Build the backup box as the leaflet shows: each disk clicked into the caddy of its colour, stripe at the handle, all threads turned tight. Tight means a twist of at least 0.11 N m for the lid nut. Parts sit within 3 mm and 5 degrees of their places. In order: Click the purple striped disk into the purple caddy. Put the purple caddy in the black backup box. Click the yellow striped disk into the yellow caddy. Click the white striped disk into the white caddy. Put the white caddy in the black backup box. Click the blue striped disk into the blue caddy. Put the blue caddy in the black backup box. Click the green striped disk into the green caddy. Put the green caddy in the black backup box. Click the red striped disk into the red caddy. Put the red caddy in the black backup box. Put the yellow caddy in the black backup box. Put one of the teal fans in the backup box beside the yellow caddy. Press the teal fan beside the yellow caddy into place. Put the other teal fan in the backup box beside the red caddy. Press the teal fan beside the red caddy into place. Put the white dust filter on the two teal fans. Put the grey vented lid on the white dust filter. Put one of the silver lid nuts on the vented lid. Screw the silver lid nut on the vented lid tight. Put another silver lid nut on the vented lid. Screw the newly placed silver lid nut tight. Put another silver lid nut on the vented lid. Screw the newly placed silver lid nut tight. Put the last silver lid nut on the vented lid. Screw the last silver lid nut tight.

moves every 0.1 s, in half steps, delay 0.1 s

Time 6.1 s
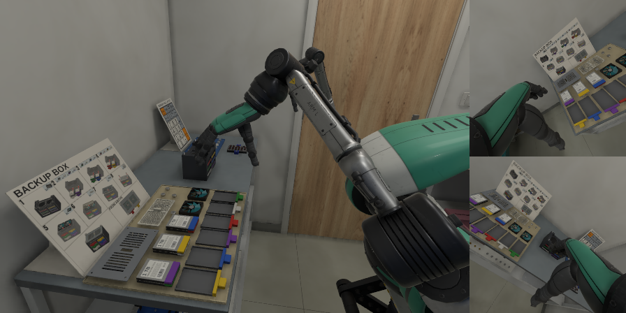C523 R548549498500600500401500513096t515488623i521606624m504606625r487607622l472604602e612573509 L498554380500600500599500488096t515512623i521394624m504394625r487393622l472396602e559552317

hold
R503494500 L503494500
R504484499e506486500 L504484499e490500504
R507470499e508472500 L506470500e486494506
R507458499500500503500e510460498 L506456500501500501500e490482507
R506452500e503456497 L507450499e496474513
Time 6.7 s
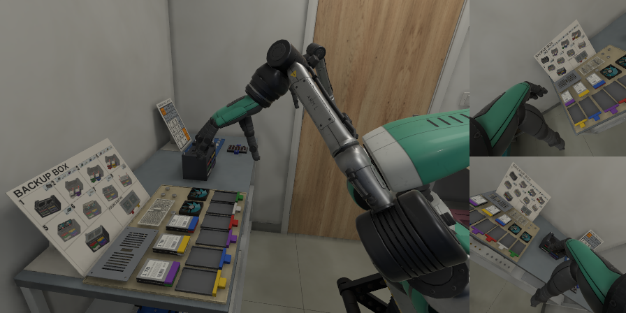C523 R548544498499600500401499513096t515488623i521606624m504606625r487607622l472604602e613570509 L498549380500600500599500487096t515512623i521394624m504394625r487393622l472396602e557551318

R503444500e496452493 L504446499e497470520
R500448500e497452494 L500450500e500466517
R499454499e501454496 L497456500e503464514
R500458500e503458497 L500458500e506464511
R500460500e503460497 L500460500e504466510
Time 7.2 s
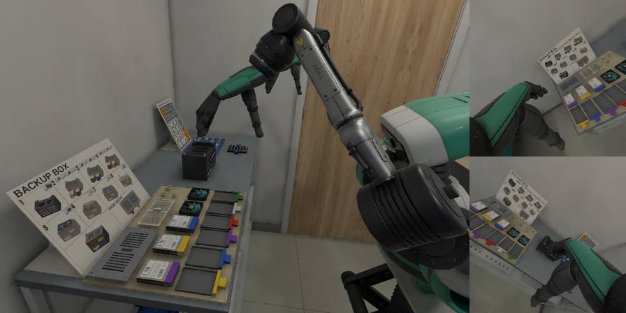C523 R549531498499600499401499513096t515488623i521606624m504606625r487607622l472604602e613558508 L499535380500600500599500488096t515512623i521394624m504394625r487393622l472396602e557543322

R500460500e503460497 L500460500e504466510
R500460500e503460497 L500462500e506466508
R500462500e503462497 L500464500e506468508
R499464499e503464497 L497464500e506468508
R499462499e500462497 L499462501e504468510
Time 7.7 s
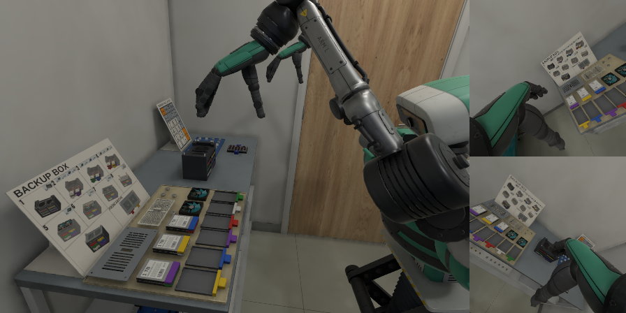C523 R549520498499600499401499513096t515488623i521606624m504606625r487607622l472604602e613545507 L499524380500600500599500488096t515512623i521394624m504394625r487393622l472396602e559532325

R499458501e499458496 L500458500e504464513
R499458501e500456494 L500460500e504464513
R499462501e501460496 L497464500e504468513
R499466499e500464497 L497466500e503470511
R499464499501500499500e500462497 L497466500499500499500e503470511
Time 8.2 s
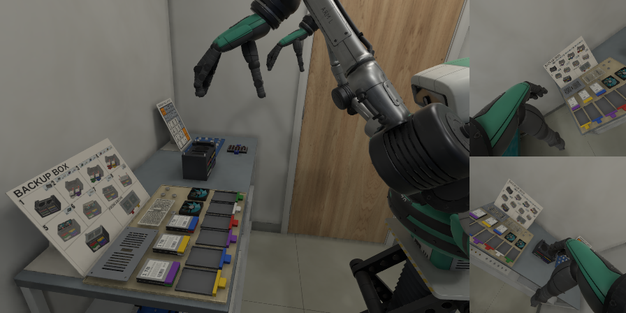C523 R549510498499600499401499513096t515488623i521606624m504606625r487607622l472604602e613535505 L498514380499600500599501488096t515512623i521394624m504394625r487393622l472396602e560523328

R497462500e500460497 L497464500e503468511
R497466500e506460500 L499468501e500470508
R497476500e509470503 L499478501e497482506
Le494498509
R497498500 L497500500
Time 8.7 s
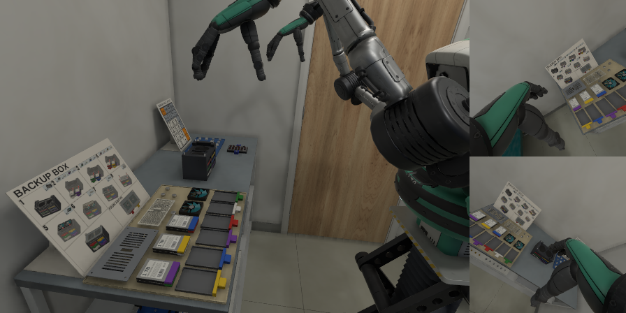C523 R548503498499600500401499513096t515488623i521606624m504606625r487607622l472604602e614526505 L498507380500600500599500488096t515512623i521394624m504394625r487393622l472396602e560518330

hold
hold
hold
hold
B501499499
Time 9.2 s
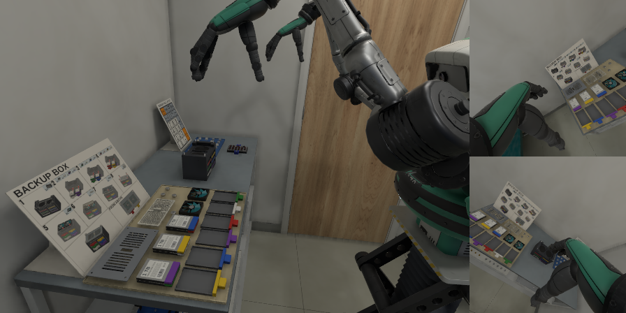C523 R548503498499600500401499513096t515488623i521606624m504606625r487607622l472604602e614526505 L497508380500600500599500488096t515512623i521394624m504394625r487393622l472396602e560518331

B505495496
B510489492
B516483487
R494504511499500499500 B520478483
L496500510499500499500 B525473480
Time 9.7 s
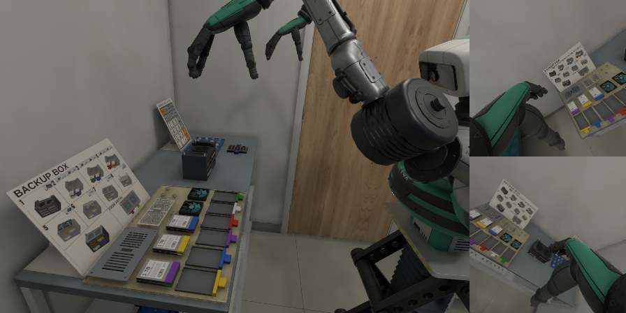C523 R547502508499600500401499516096t515488623i521606624m504606625r487607622l472604602e613526513 L493507392500600500599500484096t515512623i521394624m504394625r487393622l472396602e553518341

B528469477
B532465473
B535462470
B537459469
B539457468
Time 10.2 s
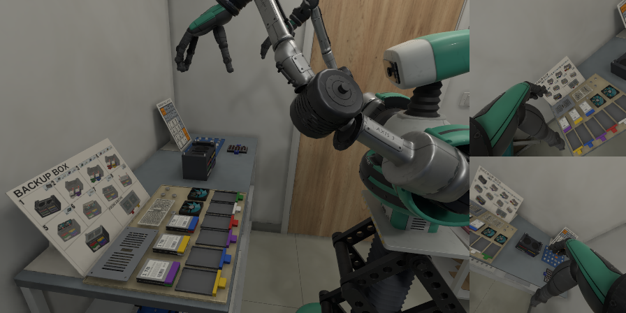C523 R545503537500600500403500526096t515488623i521606624m504606625r487607622l472604602e612526536 L480507427500600500597500475096t515512623i521394624m504394625r487393622l472396602e535518370

B540456467
B541455466
B540455466
B539456466
B538458468
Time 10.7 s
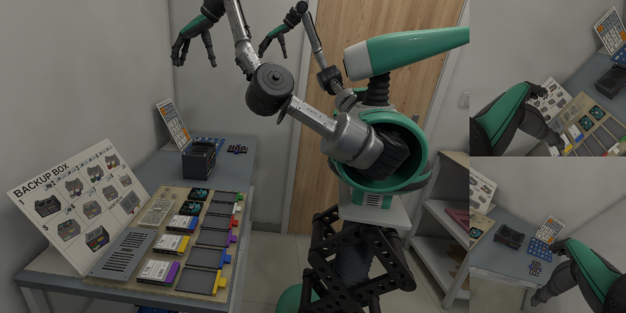C523 R547503574500600500407500537096t515488623i521606624m504606625r487607622l472604602e613526564 L469508473500600500593500463096t515512623i521394624m504394625r487393622l472396602e517518409

R503498497 B536460470
B533463472
B530467474
B527472478
B523476482
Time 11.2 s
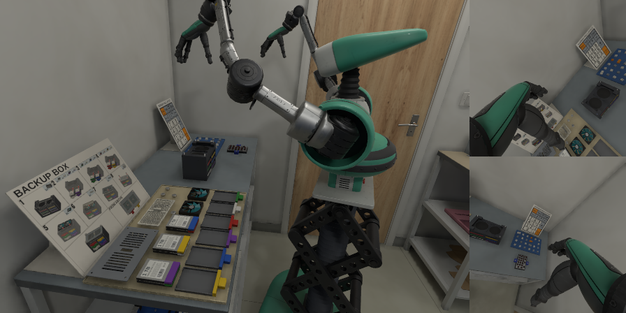C523 R552503604500600500411500546096t515488623i521606624m504606625r487607622l472604602e617526586 L464508510500600499589500454096t515512623i521394624m504394625r487393622l472396602e506518442

B518481485
B513486489
B507492494
hold
hold
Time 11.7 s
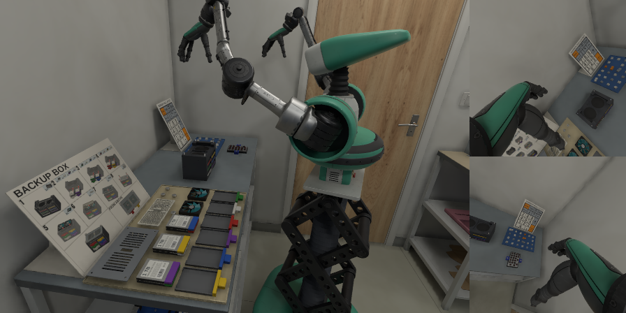C523 R555503614500600499413500549096t515488623i521606624m504606625r487607622l472604602e619526594 L464508524500600499587499451096t515512623i521394624m504394625r487393622l472396602e503518453

hold
hold
hold
hold
hold
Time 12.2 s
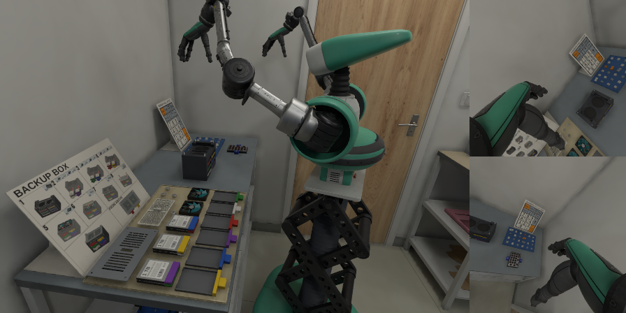C523 R555503612500600500413500549096t515488623i521606624m504606625r487607622l472604602e619526594 L464507522500600500587500451096t515512623i521394624m504394625r487393622l472396602e503518453

hold
hold
hold
hold
hold
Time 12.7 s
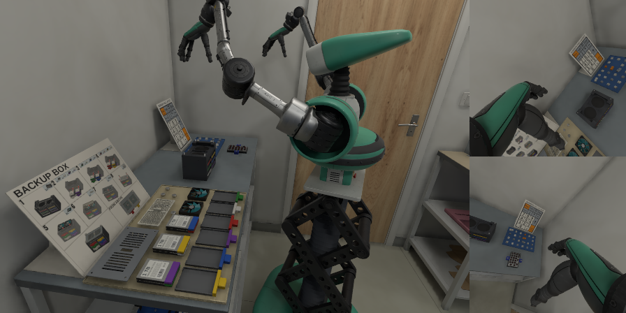C523 R555503612500600500413500549096t515488623i521606624m504606625r487607622l472604602e619526594 L464507522500600500587500451096t515512623i521394624m504394625r487393622l472396602e503518453

Li501500500r500513502l500503502
Li502500500m501500500r500546492l502524507
Li502500500m502500500r502561468l506556494
Lr503550450l507561465
Lr502521454l505538454
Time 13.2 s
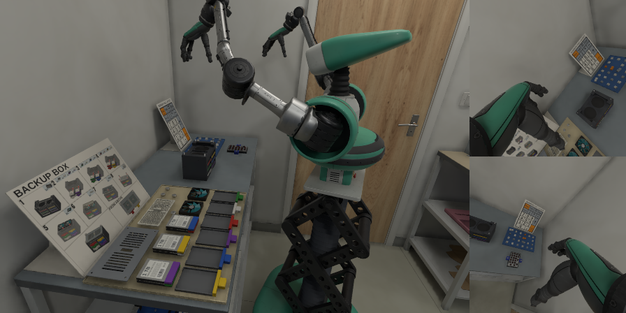C523 R555503612500600500413500549096t515488623i521606624m504606625r487607622l472604602e619526594 L464507522500600500587500451096t515512623i523394624m506394625r489456592l477452596e503518453

Lr501504475l502510464
Ll500499488
Lt500499500i501503501m500501500r500500497l500499495
R500514500500494503500 L498510487500504500500t500497501i500504501
R499534501500486503500 L497526469500508500500t500486504i500509503m500507501r500500498l501500497
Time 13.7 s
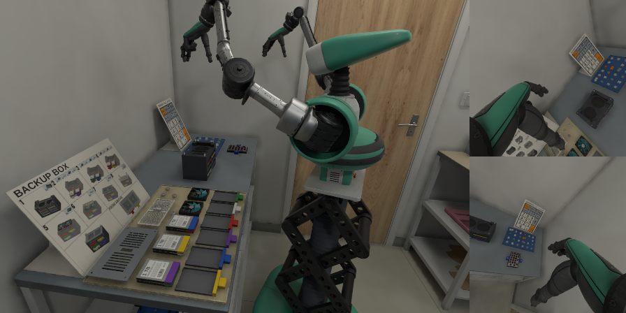C523 R555504612499600500412499548096t515488623i521606624m504606625r487607622l472604602e620527594 L464508522500600500587500450096t515511623i524397625m506394625r490460566l478461561e502519452

R497558506500476506500 L492546445500512500500t500498501i500501500m500503500r500499500l501500499e460540421
R494576509500468508500 L491560429500516500500i500498500e459546393
R496588510500464511500 L489570417501520499500r500500501e465556382
R497590509499462513500 L492574414501522499500
R497592509499460513500 L491574412501522499500
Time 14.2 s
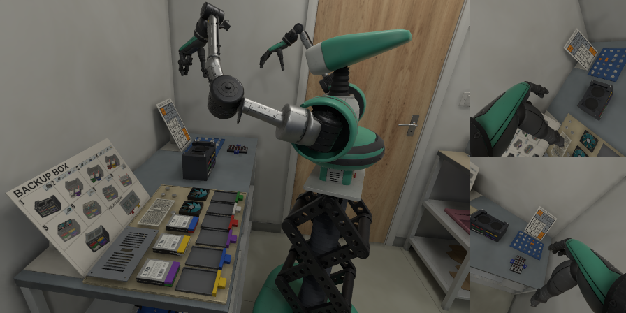C523 R553523615492600499403492522096t515488623i521606624m504606625r487607622l472604602e633540596 L462524504499600500578501438096t515509624i524397625m506398625r490460566l479461560e493532427

R496594510499460513500 L491574415501522499500
R494594511499462513500 L489574414499522499500
R496594513500462511500 L489576414499522499500
R497594511500462511500 L489574414500520500500
R496594510500462511500 L492574414501520499500
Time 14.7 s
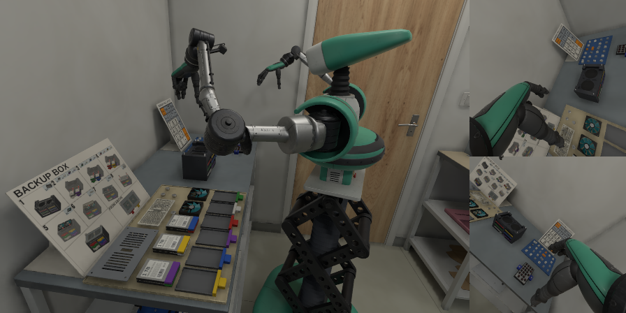C523 R551548617483598494403482487096t515488623i521606624m504606625r487607622l472604602e647547592 L460544482499600500565501424096t515509624i524397625m506397625r490460566l479461560e496549401

R494590511499462513500 L492574414501522499500
R494586511500464511500 L491576415500522500500
R496572510500472508500 L489576414500520500500
R497552506501480507500 L489576414499520499500
R500528503501488504500 L491574415500522500500
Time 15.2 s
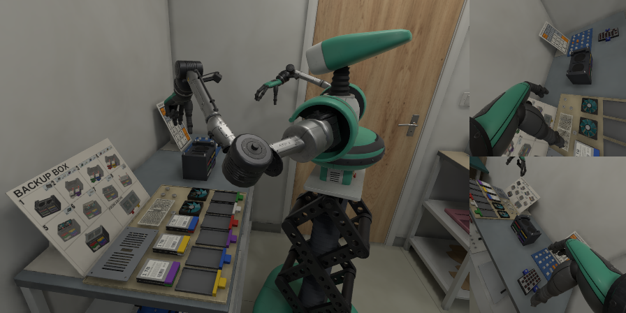C523 R550567619476596489412473461096t515488623i521606624m504606625r487607622l472604602e648549592 L458564460500600500549500413096t515509624i524397625m506397625r490460566l479461560e511554377

R500510500 L491574415500522500500
L492574414500520500500
L492576414500520500500
L491576415500522500500
L491576415500522500500
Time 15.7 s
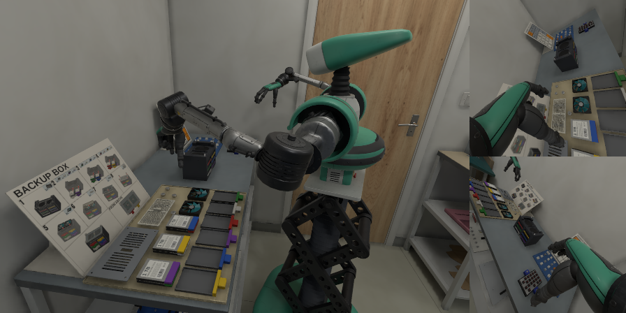C523 R550569619476596488413473459096t515488623i521606624m504606625r487607622l472604602e647549592 L456583438500600501532501405096t515509624i524397625m506397625r490460566l479461560e527545365

L491576415500522500500
L491578415499522501500
L491576415499522501500
L493576415500522500500
L493576415499522499500
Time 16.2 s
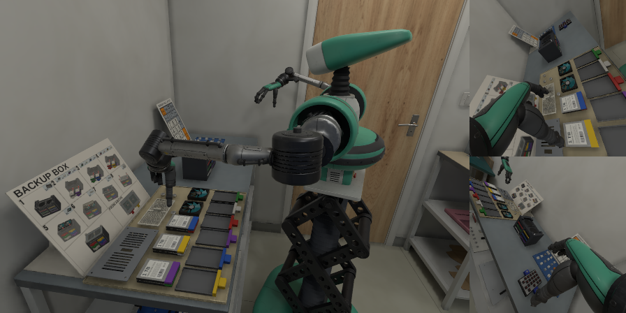C523 R550569619476596488413473459096t515488623i521606624m504606625r487607622l472604602e647549592 L453603415500600502513502401096t515509624i524397625m506397625r490460566l479461560e530543364

L492576417499522501500
L492578417499522501500
L492576417500522500500
L493574421499522499500
L493570424497520500500
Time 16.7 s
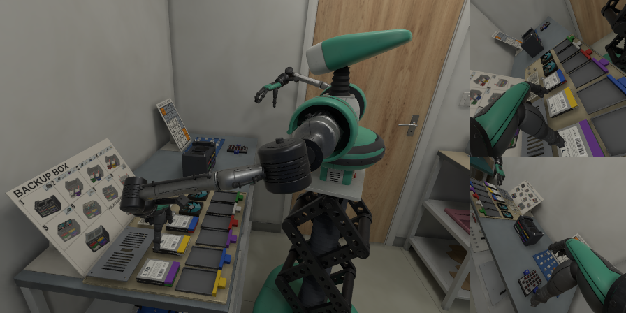C523 R550569619476596488413473459096t515488623i521606624m504606625r487607622l472604602e647549592 L451623394500600502494502400096t515509624i524397625m506397625r490460566l479461560e524551367

L495558436499516501500
L497540455500512500500
L498522476
hold
hold
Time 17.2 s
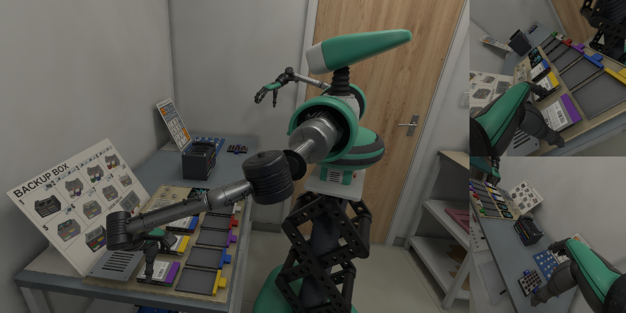C523 R549569619476596489413473459096t515488623i521606624m504606625r487607622l472604602e647549592 L450632383500600502485502401096t515509624i524397625m506397625r490460566l479461560e519558371

L500498500
hold
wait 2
L500506500499500501500t500495500i500504500m500504500
L501514499t500489500i500510500m500509500
L503520497t500487500i500512500m500512500
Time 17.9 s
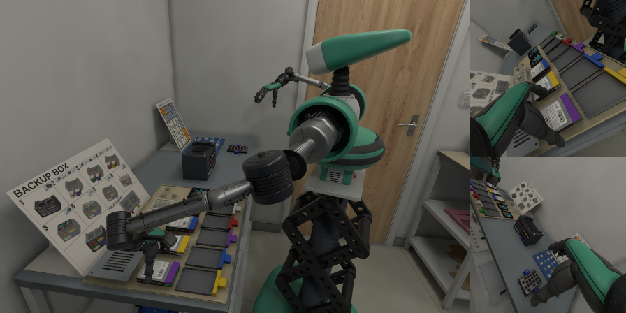C523 R550569620476596488413473459096t515488623i521606624m504606625r487607622l472604602e647549592 L450633383500600501485501401091t515506624i523400626m506400625r490460566l479461560e519558371

L501522499t500489500i500511500m500512500
L500520500t500495500i500502500m500503500
L500518500t500485500i500507500m500507500r500500498l500499498
L500514500t500498500i500503500m500503500r500500499l500499500
L500510500t500493500m500504500l500500499
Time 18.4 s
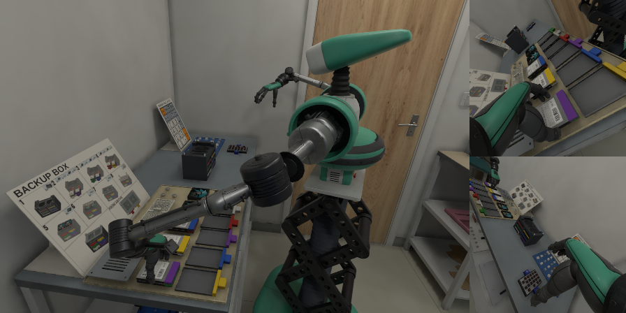C523 R550569620476596488413473459096t515488623i521606624m504606625r487607622l472604602e647549592 L450638383500600501485501401065t515492624i524412625m506411625r490460565l479461559e518560372

Lt500492500m500504500r500500499l500500499
L501508499500500500500t501489500i500504500m500505500r500499498l500500498
Lt501488499i500505500r500500497l500500498
Lt501487499i500506500m500506499r500500497l500499498
Lt501486499m500507499r500499498l500499498
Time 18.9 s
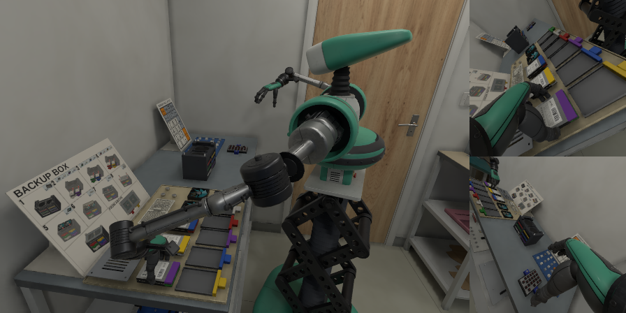C523 R550569620476596488413473459096t515488623i521606624m504606625r487607622l472604602e647549592 L450638383499600501485501401065t515492624i524412625m506412625r490460563l478461557e518561372

Lt501485499i499507500r500499498
L500502500t501484499m500508499r500499498l501500498
L500486500r500500497l501499498
L504468504t501487500i500506500m500506500l500499498
L523464525500500503500t501492500i500504500m500504500r500499497l500499498
L546474550t499509501i501499500m500498501r500501507l501503504
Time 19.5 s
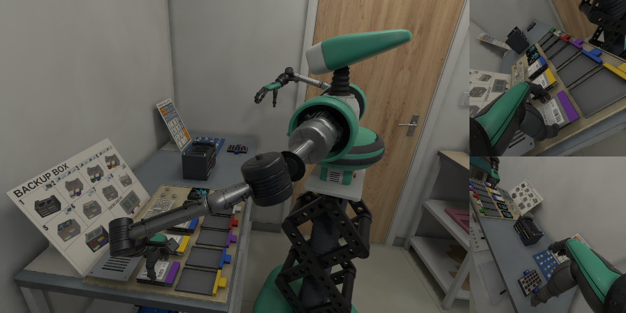C523 R549569619476596489413473459096t515488623i521606624m504606625r487607622l472604602e647549592 L451634384499600501485501401048t516480624i523417625m506418625r490459558l478459553e521556369

L564488569500500503500t499512500i501497500m500496500l501502507
L557496562501500504500t499509500m500497500e538456476
L530500532t500504500l500500503
L506500508
L499502499501500499500
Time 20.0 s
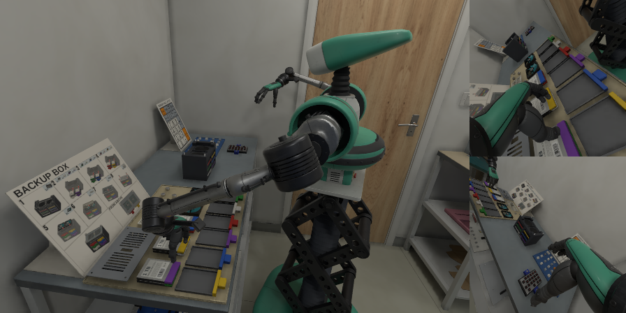C523 R550569620476596488413473459096t515488623i521606624m504606625r487607622l472604602e647549592 L462632396496600501485500401063t515492624i524415625m506414625r490460566l479461560e529547364

L494500494500500500500t500503500i500496500m500497500
L484498482500500500500t500509500i500491500m500491500
L471496466500500497500t500514500i500486500m500486500
L457498452t500514499i500487500m500487500
L451498447500500497500
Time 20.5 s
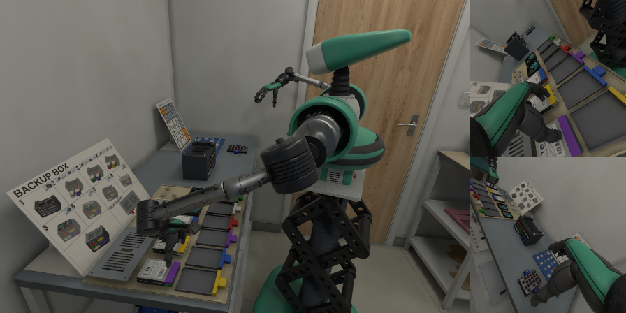C523 R550569620476596488413473459096t515488623i521606624m504606625r487607622l472604602e647549592 L458632391498600501485501401086t515504625i524402625m506403625r490460566l479461560e525551366

L460498455500500497500
L473498471500500497500t500501500
L489500486
hold
L500498500
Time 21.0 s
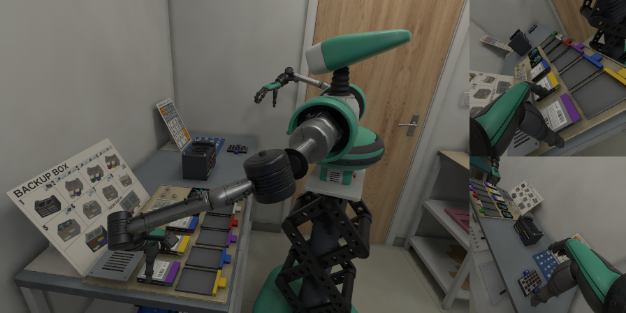C523 R549569619476596489413473459096t515488623i521606624m504606625r487607622l472604602e647549592 L450632383500600502485502401096t515509624i524397625m506398625r490460566l479461560e520557370

hold
hold
hold
hold
L501510501499502499500t500495500i499503500m500505500
L501522501t500489500i499509500m500510500
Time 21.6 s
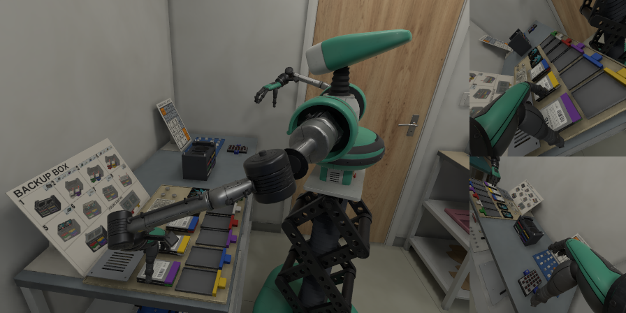C523 R550569620476596488413473459096t515488623i521606624m504606625r487607622l472604602e647549592 L450632383500600501485501401094t515508624i524398626m506399625r490460566l479461560e519558371

L501530501t500487500i500511500m500513500
L501530501t500489500i500511500m500512500
L501524499t500494500i500504500m500505500
L500516500t500496500i500504500m500503500
L500508500t500493500i500501500m500503500
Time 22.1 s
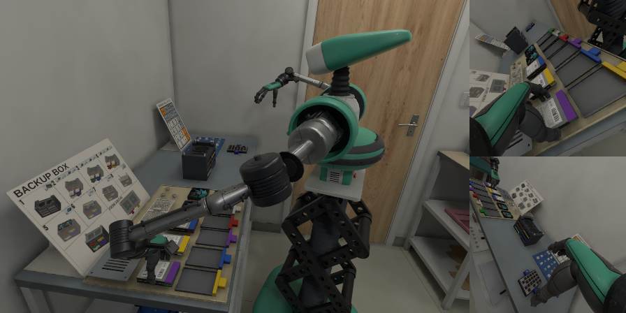C523 R550569620476596488413473459096t515488623i521606624m504606625r487607622l472604602e647549592 L451639383500600501484501401068t515494624i523411626m506411625r490460566l479461560e518561372

Lt501482499i500507500m500509499r500500498l500500498
Lt502471497i499512500m500514498r500500497
Lt502470496i499514500m500516498l501500497
Lt502472496r500500497
Lt501475497i499512500m500514498r500500497l501499497
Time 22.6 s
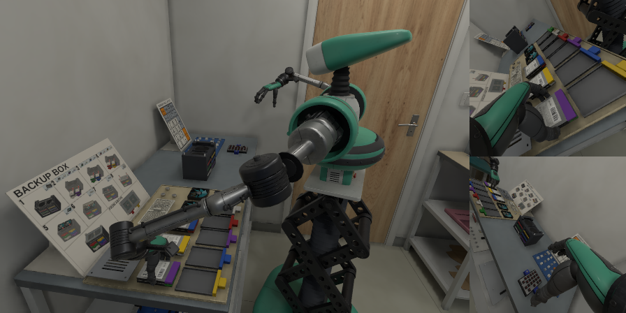C523 R550569619476596488413473459096t515488623i521606624m504606625r487607622l472604602e647549592 L451639383500600501484501401064t515492624i523412626m506413625r490460563l479461557e518561372

Lt501478498i499510500m500512499
Lt501481498i500508500m500510499r500500497l500500498
L500498500t501479498i500509500m500512499l500500498
L500480500t502471496i499513500m500516498r499499497l500500498
L504462504t502469495i499514499l500499498
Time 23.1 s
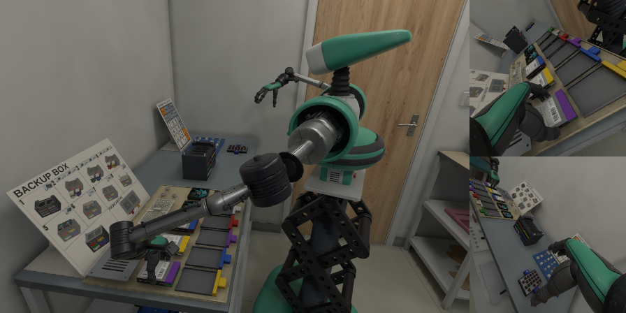C523 R549569619476596489413473459096t515488623i521606624m504606625r487607622l472604602e647549592 L451638383500600501484501401064t515492624i524412626m506412625r490460559l479460553e518560372

L523462525501500501500m500517497
L546474550500500503500r500499499l500499499
L563488567501500504500
L570496574501500504500t502471495m499516497r500499499l500499499
L572504576501500504500t501474497i499512500m499514498r500499499
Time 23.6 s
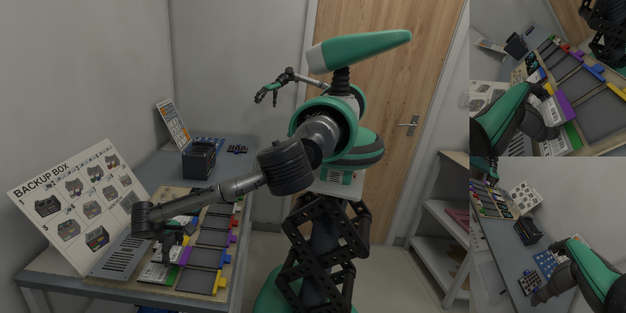C523 R550569619476596489413473459096t515488623i521606624m504606625r487607622l472604602e647549592 L462632396497600501484500401064t515492624i524413625m506413625r490458557l478459552e528547364

L570504577t501476497i499510500m499512498
L570504577503500503500t501479498i499509500m500511498r500499499
L570504577501500504500t501480498
L567504571i500509500
L560506564501500501500t501478498i500510500m500512498
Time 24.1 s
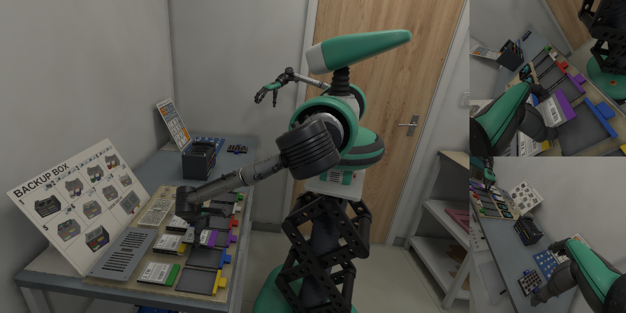C523 R550569619476596489413473459096t515488623i521606624m504606625r487607622l472604602e647549592 L480634416494600501484500401065t515492624i523412626m506413625r490457556l478458551e535537362

L540514545501500501500t501474497i499512500m500514498
L521520524t501470496i499513500m500516498
L509516508t501469495i499514499m500516497
hold
Lm499517497
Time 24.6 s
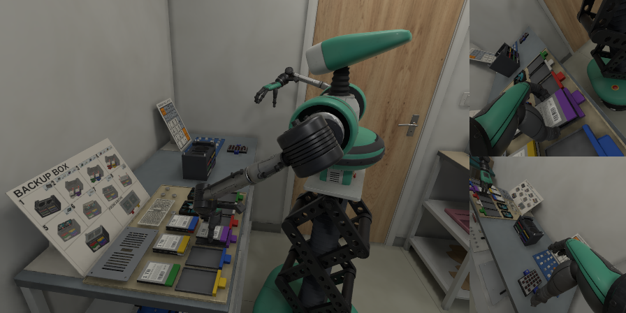C523 R549569619476596489413473459096t515488623i521606624m504606625r487607622l472604602e647549592 L486637422494600501484500401064t515492624i524413625m507413625r490457556l478458551e535537362

Lt502470495m499516497
Lt502472496i499512500m499515498
Lt501475497i499511500m500514498
Lt501478497i499510500m500512498
Lt501479498i500510500
Li500509500
hold
Lt501477497i499510500m500513498
L499502501500500503500t501474497i499512500m500514498
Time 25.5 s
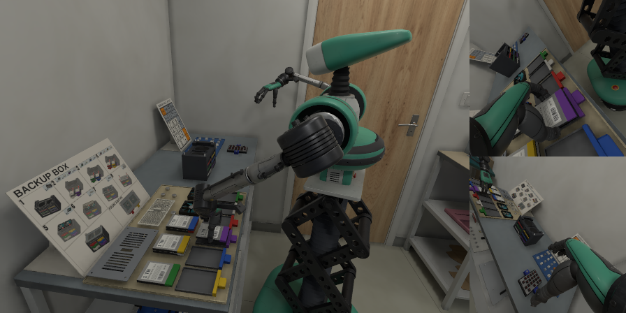C523 R550569620476596488413473459096t515488623i521606624m504606625r487607622l472604602e647549592 L486637422494600502484501401065t515492624i524412625m506413625r490457556l478458551e535537362

L500508503501500504500t501472496i499513500m500515498
L500510503t501471496
L500510503501500501500t501470495i499513499m500516497
L499510501i499514499
L500508500
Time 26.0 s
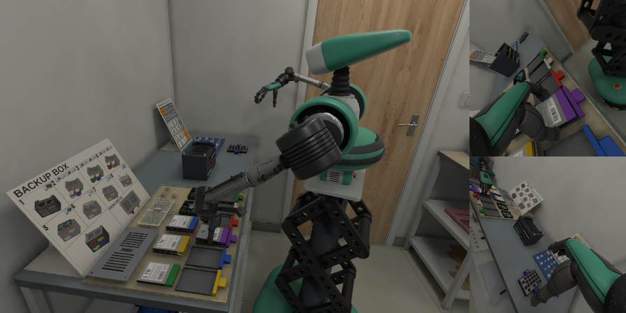C523 R550569619476596489413473459096t515488623i521606624m504606625r487607622l472604602e647549592 L486640423491600502484501401064t515492624i524413625m506413625r490457556l478458551e534539362

L503504500t501472496i499513499
Lt501475497i499511500m499513498
L504500499t501478498i500509500m499511498
Lt501481498i500508500m500510498
Lt501483499i500507500m500510499
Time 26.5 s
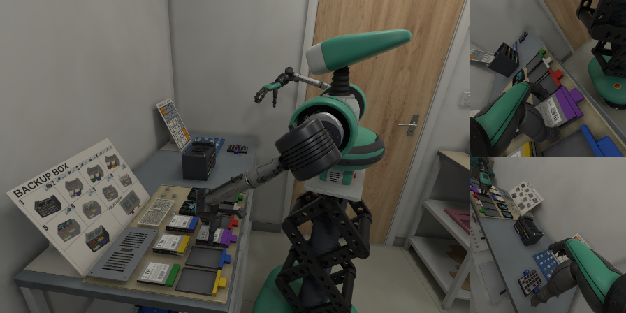C523 R550569619476596488413473459096t515488623i521606624m504606625r487607622l472604602e647549592 L487641423492600502485501401065t515492624i524412625m506412625r490457556l478458551e534539362

L500500500
Lt501478498i499510500m500512498
Lt501471496i499513500m500515498
Lt501469495i499514499m500516497
hold
L500500500t501476497i499510500m499513498
Lt501492500i500503500m500504500
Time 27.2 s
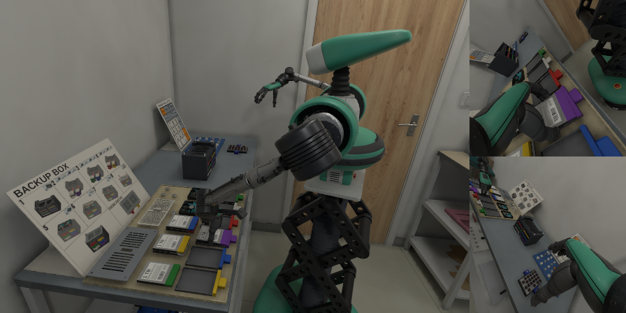C523 R550569619476596488413473459096t515488623i521606624m504606625r487607622l472604602e647549592 L487641423492600502484501401064t515492624i524413625m507413625r490457556l478458551e534539362

Lt500501500i500499500m500499500
Lt500501500i500499500
Lt500502500i500498500m500498500
Lt500502500i500498500m500498500
Lt500503500i500497500m500497500
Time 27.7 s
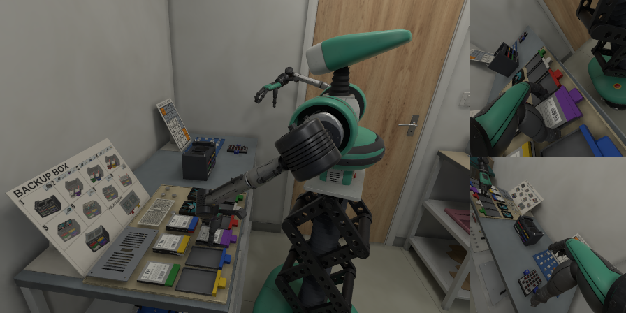C523 R550569620476596488413473459096t515488623i521606624m504606625r487607622l472604602e647549592 L487641423492600502484501401069t515495624i524410625m506410625r490457556l478458551e534539362

Lt500502500m500499500
L501498501499500499500
L497496503491500492500
L494492503484498485500
L494494494486496489500
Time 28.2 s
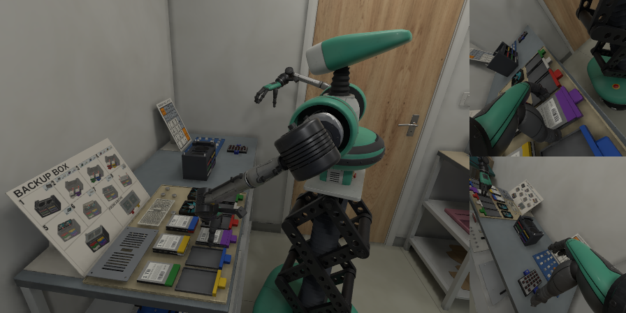C523 R550569619476596489413473459096t515488623i521606624m504606625r487607622l472604602e647549592 L486640423495600499484498401073t515497624i524408625m506409625r490457556l478458551e533540363

L496496487493498496500t500501500i500501500r500500503l501502502
L497500483r500501503l501503503
L498500484
L501500490r500500502l500500502
Li500502500r500500502l500500501
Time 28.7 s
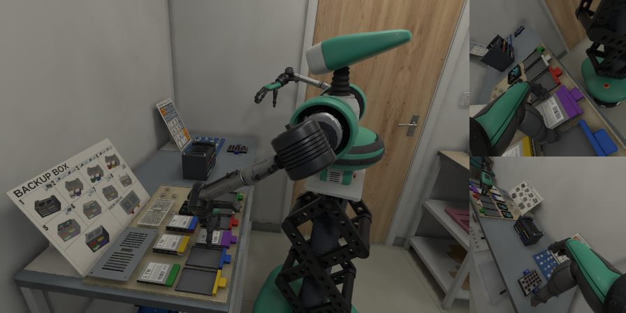C523 R550569620476596488413473459096t515488623i521606624m504606625r487607622l472604602e647549592 L486640420499600494485494401075t515498624i524408625m506408625r490458559l479461554e533539363

L501498501508500500500l500500501
L500494503516500498500r500500502l500500501
L499492501513500498500r500501502l500500501
L500492500r500500502l501500502
L501494501501500499500i500499500r500500502
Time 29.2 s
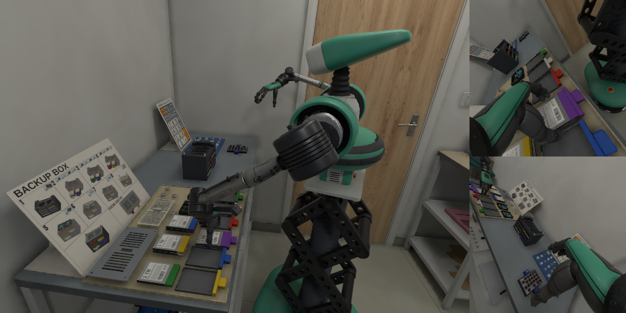C523 R550569619476596489413473459096t515488623i521606624m504606625r487607622l472604602e647549592 L486639420500600501486501401073t515498624i524410625m506409625r490459562l478461556e534539362

Lr500500502l500500502
Ll500500502
Lr500500502
Lt500497500i500503500m500503500r500501502l500500502
Lt500492500i500509500m500508500
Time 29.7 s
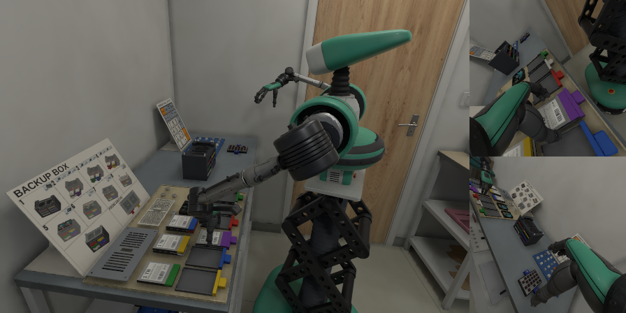C523 R550569619476596488413473459096t515488623i521606624m504606625r487607622l472604602e647549592 L486638420500600502486502401073t515497624i524409625m506409625r490459565l479461559e534539362

Lt500488500i500513500m500512500
Lt500489500i500512500m500512500
Lt500490500i500505500m500505500
Lt500497500i500505500m500505500
Lt500498500i500503500
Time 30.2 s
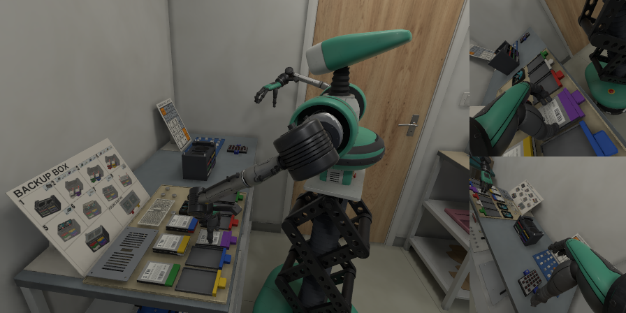C523 R550569620476596488413473459096t515488623i521606624m504606625r487607622l472604602e647549592 L486638420500600502486502401045t515483625i524423625m506423625r490460566l478461560e534539362

Li500502500m500502500
Lt501489498i499505499m500505498r500500498l501500498
Lt500498500i500501500m500501500r499500500l501500500
L500500500t500489498i499505499m500506499r500500499l500500499
L500504503500496500500t499504501i500498501m500498501r500500501l500500501
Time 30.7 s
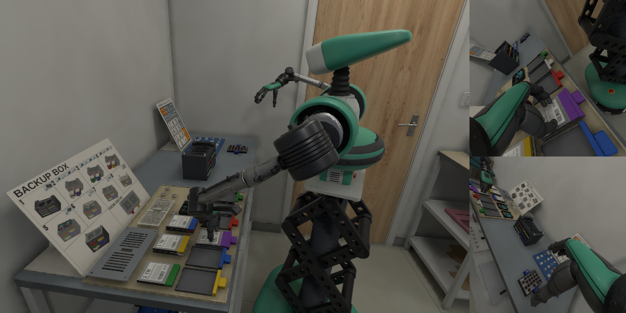C523 R550569620476596488413473459096t515488623i521606624m504606625r487607622l472604602e647549592 L486638420500600502486502401034t515477624i523428625m506428625r490460565l479461559e534539362

L503510506500494500500
L504512504
L501514501500498500500
L501518499t501502500
L501522499i501498500
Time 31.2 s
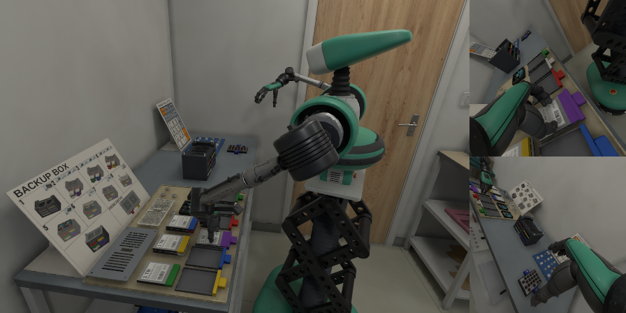C523 R550569620475596488413473459096t515488623i521606624m504606625r487607622l472604602e647549592 L486639421500600502489501401038t514480624i523427625m506426625r490460566l479461560e533540363

L500528497t501502500
L500530497i501497500
L503532497t501502501
L503536497
Lt501501501i500498500
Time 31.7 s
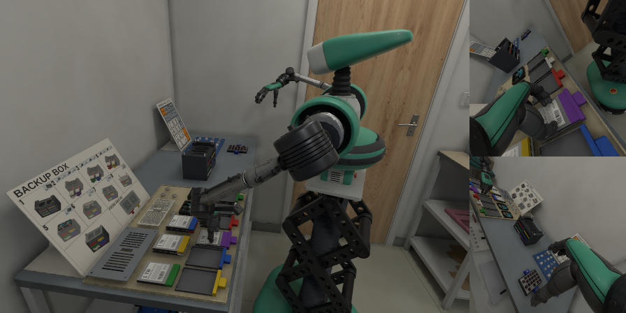C523 R550569620475596488413473459096t515488623i521606624m504606625r487607622l472604602e647549592 L486640422499600501489501401039t515480623i524427625m506426625r490460566l479461560e533540363

Lt501494500i499502500m500503499r500500499l500500499
Lt501487498i499506499m500507498r500500497l501500497
Lt502480496i499509499m500510498
L501534496
L501522499503500500500t502489499i499504500m500498501
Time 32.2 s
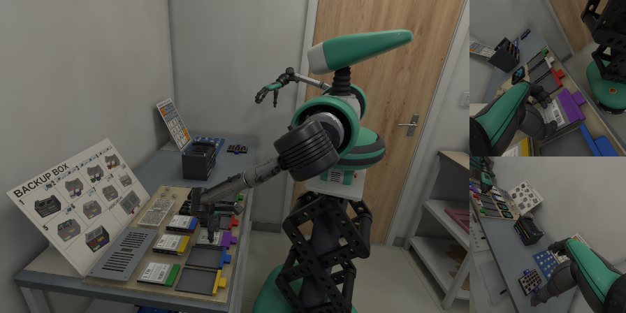C523 R550569620475596488413473459096t515488623i521606624m504606625r487607622l472604602e647549592 L486640421500600501489501401031t514477623i524426625m506435623r490460563l479461557e533540363

L500508500500500500500t501507501i500492501m500484502r500500502l500500501
L499490496t499526503i501482501m500476502l500500503
L497476494t499529502i501480501m500480501
L500470494499500501500r500500502
L503472494t500507500i500496500
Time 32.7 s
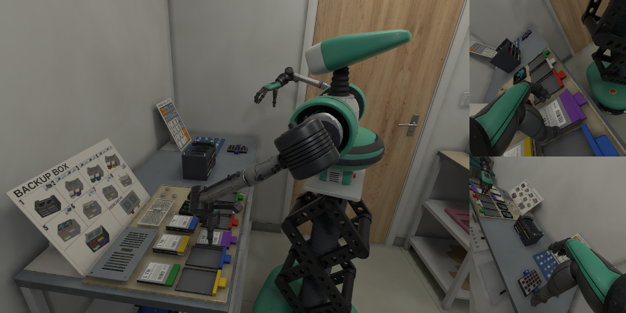C523 R549569619476596489413473459096t515488623i521606624m504606625r487607622l472604602e647549592 L486636421500600501489501401071t515496624i524410625m506410625r490460565l479461559e535538362

Lt500501500i499500500
Lt500499500i500501500
Li500501500
hold
hold
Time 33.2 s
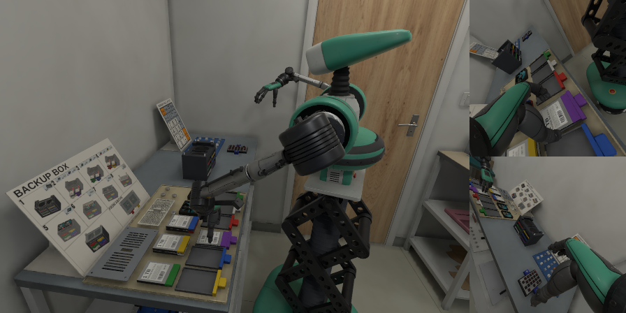C523 R550569619476596489413473459096t515488623i521606624m504606625r487607622l472604602e647549592 L486635420500600500489500401072t515497624i524410625m506410625r490460566l479461560e536536362

hold
L500498500
hold
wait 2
L500514500
L501526501
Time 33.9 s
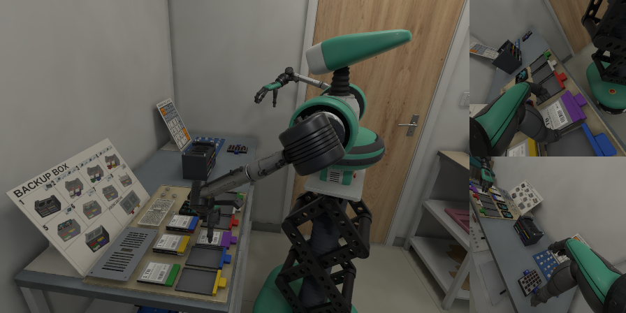C523 R550569620476596488413473459096t515488623i521606624m504606625r487607622l472604602e647549592 L486635420499600500489500401072t515497624i524410625m506410625r490460566l479461560e536537362

L501530501500502497500
L501526501499502499500
L501514501493500499500
L500502500487500502500
L500496500490500502500
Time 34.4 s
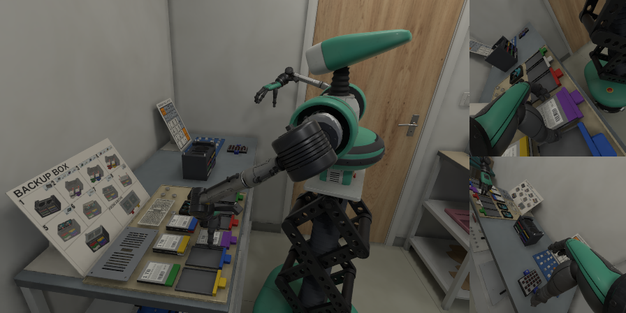C523 R549569619476596489413473459096t515488623i521606624m504606625r487607622l472604602e647549592 L486640421500600496488496401072t515497624i524410625m506410625r490460566l479461560e533539363

L500496497
L499498493497500500500
L499500493
hold
L500500497m500501500
hold
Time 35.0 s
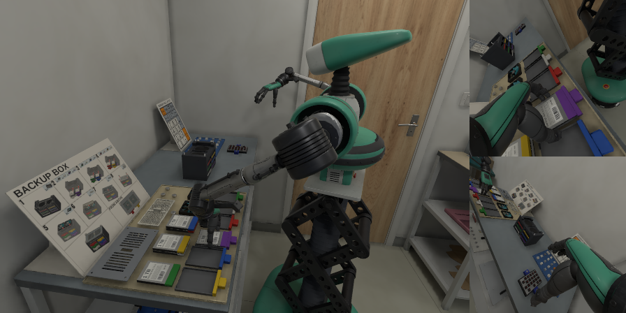C523 R550569620476596488413473459096t515488623i521606624m504606625r487607622l472604602e647549592 L486640420500600493488493401073t515497624i524409625m507409625r490460566l479461560e533539363

hold
Li500502500m500502500
hold
L501496499t500497500i500501500m500501500
L501482499t500495500m500499500
L506466500t500495500
L531470502504498501500t500495500i500504500m500504500
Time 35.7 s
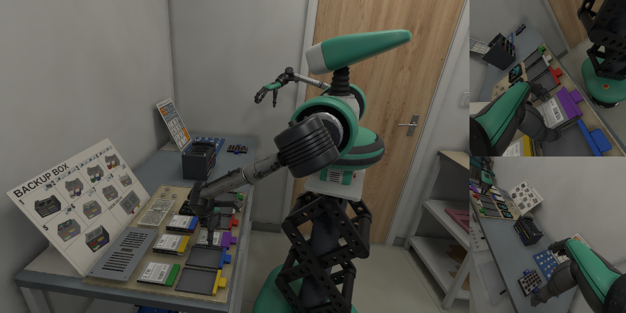C523 R549569619476596489413473459096t515488623i521606624m504606625r487607622l472604602e647549592 L487636419500600493488493401069t515493624i524410625m507409625r490460566l479461560e535537363

L561482504508498500500t501480499i499513500m500513499r500500498l500499498
L578496503510498498500t500499500i500505500m500504500r499500500l500499500
L574504502508498497500t500494500i500505500m500504500
L551514502t500509500i500497500m500498501r500500501l500501501
L527522501503498500500t500506500i500498500
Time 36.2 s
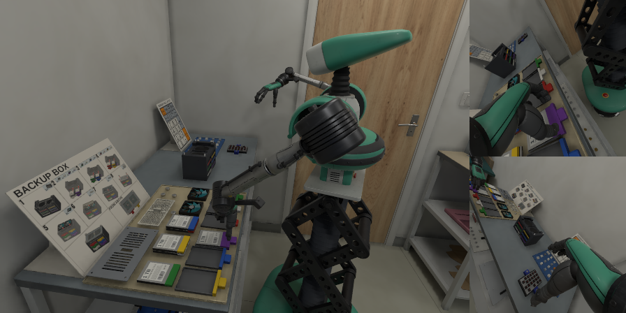C523 R550569619476596488413473459096t515488623i521606624m504606625r487607622l472604602e647549592 L503635420501600500490500400052t515485624i524418625m507417625r490460566l479461560e543529361

L508516500m500499500
hold
L500500500
hold
Li497508500
Li498511501
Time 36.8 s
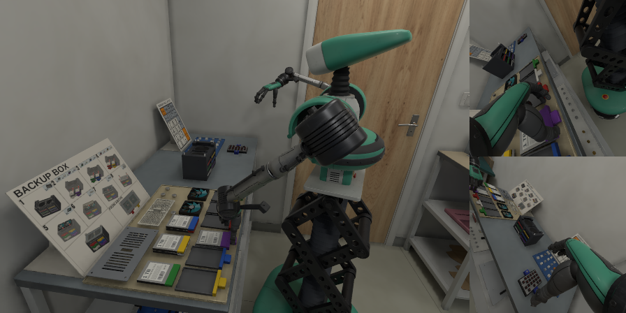C523 R550569620476596488413473459096t515488623i521606624m504606625r487607622l472604602e647549592 L504637421500600500491500400060t515491624i523416625m507416625r490460566l479461560e543530361

Li499511501
Li500511501
Li499513499
Li499511499
hold
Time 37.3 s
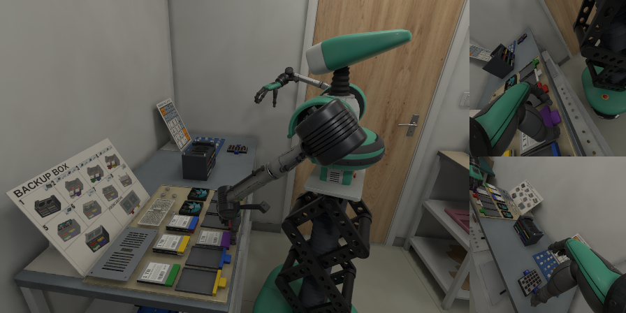C523 R550569620476596488413473459096t515488623i521606624m504606625r487607622l472604602e647549592 L504638421500600500491500400050t515491624i521435626m507416625r490460566l479461560e543530361

hold
hold
hold
L499512504
L497524506
L497526506
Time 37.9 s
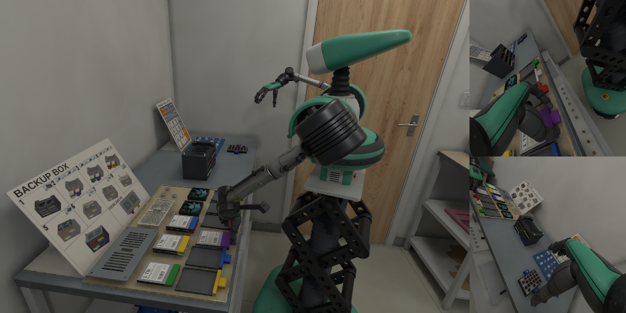C523 R550569620476596488413473459096t515488623i521606624m504606625r487607622l472604602e647549592 L504639421500600500491500400048t515491624i521439625m507416625r490460566l479461560e541532361

L497518503
L497510500500498500500
hold
hold
Lt500494500i503504500m500505500
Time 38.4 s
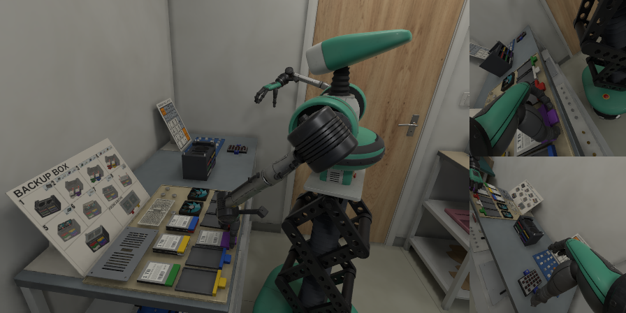C523 R550569620476596488413473459096t515488623i521606624m504606625r487607622l472604602e647549592 L503642422501600500492500400048t515491624i521439625m507416625r490460566l479461560e540534361

hold
Lt500494500i502505500m500505500
Lt500494500i501506500m500505500
L501502499t500499500i500506500m499500500
L501502499t500498500i500504499m500501500
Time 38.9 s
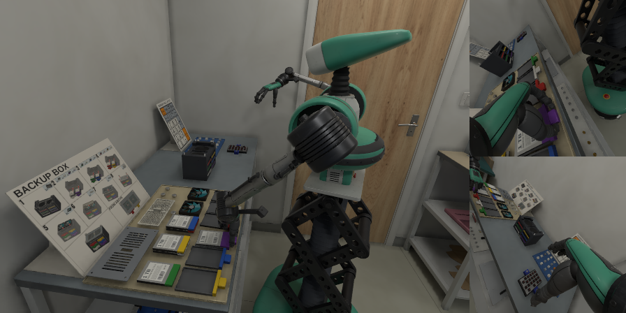C523 R550569620476596488413473459096t515488623i521606624m504606625r487607622l472604602e647549592 L503642422500600501492501400038t515485625i524444626m507421625r490460566l479461560e540534361

Lt501479497i498509496m500510498r500500498l500499499
Lt503461488i496517491m500519494r500500497l501500497
Lt505449479i494523487m499525491
Lt505451479i494522488r500500497l501499497
Lt505450479i493524488m499527491r500500497l501500497
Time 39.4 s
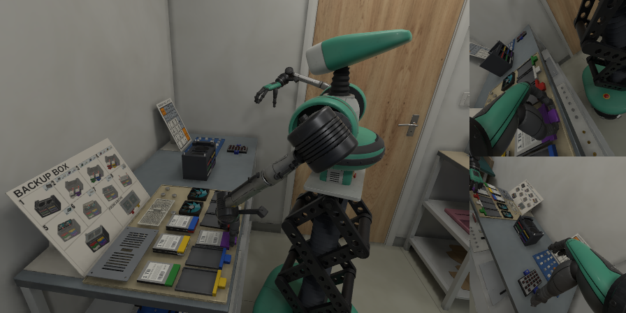C523 R550569619476596488413473459096t515488623i521606624m504606625r487607622l472604602e647549592 L503642421500600500492500400033t515482624i525446625m507422625r490460563l479461557e540534361

Lr500500497l500500498
Lt506450478r500500497l500500498
hold
Lr500499497l500499498
Lm498527490l501501501
hold
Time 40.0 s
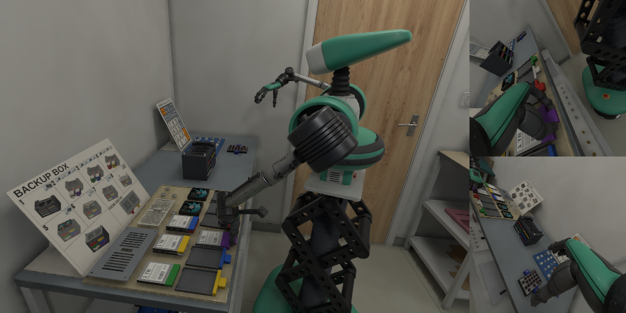C523 R550569619476596488413473459096t515488623i521606624m504606625r487607622l472604602e647549592 L503642421501600500492500400033t515482625i524446626m507421625r491459558l479461554e540534361

hold
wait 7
L500478500
L500456506
L503444528
L506446559
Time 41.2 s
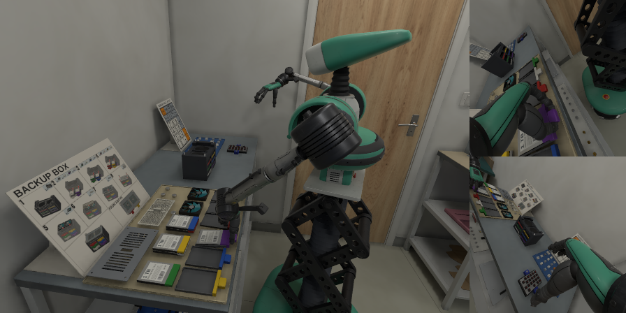C523 R549569619476596489413473459096t515488623i521606624m504606625r487607622l472604602e647549592 L503637422501600500492500400033t515482625i523446626m506422625r491459558l479461554e543530361

L508466586500502503500
L508488603
L511502612503500503500
L510502613503500503500
L511500612
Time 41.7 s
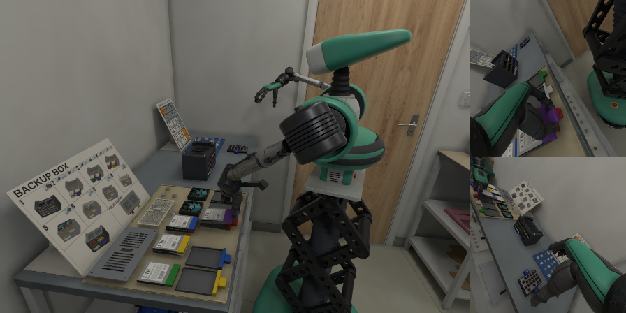C523 R549569620476596489413473459096t515488623i521606624m504606625r487607622l472604602e647549592 L506632446499600500490500400033t515482625i523446626m506422625r491459558l479461554e531536365

L513500613500500503500
L511500612501500504500
L508500612
L510500610501498504500
L511500612
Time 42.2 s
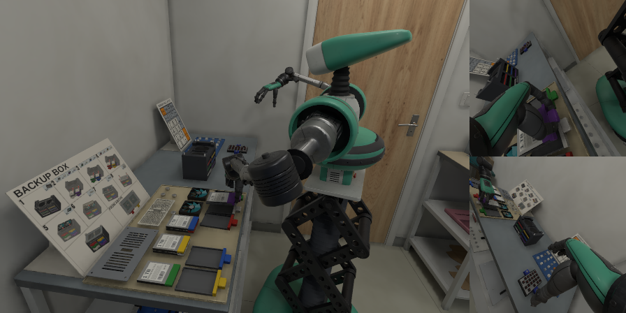C523 R550569619476596489413473459096t515488623i521606624m504606625r487607622l472604602e647549592 L508633475498600501489500401033t515482625i523446626m506422625r491459558l479461554e519569373

L511502612500500503500
L514502612500502503500
L515500613501502504500
L515498613501502504500
L514500612
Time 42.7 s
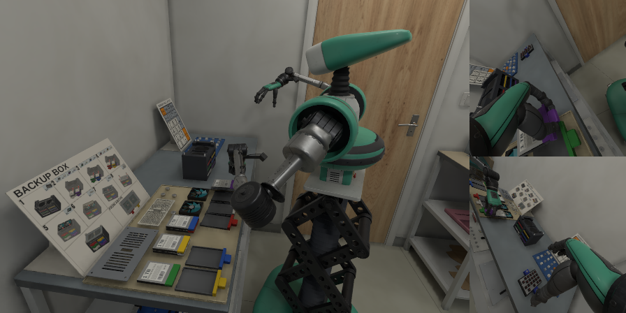C523 R549569620476596489413473459096t515488623i521606624m504606625r487607622l472604602e647549592 L511633501496600500489500401033t515482625i523446626m506422625r491459558l479461554e514592394

L513500610501502504500
L513500610
L515500610
L513502610503502503500
L511504609
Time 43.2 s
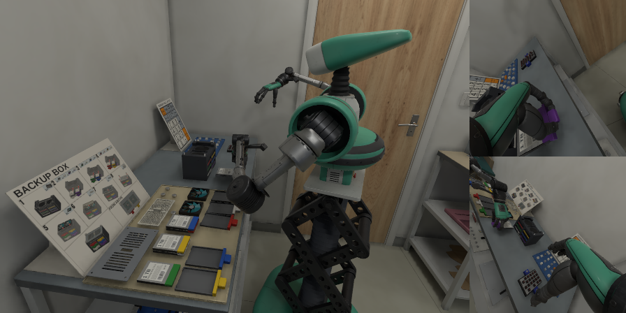C523 R550569620476596489413473459096t515488623i521606624m504606625r487607622l472604602e647549592 L514634533494600501488500401033t515482625i523446626m506422625r491459558l479461554e511602430

L508506603
L507506596501500501500
L502504575
L502504549
L500502523501500501500
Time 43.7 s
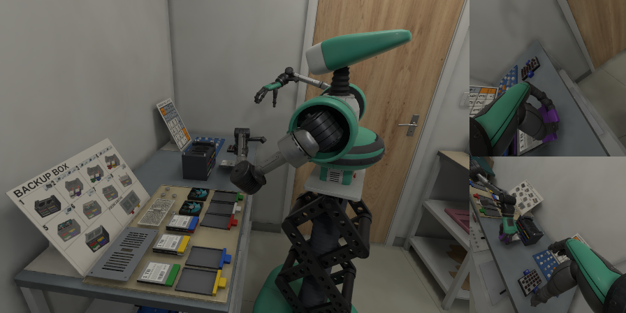C523 R550569620476596489413473459096t515488623i521606624m504606625r487607622l472604602e647549592 L515635557493600501487500401033t515482625i523446626m506421625r491459558l479461554e514600451

hold
hold
hold
L500500500
hold
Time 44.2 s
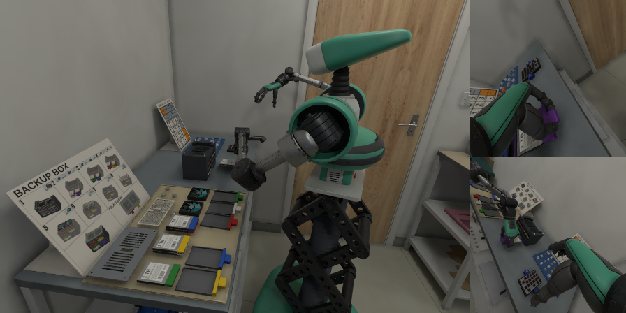C523 R550569620476596488413473459096t515488623i521606624m504606625r487607622l472604602e647549592 L515636559492600501487500401033t515482625i523446626m506422625r491459558l479461554e515599452

hold
hold
hold
L484498502
L470500502499502499500
L465500502
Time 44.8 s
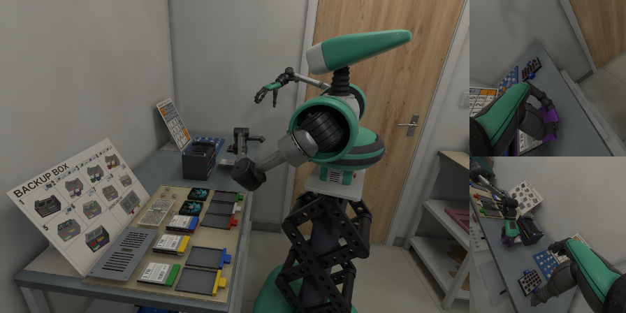C523 R550569620476596488413473459096t515488623i521606624m504606625r487607622l472604602e647549592 L512636559493600501487500401033t515482625i523446626m506422625r491459558l479461554e514599452

L467500502
L473498502
L480498503
L484498502
L484498502
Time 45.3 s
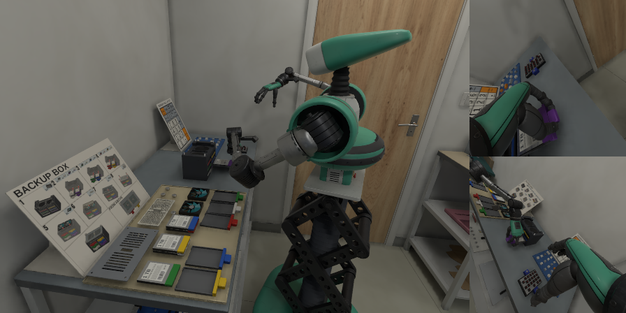C523 R550569620476596488413473459096t515488623i521606624m504606625r487607622l472604602e647549592 L506636560493600501486500401033t515482625i523446626m506422625r491459558l479461554e513597453

hold
hold
hold
hold
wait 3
L484500502
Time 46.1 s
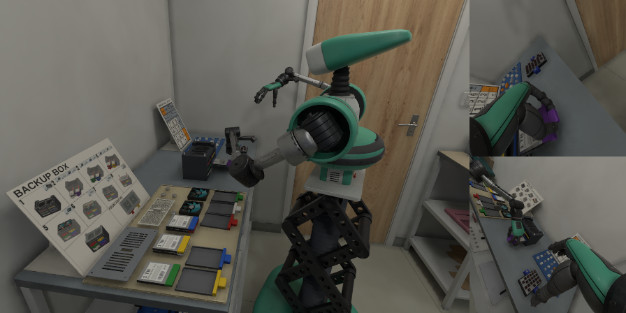C523 R550569620476596488413473459096t515488623i521606624m504606625r487607622l472604602e647549592 L504636560493600501486500401033t515482625i523446626m506422625r491459558l479461554e513596454

L468500505499500501500
L452498506
L449498506
L455498506501500501500
L468498505
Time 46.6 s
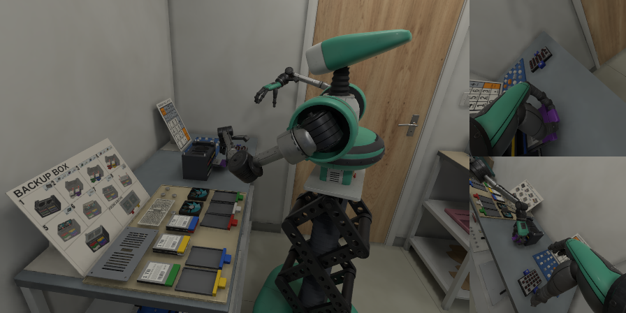C523 R549569620476596488413473459096t515488623i521606624m504606625r487607622l472604602e647549592 L494636561493600500486499401033t515482625i523446626m506422625r491459558l479461554e512593457

L482498502
hold
hold
hold
L497500500t502472493i497513495m500514496
L496500501t500501500i500501500m500501500
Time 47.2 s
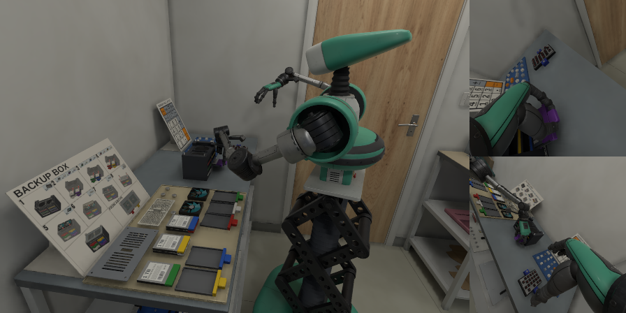C523 R550569620476596488413473459096t515488623i521606624m504606625r487607622l472604602e647549592 L491636562493600501486500401034t515482625i523446626m506421625r491459558l479461554e511592458

L493498501i500499500m500499500
L494498500t500501500i500498500m500498500
L496498499501502507500t500500499i500497500m500498500
L497500500503504514500t500501500i500497500m500498500
L496500499506508523500t500503500i500488500m500493500r500500502l500500502
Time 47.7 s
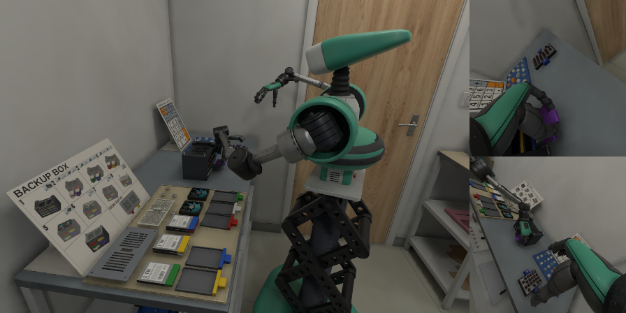C523 R550569620476596488413473459096t515488623i521606624m504606625r487607622l472604602e647549592 L489636562488599502485500401040t515486624i523443626m506419626r491459558l479461554e511592457

L497500497507510530500t500507500i500478500m500487500r500502503l500500503
L497502497507512532500t500508499i500475499m500487499r500501505
L496502499507512535500i500483499m500493499l500500503
L496502499507512535500m500499500
L494502497509512534500m500503500r499500502
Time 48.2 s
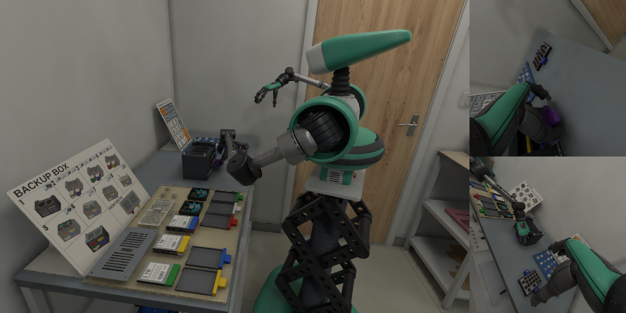C523 R550569620476596488413473459096t515488623i521606624m504606625r487607622l472604602e647549592 L488636562461591511475501403068t516494624i524416625m506405625r491461563l479462559e510595452

L496502499509510531500t499500500m500504500l500499501
L496502499507510527500t498499501m500504500r500500502
L492500500506506520500t498498501m500504500
L482500502503504511500t499497501m500505500r500499501
L477500503m500505500r500499501
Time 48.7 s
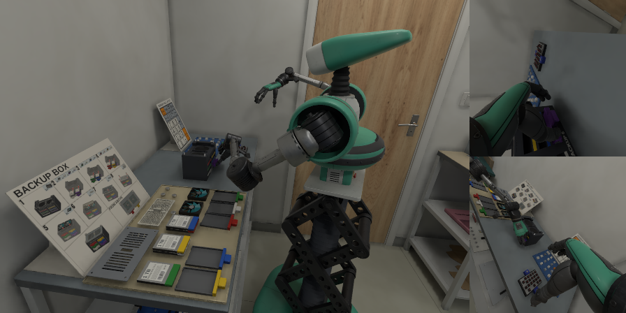C523 R550569619476596488413473459096t515488623i521606624m504606625r487607622l472604602e647549592 L485636562444580519468501405064t515492625i524416625m506412625r490460565l479461560e510597448

L476500505t499498500m500504500
L484500502
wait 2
Lt495500499
hold
Lt494500499
L499500499t494503500i500498500m500498500
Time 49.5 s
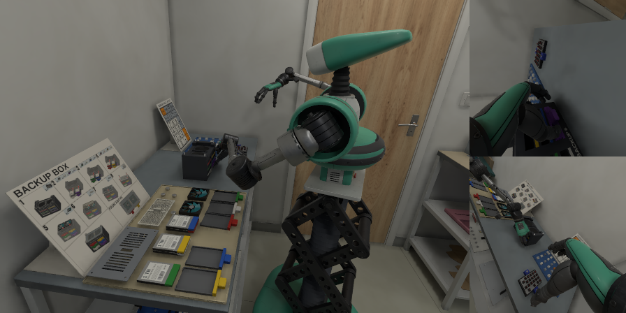C523 R550569619476596488413473459096t515488623i521606624m504606625r487607622l472604602e647549592 L482636563444580520468501405059t518490624i524416625m506415625r490460566l479461560e510596449

L517496491t493510500i500492500m500492500
L535490478t493518499i500487500m500487500e497506475
L539488449500500497500t498520498i500485500m500484500
L527486420499498493500t502511499
L505492401497496489500t504503500i500495500
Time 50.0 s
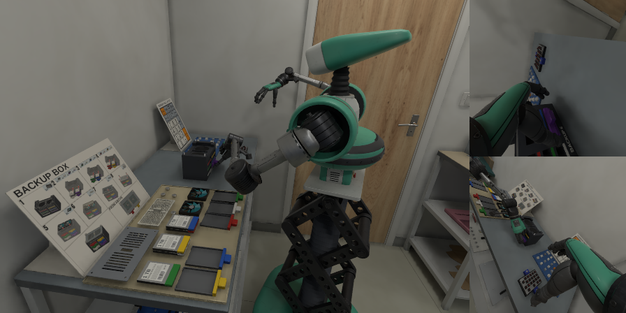C523 R550569620476596488413473459096t515488623i521606624m504606625r487607622l472604602e647549592 L489634553445581519468501405096t512511623i524398625m506399625r490460566l479461560e509598438

L482494393496496487500
L469498389496496487500t502499501
L468498390497496486500
L468498390496496484500
L469498389496496484500
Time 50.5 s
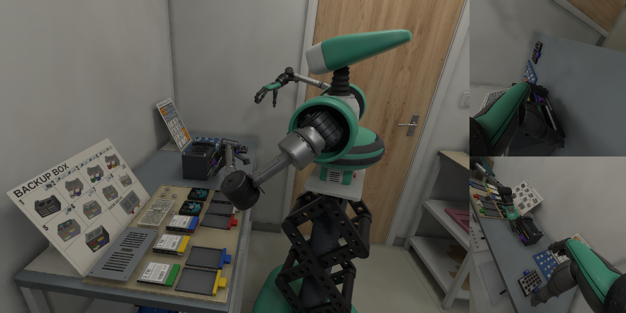C523 R549569620476596488413473459096t515488623i521606624m504606625r487607622l472604602e647549592 L483633525454588515472502404096t515510624i524397625m506397625r490460566l479461560e507593413

L466498389497496486500
L468498387497496486500
L468496390497496486500
L469496391497496486500
L469498389494496486500
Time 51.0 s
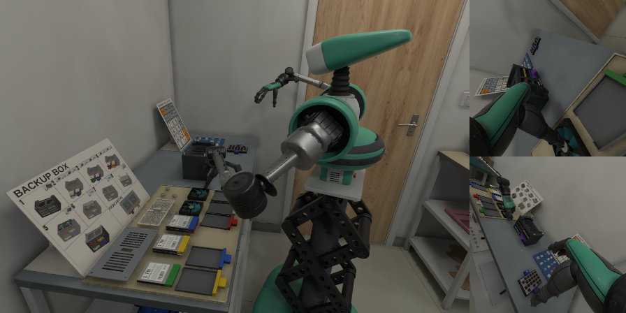C523 R550569619476596488413473459096t515488623i521606624m504606625r487607622l472604602e647549592 L476633497465593512475503403096t515509624i524397625m506397625r490460566l479461560e510581389

L469498389494496486500
L468498390497498486500
L469498391497498486500
L469498391497496486500
L470498390497496486500
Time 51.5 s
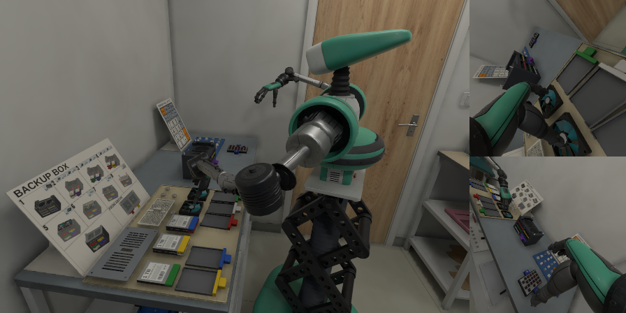C523 R550569619476596488413473459096t515488623i521606624m504606625r487607622l472604602e647549592 L468632468476597508478503402096t515509624i524397625m506397625r490460566l479461560e517566374

L470498390497496486500
L470498390497496486500
L470498390497496486500
L469498391496496487500
L471498393496498487500
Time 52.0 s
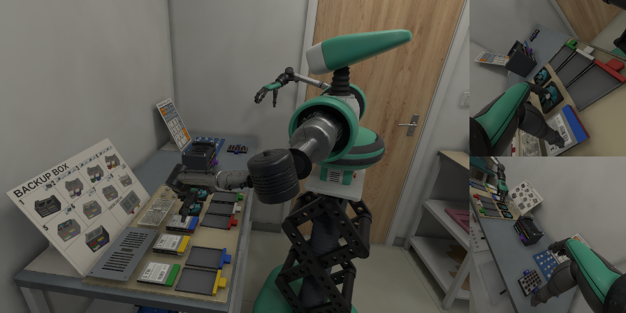C523 R550569620476596488413473459096t515488623i521606624m504606625r487607622l472604602e647549592 L461632439487599505482503402096t515509624i524397625m506397625r490460566l479461560e522555368

L471498393497498486500
L473498396497496486500
L476500404496496487500
L481500425496498490500
L487500451496498493500
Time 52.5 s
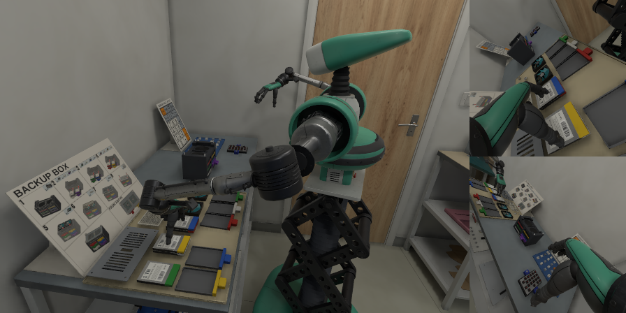C523 R550569619476596488413473459096t515488623i521606624m504606625r487607622l472604602e647549592 L454631414498600503485502401096t515509624i524397625m506397625r490460566l479461560e522555368

L494500475
L499500493499500499500
hold
hold
hold
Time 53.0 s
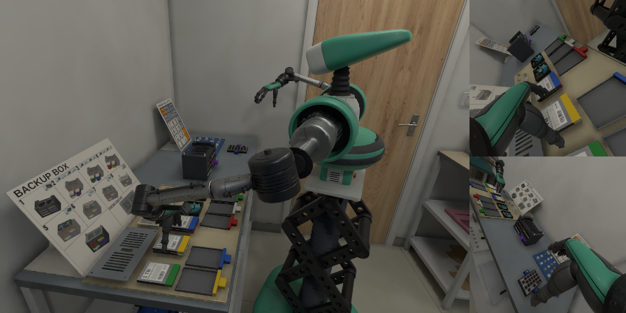C523 R550569619476596488413473459096t515488623i521606624m504606625r487607622l472604602e647549592 L453631411499600501485501401096t515509624i524397625m506397625r490460566l479461560e522556369

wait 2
L500510500t500494500i500504500m500506500
L500522500t500489500i500510500m500512500
L503532500t500488500i500511500m500512500
L501532499t500489500i500510500m500512500
L500526500t500494500i500504500m500505500
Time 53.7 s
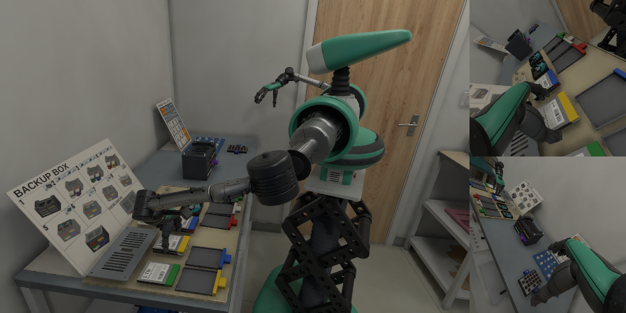C523 R550569619476596488413473459096t515488623i521606624m504606625r487607622l472604602e647549592 L454637411499600501485501401071t515496624i524409626m506410625r490460566l479461560e521558370

L500516500t500494500i500504500m500505500
Lt500499500i500503500m500499500
Lt500499500i500499500m500501500
Lt500488500i500504500m500506500r500500499l500500499
Lt501476498i499510500m500512499r500500497l500500497
Lt502469496i499514500m500516498l501500497
Lt502471496r500500497
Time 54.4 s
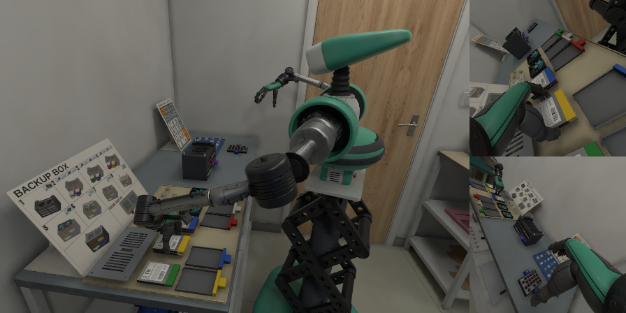C523 R550569619476596488413473459096t515488623i521606624m504606625r487607622l472604602e647549592 L454639411499600501485501401065t515492624i524412626m506412625r490460564l478461558e521560370

Lt502470495i499515499m500517497r500500497l501499498
Ll500500498
L501498499r500500497l500500498
L507484493r500500497l500500498
L515470479t502472496i499513500m499515498l500499498
L536472452500500503500t501475497i499512500m499514498r499499498l500499498
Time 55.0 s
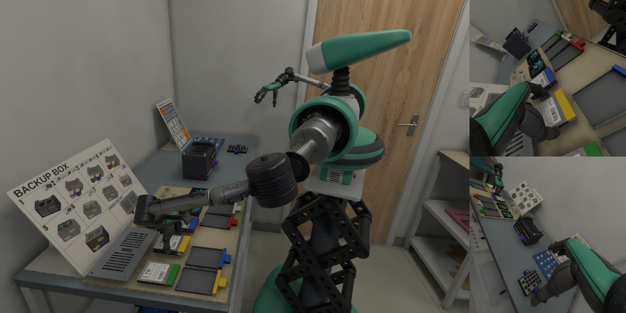C523 R549569619476596488413473459096t515488623i521606624m504606625r487607622l472604602e647549592 L454637410499600501485501401064t515492624i524412625m506412625r491460559l479460554e522556369

L559488426500500506500t501478498i499510500m500512499r499499498l500499498e538416476
L568496410501500507500t501479498e542418480
L570496406503500506500r500499499l500499499e544432484
L568496410501500504500t501476497i500512500m500513498e545450485
L563500419500500506500t502472496i499514499m499515497r500498499e548472482
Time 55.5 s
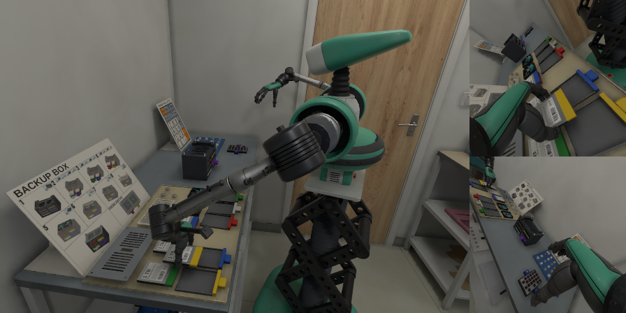C523 R550569619476596488413473459096t515488623i521606624m504606625r487607622l472604602e647549592 L470634390494600502486501401065t515492624i523412626m506412625r490459557l478459551e532537363

L545512443t502470495m499516497e534496485
L527518467i499514499e515512490
L510516487
L503508497t501472496i500513500m500515498
Lt501475497i500512500m500513498
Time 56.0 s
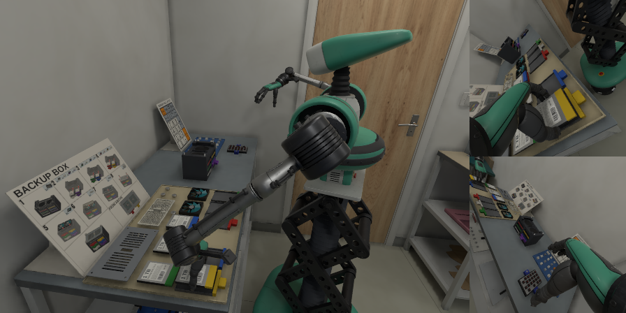C523 R550569619476596488413473459096t515488623i521606624m504606625r487607622l472604602e647549592 L478637379492600503486501401064t516492624i523413625m506413625r490457556l478458551e537538361

Lt500478498i500510500m500511499
L500498500t500480498i499509500
Lt500481498
Lt501479498
Lt501475497i500512500m500513498
Lt501471496i499514499m500515497
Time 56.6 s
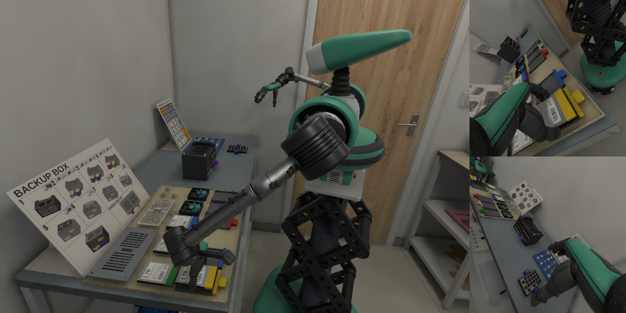C523 R549569619476596489413473459096t515488623i521606624m504606625r487607622l472604602e647549592 L478638379492600502486501401065t515492624i523412626m506412625r490457556l478458551e537538361

Lt501470495m500516497
hold
L501502501500502503500t501471496m500515498
L501504501501502504500t501473497i500512500m500514498
L501508501501502504500t501476497i500511500m500513498e507510496
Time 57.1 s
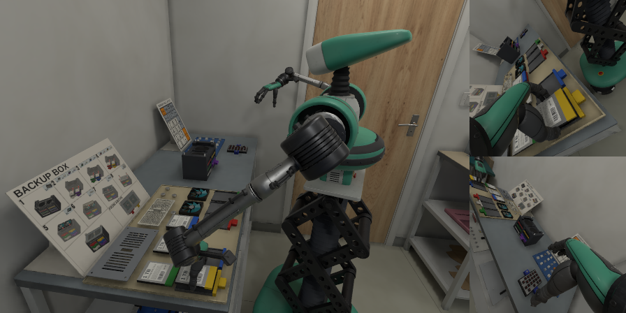C523 R550569619476596489413473459096t515488623i521606624m504606625r487607622l472604602e647549592 L478638379491600503485501401064t515492624i523413625m506413625r490457556l478458551e537538361

L500510500t501478498i500509500m500511499e504514496
L499510501t500480498e503512497
L500506500t500481498i499509500e501506499
L501504499t501479498e501506499
Lt501476497i499511500m499513498e503508497
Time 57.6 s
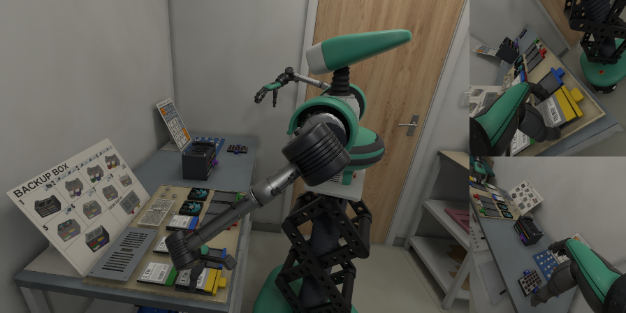C523 R550569619476596488413473459096t515488623i521606624m504606625r487607622l472604602e647549592 L478641379490599503484502401065t515492624i524412625m506412625r490457556l478458551e538540360

L503500500t501472496i499513499m499515497
hold
L503500500
Li499512500m500514498
L500500500t501475497i500511500m500513498
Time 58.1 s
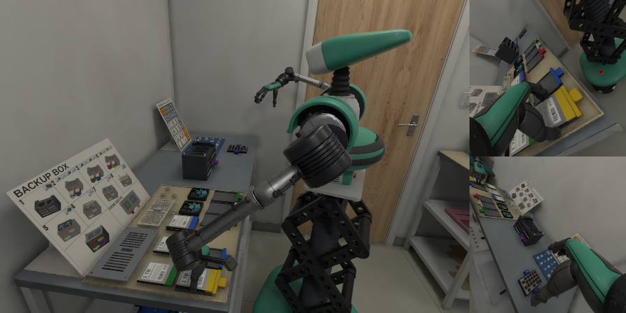C523 R550569619476596489413473459096t515488623i521606624m504606625r487607622l472604602e647549592 L479641379490599503484502401064t515492624i523413625m506413625r490457556l478458551e538541360

Lt501477497i500510500m500512498
Lt501478498m500511498
Lt501479498i499509500
Lt500484499i499507500m500508499
Lt500495500i500502500m500503500
Lt500501500i500499500m500499500
Lt500501500
Lt500501500i500498500m500498500
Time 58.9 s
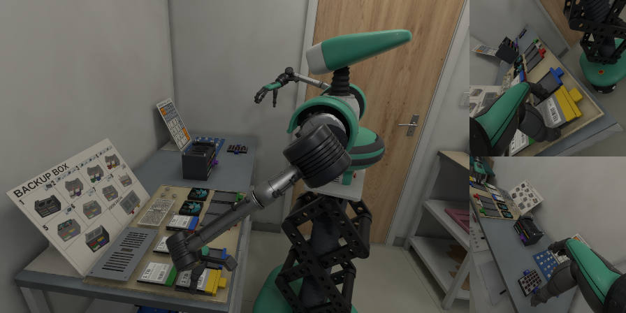C523 R550569619476596489413473459096t515488623i521606624m504606625r487607622l472604602e647549592 L478641379490599503484502401068t515494624i524411625m506411625r490457556l478458551e538541360

Lt500502500i500497500m500498500
Lt500503500i500496500m500496500
Lt500504500i500498500m500499500r500500501l500500501
L500500500500500497500i500501500r500500503l501502503
L499494501500498489500t500501500i500501500r500501504l500501503
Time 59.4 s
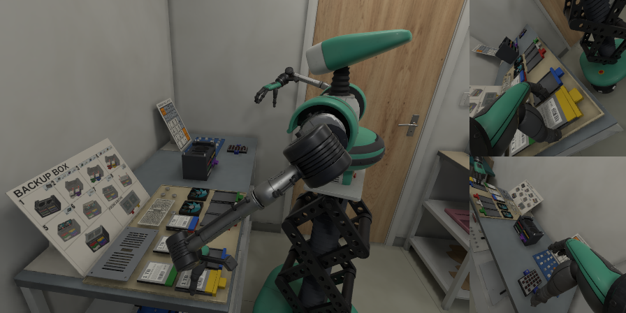C523 R550569620476596488413473459096t515488623i521606624m504606625r487607622l472604602e647549592 L478641379490599503484502401075t515498624i524408625m506408625r490457557l478458552e538541360

L497486503497498480500r500502507l501502505
L496486501t500499500
L497488503r500500503l500500503
Lr500500502l500500502
Lr500500502l500500502
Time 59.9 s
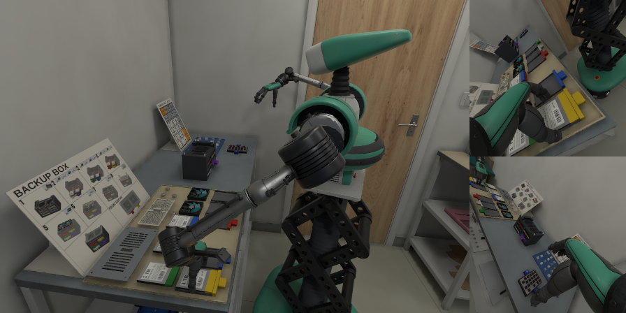C523 R549569620476596488413473459096t515488623i521606624m504606625r487607622l472604602e647549592 L478638380499600502485502401074t515498624i524409625m506409625r490459564l478460558e537542361

hold
Lr500501501
Lt500497500i500503500m500503500
Lt500492500i500509500m500508500
Lt500488500i500512500m500512500
Lt500488500i500512500m500512500
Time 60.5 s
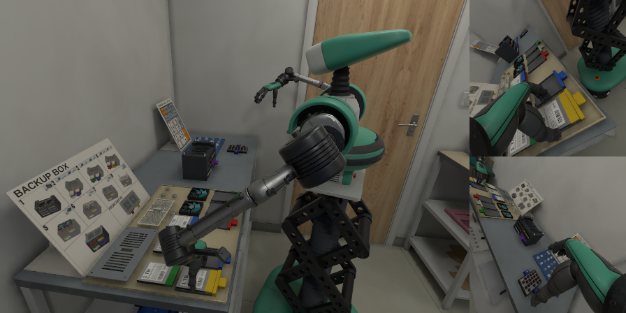C523 R550569620476596488413473459096t515488623i521606624m504606625r487607622l472604602e647549592 L478638380499600502485502401059t515491624i524417625m506416625r490460566l478461559e537542361

Lt500490500i500505500m500505500
Lt500497500i500505500m500505500
Lt500498500
Li500502500m500502500
Lt500488498i500506499m500506498r500499498l501500499
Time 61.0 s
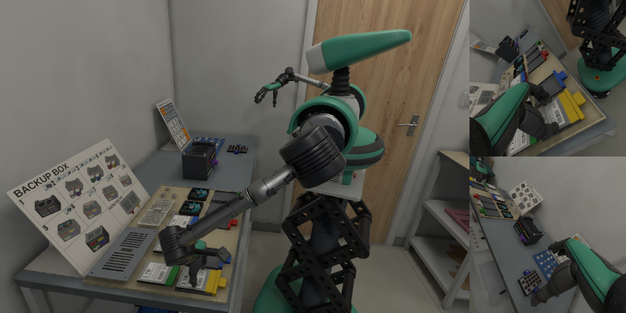C523 R550569619476596488413473459096t515488623i521606624m504606625r487607622l472604602e647549592 L478638380499600502485502401043t515483624i524425625m506425625r490460566l478461559e537542361

Lt500499500i500501500m500501500r500499500l501500500
Lt500490498i500506499m500505499r500500499l500500499
L501504499t500504501i500498501m500498501r500500501l500500501
L503510500
L503512500m500497501r500500501
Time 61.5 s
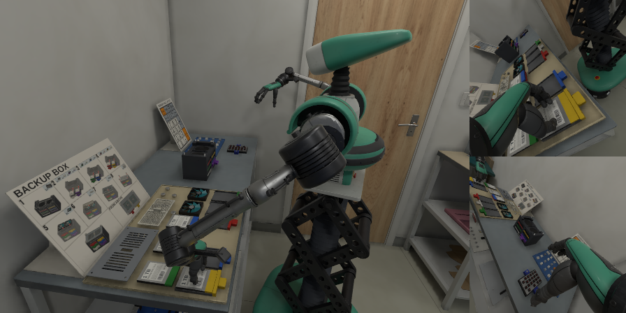C523 R550569620476596488413473459096t515488623i521606624m504606625r487607622l472604602e647549592 L479639380499600502485502401036t515478624i524427626m506427625r490460566l479461559e536542361

L501512499
L501518499t500503500
L501522499500500497500i500498500
L500526497t500503500
L500530497t500503501i500497500
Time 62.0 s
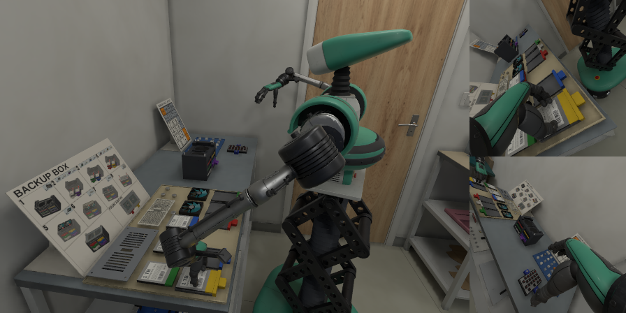C523 R550569620475596488413473459096t515488623i521606624m504606625r487607622l472604602e647549592 L479640380500600501486501401037t515479624i524427625m506426625r490460566l479461560e536543361

L500532497t500504501m500499500
L500534497
Lt500505501
hold
L500534497t500505502i500497501
Lt500506502
L500532497t500510502i501492501m500495501
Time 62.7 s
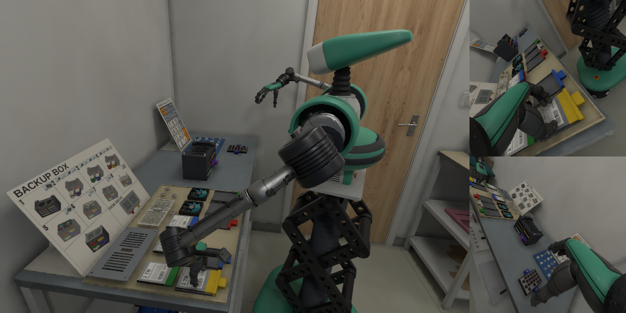C523 R550569620475596488413473459096t515488623i521606624m504606625r487607622l472604602e647549592 L479640380500600501486500401038t515479624i524427625m506426625r490460566l479461560e535543361

L500516500t500518501i500485500m501488501
L499498501501500501500t500526500i500477499m501481500
L490480510t500534498i500474498m500475499
L479466524t500530495i500484499m500481499
L461470551t500511498i500492501
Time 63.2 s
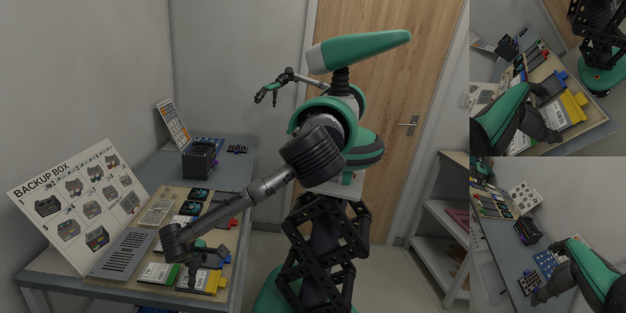C523 R549569619476596489413473459096t515488623i521606624m504606625r487607622l472604602e647549592 L476636382499600501486500401096t515511623i524398624m507400625r490460566l479461560e537541361

L446484576501500499500t500499500m500497500
L434494584t500494502i500501501
L432498584
L434498579t500498501
L444498571
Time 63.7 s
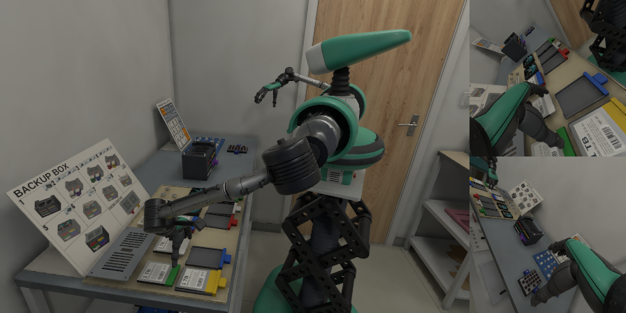C523 R549569620476596489413473459096t515488623i521606624m504606625r487607622l472604602e647549592 L460634402500600501486501401096t515510624i524397625m507397625r490460566l479461560e526550366

L458496554501500501500
L471498539
L485498519
L496500507500500500500
hold
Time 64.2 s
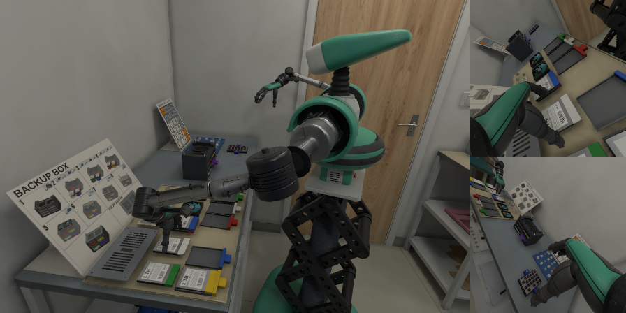C523 R550569620476596488413473459096t515488623i521606624m504606625r487607622l472604602e647549592 L454634411500600502485502401096t515509624i524397625m507397625r490460566l479461560e521555369

L501500499
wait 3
L501512499t500494500i500506500m500507500
L501524496t500489500i500511500m500512500
L501532499t500488500i500511500m500513500
L500532500t500489500i500511500m500513501
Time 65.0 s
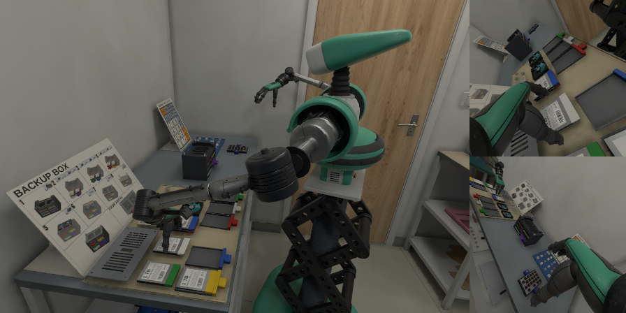C523 R550569620476596488413473459096t515488623i521606624m504606625r487607622l472604602e647549592 L454637410500600501486501401080t515501624i524406626m507406625r490460566l479461560e520557370

L500526500t500496500i500502500m500503500
L501516499t500487500i500507500m500507500r500500498l500500498
L501510499t500487500r500500497
L500504500t501487500i499507500m499508499l500500497
Lt501485499i499508500m499509499r500500497
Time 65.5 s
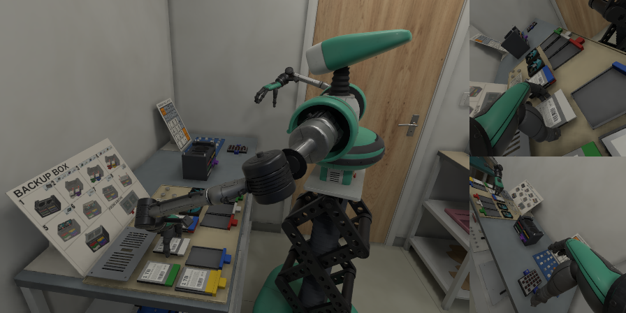C523 R550569620476596488413473459096t515488623i521606624m504606625r487607622l472604602e647549592 L454641411500600502486502401066t515493624i524412625m507412625r490460564l479461558e519558371

Lt501484499r500500497l501499498
Lt501483499i500509500m500509499l501499498
Lt501482499m500510499r500499498l500499498
Lt501481499i499510500m500511499l500500498
Lt501479499i499511500r500499498
L500498500t501478498m500512498l500500499
L500480500t501477498i499511500r499499498l500499499
L501458504t502475497i499512499m500513498
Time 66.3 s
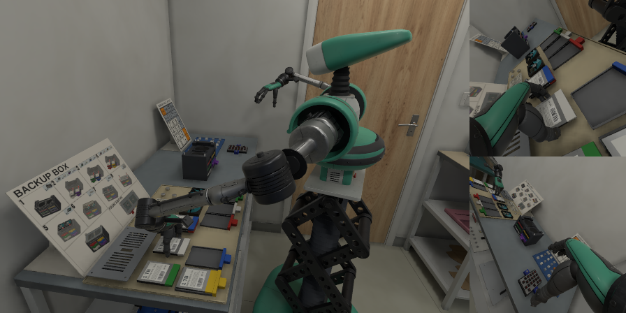C523 R550569620476596488413473459096t515488623i521606624m504606625r487607622l472604602e647549592 L454641411500600501485501401065t515493624i523413626m506413625r490459559l479460553e519558371

L516446524
L534450548501500501500t502473497i499513499r500499499l500500499
L550470572t502472496m499514498
L559492586500500503500t501471496i499514499m499515498r500499499
L562506591500500503500
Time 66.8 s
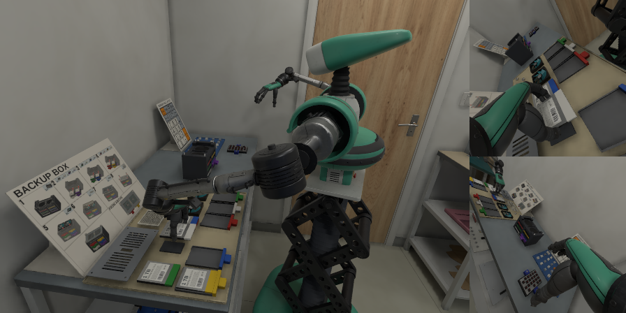C523 R550569619476596489413473459096t515488623i521606624m504606625r487607622l472604602e647549592 L462631422499600502485501401064t515493624i523413625m506413625r490457557l478459552e525551366

L562506591501500504500
L563506590
L563504590503500503500
L563506590
L563506590501500504500
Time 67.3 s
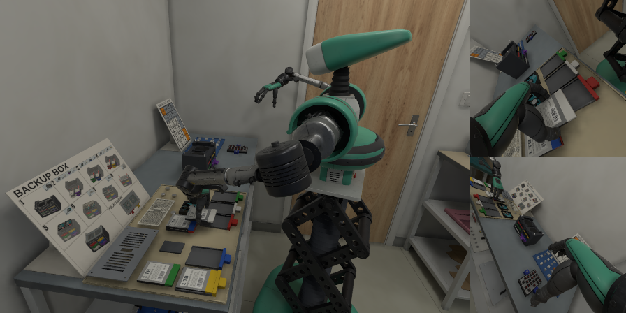C523 R550569619476596489413473459096t515488623i521606624m504606625r487607622l472604602e647549592 L478633445496600502486502401064t515493625i523413625m506414625r490457557l478459552e524551367

L559504588
L553506580
L539514555501500501500
L522522529
L509516511t501472497m500514498r500500499l500499499
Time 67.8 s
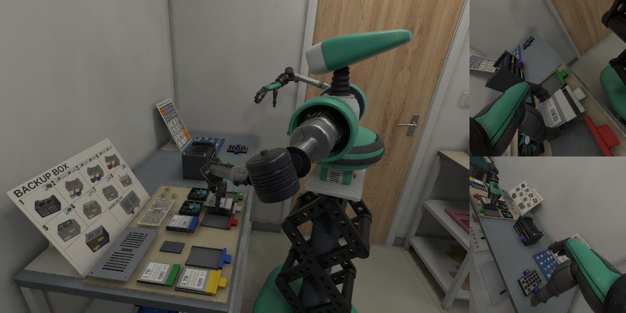C523 R550569620476596488413473459096t515488623i521606624m504606625r487607622l472604602e647549592 L491636464493600502485501401064t515493625i523413625m506414625r490457557l478459552e520558370

hold
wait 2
Lt501470496
hold
hold
L501502501500502503500
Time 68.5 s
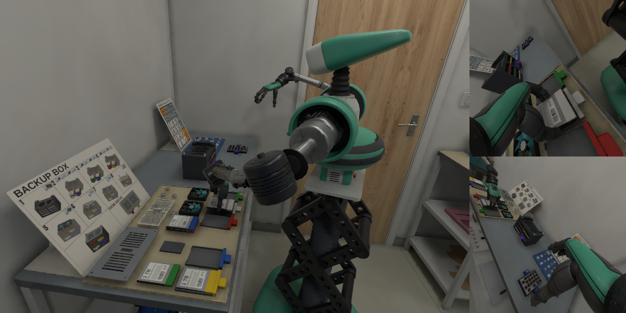C523 R550569620476596488413473459096t515488623i521606624m504606625r487607622l472604602e647549592 L491638465494600503485502401064t514493625i523414625m506414625r490457556l478458551e520558370

L501504501500504506500
L503508503500502506500
L501510501
L500510500
L500508500
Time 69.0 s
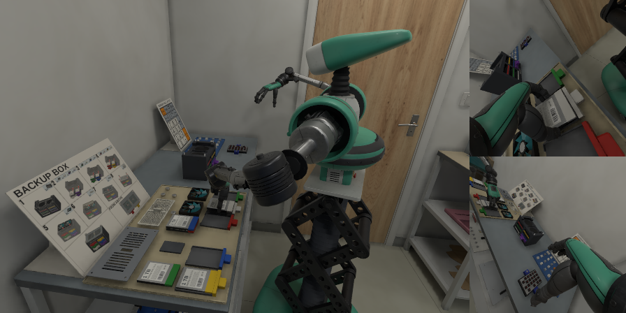C523 R550569620476596488413473459096t515488623i521606624m504606625r487607622l472604602e647549592 L492640465490600503484501401064t514493625i523414625m506414625r490457556l478458551e520559371

hold
L503502500
hold
hold
L501502499
hold
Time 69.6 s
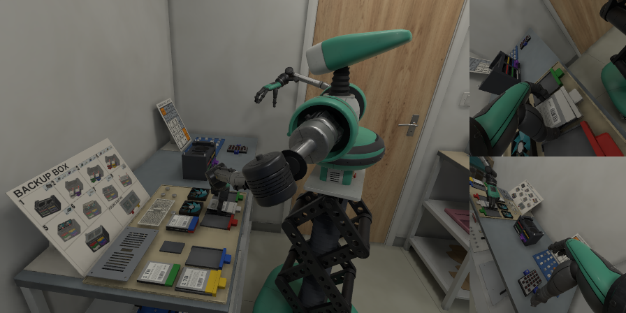C523 R550569620476596488413473459096t515488623i521606624m504606625r487607622l472604602e647549592 L492641465490599503484501401064t513493625i523414625m506413625r490457556l478458551e519559371

hold
Lt502477498i500511500m500511498
Lt501492500i500504500m500504500
Lt500501500i500499500m500499500
Lt500501500m500499500
L500502500t500501500i500498500m500498500
L500500500t500502500i500498500m500498500
Lt500503500i500497500m500497500
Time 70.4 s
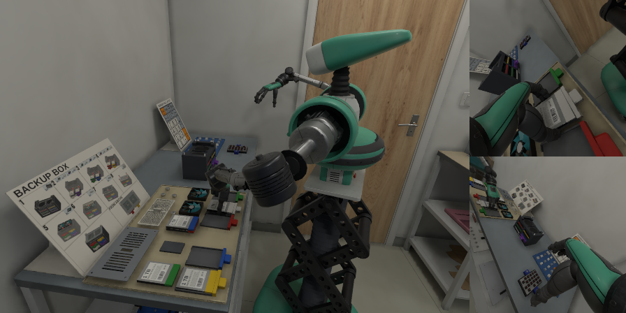C523 R550569620476596488413473459096t515488623i521606624m504606625r487607622l472604602e647549592 L492641465490599503484501401069t513495625i524411625m506411626r490457556l478458551e519559371

L500500500t500504500m500498500
L500500500499500499500
L496496501490498490500
L493492501484498482500
L493494496486498486500r500501502l500501501
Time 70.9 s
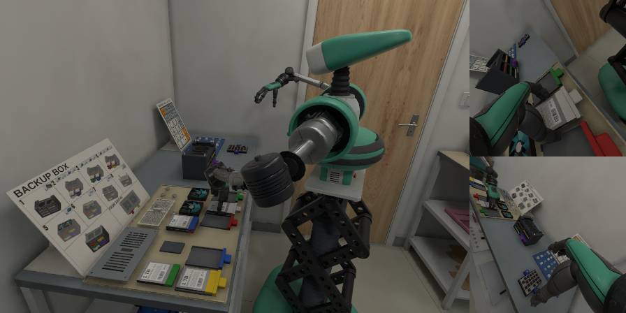C523 R550569619476596489413473459096t515488623i521606624m504606625r487607622l472604602e647549592 L492640465497600497485496401075t513499625i524409625m506409626r490457556l478458551e518561373

L496496487t501499500r500503503l500501502
L497498486r500503504l501502505
L500498486t501499500r500502503
L500500492l501501503
Li500501500m500501500r500500502l500500502
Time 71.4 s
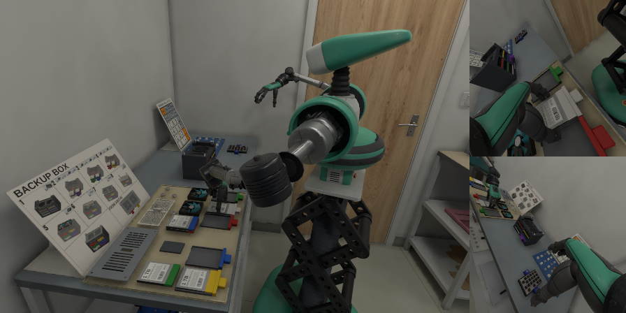C523 R550569619476596489413473459096t515488623i521606624m504606625r487607622l472604602e647549592 L491640462499600494485494401074t514498625i524408625m506408626r490460561l478460556e518560372

L500498503508500497500
L500496506517500497500
L500492503r500500502
L501492501506500500500t501500500l501500501
L501494501r500500502
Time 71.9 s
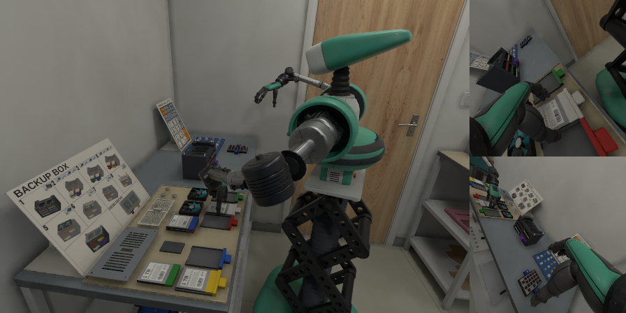C523 R550569619476596489413473459096t515488623i521606624m504606625r487607622l472604602e647549592 L491639463500600502485502401074t514498625i524409625m506409626r490460563l478460557e519559371

Lr500500502l500500501
L500498500l500500501
hold
Lr500499501
L500500500l500501501
Lt500496500i500506500m500505500
Lt500490500i500512500m500511500
Lt500489500i500513500m500512500l501500500
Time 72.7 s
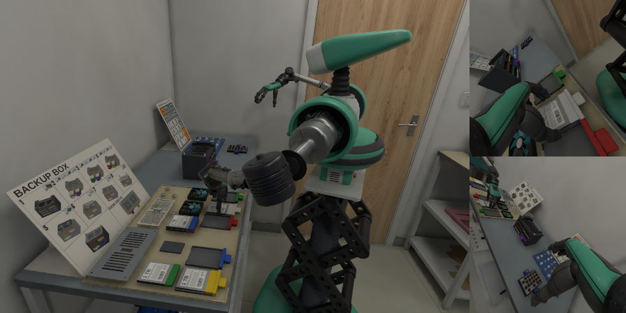C523 R550569620476596488413473459096t515488623i521606624m504606625r487607622l472604602e647549592 L491638463500600502485502401064t515494625i524415625m506414626r490460566l478461560e519559371

Lt500490500i500511500m500512500
Lt500491500i500505500m500505500
Lt500498500i500503500m500504500
Lt500497500
Lt500498499i500502500m500503499
Lt501488498i500507499m500507498r500500498l500500498
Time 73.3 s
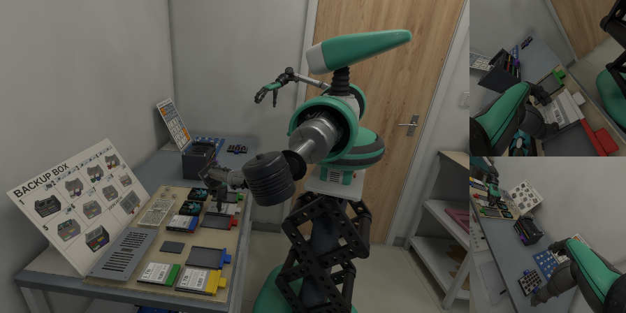C523 R550569620476596488413473459096t515488623i521606624m504606625r487607622l472604602e647549592 L491638463500600502485502401043t515483625i524425625m506425626r490459566l479461559e519559371

Lt500497500i500501500m500501500r500501500l500501500
L500502500t500501500i500498500m500498500l500500501
L500506500500502500500t499505501m500496501r500500501l500500501
L500512500
L500514500
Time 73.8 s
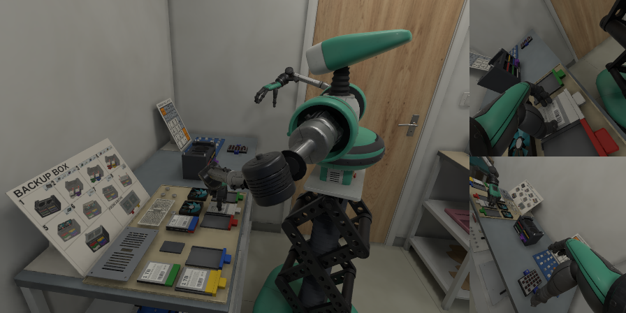C523 R550569620476596488413473459096t515488623i521606624m504606625r487607622l472604602e647549592 L491639463500600502484502401039t515480624i524426625m506426625r490460566l479461560e519560371

L500516497
L500520497
L500524497
L500528497
L500532497
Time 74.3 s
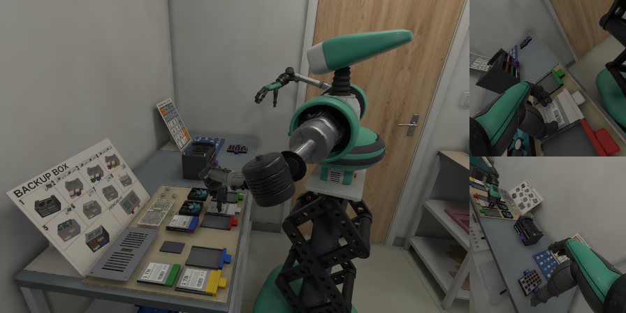C523 R550569620475596488413473459096t515488623i521606624m504606625r487607622l472604602e647549592 L491640464500600501484501401040t515480624i524426625m506426625r490460566l479461560e519560372

L500534497
L500536494
L500536494t500500501
Li500499501
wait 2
L500516497501500499500t500507501i500492501m500492501
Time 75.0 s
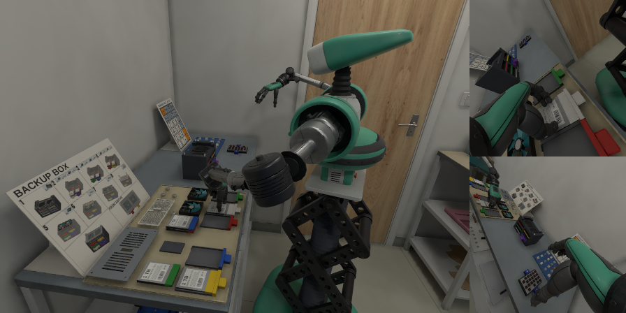C523 R550569620475596488413473459096t515488623i521606624m504606625r487607622l472604602e647549592 L491640464500600501484501401040t515481624i524426625m506426625r490460566l479461560e518560372

L503498500500500500500t500513501i500486501m500486501
L517480500t500515500i500485500m500486500
L540468500i500488499m500489499
L568472496500498500500t500501499i500500499m500500499
L585488496t500497500i500504500m500504500
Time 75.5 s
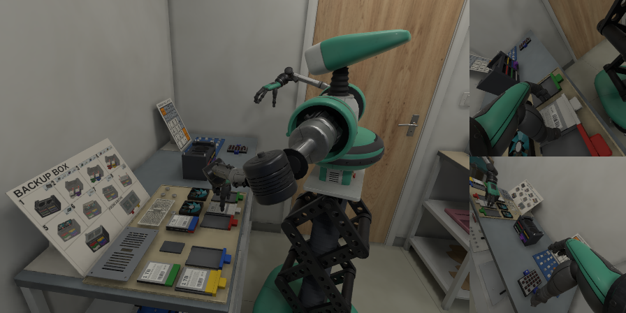C523 R549569619476596488413473459096t515488623i521606624m504606625r487607622l472604602e647549592 L499635464500600500485500401068t515494624i524411625m506411625r490460566l479461560e521556369

L568508496500498500500
L538520498501498499500
L514518500m500501500
hold
hold
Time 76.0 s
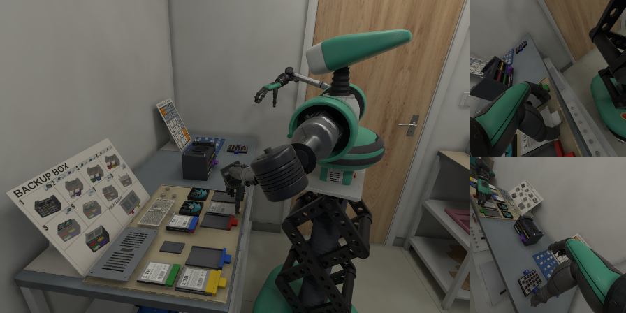C523 R549569620476596488413473459096t515488623i521606624m504606625r487607622l472604602e647549592 L509638463500600501486501401061t515491624i523415626m506415625r490460566l479461560e523554367

hold
Li498507500
Li498513501
hold
Li499512500
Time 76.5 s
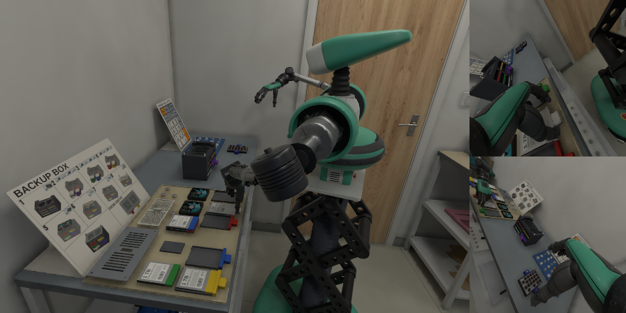C523 R550569620476596488413473459096t515488623i521606624m504606625r487607622l472604602e647549592 L509638463500600501486501401055t515491624i522426626m506415625r490460566l479461560e523554367

Li499513499
hold
hold
hold
hold
L501512499
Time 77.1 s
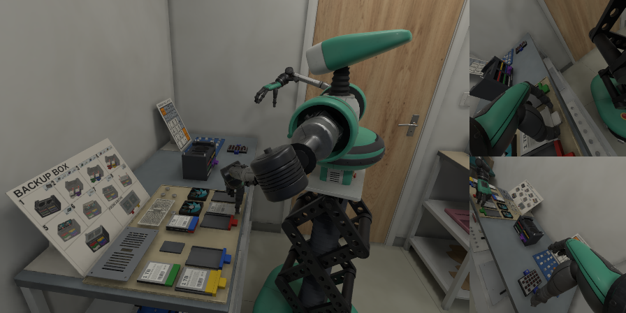C523 R550569620476596488413473459096t515488623i521606624m504606625r487607622l472604602e647549592 L509638463500600501486501401049t515491625i521439625m506415625r490460566l479461560e523554367

L501524499497500500500
L499526501
L496518501
L497510500
hold
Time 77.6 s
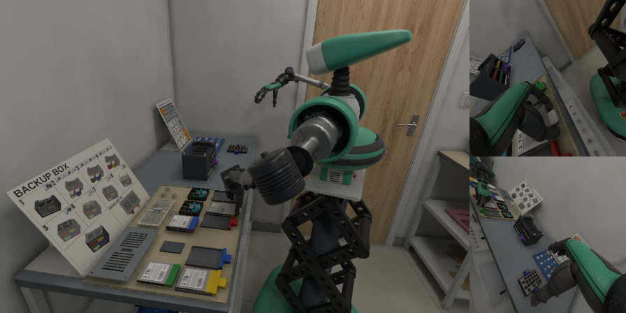C523 R550569619476596489413473459096t515488623i521606624m504606625r487607622l472604602e647549592 L508642463500600500486500401047t515491625i521439625m507418625r490460566l479461560e522556368

hold
Lt500497500i503502500m500502501
Lt500495500i503504500m500504501
Lt500494500i502505500m500499501
Lt500494500i501505500
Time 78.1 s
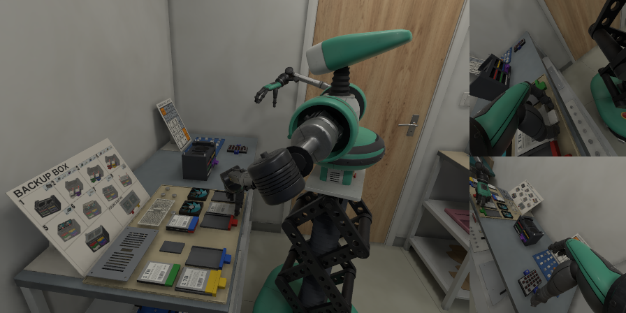C523 R550569620476596488413473459096t515488623i521606624m504606625r487607622l472604602e647549592 L508642464500600501486501401040t515487625i524443626m507421625r490460566l479461560e522556368

Lt500498500i500505500
Li500506500
Lt501481497i498508497m499509498r500500499l500500499
Lt503462489i496516491m499518495r500500497l501500497
Lt506449479i494522486m499525491
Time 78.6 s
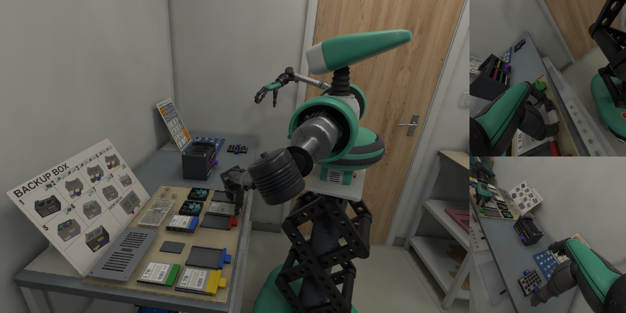C523 R550569620476596488413473459096t515488623i521606624m504606625r487607622l472604602e647549592 L508642463500600501486501401035t515484624i524446626m506422625r490460565l479461558e522556368

Lm499524492r500500497
Lt506450479i493524487m499526491r500500497l501500497
hold
Lr500500497
Ll501501499
Lt505451479m499520495l501501500
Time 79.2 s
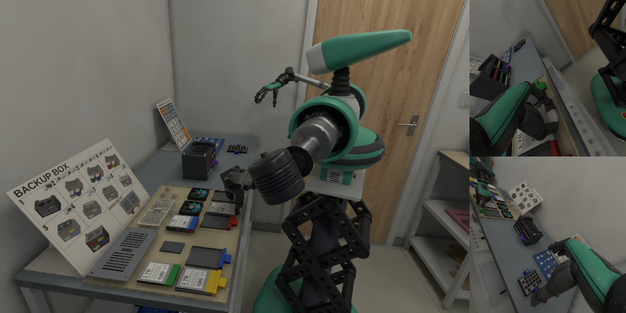C523 R550569620476596488413473459096t515488623i521606624m504606625r487607622l472604602e647549592 L508642463500600501486501401033t515482624i525446625m507422624r490460560l480461554e522556368

hold
hold
Li493525487m499521494
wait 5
L499478499
L499456504
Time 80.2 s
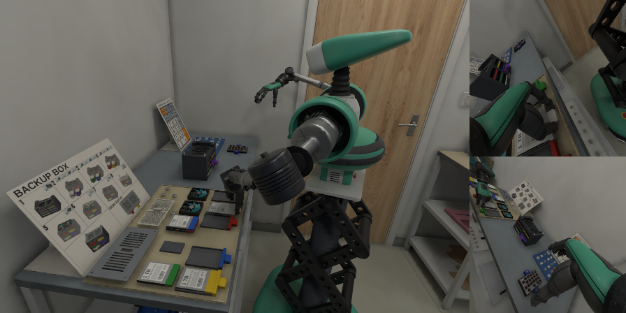C523 R550569619476596489413473459096t515488623i521606624m504606625r487607622l472604602e647549592 L508642463500600501486501401033t515482624i524446626m506421625r491460560l480462554e523556368

L500446534499500501500
L504452565500500503500
L505472595501500504500e448556550
L504492610501498507500
L506502617
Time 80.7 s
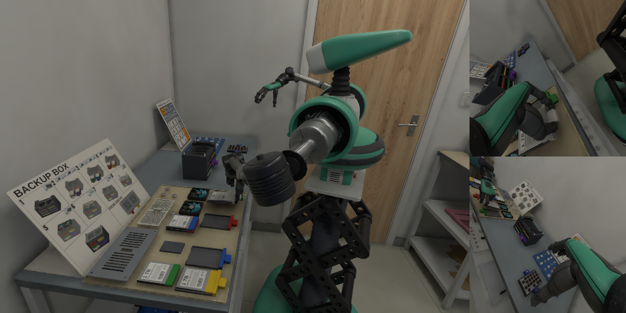C523 R550569619476596489413473459096t515488623i521606624m504606625r487607622l472604602e647549592 L509632478498600500486500401033t514481624i524446626m507420625r491460560l480462554e514565377

L508504617503498506500
L507504616503500506500
L508504614501500507500
L508506614501500507500
L508508614503498506500e477540612
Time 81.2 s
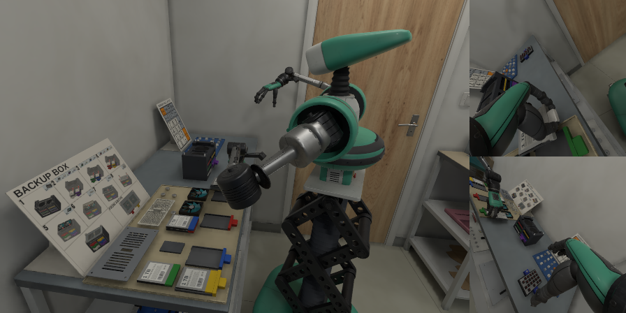C523 R550569619476596489413473459096t515488623i521606624m504606625r487607622l472604602e647549592 L510634508494600501487500401033t514481624i524446626m507420625r491460560l480462554e503582404

L504508610
L503508600
L501506579
L501504554
L500502525
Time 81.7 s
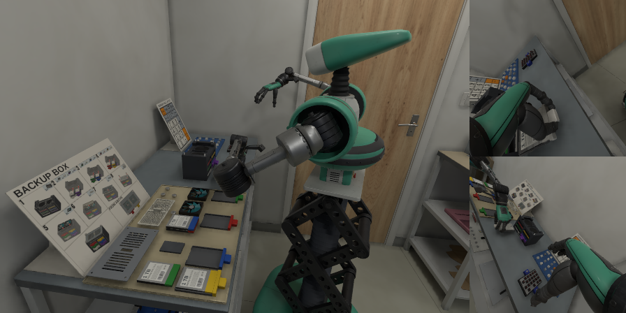C523 R550569620476596489413473459096t515488623i521606624m504606625r487607622l472604602e647549592 L511636533492600501488500401033t514481624i524446626m507420625r491460560l480462554e501587427

hold
hold
L500500497500500503500
L500500500
hold
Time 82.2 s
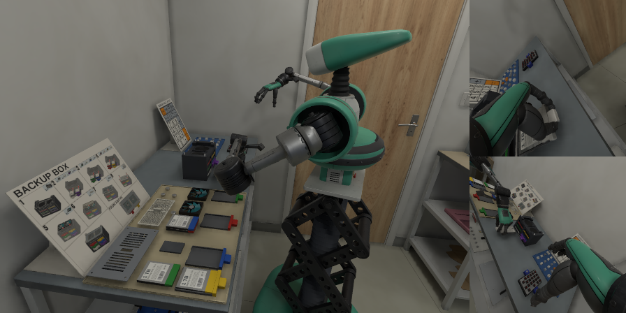C523 R550569619476596489413473459096t515488623i521606624m504606625r487607622l472604602e647549592 L511636535491600502488500401033t514481624i524446626m507420625r491460560l480462554e501588428

hold
hold
hold
L487498499501500501500
L475496500
L469496500
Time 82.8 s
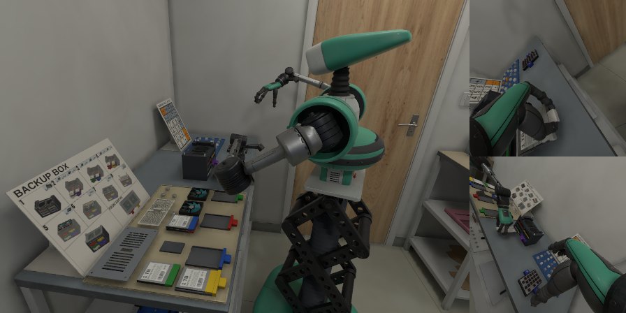C523 R550569620476596488413473459096t515488623i521606624m504606625r487607622l472604602e647549592 L508636535491600502487501401033t514481624i524446626m507420625r491460560l480462554e500587427

L475498500501500501500
L479498502
L483498503
L486498503
L487498502
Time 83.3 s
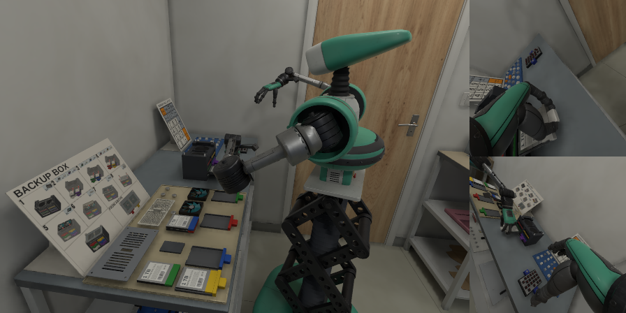C523 R550569620476596488413473459096t515488623i521606624m504606625r487607622l472604602e647549592 L503636536491600503488501401033t514481624i524446626m507420625r491460560l480462554e500587427

hold
L497498500
hold
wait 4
L484498502
L468500505
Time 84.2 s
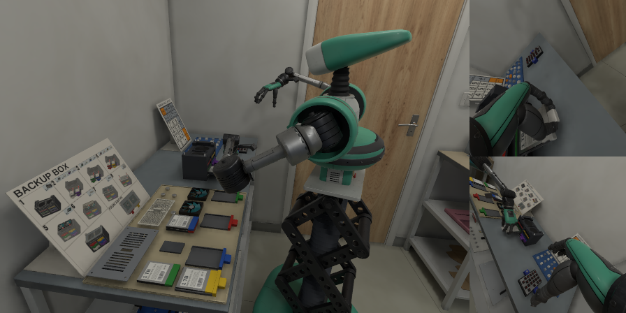C523 R550569620476596488413473459096t515488623i521606624m504606625r487607622l472604602e647549592 L502636536490600503487502401033t514481624i524446626m507420625r491460560l480462554e500586428

L452500506
L449500506
L455498506
L468498505
L483498503
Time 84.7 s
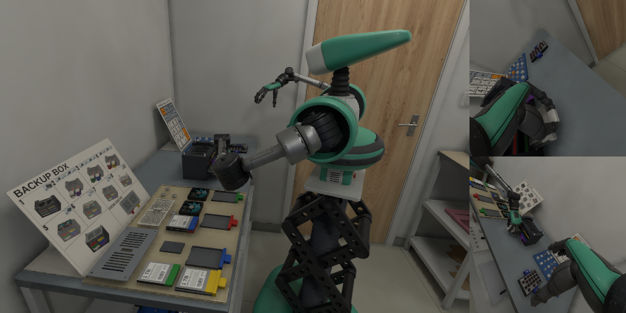C523 R549569620476596488413473459096t515488623i521606624m504606625r487607622l472604602e647549592 L490636538491600503487501401033t514481624i524446626m507420625r491460560l480462554e499585430

L493498501
hold
hold
L499500499t504462487i495519491m499516496l499500500
L497500500t501486498i498507498m500506499l499500500
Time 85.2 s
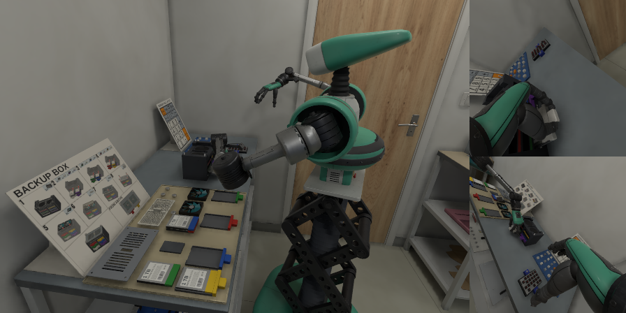C523 R550569620476596488413473459096t515488623i521606624m504606625r487607622l472604602e647549592 L488636538490599503488502401034t514482624i525446626m507420625r490460560l480462554e499585431

L494500500t500501500i499499500m500499500l501500500
L493498501t499501500i498499500m500499500l501500500
L494498500501502507500t500501500i499498500m500498500
L497500500502504513500t500501500i500498500m500498500
L499502499504508521500t500503499i500493499m500495499r500500501l500500501
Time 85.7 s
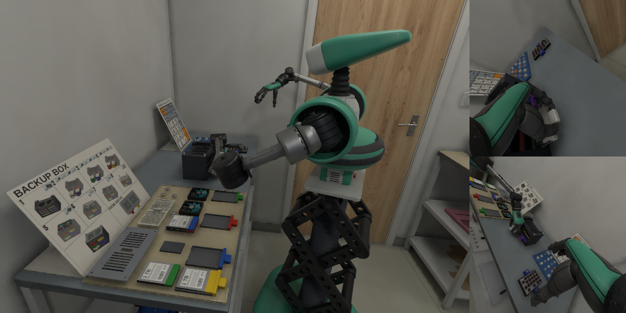C523 R550569620476596488413473459096t515488623i521606624m504606625r487607622l472604602e647549592 L487636538486599504486502401040t515485625i524443626m507418626r490460559l479462554e499585430

L496502499506510528500t500506499i500483499m500490500r500500503l500500503
L496502499506512531500t500510500i500475500m500487500r500500504
L496502499507512532500t500509500i500479500m499492500l500500503e500498486
L494504500507512535500m499498500r500499503l500499503
L493504499506512534500m500503500r500500502
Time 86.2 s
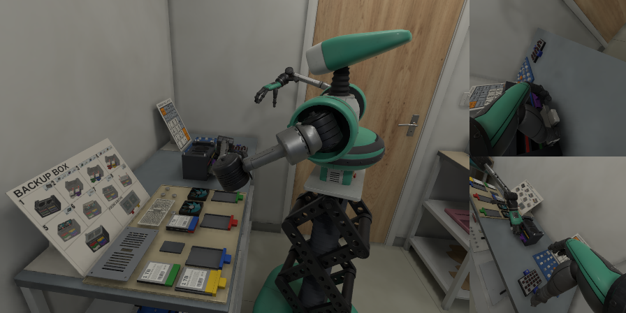C523 R550569620476596488413473459096t515488623i521606624m504606625r487607622l472604602e647549592 L485637538460591512476502403069t516495624i524417625m506405625r491460564l479462558e499585427

L496504499506512531500t499500500m500504500r500500502
L496502499506512525500t499499500m500504500
L489502500503508517500t499497500m500504500
L482500502502504510500t499496500m500505500
L477500503m500505500
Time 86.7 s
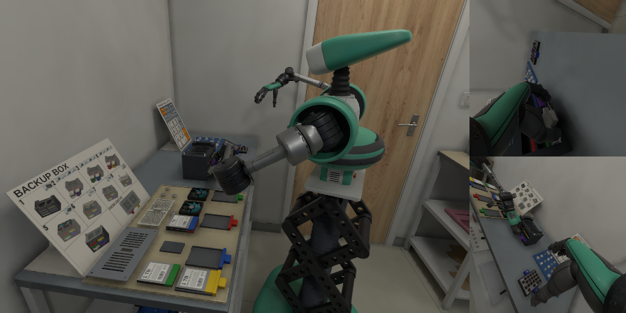C523 R550569619476596488413473459096t515488623i521606624m504606625r487607622l472604602e647549592 L482637539445581519468500405065t516493624i524416625m506412625r491460566l479461559e500586425

L477498503t499497501
L484498502m500502500
hold
L494502500t496500500
hold
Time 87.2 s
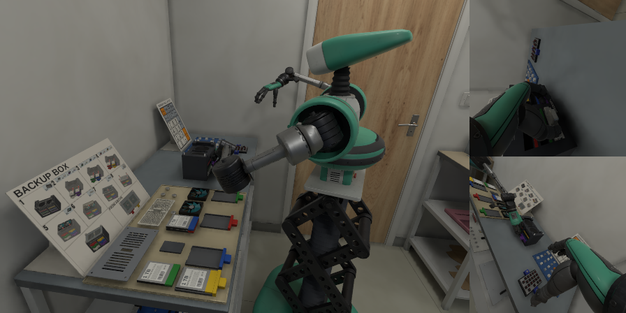C523 R550569619476596489413473459096t515488623i521606624m504606625r487607622l472604602e647549592 L479637539444581519468500405060t518490625i524416625m506415625r491460566l479461559e500585425

Lt495500500
Lt494501499
L499500499t494504499i499497500m500497500
L515496490t493512499i499491500m500491500
L532490478501500499500t494519499i500486500m500486500
L539488451500498494500t498520498i500486500m500485500
L527486426498498490500t503509499i500490500
L500490405496496484500t504501500
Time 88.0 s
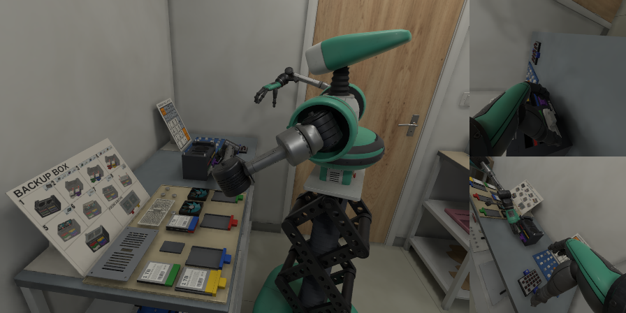C523 R549569620476596488413473459096t515488623i521606624m504606625r487607622l472604602e647549592 L484635534445581519468501405092t511508624i524401626m506402626r491460566l479461559e500586420

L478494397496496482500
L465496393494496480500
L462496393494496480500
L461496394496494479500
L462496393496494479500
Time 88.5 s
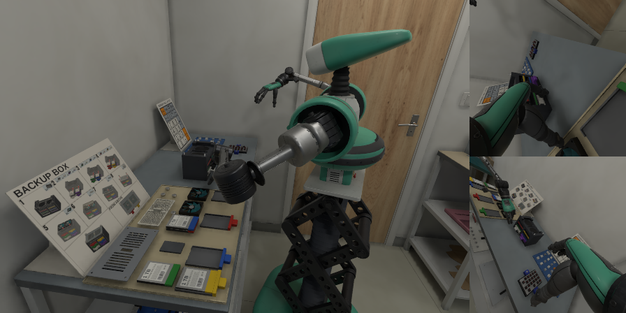C523 R549569620476596488413473459096t515488623i521606624m504606625r487607622l472604602e647549592 L480634506459590514472502404096t515509624i523399626m506397626r491460566l479461559e504573394

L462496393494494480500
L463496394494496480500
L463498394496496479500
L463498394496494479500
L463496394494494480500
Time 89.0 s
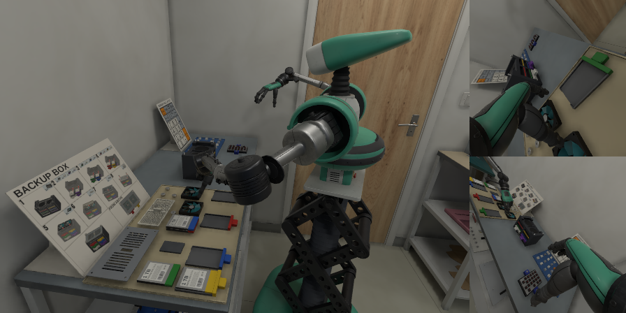C523 R550569620476596488413473459096t515488623i521606624m504606625r487607622l472604602e647549592 L471633478475596509477503403096t515509624i523399626m506397626r491460566l479461559e512564379

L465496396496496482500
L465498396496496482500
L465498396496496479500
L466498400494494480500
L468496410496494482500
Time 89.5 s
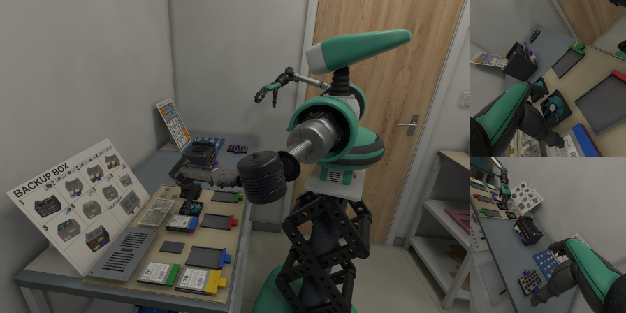C523 R550569620476596488413473459096t515488623i521606624m504606625r487607622l472604602e647549592 L463633453490599505482503402096t515509624i523399626m506397626r491460566l479461559e516559373

L475498428496496487500
L484500451497498492500
L493500476
hold
hold
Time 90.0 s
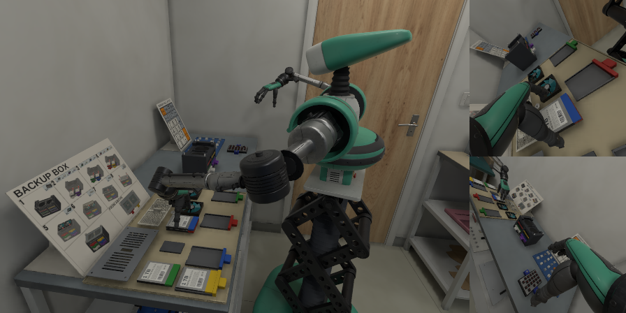C523 R550569619476596489413473459096t515488623i521606624m504606625r487607622l472604602e647549592 L457632437500600502485502401096t515509624i523399626m506397626r491460566l479461559e517558372

hold
hold
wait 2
L501510501t500492501i500503500m500505500
L501522501499500499500t500486501i500508500m500510500
L503530500t500487500i500508499m500511499
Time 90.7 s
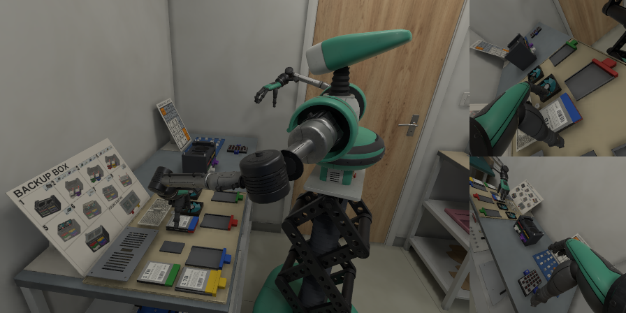C523 R550569620476596488413473459096t515488623i521606624m504606625r487607622l472604602e647549592 L458633437500600502485502401089t515505624i523402627m506400626r491460566l479461559e517559373

L501530501t500490500m500511500
L500522500t500496500i501506499m500505500e496502504
L500516500t500496500i500504500m500505500e497498503
Lt500499500i500505500m500501500
Lt500496500i500502500m500502500
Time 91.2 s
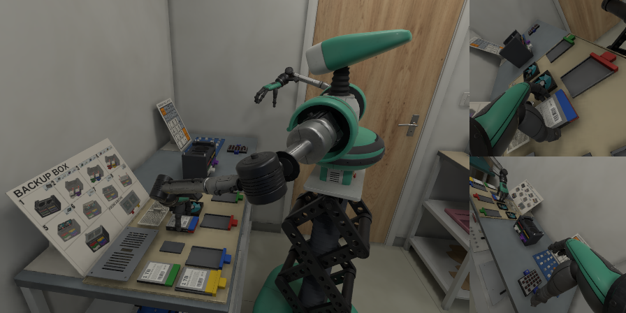C523 R550569619476596488413473459096t515488623i521606624m504606625r487607622l472604602e647549592 L458639437500600501485501401068t515494624i524411625m506411625r491460566l479461559e516560374

Lt501484499i500507500m500507499r499499498l500500498
Lt502473497i499512500m500513498r500500497
Lt502470496i499514500m500514498l501500497
Lt502469495i499516499m500516497r500500497
Lr500500497l501499497
Lm499516498
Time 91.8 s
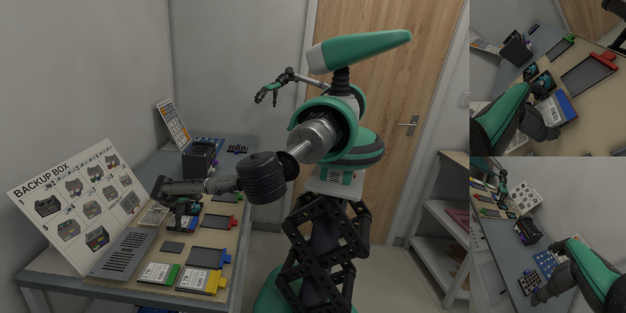C523 R550569620476596488413473459096t515488623i521606624m504606625r487607622l472604602e647549592 L458639437500600501485501401064t515492624i524413625m507413625r490460561l479461556e516560374

L501498499t501472496i499515499m499515498r500500497l500500498
L503484494t501474496i499514499m499514498l500500498
L508470486t501477498i499512500m500512499r500499497l500500498
L525472460501500501500t501479498i499510500m500511499l500499498
L542486434501500504500t501481499i499509500m500510499
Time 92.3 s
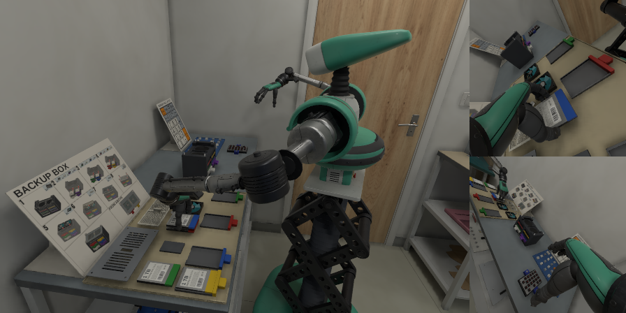C523 R549569620476596488413473459096t515488623i521606624m504606625r487607622l472604602e647549592 L460635434500600501485501401065t515492624i524413625m506413625r491459558l479460552e519557371

L551496416t501482499m500510499r499499499l500499499
L557498413501500504500t501478498i500511500m500511499l500499499
L557498413501500504500t501471496i499515499m500514498r499499499
L556498415499500504500t502469495m500515497r500499499
L551500419500500503500i499515499r500498499
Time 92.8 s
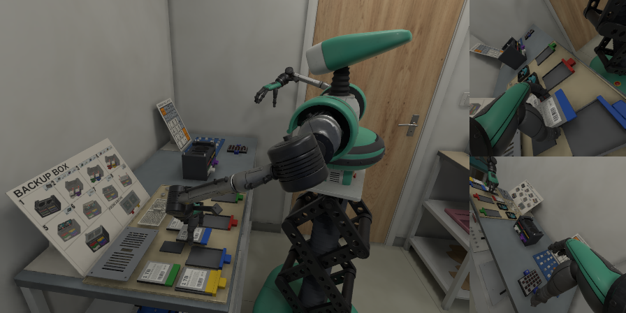C523 R550569619476596488413473459096t515488623i521606624m504606625r487607622l472604602e647549592 L474635412496600502485501401064t515492624i524413625m506413625r490458556l478458551e534543362

L544502429500500503500t502469495e545474485
L531510452
L517518474
L506516489t502473496i499513499m499513498
Lt501476497i499512499m499512498
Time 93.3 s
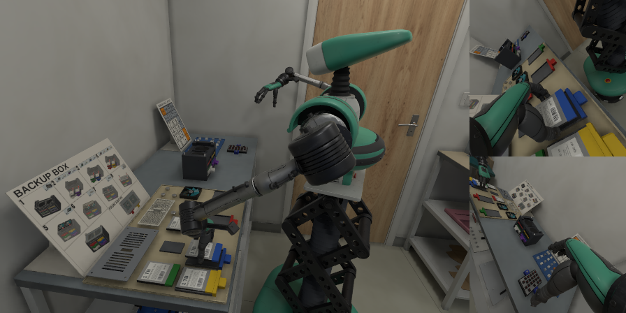C523 R550569619476596488413473459096t515488623i521606624m504606625r487607622l472604602e647549592 L481638401494600502485501401064t515492624i524413625m506413625r490457556l478458551e540540360

Lt501478498i499511500m499511499
L501498501t501480498i499510500m500510499
Lt501481499i499509500m500509499
hold
Lt502476497i499512499m500512498
Lt502470495i499515499m500515497
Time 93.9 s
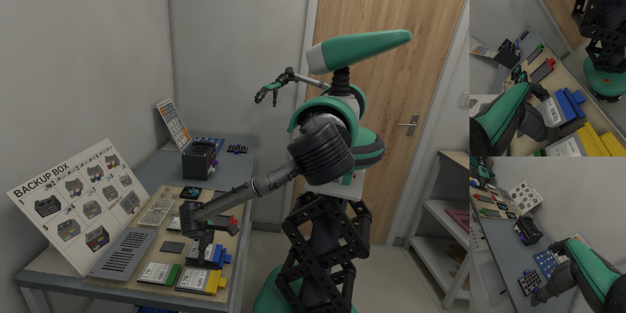C523 R549569619476596489413473459096t515488623i521606624m504606625r487607622l472604602e647549592 L481638401494600502485501401064t515492624i523413625m506413625r490457556l478458551e540540360

Lt502469495
Lt502469495
Lt502471496
L501502501500502503500t501474497i500513500m500513498
L501506501500502506500t501477498i500511500m500511499
L501508501501500504500t501480498i500510500m500510499
L501510501t501481498i499509500
L500510500t501477497i499511499m499512498
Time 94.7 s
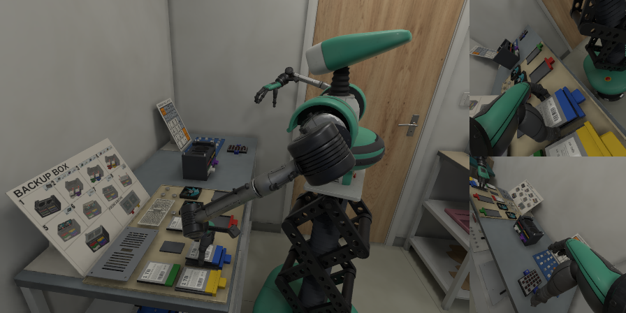C523 R550569620476596488413473459096t515488623i521606624m504606625r487607622l472604602e647549592 L481639401492600503485501401065t515493624i524413625m507413625r490457556l478458551e540540360

L500508500t502471496i499514500m499515498
L501504501t502470495i499515499
Lt502471496
L503500500i499514499
Lt501477498i499511500m500512498
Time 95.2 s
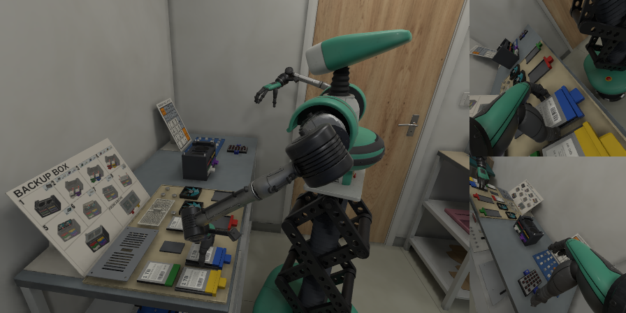C523 R550569619476596489413473459096t515488623i521606624m504606625r487607622l472604602e647549592 L482641401492600503485501401064t515492624i524413625m506413625r490457556l478458551e539541360

L503500500t501479498i499510500m500510498
Lt501480499i499509500
hold
L500500500t501475497i499512499m500512498
Lt502469495i499514499m500514498
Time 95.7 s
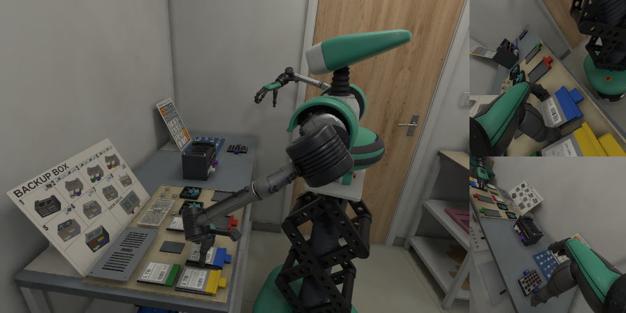C523 R550569619476596488413473459096t515488623i521606624m504606625r487607622l472604602e647549592 L482641401492600503485501401065t515493625i524413625m506413625r490457556l478458551e539541360

Lt502468495i499515499m499515498
Lt501476498i499511500m499511499
Lt500492500i500504500m500504500
Lt500501500i500499500m501500500
Lt500502500i500499500m501499500
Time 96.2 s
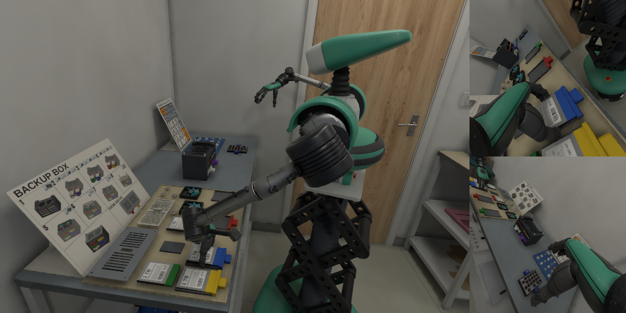C523 R550569619476596488413473459096t515488623i521606624m504606625r487607622l472604602e647549592 L482641401492600503485501401066t515493625i524413625m506413626r490457556l478458551e539541360

Lt500502500i500498500m500498500
Lt500502500i500498500m500498500
Lt500502500i500497500m500497500
Lt500502500i500498500m500498500
hold
L497492500498500490500t500502500
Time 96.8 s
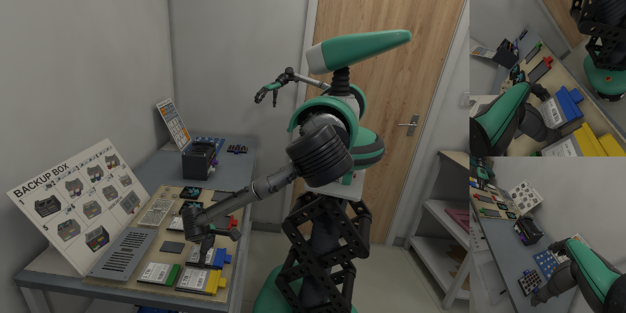C523 R550569620476596488413473459096t515488623i521606624m504606625r487607622l472604602e647549592 L482641401492600503485501401072t515496625i524409625m507409626r490457556l478458551e539541360

L496486501498500484500
L496486501498500487500r500501501l500501501
L500490500r500501502l501502503
L500492500r500502506l501502505
Lr500501504l500500504
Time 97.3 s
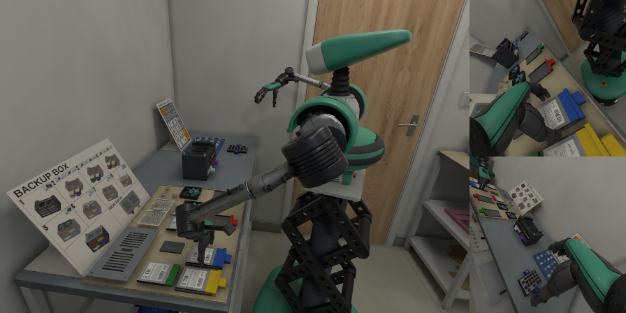C523 R549569620476596488413473459096t515488623i521606624m504606625r487607622l472604602e647549592 L482638401500600502485502401074t515498625i524409625m507409626r490458557l479460553e538541360

Lr500501507l500500503
Lr500501505
Lt500499500i500503500m500503500l501501504
Lt500493500i500509500m500508500
Lt500490500i500512500m500512500r500500501
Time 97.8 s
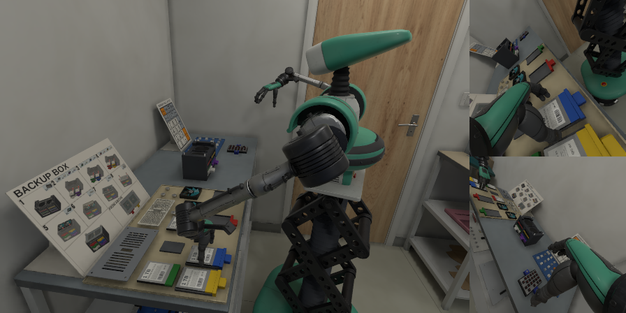C523 R550569619476596488413473459096t515488623i521606624m504606625r487607622l472604602e647549592 L482638401500600502485502401072t515497625i524410625m507410626r490460566l479461558e538541360

Lt500490500i500512500m500512500
Lt500490500i500505500m500505500
Lt500492500i500505500m500505500
Lt500498500i500502500m500503500r500500499l500500499
Lt501490498i500508499m500509498r500500498l500500498
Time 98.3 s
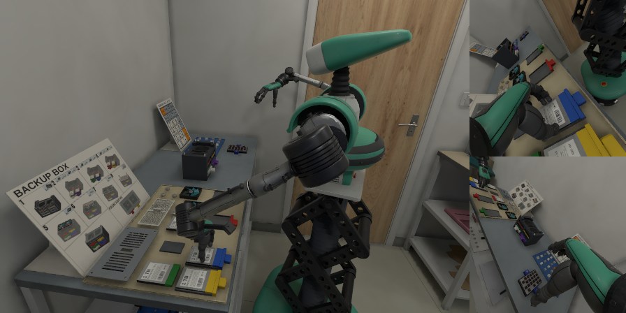C523 R550569619476596488413473459096t515488623i521606624m504606625r487607622l472604602e647549592 L482638401500600502485502401044t515483625i524424625m507423626r490460566l479461560e538541360

Lt500498500i500501500m500501500r499500500l500500499
Lt500490499i500505500m500504499r500500499
L500500500t499503501i500498501m500497501r500500501l500500501
L501504499t500503500i500498500
L503510500
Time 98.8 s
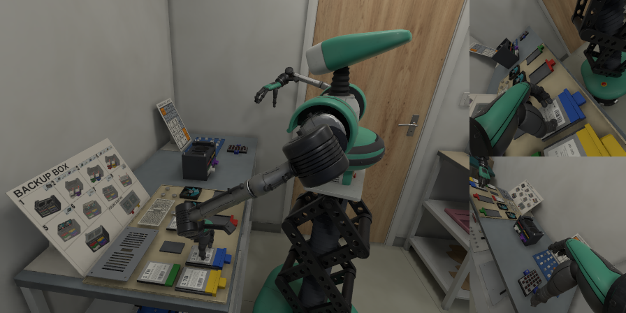C523 R550569620476596488413473459096t515488623i521606624m504606625r487607622l472604602e647549592 L482638401500600502485502401035t515477624i524428626m507427625r490460565l478461559e538541360

L503512500t500502500
L500514500
L500518500
L500522500
L499526499501500499500
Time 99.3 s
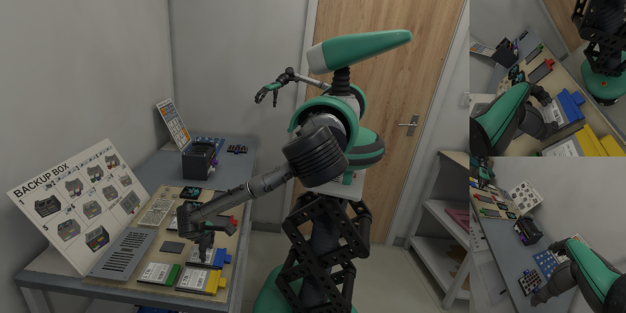C523 R550569620475596488413473459096t515488623i521606624m504606625r487607622l472604602e647549592 L482639401499600501485501401040t515481624i524426625m506426625r490460566l478461559e537542361

L500530497
L501532499
L500534497
L500536497t500499501i500499501
Lm499498501
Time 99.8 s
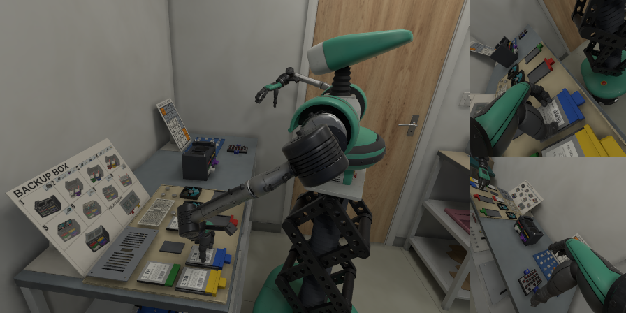C523 R551569620475596488413473459096t515488623i521606624m504606625r487607622l472604602e647549592 L482640402499600501485501401040t515482624i524427625m506426625r490460566l478461559e537542361

Lt500498501
hold
L500532497t500501501i500495501m500494500
L500516497501500499500t500508501i500488501m500487500
L503498500500500500500t500511500i500485500m500485499
L517480500t500514500i501483499m500488499
L538466501t500509500i500490499m500498500
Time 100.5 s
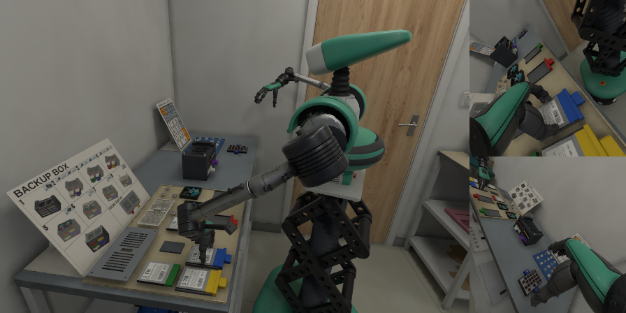C523 R549569619476596489413473459096t515488623i521606624m504606625r487607622l472604602e647549592 L483638401500600500485500401063t515491625i524413625m506411625r490460566l478461559e539540360

L568470499501498501500t500501500i500501500m500504501
L586488498501496499500i500505501
L569508498i500505500
L540520500t500498500
L514518500
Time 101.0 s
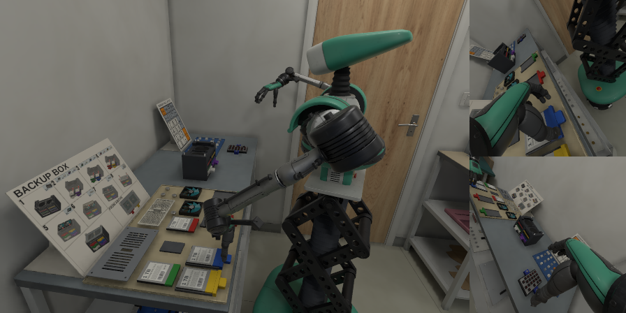C523 R550569620475596488413473459096t515488623i521606624m504606625r487607622l472604602e647549592 L499636401500600501487501401062t515492625i524415625m506415626r490460566l478461559e549532359

hold
hold
hold
hold
hold
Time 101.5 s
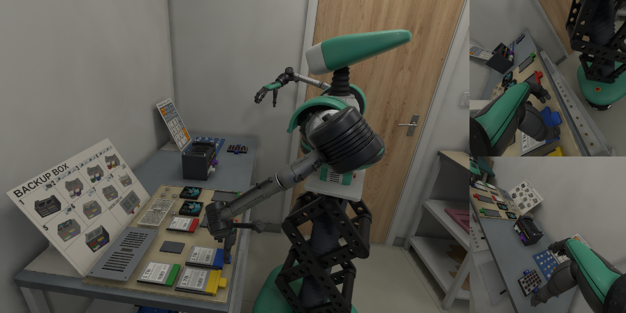C523 R550569620476596488413473459096t515488623i521606624m504606625r487607622l472604602e647549592 L500637401500600501487501401060t515491625i524416625m506415626r490460566l478461559e549533359

Li497514501
Li498511502
Li499511501
Li500514499
hold
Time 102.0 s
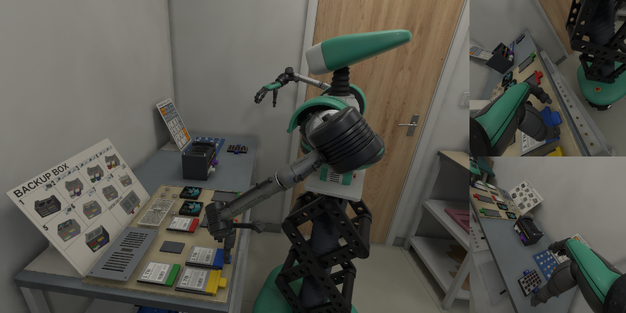C523 R550569619476596488413473459096t515488623i521606624m504606625r487607622l472604602e647549592 L500637401500600501487501401053t515491625i522431626m506415626r490460566l478461559e549533359

Li499509499
hold
hold
hold
L499512501499498501500
L499524501
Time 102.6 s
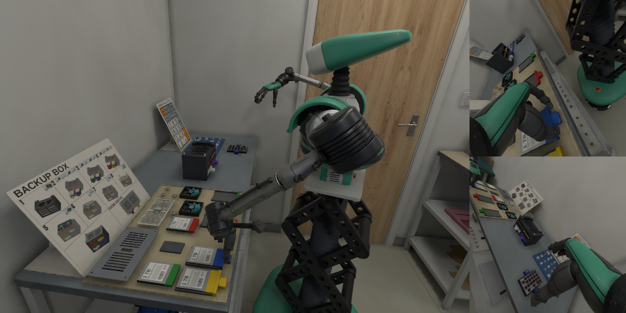C523 R550569620476596488413473459096t515488623i521606624m504606625r487607622l472604602e647549592 L499638401500600501488501401048t515490625i521439625m506415626r490460566l478461559e549533359

L496526501
L494520500
L496510501
hold
Li500499500
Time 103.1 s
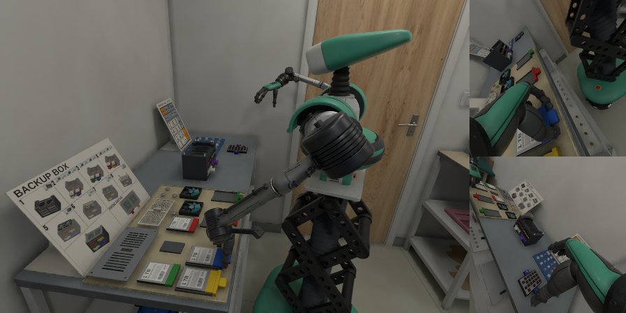C523 R550569619476596488413473459096t515488623i521606624m504606625r487607622l472604602e647549592 L499642402500600501488500401048t515491625i521440625m506416625r490460566l478461559e546535359

Li500498500
Lt500497500i503502500m500503500
Lt500494500i503504500m500505500
hold
Lt500494500i500505500m500505500
Lt500493500i500505500m500505500
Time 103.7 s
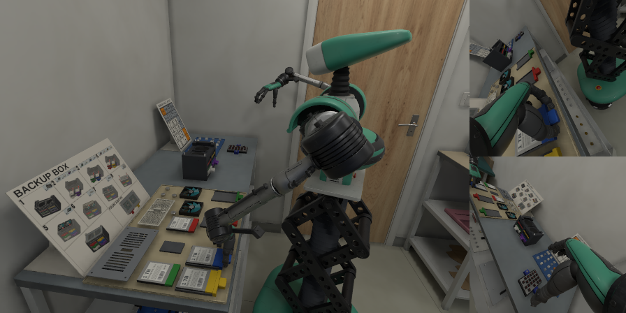C523 R550569620476596488413473459096t515488623i521606624m504606625r487607622l472604602e647549592 L499642402500600500488500401041t515487625i524443625m506419625r490460566l478461559e546535359

Li500505500m501500500
Lt500490499i499504499m500504499
Lt502470493i497512494m500514496r500500498l501499498
Lt504454483i495520489m499523493r500500497
Lt505450479i494523487m499525491l501500497
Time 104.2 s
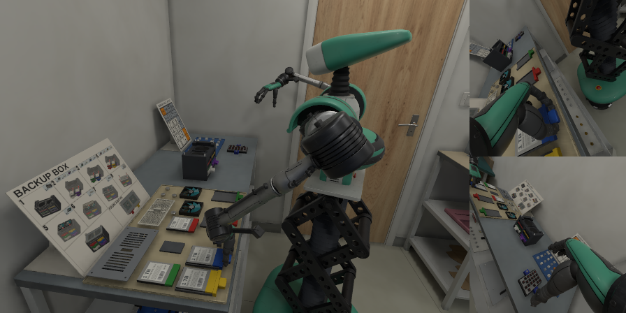C523 R550569620476596488413473459096t515488623i521606624m504606625r487607622l472604602e647549592 L499642402500600500488500401035t515483625i524446625m506421625r490460565l479461558e546535359

Lt506449478i494525487m499527490r500500497l501500498
Lr500500497l500500498
Ll500500498
Lr500500497l500500498
hold
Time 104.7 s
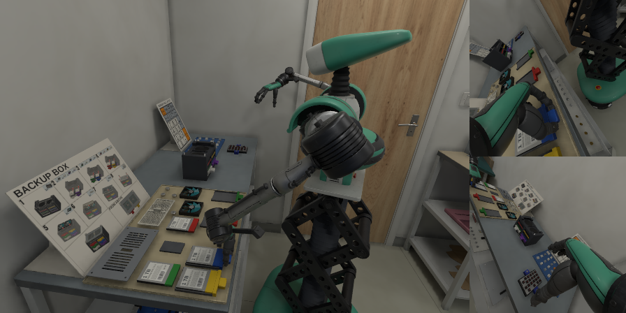C523 R550569619476596488413473459096t515488623i521606624m504606625r487607622l472604602e647549592 L499642401500600500488500401033t515482625i524446625m506422625r490460560l479460554e546535359

Lr500499498l502502500
Li495522489
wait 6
L500502500500498500500
hold
hold
L499478501
L500456508
L505454544
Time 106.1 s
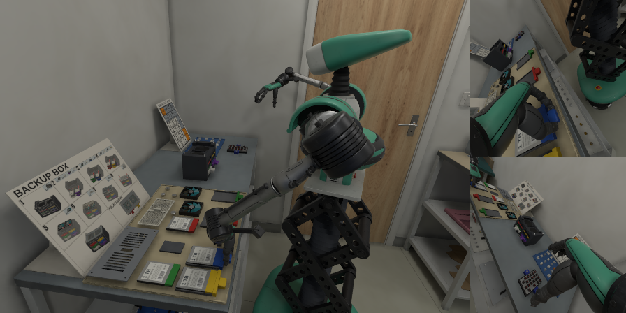C523 R549569619476596489413473459096t515488623i521606624m504606625r487607622l472604602e647549592 L498640402500600500489500401033t515482625i523446626m506421625r490459559l480462554e548533359

L509468582
L511482606500500503500
L510490613
L510494616501500504500
L511494614
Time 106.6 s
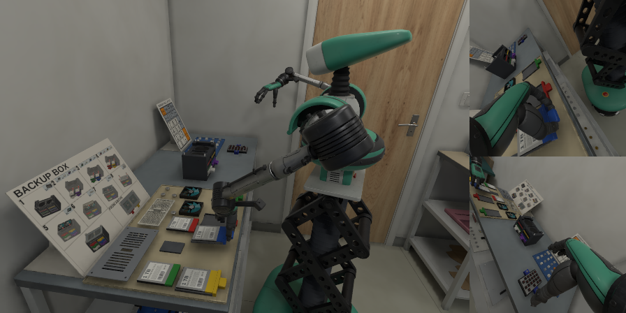C523 R550569620476596489413473459096t515488623i521606624m504606625r487607622l472604602e647549592 L501634425499600500489500401033t515482625i523446626m506421625r490459559l480462554e543533360

L513492616
L513492616503500503500
L513492616
L511492614501498504500
L511492614
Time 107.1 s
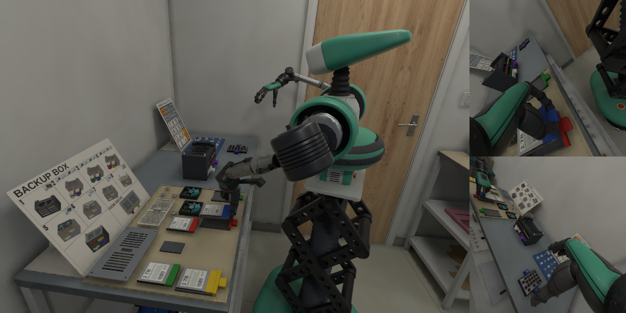C523 R550569620476596489413473459096t515488623i521606624m504606625r487607622l472604602e647549592 L504632454497600501488500401033t515482625i523446626m506421625r490459559l480462554e527546365

L511492614
L511492614500498503500
L511492614501498504500
L511492614
L514492614
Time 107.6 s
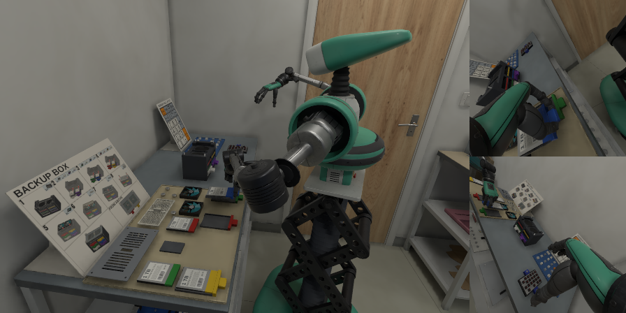C523 R549569619476596489413473459096t515488623i521606624m504606625r487607622l472604602e647549592 L507631484495600501489500401033t515482625i523446626m506421625r490459559l480462554e513573381

L514494614500500503500
L514492614
L514492614501500504500
L514492614
L515492613
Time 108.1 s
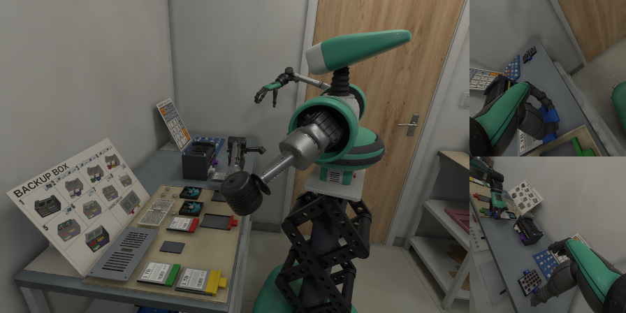C523 R549569620476596489413473459096t515488623i521606624m504606625r487607622l472604602e647549592 L510630514493600500489500401033t515482625i523446626m506421625r490459559l480462554e505590410

L515492613501502504500
L513494613
L513498613
L508502609
L507504599
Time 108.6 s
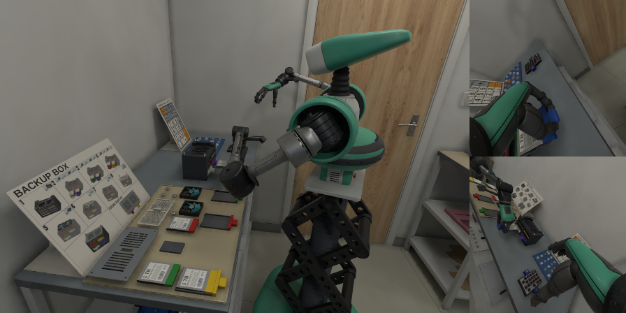C523 R550569620476596489413473459096t515488623i521606624m504606625r487607622l472604602e647549592 L513629543492600500488499401033t515482625i523446626m506421625r490459559l480462554e506593440

L502504578
L502504552
L499502524
L499502507501500501500
L499500499
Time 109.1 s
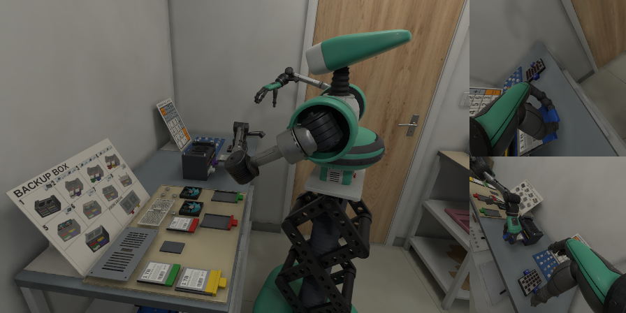C523 R550569620476596488413473459096t515488623i521606624m504606625r487607622l472604602e647549592 L513630559491600501488500401033t515482625i523446626m506421625r490459559l480462554e508592452

hold
hold
hold
hold
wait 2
L484496502500502500500
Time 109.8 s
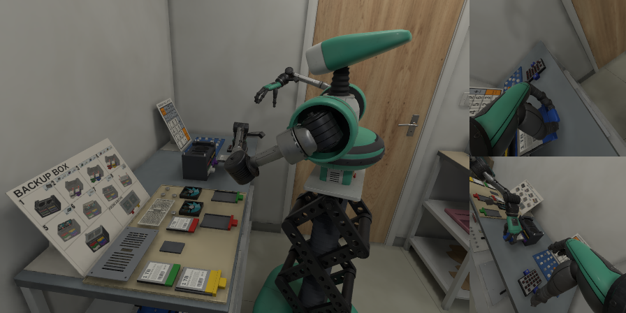C523 R550569620476596488413473459096t515488623i521606624m504606625r487607622l472604602e647549592 L513630558491600501488500401033t515482625i523446626m506421625r490459559l480462554e508592451

L470494505499504499500
L468494505499504499500
L475496503
L479498502
L482498502
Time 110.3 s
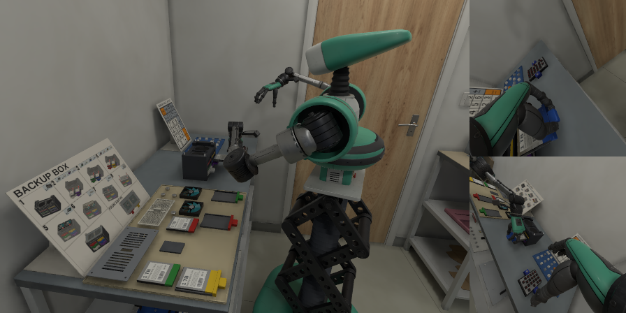C523 R549569620476596488413473459096t515488623i521606624m504606625r487607622l472604602e647549592 L507630559493600501486499401033t515482625i523446626m506421625r490459559l480462554e507590453

L490498502
L496498501
hold
hold
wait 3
L484498502500502500500
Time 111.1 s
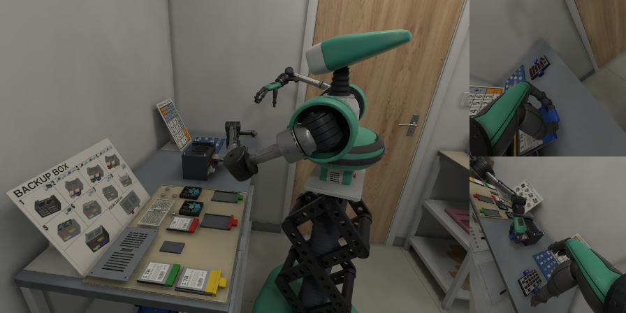C523 R550569620476596488413473459096t515488623i521606624m504606625r487607622l472604602e647549592 L505629560492600501486500401033t515482625i523446626m506421625r490459559l480462554e507590453

L467498502
L453498505
L449498506
L456498508
L468500505
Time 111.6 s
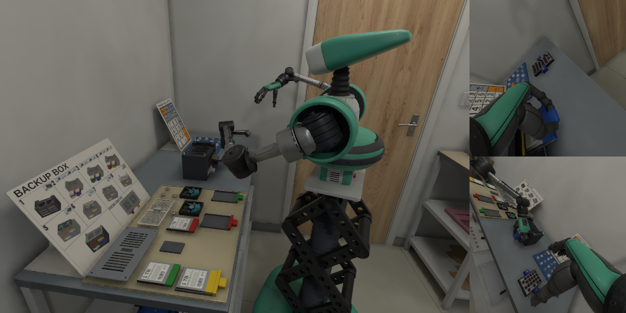C523 R549569620476596488413473459096t515488623i521606624m504606625r487607622l472604602e647549592 L496629561493600501485500401033t515482625i523446626m506421625r490459559l480462554e507588455

L482498502
hold
L500498500
hold
L500500500500500500500t504460486i497517492m500521493l499500500
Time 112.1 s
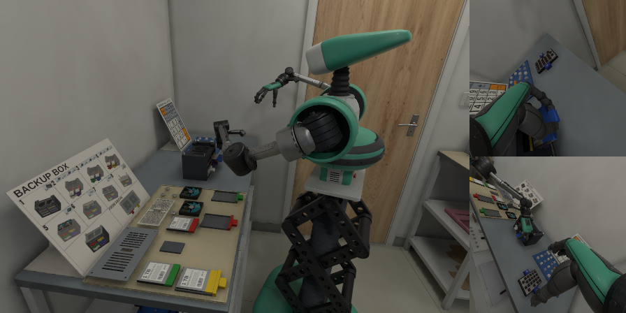C523 R550569620476596488413473459096t515488623i521606624m504606625r487607622l472604602e647549592 L491629561493600501485500401033t515482625i523446626m506421625r490459559l480462554e507586457

L497500500t501486498i499506498m500507499l499500500
L496498501t500501500i500499500m500499500l501500500
L493498501t500501500l501500500
L494498500t500501500i499498500m500498500
L496498499501502507500t500501500i499498500m500498500
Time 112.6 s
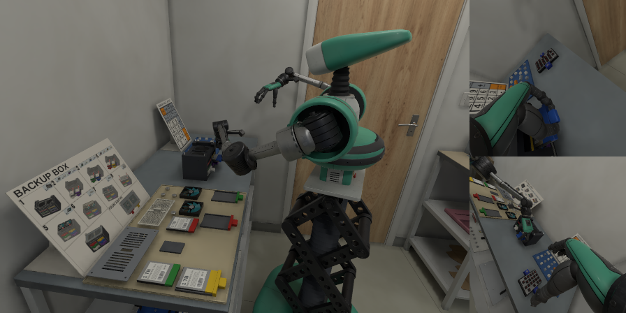C523 R550569620476596488413473459096t515488623i521606624m504606625r487607622l472604602e647549592 L490629562493600501485500401039t515485625i523444626m506419626r490459559l479462554e507586457

L497498500503504514500t500503499i500493500m500495500r500500501l500500501
L497500500506506523500t499505499i500483500m500490500r500500502e493498485
L497502497507508530500t499509499i500476500m500486500l500499504
L496502496509510534500i500479499m500490499r500500502
L496504499509512534500i501488499m500496499r500500502
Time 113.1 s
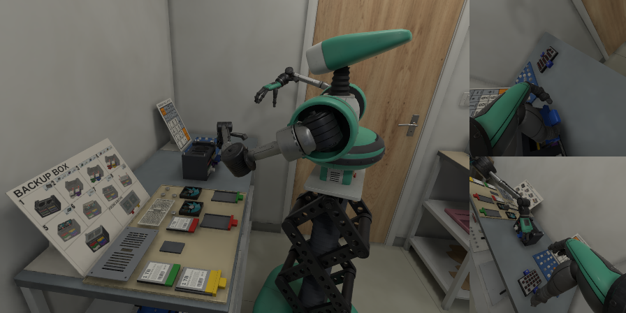C523 R550569620476596488413473459096t515488623i521606624m504606625r487607622l472604602e647549592 L489630562472596507479501402065t516493624i523420626m506405625r490459561l479462557e505587453

L496502499509512534500m500502500r500500502
L496502499507512535500t498500500m500504500r500500502l500500501
L496502499507510532500t499498500m500505500r500500502
L496502499507508527500t499497500m500504500l500499501
L489502500504506518500t500497500m500504500r499500502
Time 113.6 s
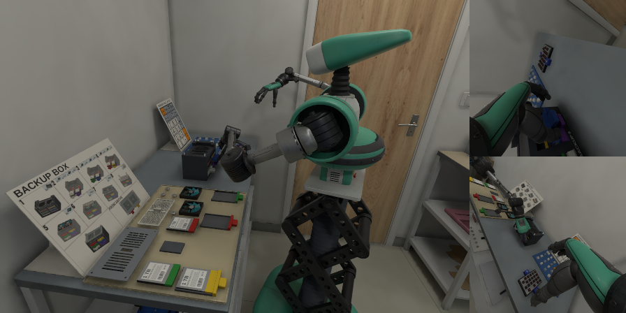C523 R550569620476596488413473459096t515488623i521606624m504606625r487607622l472604602e647549592 L487630562447583517469501405065t515493624i524416625m506410625r490459564l479461559e505589448

L482500502503504511500m500504500
L475498503t499498500m500505500
L477500503r500501501
L486500503t499498501
hold
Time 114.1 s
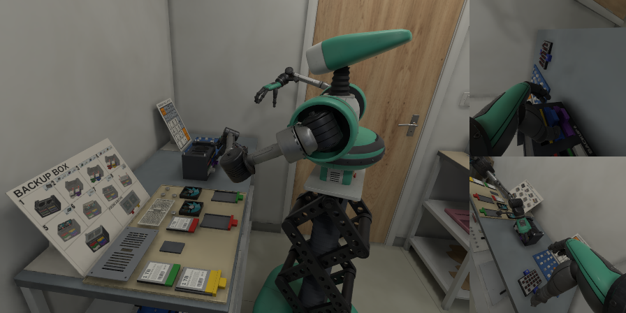C523 R550569620476596489413473459096t515488623i521606624m504606625r487607622l472604602e647549592 L482630563444580519468500405059t517490624i524416625m506415625r490460566l479461560e504588448

L496500499
Lt496501500
hold
Lt495502499
L500500497t494505499i500497500m500497500
L518496490t494512499i500492500m500492500
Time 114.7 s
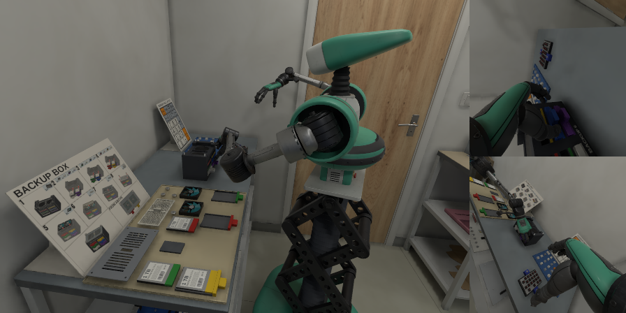C523 R550569620476596488413473459096t515488623i521606624m504606625r487607622l472604602e647549592 L482630563444580519468500405058t517489625i524416625m506416625r490460566l479461560e504588448

L537490477t494519499i500487500m500487500
L540490447500500497500t499519498i500485500m500485500
L529490419499498493500t502510500
L505496398497498489500t503502500i500495500
L483500391497496489500m500498500
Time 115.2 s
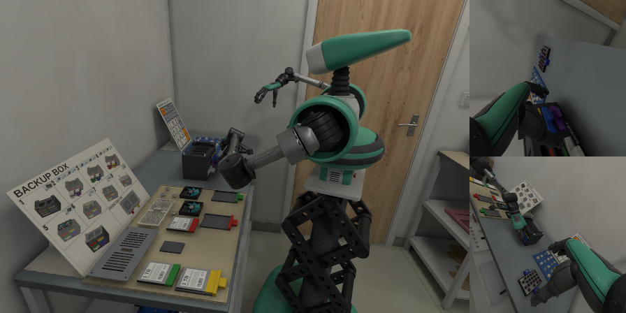C523 R550569620476596488413473459096t515488623i521606624m504606625r487607622l472604602e647549592 L490627550446582519468501405096t513510623i524398625m506398625r490460566l479461560e503590433

L470506387497496489500t501499501e489478394
L469504386496496487500
L469504386496498487500
L470504387496498487500
L470504387497496489500
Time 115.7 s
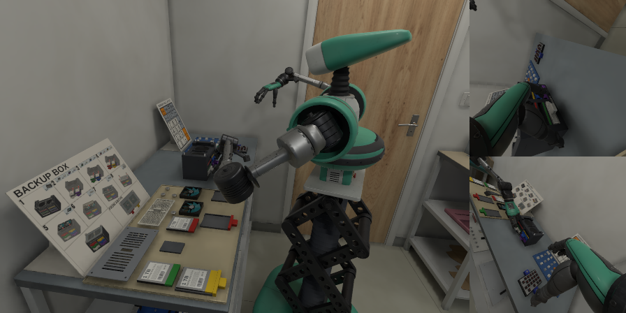C523 R549569620476596488413473459096t515488623i521606624m504606625r487607622l472604602e647549592 L483629521454587516471502404096t515509624i524397625m506397625r490460566l479461560e502583406

L472502386497496489500
L472504386496496487500
L470504387497496486500
L469504386497496486500
L470504387497498489500
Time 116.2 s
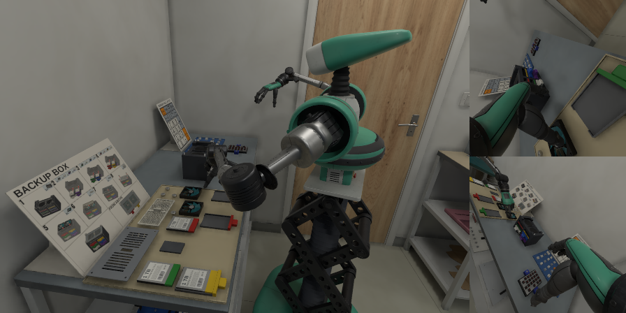C523 R550569620476596488413473459096t515488623i521606624m504606625r487607622l472604602e647549592 L477630492463592512475502403096t515509624i524397625m506397625r490460566l479461560e510570383

L470504387497498489500
L470504387497496489500
L472504389496496487500
L472504389496498487500
L472502389497498489500
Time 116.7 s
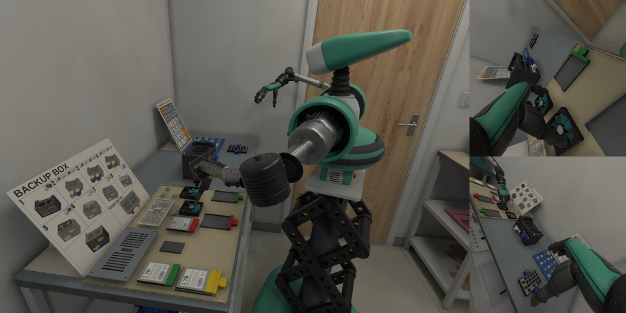C523 R550569619476596488413473459096t515488623i521606624m504606625r487607622l472604602e647549592 L469631462472596509477502403096t515509624i524397625m506397625r490460566l479461560e520557370

L473504387497498489500
L472504389498496487500
L473506390497496486500
L473504390496498487500
L472504389497498489500
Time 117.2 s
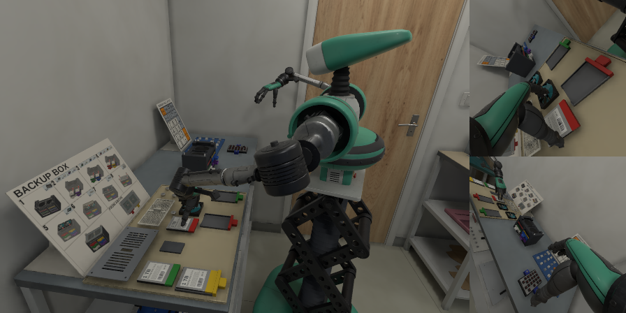C523 R550569619476596488413473459096t515488623i521606624m504606625r487607622l472604602e647549592 L463632433482598506481503402096t515509624i524397625m506397625r490460566l479461560e525549366

L472504389497496489500
L473504387497496489500
L475504389496496487500
L475506389496496487500
L475506394497498489500
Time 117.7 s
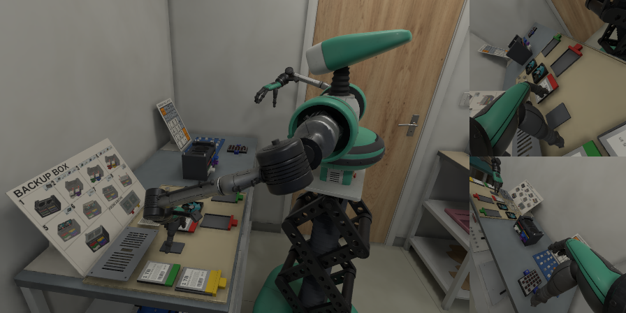C523 R550569619476596488413473459096t515488623i521606624m504606625r487607622l472604602e647549592 L456633404492600504484502401096t515509624i524397625m506397625r490460566l479461560e524551367

L476506401496498490500
L481504425496498493500
L488502449497498494500
L494500475
hold
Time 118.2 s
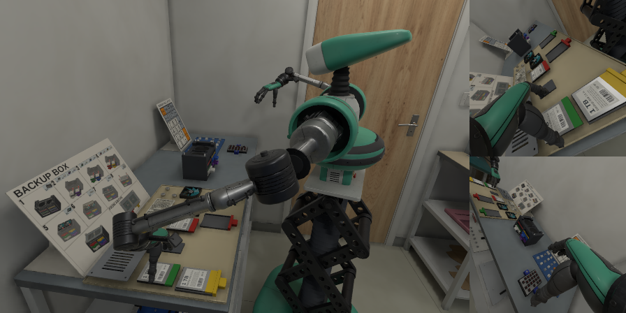C523 R549569619476596489413473459096t515488623i521606624m504606625r487607622l472604602e647549592 L451634384499600502486502401096t515509624i524397625m506397625r490460566l479461560e520558370

hold
hold
hold
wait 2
L499512499t500493500i500504500m500506500
L497524500499500499500t500488500i500510500m500511500
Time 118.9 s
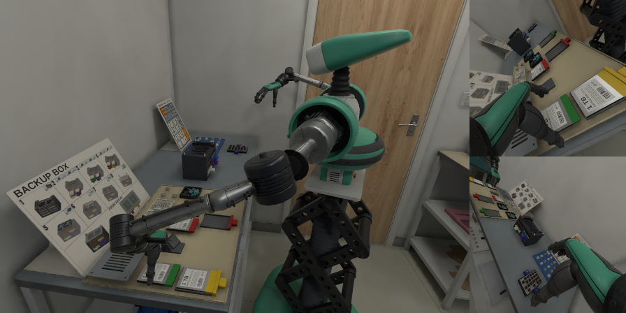C523 R550569619476596488413473459096t515488623i521606624m504606625r487607622l472604602e647549592 L451634383499600502486501401096t515509624i524397625m506397625r490460566l479461560e520558370

L497532500t500488500i500511500m500512500
L497530500t500489500i500510500m500512500
L500524500t500494500i500504500m500505500
L500516500t500495500i500504500m500505500
L501510499t500499500i500499500m500501500
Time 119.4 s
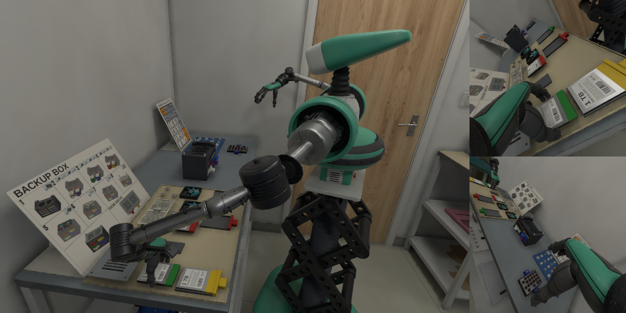C523 R549569620476596488413473459096t515488623i521606624m504606625r487607622l472604602e647549592 L450640383500600501486501401068t515494624i524411626m506411625r490460566l479461560e518563373

Lt501488500i500504500m500506499r500499499l500500499
L500502500t501476498i499509500m500511499r500500497l500500497
Lt502469496i499514500m500515498l501500497
Lm500516498r500500497
Lt502470495i499515499m500517497r500500497l501499498
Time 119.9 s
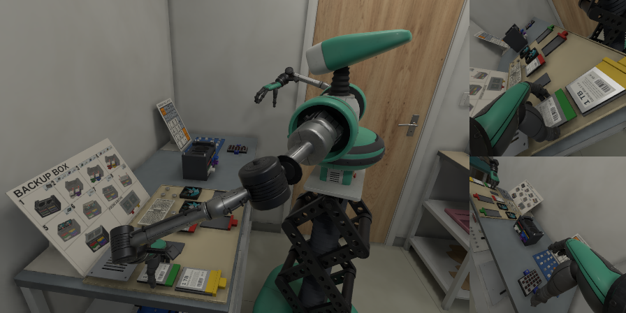C523 R550569619476596489413473459096t515488623i521606624m504606625r487607622l472604602e647549592 L450641383500600501486501401064t515492624i524412626m506412625r490460563l479461557e517563373

Li499514499l501500498
Lr500500497l500500498
L500498500l500500498
L500478500t502471496i499513500m500515498r500499497l500500498
L503460506t502475497i499511500m500513499l500499498
L516458535t501477498i499510500m500512499r500499498l500499498
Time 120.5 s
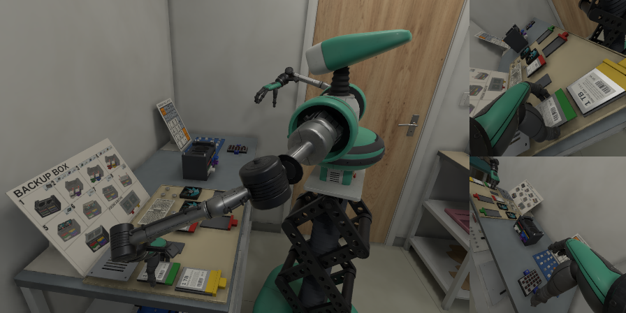C523 R549569619476596489413473459096t515488623i521606624m504606625r487607622l472604602e647549592 L450638384500600501485501401064t515492624i524412626m506412625r490459558l479460553e519560372

L530472569501500501500t501479498i499509500r500499498
L538486590m499512498l500499499
L541494599500500503500t501477497i499510500m499513498r500499499l500499499
L542498600t502472496i499513500m500515498r500498499
L542500600501500501500t502470495i499514499m500516497
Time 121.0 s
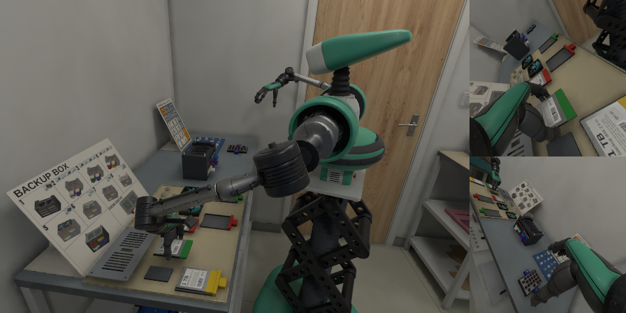C523 R550569620476596489413473459096t515488623i521606624m504606625r487607622l472604602e647549592 L460634406498600500485500401064t515492624i523412626m506412625r490458556l478458551e525550366

L541500599
L541498599503500503500t502470495
L541498599
L542500600t501474497i500512500m500514498
L542500600501500501500t501477497i500510500m500512498
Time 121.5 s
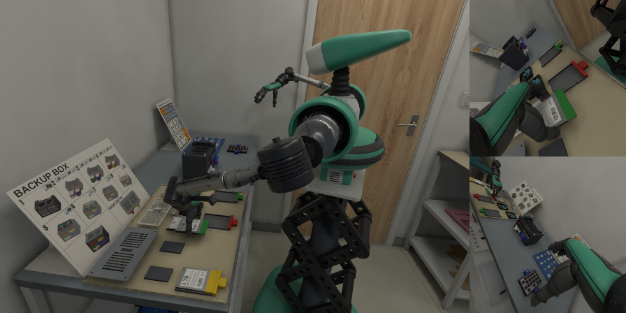C523 R550569619476596489413473459096t515488623i521606624m504606625r487607622l472604602e647549592 L471635432497600501485501401064t515492624i524412625m506412625r490457556l478458551e525549366

R500500500 L542500600500500503500t500481498i500508500m500510499
L542498600t500483499i499507500m500509499
L542500600501500501500t500484499
L542498600t500481498i499508500m500511498
L542500600501500501500t501473497i499512500m500514498e469542529
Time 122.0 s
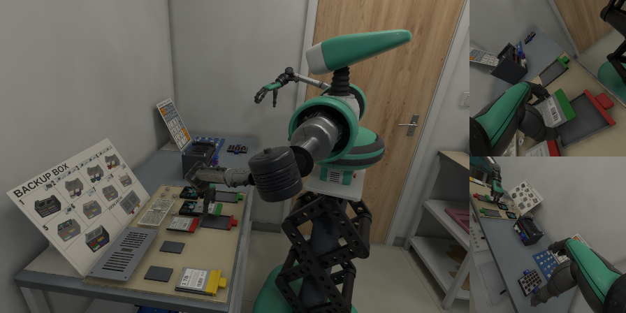C523 R550569619476596489413473459096t515488623i521606624m504606625r487607622l472604602e647549592 L482635458496600501485501401065t515492624i524412625m506412625r490457556l478458551e521557370

L541498599500500503500t501470496i499514500m500516498e466542534
L541498599501500504500t502469495e466542537
L542500594
L536502586m499516497
L526510559
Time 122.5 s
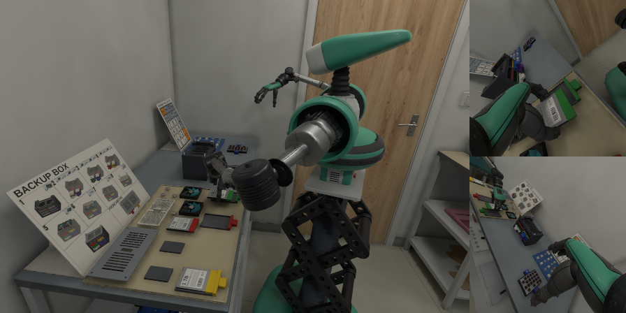C523 R550569620476596489413473459096t515488623i521606624m504606625r487607622l472604602e647549592 L492635482494600502485501401064t515491624i524412626m506412625r490457556l478458551e512569380

L514520531
L506516511t501472496
Lt501474496i500513499m500515497
hold
Lt501476497i500511500m500513498
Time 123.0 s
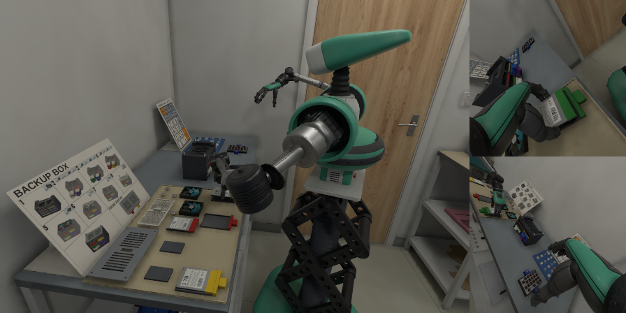C523 R550569619476596489413473459096t515488623i521606624m504606625r487607622l472604602e647549592 L494638486494600502485501401064t515492624i524413625m506413625r490457556l478458551e511573383

Lt501477497i499509500m500512498
Lt501479498i499508500m500510499
Lt500481498i499508500
hold
Lt501479498i500509500m500512498
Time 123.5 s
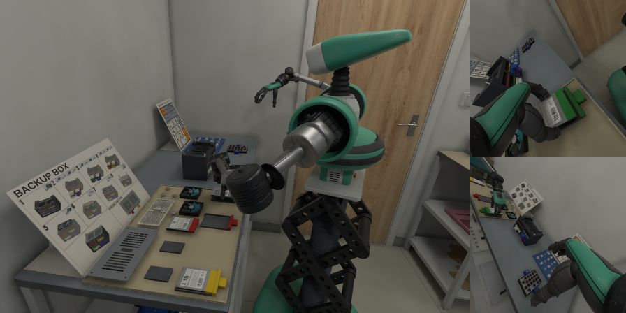C523 R550569620476596488413473459096t515488623i521606624m504606625r487607622l472604602e647549592 L494638486494600502485501401065t515492624i524412625m506412625r490457556l478458551e511573383

Lt501476497i500511500m500513498
Lt501472497i499512500m500515498
L503500500501500504500t501472496i499513500
L503504500501500507500
L503508500
L501510499
L500510500
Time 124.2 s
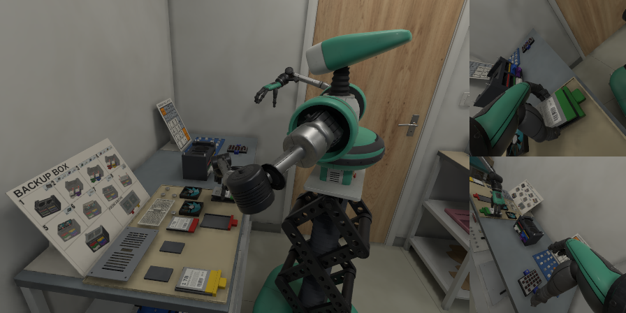C523 R550569619476596488413473459096t515488623i521606624m504606625r487607622l472604602e647549592 L494639486491600503485501401064t515492624i524412626m507412625r490457556l478458551e511573383

L500508500
L501504501
L503500500
Lt502475497i499511500m499514498
L501500499
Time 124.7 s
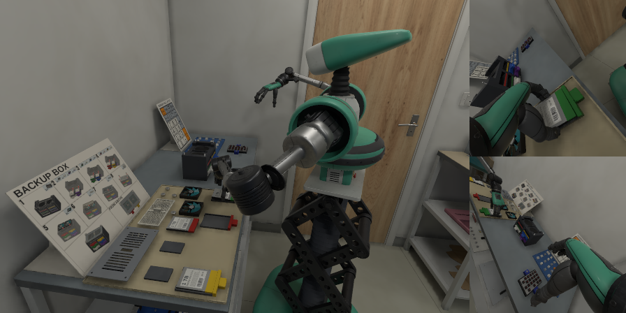C523 R550569620476596488413473459096t515488623i521606624m504606625r487607622l472604602e647549592 L494641486491600503485501401064t515492624i524412626m506412625r490457556l478458551e511573383

hold
L501502499
Lt502473497i499512500m500515498
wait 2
Lt501486499i500507500m500508499
Lt500500499i501500500m500501500
Lt500501500i500499500m500499500
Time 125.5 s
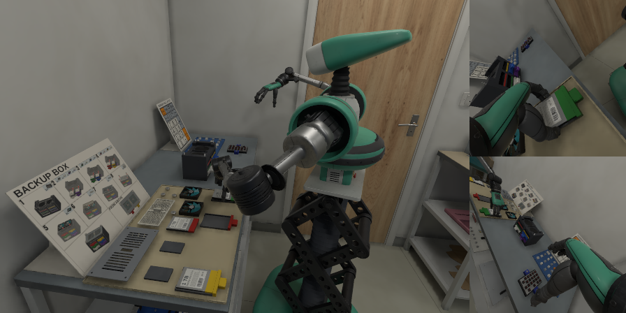C523 R550569620476596488413473459096t515488623i521606624m504606625r487607622l472604602e647549592 L495641486491600503485501401065t515492625i524412626m506412625r490457556l478458551e511573383

Lt500501500i500498500m500498500
Lt500501500i500498500m500498500
Lt500502500i500497500m500497500
Lt500503500i500496500m500497500
Lm500499500
L499498501496500496500t500503500i500499500m500501500r500501502l500501501
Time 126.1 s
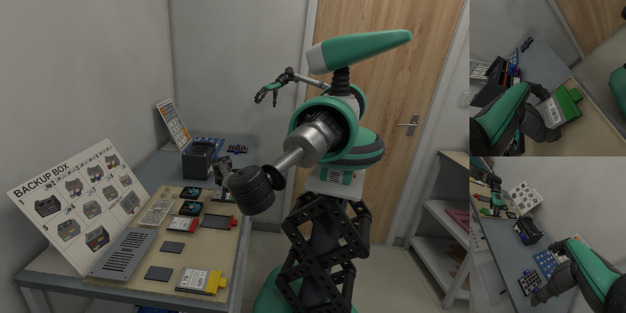C523 R550569620476596488413473459096t515488623i521606624m504606625r487607622l472604602e647549592 L495641486491600503485501401074t515496624i524407626m506408625r490457556l478458551e511574383

L496492504487498487500i500502500r500502504l500502504
L496490501484498485500t500501500i500503500r500501503l501503504
L499492496489500492500r500501506l501501505
L498498490494500497500
L500500489t500499500l500500503
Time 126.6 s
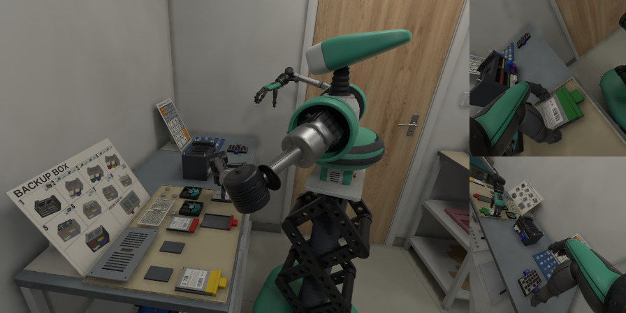C523 R549569620476596488413473459096t515488623i521606624m504606625r487607622l472604602e647549592 L494640486499600494485494401075t515498624i524409626m506409625r490459562l479461556e509574386

L498500490r500500502
Lr500500502l500500502
L500498500506500500500
L501496504513500498500r500501501
L501494504516500498500
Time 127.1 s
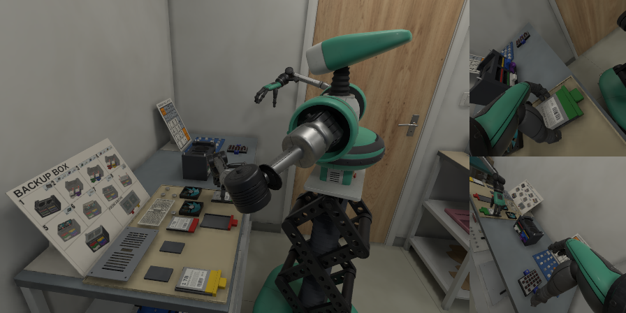C523 R550569620476596488413473459096t515488623i521606624m504606625r487607622l472604602e647549592 L494640485499600496486496401074t515497624i524409626m506409625r490459565l478461559e510574384

L500492503
L500492500
Lr500500501
hold
hold
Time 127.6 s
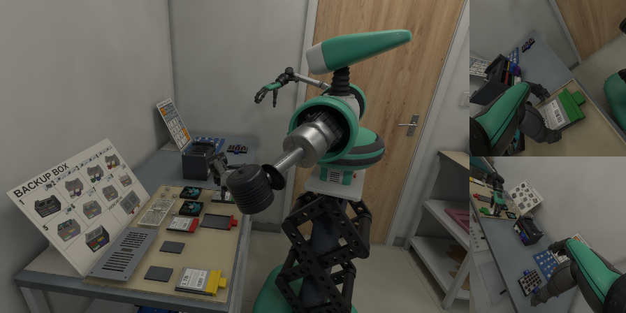C523 R550569620476596488413473459096t515488623i521606624m504606625r487607622l472604602e647549592 L494639485500600501486501401074t515497624i524409626m506409625r490460566l478461559e511573383

Lt500494500i500505500m500505500
Lt500488500i500510500m500511500
Lt500488500i500511500m500512500
Lt500489500i500511500m500512500
Lt500497500i500501500m500501500
Lt501488498i500505499m500505498r500499498l501500499
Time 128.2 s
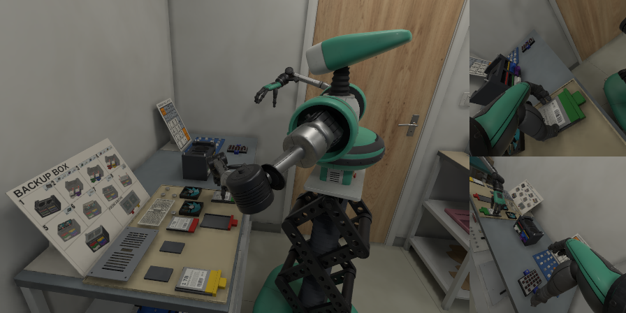C523 R550569620476596488413473459096t515488623i521606624m504606625r487607622l472604602e647549592 L494639485500600501486501401046t515484624i524422626m506423626r490460566l478461559e511573383

Lt500499500i500503500m500502500r499500500l501500500
Lt500497500i500504500m500504500
Lt501488498i499509499m500508499r500500498l500500499
Lt500501500i500501500m500501500r500500501l500500501
L500502500m500498500r500500501
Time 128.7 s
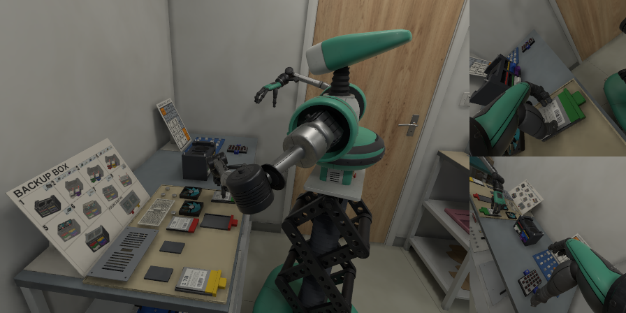C523 R550569620476596488413473459096t515488623i521606624m504606625r487607622l472604602e647549592 L494639485500600501486501401029t516474623i523429625m506429624r490460565l479460559e511573383

L501506499500498500500r500500501
L501510499500496500500
L501512499i500499500
L501516499
L501520499
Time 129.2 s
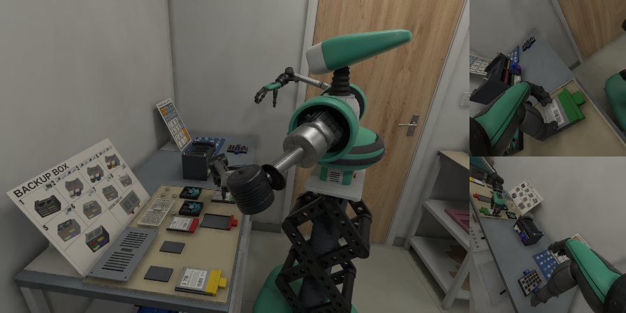C523 R550569619476596489413473459096t515488623i521606624m504606625r487607622l472604602e647549592 L494640485499600502488502401040t515481624i524427625m506425625r490460566l479461560e511573383

L500524497t500500501
L500528497
L500532497i500498500
L501536496
L500536494i500499500
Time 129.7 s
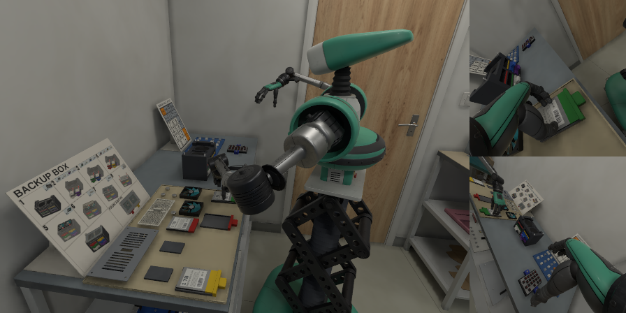C523 R550569619475596489413473459096t515488623i521606624m504606625r487607622l472604602e647549592 L495640486499600501488501401040t515481624i523427625m506425625r490460566l479461560e511574384

Lt501492499i500503500m500504499r500500498l500500498
Lt502484497i500507499m500507498r500500497
L500536494t502478495i499510498m500509497r500500497l501500497
Lt502479496m500506499r500500497
L500526497t501482497i499508499m500501500
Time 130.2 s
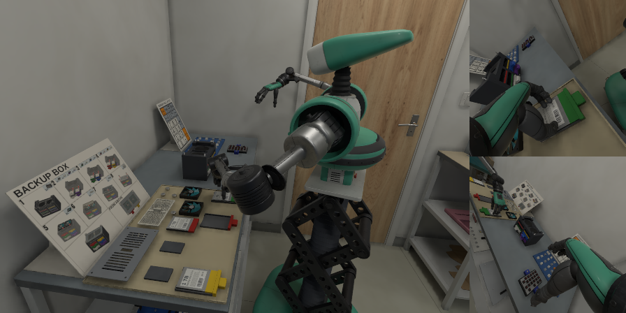C523 R550569619475596489413473459096t515488623i521606624m504606625r487607622l472604602e647549592 L494640485499600501488500401033t515480623i523429624m506433622r490460563l479461557e511574384

L500506503500500500500t500495500i500495501m500492502r500500501l500500501
L511486508501498501500t500510502i501484502m500484502r500500502
L528468508t500518502i501481502m500484502r500499503l500500502
L554466502503498500500i501487501r500500502l500500502
L581480498501498499500i500495500r500500502
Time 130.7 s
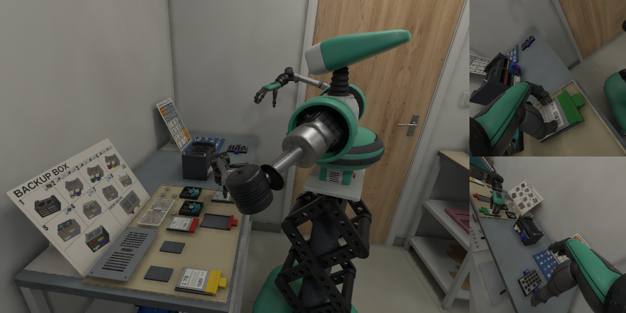C523 R549569620476596488413473459096t515488623i521606624m504606625r487607622l472604602e647549592 L498636486498600500489500401053t515486624i524418625m506418625r490460565l479461558e511572382

L579500496
L552516501
L524520501
L507512501
hold
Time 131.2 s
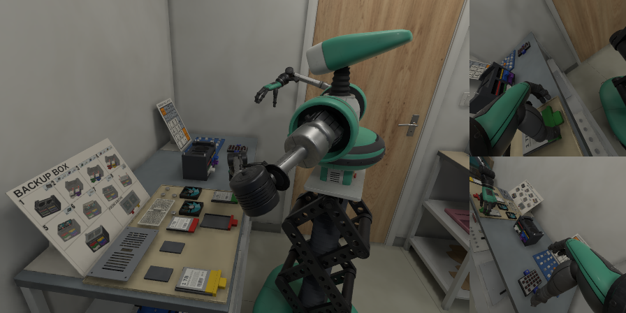C523 R550569620476596488413473459096t515488623i521606624m504606625r487607622l472604602e647549592 L512638486499600500490500401060t515491624i524416625m506416625r490460566l479461559e513573380

hold
hold
Li497514500
Li498511501
L500500500i499511501
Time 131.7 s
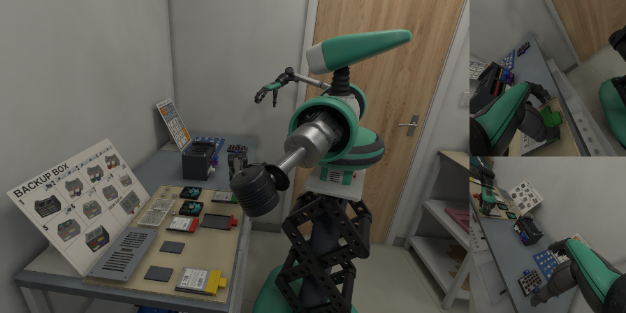C523 R550569619476596489413473459096t515488623i521606624m504606625r487607622l472604602e647549592 L512638486499600500489500401058t515491624i523418626m506416625r490460566l479461559e513573380

Li500512500
Li499512499
hold
hold
hold
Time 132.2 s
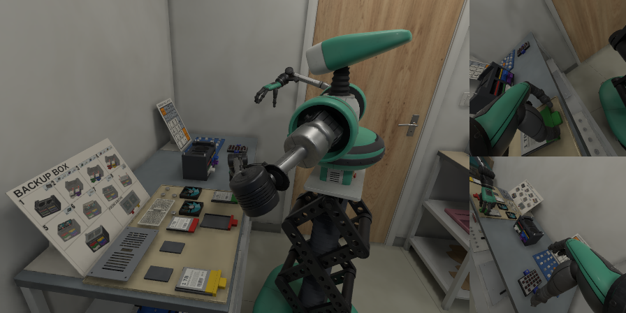C523 R550569620476596488413473459096t515488623i521606624m504606625r487607622l472604602e647549592 L512638486499600500489500401049t515491624i521438625m506416625r490460566l479461559e513573380

hold
L500512500500500497500
L500524500
L500526500
L497518500
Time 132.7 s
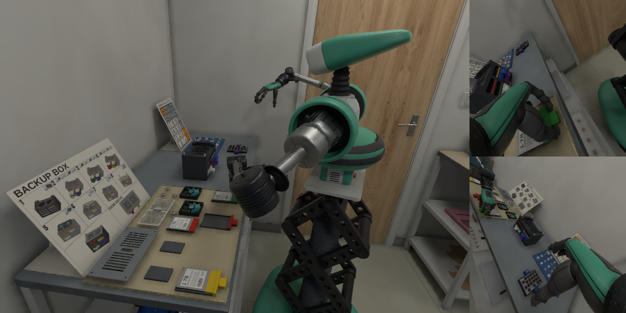C523 R550569620476596488413473459096t515488623i521606624m504606625r487607622l472604602e647549592 L512642486501600500489500401048t515491624i521439625m506416625r490460566l479461559e513574381

L497510500
hold
Li501500500
hold
Lt500496500i503501500m500503500
Lt500493500i502504500m500505500
hold
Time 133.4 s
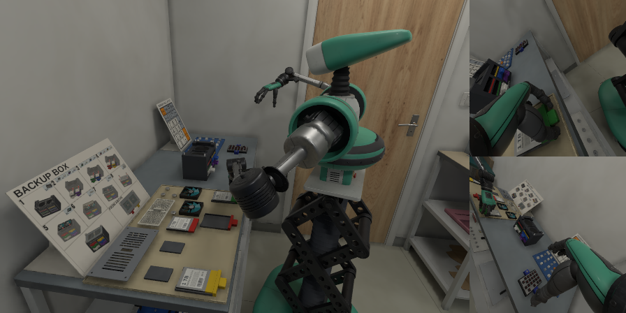C523 R550569620476596488413473459096t515488623i521606624m504606625r487607622l472604602e647549592 L511643486500600500489500401047t515490624i523440625m506417625r490460566l479461559e513575381

Lt500493500i501504500m500505500
Lt500494500i500505500m501500500
Lt500494500i500505500m500499500
Lt500499500i500506500
Lt500490499i499505498m500506499
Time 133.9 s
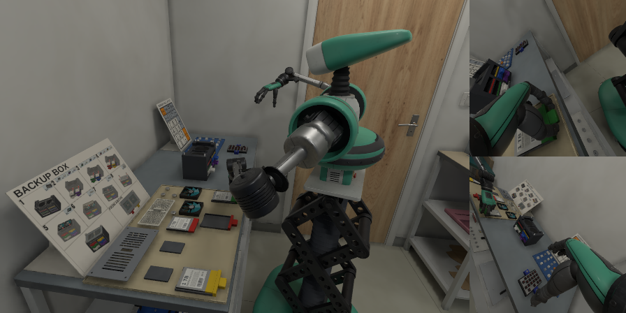C523 R550569620476596488413473459096t515488623i521606624m504606625r487607622l472604602e647549592 L511642486500600500489500401038t515485625i524444626m506419625r490460566l479461559e513575381

Lt502470493i497513494m500515497r500500498l500500498
Lt504453482i495521488m499522493r500500497
Lt505450479i494523488m499524492l501500497
Lt506449478i494524487m499526491r500500497
Li495525487r500500497l501499498
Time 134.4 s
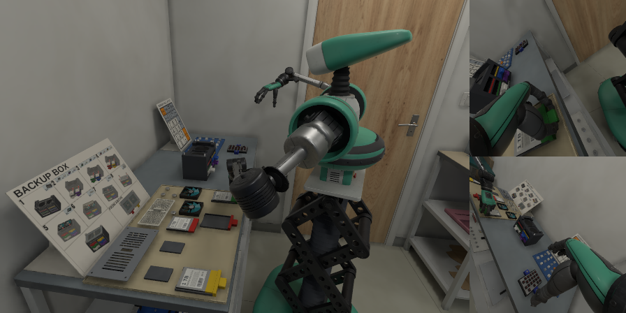C523 R550569619476596489413473459096t515488623i521606624m504606625r487607622l472604602e647549592 L512643486500600500489500401033t515482624i523446625m506421625r490460563l479461557e513575381

Lr500500497l500500498
L500502500r500500497l500500498
Ll501502499
hold
hold
hold
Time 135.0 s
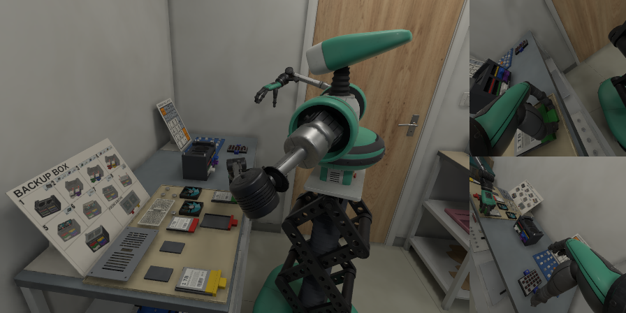C523 R550569619476596489413473459096t515488623i521606624m504606625r487607622l472604602e647549592 L512643486500600500489500401033t515482625i523446625m506421625r491460559l480462554e513575381

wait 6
L499478501
L497456509e492482500
L498448542500500503500
L501454579501502504500
L501464605501502507500
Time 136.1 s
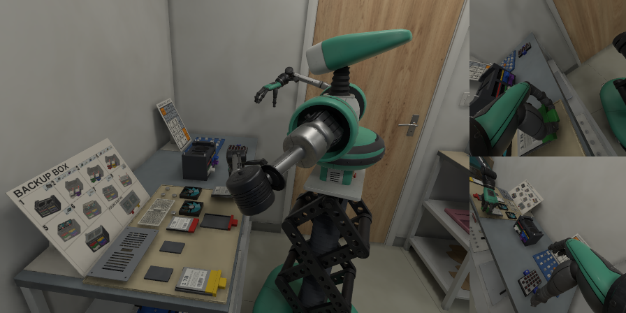C523 R550569619476596489413473459096t515488623i521606624m504606625r487607622l472604602e647549592 L511634494499600500489500401033t515482625i523446626m506421625r491460559l480462554e509576387

L500470612502502510500
L500476615
L500480612501500507500
L501488607
L501496599501500504500
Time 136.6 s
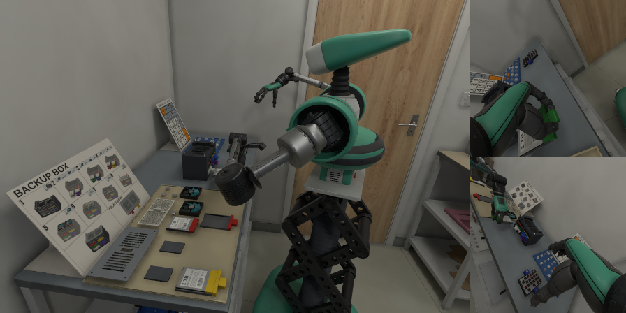C523 R549569620476596489413473459096t515488623i521606624m504606625r487607622l472604602e647549592 L511629523494600501488500401033t515482625i523446626m506421625r491460559l480462554e502587416

L501502576
L501502554
L499502527
hold
hold
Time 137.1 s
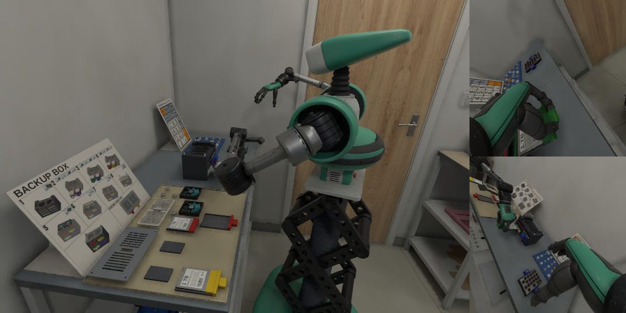C523 R550569620476596488413473459096t515488623i521606624m504606625r487607622l472604602e647549592 L511630535493600501488500401033t515482625i523446626m506421625r491460559l480462554e501589428

hold
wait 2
L500498500500500503500
hold
hold
L501498499
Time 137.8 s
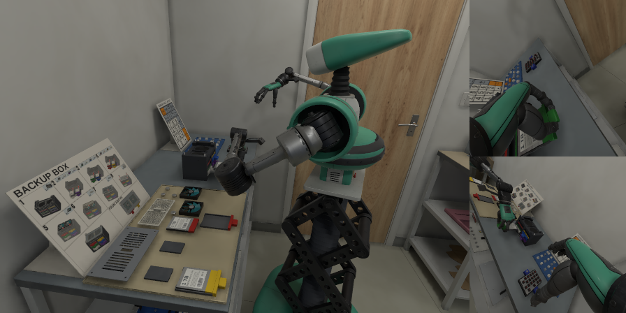C523 R550569620476596488413473459096t515488623i521606624m504606625r487607622l472604602e647549592 L510630535492600501488500401033t515482625i523446626m506421625r491460559l480462554e501589428

hold
hold
L482498502500504500500e493490501
L466498503497506500500e490484504
L465498505
L473498505
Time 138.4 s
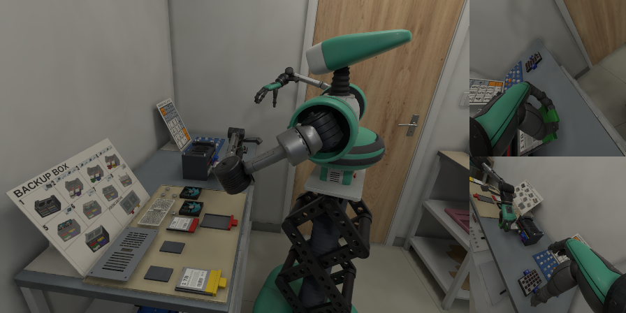C523 R550569620476596488413473459096t515488623i521606624m504606625r487607622l472604602e647549592 L506629535492600500485499401033t515482625i523446626m506421625r491460559l480462554e500586429

L477500503
L482498502
hold
hold
L500498500
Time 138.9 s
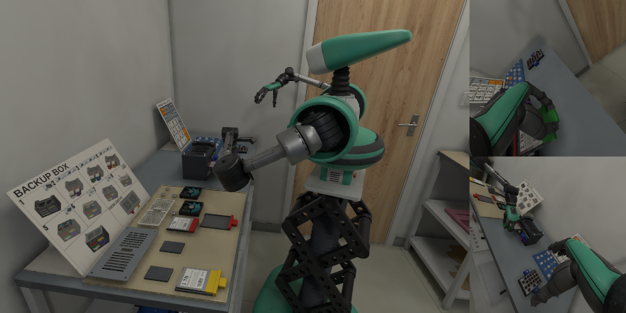C523 R550569620476596488413473459096t515488623i521606624m504606625r487607622l472604602e647549592 L502630536492600500485499401033t515482625i523446626m506421625r491460559l480462554e500586429

hold
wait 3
L483498503
L468500505
L452500506
L448500508
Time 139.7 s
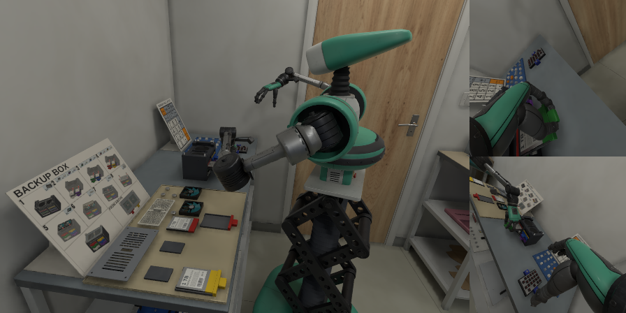C523 R550569620476596488413473459096t515488623i521606624m504606625r487607622l472604602e647549592 L497630537492600500485499401033t515482625i523446626m506421625r491460559l480462554e500585430

L455498506
L468500505
L482498502
L493498501
hold
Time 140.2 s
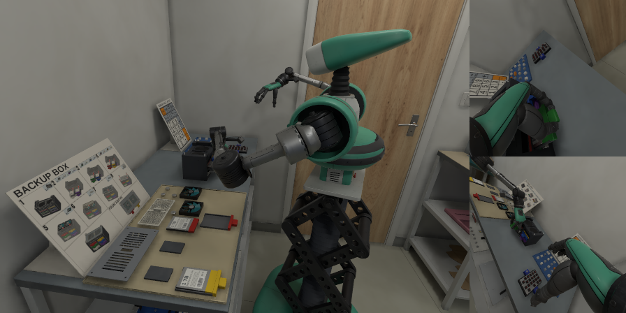C523 R549569620476596488413473459096t515488623i521606624m504606625r487607622l472604602e647549592 L488630538492600500485499401033t515482625i523446626m506421625r491460559l480462554e499584433

hold
L499500499500500500500t504460486i496519491m500520494l500501500
L496500499t501486498i499507498m500507499l500501500
L493498501t500501500i500499500m500499500l500499500
L493498501t500501500i500499500l500499500
L494500500501502507500t500501500i499498500m500498500
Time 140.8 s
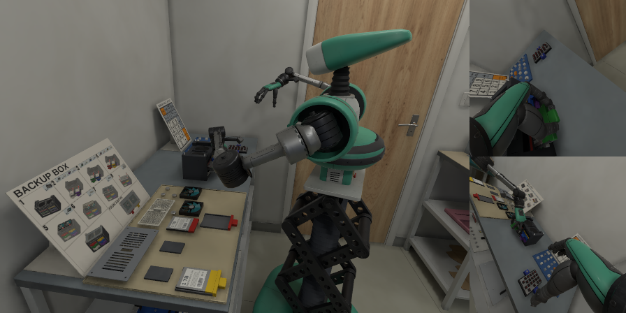C523 R550569620476596488413473459096t515488623i521606624m504606625r487607622l472604602e647549592 L487630538492600500485499401037t515485625i524445626m506420626r491460559l479462554e499584433

L497500500503506514500t500501500i500498500m500498500
L499500499506508523500t500503499i500493499m500495500r500500501l501500501
L496500499509508528500t500505499i500482499m500490500r500500503l500500502
L497502497507510532500t499509499i500475500m500486500r500500504
L496502499509512534500i500479500m500490500r500500504l500500502
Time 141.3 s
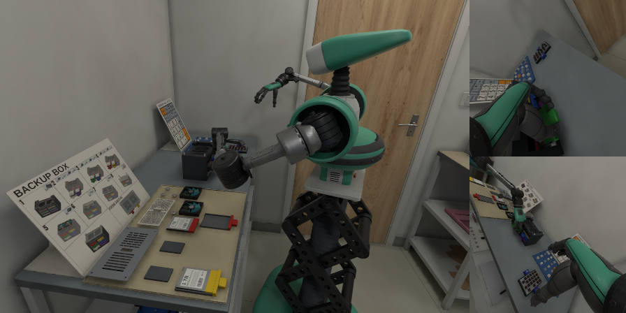C523 R550569620476596488413473459096t515488623i521606624m504606625r487607622l472604602e647549592 L486630539475597506480501402052t516489624i523432625m506412626r491460561l479462555e499585430

L496504499509512534500m500497500r499499503
L496504499509512534500t498502500m500502500r500500502l501500502
L496502499509510531500t499499500m500504500r500500502
L494502497507510527500t499498500m500504499
L490502499504506518500t500497500m500504499l500500501
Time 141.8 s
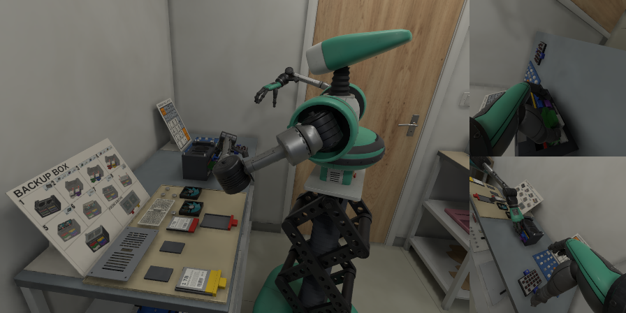C523 R550569620476596488413473459096t515488623i521606624m504606625r487607622l472604602e647549592 L484630539450585517470501405067t515494624i523416625m506408625r491460565l479462558e500587425

L482500502502504510500t500497501m500504500
L476500505501502504500m500504500l500499501
L476500505t499498500m500505500
L484500502t499498500m500503500
hold
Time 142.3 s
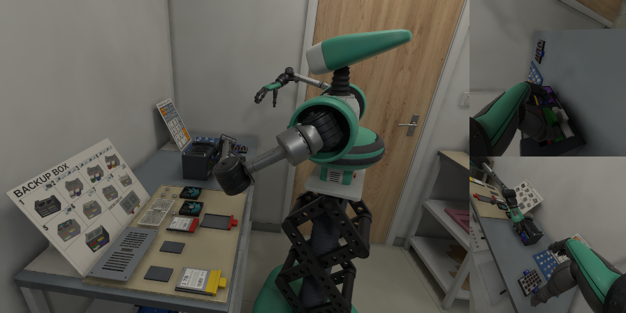C523 R550569620476596488413473459096t515488623i521606624m504606625r487607622l472604602e647549592 L479630539445581520467501406060t518490625i523416625m506415625r490460566l479461559e500586425

Lt495500500
hold
Lt494501500
hold
L499500499t493504499i500497500m500498500e496494499
L517496491t492511499i500492500m500492500e497496492
L537488480500500500500t492519498i500487500m500487500
L542478463499500496500t497521498i500485500m500484500
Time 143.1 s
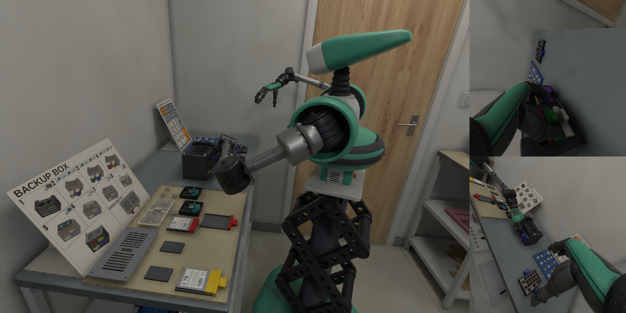C523 R550569620476596488413473459096t515488623i521606624m504606625r487607622l472604602e647549592 L480630539444581520467500405065t514493624i523412625m506413625r490460566l479461559e500586424

L533470446499498493500t503511500m500489500
L506480422497496489500t505503501
L478500403496496482500t504498501
L462510393496496479500
L459510390496494479500
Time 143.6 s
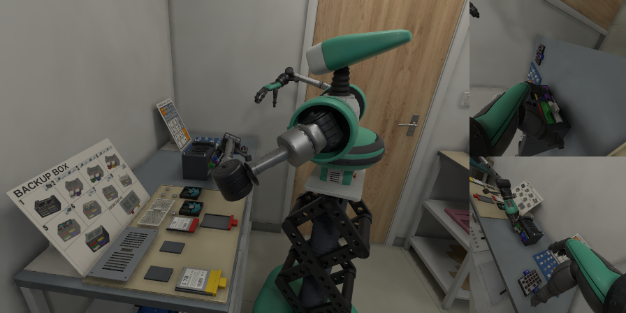C523 R550569620476596488413473459096t515488623i521606624m504606625r487607622l472604602e647549592 L484626520452586517470501405096t515510624i524397625m506397625r490460566l479461559e501580404

L461510389494494480500
L463510389494494480500
L463510392494494480500
L461510392496494479500
L461510392496496479500
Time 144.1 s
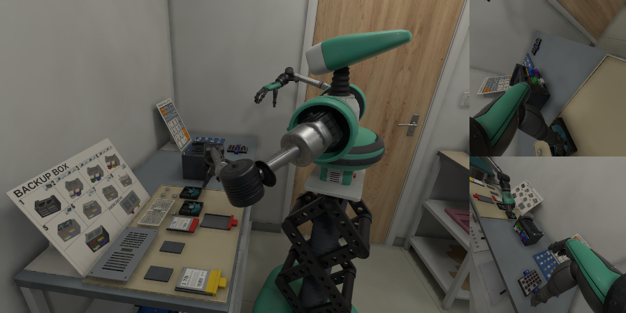C523 R550569620476596488413473459096t515488623i521606624m504606625r487607622l472604602e647549592 L476629494465593511475502403096t515510624i524397625m506397625r490460566l479461559e507571387

L462510390496496479500
L463510392494494480500
L465510393493494479500
L463510394496494479500
L465512393496496479500
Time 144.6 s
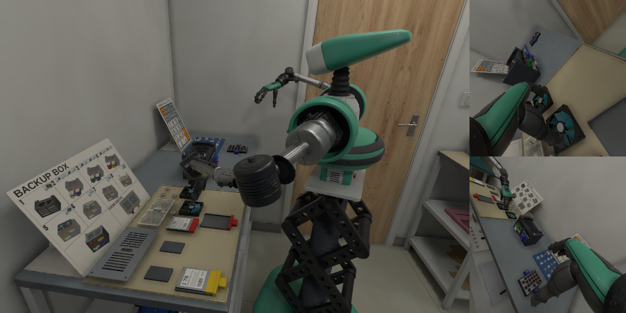C523 R550569619476596488413473459096t515488623i521606624m504606625r487607622l472604602e647549592 L466631465482598506480502402096t515510624i524397625m506397625r490460566l479461559e515563376

L465510396494496480500
L468508404496496482500
L475506425497496486500
L482506449497496492500
L491504475
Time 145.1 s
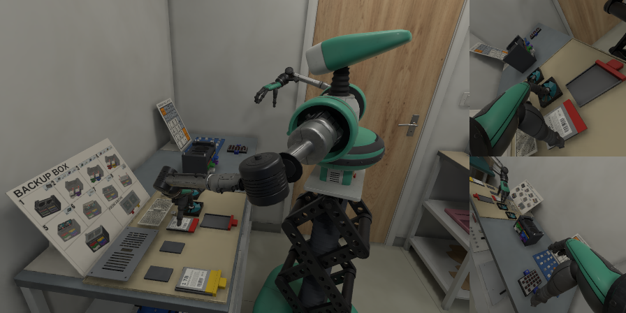C523 R550569619476596488413473459096t515488623i521606624m504606625r487607622l472604602e647549592 L459634440498600503484503401096t515510624i524397625m506397625r490460566l479461559e517560373

L497500492499500499500
hold
hold
hold
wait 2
L503512500t500492501i500506500m500506500
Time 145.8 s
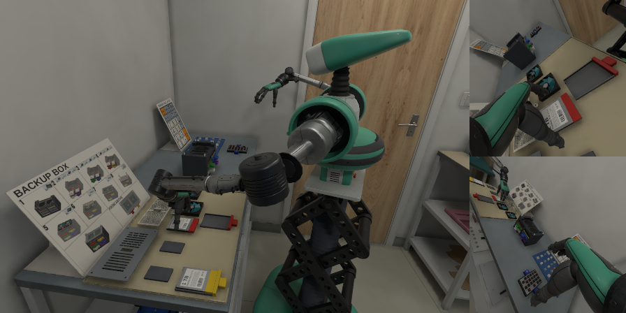C523 R550569619476596489413473459096t515488623i521606624m504606625r487607622l472604602e647549592 L457634437500600502485502401096t515510624i524397625m506397625r490460566l479461559e517560373

L504524501497498500500t500487501i500511500m500512500
L504532501t500487500i500511500m500512500
L501530501t500490500i500511500m500512500e494504506
L500524500t500497500i500504500m500505500
L500514500t500496500i500504500m500505500
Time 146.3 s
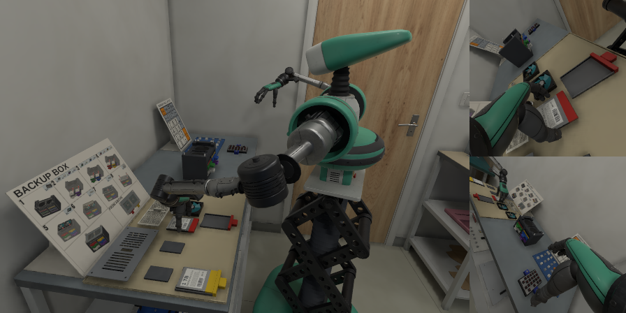C523 R550569619476596488413473459096t515488623i521606624m504606625r487607622l472604602e647549592 L458641437500600501486501401068t515495625i523412626m506412625r490460566l479461559e516562374

L501508499t500492500i500501500m500502500
Lt501480499i500507500m500507499r500499498l500500498
Lt502470496i499512500m500513498r500500497
Lt502469496i499514500m500514498l501500497
Lt502470495i499515499m500515497r500500497
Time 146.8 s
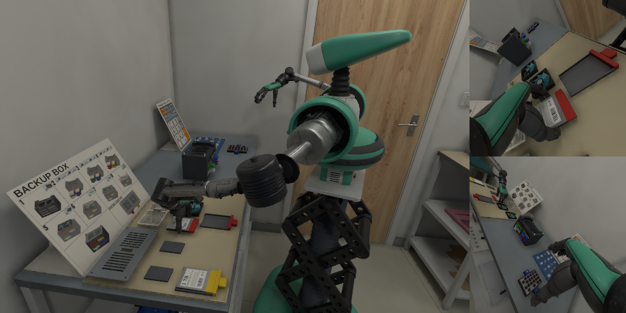C523 R550569619476596489413473459096t515488623i521606624m504606625r487607622l472604602e647549592 L458642437500600501486501401064t515492625i523412626m506412625r491460564l479461558e516562374

Lr500500497l501499498
Lm500516498l500500498
Lm500515498r499500497l500500498
L500498500t502472496i499513499m500514498l500500498
L500480500t501475497i499512500m500512499r500499497l500499498
L507462501t501478498i499510500m500511499l500499498
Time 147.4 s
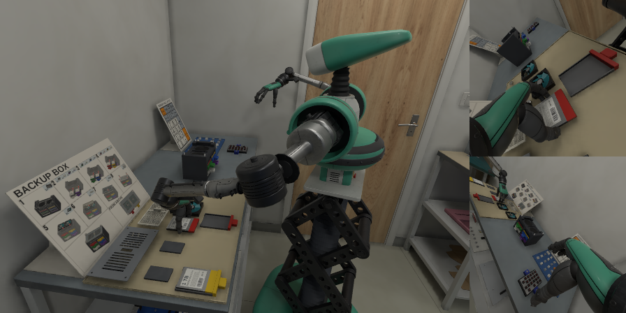C523 R549569619476596488413473459096t515488623i521606624m504606625r487607622l472604602e647549592 L458641437500600501486501401064t515492624i524413625m506413625r490460559l479460553e516562374

L534460508501500501500t501480498i499509500m500510499r500499498
L567472515501502504500t501481499r499499499l500499499
L589486520501502507500t501480498r499499499l500499499
L596494522501502507500t501476497i500512499m499512498r500499499
L594500522501502504500t502471496i499514500m499515498r500498499
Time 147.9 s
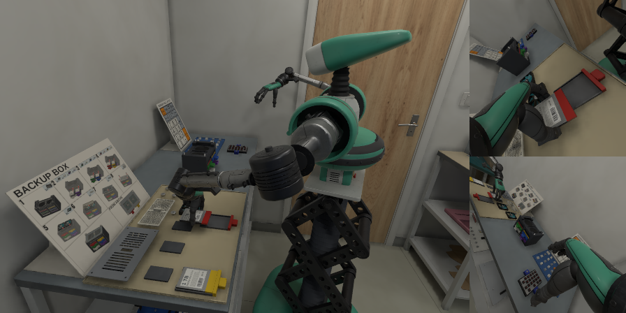C523 R550569619476596488413473459096t515488623i521606624m504606625r487607622l472604602e647549592 L475635441496600501485501401065t515492624i524412625m506412625r490458556l478458551e524551367

L582504519501502504500t502470495i499515499
L557514514
L531520508
L511516503500500500500
Lt501474497i499513500m500514498
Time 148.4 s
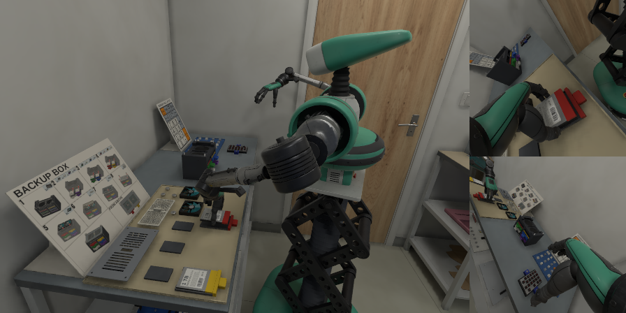C523 R550569620476596488413473459096t515488623i521606624m504606625r487607622l472604602e647549592 L488638444494600502484501401064t516492624i523412625m506412625r490457556l478458551e528548365

Lt501478498i500511500m500511499
Lt501481498i500509500m500510499
Lt500484499i500508500m500508499
Lt500483499i499509500m500509499
Lt501478498i499511500m500512498
Lt502471496i499514500m500514498
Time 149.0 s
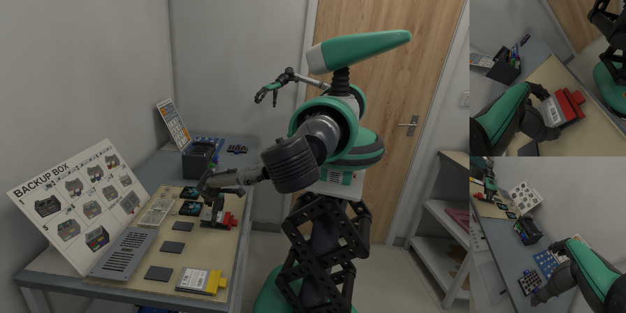C523 R550569620476596488413473459096t515488623i521606624m504606625r487607622l472604602e647549592 L488638444494600502484501401065t515492624i524413625m506412625r490457556l478458551e528548365

Lt502470495i499515499m500515497
Lt502469495i499515499m500516497
hold
L501502501501500501500
L501504501501500504500t501472496i499514499m499514498
L500508500t501474496i499513499m499513498
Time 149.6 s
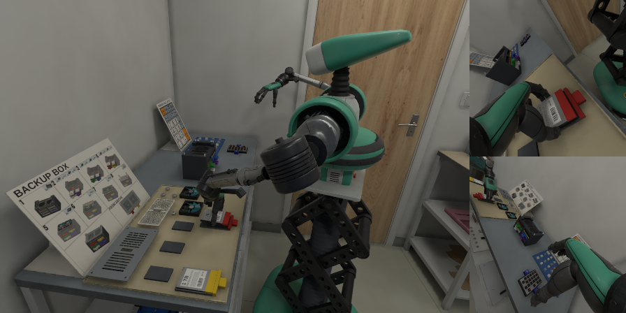C523 R550569620476596488413473459096t515488623i521606624m504606625r487607622l472604602e647549592 L488639444492600502484501401064t515492624i524413625m506413625r490457556l478458551e528548364

L500510500t501476497i499511499m500512498
L500510500t501478498i499511500m500511499
L501508499t501480498i500510500m500510499
L501506499t501482499i500509500m500509499
L503502500m500510499
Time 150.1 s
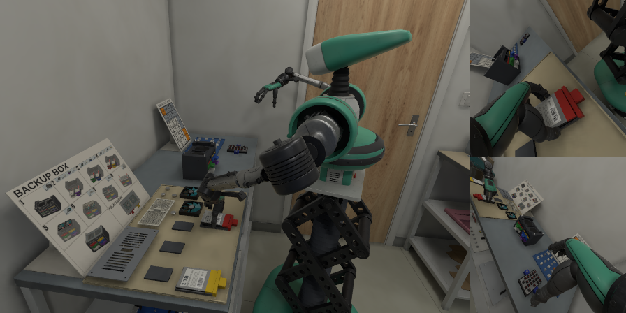C523 R549569620476596488413473459096t515488623i521606624m504606625r487607622l472604602e647549592 L488641444492600502484501401065t515492624i524413625m506412625r490457556l478458551e527548365

Lt501476497i499512500m500512498
L503500500t502470495i499514499m500515497
Lt502469495i499515499
L501502499t502469495m499516497
Lm499515497
Lt502473497i499513500m499514498
Lt502476498i499511500m500512499
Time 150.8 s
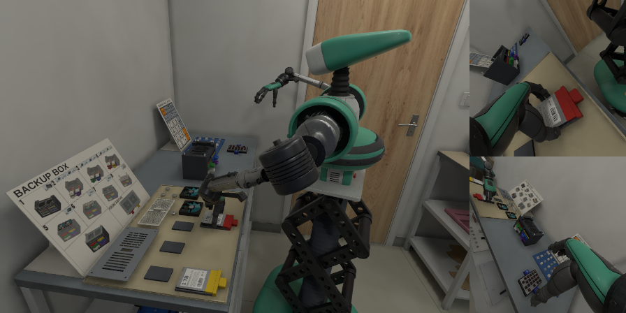C523 R550569620476596488413473459096t515488623i521606624m504606625r487607622l472604602e647549592 L488641444492600502484501401065t515492625i524413625m506413625r490457556l478458551e527548365

Lt501479498i499510500m500510499
Lt501485499i500507500m500508499
Lt500495500i500503500m500503500
Lt500501500i500499500m499500500
Lt500501500i500499500m500499500
Lt500501500i500498500m500498500
Lt500501500i500497500m500498500
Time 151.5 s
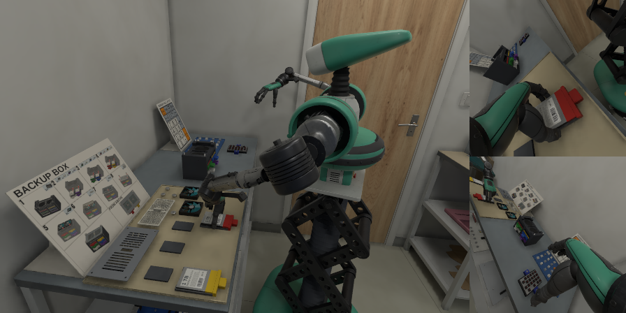C523 R550569620476596488413473459096t515488623i521606624m504606625r487607622l472604602e647549592 L488641444492600502484501401068t515495624i524411625m506411625r490457556l478458551e527548365

Lt500504500i500495500m500496500
Lm500498500
L500498500500500497500i500499500
L497492503498500490500i500502500m500501500r500502503l500501501
L494484503498500484500l501502505
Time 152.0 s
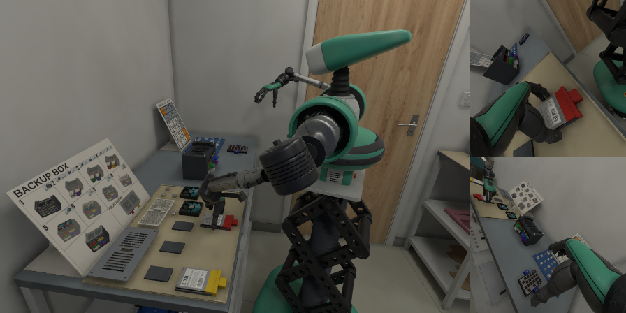C523 R550569619476596488413473459096t515488623i521606624m504606625r487607622l472604602e647549592 L488641444495600502484501401076t515499624i524407625m506408625r490457556l478459551e527549365

L496484501498500487500t500499500r500502507l500501504
L499488501500500494500r500500505l500501503
Lr500500503l500500502
L500496500r500500502
Lr500500502l500500502
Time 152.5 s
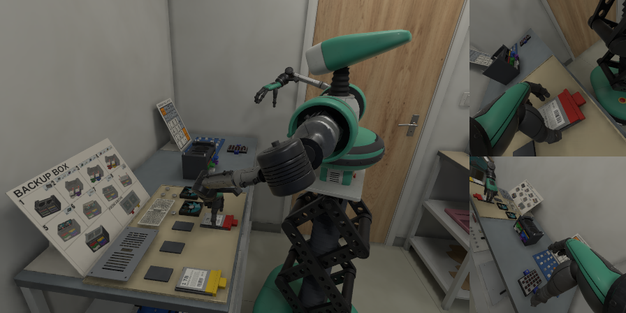C523 R550569620476596488413473459096t515488623i521606624m504606625r487607622l472604602e647549592 L488638445501600502484502401074t515498624i524409625m506409625r490459563l478460556e526550365

Lr500500502
Lt500497500i500503500m500503500r500501502l501501503
Lt500492500i500508500m500508500
Lt500488500i500512500m500512500
Lt500488500i500512500m501512500
Lt500495500i500506500m501503500
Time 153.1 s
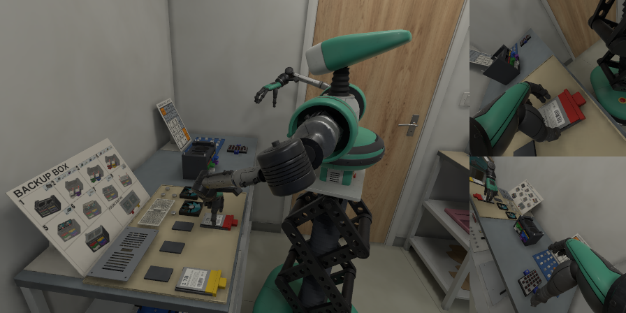C523 R550569620476596488413473459096t515488623i521606624m504606625r487607622l472604602e647549592 L488638445501600502484502401055t515489624i524418625m506418626r490460566l479461560e526550365

Lt500494500i500503500m500503499r500500499l500500499
Lt500501500i500502500m500503500r500499500l500499500
Lt500497500i500503500m500504500
Lt500494499i500504499m500503499
Lt501481497i499509499m500508498r500500497l500500498
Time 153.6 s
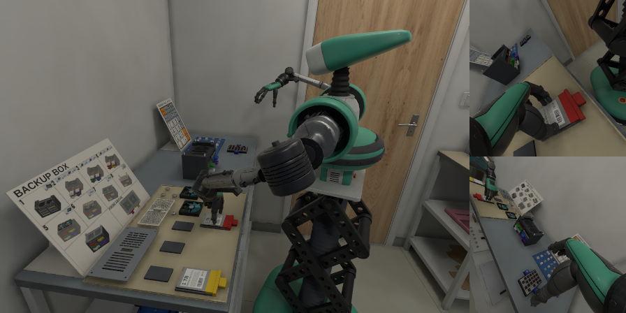C523 R550569620476596488413473459096t515488623i521606624m504606625r487607622l472604602e647549592 L488638445501600502484502401045t515484625i523424625m506424625r490459566l479461559e526550365

L500500500t500499500i500501500m500501500r500501500l500501500
L500504500i500498501
L500510500
L500514500
L500514500m500499500
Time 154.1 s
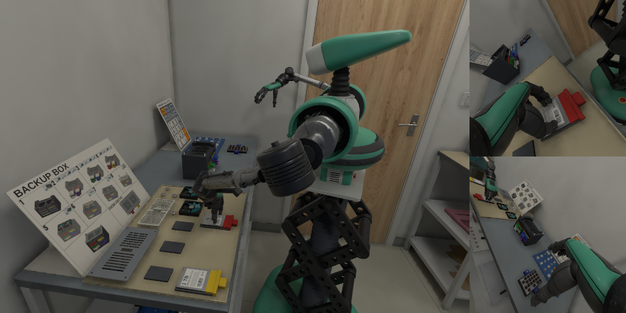C523 R550569620476596488413473459096t515488623i521606624m504606625r487607622l472604602e647549592 L488639445501600502484502401038t515480624i523426626m506426625r490460566l478461560e526550366

L501518499
L501524499
L501528499i501499500
L500532497i501498500
L501534499
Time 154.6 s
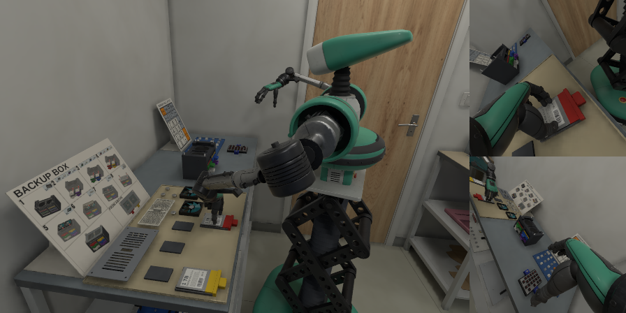C523 R550569620475596488413473459096t515488623i521606624m504606625r487607622l472604602e647549592 L488640445500600501484501401039t515481624i524427625m507426625r490460566l478462560e525551366

L503536497t499501501
Lt500496500i500501500m500502500
Lt500488499i499505500m500505499r500499498l501499498
L493502499500500500500t501480497i499509499m499509498r500500497
Lt501479496i499510499l501499497
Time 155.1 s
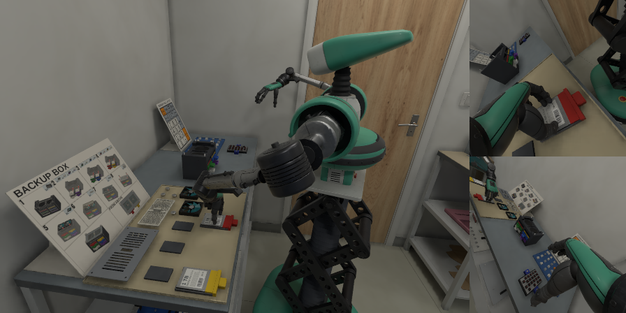C523 R550569620475596488413473459096t515488623i521606624m504606625r487607622l472604602e647549592 L488640445500600500484500401037t515480624i524426625m506429624r490460565l479461559e525551366

L494504500t501485496r500500497
Lt500494498r500500497l500500498
R503500500 Lt500499500i499501500m500501500r500500497l500500498
Lt498520505i501490502m501492503r500500502l500501504
L500502500t499521505i501487502m501491503r500500503
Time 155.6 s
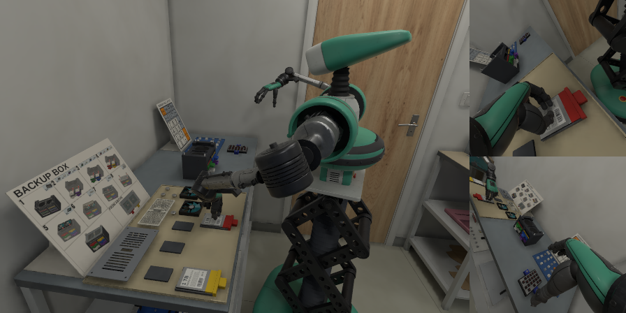C523 R550569620476596488413473459096t515488623i521606624m504606625r487607622l472604602e647549592 L487640445500600500485500401010t516460620i523435624m506435623r490460561l479460555e525551366

Lt499517503i502485502l500500504
Lt500511501i501488501m500495500r500500502
Lt499509500i501491500m500496500r500500502
L500502500t499507500
L503488500t500512500i500489500m500495500
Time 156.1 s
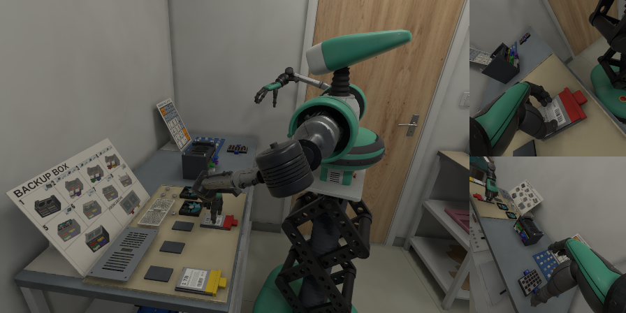C523 R550569620476596488413473459096t515488623i521606624m504606625r487607622l472604602e647549592 L487640445500600500485500401041t515480624i524423625m506425625r490460565l479461560e525551366

L507472499t500517500i500485499m500489500
L534472500t500510500i499494500m500491500
L564484498500498500500t500502500i500502500m500495500
L579494496t500497500
L576500496i500504500
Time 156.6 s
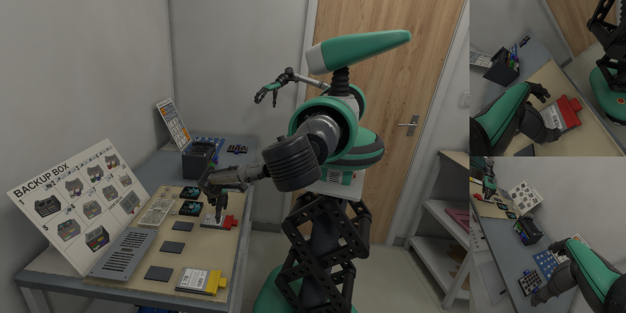C523 R550569620476596488413473459096t515488623i521606624m504606625r487607622l472604602e647549592 L496635445500600500485500401064t515493624i524413625m506415625r490460566l479461560e531543363

L555510498m500501500
L528518500
L508516500
L501508501501498499500
hold
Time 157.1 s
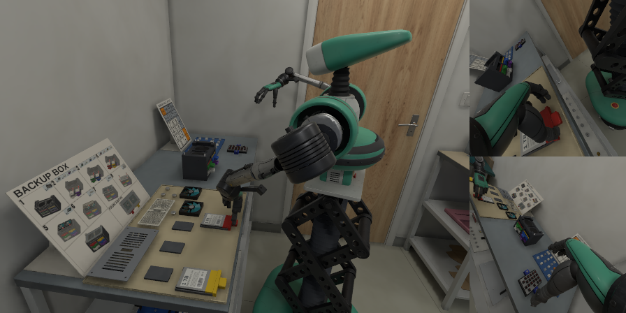C523 R549569619476596488413473459096t515488623i521606624m504606625r487607622l472604602e647549592 L505638445500600500486500401061t515491624i524416625m506416625r490460566l479461560e532541363

hold
Li497505500
Li498512501
hold
Li500511501
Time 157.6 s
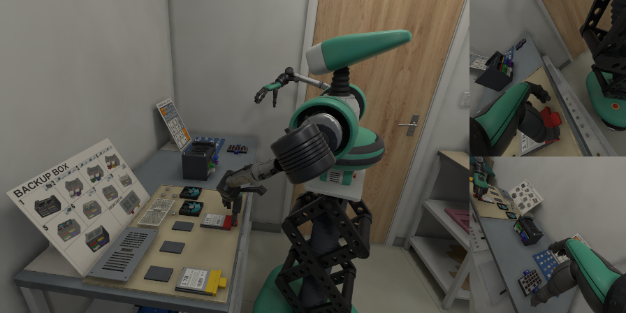C523 R550569619476596488413473459096t515488623i521606624m504606625r487607622l472604602e647549592 L506638445500600501486501401057t515491624i522423626m506416625r490460566l479461560e533541363

Li499512500
Li499512499
hold
hold
hold
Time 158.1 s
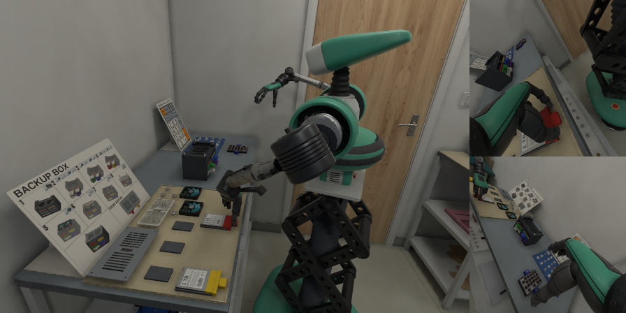C523 R550569620476596488413473459096t515488623i521606624m504606625r487607622l472604602e647549592 L506638445500600501486501401048t515491624i521439625m506416625r490460566l479461560e533541363

L500510500
L499522499497502500500
L497524500
L496518501500500500500
hold
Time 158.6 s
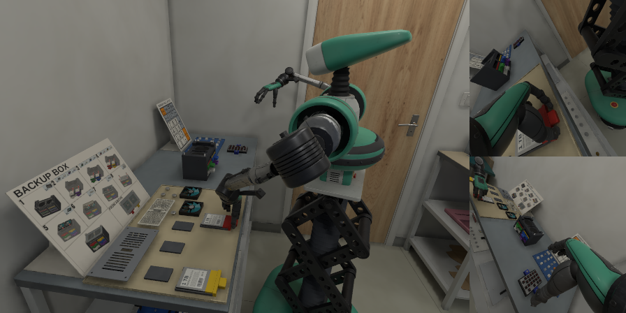C523 R550569619476596488413473459096t515488623i521606624m504606625r487607622l472604602e647549592 L505642445500600500486500401048t515491624i521440625m506416625r490460566l479461560e530544363

L499502499
Li500499500
hold
Lt500495500i503502500m500503500
Lt500493500i503503500m500505500
Lt500493500i502504500
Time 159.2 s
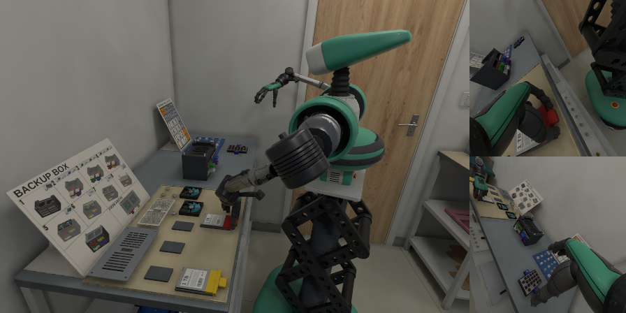C523 R550569620476596488413473459096t515488623i521606624m504606625r487607622l472604602e647549592 L505642444500600500486500401047t515490624i521439625m506416625r490460566l479461560e530544363

Lt500494500i501505500m500505500
Lt500499500i500505500m500499500
Li500505500m500499500
Li500506500
Lt501480497i498509496m500510498r500500499l500500499
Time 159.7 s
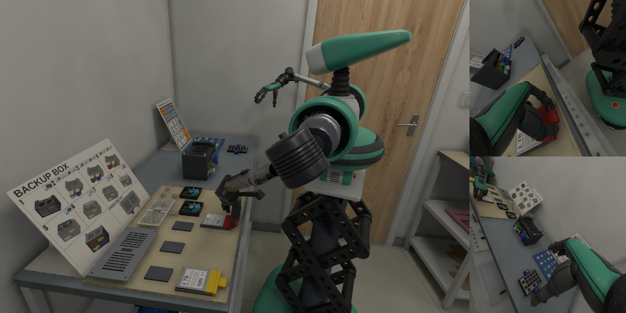C523 R550569620476596488413473459096t515488623i521606624m504606625r487607622l472604602e647549592 L505642445500600500486500401039t515485624i524444626m506419625r490460566l479461560e530544363

Lt503461489i496517491m499519495r500500497l500500497
Lt505449479i494523486m499525492l501500497
Li493522488m499524492r500500497
Lt506450479i492523488m499525492r500500497l501499497
Li494524488
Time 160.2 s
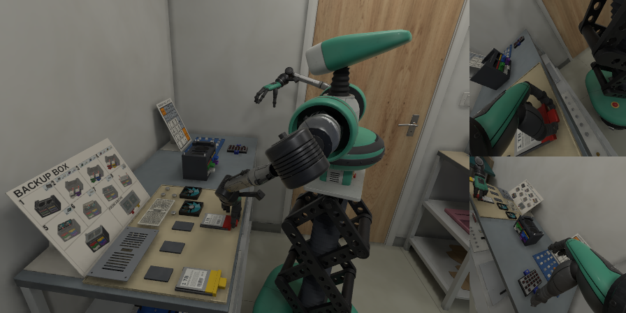C523 R550569619476596488413473459096t515488623i521606624m504606625r487607622l472604602e647549592 L505642444500600500486500401033t514482624i524446625m506421625r491460563l479461557e530544363

Li494525487r500500497l500500498
Lr500500497l500500498
Ll501502500
hold
hold
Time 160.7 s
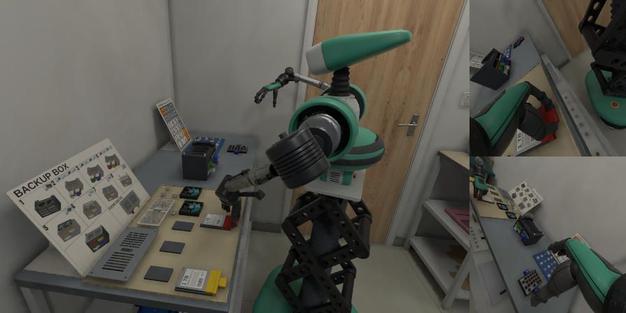C523 R550569619476596488413473459096t515488623i521606624m504606625r487607622l472604602e647549592 L505642444500600500486500401033t514482624i523446626m506421625r491460558l480462554e530544363

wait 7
L499478501
L499458507
L502452538
L506458573500500503500
L508466597501500504500
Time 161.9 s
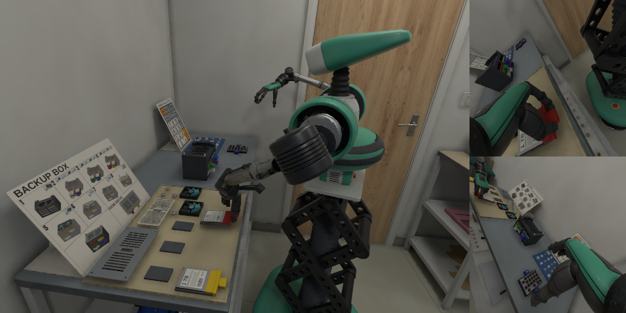C523 R550569619476596489413473459096t515488623i521606624m504606625r487607622l472604602e647549592 L505635449500600500486500401033t514482624i523446626m506421625r491460558l480462554e530544364

L507474605501500504500
L510478607501498504500
L510478607501498504500
L510476607501498504500
L510476607501498504500
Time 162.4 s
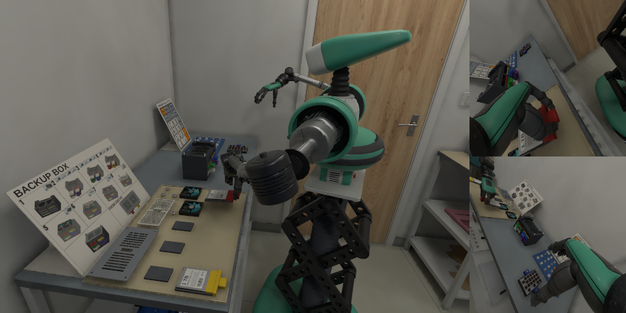C523 R549569619476596489413473459096t515488623i521606624m504606625r487607622l472604602e647549592 L507629476497600500486500401033t514482624i523446626m506421625r491460558l480462554e516565375

L510476607500500506500e446574584
L513478607501500504500e450564594
L511478606501500504500
L511480606501500504500
L510482607501500504500
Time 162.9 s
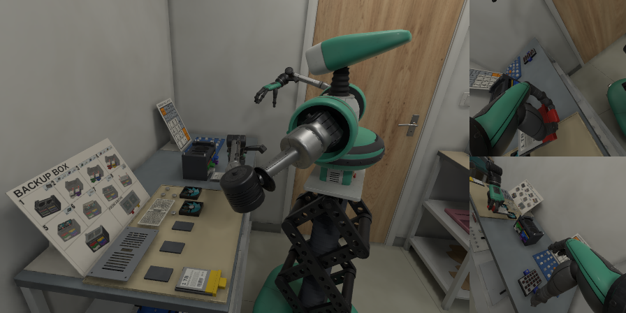C523 R549569620476596489413473459096t515488623i521606624m504606625r487607622l472604602e647549592 L509624504494600501486500401033t514482624i523446626m506421625r491460558l480462554e504582400

L510486607501500504500
L508492603
L505498592
L504502571
L502502547
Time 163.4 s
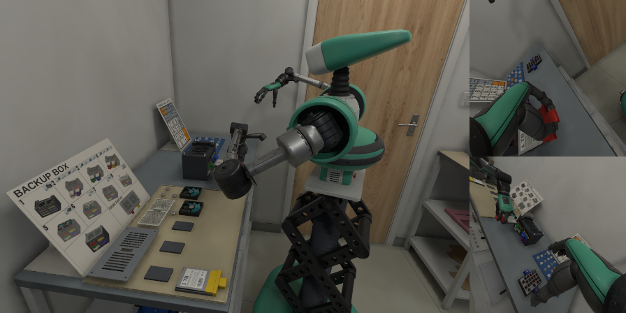C523 R550569620476596489413473459096t515488623i521606624m504606625r487607622l472604602e647549592 L511622530492600501486499401033t514482624i523446626m506421625r491460558l480462554e501587426

L500502523
hold
hold
hold
hold
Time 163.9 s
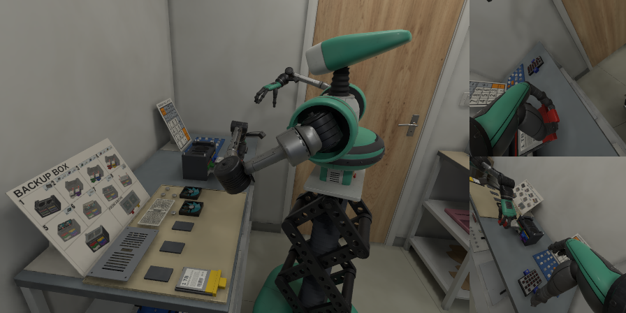C523 R550569620476596489413473459096t515488623i521606624m504606625r487607622l472604602e647549592 L511622535492600501486500401033t514482624i523446626m506421625r491460558l480462554e501588429

hold
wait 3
L487498502500500503500
L473498505499498504500
L469498506
L473498505
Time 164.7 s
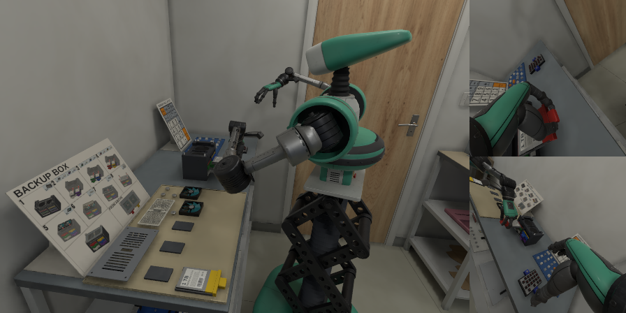C523 R550569620476596488413473459096t515488623i521606624m504606625r487607622l472604602e647549592 L507622535490600501487499401033t514482624i523446626m506421625r491460558l480462554e500587429

L477498503
L482498502
L484498502
L487498502
L493498501
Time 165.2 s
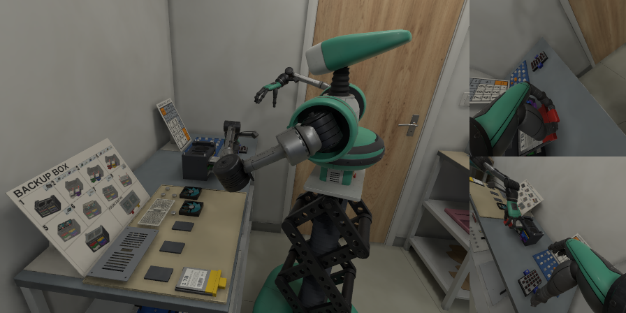C523 R550569620476596488413473459096t515488623i521606624m504606625r487607622l472604602e647549592 L502622536490600501487499401033t514482624i523446626m506421625r491460558l480462554e500586430

L497498500
hold
hold
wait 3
L484498502
L468498505
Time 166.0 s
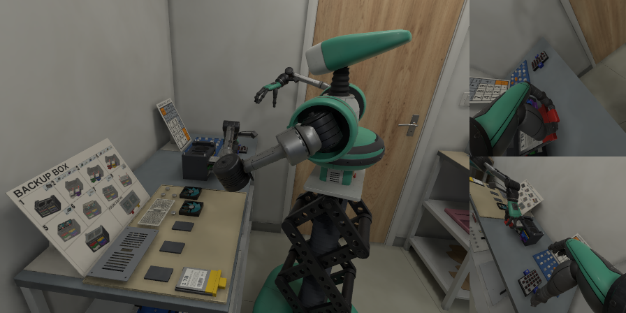C523 R550569620476596488413473459096t515488623i521606624m504606625r487607622l472604602e647549592 L500622536490600501487499401033t514482624i523446626m506421625r491460558l480462554e500586430

L453498508
L451500508
L455500506
L466498503
L482498502
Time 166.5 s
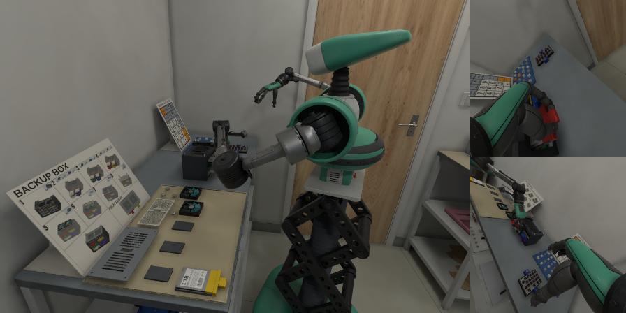C523 R549569620476596488413473459096t515488623i521606624m504606625r487607622l472604602e647549592 L489623538491600501487499401033t514482624i523446626m506421625r491460558l480462554e499585432

hold
L500498500
hold
Lt505461487i496519491m500519495l499500500
L497500500t501486498i499507498m500507499l499500500
L494500500t500501500i500499500m500499500l501500500
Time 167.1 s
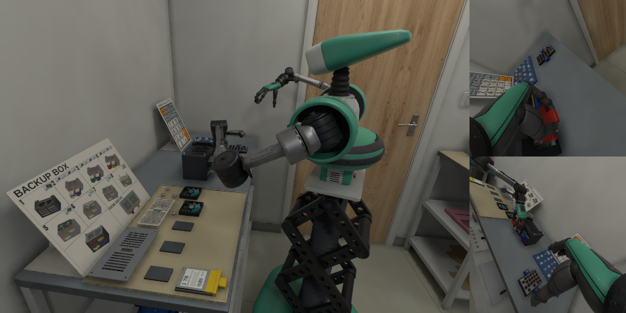C523 R550569620476596488413473459096t515488623i521606624m504606625r487607622l472604602e647549592 L488622538490600501487499401034t514482624i523446626m506421626r491460558l479462554e499584432

L493498501t500501500i500499500l501500500
L494498500t500501500i500498500m500498500
L497498500500502506500t500501500i500498500m500498500e496492499
L497500500502504513500t500503499i500493499m500495499r500500501l500500501
L497500500504508521500t501506499i500483499m500490499r500500502l500500502
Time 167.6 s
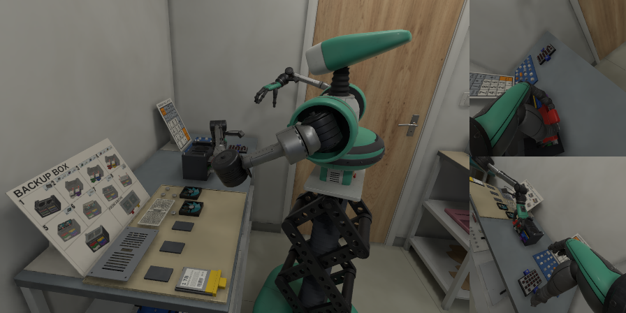C523 R550569620476596488413473459096t515488623i521606624m504606625r487607622l472604602e647549592 L487622538486599501486499401041t514486624i523442626m506417625r491460558l479462554e498583432

L497502497506510528500t501510500i500475500m500487500r499499505
L496502499507512532500t501509500i500479500m500492500r499500504l500500502
L494502497509512534500m500498500r500501503
L494504497509514534500t499503500m500503500r500500502l501500502
L494502497509514534500t498501500m500504500r500500502
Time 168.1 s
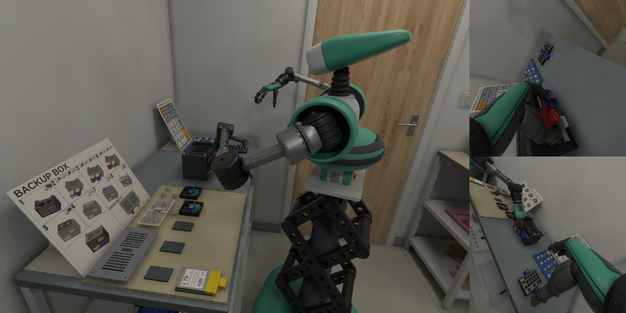C523 R550569620476596488413473459096t515488623i521606624m504606625r487607622l472604602e647549592 L485623538460591511475501403069t516496624i523416625m506407625r490461563l479462557e499584427

L496502499509512531500t498499500m500505500
L496502499507510527500t498497500m500504500r500500502l500499501
L489502500504506518500t499496500m500504500
L482500502502502510500m500504500
L477500503t499497500l500500501
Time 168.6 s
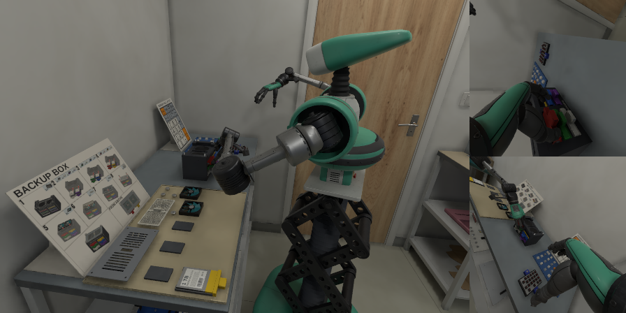C523 R550569619476596488413473459096t515488623i521606624m504606625r487607622l472604602e647549592 L482623539444580519468500405063t515493624i523416625m506414625r490460566l479461559e500585424

L477500503
L484500502t499498500
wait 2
Lt496500500
hold
L496500501500502500500t495501500
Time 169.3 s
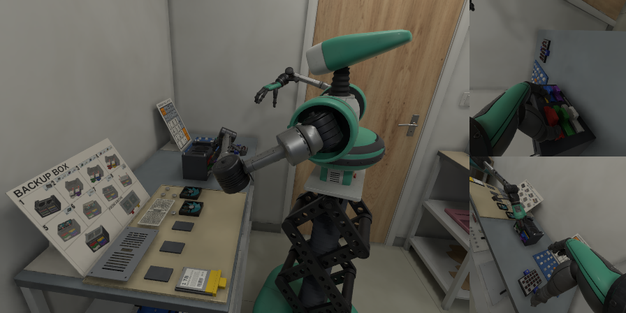C523 R550569619476596489413473459096t515488623i521606624m504606625r487607622l472604602e647549592 L479623539443580519469500405060t517490624i523416625m506415625r490460566l479461560e499585425

hold
Lt494501500
L499500499
L518496490t493501500
L538490476500500500500
L549490447499500496500t499500500
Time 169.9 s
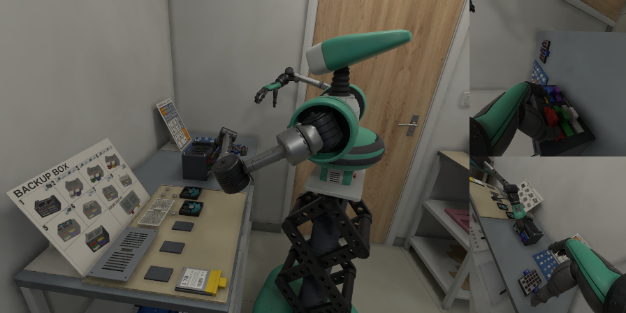C523 R549569620476596488413473459096t515488623i521606624m504606625r487607622l472604602e647549592 L481622538444580519468500405061t512492624i523416625m506415625r490460566l479461560e500585423

L546494419499498493500t503499500
L529502396497496489500t504499500
L514506385497496486500e517466391
L504510381497496486500e523452388
L503510383497496486500
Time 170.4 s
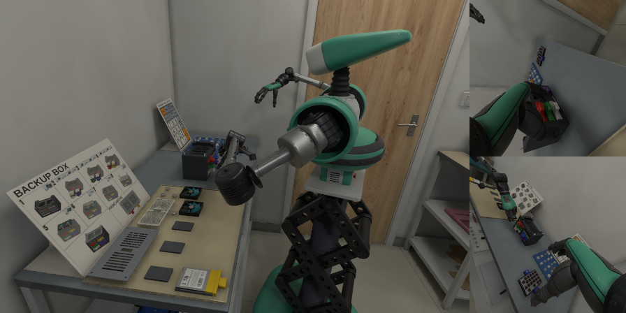C523 R550569619476596488413473459096t515488623i521606624m504606625r487607622l472604602e647549592 L490622518449584517470501405060t514491624i523416625m506415625r490460566l479461560e502582404

L503510383497496486500
L503510383496496484500
L504510381494494486500
L503510383494494486500
L502512381497496486500
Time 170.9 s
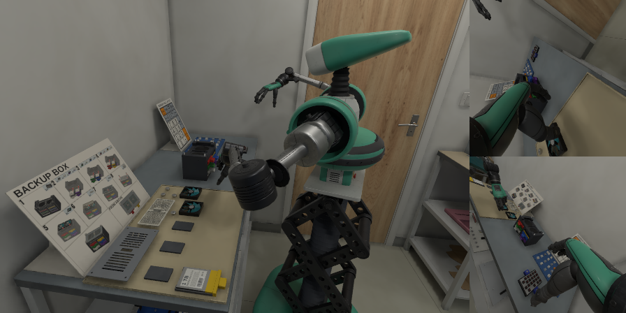C523 R550569619476596488413473459096t515488623i521606624m504606625r487607622l472604602e647549592 L491625484459591512475501403060t515491624i523416625m506415625r490460566l479461560e517561373

L502512381497496486500
L503512380496496484500
L504510381496496484500
L503510380497496486500
L502510381496496487500e569454478
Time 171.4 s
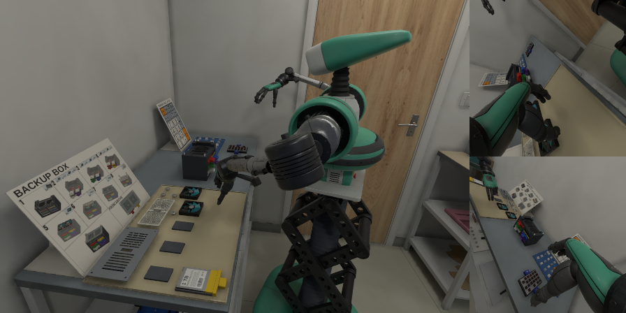C523 R550569619476596488413473459096t515488623i521606624m504606625r487607622l472604602e647549592 L493628454471595508478502402060t515491624i523416625m506415625r490460566l479461560e535540362

L503510383497496486500
L504510384497496486500
L503510383496496484500
L503510383496496484500
L503510383496496484500
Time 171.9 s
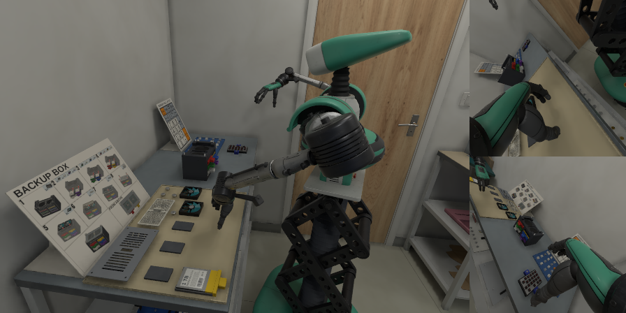C523 R550569619476596488413473459096t515488623i521606624m504606625r487607622l472604602e647549592 L494630423482598505483502402060t515491624i523416625m506415625r490460566l479461560e550535358

L503510383496496487500
L504510384496496487500
L504510384496496487500
L504512387496496484500
L503512397496496487500
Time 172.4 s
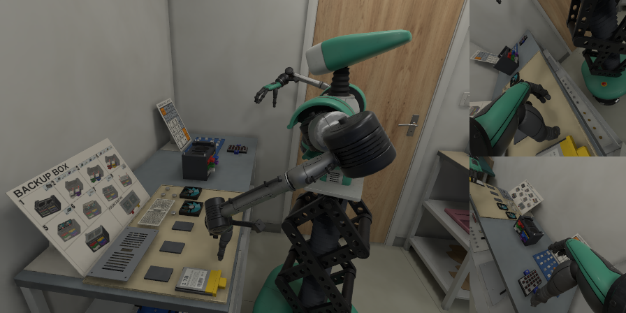C523 R550569619476596488413473459096t515488623i521606624m504606625r487607622l472604602e647549592 L496633393494600502487501401060t515491624i523416625m506415625r490460566l479461560e555535357

L501518428497498492500
L500524460497498494500
L501518484
hold
hold
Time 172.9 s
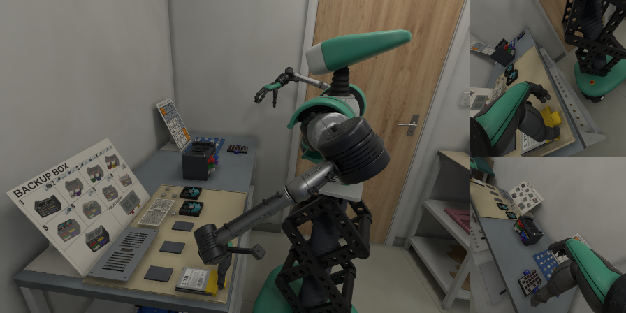C523 R549569619476596489413473459096t515488623i521606624m504606625r487607622l472604602e647549592 L496637379500600501489501401060t515491624i523416625m506415625r490460566l479461560e553537357

hold
L500500500i498514500
Li498511501
Li499511501
Li499511500
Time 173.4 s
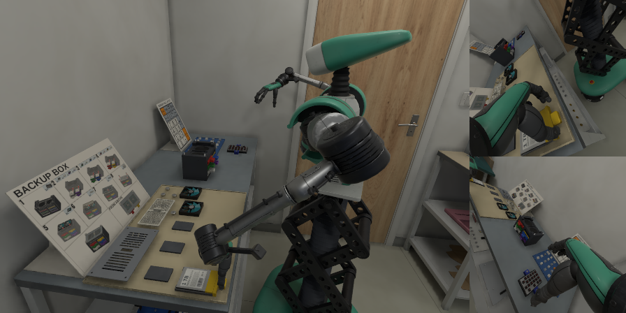C523 R550569619476596489413473459096t515488623i521606624m504606625r487607622l472604602e647549592 L496637379500600500489500401055t515491624i522426626m506415625r490460566l479461560e553537357

Li499512499
hold
hold
hold
hold
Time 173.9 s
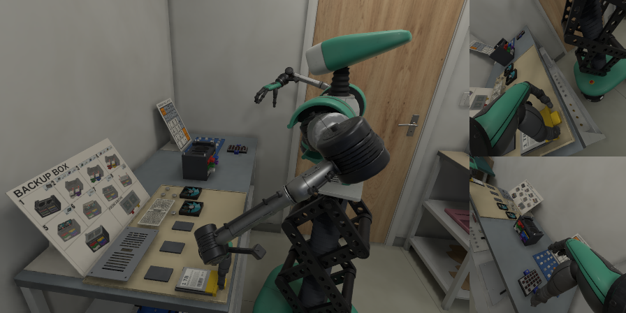C523 R550569619476596488413473459096t515488623i521606624m504606625r487607622l472604602e647549592 L496637379500600500489500401049t515491624i521439625m506415625r490460566l479461560e553537357

L499512501500502500500
L497526503
L496528504501502499500
L494520503
hold
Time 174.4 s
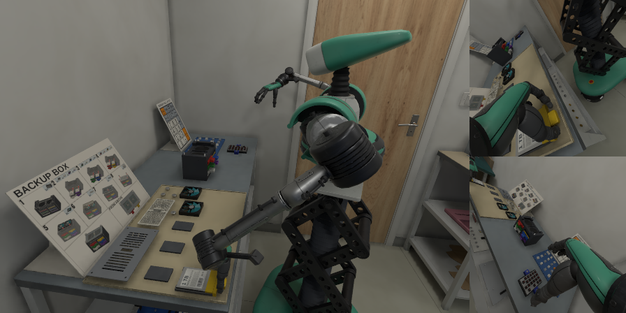C523 R549569619476596488413473459096t515488623i521606624m504606625r487607622l472604602e647549592 L496642380500600501488501401049t515491624i521439625m506415625r490460566l479461560e549539357

hold
L500500500
hold
Lt500496500i503501500m500503500
Lt500494500i503504500m500505500
hold
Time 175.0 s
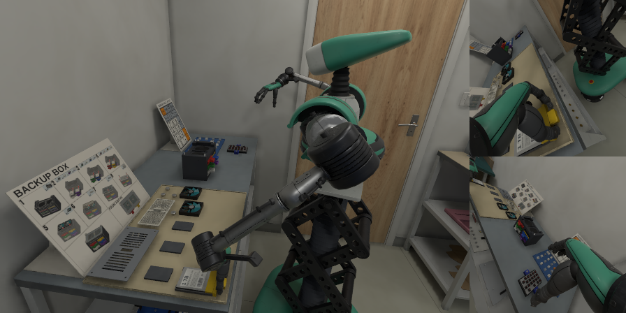C523 R550569619476596488413473459096t515488623i521606624m504606625r487607622l472604602e647549592 L495642380500600501488501401045t515489624i523440625m506418625r490460566l479461560e549540357

Lt500494500i501504500m500505500
Lt500494500i500505500m500505500
Lt500494500m500499500
Lt500499500i500505500m500499500
Lt501489499i499504498m500505499
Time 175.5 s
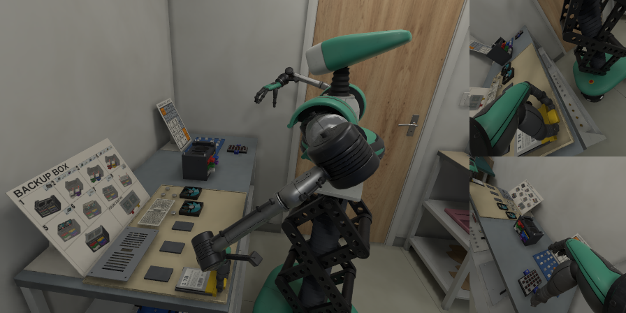C523 R550569620476596488413473459096t515488623i521606624m504606625r487607622l472604602e647549592 L495642380500600501488501401038t515485625i524445626m506419625r490460566l479461560e549540357

Lt502470493i497513494m500515496r500499498l500499498
Lt504453483i495520489m499523493r500500497l501500497
Lt505450479i494522488m499524492r500500497l501500497
Lt506449478i494524487m499526491r500500497l501499497
Lr500500497l501500497
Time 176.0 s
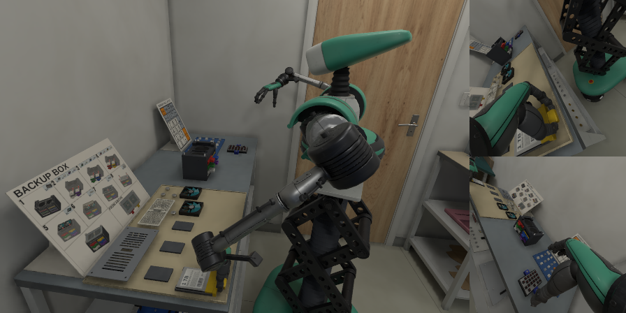C523 R550569619476596489413473459096t515488623i521606624m504606625r487607622l472604602e647549592 L496643380500600501488501401033t515482624i524446625m506421625r490460563l479461557e549540357

Lr500500497l500500498
Lr500500497l500500498
Ll501501500
hold
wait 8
L500476500
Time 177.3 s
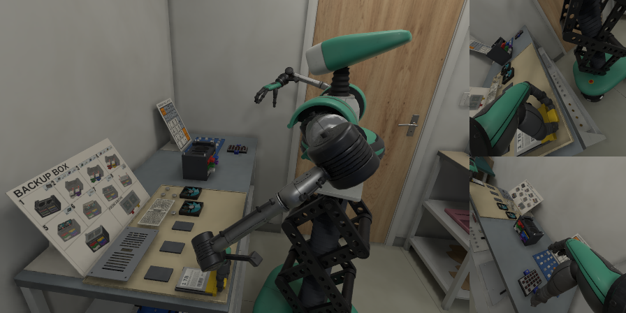C523 R550569619476596489413473459096t515488623i521606624m504606625r487607622l472604602e647549592 L496642380500600501488501401033t515482624i524446625m506421625r491460559l480462554e549540357

L500454508
L506454542500500503500
L511466580
L512478605
L511486612
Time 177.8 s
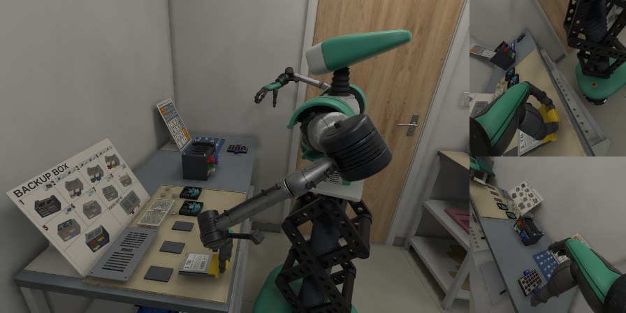C523 R550569619476596489413473459096t515488623i521606624m504606625r487607622l472604602e647549592 L497634394499600500487500401033t515482625i524446625m506422625r491460559l480462554e554535357

L513490613501500501500
L513488613501500504500
L514488612
L513488613
L513488613501500501500
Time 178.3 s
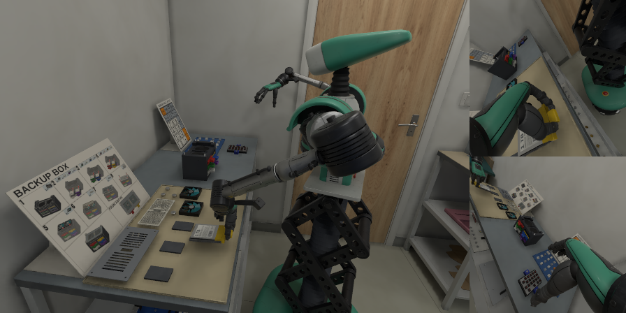C523 R550569619476596489413473459096t515488623i521606624m504606625r487607622l472604602e647549592 L500631423498600500487500401033t515482625i524446625m506422625r491460559l480462554e548535359

L514488614503500503500
L514488614
L513488613
L513488613501498504500
L514488614
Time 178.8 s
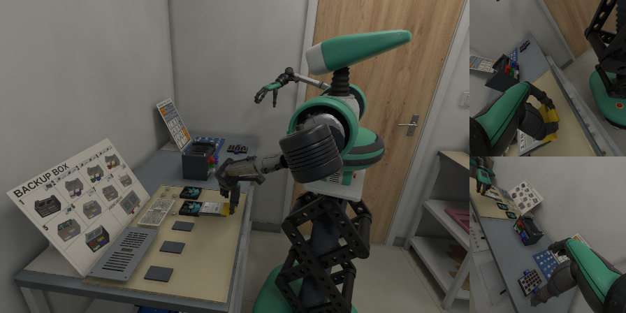C523 R550569619476596489413473459096t515488623i521606624m504606625r487607622l472604602e647549592 L504629453497600501487500401033t515482625i524446625m506422625r491460559l480462554e532543363

L514488614
L513488613
L513488613
L513488613501500504500
L513488613
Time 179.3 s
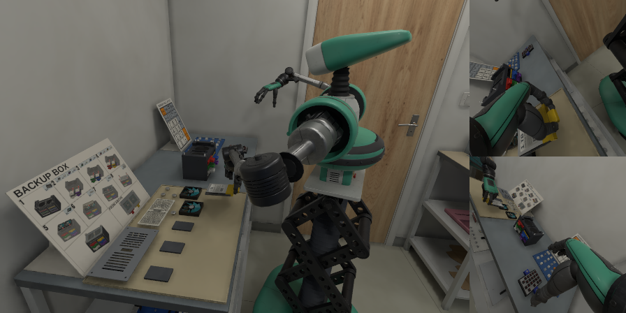C523 R549569619476596489413473459096t515488623i521606624m504606625r487607622l472604602e647549592 L507626482495600501487500401033t515482625i524446625m506422625r491460559l480462554e514565376

L514488614
L514486614
L515488613500500503500
L517488612
L517488612501500504500
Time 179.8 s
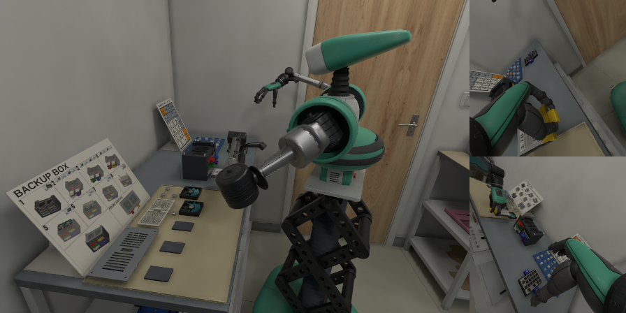C523 R549569620476596489413473459096t515488623i521606624m504606625r487607622l472604602e647549592 L510624511494600501487500401033t515482625i524446625m506422625r491460559l480462554e502582404

L515488613
L515488613
L514480612
L513472607
L510456602503500503500
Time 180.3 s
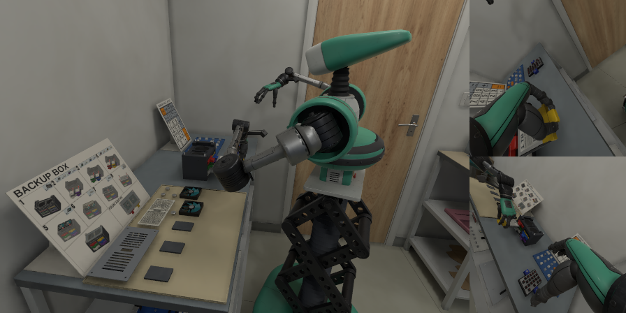C523 R549569620476596489413473459096t515488623i521606624m504606625r487607622l472604602e647549592 L513619541493600501487500401033t515482625i524446625m506422625r491460559l480462554e500586435

L508450592
L504482574
L501526554e513496547
L499548530
L499542510
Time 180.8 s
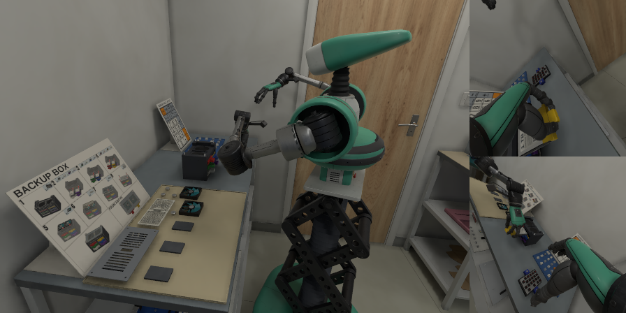C523 R550569620476596489413473459096t515488623i521606624m504606625r487607622l472604602e647549592 L514619558492600501487500401033t515482625i524446625m506422625r491460559l480462554e503583452

L500528497
hold
hold
hold
hold
L500498500499500501500
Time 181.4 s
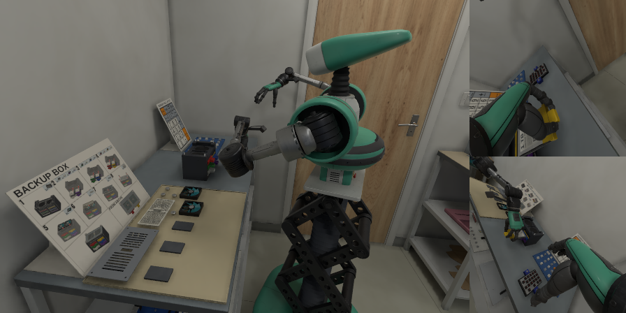C523 R550569620476596488413473459096t515488623i521606624m504606625r487607622l472604602e647549592 L514623558492600502487501401033t515482625i524446625m506422625r491460559l480462554e503585451

hold
hold
hold
L487498502
L473498505497502500500
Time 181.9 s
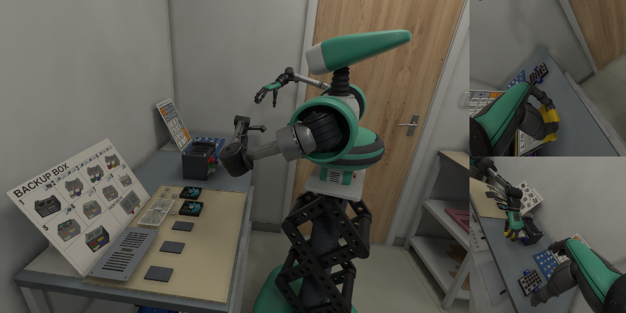C523 R550569620476596488413473459096t515488623i521606624m504606625r487607622l472604602e647549592 L513623558491600501487500401033t515482625i524446625m506422625r491460559l480462554e503585452

L468498505
L473498505
L477498503
L483498503
L484498502
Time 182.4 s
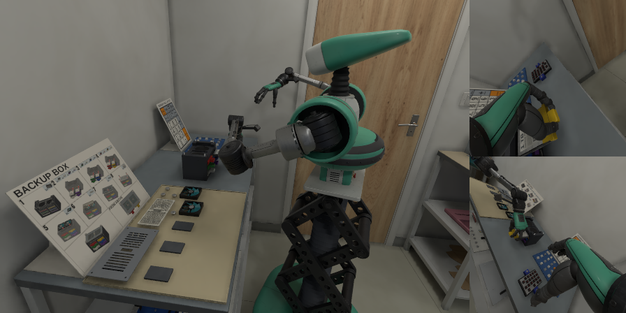C523 R550569620476596488413473459096t515488623i521606624m504606625r487607622l472604602e647549592 L507622559492600500486499401033t515482625i524446625m506422625r491460559l480462554e503583453

L486498500
hold
hold
L500500500
hold
hold
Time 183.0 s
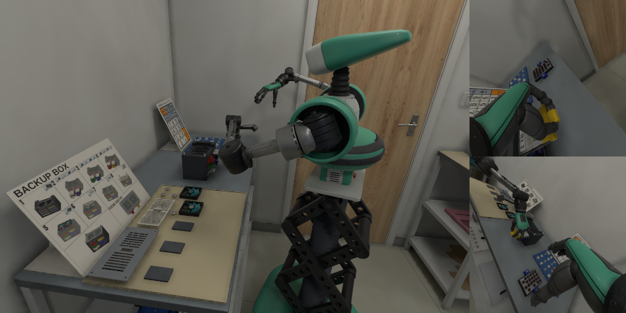C523 R550569620476596488413473459096t515488623i521606624m504606625r487607622l472604602e647549592 L505623560491600500486499401033t515482625i524446625m506422625r491460559l480462554e503583453

hold
hold
L484498502
L468500505500500500500
L453500508
L451500508
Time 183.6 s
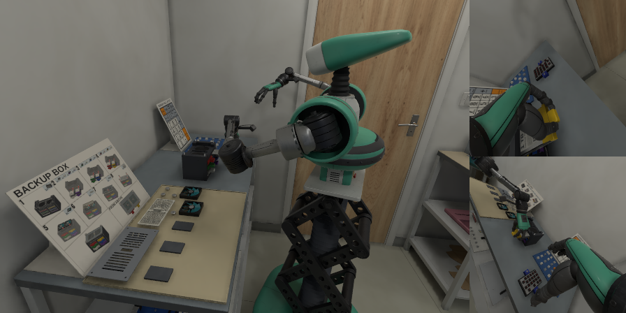C523 R550569620476596488413473459096t515488623i521606624m504606625r487607622l472604602e647549592 L500623560492600500486499401033t515482625i524446625m506422625r491460559l480462554e503582454

L456498508
L466498506
L482498502
hold
hold
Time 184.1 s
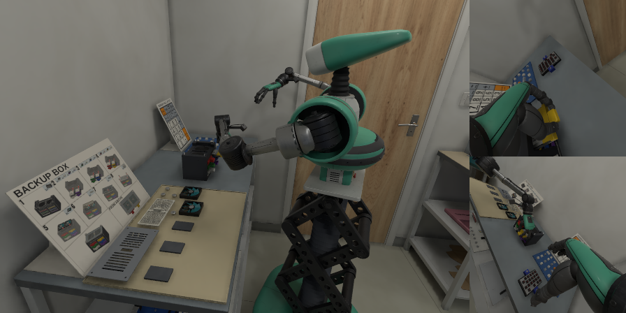C523 R550569620476596488413473459096t515488623i521606624m504606625r487607622l472604602e647549592 L492623562492600500486499401033t515482625i524446625m506422625r491460559l480462554e503581456

L500498500
L500498500500500500500t504460486i495519491m500520494l500501500
L497498500t501486498i498507498m500507499l499500500
L494500500t500501500i500499500m500499500l500499500
L494500500i499499500l501499500
L494500500t500501500i500498500m500498500l501500500
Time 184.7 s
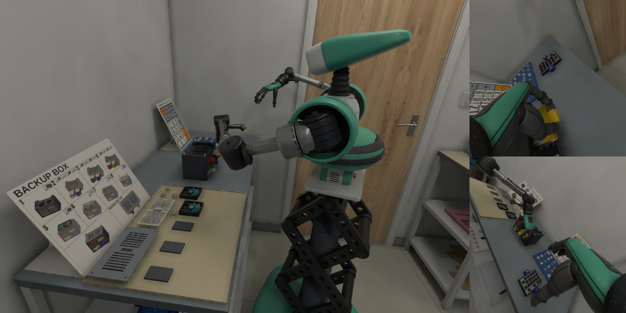C523 R550569620476596488413473459096t515488623i521606624m504606625r487607622l472604602e647549592 L491623562492600500486499401037t515485625i524445626m506420625r491460559l479461554e503580456

L494498500501502507500t500501500i500498500m500498500
L497498500503504514500t500503499i500493499m500494500r500500501l500500501
L499500499504508521500t499505499i500482500m500490500r500500502l500500503
L496502499507510527500t499509499i500474500m500486500
L494502497509510534500m500491500r499499504l500500503
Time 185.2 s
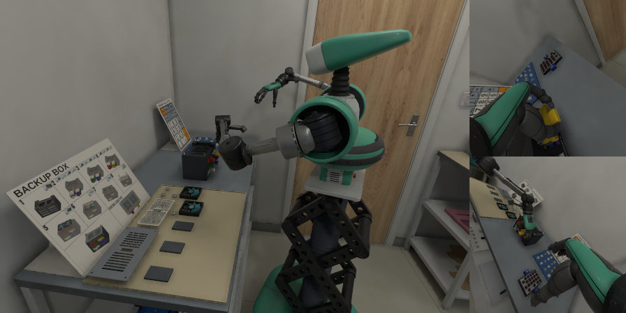C523 R550569620476596488413473459096t515488623i521606624m504606625r487607622l472604602e647549592 L489623562481598504482500402052t516489624i524432625m506412625r491460560l479462556e502581454

L494502497509512534500m500497500r500500504l500499503
L494502497509512534500t499502500m500502500r500499503l500500502
L496502499509512534500t498500500m500504500r500500502e494500480
L496502499507510532500t498499501m500504500r500500502l500500501
L494500500507510527500t499497501m500504500
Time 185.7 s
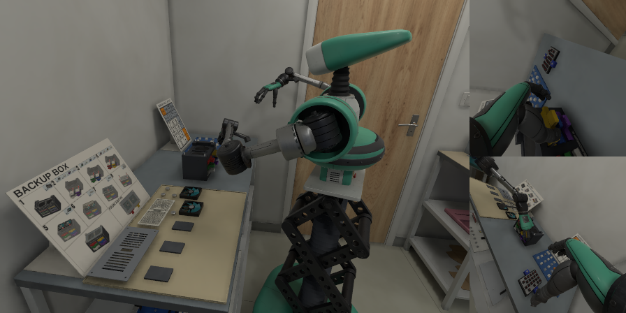C523 R550569620476596488413473459096t515488623i521606624m504606625r487607622l472604602e647549592 L487623562453587515472501404067t515494624i524416625m506408625r490460565l479461559e501582449

L489502500504506518500m500504500
L482502502503504511500t500497500m500505500
L477502503t499497500m500504500
L477500503m500503500
L486498503
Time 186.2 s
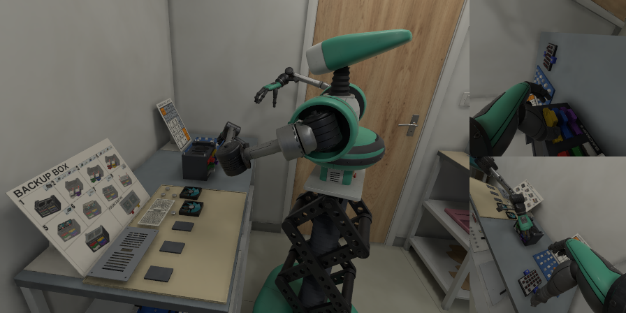C523 R550569620476596488413473459096t515488623i521606624m504606625r487607622l472604602e647549592 L483624562444580519468500405060t515491625i524416625m506415625r490460566l479461560e501582448

L492498500
Lt497500499
Lt496500499
Lt495501499
hold
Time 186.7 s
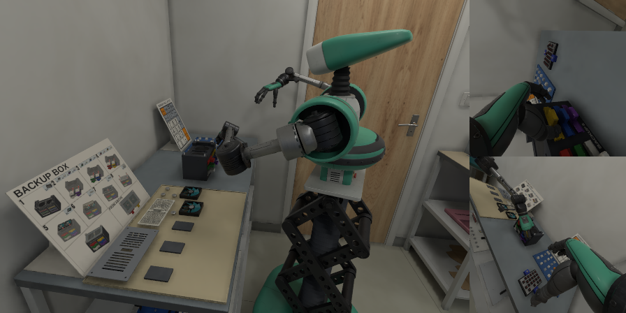C523 R550569619476596489413473459096t515488623i521606624m504606625r487607622l472604602e647549592 L482623563444581519468500405059t518489624i524416625m506415626r490460566l479461560e501582448

L500500500t494503500i499498500m500499500
L517496491t493510500i499492500m500493500
L537484483t493517499i500487500m500487500
L548458480t498520499i500487501m500484500
L546430481t503515499i500488500m500485500
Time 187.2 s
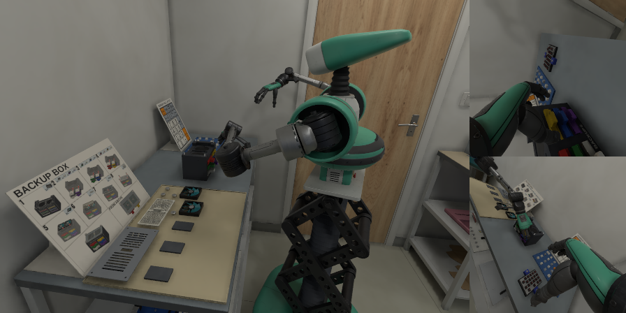C523 R549569620476596488413473459096t515488623i521606624m504606625r487607622l472604602e647549592 L488619560444580519468500405087t511506624i524403626m506403626r490460566l479461560e500582445

L529408481500496497500t504507499i500491498
L505402477501490496500t503501500
L488430461503480491500e484474476
L480466444506470489500e487492459
L475494434507464487500
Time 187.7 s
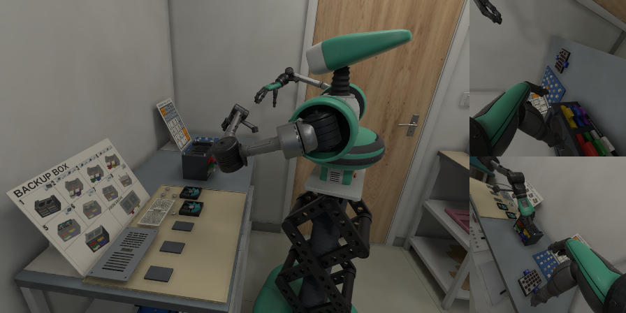C523 R550569620476596488413473459096t515488623i521606624m504606625r487607622l472604602e647549592 L490601551446583514481504402096t515512623i524398626m506394626r490460566l479461560e496576440

L475506431507464487500
L475508431507464487500
L477510432507464487500
L477510432507464487500
L475510431507464487500
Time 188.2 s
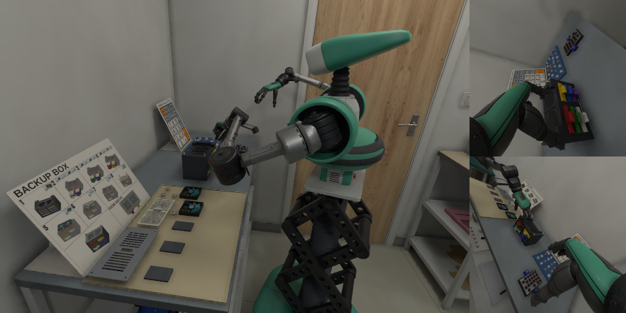C523 R550569620476596488413473459096t515488623i521606624m504606625r487607622l472604602e647549592 L484603533453588504514512402096t515512623i524398626m506394626r490460566l479461560e497581426

L475508431507464487500
L475510431507466487500
L475508431508466489500
L475510431507464487500e509496448
L475510431507464487500
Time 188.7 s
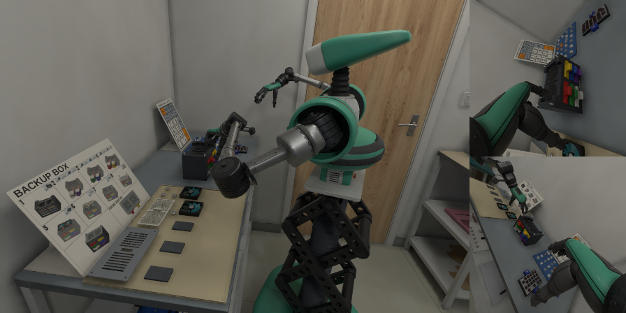C523 R550569620476596488413473459096t515488623i521606624m504606625r487607622l472604602e647549592 L478606515464593497545515412096t515512623i524398626m506394626r490460566l479461560e500582412

L475508431507464487500
L477510430507466487500
L475510431507464487500
L475510431507464487500
L477510430507464487500
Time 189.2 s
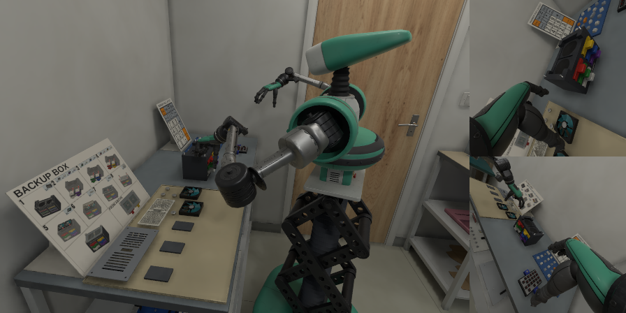C523 R550569619476596488413473459096t515488623i521606624m504606625r487607622l472604602e647549592 L472608497476597494572514432096t515512623i524398626m506394626r490460566l479461560e504581399

L477508430507466487500
L474508430507466487500e516474452
L474508430508464486500
L475510428508464486500
L477510430507464487500
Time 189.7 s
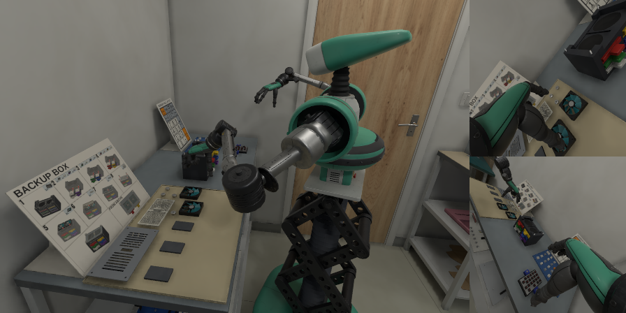C523 R550569620476596488413473459096t515488623i521606624m504606625r487607622l472604602e647549592 L466611478490599496591508459096t515512623i524398626m506394626r490460566l479461560e509575386

L477514430507466487500
L478534434506468489500
L480560444504472490500
L488582466503482494500
L496590484
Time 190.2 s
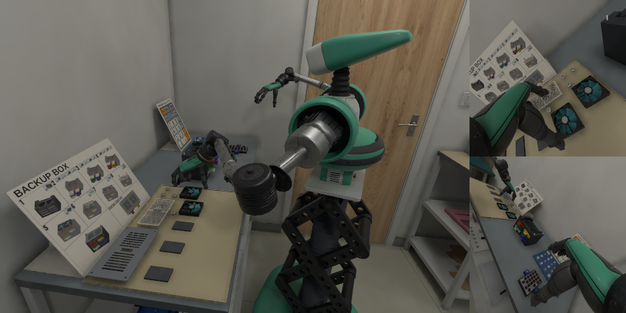C523 R550569619476596488413473459096t515488623i521606624m504606625r487607622l472604602e647549592 L462623463500600500599500484096t515512623i524398626m506394626r490460566l479461560e514571379

L500574497500498500500
L501552499
L500524500500500500500
hold
L500500500
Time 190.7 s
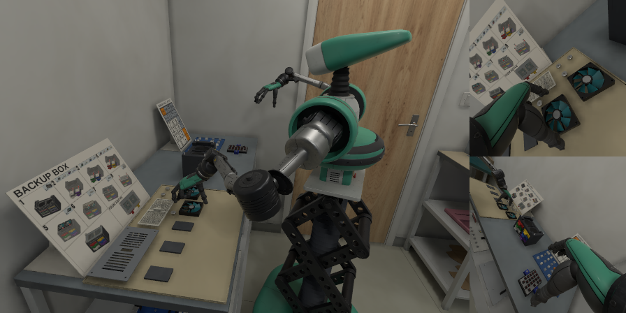C523 R550569619476596489413473459096t515488623i521606624m504606625r487607622l472604602e647549592 L461634463500600500599500485096t515512623i524398626m506394626r490460566l479461560e515575380

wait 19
L501510501t500494502i500499500m500501500
L503522503500502500500t500488502i500505500m500507500
L503528503t500486501i500509500m500512500
L501528501i500510500m500511500
L501522501t500499499i500502499m500504499
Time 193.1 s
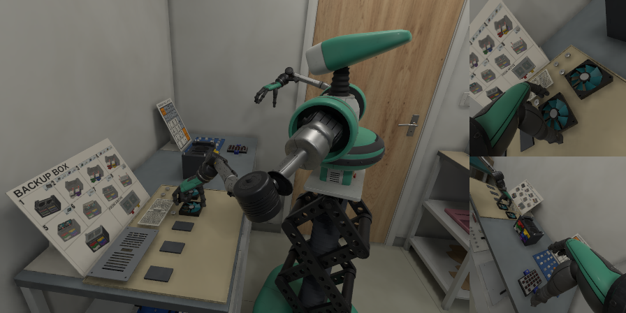C523 R550569620476596488413473459096t515488623i521606624m504606625r487607622l472604602e647549592 L462638463500600500599500484084t515501625i523404626m506401626r490460566l479461560e515576380

L503516500t500499500i500502500m500504500
L501510499t500491501r500500499l500500499
Lt500490501i500504501m500504500r500500498l500499498
Lt500489501i500505501m500504500r500500497l501500497
Lt500489500i500506501m500505500r500500497l501500497
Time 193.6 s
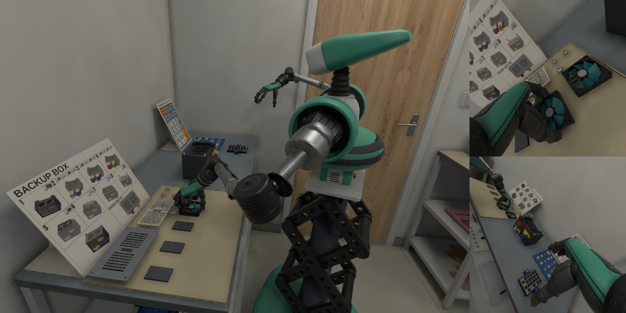C523 R550569620476596488413473459096t515488623i521606624m504606625r487607622l472604602e647549592 L462641464500600500599500484076t515498625i524406626m506406625r490460565l478461558e515578381

Lt501488500i500507500m500506500r500500497l500500498
Lt501487500l500499498
Lt501485500i499508501m500507500r499499498
hold
L500498500t500483500i499509501m500508500r500499498l500499498
L500478500t501482500r500499498
L500452500t501480499i500510500m500509499e493476496
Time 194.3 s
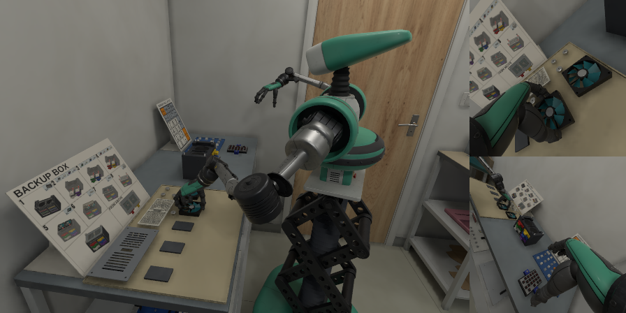C523 R550569620476596488413473459096t515488623i521606624m504606625r487607622l472604602e647549592 L462640463500600500599500484075t515497625i523407626m506407625r490459559l478459554e515577380

L497420500
L499400501t501478499i499511500m500510499r500499499l500500499
L500388500t501477499i499512501m500511500r500499498
L499388504t501476499l500500499
L499396524t501479500i499511501m500510500l500499499
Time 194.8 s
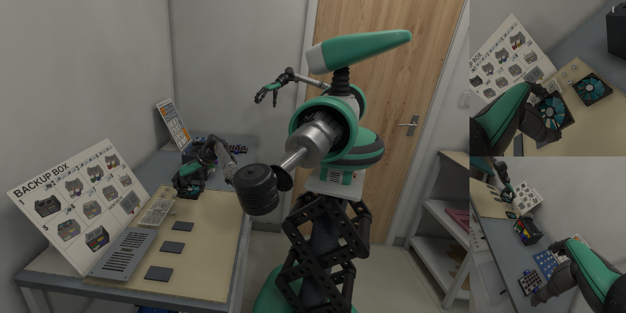C523 R550569619476596488413473459096t515488623i521606624m504606625r487607622l472604602e647549592 L462616464500600500599500484075t515497625i524407626m506407625r490457557l478459552e513569379

L499410550t501480499r500500499l500499499
L502442581t501477499i499512501m500511499
L501474602t501474498i499514500m500513499
L501494613t501473498r500499499e452538618
L501496616e459524616
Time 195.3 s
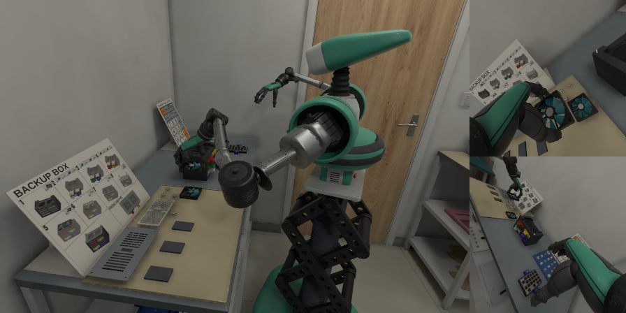C523 R549569620476596489413473459096t515488623i521606624m504606625r487607622l472604602e647549592 L462603484500600499599500484074t515497625i523407625m506407626r490457556l478458551e502578400

L503496615499500501500t501474498
L503498612t501476499i499512501m500511499
L503498612t501478499
L501498613500500500500t501479499i500511501m500510499
L501498613t501478499
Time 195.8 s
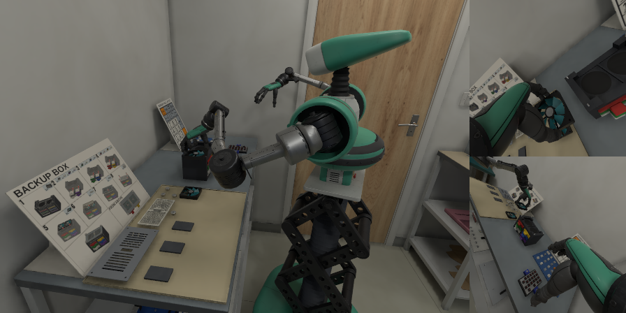C523 R550569619476596489413473459096t515488623i521606624m504606625r487607622l472604602e647549592 L462602514500600498599500485075t515497625i524407626m506407625r490457556l478458551e497580430

L501498613t501476499i499512501m500511499
L503498612e512474602
L501498610i499513500m499512499
L501498610501500501500t501474498i499514500m499513499
L501500610t501473498
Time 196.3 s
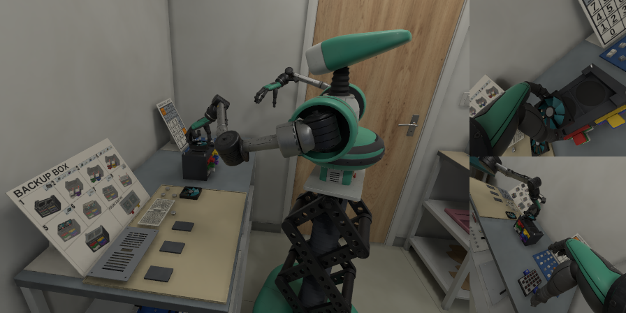C523 R550569620476596489413473459096t515488623i521606624m504606625r487607622l472604602e647549592 L462602543500600498599499485074t515497625i524407625m506407625r490457556l478458551e501573459

L501506605500500503500t501474498m500512499e545452600
L500516592t501476498i500512500m500511499e548442589
L499526558t501477499i500512501e533458558
L497530525t501479499i500511501m500510499e516484521
L496524504t501483500i499508501m500507500l501500499e501500501
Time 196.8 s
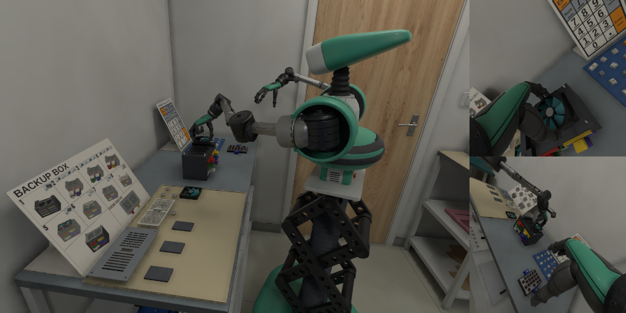C523 R550569620476596488413473459096t515488623i521606624m504606625r487607622l472604602e647549592 L462606562499600497599500485075t515497624i524407625m506407625r490457556l478458551e511563478

Lt501485500
Lt501486500i499508501m500507500
Lt501483500i500509501m500508500
L500500500t501479499i500511500m500510499
Lt501476499i499512500m500511499
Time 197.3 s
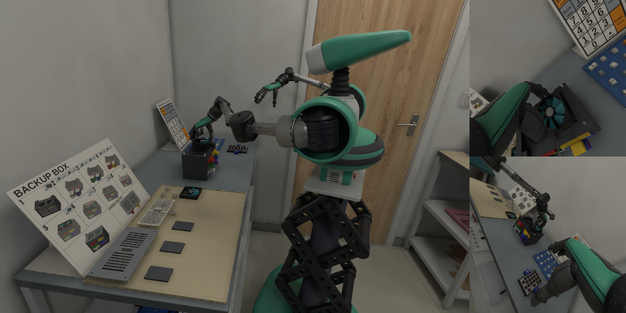C523 R550569620476596488413473459096t515488623i521606624m504606625r487607622l472604602e647549592 L462608562499600498599500485075t515497624i524407626m506407625r490457556l478458551e511563477

Lt501475499i499513501m500512499
Lt501478499i499511501m500510499
Lt501481500i499510501m500509500
hold
Lt501479499
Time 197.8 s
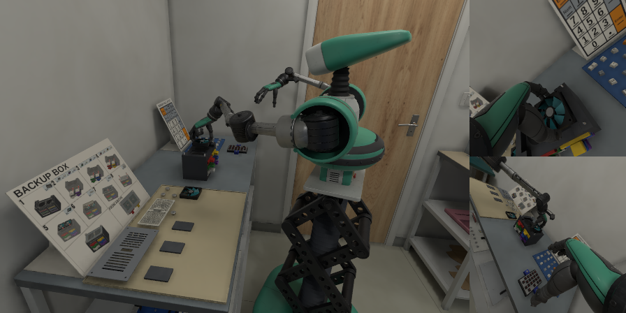C523 R550569620476596488413473459096t515488623i521606624m504606625r487607622l472604602e647549592 L462608562499600498599500485075t515497625i524407626m506407625r490457556l478458551e511563477

L499504499t501476499i499512500m499511499
L496508499499502501500t501474498i499513500m499512499
L496510499e500494503
L497508500t501475499i500512501m500511499e500490503
L499506499t501478499i500511501m500510499e497492503
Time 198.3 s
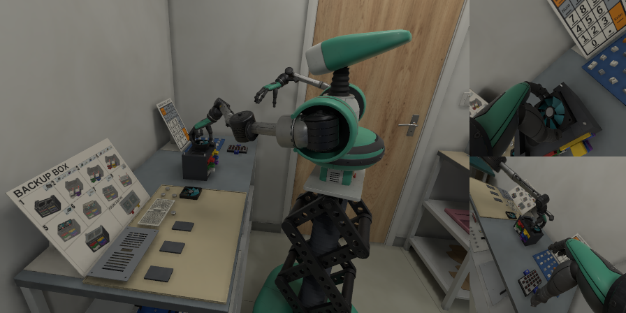C523 R549569620476596489413473459096t515488623i521606624m504606625r487607622l472604602e647549592 L461610562499600497599501484074t515497625i523407625m506407625r490457556l478458551e511562478

L500506500t500481500i500509501m500508500e499496501
L500506500i500510501m500509500e499496501
L500504500t500479499e500496500
Lt501475499i499513501m500512499e499496501
Lt502474498i499514500m500513499
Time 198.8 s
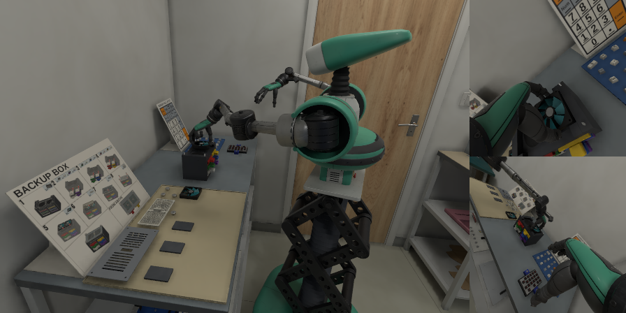C523 R549569620476596488413473459096t515488623i521606624m504606625r487607622l472604602e647549592 L461611562499600497599501484075t515497625i524407626m506407626r490457556l478458551e511561478

Lt502473498
hold
hold
Lt501475498i499513501
Lt501476499m500512499
hold
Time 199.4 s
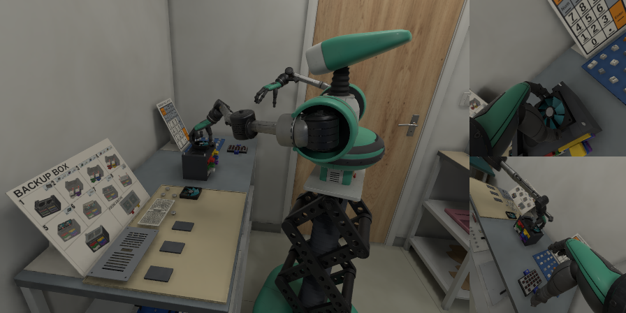C523 R550569620476596488413473459096t515488623i521606624m504606625r487607622l472604602e647549592 L461611562499600497599501484074t515496625i524407625m506407625r490457556l478458551e511561478

Lt501478499i499512501m500511499
Lt501476498i499513500m500512499
L500500500t502473498i499514500
L501504499
L503508500500498500500t502475499i499512501
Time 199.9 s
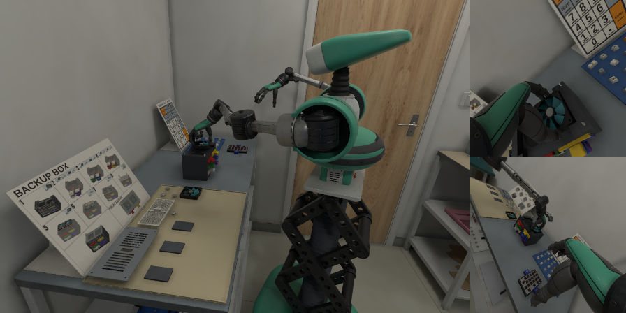C523 R550569620476596488413473459096t515488623i521606624m504606625r487607622l472604602e647549592 L461611562499600497599501484074t515497625i524407625m506407625r490457556l478458551e511561477

L501510501501498499500t501478499i499511501m499510499e501496499
L500508503503500500500t501479499e497494497
L499506499503500500500
L500506500t501477499
L500508500
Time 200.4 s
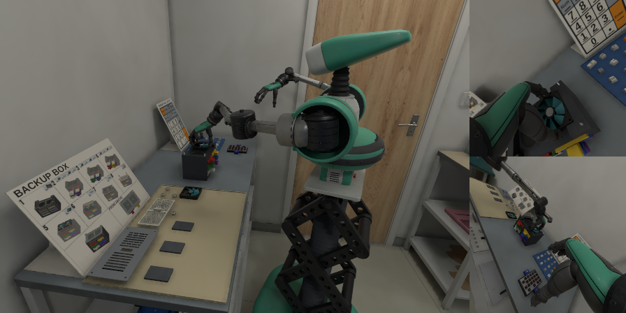C523 R550569620476596488413473459096t515488623i521606624m504606625r487607622l472604602e647549592 L461614563499600499599501485075t515497625i523407626m506407625r490457556l478458551e510561477

L501506501
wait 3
Lt500489500i500506500m500505500
Lt499500500i500500501m500501500
Lt500501500i500499500m500499500
Lt500501500i500498500m500498500
Lt500501500i500498500m500498500
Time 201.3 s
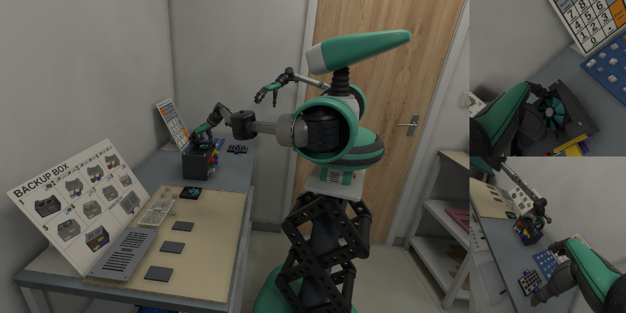C523 R550569620476596488413473459096t515488623i521606624m504606625r487607622l472604602e647549592 L461615563499600499599501485080t515499624i523404626m506404625r490457556l478458551e511561477

Lt500502500i500497500m500497500
Lt500506500i500497500m500496500r500502503l500501503
Lt500505500i500499500m501498500r500501503
Lr500502507l501502506
Lr500501504l500501503
L503492497
L507476499r500500502l500500502
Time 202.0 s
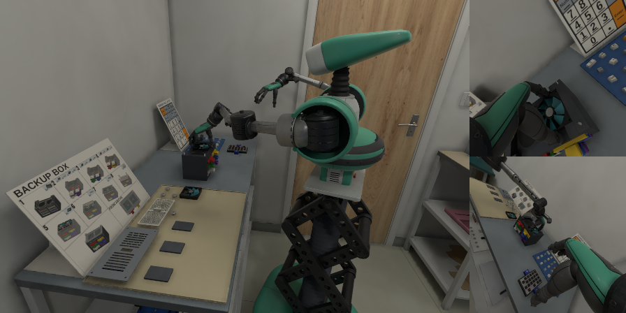C523 R550569620476596488413473459096t515488623i521606624m504606625r487607622l472604602e647549592 L461615563499600499599500485088t515505624i523402626m506402625r490459562l478460556e510561477

L521470496
L544482492501500499500
L552496490r500500502l500500502
L548502491
L534502494500500500500
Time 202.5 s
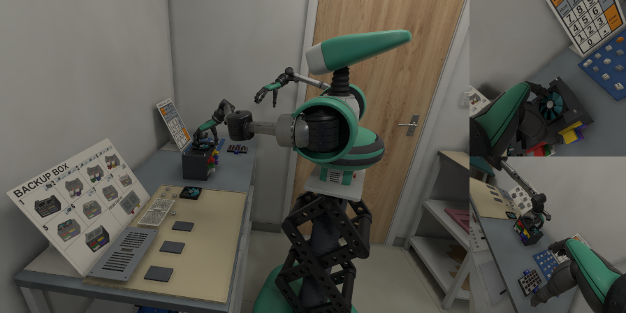C523 R550569620476596488413473459096t515488623i521606624m504606625r487607622l472604602e647549592 L469611561500600499599500485088t515505624i523402626m506402625r490459564l478460558e507561473

Lr500501501l501501501
hold
hold
L501504501
L501508501
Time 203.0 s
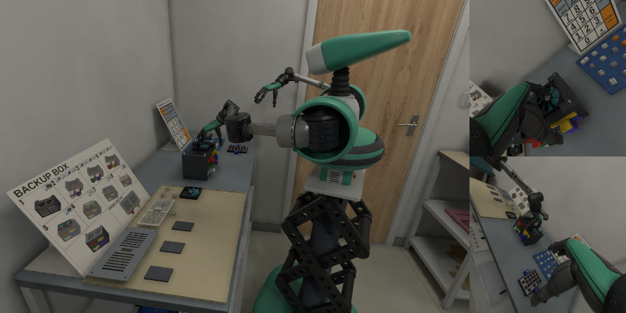C523 R550569620476596488413473459096t515488623i521606624m504606625r487607622l472604602e647549592 L473611561499600499599500485088t515505624i523402626m506402625r490460566l479461560e506562472

L501512499
L499514499
L499516499
L501522499
L500526500
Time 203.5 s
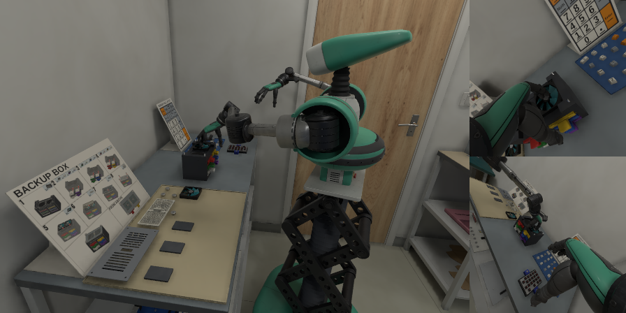C523 R550569619476596489413473459096t515488623i521606624m504606625r487607622l472604602e647549592 L473613561498600500599502485088t515505624i523402626m507402624r490460566l479461560e506563472

L499528499e500504500
L499530499i501500500
L497532500m500501502
Lm500501503
hold
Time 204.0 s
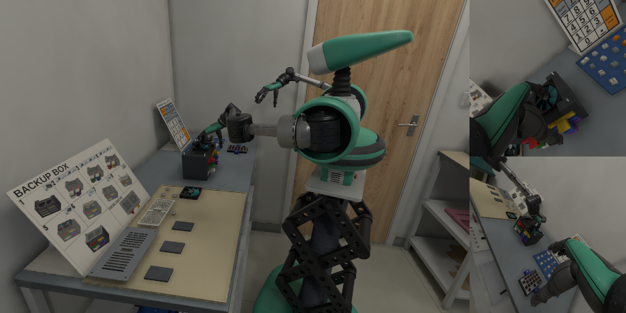C523 R550569619475596489413473459096t515488623i521606624m504606625r487607622l472604602e647549592 L473614561495600500599505485088t515505624i523402626m506401624r490460566l479461560e507563472

hold
L497530497
Li501500499m501500504
hold
hold
hold
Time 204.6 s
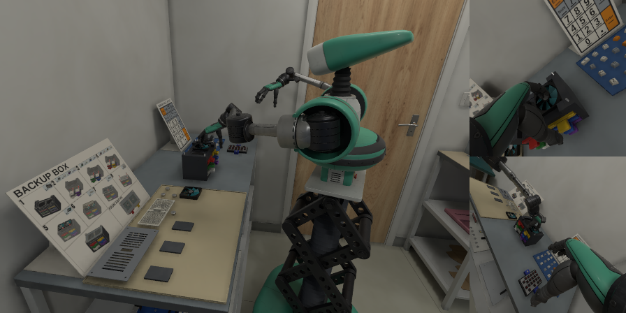C523 R550569619475596489413473459096t515488623i521606624m504606625r487607622l472604602e647549592 L473614561494600500599506485088t515505624i524402625m506401625r490460566l479461560e506563472

Li499500501
hold
L496530499t500502500i499498500m501498503
L499514499499500493500t500507499i500493499m501491503
L501496499500500497500t500507499m501489503
L497470494501500499500m501489501
L493446485m500494499
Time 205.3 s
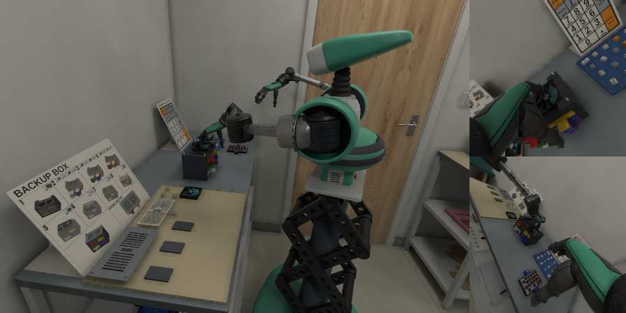C523 R550569620476596488413473459096t515488623i521606624m504606625r487607622l472604602e647549592 L474613561493600500599507485096t515512623i524395624m507393628r490460566l479461560e505562471

L487452448500502497500m500501498
L479478413499502496500m499503498e451492416
L472496394e451498399
L469500391499500496500e459502396
L471502393e469504394
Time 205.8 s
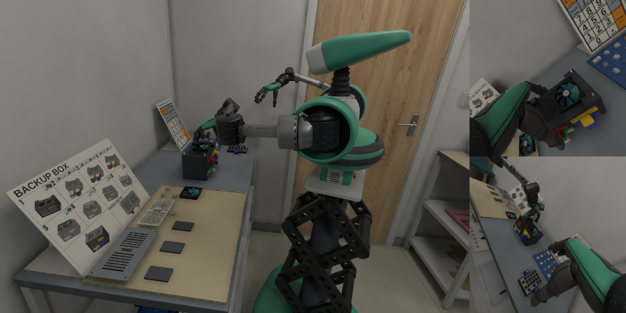C523 R550569619476596488413473459096t515488623i521606624m504606625r487607622l472604602e647549592 L469605543495600500599505484096t515512623i524394624m506393626r490460566l479461560e495560451

L472502394499500496500e478502394
L473500393499502496500e485498396
L473502393
L472502391
L472502394500500497500
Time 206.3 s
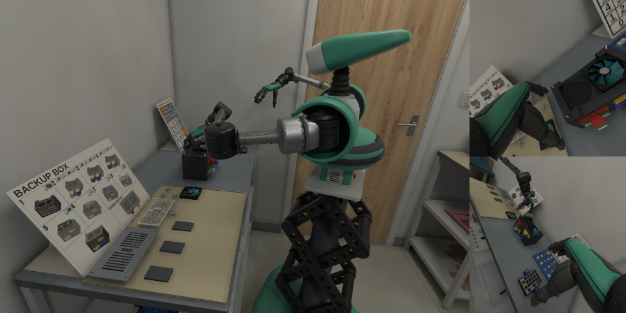C523 R550569620476596488413473459096t515488623i521606624m504606625r487607622l472604602e647549592 L462606515497600500599503483096t515512623i524394624m506393626r490460566l479461560e492560423

L473516398499500496500
L475532408e519500415
L482564435e518510442
L491590466e512524473
L498600487499500499500e508532494
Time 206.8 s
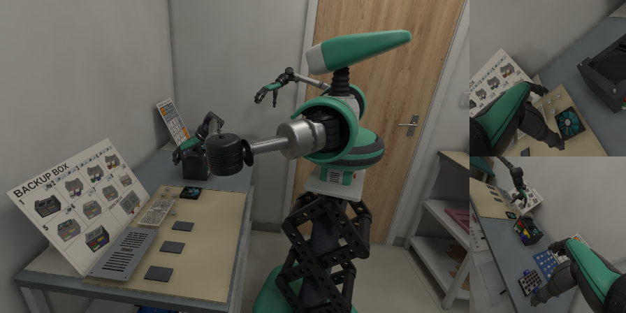C523 R550569619476596489413473459096t515488623i521606624m504606625r487607622l472604602e647549592 L457615493499600500599501483096t515512623i524394624m506393626r490460566l479461560e496563405

L500594497e506532503
L501572501e503524508
L500550500
L500524500
hold
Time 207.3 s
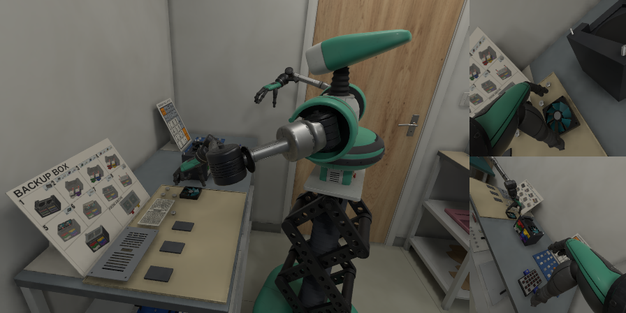C523 R550569620476596488413473459096t515488623i521606624m504606625r487607622l472604602e647549592 L456634492500600499599500483096t515512623i524394624m506393626r490460566l479461560e496569406

hold
hold
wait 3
L501512499t500490502i500505501m500506500
L503524497t500485502i500510501m500512500
L503532497t500487501i500513501m500511500
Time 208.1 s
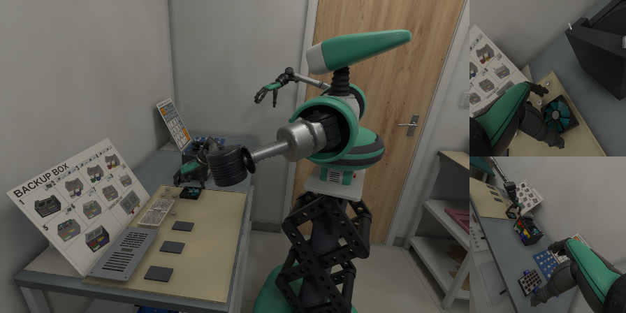C523 R550569620476596488413473459096t515488623i521606624m504606625r487607622l472604602e647549592 L457637492500600499599500483089t515504625i524400626m506399626r490460566l479461560e497570406

L501530499t500497500i500504500m500510500
L501526499t500498500i500504500m500504500
L500518500t500499500i500500499m501500500
Lt500491500i500504500m500502500r500500499l500499499
Lt500490501m500504500r500500497l500500498
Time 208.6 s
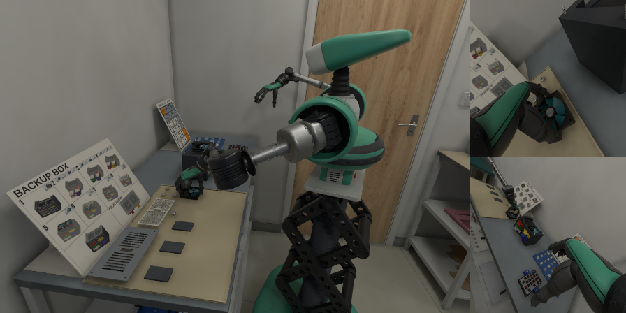C523 R550569620476596488413473459096t515488623i521606624m504606625r487607622l472604602e647549592 L457642492500600499599500483077t515498625i524406625m506406625r490460566l479461560e497572407

Lt501490500i500506501m500506500l500500497
Lt501489500i500507501m500507500r500500497
Lt501488500r500500498l500500498
Lt501486500i499508500m500508499r500499498l500499498
Lt501484500i499508501r499499498
hold
L500496500t501482500i500509501m500509500r500499498l500499498
L500478500t501481500i500510501r500499498
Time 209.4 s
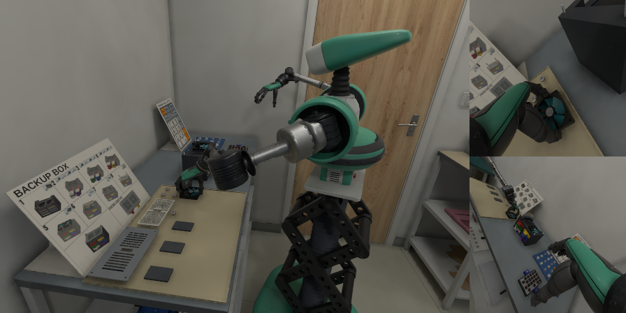C523 R550569620476596488413473459096t515488623i521606624m504606625r487607622l472604602e647549592 L457642492500600499599500483075t515497624i524407626m506407625r490459561l478460555e497572407

L499454499t501479499i500511500m500510499r500499498l500499498
L499424499t501478499m499511499r500499498
L500402500t501477499i499512500l500500499e494464489
L500392500t501475499m499512499e493456490
L499390504501500499500t501478499i499511501m500511499r500499499l500500499e493458496
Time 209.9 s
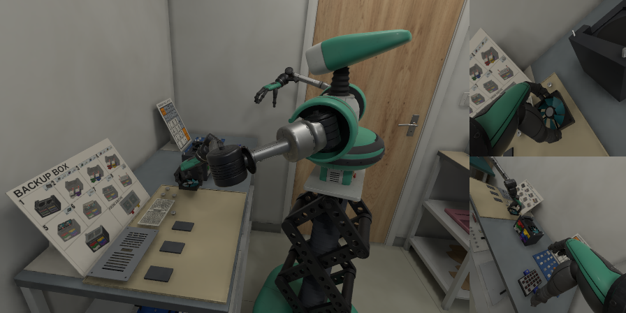C523 R550569619476596488413473459096t515488623i521606624m504606625r487607622l472604602e647549592 L457625492500600499599500483075t515497624i524408625m506407625r490458558l478459553e496565404

L500396520t501481500i499510501m500509500r500499498e490466513
L500408540t501482500i500509501l500499499e485472536
L504438571500500500500
L504468596t501479499i500511500m500510499
L505488609503500500500t501476499i499512501m500512499
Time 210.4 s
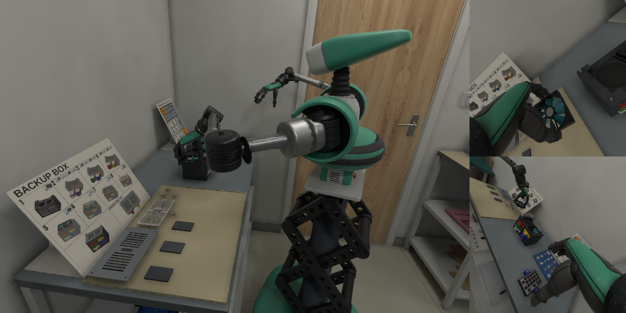C523 R550569619476596489413473459096t515488623i521606624m504606625r487607622l472604602e647549592 L457604500500600500599500483075t515497625i524407625m506407626r490457556l478458551e493559411

L505494612503498500500
L505496609t501477499i499511501m500511499e500496606
L507498607e508492606
L505504600503500503500t501475499i499512500m499512499e514494600
L505514589
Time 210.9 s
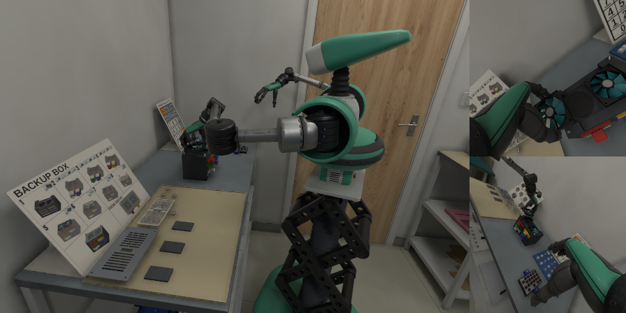C523 R549569620476596489413473459096t515488623i521606624m504606625r487607622l472604602e647549592 L458603531501600501599499484075t515497625i524408626m506407625r490457556l478458551e493558444

L502526555
L499532524
L497524503t501477499m500511499
hold
Lt501479499i500510501m500510499
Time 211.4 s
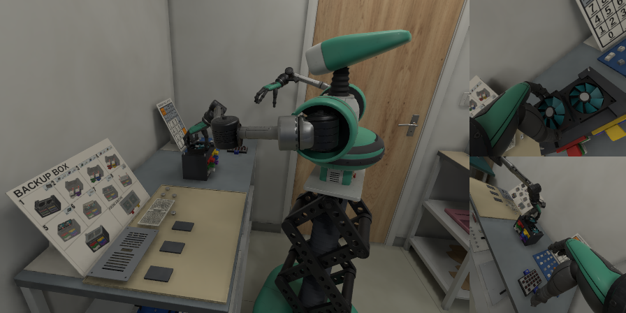C523 R550569620476596488413473459096t515488623i521606624m504606625r487607622l472604602e647549592 L458608541500600502599500484075t515497625i523408625m506408625r490457556l478458551e495561452

hold
Lt501480499m500509499
hold
Lm500510499
hold
Lt500482500i500509500m500509499
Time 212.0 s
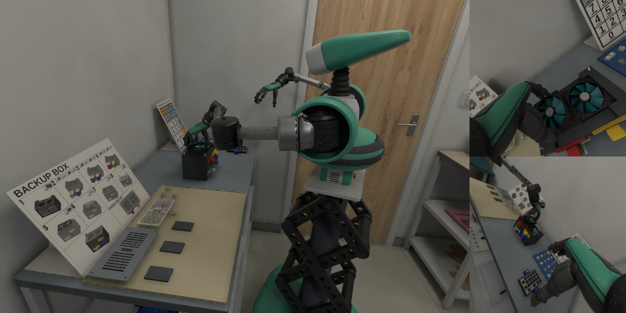C523 R550569620476596488413473459096t515488623i521606624m504606625r487607622l472604602e647549592 L458608541500600502599501484075t515497624i524407626m506407625r490457556l478458551e495561451

Lt500484500i500508500m500508499
L500500500501498499500t500486500i500507500m500507499
L500502500503498500500m500506500
L500506500506500500500t501488500i500506501
L499510499t501489501i500505501m500505500
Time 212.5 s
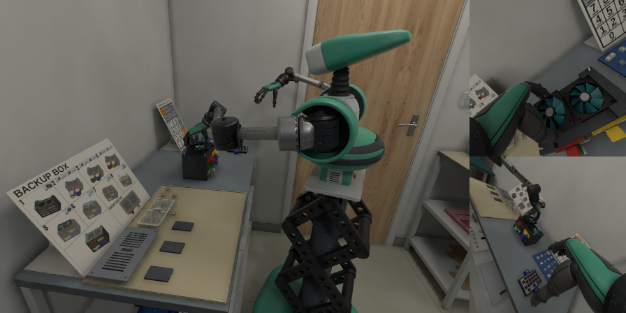C523 R550569620476596488413473459096t515488623i521606624m504606625r487607622l472604602e647549592 L458609541500600504599501485075t515497624i524407625m506407625r490457556l478458551e495561451

L499510499t501490501
L501508499t501488501i499506501m499506500
L501506499t501482500i499509501m499509500l501500500
L500506500t501473498i499514500m499513499
L500506500t501472498m500514499
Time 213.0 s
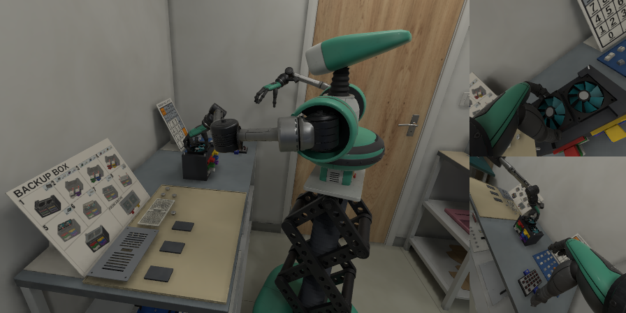C523 R550569620476596488413473459096t515488623i521606624m504606625r487607622l472604602e647549592 L458611541500600505599501484075t515497625i524407626m506407625r490457556l478458551e495563450

hold
hold
Lt501474498m500513499
Lt501476499i499513501m500512499
hold
Lt501478499i499512501m500511499
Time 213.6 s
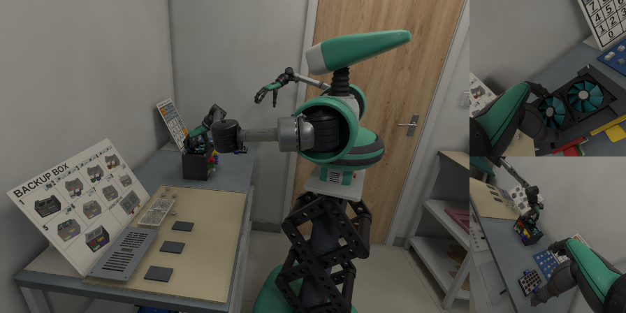C523 R550569620476596488413473459096t515488623i521606624m504606625r487607622l472604602e647549592 L458612541500600505599501484074t515497625i524407626m506407625r490457556l478458551e495563450

Lt501476499m500512499
Lt501474498i499514500m500513499
Lt501473498
hold
Lt501474498i499513500
L500502500t501476499m499512499
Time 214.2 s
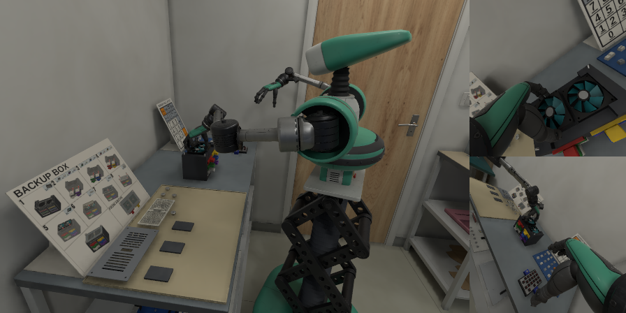C523 R550569620476596488413473459096t515488623i521606624m504606625r487607622l472604602e647549592 L458612541500600505599501484074t515497625i524407625m506407625r490457556l478458551e495563450

L500506500499500499500t501477499i500512501
L501510499t501479499i500511501m500511499
L501508499497500500500t500480499i500510501m500510499
L500508497t500479499
L500506500i499511500
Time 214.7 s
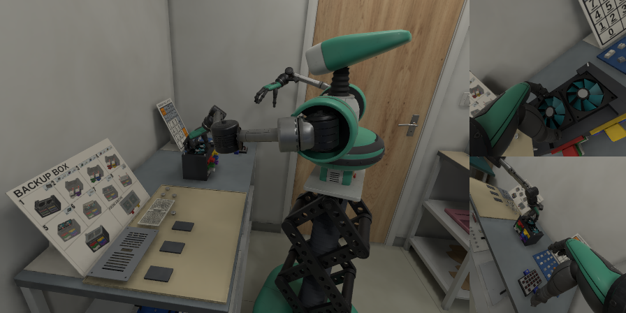C523 R550569620476596488413473459096t515488623i521606624m504606625r487607622l472604602e647549592 L458614541500600504599500485075t515497625i524407625m506407625r490457556l478458551e495564451

L500506500
L500506500
Lt501481500i500510501
Lt501483500i500509501m500508500
Lt501485500i500508501
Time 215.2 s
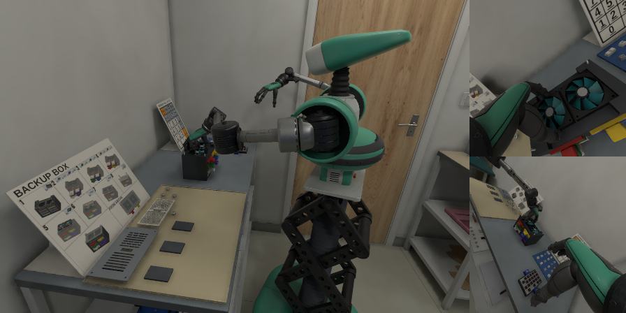C523 R550569620476596488413473459096t515488623i521606624m504606625r487607622l472604602e647549592 L458615541500600503599500484075t515497624i524408625m506407625r490457556l478458551e496564451

Lt501483500
Lt501486500i499507500m500507499
Lt500495500i500503500m500502500
Lt500501500i500499500m500499500
Lt500501500
Lt500502500i500498500m500498500
Lt500502500i500498500m500498500
Lt500505500i500495500m500495500r500501501l500501501
Li500497500m500497500r500500503l500500503
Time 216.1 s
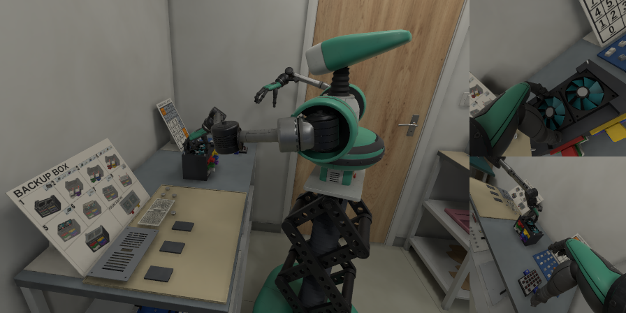C523 R550569620476596488413473459096t515488623i521606624m504606625r487607622l472604602e647549592 L458615541500600503599500484084t515502624i524403625m506404625r490457556l478458551e496564451

Lr500502506l500501504
Lr500501503
L501496499r500503504l501503504
L506484500r500502504l501502503
L513470498497500500500l501501503
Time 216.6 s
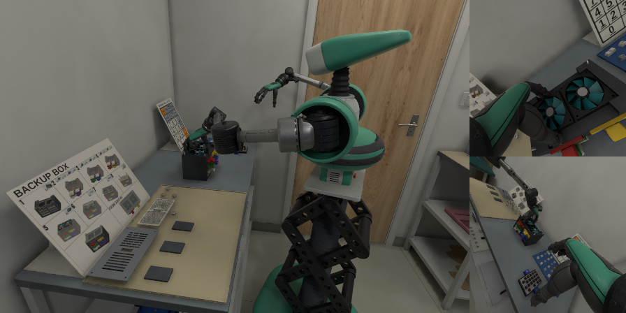C523 R550569620476596488413473459096t515488623i521606624m504606625r487607622l472604602e647549592 L459614541500600503599500484088t515505624i524402625m506402625r490460563l479461557e495564451

L532476495
L554490494497498500500r500499502l500500502
L555500492496498499500l500500501e499496499
L542500494
L523498497497500500500
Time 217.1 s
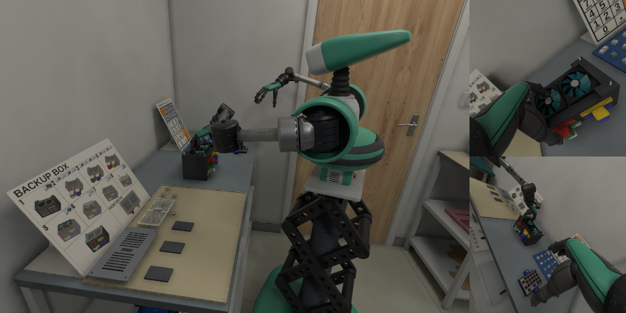C523 R550569620476596488413473459096t515488623i521606624m504606625r487607622l472604602e647549592 L469611540500600501599500485088t515505624i524402625m506402625r491460566l479461560e495562450

hold
hold
hold
L500504500
L500510500
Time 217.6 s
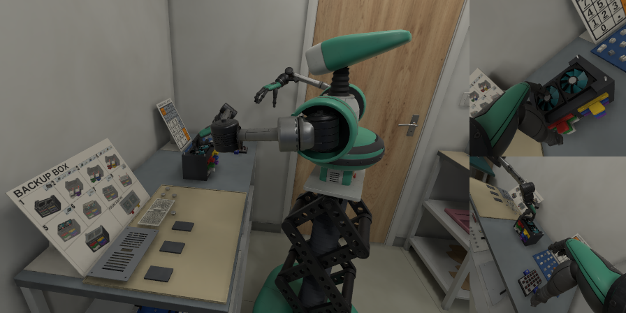C523 R550569620476596488413473459096t515488623i521606624m504606625r487607622l472604602e647549592 L470611539500600500599500485088t515505624i524402625m506402625r491460566l479461560e495563450

L500514500
L500514500
L501516499
L501522499
L500526500m500500501
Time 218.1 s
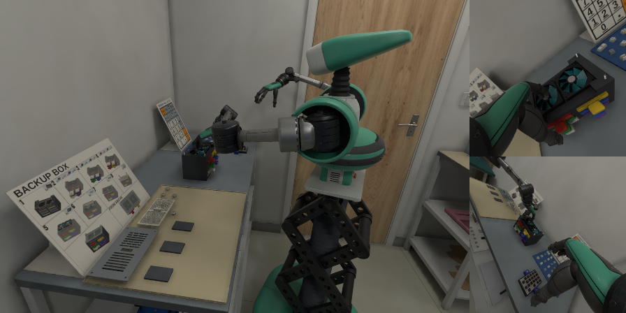C523 R550569619475596489413473459096t515488623i521606624m504606625r487607622l472604602e647549592 L470613539498600500599502485088t515505624i524402625m506401624r491460566l479461560e495564450

L500528500
L499530499m500501502
L499532499m501501503
Li499500500
hold
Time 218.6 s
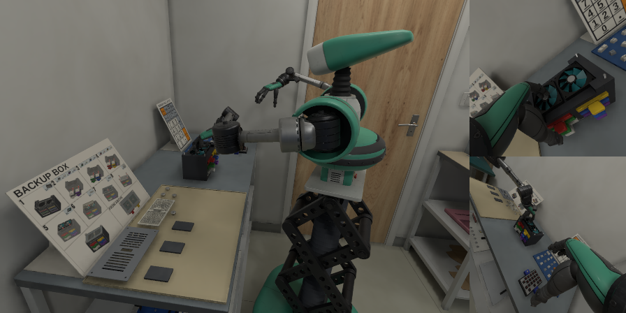C523 R550569619475596489413473459096t515488623i521606624m504606625r487607622l472604602e647549592 L470614540496600501599504485088t515505624i524402625m506401623r491460566l479461560e495564450

Lm501501504
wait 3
Li501500500
hold
Lm501501504
hold
L499530499t500496500i500503500m501504502
L500514500499500493500t500491500i500509500m501509500
L499492501500500497500t500488500i500512500m500511500
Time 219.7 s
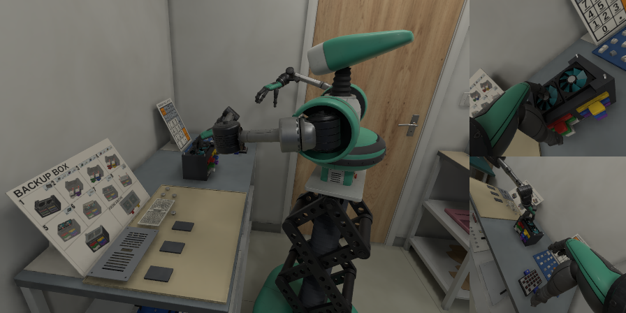C523 R550569619475596489413473459096t515488623i521606624m504606625r487607622l472604602e647549592 L471614539495600501599505486085t515503624i524404625m506402625r491460566l479461560e495564451

L500456503503500497500t500488500i500512500m500512500
L499424496503502497500t500488500i500512500m500511500e493464493
L491424475500512497500t500489500i500512500m500512500e485462466
L481448454499524499500t500489500i500510500m500512500e481474437
L470486437499532499500i500505500m500507500
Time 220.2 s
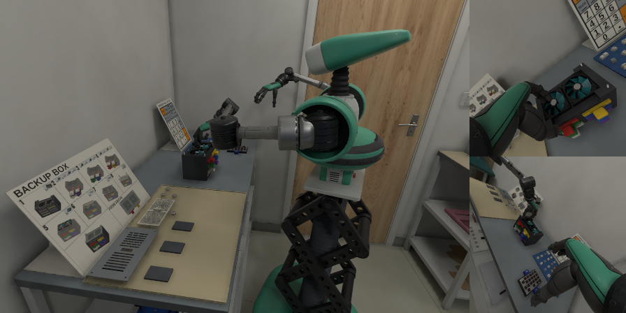C523 R550569620475596488413473459096t515488623i521606624m504606625r487607622l472604602e647549592 L469601537495600501598505480048t515485624i524424625m506420626r491460566l479461560e493558444

L461512428499538499500t500498500i500503500m500506500
L461530423499540499500t500502500i500501500m500501500
L464530425499540499500t501495499i499504499m500504499r500500499l500500499
L465530424499540499500t500499500i499500500m500501500r499500500l500500501
L464528425499540499500t500493499i500503500m500504499r500500499l500500499e516500406
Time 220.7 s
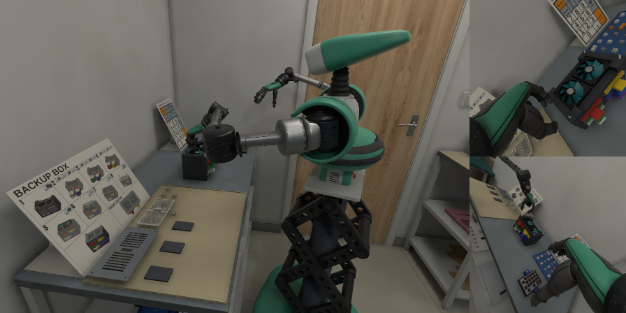C523 R549569619476596488413473459096t515488623i521606624m504606625r487607622l472604602e647549592 L460605518496600502586504448035t515479624i523429625m506427625r491460566l479461559e492561417

L464530425499540499500t500501500i501498500m500500501r500500501l500500501e519496415
L464528425499540499500m500499500e520494428
L462532424499540499500i500498500
L462530424499540499500
L465532424499540499500
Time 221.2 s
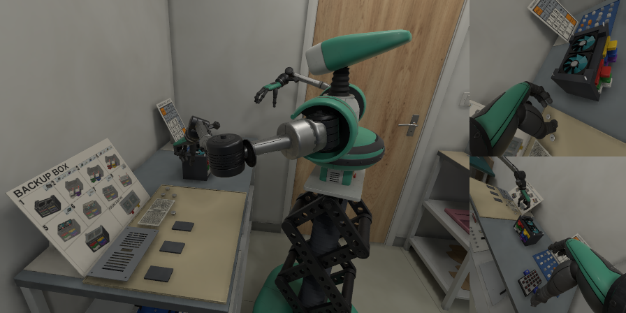C523 R550569620476596488413473459096t515488623i521606624m504606625r487607622l472604602e647549592 L451613499498600502562503422036t515478624i524428625m506427625r490460566l478461560e497560399

L465528424499540499500
L464530425499542499500
L465530427500542500500
L465530427500542500500
L467530425497540500500
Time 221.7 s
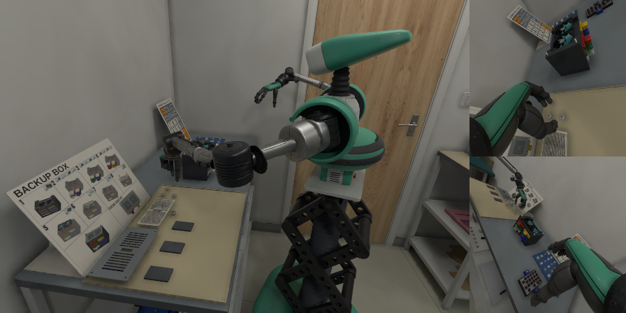C523 R550569620476596488413473459096t515488623i521606624m504606625r487607622l472604602e647549592 L443620481499600502534502406036t515479624i524428625m506427625r490460566l478461560e501562393

L465530427497540500500
L467530428499542499500
L468528430499540499500
L471528435499536499500e485508536
L478530454499526501500
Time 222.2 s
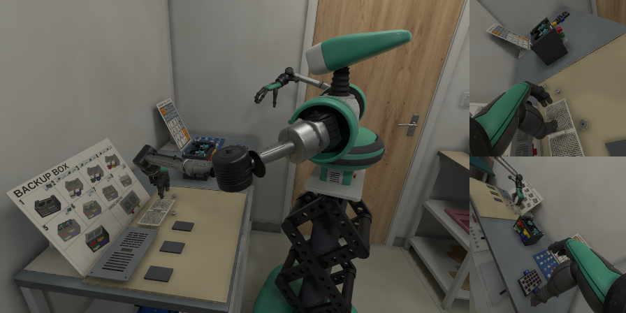C523 R550569619476596489413473459096t515488623i521606624m504606625r487607622l472604602e647549592 L433628461500600501495501400036t515479624i524428625m506427625r490460566l478461560e499566398

L487530473499516501500
L497520489
hold
L500500500
hold
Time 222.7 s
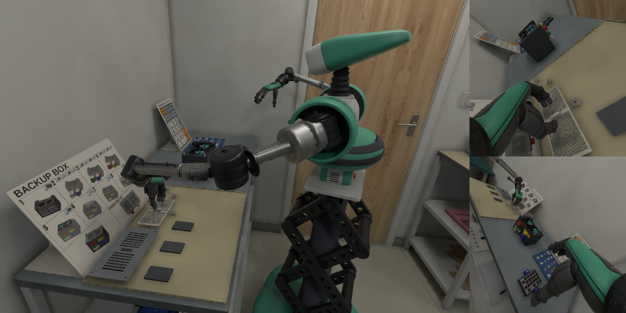C523 R550569619476596489413473459096t515488623i521606624m504606625r487607622l472604602e647549592 L430633455500600500485500401036t515479624i524428625m506427625r490460566l478461560e498568402

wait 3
L497508497t500496500i500504500m500505500
L496518499
L497526500t500496500i500504500m500505500
L497526500t500497500i500504500m500505500
L499520499t500497500i500504500m500505500
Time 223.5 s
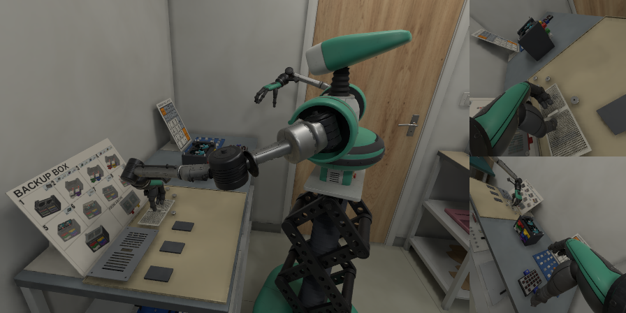C523 R550569619476596488413473459096t515488623i521606624m504606625r487607622l472604602e647549592 L430637455500600500485500401027t515475624i524432625m506433625r490460566l478461560e497570404

L500512500i500504500m500505500
Lt500497500i500504500m500505500
Lt500497500i500504500m500505500
L500500500t500497500i500504500m500505500
Lt499497500i500504500m500505500
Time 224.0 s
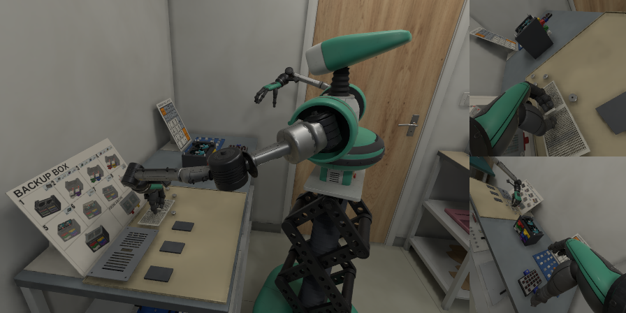C523 R550569619476596488413473459096t515488623i521606624m504606625r487607622l472604602e647549592 L430639455500600500485500401016t516471624i524438625m506441625r490460566l478461560e497571405

Lt499496500i500504500m500505500
Li500505500m500505500
Lt500496500i500505500m500505500
Lt500496500i500505500
L501496499t500501500i500505500m500501500
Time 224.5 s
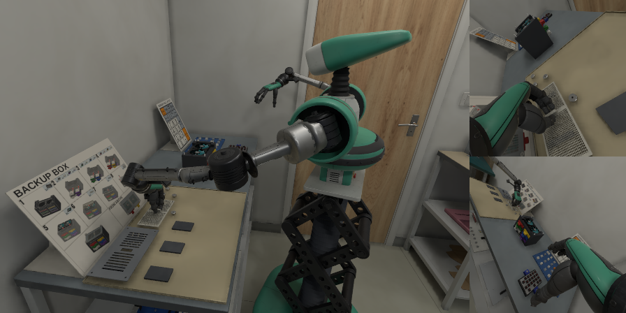C523 R550569620476596488413473459096t515488623i521606624m504606625r487607622l472604602e647549592 L430639455500600500485500401005t515466624i524445625m506447626r490460566l478461560e497571405

L501476499t501497499i499501499m500502498r500500499l500500499
L500448500t501490497i499503498m499506497r500500497l501500498
L500416500t502483494i498505497m499508496l501500497
L501396501t501483494i499507497r500500497
L504390516r500500497l501500497e500456483
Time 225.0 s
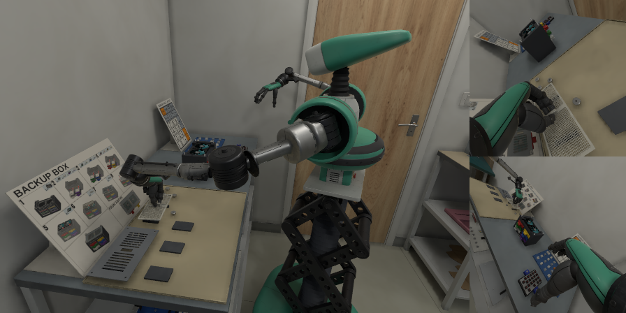C523 R549569619476596488413473459096t515488623i521606624m504606625r487607622l472604602e647549592 L430627455500600500486500401001t515464624i523447625m506449625r490460564l479461558e498565400

L512398537t501485495r500500497
L521428568i498507497m499508496r500500497l501500498
L528458594r500500497l500500498
L534478609
L535484610r499499497l500500498
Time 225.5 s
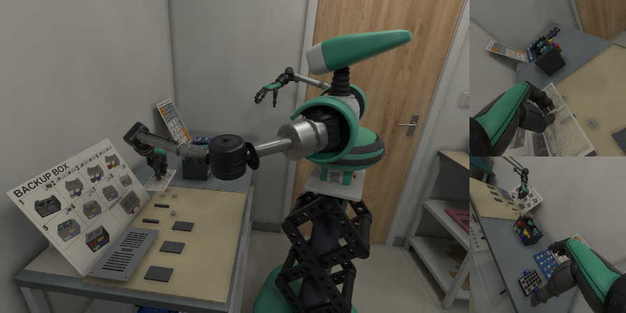C523 R550569619476596489413473459096t515488623i521606624m504606625r487607622l472604602e647549592 L434608471500600500485500401001t515464624i523447625m505449625r491460560l479461554e496560403

L535488610e485494544
L535488610
L535486610t500485495r500499499l500499499
L537488611
L535488613
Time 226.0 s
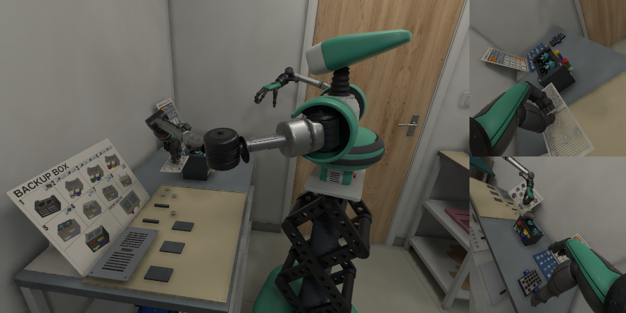C523 R550569619476596489413473459096t515488623i521606624m504606625r487607622l472604602e647549592 L444604500500600500485500401001t515464624i523447625m505449625r490459557l479460552e492559417

L534488611r500499499l500499499e492490574
L535488610e497486578
L537486608e501488582
L538486610e507490588
L537490608e512490593
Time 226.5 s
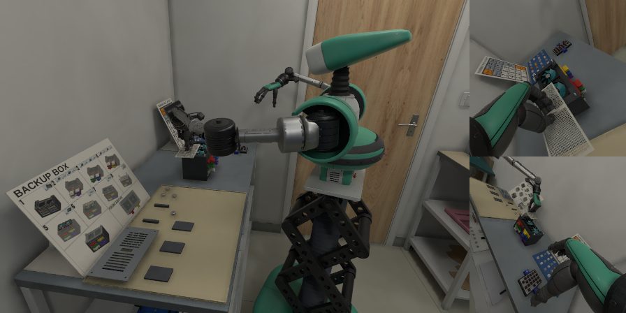C523 R549569620476596489413473459096t515488623i521606624m504606625r487607622l472604602e647549592 L453601528501600500485500401001t515464624i523447625m505449625r490458556l478459551e492557439

L534496606
L529504593
L519518561
L509530528501502501500
L501524504
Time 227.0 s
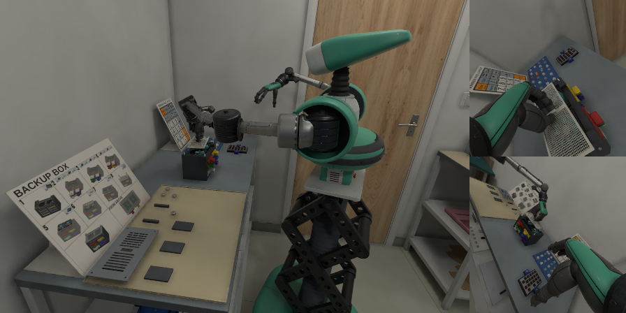C523 R550569620476596488413473459096t515488623i521606624m504606625r487607622l472604602e647549592 L459603551500600500485500401001t515464624i523447625m505449625r490458556l478459551e497557457

L499510499
hold
hold
hold
hold
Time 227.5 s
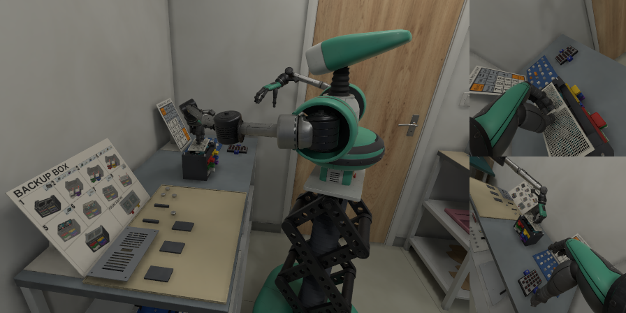C523 R550569620476596488413473459096t515488623i521606624m504606625r487607622l472604602e647549592 L459605551500600500484500401001t515464624i523447625m505449625r490458556l478459551e497558457

hold
Lt499485495i499506498r499499499l500499500
hold
L503504503500504500500
L503512506501512499500
L503516508503514497500
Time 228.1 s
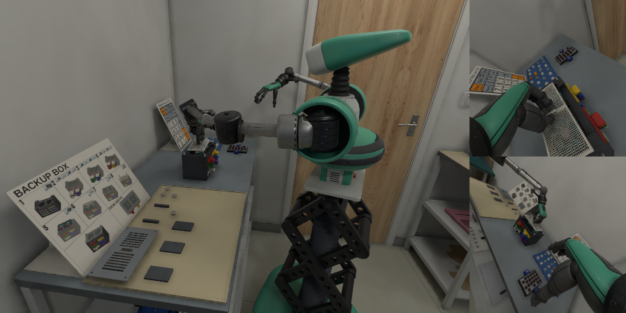C523 R550569619476596489413473459096t515488623i521606624m504606625r487607622l472604602e647549592 L460606551500600501482501402001t514464624i524448625m505449625r489457556l478458551e498558459

L500516506
L501514501500504500500
L500510497
L500506500
L500504500
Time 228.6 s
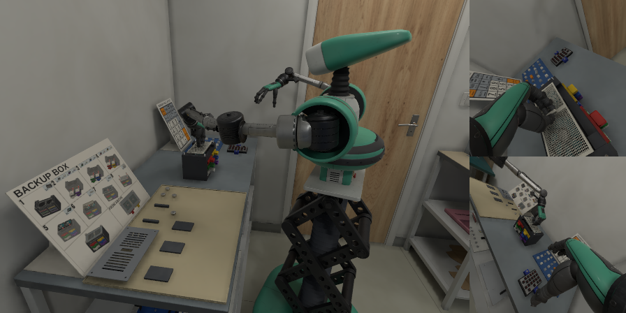C523 R550569620476596488413473459096t515488623i521606624m504606625r487607622l472604602e647549592 L460610552501600501477502403001t514464624i524448625m505449625r489457556l478458551e500560462

L500506500
L499506499
L500506500
L500508500
hold
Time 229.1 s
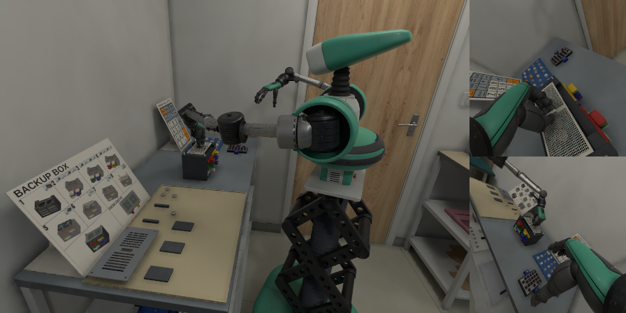C523 R550569619476596489413473459096t515488623i521606624m504606625r487607622l472604602e647549592 L460610552501600501477502403001t514464624i524448625m505449625r489457556l478458551e500560463

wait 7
L500500500500496500500
L500492500500494500500
L500490500
L499492499500498500500
L499500499
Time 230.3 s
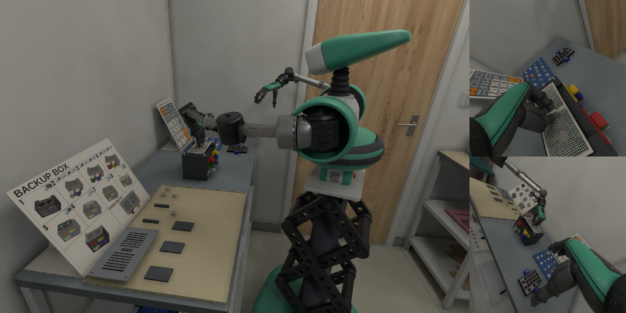C523 R549569620476596488413473459096t515488623i521606624m504606625r487607622l472604602e647549592 L460609552501600501479501402001t514464624i524448625m505449625r489457556l478458551e499560461

L500504500
L501506501
L500504500
L500504500
L501504499
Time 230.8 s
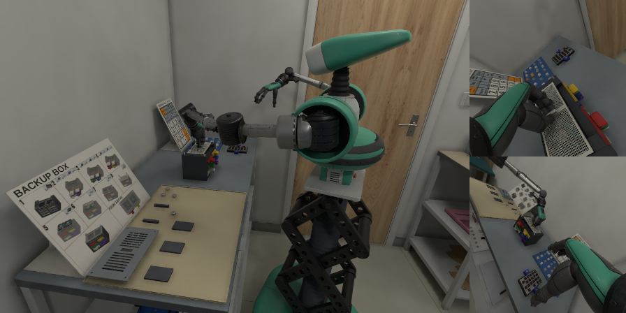C523 R549569620476596488413473459096t515488623i521606624m504606625r487607622l472604602e647549592 L460610553501600501480501402001t514464624i524448625m505449625r489457556l478458551e499560461

L501504499
hold
L500502500
hold
hold
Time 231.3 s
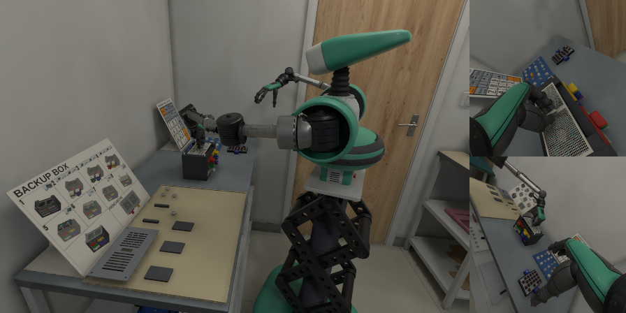C523 R550569620476596488413473459096t515488623i521606624m504606625r487607622l472604602e647549592 L460611552501600501480501402002t514465624i524447625m505448625r489457556l478458551e499561461

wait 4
Lt500492498i499503499m500504498
Lt501500500i500501500m500501500
Lt500501500i500499500m500499500
Lt500501500i500498500m500498500
Lt500501500i500497500m500497500
Lt500502500i500497500m500497500
Lt500505500i500493500m500491500r500501504l501502502
Lt500503500l500501503
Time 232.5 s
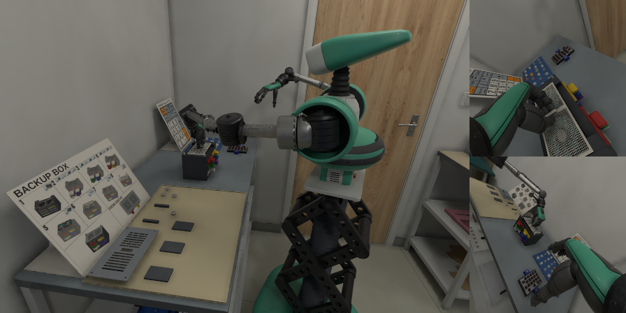C523 R550569620476596488413473459096t515488623i521606624m504606625r487607622l472604602e647549592 L460611552501600501480501402010t514469624i524443625m505443626r489457556l478459551e499561461

Lt501500500i500495500m501494500r500502507l501502505
hold
L500490500r500500504
L500476500r500500502l500500502
L500466500r500500502
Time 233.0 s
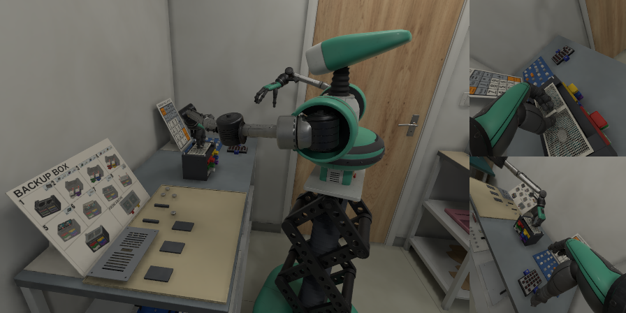C523 R550569620476596488413473459096t515488623i521606624m504606625r487607622l472604602e647549592 L460609553501600501480501402016t515469624i524438625m506438626r490459564l478461557e499560461

L501466499l500500502
L500476497r500500502
L499488499l501500501
Ll501500501
hold
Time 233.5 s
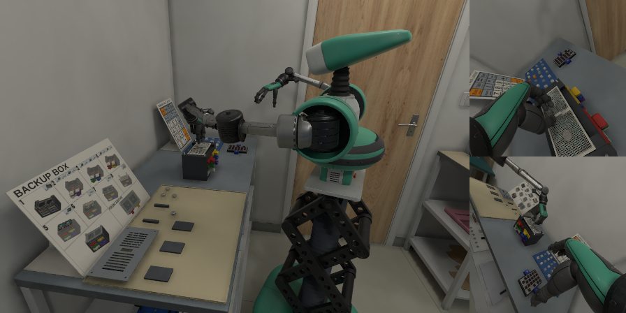C523 R550569620476596488413473459096t515488623i521606624m504606625r487607622l472604602e647549592 L460604552501600501480501402016t515469624i524438625m506437626r490459566l479461559e499558461

hold
Lt500502501i500496501m500499500r500501500
Lt500517502i501478501m500488501r500501505l500501501
Lt499540499i500460497m500465499r499492527l501502514
Lt499556488i499447487m499446490r495454548l497481540
Lt500549482i497456484m498448483r496425537l492438539
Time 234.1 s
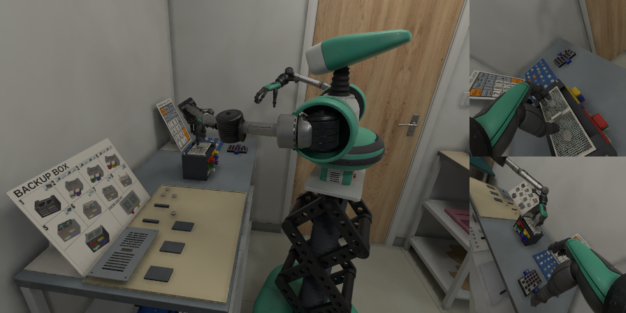C523 R550569620476596488413473459096t515488623i521606624m504606625r487607622l472604602e647549592 L460604552501600501480501402089t514505625i524399623m506404625r489451596l479462578e499558461

Lt500530483i497472485r499425512l489418512
Lt501513489i498487491m499484490l493434484
Lr502482493l499473483
Lr500489494l501493492
L498494490500496500500t500494506i500506505m500506506r500501503l502504504
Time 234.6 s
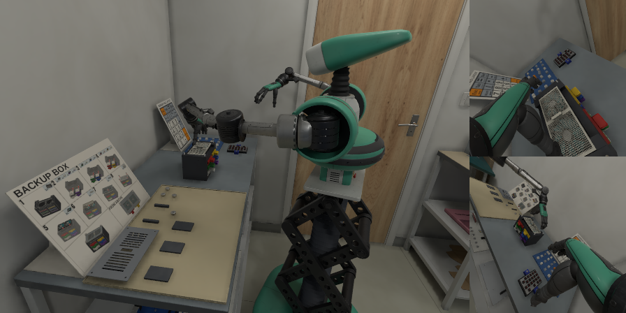C523 R550569620476596488413473459096t515488623i521606624m504606625r487607622l472604602e647549592 L460604552501600501480501402096t515536606i521370607m504370608r488374607l470380590e499558461

L493484476500492500500t500489509i500511509m500511509r500502503e483490458
L485486449501484501500t500496504i500503502m500502501r500505504l501500500e468492424
L478500420501476501500i500502501m500502501l501500500e465502393
L473512398501470499500t500499500i500503502m500503502r500504503e472508374
L471516393501466499500r500504503l500501501e483506377
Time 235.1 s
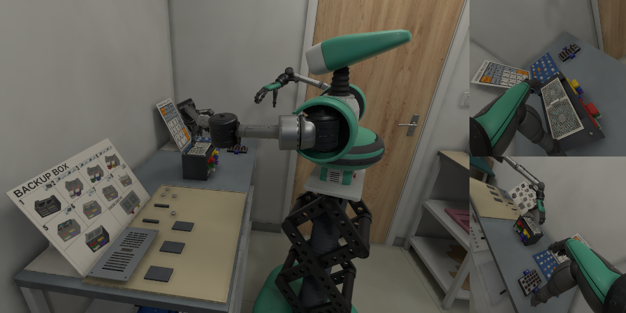C523 R550569620476596488413473459096t515488623i521606624m504606625r487607622l472604602e647549592 L456604537500600502496502400096t515530612i521378613m504377615r488377611l472383592e492557440

L472518391501466499500t500497502e494504383
L472516391501466499500e503500391
L472518391500466497500t500499501e510498398
L472518391500468497500t500499501e517498405
L471516393500468500500t500497502i500504502m500502501e523498411
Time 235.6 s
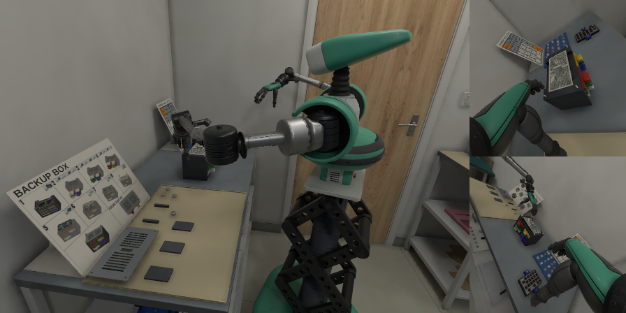C523 R550569620476596488413473459096t515488623i521606624m504606625r487607622l472604602e647549592 L449609509501600503527503404096t515526615i521381616m504380617r488380613l472383593e493558411

L469516391500466500500t500499500i500500501m499500500e527496415
L472520391499466499500e532494419
L472518391501466499500
L472514391501466499500t500501500
L470518390499466499500
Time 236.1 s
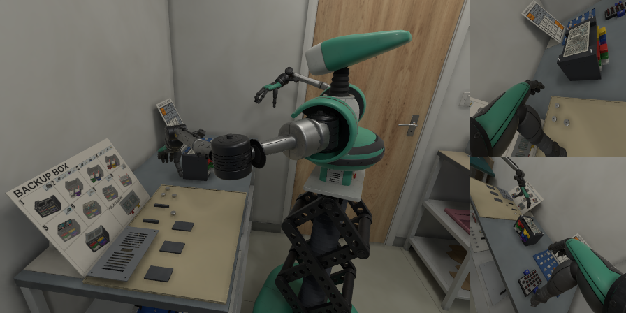C523 R550569620476596488413473459096t515488623i521606624m504606625r487607622l472604602e647549592 L441613481500600504555504417096t515525615i521381617m504380617r488380613l472383593e502557390

L472516391499468499500
L472518391500468500500
L472516391500466500500
L472518391500466500500
L471518393501466499500
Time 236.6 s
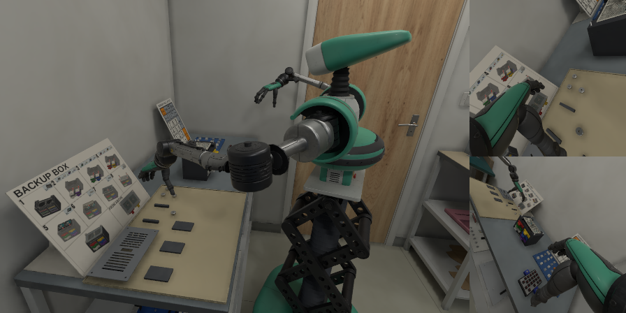C523 R550569619476596488413473459096t515488623i521606624m504606625r487607622l472604602e647549592 L434617452499600504578503437096t515525615i521381617m504380617r488380613l472383593e512556377

L472518391501466499500
L472516391500466500500
L472518391500466500500
L472518391500466500500
L472518391499466499500
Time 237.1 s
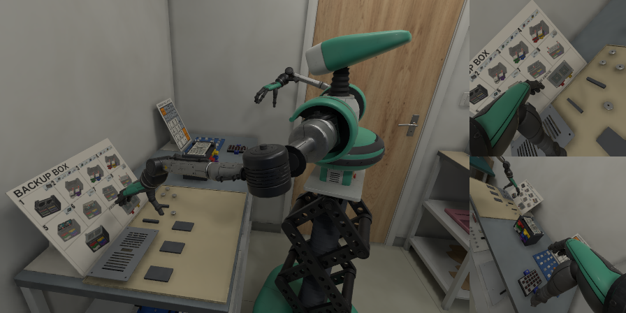C523 R550569619476596488413473459096t515488623i521606624m504606625r487607622l472604602e647549592 L426622424499600505593503464096t515525615i521381617m504380617r488380613l472383593e519554370

L473526401500470500500
L479546415500474500500
L487556442500482500500
L493552473
L497534492
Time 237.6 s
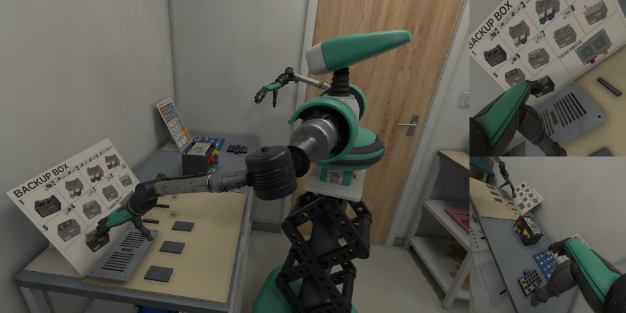C523 R550569619476596489413473459096t515488623i521606624m504606625r487607622l472604602e647549592 L422633406498600505598503482096t515525615i521381617m504380617r488380613l472383593e519555370

L500514500
hold
L501500501
hold
hold
hold
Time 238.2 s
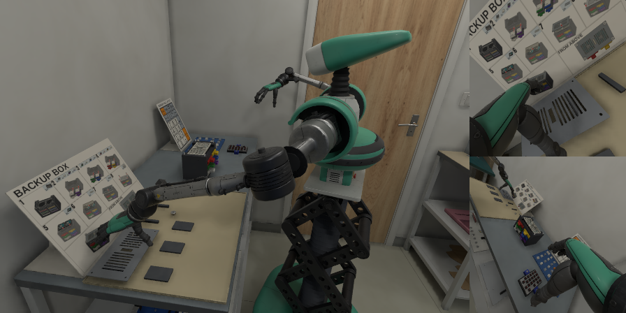C523 R550569619476596488413473459096t515488623i521606624m504606625r487607622l472604602e647549592 L422635406498600505598503482096t515525615i521381617m504380617r488380613l472383593e519556371

hold
L499514501500498500500
L497528503501498499500
L497534503
L499528501
L503522500e492498506
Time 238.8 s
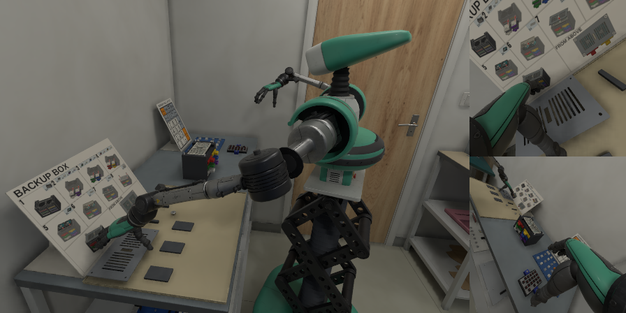C523 R549569619476596488413473459096t515488623i521606624m504606625r487607622l472604602e647549592 L421641406499600505599502483096t515525615i521381617m504380617r488380613l472383593e517558373

L506514497
L510504498
L516504498
L516502498
L514502497i500501500
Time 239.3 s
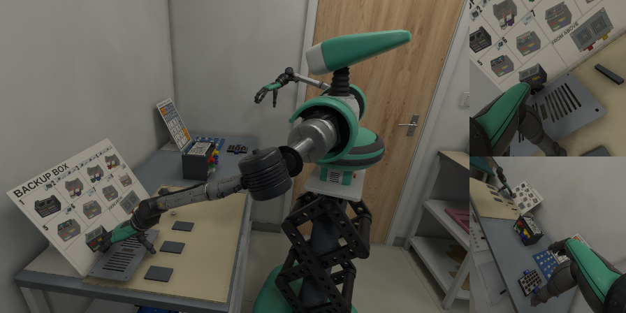C523 R550569620476596488413473459096t515488623i521606624m504606625r487607622l472604602e647549592 L424643406498600506599502483096t515525615i521380616m504380617r488380613l472383593e518557372

L508504497
L504506499
Li500501500
Li500501500
hold
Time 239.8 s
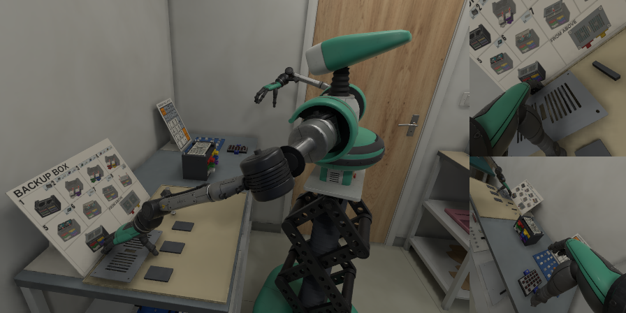C523 R550569619476596488413473459096t515488623i521606624m504606625r487607622l472604602e647549592 L425644405499600506599502483096t515525615i521382616m504380617r488380613l472383593e518557371

hold
Lt500496503i500504503m500505504r500504503l500505504
Lt500495503
Li500502502m500505504r500505503l500505504
Li500498499m500505503r500505503l500504503
Li500503501m500502500r500506504l500505504
Lt500494502i500506503m500503500r500501500
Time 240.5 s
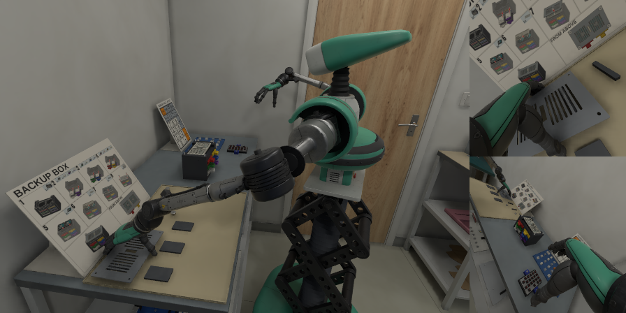C523 R550569620476596488413473459096t515488623i521606624m504606625r487607622l472604602e647549592 L425644406498600506599502483096t515521618i521383618m504386622r488386617l472390598e518557371

Lt500488504i500510504m500504500r500503501
Lt500486504i500509503r500504501
Lt500486504i500510504m500505502r500502501l500501501
Lt500485504i500510504m500506502r500503501l500502501
hold
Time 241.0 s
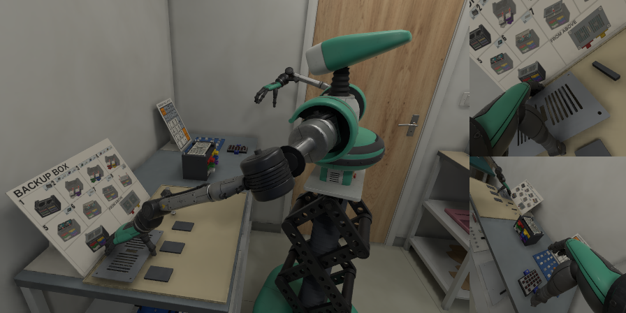C523 R550569620476596488413473459096t515488623i521606624m504606625r487607622l472604602e647549592 L425644405498600506599503483096t516517620i521386619m504389622r487387618l472395602e518557371

Li499512504
Lt499487503
Lt499490503i501496498
Li503496498
Li504497498r501504502
Li504497498r501505502
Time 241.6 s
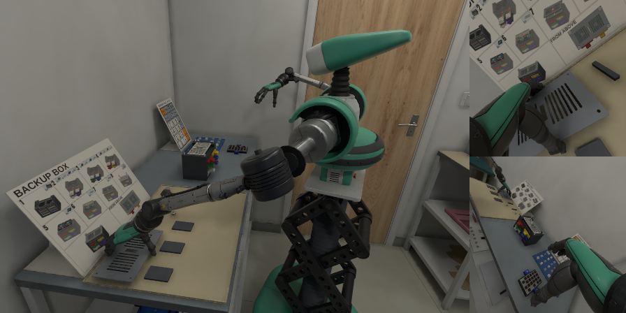C523 R550569620476596488413473459096t515488623i521606624m504606625r487607622l472604602e647549592 L425644405499600505599502483096t516516620i523382617m503388622r487386618l472398604e518557371

Lt498491502i501496497r501506502
Li499494497
hold
hold
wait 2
L499500501
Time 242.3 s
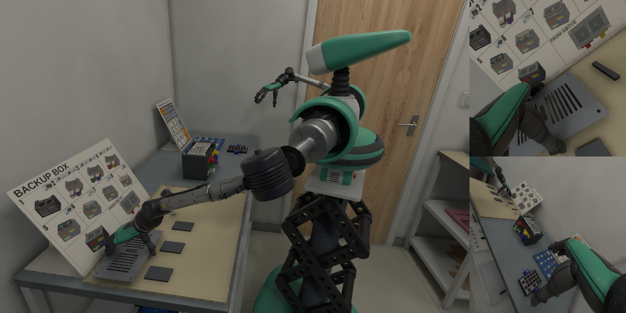C523 R550569620476596488413473459096t515488623i521606624m504606625r487607622l472604602e647549592 L425644406499600505599502483096t516517620i524375614m503388622r487387618l472398604e518557371

L500498500
L500496500
L500490500
L499484501
L500482500
L500480500
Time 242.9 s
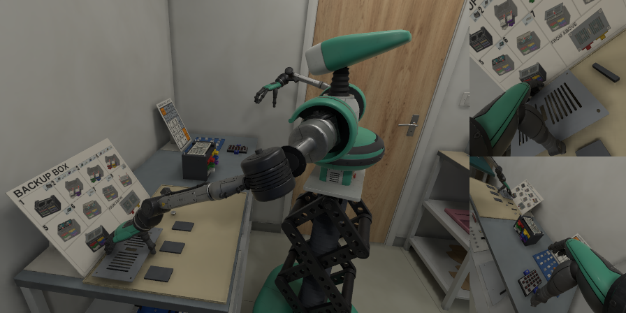C523 R549569619476596489413473459096t515488623i521606624m504606625r487607622l472604602e647549592 L425642406499600505599502483096t516517620i524375614m503388622r487387618l472398603e519556371

L500478500
L500482500
L500486500
hold
hold
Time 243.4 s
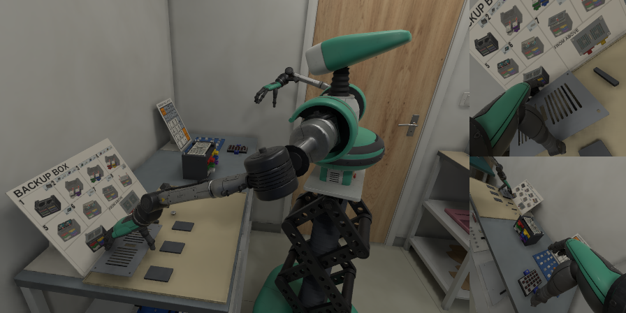C523 R549569619476596489413473459096t515488623i521606624m504606625r487607622l472604602e647549592 L425638406499600506599502483096t516517620i524375614m503388622r487387618l472398603e520555370

hold
hold
hold
hold
hold
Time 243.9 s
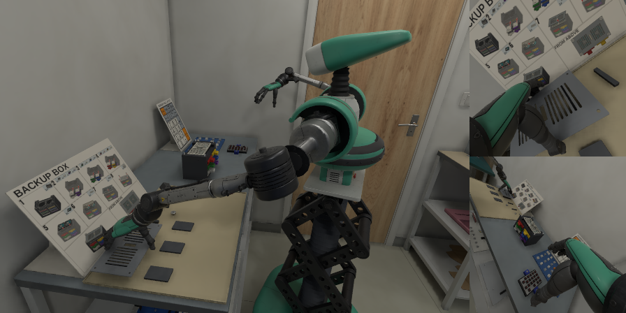C523 R549569619476596489413473459096t515488623i521606624m504606625r487607622l472604602e647549592 L425638406499600506599502483096t516517620i524375614m503388622r487387618l472397603e520555370

L501474501
L502450510
L509444542
L518458582
L525468606
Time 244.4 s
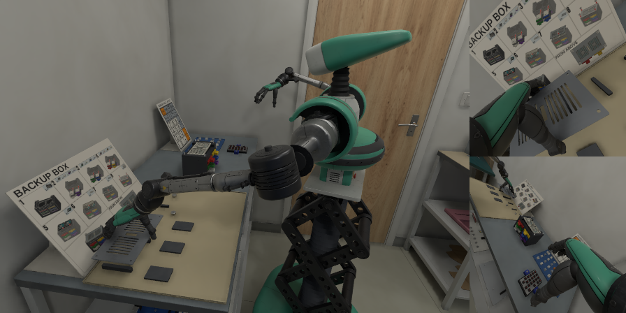C523 R550569619476596489413473459096t515488623i521606624m504606625r487607622l472604602e647549592 L427629414499600506599502483096t516517620i524376614m503388622r487387618l472397603e521554369

L527472613
L525474614
L524474613
L527474613499500501500
L528474611
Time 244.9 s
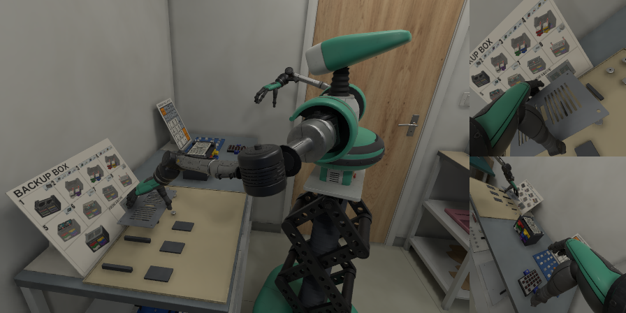C523 R549569619476596489413473459096t515488623i521606624m504606625r487607622l472604602e647549592 L433623440499600505599502483096t516517620i524376614m503388622r487387618l472397603e516555373

L527474613
L527474613e451504559
L527474613
L527474613
L528476611499500499500
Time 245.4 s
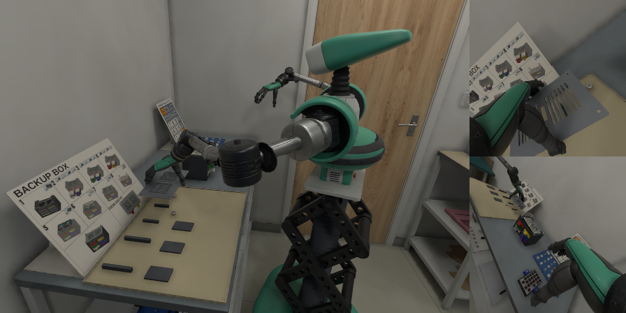C523 R549569619476596489413473459096t515488623i521606624m504606625r487607622l472604602e647549592 L440617472498600504599503483096t516517620i524376614m503388622r487387618l472397603e502558390

L527474613
L527474613e461498585
L528474611e466492592
L528474611
L530474613
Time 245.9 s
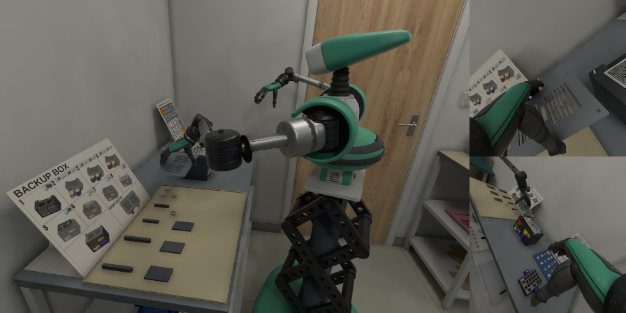C523 R549569620476596489413473459096t515488623i521606624m504606625r487607622l472604602e647549592 L447610501499600503599502483096t516517620i524376614m503388622r487387618l472396603e493558413

L528474611
L528474611
L528474611e501488607
L528474611e510484610
L528474611500500500500e520486612
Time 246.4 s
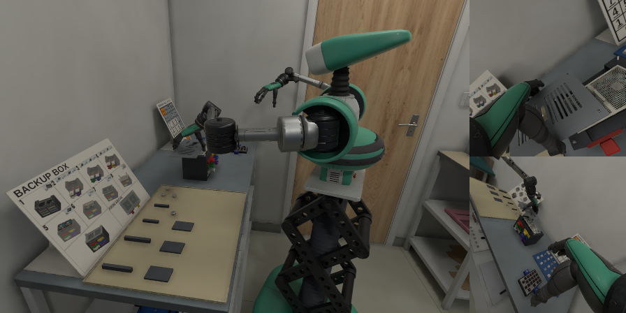C523 R549569620476596489413473459096t515488623i521606624m504606625r487607622l472604602e647549592 L454604531499600503599502483096t516517620i524376614m503388622r487387618l472396603e492556440

L528478609e528488609
L527498599
L521518585
L513534552
L504538521
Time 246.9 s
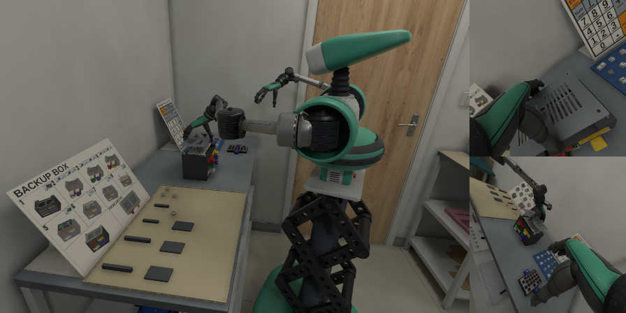C523 R550569620476596488413473459096t515488623i521606624m504606625r487607622l472604602e647549592 L460605554499600503599501483096t516517620i524376614m503388622r487387618l472396603e500556464

L499528501
hold
hold
L500498497
hold
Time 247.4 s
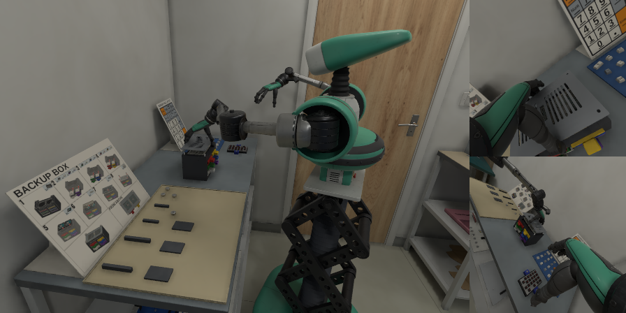C523 R549569620476596488413473459096t515488623i521606624m504606625r487607622l472604602e647549592 L459609554499600503599502483096t516517620i524376614m503388622r487387618l472396603e501558465

hold
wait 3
L500498500497500500500
L501500499
L504504499
L506512497499502501500
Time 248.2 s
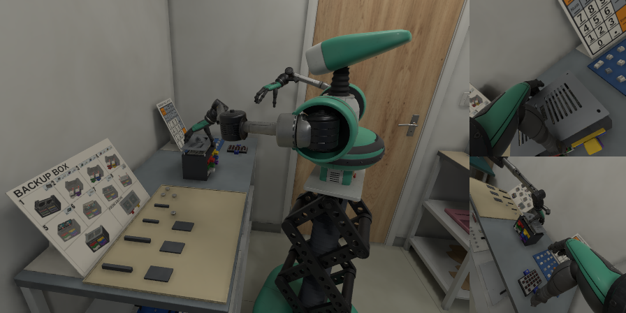C523 R550569620476596488413473459096t515488623i521606624m504606625r487607622l472604602e647549592 L460609554499600502599502483096t516517620i524376614m503388622r487387618l472396603e501558465

L504514499
L501514499
L500510500
L501508499
L501506499
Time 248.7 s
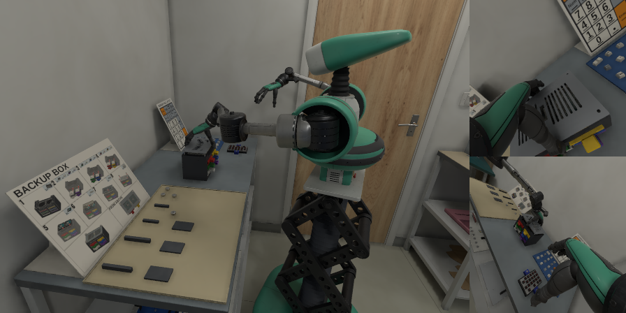C523 R549569620476596488413473459096t515488623i521606624m504606625r487607622l472604602e647549592 L460613554498600501598502482096t516517620i524376614m503388622r487387618l472396603e501560465

L501504499
L500504500
L500504500
hold
hold
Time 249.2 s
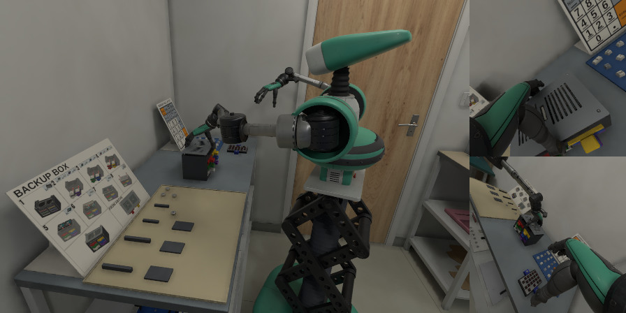C523 R550569620476596488413473459096t515488623i521606624m504606625r487607622l472604602e647549592 L460614554498600501598502482096t516517620i524376614m503388622r487387618l472396603e501561465

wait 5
L500502500
L501508499
L501510499
L500506500
L500502500
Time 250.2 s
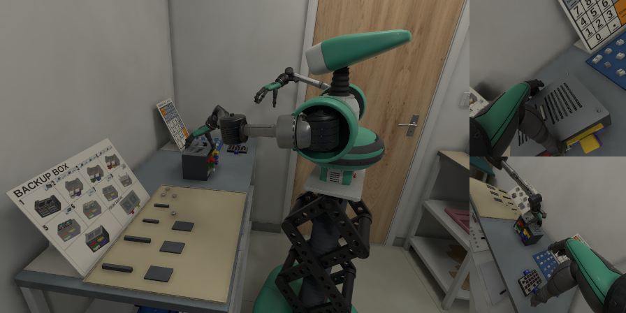C523 R549569620476596488413473459096t515488623i521606624m504606625r487607622l472604602e647549592 L460616554498600501598502482096t516517620i524376614m503388622r487387618l472396603e501562465

hold
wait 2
Lt499495502i500499499m500503501r500503501l500499500
Lt500499500i499500500m500500501r500500501
Lt500501499i500499499m500499499r500499499
Lt500501499i500498499m500498499r500498499l500499499
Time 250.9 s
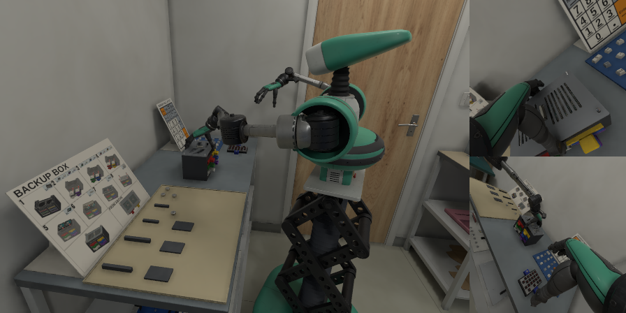C523 R550569620476596488413473459096t515488623i521606624m504606625r487607622l472604602e647549592 L460616554498600501598502482096t517518619i523375613m503387622r487385617l472396602e501562465

Lt497502499i501497498m500498498r500498498l500498499
Lt502503499i500497497m500497498r500497498l500497498
Lt501507496i499500499m500494495r500495496l500492495
Lt501506497i498505502m501495496l500491493
Lt498504498i498506504
Lt498501499i499506503l500495496
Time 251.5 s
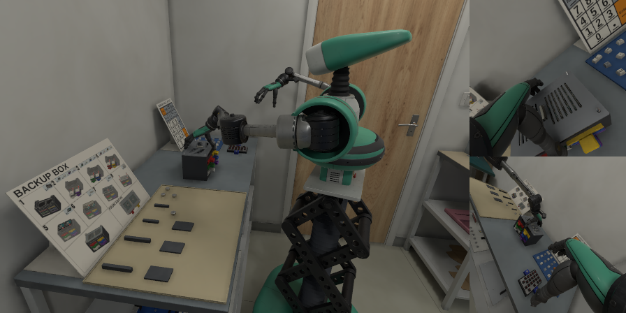C523 R550569620476596488413473459096t515488623i521606624m504606625r487607622l472604602e647549592 L460616554498600501598502482096t517525616i522375612m504381617r487380613l472388596e501562465

Li499503502l500497497
Ll500498498
L500492500i500501501
L500476500
L500456500e496474499
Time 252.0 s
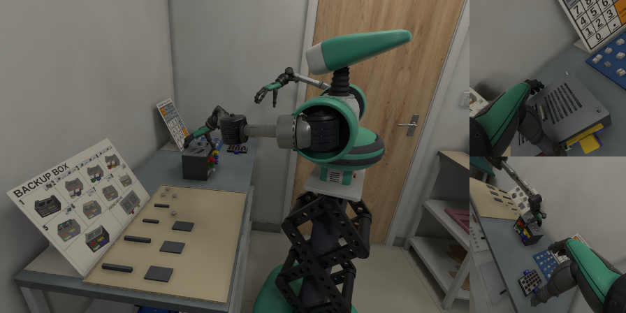C523 R550569620476596488413473459096t515488623i521606624m504606625r487607622l472604602e647549592 L460615554498600501598502482096t515526615i521380615m504380616r487380613l472385594e501561465

L500444500
L500446500
L501460499
L501474499
L500488500
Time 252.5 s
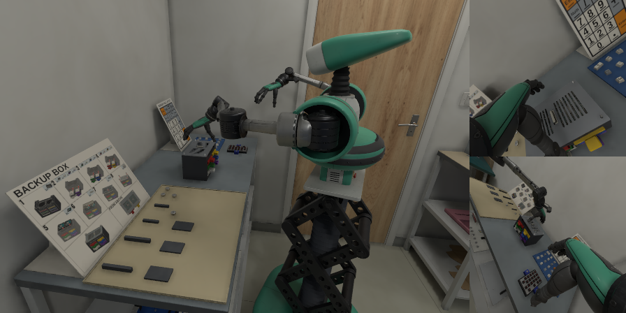C523 R550569620476596488413473459096t515488623i521606624m504606625r487607622l472604602e647549592 L460604554498600502598502482096t515526615i521380616m504380616r487380613l472385594e500555464

hold
hold
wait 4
B500500503
B500500513
B500500526
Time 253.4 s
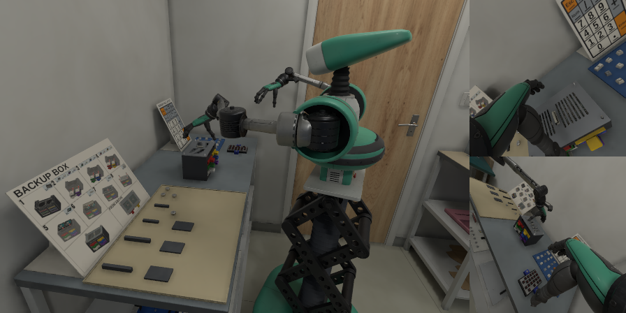C523 R549569619476596488413473458096t515488623i521606624m504606625r487607622l472604602e646549593 L460603553498600501599502483096t515526615i521380616m504380616r487380613l472385594e501555463

B500500540
B500500553
B500500563
B500500571
B500500576
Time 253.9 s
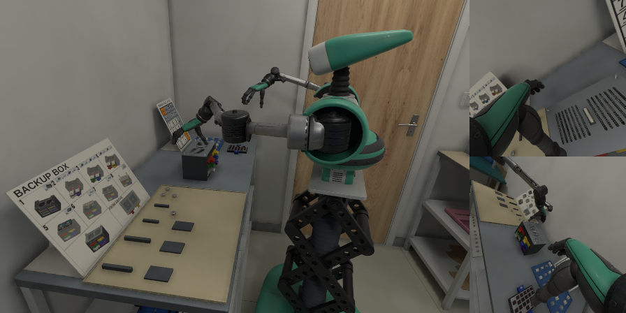C523 R524569609478596484422473444096t515488623i521606624m504606625r487607622l472604602e622549600 L448603528498600501600502501096t515526615i521380616m504380616r487380613l472385594e504555445

B499500578
B499500577
B500500574
B500500568
B500500559
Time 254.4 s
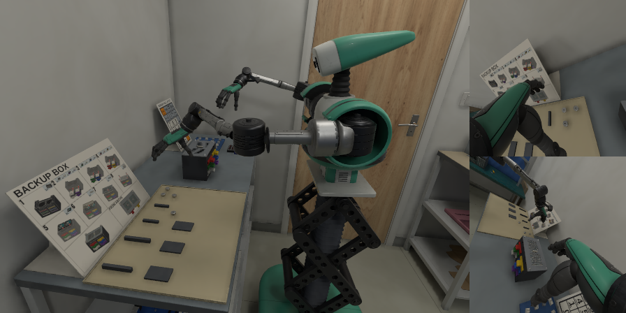C523 R490569583483596479440473424096t515488623i521606624m504606625r487607622l472604602e587549602 L439603485498600501596502528096t515526615i521380616m504380616r487380613l472385594e516555421

L501500501 B500500549
B500500536
B500500522
hold
hold
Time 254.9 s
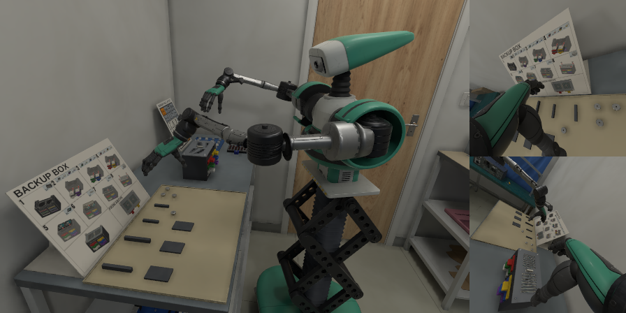C523 R476569568486596477451473417096t515488623i521606624m504606625r487607622l472604602e572549600 L439603463498600500591502541096t515526615i521380616m504380616r487380613l472385594e522555412

hold
hold
hold
hold
hold
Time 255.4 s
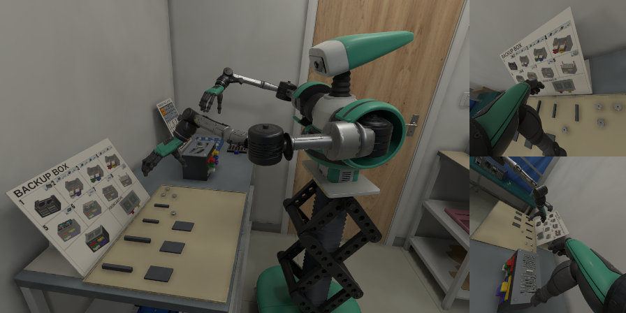C523 R476569568486596477451473417096t515488623i521606624m504606625r487607622l472604602e572549600 L439603464498600500591502541096t515526615i521380616m504380616r487380613l472385594e522555412

Ri501500500r500487501l500497502
Ri502500500m501500500r500460494l502476507
Ri502500500m502500500r502439468l506444494
Rm502500500r503449451l507439465
Rr502476453l504462454
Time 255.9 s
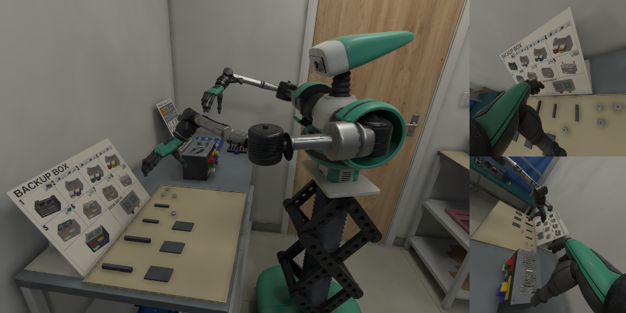C523 R476569568486596477451473417096t515488623i523606624m506606625r489545593l477548596e572549600 L439603464498600500591502541096t515526615i521380616m504380616r487380613l472385594e522555412

Rr501495474l501490464
Rl500500488
Rt500501500i501497501m500499500r500500497l501501495
R494508486501506499500t500506501i501490501m500493500 L508496486500504500500
R487520468501512499500t500511501i500485501m500488500 L517488466500512503500
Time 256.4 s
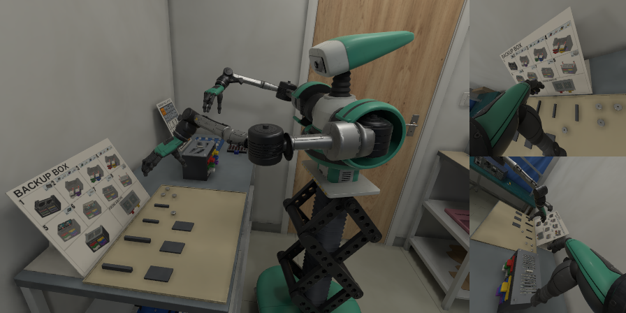C523 R475570567486596477450473418096t515490623i524601625m506604625r490540566l479539561e572549600 L439603463498600500592502540096t515526615i521380616m504380616r487380613l472385594e522555411

R478536442501522496500t500515501i500488500m500488500 L529480439501520504500
R471546424503530494500t500513500i500489500m500488500 L540474419503528506500
R466554411504534493500t500512500i500489500m500488500 L548472408503532506500e548494368
R464558408504536493500t500513500i500488500m500488500 L550472403500532506500e561488372
R462558410503536494500t500511500i500495500m500488500 L550470403500532506500
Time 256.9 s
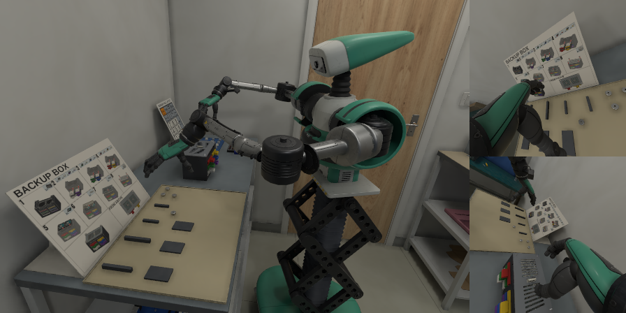C523 R468582549487598484429479433058t515510624i524581626m506584625r490540566l479539560e569551599 L449596443492600502598507517096t515526615i521380616m504380616r487380613l472385594e532554381

R462560410503536494500t500504500i500495500m500495500 L550472403501534504500
R462558410503536494500t500503500m500495500 L550468403501534504500
R462560407504536493500t500501500i500498500m500499500 L550470403500534506500
R462560407504536493500t501516498i499492499m500491498r500500499l500501498 L550470403500534506500
R461558409504538493500t500502500i500499500m500499500r500500501l500500499e416522451 L550470400501532504500
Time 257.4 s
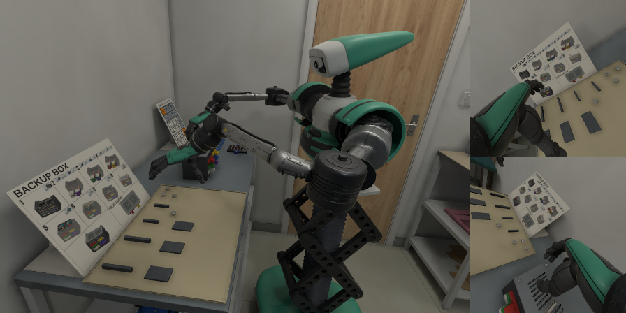C523 R458598526490599490410487458041t515519624i524575625m506575625r490540566l479539560e552557593 L462589419488599506598513487096t515526615i521380616m504380616r487380613l472385594e555554356

R461558411504538493500i500501500r500500501 L550470400503532506500
R461558411506538494500r500500501l500500501 L550470403503534506500
R461562411504538493500 L550472403501534504500
R459560410504538493500 L548470402500534506500
R459560410504538493500 L548470402501534507500
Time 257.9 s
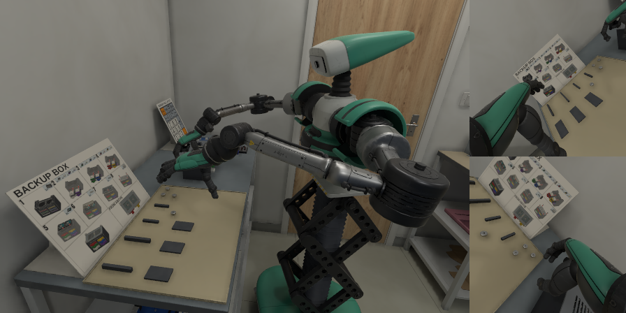C523 R448613503495600495401495489042t515518624i524576625m506576625r490540566l478539560e530565574 L475581394484598511589519459096t515526615i521380616m504380616r487380613l472385594e580551346

R461562411506536494500e434526388 L550472403503534506500
R468570424506532494500 L550470403501532504500
R474576441504526496500 L550470403501532504500
R484572465503516497500 L548472408501532504500
R491556486 L546474413501532504500
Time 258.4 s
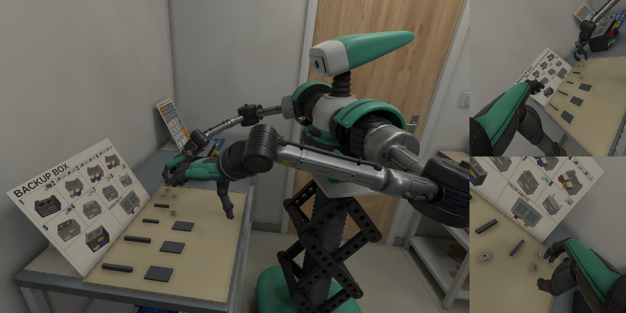C523 R441631485500600499401500514043t515518624i524576625m506576625r490540566l478539560e519572549 L488574370483597516573524436096t515526615i521380616m504380616r487380613l472385594e593549344

R497534500 L537476430501526504500
R500514503 L526482450501518501500
L515492473500510500500
L506498489
hold
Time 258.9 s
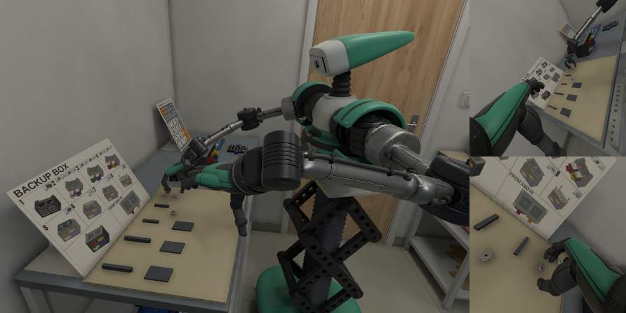C523 R440635485500600499401500514043t515518624i524576625m506576625r490540566l478539560e519574548 L494570359483597519562526426096t515526615i521380616m504380616r487380613l472385594e594549344

hold
hold
R494508500499502501500t500505500i500496500m500496500
R490516502499504501500t500511500i500490500m500490500
R493524501t500513500i500488500m500488500
R496524501t500508500i500491500
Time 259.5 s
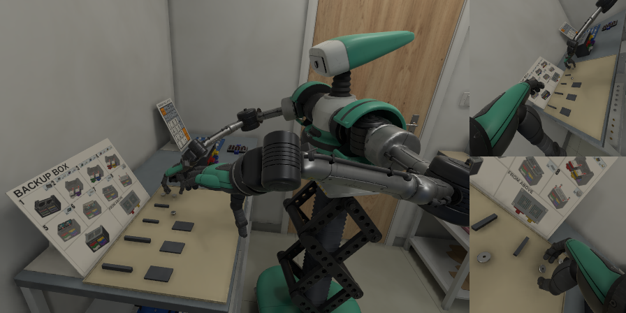C523 R439637485499600499401499516029t515525625i524569626m506569625r490540566l478539560e519576546 L494570359483597519562526426096t515526615i521380616m504380616r487380613l472385594e593549344

R500520500t500504499i500497499m500498499r500500499l501500499
R500512500t500500499i500498500m500498500l501500500
Rt500499500m500499500
Rt500503499i500497499m500497499l500500499
Rt500500501i500498500m500498500l500500501
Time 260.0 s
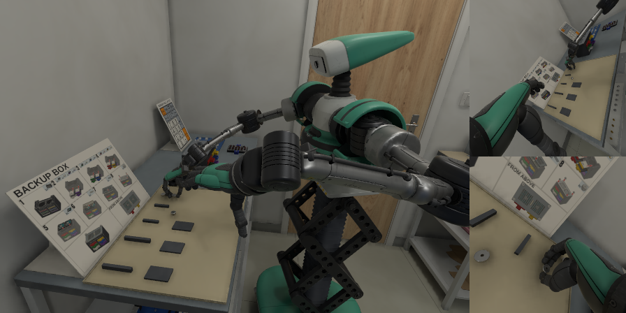C523 R439641485499600499401499516018t515530624i524563625m506563625r490540566l479539559e520577545 L494570359483597519562526426096t515526615i521380616m504380616r487380613l472385594e593549344

Rt500499500m501500500l500500501
Rt500503500i500498500m500498500l500500499
Rt501509498i499495499m500495499r500500497l500500497
Rt501511497i499495498m500494498l501500497
Rm500495498r500500497l501501497
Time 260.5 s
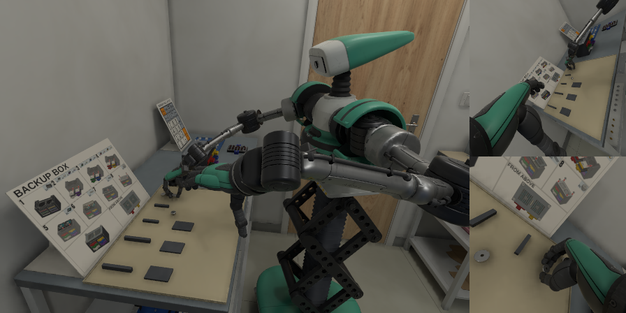C523 R439641485499600499401499516013t515532624i523560625m506561625r490540564l479539558e520577545 L494570359483597519562526426096t515526615i521380616m504380616r487380613l472385594e593549344

R500496500t500510497i499495498m500494497r500500497
R500476500m499494498l500500498e496484507
R501454501r500500497l500500498
R506438508500490500500l500500498
R512438517500478500500i500496499r500501497l500501498
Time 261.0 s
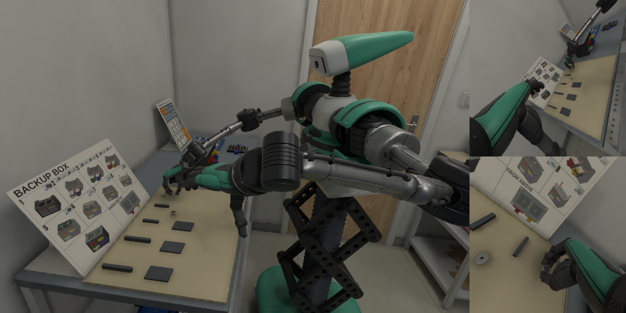C523 R439635485499600499401499516012t515533624i523559625m506561625r490540560l479540554e519573549 L494570359483597519562526426096t515526615i521380616m504380616r487380613l472385594e593549344

R517448525500468500500
R520466528500464500500r500501498l500501498
R522476529500462500500
R522476529500462500500
R522476529500462500500r500501499l500501499e523478551
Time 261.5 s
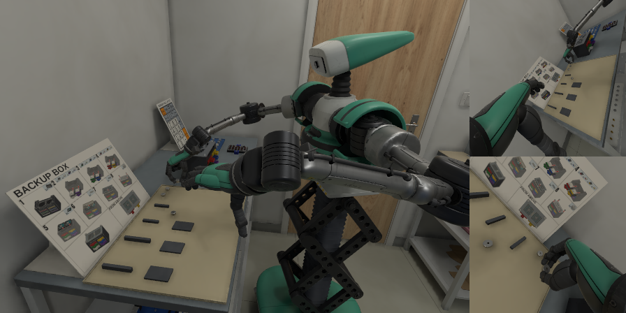C523 R443625491499600499401499489012t515533624i524559625m506561625r490541557l478541552e523570561 L494570359483597519562526426096t515526615i521380616m504380616r487380613l472385594e593549344

R520476528500462500500
R519476529500462500500
R520478531500462500500m500494497r499502499
R522476529500462500500
R522476529500460500500
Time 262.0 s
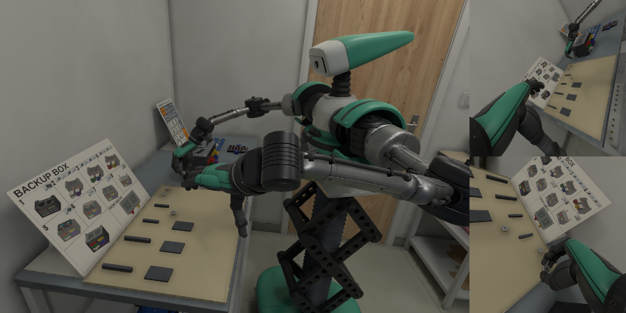C523 R449619500498600499412498453012t515533624i524559625m506561625r490543556l478542551e531565574 L494570359483597519562526426096t515526615i521380616m504380616r487380613l472385594e593549344

R520476528501460499500
R519478529501462499500
R519476529500462500500
R520478531500462500500
R522476529500462500500
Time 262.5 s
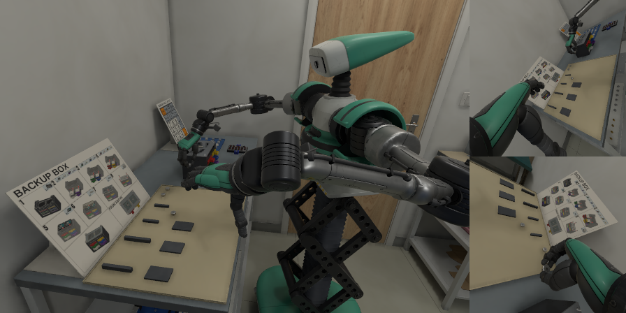C523 R454613506499600499431499428012t515533624i524559625m506560625r490543555l478542551e535563579 L494570359483597519562526426096t515526615i521380616m504380616r487380613l472385594e593549344

R522478529501460499500
R522478529501460499500
R520478528500460500500
R520476528500462500500
R519476529500462500500e501490504
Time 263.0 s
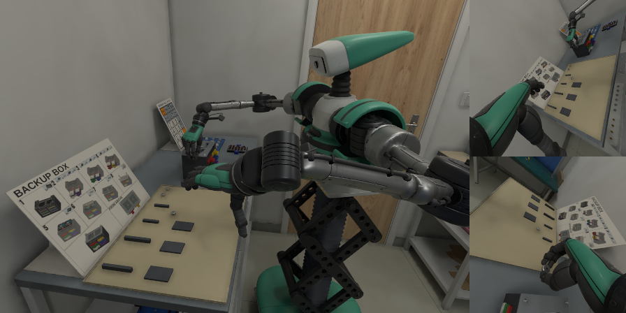C523 R460607514498600499463498407012t515533624i524559625m506560625r490543555l478542551e538562582 L494570359483597519562526426096t515526615i521380616m504380616r487380613l472385594e593549344

R522476529501462499500e499488501
R522478529501462499500
R520476528500462500500
R520480528500462500500
R519484529501462499500
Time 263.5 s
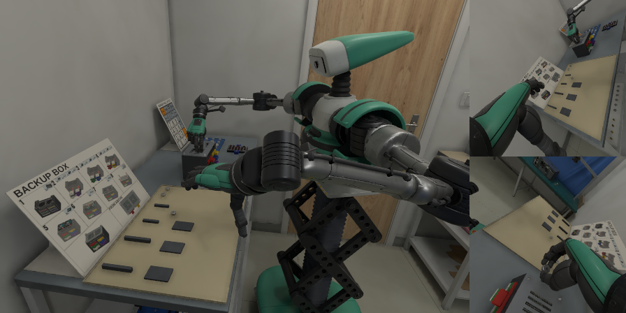C523 R465601522498600499497499400012t515533624i524559625m506560625r490543555l478542551e538560583 L494570359483597519562526426096t515526615i521380616m504380616r487380613l472385594e593549344

R517494525501466499500
R510512515501478499500
R504528507501490499500
R503524503
R501510501
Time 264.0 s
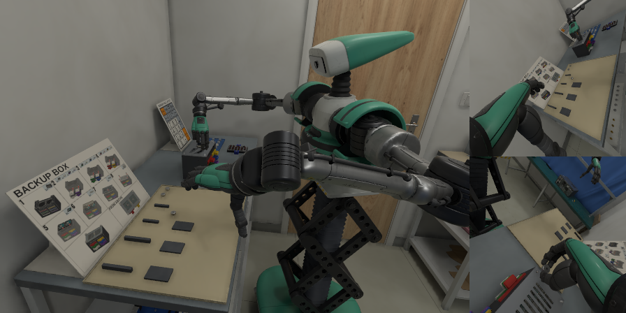C523 R468603527499600499518499402012t515533624i524559625m506560625r490543555l478542551e537561582 L494570359483597519562526426096t515526615i521380616m504380616r487380613l472385594e593549344

hold
hold
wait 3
R503504500497500500500
R506508503496498501500
R506512503
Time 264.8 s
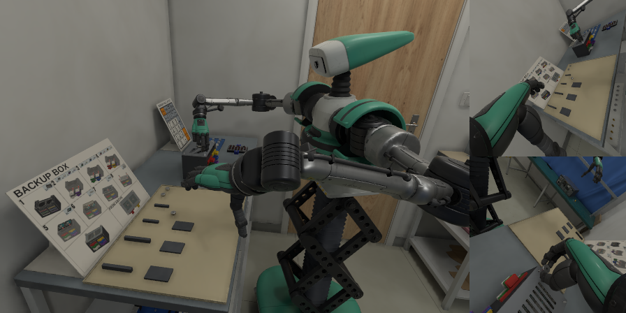C523 R469604527500600498517499402012t515533624i524559625m506560625r490543555l478542551e538562582 L494570359483597519562526426096t515526615i521380616m504380616r487380613l472385594e593549344

R501510501
R500508500
R500506500
R500506500
R500506500
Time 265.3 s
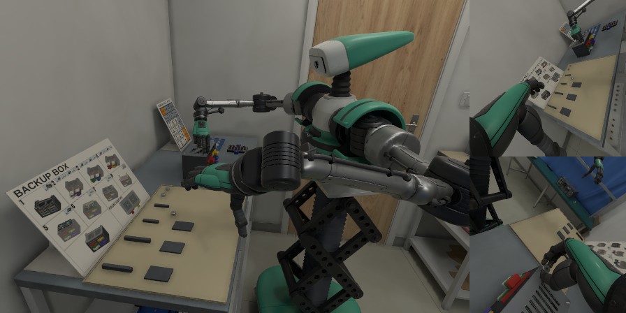C523 R469606527499600498518498402012t515533624i524559625m506560625r490543555l478542551e538562582 L494570359483597519562526426096t515526615i521380616m504380616r487380613l472385594e593549344

R501506499
R501506499
R500504500
R500504500
hold
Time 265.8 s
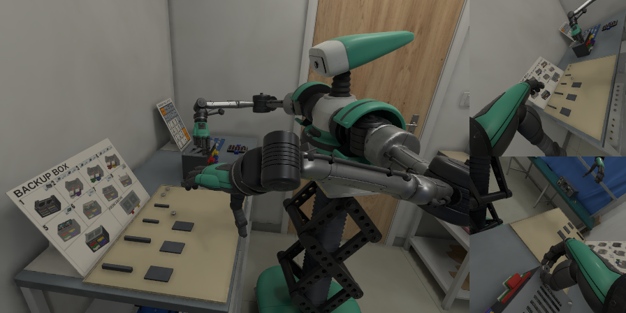C523 R469608527499600498518498402012t515533624i524558625m506560625r490543555l478542551e538563582 L494570359483597519562526426096t515526615i521380616m504380616r487380613l472385594e593549344

hold
hold
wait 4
R501498499499516499500
R501500499499536499500e529490525
R503500500500570500500
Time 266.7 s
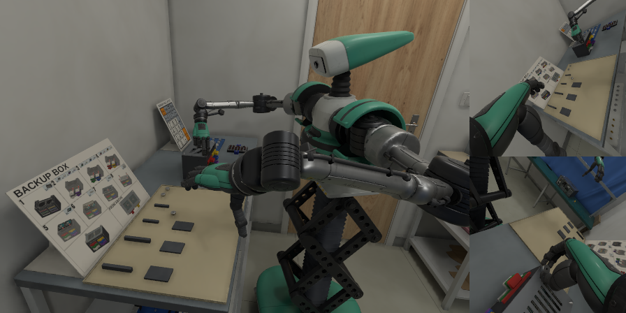C523 R469608527499600497514498401012t515533624i524558625m506560625r490543555l478542551e539563583 L494570359483597519562526426096t515526615i521380616m504380616r487380613l472385594e593549344

R503498500500596500500
R503498500499604499500
R501498499497600497500
R501498499497596497500
R501498499499594499500m500492497
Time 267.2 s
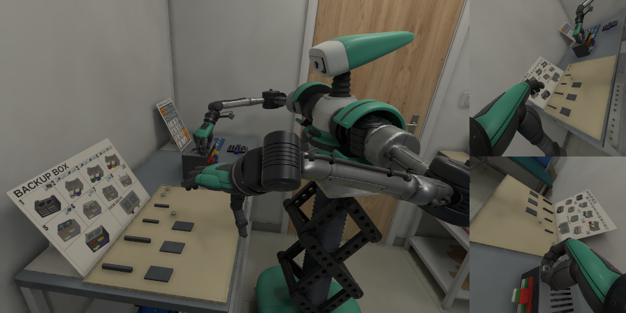C523 R469608526499600498441498419011t514533624i524558625m506562625r490543555l478542551e553559593 L494570359483597519562526426096t515526615i521380616m504380616r487380613l472385594e593549344

R501500499500594497500
R501500499500598497500e484496493
R501498499501600499500
R501498501500568500500
R501498501501530501500
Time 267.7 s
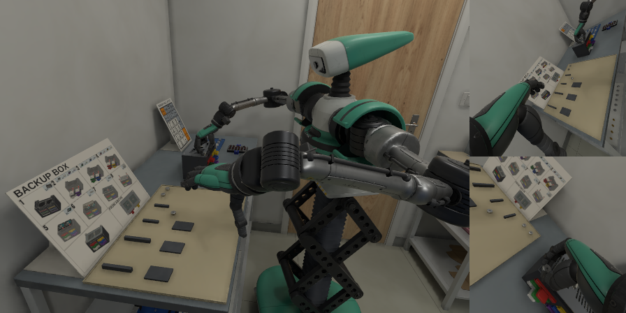C523 R468608526499600497400499499011t514535623i524558625m506563626r490543555l478542551e551558592 L494570359483597519562526426096t515526615i521380616m504380616r487380613l472385594e593549344

hold
Rt502508498m500490496
R503498503501502499500
R500500500500514497500
R499500499500530497500
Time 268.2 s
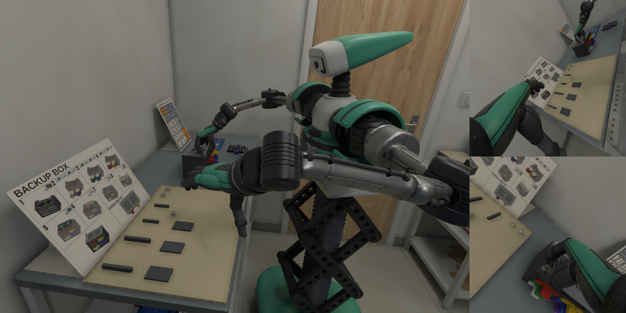C523 R468608526498600497400498506011t515535624i524559625m507562626r490543555l478542551e550558591 L494570359483597519562526426096t515526615i521380616m504380616r487380613l472385594e593549344

R499498499501538499500
R499500499501540499500
R497500500501540499500
R500498500500540497500
R500500500500540497500
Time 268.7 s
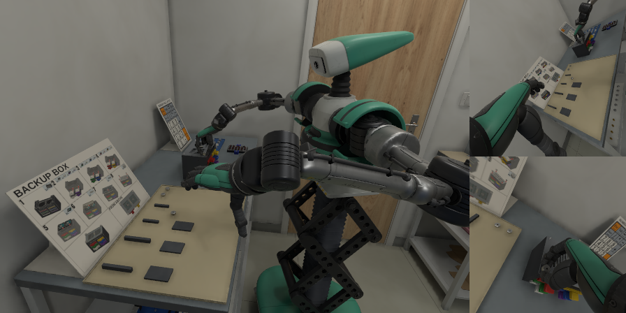C523 R468608526498600497408500539011t515534624i524558625m507561625r490543555l478542551e543561587 L494570359483597519562526426096t515526615i521380616m504380616r487380613l472385594e593549344

R500500500501540499500
R500500500503542497500
R500500500503542497500
R500500500500540497500
R500500500500540497500
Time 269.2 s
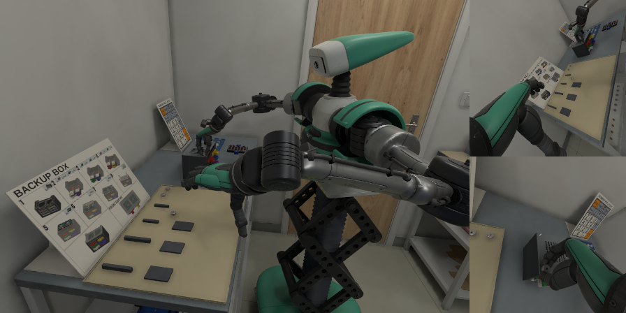C523 R468608526498600497428501569011t515534624i524558625m507561625r490543555l478542551e536563580 L494570359483597519562526426096t515526615i521380616m504380616r487380613l472385594e593549344

R500500500500540497500e473502471
R500500500501540499500i499498500m499492496
R500500500501540499500
R500500500500540497500e476490473
R500500500500540497500e476474476
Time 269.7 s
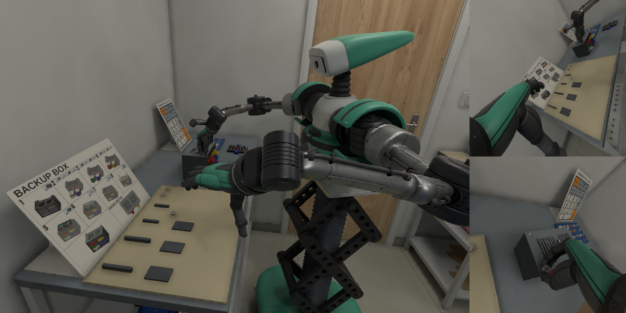C523 R467608526499600497457502590011t516534624i523558625m507561625r490543555l478542551e529564573 L494570359483597519562526426096t515526615i521380616m504380616r487380613l472385594e593549344

R500498500500540500500t501508498m499493497e477474478
R501498501500540500500t501507498e479474476
R501500501500540497500e480466478
R501500501500540497500t500507498e480462475
R501500501499540499500e483466478
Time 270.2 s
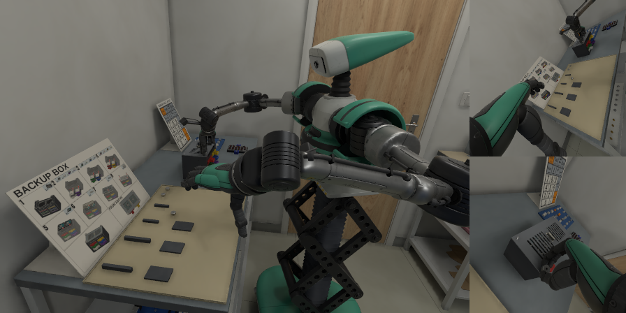C523 R467608527499600497491503600011t516533624i523559625m506561625r490543555l478542551e524555567 L494570359483597519562526426096t515526615i521380616m504380616r487380613l472385594e593549344

R501498501499538499500e484470476
R501500501500538497500e487476479
R501500501501540499500t499509497e487478476
R501500501500540500500e487480476
R501498501499540499500
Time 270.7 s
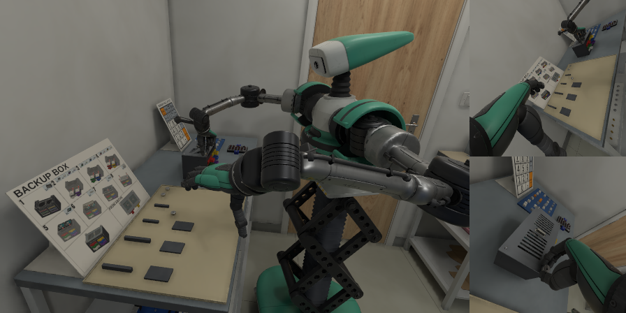C523 R467608527499600498527503596011t516533624i523558625m506560624r490543555l478542551e520549561 L494570359483597519562526426096t515526615i521380616m504380616r487380613l472385594e593549344

R501500501499538499500e490492482
R501498501500524500500t499510497
R501498499500510500500
hold
hold
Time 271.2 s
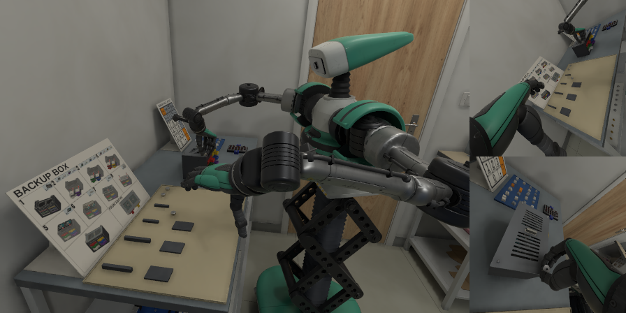C523 R467608527499600497547503588011t515533624i523558625m506561625r490543555l478542551e519548559 L494570359483597519562526426096t515526615i521380616m504380616r487380613l472385594e593549344

R503498497500494500500t500508498m500494498e500488497
R504498496500490500500t500503499i500499499m500498499e500482497
R504498496500484500500t500499500i500501500m500501500e501486501
R503500497500474500500i500501500m500501500
R501498499500440503500t499498500i500501500m500502500
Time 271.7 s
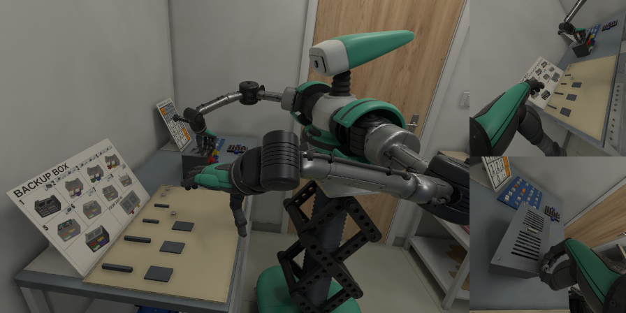C523 R468608527499600497540503592014t516532624i524560625m506562625r490543555l478542551e520545559 L494570359483597519562526426096t515526615i521380616m504380616r487380613l472385594e593549344

R501498499500406503500t499498500i500502500m500502500
R501498499500388503500t499495500i499504500m500505500r500499501l500500501e536478558
R501498499500386503500i499506499r500498504l501498503
R500498500500386503500i500505500r501497505l501498506
R501498501501386504500i501502500r500499506l500499503e564496577
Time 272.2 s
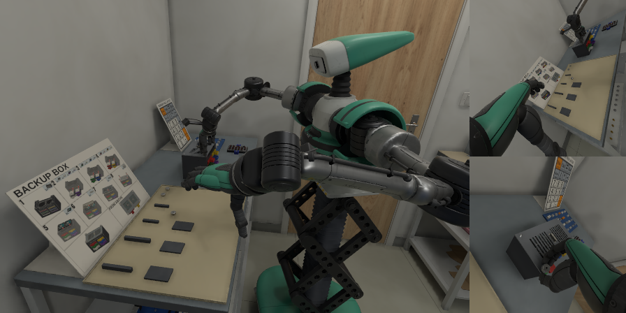C523 R468608526499600497456502590024t515527624i523566625m506567625r490541558l478541553e530542574 L494570359483597519562526426096t515526615i521380616m504380616r487380613l472385594e593549344

R503500500501386504500l501498503
R503500500499386504500r500500502l501498503
R501500501499388504500r500500502
R501498501499390504500r500500502e573514552
R501498501500398503500r500500502l500500501
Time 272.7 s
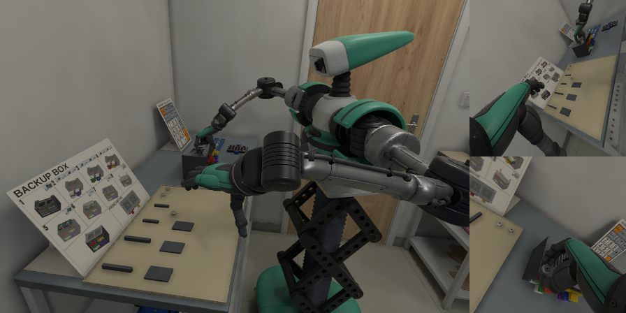C523 R468608526499600498400499509026t515527624i524567625m506568625r490540564l479538558e549545591 L494570359483597519562526426096t515526615i521380616m504380616r487380613l472385594e593549344

R500498503499408501500r500500502l500501501
R499502504499416501500
R496500504497420503500
R496500504500420503500
R497498503500416503500
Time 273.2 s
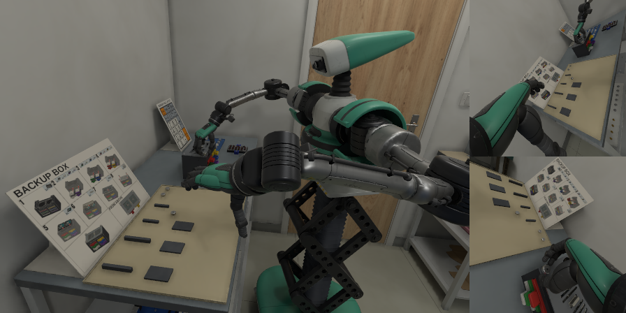C523 R469608526499600498424498435026t515527624i524567625m506568625r490540566l479539559e553546593 L494570359483597519562526426096t515526615i521380616m504380616r487380613l472385594e593549344

R499500501500410503500
R500500500500404503500
R500500500500396503500
R500498500499400501500
R501498499499436501500
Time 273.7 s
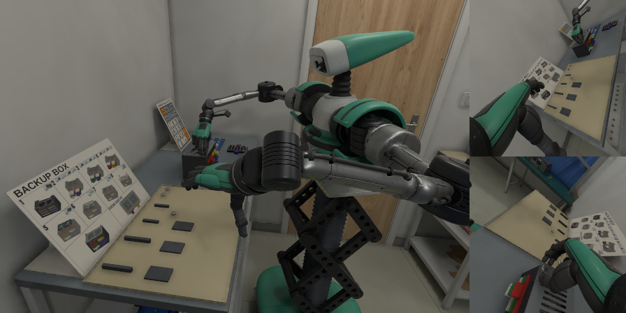C523 R468608526499600498498498400026t515527624i524567625m506568625r490540566l479539559e539550585 L494570359483597519562526426096t515526615i521380616m504380616r487380613l472385594e593549344

R501500499500474500500
hold
hold
hold
hold
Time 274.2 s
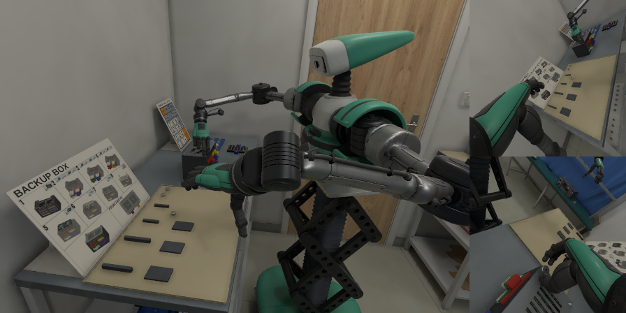C523 R469608526499600497518497402026t515527624i524567625m506568625r490540566l479539559e537550582 L494570359483597519562526426096t515526615i521380616m504380616r487380613l472385594e593549344

R500500500500502500500t500504500i500495500m500496500
R501500501500504500500
R501500501500506500500i500495500m500496500
R501500501500508500500t500503500i500497500m500496500
R500498500500510500500t500503500
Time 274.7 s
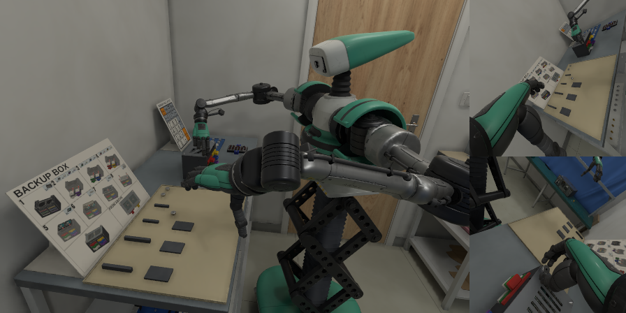C523 R469608526499600497516497401018t515530624i524562625m506564625r490540566l479539559e538550583 L494570359483597519562526426096t515526615i521380616m504380616r487380613l472385594e593549344

R500498500500518500500t500501500m501500500
R500500500500552500500t501506498i499497499m500498499r500500498l500500499
R501500499500588497500t501513496i499494498m500495498r500500497l501500497
R501498499499600499500t502515495i499493497m499494497
R501498499499596499500t502515495i499492497m500493497r500500497l501501497
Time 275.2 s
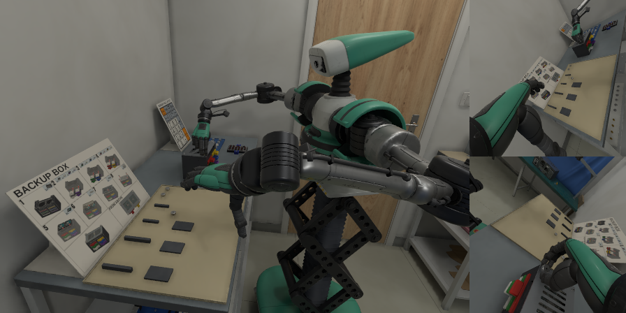C523 R468609527500600498470498405012t514533623i524559625m506561625r490540564l479539557e548549591 L494570359483597519562526426096t515526615i521380616m504380616r487380613l472385594e593549344

R501496496499590499500r500500497
R501496496499584499500i498493498l500500498e527486515
R501496496499582499500r500500497l500500498
R501496496500584497500t504514496m499493497l500500498
R500496497500590497500
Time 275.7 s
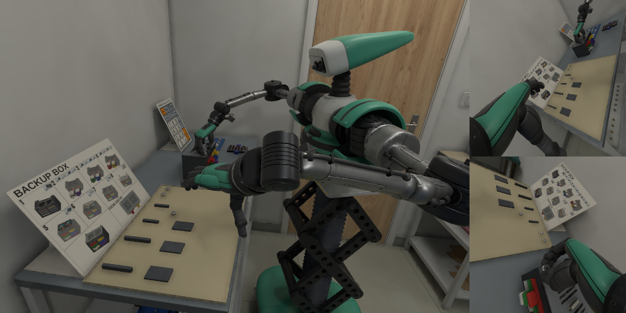C523 R468609526500600497412498453011t513534623i523558625m507561625r490540560l479540554e554547594 L494570359483597519562526426096t515526615i521380616m504380616r487380613l472385594e593549344

R497498497501594499500r500501498l500501498
R497498497501604499500
R499498499500612497500
R499498499500616497500r499501499l500501499e419490440
R499498499503616497500 Le500500500
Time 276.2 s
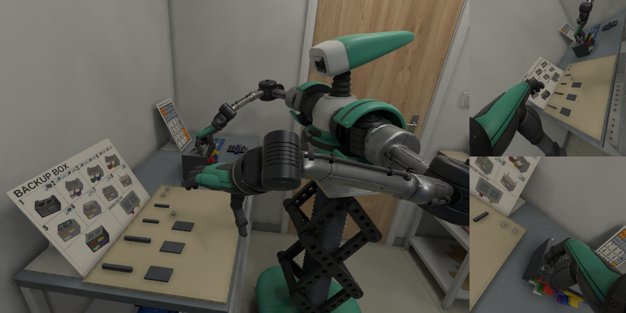C523 R468609526499600496409501541011t515534624i523559625m506561624r490541557l478541552e540546585 L494570359483597519562526426096t515526615i521380616m504380616r487380613l472385594e593549344

R497496500504616496500
R497496500501616496500r500501499
R500498500501618496500e438508420
R500498500500618494500e450486423
R503498500500616494500e460462424 L500498500
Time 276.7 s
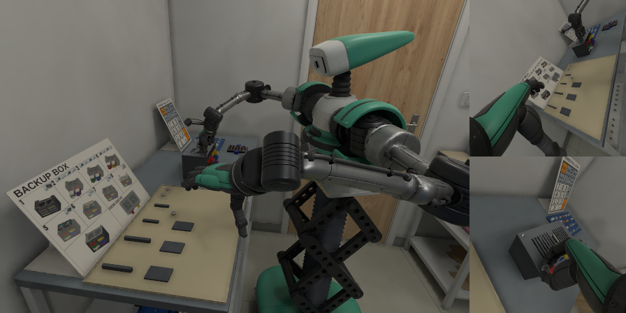C523 R468609526498600497489503599011t515534624i523559625m506560624r490543556l478542551e523545565 L494570359483597519562526426096t515526615i521380616m504380616r487380613l472385594e593549344

R503498500501604496500e470458431
R501496499501566499500t501513495m500494498
hold
hold
hold
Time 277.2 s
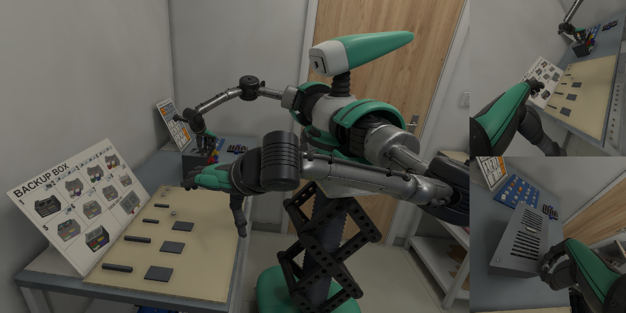C523 R468609526498600498547503588011t516534623i524559625m506560624r490543556l478542551e519540556 L494570359483597519562526426096t515526615i521380616m504380616r487380613l472385594e593549344

R501498499500492500500t500509497i499494498m500496498
R501498499500478500500t500503499i500498499m500499499e504490507
R500498500500442500500t500499500i500501500m500501500
R500498500500406503500t500498500i500501500m500501500e524476541
R501496499500388503500t500498500i500502500m500502500
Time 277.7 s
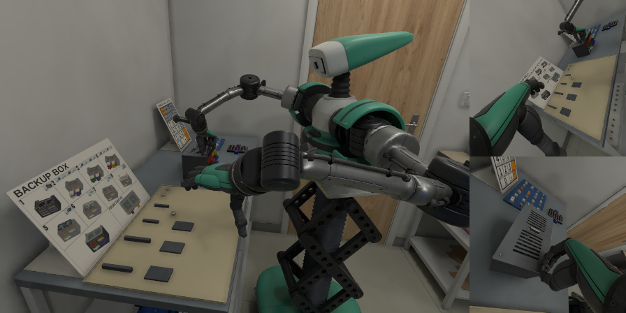C523 R468609526499600497521503598013t516533624i524560625m505561625r490543556l478542551e522537561 L494570359483597519562526426096t515526615i521380616m504380616r487380613l472385594e593549344

R501498499500384503500t500498500i500502500m500502500e543476562
R503502500500384503500t500497500i500504500m500503500
R501500499500384503500m500503500
R501498499499384504500t500498500i500504500r500499502l500499501
R503500500499386504500t500498500m500501500r500499504l500500503
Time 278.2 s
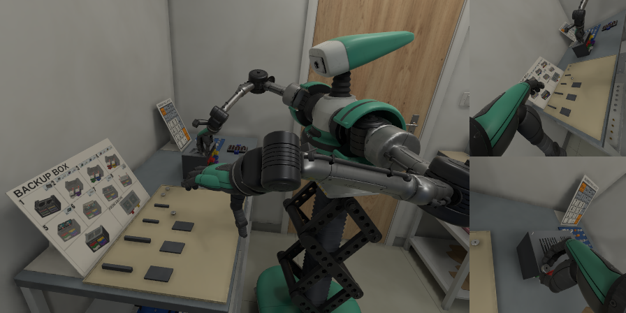C523 R468608526499600497434502575020t516529623i524564625m506565625r490543556l478542551e532534575 L494570359483597519562526426096t515526615i521380616m504380616r487380613l472385594e593549344

R503498503500386506500t499498501m501501501l500499503
R503500503501388504500r500499506l501498506
R501500501500398503500
R500500503499410501500t500499500r500499505l500500503
R499498504497418503500r500500502l500500502
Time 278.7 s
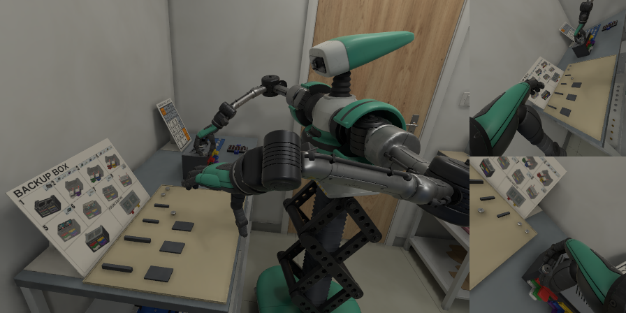C523 R469608526499600498403499476025t515527624i524567625m506567626r490541564l479539558e552542592 L494570359483597519562526426096t515526615i521380616m504380616r487380613l472385594e593549344

R499498504497422503500r500500502
R499500504499424501500
R497500503500422503500e482524493 Le501500501
R497500503500414503500e470540485
R500502503500406503500
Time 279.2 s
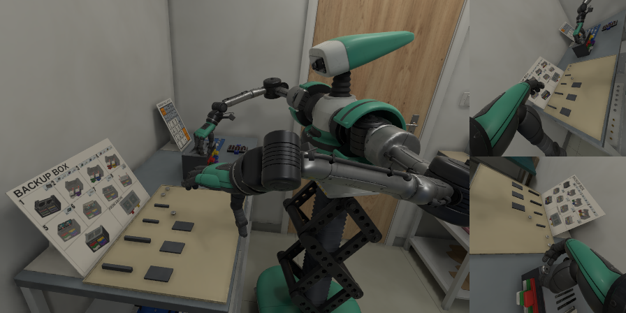C523 R469608526499600498436498423026t515526624i524567625m506567626r490540566l478539559e552545593 L494570359483597519562526426096t515526615i521380616m504380616r487380613l472385594e593549344

R501500501500396503500
R500500500500392503500
R500498497500422503500
R500498497500464500500
hold
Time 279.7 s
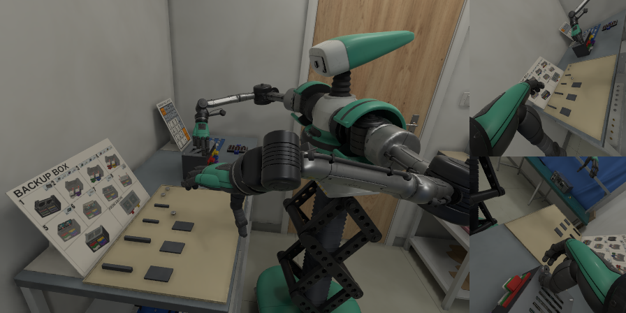C523 R469608526499600497517497401026t515526624i524567625m506567626r490540566l478539559e537551583 L494570359483597519562526426096t515526615i521380616m504380616r487380613l472385594e593549344

hold
hold
hold
R499502501500502500500t500504500i500496500m500495500
R499502501500504500500t500505500m500494500
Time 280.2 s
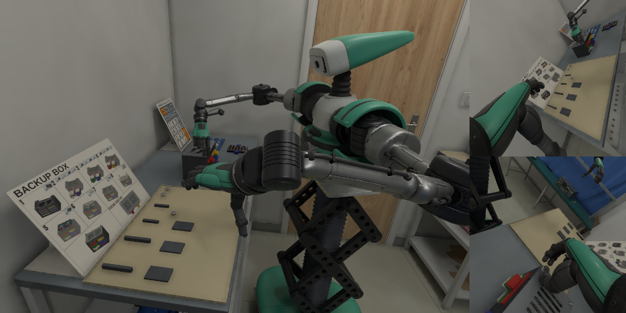C523 R469608526499600497518497402026t515526624i524567625m506567626r490540566l478539559e537551583 L494570359483597519562526426096t515526615i521380616m504380616r487380613l472385594e593549344

R501500501500506500500i500496500
R503498500500508500500t500504500i500496500
R501498499500510500500t500502499i499499500m500498499
R500500500500518500500t501508498i499497499m500496498r500500498l501500499
R500500500501552499500r500500497l501500497
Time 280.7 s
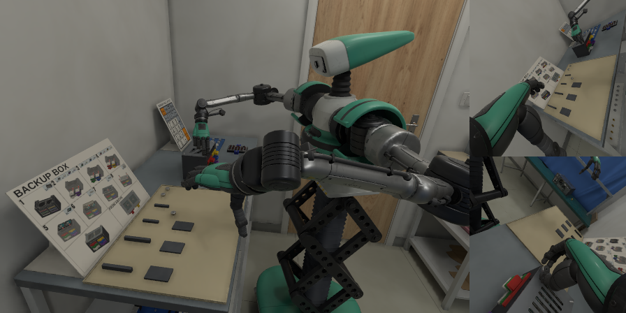C523 R469608526499600497511497401016t515530624i523561625m507561625r490540566l478539559e539551585 L494570359483597519562526426096t515526615i521380616m504380616r487380613l472385594e593549344

R500500500501588499500t501506499i500499500e558488543
R500498500499600499500t500506499i500499500m499496499r500500497
R501498499499596499500t500507498i500498499m499494498r500500497l501501498
R500498497499590499500t500509497i500496499m499492497l501501498
R500498497499584499500t501511497r500500497l500500498
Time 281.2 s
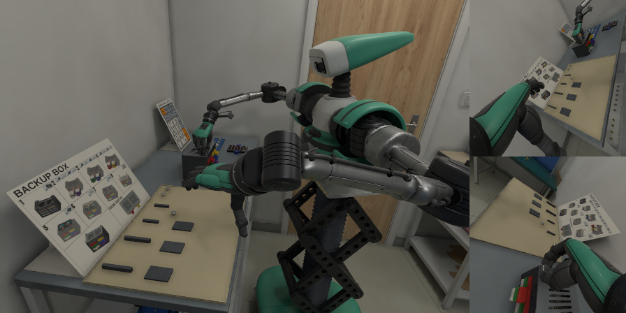C523 R469609526499600498440498420012t515533624i523559624m506561625r490540561l479540555e552549593 L494570359483597519562526426096t515526615i521380616m504380616r487380613l472385594e593549344

R499498499497582497500t501513496i499496499m500491496l500500498
R500498500499584496500t501514495m500490496r500501497l500500498
R500498500500590497500l500501498
R499498499501596499500t501515495i499495498m499489495r500501498
R499498499500604497500m499488495r500501498l500501499e446486469
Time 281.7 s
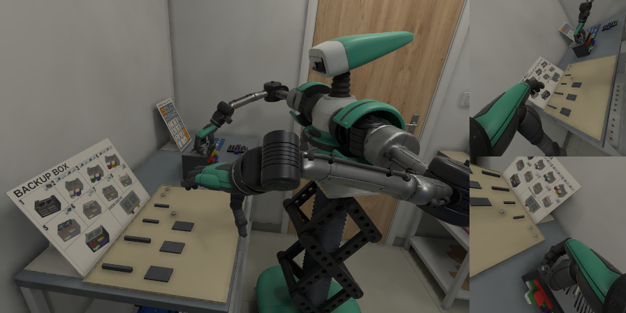C523 R468609526499600497401499484011t515534623i523559624m506561626r490541558l479541552e551549592 L494570359483597519562526426096t515526615i521380616m504380616r487380613l472385594e593549344

R497498500500612497500
R499498501501616496500
R499498501503618494500r499501499l500501499
R500498500501618493500e420494422
R501498501500618494500
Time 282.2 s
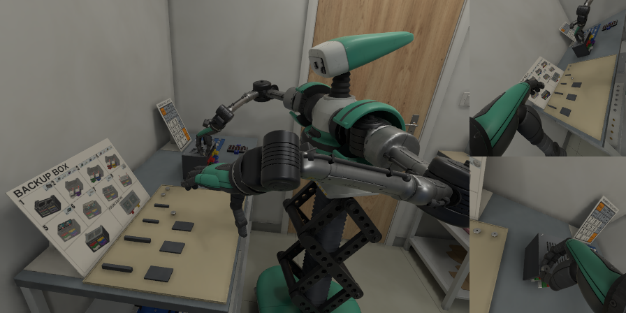C523 R467608526498600496425501567011t516533624i523558624m506560625r490542556l478542551e536547581 L494570359483597519562526426096t515526615i521380616m504380616r487380613l472385594e593549344

R503498500501616496500e438504420
R503500500501616493500e447486420
R503500500501616493500e458464423
R504498499500606494500e468456430
R503498497500566497500t499515495r500501500
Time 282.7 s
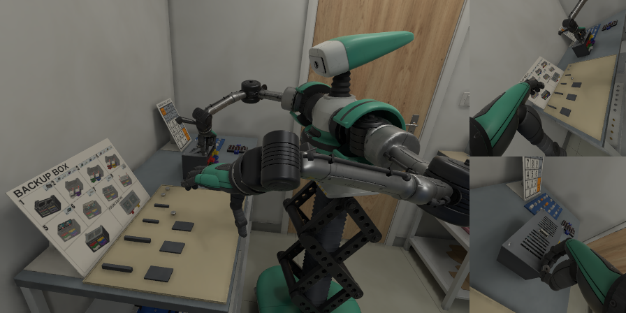C523 R468609527499600498529503596011t516533624i523558624m506560625r490543556l478542551e520541558 L494570359483597519562526426096t515526615i521380616m504380616r487380613l472385594e593549344

R503498497
hold
R503498497499500499500t498514496
hold
hold
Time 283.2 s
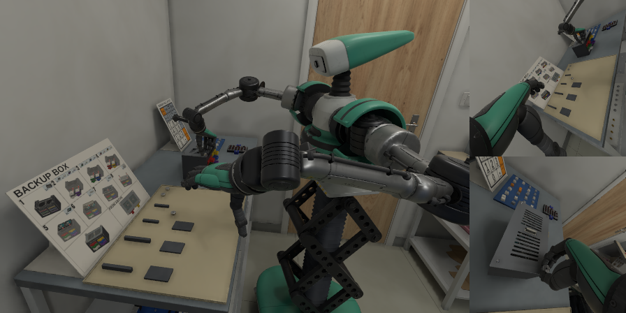C523 R468608527499600498548503588011t516533624i523559624m506560625r490543556l478542551e519541557 L494570359483597519562526426096t515526615i521380616m504380616r487380613l472385594e593549344

R503498497500490500500t498509497i500497499m500493497e501492501
R503498497499476501500t500503499i500499500m500498499e504478504
R501500496499440501500t500499500i500501500m500501500e514468517
R500498497500406503500t500499500i500501500m500501500
R503500497500386503500t499498500i500501500m500501500
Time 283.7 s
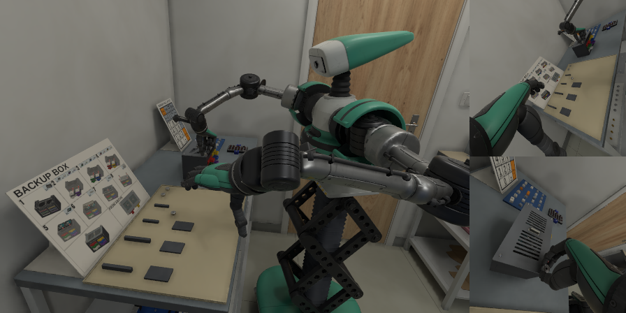C523 R467608527499600497522503598014t517533624i523560625m506562626r490543556l478542551e522535560 L494570359483597519562526426096t515526615i521380616m504380616r487380613l472385594e593549344

R503498497500382503500t499497500i500502500m500502500
R501500499500382503500t499495500i500506500m500505499r500499502l500499501
R501500499501384504500i500506500m500505499r500498504l500499503e562498577
R501500499501384504500i500504501r500497505l500498503
R503498497500384503500m500501500r500499506l501498506e579536583
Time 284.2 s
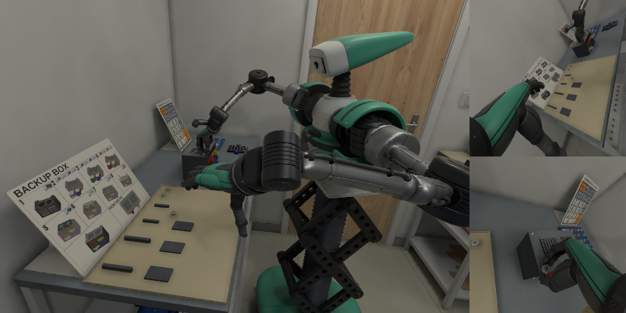C523 R468609526499600497434502575023t515528624i524566625m506567625r490542558l478541552e532534575 L494570359483597519562526426096t515526615i521380616m504380616r487380613l472385594e593549344

R504500501500384503500l501499504
R503500503499386504500r500501503
R500496503499398504500r500500502l500500502
R500498503499410504500r500500502
R500500503497418503500
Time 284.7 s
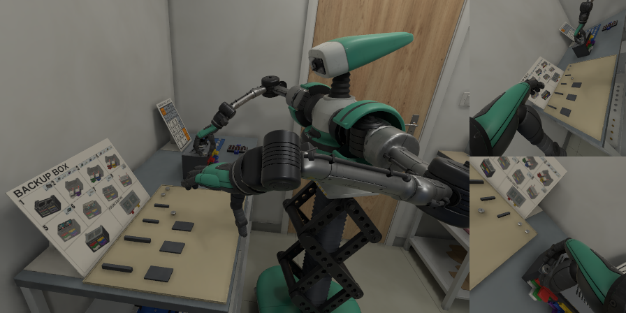C523 R468609526500600498401499484026t515527624i524567626m506568625r490541564l478540557e550542592 L494570359483597519562526426096t515526615i521380616m504380616r487380613l472385594e593550344

R499500504499422501500r500499501l501500501
R497498503499424501500
R497500503500422503500e483520492 Le500498500
R500500503500414503500e472532486 Le500496500
R501500501500406503500e460536478
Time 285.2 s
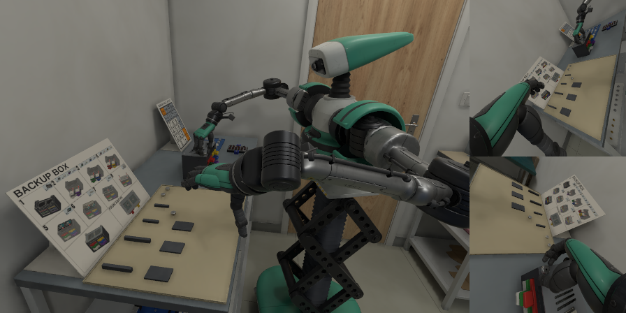C523 R468608526499600498436498423026t515527624i524567626m506568625r490540566l479539559e552546593 L494570359483597519562526426096t515526615i521380616m504380616r487380613l472385594e593550344

R500500500500396503500
R500502500500392503500
R499500499499422501500
R500500500500464500500
R501498501
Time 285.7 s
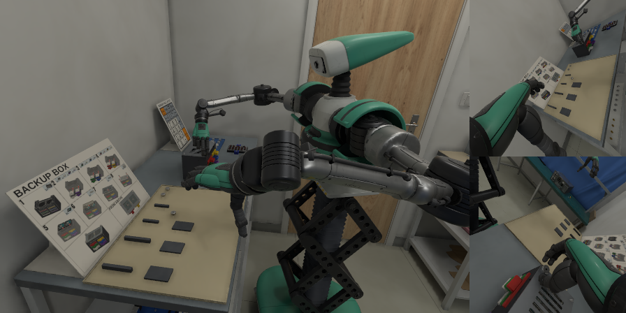C523 R468608526499600496517497401026t515527624i524567626m506568625r490540566l479539559e537552583 L494570359483597519562526426096t515526615i521380616m504380616r487380613l472385594e593549344

hold
hold
hold
R499502499500502500500t500504500i500495500m500496500
R500502500500504500500t500505500i500494500
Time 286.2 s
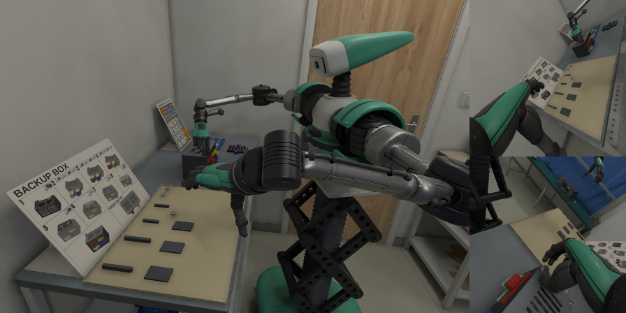C523 R469608526499600497518497402025t515527624i524567626m506568625r490540566l479539559e537552583 L494570359483597519562526426096t515526615i521380616m504380616r487380613l472385594e593549344

R501500501500506500500i500494500m500495500
R501498501500508500500t500499500m500496500
R500498500500510500500t500503499i500498499m500499500
R500500500500518500500t501510497i499496498m500498498r500501498l500500498
R500500500500552500500t501518495i499492497m500494497r500500497
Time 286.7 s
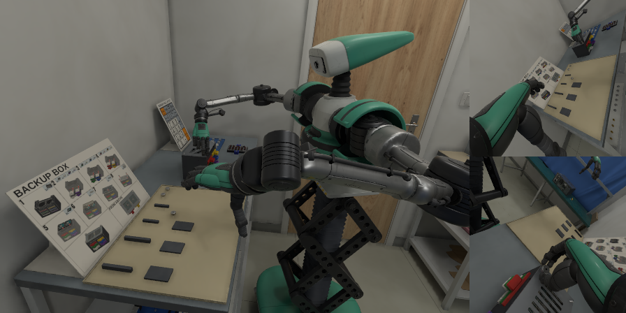C523 R468608526499600497511497401015t515530624i523559625m506562625r490540566l479539559e539552584 L494570359483597519562526426096t515526615i521380616m504380616r487380613l472385594e593549344

R501500499500588497500i499492498r500500497l501500497e557488542
R500498497499600499500r500500497
R500498497499596499500t502514495m500495498r500500497l501501498
R500498497499590499500i498493497r500500497l500500498
R499498496497584497500t503514495m500494498r500500497l500500498
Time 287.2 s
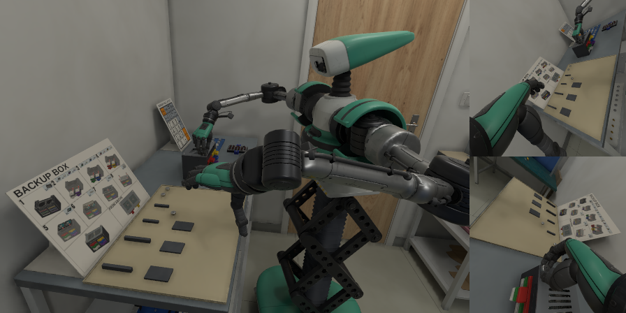C523 R469609527499600498440498420011t514534624i524558625m506561624r490540561l479540555e552550593 L494570359483597519562526426096t515526615i521380616m504380616r487380613l472385594e593549344

R499498496499582499500l500500498
R500498497500584497500r500501497l500501498
R500498497500590497500
R497498497500594497500
R497498497500604497500t504514496r500501499l500501499
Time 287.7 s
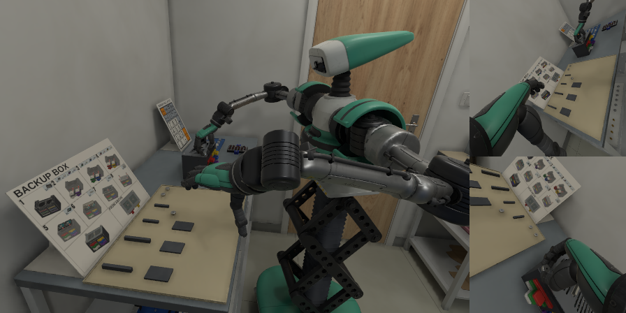C523 R468609526499600497401499484011t514533623i523558625m506561624r490541557l479541552e551550592 L494570359483597519562526426096t515526615i521380616m504380616r487380613l472385594e593549344

R496498499500612497500
R496498499501616496500e416494440
R497498500501618496500r499501499
R497498500503618494500e417490419
R499498499503618494500
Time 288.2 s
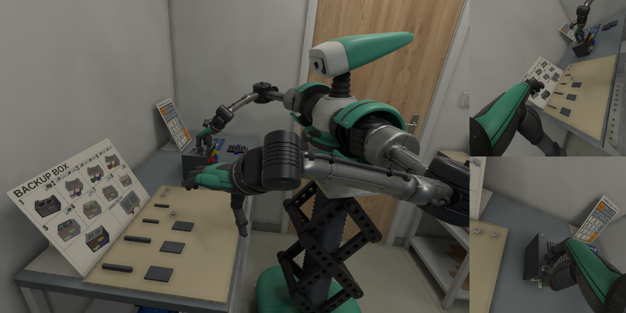C523 R468609526498600496433502574011t515533624i523558625m506560624r490542556l478542551e532549578 L494570359483597519562526426096t515526615i521380616m504380616r487380613l472385594e593549344

R499498499503616494500e438492420
R500500500500616494500e448474421
R500498500500616494500e457456421
R500498500500608494500e467456428
R501498499501568496500
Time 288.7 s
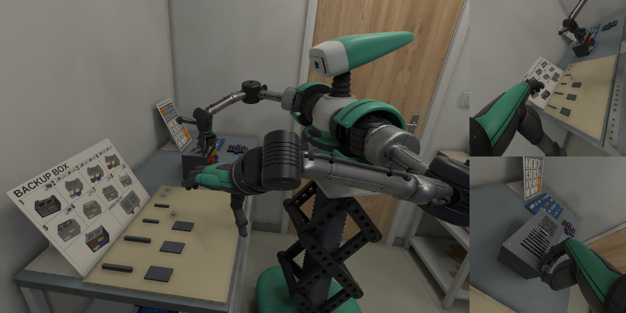C523 R468609527498600497528503596011t515533624i523558625m506560624r490542556l478542551e520542559 L494570359483597519562526426096t515526615i521380616m504380616r487380613l472385594e593549344

R501496499500526497500
hold
Rt503511496i499493498r500501499l500500499
hold
Rm500495498
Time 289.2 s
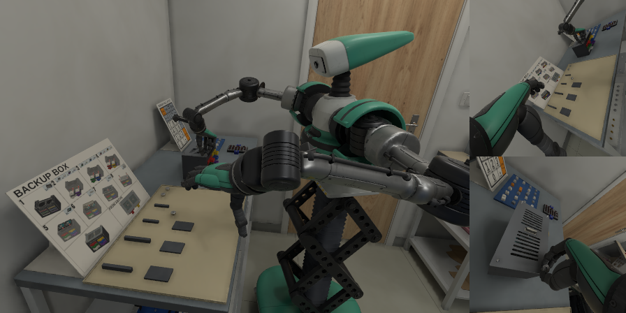C523 R468609527499600497547503588011t516533624i524559625m506560624r490543556l478542551e519541557 L494570359483597519562526426096t515526615i521380616m504380616r487380613l472385594e593549344

Rt501509497i499495498m500496498
R500496497
hold
Ri499494498
Rt501510497i499493498m500495498
Rt501511497m500494498
R501496499500496500500t500505499i499496499m500497499e500488497
R500496500500488500500t500499500i499500500m499500500e504482501
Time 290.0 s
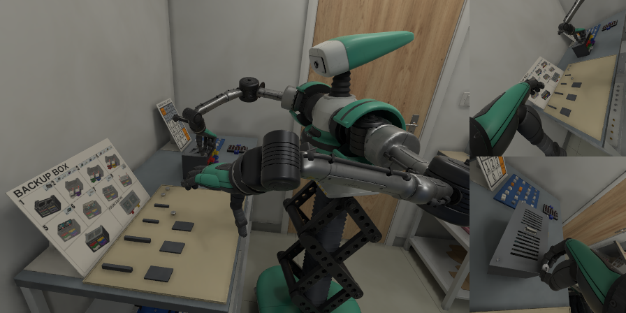C523 R468608526499600497547503588011t516534624i524559625m506561624r490543555l478542551e519540557 L494570359483597519562526426096t515526615i521380616m504380616r487380613l472385594e593549344

R500498500500458503500i500501500m500501500e510472510 Le500500500
R499498499500420503500t500498500i500502500m500502500
R501500499500394503500t500497500i500502500m501502500
R501498499500386503500t500496500i500503500m500503500
R500500500500384503500m500502499
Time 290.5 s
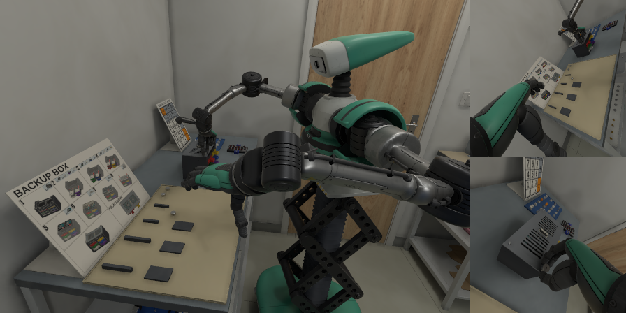C523 R468608526499600497488503599018t516531624i524563626m506564625r490543555l478542550e525535566 L494570358483597520562526426096t515526615i521380616m504380616r487380613l472385594e593549344

R500500500500384503500e559496577
R503500500501384504500t500499500i500503500r500499502l500499501
R504498499501384504500t499498501m500501501r500498504l500499503
R506500500500386503500r500498507l501498506
R501500501499386504500l501500504e581544568
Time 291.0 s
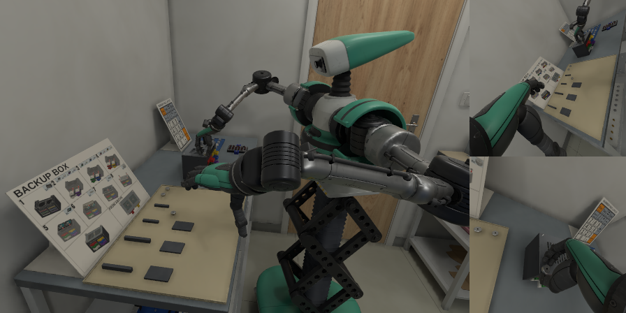C523 R468608526499600498408500539024t516527624i524566625m506567625r490541558l478541553e542538586 L494570359483597520562526426096t515526615i521380616m504380616r487380613l472385594e593549344

R501500504499394504500l501500502
R501502504500406503500r500500502l500500502
R500500503499414501500r500500502
R497500503499420501500r500500502
R497500503499424501500r500500502l500500502
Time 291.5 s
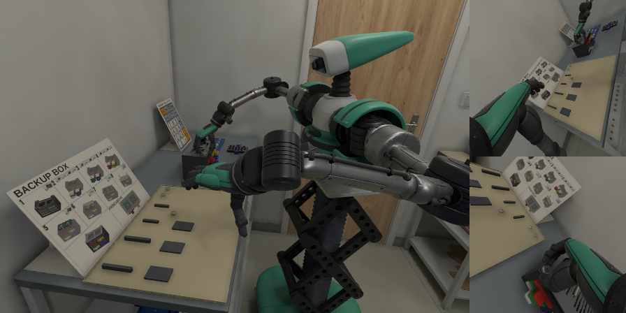C523 R469608526499600498411499454025t515527625i524567625m506567625r490541564l478540557e553544593 L494570359483597519562526426096t515526615i521380616m504380616r487380613l472385594e593549344

R499500504499424501500e490518496 Le500500500
R499500504500418503500l501500501e477530489
R500500503500408503500e467538482
R500500500500400503500l501499501
R500500500500392503500
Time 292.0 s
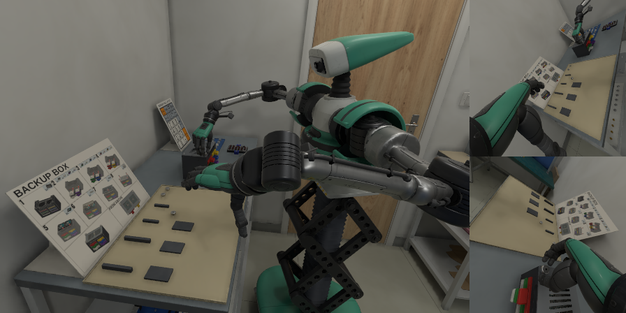C523 R469608526499600498467498406025t515527625i524567625m506567625r490541566l479540559e546550589 L494570359483597519562526426096t515526615i521380616m504380616r487380613l472385594e593548344

R500502500500408503500
R501498499499448501500
R500498500
hold
hold
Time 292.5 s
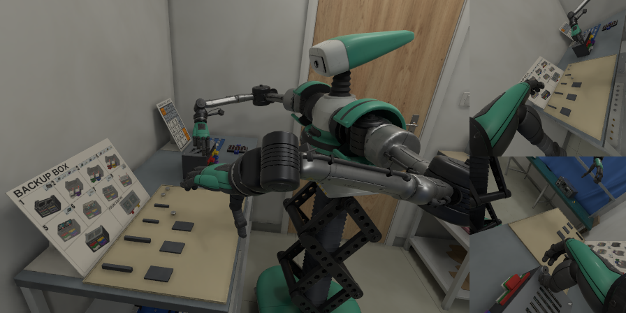C523 R469608526499600497518497402025t515527625i524567625m506567625r490541566l479539560e537552583 L494570359483597519562526426096t515526615i521380616m504380616r487380613l472385594e593549344

hold
hold
R499502501
R499502501
hold
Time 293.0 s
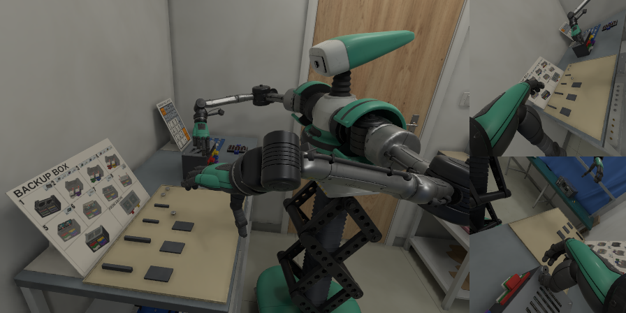C523 R468608526499600497517497402025t515527625i524567625m506567625r490541566l479539560e537552583 L494570359483597519562526426096t515526615i521380616m504380616r487380613l472385594e593549344

hold
Rt500506500i499495500m500495500
R499500501500504500500
R499500501500506500500t500506500i500494500m500495500
R500500500500508500500t500503499i500499500m500500499
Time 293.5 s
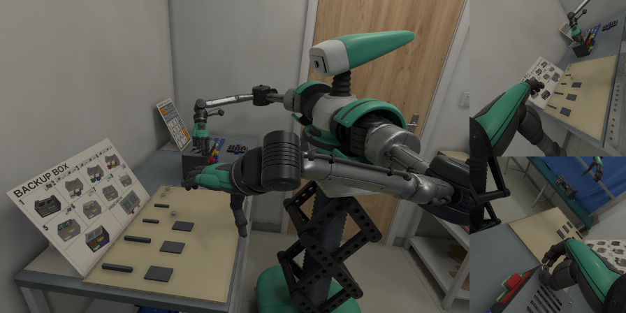C523 R468609527499600497515497401016t516531625i524562626m506562625r490541566l479539560e538552583 L494570359483597519562526426096t515526615i521380616m504380616r487380613l472385594e593549344

R501500499500508500500t500508497i500498499m500499499r500500499l500500498
R501500499500518500500t501513495i499496498m500496498r500500497
R501500499501552499500t501511497i499497499m500497499l501500497
R501498499500588497500t501512497i499497499m500497499r500500497l501501497
R500496497499600499500t501513496i499496498m500496498r500500497e564484543
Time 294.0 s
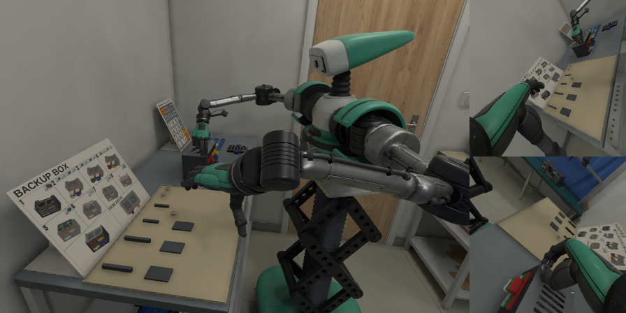C523 R468609527499600498479498402013t515533624i523560625m506561624r490540563l479539557e545552589 L494570359483597519562526426096t515526615i521380616m504380616r487380613l472385594e593549344

R500498497499596499500t502514495i499495498m500495498l501500498
R500498497499588499500r500500497l500500498
R499498496499584499500t502515495i499494498m500493497l500500498
R499496496499584499500r500501497l500500498
R499496496499586499500l500501498
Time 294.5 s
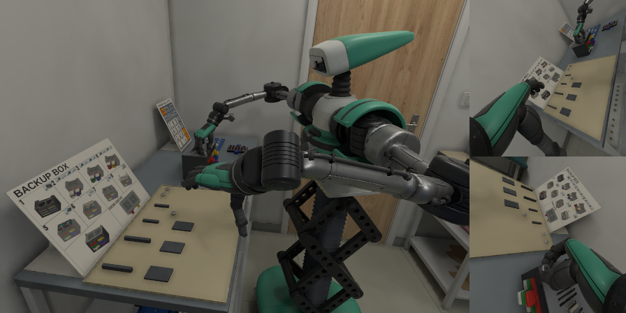C523 R468609527500600498419498441012t514534624i523559624m506561624r490540559l479540554e553550594 L494570359483597519562526426096t515526615i521380616m504380616r487380613l472385594e593549344

R497498497500588497500
R497496497500594497500t504515495r500501498l500501499
R496496499500604497500
R496498499501612499500
R496498499503616497500i499495499r499501499l500501499
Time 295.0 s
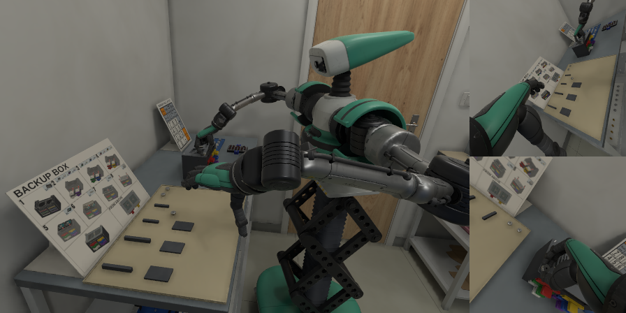C523 R468609526499600496405500531012t514534624i523559624m507561624r490542556l478541552e544550588 L494570359483597519562526426096t515526615i521380616m504380616r487380613l472385594e593549344

R496498499501618496500e411492425
R494498500501618496500
R496496501501616496500e427498417
R499498501503616494500e437490419
R499500501501616493500e445474419
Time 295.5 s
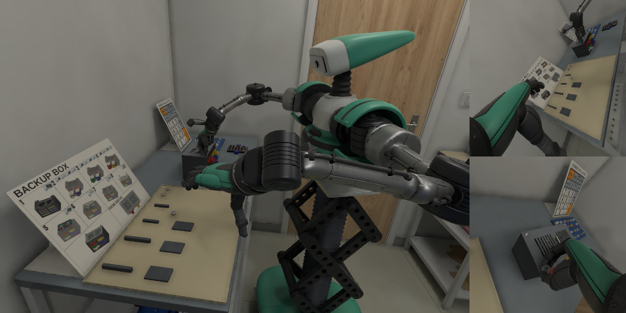C523 R468609526498600496478503597011t515534624i523559625m507561624r489543556l478542551e526548570 L494570359483597519562526426096t515526615i521380616m504380616r487380613l472385594e593549344

R500498500501618493500e457460421
R500496500500608494500e468454430
R500496500500566497500
R500498500501526499500
R500498500m499491496
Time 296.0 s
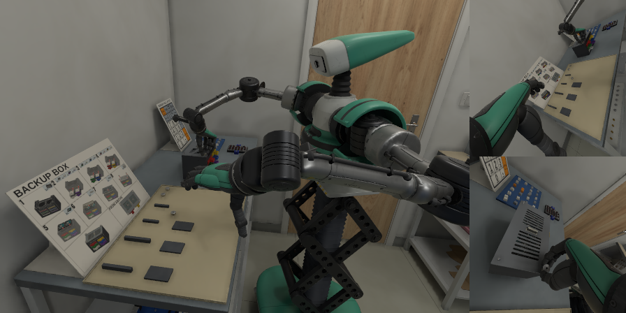C523 R467609527498600498547503588011t515534624i523559625m507562624r489543556l478542551e519541557 L494570359483597519562526426096t515526615i521380616m504380616r487380613l472385594e593549344

hold
R500498500499498499500t502510497i500496499m499494498
R500498500499492499500t501503500i500499500m500498500e501492501
R500498500499476501500t500499500i500501500m501501500e506476506
R500498500500438503500t500499500i499501500m501502500e516464518
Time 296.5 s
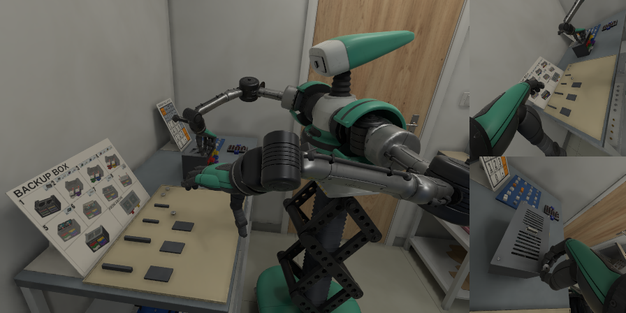C523 R467609526499600497540503591013t516533624i523560625m506563625r489543556l478542551e519539557 L494570359483597519562526426096t515526615i521380616m504380616r487380613l472385594e593549344

R500498500500404503500t500498500i500502500m501502500
R501500499501388501500t500498500i500502500m500502500
R503498500500386503500t499497500i500503500m500503500
R503498500500384503500
R503500500500384503500t500497500i500503500m500501500r500498503l500499501e563500579
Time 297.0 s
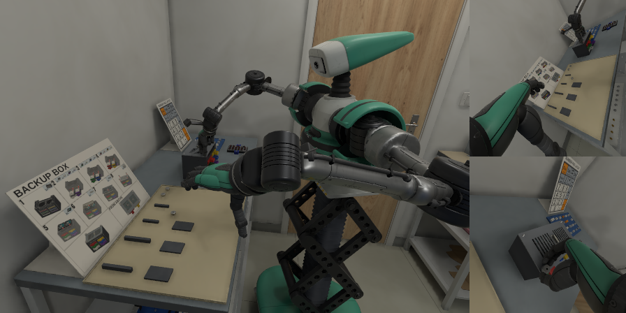C523 R467608526499600497449502586021t515530624i523564625m507567625r489543556l478542551e529535572 L494570359483597519562526426096t515526615i521380616m504380616r487380613l472385594e593549344

R503500497500384503500t500497500i500503500r500498506l501498505
R501500499499386504500r500499505l501498504
R503500500499386504500i501502500r500500503l501499506e583546575
R503500503499388504500m500501500r500500502
R501500504499400504500r500500502l500499504
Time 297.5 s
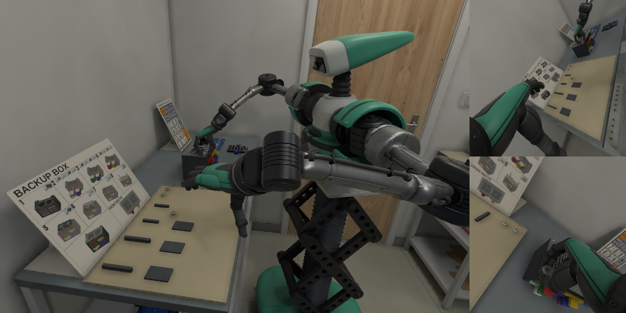C523 R468609526500600498400500500025t515527624i524567625m507567625r490541562l479540557e548542590 L494570359483597519562526426096t515526615i521380616m504380616r487380613l472385594e593549344

R499498504499412504500r500500502l500500502
R499500504500418503500r500500502
R499500504500422503500r500500502
R497500503499424501500l501500500
R497500503499420501500r500500502e480518492 Le500498500
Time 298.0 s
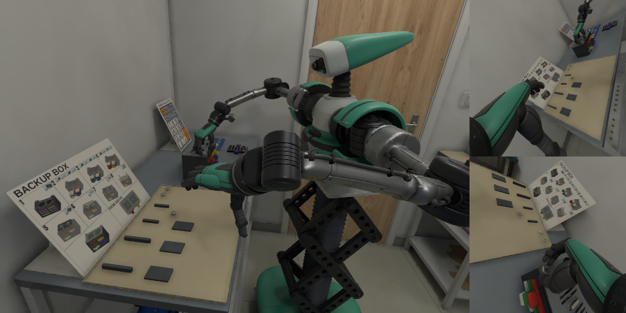C523 R468609526499600498427498432026t515527624i524567625m507568625r490541565l478539559e552545593 L494570359483597519562526426096t515526615i521380616m504380616r487380613l472385594e593549344

R499500501500412503500e469532483
R501502501500406503500
R501502501500396503500
R500498500500394503500
R499498499500426503500
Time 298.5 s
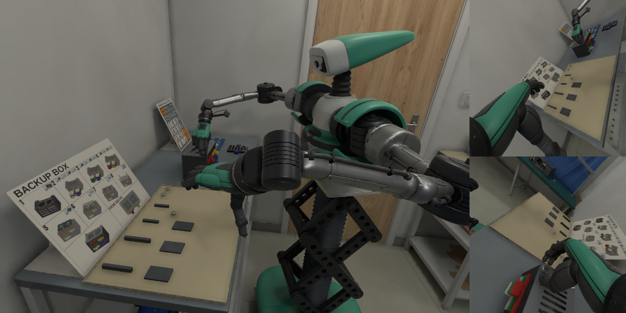C523 R468609527499600497504497400026t515527624i524567625m507568625r490541566l479539559e540551585 L494570359483597519562526426096t515526615i521380616m504380616r487380613l472385594e593549344

R500500500500468500500
R501500501t500499500
hold
hold
hold
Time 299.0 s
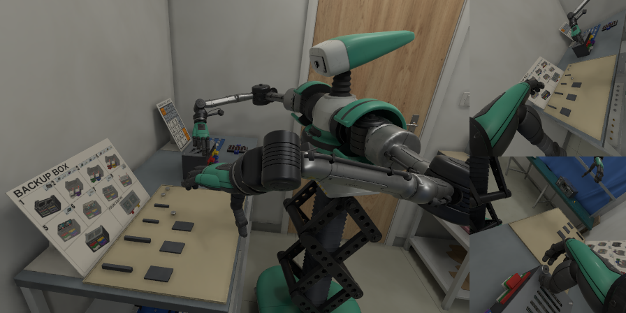C523 R468609527499600497518497402026t515526624i524567625m507568625r490541566l479539559e537551582 L494570359483597519562526426096t515526615i521380616m504380616r487380613l472385594e593549344

R500500500500502500500t500504500i500496500m499496500
R500500500500504500500
R500500500500506500500i500496500m500496500
R501500501500506500500t500504500i500496500m500496500
R503500500500508500500
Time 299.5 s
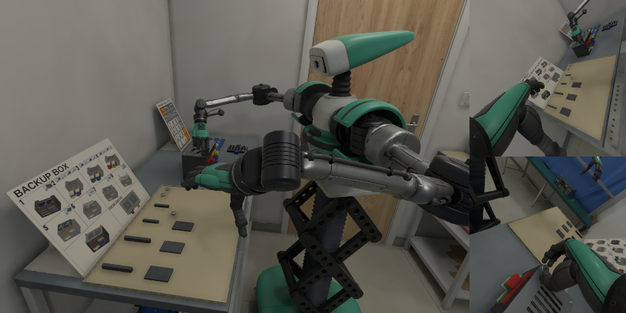C523 R468609527499600497514497401018t515530624i524563625m506563625r490541566l479539559e538551583 L494570359483597519562526426096t515526615i521380616m504380616r487380613l472385594e593549344

R501500499500518500500t500499500i499500500m500501500
R499498499501554499500t501504499i499499500m500499500r500500499
R500498500501590499500t501511496i499496498m500496498r500500497l500500497e560488545
R501498499499600499500t502517495i499493498m500493497
R503498497497594500500r500500497l501500497
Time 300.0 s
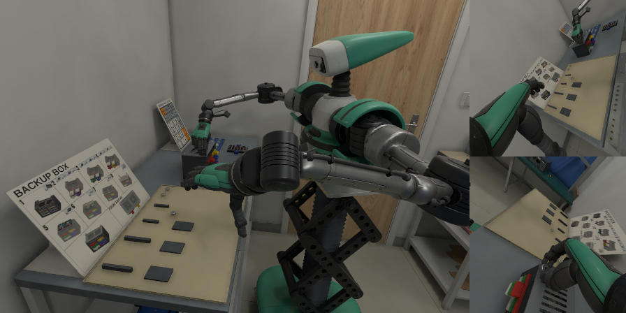C523 R468609527499600498461498408013t514533623i523560625m506560624r490540564l479539557e548550591 L494570359483597519562526426096t515526615i521380616m504380616r487380613l472385594e593549344

R501496496499588499500i499493498m500494498r500500497l501501498
R501496496499584499500i499492498l501501498
R500496494499584499500r500500497l500500498e511488506
R500498494499584499500t504515496l500500498
R500498494499588499500r500501497l500500498
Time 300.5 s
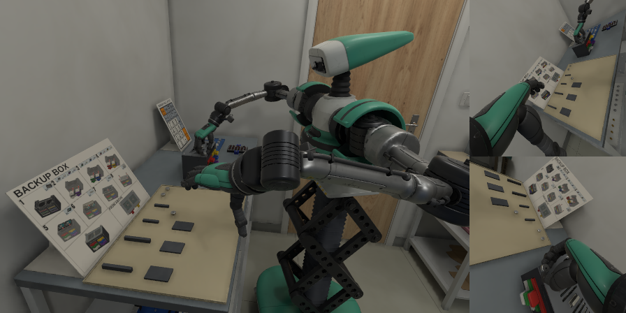C523 R468609527500600497408499461012t513533624i523560625m507560624r490540560l479540554e554548594 L494570359483597519562526426096t515526615i521380616m504380616r487380613l472385594e593549344

R500498494500594497500
R497498494501604499500t505515495r500501497l500501498
R497498494503612497500t505513496i499494498r500501498
R496498496500616497500t505512496m499495498e416490437
R496498496500616497500t505511496i499495498m499496498r500501499l500501499
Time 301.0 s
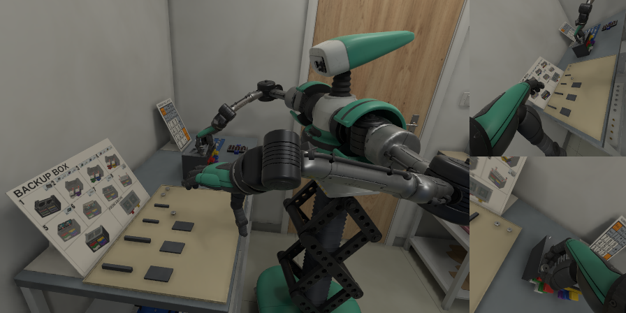C523 R468609527499600496414501550012t513533624i523560625m506560624r490542557l478541551e540547585 L494570359483597519562526426096t515526615i521380616m504380616r487380613l472385594e593549344

R497498497503616497500t505511497r500501499
R496496499503616494500t505514496i499495498e427504417
R496498499501616496500t505515495i499493498m500495498e438502420
R497498497501616496500t505516495e447482417
R499498499501616496500t505517495i499492498m500494498e458464423
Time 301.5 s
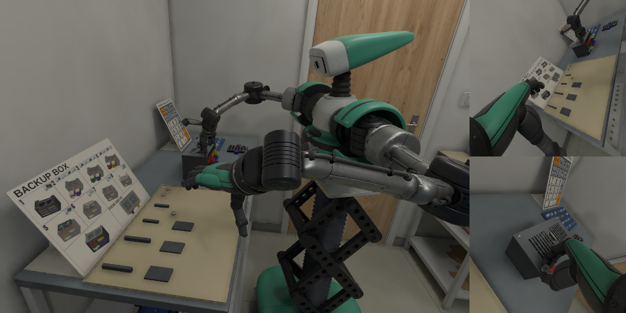C523 R468609526499600497499503600012t514533624i523560625m506560624r490543556l478542551e523546566 L494570359483597519562526426096t515526615i521380616m504380616r487380613l472385594e593549344

R497496500501606496500t505516495e470458431
R497498500500568497500
R497496500e494488483
Rt504513496e497496494
Rt503512497 Le500500500
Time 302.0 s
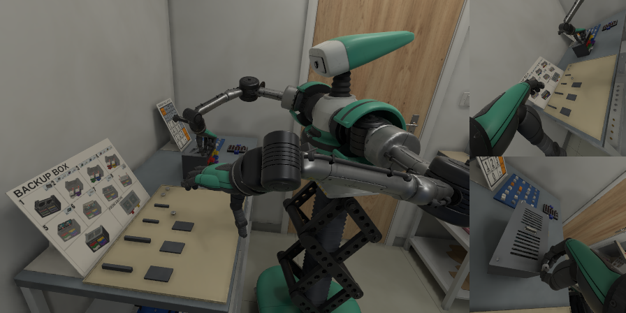C523 R468609526499600497547503588012t515534624i524561626m506560625r490543556l478542551e519541557 L494570359483597519562526426096t515526615i521380616m504380616r487380613l472385594e593549344

Rt503511497i499492497m500495498
Rt503510497i499494498m500496499
R497500500500498500500t502506498i499496499m500498499
R497498500500492500500t501502500i500499500m500499500
R497498500500476500500t500499500i500501500m500501500
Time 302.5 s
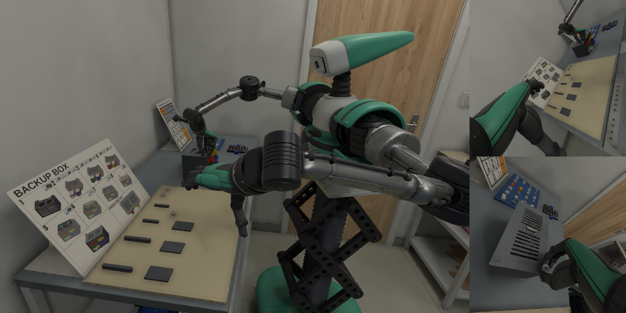C523 R468609526499600497545503589013t515532624i524561626m506560625r490543556l478542551e519540556 L494570359483597519562526426096t515526615i521380616m504380616r487380613l472385594e593549344

R497498500499438501500t500499500i500501500m500501500
R497498500500404503500t500498500i500502500m500502500
R500500500500388503500t500497500i500503500m500502499e536478558
R501498499500384503500t500495500i500506500m500505499r500499502l500499501
R501498499501384504500i500504500m500505500r500499504l500498504e555486573
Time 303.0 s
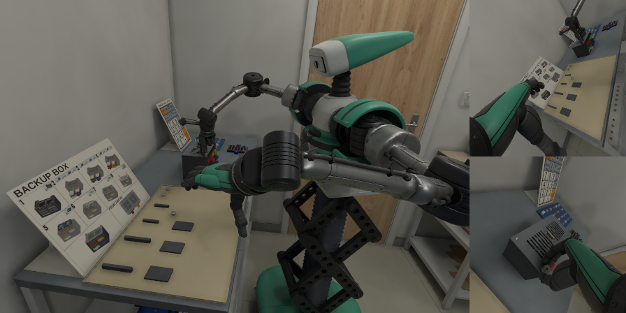C523 R467609526499600497468503595021t515529624i524565626m506564624r490542556l478542551e526536568 L494570359483597519562526426096t515526615i521380616m504380616r487380613l472385594e593548344

R503500500501384504500m500503501l501497504
R504500499500386503500r500499506l501499505
R504500499500386503500
R501500501499384504500r500499505l500500503
R501500504499388504500r500500502l500499502
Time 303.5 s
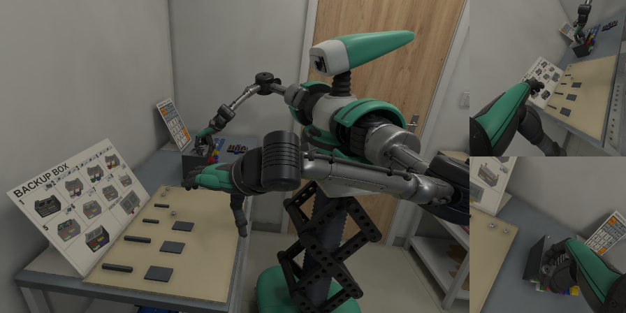C523 R468609526500600498402500520026t515527624i524567626m506567625r490540564l479540557e544539587 L494570359483597520562526426096t515526615i521380616m504380616r487380613l472385594e593549344

R501498504499400504500r500500502l500500502
R500500503500412503500
R497500503499418501500
R497500503499422501500
R497500503499424501500
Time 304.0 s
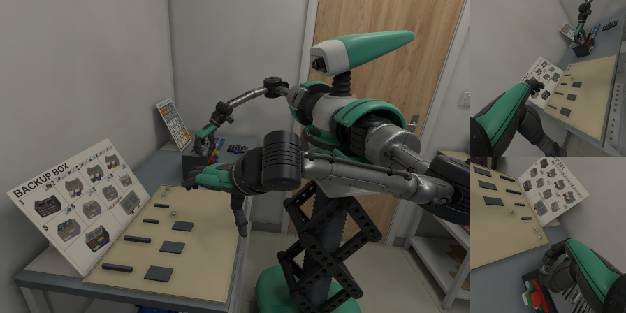C523 R468609526499600498418499442026t515526624i524567626m506567625r490540566l478539559e553543593 L494570359483597519562526426096t515526615i521380616m504380616r487380613l472385594e593549344

R499500504500422503500e484526493 Le500502500
R500500503500412503500e472538486
R501500501500404503500e454540475
R500498500500396503500
R500498500500394503500
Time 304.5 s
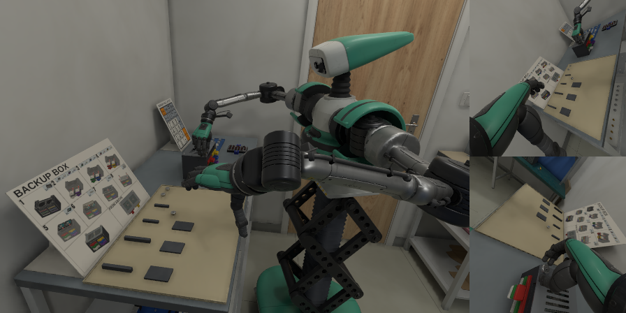C523 R468609527499600498485498401026t515526624i524567626m506567625r490541566l478539559e544551588 L494570359483597519562526426096t515526615i521380616m504380616r487380613l472385594e593549344

R500500500499426501500
R500500500500468500500
hold
hold
hold
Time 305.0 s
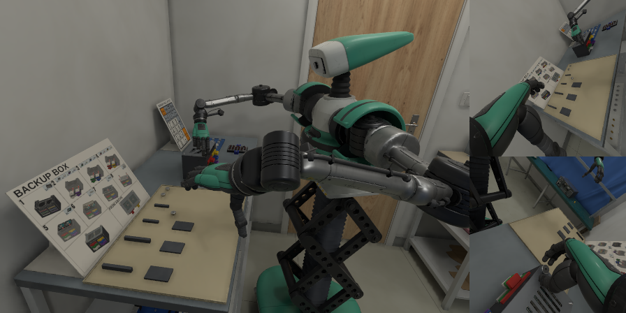C523 R469609527499600497518497402026t515526624i524567626m506567625r490541566l478539559e537552583 L494570359483597519562526426096t515526615i521380616m504380616r487380613l472385594e593549344

hold
R499500499500502500500t500505500i500493500m500495500
R500500500500504500500
R501500501500506500500t500505500m501495500
R501500501500508500500t500501499i500498499m500499499
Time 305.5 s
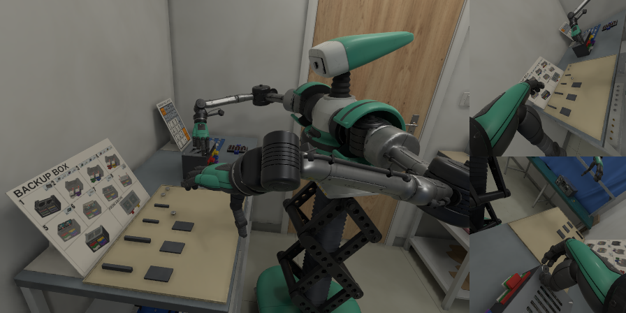C523 R468609527499600497515497401017t515530625i524561626m506563626r490541566l478539559e538552583 L494570359483597519562526426096t515526615i521380616m504380616r487380613l472385594e593549344

R501500499500510500500t501506498i499497498m500498498r500500499l501500499
R500500500500518500500t501512497i499494498m500496498r500500497l501500497
R500500500500552500500t501511497i499495499
R499498499500588497500t501507498i499497499m500497499r500500497e561486543
R501498499499600499500t501508498i499496499r500500497l500500498
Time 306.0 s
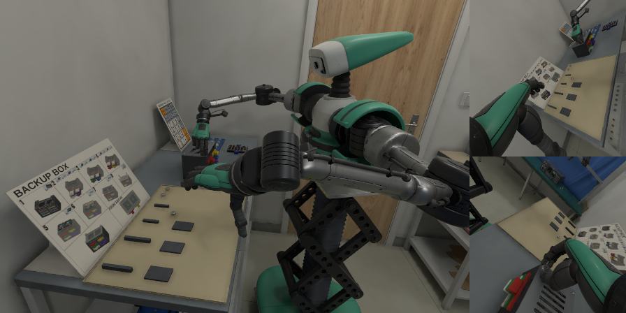C523 R468609527499600498478498402012t515533624i524559625m506561624r490540563l479539556e545551589 L494570359483597519562526426096t515526615i521380616m504380616r487380613l472385594e593549344

R500498500499594499500t501510497i499495498m499496498l500500498
R499500499499588499500t502513496i499494498m500494498r500500497l500501498
R497498497497586497500r500500497l501501498
R500498497497584497500t503514496i499493498m500492498l500501498
R500498497500584497500i499493498m499492497r500501497l500501498
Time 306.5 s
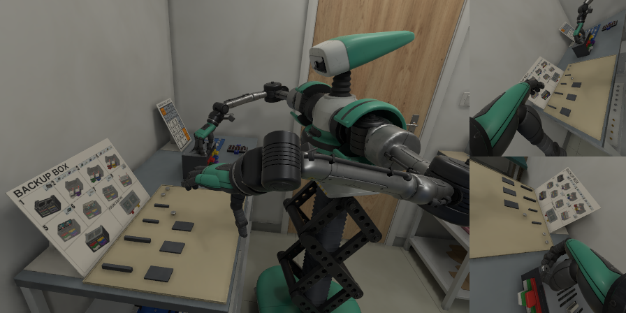C523 R468609526499600497415498447011t514533624i523558625m506561625r491540559l479541553e554549594 L494570359483597519562526426096t515526615i521380616m504380616r487380613l472385594e593549344

R499498499500588497500t503515495
R497498497500594497500l500501498
R497498497500604497500t503514496m500493497r499501499e444490468
R497498500500614497500
R497498500501616496500
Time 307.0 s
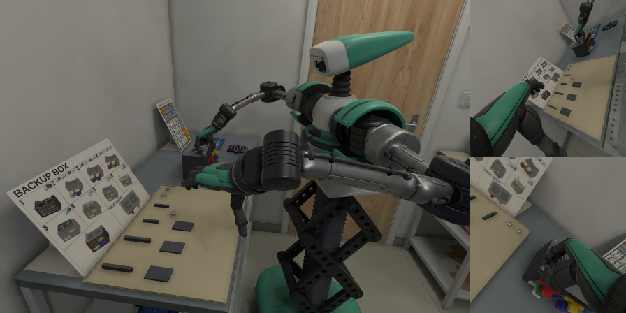C523 R468609526499600496405500531011t514533624i524557625m506560625r490542556l478542551e544548588 L494570359483597519562526426096t515526615i521380616m504380616r487380613l472385594e593549344

R497500500501618496500t503512496i499495498m500494497r500501499e413494426
R497498500503618494500t503511497m500495498
R497498500503618494500t503509497i499497499m500496499
R500500500501616493500e438498420
R500500500500616494500t503510497m500495498e450474423
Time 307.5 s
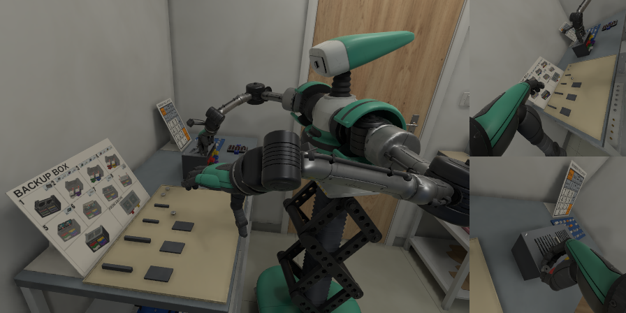C523 R467609527498600497468503595011t514533624i524557625m506561625r490543556l478542550e528549574 L494570359483597519562526426096t515526615i521380616m504380616r487380613l472385594e593549344

R500500500500616494500t503510497i499496499e458456423
R501498499500608494500t503513496i499494498m500493497e468456430
R501498499501568496500t503514496
R501498499500526497500i499493498m500492497
hold
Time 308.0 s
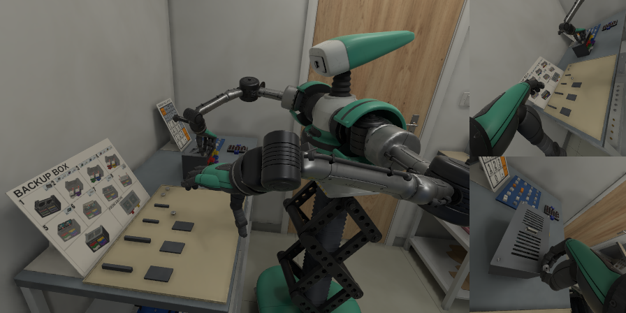C523 R468609527498600498547503588011t515534624i524558625m506561625r490543556l478542550e519541557 L494570359483597519562526426096t515526615i521380616m504380616r487380613l472385594e593549344

Rt503512496
Rt503507498i499497498m500496498
Rt502505499i499498499m500497499
Rt502504499m500498499r500500501l500500501
R501498499t501505498m500496498
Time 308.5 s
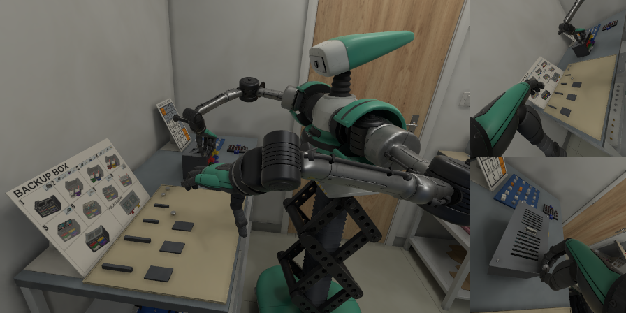C523 R468609527499600497547503588012t516533624i524558625m506561625r490543556l478542551e519541557 L494570359483597519562526426096t515526615i521380616m504380616r487380613l472385594e593549344

Rt501506498i499496499
Rt501507498m500495498
Rt501509498i499494498m500494498
Rr500501499
R500498497500496500500t501504499i499498499m500497499e500492497
R500498497500488500500t500499500i500501500m500501500r500499500e503484500
R500498497500458500500i500501500r500499500e511466506
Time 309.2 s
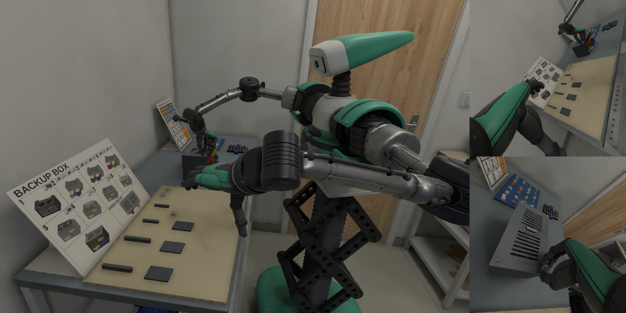C523 R468609527499600497545503589012t516533624i524559625m506561625r490543556l478542551e519540557 L494570359483597519562526426096t515526615i521380616m504380616r487380613l472385594e593549344

R500498497500420503500t500498500i500501500m500502500
R501496499500394503500t500497500i500502500m500502500
R503502500500384503500t500496500i500503500m500503500
R500500500500384503500i499503500
R500500500501384504500
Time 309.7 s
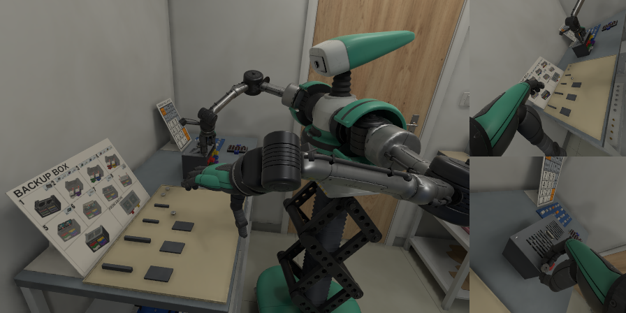C523 R468609526499600497467503594020t516529624i524563625m506565625r490542556l478542551e528534569 L494570359483597520562526426096t515526615i521380616m504380616r487380613l472385594e593549344

R501500499501386504500t500499500i500504500r500500503l500499501
R504498499499386504500t499499500i500503500m500501500r500499504l501497503
R503500500499384504500r500498507l501497504e583538578
R503498503499384504500t499499500l501499505
R501500504500394503500r500499504l500500504
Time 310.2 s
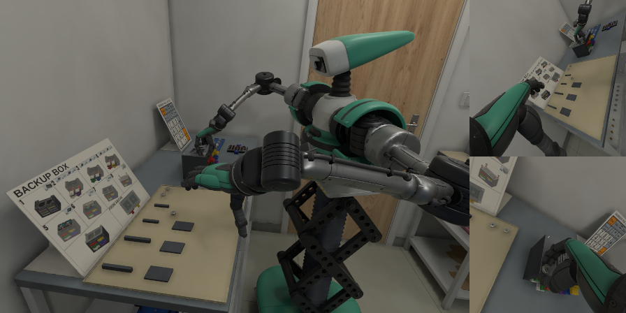C523 R468609526499600498402500520025t515527624i524567626m507567625r490540562l479539555e546541589 L494570359483597519562526426096t515526615i521380616m504380616r487380613l472385594e593550344

R500498503499406504500
R500500503499416501500r500500502l500500502
R499500504499420501500
R497500503499424501500
R497500503500424503500
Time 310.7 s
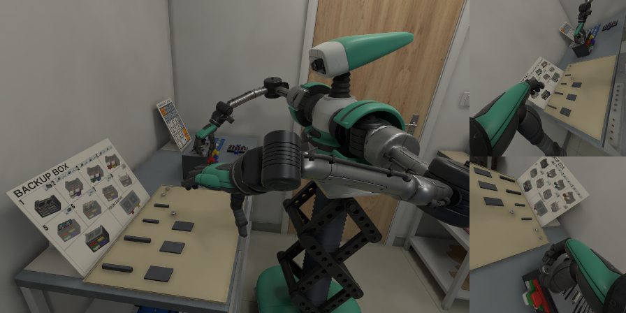C523 R469609526499600498418498442025t515527624i524567626m507567625r490540566l478539559e553544593 L494570359483597519562526426096t515526615i521380616m504380616r487380613l472385594e593550344

R499500504500418503500e477528489 Le500498500
R500500503500408503500e463542481
R501502501500400503500
R500500500500392503500
R499498499500408503500
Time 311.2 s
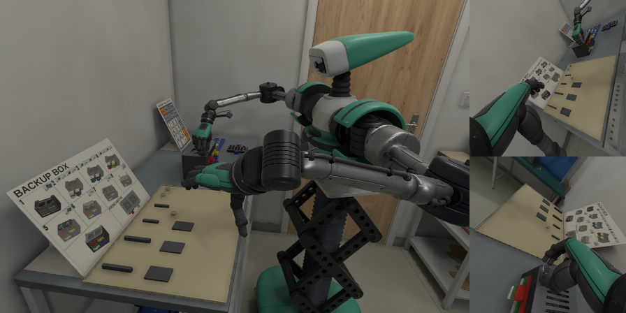C523 R469609526499600498485498401025t515527624i524567626m507567625r490540566l478539559e542551587 L494570359483597519562526426096t515526615i521380616m504380616r487380613l472385594e593549344

R499498499499448501500
hold
hold
hold
hold
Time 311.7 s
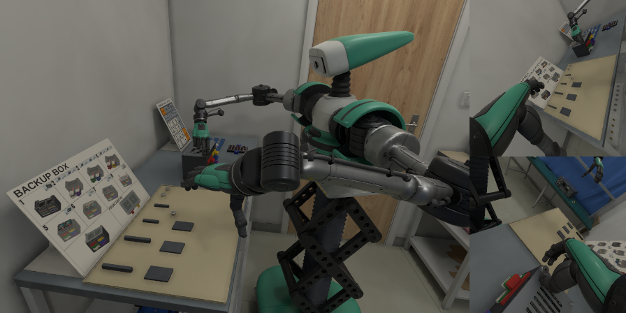C523 R469609526499600497517497402025t515527624i524567626m507567625r490540566l478539559e537552583 L494570359483597519562526426096t515526615i521380616m504380616r487380613l472385594e593549344

hold
R499502501
hold
hold
hold
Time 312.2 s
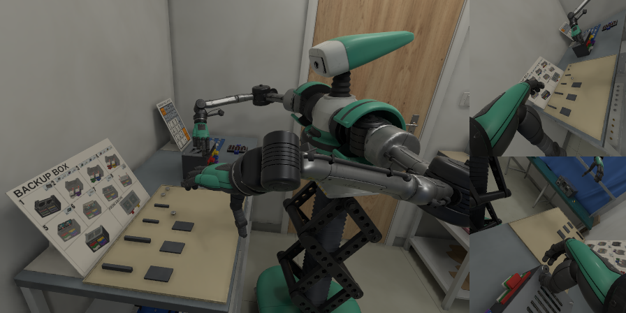C523 R468609527499600497517497402025t515527624i524567626m507567625r490540566l478539559e537552583 L494570359483597519562526426096t515526615i521380616m504380616r487380613l472385594e593549344

Rt500504500i500495500m500495500
R500500500500504500500
R500498500500506500500i500494500m500495500
R500498500500506500500t500503500m500497500
R500498500500508500500t500501500
R500500500500518500500t501508498i499496498m500496498r500500499l500500499
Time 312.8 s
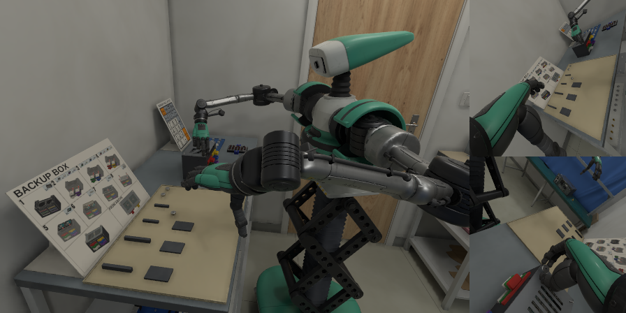C523 R468609527499600497514497401016t515530624i524561626m506561625r490540566l478539559e538552584 L494570359483597519562526426096t515526615i521380616m504380616r487380613l472385594e593549344

R500500500501548499500t502515495i499493497m499493497r500500497l501500497
R500500500500580497500t501513496i499494498m499495497
R500498500499596499500t501513496i499494498m500495498r500500497e564486543
R501496499497596500500t502513496i499493498m500495498r500500497l501501498
R500496497499590499500t502515495i498492497m500493497l501501498
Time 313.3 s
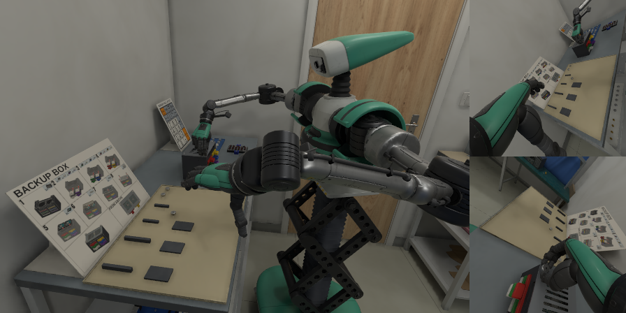C523 R468609527499600498457498410011t514533623i524559625m506560624r490540562l479539556e550550592 L494570359483597519562526426096t515526615i521380616m504380616r487380613l472385594e593549344

R500498497497584497500t503517495i498491497m500492497r500500497l500500498
R499498496499584499500t503518494m500491496r500500497l500500498
R500498497499584499500l500500498
R499498499500586497500m499492497r500501498l500501498
R497498497500592497500t504516495i498493498m499493497e467492482
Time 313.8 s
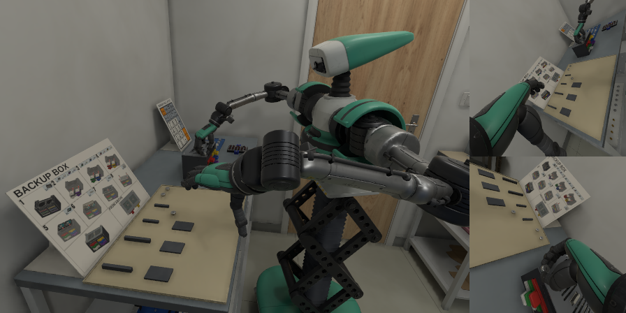C523 R468609527499600497406498465011t513533624i524558625m507560624r491540558l479540553e553549594 L494570359483597519562526426096t515526615i521380616m504380616r487380613l472385594e593549344

R497498497500600497500t504515495r499501499
R496498499500604497500t504513496i499494498m500494498r499501499l500501499e433488457
R497498500501600496500t505512496i499495498m500495498
R497498500503568497500t506510497i499496498m500496498r500501499
Rt506509498i499497499r500501499
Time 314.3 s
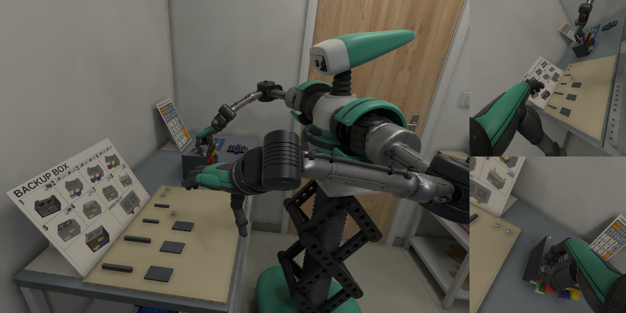C523 R468609526498600496412500547012t513533624i523558625m506561625r490541557l478541551e540548585 L494570359483597519562526426096t515526615i521380616m504380616r487380613l472385594e594548344

R500498503501508499500t503509497m500494497r500502499
Rt501511496m500493497
Rt501512496i500497499
Rt501514495i499495498m499491496
Rt501516495i499494498m499490496
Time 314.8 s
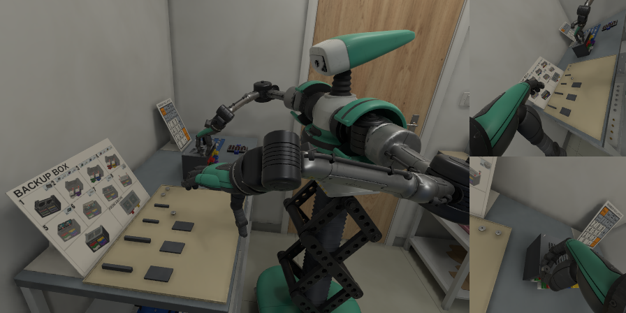C523 R467609526499600497415501552011t516533623i523557625m507561625r490543556l478542551e539548584 L494570359483597519562526426096t515526615i521380616m504380616r487380613l472385594e594548344

Rt501518494i499494498
Rm500490496
Ri499494498m500489496
R501498501500504500500t501520493i499493498m499488495
R500500503501540499500t502526489i498490496m499485493e470490473
R500500503500576497500t502527488m499484492
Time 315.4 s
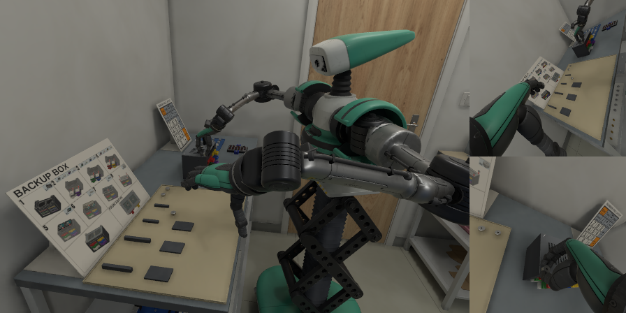C523 R468609526499600497417501555010t516534624i524556625m506561625r490543556l478542551e539548584 L494570359483597519562526426096t515526615i521380616m504380616r487380613l472385594e593548344

R501500501500566497500t502528488i497489496m499483492
Ri498490496
Rt505527489i498492497
Rt506525490i499494497m500485493
Rt505522492i499495498m500486494
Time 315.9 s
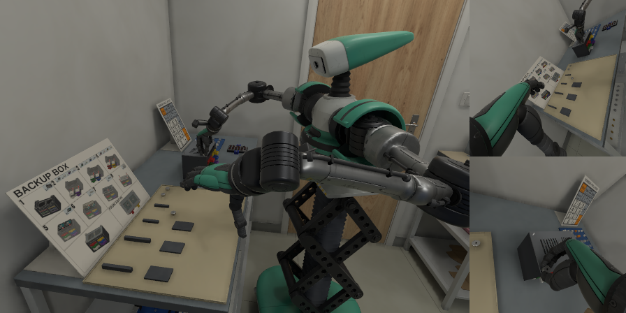C523 R467609526499600497441502581009t513534624i523555624m506561625r490543556l478542551e531547577 L494570359483597519562526426096t515526615i521380616m504380616r487380613l472385594e593549344

Rt504520493i499495498m500487494
Rt504519493
Rt504518494i499496499
hold
Rm498486494
R503500500500506500500t504518494
R501500501500540497500
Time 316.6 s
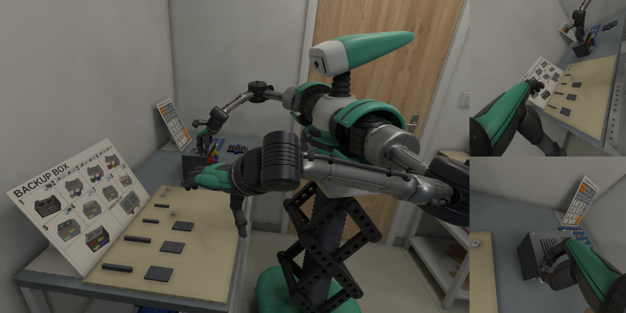C523 R467609526499600497441501581010t514533624i524555625m506561626r490543556l478542551e531547577 L494570359483597519562526426096t515526615i521380616m504380616r487380613l472385594e593549344

R501500501500576497500t504517494i499496498m500487494
R500500500500564497500m500489495
R500500500501528499500t505516495i498496498m500490495
R501500501500506500500t506517495m499488495
Rt507519493i498495498m500486493
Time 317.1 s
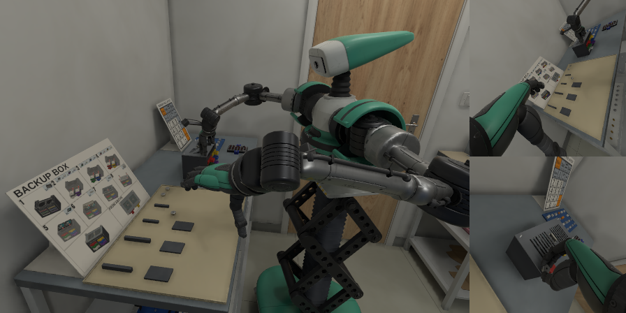C523 R467609526499600498477502597010t512533624i524556624m506561625r490543556l478542551e525549569 L494570358483597519562526426096t515526615i521380616m504380616r487380613l472385594e593549344

Rt507521492i498494498
hold
Rt508521493
hold
hold
R501500501499544499500t507520493i498494498m498487495e483480472
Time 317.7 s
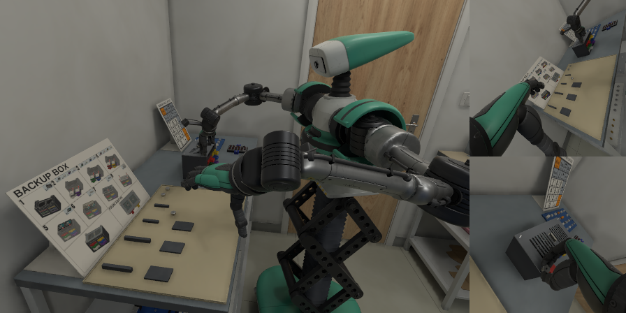C523 R467609526499600498477502597010t513533624i524556625m507561625r490543556l478541551e525549570 L494570359483597519562526426096t515526615i521380616m504380616r487380613l472385594e593549344

R501500501499580499500t507519493i498495498m498488495e468460444
R501500501500566497500t507518494
Rt501514495i499498499m500487494
R507500499t499514495i500497499m500484493
Rt495512495i500497499m499484492
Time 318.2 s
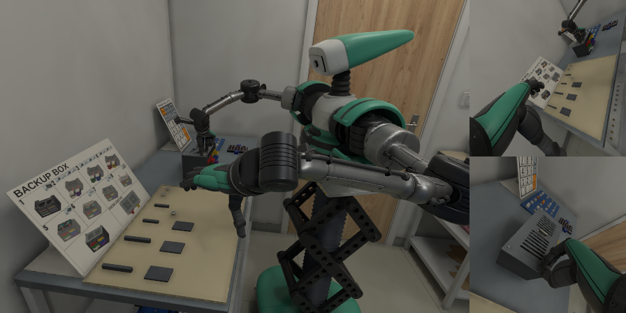C523 R467609527499600497516503599002t522540622i523553624m507561625r490543556l478541551e521544562 L494570359483597519562526426096t515526615i521380616m504380616r487380613l472385594e593548344

Rm498483492
Rt493512495m499484492
Rt493511496i499499500m500485493
Rt492510496m501487494
Rt491509496i500499500m500488495
Rt491507497i500501500m500489495
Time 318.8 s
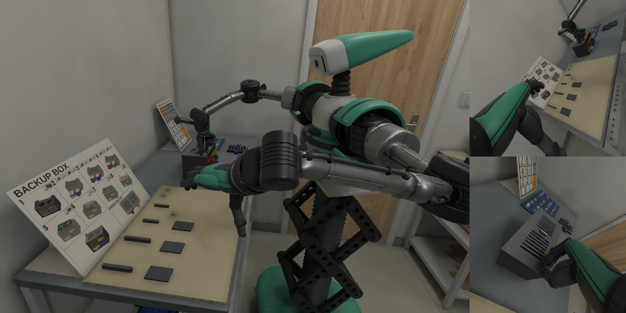C523 R467609527499600497516503599003t521539623i523553624m506560625r490543556l478541551e521544562 L494570359483597519562526426096t515526615i521380616m504380616r487380613l472385594e593548344

Rt493505498m499492497
R507500496500492500500t498502500m499497499
R507500496500480500500t501500500m500500499
R507500496500446500500t500499500i500501500m500501500e517486528
R507500496500414503500t499498500i500501500m500501500e530480546
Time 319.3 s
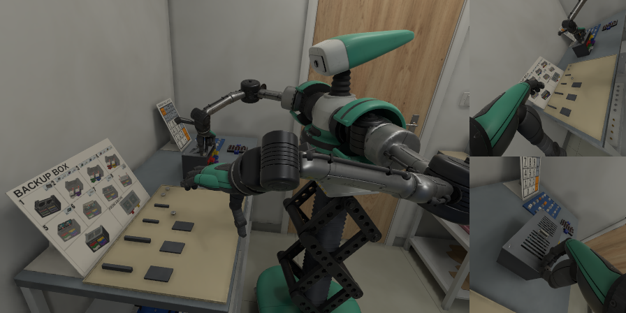C523 R467609527499600497506503600005t523539623i523554624m506562625r490543556l478542551e523543564 L494570359483597519562526426096t515526615i521380616m504380616r487380613l472385594e593548344

R506500497500396503500t498497500i500502500m500502500e543486562
R506498497500392503500t496492500i500507500m500505499r500499501l500499501
R504498499500392503500t494490501i500511500m500507499r500499502l501498503
R503498500500392503500t492489501i500512500m500504500r500498506l500498505e569504573
R503498500499392504500t495494501i500506501m500500501r500499504
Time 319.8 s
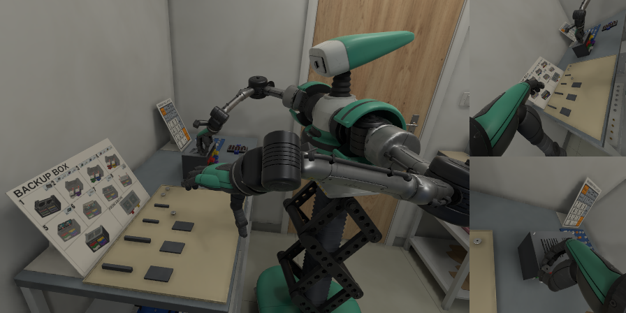C523 R468609526500600497425501566022t519529623i523564624m506568625r490542558l479540553e537542581 L494570359483597519562526426096t515526615i521380616m504380616r487380613l472385594e593549344

R503498500499392504500t498499501i500501501r500499507
R503500500500392506500r500499505l501500502
R501498499500394506500t500501500r500499503e558510538 Le500502500
R500498500499404504500r500500502l501500502
R500498500499412504500r500500501l500500502
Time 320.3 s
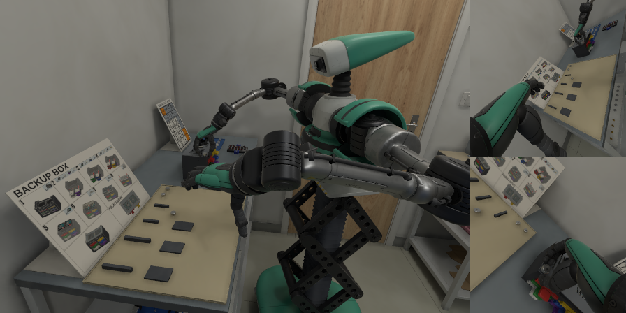C523 R468609526500600498402499478026t515526624i523568626m506567626r490540565l479539557e552545593 L494570359483597519562526426096t515526615i521380616m504380616r487380613l472385594e593549344

R500498503499418504500
R500498503499420504500
R499498501499422504500l500500501
R499498501500414503500e469524483
R499498501500402503500
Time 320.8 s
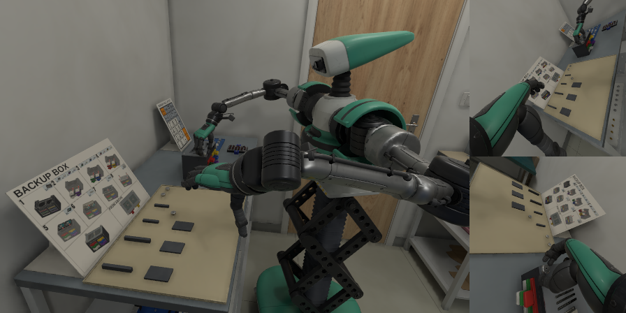C523 R468609527499600498441498419026t515526624i523568626m506567626r490540566l479539559e550548592 L494570359483597519562526426096t515526615i521380616m504380616r487380613l472385594e593549344

R500502500500394503500
R499498499500394503500
R501498499499424501500
R501498499499464501500
hold
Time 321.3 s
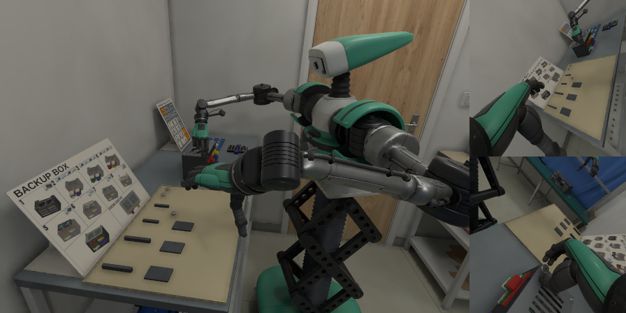C523 R468609526499600496517497401026t515526624i523568626m506567626r490540566l478539560e537551583 L494570359483597519562526426096t515526615i521380616m504380616r487380613l472385594e593549344

hold
hold
hold
R500500500501502499500t500503500i501496500m500495500
R500500500501504499500t500505500i501495500m500494500
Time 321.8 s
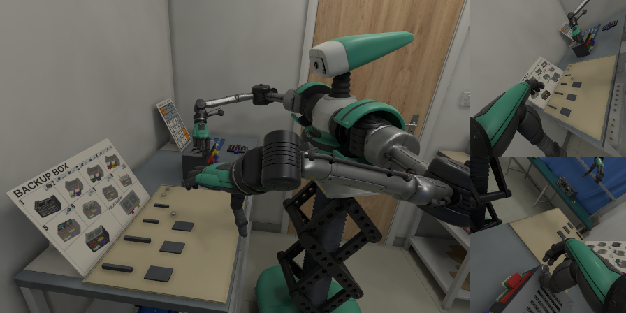C523 R468609527499600497518497402026t515526624i523567626m506567626r490540566l478539560e537551583 L494570359483597519562526426096t515526615i521380616m504380616r487380613l472385594e593549344

R501500501500506500500i500494500m500494500
R501498501500508500500t500504500i500494500m500495500
R501498499500510500500t500502499i500498499m500498499
R500498500500516500500t501512497i499495498m500494497r500500498l500500498
R500500500500542500500t502520493i498492497m499491495r500500497l501500497e530492524
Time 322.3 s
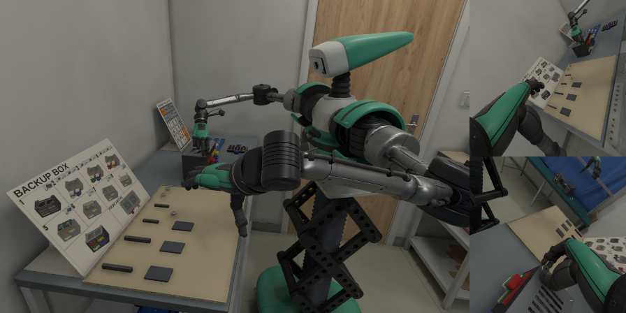C523 R468609526499600497511498401015t515530624i524560625m506560626r490540566l478539560e539551584 L494570359483597519562526426096t515526615i521380616m504380616r487380613l472385594e593549344

R500500500499568499500t502521492i498492497m499491495
R501498499499582499500t502521492i499491497m499489495r500500497l501501497
R500498497499580499500t502519493r500500497
R499496496497552500500t504518494r500500497l500500498
Rt506520493m500488495r500500497l500500498
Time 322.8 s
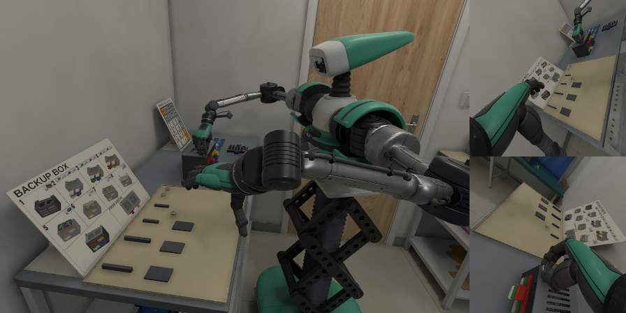C523 R469609527499600497453497412009t511534623i524556624m505560625r490540561l479540555e550550592 L494570359483597519562526426096t515526615i521380616m504380616r487380613l472385594e593549344

R499496499500504500500t509524491i498492497m500486494l500500498
Rt509527489i497491496m500485493r500501497l500501498
Rt510527488l500501498
Rt510527489
Rt510526489r499501498l500501499
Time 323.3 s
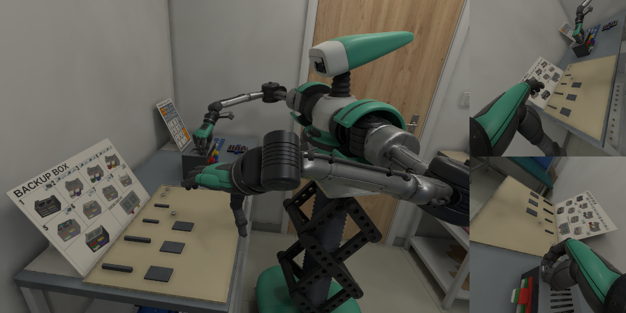C523 R468609527499600497450497414009t512534623i523556624m507559625r490541557l478541552e550550592 L494570359483597519562526426096t515526615i521380616m504380616r487380613l472385594e593549344

Rt510525490m499486493l500501499
Rt510524491i498492497m499487494
Rt510523491r500502499
R499498499500506500500t510522491m498488494
R499498499501534499500t510521492i498492497
R499498499500562497500i498493497m499489495e518490510
R499498499499566499500t510523491i498491497m500488495
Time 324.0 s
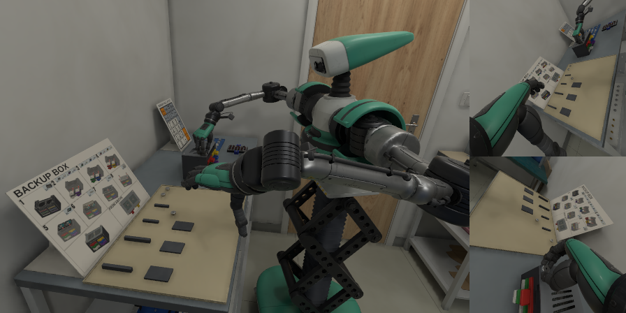C523 R468609526499600498432498426010t513533624i524557624m506559625r490543556l478542551e552549593 L494570359483597519562526426096t515526615i521380616m504380616r487380613l472385594e593549344

R499498499500540500500t510525490i498491496m500487494
R499498499500516500500
Rt510523491i498492497
Rt511523491i498493497
hold
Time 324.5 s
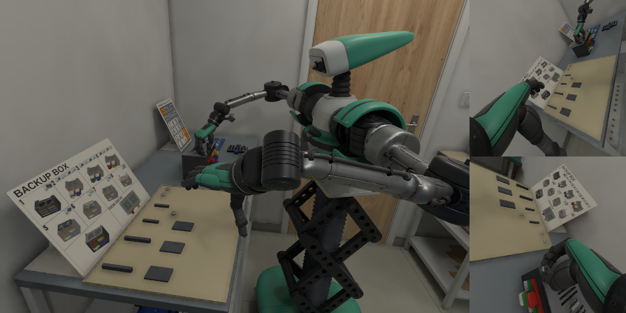C523 R468609526499600497421498439010t514533624i524556624m506560625r490543556l478542551e554548594 L494570359483597519562526426096t515526615i521380616m504380616r487380613l472385594e593549344

hold
Rt500520492i498492497m499485493
Rt493513495m499488495
Rt492509496
Rt492508497i499493498
R501502507500508500500t492504499i500494499m500493497
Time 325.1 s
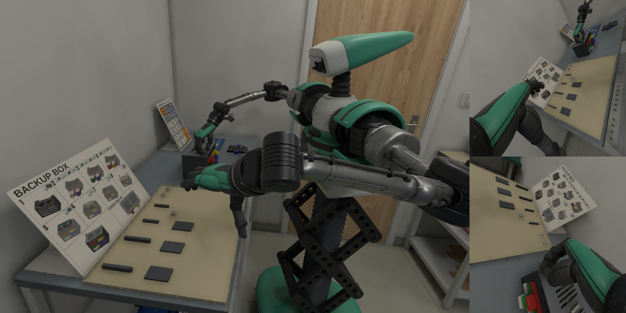C523 R468608525499600497420497439000t525546620i522555624m506556625r490543556l478542551e553548594 L494570358483597519562526426096t515526615i521380616m504380616r487380613l472385594e593549344

R501502507501528499500t492500500i500496499m500494497
R503504508501538499500t491497501i500498499m500496498
R503504508501526499500t491495502i500499500m500497499
Rt491494503r500500501l500500501
Ri500499500r500499502l501499501
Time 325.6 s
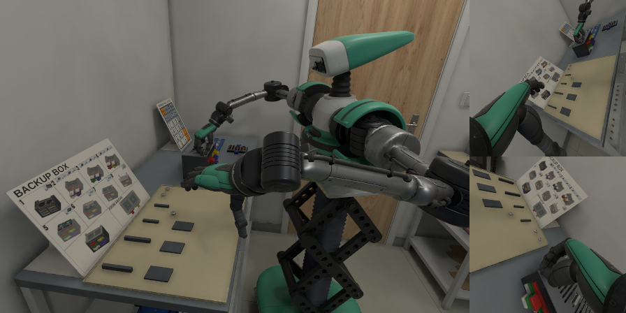C523 R468608525498600497410497456000t524544621i523556625m506557626r490543556l478542551e553548594 L494570358483597520562526426096t515526615i521380616m504380616r487380613l472385594e593549344

Rt492493503i500499500m500497499r500499503l501499502
Rt492492502i500500499r500499503l501499503
Ri500501500m500498499r500499503
Rt492491502r500499503l500499503
hold
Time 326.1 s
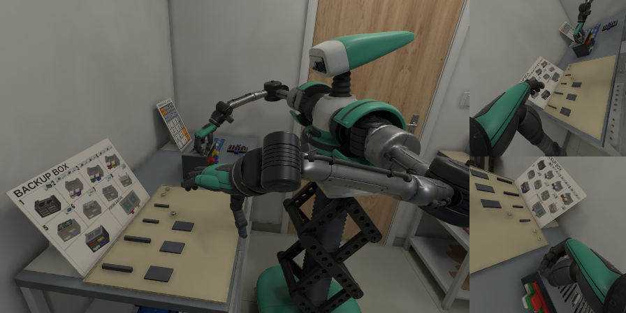C523 R468608525498600497410497456000t523543621i523557625m506558626r490541561l479540555e553548594 L494570358483597520562526426096t515526615i521380616m504380616r487380613l472385594e593549344

Rr500499502l500499502
Rt492494502i500499499m500497498r500500501
Ri500499500
Rt492489503i500504501m500502499r500500501l501500501
Rt492484503i500510501m500508500r500500502l500500502
Rt492482503i500512500m500511500
Rt492482503r500500502l500500502
Rt495489501r500500502
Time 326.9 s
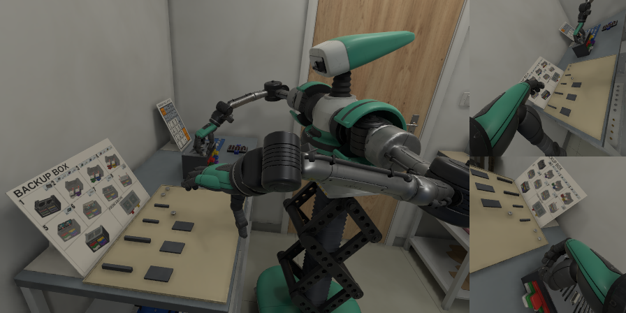C523 R468608526499600497410497456024t517528624i523567625m506567625r490541564l478539558e554548594 L494570359483597519562526426096t515526615i521380616m504380616r487380613l472385594e593549344

Rt499497500
Rt500501500
hold
hold
Rr500499500
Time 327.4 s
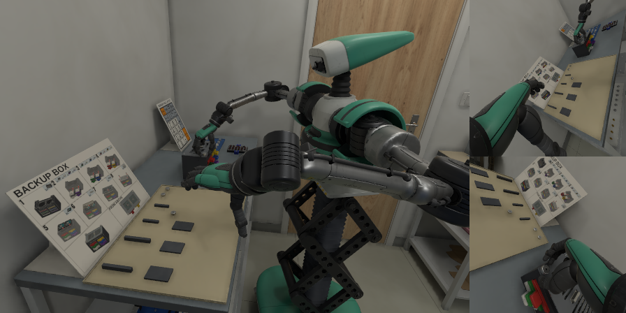C523 R468609526499600497410498456031t514524625i523570625m506569625r490541566l478539559e554548594 L494570359483597519562526426096t515526615i521380616m504380616r487380613l472385594e593549344

hold
hold
R500474500t501496500i500504500m500504500
R499452496t501494500i500506500m500506500
R491458472500506500500e479478490
R482482444500514500500m500503500
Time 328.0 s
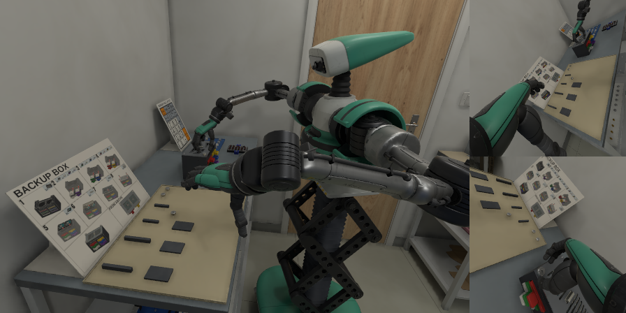C523 R468603526499600497410498456039t515520625i523574625m506574626r490540566l479539559e554548594 L494570359483597519562526426096t515526615i521380616m504380616r487380613l472385594e593549344

R472512420500520500500
R469538406501524499500
R468550399501524499500
R468552399500524500500
R468550401499524501500e421512412
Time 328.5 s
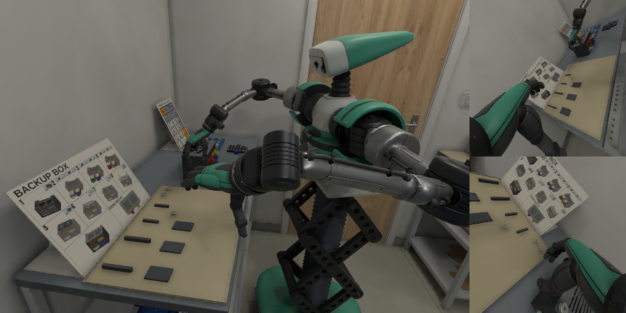C523 R460611501500600498403499476042t515518625i524576625m506576626r490540566l479539559e532545577 L494570359483597519562526426096t515526615i521380616m504380616r487380613l472385594e593549344

R468550401499524501500e425514399
R468550401500524500500
R468552399501524501500
R468552399501524501500
R468550401500524500500e465538376
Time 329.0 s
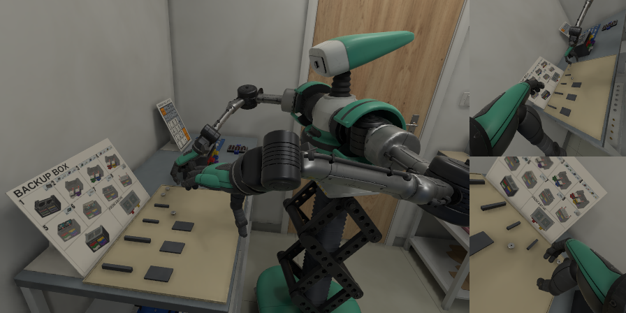C523 R451624475499600498400499498042t515518625i524576625m506576626r490540566l479539559e516552549 L494570359483597519562526426096t515526615i521380616m504380616r487380613l472385594e593549344

R469548406500524500500e477536374
R471544413500522503500e490538378
R478536431500518503500
R485524452500512500500
R493512479500506500500
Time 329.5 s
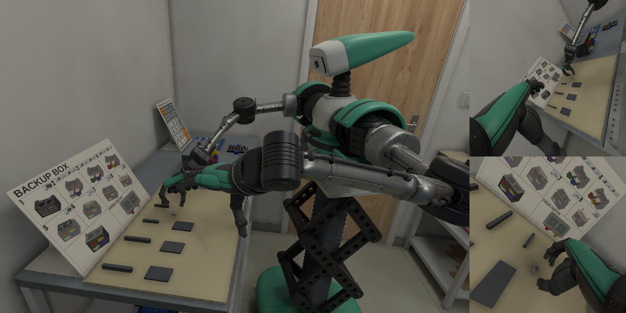C523 R445634455499600499401500515042t515518625i524576625m506576626r490540566l479539559e513561522 L494570358483597519562526426096t515526615i521380616m504380616r487380613l472385594e593549344

R497504494
hold
hold
hold
hold
hold
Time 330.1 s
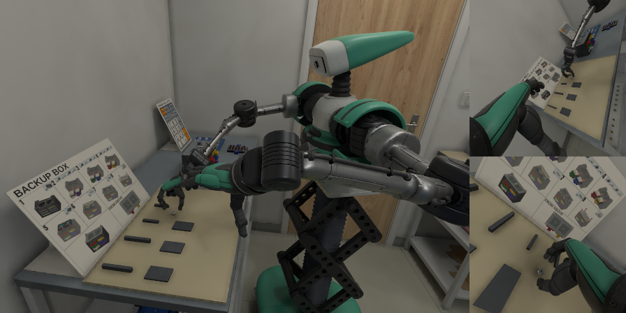C523 R444634454499600499401499516042t515518625i524576625m506576626r490540566l479539559e514561521 L494570359483597519562526426096t515526615i521380616m504380616r487380613l472385594e593549344

hold
R501508501t500507500i500495500m500494500
R500518503t500513500i500489500m500488500
R501526501t500513500i500489500m500487500
R501526501t500506500i500490500m500494500
R501522501t500504499i500495500m500495499
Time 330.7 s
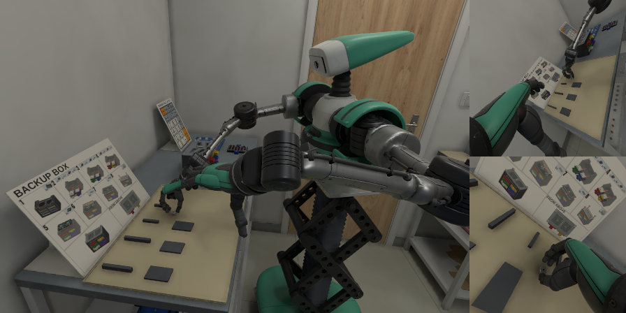C523 R444639454499600499401499516018t516531625i524564625m506563626r490540566l479539559e514564520 L494570359483597519562526426096t515526615i521380616m504380616r487380613l472385594e593549344

R500514500i500500499m500498499
Rt500506498i500499499m500496498r500501499l500500499
Rt500510497i499497499m500495498r500500497l501500497
R500500500
Rr500500497
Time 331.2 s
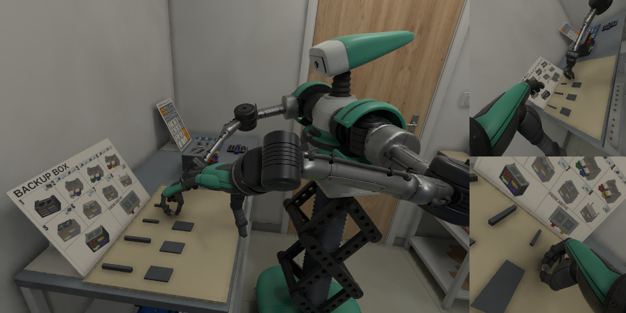C523 R444641454499600499401499516013t516534624i523561625m507562625r490540563l479539557e514565519 L494570359483597519562526426096t515526615i521380616m504380616r487380613l472385594e593549344

Rm499494498r500500497l501500498
Rt500505499i500499500m500495499r500500497l500500498
Rr500500497l500500498
Rm500496499r500500497l500500498
R500496500l500501498
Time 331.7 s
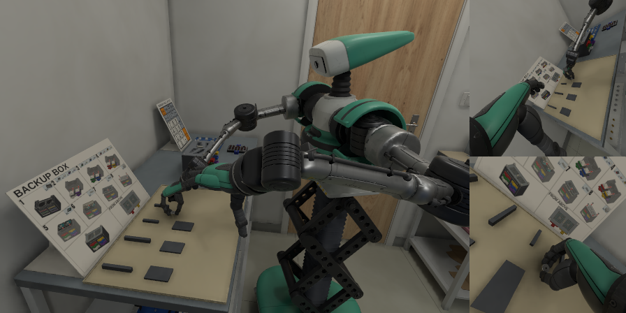C523 R444641454499600499401499516013t516533624i523561625m507561625r491540559l479539554e514565519 L494570359483597519562526426096t515526615i521380616m504380616r487380613l472385594e593549344

R500476500
R500450500t500507498i500498499m500495498r499501499l500501499
R500418503e490452521
R500398506e492440526
R502390518500496500500r500501499l500501499e493438541
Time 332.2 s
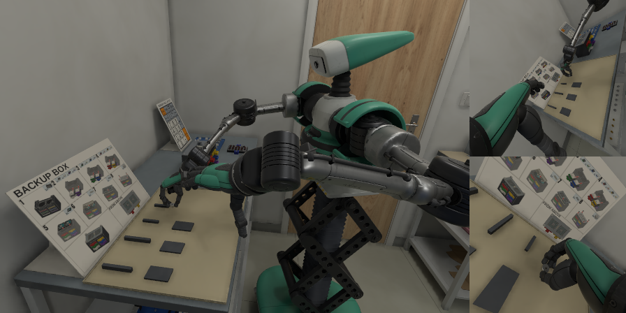C523 R444626455499600498401499516013t516533624i523561624m506561625r490541558l478541552e513556523 L494570359483597519562526426096t515526615i521380616m504380616r487380613l472385594e593549344

R502396535500488500500t500508498i500497500m499494498
R504424568500478500500t500509497i500497499r500501499l500501499
R507454596501468499500t500510497r500501499
R507476613501464499500i499496499m500494498e528482628
R506484617500462500500r500502499e540486625
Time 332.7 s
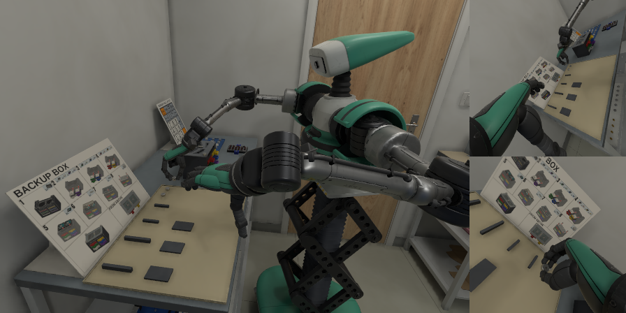C523 R445609473498600499400498495011t516534624i524561625m506561625r490542556l478542551e515547548 L494570359483597520562526426096t515526615i521380616m504380616r487380613l472385594e593549344

R507488616500462500500e548492617
R508488614499462499500e553500605
R506486614499462499500e558500593
R506486617500460500500
R507488616501460501500
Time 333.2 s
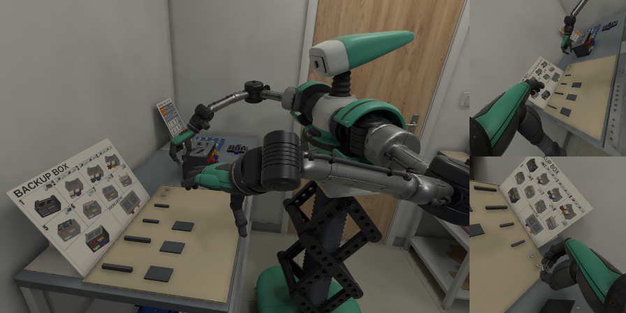C523 R447606500499600498407498464011t516534624i524561625m506560625r490543556l478542551e526546570 L494570359483597520562526426096t515526615i521380616m504380616r487380613l472385594e593549344

R507490616501462501500
R504488616500462500500
R506488617501460499500
R506486617501460499500
R506486614501460501500
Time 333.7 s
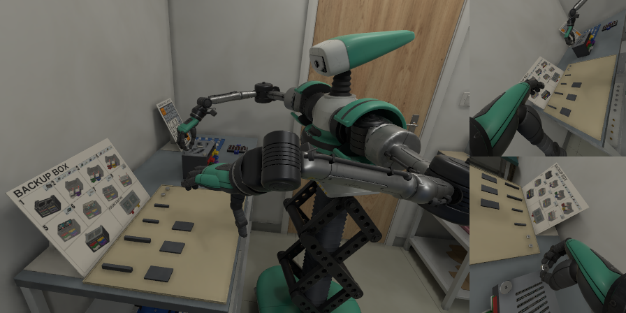C523 R449602534499600498427498432011t516534624i524561625m506560625r490543556l478542551e542550587 L494570359483597519562526426096t515526615i521380616m504380616r487380613l472385594e593548344

R506488614501460501500
R507488613500460500500e506500503
R507488616500460500500
R506488614501462501500
R505494609503464500500
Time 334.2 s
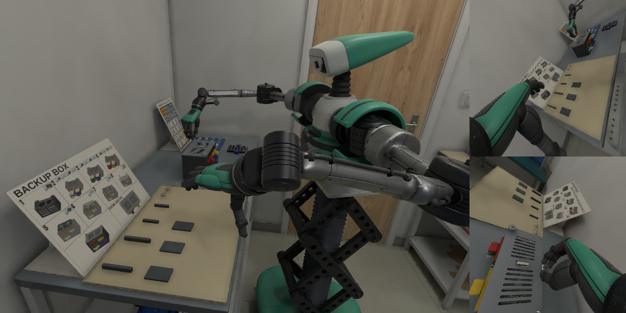C523 R450599564498600497454497411011t515534624i524561625m506560625r490543556l478542551e542551587 L494570359483597519562526426096t515526615i521380616m504380616r487380613l472385594e593549344

R504504596501466499500
R504520562501476499500
R502532527501488499500t500508498i499495498m500494497
R501526507
hold
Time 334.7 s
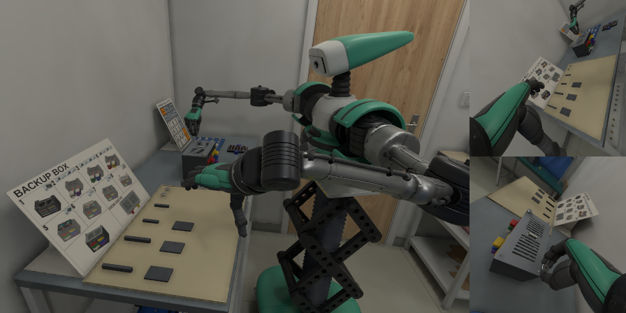C523 R451604578499600497470497405011t515533624i524560624m506560625r490543556l478542551e534554580 L494570359483597519562526426096t515526615i521380616m504380616r487380613l472385594e593549344

Rt500506499i499498500m500497499
hold
Ri499498499
hold
Rt500504499i500499499m501498499r500499501l501499501
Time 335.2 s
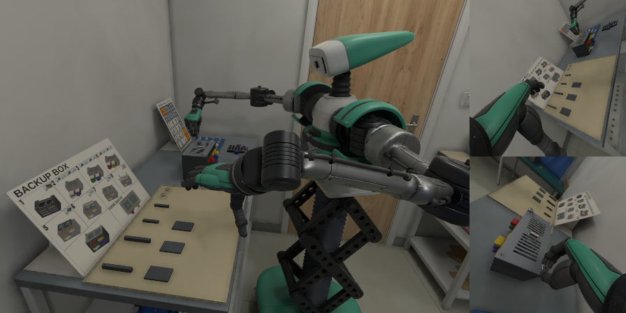C523 R451604578499600498470497405012t515533625i523560625m506560625r490543556l478542551e534554580 L494570359483597519562526426096t515526615i521380616m504380616r487380613l472385594e593549344

Rr500499502l501499502
Rr500499502
Rt500506498m500496498
Rt500507498i499497499
R497502497503498500500r500500499l500500499
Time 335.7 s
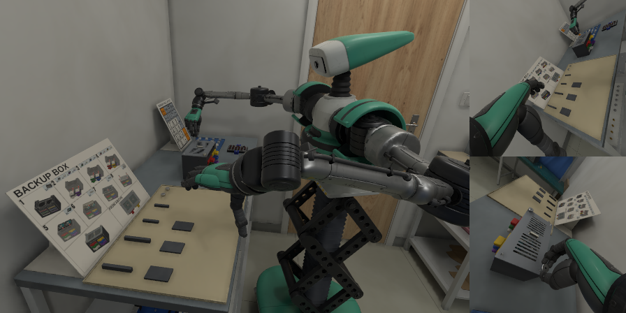C523 R451604578499600498470498405012t515533624i523561624m507561625r490542558l479541553e534554580 L494570359483597519562526426096t515526615i521380616m504380616r487380613l472385594e593549344

R494506497t501508498r500501498l500501498
R496508496
R499510499m499495498
R500508500
R501506501
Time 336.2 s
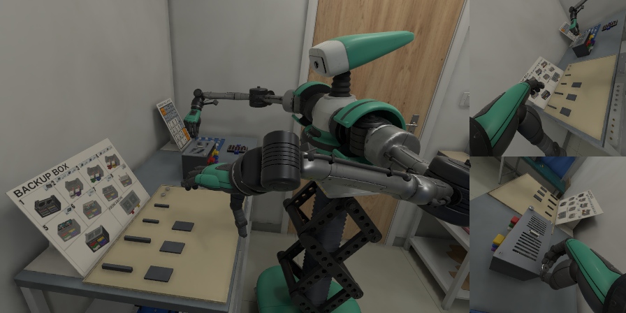C523 R450606577499600499471499404012t515534624i523561624m506560625r490543556l478542551e533554579 L494570359483597519562526426096t515526615i521380616m504380616r487380613l472385594e593549344

R500504500t500506498m500496499
R500504500
R500506500
R500506500
R500504500
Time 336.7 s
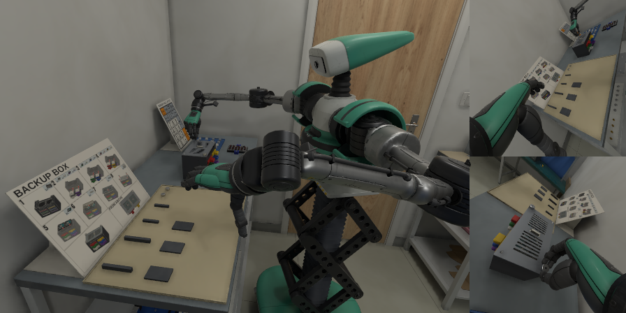C523 R450607577499600499471499404012t515533624i523561624m506560625r490543556l478542551e533555579 L494570359483597519562526426096t515526615i521380616m504380616r487380613l472385594e593549344

R500502500
R500502500
hold
hold
hold
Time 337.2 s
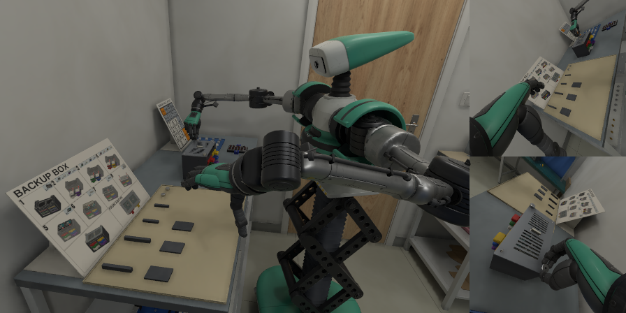C523 R450608577499600499471499404012t515533624i523561624m506560625r490543556l478542551e533555579 L494570359483597519562526426096t515526615i521380616m504380616r487380613l472385594e593549344

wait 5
R501498499
hold
hold
R501498499500516500500
R501498499500536500500e544490543
R501498501500564500500
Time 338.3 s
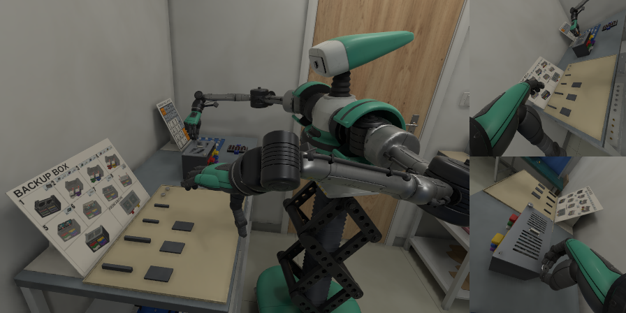C523 R450608577500600499460499408012t515533624i523560624m506560625r490543556l478542551e538555583 L494570359483597519562526426096t515526615i521380616m504380616r487380613l472385594e593549344

R501498501500586500500
R503498500500594500500t500509498
R501498499499592501500i500497499m500496498
R500498497499588501500t501510497i500496499m500494497
R500498497500586500500t502510497
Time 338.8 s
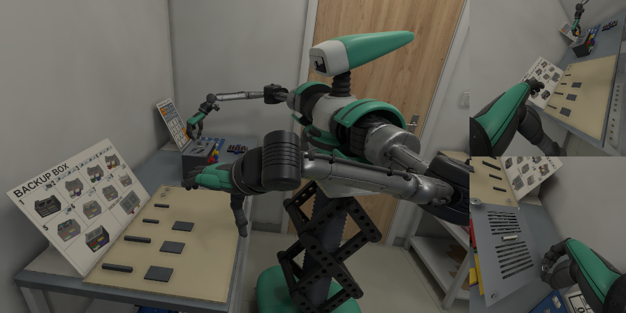C523 R451608577500600499407500463012t514534624i524560624m506560625r490543556l478542551e556552595 L494570359483597519562526426096t515526615i521380616m504380616r487380613l472385594e593549344

R500498497499584499500
R500498497500588500500t503509497
R500498497501594499500e482488493
R500498497501600499500
R499498499501606499500
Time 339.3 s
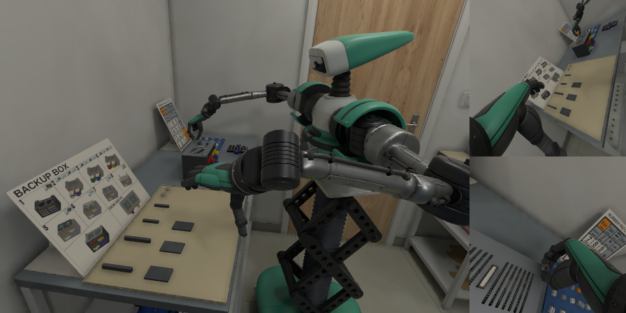C523 R451608577500600498409500542011t514534624i524560625m506561625r490543556l478542551e555550594 L494570359483597519562526426096t515526615i521380616m504380616r487380613l472385594e593549344

R499498499501612499500
R499498499503616497500
R499498499501616496500e413496434
R500498500501616496500
R500496500501614496500
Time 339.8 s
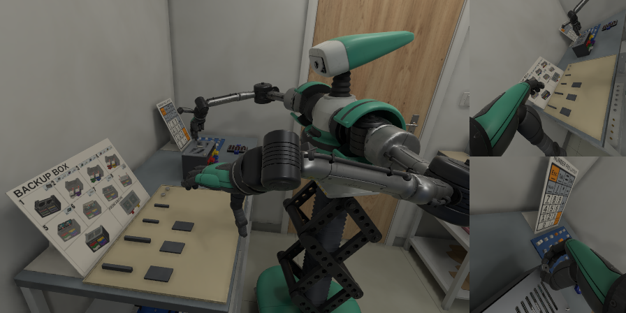C523 R450608577499600498487502599012t515534624i524560625m506560625r490543556l478542551e535550581 L494570359483597519562526426096t515526615i521380616m504380616r487380613l472385594e593549344

R500498500501612496500
R501498499501602496500
R503498497501564499500
hold
hold
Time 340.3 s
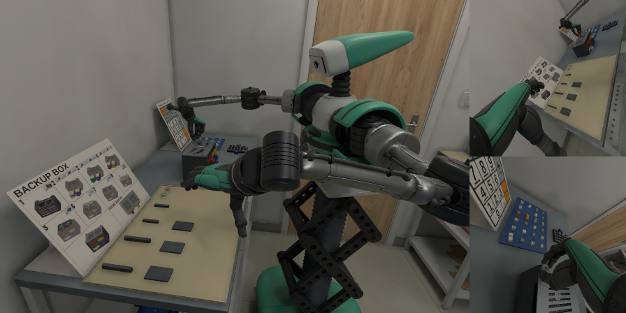C523 R450608577499600499552501585011t515534624i524560625m506560625r490543556l478542551e522553564 L494570359483597519562526426096t515526615i521380616m504380616r487380613l472385594e593549344

Rt502508498m500495498
R500496500500496497500t501504499i499498499m500498499
R496496501499492499500t499500500i500501500m500501500e500490500
R496496501500486500500t499499500
R499498501500474500500t500498500i500502500m500501500
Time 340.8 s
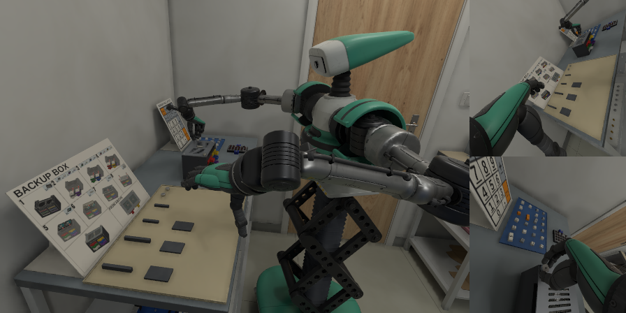C523 R450608577500600499547501588014t515533624i524562625m506562625r490543556l478542551e522552565 L494570359483597519562526426096t515526615i521380616m504380616r487380613l472385594e593549344

R499498501500440500500t500498500i500502500m500502500
R499500499499406501500t500497500i500504500m500503500
R501500499499390501500t500497500i500502500m500503499
R504500499499386501500t500497500e580486581
R503498497499386501500t500497500i500501500m500502500r500498504l500500503
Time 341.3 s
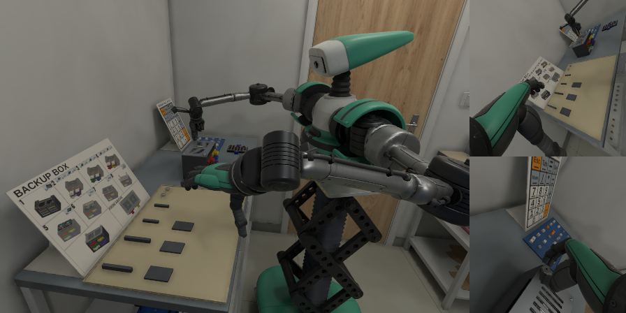C523 R449608577500600499471501596022t515529624i524565625m506566625r490543556l478542551e537549583 L494570359483597519562526426096t515526615i521380616m504380616r487380613l472385594e593549344

R503500497499386501500i500502500r500499503l500499504
R501500499499386501500r500498507l501497504
R503500500499388501500i500501501l501498504
R501500501499396501500i500501501r499500504l500500503
R501500501497404503500r500500502l500500503
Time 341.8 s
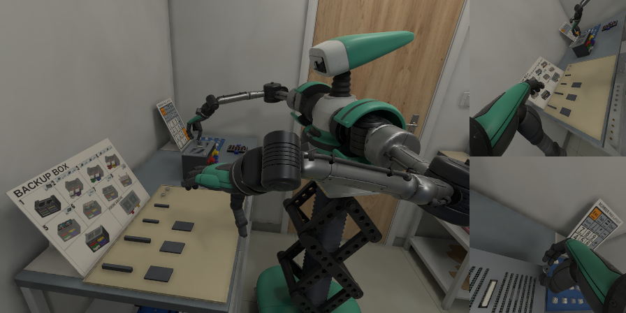C523 R450608576501600500404501527025t515527624i524567625m506567625r490541564l479540557e555550594 L494570359483597519562526426096t515526615i521380616m504380616r487380613l472385594e593549344

R500500503497410503500r500500502
R501500504499414501500
R500498503499416501500l500500501
R500500503499412501500e463502483
R500500503499408501500
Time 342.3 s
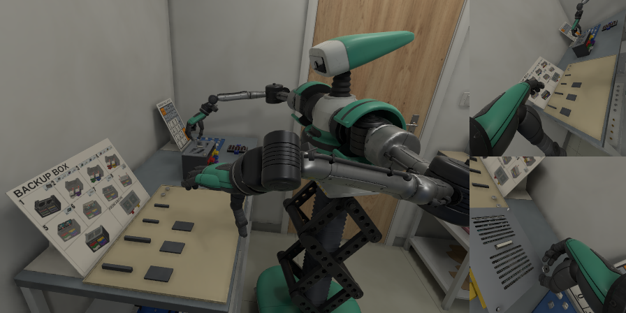C523 R451608577500600499413500451025t515527624i524567626m506567625r490541566l478539559e554552594 L494570359483597519562526426096t515526615i521380616m504380616r487380613l472385594e593549344

R499498501499408501500
R500500500500410500500
R500500500500414500500
R500500500500438500500
R501500499500472500500
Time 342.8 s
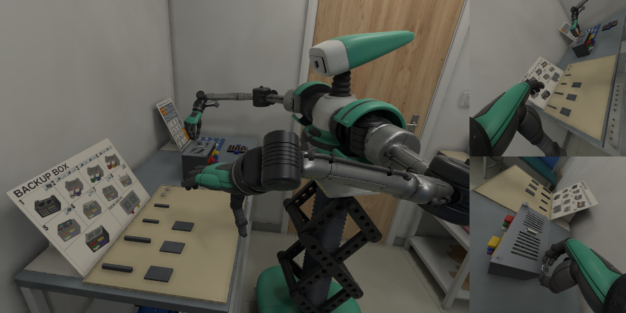C523 R450608577500600498469498405025t515527624i524567626m506567625r490541566l478539559e534555580 L494570359483597519562526426096t515526615i521380616m504380616r487380613l472385594e593549344

hold
hold
hold
hold
hold
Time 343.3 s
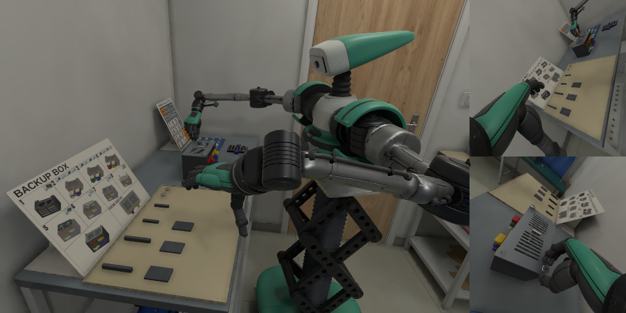C523 R451608577500600499471499404025t515527624i524567626m506567625r490541566l478539559e534555579 L494570359483597519562526426096t515526615i521380616m504380616r487380613l472385594e593549344

R499500501
hold
R500500500
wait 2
Rt500503500i500495500m500496500
R500500500500504500500t500504500i500494500m500495500
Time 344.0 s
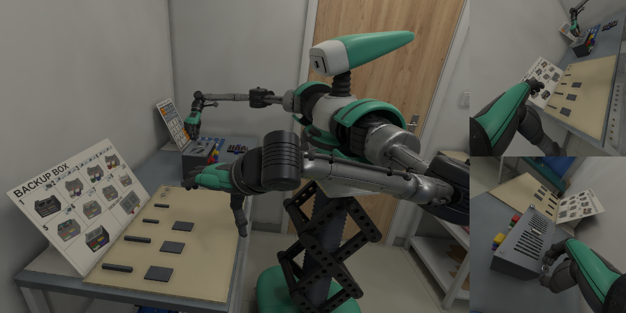C523 R451608577500600499471499404024t515527624i524566626m506566625r490541566l478539559e533555579 L494570359483597519562526426096t515526615i521380616m504380616r487380613l472385594e593549344

R500500500500506500500t500504500i500494500m500495500
R501500501500508500500t500504500m500497500
R500500500500508500500t500499500m500499500
R500500500500516500500t501506499i499496499m500497499r500500499l501500499
R500500500500548500500t501511497i499494498m500494498r500500497l501500497e556488549
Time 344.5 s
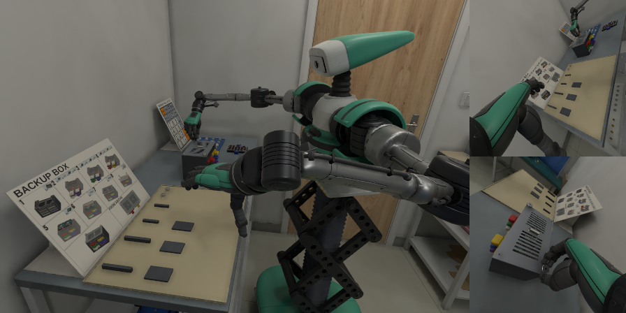C523 R451608577500600499465499406016t515530624i524560626m506562625r490541566l478539559e535555581 L494570359483597519562526426096t515526615i521380616m504380616r487380613l472385594e593549344

R500498500500580500500
R501498499500592500500t501512496i499493498m500495498r500500497
R501498499500592500500t502512496m500494498r500500497l500500498
R500498497500590500500t502514496i498492497m500493497l500500498
R499498496499588501500r500500497l501501498
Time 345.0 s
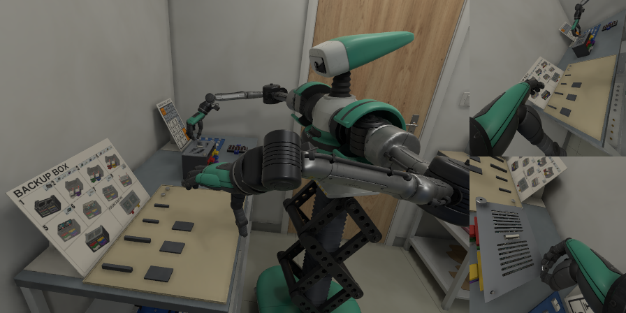C523 R450608577501600499413500452011t514533623i524559625m506560625r490541561l479540556e552552593 L494570359483597519562526426096t515526615i521380616m504380616r487380613l472385594e593549344

R499498496500586500500t503513496r500500497l501501498
R499498496500586500500t503512497i499494499m499495498l500501498
R497498497500590500500t504510497i499495499r500501498l500500498e486490494
R497498497501596499500t504509497m500496498r499501498l500500498
R497498497501604499500t503507498i499496498m500497499l500501498
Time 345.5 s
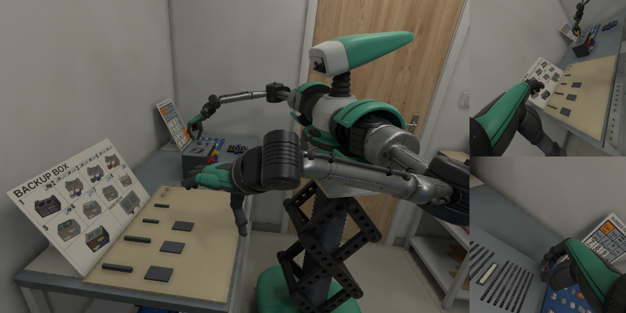C523 R450608577500600498407500536011t514533624i524558626m506560625r490541557l479540552e555550594 L494570359483597519562526426096t515526615i521380616m504380616r487380613l472385594e593549344

R496498499501612499500t503505499i500497499m500498499r499501499l500501499
R496498499503616497500t503504499r500501500l500501500e417488447
R496498499503618497500t503507499i499496499m500496499l500500501
R497498500503618497500t503508498i499497499r500501500
R497498500501616496500i499497499
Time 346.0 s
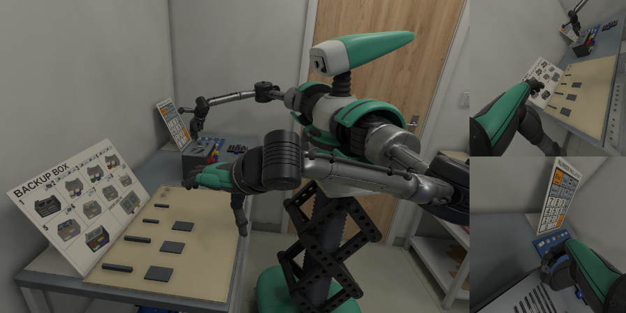C523 R450608577498600498482501598012t514532624i524558625m506560625r490542557l478541552e536549581 L494570359483597519562526426096t515526615i521380616m504380616r487380613l472385594e593549344

R497498500501610496500t503506498i500498499
R499498499500602497500t503505499m500498499r500500501e428514405
R500498500500574497500t503504499i500499500r500499502l501499501
R501500499500536497500r500499503l501499502
Rt500504499m500494498
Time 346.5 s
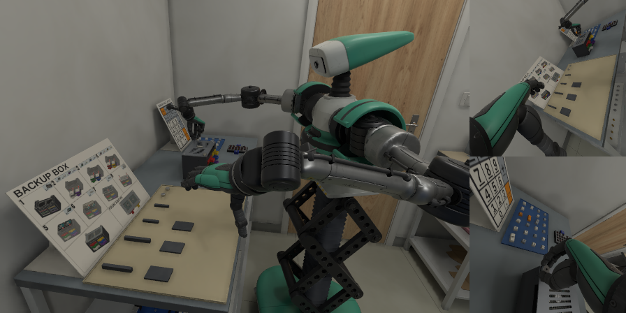C523 R449608578499600499551502586011t517533624i524557625m506562626r490542558l478541553e522551564 L494570359483597519562526426096t515526615i521380616m504380616r487380613l472385594e593549344

Rt499502500m500496499
hold
R500500497500496500500t499501500m500498499
R501500496500488500500t500500499m500501500
R501500496500462500500t500499500i500501500m500501500
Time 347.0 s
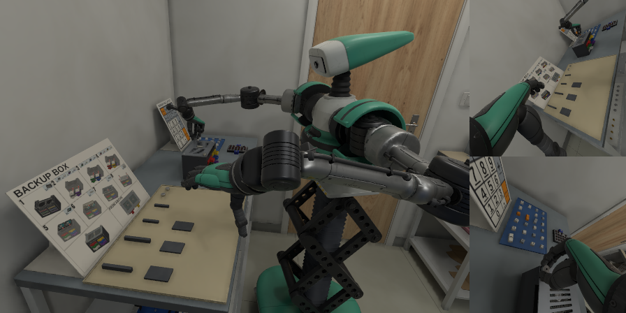C523 R449608577499600499550501587012t517533624i524557625m506562626r490542560l479540554e521552563 L494570359483597519562526426096t515526615i521380616m504380616r487380613l472385594e593549344

R500500497500426500500t500498500i500502500m500502500
R501500499500400500500t500497500i500502500m500502500e563478584
R503498497500390500500t500496500i500503500m500503500
R503500497499386501500t499495500i500508500m500504499r500500502l500500502
R503500497499384501500t499497500m500503499
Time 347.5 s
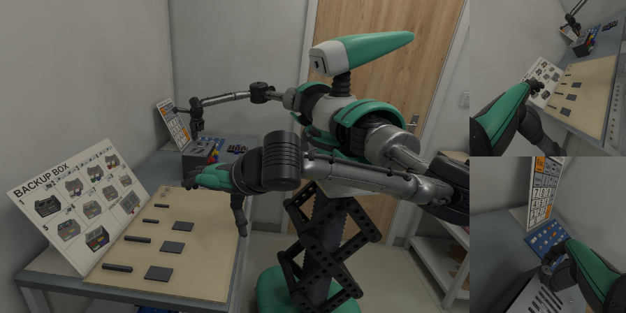C523 R450608577500600499477501597019t517529624i524561625m506566626r490542560l479540554e534548579 L494570359483597519562526426096t515526615i521380616m504380616r487380613l472385594e593549344

R501498499499384501500m500501499
R503498500499384501500t499499500r500500502l500500502
R503498500499390501500
R501498501499400501500r500500502l500500502
R501500501499408501500r500500502e528496514
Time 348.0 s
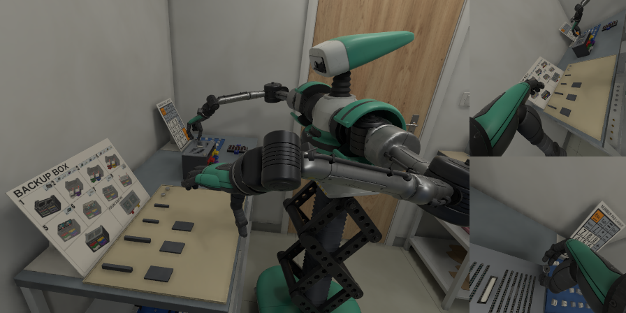C523 R450608576501600500403501524026t515526624i524567625m506568625r490542563l478540558e556550595 L494570359483597519562526426096t515526615i521380616m504380616r487380613l472385594e593549344

R500498503497412503500
R499498504497414503500r500499501l501499501
R499500504499416501500r500499501
R499500504500412500500
R500498503499408501500l500500501
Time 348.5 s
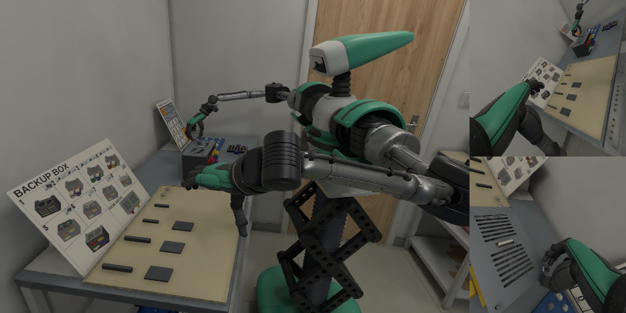C523 R451608577500600500414500448026t515526624i524567625m506568625r490541565l479539559e553551593 L494570359483597519562526426096t515526615i521380616m504380616r487380613l472385594e593549344

R500498500499408501500r500500501
R500500500500412500500
R499500501500416500500
R500500500500444500500
R500500497500476500500
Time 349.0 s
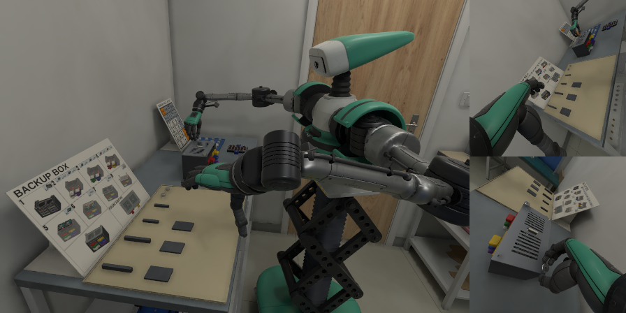C523 R450608577500600498467498406026t515526624i524567625m506568625r490541566l478539560e537554582 L494570359483597519562526426096t515526615i521380616m504380616r487380613l472385594e593549344

hold
hold
R501498501
hold
R500500500500502500500t500504500i500495500m500495500
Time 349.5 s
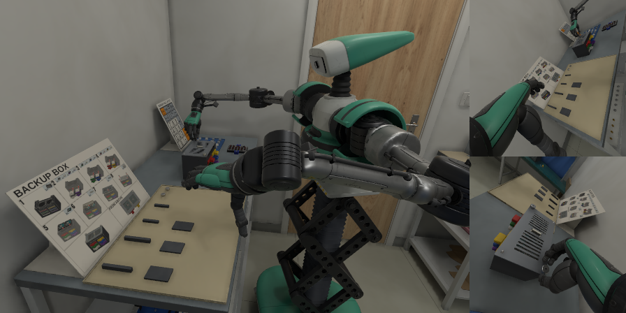C523 R451608577500600499471499404026t515526624i524567625m506568625r490541566l478539560e533555579 L494570359483597519562526426096t515526615i521380616m504380616r487380613l472385594e593549344

R501500501500504500500
R501500501500504500500t500504500i500495500m500495500
R501500501500506500500t500504500i500497500m500496500
R500500500500508500500
R500500500500510500500t500504499i499497499m500498499r500500499l500500499
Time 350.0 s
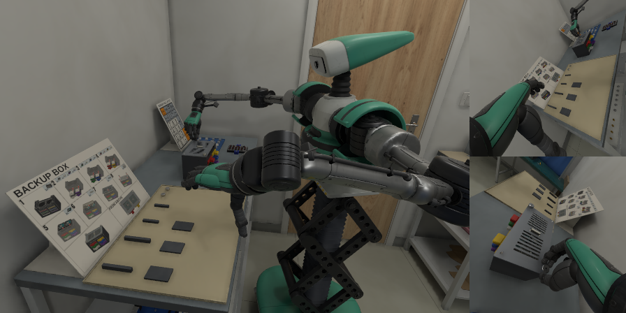C523 R451608577500600499467499406015t515531624i524561626m506561626r490541566l478539560e535555581 L494570359483597519562526426096t515526615i521380616m504380616r487380613l472385594e593549344

R500500500500528500500t501509497i499495498m500495497r500500497l501500497
R500500500500562500500t501508498i499496499m500496498
R500498500500586500500t501509498r500500497
R501496499500592500500t501509497i499496499r500500497l501500498
R500498497500592500500t500509497i499494498m500496498l501500498
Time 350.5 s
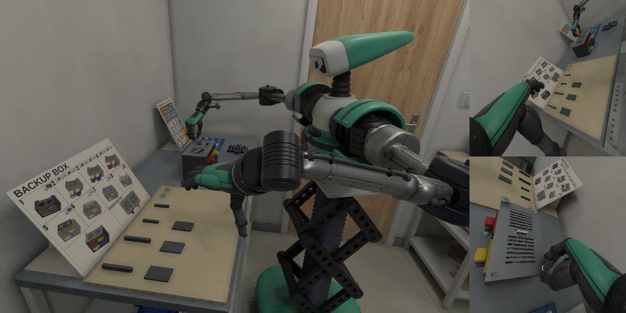C523 R451608577500600499428500430013t516533624i524560625m506561625r490540563l479539557e547554590 L494570359483597519562526426096t515526615i521380616m504380616r487380613l472385594e593549344

R499498496499590501500t501511496i499493497m500494497r500500497l500500498
R499498496499586501500t501513496i499492497m500493497r500500497l500500498
R497498497500584500500i499494498l500500498
R497498497500588500500t502514495i499494498m500492497r500501497l500501498e496490499
R497498497500594500500t502515495l500501498
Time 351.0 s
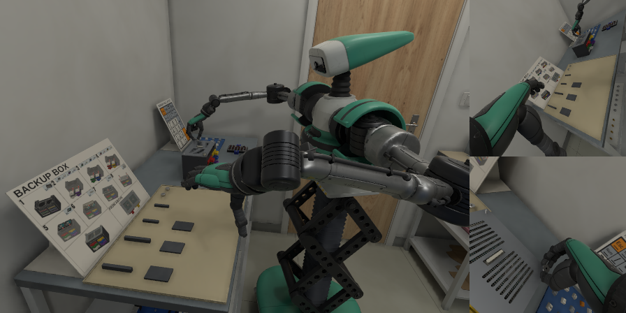C523 R450608577500600499400500509011t515533623i524558624m506561625r490540558l479540553e557551595 L494570359483597519562526426096t515526615i521380616m504380616r487380613l472385594e593549344

R497498497501600499500
R497498500500608497500
R497498500500614497500r499501499l500501499e425492457
R497498500501618499500
R497498500503618497500
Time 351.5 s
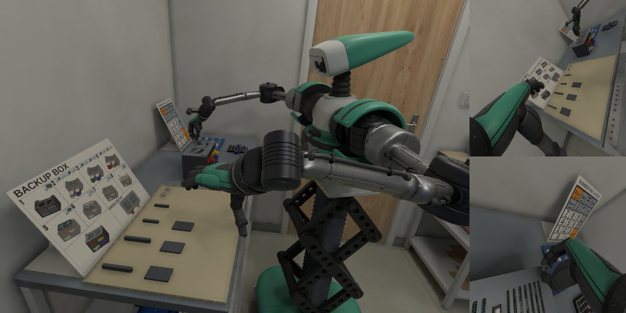C523 R450608577499600498450501587011t515533623i524558624m507561625r490542556l478541551e543550587 L494570359483597519562526426096t515526615i521380616m504380616r487380613l472385594e593549344

R499498501501618496500
R499498501501616496500e417504410
R501498501500610497500
R501496501500594497500
R503498500500558497500i499497499m499490496r500501499
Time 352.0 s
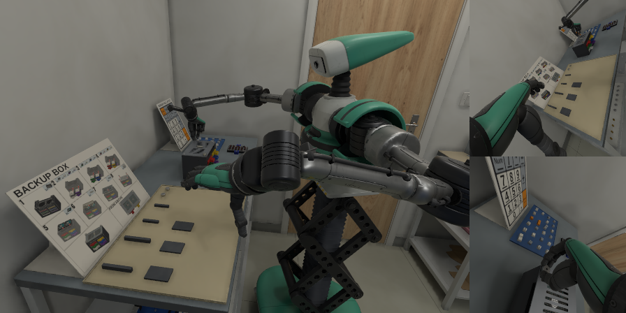C523 R449608577499600499544502590010t515534623i524556624m507561625r490542556l478542551e523552566 L494570359483597519562526426096t515526615i521380616m504380616r487380613l472385594e593549344

hold
Rt502511497i499498500
Rt501508498i499499500m500492497
hold
Rm500493497
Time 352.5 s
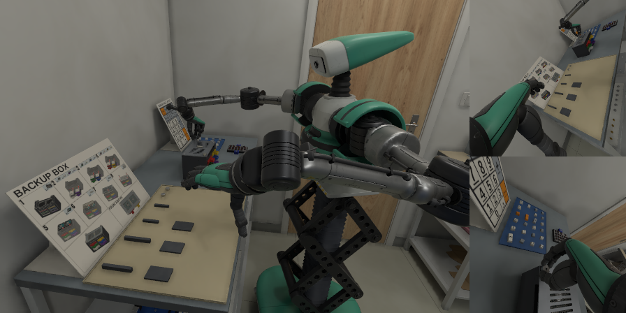C523 R450608577499600499552501585011t517534624i523557625m506561625r490543556l478542551e521553563 L494570359483597519562526426096t515526615i521380616m504380616r487380613l472385594e593549344

R503498497m500494497
R504498496t499507498
hold
Rt498508497m499493497
Rt499510497i500496499m499492497
Rt499511497
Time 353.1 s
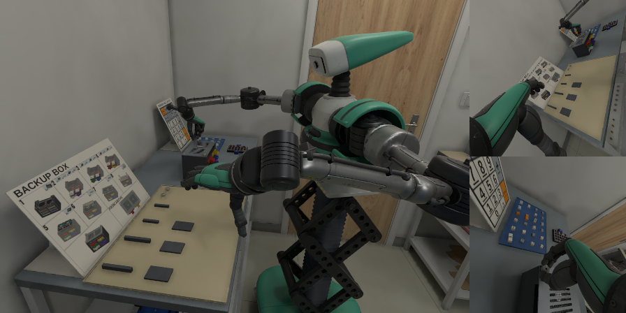C523 R450608577499600499552501586011t517534624i523558625m506561625r490543556l478542551e522553563 L494570359483597519562526426096t515526615i521380616m504380616r487380613l472385594e593549344

R503498497500496500500t499505499i500498500m500496499
R503498497500488500500t500499500i499501500m501500500
R503498497500460500500t500498500i499502500m501501500
R501498499499422499500t500498500i499502500m500502500
R503498497497396500500t499497500i500502500m500502499e567482588
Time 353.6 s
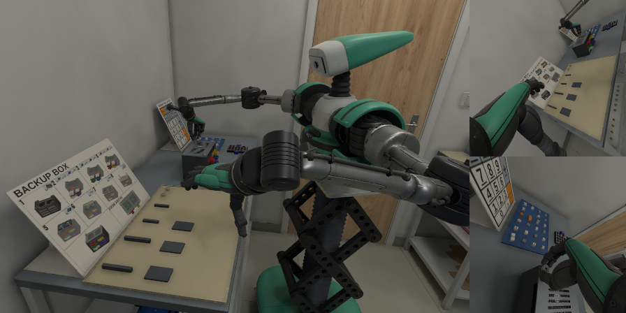C523 R450608577500600499534501594014t517532624i524560625m507563626r490543556l478542551e527552571 L494570359483597519562526426096t515526615i521380616m504380616r487380613l472385594e593549344

R503498497499388501500t499497500i500503500m500503499
R503500497499386501500t499496500i500506500m500504499r500498503l501498502
R501500499499384501500t499497500m500503500r500498506l501498505
R501500499499384501500r500499504l500499504e587498560
R503500500499384501500t499498500r500501505l500499503
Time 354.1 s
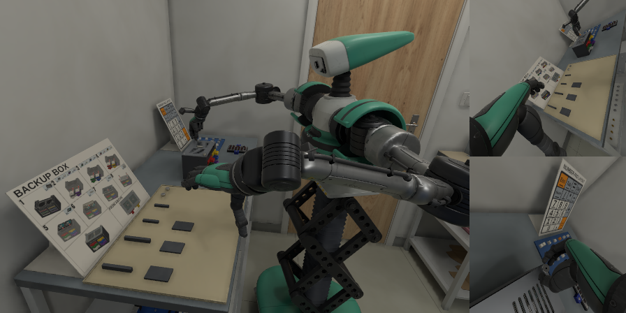C523 R450608576500600499447501585024t516528624i523566625m507567625r490541559l479540553e543550588 L494570359483597519562526426096t515526615i521380616m504380616r487380613l472385594e593549344

R503498500499390504500r500500505l500500502
R503500503497398503500r500499505
R501498501499406501500l501500502
R500500503499412501500
R499500504499414501500l500500502
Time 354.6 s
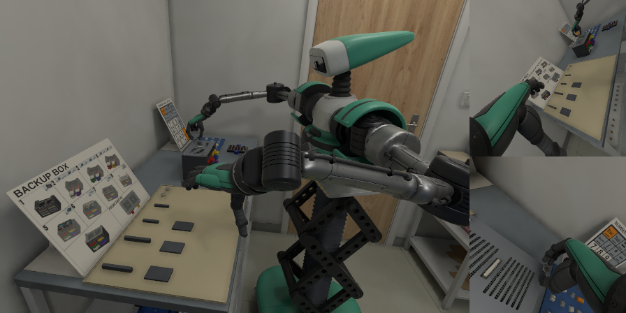C523 R451608576501600499400501505026t516526624i523567625m507567625r490540566l478539557e557551595 L494570359483597519562526426096t515526615i521380616m504380616r487380613l472385594e593549344

R499500504499414501500l500500502
R499498501499410501500
R500500503499408501500e446506469
R500500500499408501500
R499498501499410501500
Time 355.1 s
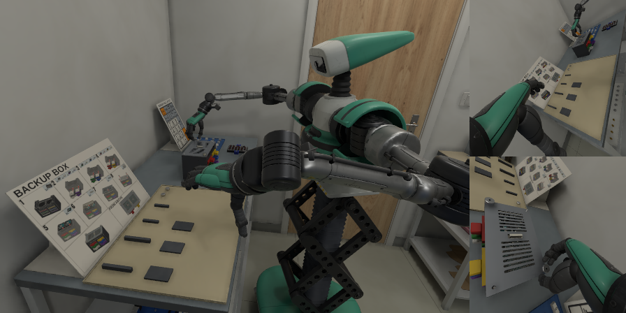C523 R451608577500600499432499427026t516526624i523567625m507567625r490540566l479539560e546553589 L494570359483597519562526426096t515526615i521380616m504380616r487380613l472385594e593549344

R500500500500420500500
R501500499500452500500
hold
hold
hold
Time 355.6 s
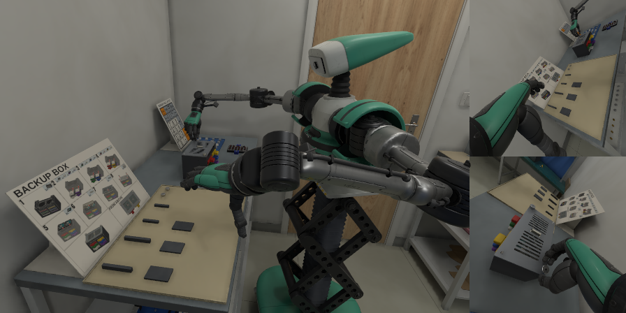C523 R451608577500600498471498404026t516526624i523567625m507567625r490540566l479539560e534555580 L494570358483597519562526426096t515526615i521380616m504380616r487380613l472385594e593549344

hold
hold
R497500500
hold
R499500501
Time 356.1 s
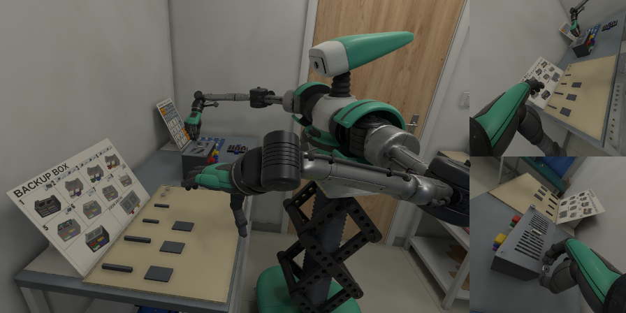C523 R451608577500600499471499404026t516526624i523567625m507567625r490540566l479539560e534555579 L494570359483597519562526426096t515526615i521380616m504380616r487380613l472385594e593549344

hold
hold
R500500500500502500500i500499500m500499500
R500500500500504500500t499504500i500495500m500495500
R500500500500506500500
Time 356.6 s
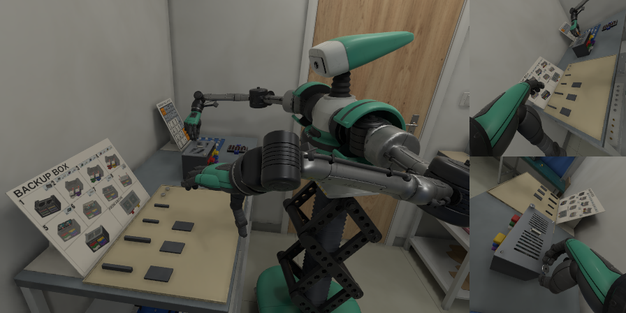C523 R451608577500600499470499405024t515527624i523565625m507566625r490540566l479539560e534555579 L494570359483597519562526426096t515526615i521380616m504380616r487380613l472385594e593549344

R500500500500506500500i500495500m500495500
R500500500500508500500t500503500m500497500
R500498500500516500500t500503500
R500498500501548501500t500499500
R500500500500580500500t501505499i500496499m500497499r500500499l500500499e583484564
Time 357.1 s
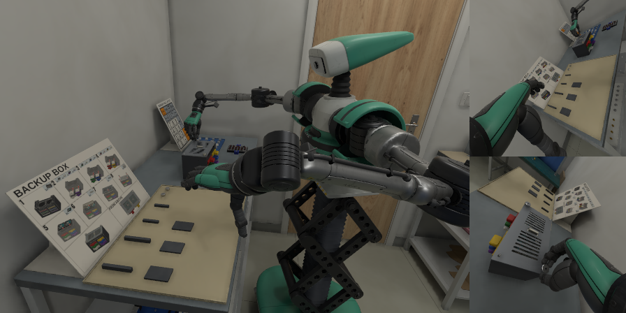C523 R450608577500600499453500412016t515530624i524561626m507561625r490540566l479539560e540555585 L494570359483597519562526426096t515526615i521380616m504380616r487380613l472385594e593549344

R503498500500594500500t501512497i499493498m499494498r500500497l501500497
R501498499500592500500t502516495i499492497m499492496
R500498497499590501500r500500497l501501497
R499498496499588501500t502514495i498491497m500490496r500500497l501500498
R499498496500586500500m500491497l500500498
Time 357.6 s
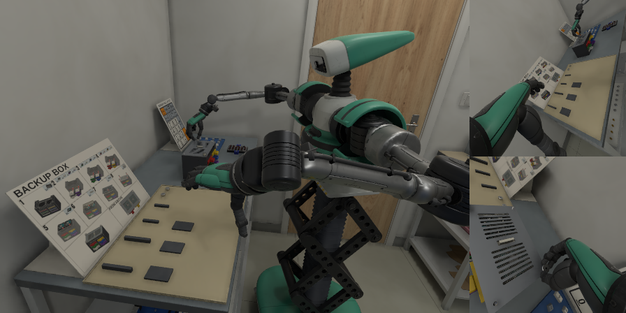C523 R450608577501600499404500473010t514534623i524558625m506560625r490540562l479540556e556551595 L494570359483597519562526426096t515526615i521380616m504380616r487380613l472385594e593549344

R499498496500586500500t503514496i498492498r500500497l500500498
R497496497501590501500l500500498
R497498497501596499500t504514496i499493498r500501497l500501498e469490486
R497498497501604499500t504511497i499494498m500493497l500501498
R496498499501612499500t504508498i499496499m500495498r500501498l500501498
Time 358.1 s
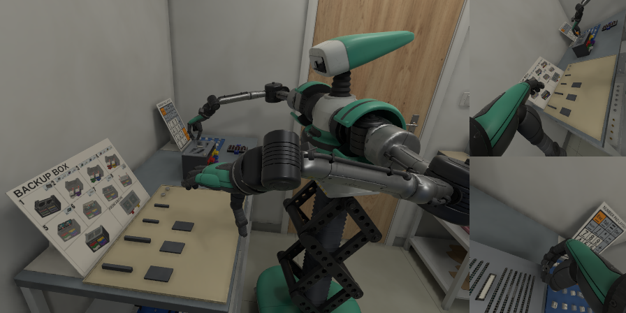C523 R450608577500600498416501554011t513533624i524558625m506560625r490540558l479540553e552550593 L494570359483597519562526426096t515526615i521380616m504380616r487380613l472385594e593549344

R496498499503616497500t504505499i499497499m500496499r500501498
R496498499503616497500t503504499i499498499m500497499l500501499e410494435
R497498500503616497500t503503499i500499499r499501500l500500501
R497498500503616497500t502502500m500498499r500501502l501500502
R499498499500610497500i500501500r500500503l501499503
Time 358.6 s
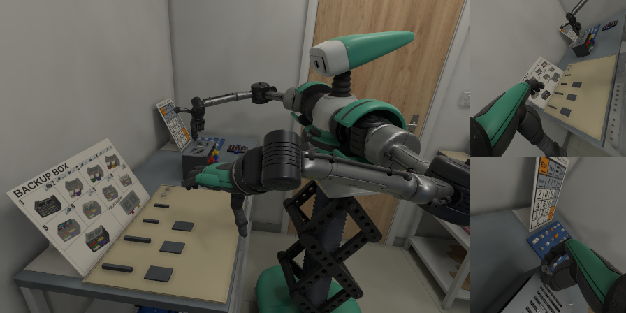C523 R450608577499600499502501600013t514531624i524558625m506560626r490542557l478541552e531550577 L494570359483597519562526426096t515526615i521380616m504380616r487380613l472385594e593549344

R499498499500602497500t503507498i499499500m500495498e431512405
R501498499500574497500t501509498i499497500m500493497r499500500l500500499
R503498497501536499500t500507498r500501498
Rm500491496
Rt499505499i500498499m500494498r500501498l500501499
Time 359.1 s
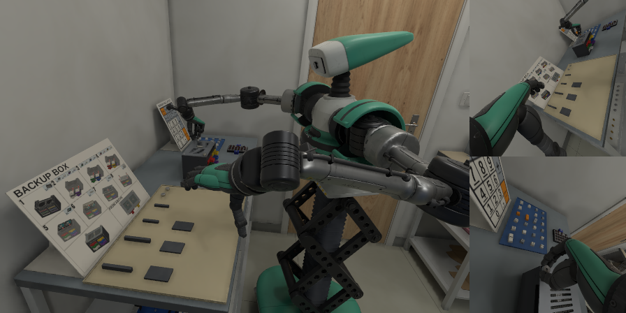C523 R449608578499600499552501585011t516533624i523557625m507561626r490542558l478541553e521552563 L494570359483597519562526426096t515526615i521380616m504380616r487380613l472385594e593549344

Rt499503499i500499499m499495498
R501498496499496499500t500502500m499498500r499500500l501500500
R501498496499488499500t500501500i500500501m500501500r500500501l500499501
R501498496499460499500t500499500i500501501
R501500496500426500500i500501500m500501499
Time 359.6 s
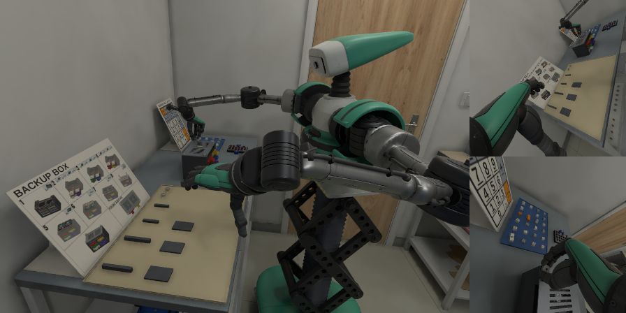C523 R449608577499600499541501591013t517533624i524559626m507563626r490542558l478541553e523551567 L494570359483597519562526426096t515526615i521380616m504380616r487380613l472385594e593549344

R503500497500400500500t500497499i499502499m500502499e563480584
R503498497500390500500t500496500i499503500m500503500
R503498497499386501500t499493500i500508500m500505500r500498503l501499502
R503502497499384501500t499496501m500503500l501498503
R501500499499384501500t499498500r500499502l501498503
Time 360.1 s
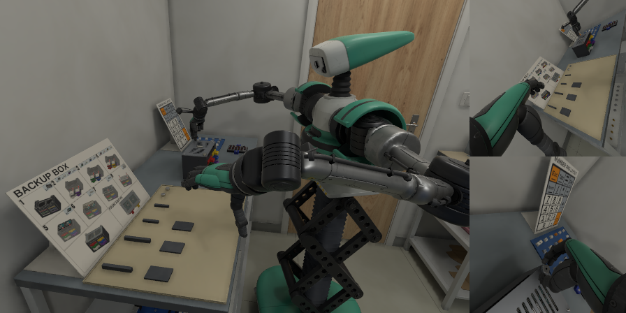C523 R450608577500600499449501586026t516526624i523566626m506568626r490541560l478539555e543549587 L494570359483597520562526426096t515526615i521380616m504380616r487380613l472385594e593549344

R503500500499384501500r500500502l501499503
R503498500499388501500r500500502
R501500501499400501500
R500498503499408501500r500500502l500500502
R500500503499412501500r500500502e511496506
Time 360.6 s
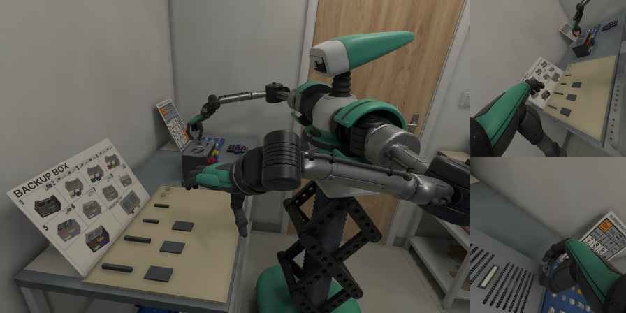C523 R451608576501600500400501508026t515527624i523567625m506568626r490541563l479538558e557551595 L494570359483597519562526426096t515526615i521380616m504380616r487380613l472385594e593549344

R500498503499414501500r500500502
R499498504499416501500r500500502l500501501
R500500503499412501500
R499498501499408501500
R497498500499408501500
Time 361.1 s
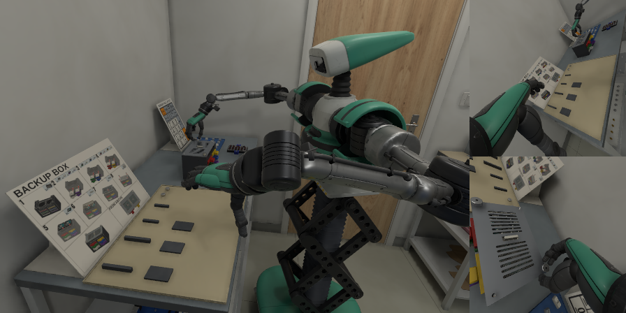C523 R451608577500600499424500435026t515526624i523567625m506568626r490541566l479539560e550552592 L494570359483597519562526426096t515526615i521380616m504380616r487380613l472385594e593549344

R499500501499410501500
R500500500500416500500
R501500499500444500500
hold
hold
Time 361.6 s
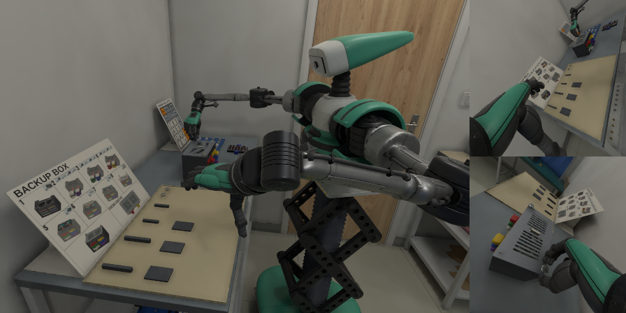C523 R450608577500600498471498404026t515526624i523567625m506568626r490541566l479539560e533555579 L494570358483597519562526426096t515526615i521380616m504380616r487380613l472385594e593549344

hold
hold
hold
Rt500504500i500495500m500494500
R500500500500504500500
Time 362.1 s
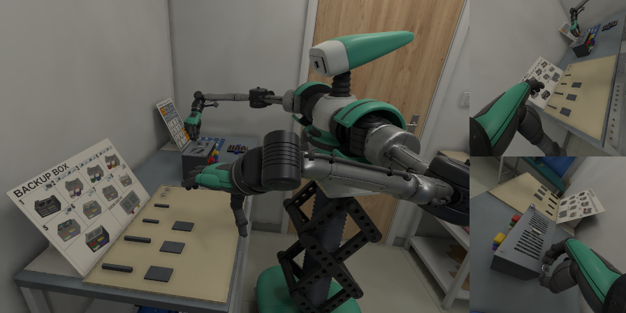C523 R451608577500600499471499404025t515527624i523566626m506567626r490541566l479539560e533555579 L494570359483597519562526426096t515526615i521380616m504380616r487380613l472385594e593549344

R500500500500506500500i500494500m500494500
R501500501500508500500t500503501
R500498500500508500500t500503501
R500498500500516500500t500503499i500498499m500497499
R500500500500548500500t500508496i499495498m500494497r500500498l500500498
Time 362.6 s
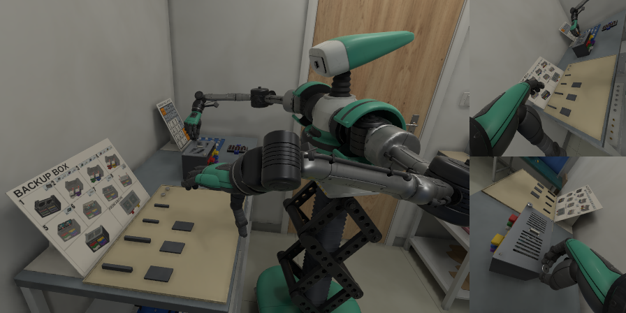C523 R451608577500600499463499407015t515531625i524561626m506561626r490541566l479539560e536555582 L494570359483597519562526426096t515526615i521380616m504380616r487380613l472385594e593549344

R500500500500580500500t501510496i499495498r500500497l501500497
R503498500500594500500t501511497
R501496499500592500500t501514496i499494498m499493497r500500497l501501497
R500498497500590500500m499492497r500500497
R499498499500586503500i499492498m499490496l500500498
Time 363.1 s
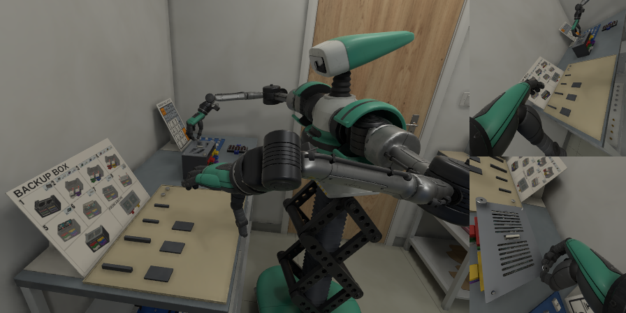C523 R451608577501600499409501459012t515533623i523559625m506561625r490541562l479540555e554552594 L494570359483597519562526426096t515526615i521380616m504380616r487380613l472385594e593549344

R499498499501586501500t502513496i499493498r500500497l500500498
R500498497500588500500l500500498
R499498499500592500500t502514496r500501497l500501498e486490494
R497498497500596500500
R497498497501604499500
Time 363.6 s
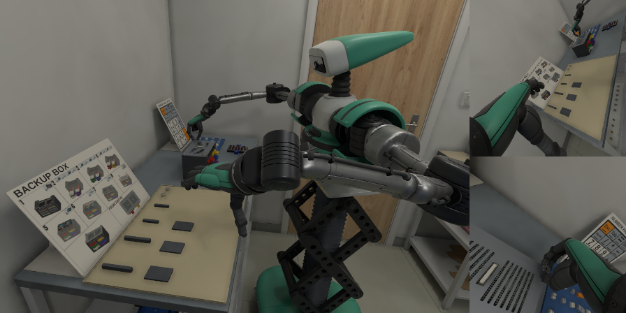C523 R450608577500600499407500537011t515533624i523558625m506560625r490541558l479541553e555551594 L494570359483597519562526426096t515526615i521380616m504380616r487380613l472385594e593549344

R499498499500612497500r499501498l500501498
R497498500500616497500t502513496m500491497e420496450
R497498500501618499500
R497498500503618497500t502511496i499496498m500492497r500501499e410496423
R500498500501616496500t502510497i500497499m499494497
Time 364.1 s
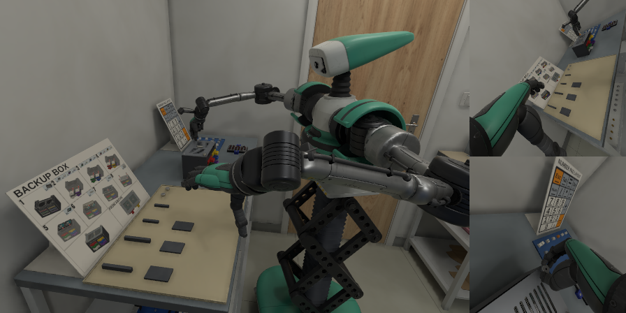C523 R450608577499600499482501598011t515532624i523557624m507560626r490542556l478542551e536550581 L494570359483597519562526426096t515526615i521380616m504380616r487380613l472385594e593549344

R500498500500610497500t502508498i500498500
R500498500500602497500t503511497m499493497
R501498499500574497500t503512496i499497499
R501498499500536497500i499496499m500491497
Rt501509497i499497499m500492497
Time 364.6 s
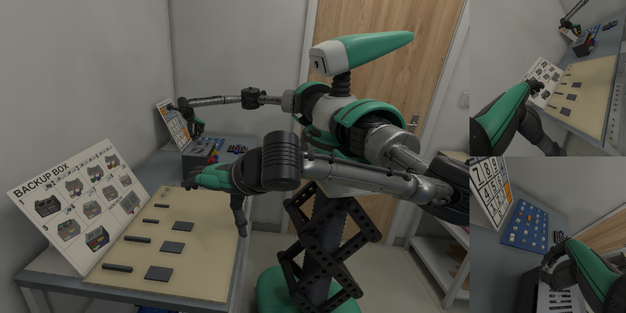C523 R450608577499600499552501586011t516533624i523558625m506561626r490543556l478542551e522553563 L494570359483597519562526426096t515526615i521380616m504380616r487380613l472385594e593549344

R501498499t501508498
Rt501508498m500493497
R500498497500496500500t500504499i500499500m500497499
R500498497500488500500t500501500i501500500m500501500
R500500497500462500500t500499500i500501500m500501500
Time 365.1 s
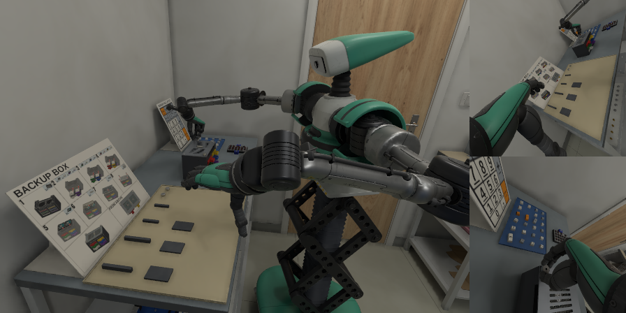C523 R450608577500600499549501587013t516532624i524558625m506561626r490543556l478542551e522553564 L494570359483597519562526426096t515526615i521380616m504380616r487380613l472385594e593549344

R500500497499426501500t500498500i500501500m500501500e549484573
R501500499499400501500t500497500i499502500m500502500
R504500499497390500500t500496500i500503500m500503500
R503500497500386500500t500495500i500507500m500506499r500499502l500499501
R501498499499384501500t499497500m500504499r500498506l500498505e587492571
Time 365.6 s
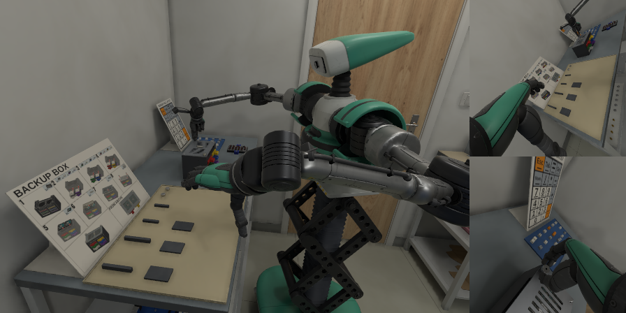C523 R450608577500600499467501594021t516528624i524563625m506566626r490542556l478541551e538551584 L494570359483597519562526426096t515526615i521380616m504380616r487380613l472385594e593549344

R501500499499384501500m500502499r500499505l500499504
R501500499499386501500i500502500r500499507l501499506
R503500500499390501500
R501498501499398501500r500499504l501499504
R501500501499404501500r500500502l500500502
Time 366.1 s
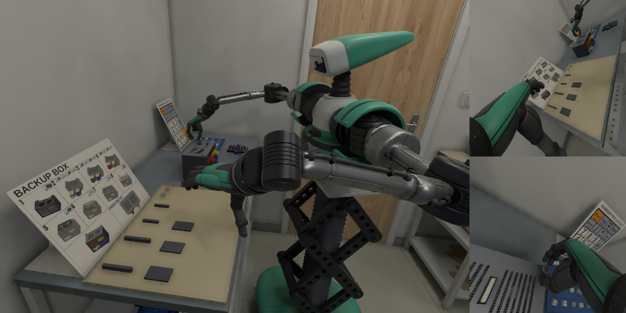C523 R450608576501600500403501524026t515526624i524567625m506568625r490540565l479539558e556551595 L494570359483597519562526426096t515526615i521380616m504380616r487380613l472385594e593549344

R500500503497410503500
R499500504497414503500
R499498504499414501500
R500500503499412501500e457504481
R501500501499408501500
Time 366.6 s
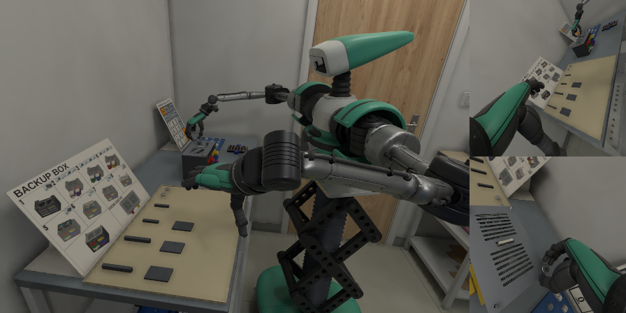C523 R451608577500600499415500447026t515526624i524567625m506568625r490540566l478539559e553552593 L494570359483597519562526426096t515526615i521380616m504380616r487380613l472385594e593549344

R500498500499408501500
R500500500500412500500
R499500501500420500500
R500500500500448500500
R501500499501478499500
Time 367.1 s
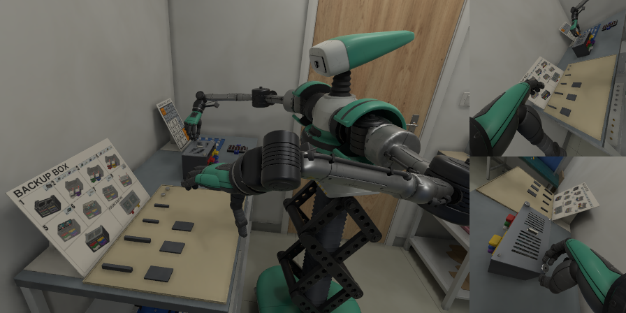C523 R450608577499600498469498405026t515526624i524567625m506568625r490540566l478539559e534555580 L494570359483597519562526426096t515526615i521380616m504380616r487380613l472385594e593549344

hold
hold
hold
hold
R499500499500502500500t500504500i500495500m500495500
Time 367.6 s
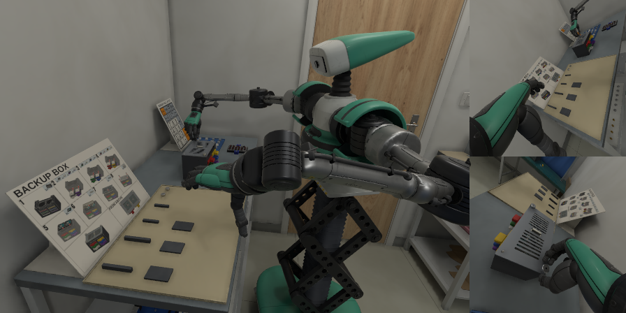C523 R451608577500600499471499404026t515526624i524567625m506568625r490540566l478539559e533555579 L494570359483597519562526426096t515526615i521380616m504380616r487380613l472385594e593549344

R500500500500504500500
R501500501500506500500i500495500m500495500
R501500501500508500500t500503500i500496500m500496500
R501500499500510500500t500503500i500498500
R500500500500516500500t500499500m500499500
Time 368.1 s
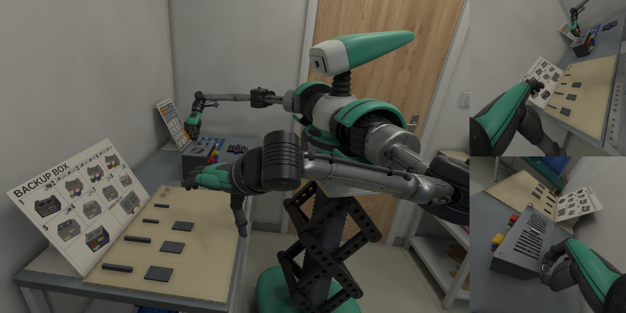C523 R451608577500600499465499406015t515531624i524561626m506561626r490540566l478539559e535555581 L494570359483597519562526426096t515526615i521380616m504380616r487380613l472385594e593549344

R500500500500546500500t500505499i499497499m500497499r500500499e553488546
R500500500500580500500t501511497i499494498m500494497r500500497l501500497
R503498500499594501500t501516495i499492497m500493496
R503498500499592501500r500500497
R500498497500590500500t503514496i499492498m500491497r500500497l501500498
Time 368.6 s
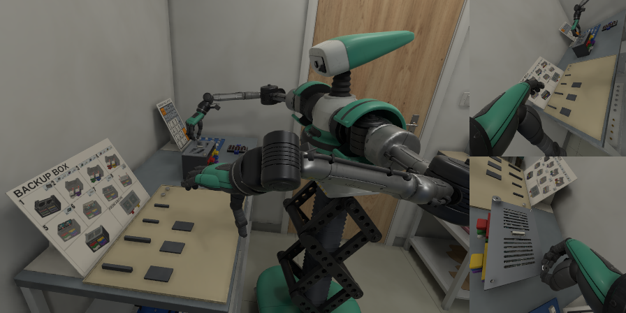C523 R451609577500600499421500438011t514534623i524559625m506561625r490540563l479539557e549553591 L494570359483597519562526426096t515526615i521380616m504380616r487380613l472385594e593549344

R499496496500588500500l500500498
R499496496500586500500r500500497l500500498
R500498497500588500500t504513496m499492497r500500497l500500498
R499498496501592501500t504509497i498495498m499494497l500501498
R499498496503596500500t504506498i499497498m499496498r500501498l500501498e469490486
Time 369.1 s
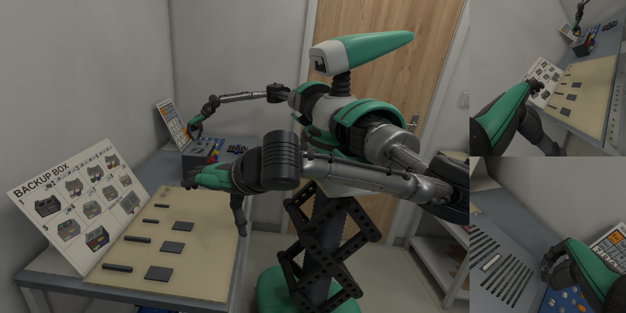C523 R450609577500600498402500520011t514533624i524558625m506560625r490540559l479540553e557551595 L494570359483597519562526426096t515526615i521380616m504380616r487380613l472385594e593549344

R497498497501604499500t504504499i499498499m500497499
R496496499501612499500t504505499i499497499m500495498l500501499
R496498499501616499500t503510497i499494498m500493497r499502499
R497498500503616497500t503514495i499492497m500491496e412494436
R497496500503616497500t502515495
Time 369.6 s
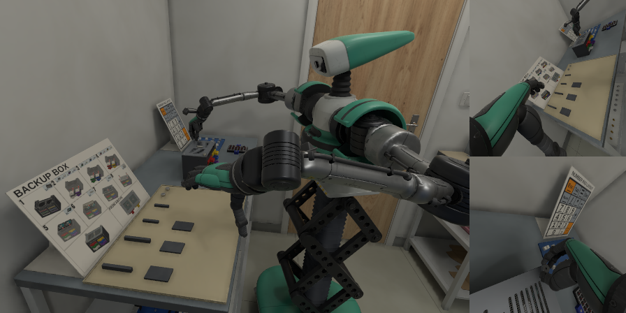C523 R450609577499600498462502592011t516533624i524558625m506560625r490542557l478541552e540550585 L494570359483597519562526426096t515526615i521380616m504380616r487380613l472385594e593549344

R497496500503616497500i498493498r500501499l500501499
R497496500501610499500
R499496501501602499500t503515495
R500496500501574499500
R499496499501536499500
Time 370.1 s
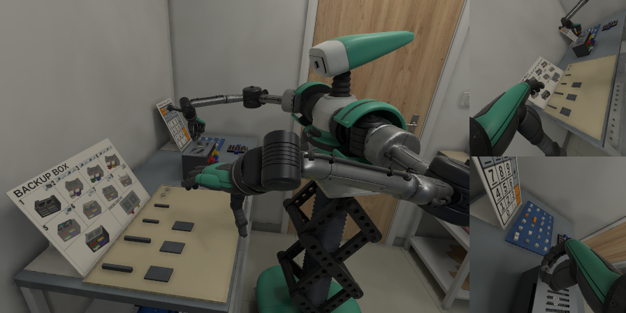C523 R450609577499600498548502588011t515533624i523558625m506560625r490543556l478542551e522553565 L494570359483597519562526426096t515526615i521380616m504380616r487380613l472385594e593549344

Rt503513496i499494498m500492497
R500496500500502500500t503512496i499495498m500493497
Rt503510497
R499496499500496500500t501505499i500498499m500497499
R499496499500488500500t499500500i499500500m499500500e506490511
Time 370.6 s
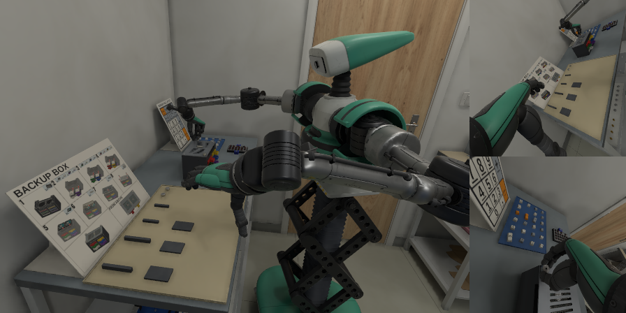C523 R450609577500600499551501586012t515533624i524558625m506561625r490543556l478542551e522553563 L494570359483597519562526426096t515526615i521380616m504380616r487380613l472385594e593549344

R499496499500460500500t500499500i500501500m500501500
R499498499500422500500t500498500i500501500m500501500
R500498497499396501500t500498500i500502500m501502500
R501500499499388501500t500497500i500503500m500502499e579486588
R503500497499386501500t500496500i500506500m500505499r500500503l500500502
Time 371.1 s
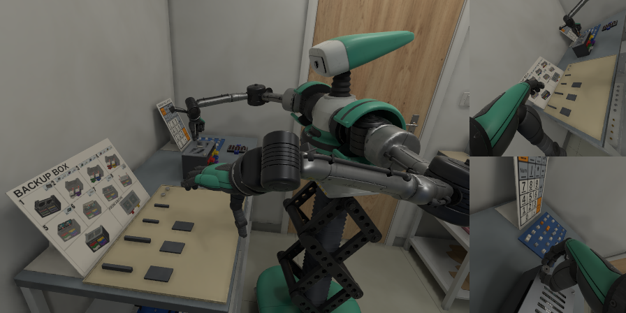C523 R449608577500600499496501600017t515531624i523561625m506563626r490543556l478542551e530551576 L494570359483597519562526426096t515526615i521380616m504380616r487380613l472385594e593549344

R503500497499384501500i500506500r500498506l501498505
R503498497499384501500m500502500r500499504l501497506
R503500500499384501500r500498505l500499503e577500547
R503500500499390501500r500499504l500500502
R501498501499400501500r500498503l500500502
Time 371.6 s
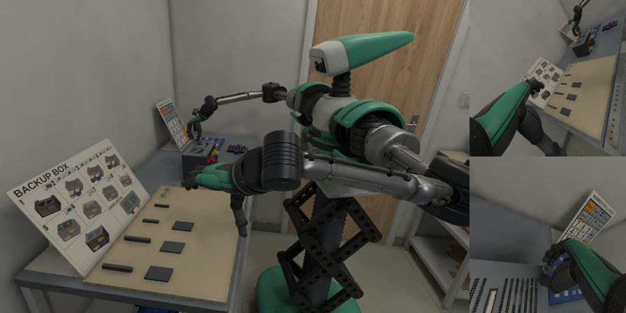C523 R450608577501600499412501547025t515527624i523567625m506567625r490541562l478540556e551550592 L494570359483597519562526426096t515526615i521380616m504380616r487380613l472385594e593549344

R501500501499408501500r500500502
R500500503497414503500r500500502
R500500506499416501500l501500501
R500500506499414501500
R499500501499410501500
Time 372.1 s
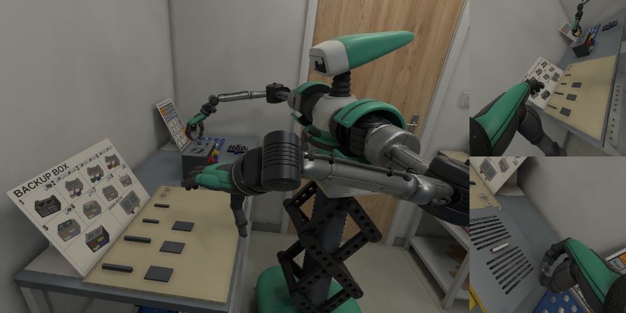C523 R451608577500600500405500469025t515527624i523567625m506567625r490540566l479540559e557551595 L494570359483597519562526426096t515526615i521380616m504380616r487380613l472385594e593549344

R500500500499408501500l500499501
R500500500499410501500e429506458
R499500501500412500500
R499496501501418501500
R501500499500446500500
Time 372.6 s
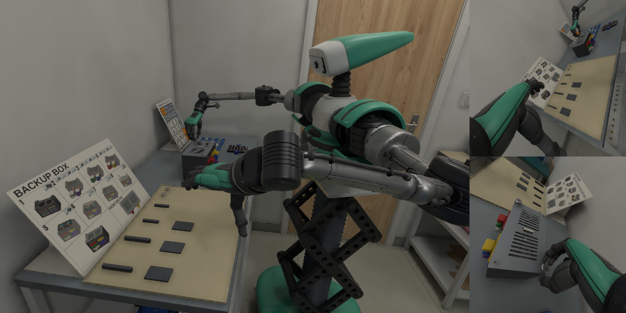C523 R450608577499600499462499407025t515527624i523567625m506567625r490540566l479539560e537554582 L494570359483597519562526426096t515526615i521380616m504380616r487380613l472385594e593549344

R501500499
hold
hold
hold
hold
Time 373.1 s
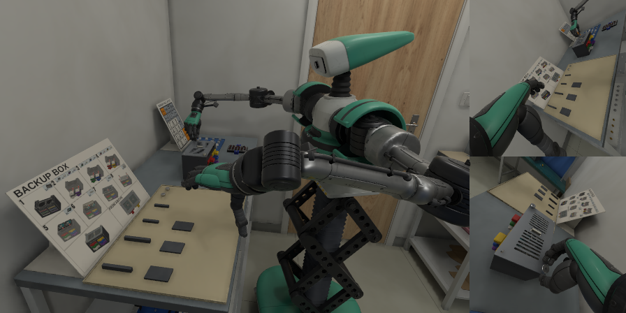C523 R451608577500600499471499404025t515527624i523567625m506567625r490540566l479539560e533554579 L494570359483597519562526426096t515526615i521380616m504380616r487380613l472385594e593549344

R500500500500502500500t500503500i500495500m500496500
R500500500500504500500
R501500501500506500500i500495500m500495500
R501500501500508500500t500503500i500497500m500496500
R500500500500510500500i500498500
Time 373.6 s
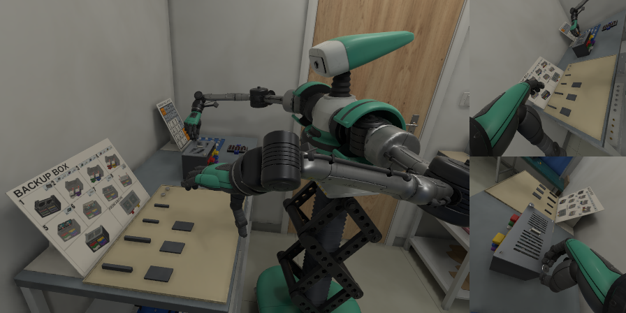C523 R451608577500600499467499406017t515530624i523562625m506562625r490540566l479539560e535554580 L494570359483597519562526426096t515526615i521380616m504380616r487380613l472385594e593549344

R500500500500516500500t500503501m500501500
R500500500500546500500t500501500i500499500m500498500
R500500500500578500500t501505498i500497499m500496498r500500497l500501498
R501498499500594500500t501507497i499496498l501500497
R501498499500592500500t501508497i499495498m500496498r500500497l501501497e574480542
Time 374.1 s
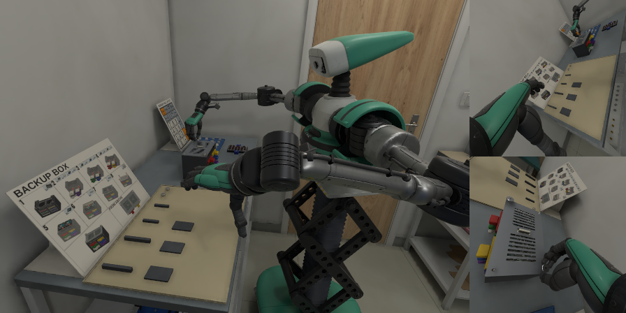C523 R450609577501600500427500432013t514532623i524561625m506560625r490540564l479539558e549553591 L494570359483597519562526426096t515526615i521380616m504380616r487380613l472385594e593549344

R500496497499590501500t502509497i499494498m500495498r500500497l501501497
R500496497499588501500t502510497i499493498r500500497
R499496496500586500500t503512497i499493498m500494498r500500497l500500498
R499496496500586500500t503513496m500493497r500500497l500500498
R499496496500590500500i498492498l500500498
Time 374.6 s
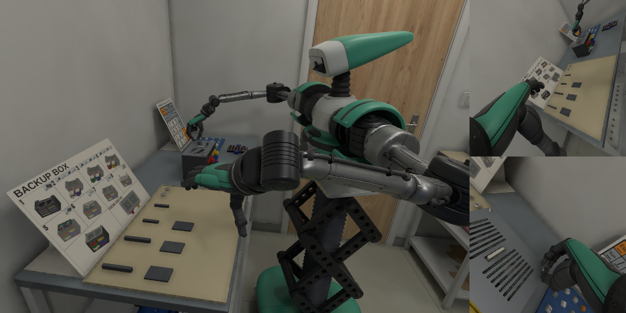C523 R450609577500600498400500496012t514533623i524559625m506560625r490540560l479540555e557551595 L494570359483597519562526426096t515526615i521380616m504380616r487380613l472385594e593549344

R497496497501596499500t503513496m499492497r500501497l500501498
R496496496503604497500l500501498e447490474
R497496497503612497500
R496496499504616499500i499492497m500493497r500501499l500501499
R496496499504618499500e409492433
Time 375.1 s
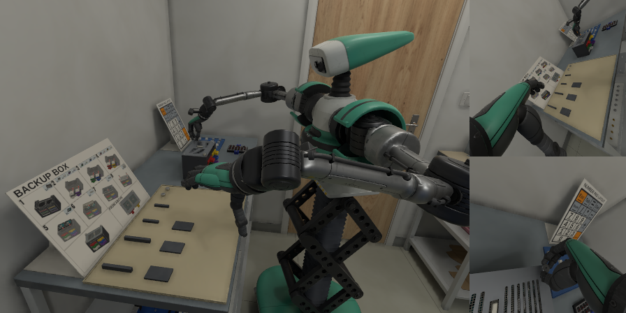C523 R450609577500600498436502577011t515533623i523559625m505559625r490541557l478541552e548549591 L494570359483597519562526426096t515526615i521380616m504380616r487380613l472385594e593549344

R497496500501618499500
R497496500501616499500t503514496r499501499
R497496500501608496500
R497496500501602496500
R497496500501574499500
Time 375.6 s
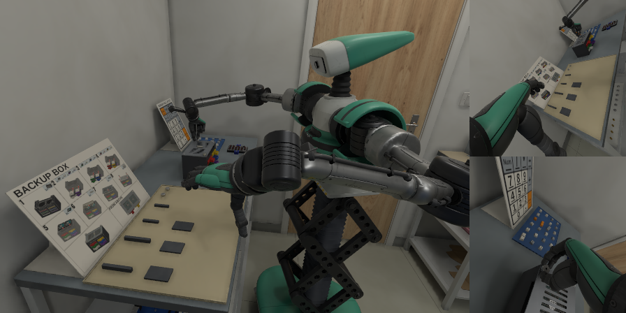C523 R450609577499600499538502592011t514533624i524558625m506559625r490542556l478542551e524551568 L494570359483597519562526426096t515526615i521380616m504380616r487380613l472385594e593549344

R499496499501536499500
Rt504512496i499494498
R500496500
Rt503511497i499495498m500493497
Rt503510497m500494497
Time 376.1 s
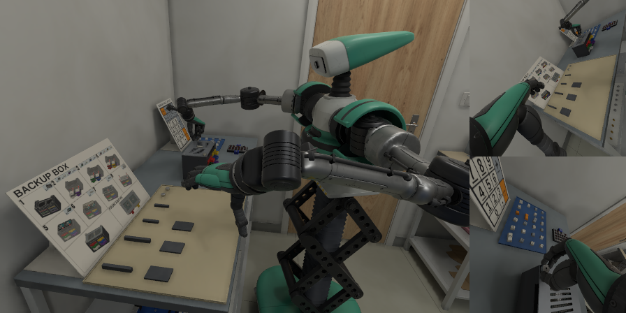C523 R450609577500600499552501585011t515533624i524558625m506560625r490542556l478542551e521553563 L494570359483597519562526426096t515526615i521380616m504380616r487380613l472385594e593549344

R497496500500496500500t501505499i499497499m500497499
R497496500500488500500t499500500i500499500m500501500
R499496499500460500500t500499500i500501500e523484539
R499496499499422499500t500498500i500502500m500501500
R501498499497396500500t501498500i500503500m500501500
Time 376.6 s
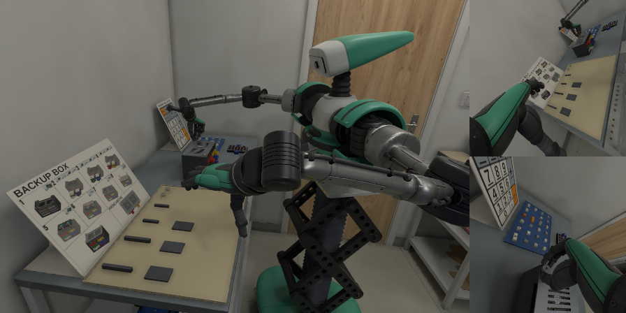C523 R449608577500600499526501597014t514532624i524560625m505562626r490542556l478542551e526550571 L494570359483597519562526426096t515526615i521380616m504380616r487380613l472385594e593549344

R501498499499386501500t500497500i500504500m500502499
R503500497499384501500t500496500i500506500m500505499r500498503l500500502e580490578
R501498496500384500500t500496500m501504500r500498506l501498505
R504500496500384500500t501498500r500498506l500499503
R504500499499384501500r500500503l501498505
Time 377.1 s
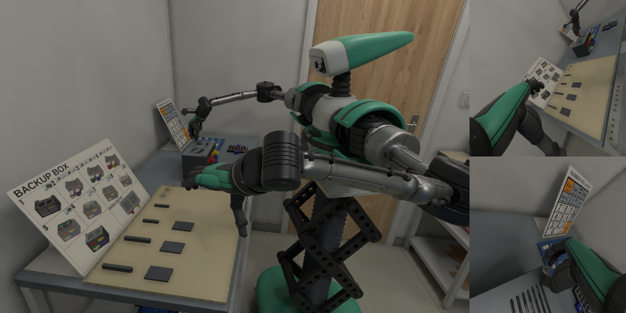C523 R450608577500600499430501572025t514527624i524566625m506567625r490540561l478540555e547549590 L494570359483597520562526426096t515526615i521380616m504380616r487380613l472385594e593549344

R503500500499390501500r500500502
R501498501499402501500r500500502
R501498501499408501500r500500502l500500502
R500500503499412501500t500499500r500500502
R500500503499414501500r500500502l500500501e491498497
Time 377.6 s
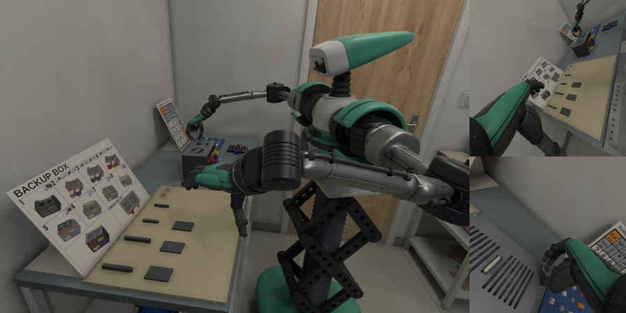C523 R451608577500600500400500491025t515527624i524567625m506567625r490540565l478539559e557551595 L494570359483597519562526426096t515526615i521380616m504380616r487380613l472385594e593549344

R500500503497414500500
R499498504499412501500
R499500501499408501500
R500500500499408501500
R500500500500412500500
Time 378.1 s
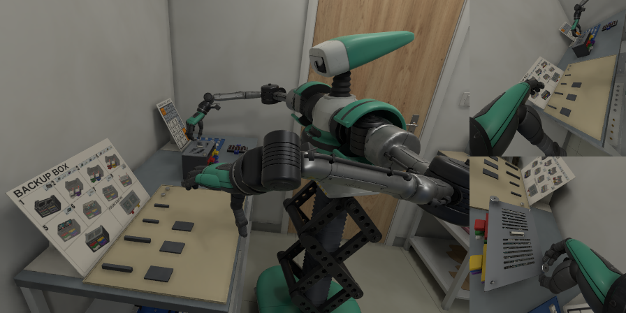C523 R451608577500600499431499428026t515526624i524567625m506567625r490540566l478539559e550552592 L494570359483597519562526426096t515526615i521380616m504380616r487380613l472385594e593549344

R500500500500420500500
R501498499500448500500
R501500499500478500500
hold
hold
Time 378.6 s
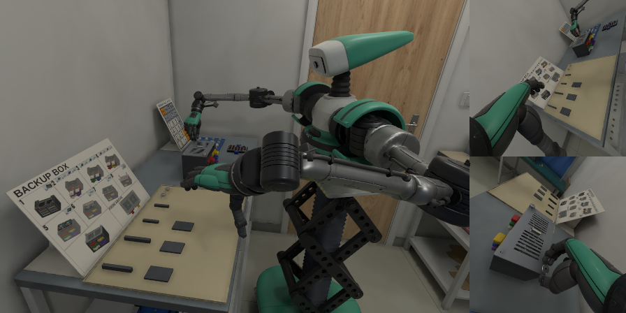C523 R451608577500600498471498404026t515526624i524567625m506567625r490540566l478539559e533555579 L494570359483597519562526426096t515526615i521380616m504380616r487380613l472385594e593549344

hold
hold
R500500500500502500500t500504500i500497500m500495500
R500498500500504500500
R501498501500506500500i500497500m500495500
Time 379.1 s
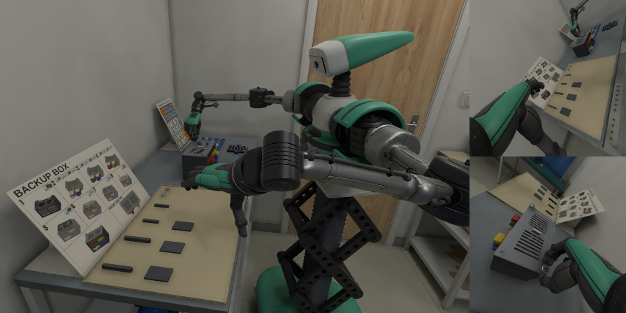C523 R451608577500600499470499405021t515529624i524565625m506563625r490540566l478539559e534555580 L494570359483597519562526426096t515526615i521380616m504380616r487380613l472385594e593549344

R500498500500508500500t500503500i500497500m500497500
R500500500500510500500t500503501i500497501
R500500500500516500500m500500499
R500500500500546500500t500502499i499500500m500498499
R500500500500580500500t501505498i499499499m500496499r500501498l501500498
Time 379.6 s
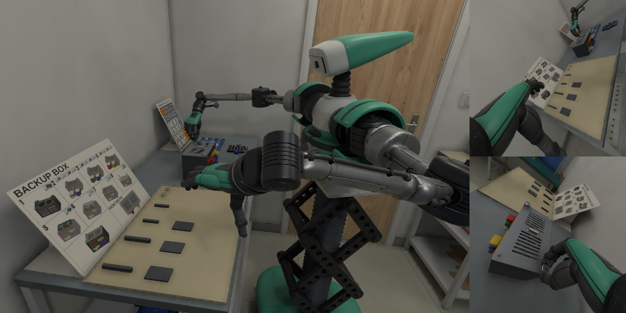C523 R450608577500600499453499412016t515531625i524561626m506561625r490540566l478539559e540554585 L494570359483597519562526426096t515526615i521380616m504380616r487380613l472385594e593549344

R501498499500594500500t501506498m500496499r500500497
R503498497500592500500t501507498i500497499m500495498l501500497
R501498496500590500500t501509497i500496498m499493497r500500497
R499498496500588500500t501510497m499491496r500500497l501500498
R499498496500586500500t502511496i499496498l500500498
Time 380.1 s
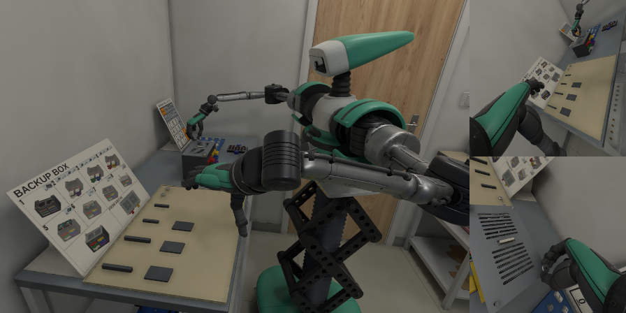C523 R451609577501600499404501474012t514533623i524560624m506561625r490540562l479539556e556552595 L494570359483597519562526426096t515526615i521380616m504380616r487380613l472385594e593549344

R499498496500586500500t503512496m500491496r500500497l500500498
R499498496501590501500t503513496i499495499m500490496l500500498e490492496
R497498497503596500500r500501497l500501498
R497498497501604499500l500501498
R497498497501612499500e429492461
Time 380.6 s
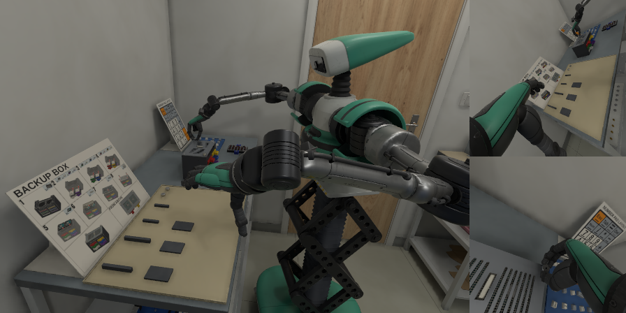C523 R450609577500600498416501554011t515534623i523559624m506560625r490541558l478540553e552551593 L494570359483597519562526426096t515526615i521380616m504380616r487380613l472385594e593549344

R496498499501616499500
R496498499503618497500r500501499l500501499
R496498499503618497500
R497498500503616497500e416500415
R497496500501608499500i499496499r500501499
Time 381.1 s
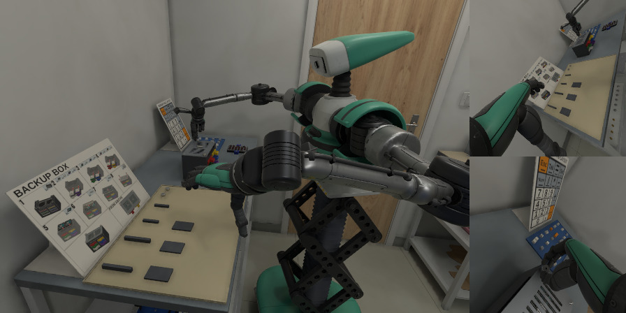C523 R450609577499600498503502600011t515533624i523559624m506560625r490542557l478541551e531551577 L494570359483597519562526426096t515526615i521380616m504380616r487380613l472385594e593549344

R497496500501602499500
R499498499501574499500
R499498499501536499500
hold
hold
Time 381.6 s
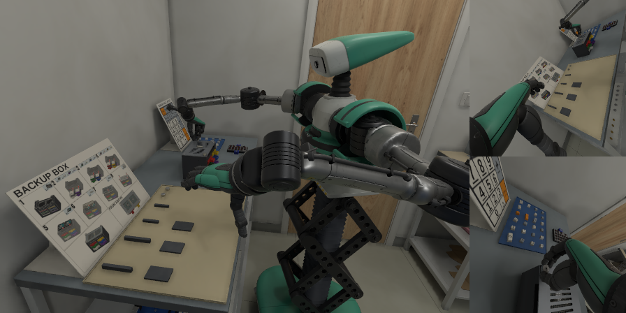C523 R450609577499600499552501585011t514534623i523559625m506560625r490542556l478541551e521553563 L494570359483597519562526426096t515526615i521380616m504380616r487380613l472385594e593549344

Rt503512496r499501500
R499498499499492499500t501506498i500498499m500495498
R497498500499478499500t499500500i500501500m500501500r500499500
R497498500500444500500t500499500r501499500
R499498499499412501500t500498500i500502500m500501500
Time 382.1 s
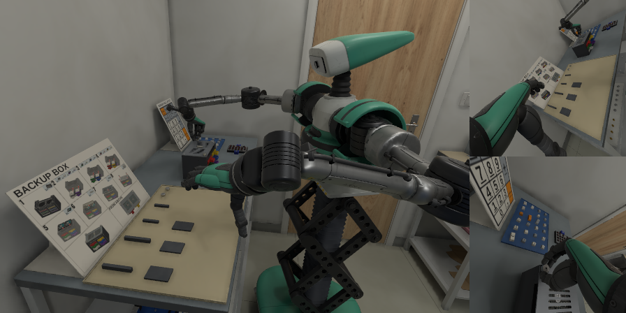C523 R450609577500600499536501593014t514532624i523560625m506563626r490542556l478541551e524552568 L494570358483597519562526426096t515526615i521380616m504380616r487380613l472385594e593549344

R501498499499392501500t501498500i500502500m500501499e573484591
R503498497500386500500t500497500i500504500m500502499
R504500496500384500500t500497500m500503500
R503498497499384501500t500497500e584496566
R501498499499384501500i500502500m500503500r500499502l500499501
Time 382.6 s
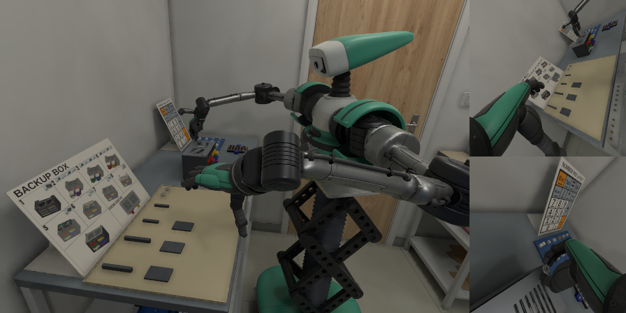C523 R450608577500600499440501580022t514528624i523564625m506565625r491542556l478541551e545550589 L494570359483597519562526426096t515526615i521380616m504380616r487380613l472385594e593549344

R503500500499384501500i500502501m500502500r499499504l501497503
R503500500499392501500i500502501l501498505
R503500503499402501500t501499501r500499506
R500498503499408501500i500501500
R499500504499412501500r500500504l500500502
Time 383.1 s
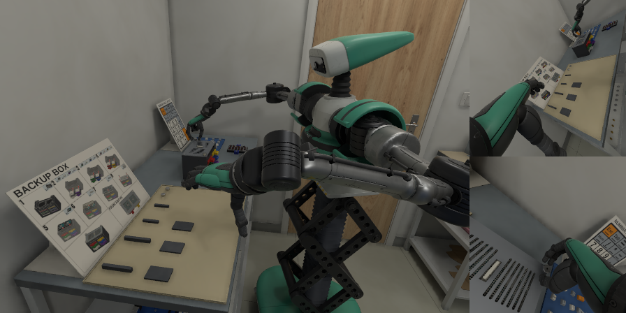C523 R451609576501600500400501499025t515527624i523567626m506567625r490540563l479539556e557551595 L494570359483597519562526426096t515526615i521380616m504380616r487380613l472385594e593549344

R499500504499414501500r500500502l500500502
R500500503499412501500r500500502
R500498503499410501500l500500502e453506476
R500498500499408501500
R499498501499410501500
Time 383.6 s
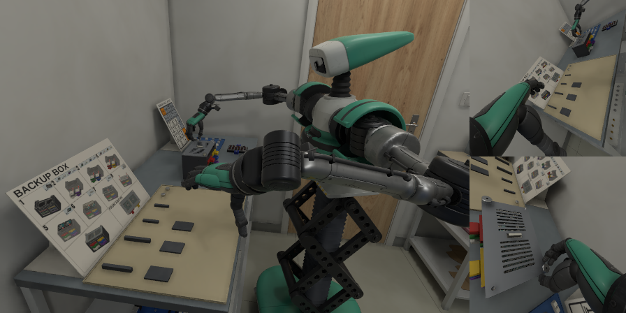C523 R451608577500600499430499428026t515526625i523567625m506567625r490540566l478539559e548553591 L494570359483597519562526426096t515526615i521380616m504380616r487380613l472385594e593549344

R500502500500412500500
R500500500500432500500
R501498499500464500500
hold
hold
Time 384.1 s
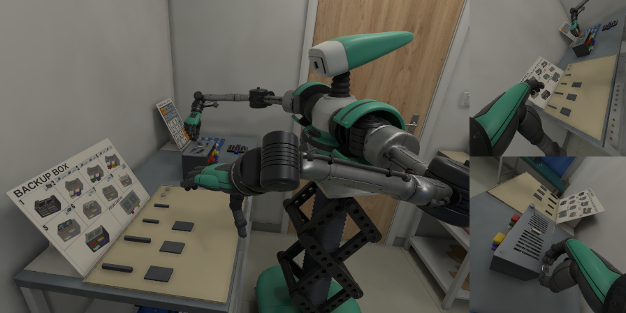C523 R451608577500600498471498404026t515526625i523567625m506567625r490540566l478539559e534555579 L494570358483597519562526426096t515526615i521380616m504380616r487380613l472385594e593549344

hold
hold
R499500499500502500500t500504500i500497500m500497500
R499500499500504500500t500506500i500495500m500495500
R500500500500506500500i500495500m500495500
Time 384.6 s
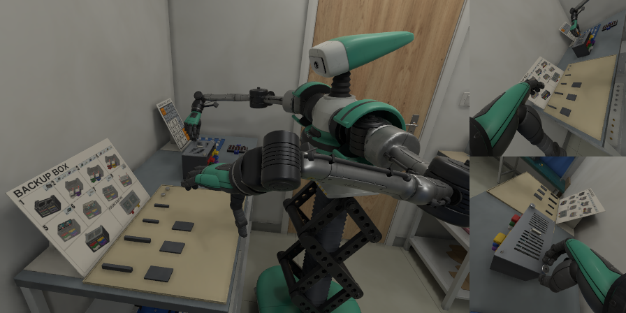C523 R451608577500600499470499405023t515528625i523566626m506566625r490540566l478539559e534555579 L494570359483597519562526426096t515526615i521380616m504380616r487380613l472385594e593549344

R501500501500508500500t500502500i500499500m500499500
R500500500500510500500t500506498i500497499m500498499r500500499l501500499
R500500500500516500500t501514495i499494498m500494497r500500497l501500497e521490518
R500500500500546500500t502521492i499490497m499491496
R500498497500578500500t502516494i499494498m499493497r500500497l501500497
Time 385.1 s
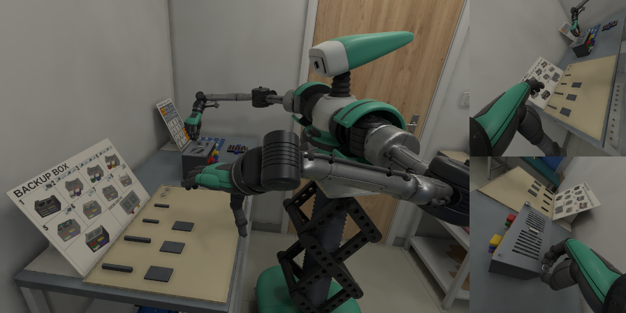C523 R451609577500600499453499412011t515534624i523560625m506561624r491540564l479539557e540554585 L494570359483597519562526426096t515526615i521380616m504380616r487380613l472385594e593549344

R500496497500594500500t501516495i499493498m500493498r500500497l501500498
R500496497500594500500t501517494l500500498
R499498496499590501500t502518494i498491497m500492497r499500497l500500498
R497498494499588501500l500500498
R497498494499584501500t502517494i498492497r500501497l500501498
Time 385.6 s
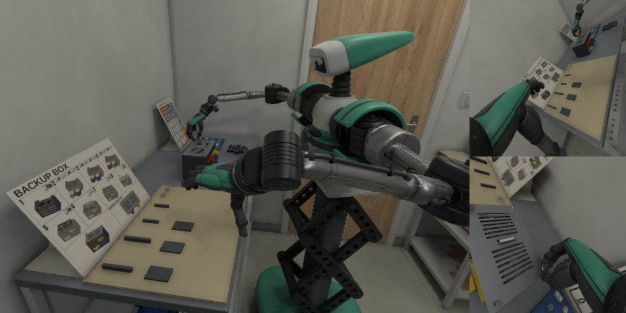C523 R451609577500600499403500474011t515535624i523560625m506561625r490540560l479539554e557551595 L494570359483597519562526426096t515526615i521380616m504380616r487380613l472385594e593549344

R496496496500558500500t502517494i499493497m500493497l500501498
R497496497500526500500t502516494i499494498m500494497r500501498
Rr499501498l500501499
hold
Rt503517494i499493498m500493497r500501499l500501499
Rt503518493r500502499l500501499
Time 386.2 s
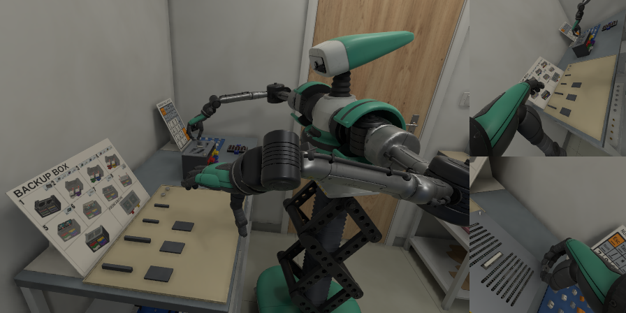C523 R451609577499600499400499500011t515534624i524559625m506561624r490543556l478542551e558551596 L494570359483597519562526426096t515526615i521380616m504380616r487380613l472385594e593549344

hold
Rt503517494
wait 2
R497498497499534499500t503520493i498492497m500492497e491492497
R497498497500570497500t504527489i498489495m499489495
R494496497501568499500t504528488i498488495m499488495
R494496497500536500500t504528488i498487495m499487494
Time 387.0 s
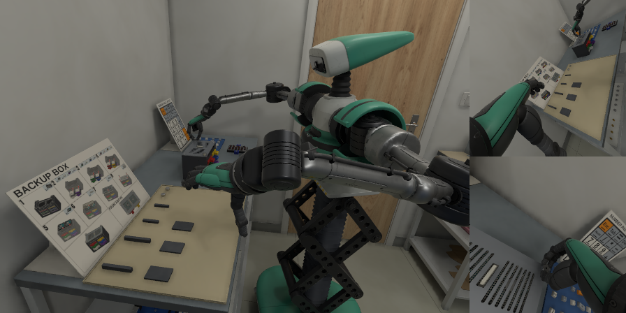C523 R450609577499600499406500534010t514535624i524558624m506560624r490543556l478542551e555550595 L494570359483597519562526426096t515526615i521380616m504380616r487380613l472385594e593549344

R496496499500510500500t505529487
hold
hold
hold
hold
R496498499500536497500
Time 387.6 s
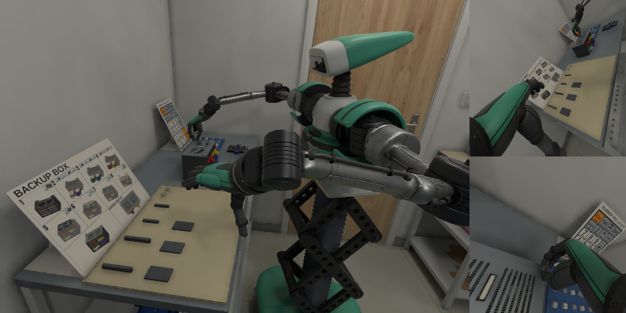C523 R450609577499600499407500538009t514535624i524558624m505560624r490543556l478542551e555550594 L494570359483597519562526426096t515526615i521380616m504380616r487380613l472385594e593549344

R496498499500572497500
R496498499501592499500t505527488e439492465
R496498499501588499500
R496496499501556499500
R497496500501522499500
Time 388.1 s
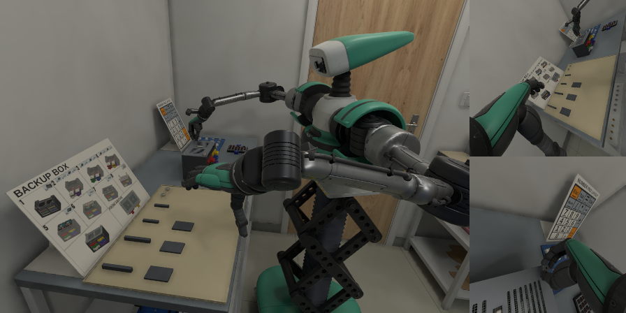C523 R450609577499600499441500581009t515535624i524558624m505560624r490543556l478542551e545549589 L494570359483597519562526426096t515526615i521380616m504380616r487380613l472385594e593549344

hold
hold
hold
hold
hold
R497498500499538499500
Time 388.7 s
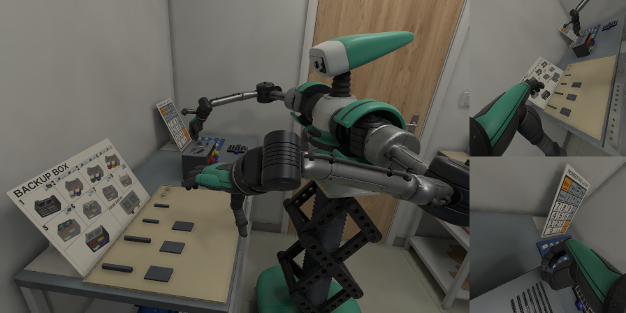C523 R450609577499600499449500586009t515535624i524558624m505560624r490543556l478542551e543549587 L494570359483597519562526426096t515526615i521380616m504380616r487380613l472385594e593549344

R496498501499574499500
R496498501500592497500e433500437
R497498500500586497500
R499498501500556497500
R500498500500524497500
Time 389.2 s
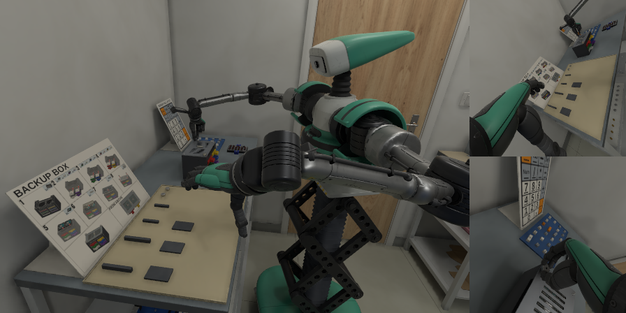C523 R450609577499600499510501599009t514535624i524558624m505560625r490543556l478542551e530550575 L494570358483597519562526426096t515526615i521380616m504380616r487380613l472385594e593549344

hold
hold
hold
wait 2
R499496501499542499500
R500496503499578499500
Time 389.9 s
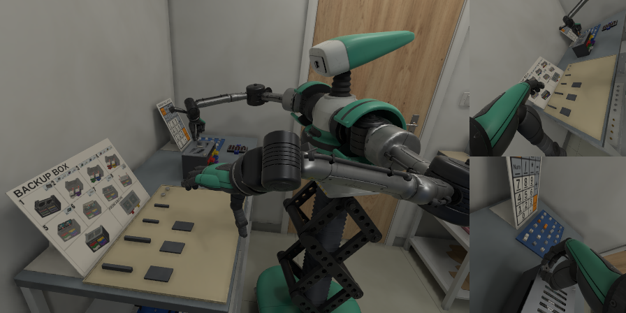C523 R450609577499600499514501599009t514535624i524558624m505560625r490543556l478542551e527551572 L494570359483597519562526426096t515526615i521380616m504380616r487380613l472385594e593549344

R500498500500566497500
R500498500500530497500t505526489m501488495
hold
hold
Rt506525490i497489496
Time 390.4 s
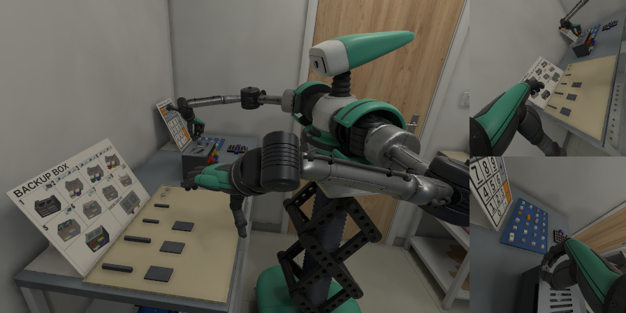C523 R450609577499600499549501587009t513535624i524557624m506561625r490543556l478542551e522553564 L494570358483597519562526426096t515526615i521380616m504380616r487380613l472385594e593549344

Rt506524490i497490496m499488494
Rt506523491m499488495
Ri498490496m499489495
hold
Rt507523491
Rt505519493i499492497m500491496
R500498500499494499500t502507498i499497499m500496499
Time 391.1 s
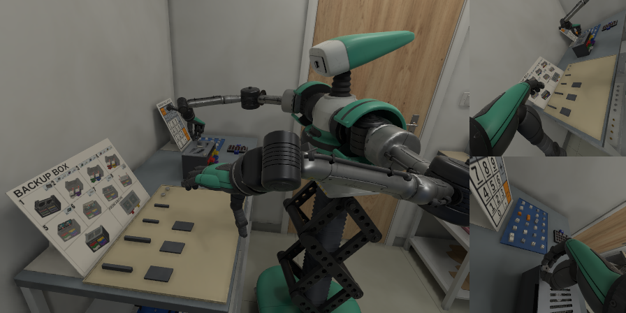C523 R450609577499600499549501587010t514534624i523558624m506561625r490543556l478542551e522553564 L494570359483597519562526426096t515526615i521380616m504380616r487380613l472385594e593549344

R500498500499482499500t500499500i500501500m500501500
R500498500499450499500t500499500m500501500e533482549
R500498500499416499500t500499500i500502500m500502500
R503500497499394499500t500498500i500503500m500501499
R504500496497386500500t500495499i500506500m500505499r500500501l500500501
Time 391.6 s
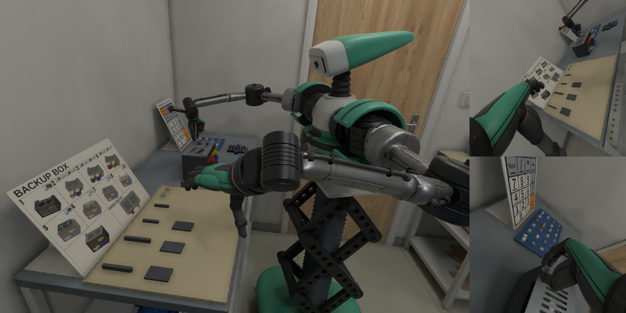C523 R449608577499600499498501600016t514531624i523560625m506563625r490543556l478542551e531549577 L494570359483597519562526426096t515526615i521380616m504380616r487380613l472385594e593549344

R506500497497384500500t501493500m500504500r500498504l500498504
R504500499500384500500t501495500i500505500r500499503l500499503e584496566
R504500499500384500500t501498501i500503501r500498506l501498505
R503500497499386501500r500499505l501500503
R503500500499394501500r500500504l500500503
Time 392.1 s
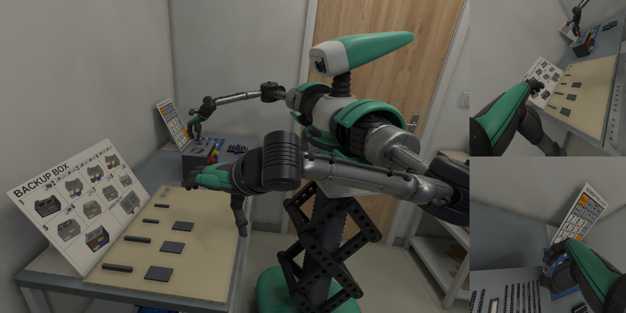C523 R450608576500600499413501550027t515525624i523567625m506568625r490540562l478540556e552550593 L494570359483597519562526426096t515526615i521380616m504380616r487380613l472385594e593549344

R504500501499404501500r500500502l500500502
R503500503499410501500r500500502
R501500504499414501500l501500501
R499500504499414501500r500500502l501500501
R500500503500412500500
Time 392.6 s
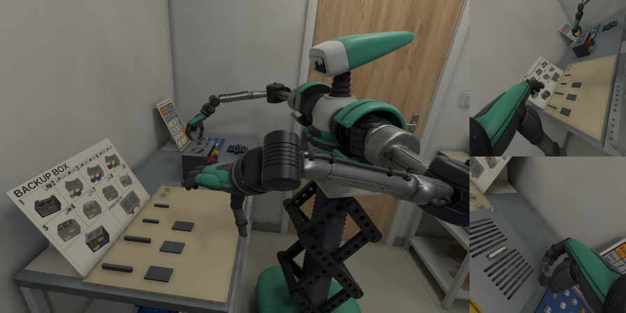C523 R451609577500600500404500471027t515526625i523567626m506568625r490541565l479540558e556551595 L494570359483597519562526426096t515526615i521380616m504380616r487380613l472385594e593549344

R500498500499408501500e450504477
R500498500499406501500l500499501
R499498501499408501500
R500502500500412500500
R500500500500430500500
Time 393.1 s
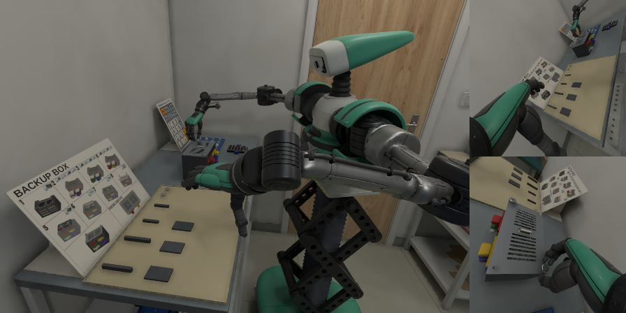C523 R451608577500600499455499411027t515526625i523567626m506568625r490541566l479539560e539554584 L494570359483597519562526426096t515526615i521380616m504380616r487380613l472385594e593549344

R501500499500462500500
R503500500
hold
hold
hold
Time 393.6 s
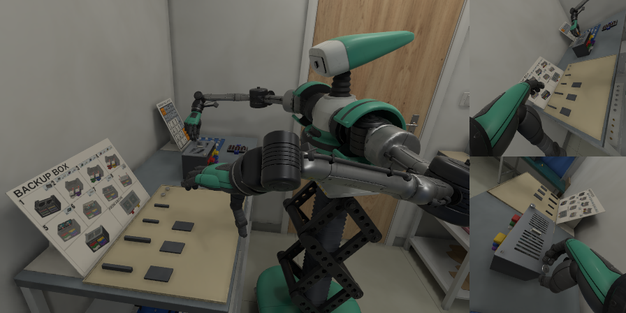C523 R451608577500600499471499404027t515526625i523567626m506568625r490541566l479539560e534555579 L494570359483597519562526426096t515526615i521380616m504380616r487380613l472385594e593549344

R499500499500502500500t500503500i500497500m500498500
R499500499500504500500t500506500i500495500m500495500
R500500500500506500500i500495500
R501498501500506500500t500505500i500494500m500495500
R501498501500508500500i500498500
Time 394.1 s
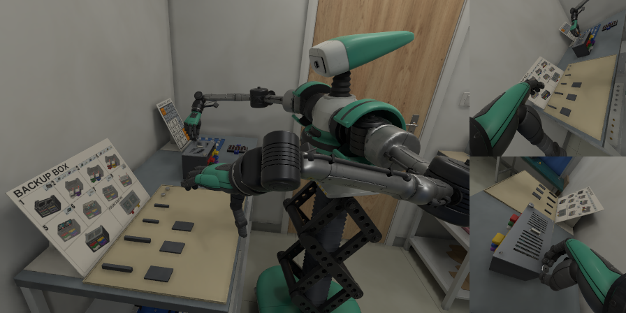C523 R451608577500600499467499406016t515531625i523561626m506563625r490541566l479539560e535555580 L494570359483597519562526426096t515526615i521380616m504380616r487380613l472385594e593549344

R500500500500516500500t501508498i500496499m500496499r500500499l500500499
R500500500500542500500t502517494i499493497m500493496r500500497l501500498
R500500500500570500500t502522491i499490496m500491495l501500497e574484559
R501498499500584500500t503521492r500500497
R500496497499580501500t504521492i498489496m500490496r500500497l501501497
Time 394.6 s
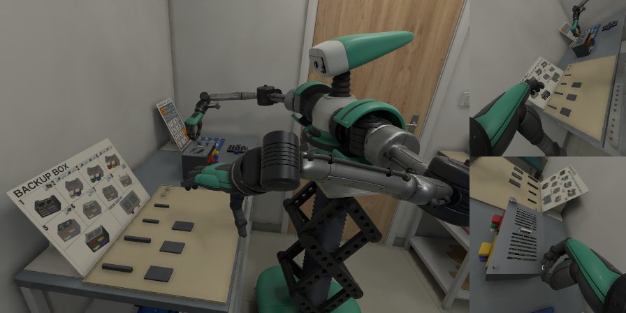C523 R451609577500600499430500429010t513535623i524559625m506561624r490540563l479539557e548552591 L494570359483597519562526426096t515526615i521380616m504380616r487380613l472385594e593549344

R499496496499552501500t505521492m499489495r500500497
Rt506523491i497489496m499487495r500500497l500500498
Rr500500497l500500498
Rt507527488i497488495m500487494l500500498
Rt508529487i497487495m500486493r500501497l500501498
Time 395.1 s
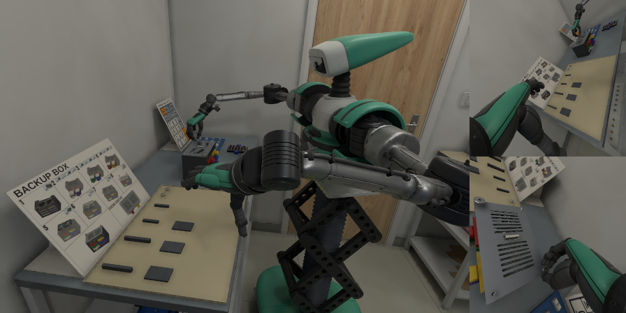C523 R451609577500600499416499446010t512535624i524558625m506560625r490540559l479540553e553552594 L494570359483597519562526426096t515526615i521380616m504380616r487380613l472385594e593549344

Rt508528488i497488495m499487494
Rt508527489l500501499
Rt508525490i498489496m499488495r499501499l500501499
Rt507524490i498490496m500489495
Rt507522491m500490495r500501499l500501499
R499498499500506500500t506520493i498492497m500491496r500501499
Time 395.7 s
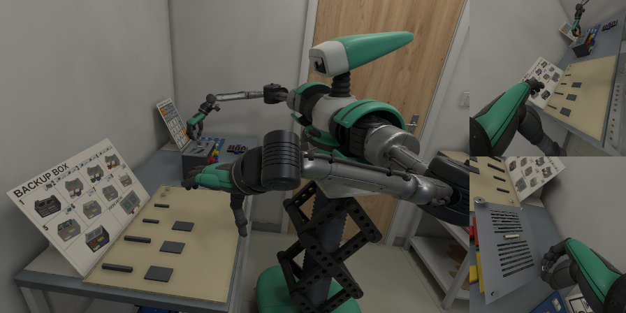C523 R451609577500600499416499446010t514534624i524558625m506560625r490542557l478541551e553552593 L494570359483597519562526426096t515526615i521380616m504380616r487380613l472385594e593549344

R499498499500534500500
R499498499500564500500t507520493m500492496
R499498496500580500500t507520493r500501500
R497498497500582500500
R497496497500562500500t508521492m499490496
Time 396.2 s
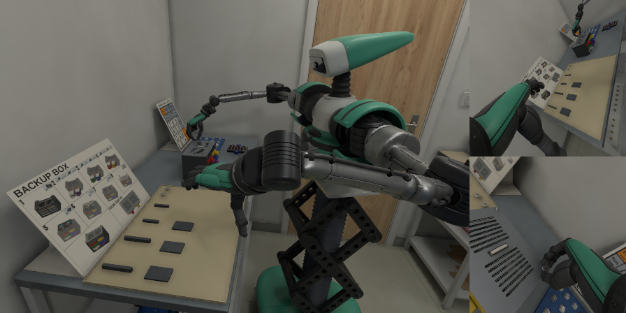C523 R450609577500600499400500495011t513534624i524558625m507561625r490543556l478542551e557551595 L494570359483597519562526426096t515526615i521380616m504380616r487380613l472385594e593549344

R497496497500532500500t509524491i497491497m499489495
hold
R497498503t503523491i498492497m499486494
Rt500523491
hold
Rt500521491i499493497m500488494
Rt499519493i499495498m500490495
Rt498517494i499496499m500491496
Rt498516494i499497499m500490495
Rt498514495i500497499m500492496
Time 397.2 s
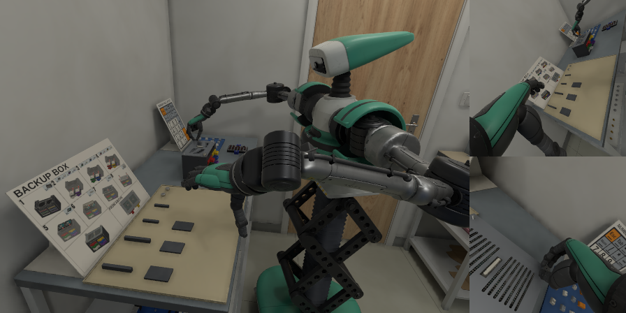C523 R450608576499600499400500509008t518535624i523556625m506561625r490543556l478542551e557551595 L494570359483597519562526426096t515526615i521380616m504380616r487380613l472385594e593549344

R500500503501524499500t497513496i500498499m500492497
R500500503501560499500t497512496e480490492
R497498503501572499500t497514495m499490496
R499498504500546500500t499510497i499500500m499491496
R499500504500518500500
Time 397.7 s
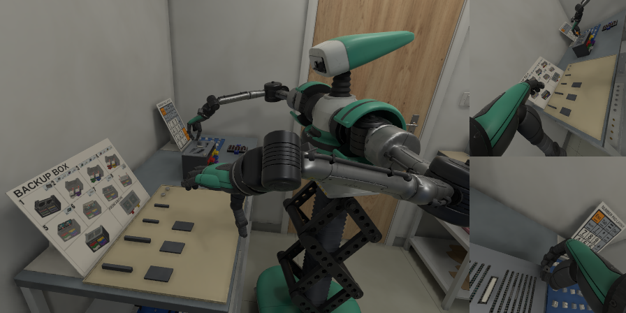C523 R450608576499600499411500545010t514534624i523555624m506562626r490543556l478542551e553549594 L494570358483597519562526426096t515526615i521380616m504380616r487380613l472385594e593549344

Rt502514495m500489495
Rt502517495i500498500
Rt502517494m499489495
R501500504t502518494i500497499m498488495
Rt502516494i500499499m499490495
Rt502515495
Rm499489495
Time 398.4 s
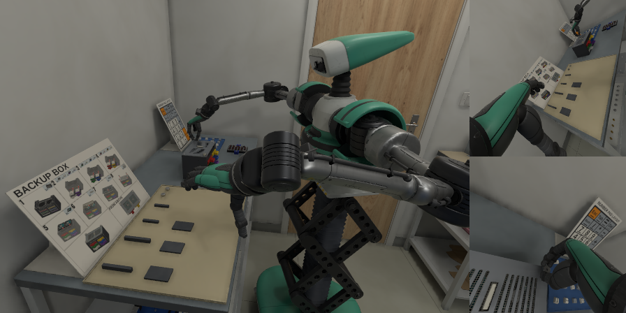C523 R450608576499600499411500546010t515534624i523556624m507562626r490543556l478542551e553549593 L494570358483597519562526426096t515526615i521380616m504380616r487380613l472385594e593549344

Rt502519493i499498499m499487494
R501500504500516500500t502524491i499495499m498485493
R501500504500556497500t502525490i499495498m499484492
R500500506500576497500
R501502507501552499500t498517493i500498499m499485493
R504504507501520499500t499514494i499496498m498487494
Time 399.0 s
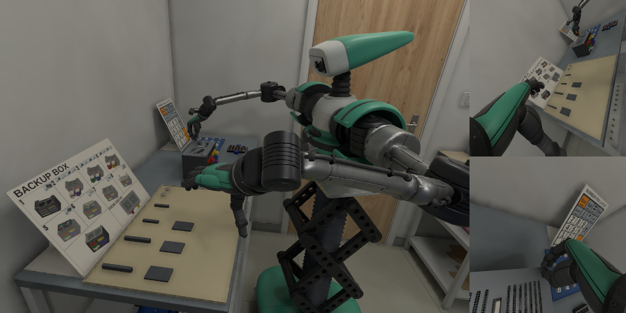C523 R449608576499600499433500574001t518542622i523553623m507563626r490543556l478542551e546549590 L494570358483597519562526426096t515526615i521380616m504380616r487380613l472385594e593549344

R507506507t500513495i499496499m499487495
R507506507t499512495i499497499m500489496
Rt498511496i500498500m500491497
Rt497508497i500499500m499493498
Rt496506498i501500500m499494498
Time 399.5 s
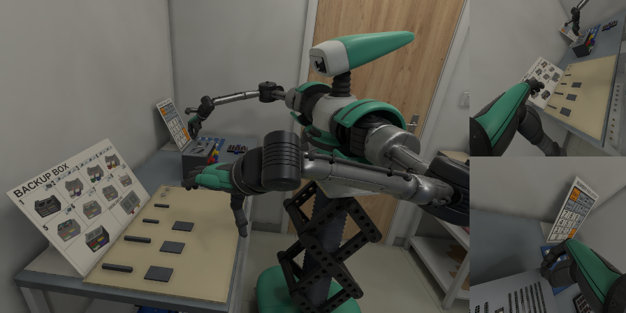C523 R449607576498600499436500577001t519541623i523553624m507561625r490543556l478542551e546549589 L494570359483597519562526426096t515526615i521380616m504380616r487380613l472385594e593549344

Rt496503499i500501500m500495499
Rt496501499i500502500m500496499
Rt496500500i500502501m500497500r500500501l500500501
R506508503500498497500t498500500i500501500m500498499
R506508503500490497500t500501500i500499500m500499500r500500499l501500500
R506508503500468497500t500499500i500499499m500501499r500500499l500500499
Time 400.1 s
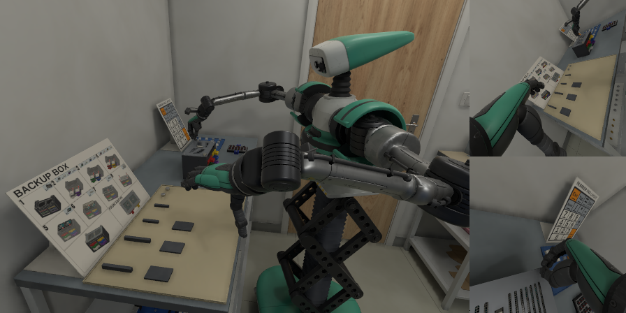C523 R449607576499600499434500575003t519540623i523555624m506562626r490543557l478542551e546549590 L494570358483597519562526426096t515526615i521380616m504380616r487380613l472385594e593549344

R506508503499430499500t500498500i500501500m500501500
R506508503499404499500t499497500i500502500m500502500e557504530
R507508504500400500500t498495501i500503500m500503500e544500524
R506506506500406500500t495487502i501508501m500507500r500499502l500500501
R503506506499410501500t494485502i501510501m500504500r500499504l501498505
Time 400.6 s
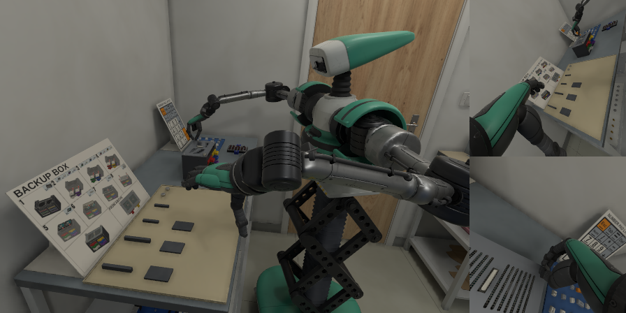C523 R450608576500600499401500511011t521536623i523559624m506566626r490543556l478542551e556549595 L494570359483597519562526426096t515526615i521380616m504380616r487380613l472385594e593549344

R501504507499412501500t492485502i500509501r500497505l501498504
R501500504499412501500t496494501r500498506l501498506
R501498501499410501500t499500500r500500504
R500498500499408501500r500501504l500500504
R500498500499408501500t501502500r500500502
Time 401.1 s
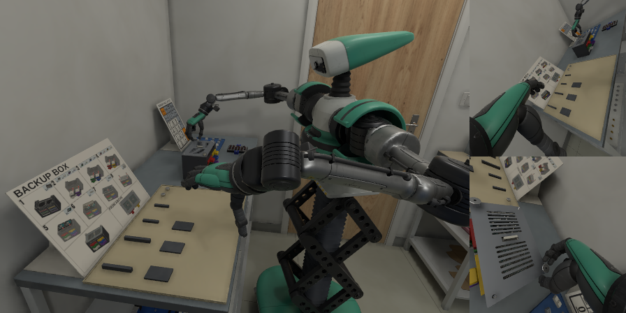C523 R451608577501600499423500436028t514525624i523568625m506568626r490541564l478539558e550552592 L494570359483597519562526426096t515526615i521380616m504380616r487380613l472385594e593549344

R499500501499412501500r500500502
R499500501500416503500r500499501
R500500500501442501500
R503500500500474500500
R503500503501494499500
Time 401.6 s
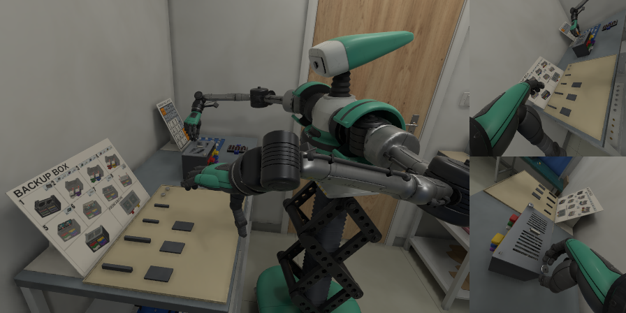C523 R451608577499600498471498404027t515526624i523568625m506568626r490540566l478540559e534555580 L494570359483597519562526426096t515526615i521380616m504380616r487380613l472385594e593549344

hold
hold
hold
hold
R500500500500502500500t500505500i500497500m500495500
R500500500500504500500i500491500m500494500
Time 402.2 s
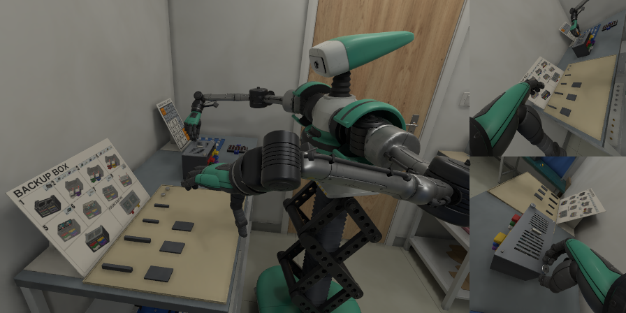C523 R451608577500600499471499404027t515526624i523568625m506568626r490540566l478540559e533555579 L494570359483597519562526426096t515526615i521380616m504380616r487380613l472385594e593549344

R500500500500506500500t500505500i500496500m500494499
R500498500500508500500t500505500i500495500m500494499
R500498500500510500500t500505499m500497499
R501500499500516500500t501515495i499493498m499492497r500501498l501500498
R500500500500540500500t503524490i498489496m499488494r500500497
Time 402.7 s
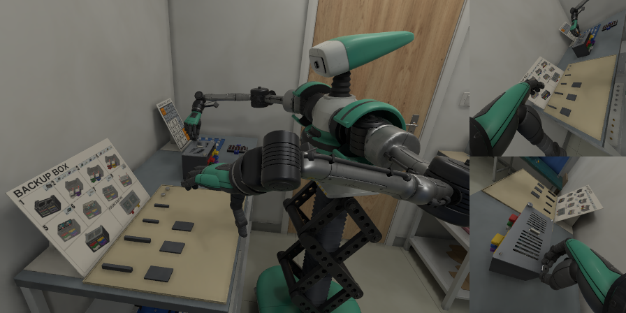C523 R451608577500600499464499407014t515532625i524560625m507561625r490540566l478540559e537555582 L494570359483597519562526426096t515526615i521380616m504380616r487380613l472385594e593549344

R500498500500568500500t503522491i498491496m499489495l501500497
R501498499500584500500t503519493i499492497m500492496r500500497
R500498497499582501500t505520493m500491496r500500497l500500498
R497496497499552501500t508522491i498491496m500488494l500500498
R496496499499520501500t510525489i497490496m499485493r500500497l500501498
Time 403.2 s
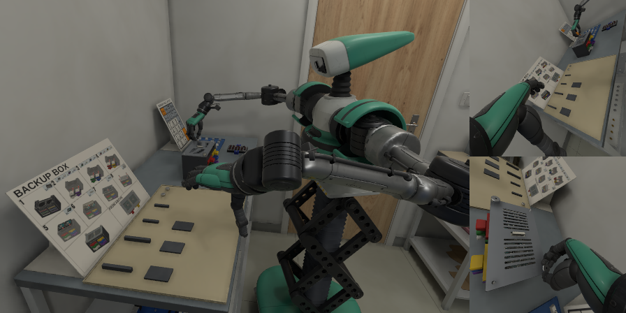C523 R451609577500600499418499443010t509535623i524557624m506561625r491540561l479540555e553553593 L494570359483597519562526426096t515526615i521380616m504380616r487380613l472385594e593549344

Rt512527488l500501498
Rr499501497l500501498
Rt513527488i498490496l500501498
hold
Rt513527488i498489496r500501499l500501498
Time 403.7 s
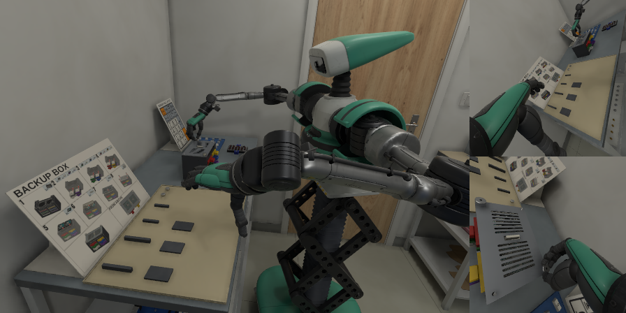C523 R451609577500600499416499446010t510535623i524557624m506561625r490541558l478541552e553553593 L494570359483597519562526426096t515526615i521380616m504380616r487380613l472385594e593549344

hold
hold
R496498499500536500500t513527488r500501499
R497498497500570500500t513526489i497490496
R497496497500584500500e520484511
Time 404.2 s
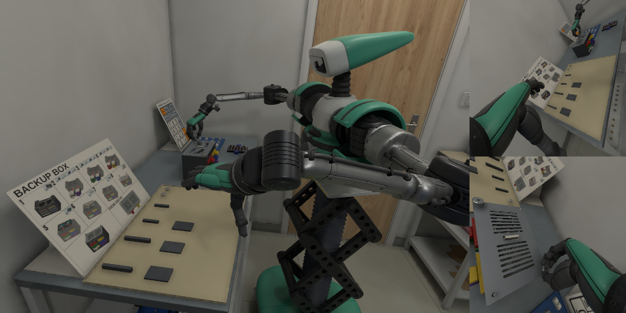C523 R451609577500600499408499460009t511534623i524557624m506560625r490542556l478542551e556552595 L494570359483597519562526426096t515526615i521380616m504380616r487380613l472385594e593549344

R497498497500584500500t514525490i497491496m499487494r500501499
R496496501500562500500t507523490
R500500506501530499500t495516493i499493497m500486494
Rt495512494i499490497
Rt495509496i499492497m500493497
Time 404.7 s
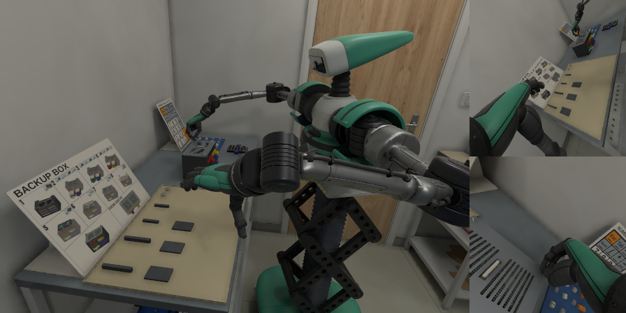C523 R449608576498600499400499508000t523546620i523556624m506555623r490543555l478542550e557550595 L494570358483597519562526426096t515526615i521380616m504380616r487380613l472385594e593549344

Rt494504499i499495499m500496499r500500501l500500501
Rt494499501i499497499m500498500
Rt493494502i500499500m500500501r500499502l501499502
Ri500499500r500499503l501499502
hold
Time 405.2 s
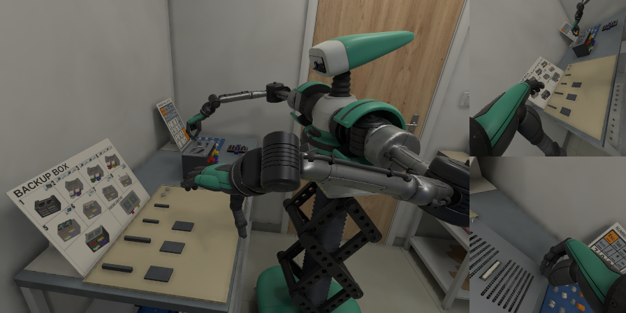C523 R449607576498600499400498508000t522544621i523556624m506556624r490542557l478541552e557550595 L494570358483597519562526426096t515526615i521380616m504380616r487380613l472385594e593549344

Rt494498501r499500500
Rt494500500i500498499m500498499l500500499
Rt494497501i500501500m500500499l501500500
Rt493490502i500507500m500506500r500499503l500500502
Rt493483503i501512501m500511501l501498506
Rt493481503i501511501m500511502r500499503l500499503
Rt494484502m500507501r500500502l500500502
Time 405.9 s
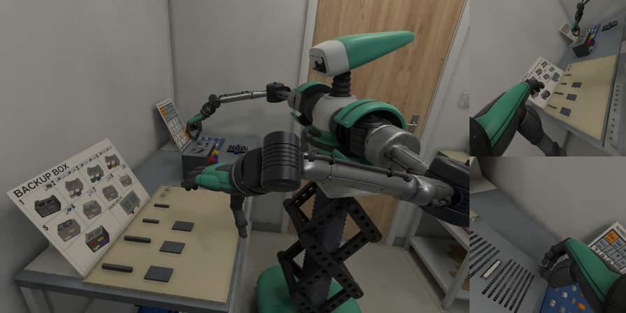C523 R450608576499600499400499509017t518533624i524565625m506565625r490541561l479540556e557550595 L494570358483597519562526426096t515526615i521380616m504380616r487380613l472385594e593549344

Rt497492500i500503500r500500502l500500502
Rt500498500
Rt501502500r500500502
Rr500500502l501500501
hold
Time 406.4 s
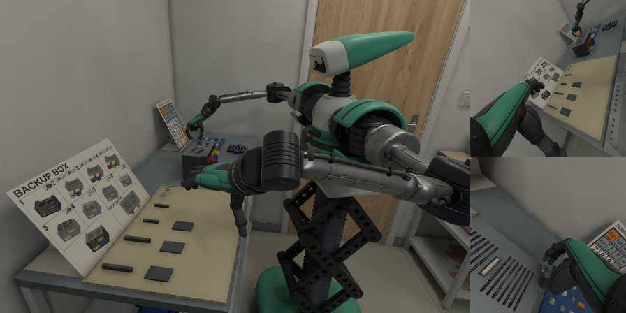C523 R450608577500600499400500509031t515523624i524569625m506569625r490541564l478539559e557550595 L494570359483597519562526426096t515526615i521380616m504380616r487380613l472385594e593549344

hold
Rr500499501
Rt500499500i500501500m500501500
R500484500t500493500i500506500m500507500
R500462500i500506500
R494456475t500495500
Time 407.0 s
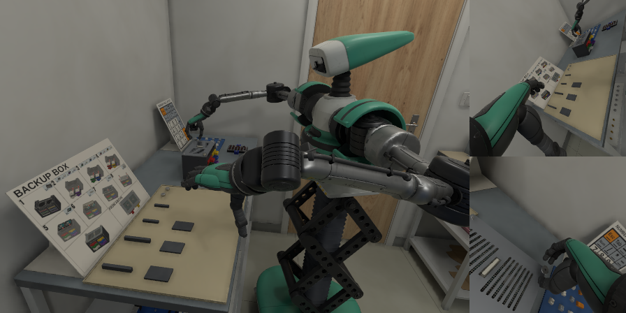C523 R450605577500600499400500508040t515519625i524574625m506574625r490540566l479539559e557550595 L494570359483597519562526426096t515526615i521380616m504380616r487380613l472385594e593549344

R484470437500502500500
R476490407
R471502396500502500500
R469504391500502500500e442492465
R472504391500504500500e437488458
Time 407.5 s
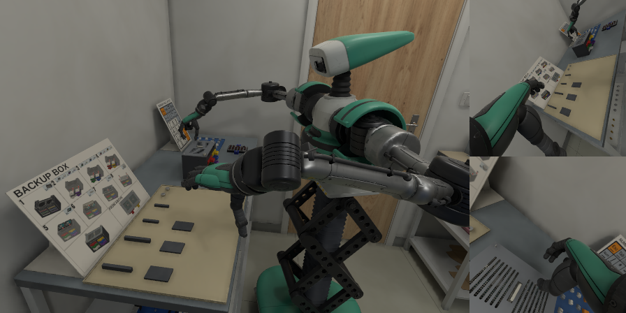C523 R445602557500600499400500510043t515518625i524575625m506576625r490540566l479539559e549549591 L494570359483597519562526426096t515526615i521380616m504380616r487380613l472385594e593549344

R473504393
R473506393
R472508391499502501500
R472506391
R471506393500502500500e443494430
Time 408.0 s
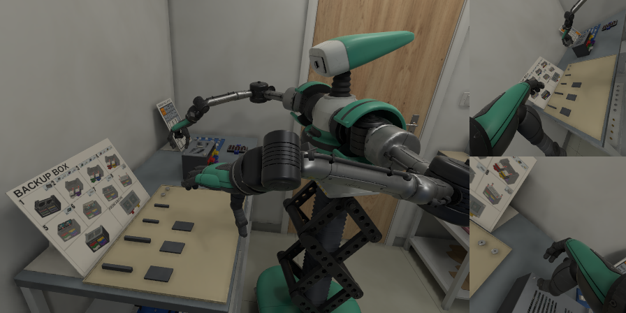C523 R438603529499600499401499512043t515518625i524575625m506576625r490540566l479539559e533548579 L494570359483597519562526426096t515526615i521380616m504380616r487380613l472385594e593549344

R471506393500502500500
R472504391501504501500
R472506391
R472514394
R473528401499502501500e466512408
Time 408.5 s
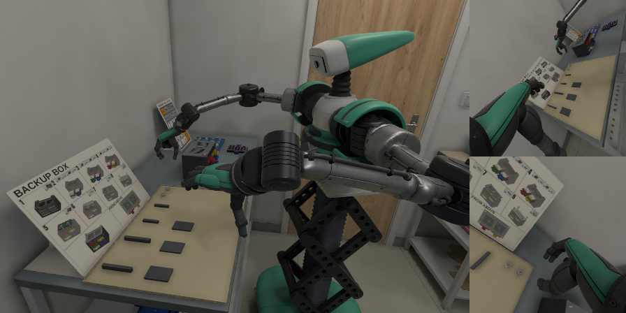C523 R429605498500600499401500515043t515518625i524575625m506576625r490540566l479539559e517549553 L494570359483597519562526426096t515526615i521380616m504380616r487380613l472385594e593549344

R481556425
R488582455
R494600480
R499602496
R500584503
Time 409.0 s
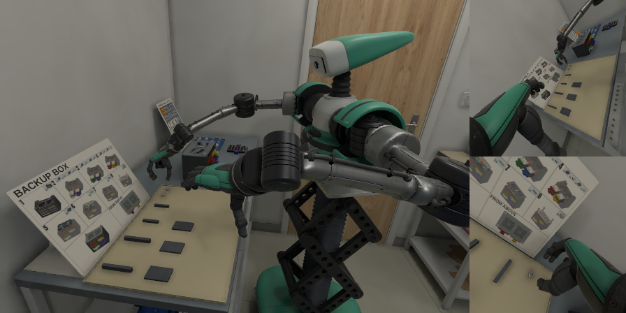C523 R426624487500600499401500516043t515518625i524576625m506576625r490540566l479539559e514556540 L494570359483597519562526426096t515526615i521380616m504380616r487380613l472385594e593549344

R501560501e501524484
R500532500
hold
hold
hold
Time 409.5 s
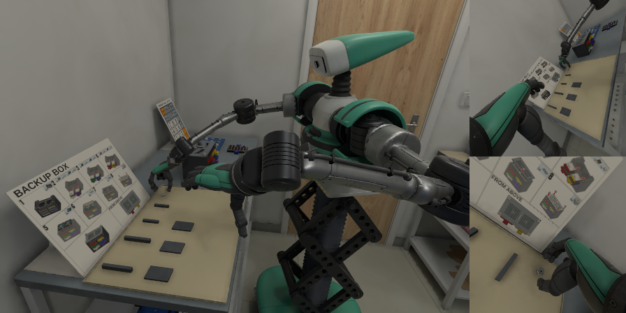C523 R426635487499600499401499516043t515518625i524575625m506576625r490540566l479539559e514563537 L494570359483597519562526426096t515526615i521380616m504380616r487380613l472385594e593549344

hold
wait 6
R501508501t500506500i500496500m500496500
R504518501t500512500i500491500m500490500
R503526500t500514500i500488500m500488500
R500526500i500489500m500488500
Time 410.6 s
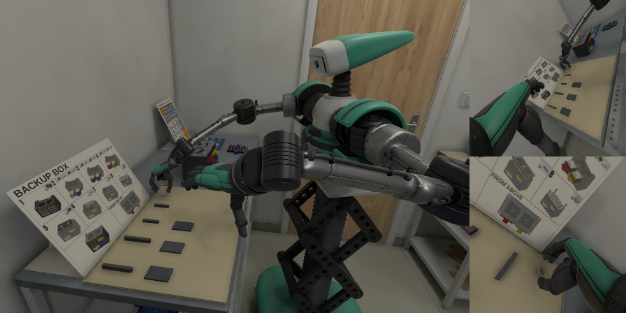C523 R426637487499600499401499516029t515526625i524570625m506570625r490540566l479539559e514564537 L494570359483597519562526426096t515526615i521380616m504380616r487380613l472385594e593549344

R500520500t501504499i499498500m500498499
R501514501t500501500i500499500m500498500
Rt500501500i500499500m500498500
Rt500506498i500496499m500495499r500500499l500500499
Rt501510497i499494499m500494498r500500497l500500497
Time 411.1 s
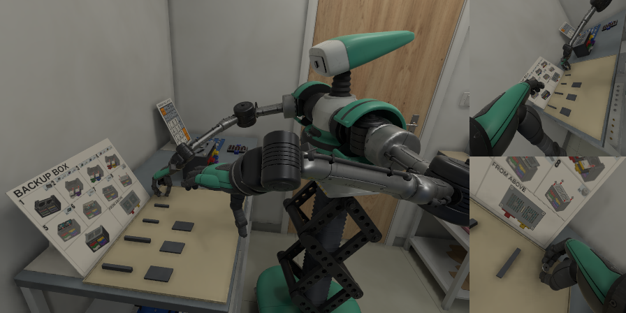C523 R426641487499600499401499516016t515532625i524563625m506563625r490540566l479539559e515566536 L494570359483597519562526426096t515526615i521380616m504380616r487380613l472385594e593549344

Rt501511497
Ri499494498m500495498r500500497
Rr500500497l501501498
Rl501501498
Rr500500497l501501498
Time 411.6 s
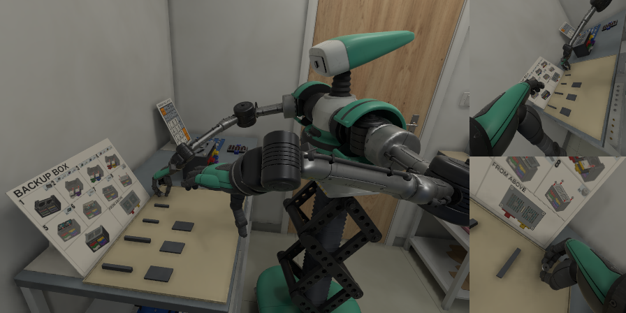C523 R426641487499600499401499516012t515534624i524562625m506560625r490540561l479540556e515566536 L494570359483597519562526426096t515526615i521380616m504380616r487380613l472385594e593549344

R500496500r500501497l500500498
R500476500
R500454503500498500500r500501498l500500498
R506448514500484500500
R512456525500470500500
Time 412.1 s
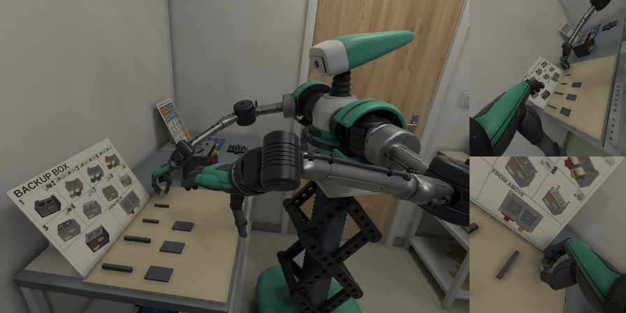C523 R426635487499600499401499514012t515534624i524562625m506560625r490541558l478541553e514562540 L494570359483597519562526426096t515526615i521380616m504380616r487380613l472385594e593549344

R513464532500464500500r500501499l500501499e511472566
R513470532500462500500
R513472532500460500500
R513470532499460501500r499501499
R515472534500460500500
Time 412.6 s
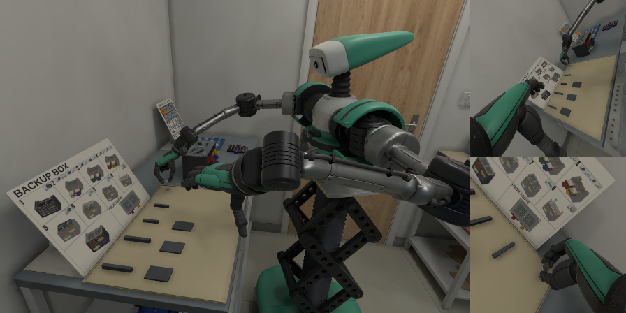C523 R430626495498600499402498481012t515534624i524561625m506560625r490542557l478542551e518557556 L494570359483597519562526426096t515526615i521380616m504380616r487380613l472385594e593549344

R513474532500460500500
R512472534500460500500
R512474534500460500500
R513472532500460500500
R513474532500460500500
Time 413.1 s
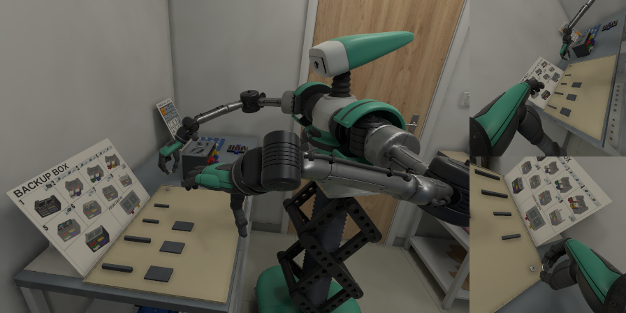C523 R433619504498600499415498447012t515534624i524561625m506560625r489542556l478542551e523557566 L494570359483597519562526426096t515526615i521380616m504380616r487380613l472385594e593549344

R512474534500460500500
R512474534500460500500
R513472532500460500500
R513472532500460500500e503496506
R513472532501460501500
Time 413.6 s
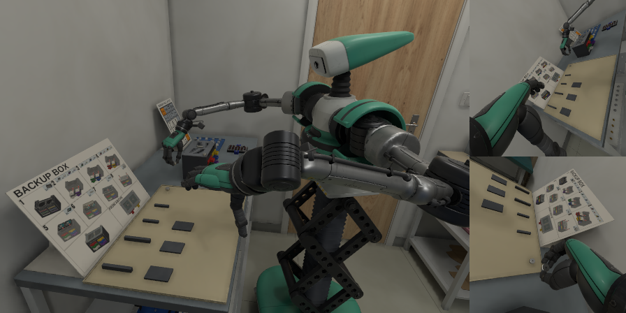C523 R437612512499600498439498421012t515534624i524561625m506560625r489542556l478542551e526558569 L494570359483597519562526426096t515526615i521380616m504380616r487380613l472385594e593549344

R513472532501458501500
R513474532501460499500
R512474531501460499500
R512472531500460500500
R513472532500460500500
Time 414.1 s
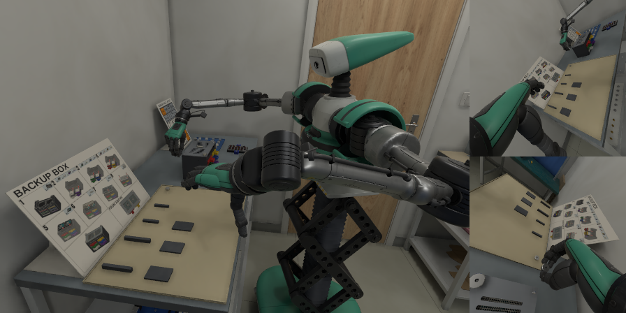C523 R440605520499600498471498404012t515534624i524561625m506560625r489542556l478542551e524557568 L494570359483597519562526426096t515526615i521380616m504380616r487380613l472385594e593549344

R513472532500460500500
R513474532501460499500
R513478530501462499500
R510488527503466500500
R507510518501476501500
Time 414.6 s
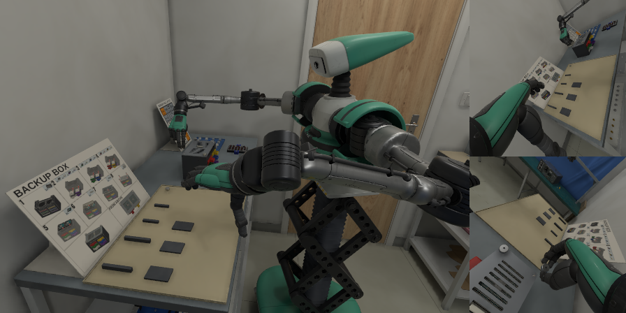C523 R443599529499600498506498400012t515534624i524561625m506560625r489542556l478542551e520555561 L494570359483597519562526426096t515526615i521380616m504380616r487380613l472385594e593549344

R506528508500488500500
R503526503
hold
hold
hold
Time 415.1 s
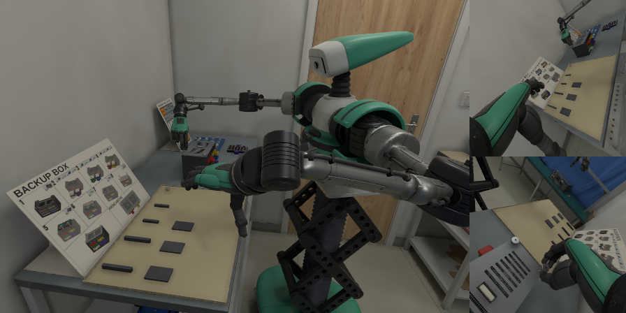C523 R444603530499600498514498401012t515534624i524561625m506560625r489542556l478542551e520556559 L494570359483597519562526426096t515526615i521380616m504380616r487380613l472385594e593549344

hold
hold
Rt500510497r500501499
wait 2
R499504501501498499500
R497508503
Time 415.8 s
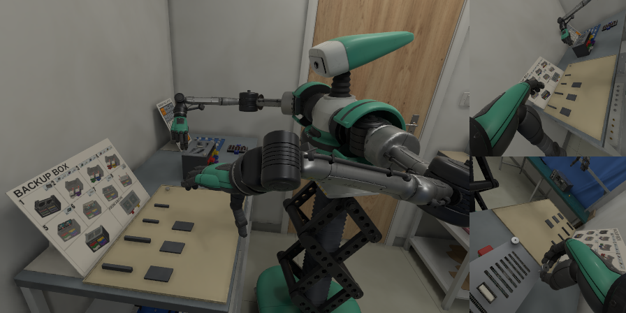C523 R444603531499600498514498401012t515534624i524561625m506560625r490543556l478542551e519556558 L494570359483597519562526426096t515526615i521380616m504380616r487380613l472385594e593549344

R499510501
R499510501
R500508500
R500506500
R500506500
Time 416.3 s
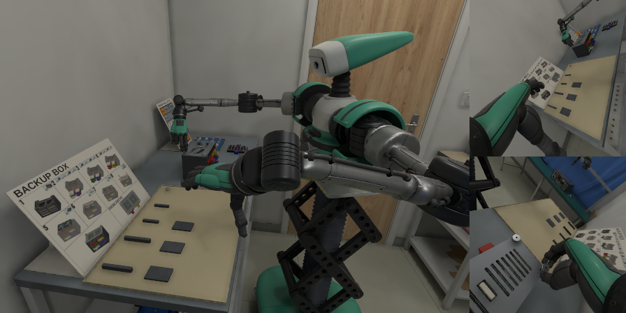C523 R444606531500600499515499401012t515534624i524561625m506560625r490543556l478542551e519557557 L494570359483597519562526426096t515526615i521380616m504380616r487380613l472385594e593549344

R500506500
R500506500
R501504501
R501504501
R501504501
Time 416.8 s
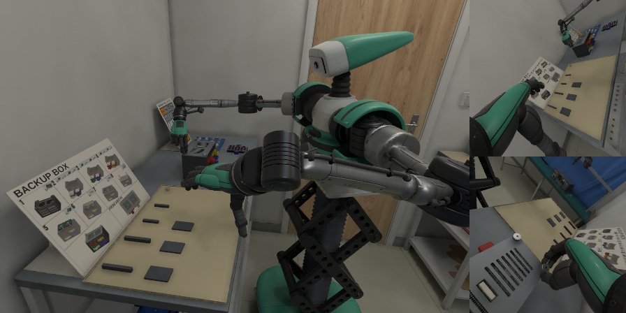C523 R444607531500600499515499401012t515534624i524561625m506560625r490543556l478542551e519558557 L494570359483597519562526426096t515526615i521380616m504380616r487380613l472385594e593549344

hold
hold
hold
hold
hold
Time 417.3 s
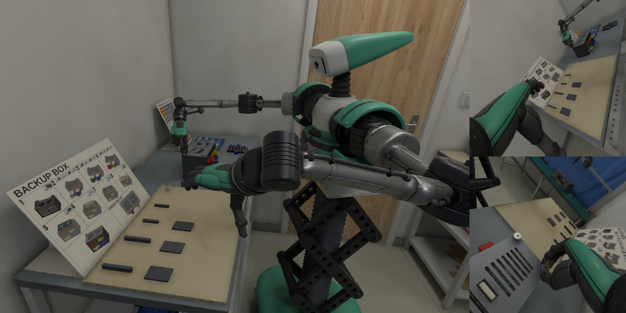C523 R444608531500600499515499401012t515534624i524561625m506560625r490543556l478542551e519558557 L494570359483597519562526426096t515526615i521380616m504380616r487380613l472385594e593549344

hold
hold
R500500500501516499500e510496524
R501502501501534499500
R503500503500562500500
R503500503500586500500
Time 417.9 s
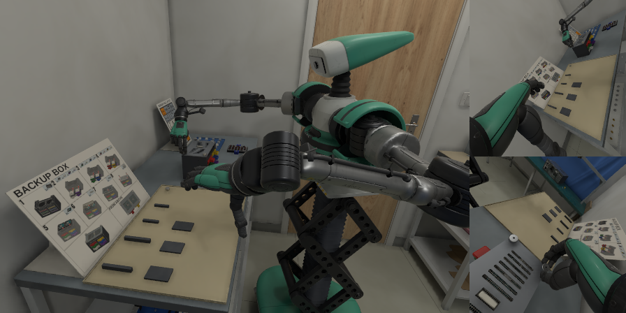C523 R443608531500600500492500400012t514534624i524561625m506561625r490543556l478542551e524558567 L494570358483597520562526426096t515526615i521380616m504380616r487380613l472385594e593549344

R504498501499598501500e573490594
R504496501499600501500
R503496500497598500500
R503498500497592500500
R501498499499590501500t503509498m500493498e520474520
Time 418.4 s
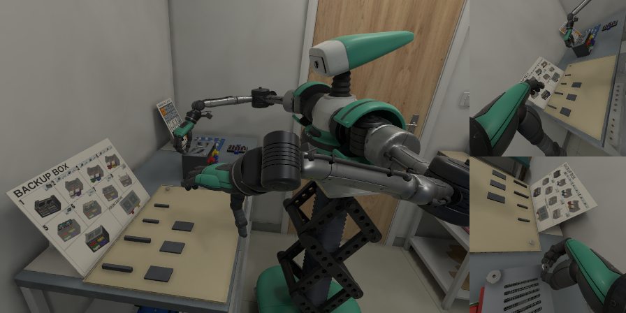C523 R444608531501600499419500441012t514535624i524562625m506562625r490543556l478542551e538554583 L494570359483597519562526426096t515526615i521380616m504380616r487380613l472385594e593549344

R503498497500590500500
R503496497500590500500
R503498497501594499500
R500498497501604499500t502507498m499495498
R500498497501612499500t501506498i499495499
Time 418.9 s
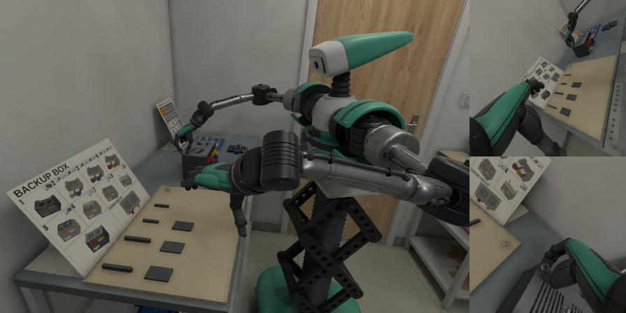C523 R444608530501600498401501511012t515535624i524562625m507562626r490543556l478542551e537551582 L494570359483597519562526426096t515526615i521380616m504380616r487380613l472385594e593549344

R500498497503614500500t501505498
R500498497504614499500
R499498499503616497500t501506498r500500501e438504406
R499498499501616499500t501509497i499495498
R499496499501616499500t501511497
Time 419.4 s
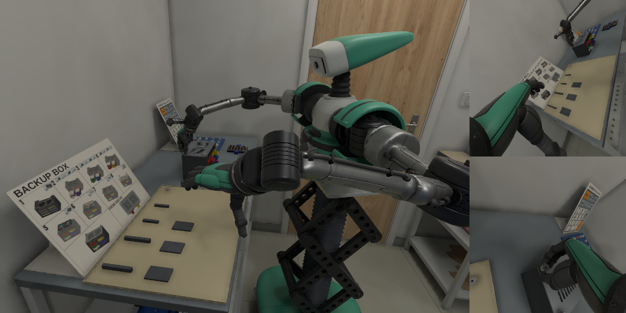C523 R444608530500600498467502594013t515533624i524561625m506560625r490543556l478542551e520553560 L494570359483597519562526426096t515526615i521380616m504380616r487380613l472385594e593549344

R499496499501606499500i499495499m500496499r500500499
R499496499501588499500m500496498
R500498500501572499500
R500498500501562499500t502509498i500496499
R500498500501544499500t502507498m500496499
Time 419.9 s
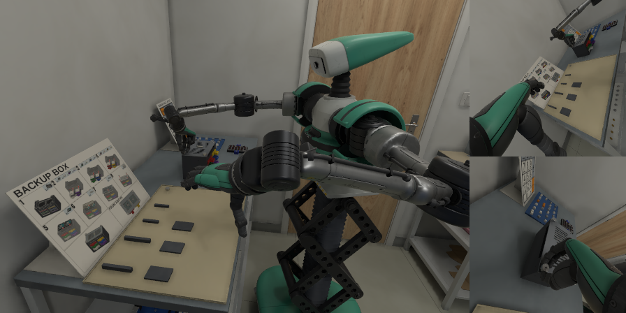C523 R443608530500600498542501591013t514534624i524561626m506561625r490543556l478542551e513556534 L494570359483597519562526426096t515526615i521380616m504380616r487380613l472385594e593549344

Rt502506498m500497499
R501498501501504501500t502504499i499497499r500500501
R500498503t502503499m500498499r500499502l501499501e500492503
Rm500497499r500499503l501499502
Rt501506498
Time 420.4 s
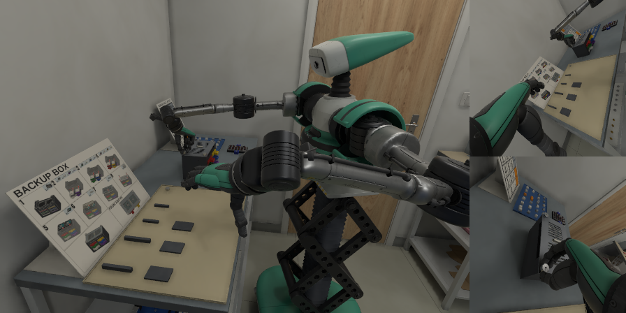C523 R443608530500600499549501587014t515533624i524561625m506561626r490542558l479541552e513555529 L494570359483597519562526426096t515526615i521380616m504380616r487380613l472385594e593549344

Rt501508498i499496499m500496499r500500501
R500498503500498500500t500503499i500498499m500498499r500500499
R499496504500494500500t500499500i500501500m500501500l500500499
R497496506500486500500t500498500
R499498504500480500500t500498500i500502500m500502500
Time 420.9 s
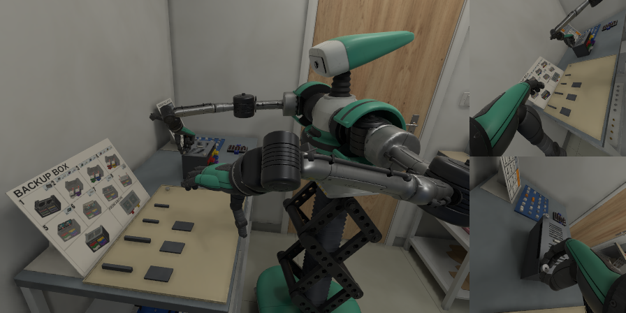C523 R443608530500600499545501589016t515531624i524562625m506562626r490542558l478541552e513555532 L494570359483597519562526426096t515526615i521380616m504380616r487380613l472385594e593549344

R499500501499458501500t500498500i500503500m500503500
R500500500499432501500t500497500i500505500m500505500
R503500500499412499500t500496500r500499504l500500502
R503500497499398499500t500497500l500499503e534484603
R503500497499390501500
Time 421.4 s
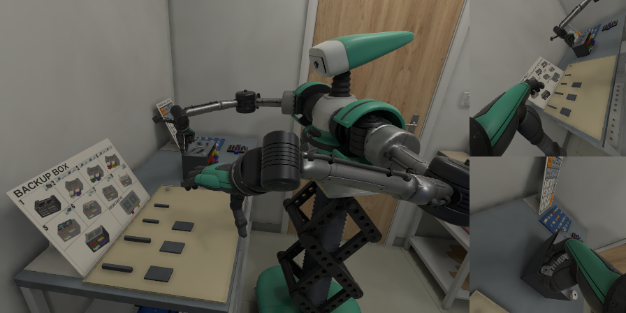C523 R443608531500600499484501599025t515527624i524567625m506567626r490541561l478540554e517553554 L494570359483597519562526426096t515526615i521380616m504380616r487380613l472385594e593549344

R503498497499386501500m501501500r500500502l501498503
R503500497499386501500r500500502l501499503e555492596
R503500497499386501500r500500502
R503500497497386500500r500500502l500500502
R501496499497386500500r500500502e557498562
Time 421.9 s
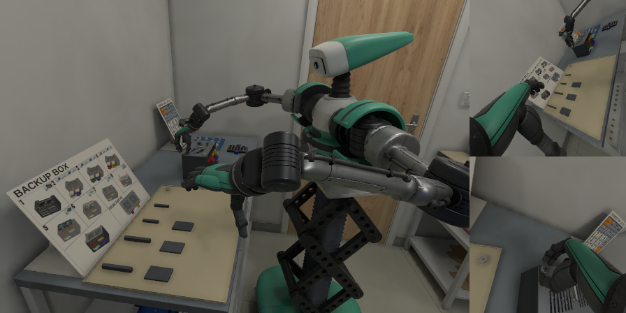C523 R443608530501600500412501547026t515526624i524567625m507568626r490541564l479539558e528551573 L494570359483597519562526426096t515526615i521380616m504380616r487380613l472385594e593549344

R503498500497390503500r500500502l500500501
R501498501497398503500l500501501
R500500500497408503500
R497498500496412501500
R499500501497414500500
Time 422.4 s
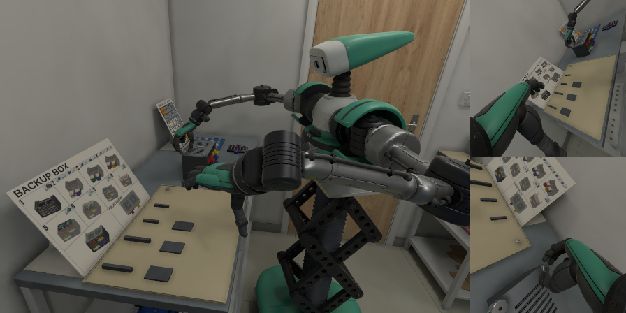C523 R444608530500600500413500451026t515526624i524567625m507568626r490541566l478539559e538553584 L494570359483597519562526426096t515526615i521380616m504380616r487380613l472385594e593549344

R499500501499412501500
R499500501500402500500
R499500501500394500500
R500500500499398501500
R500500500499408501500
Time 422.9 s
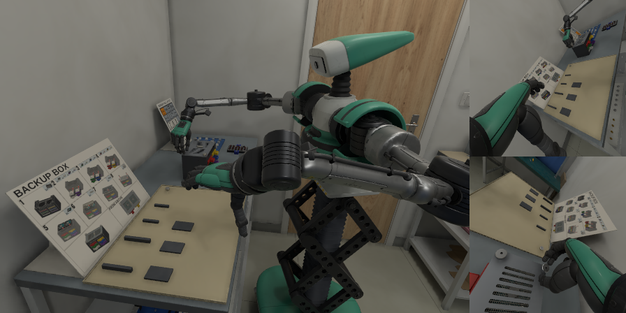C523 R444608531500600499480499402026t515526624i524567625m507568626r490541566l478539559e527558571 L494570359483597519562526426096t515526615i521380616m504380616r487380613l472385594e593549344

R500498500500426500500
R501498499500456500500
hold
hold
hold
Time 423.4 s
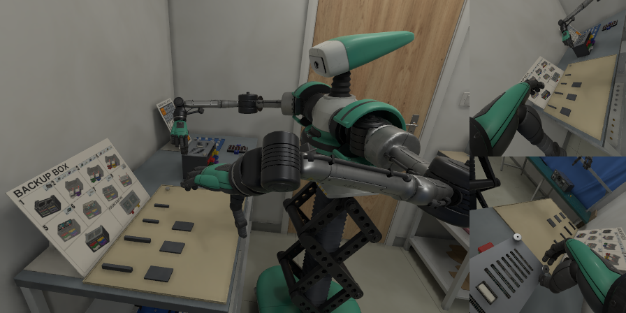C523 R444608530500600498515498401026t515526624i524567625m507568626r490541566l478539559e519558557 L494570358483597519562526426096t515526615i521380616m504380616r487380613l472385594e593549344

hold
R500500500501502501500t500504500i500496500m500495499
R500500500500504500500t500505500i500495500m500494499
R501500501500506500500i500495500m500494500
R501500501500508500500t500504500i500496500m500496500
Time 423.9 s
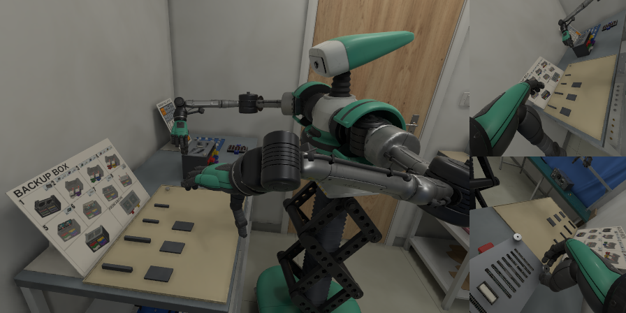C523 R444608530500600498513498401017t515530624i524563625m507563625r490541566l478539559e520558558 L494570359483597519562526426096t515526615i521380616m504380616r487380613l472385594e593549344

R501500501500510500500t500503499i499498499m500498499
R500500500500516500500t501508498i499496499m499496498r500500498l501500498
R499500501501546499500t501510497i499496499m499495498r500500497
R499498501501580499500l501500497e558500590
R501498501500598500500t500510497i499495499m500493498r500500497
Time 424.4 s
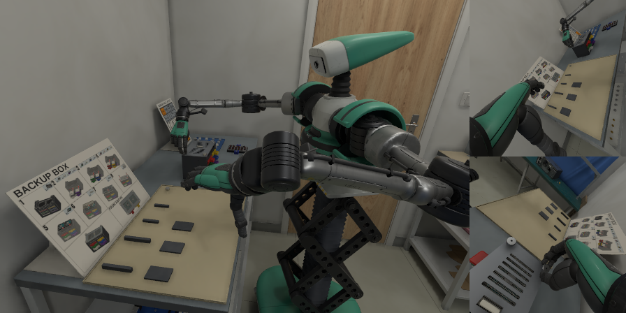C523 R444608530501600500479500402012t516534624i523560625m506562625r490541563l479539557e527559571 L494570358483597520562526426096t515526615i521380616m504380616r487380613l472385594e593549344

R503498500499600501500t500511497i499494498m500492497r500500497l501500498
R501498499499598501500t501513496i499492497m500491496l500500498
R499498499499594501500r500500497l500500498e534472536
R499498499500590500500i499494498l500500498
R499498499500590500500r500501497l500501498
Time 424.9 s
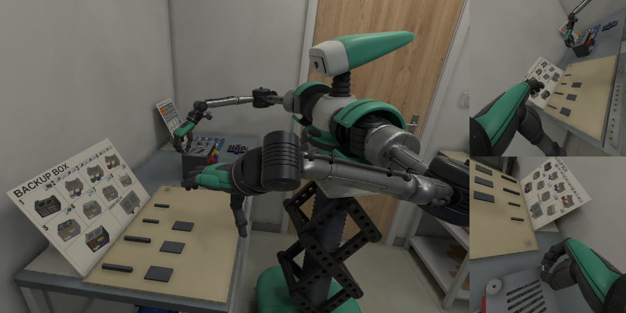C523 R444608530500600499413500451011t515535624i524558625m506562625r490540559l479539554e538554584 L494570359483597519562526426096t515526615i521380616m504380616r487380613l472385594e593549344

R499498499500592500500l500501498
R497498500500596500500
R497498500501606499500t502512496m500492497r499501498l500501499
R497498500501614499500
R496498501501616499500
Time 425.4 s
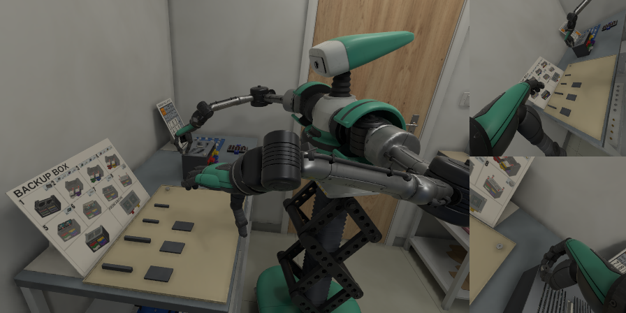C523 R443608530500600499408501538011t515534624i524559625m506561625r490542556l478541552e532553577 L494570359483597519562526426096t515526615i521380616m504380616r487380613l472385594e593549344

R496498501501616499500t501511496m500493497r500501499l500501499
R497498503501616499500m500494498e440504407
R497498503501616499500i499496498
R497498503501616499500t502514496
R500498503501608499500
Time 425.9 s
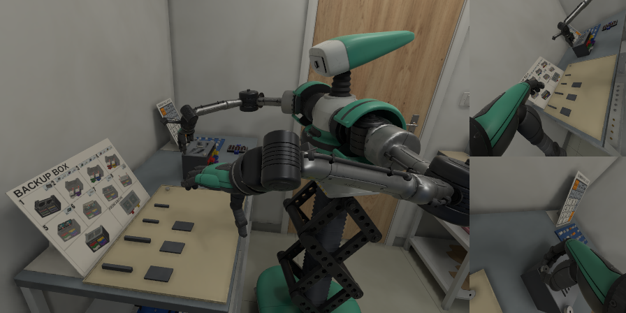C523 R443608530500600499485501599011t514533624i524557624m507561625r490543556l478542551e517556554 L494570359483597519562526426096t515526615i521380616m504380616r487380613l472385594e593549344

R500498503501590499500t504516495i499496499m499494497
R500498503501572499500
R500498503500564500500t504514496e485488407
R501498504500548500500t503513496
Rt503512496i499496498m500495498
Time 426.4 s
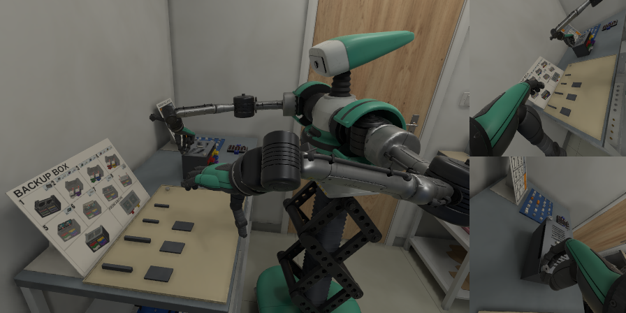C523 R443608530500600499548501588011t515533624i524558624m506561625r490543556l478542551e513556530 L494570358483597519562526426096t515526615i521380616m504380616r487380613l472385594e593549344

hold
R500498503t502511497
Rt503513496
Rt503514496i499495499m500494498
R499498501500496500500t501507498i499498499m500497499
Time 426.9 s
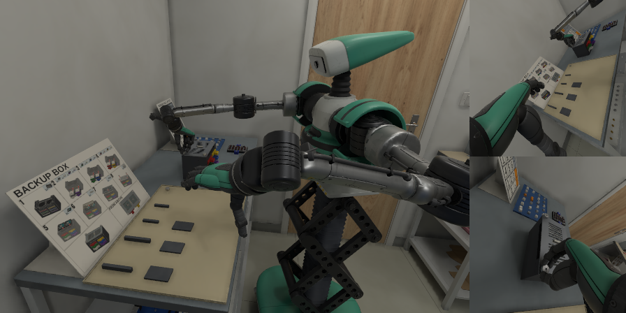C523 R443608530500600499550501587011t515533624i524558624m506560625r490543556l478542551e513556529 L494570359483597519562526426096t515526615i521380616m504380616r487380613l472385594e593549344

R500498500500488500500t500499500i500500499m500501500
R500498500497468500500i500501500
R500500500497442500500t500498500i500501500m500501500
R500500500497426500500t500498500i500502501m500502500e517490597
R501500499499414501500t500497500i500503500m500503500
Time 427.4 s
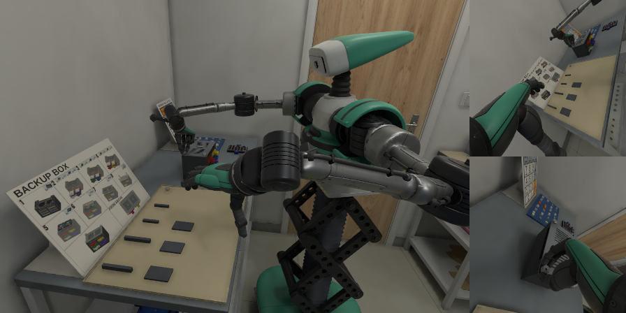C523 R443608530500600499515501599016t515530624i524560624m506563625r490543556l478542551e515555544 L494570359483597519562526426096t515526615i521380616m504380616r487380613l472385594e593549344

R503500497499398501500t500496500i500503500m500504500
R503500497500388500500t500496500e545486606
R504500499500384500500t500498500i500503501r500498502l500499501
R504498499497384500500i500504501r500498506l501498505
R504500499497384500500r500498505l500498504e563496587
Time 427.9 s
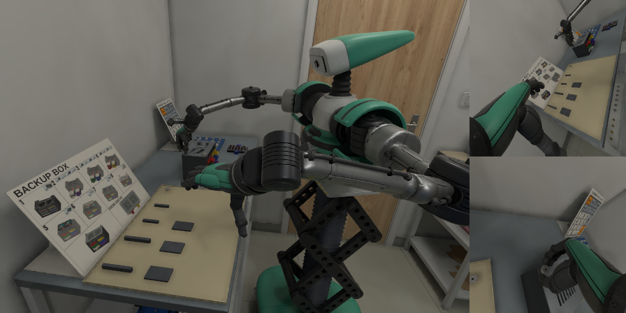C523 R443608530501600499427501568024t515526624i524564625m506566625r490541558l478541552e526552570 L494570359483597520562526426096t515526615i521380616m504380616r487380613l472385594e593548344

R503498497497386503500m501501500l501498506
R503500497497386503500i500501500r500500505
R503500500499392501500i500501500l501499504
R500498503499400501500
R499498501496408501500r500500502l500500501
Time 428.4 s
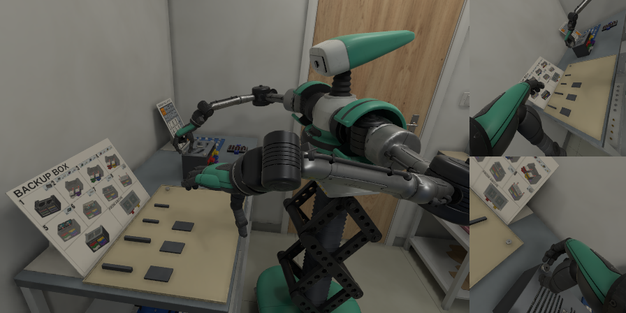C523 R444608530501600500403501477026t515526624i524567625m507567626r490540565l479539559e538553583 L494570359483597519562526426096t515526615i521380616m504380616r487380613l472385594e593548344

R499498501496412501500e500506500
R499498501497412500500
R499498501499408501500
R499500499497402500500
R499500501499400501500
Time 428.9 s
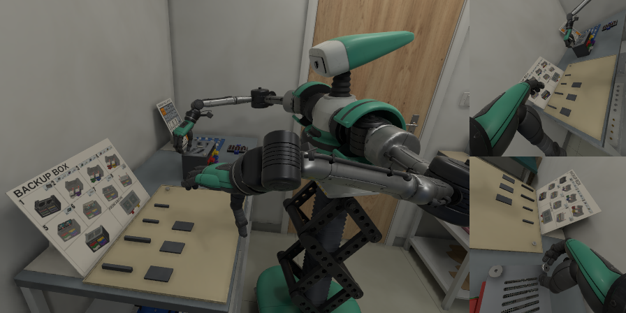C523 R444608531500600499451500413026t515526624i524567625m507567626r490540566l479539559e533557578 L494570359483597519562526426096t515526615i521380616m504380616r487380613l472385594e593549344

R500500500499406501500
R499500501500412500500
R500500500500430500500
R500498497501462501500
hold
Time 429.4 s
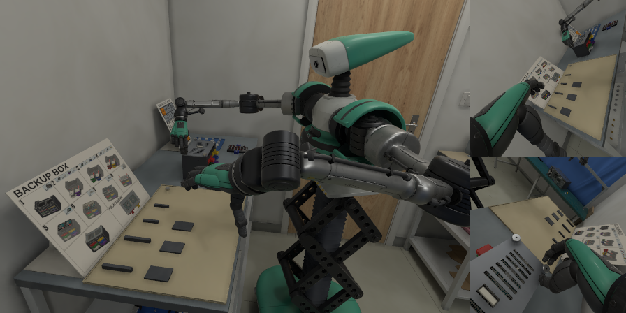C523 R444608530500600498514498401026t515526624i524567625m507567626r490540566l479539559e519558558 L494570358483597519562526426096t515526615i521380616m504380616r487380613l472385594e593549344

hold
hold
hold
R500500500500502500500t500505500i500495500m500494500
R500500500500504500500
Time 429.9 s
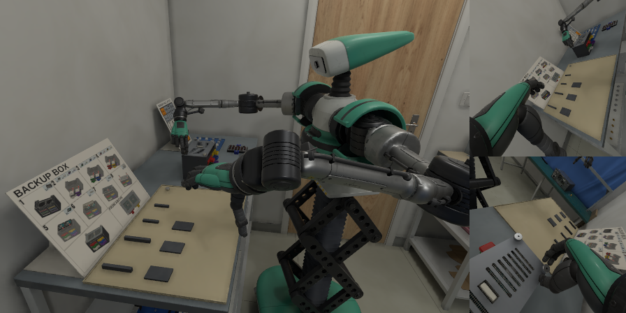C523 R444608531500600499515499401026t515526624i524567625m507567626r490540566l479539559e519558557 L494570359483597519562526426096t515526615i521380616m504380616r487380613l472385594e593549344

R501500501500506500500i500495500m500494500
R501498501500508500500t500504500i500497500m500499500
R501500501500510500500t501503499i500499499m500497498r500500499
R501500501500516500500t501507498i499497499m499495498r500500497l501501498e510496527
R500500500501546499500t501505498i500499499
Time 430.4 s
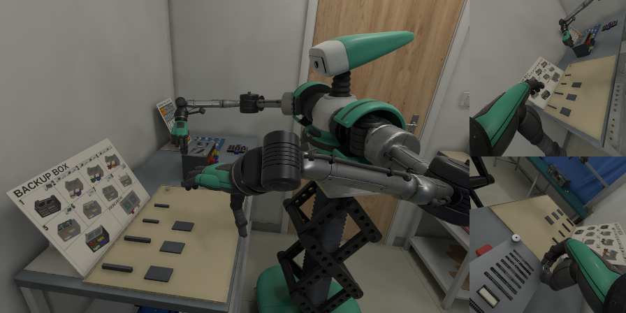C523 R444608531500600499506499400014t515532624i523561625m507562625r490540565l479539559e521558562 L494570359483597519562526426096t515526615i521380616m504380616r487380613l472385594e593549344

R500498500501580499500t501505498i500498499r500500497l501500497
R503498500500596500500t500507498i500497499m500496498r500500497l500500498
R503498500499600501500t500508498i499496499m500495498r500500497l500500498e564482577
R500498500499598501500t500510497i499495499m500493497r500500497l500500498
R499498499499594501500t501511496i499494498m500492496r500500497l501501498
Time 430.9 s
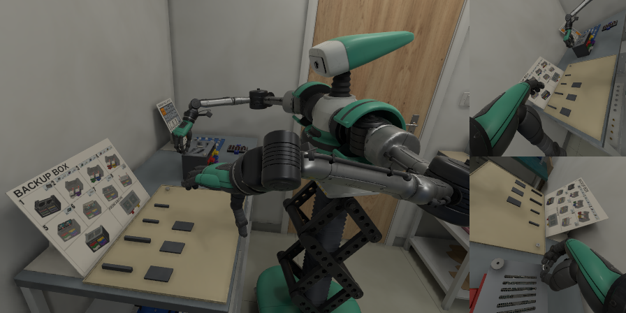C523 R444608530501600500433500426012t515534623i524560625m506562625r490540561l479540555e536555581 L494570359483597519562526426096t515526615i521380616m504380616r487380613l472385594e593549344

R499498499499590501500m500491496l501501498
R499498499500590500500t501512496i499493498m500490496r500501497l500501498
R499498499499590499500l500500498
R497498500500592500500l500501498
R497498500501602499500t501513496i498495498r499501499
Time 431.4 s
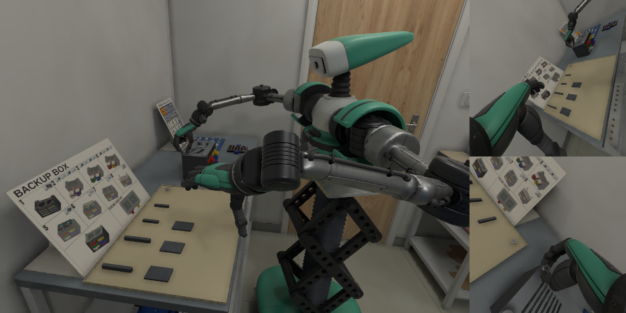C523 R444608530500600499400500497011t515534623i524558624m507562625r490541557l479541552e537552582 L494570359483597519562526426096t515526615i521380616m504380616r487380613l472385594e593549344

R497498500501612499500
R497498503501616499500e440496433
R497498503501616499500i499494498m499491497r500502499l500500499
R499498504501616499500
R500498503501616499500e444506400
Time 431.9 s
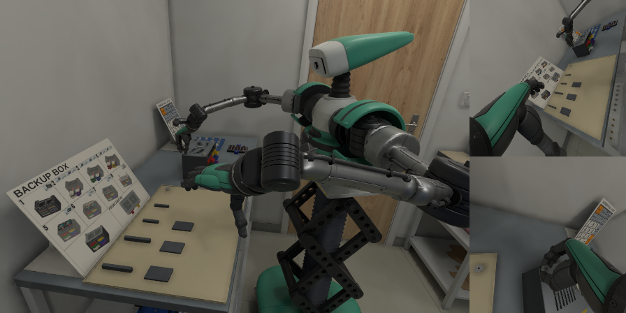C523 R443608530500600498445502584011t515533624i523558624m506560625r490543556l478541551e523553565 L494570358483597519562526426096t515526615i521380616m504380616r487380613l472385594e593549344

R500498503501616499500
R501496504503610497500
R503498503501590499500
R503498503501572499500
R501498504501564499500
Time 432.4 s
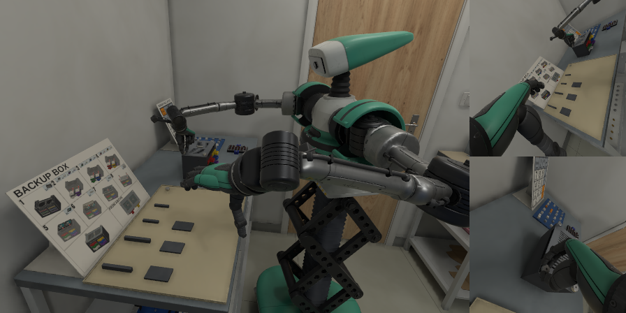C523 R443608530500600498530501596011t516534623i524557624m506561626r490543556l478541550e514556540 L494570359483597519562526426096t515526615i521380616m504380616r487380613l472385594e593549344

R503498503501548499500t500515495
R503496503501524501500
R501496501
hold
hold
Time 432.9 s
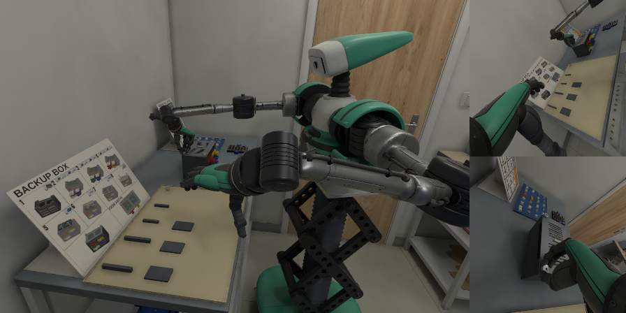C523 R443608530500600499550501586011t516534623i524558624m506560626r490543556l478541550e512556529 L494570359483597519562526426096t515526615i521380616m504380616r487380613l472385594e593549344

R501498501500490500500t499507498i499497499m500496498
R500498500500478500500t500501500i500499500m500500501
R500498500499456501500t500499500i500501500m500501500e506494573
R501498501499436501500t500498500i500502500m500501500
R503498500499422501500t500498500i500502500m500502499
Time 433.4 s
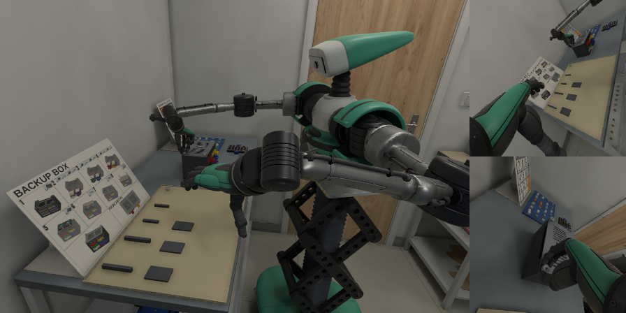C523 R443608530500600499524501597014t517532624i524560625m506562626r490543556l478541550e514555541 L494570359483597519562526426096t515526615i521380616m504380616r487380613l472385594e593549344

R501500501499406499500t499498500i500503500m500503500
R500500500499392499500t500497500i500503500m500504500e538484607
R501500499499386501500t499497500i500503500m500504500r500499502l500499501
R504500499499384501500i500503500r500498504l501498502
R504498499499384501500i500503500l501498505e562490591
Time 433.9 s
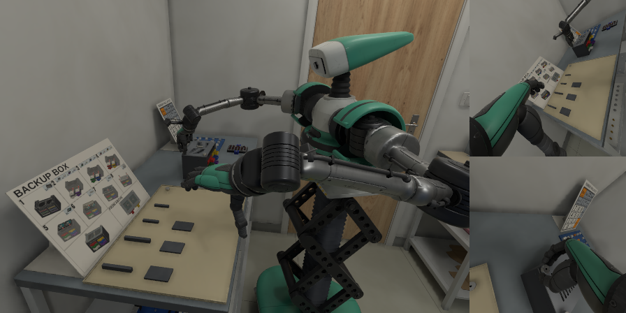C523 R443608530501600499436501577023t516528624i524564625m506567626r490542557l478540551e524553567 L494570359483597520562526426096t515526615i521380616m504380616r487380613l472385594e593549344

R504498499497384500500t499499501i500503501r500499507
R503498500496384501500r500499505l500501504
R501502501497386503500t500499500r500499504l500500503
R500498503497396503500r500500502l500500504
R500498503497406503500r500500502
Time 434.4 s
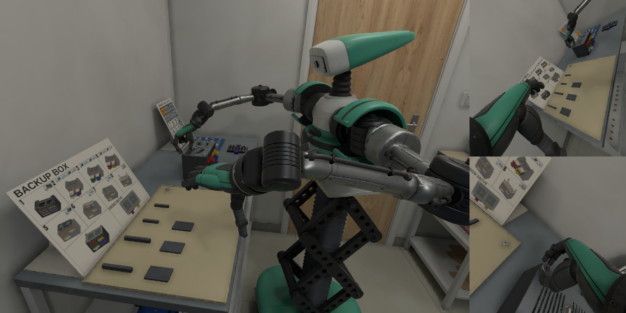C523 R444608530501600500401501486026t515527624i524567626m506568626r490540565l478539558e538553583 L494570359483597519562526426096t515526615i521380616m504380616r487380613l472385594e593549344

R500498503497412503500e507504507
R497498503499412501500
R497498503497412500500
R499500501497406500500
R499500501499400501500
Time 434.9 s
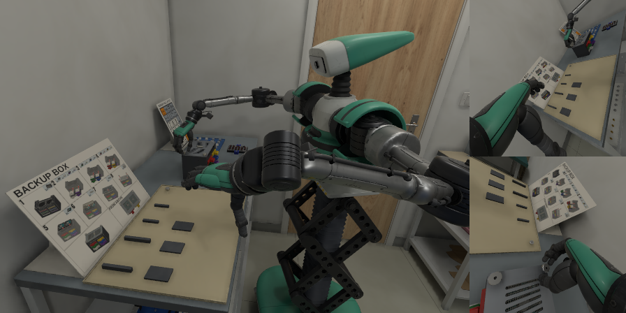C523 R444608530501600499441500419026t515527624i524567626m506568626r490540566l478539560e535556580 L494570359483597519562526426096t515526615i521380616m504380616r487380613l472385594e593549344

R499500501499400501500
R499500501500408500500
R499500501500416500500
R500498500501444501500
R501498499501474501500
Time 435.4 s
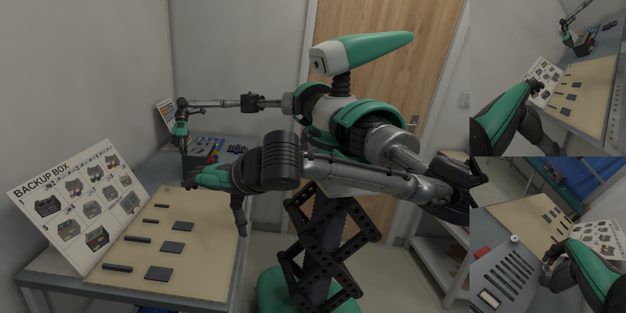C523 R444608531500600498510498400026t515527624i524567626m506568626r490540566l478539560e521559562 L494570359483597519562526426096t515526615i521380616m504380616r487380613l472385594e593549344

hold
hold
hold
hold
R500500500500502500500t500503501i500495500m500495500
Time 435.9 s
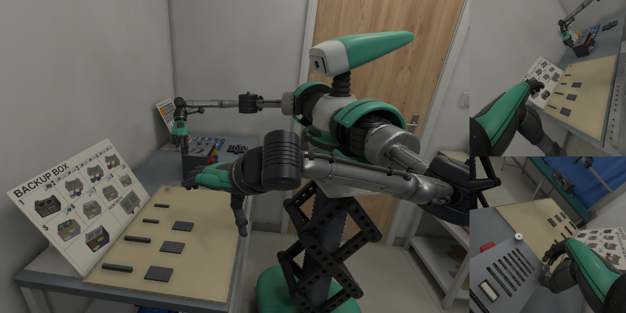C523 R444608531500600499515499401026t515527624i524567626m506568626r490540566l478539560e519558557 L494570359483597519562526426096t515526615i521380616m504380616r487380613l472385594e593549344

R500500500500504500500t500504501i500494500m500494500
R501500501500506500500t500505500i500494500m500494500
R501500501500508500500t500503499i500498499m500498499
R501500501500510500500t500507498i499497499m500496498r500500499l501500499e507494518
R500500500500518500500t501512496i499495498m500493497r500500497l501500497
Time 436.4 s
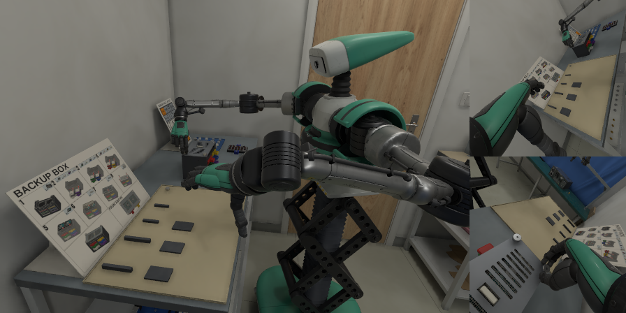C523 R444608531500600499510499400014t516532624i524560625m506563625r490540566l479539559e520558560 L494570359483597519562526426096t515526615i521380616m504380616r487380613l472385594e593549344

R499498501500548500500t501516495i499493498m500491496
R500500500500580500500t501510497i499495499m500493497r500500497l501500497
R501498501500596500500t500509498i499496499r500500497l500500498
R501498501500600500500t500510497i499495498m499492497l500500498e562480574
R500498500500598500500t500512496i499494498m499491497r500500497l500500498
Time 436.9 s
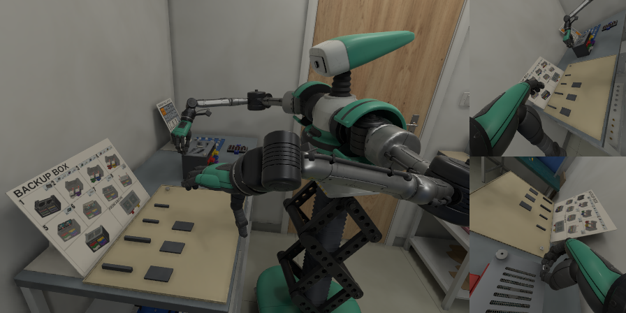C523 R444608530501600500454500411011t516535624i523559625m507563625r490540561l479539556e531558576 L494570359483597519562526426096t515526615i521380616m504380616r487380613l472385594e593549344

R499498499499594501500m499490496l500501498
R499498501499592501500r500501497l500501498
R499498501500590500500t500513495i499494498l500501498
R499498501500588500500r500501498l500501498
R497498500501592499500
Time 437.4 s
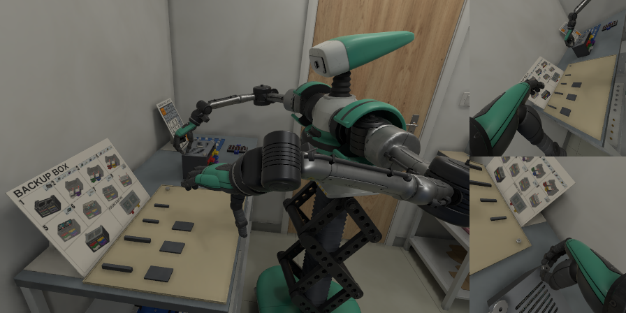C523 R444608530500600499402500481011t516535623i524559625m506562625r490541558l478541552e538552583 L494570358483597519562526426096t515526615i521380616m504380616r487380613l472385594e593549344

R497498500501602499500
R497498500501612499500t500512496r499501499l500501499
R497498503500616500500
R497498503501616499500
R499498504501616499500t499512496m500492497r500501499e438498409
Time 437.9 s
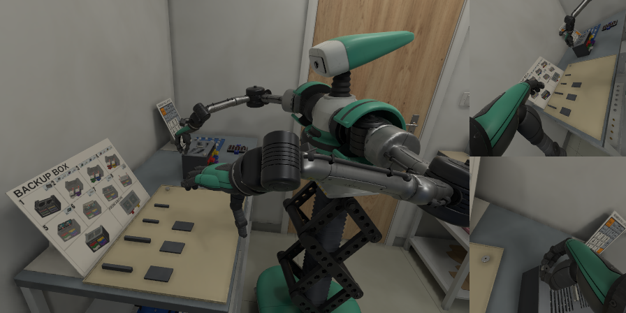C523 R443608530500600498429501570011t517534624i524558625m506561625r490542556l478542551e526553570 L494570359483597519562526426096t515526615i521380616m504380616r487380613l472385594e593549344

R500498503501616499500t498509497i499497499m500495498
R500498503501616499500t499511496m500494498
R500498503503610497500t499514495i499496498r500501500
R503498503503590497500t500515495m500493497
R503498503501570499500m500492496
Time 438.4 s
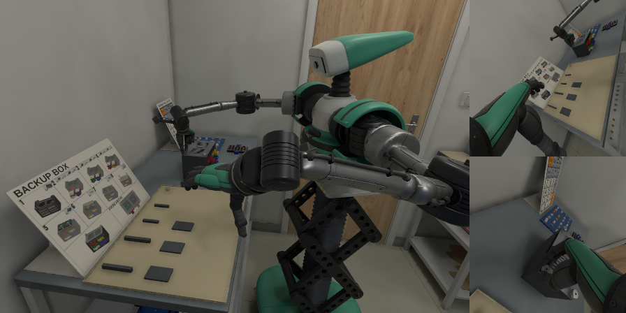C523 R443608530500600499518501598011t515534624i523558624m506562625r490543556l478542551e514556544 L494570359483597519562526426096t515526615i521380616m504380616r487380613l472385594e593549344

R501496504500562500500i499494498m500491496
R503496503500548500500
R503498503501526501500
hold
R501496501500500500500
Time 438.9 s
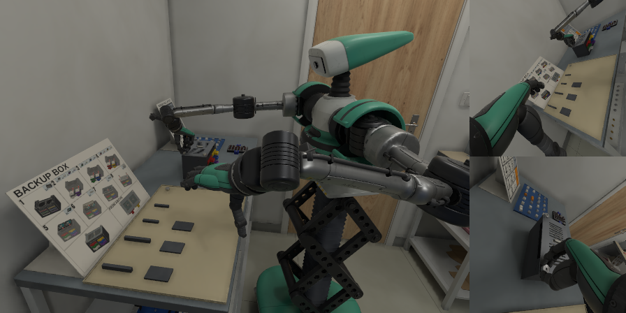C523 R443608530500600499550501586011t516534624i523558624m507561625r490543556l478542551e513556529 L494570359483597519562526426096t515526615i521380616m504380616r487380613l472385594e593549344

hold
hold
hold
R501498501500490500500t500508497i500497499m499495498
R501498501500480500500t500501500i500499500m500499500
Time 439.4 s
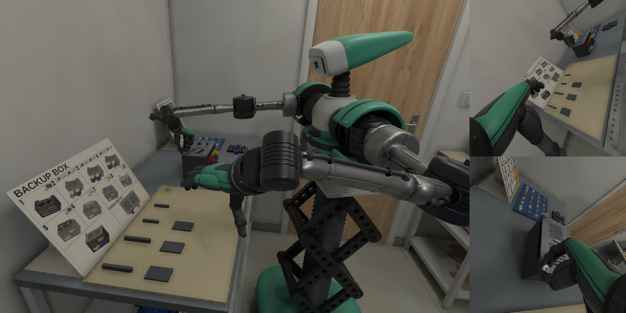C523 R443608530500600499550501587011t516534624i523558624m507561625r490543556l478542551e513556528 L494570359483597519562526426096t515526615i521380616m504380616r487380613l472385594e593549344

R501498501499456501500t500499500i500501500m500501500e505492578
R500498500499434501500t499498500i500502500m500502500
R503498500499422501500t499498500i500502500m500502500
R503500500499408501500t499498500i500502500m500503500
R503500500499394501500t499496500i500503500m500504500e538484607
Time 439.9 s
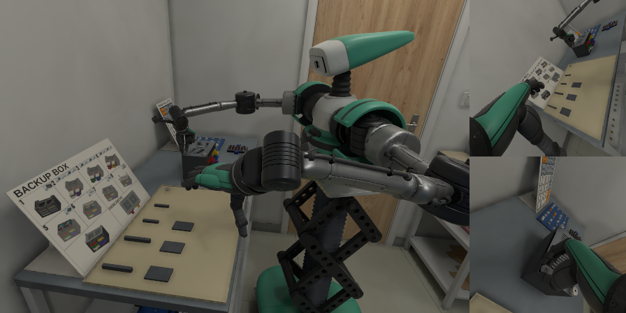C523 R443608530500600499502501600017t516531624i524561625m506564626r490543556l478542551e515555546 L494570359483597519562526426096t515526615i521380616m504380616r487380613l472385594e593549344

R503500500500386500500t500497500
R504498499499384501500i500503500r500498504l500498503
R504498499497384500500i500503501r500499503l500499503
R503498500497384500500t500499501i500503501r500498507l501498506e563496581
R501500499499384501500r500500504l501499504
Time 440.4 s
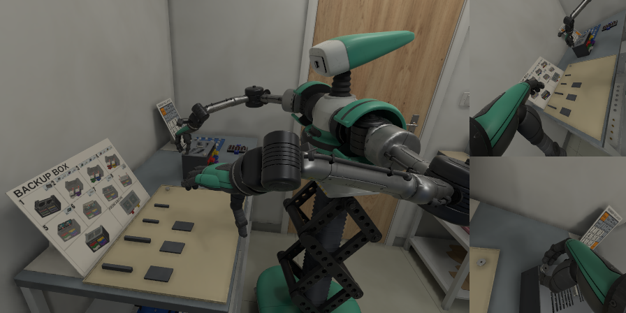C523 R444608530501600499410501544024t516528624i524566625m506567625r490542560l478541554e530552576 L494570359483597519562526426096t515526615i521380616m504380616r487380613l472385594e593549344

R501500499497386503500i500501500r500500504l500500503
R501500501497396503500i500501500r500500502l500500502
R499496504497406503500r500500502
R499498504497410503500
R499500504497412500500r500499501l501500501e494508494
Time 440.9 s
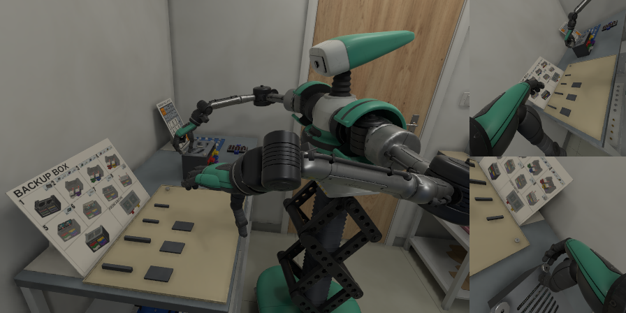C523 R444608530500600500410500455026t515527625i524567626m506567626r490541564l478540558e539554584 L494570359483597519562526426096t515526615i521380616m504380616r487380613l472385594e593549344

R497500503497412500500r500499501
R497498500499406501500
R500500500499400501500r500500501l500499501
R500500500499400501500r500500501
R499500501500408500500
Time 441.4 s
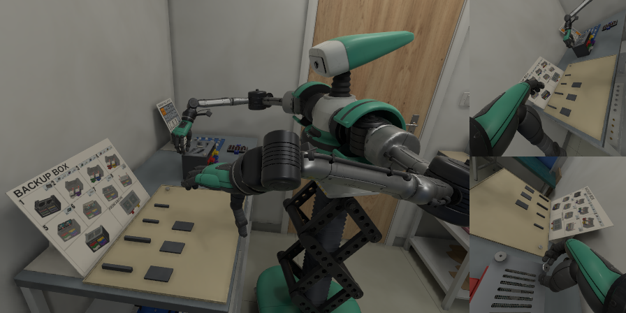C523 R444608531500600499474499404026t515527625i524567626m506567626r490540566l479539560e528558573 L494570359483597519562526426096t515526615i521380616m504380616r487380613l472385594e593549344

R499500501500416500500
R500498500500444500500
R501498499500474500500
R501498501503494500500
hold
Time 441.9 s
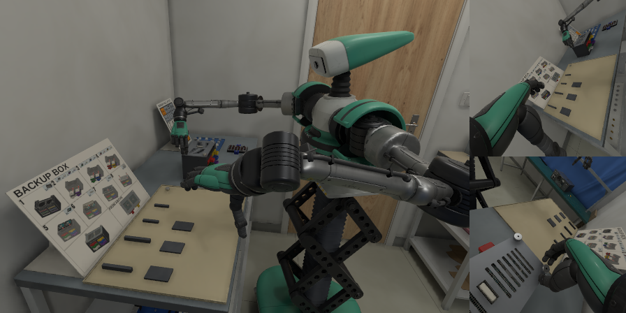C523 R444608531500600498515498401026t515527625i524567626m506567626r490540566l479539560e519558557 L494570358483597519562526426096t515526615i521380616m504380616r487380613l472385594e593549344

Rt500503500i500498500m500498500
R500500500500502500500t500506500i500494500m500495500
R500500500500504500500m500495500
R500500500500506500500t500502500i500499500m500499500
R500500500500508500500t500506498i499498499m500497499r500500499l500500499
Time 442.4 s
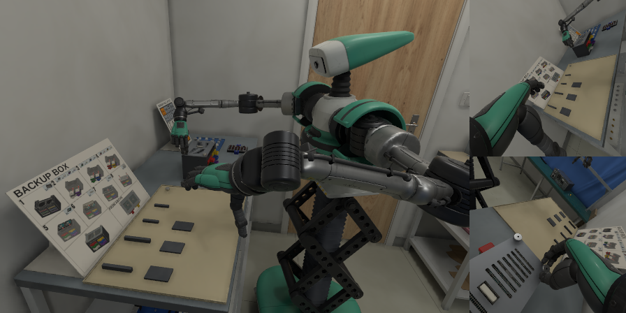C523 R444608531500600499513499401016t516532625i524562626m507564626r490540566l479539560e519558558 L494570358483597519562526426096t515526615i521380616m504380616r487380613l472385594e593549344

R501500501500508500500t500511496i499496498m500495497r500500497l501500497
R501500501500512500500t500507497i499497499m500496498e512494523
R500500500500540500500t501506498m499495498r500500497l501501497
R500498500500574500500t501508498i500498500m499494498r500500497l501501497
R501498499500596500500t501510497i500496499r500500497
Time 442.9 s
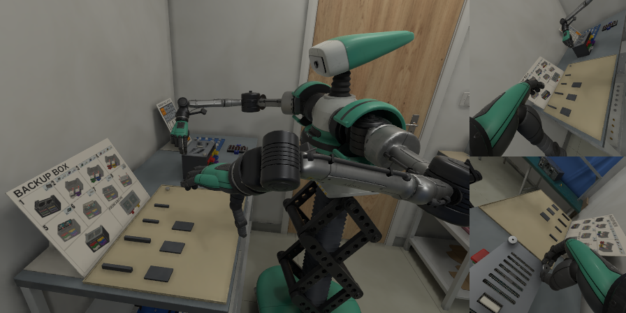C523 R444608531500600499483499401012t516534624i523561625m506563625r490540562l479540556e526558570 L494570358483597520562526426096t515526615i521380616m504380616r487380613l472385594e593549344

R501498499500600500500t501511497i499495499m500494498r500500497l500500498e567484580
R500498497500598500500t501513496i499494498m500493498r500500497l500500498
R500498497500592500500t501514496i499493498m500492497l500500498
R500498497500588500500r500501498l500501498
R499498499499588499500t501514495
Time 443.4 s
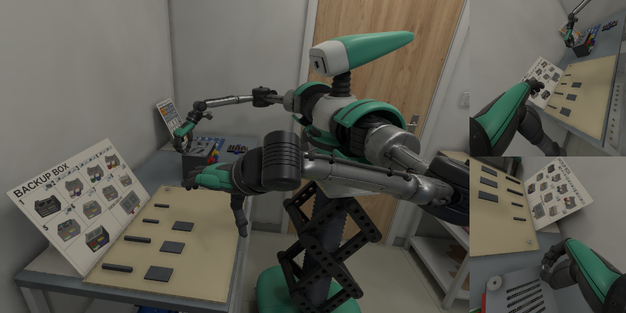C523 R444608530500600500415500448011t516535624i524560625m506562625r491540558l479540552e538553584 L494570359483597519562526426096t515526615i521380616m504380616r487380613l472385594e593549344

R497498497499588499500t501513495r499501498
R497498497500590500500t501511496i499495498m500494497r499501499l500501499
R496498499501600499500
R496498499501610499500t501512496r500501499
R496498501501616499500t501514496i498494498m500493498r500501499
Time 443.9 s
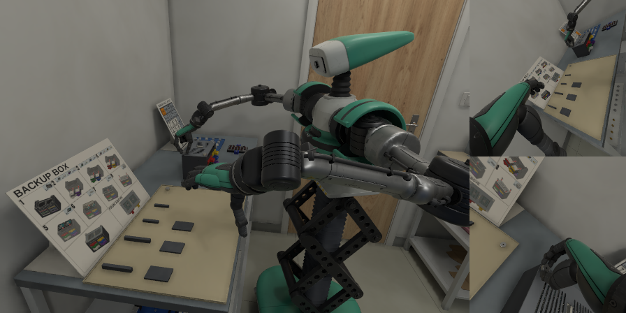C523 R444608530501600498405501530011t515535624i524559624m506562624r490542557l478542551e533552579 L494570359483597519562526426096t515526615i521380616m504380616r487380613l472385594e593549344

R496498501501616499500t501515495r500502499
R496498501503618497500e435498409
R497498503503618497500
R497498503503618497500
R499498504503614497500t502514496i499496499m500495498e458510386
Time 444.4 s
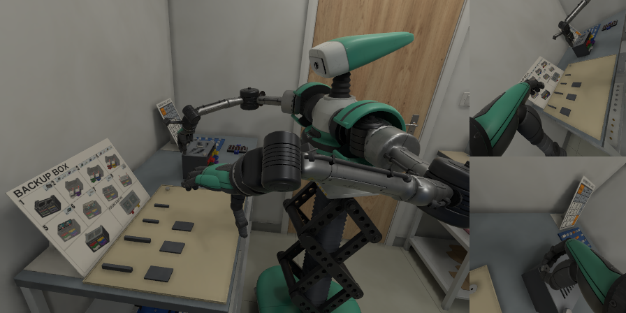C523 R443608530499600498477502597011t514534624i523558624m506562625r490543556l478542551e518554556 L494570358483597519562526426096t515526615i521380616m504380616r487380613l472385594e593550344

R500498503503596497500t503513496
R501498504501576499500i500497499
R501500504499564499500t503511497i500498499m500495498
R501498504499558499500t502509497i500499499m500496498
R503498503500538497500t502508498m500497499
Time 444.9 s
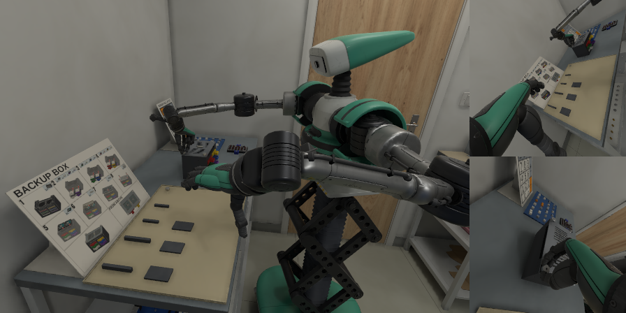C523 R443608530499600499544501590012t515533624i523558624m506562625r490543556l478542551e513556532 L494570359483597519562526426096t515526615i521380616m504380616r487380613l472385594e593549344

hold
Rt503511497i499497500m500495498
Rt503513496i499496499m500494497
R501500501500498500500t502510497i499497499m500496498
R501500501500492500500t500503499i500500499m500499499
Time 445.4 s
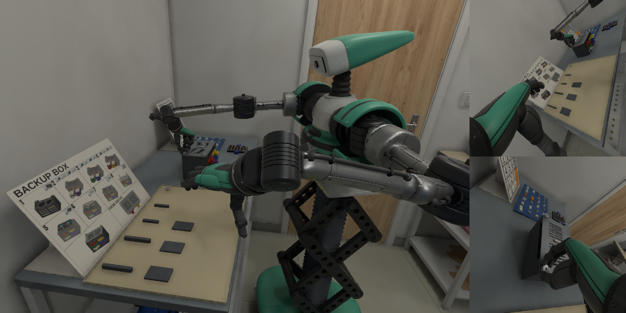C523 R443608530500600499549501587012t515533624i523558624m506562625r490543556l478542551e513556528 L494570359483597519562526426096t515526615i521380616m504380616r487380613l472385594e593549344

R501498501499482499500t500499500i500501500m500501501
R501500501499458499500t500498500i500502500m500502500
R503500500497436500500t500498500i500502500m500502500e511492597
R504502499497422500500t500498500i500503500m500503500
R504500499499408499500t500495500i501505500m500504500r500499501l500499501
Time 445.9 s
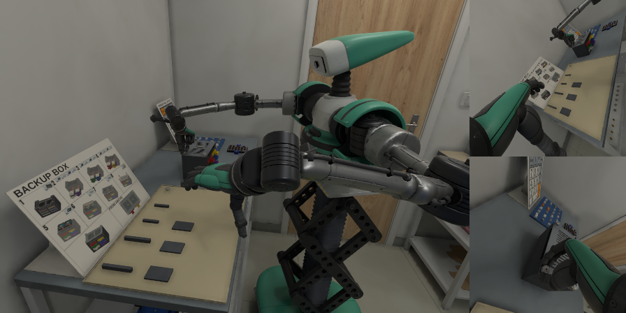C523 R443608531500600499510501600018t515530625i523561624m506565625r490543556l478542551e515554547 L494570359483597519562526426096t515526615i521380616m504380616r487380613l472385594e593549344

R503500497499394501500t500495500i501504501r500500503l501498503
R503500497499386501500t500497500i500504501m500501500r500499504l500498505e548484606
R504500496499384501500r500498507l500499503
R503498497499384501500i500502500l500500502
R504498499497384500500r500500503l501500502e563496581
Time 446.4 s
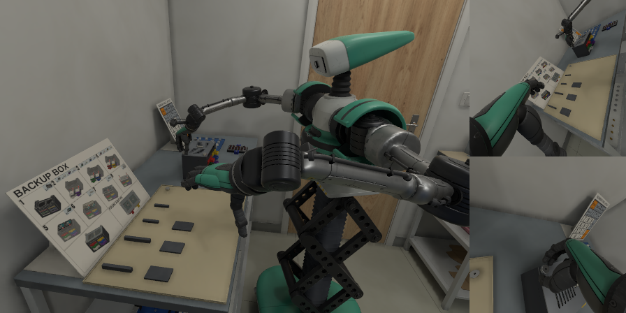C523 R443608530500600499421501562026t515526625i523566625m506567626r490541563l478539555e527552572 L494570359483597520562526426096t515526615i521380616m504380616r487380613l472385594e593549344

R503498500497384500500r500500502
R503498500497386503500r500500502l500500502
R503500500497396503500l500500502
R500498500497406503500r500499501
R499498501497412500500l500500502
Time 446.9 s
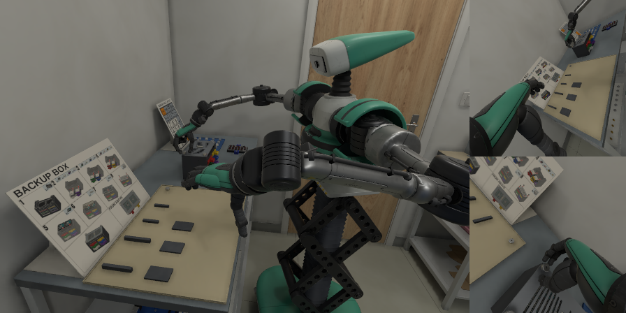C523 R444608530500600500404500471027t515526625i524567625m506567626r490541566l478539558e538553584 L494570359483597519562526426096t515526615i521380616m504380616r487380613l472385594e593549344

R497498503497414500500
R497498500497414500500
R499500501499408501500e466514466
R499500501499400501500
R499498501499400501500
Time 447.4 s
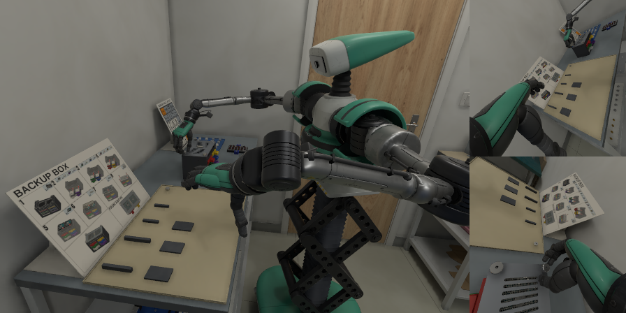C523 R444608531500600499456500410027t515526625i524567625m506567626r490540566l478539560e532557577 L494570359483597519562526426096t515526615i521380616m504380616r487380613l472385594e593549344

R500500500499408501500
R500502500500416500500
R501500499500440500500
R503498497501472501500
R501498501
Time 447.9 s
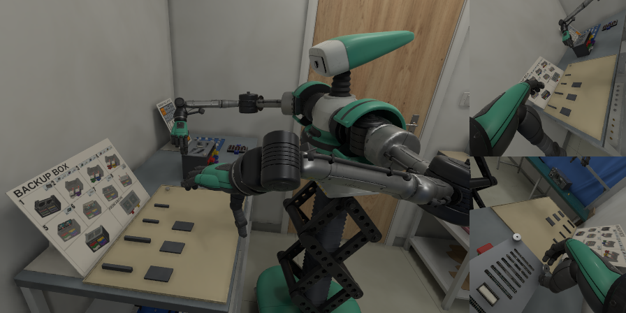C523 R444608530500600498514498401027t515526625i524567625m506567626r490540566l478539560e519558558 L494570358483597519562526426096t515526615i521380616m504380616r487380613l472385594e593549344

hold
Rt500502500m500498500
Rt500506500i500496501m500494500
R499500499500502500500
R499500499500506500500t500505500i500495500m500495500
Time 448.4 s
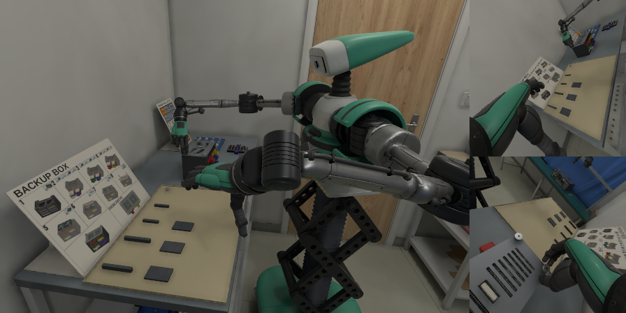C523 R444608531500600499514499401019t515530625i524565626m506563626r490540566l478539560e519558558 L494570359483597519562526426096t515526615i521380616m504380616r487380613l472385594e593549344

R500500500500508500500t500502499i500499499m500498499
R501500501500508500500t501507498i499497499m500497498r500500499l501500498
R501500501500510500500i499498499m500497498r500500497
R500500500501536499500i500497499m500496498l501500497e530496552
R500500500501572499500m500495498r500500497
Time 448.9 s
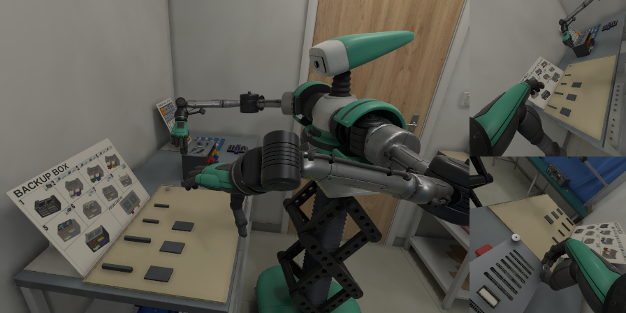C523 R444608531500600499505499400014t515533624i523561625m506562625r490540564l479539558e521558561 L494570359483597519562526426096t515526615i521380616m504380616r487380613l472385594e593549344

R503498500499594499500t500507498i500497499m500495498r500500497l501500498
R503498500499600501500t500509497m499494498r500500497l500500498
R501498499499600501500t501510497i499496499m499493498r500500497l500500498
R500498497499594501500t501511497i499495499m499492497r500500497l500500498e539472541
R499498499499588501500t501512496m500490496l500501498
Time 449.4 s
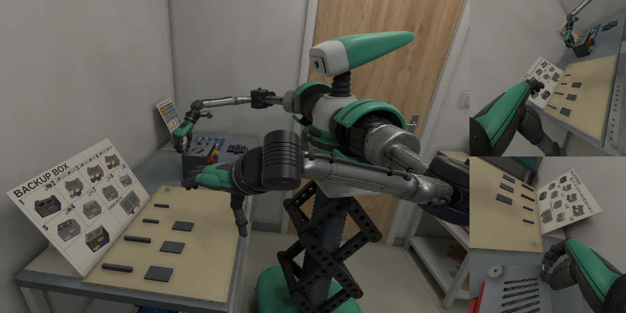C523 R444608530501600499430500429012t515534624i524561624m506562625r490540560l479539555e535556581 L494570359483597519562526426096t515526615i521380616m504380616r487380613l472385594e593549344

R499498499500586500500t501514495i499494498r500501498l500501498
R499498499499588499500l500501498
R499498499499590499500r500501499e484502487
R499498499501598499500m499490496r499501499l500501499
R497498500501608499500
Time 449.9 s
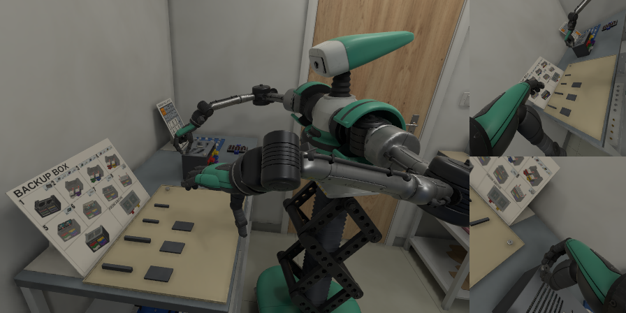C523 R444609530501600498400501509011t515535623i523560624m506562625r490541557l478541552e536552581 L494570359483597519562526426096t515526615i521380616m504380616r487380613l472385594e593549344

R497498500501614499500
R497498500501618499500r500501499
R499498501503618497500e435494409
R497498503503616497500
R497498503501616499500
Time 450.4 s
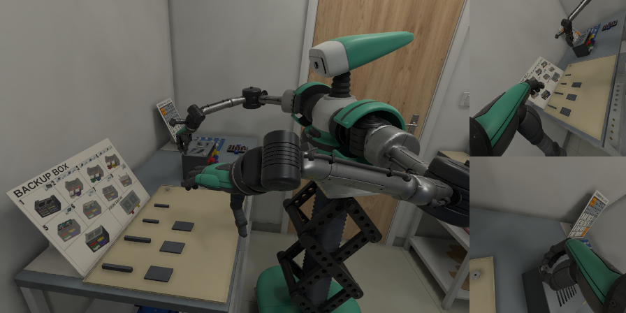C523 R443608530500600499456501590011t515533624i523559624m506560625r490542556l478541551e521553562 L494570359483597519562526426096t515526615i521380616m504380616r487380613l472385594e593549344

R499498501501616499500e456512387
R501498501501598499500
R501498501501576499500
R500498503500562500500
R500496503500556500500
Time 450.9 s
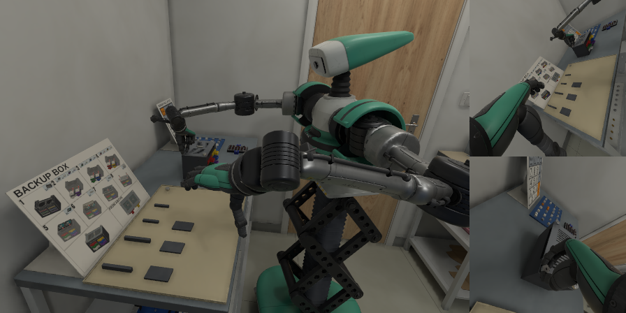C523 R443608530500600499534501594011t515533624i523559624m506561625r490542556l478541551e513556538 L494570359483597519562526426096t515526615i521380616m504380616r487380613l472385594e593549344

R501498501500538500500t501513496i500498499m500493497r500501499
Rt501510497i500499500m500494498
hold
Rm500493497
Rt501508498m500494498
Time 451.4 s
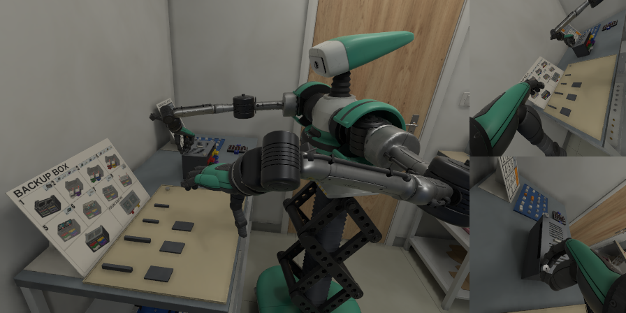C523 R443608530500600499550501587012t515533624i524559624m506561626r490543556l478541551e513556529 L494570359483597519562526426096t515526615i521380616m504380616r487380613l472385594e593549344

R500498500500494500500t500503499i500499500m500498499
R500498500500484500500t500499500i500501500m500501500
R500498500500460500500i500501500m500501500
R500498500500438500500t500498500i500502500m500502500e511490589
R503500500500424500500t500498500i500503500m500502500
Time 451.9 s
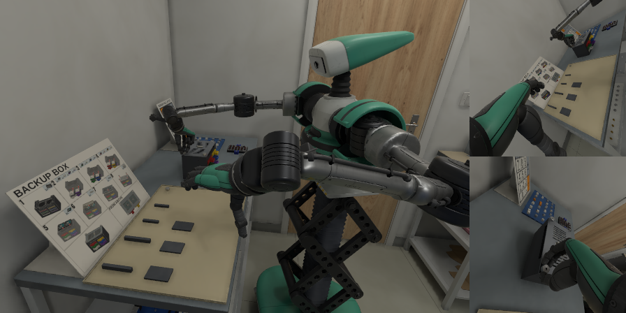C523 R443608530500600499525501597016t515531624i524561625m506563626r490543556l478541551e514555541 L494570359483597519562526426096t515526615i521380616m504380616r487380613l472385594e593549344

R503500500497410500500t499496500i500504500m500504500
R501500499497394500500i500502500
R503498497499386501500t500498500i500502500m500503500r500499502l500499502e546484604
R504500496499384501500t500499500i500502500r500498506l500499504
R503500497499384501500t500499500r500498506l500499503
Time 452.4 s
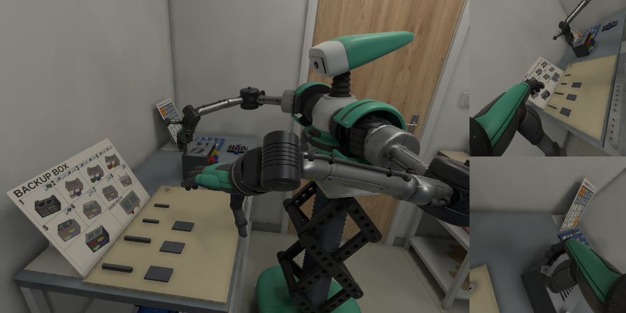C523 R443608530500600499438501578024t515528624i524565625m506567626r490542558l478541553e524552567 L494570359483597519562526426096t515526615i521380616m504380616r487380613l472385594e593549344

R504500499499384501500i500502500r500497504l501499505e560496581
R503498500499384501500i500501501r500500504l501499504
R503498500497386500500l501499504
R501498501496394501500r500501503l500500502
R500498503497404503500r500500502l500500501
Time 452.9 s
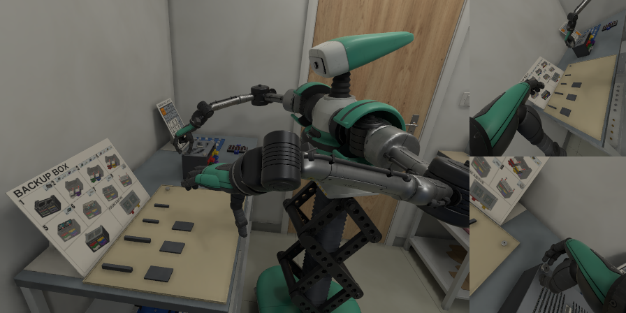C523 R444608530501600500401501488025t515527624i524567626m506568626r490540565l479539559e537552583 L494570359483597519562526426096t515526615i521380616m504380616r487380613l472385594e593549344

R499498501497412503500
R499500501497414500500e493508493
R497500500497414500500
R497498500499408501500
R500502500499398501500
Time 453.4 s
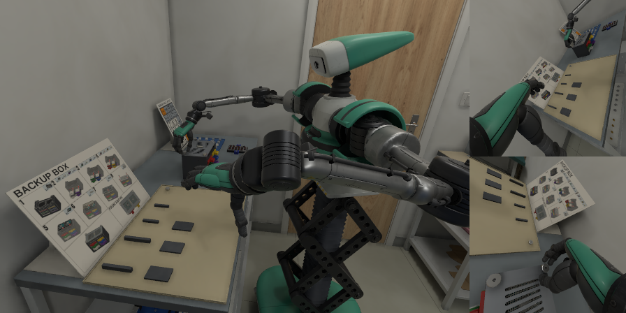C523 R444608530501600499439500421025t515527624i524567626m506568626r490540566l479539559e535556580 L494570359483597519562526426096t515526615i521380616m504380616r487380613l472385594e593549344

R500500500499398501500
R500500500499408501500
R500500500501416501500
R500498500501438501500
R501498499500470500500
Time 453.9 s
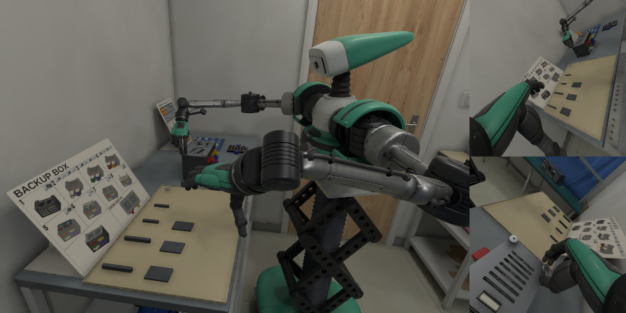C523 R444608530500600498511498401025t515527624i524567626m506568626r490540566l479539559e520558559 L494570359483597519562526426096t515526615i521380616m504380616r487380613l472385594e593549344

R501498501501492499500
hold
hold
Ri500498500m500498500
R500500500501502501500t500504501i500494500m500494500
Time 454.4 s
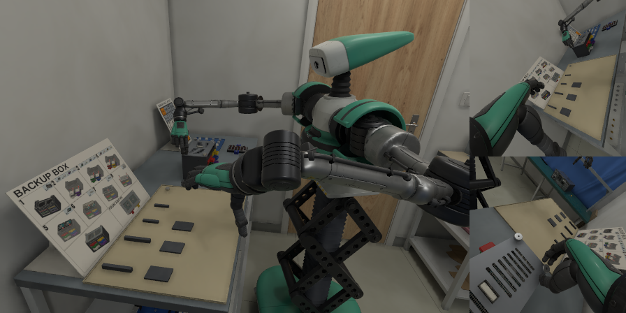C523 R444608531500600499515498401025t515527624i524566626m506567626r490540566l479539559e519558557 L494570359483597519562526426096t515526615i521380616m504380616r487380613l472385594e593549344

R500500500500504500500
R501500501500506500500t500504500m500495499
R500500500500508500500i500498499m500498499
R500500503500510500500t501506498i499497499m500496498r500500499l500500499
R500500503500518500500t501511496i499494498m500494497r500500497l501500497
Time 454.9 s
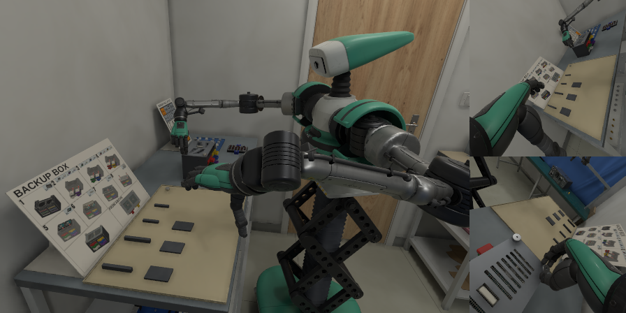C523 R444608530500600499509499400014t515532624i524560625m506563626r490540566l478539559e520558560 L494570359483597519562526426096t515526615i521380616m504380616r487380613l472385594e593549344

R499500501500548500500t501507498i499497499m500495498
R500500500500578500500t501507498i500496499m500494498r500500497
R501498501500596500500t501509497r500500497l500500498
R501498501500600500500t501511497i499495498m499493497l500500498e563482576
R500498500500600500500t501512496i498494497m499491496r500500497l500501498
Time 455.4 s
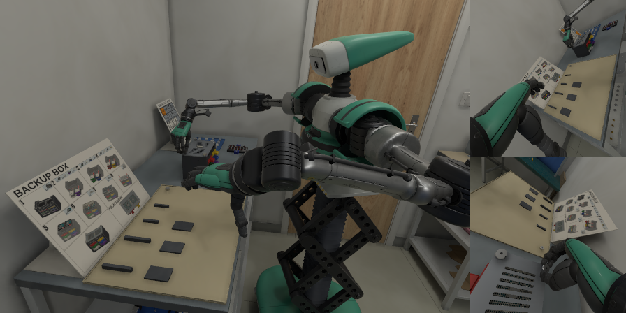C523 R444608530501600500447500415011t515534623i524559625m506562625r490540561l479539555e533558579 L494570359483597519562526426096t515526615i521380616m504380616r487380613l472385594e593549344

R500498497499594501500r500500497l501501498
R499498499499590501500i499493498l500501498
R499498499500590500500m500493497r500501498l500501498
R499498499500592500500l500501498
R499498499500596500500
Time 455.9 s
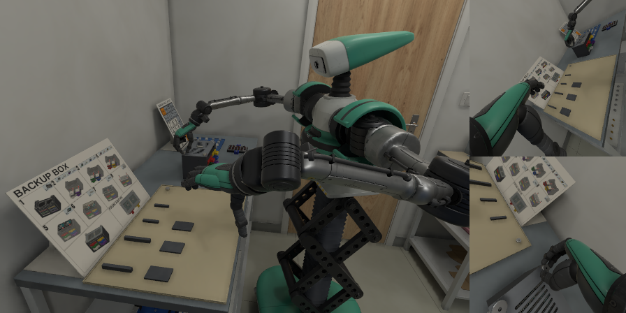C523 R444609530500600499403500474010t515535623i524559625m506561625r490541558l479541552e538554584 L494570359483597519562526426096t515526615i521380616m504380616r487380613l472385594e593549344

R497498500501606499500i498494498r499501499l500501499
R496498499501614499500
R496498501501616499500e440502430
R496498501501616499500r500501499
R497498503501616499500e440500407
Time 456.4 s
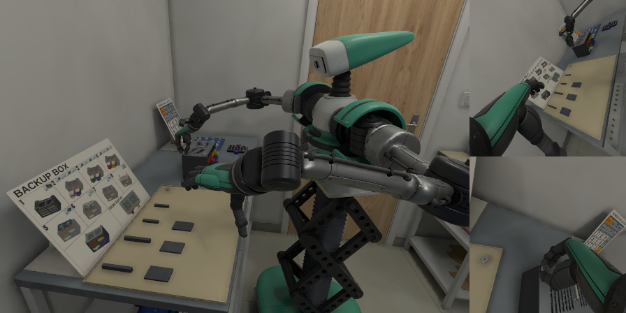C523 R443608530500600498431501572011t515533623i523558625m506560625r490542557l478542551e526555569 L494570359483597519562526426096t515526615i521380616m504380616r487380613l472385594e593548344

R497498503501616499500
R497498503501616499500
R499498501501608499500
R500498503500588497500
R500498503500570497500
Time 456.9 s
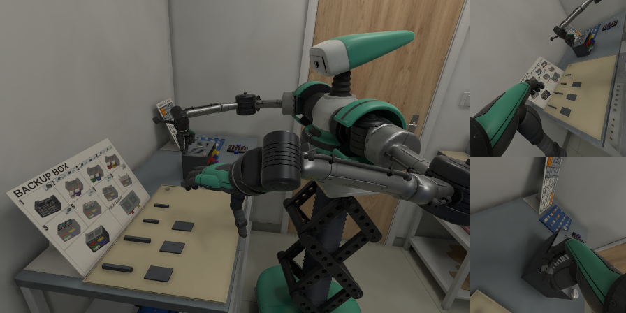C523 R443608530500600499518501598011t514533623i523557624m506561625r490542556l478542551e515557544 L494570359483597519562526426096t515526615i521380616m504380616r487380613l472385594e593549344

R500498503501562499500
R501498501500548500500
R501498501500526500500
hold
hold
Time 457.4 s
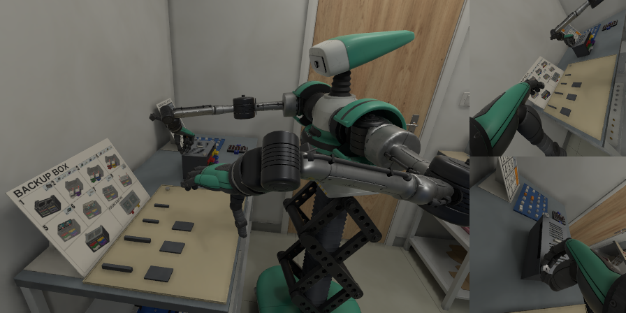C523 R443609530500600499550501586011t514533623i523558624m506561625r490542556l478542551e513556527 L494570358483597519562526426096t515526615i521380616m504380616r487380613l472385594e593549344

hold
hold
R500498500500492500500t502511497i499496499m500495499r500501500e500494525
R500498500500480500500t501504499i500499499m500498499
R500498500500458500500t500499500i500500499m500500499r500499500
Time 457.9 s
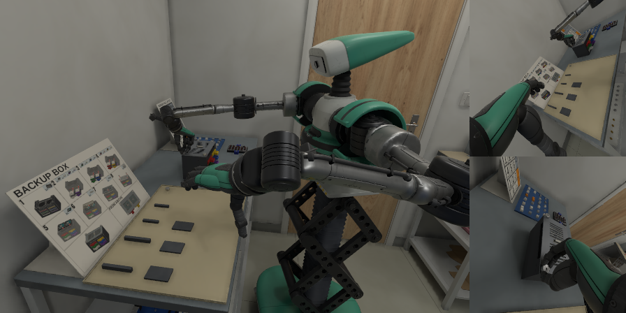C523 R443609530500600499544501590011t514533623i523558625m505561625r490543556l478542551e513556532 L494570358483597519562526426096t515526615i521380616m504380616r487380613l472385594e593549344

R500498500499436501500t500498500i500501500m500501500r500499500
R501498501499422501500t500498500i500501500m500502500
R504500499497408500500t500498500i500503501m500502500
R503500497497394500500t499497500i500504500m500503500e538484604
R503500497499386501500t499497500
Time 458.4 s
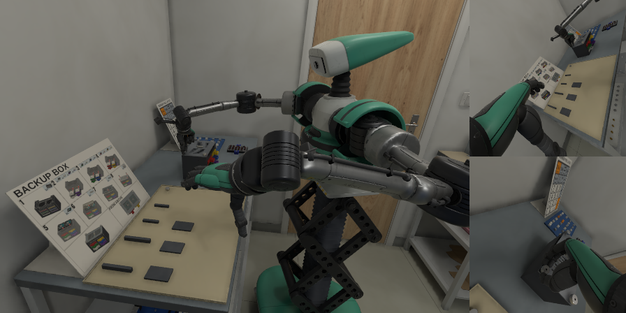C523 R443609530500600499473501596018t514529624i523561625m505564625r490542556l478542551e519554557 L494570359483597520562526426096t515526615i521380616m504380616r487380613l472385594e593549344

R504498499499384501500i500504500m500502500r500500501l500499501
R506500500499384501500t500499500r500498503l500500503
R503500500499384501500t501499500i500503500m501502500r500499506l500499504e565494583
R503500500499384501500i500502500l501497504
R503498500499386501500r500500503l501498505
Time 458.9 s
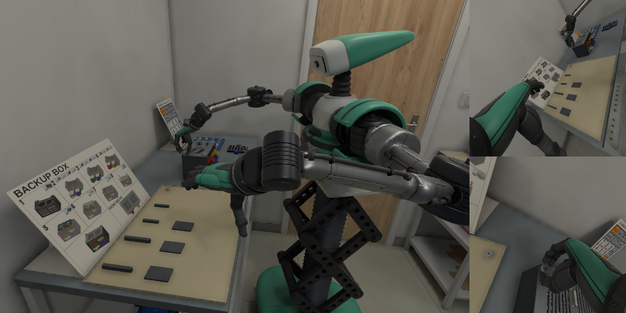C523 R444608530501600500403501525024t515527624i523566625m506567625r490540562l478540555e533552579 L494570359483597519562526426096t515526615i521380616m504380616r487380613l472385594e593548344

R501500501497394503500t500499501i500501501r500500502l501499503
R497498503496404501500r500500502l500500502
R497500503497410500500r500500502l500500502
R497500503499412501500r500500502
R499500501499412501500r500500502
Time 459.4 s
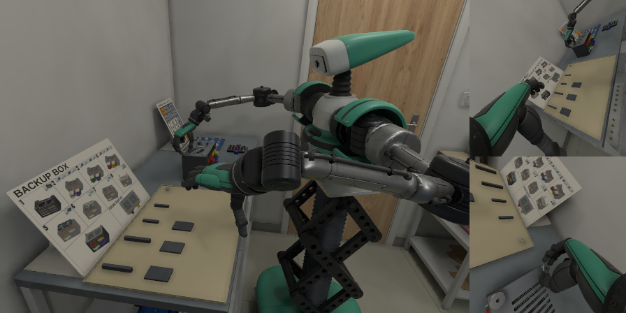C523 R444608530501600500418500442026t515526625i523567626m506567625r490540565l479539559e538555583 L494570359483597519562526426096t515526615i521380616m504380616r487380613l472385594e593548344

R500500503499406501500
R500500503499400501500e448514447
R499500501499402501500
R497498500499410501500
R499498499500418500500
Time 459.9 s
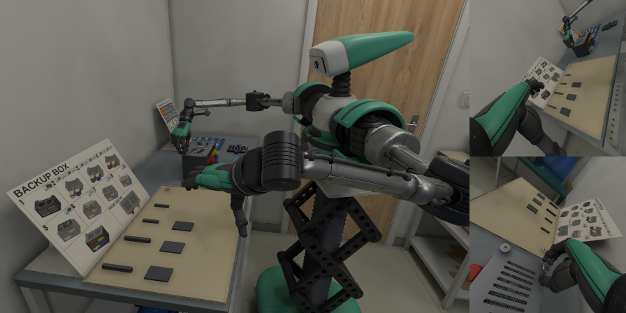C523 R444609531500600499489499401026t515526625i523567626m506567625r490540566l479539560e525559568 L494570359483597519562526426096t515526615i521380616m504380616r487380613l472385594e593549344

R501498499500442500500
R503498500500472500500
hold
hold
R500500500503502500500t500502500i500498500m500499500
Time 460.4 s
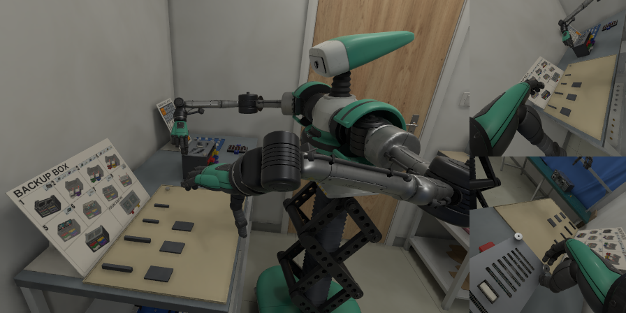C523 R444608531500600498515498401026t515526625i523567626m506567625r490540566l479539560e519558557 L494570359483597519562526426096t515526615i521380616m504380616r487380613l472385594e593549344

R500500500503504500500t500506500i500494500m500495500
R500500500500506500500
R500500500500508500500t500505500i500495500m500495500
R501500501500510500500t501503499i500498499m500499499
R501500501500518500500t501508498i500496499m500497499r500500499l500500498
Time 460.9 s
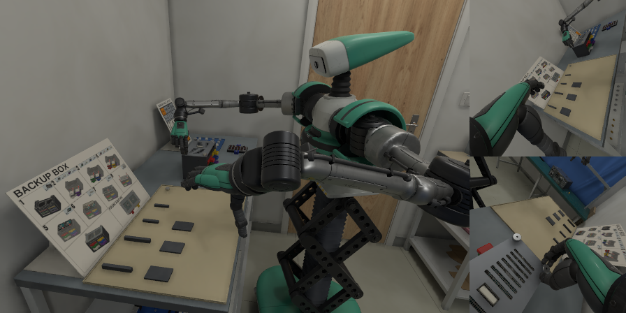C523 R444608531500600499509499400015t515532625i524561626m506563625r490540566l479539560e520558560 L494570359483597519562526426096t515526615i521380616m504380616r487380613l472385594e593549344

R499500501500548500500t501513496i499494498m500494498r500500497e537498565
R500498500500578500500t501514496i499493498m499492498l501500497
R501498501500596500500t501514495i499492497m499492497r500500497
R500498500500600500500r500500497l501501497
R499498499499600501500t501511497i498493498r500500497
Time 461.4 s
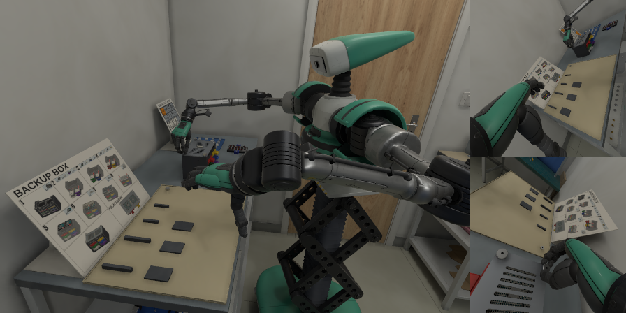C523 R444609530501600500447500415010t515536624i524559625m506563625r490540562l479540556e533557579 L494570359483597519562526426096t515526615i521380616m504380616r487380613l472385594e593549344

R499498499499594501500t500510497r500500497l500500498e536472538
R497498500499590501500r500500497l500500498
R497498500499590499500t500510497i499495499m500494498l500500498
R497498500499590499500t500508498i499496499m500495498r500501498l500501498
R499498501501592499500t500505499i500497499m500496499l500501498
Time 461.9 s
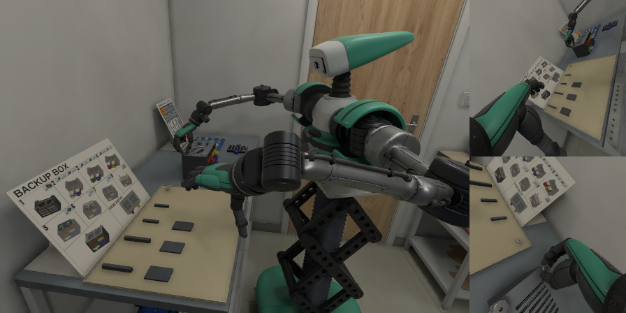C523 R444609530501600498402500481011t515534624i524559625m506562625r490540558l479540553e538552583 L494570358483597519562526426096t515526615i521380616m504380616r487380613l472385594e593549344

R497498503501602499500t500503499i500498499m500497499r499501499l500501499
R497500503501612499500t500502499r499501500l500500501
R497500500501616499500i499499500m500497499r500501502l500500502
R497498500501616499500t502502500m500499500r500500503l501499503
R496498501501616499500t503504499i499498499r500499503e438502409
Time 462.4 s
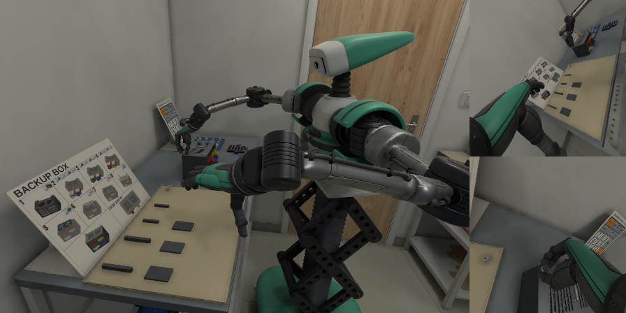C523 R443608530500600498429501571014t512532624i524560626m506561625r490542559l478541554e526553570 L494570359483597519562526426096t515526615i521380616m504380616r487380613l472385594e593549344

R497500500501616499500t504505499
R497500500503616497500t503505499i500499499l500500501
R499500501503610497500r500500501
R501500501501590499500t503508498i499499500m500498499
R501500501500570500500t501509498i499498500m500496498r500501499l500500499
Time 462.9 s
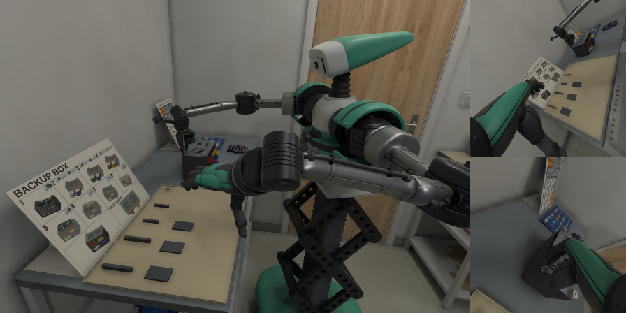C523 R443608530500600499518501598013t515533624i524559625m506562626r490541561l478540555e514556544 L494570358483597519562526426096t515526615i521380616m504380616r487380613l472385594e593549344

R500500503500562500500i499497499r500501497l500501498
R500500503501550499500t501505499i500498500m500497499
R501500501501526499500t503504499i500499500m500498499
Rr500500501l501500500
Rl501499501
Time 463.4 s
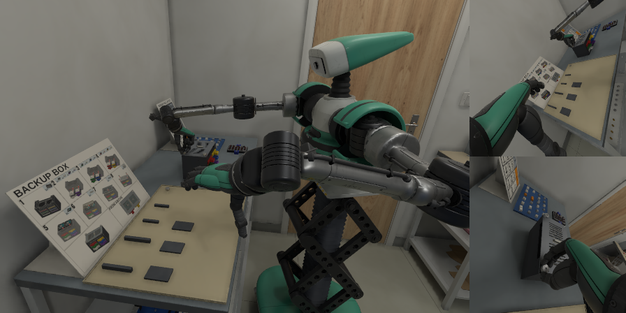C523 R443608530500600499550501587013t514533624i524559625m506562625r490542559l478541553e512556528 L494570358483597519562526426096t515526615i521380616m504380616r487380613l472385594e593549344

Rt502503499
Ri500499500m500499500r500499502l500499502
Rt502503500
R500500500500494500500t501501500i500500499r499500500l500501500
R500500503500484500500t500499500i500501500m500501500r500501499l500501499e503494534
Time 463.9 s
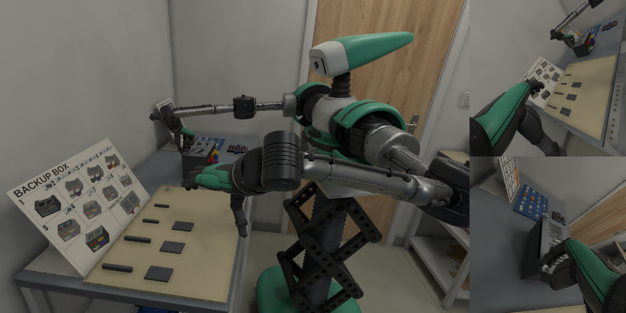C523 R443608530500600499548501588014t514532625i524559625m506562626r490541561l478540555e513556529 L494570358483597519562526426096t515526615i521380616m504380616r487380613l472385594e593549344

R500500503499460501500i500501500
R500498500499438501500t500498500i500502501m500502500
R503500500499422501500t500498500i500503500m500503500
R501498499500410500500t500495500i500506500m500505500l501499500
R503500497500398500500i500506500m500503500r500500502l500500502e535486599
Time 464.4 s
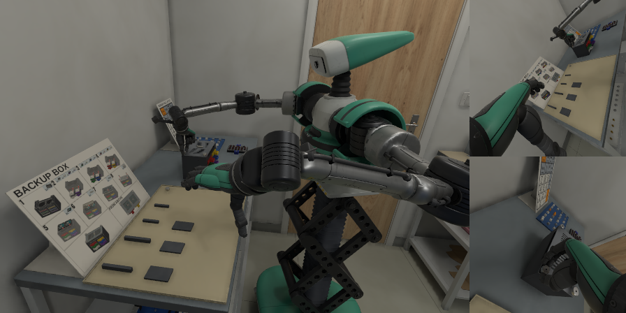C523 R443608531500600499494501600021t514528625i524562625m506566625r490542560l478541555e516555552 L494570359483597519562526426096t515526615i521380616m504380616r487380613l472385594e593549344

R503500497497392500500t501498500i500505500l500500502
R504498499497392500500l500500503
R504500499499392501500r500500502e555492587
R503500497499392501500
R503498497499392501500r500500502l500500501
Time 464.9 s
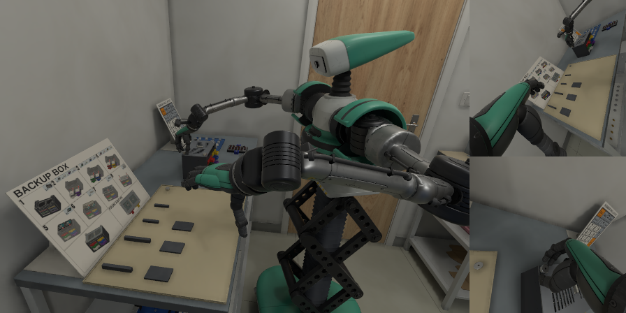C523 R443609530501600500414501551026t515526625i524567625m506567625r490542563l478540558e529552575 L494570359483597519562526426096t515526615i521380616m504380616r487380613l472385594e593549344

R501498499497394500500
R501498501496398501500r500499501l500499501
R500498503497402503500r500499501e527500527
R500498503497408503500
R499498501497412500500r500499501l501500501
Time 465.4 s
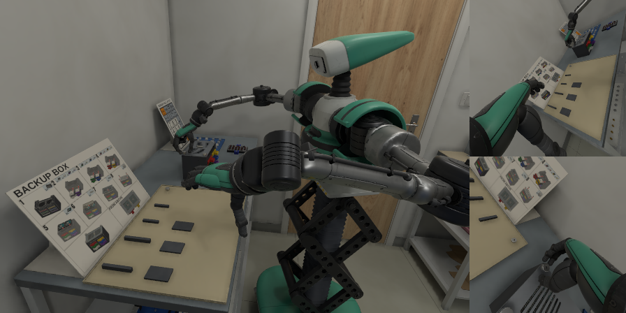C523 R444609530500600500407500464026t515526625i524567625m506567625r490541565l478539559e539553584 L494570359483597519562526426096t515526615i521380616m504380616r487380613l472385594e593549344

R497498503497414500500
R499500501499410501500
R499500501499406501500
R499500501499400501500
R500500500499400501500e434508419
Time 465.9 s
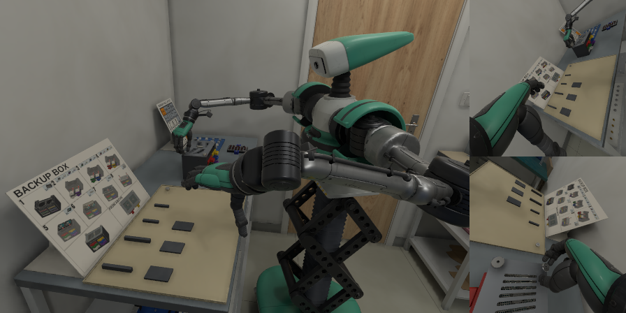C523 R444608531500600499463499407026t515526625i524567625m506567625r490540566l479539560e531558576 L494570359483597519562526426096t515526615i521380616m504380616r487380613l472385594e593549344

R500498497499434501500
R500496497500474500500
hold
hold
R501500501500500500500
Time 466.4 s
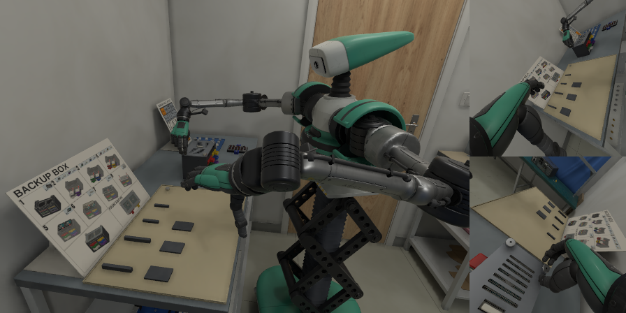C523 R444608531500600499491499400026t515526625i524567625m506567625r490540566l479539560e525558568 L494570359483597519562526426096t515526615i521380616m504380616r487380613l472385594e593549344

hold
Rt500506500i500495500m500495500
R500500500501502501500
R500500500501506501500t500506500i500494500m500495500
R501500501500506500500
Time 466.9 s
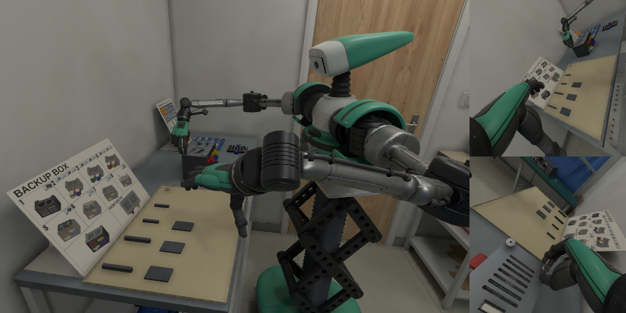C523 R444608530500600499491499400017t515531625i524563626m506563626r490540566l479539560e525558568 L494570359483597519562526426096t515526615i521380616m504380616r487380613l472385594e593549344

R500500503500508500500t501507498i499497499m500496498r500500499l500500499
R499500501500510500500t501516494i499494497m500492496r500500497l500500497
R500500500500528500500i499494497m500491496
R500498500500556500500t501516494i499493498m499490496r500500497l501500497
R500498500500578500500t502518493i499494498m499489495r500500497l501501498
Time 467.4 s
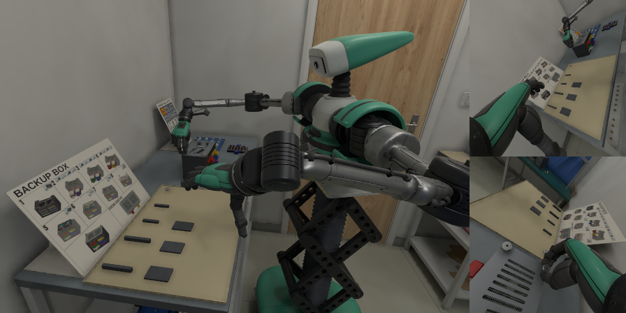C523 R444609531500600499468499405011t515535624i524559624m506563625r490540563l479539557e530558575 L494570359483597519562526426096t515526615i521380616m504380616r487380613l472385594e593549344

R500498500500586500500t503519493i498493498m499488495l501501498e549478553
R499496499497568500500r500500497l500500498
R499496499497536500500t504516494m500489496l500500498
Rt505518493m500489495r500500497l500500498
Rt506521491i498492497m500487494l500500498
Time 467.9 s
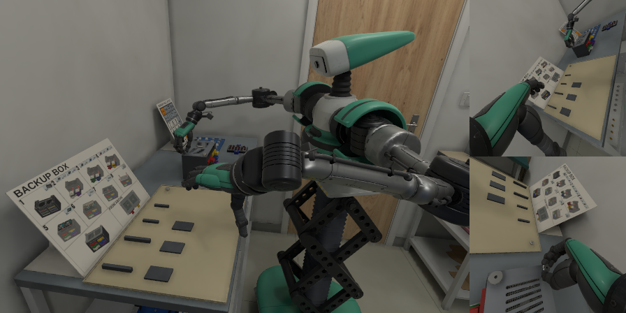C523 R444609530500600498429499430010t513536623i523558624m506563625r491540559l479540554e537555582 L494570359483597519562526426096t515526615i521380616m504380616r487380613l472385594e593549344

Rt507524489i498491496m499486493r499501498l500501498
Rt507526488i498490496m499485493
Rl500501499
Rt507525489r500502499l500501499
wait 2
R497496500501534499500
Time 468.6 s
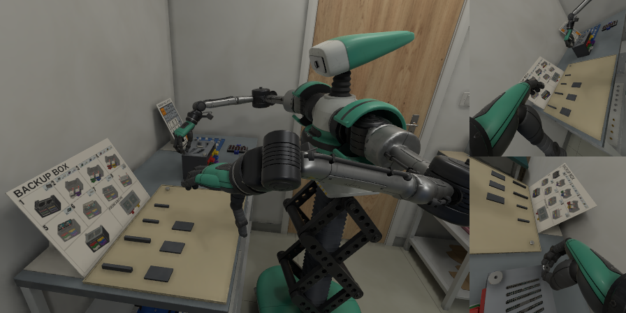C523 R444609530500600498429499430009t513536623i523558624m505562625r490542556l478542551e537555582 L494570359483597519562526426096t515526615i521380616m504380616r487380613l472385594e593549344

R497498500501570499500
R497496500500568500500
R497496500499536501500t508525489i498490496r500501499
R496496501500512500500
Rt510526488
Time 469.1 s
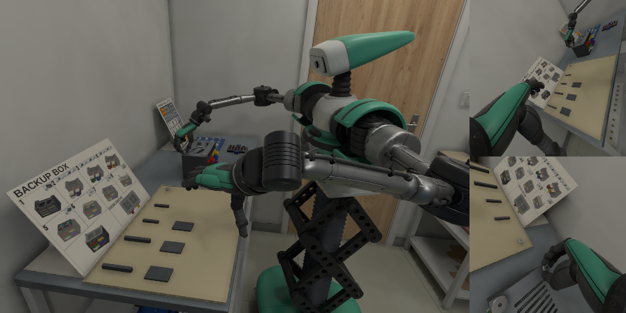C523 R444609530500600498408499462009t512536623i524558624m505562625r490543556l478542551e539553584 L494570359483597519562526426096t515526615i521380616m504380616r487380613l472385594e593549344

hold
hold
hold
hold
R496496501500522500500
R496496501500540500500t511526488i497490496
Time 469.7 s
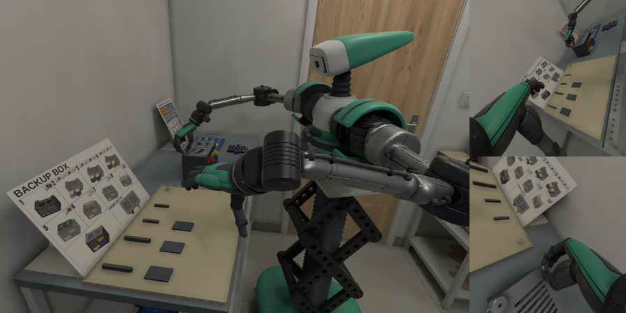C523 R444609530500600498406499466009t512536623i524558624m505562625r490543556l478542551e539553584 L494570359483597519562526426096t515526615i521380616m504380616r487380613l472385594e593549344

R496496501500532500500
hold
R496498504501506499500t506527488i498489495m500483492
R499498507t496519491i499491496m500485493
Rt494511495
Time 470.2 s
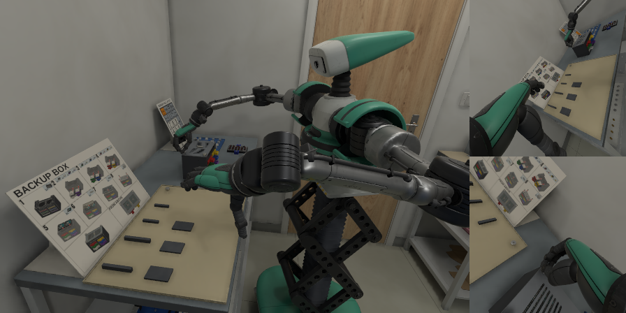C523 R443608530499600498402499481000t525552617i523557624m506556623r490543556l478542551e538553583 L494570358483597519562526426096t515526615i521380616m504380616r487380613l472385594e593549344

R507502504501500499500t494509496m500490496
Rt495507497i498489497m500492497
Rt495504498i498489497m500493497
Rt495501500i499490497m500494497
Rt495497502i499493498m500496499
R507506501500502497500t495492504i500496499m500499500
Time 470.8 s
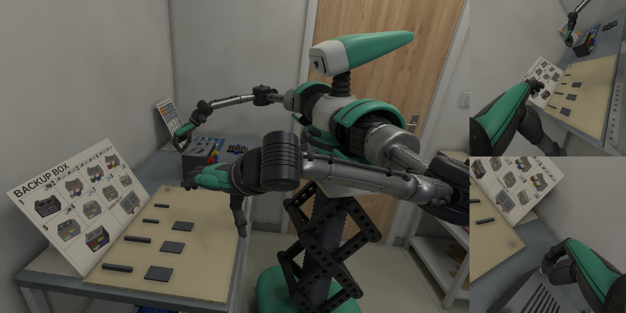C523 R443608530499600499402498481000t521552618i523559625m506556624r490543556l478542551e538553583 L494570359483597519562526426096t515526615i521380616m504380616r487380613l472385594e593549344

R507506501500520497500t494490504i500497499m499500500e497492497
R506508500501538496500t495489504i500498499r500500501
R504508501501530496500i500497499m500499500r500499502l500499502
Rt497493503r500499503
Rt498496502i500497499m500497499l501499502
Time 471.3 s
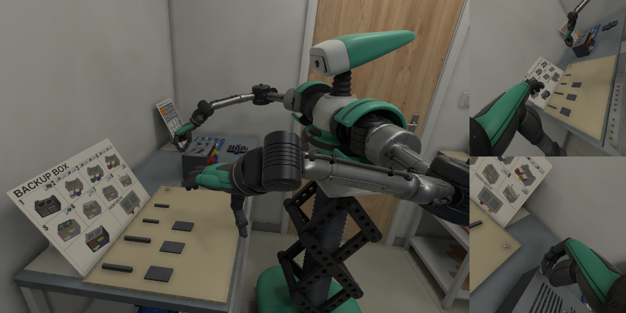C523 R443607530499600498400499499000t518546620i523558625m506558625r490542557l478541552e537551582 L494570358483597519562526426096t515526615i521380616m504380616r487380613l472385594e593548344

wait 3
Rt498495502i499499500m500498499
Rt498494502
Rt498493503i500499500m500499500
Ri500499500r500500501l500500501
Rt498492503r500499502
R504512501501494499500t497489503i500502500m501502500l500500502
R506512503501482499500t497484503i500506500m501506500r500499504l500499504
R506512503503454497500t497481503i500509500m500509500r500499505
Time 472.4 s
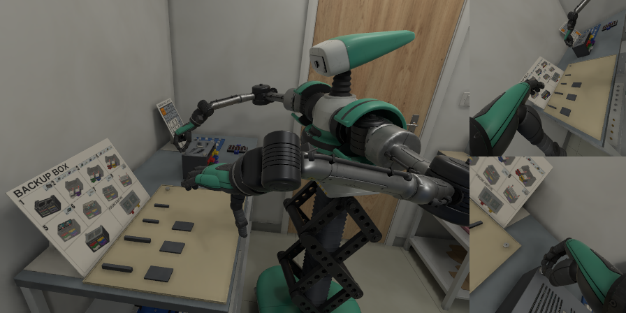C523 R443607530498600498400498494000t517546620i524560625m506560625r490541561l479540556e537551583 L494570358483597519562526426096t515526615i521380616m504380616r487380613l472385594e593548344

R507512504501428496500t498479504i500508500m500508500r500499505l500500502
R506514506500414497500t498480503r500500502l500500502
R501508507500410500500t499490502r500500501
R500500503499410501500t500498500
R500500500499404501500t500502500l500499501
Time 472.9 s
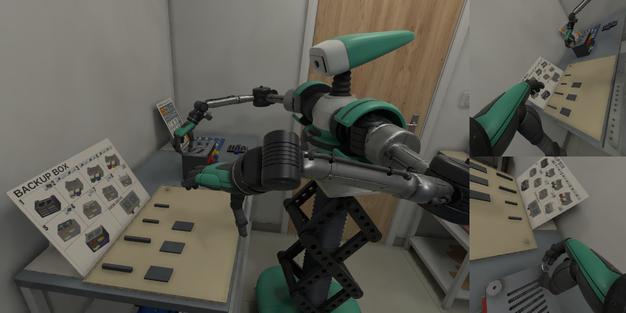C523 R444608531500600499429500430029t515523624i524567625m506568625r490540566l478540559e537555582 L494570359483597519562526426096t515526615i521380616m504380616r487380613l472385594e593549344

R500500500499396501500t500503500
R500500500499400501500
R500500500500408500500
R499502501501418501500l501500500
R500500500501446501500
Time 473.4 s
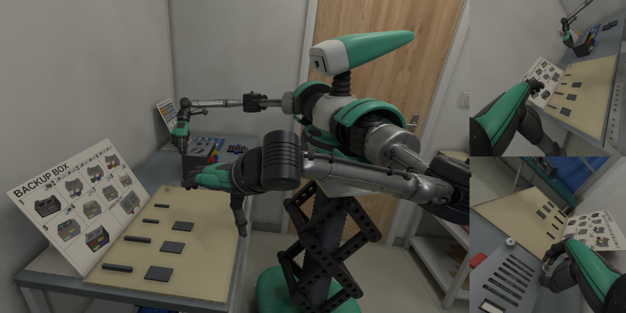C523 R444609531500600498505498400026t515526624i524567625m506568625r491540566l478539560e521558562 L494570359483597519562526426096t515526615i521380616m504380616r487380613l472385594e593548344

R503498500
hold
R501500504501500499500
hold
R499500499
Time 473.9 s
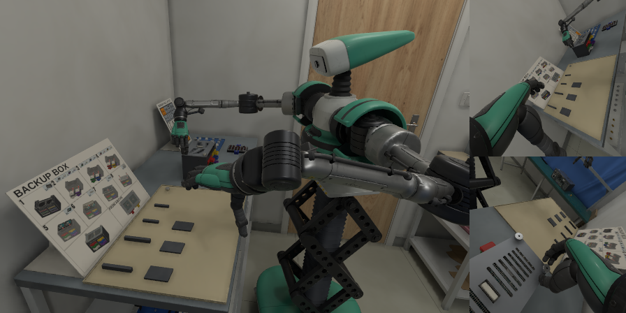C523 R444608531500600498515498401026t515526624i524567625m506568625r491540566l479539560e519558557 L494570359483597519562526426096t515526615i521380616m504380616r487380613l472385594e593548344

Rt500502500i500499500m500499500
R500500500500502500500t500505500i500496500m500496500
R501500501500504500500t500505500
R501500501500506500500t500505500i500496500m500496500
R501498501500506500500t500505500i500496500m500496500
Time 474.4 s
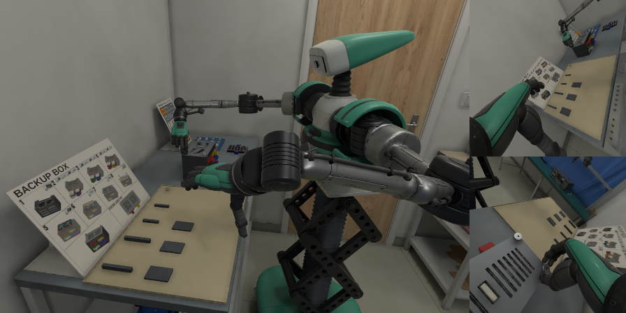C523 R444608531500600499512499401018t515531624i524564625m506564625r491540566l479539560e519558558 L494570359483597519562526426096t515526615i521380616m504380616r487380613l472385594e593548344

R501498501500508500500i500496500m500501500
R500500500500514500500t500502500i500499500m500499500
R500500500500540500500t501509497i499497499m500494498r500500498l500500498
R500500500500568500500t501513495i499495498m499493497r500500497l500500497
R501498501500582500500t501514495m499493497e563496590
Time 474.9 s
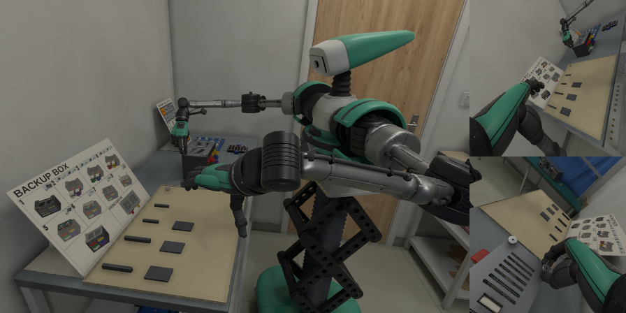C523 R444609531501600499484500401012t515535624i523560625m507564625r491540564l479539558e526559569 L494570359483597520562526426096t515526615i521380616m504380616r487380613l472385594e593549344

R500498500499582501500t502516494i499493497m499491496r500500497l501500497
R500498497499556501500t504517493i498492497m500490496r500500497
R499496499t506520492i498491497m500488495l501501498
Rt509523490i498490496m500486494r499500497l500500498
Rt510526488i498490496m499485493l500500498
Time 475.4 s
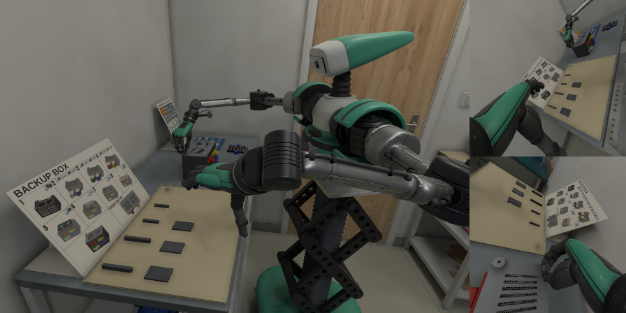C523 R444609531500600499447499415009t511536623i524558624m506563625r491540560l479540555e534558579 L494570359483597519562526426096t515526615i521380616m504380616r487380613l472385594e593549344

Rr500501497l500500498
Rr500501498l500501498
Rt510525489i497490496
hold
Rt511525489i497489496r500501499l500501499
hold
R497496500500506500500
R497496500500534500500r499501499l500501499
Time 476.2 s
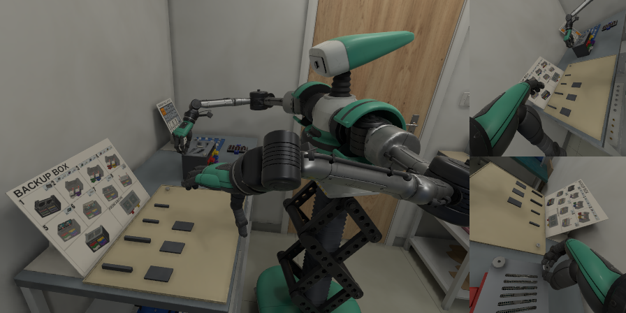C523 R444609531500600499446499416009t511537623i524559624m505563625r490541557l478541551e534558579 L494570359483597519562526426096t515526615i521380616m504380616r487380613l472385594e593549344

R496496499500568500500
R496496499500568500500t512526488r499502499
R496496499499538501500
Rt505525488i498490496m500482492r500501500
Rt496518492m500485494
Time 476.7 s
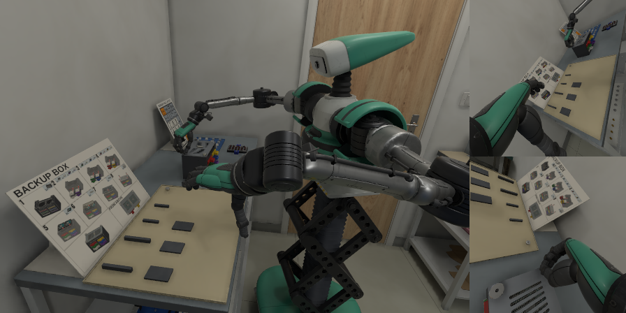C523 R444608529500600498419498442000t524546620i522556624m505561624r489543556l478542550e538556583 L494570358483597519562526426096t515526615i521380616m504380616r487380613l472385594e593549344

hold
Ri499489496
Rt495513494i499490497m501490496
Rt494509496i499492497m501491496
Rt493504499i499494499m501493498
Rt492500500i500496499m500495498
Rt492497501i500497499m500497499
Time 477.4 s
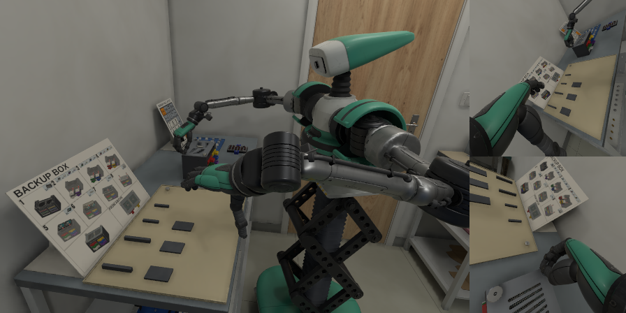C523 R444608529500600497419498442000t524548621i523558625m506559625r490543556l478542550e538556583 L494570358483597520562526426096t515526615i521380616m504380616r487380613l472385594e593549344

R502502513503496500500t492496502i500498499m500497499r500500501l500500501
R502502513503488500500t492489503i500503500m500502500r500499502l501498504
R500504514501466499500t491482503i500508500m500506500r500499505l501498506
R500506514503436497500t491480503i500509501m500507500r500498505l501498507e474508475
R499508510503414500500t491482502m500506500l500499503e456512457
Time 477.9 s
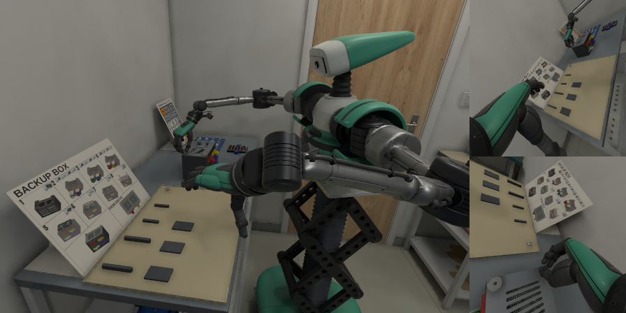C523 R444608531500600499435499424017t517533624i524565625m506565625r490542561l479540556e536557581 L494570359483597519562526426096t515526615i521380616m504380616r487380613l472385594e593549344

R497504503500404500500t496491501r500500502l500500502e444512437
R500500500499406501500t499498500r500500502l500500502
R500498500499412501500t501501500
R500498500500426500500t501502500m500499500r500500502
R501498499501454499500r500500502
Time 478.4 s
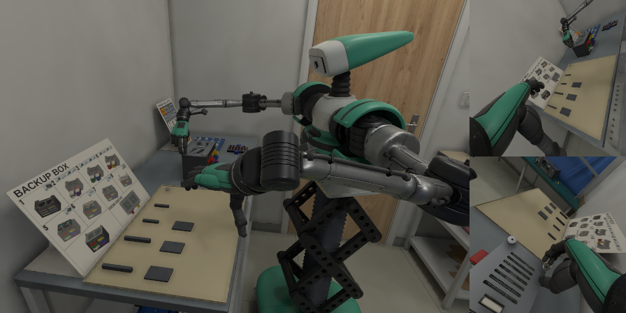C523 R444608531500600498507498400027t514526624i524567626m506568625r490541564l478539559e521559561 L494570359483597519562526426096t515526615i521380616m504380616r487380613l472385594e593549344

hold
hold
Rr500499501
Rt500504500i500495500m500496500
R501500499500502500500t500505500i500493500m500495500
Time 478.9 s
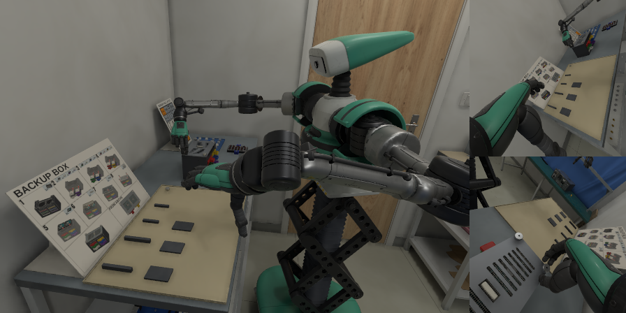C523 R444608531500600499515499401026t515526624i524567626m506567625r490541566l478539559e519558557 L494570359483597519562526426096t515526615i521380616m504380616r487380613l472385594e593549344

R500500497500504500500t500505500i500493500m500495500
R500500500500506500500t500505500i500495500
R501500501500508500500t500501499i500498499m500499499
R501500501500510500500t501509497i499494498m500495498r500500499l501500499
R501500501500518500500t502520492i498489495m499489495r500500497l501500497
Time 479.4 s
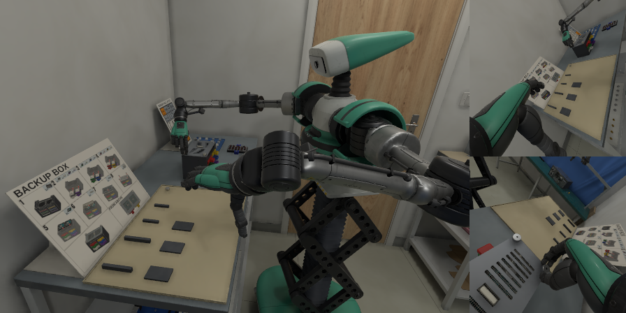C523 R444608531501600499509499400013t515533624i524559625m506563625r490540566l478539559e520559560 L494570359483597519562526426096t515526615i521380616m504380616r487380613l472385594e593549344

R499500501500544500500t503528488i497485494m499485493e537502562
R499498501500572500500t502523491i498489496m499487494r500500497
R499498501500584500500t502523490i498489496m500486493r500500497l501500498
R497498500499580501500t503524489m500484492l501501498
R494498500499550501500t505525489m499481491r500500497l500501498e533488538
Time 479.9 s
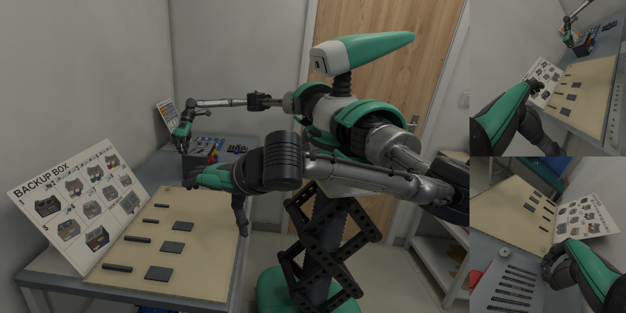C523 R445609530501600499455500411007t512536623i523552623m508564625r490540561l479540555e532559577 L495570359483597519562526426096t515526615i521380616m504380616r487380613l472385594e593549344

R493498501499520501500t507526489m498479491r500500497l500500498
Rt509526489i498495498m497479491l500500498
Rt510525489i499496498r500501497l500501498
Rt510523491i499497499m496483493l500501498
Rt510521492i499499499m498484493
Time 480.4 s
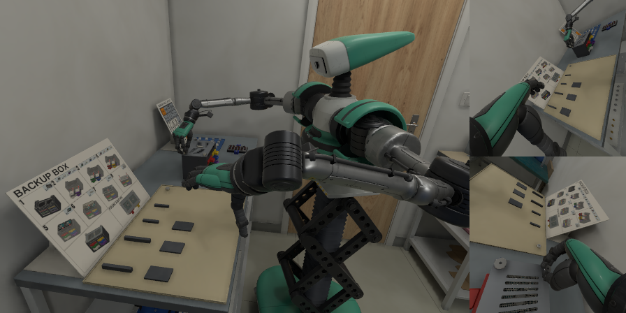C523 R445609530501600498448499415007t512536623i523551623m507564626r490541557l478541552e534558579 L494570359483597519562526426096t515526615i521380616m504380616r487380613l472385594e593549344

Rt509520493i499500500r500501499l500501499
R493498504t501515494i499499500m499482492
Rt498513495r499502499
Rm499483493
Rt498509497i500499500m500490497r500501500
Rt500503499i501500500m500497499r500499500
Rt501500500i500501500m500501500r501499500
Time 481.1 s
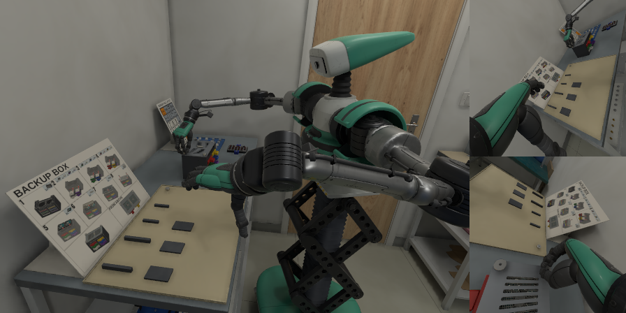C523 R445608530501600498448499415005t519538623i523552624m507564626r490542556l478542551e534558579 L494570358483597519562526426096t515526615i521380616m504380616r487380613l472385594e593549344

Rt500499500i500502500m499501500
Rt500499499i500503500m499502499
Rt499498499m500502499
Rt498493500i500508500m500506499r500499502l500499501
Rt496488501i500514500m500506500l500498503
Rt496488502i500515501m500503500r499499506l501498506
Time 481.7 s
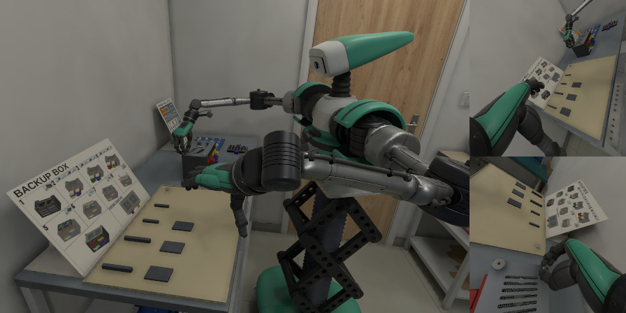C523 R444608530500600498447499415013t519534623i524558624m506567625r491541556l478542551e534558579 L494570359483597519562526426096t515526615i521380616m504380616r487380613l472385594e593549344

Rt497494501m500499500r499499504l500499504
Ri500502501l500500502
Ri500498500m500499500r500500502l500500502
Rr500500502
Rr500500502
Rr500500502l501500501
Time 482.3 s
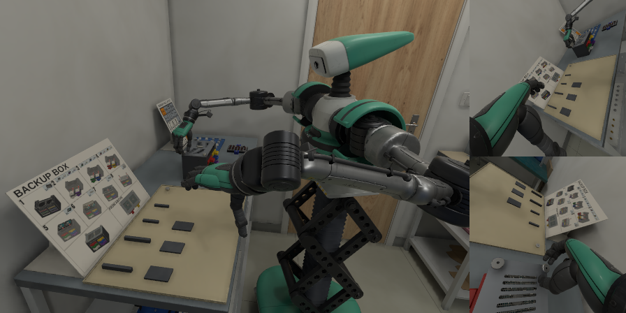C523 R444608530500600499447499415030t515524624i524570625m506569625r490540563l478540558e534557579 L494570359483597519562526426096t515526615i521380616m504380616r487380613l472385594e593549344

R500494500t500496500i500504500m500504500r500500502l501500501
R499474501t500493500i500506500m500507500r500500502
R499454499500504500500m500506500l500499501
R494450492500512500500
R491462480500520500500
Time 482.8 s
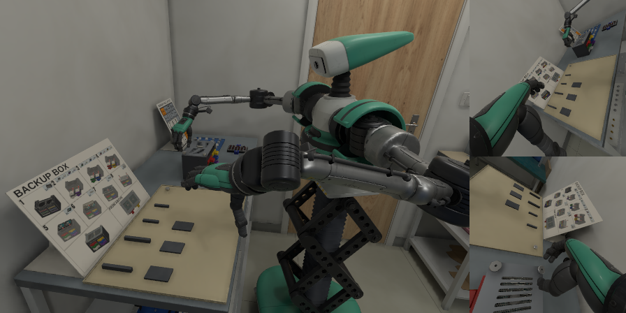C523 R444601530500600498444499417043t515518624i524575625m506576625r490540566l479539559e534555579 L494570359483597519562526426096t515526615i521380616m504380616r487380613l472385594e593549344

R487486473500530500500
R484506468500536500500
R483518466500538500500
R483518463500538500500e487490487
R483518463500536500500
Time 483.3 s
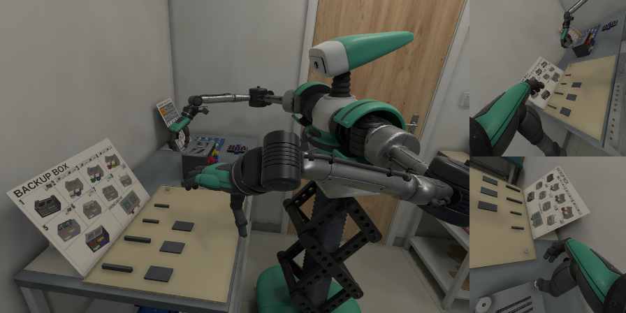C523 R440602523500600499424499435043t515518624i524575625m506576625r490540566l478539560e533554578 L494570359483597519562526426096t515526615i521380616m504380616r487380613l472385594e593549344

R484516465501538501500
R484518465500538500500
R484518465500538500500
R484518465500538500500
R483516463500538500500
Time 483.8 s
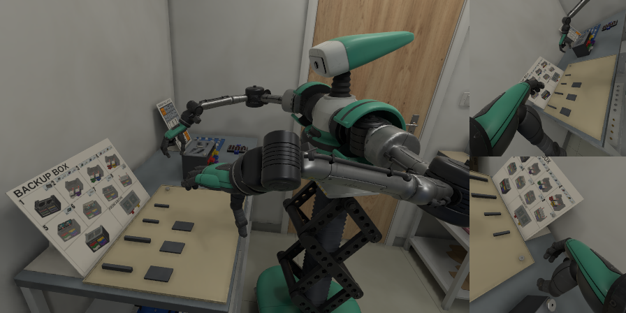C523 R435607513500600499405500468043t515518624i524575625m506576625r490540566l478539560e527552571 L494570359483597519562526426096t515526615i521380616m504380616r487380613l472385594e593549344

R481518465500538500500
R484518465500538500500
R484518465501538501500e473498454
R484524465501538501500e473500448
R483546469500536500500e475514445
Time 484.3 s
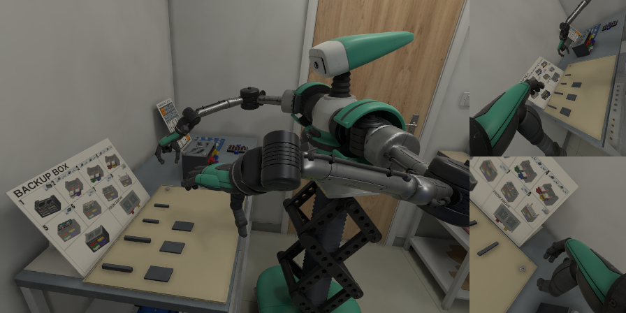C523 R430612503500600499400500501043t515518624i524575625m506576625r490540566l478539559e520553560 L494570359483597519562526426096t515526615i521380616m504380616r487380613l472385594e593549344

R487570473500530500500e480528446
R493588485500518500500e488538458
R499588493e495540473
R500572500e498532484
R503550500
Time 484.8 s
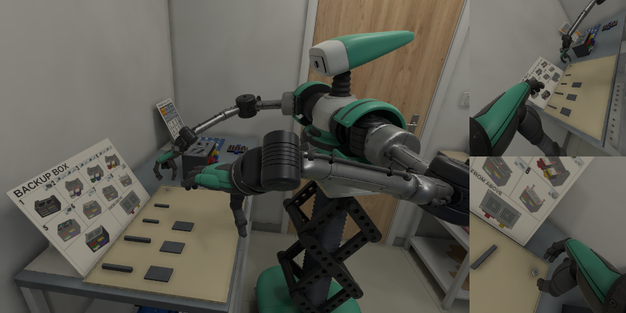C523 R428632500500600499401500516043t515518624i524575625m506576625r490540566l478539560e517561550 L494570359483597519562526426096t515526615i521380616m504380616r487380613l472385594e593549344

R500520500
R500506500
hold
hold
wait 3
R499508499t500504500i500497500m500496500
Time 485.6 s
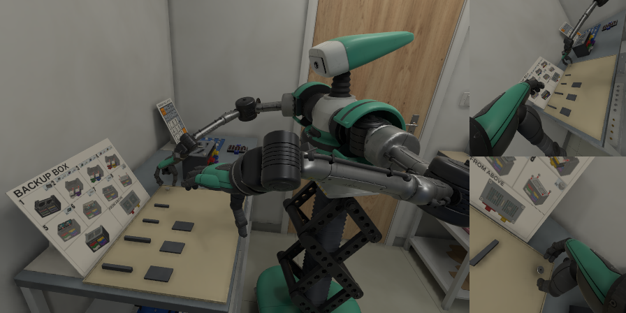C523 R428635500500600499401500515043t515518624i524575625m506576625r490540566l478539559e517563549 L494570359483597519562526426096t515526615i521380616m504380616r487380613l472385594e593549344

R499516499t500509500i500492500m500491500
R500524497t500512500i500489500m500488500
R500524497t500511500i500489500m500488500
R500520500t500508500i500495500m500494500
R501512501t500502500i500495500m500496500
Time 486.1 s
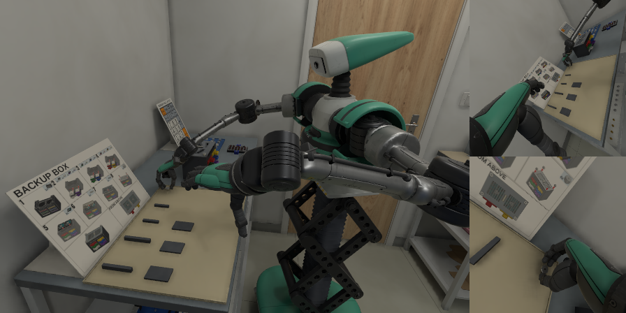C523 R428640499500600499401500515018t515530624i524564625m506563626r490540566l478539559e516565548 L494570359483597519562526426096t515526615i521380616m504380616r487380613l472385594e593549344

Rt500498500i500499500m500499499
R500502500t500502499i500498499m500497498
Rt500507498i499498499m500495498r500501498l501501498
Rt501510497i499496499m500495498r500500497
Rl501501497
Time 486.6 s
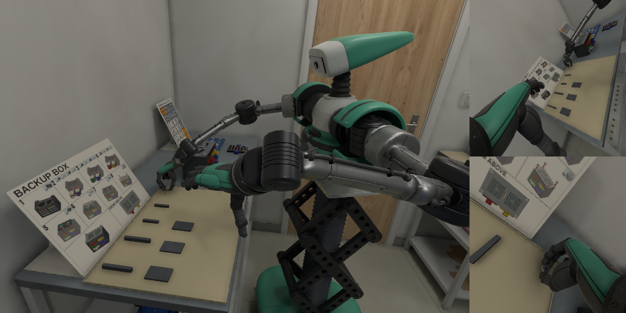C523 R428641499500600499401500515013t516532624i523560625m506561625r490540564l479540558e517566547 L494570359483597519562526426096t515526615i521380616m504380616r487380613l472385594e593549344

Rt500508498m500494498r500500497
Ri500497499r500500497l500500498
Rt499504499i500498499m499495498r500500497l500500498
R500496500m499496499r500500497l500500498
R501476501i500499500l500501498
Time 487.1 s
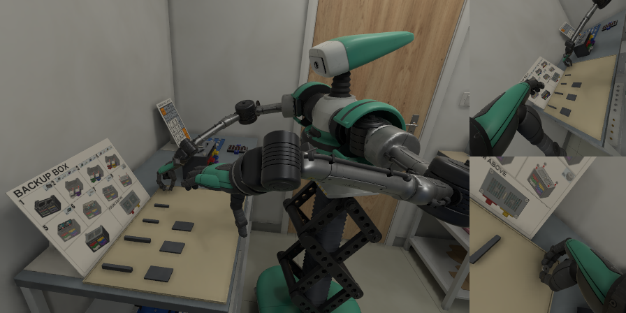C523 R428641499500600499401500515013t516532624i523559624m506560625r490540560l479540555e517566547 L494570359483597519562526426096t515526615i521380616m504380616r487380613l472385594e593549344

R501452501t500506499r500501498l500501498
R500422500
R500404500i500498500m500495498r500501498l500501498e500452520
R499390501e502446518
R501390504t500507498i499497499m500494498r500501499e503450520
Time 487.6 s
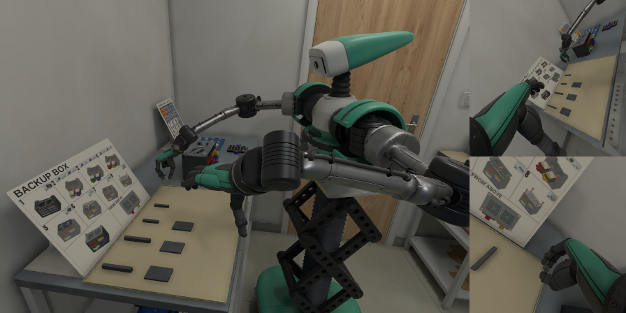C523 R428621499499600499401499515013t515532624i524559625m506560625r490541557l478542552e517557552 L494570359483597519562526426096t515526615i521380616m504380616r487380613l472385594e593549344

R513396518500496500500t500508498r499501499e512456537
R524410538500492500500t500507498e523462556
R540436565500484500500t500508497r499501499
R555472584501478499500t501509497i500497499m500493497
R560490596499476499500t501510497
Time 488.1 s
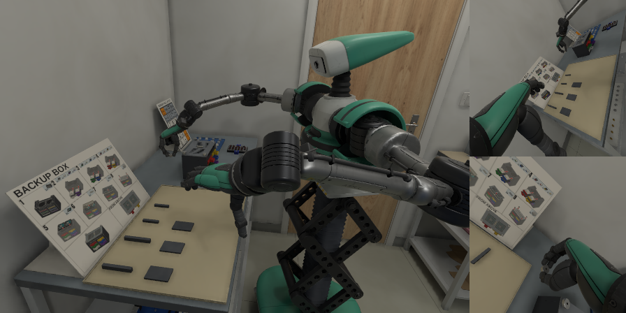C523 R436602511499600500400499505012t515532624i523559625m506560626r489542556l478542551e525549569 L494570358483597520562526426096t515526615i521380616m504380616r487380613l472385594e593549344

R560496596499476499500
R560498596500476500500t500510498
R560500593501474499500
R560498593500474497500
R560498596499476499500
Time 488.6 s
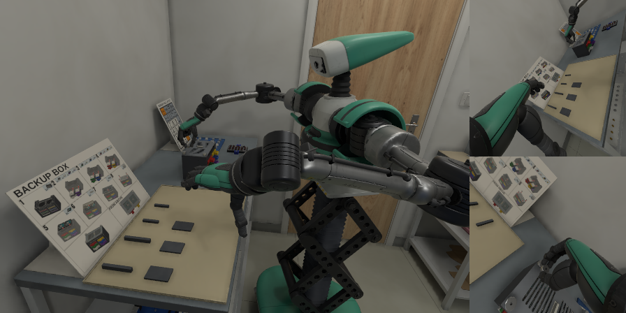C523 R452601536499600499401499483012t516532624i524559625m506560625r489542556l478542551e546550590 L494570359483597520562526426096t515526615i521380616m504380616r487380613l472385594e593549344

R560498596500476500500
R560496596500476500500t500507498i499498500m500494498
R559496594499476499500m500495498r500501500
R559498594500476497500t500506498i500499499
R556498591501476499500t499504499i500499499m499496498
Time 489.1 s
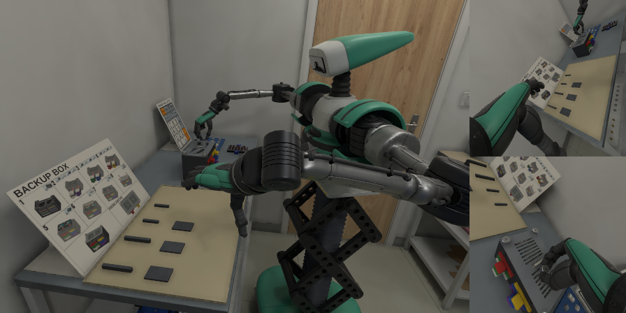C523 R467600560499600499407499462013t516532624i523559625m507560626r490543556l478542551e569551599 L494570359483597519562526426096t515526615i521380616m504380616r487380613l472385594e593549344

R552500581500478500500t499503499i500500499r500499501l501499501
R536510558500486500500t500506499i500499500m499495498r500499502
R522518532501492499500t500510497i499497499m500493497r500500501
R507516513501496499500r500501499l500501500
Rt500511497i499496499l500501499
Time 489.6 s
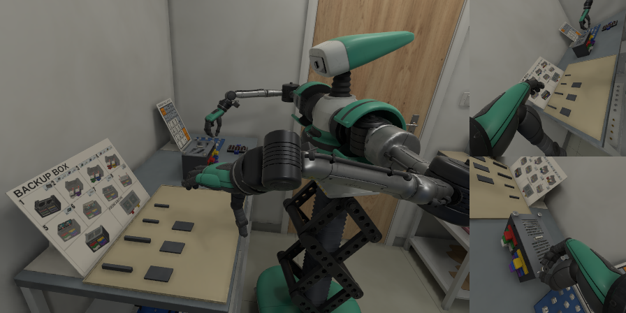C523 R476603573499600499412499452012t515532624i523559624m506560625r490543557l478541552e579551601 L494570359483597519562526426096t515526615i521380616m504380616r487380613l472385594e593549344

Rm500492497
hold
Ri500497499m499492497
hold
Rt500509497i500498499m499494497
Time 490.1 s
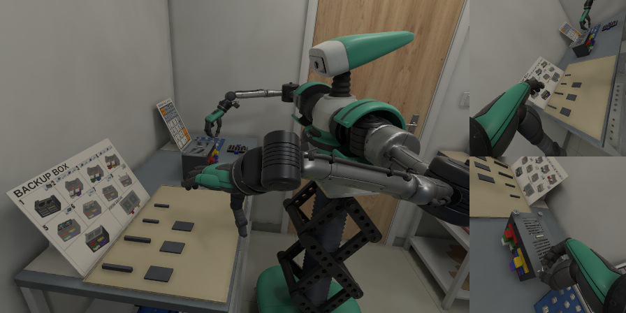C523 R476603573499600499412499452012t515532624i523558625m506559625r490543556l478542551e579551601 L494570359483597519562526426096t515526615i521380616m504380616r487380613l472385594e593549344

Rt500506498i500499500m500495498
Rt499504499i500500501
Rt500506499i500499500r500500501l500499501
Rt500507498m500494497
R500506500t500507498m500495498
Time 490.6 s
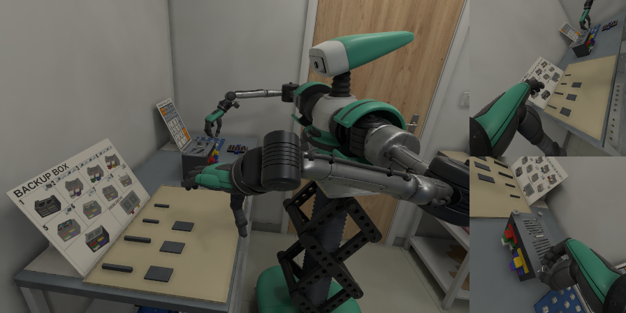C523 R475603573499600499412499452013t515531624i524559625m506559625r490543557l478541552e579551601 L494570359483597519562526426096t515526615i521380616m504380616r487380613l472385594e593549344

R499514499t500505499l501500500
R499516499t500506499r500499501l501500501
R499512499t500507499l501500500
R500508500t500507498
R500506500t500505499
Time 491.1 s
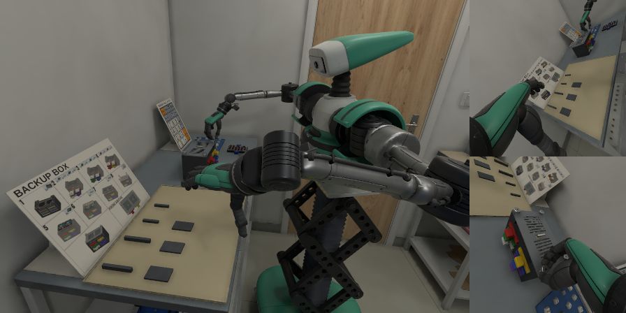C523 R475606573500600499412499452013t515531625i524559625m507559626r490542558l479541553e578551601 L494570359483597519562526426096t515526615i521380616m504380616r487380613l472385594e593549344

R500504500t500504499i500501500m499496498l500500501
R500504500r500500501
R500506500t499503499r500500502l500499502
R500506500t499504499i500499500
R501504499t499506499
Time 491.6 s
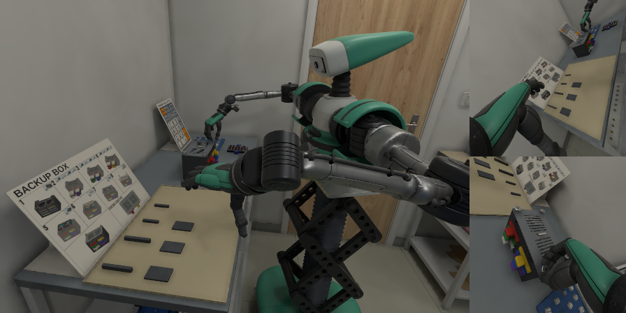C523 R475608573499600499412499452014t516531625i524559625m506559625r490542560l478540554e578551601 L494570359483597519562526426096t515526615i521380616m504380616r487380613l472385594e593549344

R503504500t500509497i499497499m500495498r500500499l501501500
Rr500500498l500501498
Rt500506498i500499499
R500500500t500507499i500498500m500494498
Rt500510497i500497499m500493497r500501498
Rl500501499
Rt500510497i499497499
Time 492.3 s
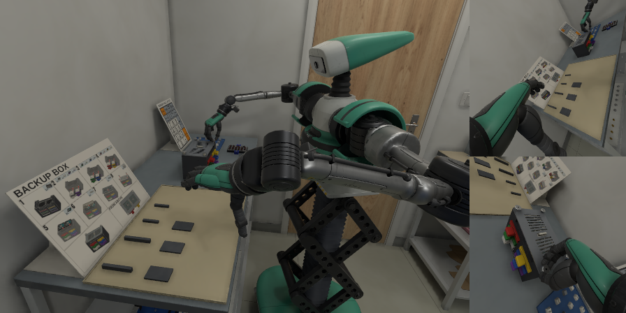C523 R475608573499600499412499452012t515532624i524558625m506559625r490543557l478542552e578551601 L494570359483597519562526426096t515526615i521380616m504380616r487380613l472385594e593549344

Rt500509498i499498500r500501499l500501499
Rt500510497i499497499m500492497
Rt500507499i500498500m500494498
Rt500506499i500499500l501500500
R500502500499502499500t499505499m500495498r500499501l501499501
R500502500499514499500t499504499i500500499r500499502l501499502
R500502500500532500500r500499503
R501502499500556500500t500504499i500501500m500496499r500499502l500499502
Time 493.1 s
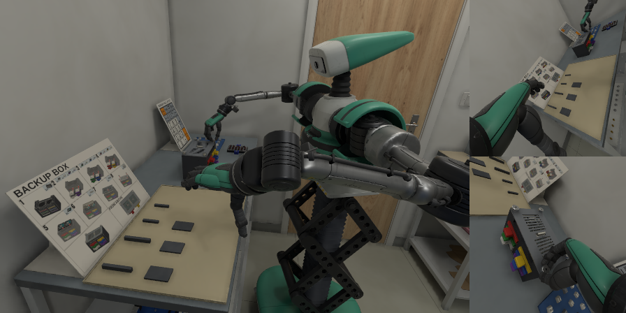C523 R475608573500600499408499461013t515531625i524558624m507559625r490542558l479541553e579551601 L494570359483597519562526426096t515526615i521380616m504380616r487380613l472385594e593549344

R501502499499574499500t500503499r500499502l500499502
R501502499499586499500t501504499i500499500
R500502500501594499500i500499500
R499500499501600499500t501502499r500500501l501500501
R499500499501606499500t501503499
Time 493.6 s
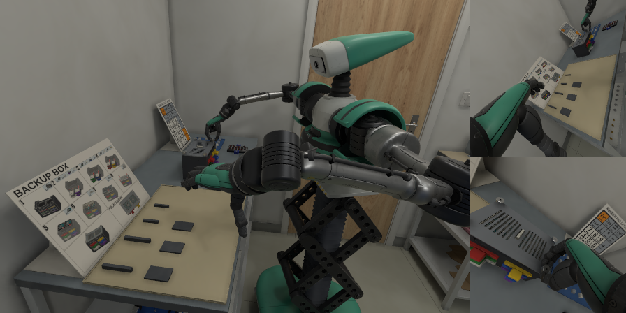C523 R475608573500600498407501536013t515532624i524559625m507561626r490541561l478540555e576551601 L494570359483597519562526426096t515526615i521380616m504380616r487380613l472385594e593549344

R500502500501610499500e418504484
R500500500501614499500t501505499i499498500m499493497
R500500500500614497500t501508498i499497499m499491496r499500498l500501498e401496467
R500502500500614497500t500509498r499500497
R500498500501614496500t500507498m499493497
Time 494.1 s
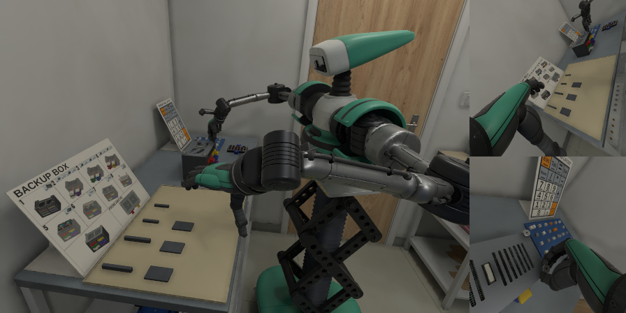C523 R475609574499600498480502598012t516532624i523558625m506560625r490541559l479541554e554552594 L494570359483597519562526426096t515526615i521380616m504380616r487380613l472385594e593549344

R501498499501614496500r500501497l500501498
R503498500500604497500e430500454
R501498499501564499500m500493497
R501498499501524499500t499508498r500501499l500500499
Rt499509498i500497499m500492497
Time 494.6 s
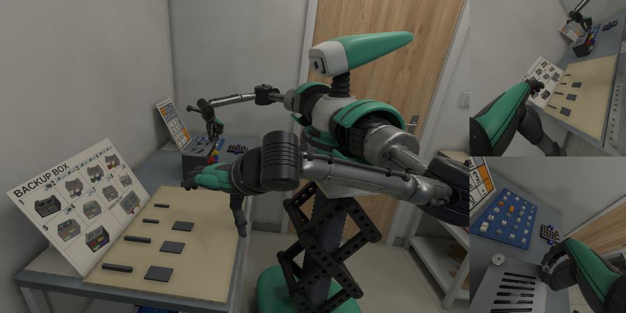C523 R475609574499600499547501588012t516532624i523558625m506560625r490543557l478542552e540552585 L494570359483597519562526426096t515526615i521380616m504380616r487380613l472385594e593549344

hold
Rt499507498i500498499m500494497
R501498499500496500500t500502499i499499500m500498499
R501498499500490500500t500499500i499501500m500501500
R501498499500482500500t500498500i500501500m500501500
R501498499500470500500t500498500i500502500m500502500
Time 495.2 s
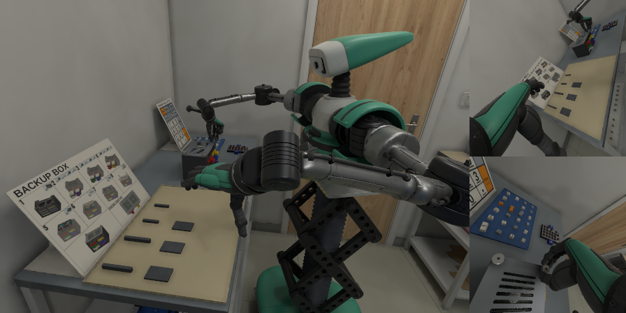C523 R475608574499600499544501590014t516531624i523559625m506561626r490543556l478542551e541552586 L494570359483597519562526426096t515526615i521380616m504380616r487380613l472385594e593549344

R501498499499438501500t500497500i500502500m500502500
R500498500499406501500t499496500i500506500m500506500r500499502l500500501
R501500499499388501500t499497500i500507500r500498503l501499504
R501500499500386503500i500505500r500497504l500499503
R501500499500386503500r500499506l501498505
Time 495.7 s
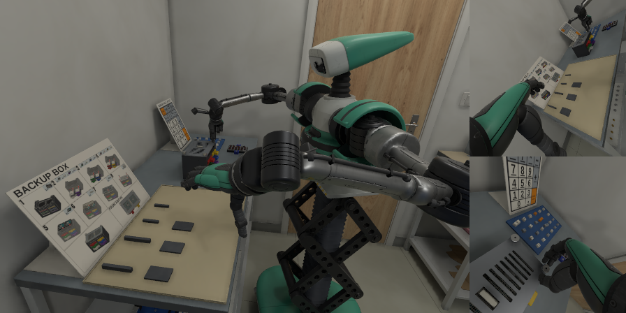C523 R475608573500600498473502596025t516527624i524567625m507567626r490541559l478541554e557552595 L494570359483597519562526426096t515526615i521380616m504380616r487380613l472385594e593549344

R501498499500386503500l500500503
R503498500500386503500m500500499r500500504
R503498500499388504500l500500502
R501498501497396503500r500500502
R501500501499404501500
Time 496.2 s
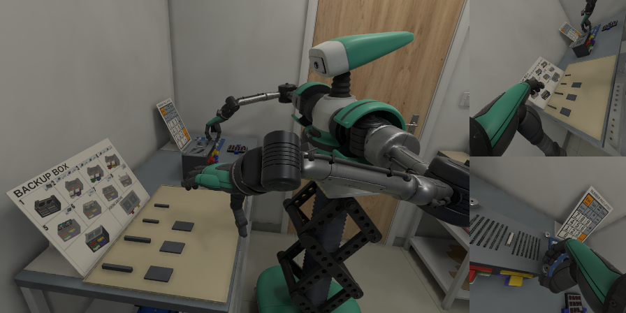C523 R475608573500600499407501537026t515526624i523568625m507567625r490540565l478540558e576552600 L494570359483597519562526426096t515526615i521380616m504380616r487380613l472385594e593549344

R500500503499410501500r500500501
R499498504497412503500l501499501
R499498504497412503500
R500500503497410503500
R501500501499406501500
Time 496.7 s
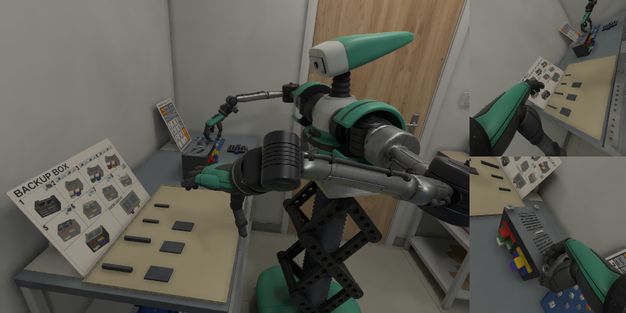C523 R476608573500600499413499450026t515526624i523568625m507567625r490540566l479539560e577551601 L494570359483597519562526426096t515526615i521380616m504380616r487380613l472385594e593549344

R500500503500400503500
R499500501500392503500e411496480
R500500500500388500500
R500496500501386501500e395492459
R503502500500414500500
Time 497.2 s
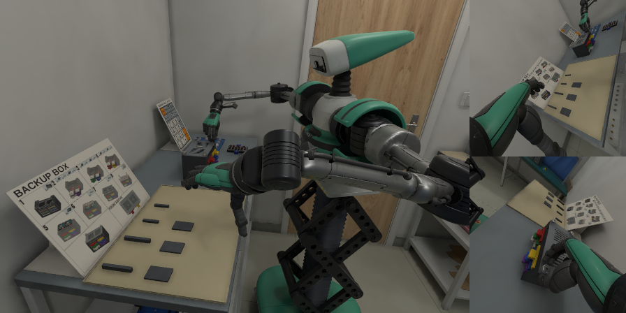C523 R476608573499600498489498401026t515526624i523568625m507567625r490540566l479539560e555551594 L494570359483597519562526426096t515526615i521380616m504380616r487380613l472385594e593549344

R499498501500458500500
R500500500501488499500
R501500501
hold
hold
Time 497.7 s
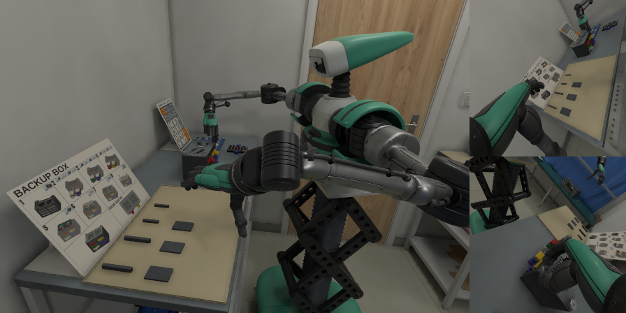C523 R476608574500600498518498402026t515526624i523568625m507567625r490540566l479539560e549551591 L494570359483597519562526426096t515526615i521380616m504380616r487380613l472385594e593549344

R500500500500502500500t500505500i500496500m500496500
R500500500500504500500
R499500501500506500500i500496500m500496500
R499500501500506500500t499504500i500495500m500496500
R500500500500508500500t500503499i500499500m500499500
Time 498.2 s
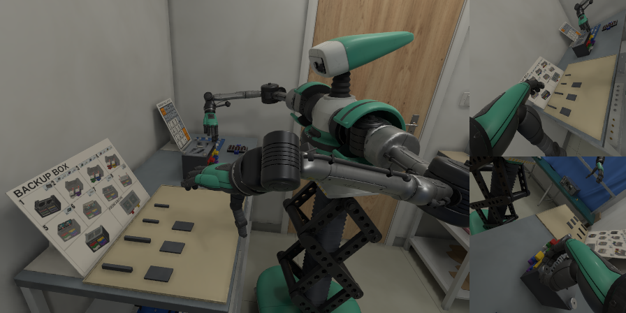C523 R476608574500600498515498401018t516531624i523564625m506563625r490540566l479539560e550551592 L494570359483597519562526426096t515526615i521380616m504380616r487380613l472385594e593549344

R501500499500510500500t500509498i500496499m500496499r500500498l500501498
R501500499500538500500t501514495i499494498m499493497r500500497l501500497
R500500500500578500500t502515495i499494498l501500497
R501500499500606500500t502516495i499495498m499492497r500500497l501500497
R501498499500614500500r500500497
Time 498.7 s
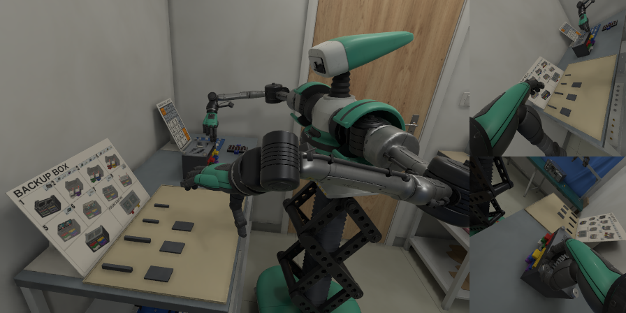C523 R476609574500600499476499403011t516534623i523559624m506562625r490540563l479539557e563552598 L494570359483597519562526426096t515526615i521380616m504380616r487380613l472385594e593549344

R500498497499608499500t501514496i499494498l500500498
R499498496499600499500r500500497l500500498
R499498496500594500500l500500498
R500498497500590500500
R499498499500588500500r500501498l500501498
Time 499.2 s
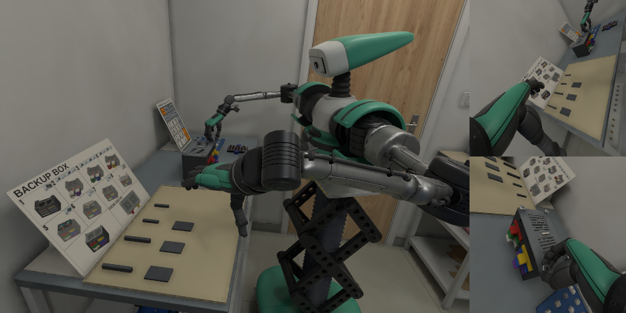C523 R476609573500600498408500460011t515534624i523559624m505561625r490540559l479539553e580552601 L494570359483597519562526426096t515526615i521380616m504380616r487380613l472385594e593549344

R499498499501590499500
R499498499501594499500
R497498500501598499500r500501499l500501499
R497498500501606499500
R497498500501612499500e414500485
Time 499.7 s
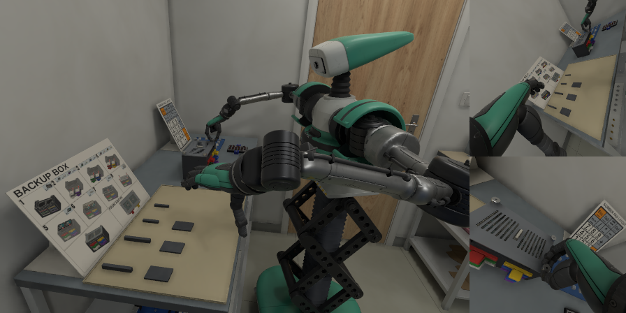C523 R475609573500600497409501541011t515535624i523559624m505562625r490541557l478541551e574552600 L494570359483597519562526426096t515526615i521380616m504380616r487380613l472385594e593549344

R497498503503616497500t502513495r499501499l500501500
R497498503503616497500e394490466
R500498503501618496500
R500498503503618494500
R501498504503618494500
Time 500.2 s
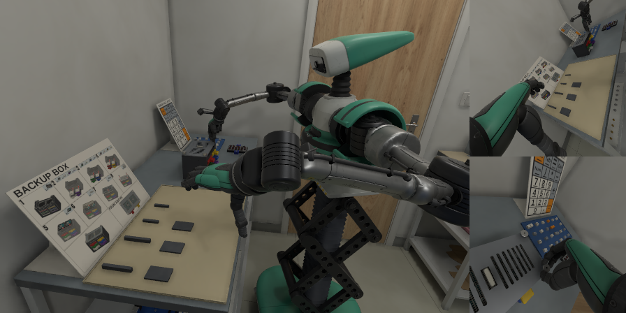C523 R475609573498600497488503599011t515534624i523559624m505561625r490542556l478542551e549551592 L494570359483597519562526426096t515526615i521380616m504380616r487380613l472385594e593549344

R503498503501606496500
R503498503501564499500
R501498501501524499500
hold
hold
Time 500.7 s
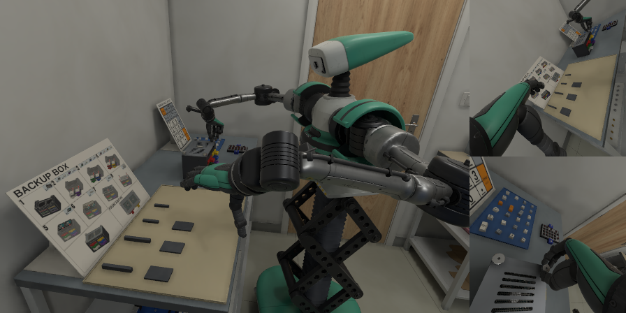C523 R475609574500600499547501588011t516534624i523559624m505561625r490542556l478542551e540552585 L494570359483597519562526426096t515526615i521380616m504380616r487380613l472385594e593549344

R504498501500490500500t500510497i499496499m500495498
R504498501500476500500t500503499i500499499m500499499
R501498501499442501500t500499500i500501500m500501500
R503498500499406501500t499499500i500501500m500502500e557488539
R503498500500386503500t499498500i500502500m500502500
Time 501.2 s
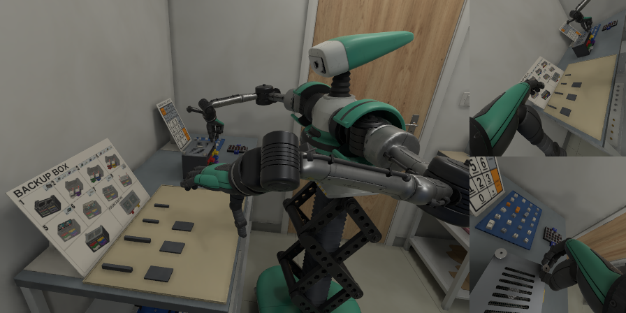C523 R475609574500600498521502598014t516532624i524560624m505562625r490542556l478542551e547551590 L494570359483597519562526426096t515526615i521380616m504380616r487380613l472385594e593549344

R503498497500382503500t499498500i500503500m500503500
R501498499500382503500t499497499i500504500m500504500
R501500499500382503500
R501500499500382503500t500498500r500499502l501498502
R503498497500384503500t500498501i500502501r500498506l500499503
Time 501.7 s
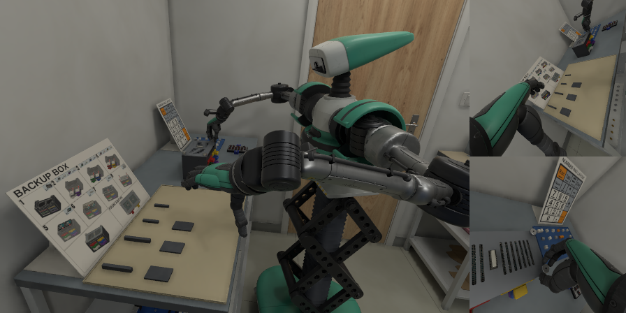C523 R475609573500600498427501568022t515528623i524565624m505566625r490542556l478542551e571552600 L494570359483597519562526426096t515526615i521380616m504380616r487380613l472385594e593549344

R501496499499392504500i500502501m501501501l501498505
R501498501499400504500l500499504
R500498503499406504500i500501500r500500502
R500498503500410503500r500500502l500500502
R499498501500410503500r500500502
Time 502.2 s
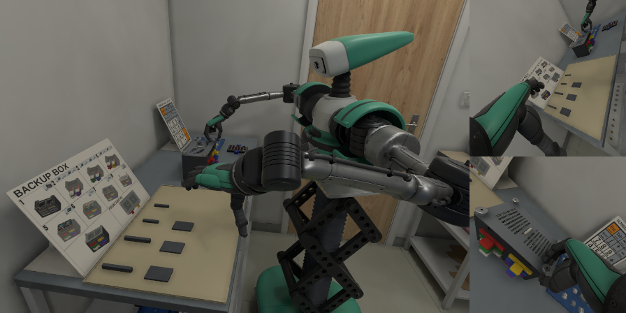C523 R476609573501600499401500483025t515527624i524567625m506567626r490540563l478540557e580551601 L494570359483597519562526426096t515526615i521380616m504380616r487380613l472385594e593549344

R499498501497408503500r500500502l501500502
R500498500497406503500r500500502
R500500500499400501500
R500500500500390503500l500500501e412494481
R499500501500384503500
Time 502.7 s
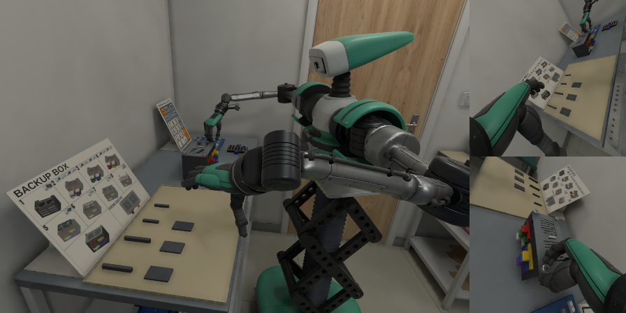C523 R476609573500600499448499415026t515527624i524567625m506567626r490540566l479540559e566552598 L494570359483597519562526426096t515526615i521380616m504380616r487380613l472385594e593549344

R499496501500384503500
R501502499500408500500
R500500500501452499500
R501500501501486499500
hold
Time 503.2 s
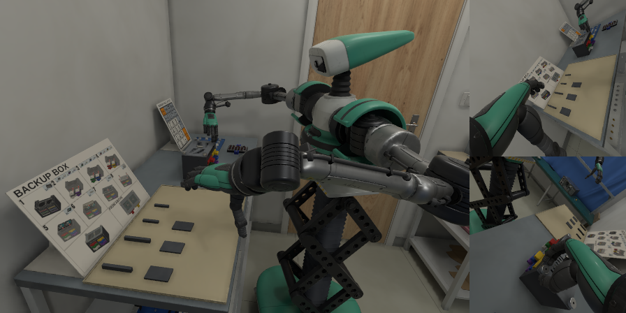C523 R475608574499600498518498402026t515527624i524567625m506567626r490540566l478540559e549552591 L494570359483597519562526426096t515526615i521380616m504380616r487380613l472385594e593549344

hold
hold
hold
R500502500
R500502500
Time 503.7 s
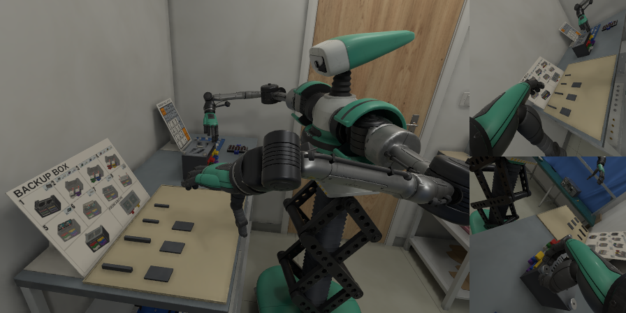C523 R476608574499600498518498402026t515527624i524567625m506567626r490540566l478540559e549552591 L494570359483597519562526426096t515526615i521380616m504380616r487380613l472385594e593549344

hold
hold
R500500500500502500500t500503500i500498500m500496500
R500500500500504500500t500505500i500495500m500494500
R500500500500506500500t500505500m500494500
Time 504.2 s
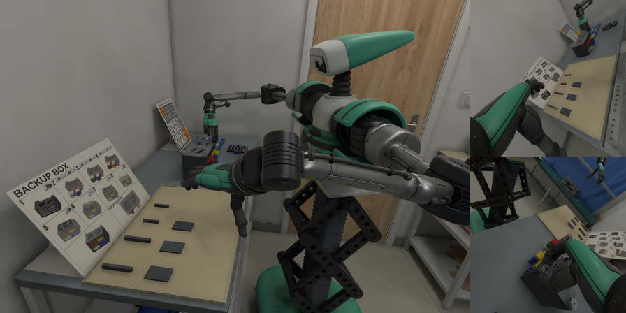C523 R476609574499600498517498401021t515529624i524565625m506564626r490540566l478540559e549552592 L494570359483597519562526426096t515526615i521380616m504380616r487380613l472385594e593549344

R500498500500508500500t500504500i500495500
R500498500500510500500t500504499i500499500m500497499
R500500500500518500500t501510497i499497499m500495497r500500497l501500498
R500500500500552500500t501511496i499497498m500494496
R501498499501590499500m499495498r500500497l501500497
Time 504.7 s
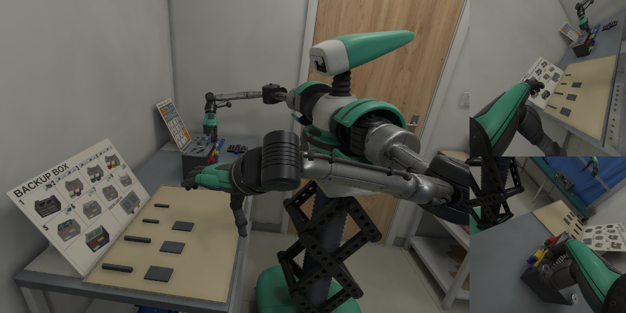C523 R475609574500600499497499400013t516533624i523560625m507561625r490540564l479540558e555552594 L494570359483597519562526426096t515526615i521380616m504380616r487380613l472385594e593549344

R501498499500610500500t501512497i500496499m499493498r500500497
R501496499500614500500t501513496i500495499m499492497l501500498
R500496497499606501500t501514496i499494499m500491497r500500497l500500498
R499498499499598501500t501514495i499494498m500490496l500500498e564504509
R499498499500592500500r500501497l500500498
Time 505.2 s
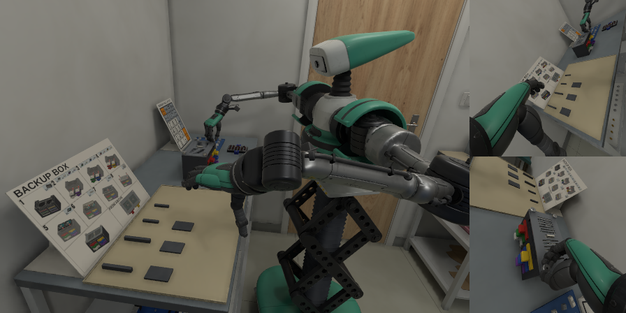C523 R475609573500600499417499444011t516534624i523559625m506561625r490540560l479540555e577551601 L494570359483597519562526426096t515526615i521380616m504380616r487380613l472385594e593549344

R499498499499590499500r500501497l500501498
R499498499499590499500
R499498499500592500500
R499498499500596500500m499490496r500501499l500501498
R499498499501602499500
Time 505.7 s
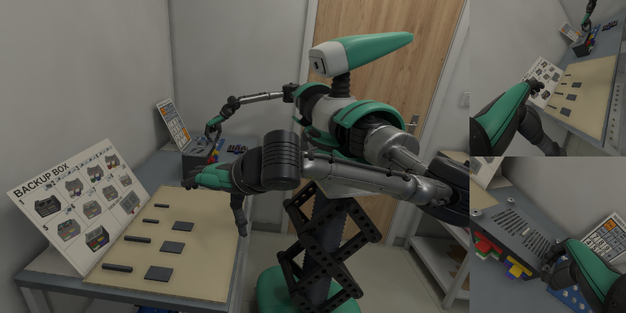C523 R475609573500600498401500514011t516534624i524559624m506561626r490541557l478541553e580551601 L494570359483597519562526426096t515526615i521380616m504380616r487380613l472385594e593549344

R497498500500608497500e428502488
R499498501500614497500r500501499e409498481
R500498503501616496500
R500498503501618496500e392494462
R500498503501618496500
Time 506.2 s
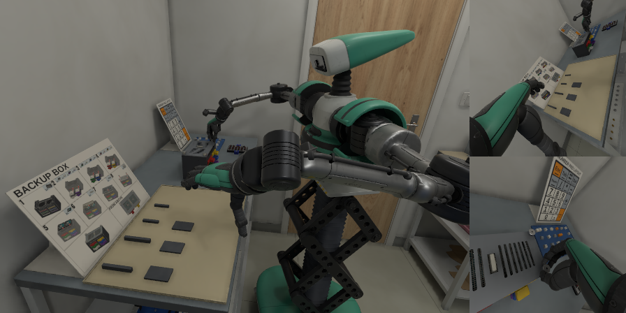C523 R475609573499600497466502594011t516534624i524559624m506561626r490542556l478541551e557551595 L494570359483597519562526426096t515526615i521380616m504380616r487380613l472385594e593548344

R500498503501616496500
R503498503501616496500t499515496r499501500
R504498501500592497500
R503498500501546499500
Rt499514495i499496499
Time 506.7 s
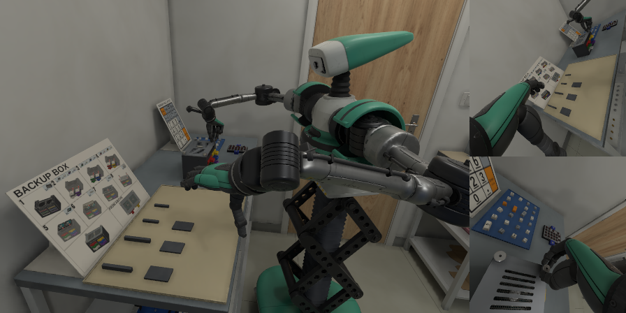C523 R474609574499600498547502588011t516534624i524559624m506560626r490543556l478541551e540552585 L494570359483597519562526426096t515526615i521380616m504380616r487380613l472385594e593549344

R503498500500500500500t499511496i499497499m500493497
Rt498508497i499499499m500494497
R503498500500496500500t499504499i500499500m500497499
R503498500500488500500t500501500i500499500m500499500
R503498500500460500500t500499500i501500500m500501500e523490517
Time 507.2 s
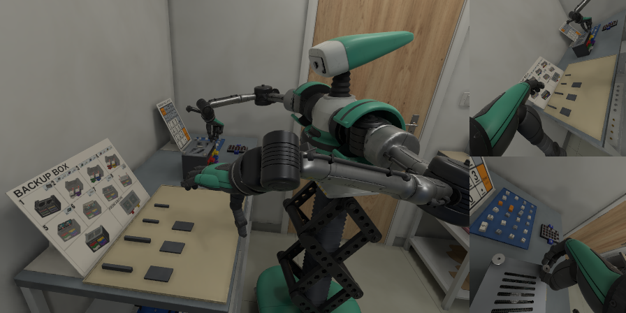C523 R475609574499600499544501590013t516532624i524560625m506561626r489543556l478541551e541552586 L494570359483597519562526426096t515526615i521380616m504380616r487380613l472385594e593549344

R501500499499422501500t500499500i500501500m500502500
R501500499499394501500t499499500i500503500m500503500
R501500499500384503500t499498500i500503500m500503500
R501498499500382503500t499495500i500506501m500505500r500498503l500499503
R501498499500382503500i500504501r501497504
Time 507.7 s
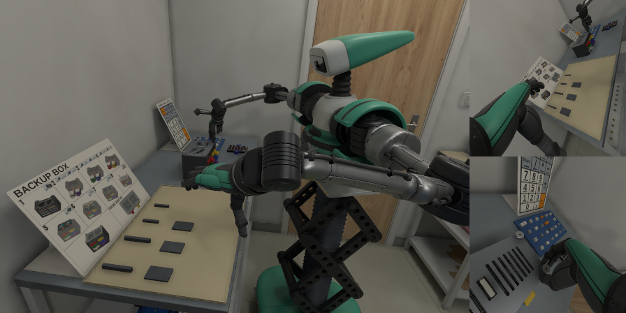C523 R475609574500600498460502592020t516529625i524564625m506565626r490542557l478541551e558551596 L494570359483597519562526426096t515526615i521380616m504380616r487380613l472385594e593549344

R501498499500382503500r500498507l501498506
R503498497500384503500i500501500m500501499
R503498497499388504500i500501500r500500504l500500503
R501498501497396503500l500500502e557504508
R500498503497404503500r500500502
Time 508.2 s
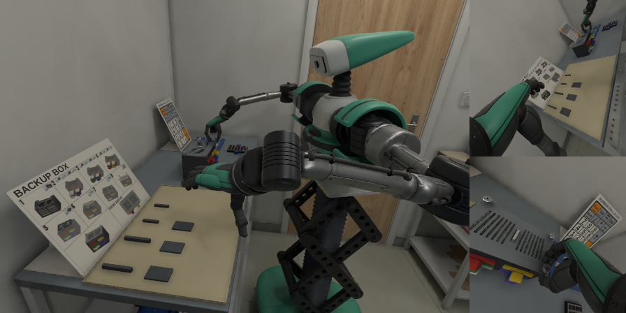C523 R475609573501600499401501516026t515526624i524567625m506568625r490540564l478540558e578551601 L494570359483597519562526426096t515526615i521380616m504380616r487380613l472385594e593549344

R500498503499408504500
R499496501499410504500l501500501
R500498503500410503500r500500501
R499498501499408501500
R499498501499404501500l500500501
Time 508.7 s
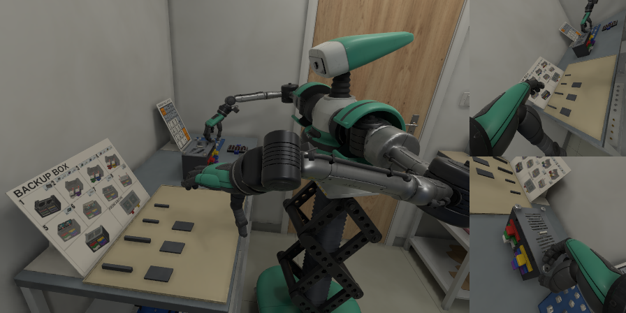C523 R476609573500600499421500439026t515526624i524567625m506568625r490540566l479539559e576552600 L494570359483597519562526426096t515526615i521380616m504380616r487380613l472385594e593549344

R499500501499394501500e423496484
R499500501500388503500
R499498501500384503500e394490463
R503504500500390500500
R500496500500430500500
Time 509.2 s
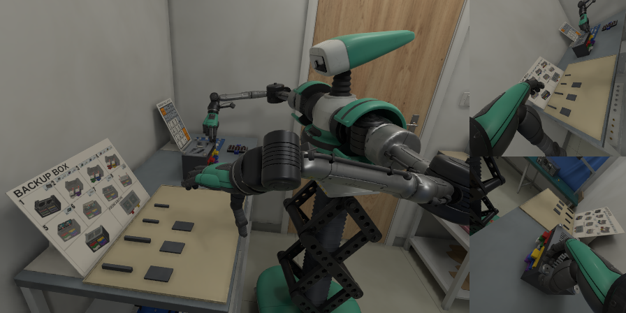C523 R475609574499600498506498400026t515526624i524567625m506568625r490540566l479539560e552551593 L494570359483597519562526426096t515526615i521380616m504380616r487380613l472385594e593549344

R500500500500472500500
hold
hold
hold
hold
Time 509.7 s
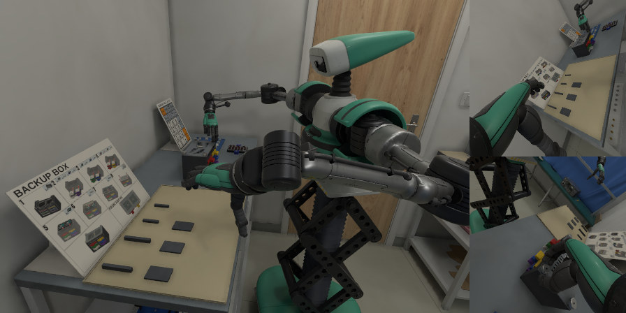C523 R476609574499600498518498402026t515526624i524567625m506568625r490540566l479539560e549551591 L494570359483597519562526426096t515526615i521380616m504380616r487380613l472385594e593549344

R499500499501502499500t500505500i500495500m500496500
R501500499501504499500
R503500500500506500500t500505500i500494500m500496500
R501500501500508500500t500504500m500496500
R501500501500510500500t500503499i500498499m500499500
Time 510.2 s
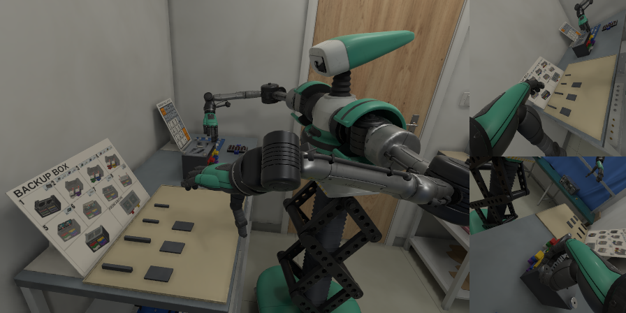C523 R476609574499600499514499401016t515531625i524561626m506563625r490540566l479539560e550551592 L494570359483597519562526426096t515526615i521380616m504380616r487380613l472385594e593549344

R500500500500518500500t500509498i499496499m500497499r500500498l500500498
R500500500500552500500t501514495i499493497m500494497r500500497l501500497
R501500499500590500500t501516495i499493498m500492497
R501498499500610500500i499493498r500500497l501501497
R500498497499614499500t502514495r500500497
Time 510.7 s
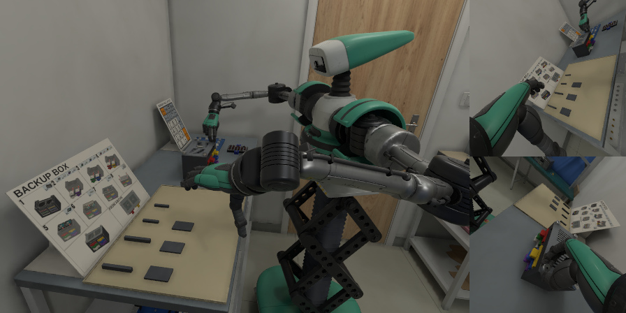C523 R476609574500600499459499409011t514534624i524558625m506562625r490540563l479540557e565551598 L494570359483597519562526426096t515526615i521380616m504380616r487380613l472385594e593549344

R500498497497606500500m500492497l500500498
R499498499500598500500r500500497l500500498
R499498499500592500500e545504505
R500498497500590500500t503513496m500493497r500501497l500501498
R500498497500590500500
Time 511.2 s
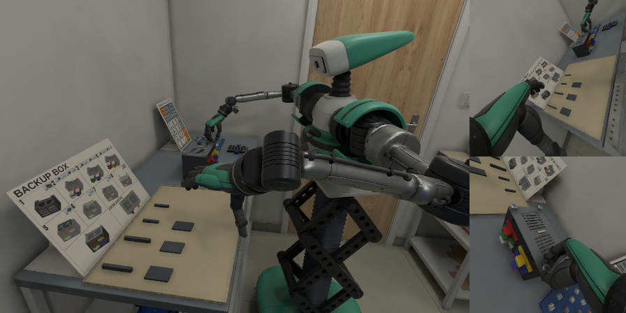C523 R475609573500600499404500473011t514534624i524558625m506562625r490540559l479540553e580552601 L494570359483597519562526426096t515526615i521380616m504380616r487380613l472385594e593549344

R499498499499592499500
R497498500499594499500t504512496r500501498l500501498
R497498500501600499500i498494498
R497498500503610497500t503511497m499494498
R497498500500616497500i498494498r500501499e406498481
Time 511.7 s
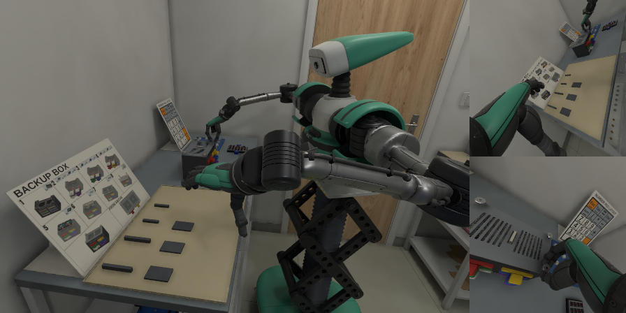C523 R475609573499600498418500557011t515534624i524558625m506562625r490542556l478542551e572552600 L494570359483597519562526426096t515526615i521380616m504380616r487380613l472385594e593549344

R499498501500618497500
R500498503501618496500t503511497m500495498r499501499e396492463
R500500503501616496500t502510497i499495498m500496498
R500498503503616494500t502508498i499496499m500497499e406496450
R501498501500618494500r500501500
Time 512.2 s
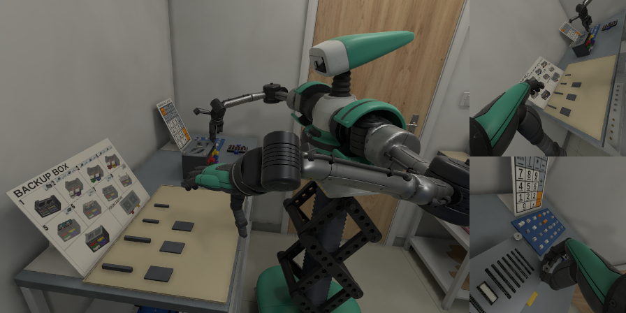C523 R474609574498600498506502600011t516533624i523558625m506561625r490543556l478542551e548551591 L494570359483597519562526426096t515526615i521380616m504380616r487380613l472385594e593549344

R501498501501592496500t502508498m500498499
R503498500501548496500t501507498i500497499
Rt501505499
R503498500499502499500t501504499i500498499m501498500r500499501l501500501
Rm501499500r500499502l501499502
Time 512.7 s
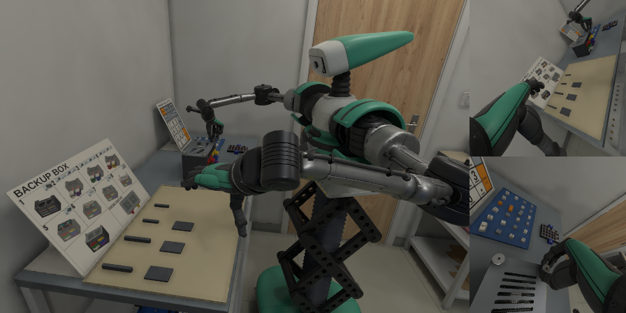C523 R475609574499600499547501588012t516533624i524558625m506561625r490543556l478542551e540552585 L494570359483597519562526426096t515526615i521380616m504380616r487380613l472385594e593549344

R503498500500496500500t500502500i500499500r500500501l500500501
R503498500500488500500t500501500i500499500m499500499r500501499l500500499
R503500500500462500500t500499500i500501500m499501500
R500500500499424501500i500502500m499502500l500500499
R501498499499396501500t499498500i500503500m500503500
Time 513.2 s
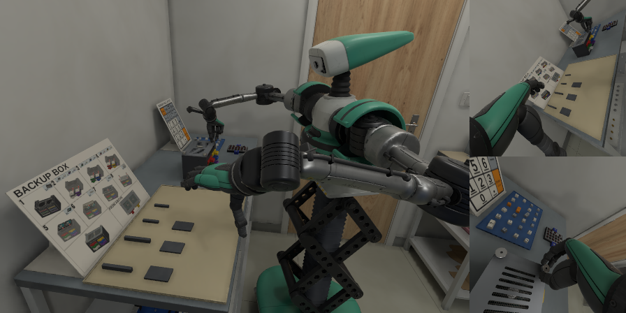C523 R475609574500600498520502598015t516531625i524560625m505562625r490543556l478541551e545552589 L494570359483597519562526426096t515526615i521380616m504380616r487380613l472385594e593549344

R501498499500384503500t500497500i500503500m500503500
R501498499500382503500t499495499i500506500m500504500r500499502l500500502
R501498499500384503500m501502500r500497504l501499503
R501498499500384503500m501502500r500499505l501498506
R501500499500384503500t500499500r500499503
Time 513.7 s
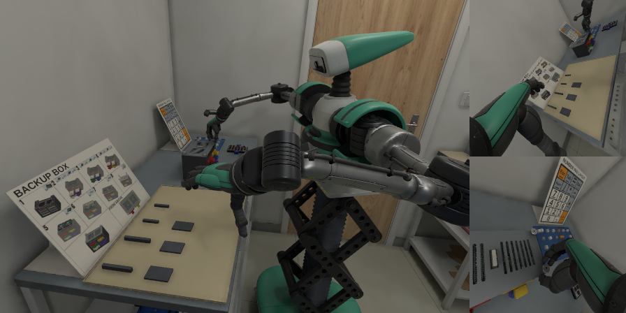C523 R475609573500600499434501575025t515526624i524566625m506567625r490541559l478541553e563552598 L494570359483597519562526426096t515526615i521380616m504380616r487380613l472385594e593549344

R501500499499388504500r500500502l500500503
R501498501497398503500r500500502l500500502
R503498503497406503500r500500502e534504502
R500498503497410503500r500500502l500500502
R497498503497410503500r500500502
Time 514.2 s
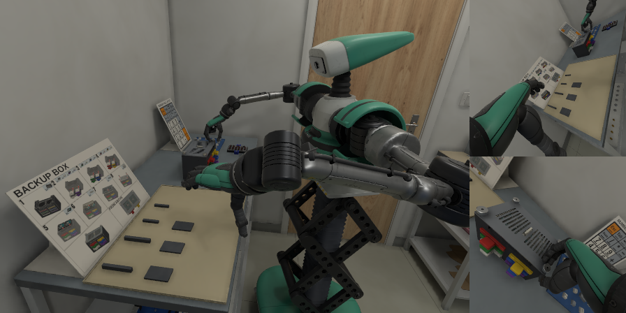C523 R476609573501600499401500483027t515526624i524567626m506567625r490541563l478540558e580552601 L494570359483597519562526426096t515526615i521380616m504380616r487380613l472385594e593550344

R497496503499410501500r500500502l501500501
R499498501500408503500
R500500500500404503500r500499501
R500500503499394501500r500499501l500499500e423494484
R499500501499388501500
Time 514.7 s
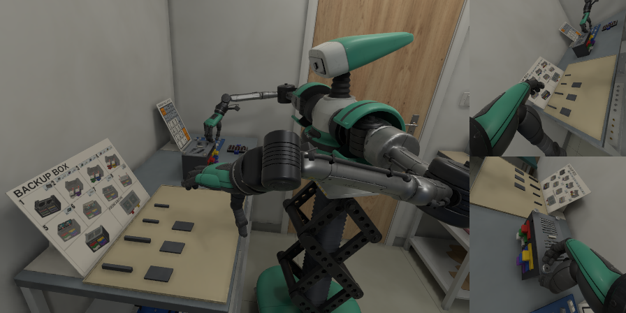C523 R476609573500600499440499420027t515526624i524567626m506567625r490540565l479540559e573552600 L494570359483597519562526426096t515526615i521380616m504380616r487380613l472385594e593550344

R497498500499384501500e396490463
R500504500500390500500
R499496501501430501500
R500498500500472500500
hold
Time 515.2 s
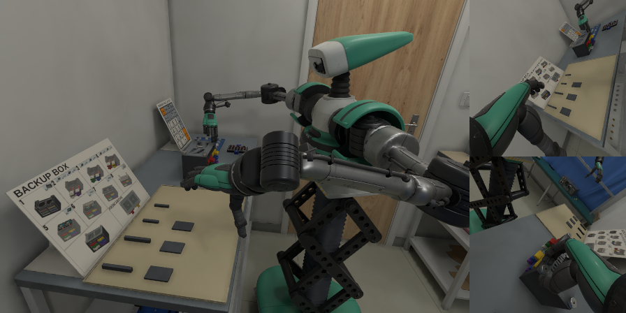C523 R475609573499600498518498402027t515526624i524567626m506567625r490540566l478539559e549551592 L494570358483597519562526426096t515526615i521380616m504380616r487380613l472385594e593549344

hold
hold
hold
R499500499501502499500t500504500i499494500m500496500
R501500499501504499500
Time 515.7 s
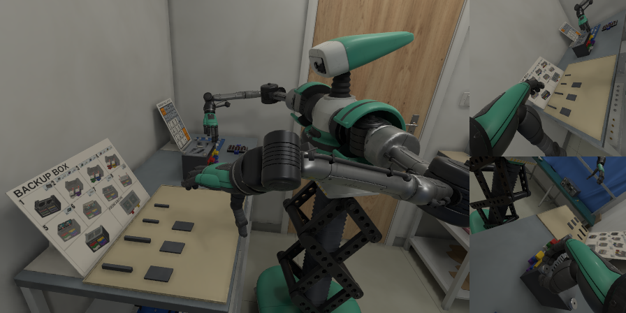C523 R475609574500600498518498402025t515526624i524566626m506567625r490540566l478539559e549551591 L494570359483597519562526426096t515526615i521380616m504380616r487380613l472385594e593549344

R503500500500506500500t500504500i500494500m500496500
R501500501500508500500t500504500m500496500
R501500501500510500500i500499500
R500500500500518500500t500499500i500499500m499500500
R500500500500552500500t500505499i499496499m500498499r500500499l500500499
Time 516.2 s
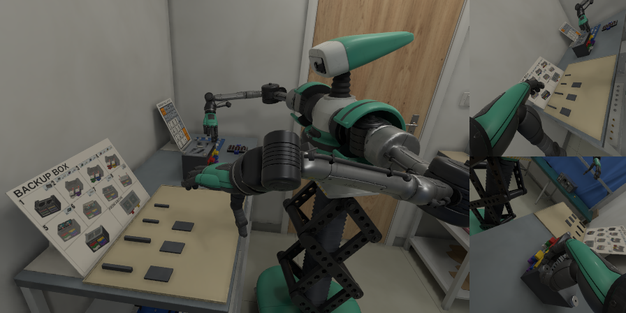C523 R476609574500600498508498400016t515531624i524560626m506562625r490540566l478539559e552551593 L494570359483597519562526426096t515526615i521380616m504380616r487380613l472385594e593549344

R500500500500590500500t501508497i499495498m500497498r500500497l501500497
R501498499500610500500t501507498m500497499
R501496499500614500500t501507498i499495499m500496499r500500497l501501497
R499496499500606500500t501508498i499495499m500495498r500500497l501501497
R499498499500598500500t501509497i499494498m500493497
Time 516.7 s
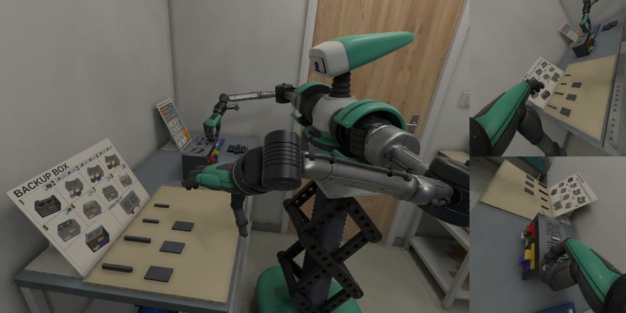C523 R476609573501600499428500431012t515534623i523558625m506562625r490540562l479540555e573552600 L494570359483597519562526426096t515526615i521380616m504380616r487380613l472385594e593549344

R499498499500594500500t501510497m499492497r500500497l500500498
R500498500500590500500t501512496i499493497r500500497l500500498
R500496500500588500500i499494498m499492497l500500498
R500498500500592500500t501513496i499493497m500491496r500501498l500501498
R499496501500596500500
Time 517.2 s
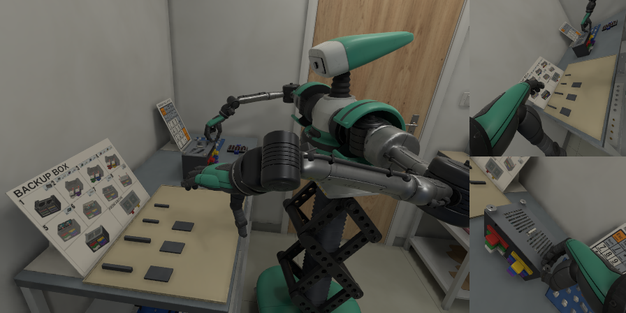C523 R475609573500600498400500505010t515534623i524557625m506562625r490540558l479540552e580551601 L494570359483597519562526426096t515526615i521380616m504380616r487380613l472385594e593549344

R499498501500602500500
R499498501501608499500t501512496i498493498m499490496r499501499l500501499
R500498503500614497500e411496483
R500498503500616497500
R501496504501618496500r500502499e395490462
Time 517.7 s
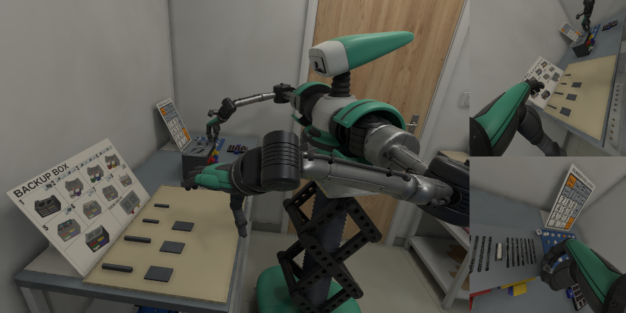C523 R474609573499600497447502585010t516534623i524557625m505561625r490541557l478541551e562551597 L494570359483597519562526426096t515526615i521380616m504380616r487380613l472385594e593548344

R503498503501618496500
R503496503503616497500
R504498501501616499500t499512497m500493497
R506498500500590497500e443502461
R506498500500546497500t498511497i499494498
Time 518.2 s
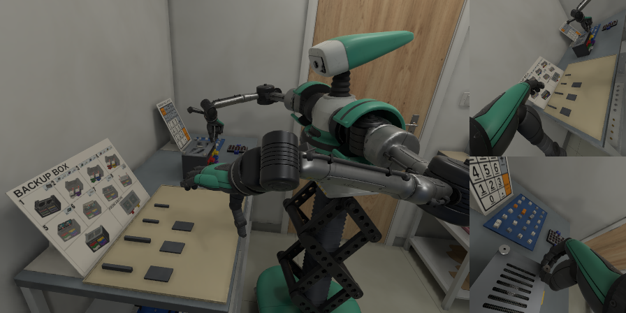C523 R474609574499600498542502591010t516534624i524557625m505560625r490543556l478541551e541552586 L494570359483597519562526426096t515526615i521380616m504380616r487380613l472385594e593549344

Rt498510497i499495498m500494497
Rt498507498i499496499m500496498
Rt497505498i499497499
R504498499500494500500t499503499i500498499m500498499
R504498499500488500500t500501500i500499500m500499500
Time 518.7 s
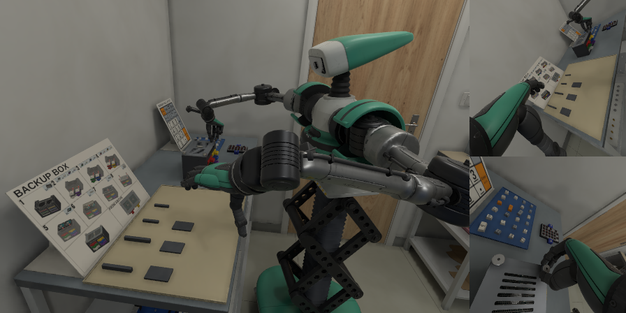C523 R475609574500600499547501588012t516533624i524558625m506561625r490543556l478541551e540551585 L494570359483597519562526426096t515526615i521380616m504380616r487380613l472385594e593549344

R504498499499460501500t500499500i500501500m500501500
R501498499499420501500m500502500
R501498499500392503500t499498500i500502500m500503500
R501500499500382503500t499498500m500503500
R503500497500382503500t499495500i500507500m500505500r500499504l500500502
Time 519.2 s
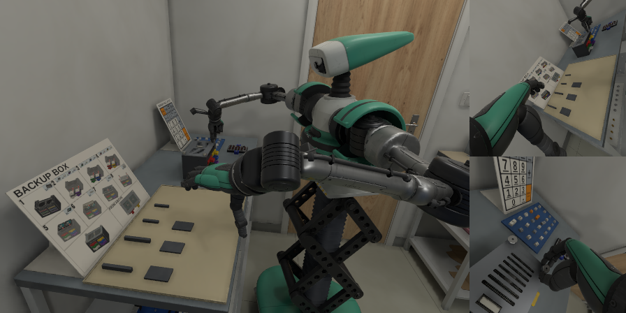C523 R475609574500600498481502598017t516530624i524561626m506564625r490543556l478541551e553551593 L494570359483597519562526426096t515526615i521380616m504380616r487380613l472385594e593549344

R503498497500380503500t499496500m500503500l500499503
R503498497500380503500r500498507l501498506
R503498500500380503500l500499503
R503498500499386504500r500501503
R503498500499394504500r500500502l500500502
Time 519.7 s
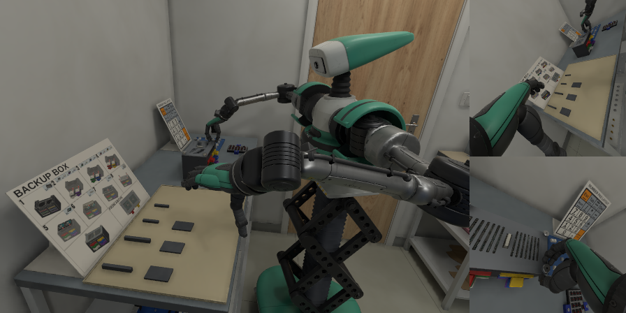C523 R475609573501600498406502534025t515526624i524567626m506567625r490541563l478540556e576552600 L494570359483597519562526426096t515526615i521380616m504380616r487380613l472385594e593549344

R503498500499402504500m501501500r500500502
R501498501500406506500
R500498503500408506500r500499501l500500502
R500498503499408504500r500499501
R499498501499406504500
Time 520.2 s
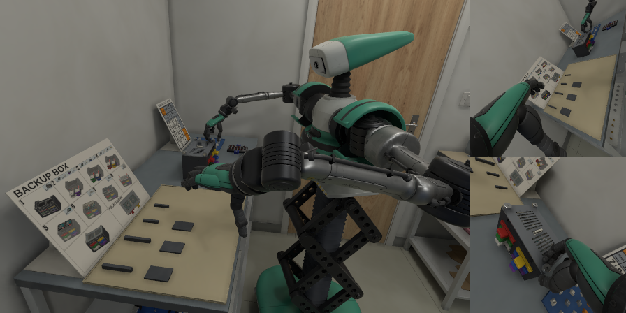C523 R476609573501600499412500453026t515526624i524567626m507568625r490540566l478540559e578551601 L494570359483597519562526426096t515526615i521380616m504380616r487380613l472385594e593549344

R500498500500404503500l501499501
R500498500499396501500e425498485
R500498500499388501500
R499498501500384503500e395492464
R500502500501390501500
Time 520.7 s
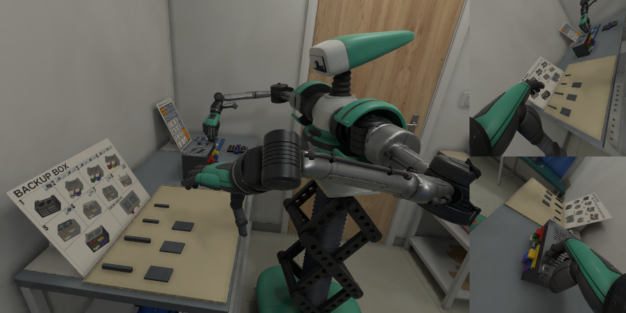C523 R476609574499600498487498401026t515526624i524567626m507568625r490540566l479539560e558551596 L494570359483597519562526426096t515526615i521380616m504380616r487380613l472385594e593549344

R499496501500430500500
R500498500499472499500
hold
hold
R503502500503500500500
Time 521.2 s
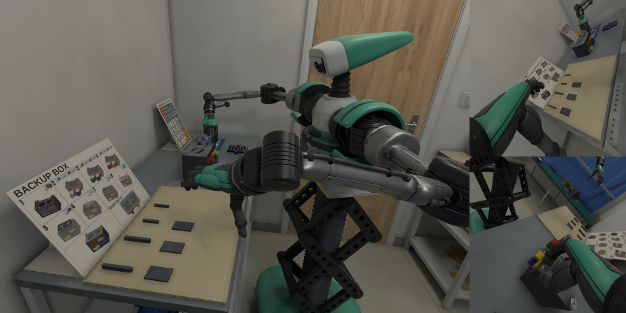C523 R476609574499600497518498402026t515526624i524567626m507568625r490540566l479539560e549551591 L494570359483597519562526426096t515526615i521380616m504380616r487380613l472385594e593549344

hold
Rt500505500i500494500m500496500
R500500500500504500500
R501500501500506500500m500496500
R501500501500506500500t500504500m500495500
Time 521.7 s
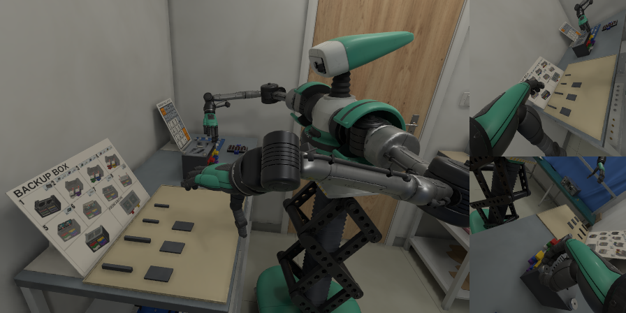C523 R476609574499600499516499401017t515530624i524561626m507564625r490540566l479539560e550551592 L494570359483597519562526426096t515526615i521380616m504380616r487380613l472385594e593549344

R500500500500508500500t500503499i499497499m500499500
R500500500500510500500t500509497i499494498m499496498r500501498l500501498
R500500500500534500500t501515495i498492497m499494497r500500497l501500497
R500498500500574500500t501515495i499493498m499493497l501500497
R501498499500604500500r500500497l501500497
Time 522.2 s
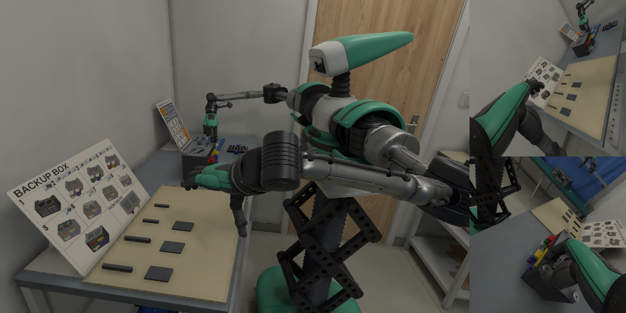C523 R476609574500600499488499401011t515534623i523558624m506562624r490540563l479539557e557551595 L494570359483597519562526426096t515526615i521380616m504380616r487380613l472385594e593549344

R501498499500614500500r500500497
R500498497499610499500r500500497l500500498
R499498499499602499500m500493497r500500497l500500498
R499498499500594500500
R499498499500590500500t503513496r500501497l500501498
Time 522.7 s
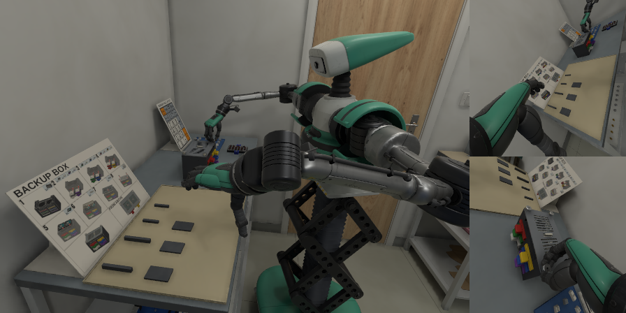C523 R476609573501600499413500451010t514534623i524558625m506562624r491540559l479539554e578552601 L494570359483597519562526426096t515526615i521380616m504380616r487380613l472385594e593549344

R499498499500590500500
R499498499500590500500
R499496499500594500500i498493498r499501499l500501499
R497498500500598500500
R499498501500606497500
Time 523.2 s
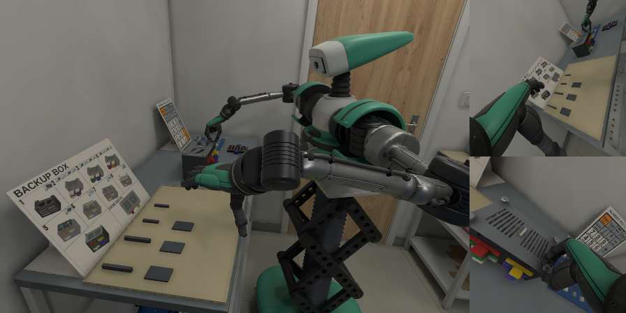C523 R475609573499600498405500531011t515534623i523558625m506562624r490541557l479541552e577551601 L494570359483597519562526426096t515526615i521380616m504380616r487380613l472385594e593549344

R499498501500612497500i499492497r500501499l500501499e416500485
R499498501501616496500
R500498503501616496500e395490467
R500498503501618496500
R501496504501618496500
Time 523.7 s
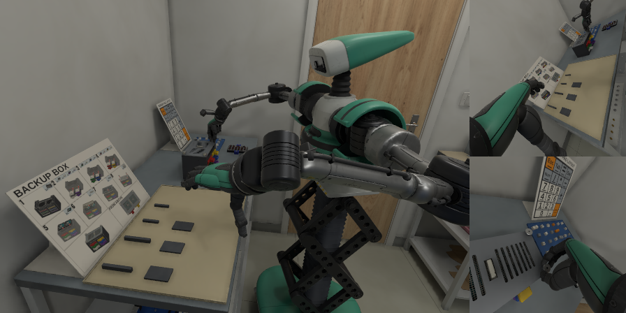C523 R475609573499600497476502597010t515534624i524557625m506561624r490542556l478542551e554551594 L494570359483597519562526426096t515526615i521380616m504380616r487380613l472385594e593549344

R503498503501616496500
R503498503501608496500m500495498r500501500
R504498501501570496500
R503498500501528499500t501512496m500496499
hold
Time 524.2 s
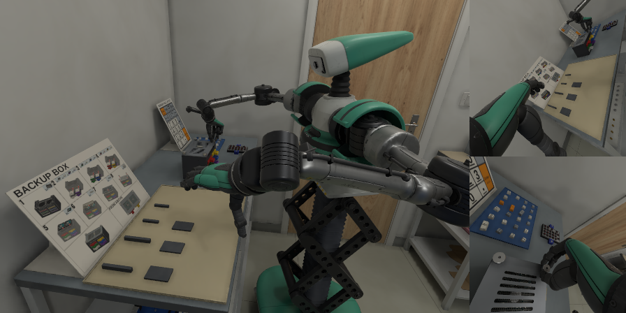C523 R474609574500600498547501588010t516534624i524557625m506561624r490543556l478542551e540552586 L494570359483597519562526426096t515526615i521380616m504380616r487380613l472385594e593549344

hold
R503498500500490500500t501509497i498495498m500497499
R503498500500476500500t500503499i499498499m500499499
R503498500499440501500t500499500i500501500m500501500e536488526
R503498500499406501500m500502500
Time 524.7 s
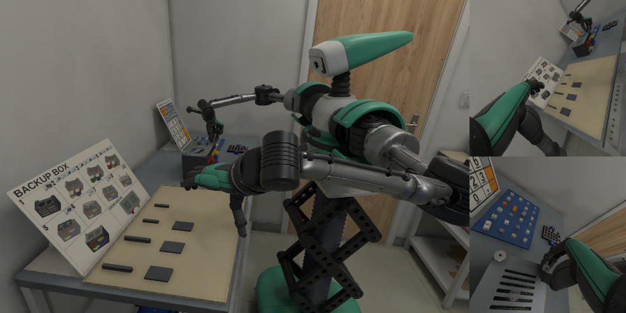C523 R474609574500600499530501595012t516532624i524558625m506561624r490543556l478542551e543551587 L494570359483597519562526426096t515526615i521380616m504380616r487380613l472385594e593549344

R501498499499386501500t499499500i500502500m500502500
R503498497499382501500t499498500i500502500m500503500
R503498497500382503500t499496500i500506500m500505500r500499501l500499501
R501498499499382504500t499495500i500508500m500503501r500498504l500500503
R501498499499382504500t500497500i500506500l501498505
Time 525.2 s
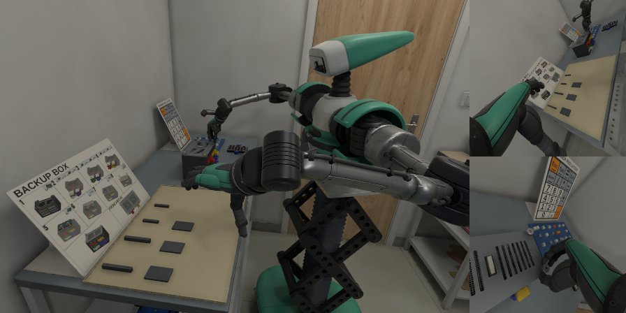C523 R475609573500600498435502576023t515528624i524565625m506566625r490542558l478541552e565551598 L494570359483597519562526426096t515526615i521380616m504380616r487380613l472385594e593549344

R503498497500382503500m501501500r500499507l500499503
R503498497500390503500i499500500m501501500l501498505
R501498501499400504500r500500504
R500500503499406504500r500500502
R500498503499408504500r500500502l500500502
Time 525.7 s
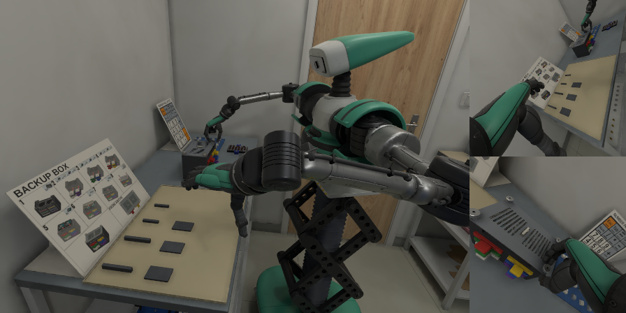C523 R476609573501600499400501492026t515526624i523567625m507567625r490540565l479539559e580551601 L494570359483597519562526426096t515526615i521380616m504380616r487380613l472385594e593549344

R500498503499410504500l500500501
R500498503497408503500
R500500500499406501500
R500498500500400503500
R500500500500392503500e414496480 Le501500499
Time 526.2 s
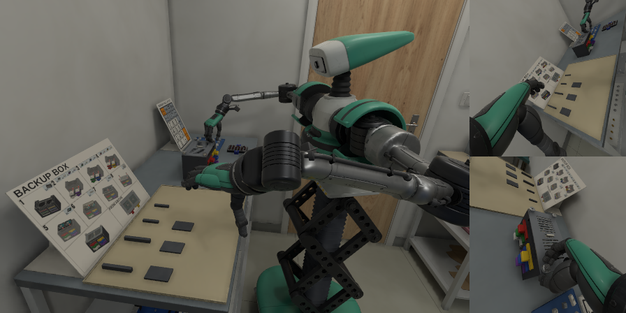C523 R476609574500600499440499420026t515526624i523567625m507567625r490540566l479539560e571552600 L494570359483597519562526426096t515526615i521380616m504380616r487380613l472385594e593549344

R499500501499386501500
R497498503500382503500
R500500500500408500500
R501500499500452500500
hold
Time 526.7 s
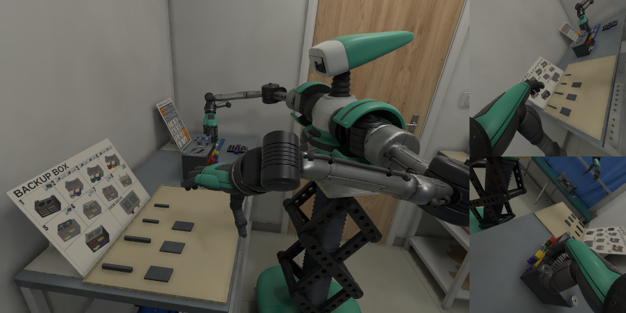C523 R475609574499600498516498401026t515526624i523567625m507567625r490540566l479539560e551551592 L494570359483597519562526426096t515526615i521380616m504380616r487380613l472385594e593549344

hold
hold
hold
R499500499501502499500t500502500i500498500m500497500
R499500499501504499500t500504500i500496500m500495500
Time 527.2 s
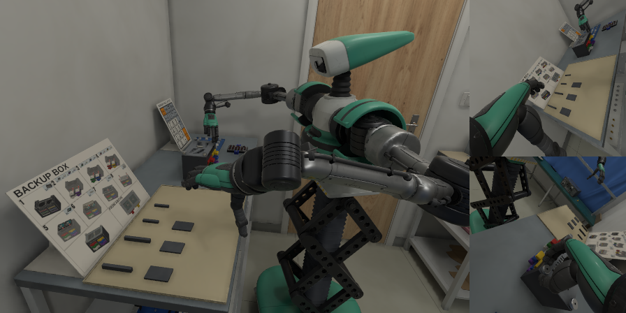C523 R476609574499600498518498402026t515527624i523567625m507567625r490540566l479539560e549551592 L494570359483597519562526426096t515526615i521380616m504380616r487380613l472385594e593549344

R500500500500506500500i500496500
R501500501500508500500t500503500i500496500m500495500
R501498501500510500500t500503500i500496500
R500498500500518500500t500501500i500499500m499500500
R500500500500552500500t500504499i500499500m500498499r500500499l500500499
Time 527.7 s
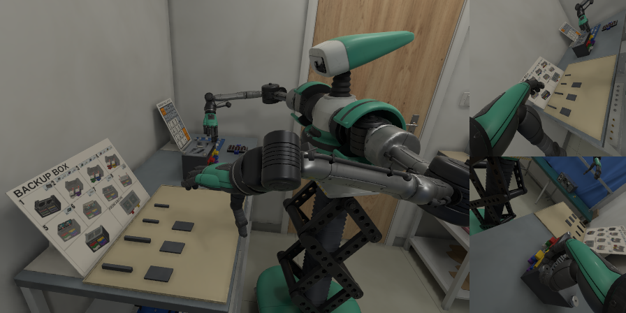C523 R476609574500600499509499400016t516531624i523561625m506562626r490540566l479539560e552551593 L494570359483597519562526426096t515526615i521380616m504380616r487380613l472385594e593549344

R500500500500590500500t500508498i500498499m500496498r500500497l501500497
R503498500500610500500t500507498
R503498497499614499500t501507498m499495498r500500497
R503498497497608500500t502507498i499497499m499494498r500500497l500500497
R500498497500598500500t503509497m500493497
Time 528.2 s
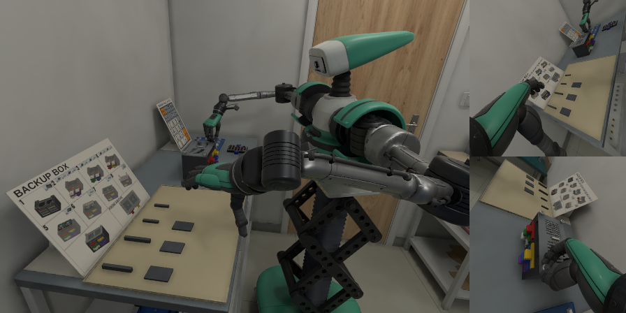C523 R476609574500600499428499431012t514534623i524560625m506562625r490540562l479539556e574551600 L494570359483597519562526426096t515526615i521380616m504380616r487380613l472385594e593549344

R500498497500592500500t503510497i499496499m500492497r500500497
R500498497500590500500t503511496i499495498m500492496r500500497l500501498e531506502 Le501500499
R500498497500590500500l501501498
R499498496500592500500r500501497l500501498
R499496496500596500500
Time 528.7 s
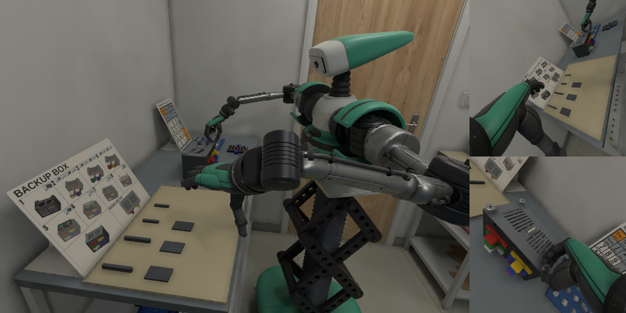C523 R475610573500600498400500505011t516534623i523560624m506561625r491541558l479540552e580552601 L494570359483597519562526426096t515526615i521380616m504380616r487380613l472385594e593549344

R497496497501602499500l500501499
R497496497501608499500r499501499l500501499
R499496499501614499500
R497496500501616499500
R499496501503616497500t501511497r500501499e396492463
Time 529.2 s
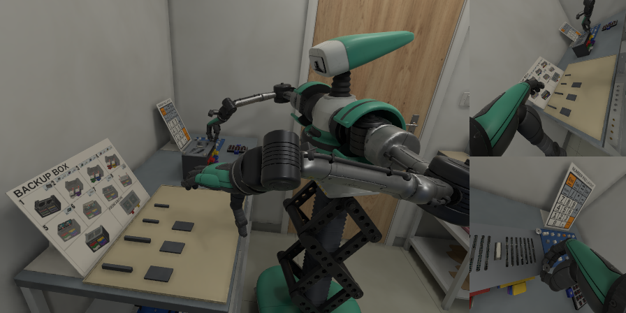C523 R475610573499600497448502585011t516534623i523560624m506561624r490542557l478541551e562551597 L494570359483597519562526426096t515526615i521380616m504380616r487380613l472385594e593549344

R499496501503616497500
R499496501501618496500
R500498503501618496500t501513496i499494499m500492498
R501496501501592496500e442502460
R501496501501548499500
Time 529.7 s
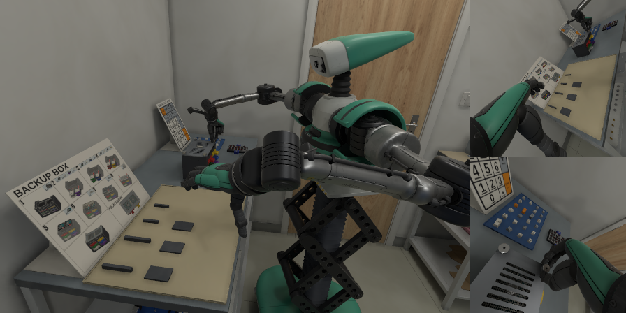C523 R475609574499600498541502591011t515533623i523559625m506560625r490543556l478541551e541552586 L494570359483597519562526426096t515526615i521380616m504380616r487380613l472385594e593549344

hold
hold
hold
hold
R500498500500492500500t501510497i499497498m500495497
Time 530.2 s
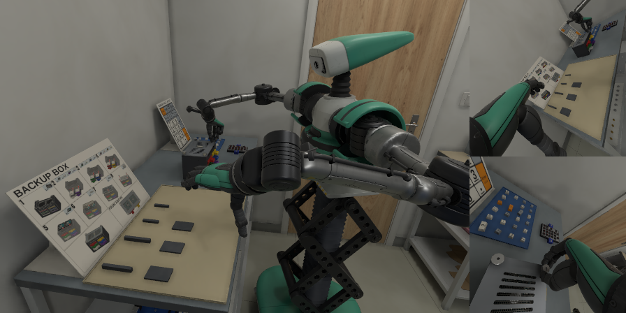C523 R475609574499600498547502588011t515533624i523559625m506559625r490543556l478541551e540551585 L494570359483597519562526426096t515526615i521380616m504380616r487380613l472385594e593549344

R501498499500478500500t500503499i500499499m500498499
R501498499500442500500t500499500i500501500m500501500
R500498500500406500500t500498500i500501500m500501500
R501498499500388503500i500502500m500502500
R501498499500386503500t499498500i500502500m500502500
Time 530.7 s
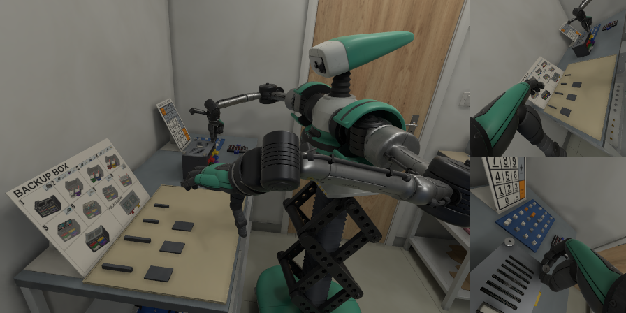C523 R475609574500600498490501599016t516531624i523561625m506562625r490543556l478541551e551551592 L494570359483597519562526426096t515526615i521380616m504380616r487380613l472385594e593549344

R501498499499384501500t499496500i500505500m500506500r500499501l500499501
R501500499499384501500t499495500i500505500r500497503l501498503
R503500497500384503500t500497501i500504501r500498506l500498505
R504500499499386504500
R501498501497394503500r500500503
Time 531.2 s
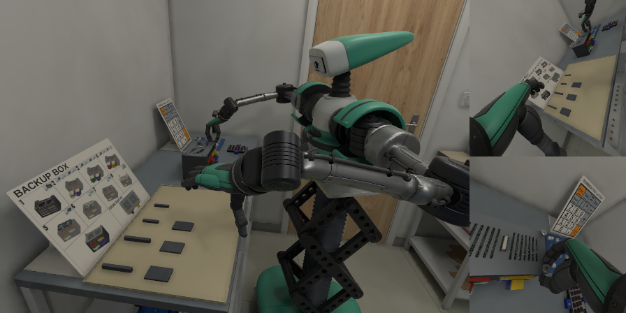C523 R475609573500600499409501542026t515526625i523567625m506567625r490540561l478539555e575552600 L494570359483597519562526426096t515526615i521380616m504380616r487380613l472385594e593549344

R501498501497402503500r500500502l501500502
R500500503499408501500r500500502
R500500503499410501500r500500502l501500502
R499500504497412503500r500500502l500500502
R499500501497410503500r500500502
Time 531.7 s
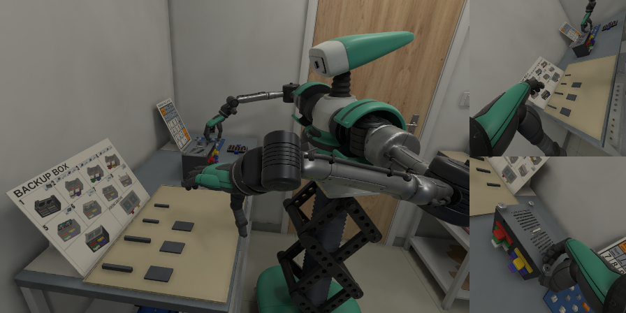C523 R476609573500600499408500460026t515526625i523567626m506567625r490540564l479539558e579551601 L494570359483597519562526426096t515526615i521380616m504380616r487380613l472385594e593549344

R499500501499406501500r500500502
R499500501499398501500l500500501
R500500500499390501500e412496481
R500498500500386503500
R500498503501384501500
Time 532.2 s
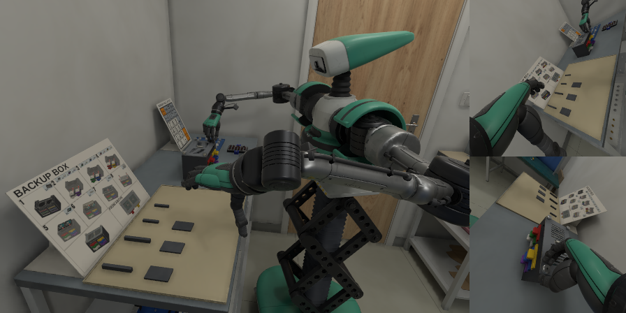C523 R476609574499600498476498403026t515526625i523567626m506567625r490540566l478539560e561551597 L494570359483597519562526426096t515526615i521380616m504380616r487380613l472385594e593549344

R501502501500408500500e413498460
R500500500500452500500
hold
R503498500501498499500
hold
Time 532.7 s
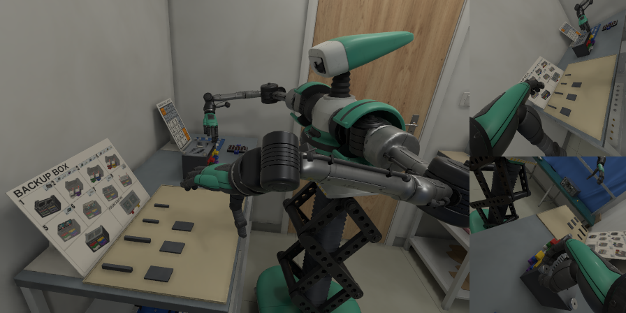C523 R476609574499600498518498402026t515526625i523567626m506567625r490540566l478539560e549551591 L494570359483597519562526426096t515526615i521380616m504380616r487380613l472385594e593549344

R500500500
Rt500507500i500494500m500495500
R499502499500504500500
R500500500500506500500i500494500m500495500
R500500500500506500500t500503499i500499500m500500499
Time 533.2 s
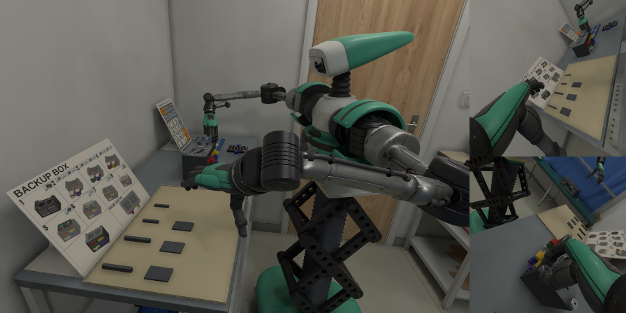C523 R476609574500600498516498401016t515531625i523561626m506563625r490540566l478539560e549551592 L494570359483597519562526426096t515526615i521380616m504380616r487380613l472385594e593549344

R500500500500508500500t500508497i500498499m500498499r500500498l501500499
R501500499500510500500t500503499i500499500m500498500r499500500l501500500
R501498499500534500500r500500501
R500498497501574499500t500505499i500498500m500499500r500500501
R501500499501604499500t501513496i499495498m500497498r500500497l500500498
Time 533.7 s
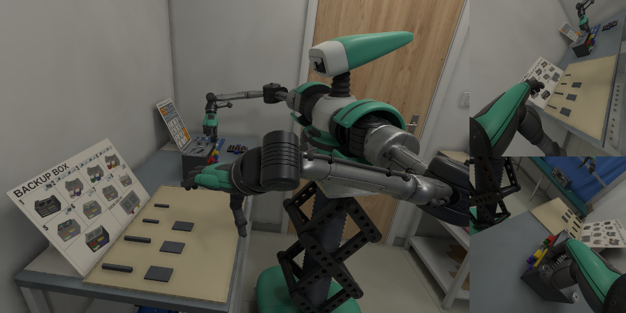C523 R475609573500600499488499401014t515532625i523560626m506562625r490540566l479539560e557551595 L494570359483597519562526426096t515526615i521380616m504380616r487380613l472385594e593549344

R501500499500614500500t502516495i499494497m500495497
R501498499499610501500t503513496i499496498m500496498l501500497
R500498497499602501500t504514496i499494498m499493497r500500497l501501497
R499498496500594500500t504515495i499492498m499492497
R499498496500590500500t504516495r500500497l500500498
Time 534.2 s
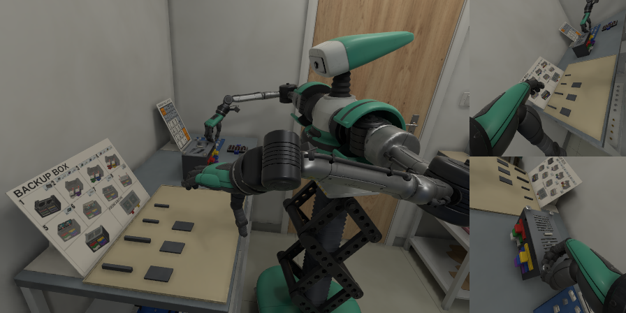C523 R475610573500600499413500451011t514534624i524559625m506561625r490540562l479540555e578552601 L494570359483597519562526426096t515526615i521380616m504380616r487380613l472385594e593549344

R500498497500590500500r500500497l500500498
R500498497500590500500t504514496i499495498m500494498l500500498
R497498497500594500500t504511497m500495498r500501497l500501498
R497498497501598499500t504508498i499496499m500496499l500501498
R497498497501604499500t503506499i499497500m500497499
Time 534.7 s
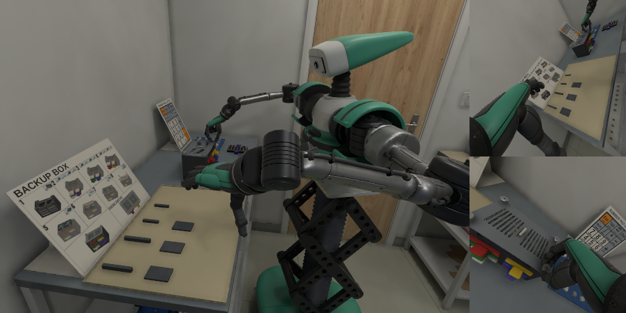C523 R475609573500600498405501531011t514534624i524559625m506562625r490540558l478540552e577551601 L494570359483597519562526426096t515526615i521380616m504380616r487380613l472385594e593549344

R497498500501612499500t503504499i499498499m500498499r500502499l500501499e416500485
R497498500501616499500t503503499i499498499r500502501l500500501
R499500501503616497500t502502499m500498499r500501502l501500502e395490467
R499500501501616496500i500499499r500499503l501499503
R500498503503618494500t501505499i499497500m500496499
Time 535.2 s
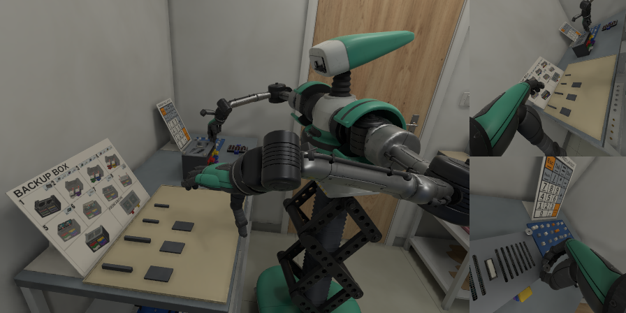C523 R475609573498600497466502594013t516533624i524559625m506563625r490542559l479541553e560551596 L494570359483597519562526426096t515526615i521380616m504380616r487380613l472385594e593549344

R500498503501616496500t501510497i499495499m500495498
R501498501501608496500t502516495i498492498m500493497r499501499l500501499
R501498501501570499500t502514496i499493498r500501498l500501498
R503498500501528499500t502511497i499495498m500495498r500501497e484496487
Rt502508498i499496499m500496499l500501498
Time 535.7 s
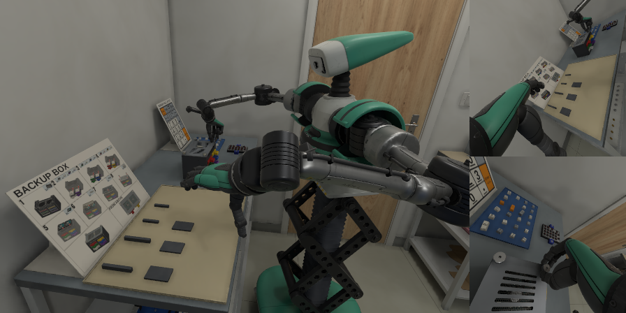C523 R474609573499600499547502588011t515534624i524558625m506561625r490542558l478541553e540552585 L494570359483597519562526426096t515526615i521380616m504380616r487380613l472385594e593549344

Rt502505499i499498499m500498499
R503500500500498500500t501504499i499498499
R501500501500492500500t500502500i500499500m500499500l500499501
R501500501500478500500t499500500i501500500m500501500r500500501
R503498500499444501500t500499500i500501500
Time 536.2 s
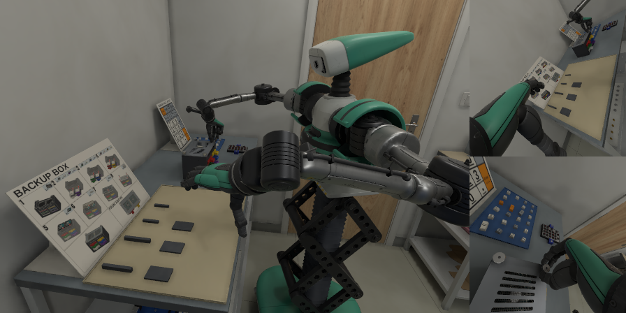C523 R475609574500600499541501591013t516532625i524559626m506562625r490542557l478541552e541551586 L494570359483597519562526426096t515526615i521380616m504380616r487380613l472385594e593549344

R503500500499412501500t500499500i500502500m500502500
R503500500500394503500t500498500i499503500m500503500
R501498499500392503500t500495500i500507500m500506500r500500501l501500501
R501498499500392503500t499494499m500504500r500499504l501498503
R500498497500390503500i500504499m500502500r500499505l501498503
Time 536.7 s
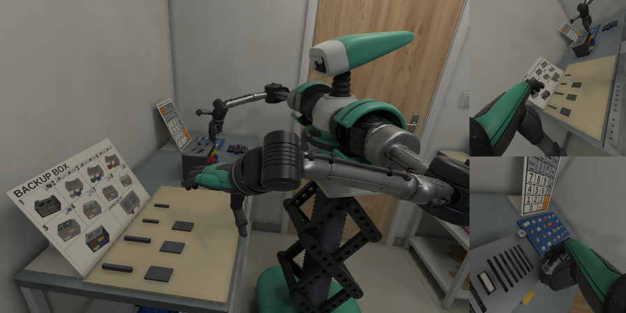C523 R475609573500600498456502590024t515528625i524567626m506567625r490542559l479540554e559551596 L494570359483597519562526426096t515526615i521380616m504380616r487380613l472385594e593549344

R501500499500390503500t500498500r500499505l501498503
R501500499500392503500i499500500r500499503l500500502
R501498501500396503500t500501500r500500502l500500502
R501498501499400501500t500501500r500500502
R500498503497406503500l500500502e534504502
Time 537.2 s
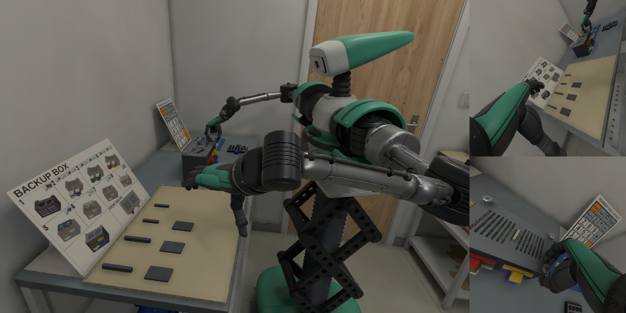C523 R475609573501600499401501516027t515526624i523568625m506568625r490541565l479539558e578551601 L494570359483597519562526426096t515526615i521380616m504380616r487380613l472385594e593549344

R499498501497410503500
R499500501497412503500
R500498503499412501500
R500500503499410501500
R499500501499404501500
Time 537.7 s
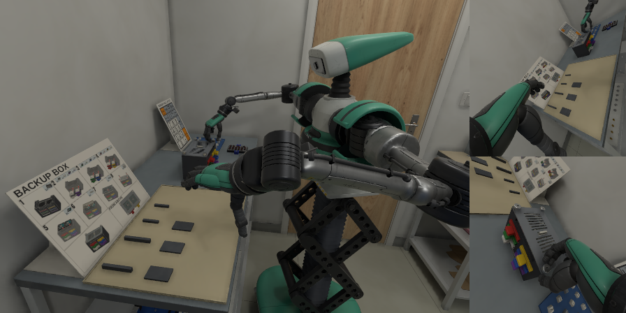C523 R476609573500600499415499447026t515526624i523567626m506568625r490541566l478539559e578552601 L494570359483597519562526426096t515526615i521380616m504380616r487380613l472385594e593550344

R499500501499396501500e425494485
R500500500500392503500
R500498500500394503500e405492469
R501502499500430500500
R500498500500470500500
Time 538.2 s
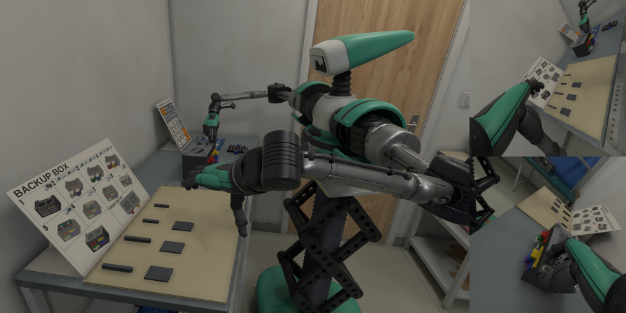C523 R476609573499600498489498401026t515526624i523567625m506568625r490541566l478539559e559551596 L494570359483597519562526426096t515526615i521380616m504380616r487380613l472385594e593548344

hold
R501500501
hold
Rt500502500i500497500m500498500
R500500500500502500500t500505500i500495500m500496500
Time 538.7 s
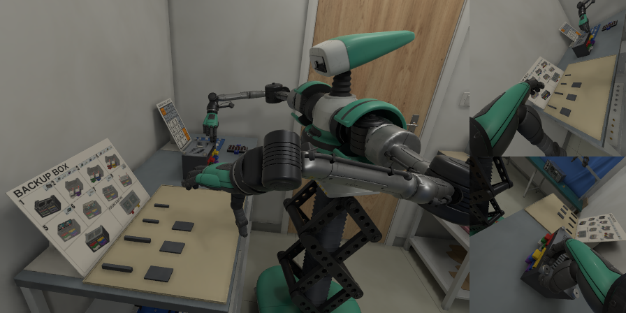C523 R476609573499600498495498400025t515527624i523567626m506567625r490541566l478539559e555551594 L494570359483597519562526426096t515526615i521380616m504380616r487380613l472385594e593549344

R500500500500504500500i500495500m500496500
R501500501500506500500t500504500i500494500m500496500
R501500501500508500500t500504500m500496500
R500500500500510500500t500504500m500496500
R500498500500514500500t500507498i500497499m500498499
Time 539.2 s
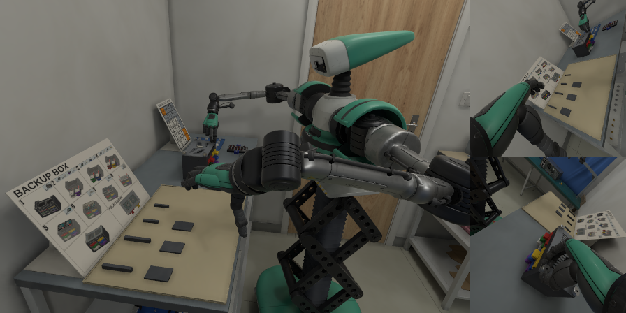C523 R476609574499600498489498401014t515532625i523559626m506562625r490541566l478539559e557551595 L494570359483597519562526426096t515526615i521380616m504380616r487380613l472385594e593549344

R500500500501538499500t502518493i499492496m500493496r500500497l501501498
R501500499501566499500t503528488i498487495m500487494
R500498497500582500500t504528488i498488495m499486494l501501497
R500496497499582501500i497487495m499485493r500500497
R499496499499556501500t507527488l500500498
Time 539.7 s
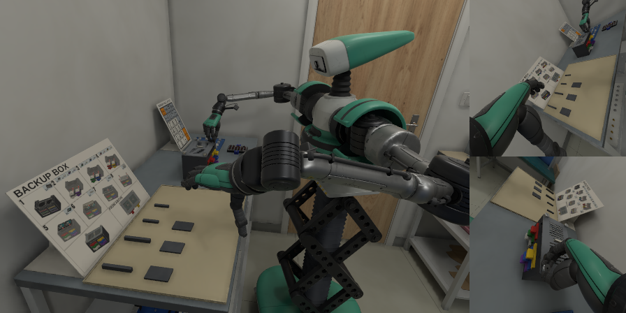C523 R476609574500600499439499421009t512535623i524556624m506561625r490541562l479540556e571551600 L494570359483597519562526426096t515526615i521380616m504380616r487380613l472385594e593549344

Rt508527488r500500497l500500498
Rt509527488r499500497l500500498
hold
Rt509526489i498489496m500486494r500501497l500501498
hold
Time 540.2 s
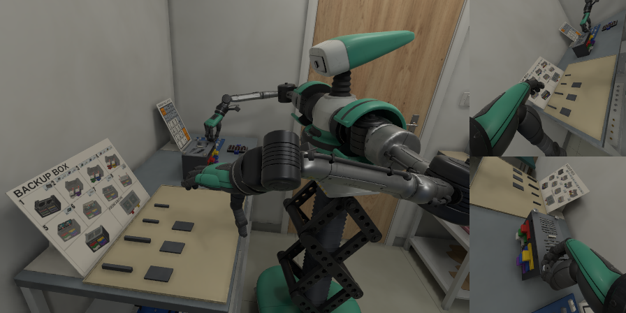C523 R476609573499600498431498427009t513535623i523557625m506561625r490541558l479540553e573551600 L494570359483597519562526426096t515526615i521380616m504380616r487380613l472385594e593549344

Rt508524490i498490496m499487494r500501498l500501498
Rt508522491m499488494r499501499
Rt508520493i498491497m499489495l500501499
Rt507519493i498492497m500490496r500501499
R499498499500504500500t507519493r500501499
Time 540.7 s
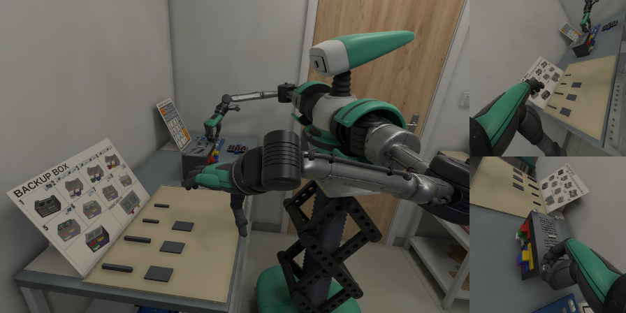C523 R476609573499600498431498427010t514534624i524557625m506561625r490542556l478542551e573551600 L494570359483597519562526426096t515526615i521380616m504380616r487380613l472385594e593549344

R499498499500534500500t507518493i498493497m500491496
R500498497501568499500e538504504
R500496497500568500500
R499496499499536501500t508522491i497491496m500489494
Rt509526490i497490496m499487494
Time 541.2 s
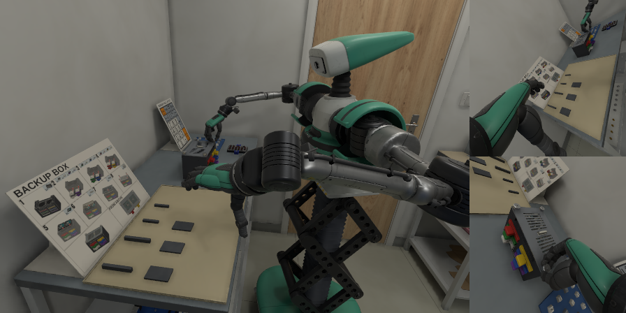C523 R476609573499600498409498458007t519536623i523556624m506561625r490543556l478542551e579552601 L494570359483597519562526426096t515526615i521380616m504380616r487380613l472385594e593549344

R497498503500502500500t502524489i498490496m499485492
R497496503t499524489m499485492
Rt495516492i499490496m500487494
Rt494512494i498490496m500489495
R503498506t493511495i498490496m500490496
Rt493507498i498491497m500492497
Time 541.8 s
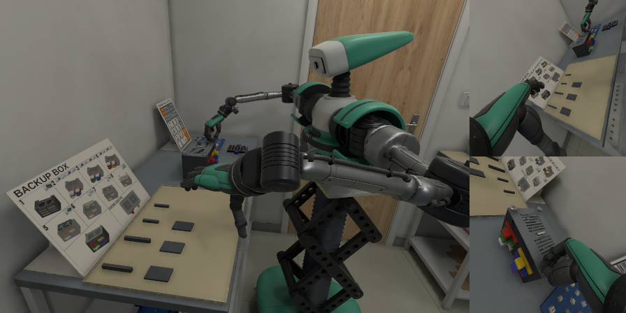C523 R475609572499600498409498459000t525548619i523556625m505558624r490543556l478542551e579552601 L494570358483597519562526426096t515526615i521380616m504380616r487380613l472385594e593549344

Rt492503500i499493498m501494498
Rt492499501i499494498m501495498
R504500507501512499500t491495502i500496499m501497499
R504500507500532497500t491493503i500496499m500498499
R504500507499536499500t491492503i500497499m500499499r500500501l501499501
R504502507500520500500t491492503i500498499m500499499r500499503l501499502
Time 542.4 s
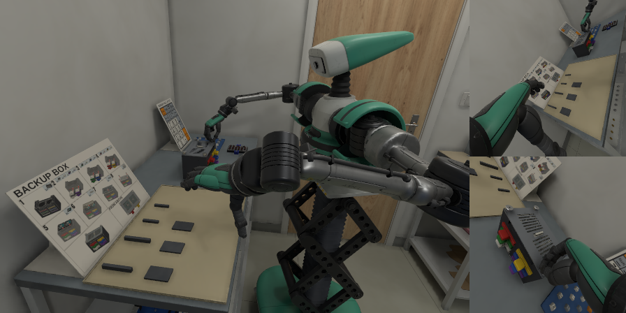C523 R475609572499600498404499472000t524546621i524557626m506559625r490543556l478542551e580551601 L494570358483597519562526426096t515526615i521380616m504380616r487380613l472385594e593549344

R504504507501506499500t491492502r500499504l501499503
R503504508t491492503r500499504l500499503
Rt492492503m500499500r500499503l500499503
Rt492492503i500499500r500499503
Rl501499502
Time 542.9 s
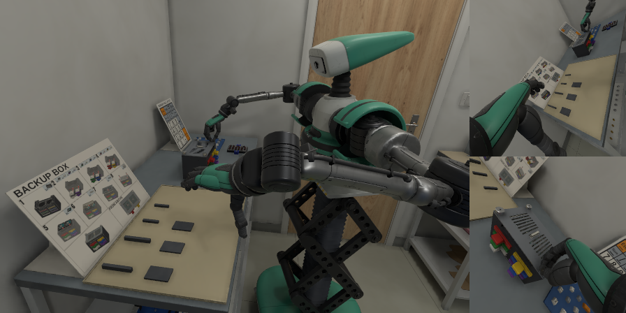C523 R474608572499600498403498477000t523544622i524557625m507559625r490541562l478540556e580551601 L494570358483597520562526426096t515526615i521380616m504380616r487380613l472385594e593549344

Rr500500502
hold
Rl500500501
Rr500500501
R506508511501496499500t492492502
R506508511501488499500t492488502i500504500m500503500r500500501l500500501
R506508511501468499500t492484503i500509500m500506500r500500502l500500502
R506508511501440499500t492482503i500510500m500507500
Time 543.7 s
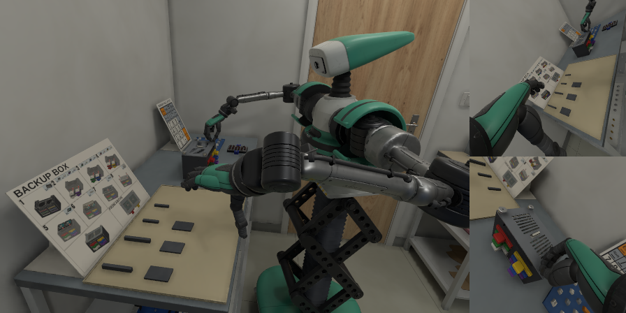C523 R475608572499600498405498467008t521538623i524560625m507562625r490541565l478539559e580551601 L494570358483597520562526426096t515526615i521380616m504380616r487380613l472385594e593549344

R502508510501418499500t492486502
R499504504500406500500
R500500500499402501500t499499500
R501500499499398501500e418494481
R501500499501398501500
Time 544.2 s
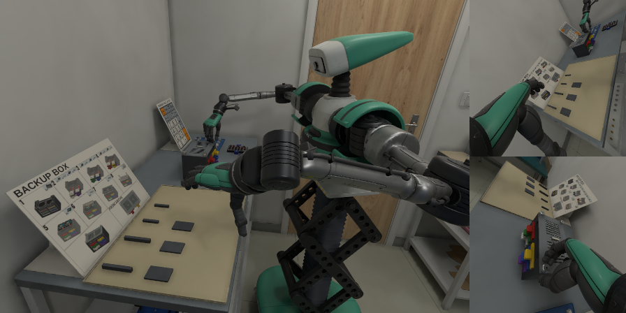C523 R476609573500600498459498409026t514526625i524567626m507567625r490541566l478539560e565552598 L494570359483597519562526426096t515526615i521380616m504380616r487380613l472385594e593549344

R500498503501398501500t501501500
R501504501500410500500e415498461
R499500501500446500500
hold
hold
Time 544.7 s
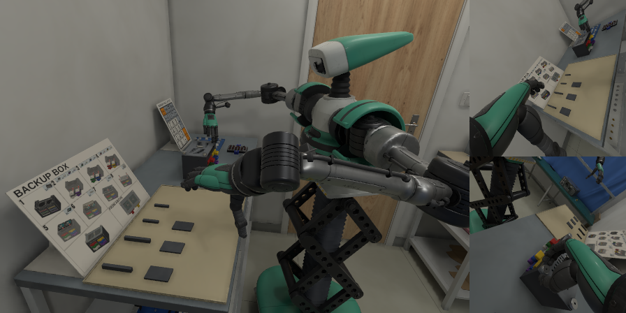C523 R475609573499600498518498402026t515526625i524567626m507567625r490541566l478539560e549551591 L494570359483597519562526426096t515526615i521380616m504380616r487380613l472385594e593549344

hold
R503502500
Rt500502500i500498500m500498500
Rt500506500i500494500m500495500
R500500500500502500500m500495500
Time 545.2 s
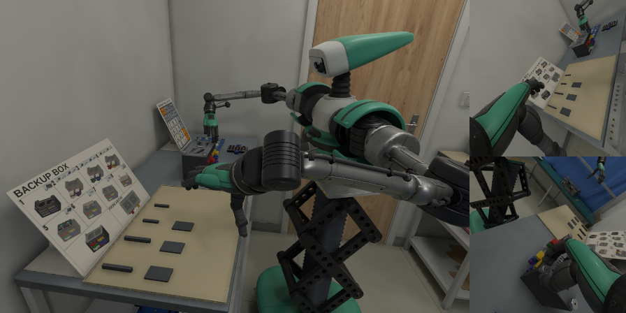C523 R476609573499600498518499402022t515528625i524565626m507565626r490541566l478539560e549551591 L494570359483597519562526426096t515526615i521380616m504380616r487380613l472385594e593549344

R500500500500506500500t500505500i500494500m500494500
R501498501500508500500t500502499i499499499m500499499
R500498500500508500500t501511497i499496499m499496498r500500499l501500499
R500500500500510500500t502522492i498491496m499491495r500500497l501500497
R501500499500532500500t503529487i498487495m499486493
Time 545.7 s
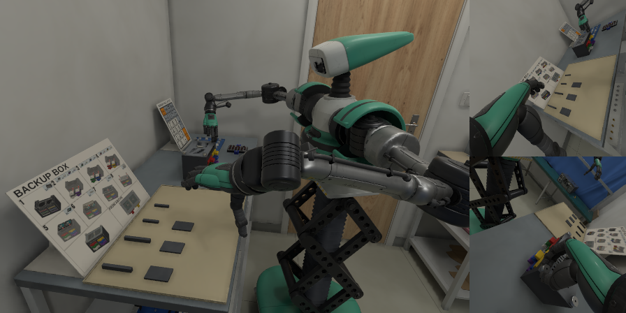C523 R476609574499600498511499401011t515534624i523558625m506562625r490541565l479539559e551551592 L494570359483597519562526426096t515526615i521380616m504380616r487380613l472385594e593549344

R500498497500562500500r500500497l501500497
R500498497500582500500t504528488i498489496m499485494r500500497l501500498
R501498496499586499500l501500498
R499496496497562500500m500485493r500500497l500500498
R497496497499528501500t510527488l500500498
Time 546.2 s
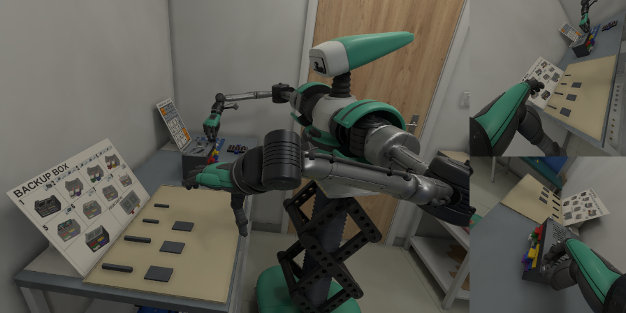C523 R476609574500600499455499411008t509535623i523556624m505562625r490540561l480539555e565551598 L494570359483597519562526426096t515526615i521380616m504380616r487380613l472385594e593549344

Rt512526489i498492497r500501497l500500498
Rt512524490i498493497m499485493l500501498
R497498497500500500500t513523491i498494498m499486494r500501498
Rt513522492m499487494r499501498l500501499
Rt513522492i498495498l500501499
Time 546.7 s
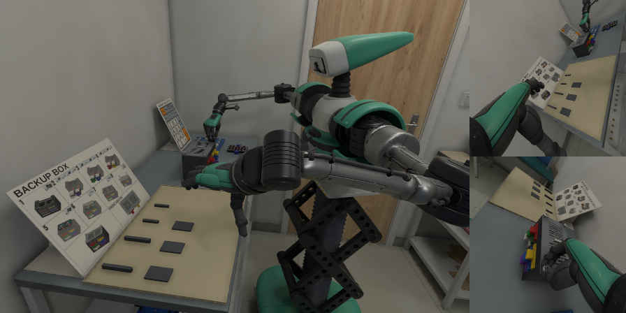C523 R476609573499600498450498414009t511534624i523556624m507561625r490541557l479540552e568552599 L494570359483597519562526426096t515526615i521380616m504380616r487380613l472385594e593549344

Rt512521492m499488494r499501499
Rt503518493i499496498r500501499l500501499
R496498501t497517493i499495498m499487494
Rt495517492i499494497m499489495
Rt494512494i500497498m500492496r500500501l500500501
Rt492498500i501505501m501501499r500500503l501499503
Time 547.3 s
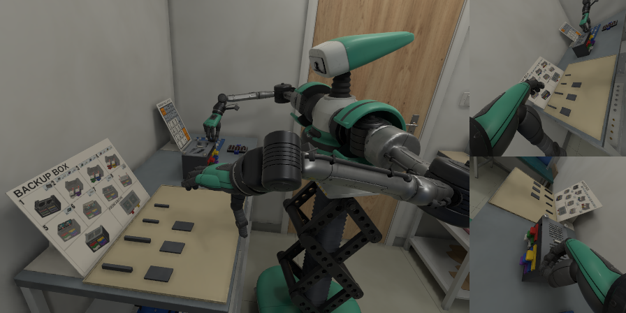C523 R476609573499600498450498414000t524543621i522554623m505559624r490542556l478542551e568552599 L494570358483597519562526426096t515526615i521380616m504380616r487380613l472385594e593549344

Rt491485503i501513502m501508501r500498508l501498507
Rt491482503i501515502m500509501r500499506l500498505
Rt490481502m500509501r500499503
Rt494489501m500504501r500500502l500500502
Rt499497500i500501500m500501500r500500502
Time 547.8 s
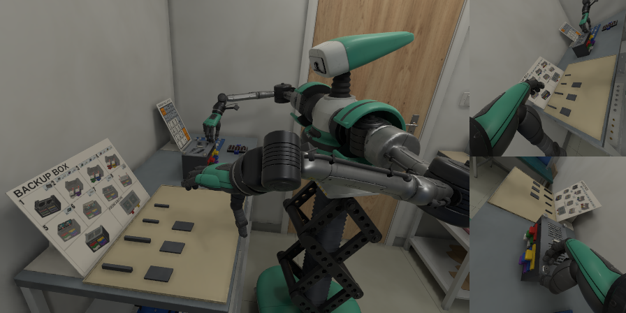C523 R475609573499600498450498414033t514522624i524570625m506570625r490541563l478539557e568552599 L494570359483597519562526426096t515526615i521380616m504380616r487380613l472385594e593549344

Rt501502500r500500502
Rr500500502l501500501
hold
Rr500499501
Rl500500501
R500498500t500498500i500502500m500502500
R500484500t500492500i500507500m500508500
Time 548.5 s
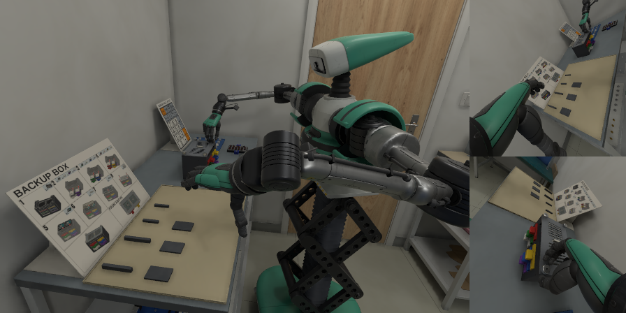C523 R475609573499600498450498414031t515524624i524570625m506570625r490540566l479539560e568552599 L494570359483597519562526426096t515526615i521380616m504380616r487380613l472385594e593549344

R501464501t500487500i500513500m500513500
R509446503500506500500t500488500i500512500m500512500
R518436504500512500500
R534442508500522500500
R547456512500530500500
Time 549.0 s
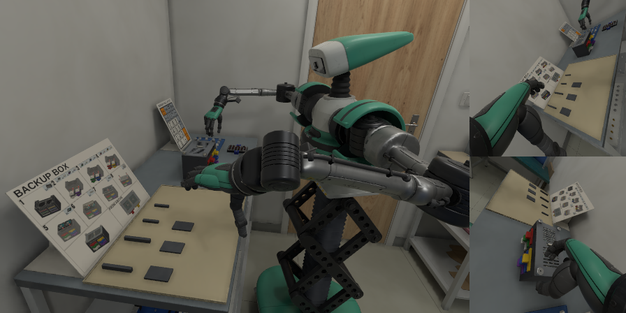C523 R479597574499600499443498418059t515510624i524584625m506584625r490540566l479539560e574551600 L494570359483597519562526426096t515526615i521380616m504380616r487380613l472385594e593549344

R554468514499534499500
R554472514499534499500
R552472512500534497500e571516499 Le500498500
R552472512501534499500
R551472511500534500500
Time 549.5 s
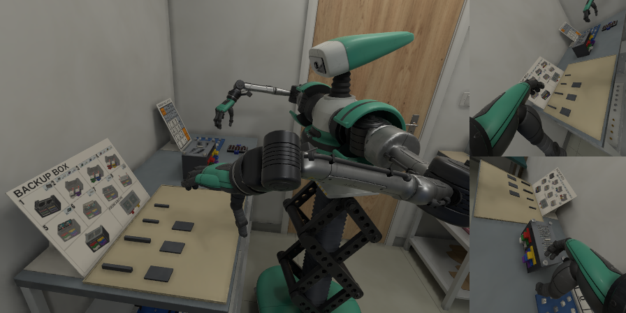C523 R493589578499600499420499440059t515510624i524584625m506584625r490540566l479539560e593554601 L494570359483597519562526426096t515526615i521380616m504380616r487380613l472385594e593549344

R548476511499532499500
R538480509499524499500
R527486507500516500500
R513492504501510499500
R504496501
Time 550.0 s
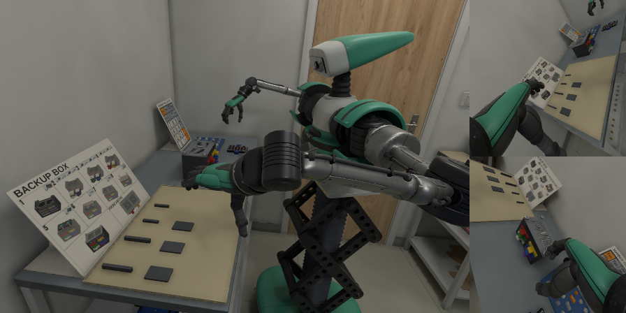C523 R502585580499600499410498457059t515510624i524584625m506584625r490540566l479539560e605556599 L494570359483597519562526426096t515526615i521380616m504380616r487380613l472385594e593549344

hold
hold
hold
hold
hold
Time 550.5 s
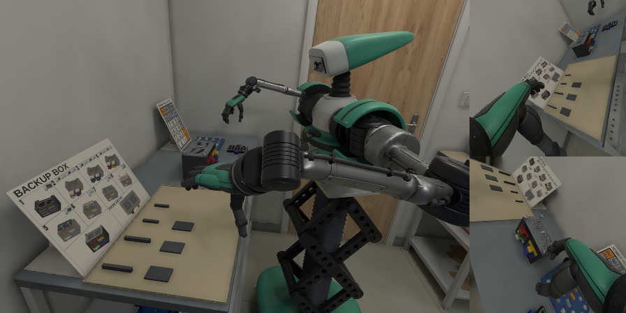C523 R502584580500600499410499457059t515510624i524584625m506584625r490540566l479539560e604556599 L494570359483597519562526426096t515526615i521380616m504380616r487380613l472385594e593549344

hold
hold
hold
hold
hold
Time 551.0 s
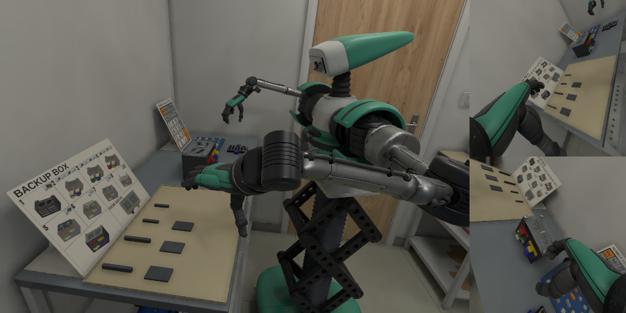C523 R502584580500600499410499457059t515510624i524584625m506584625r490540566l479539560e604556599 L494570359483597519562526426096t515526615i521380616m504380616r487380613l472385594e593549344

done
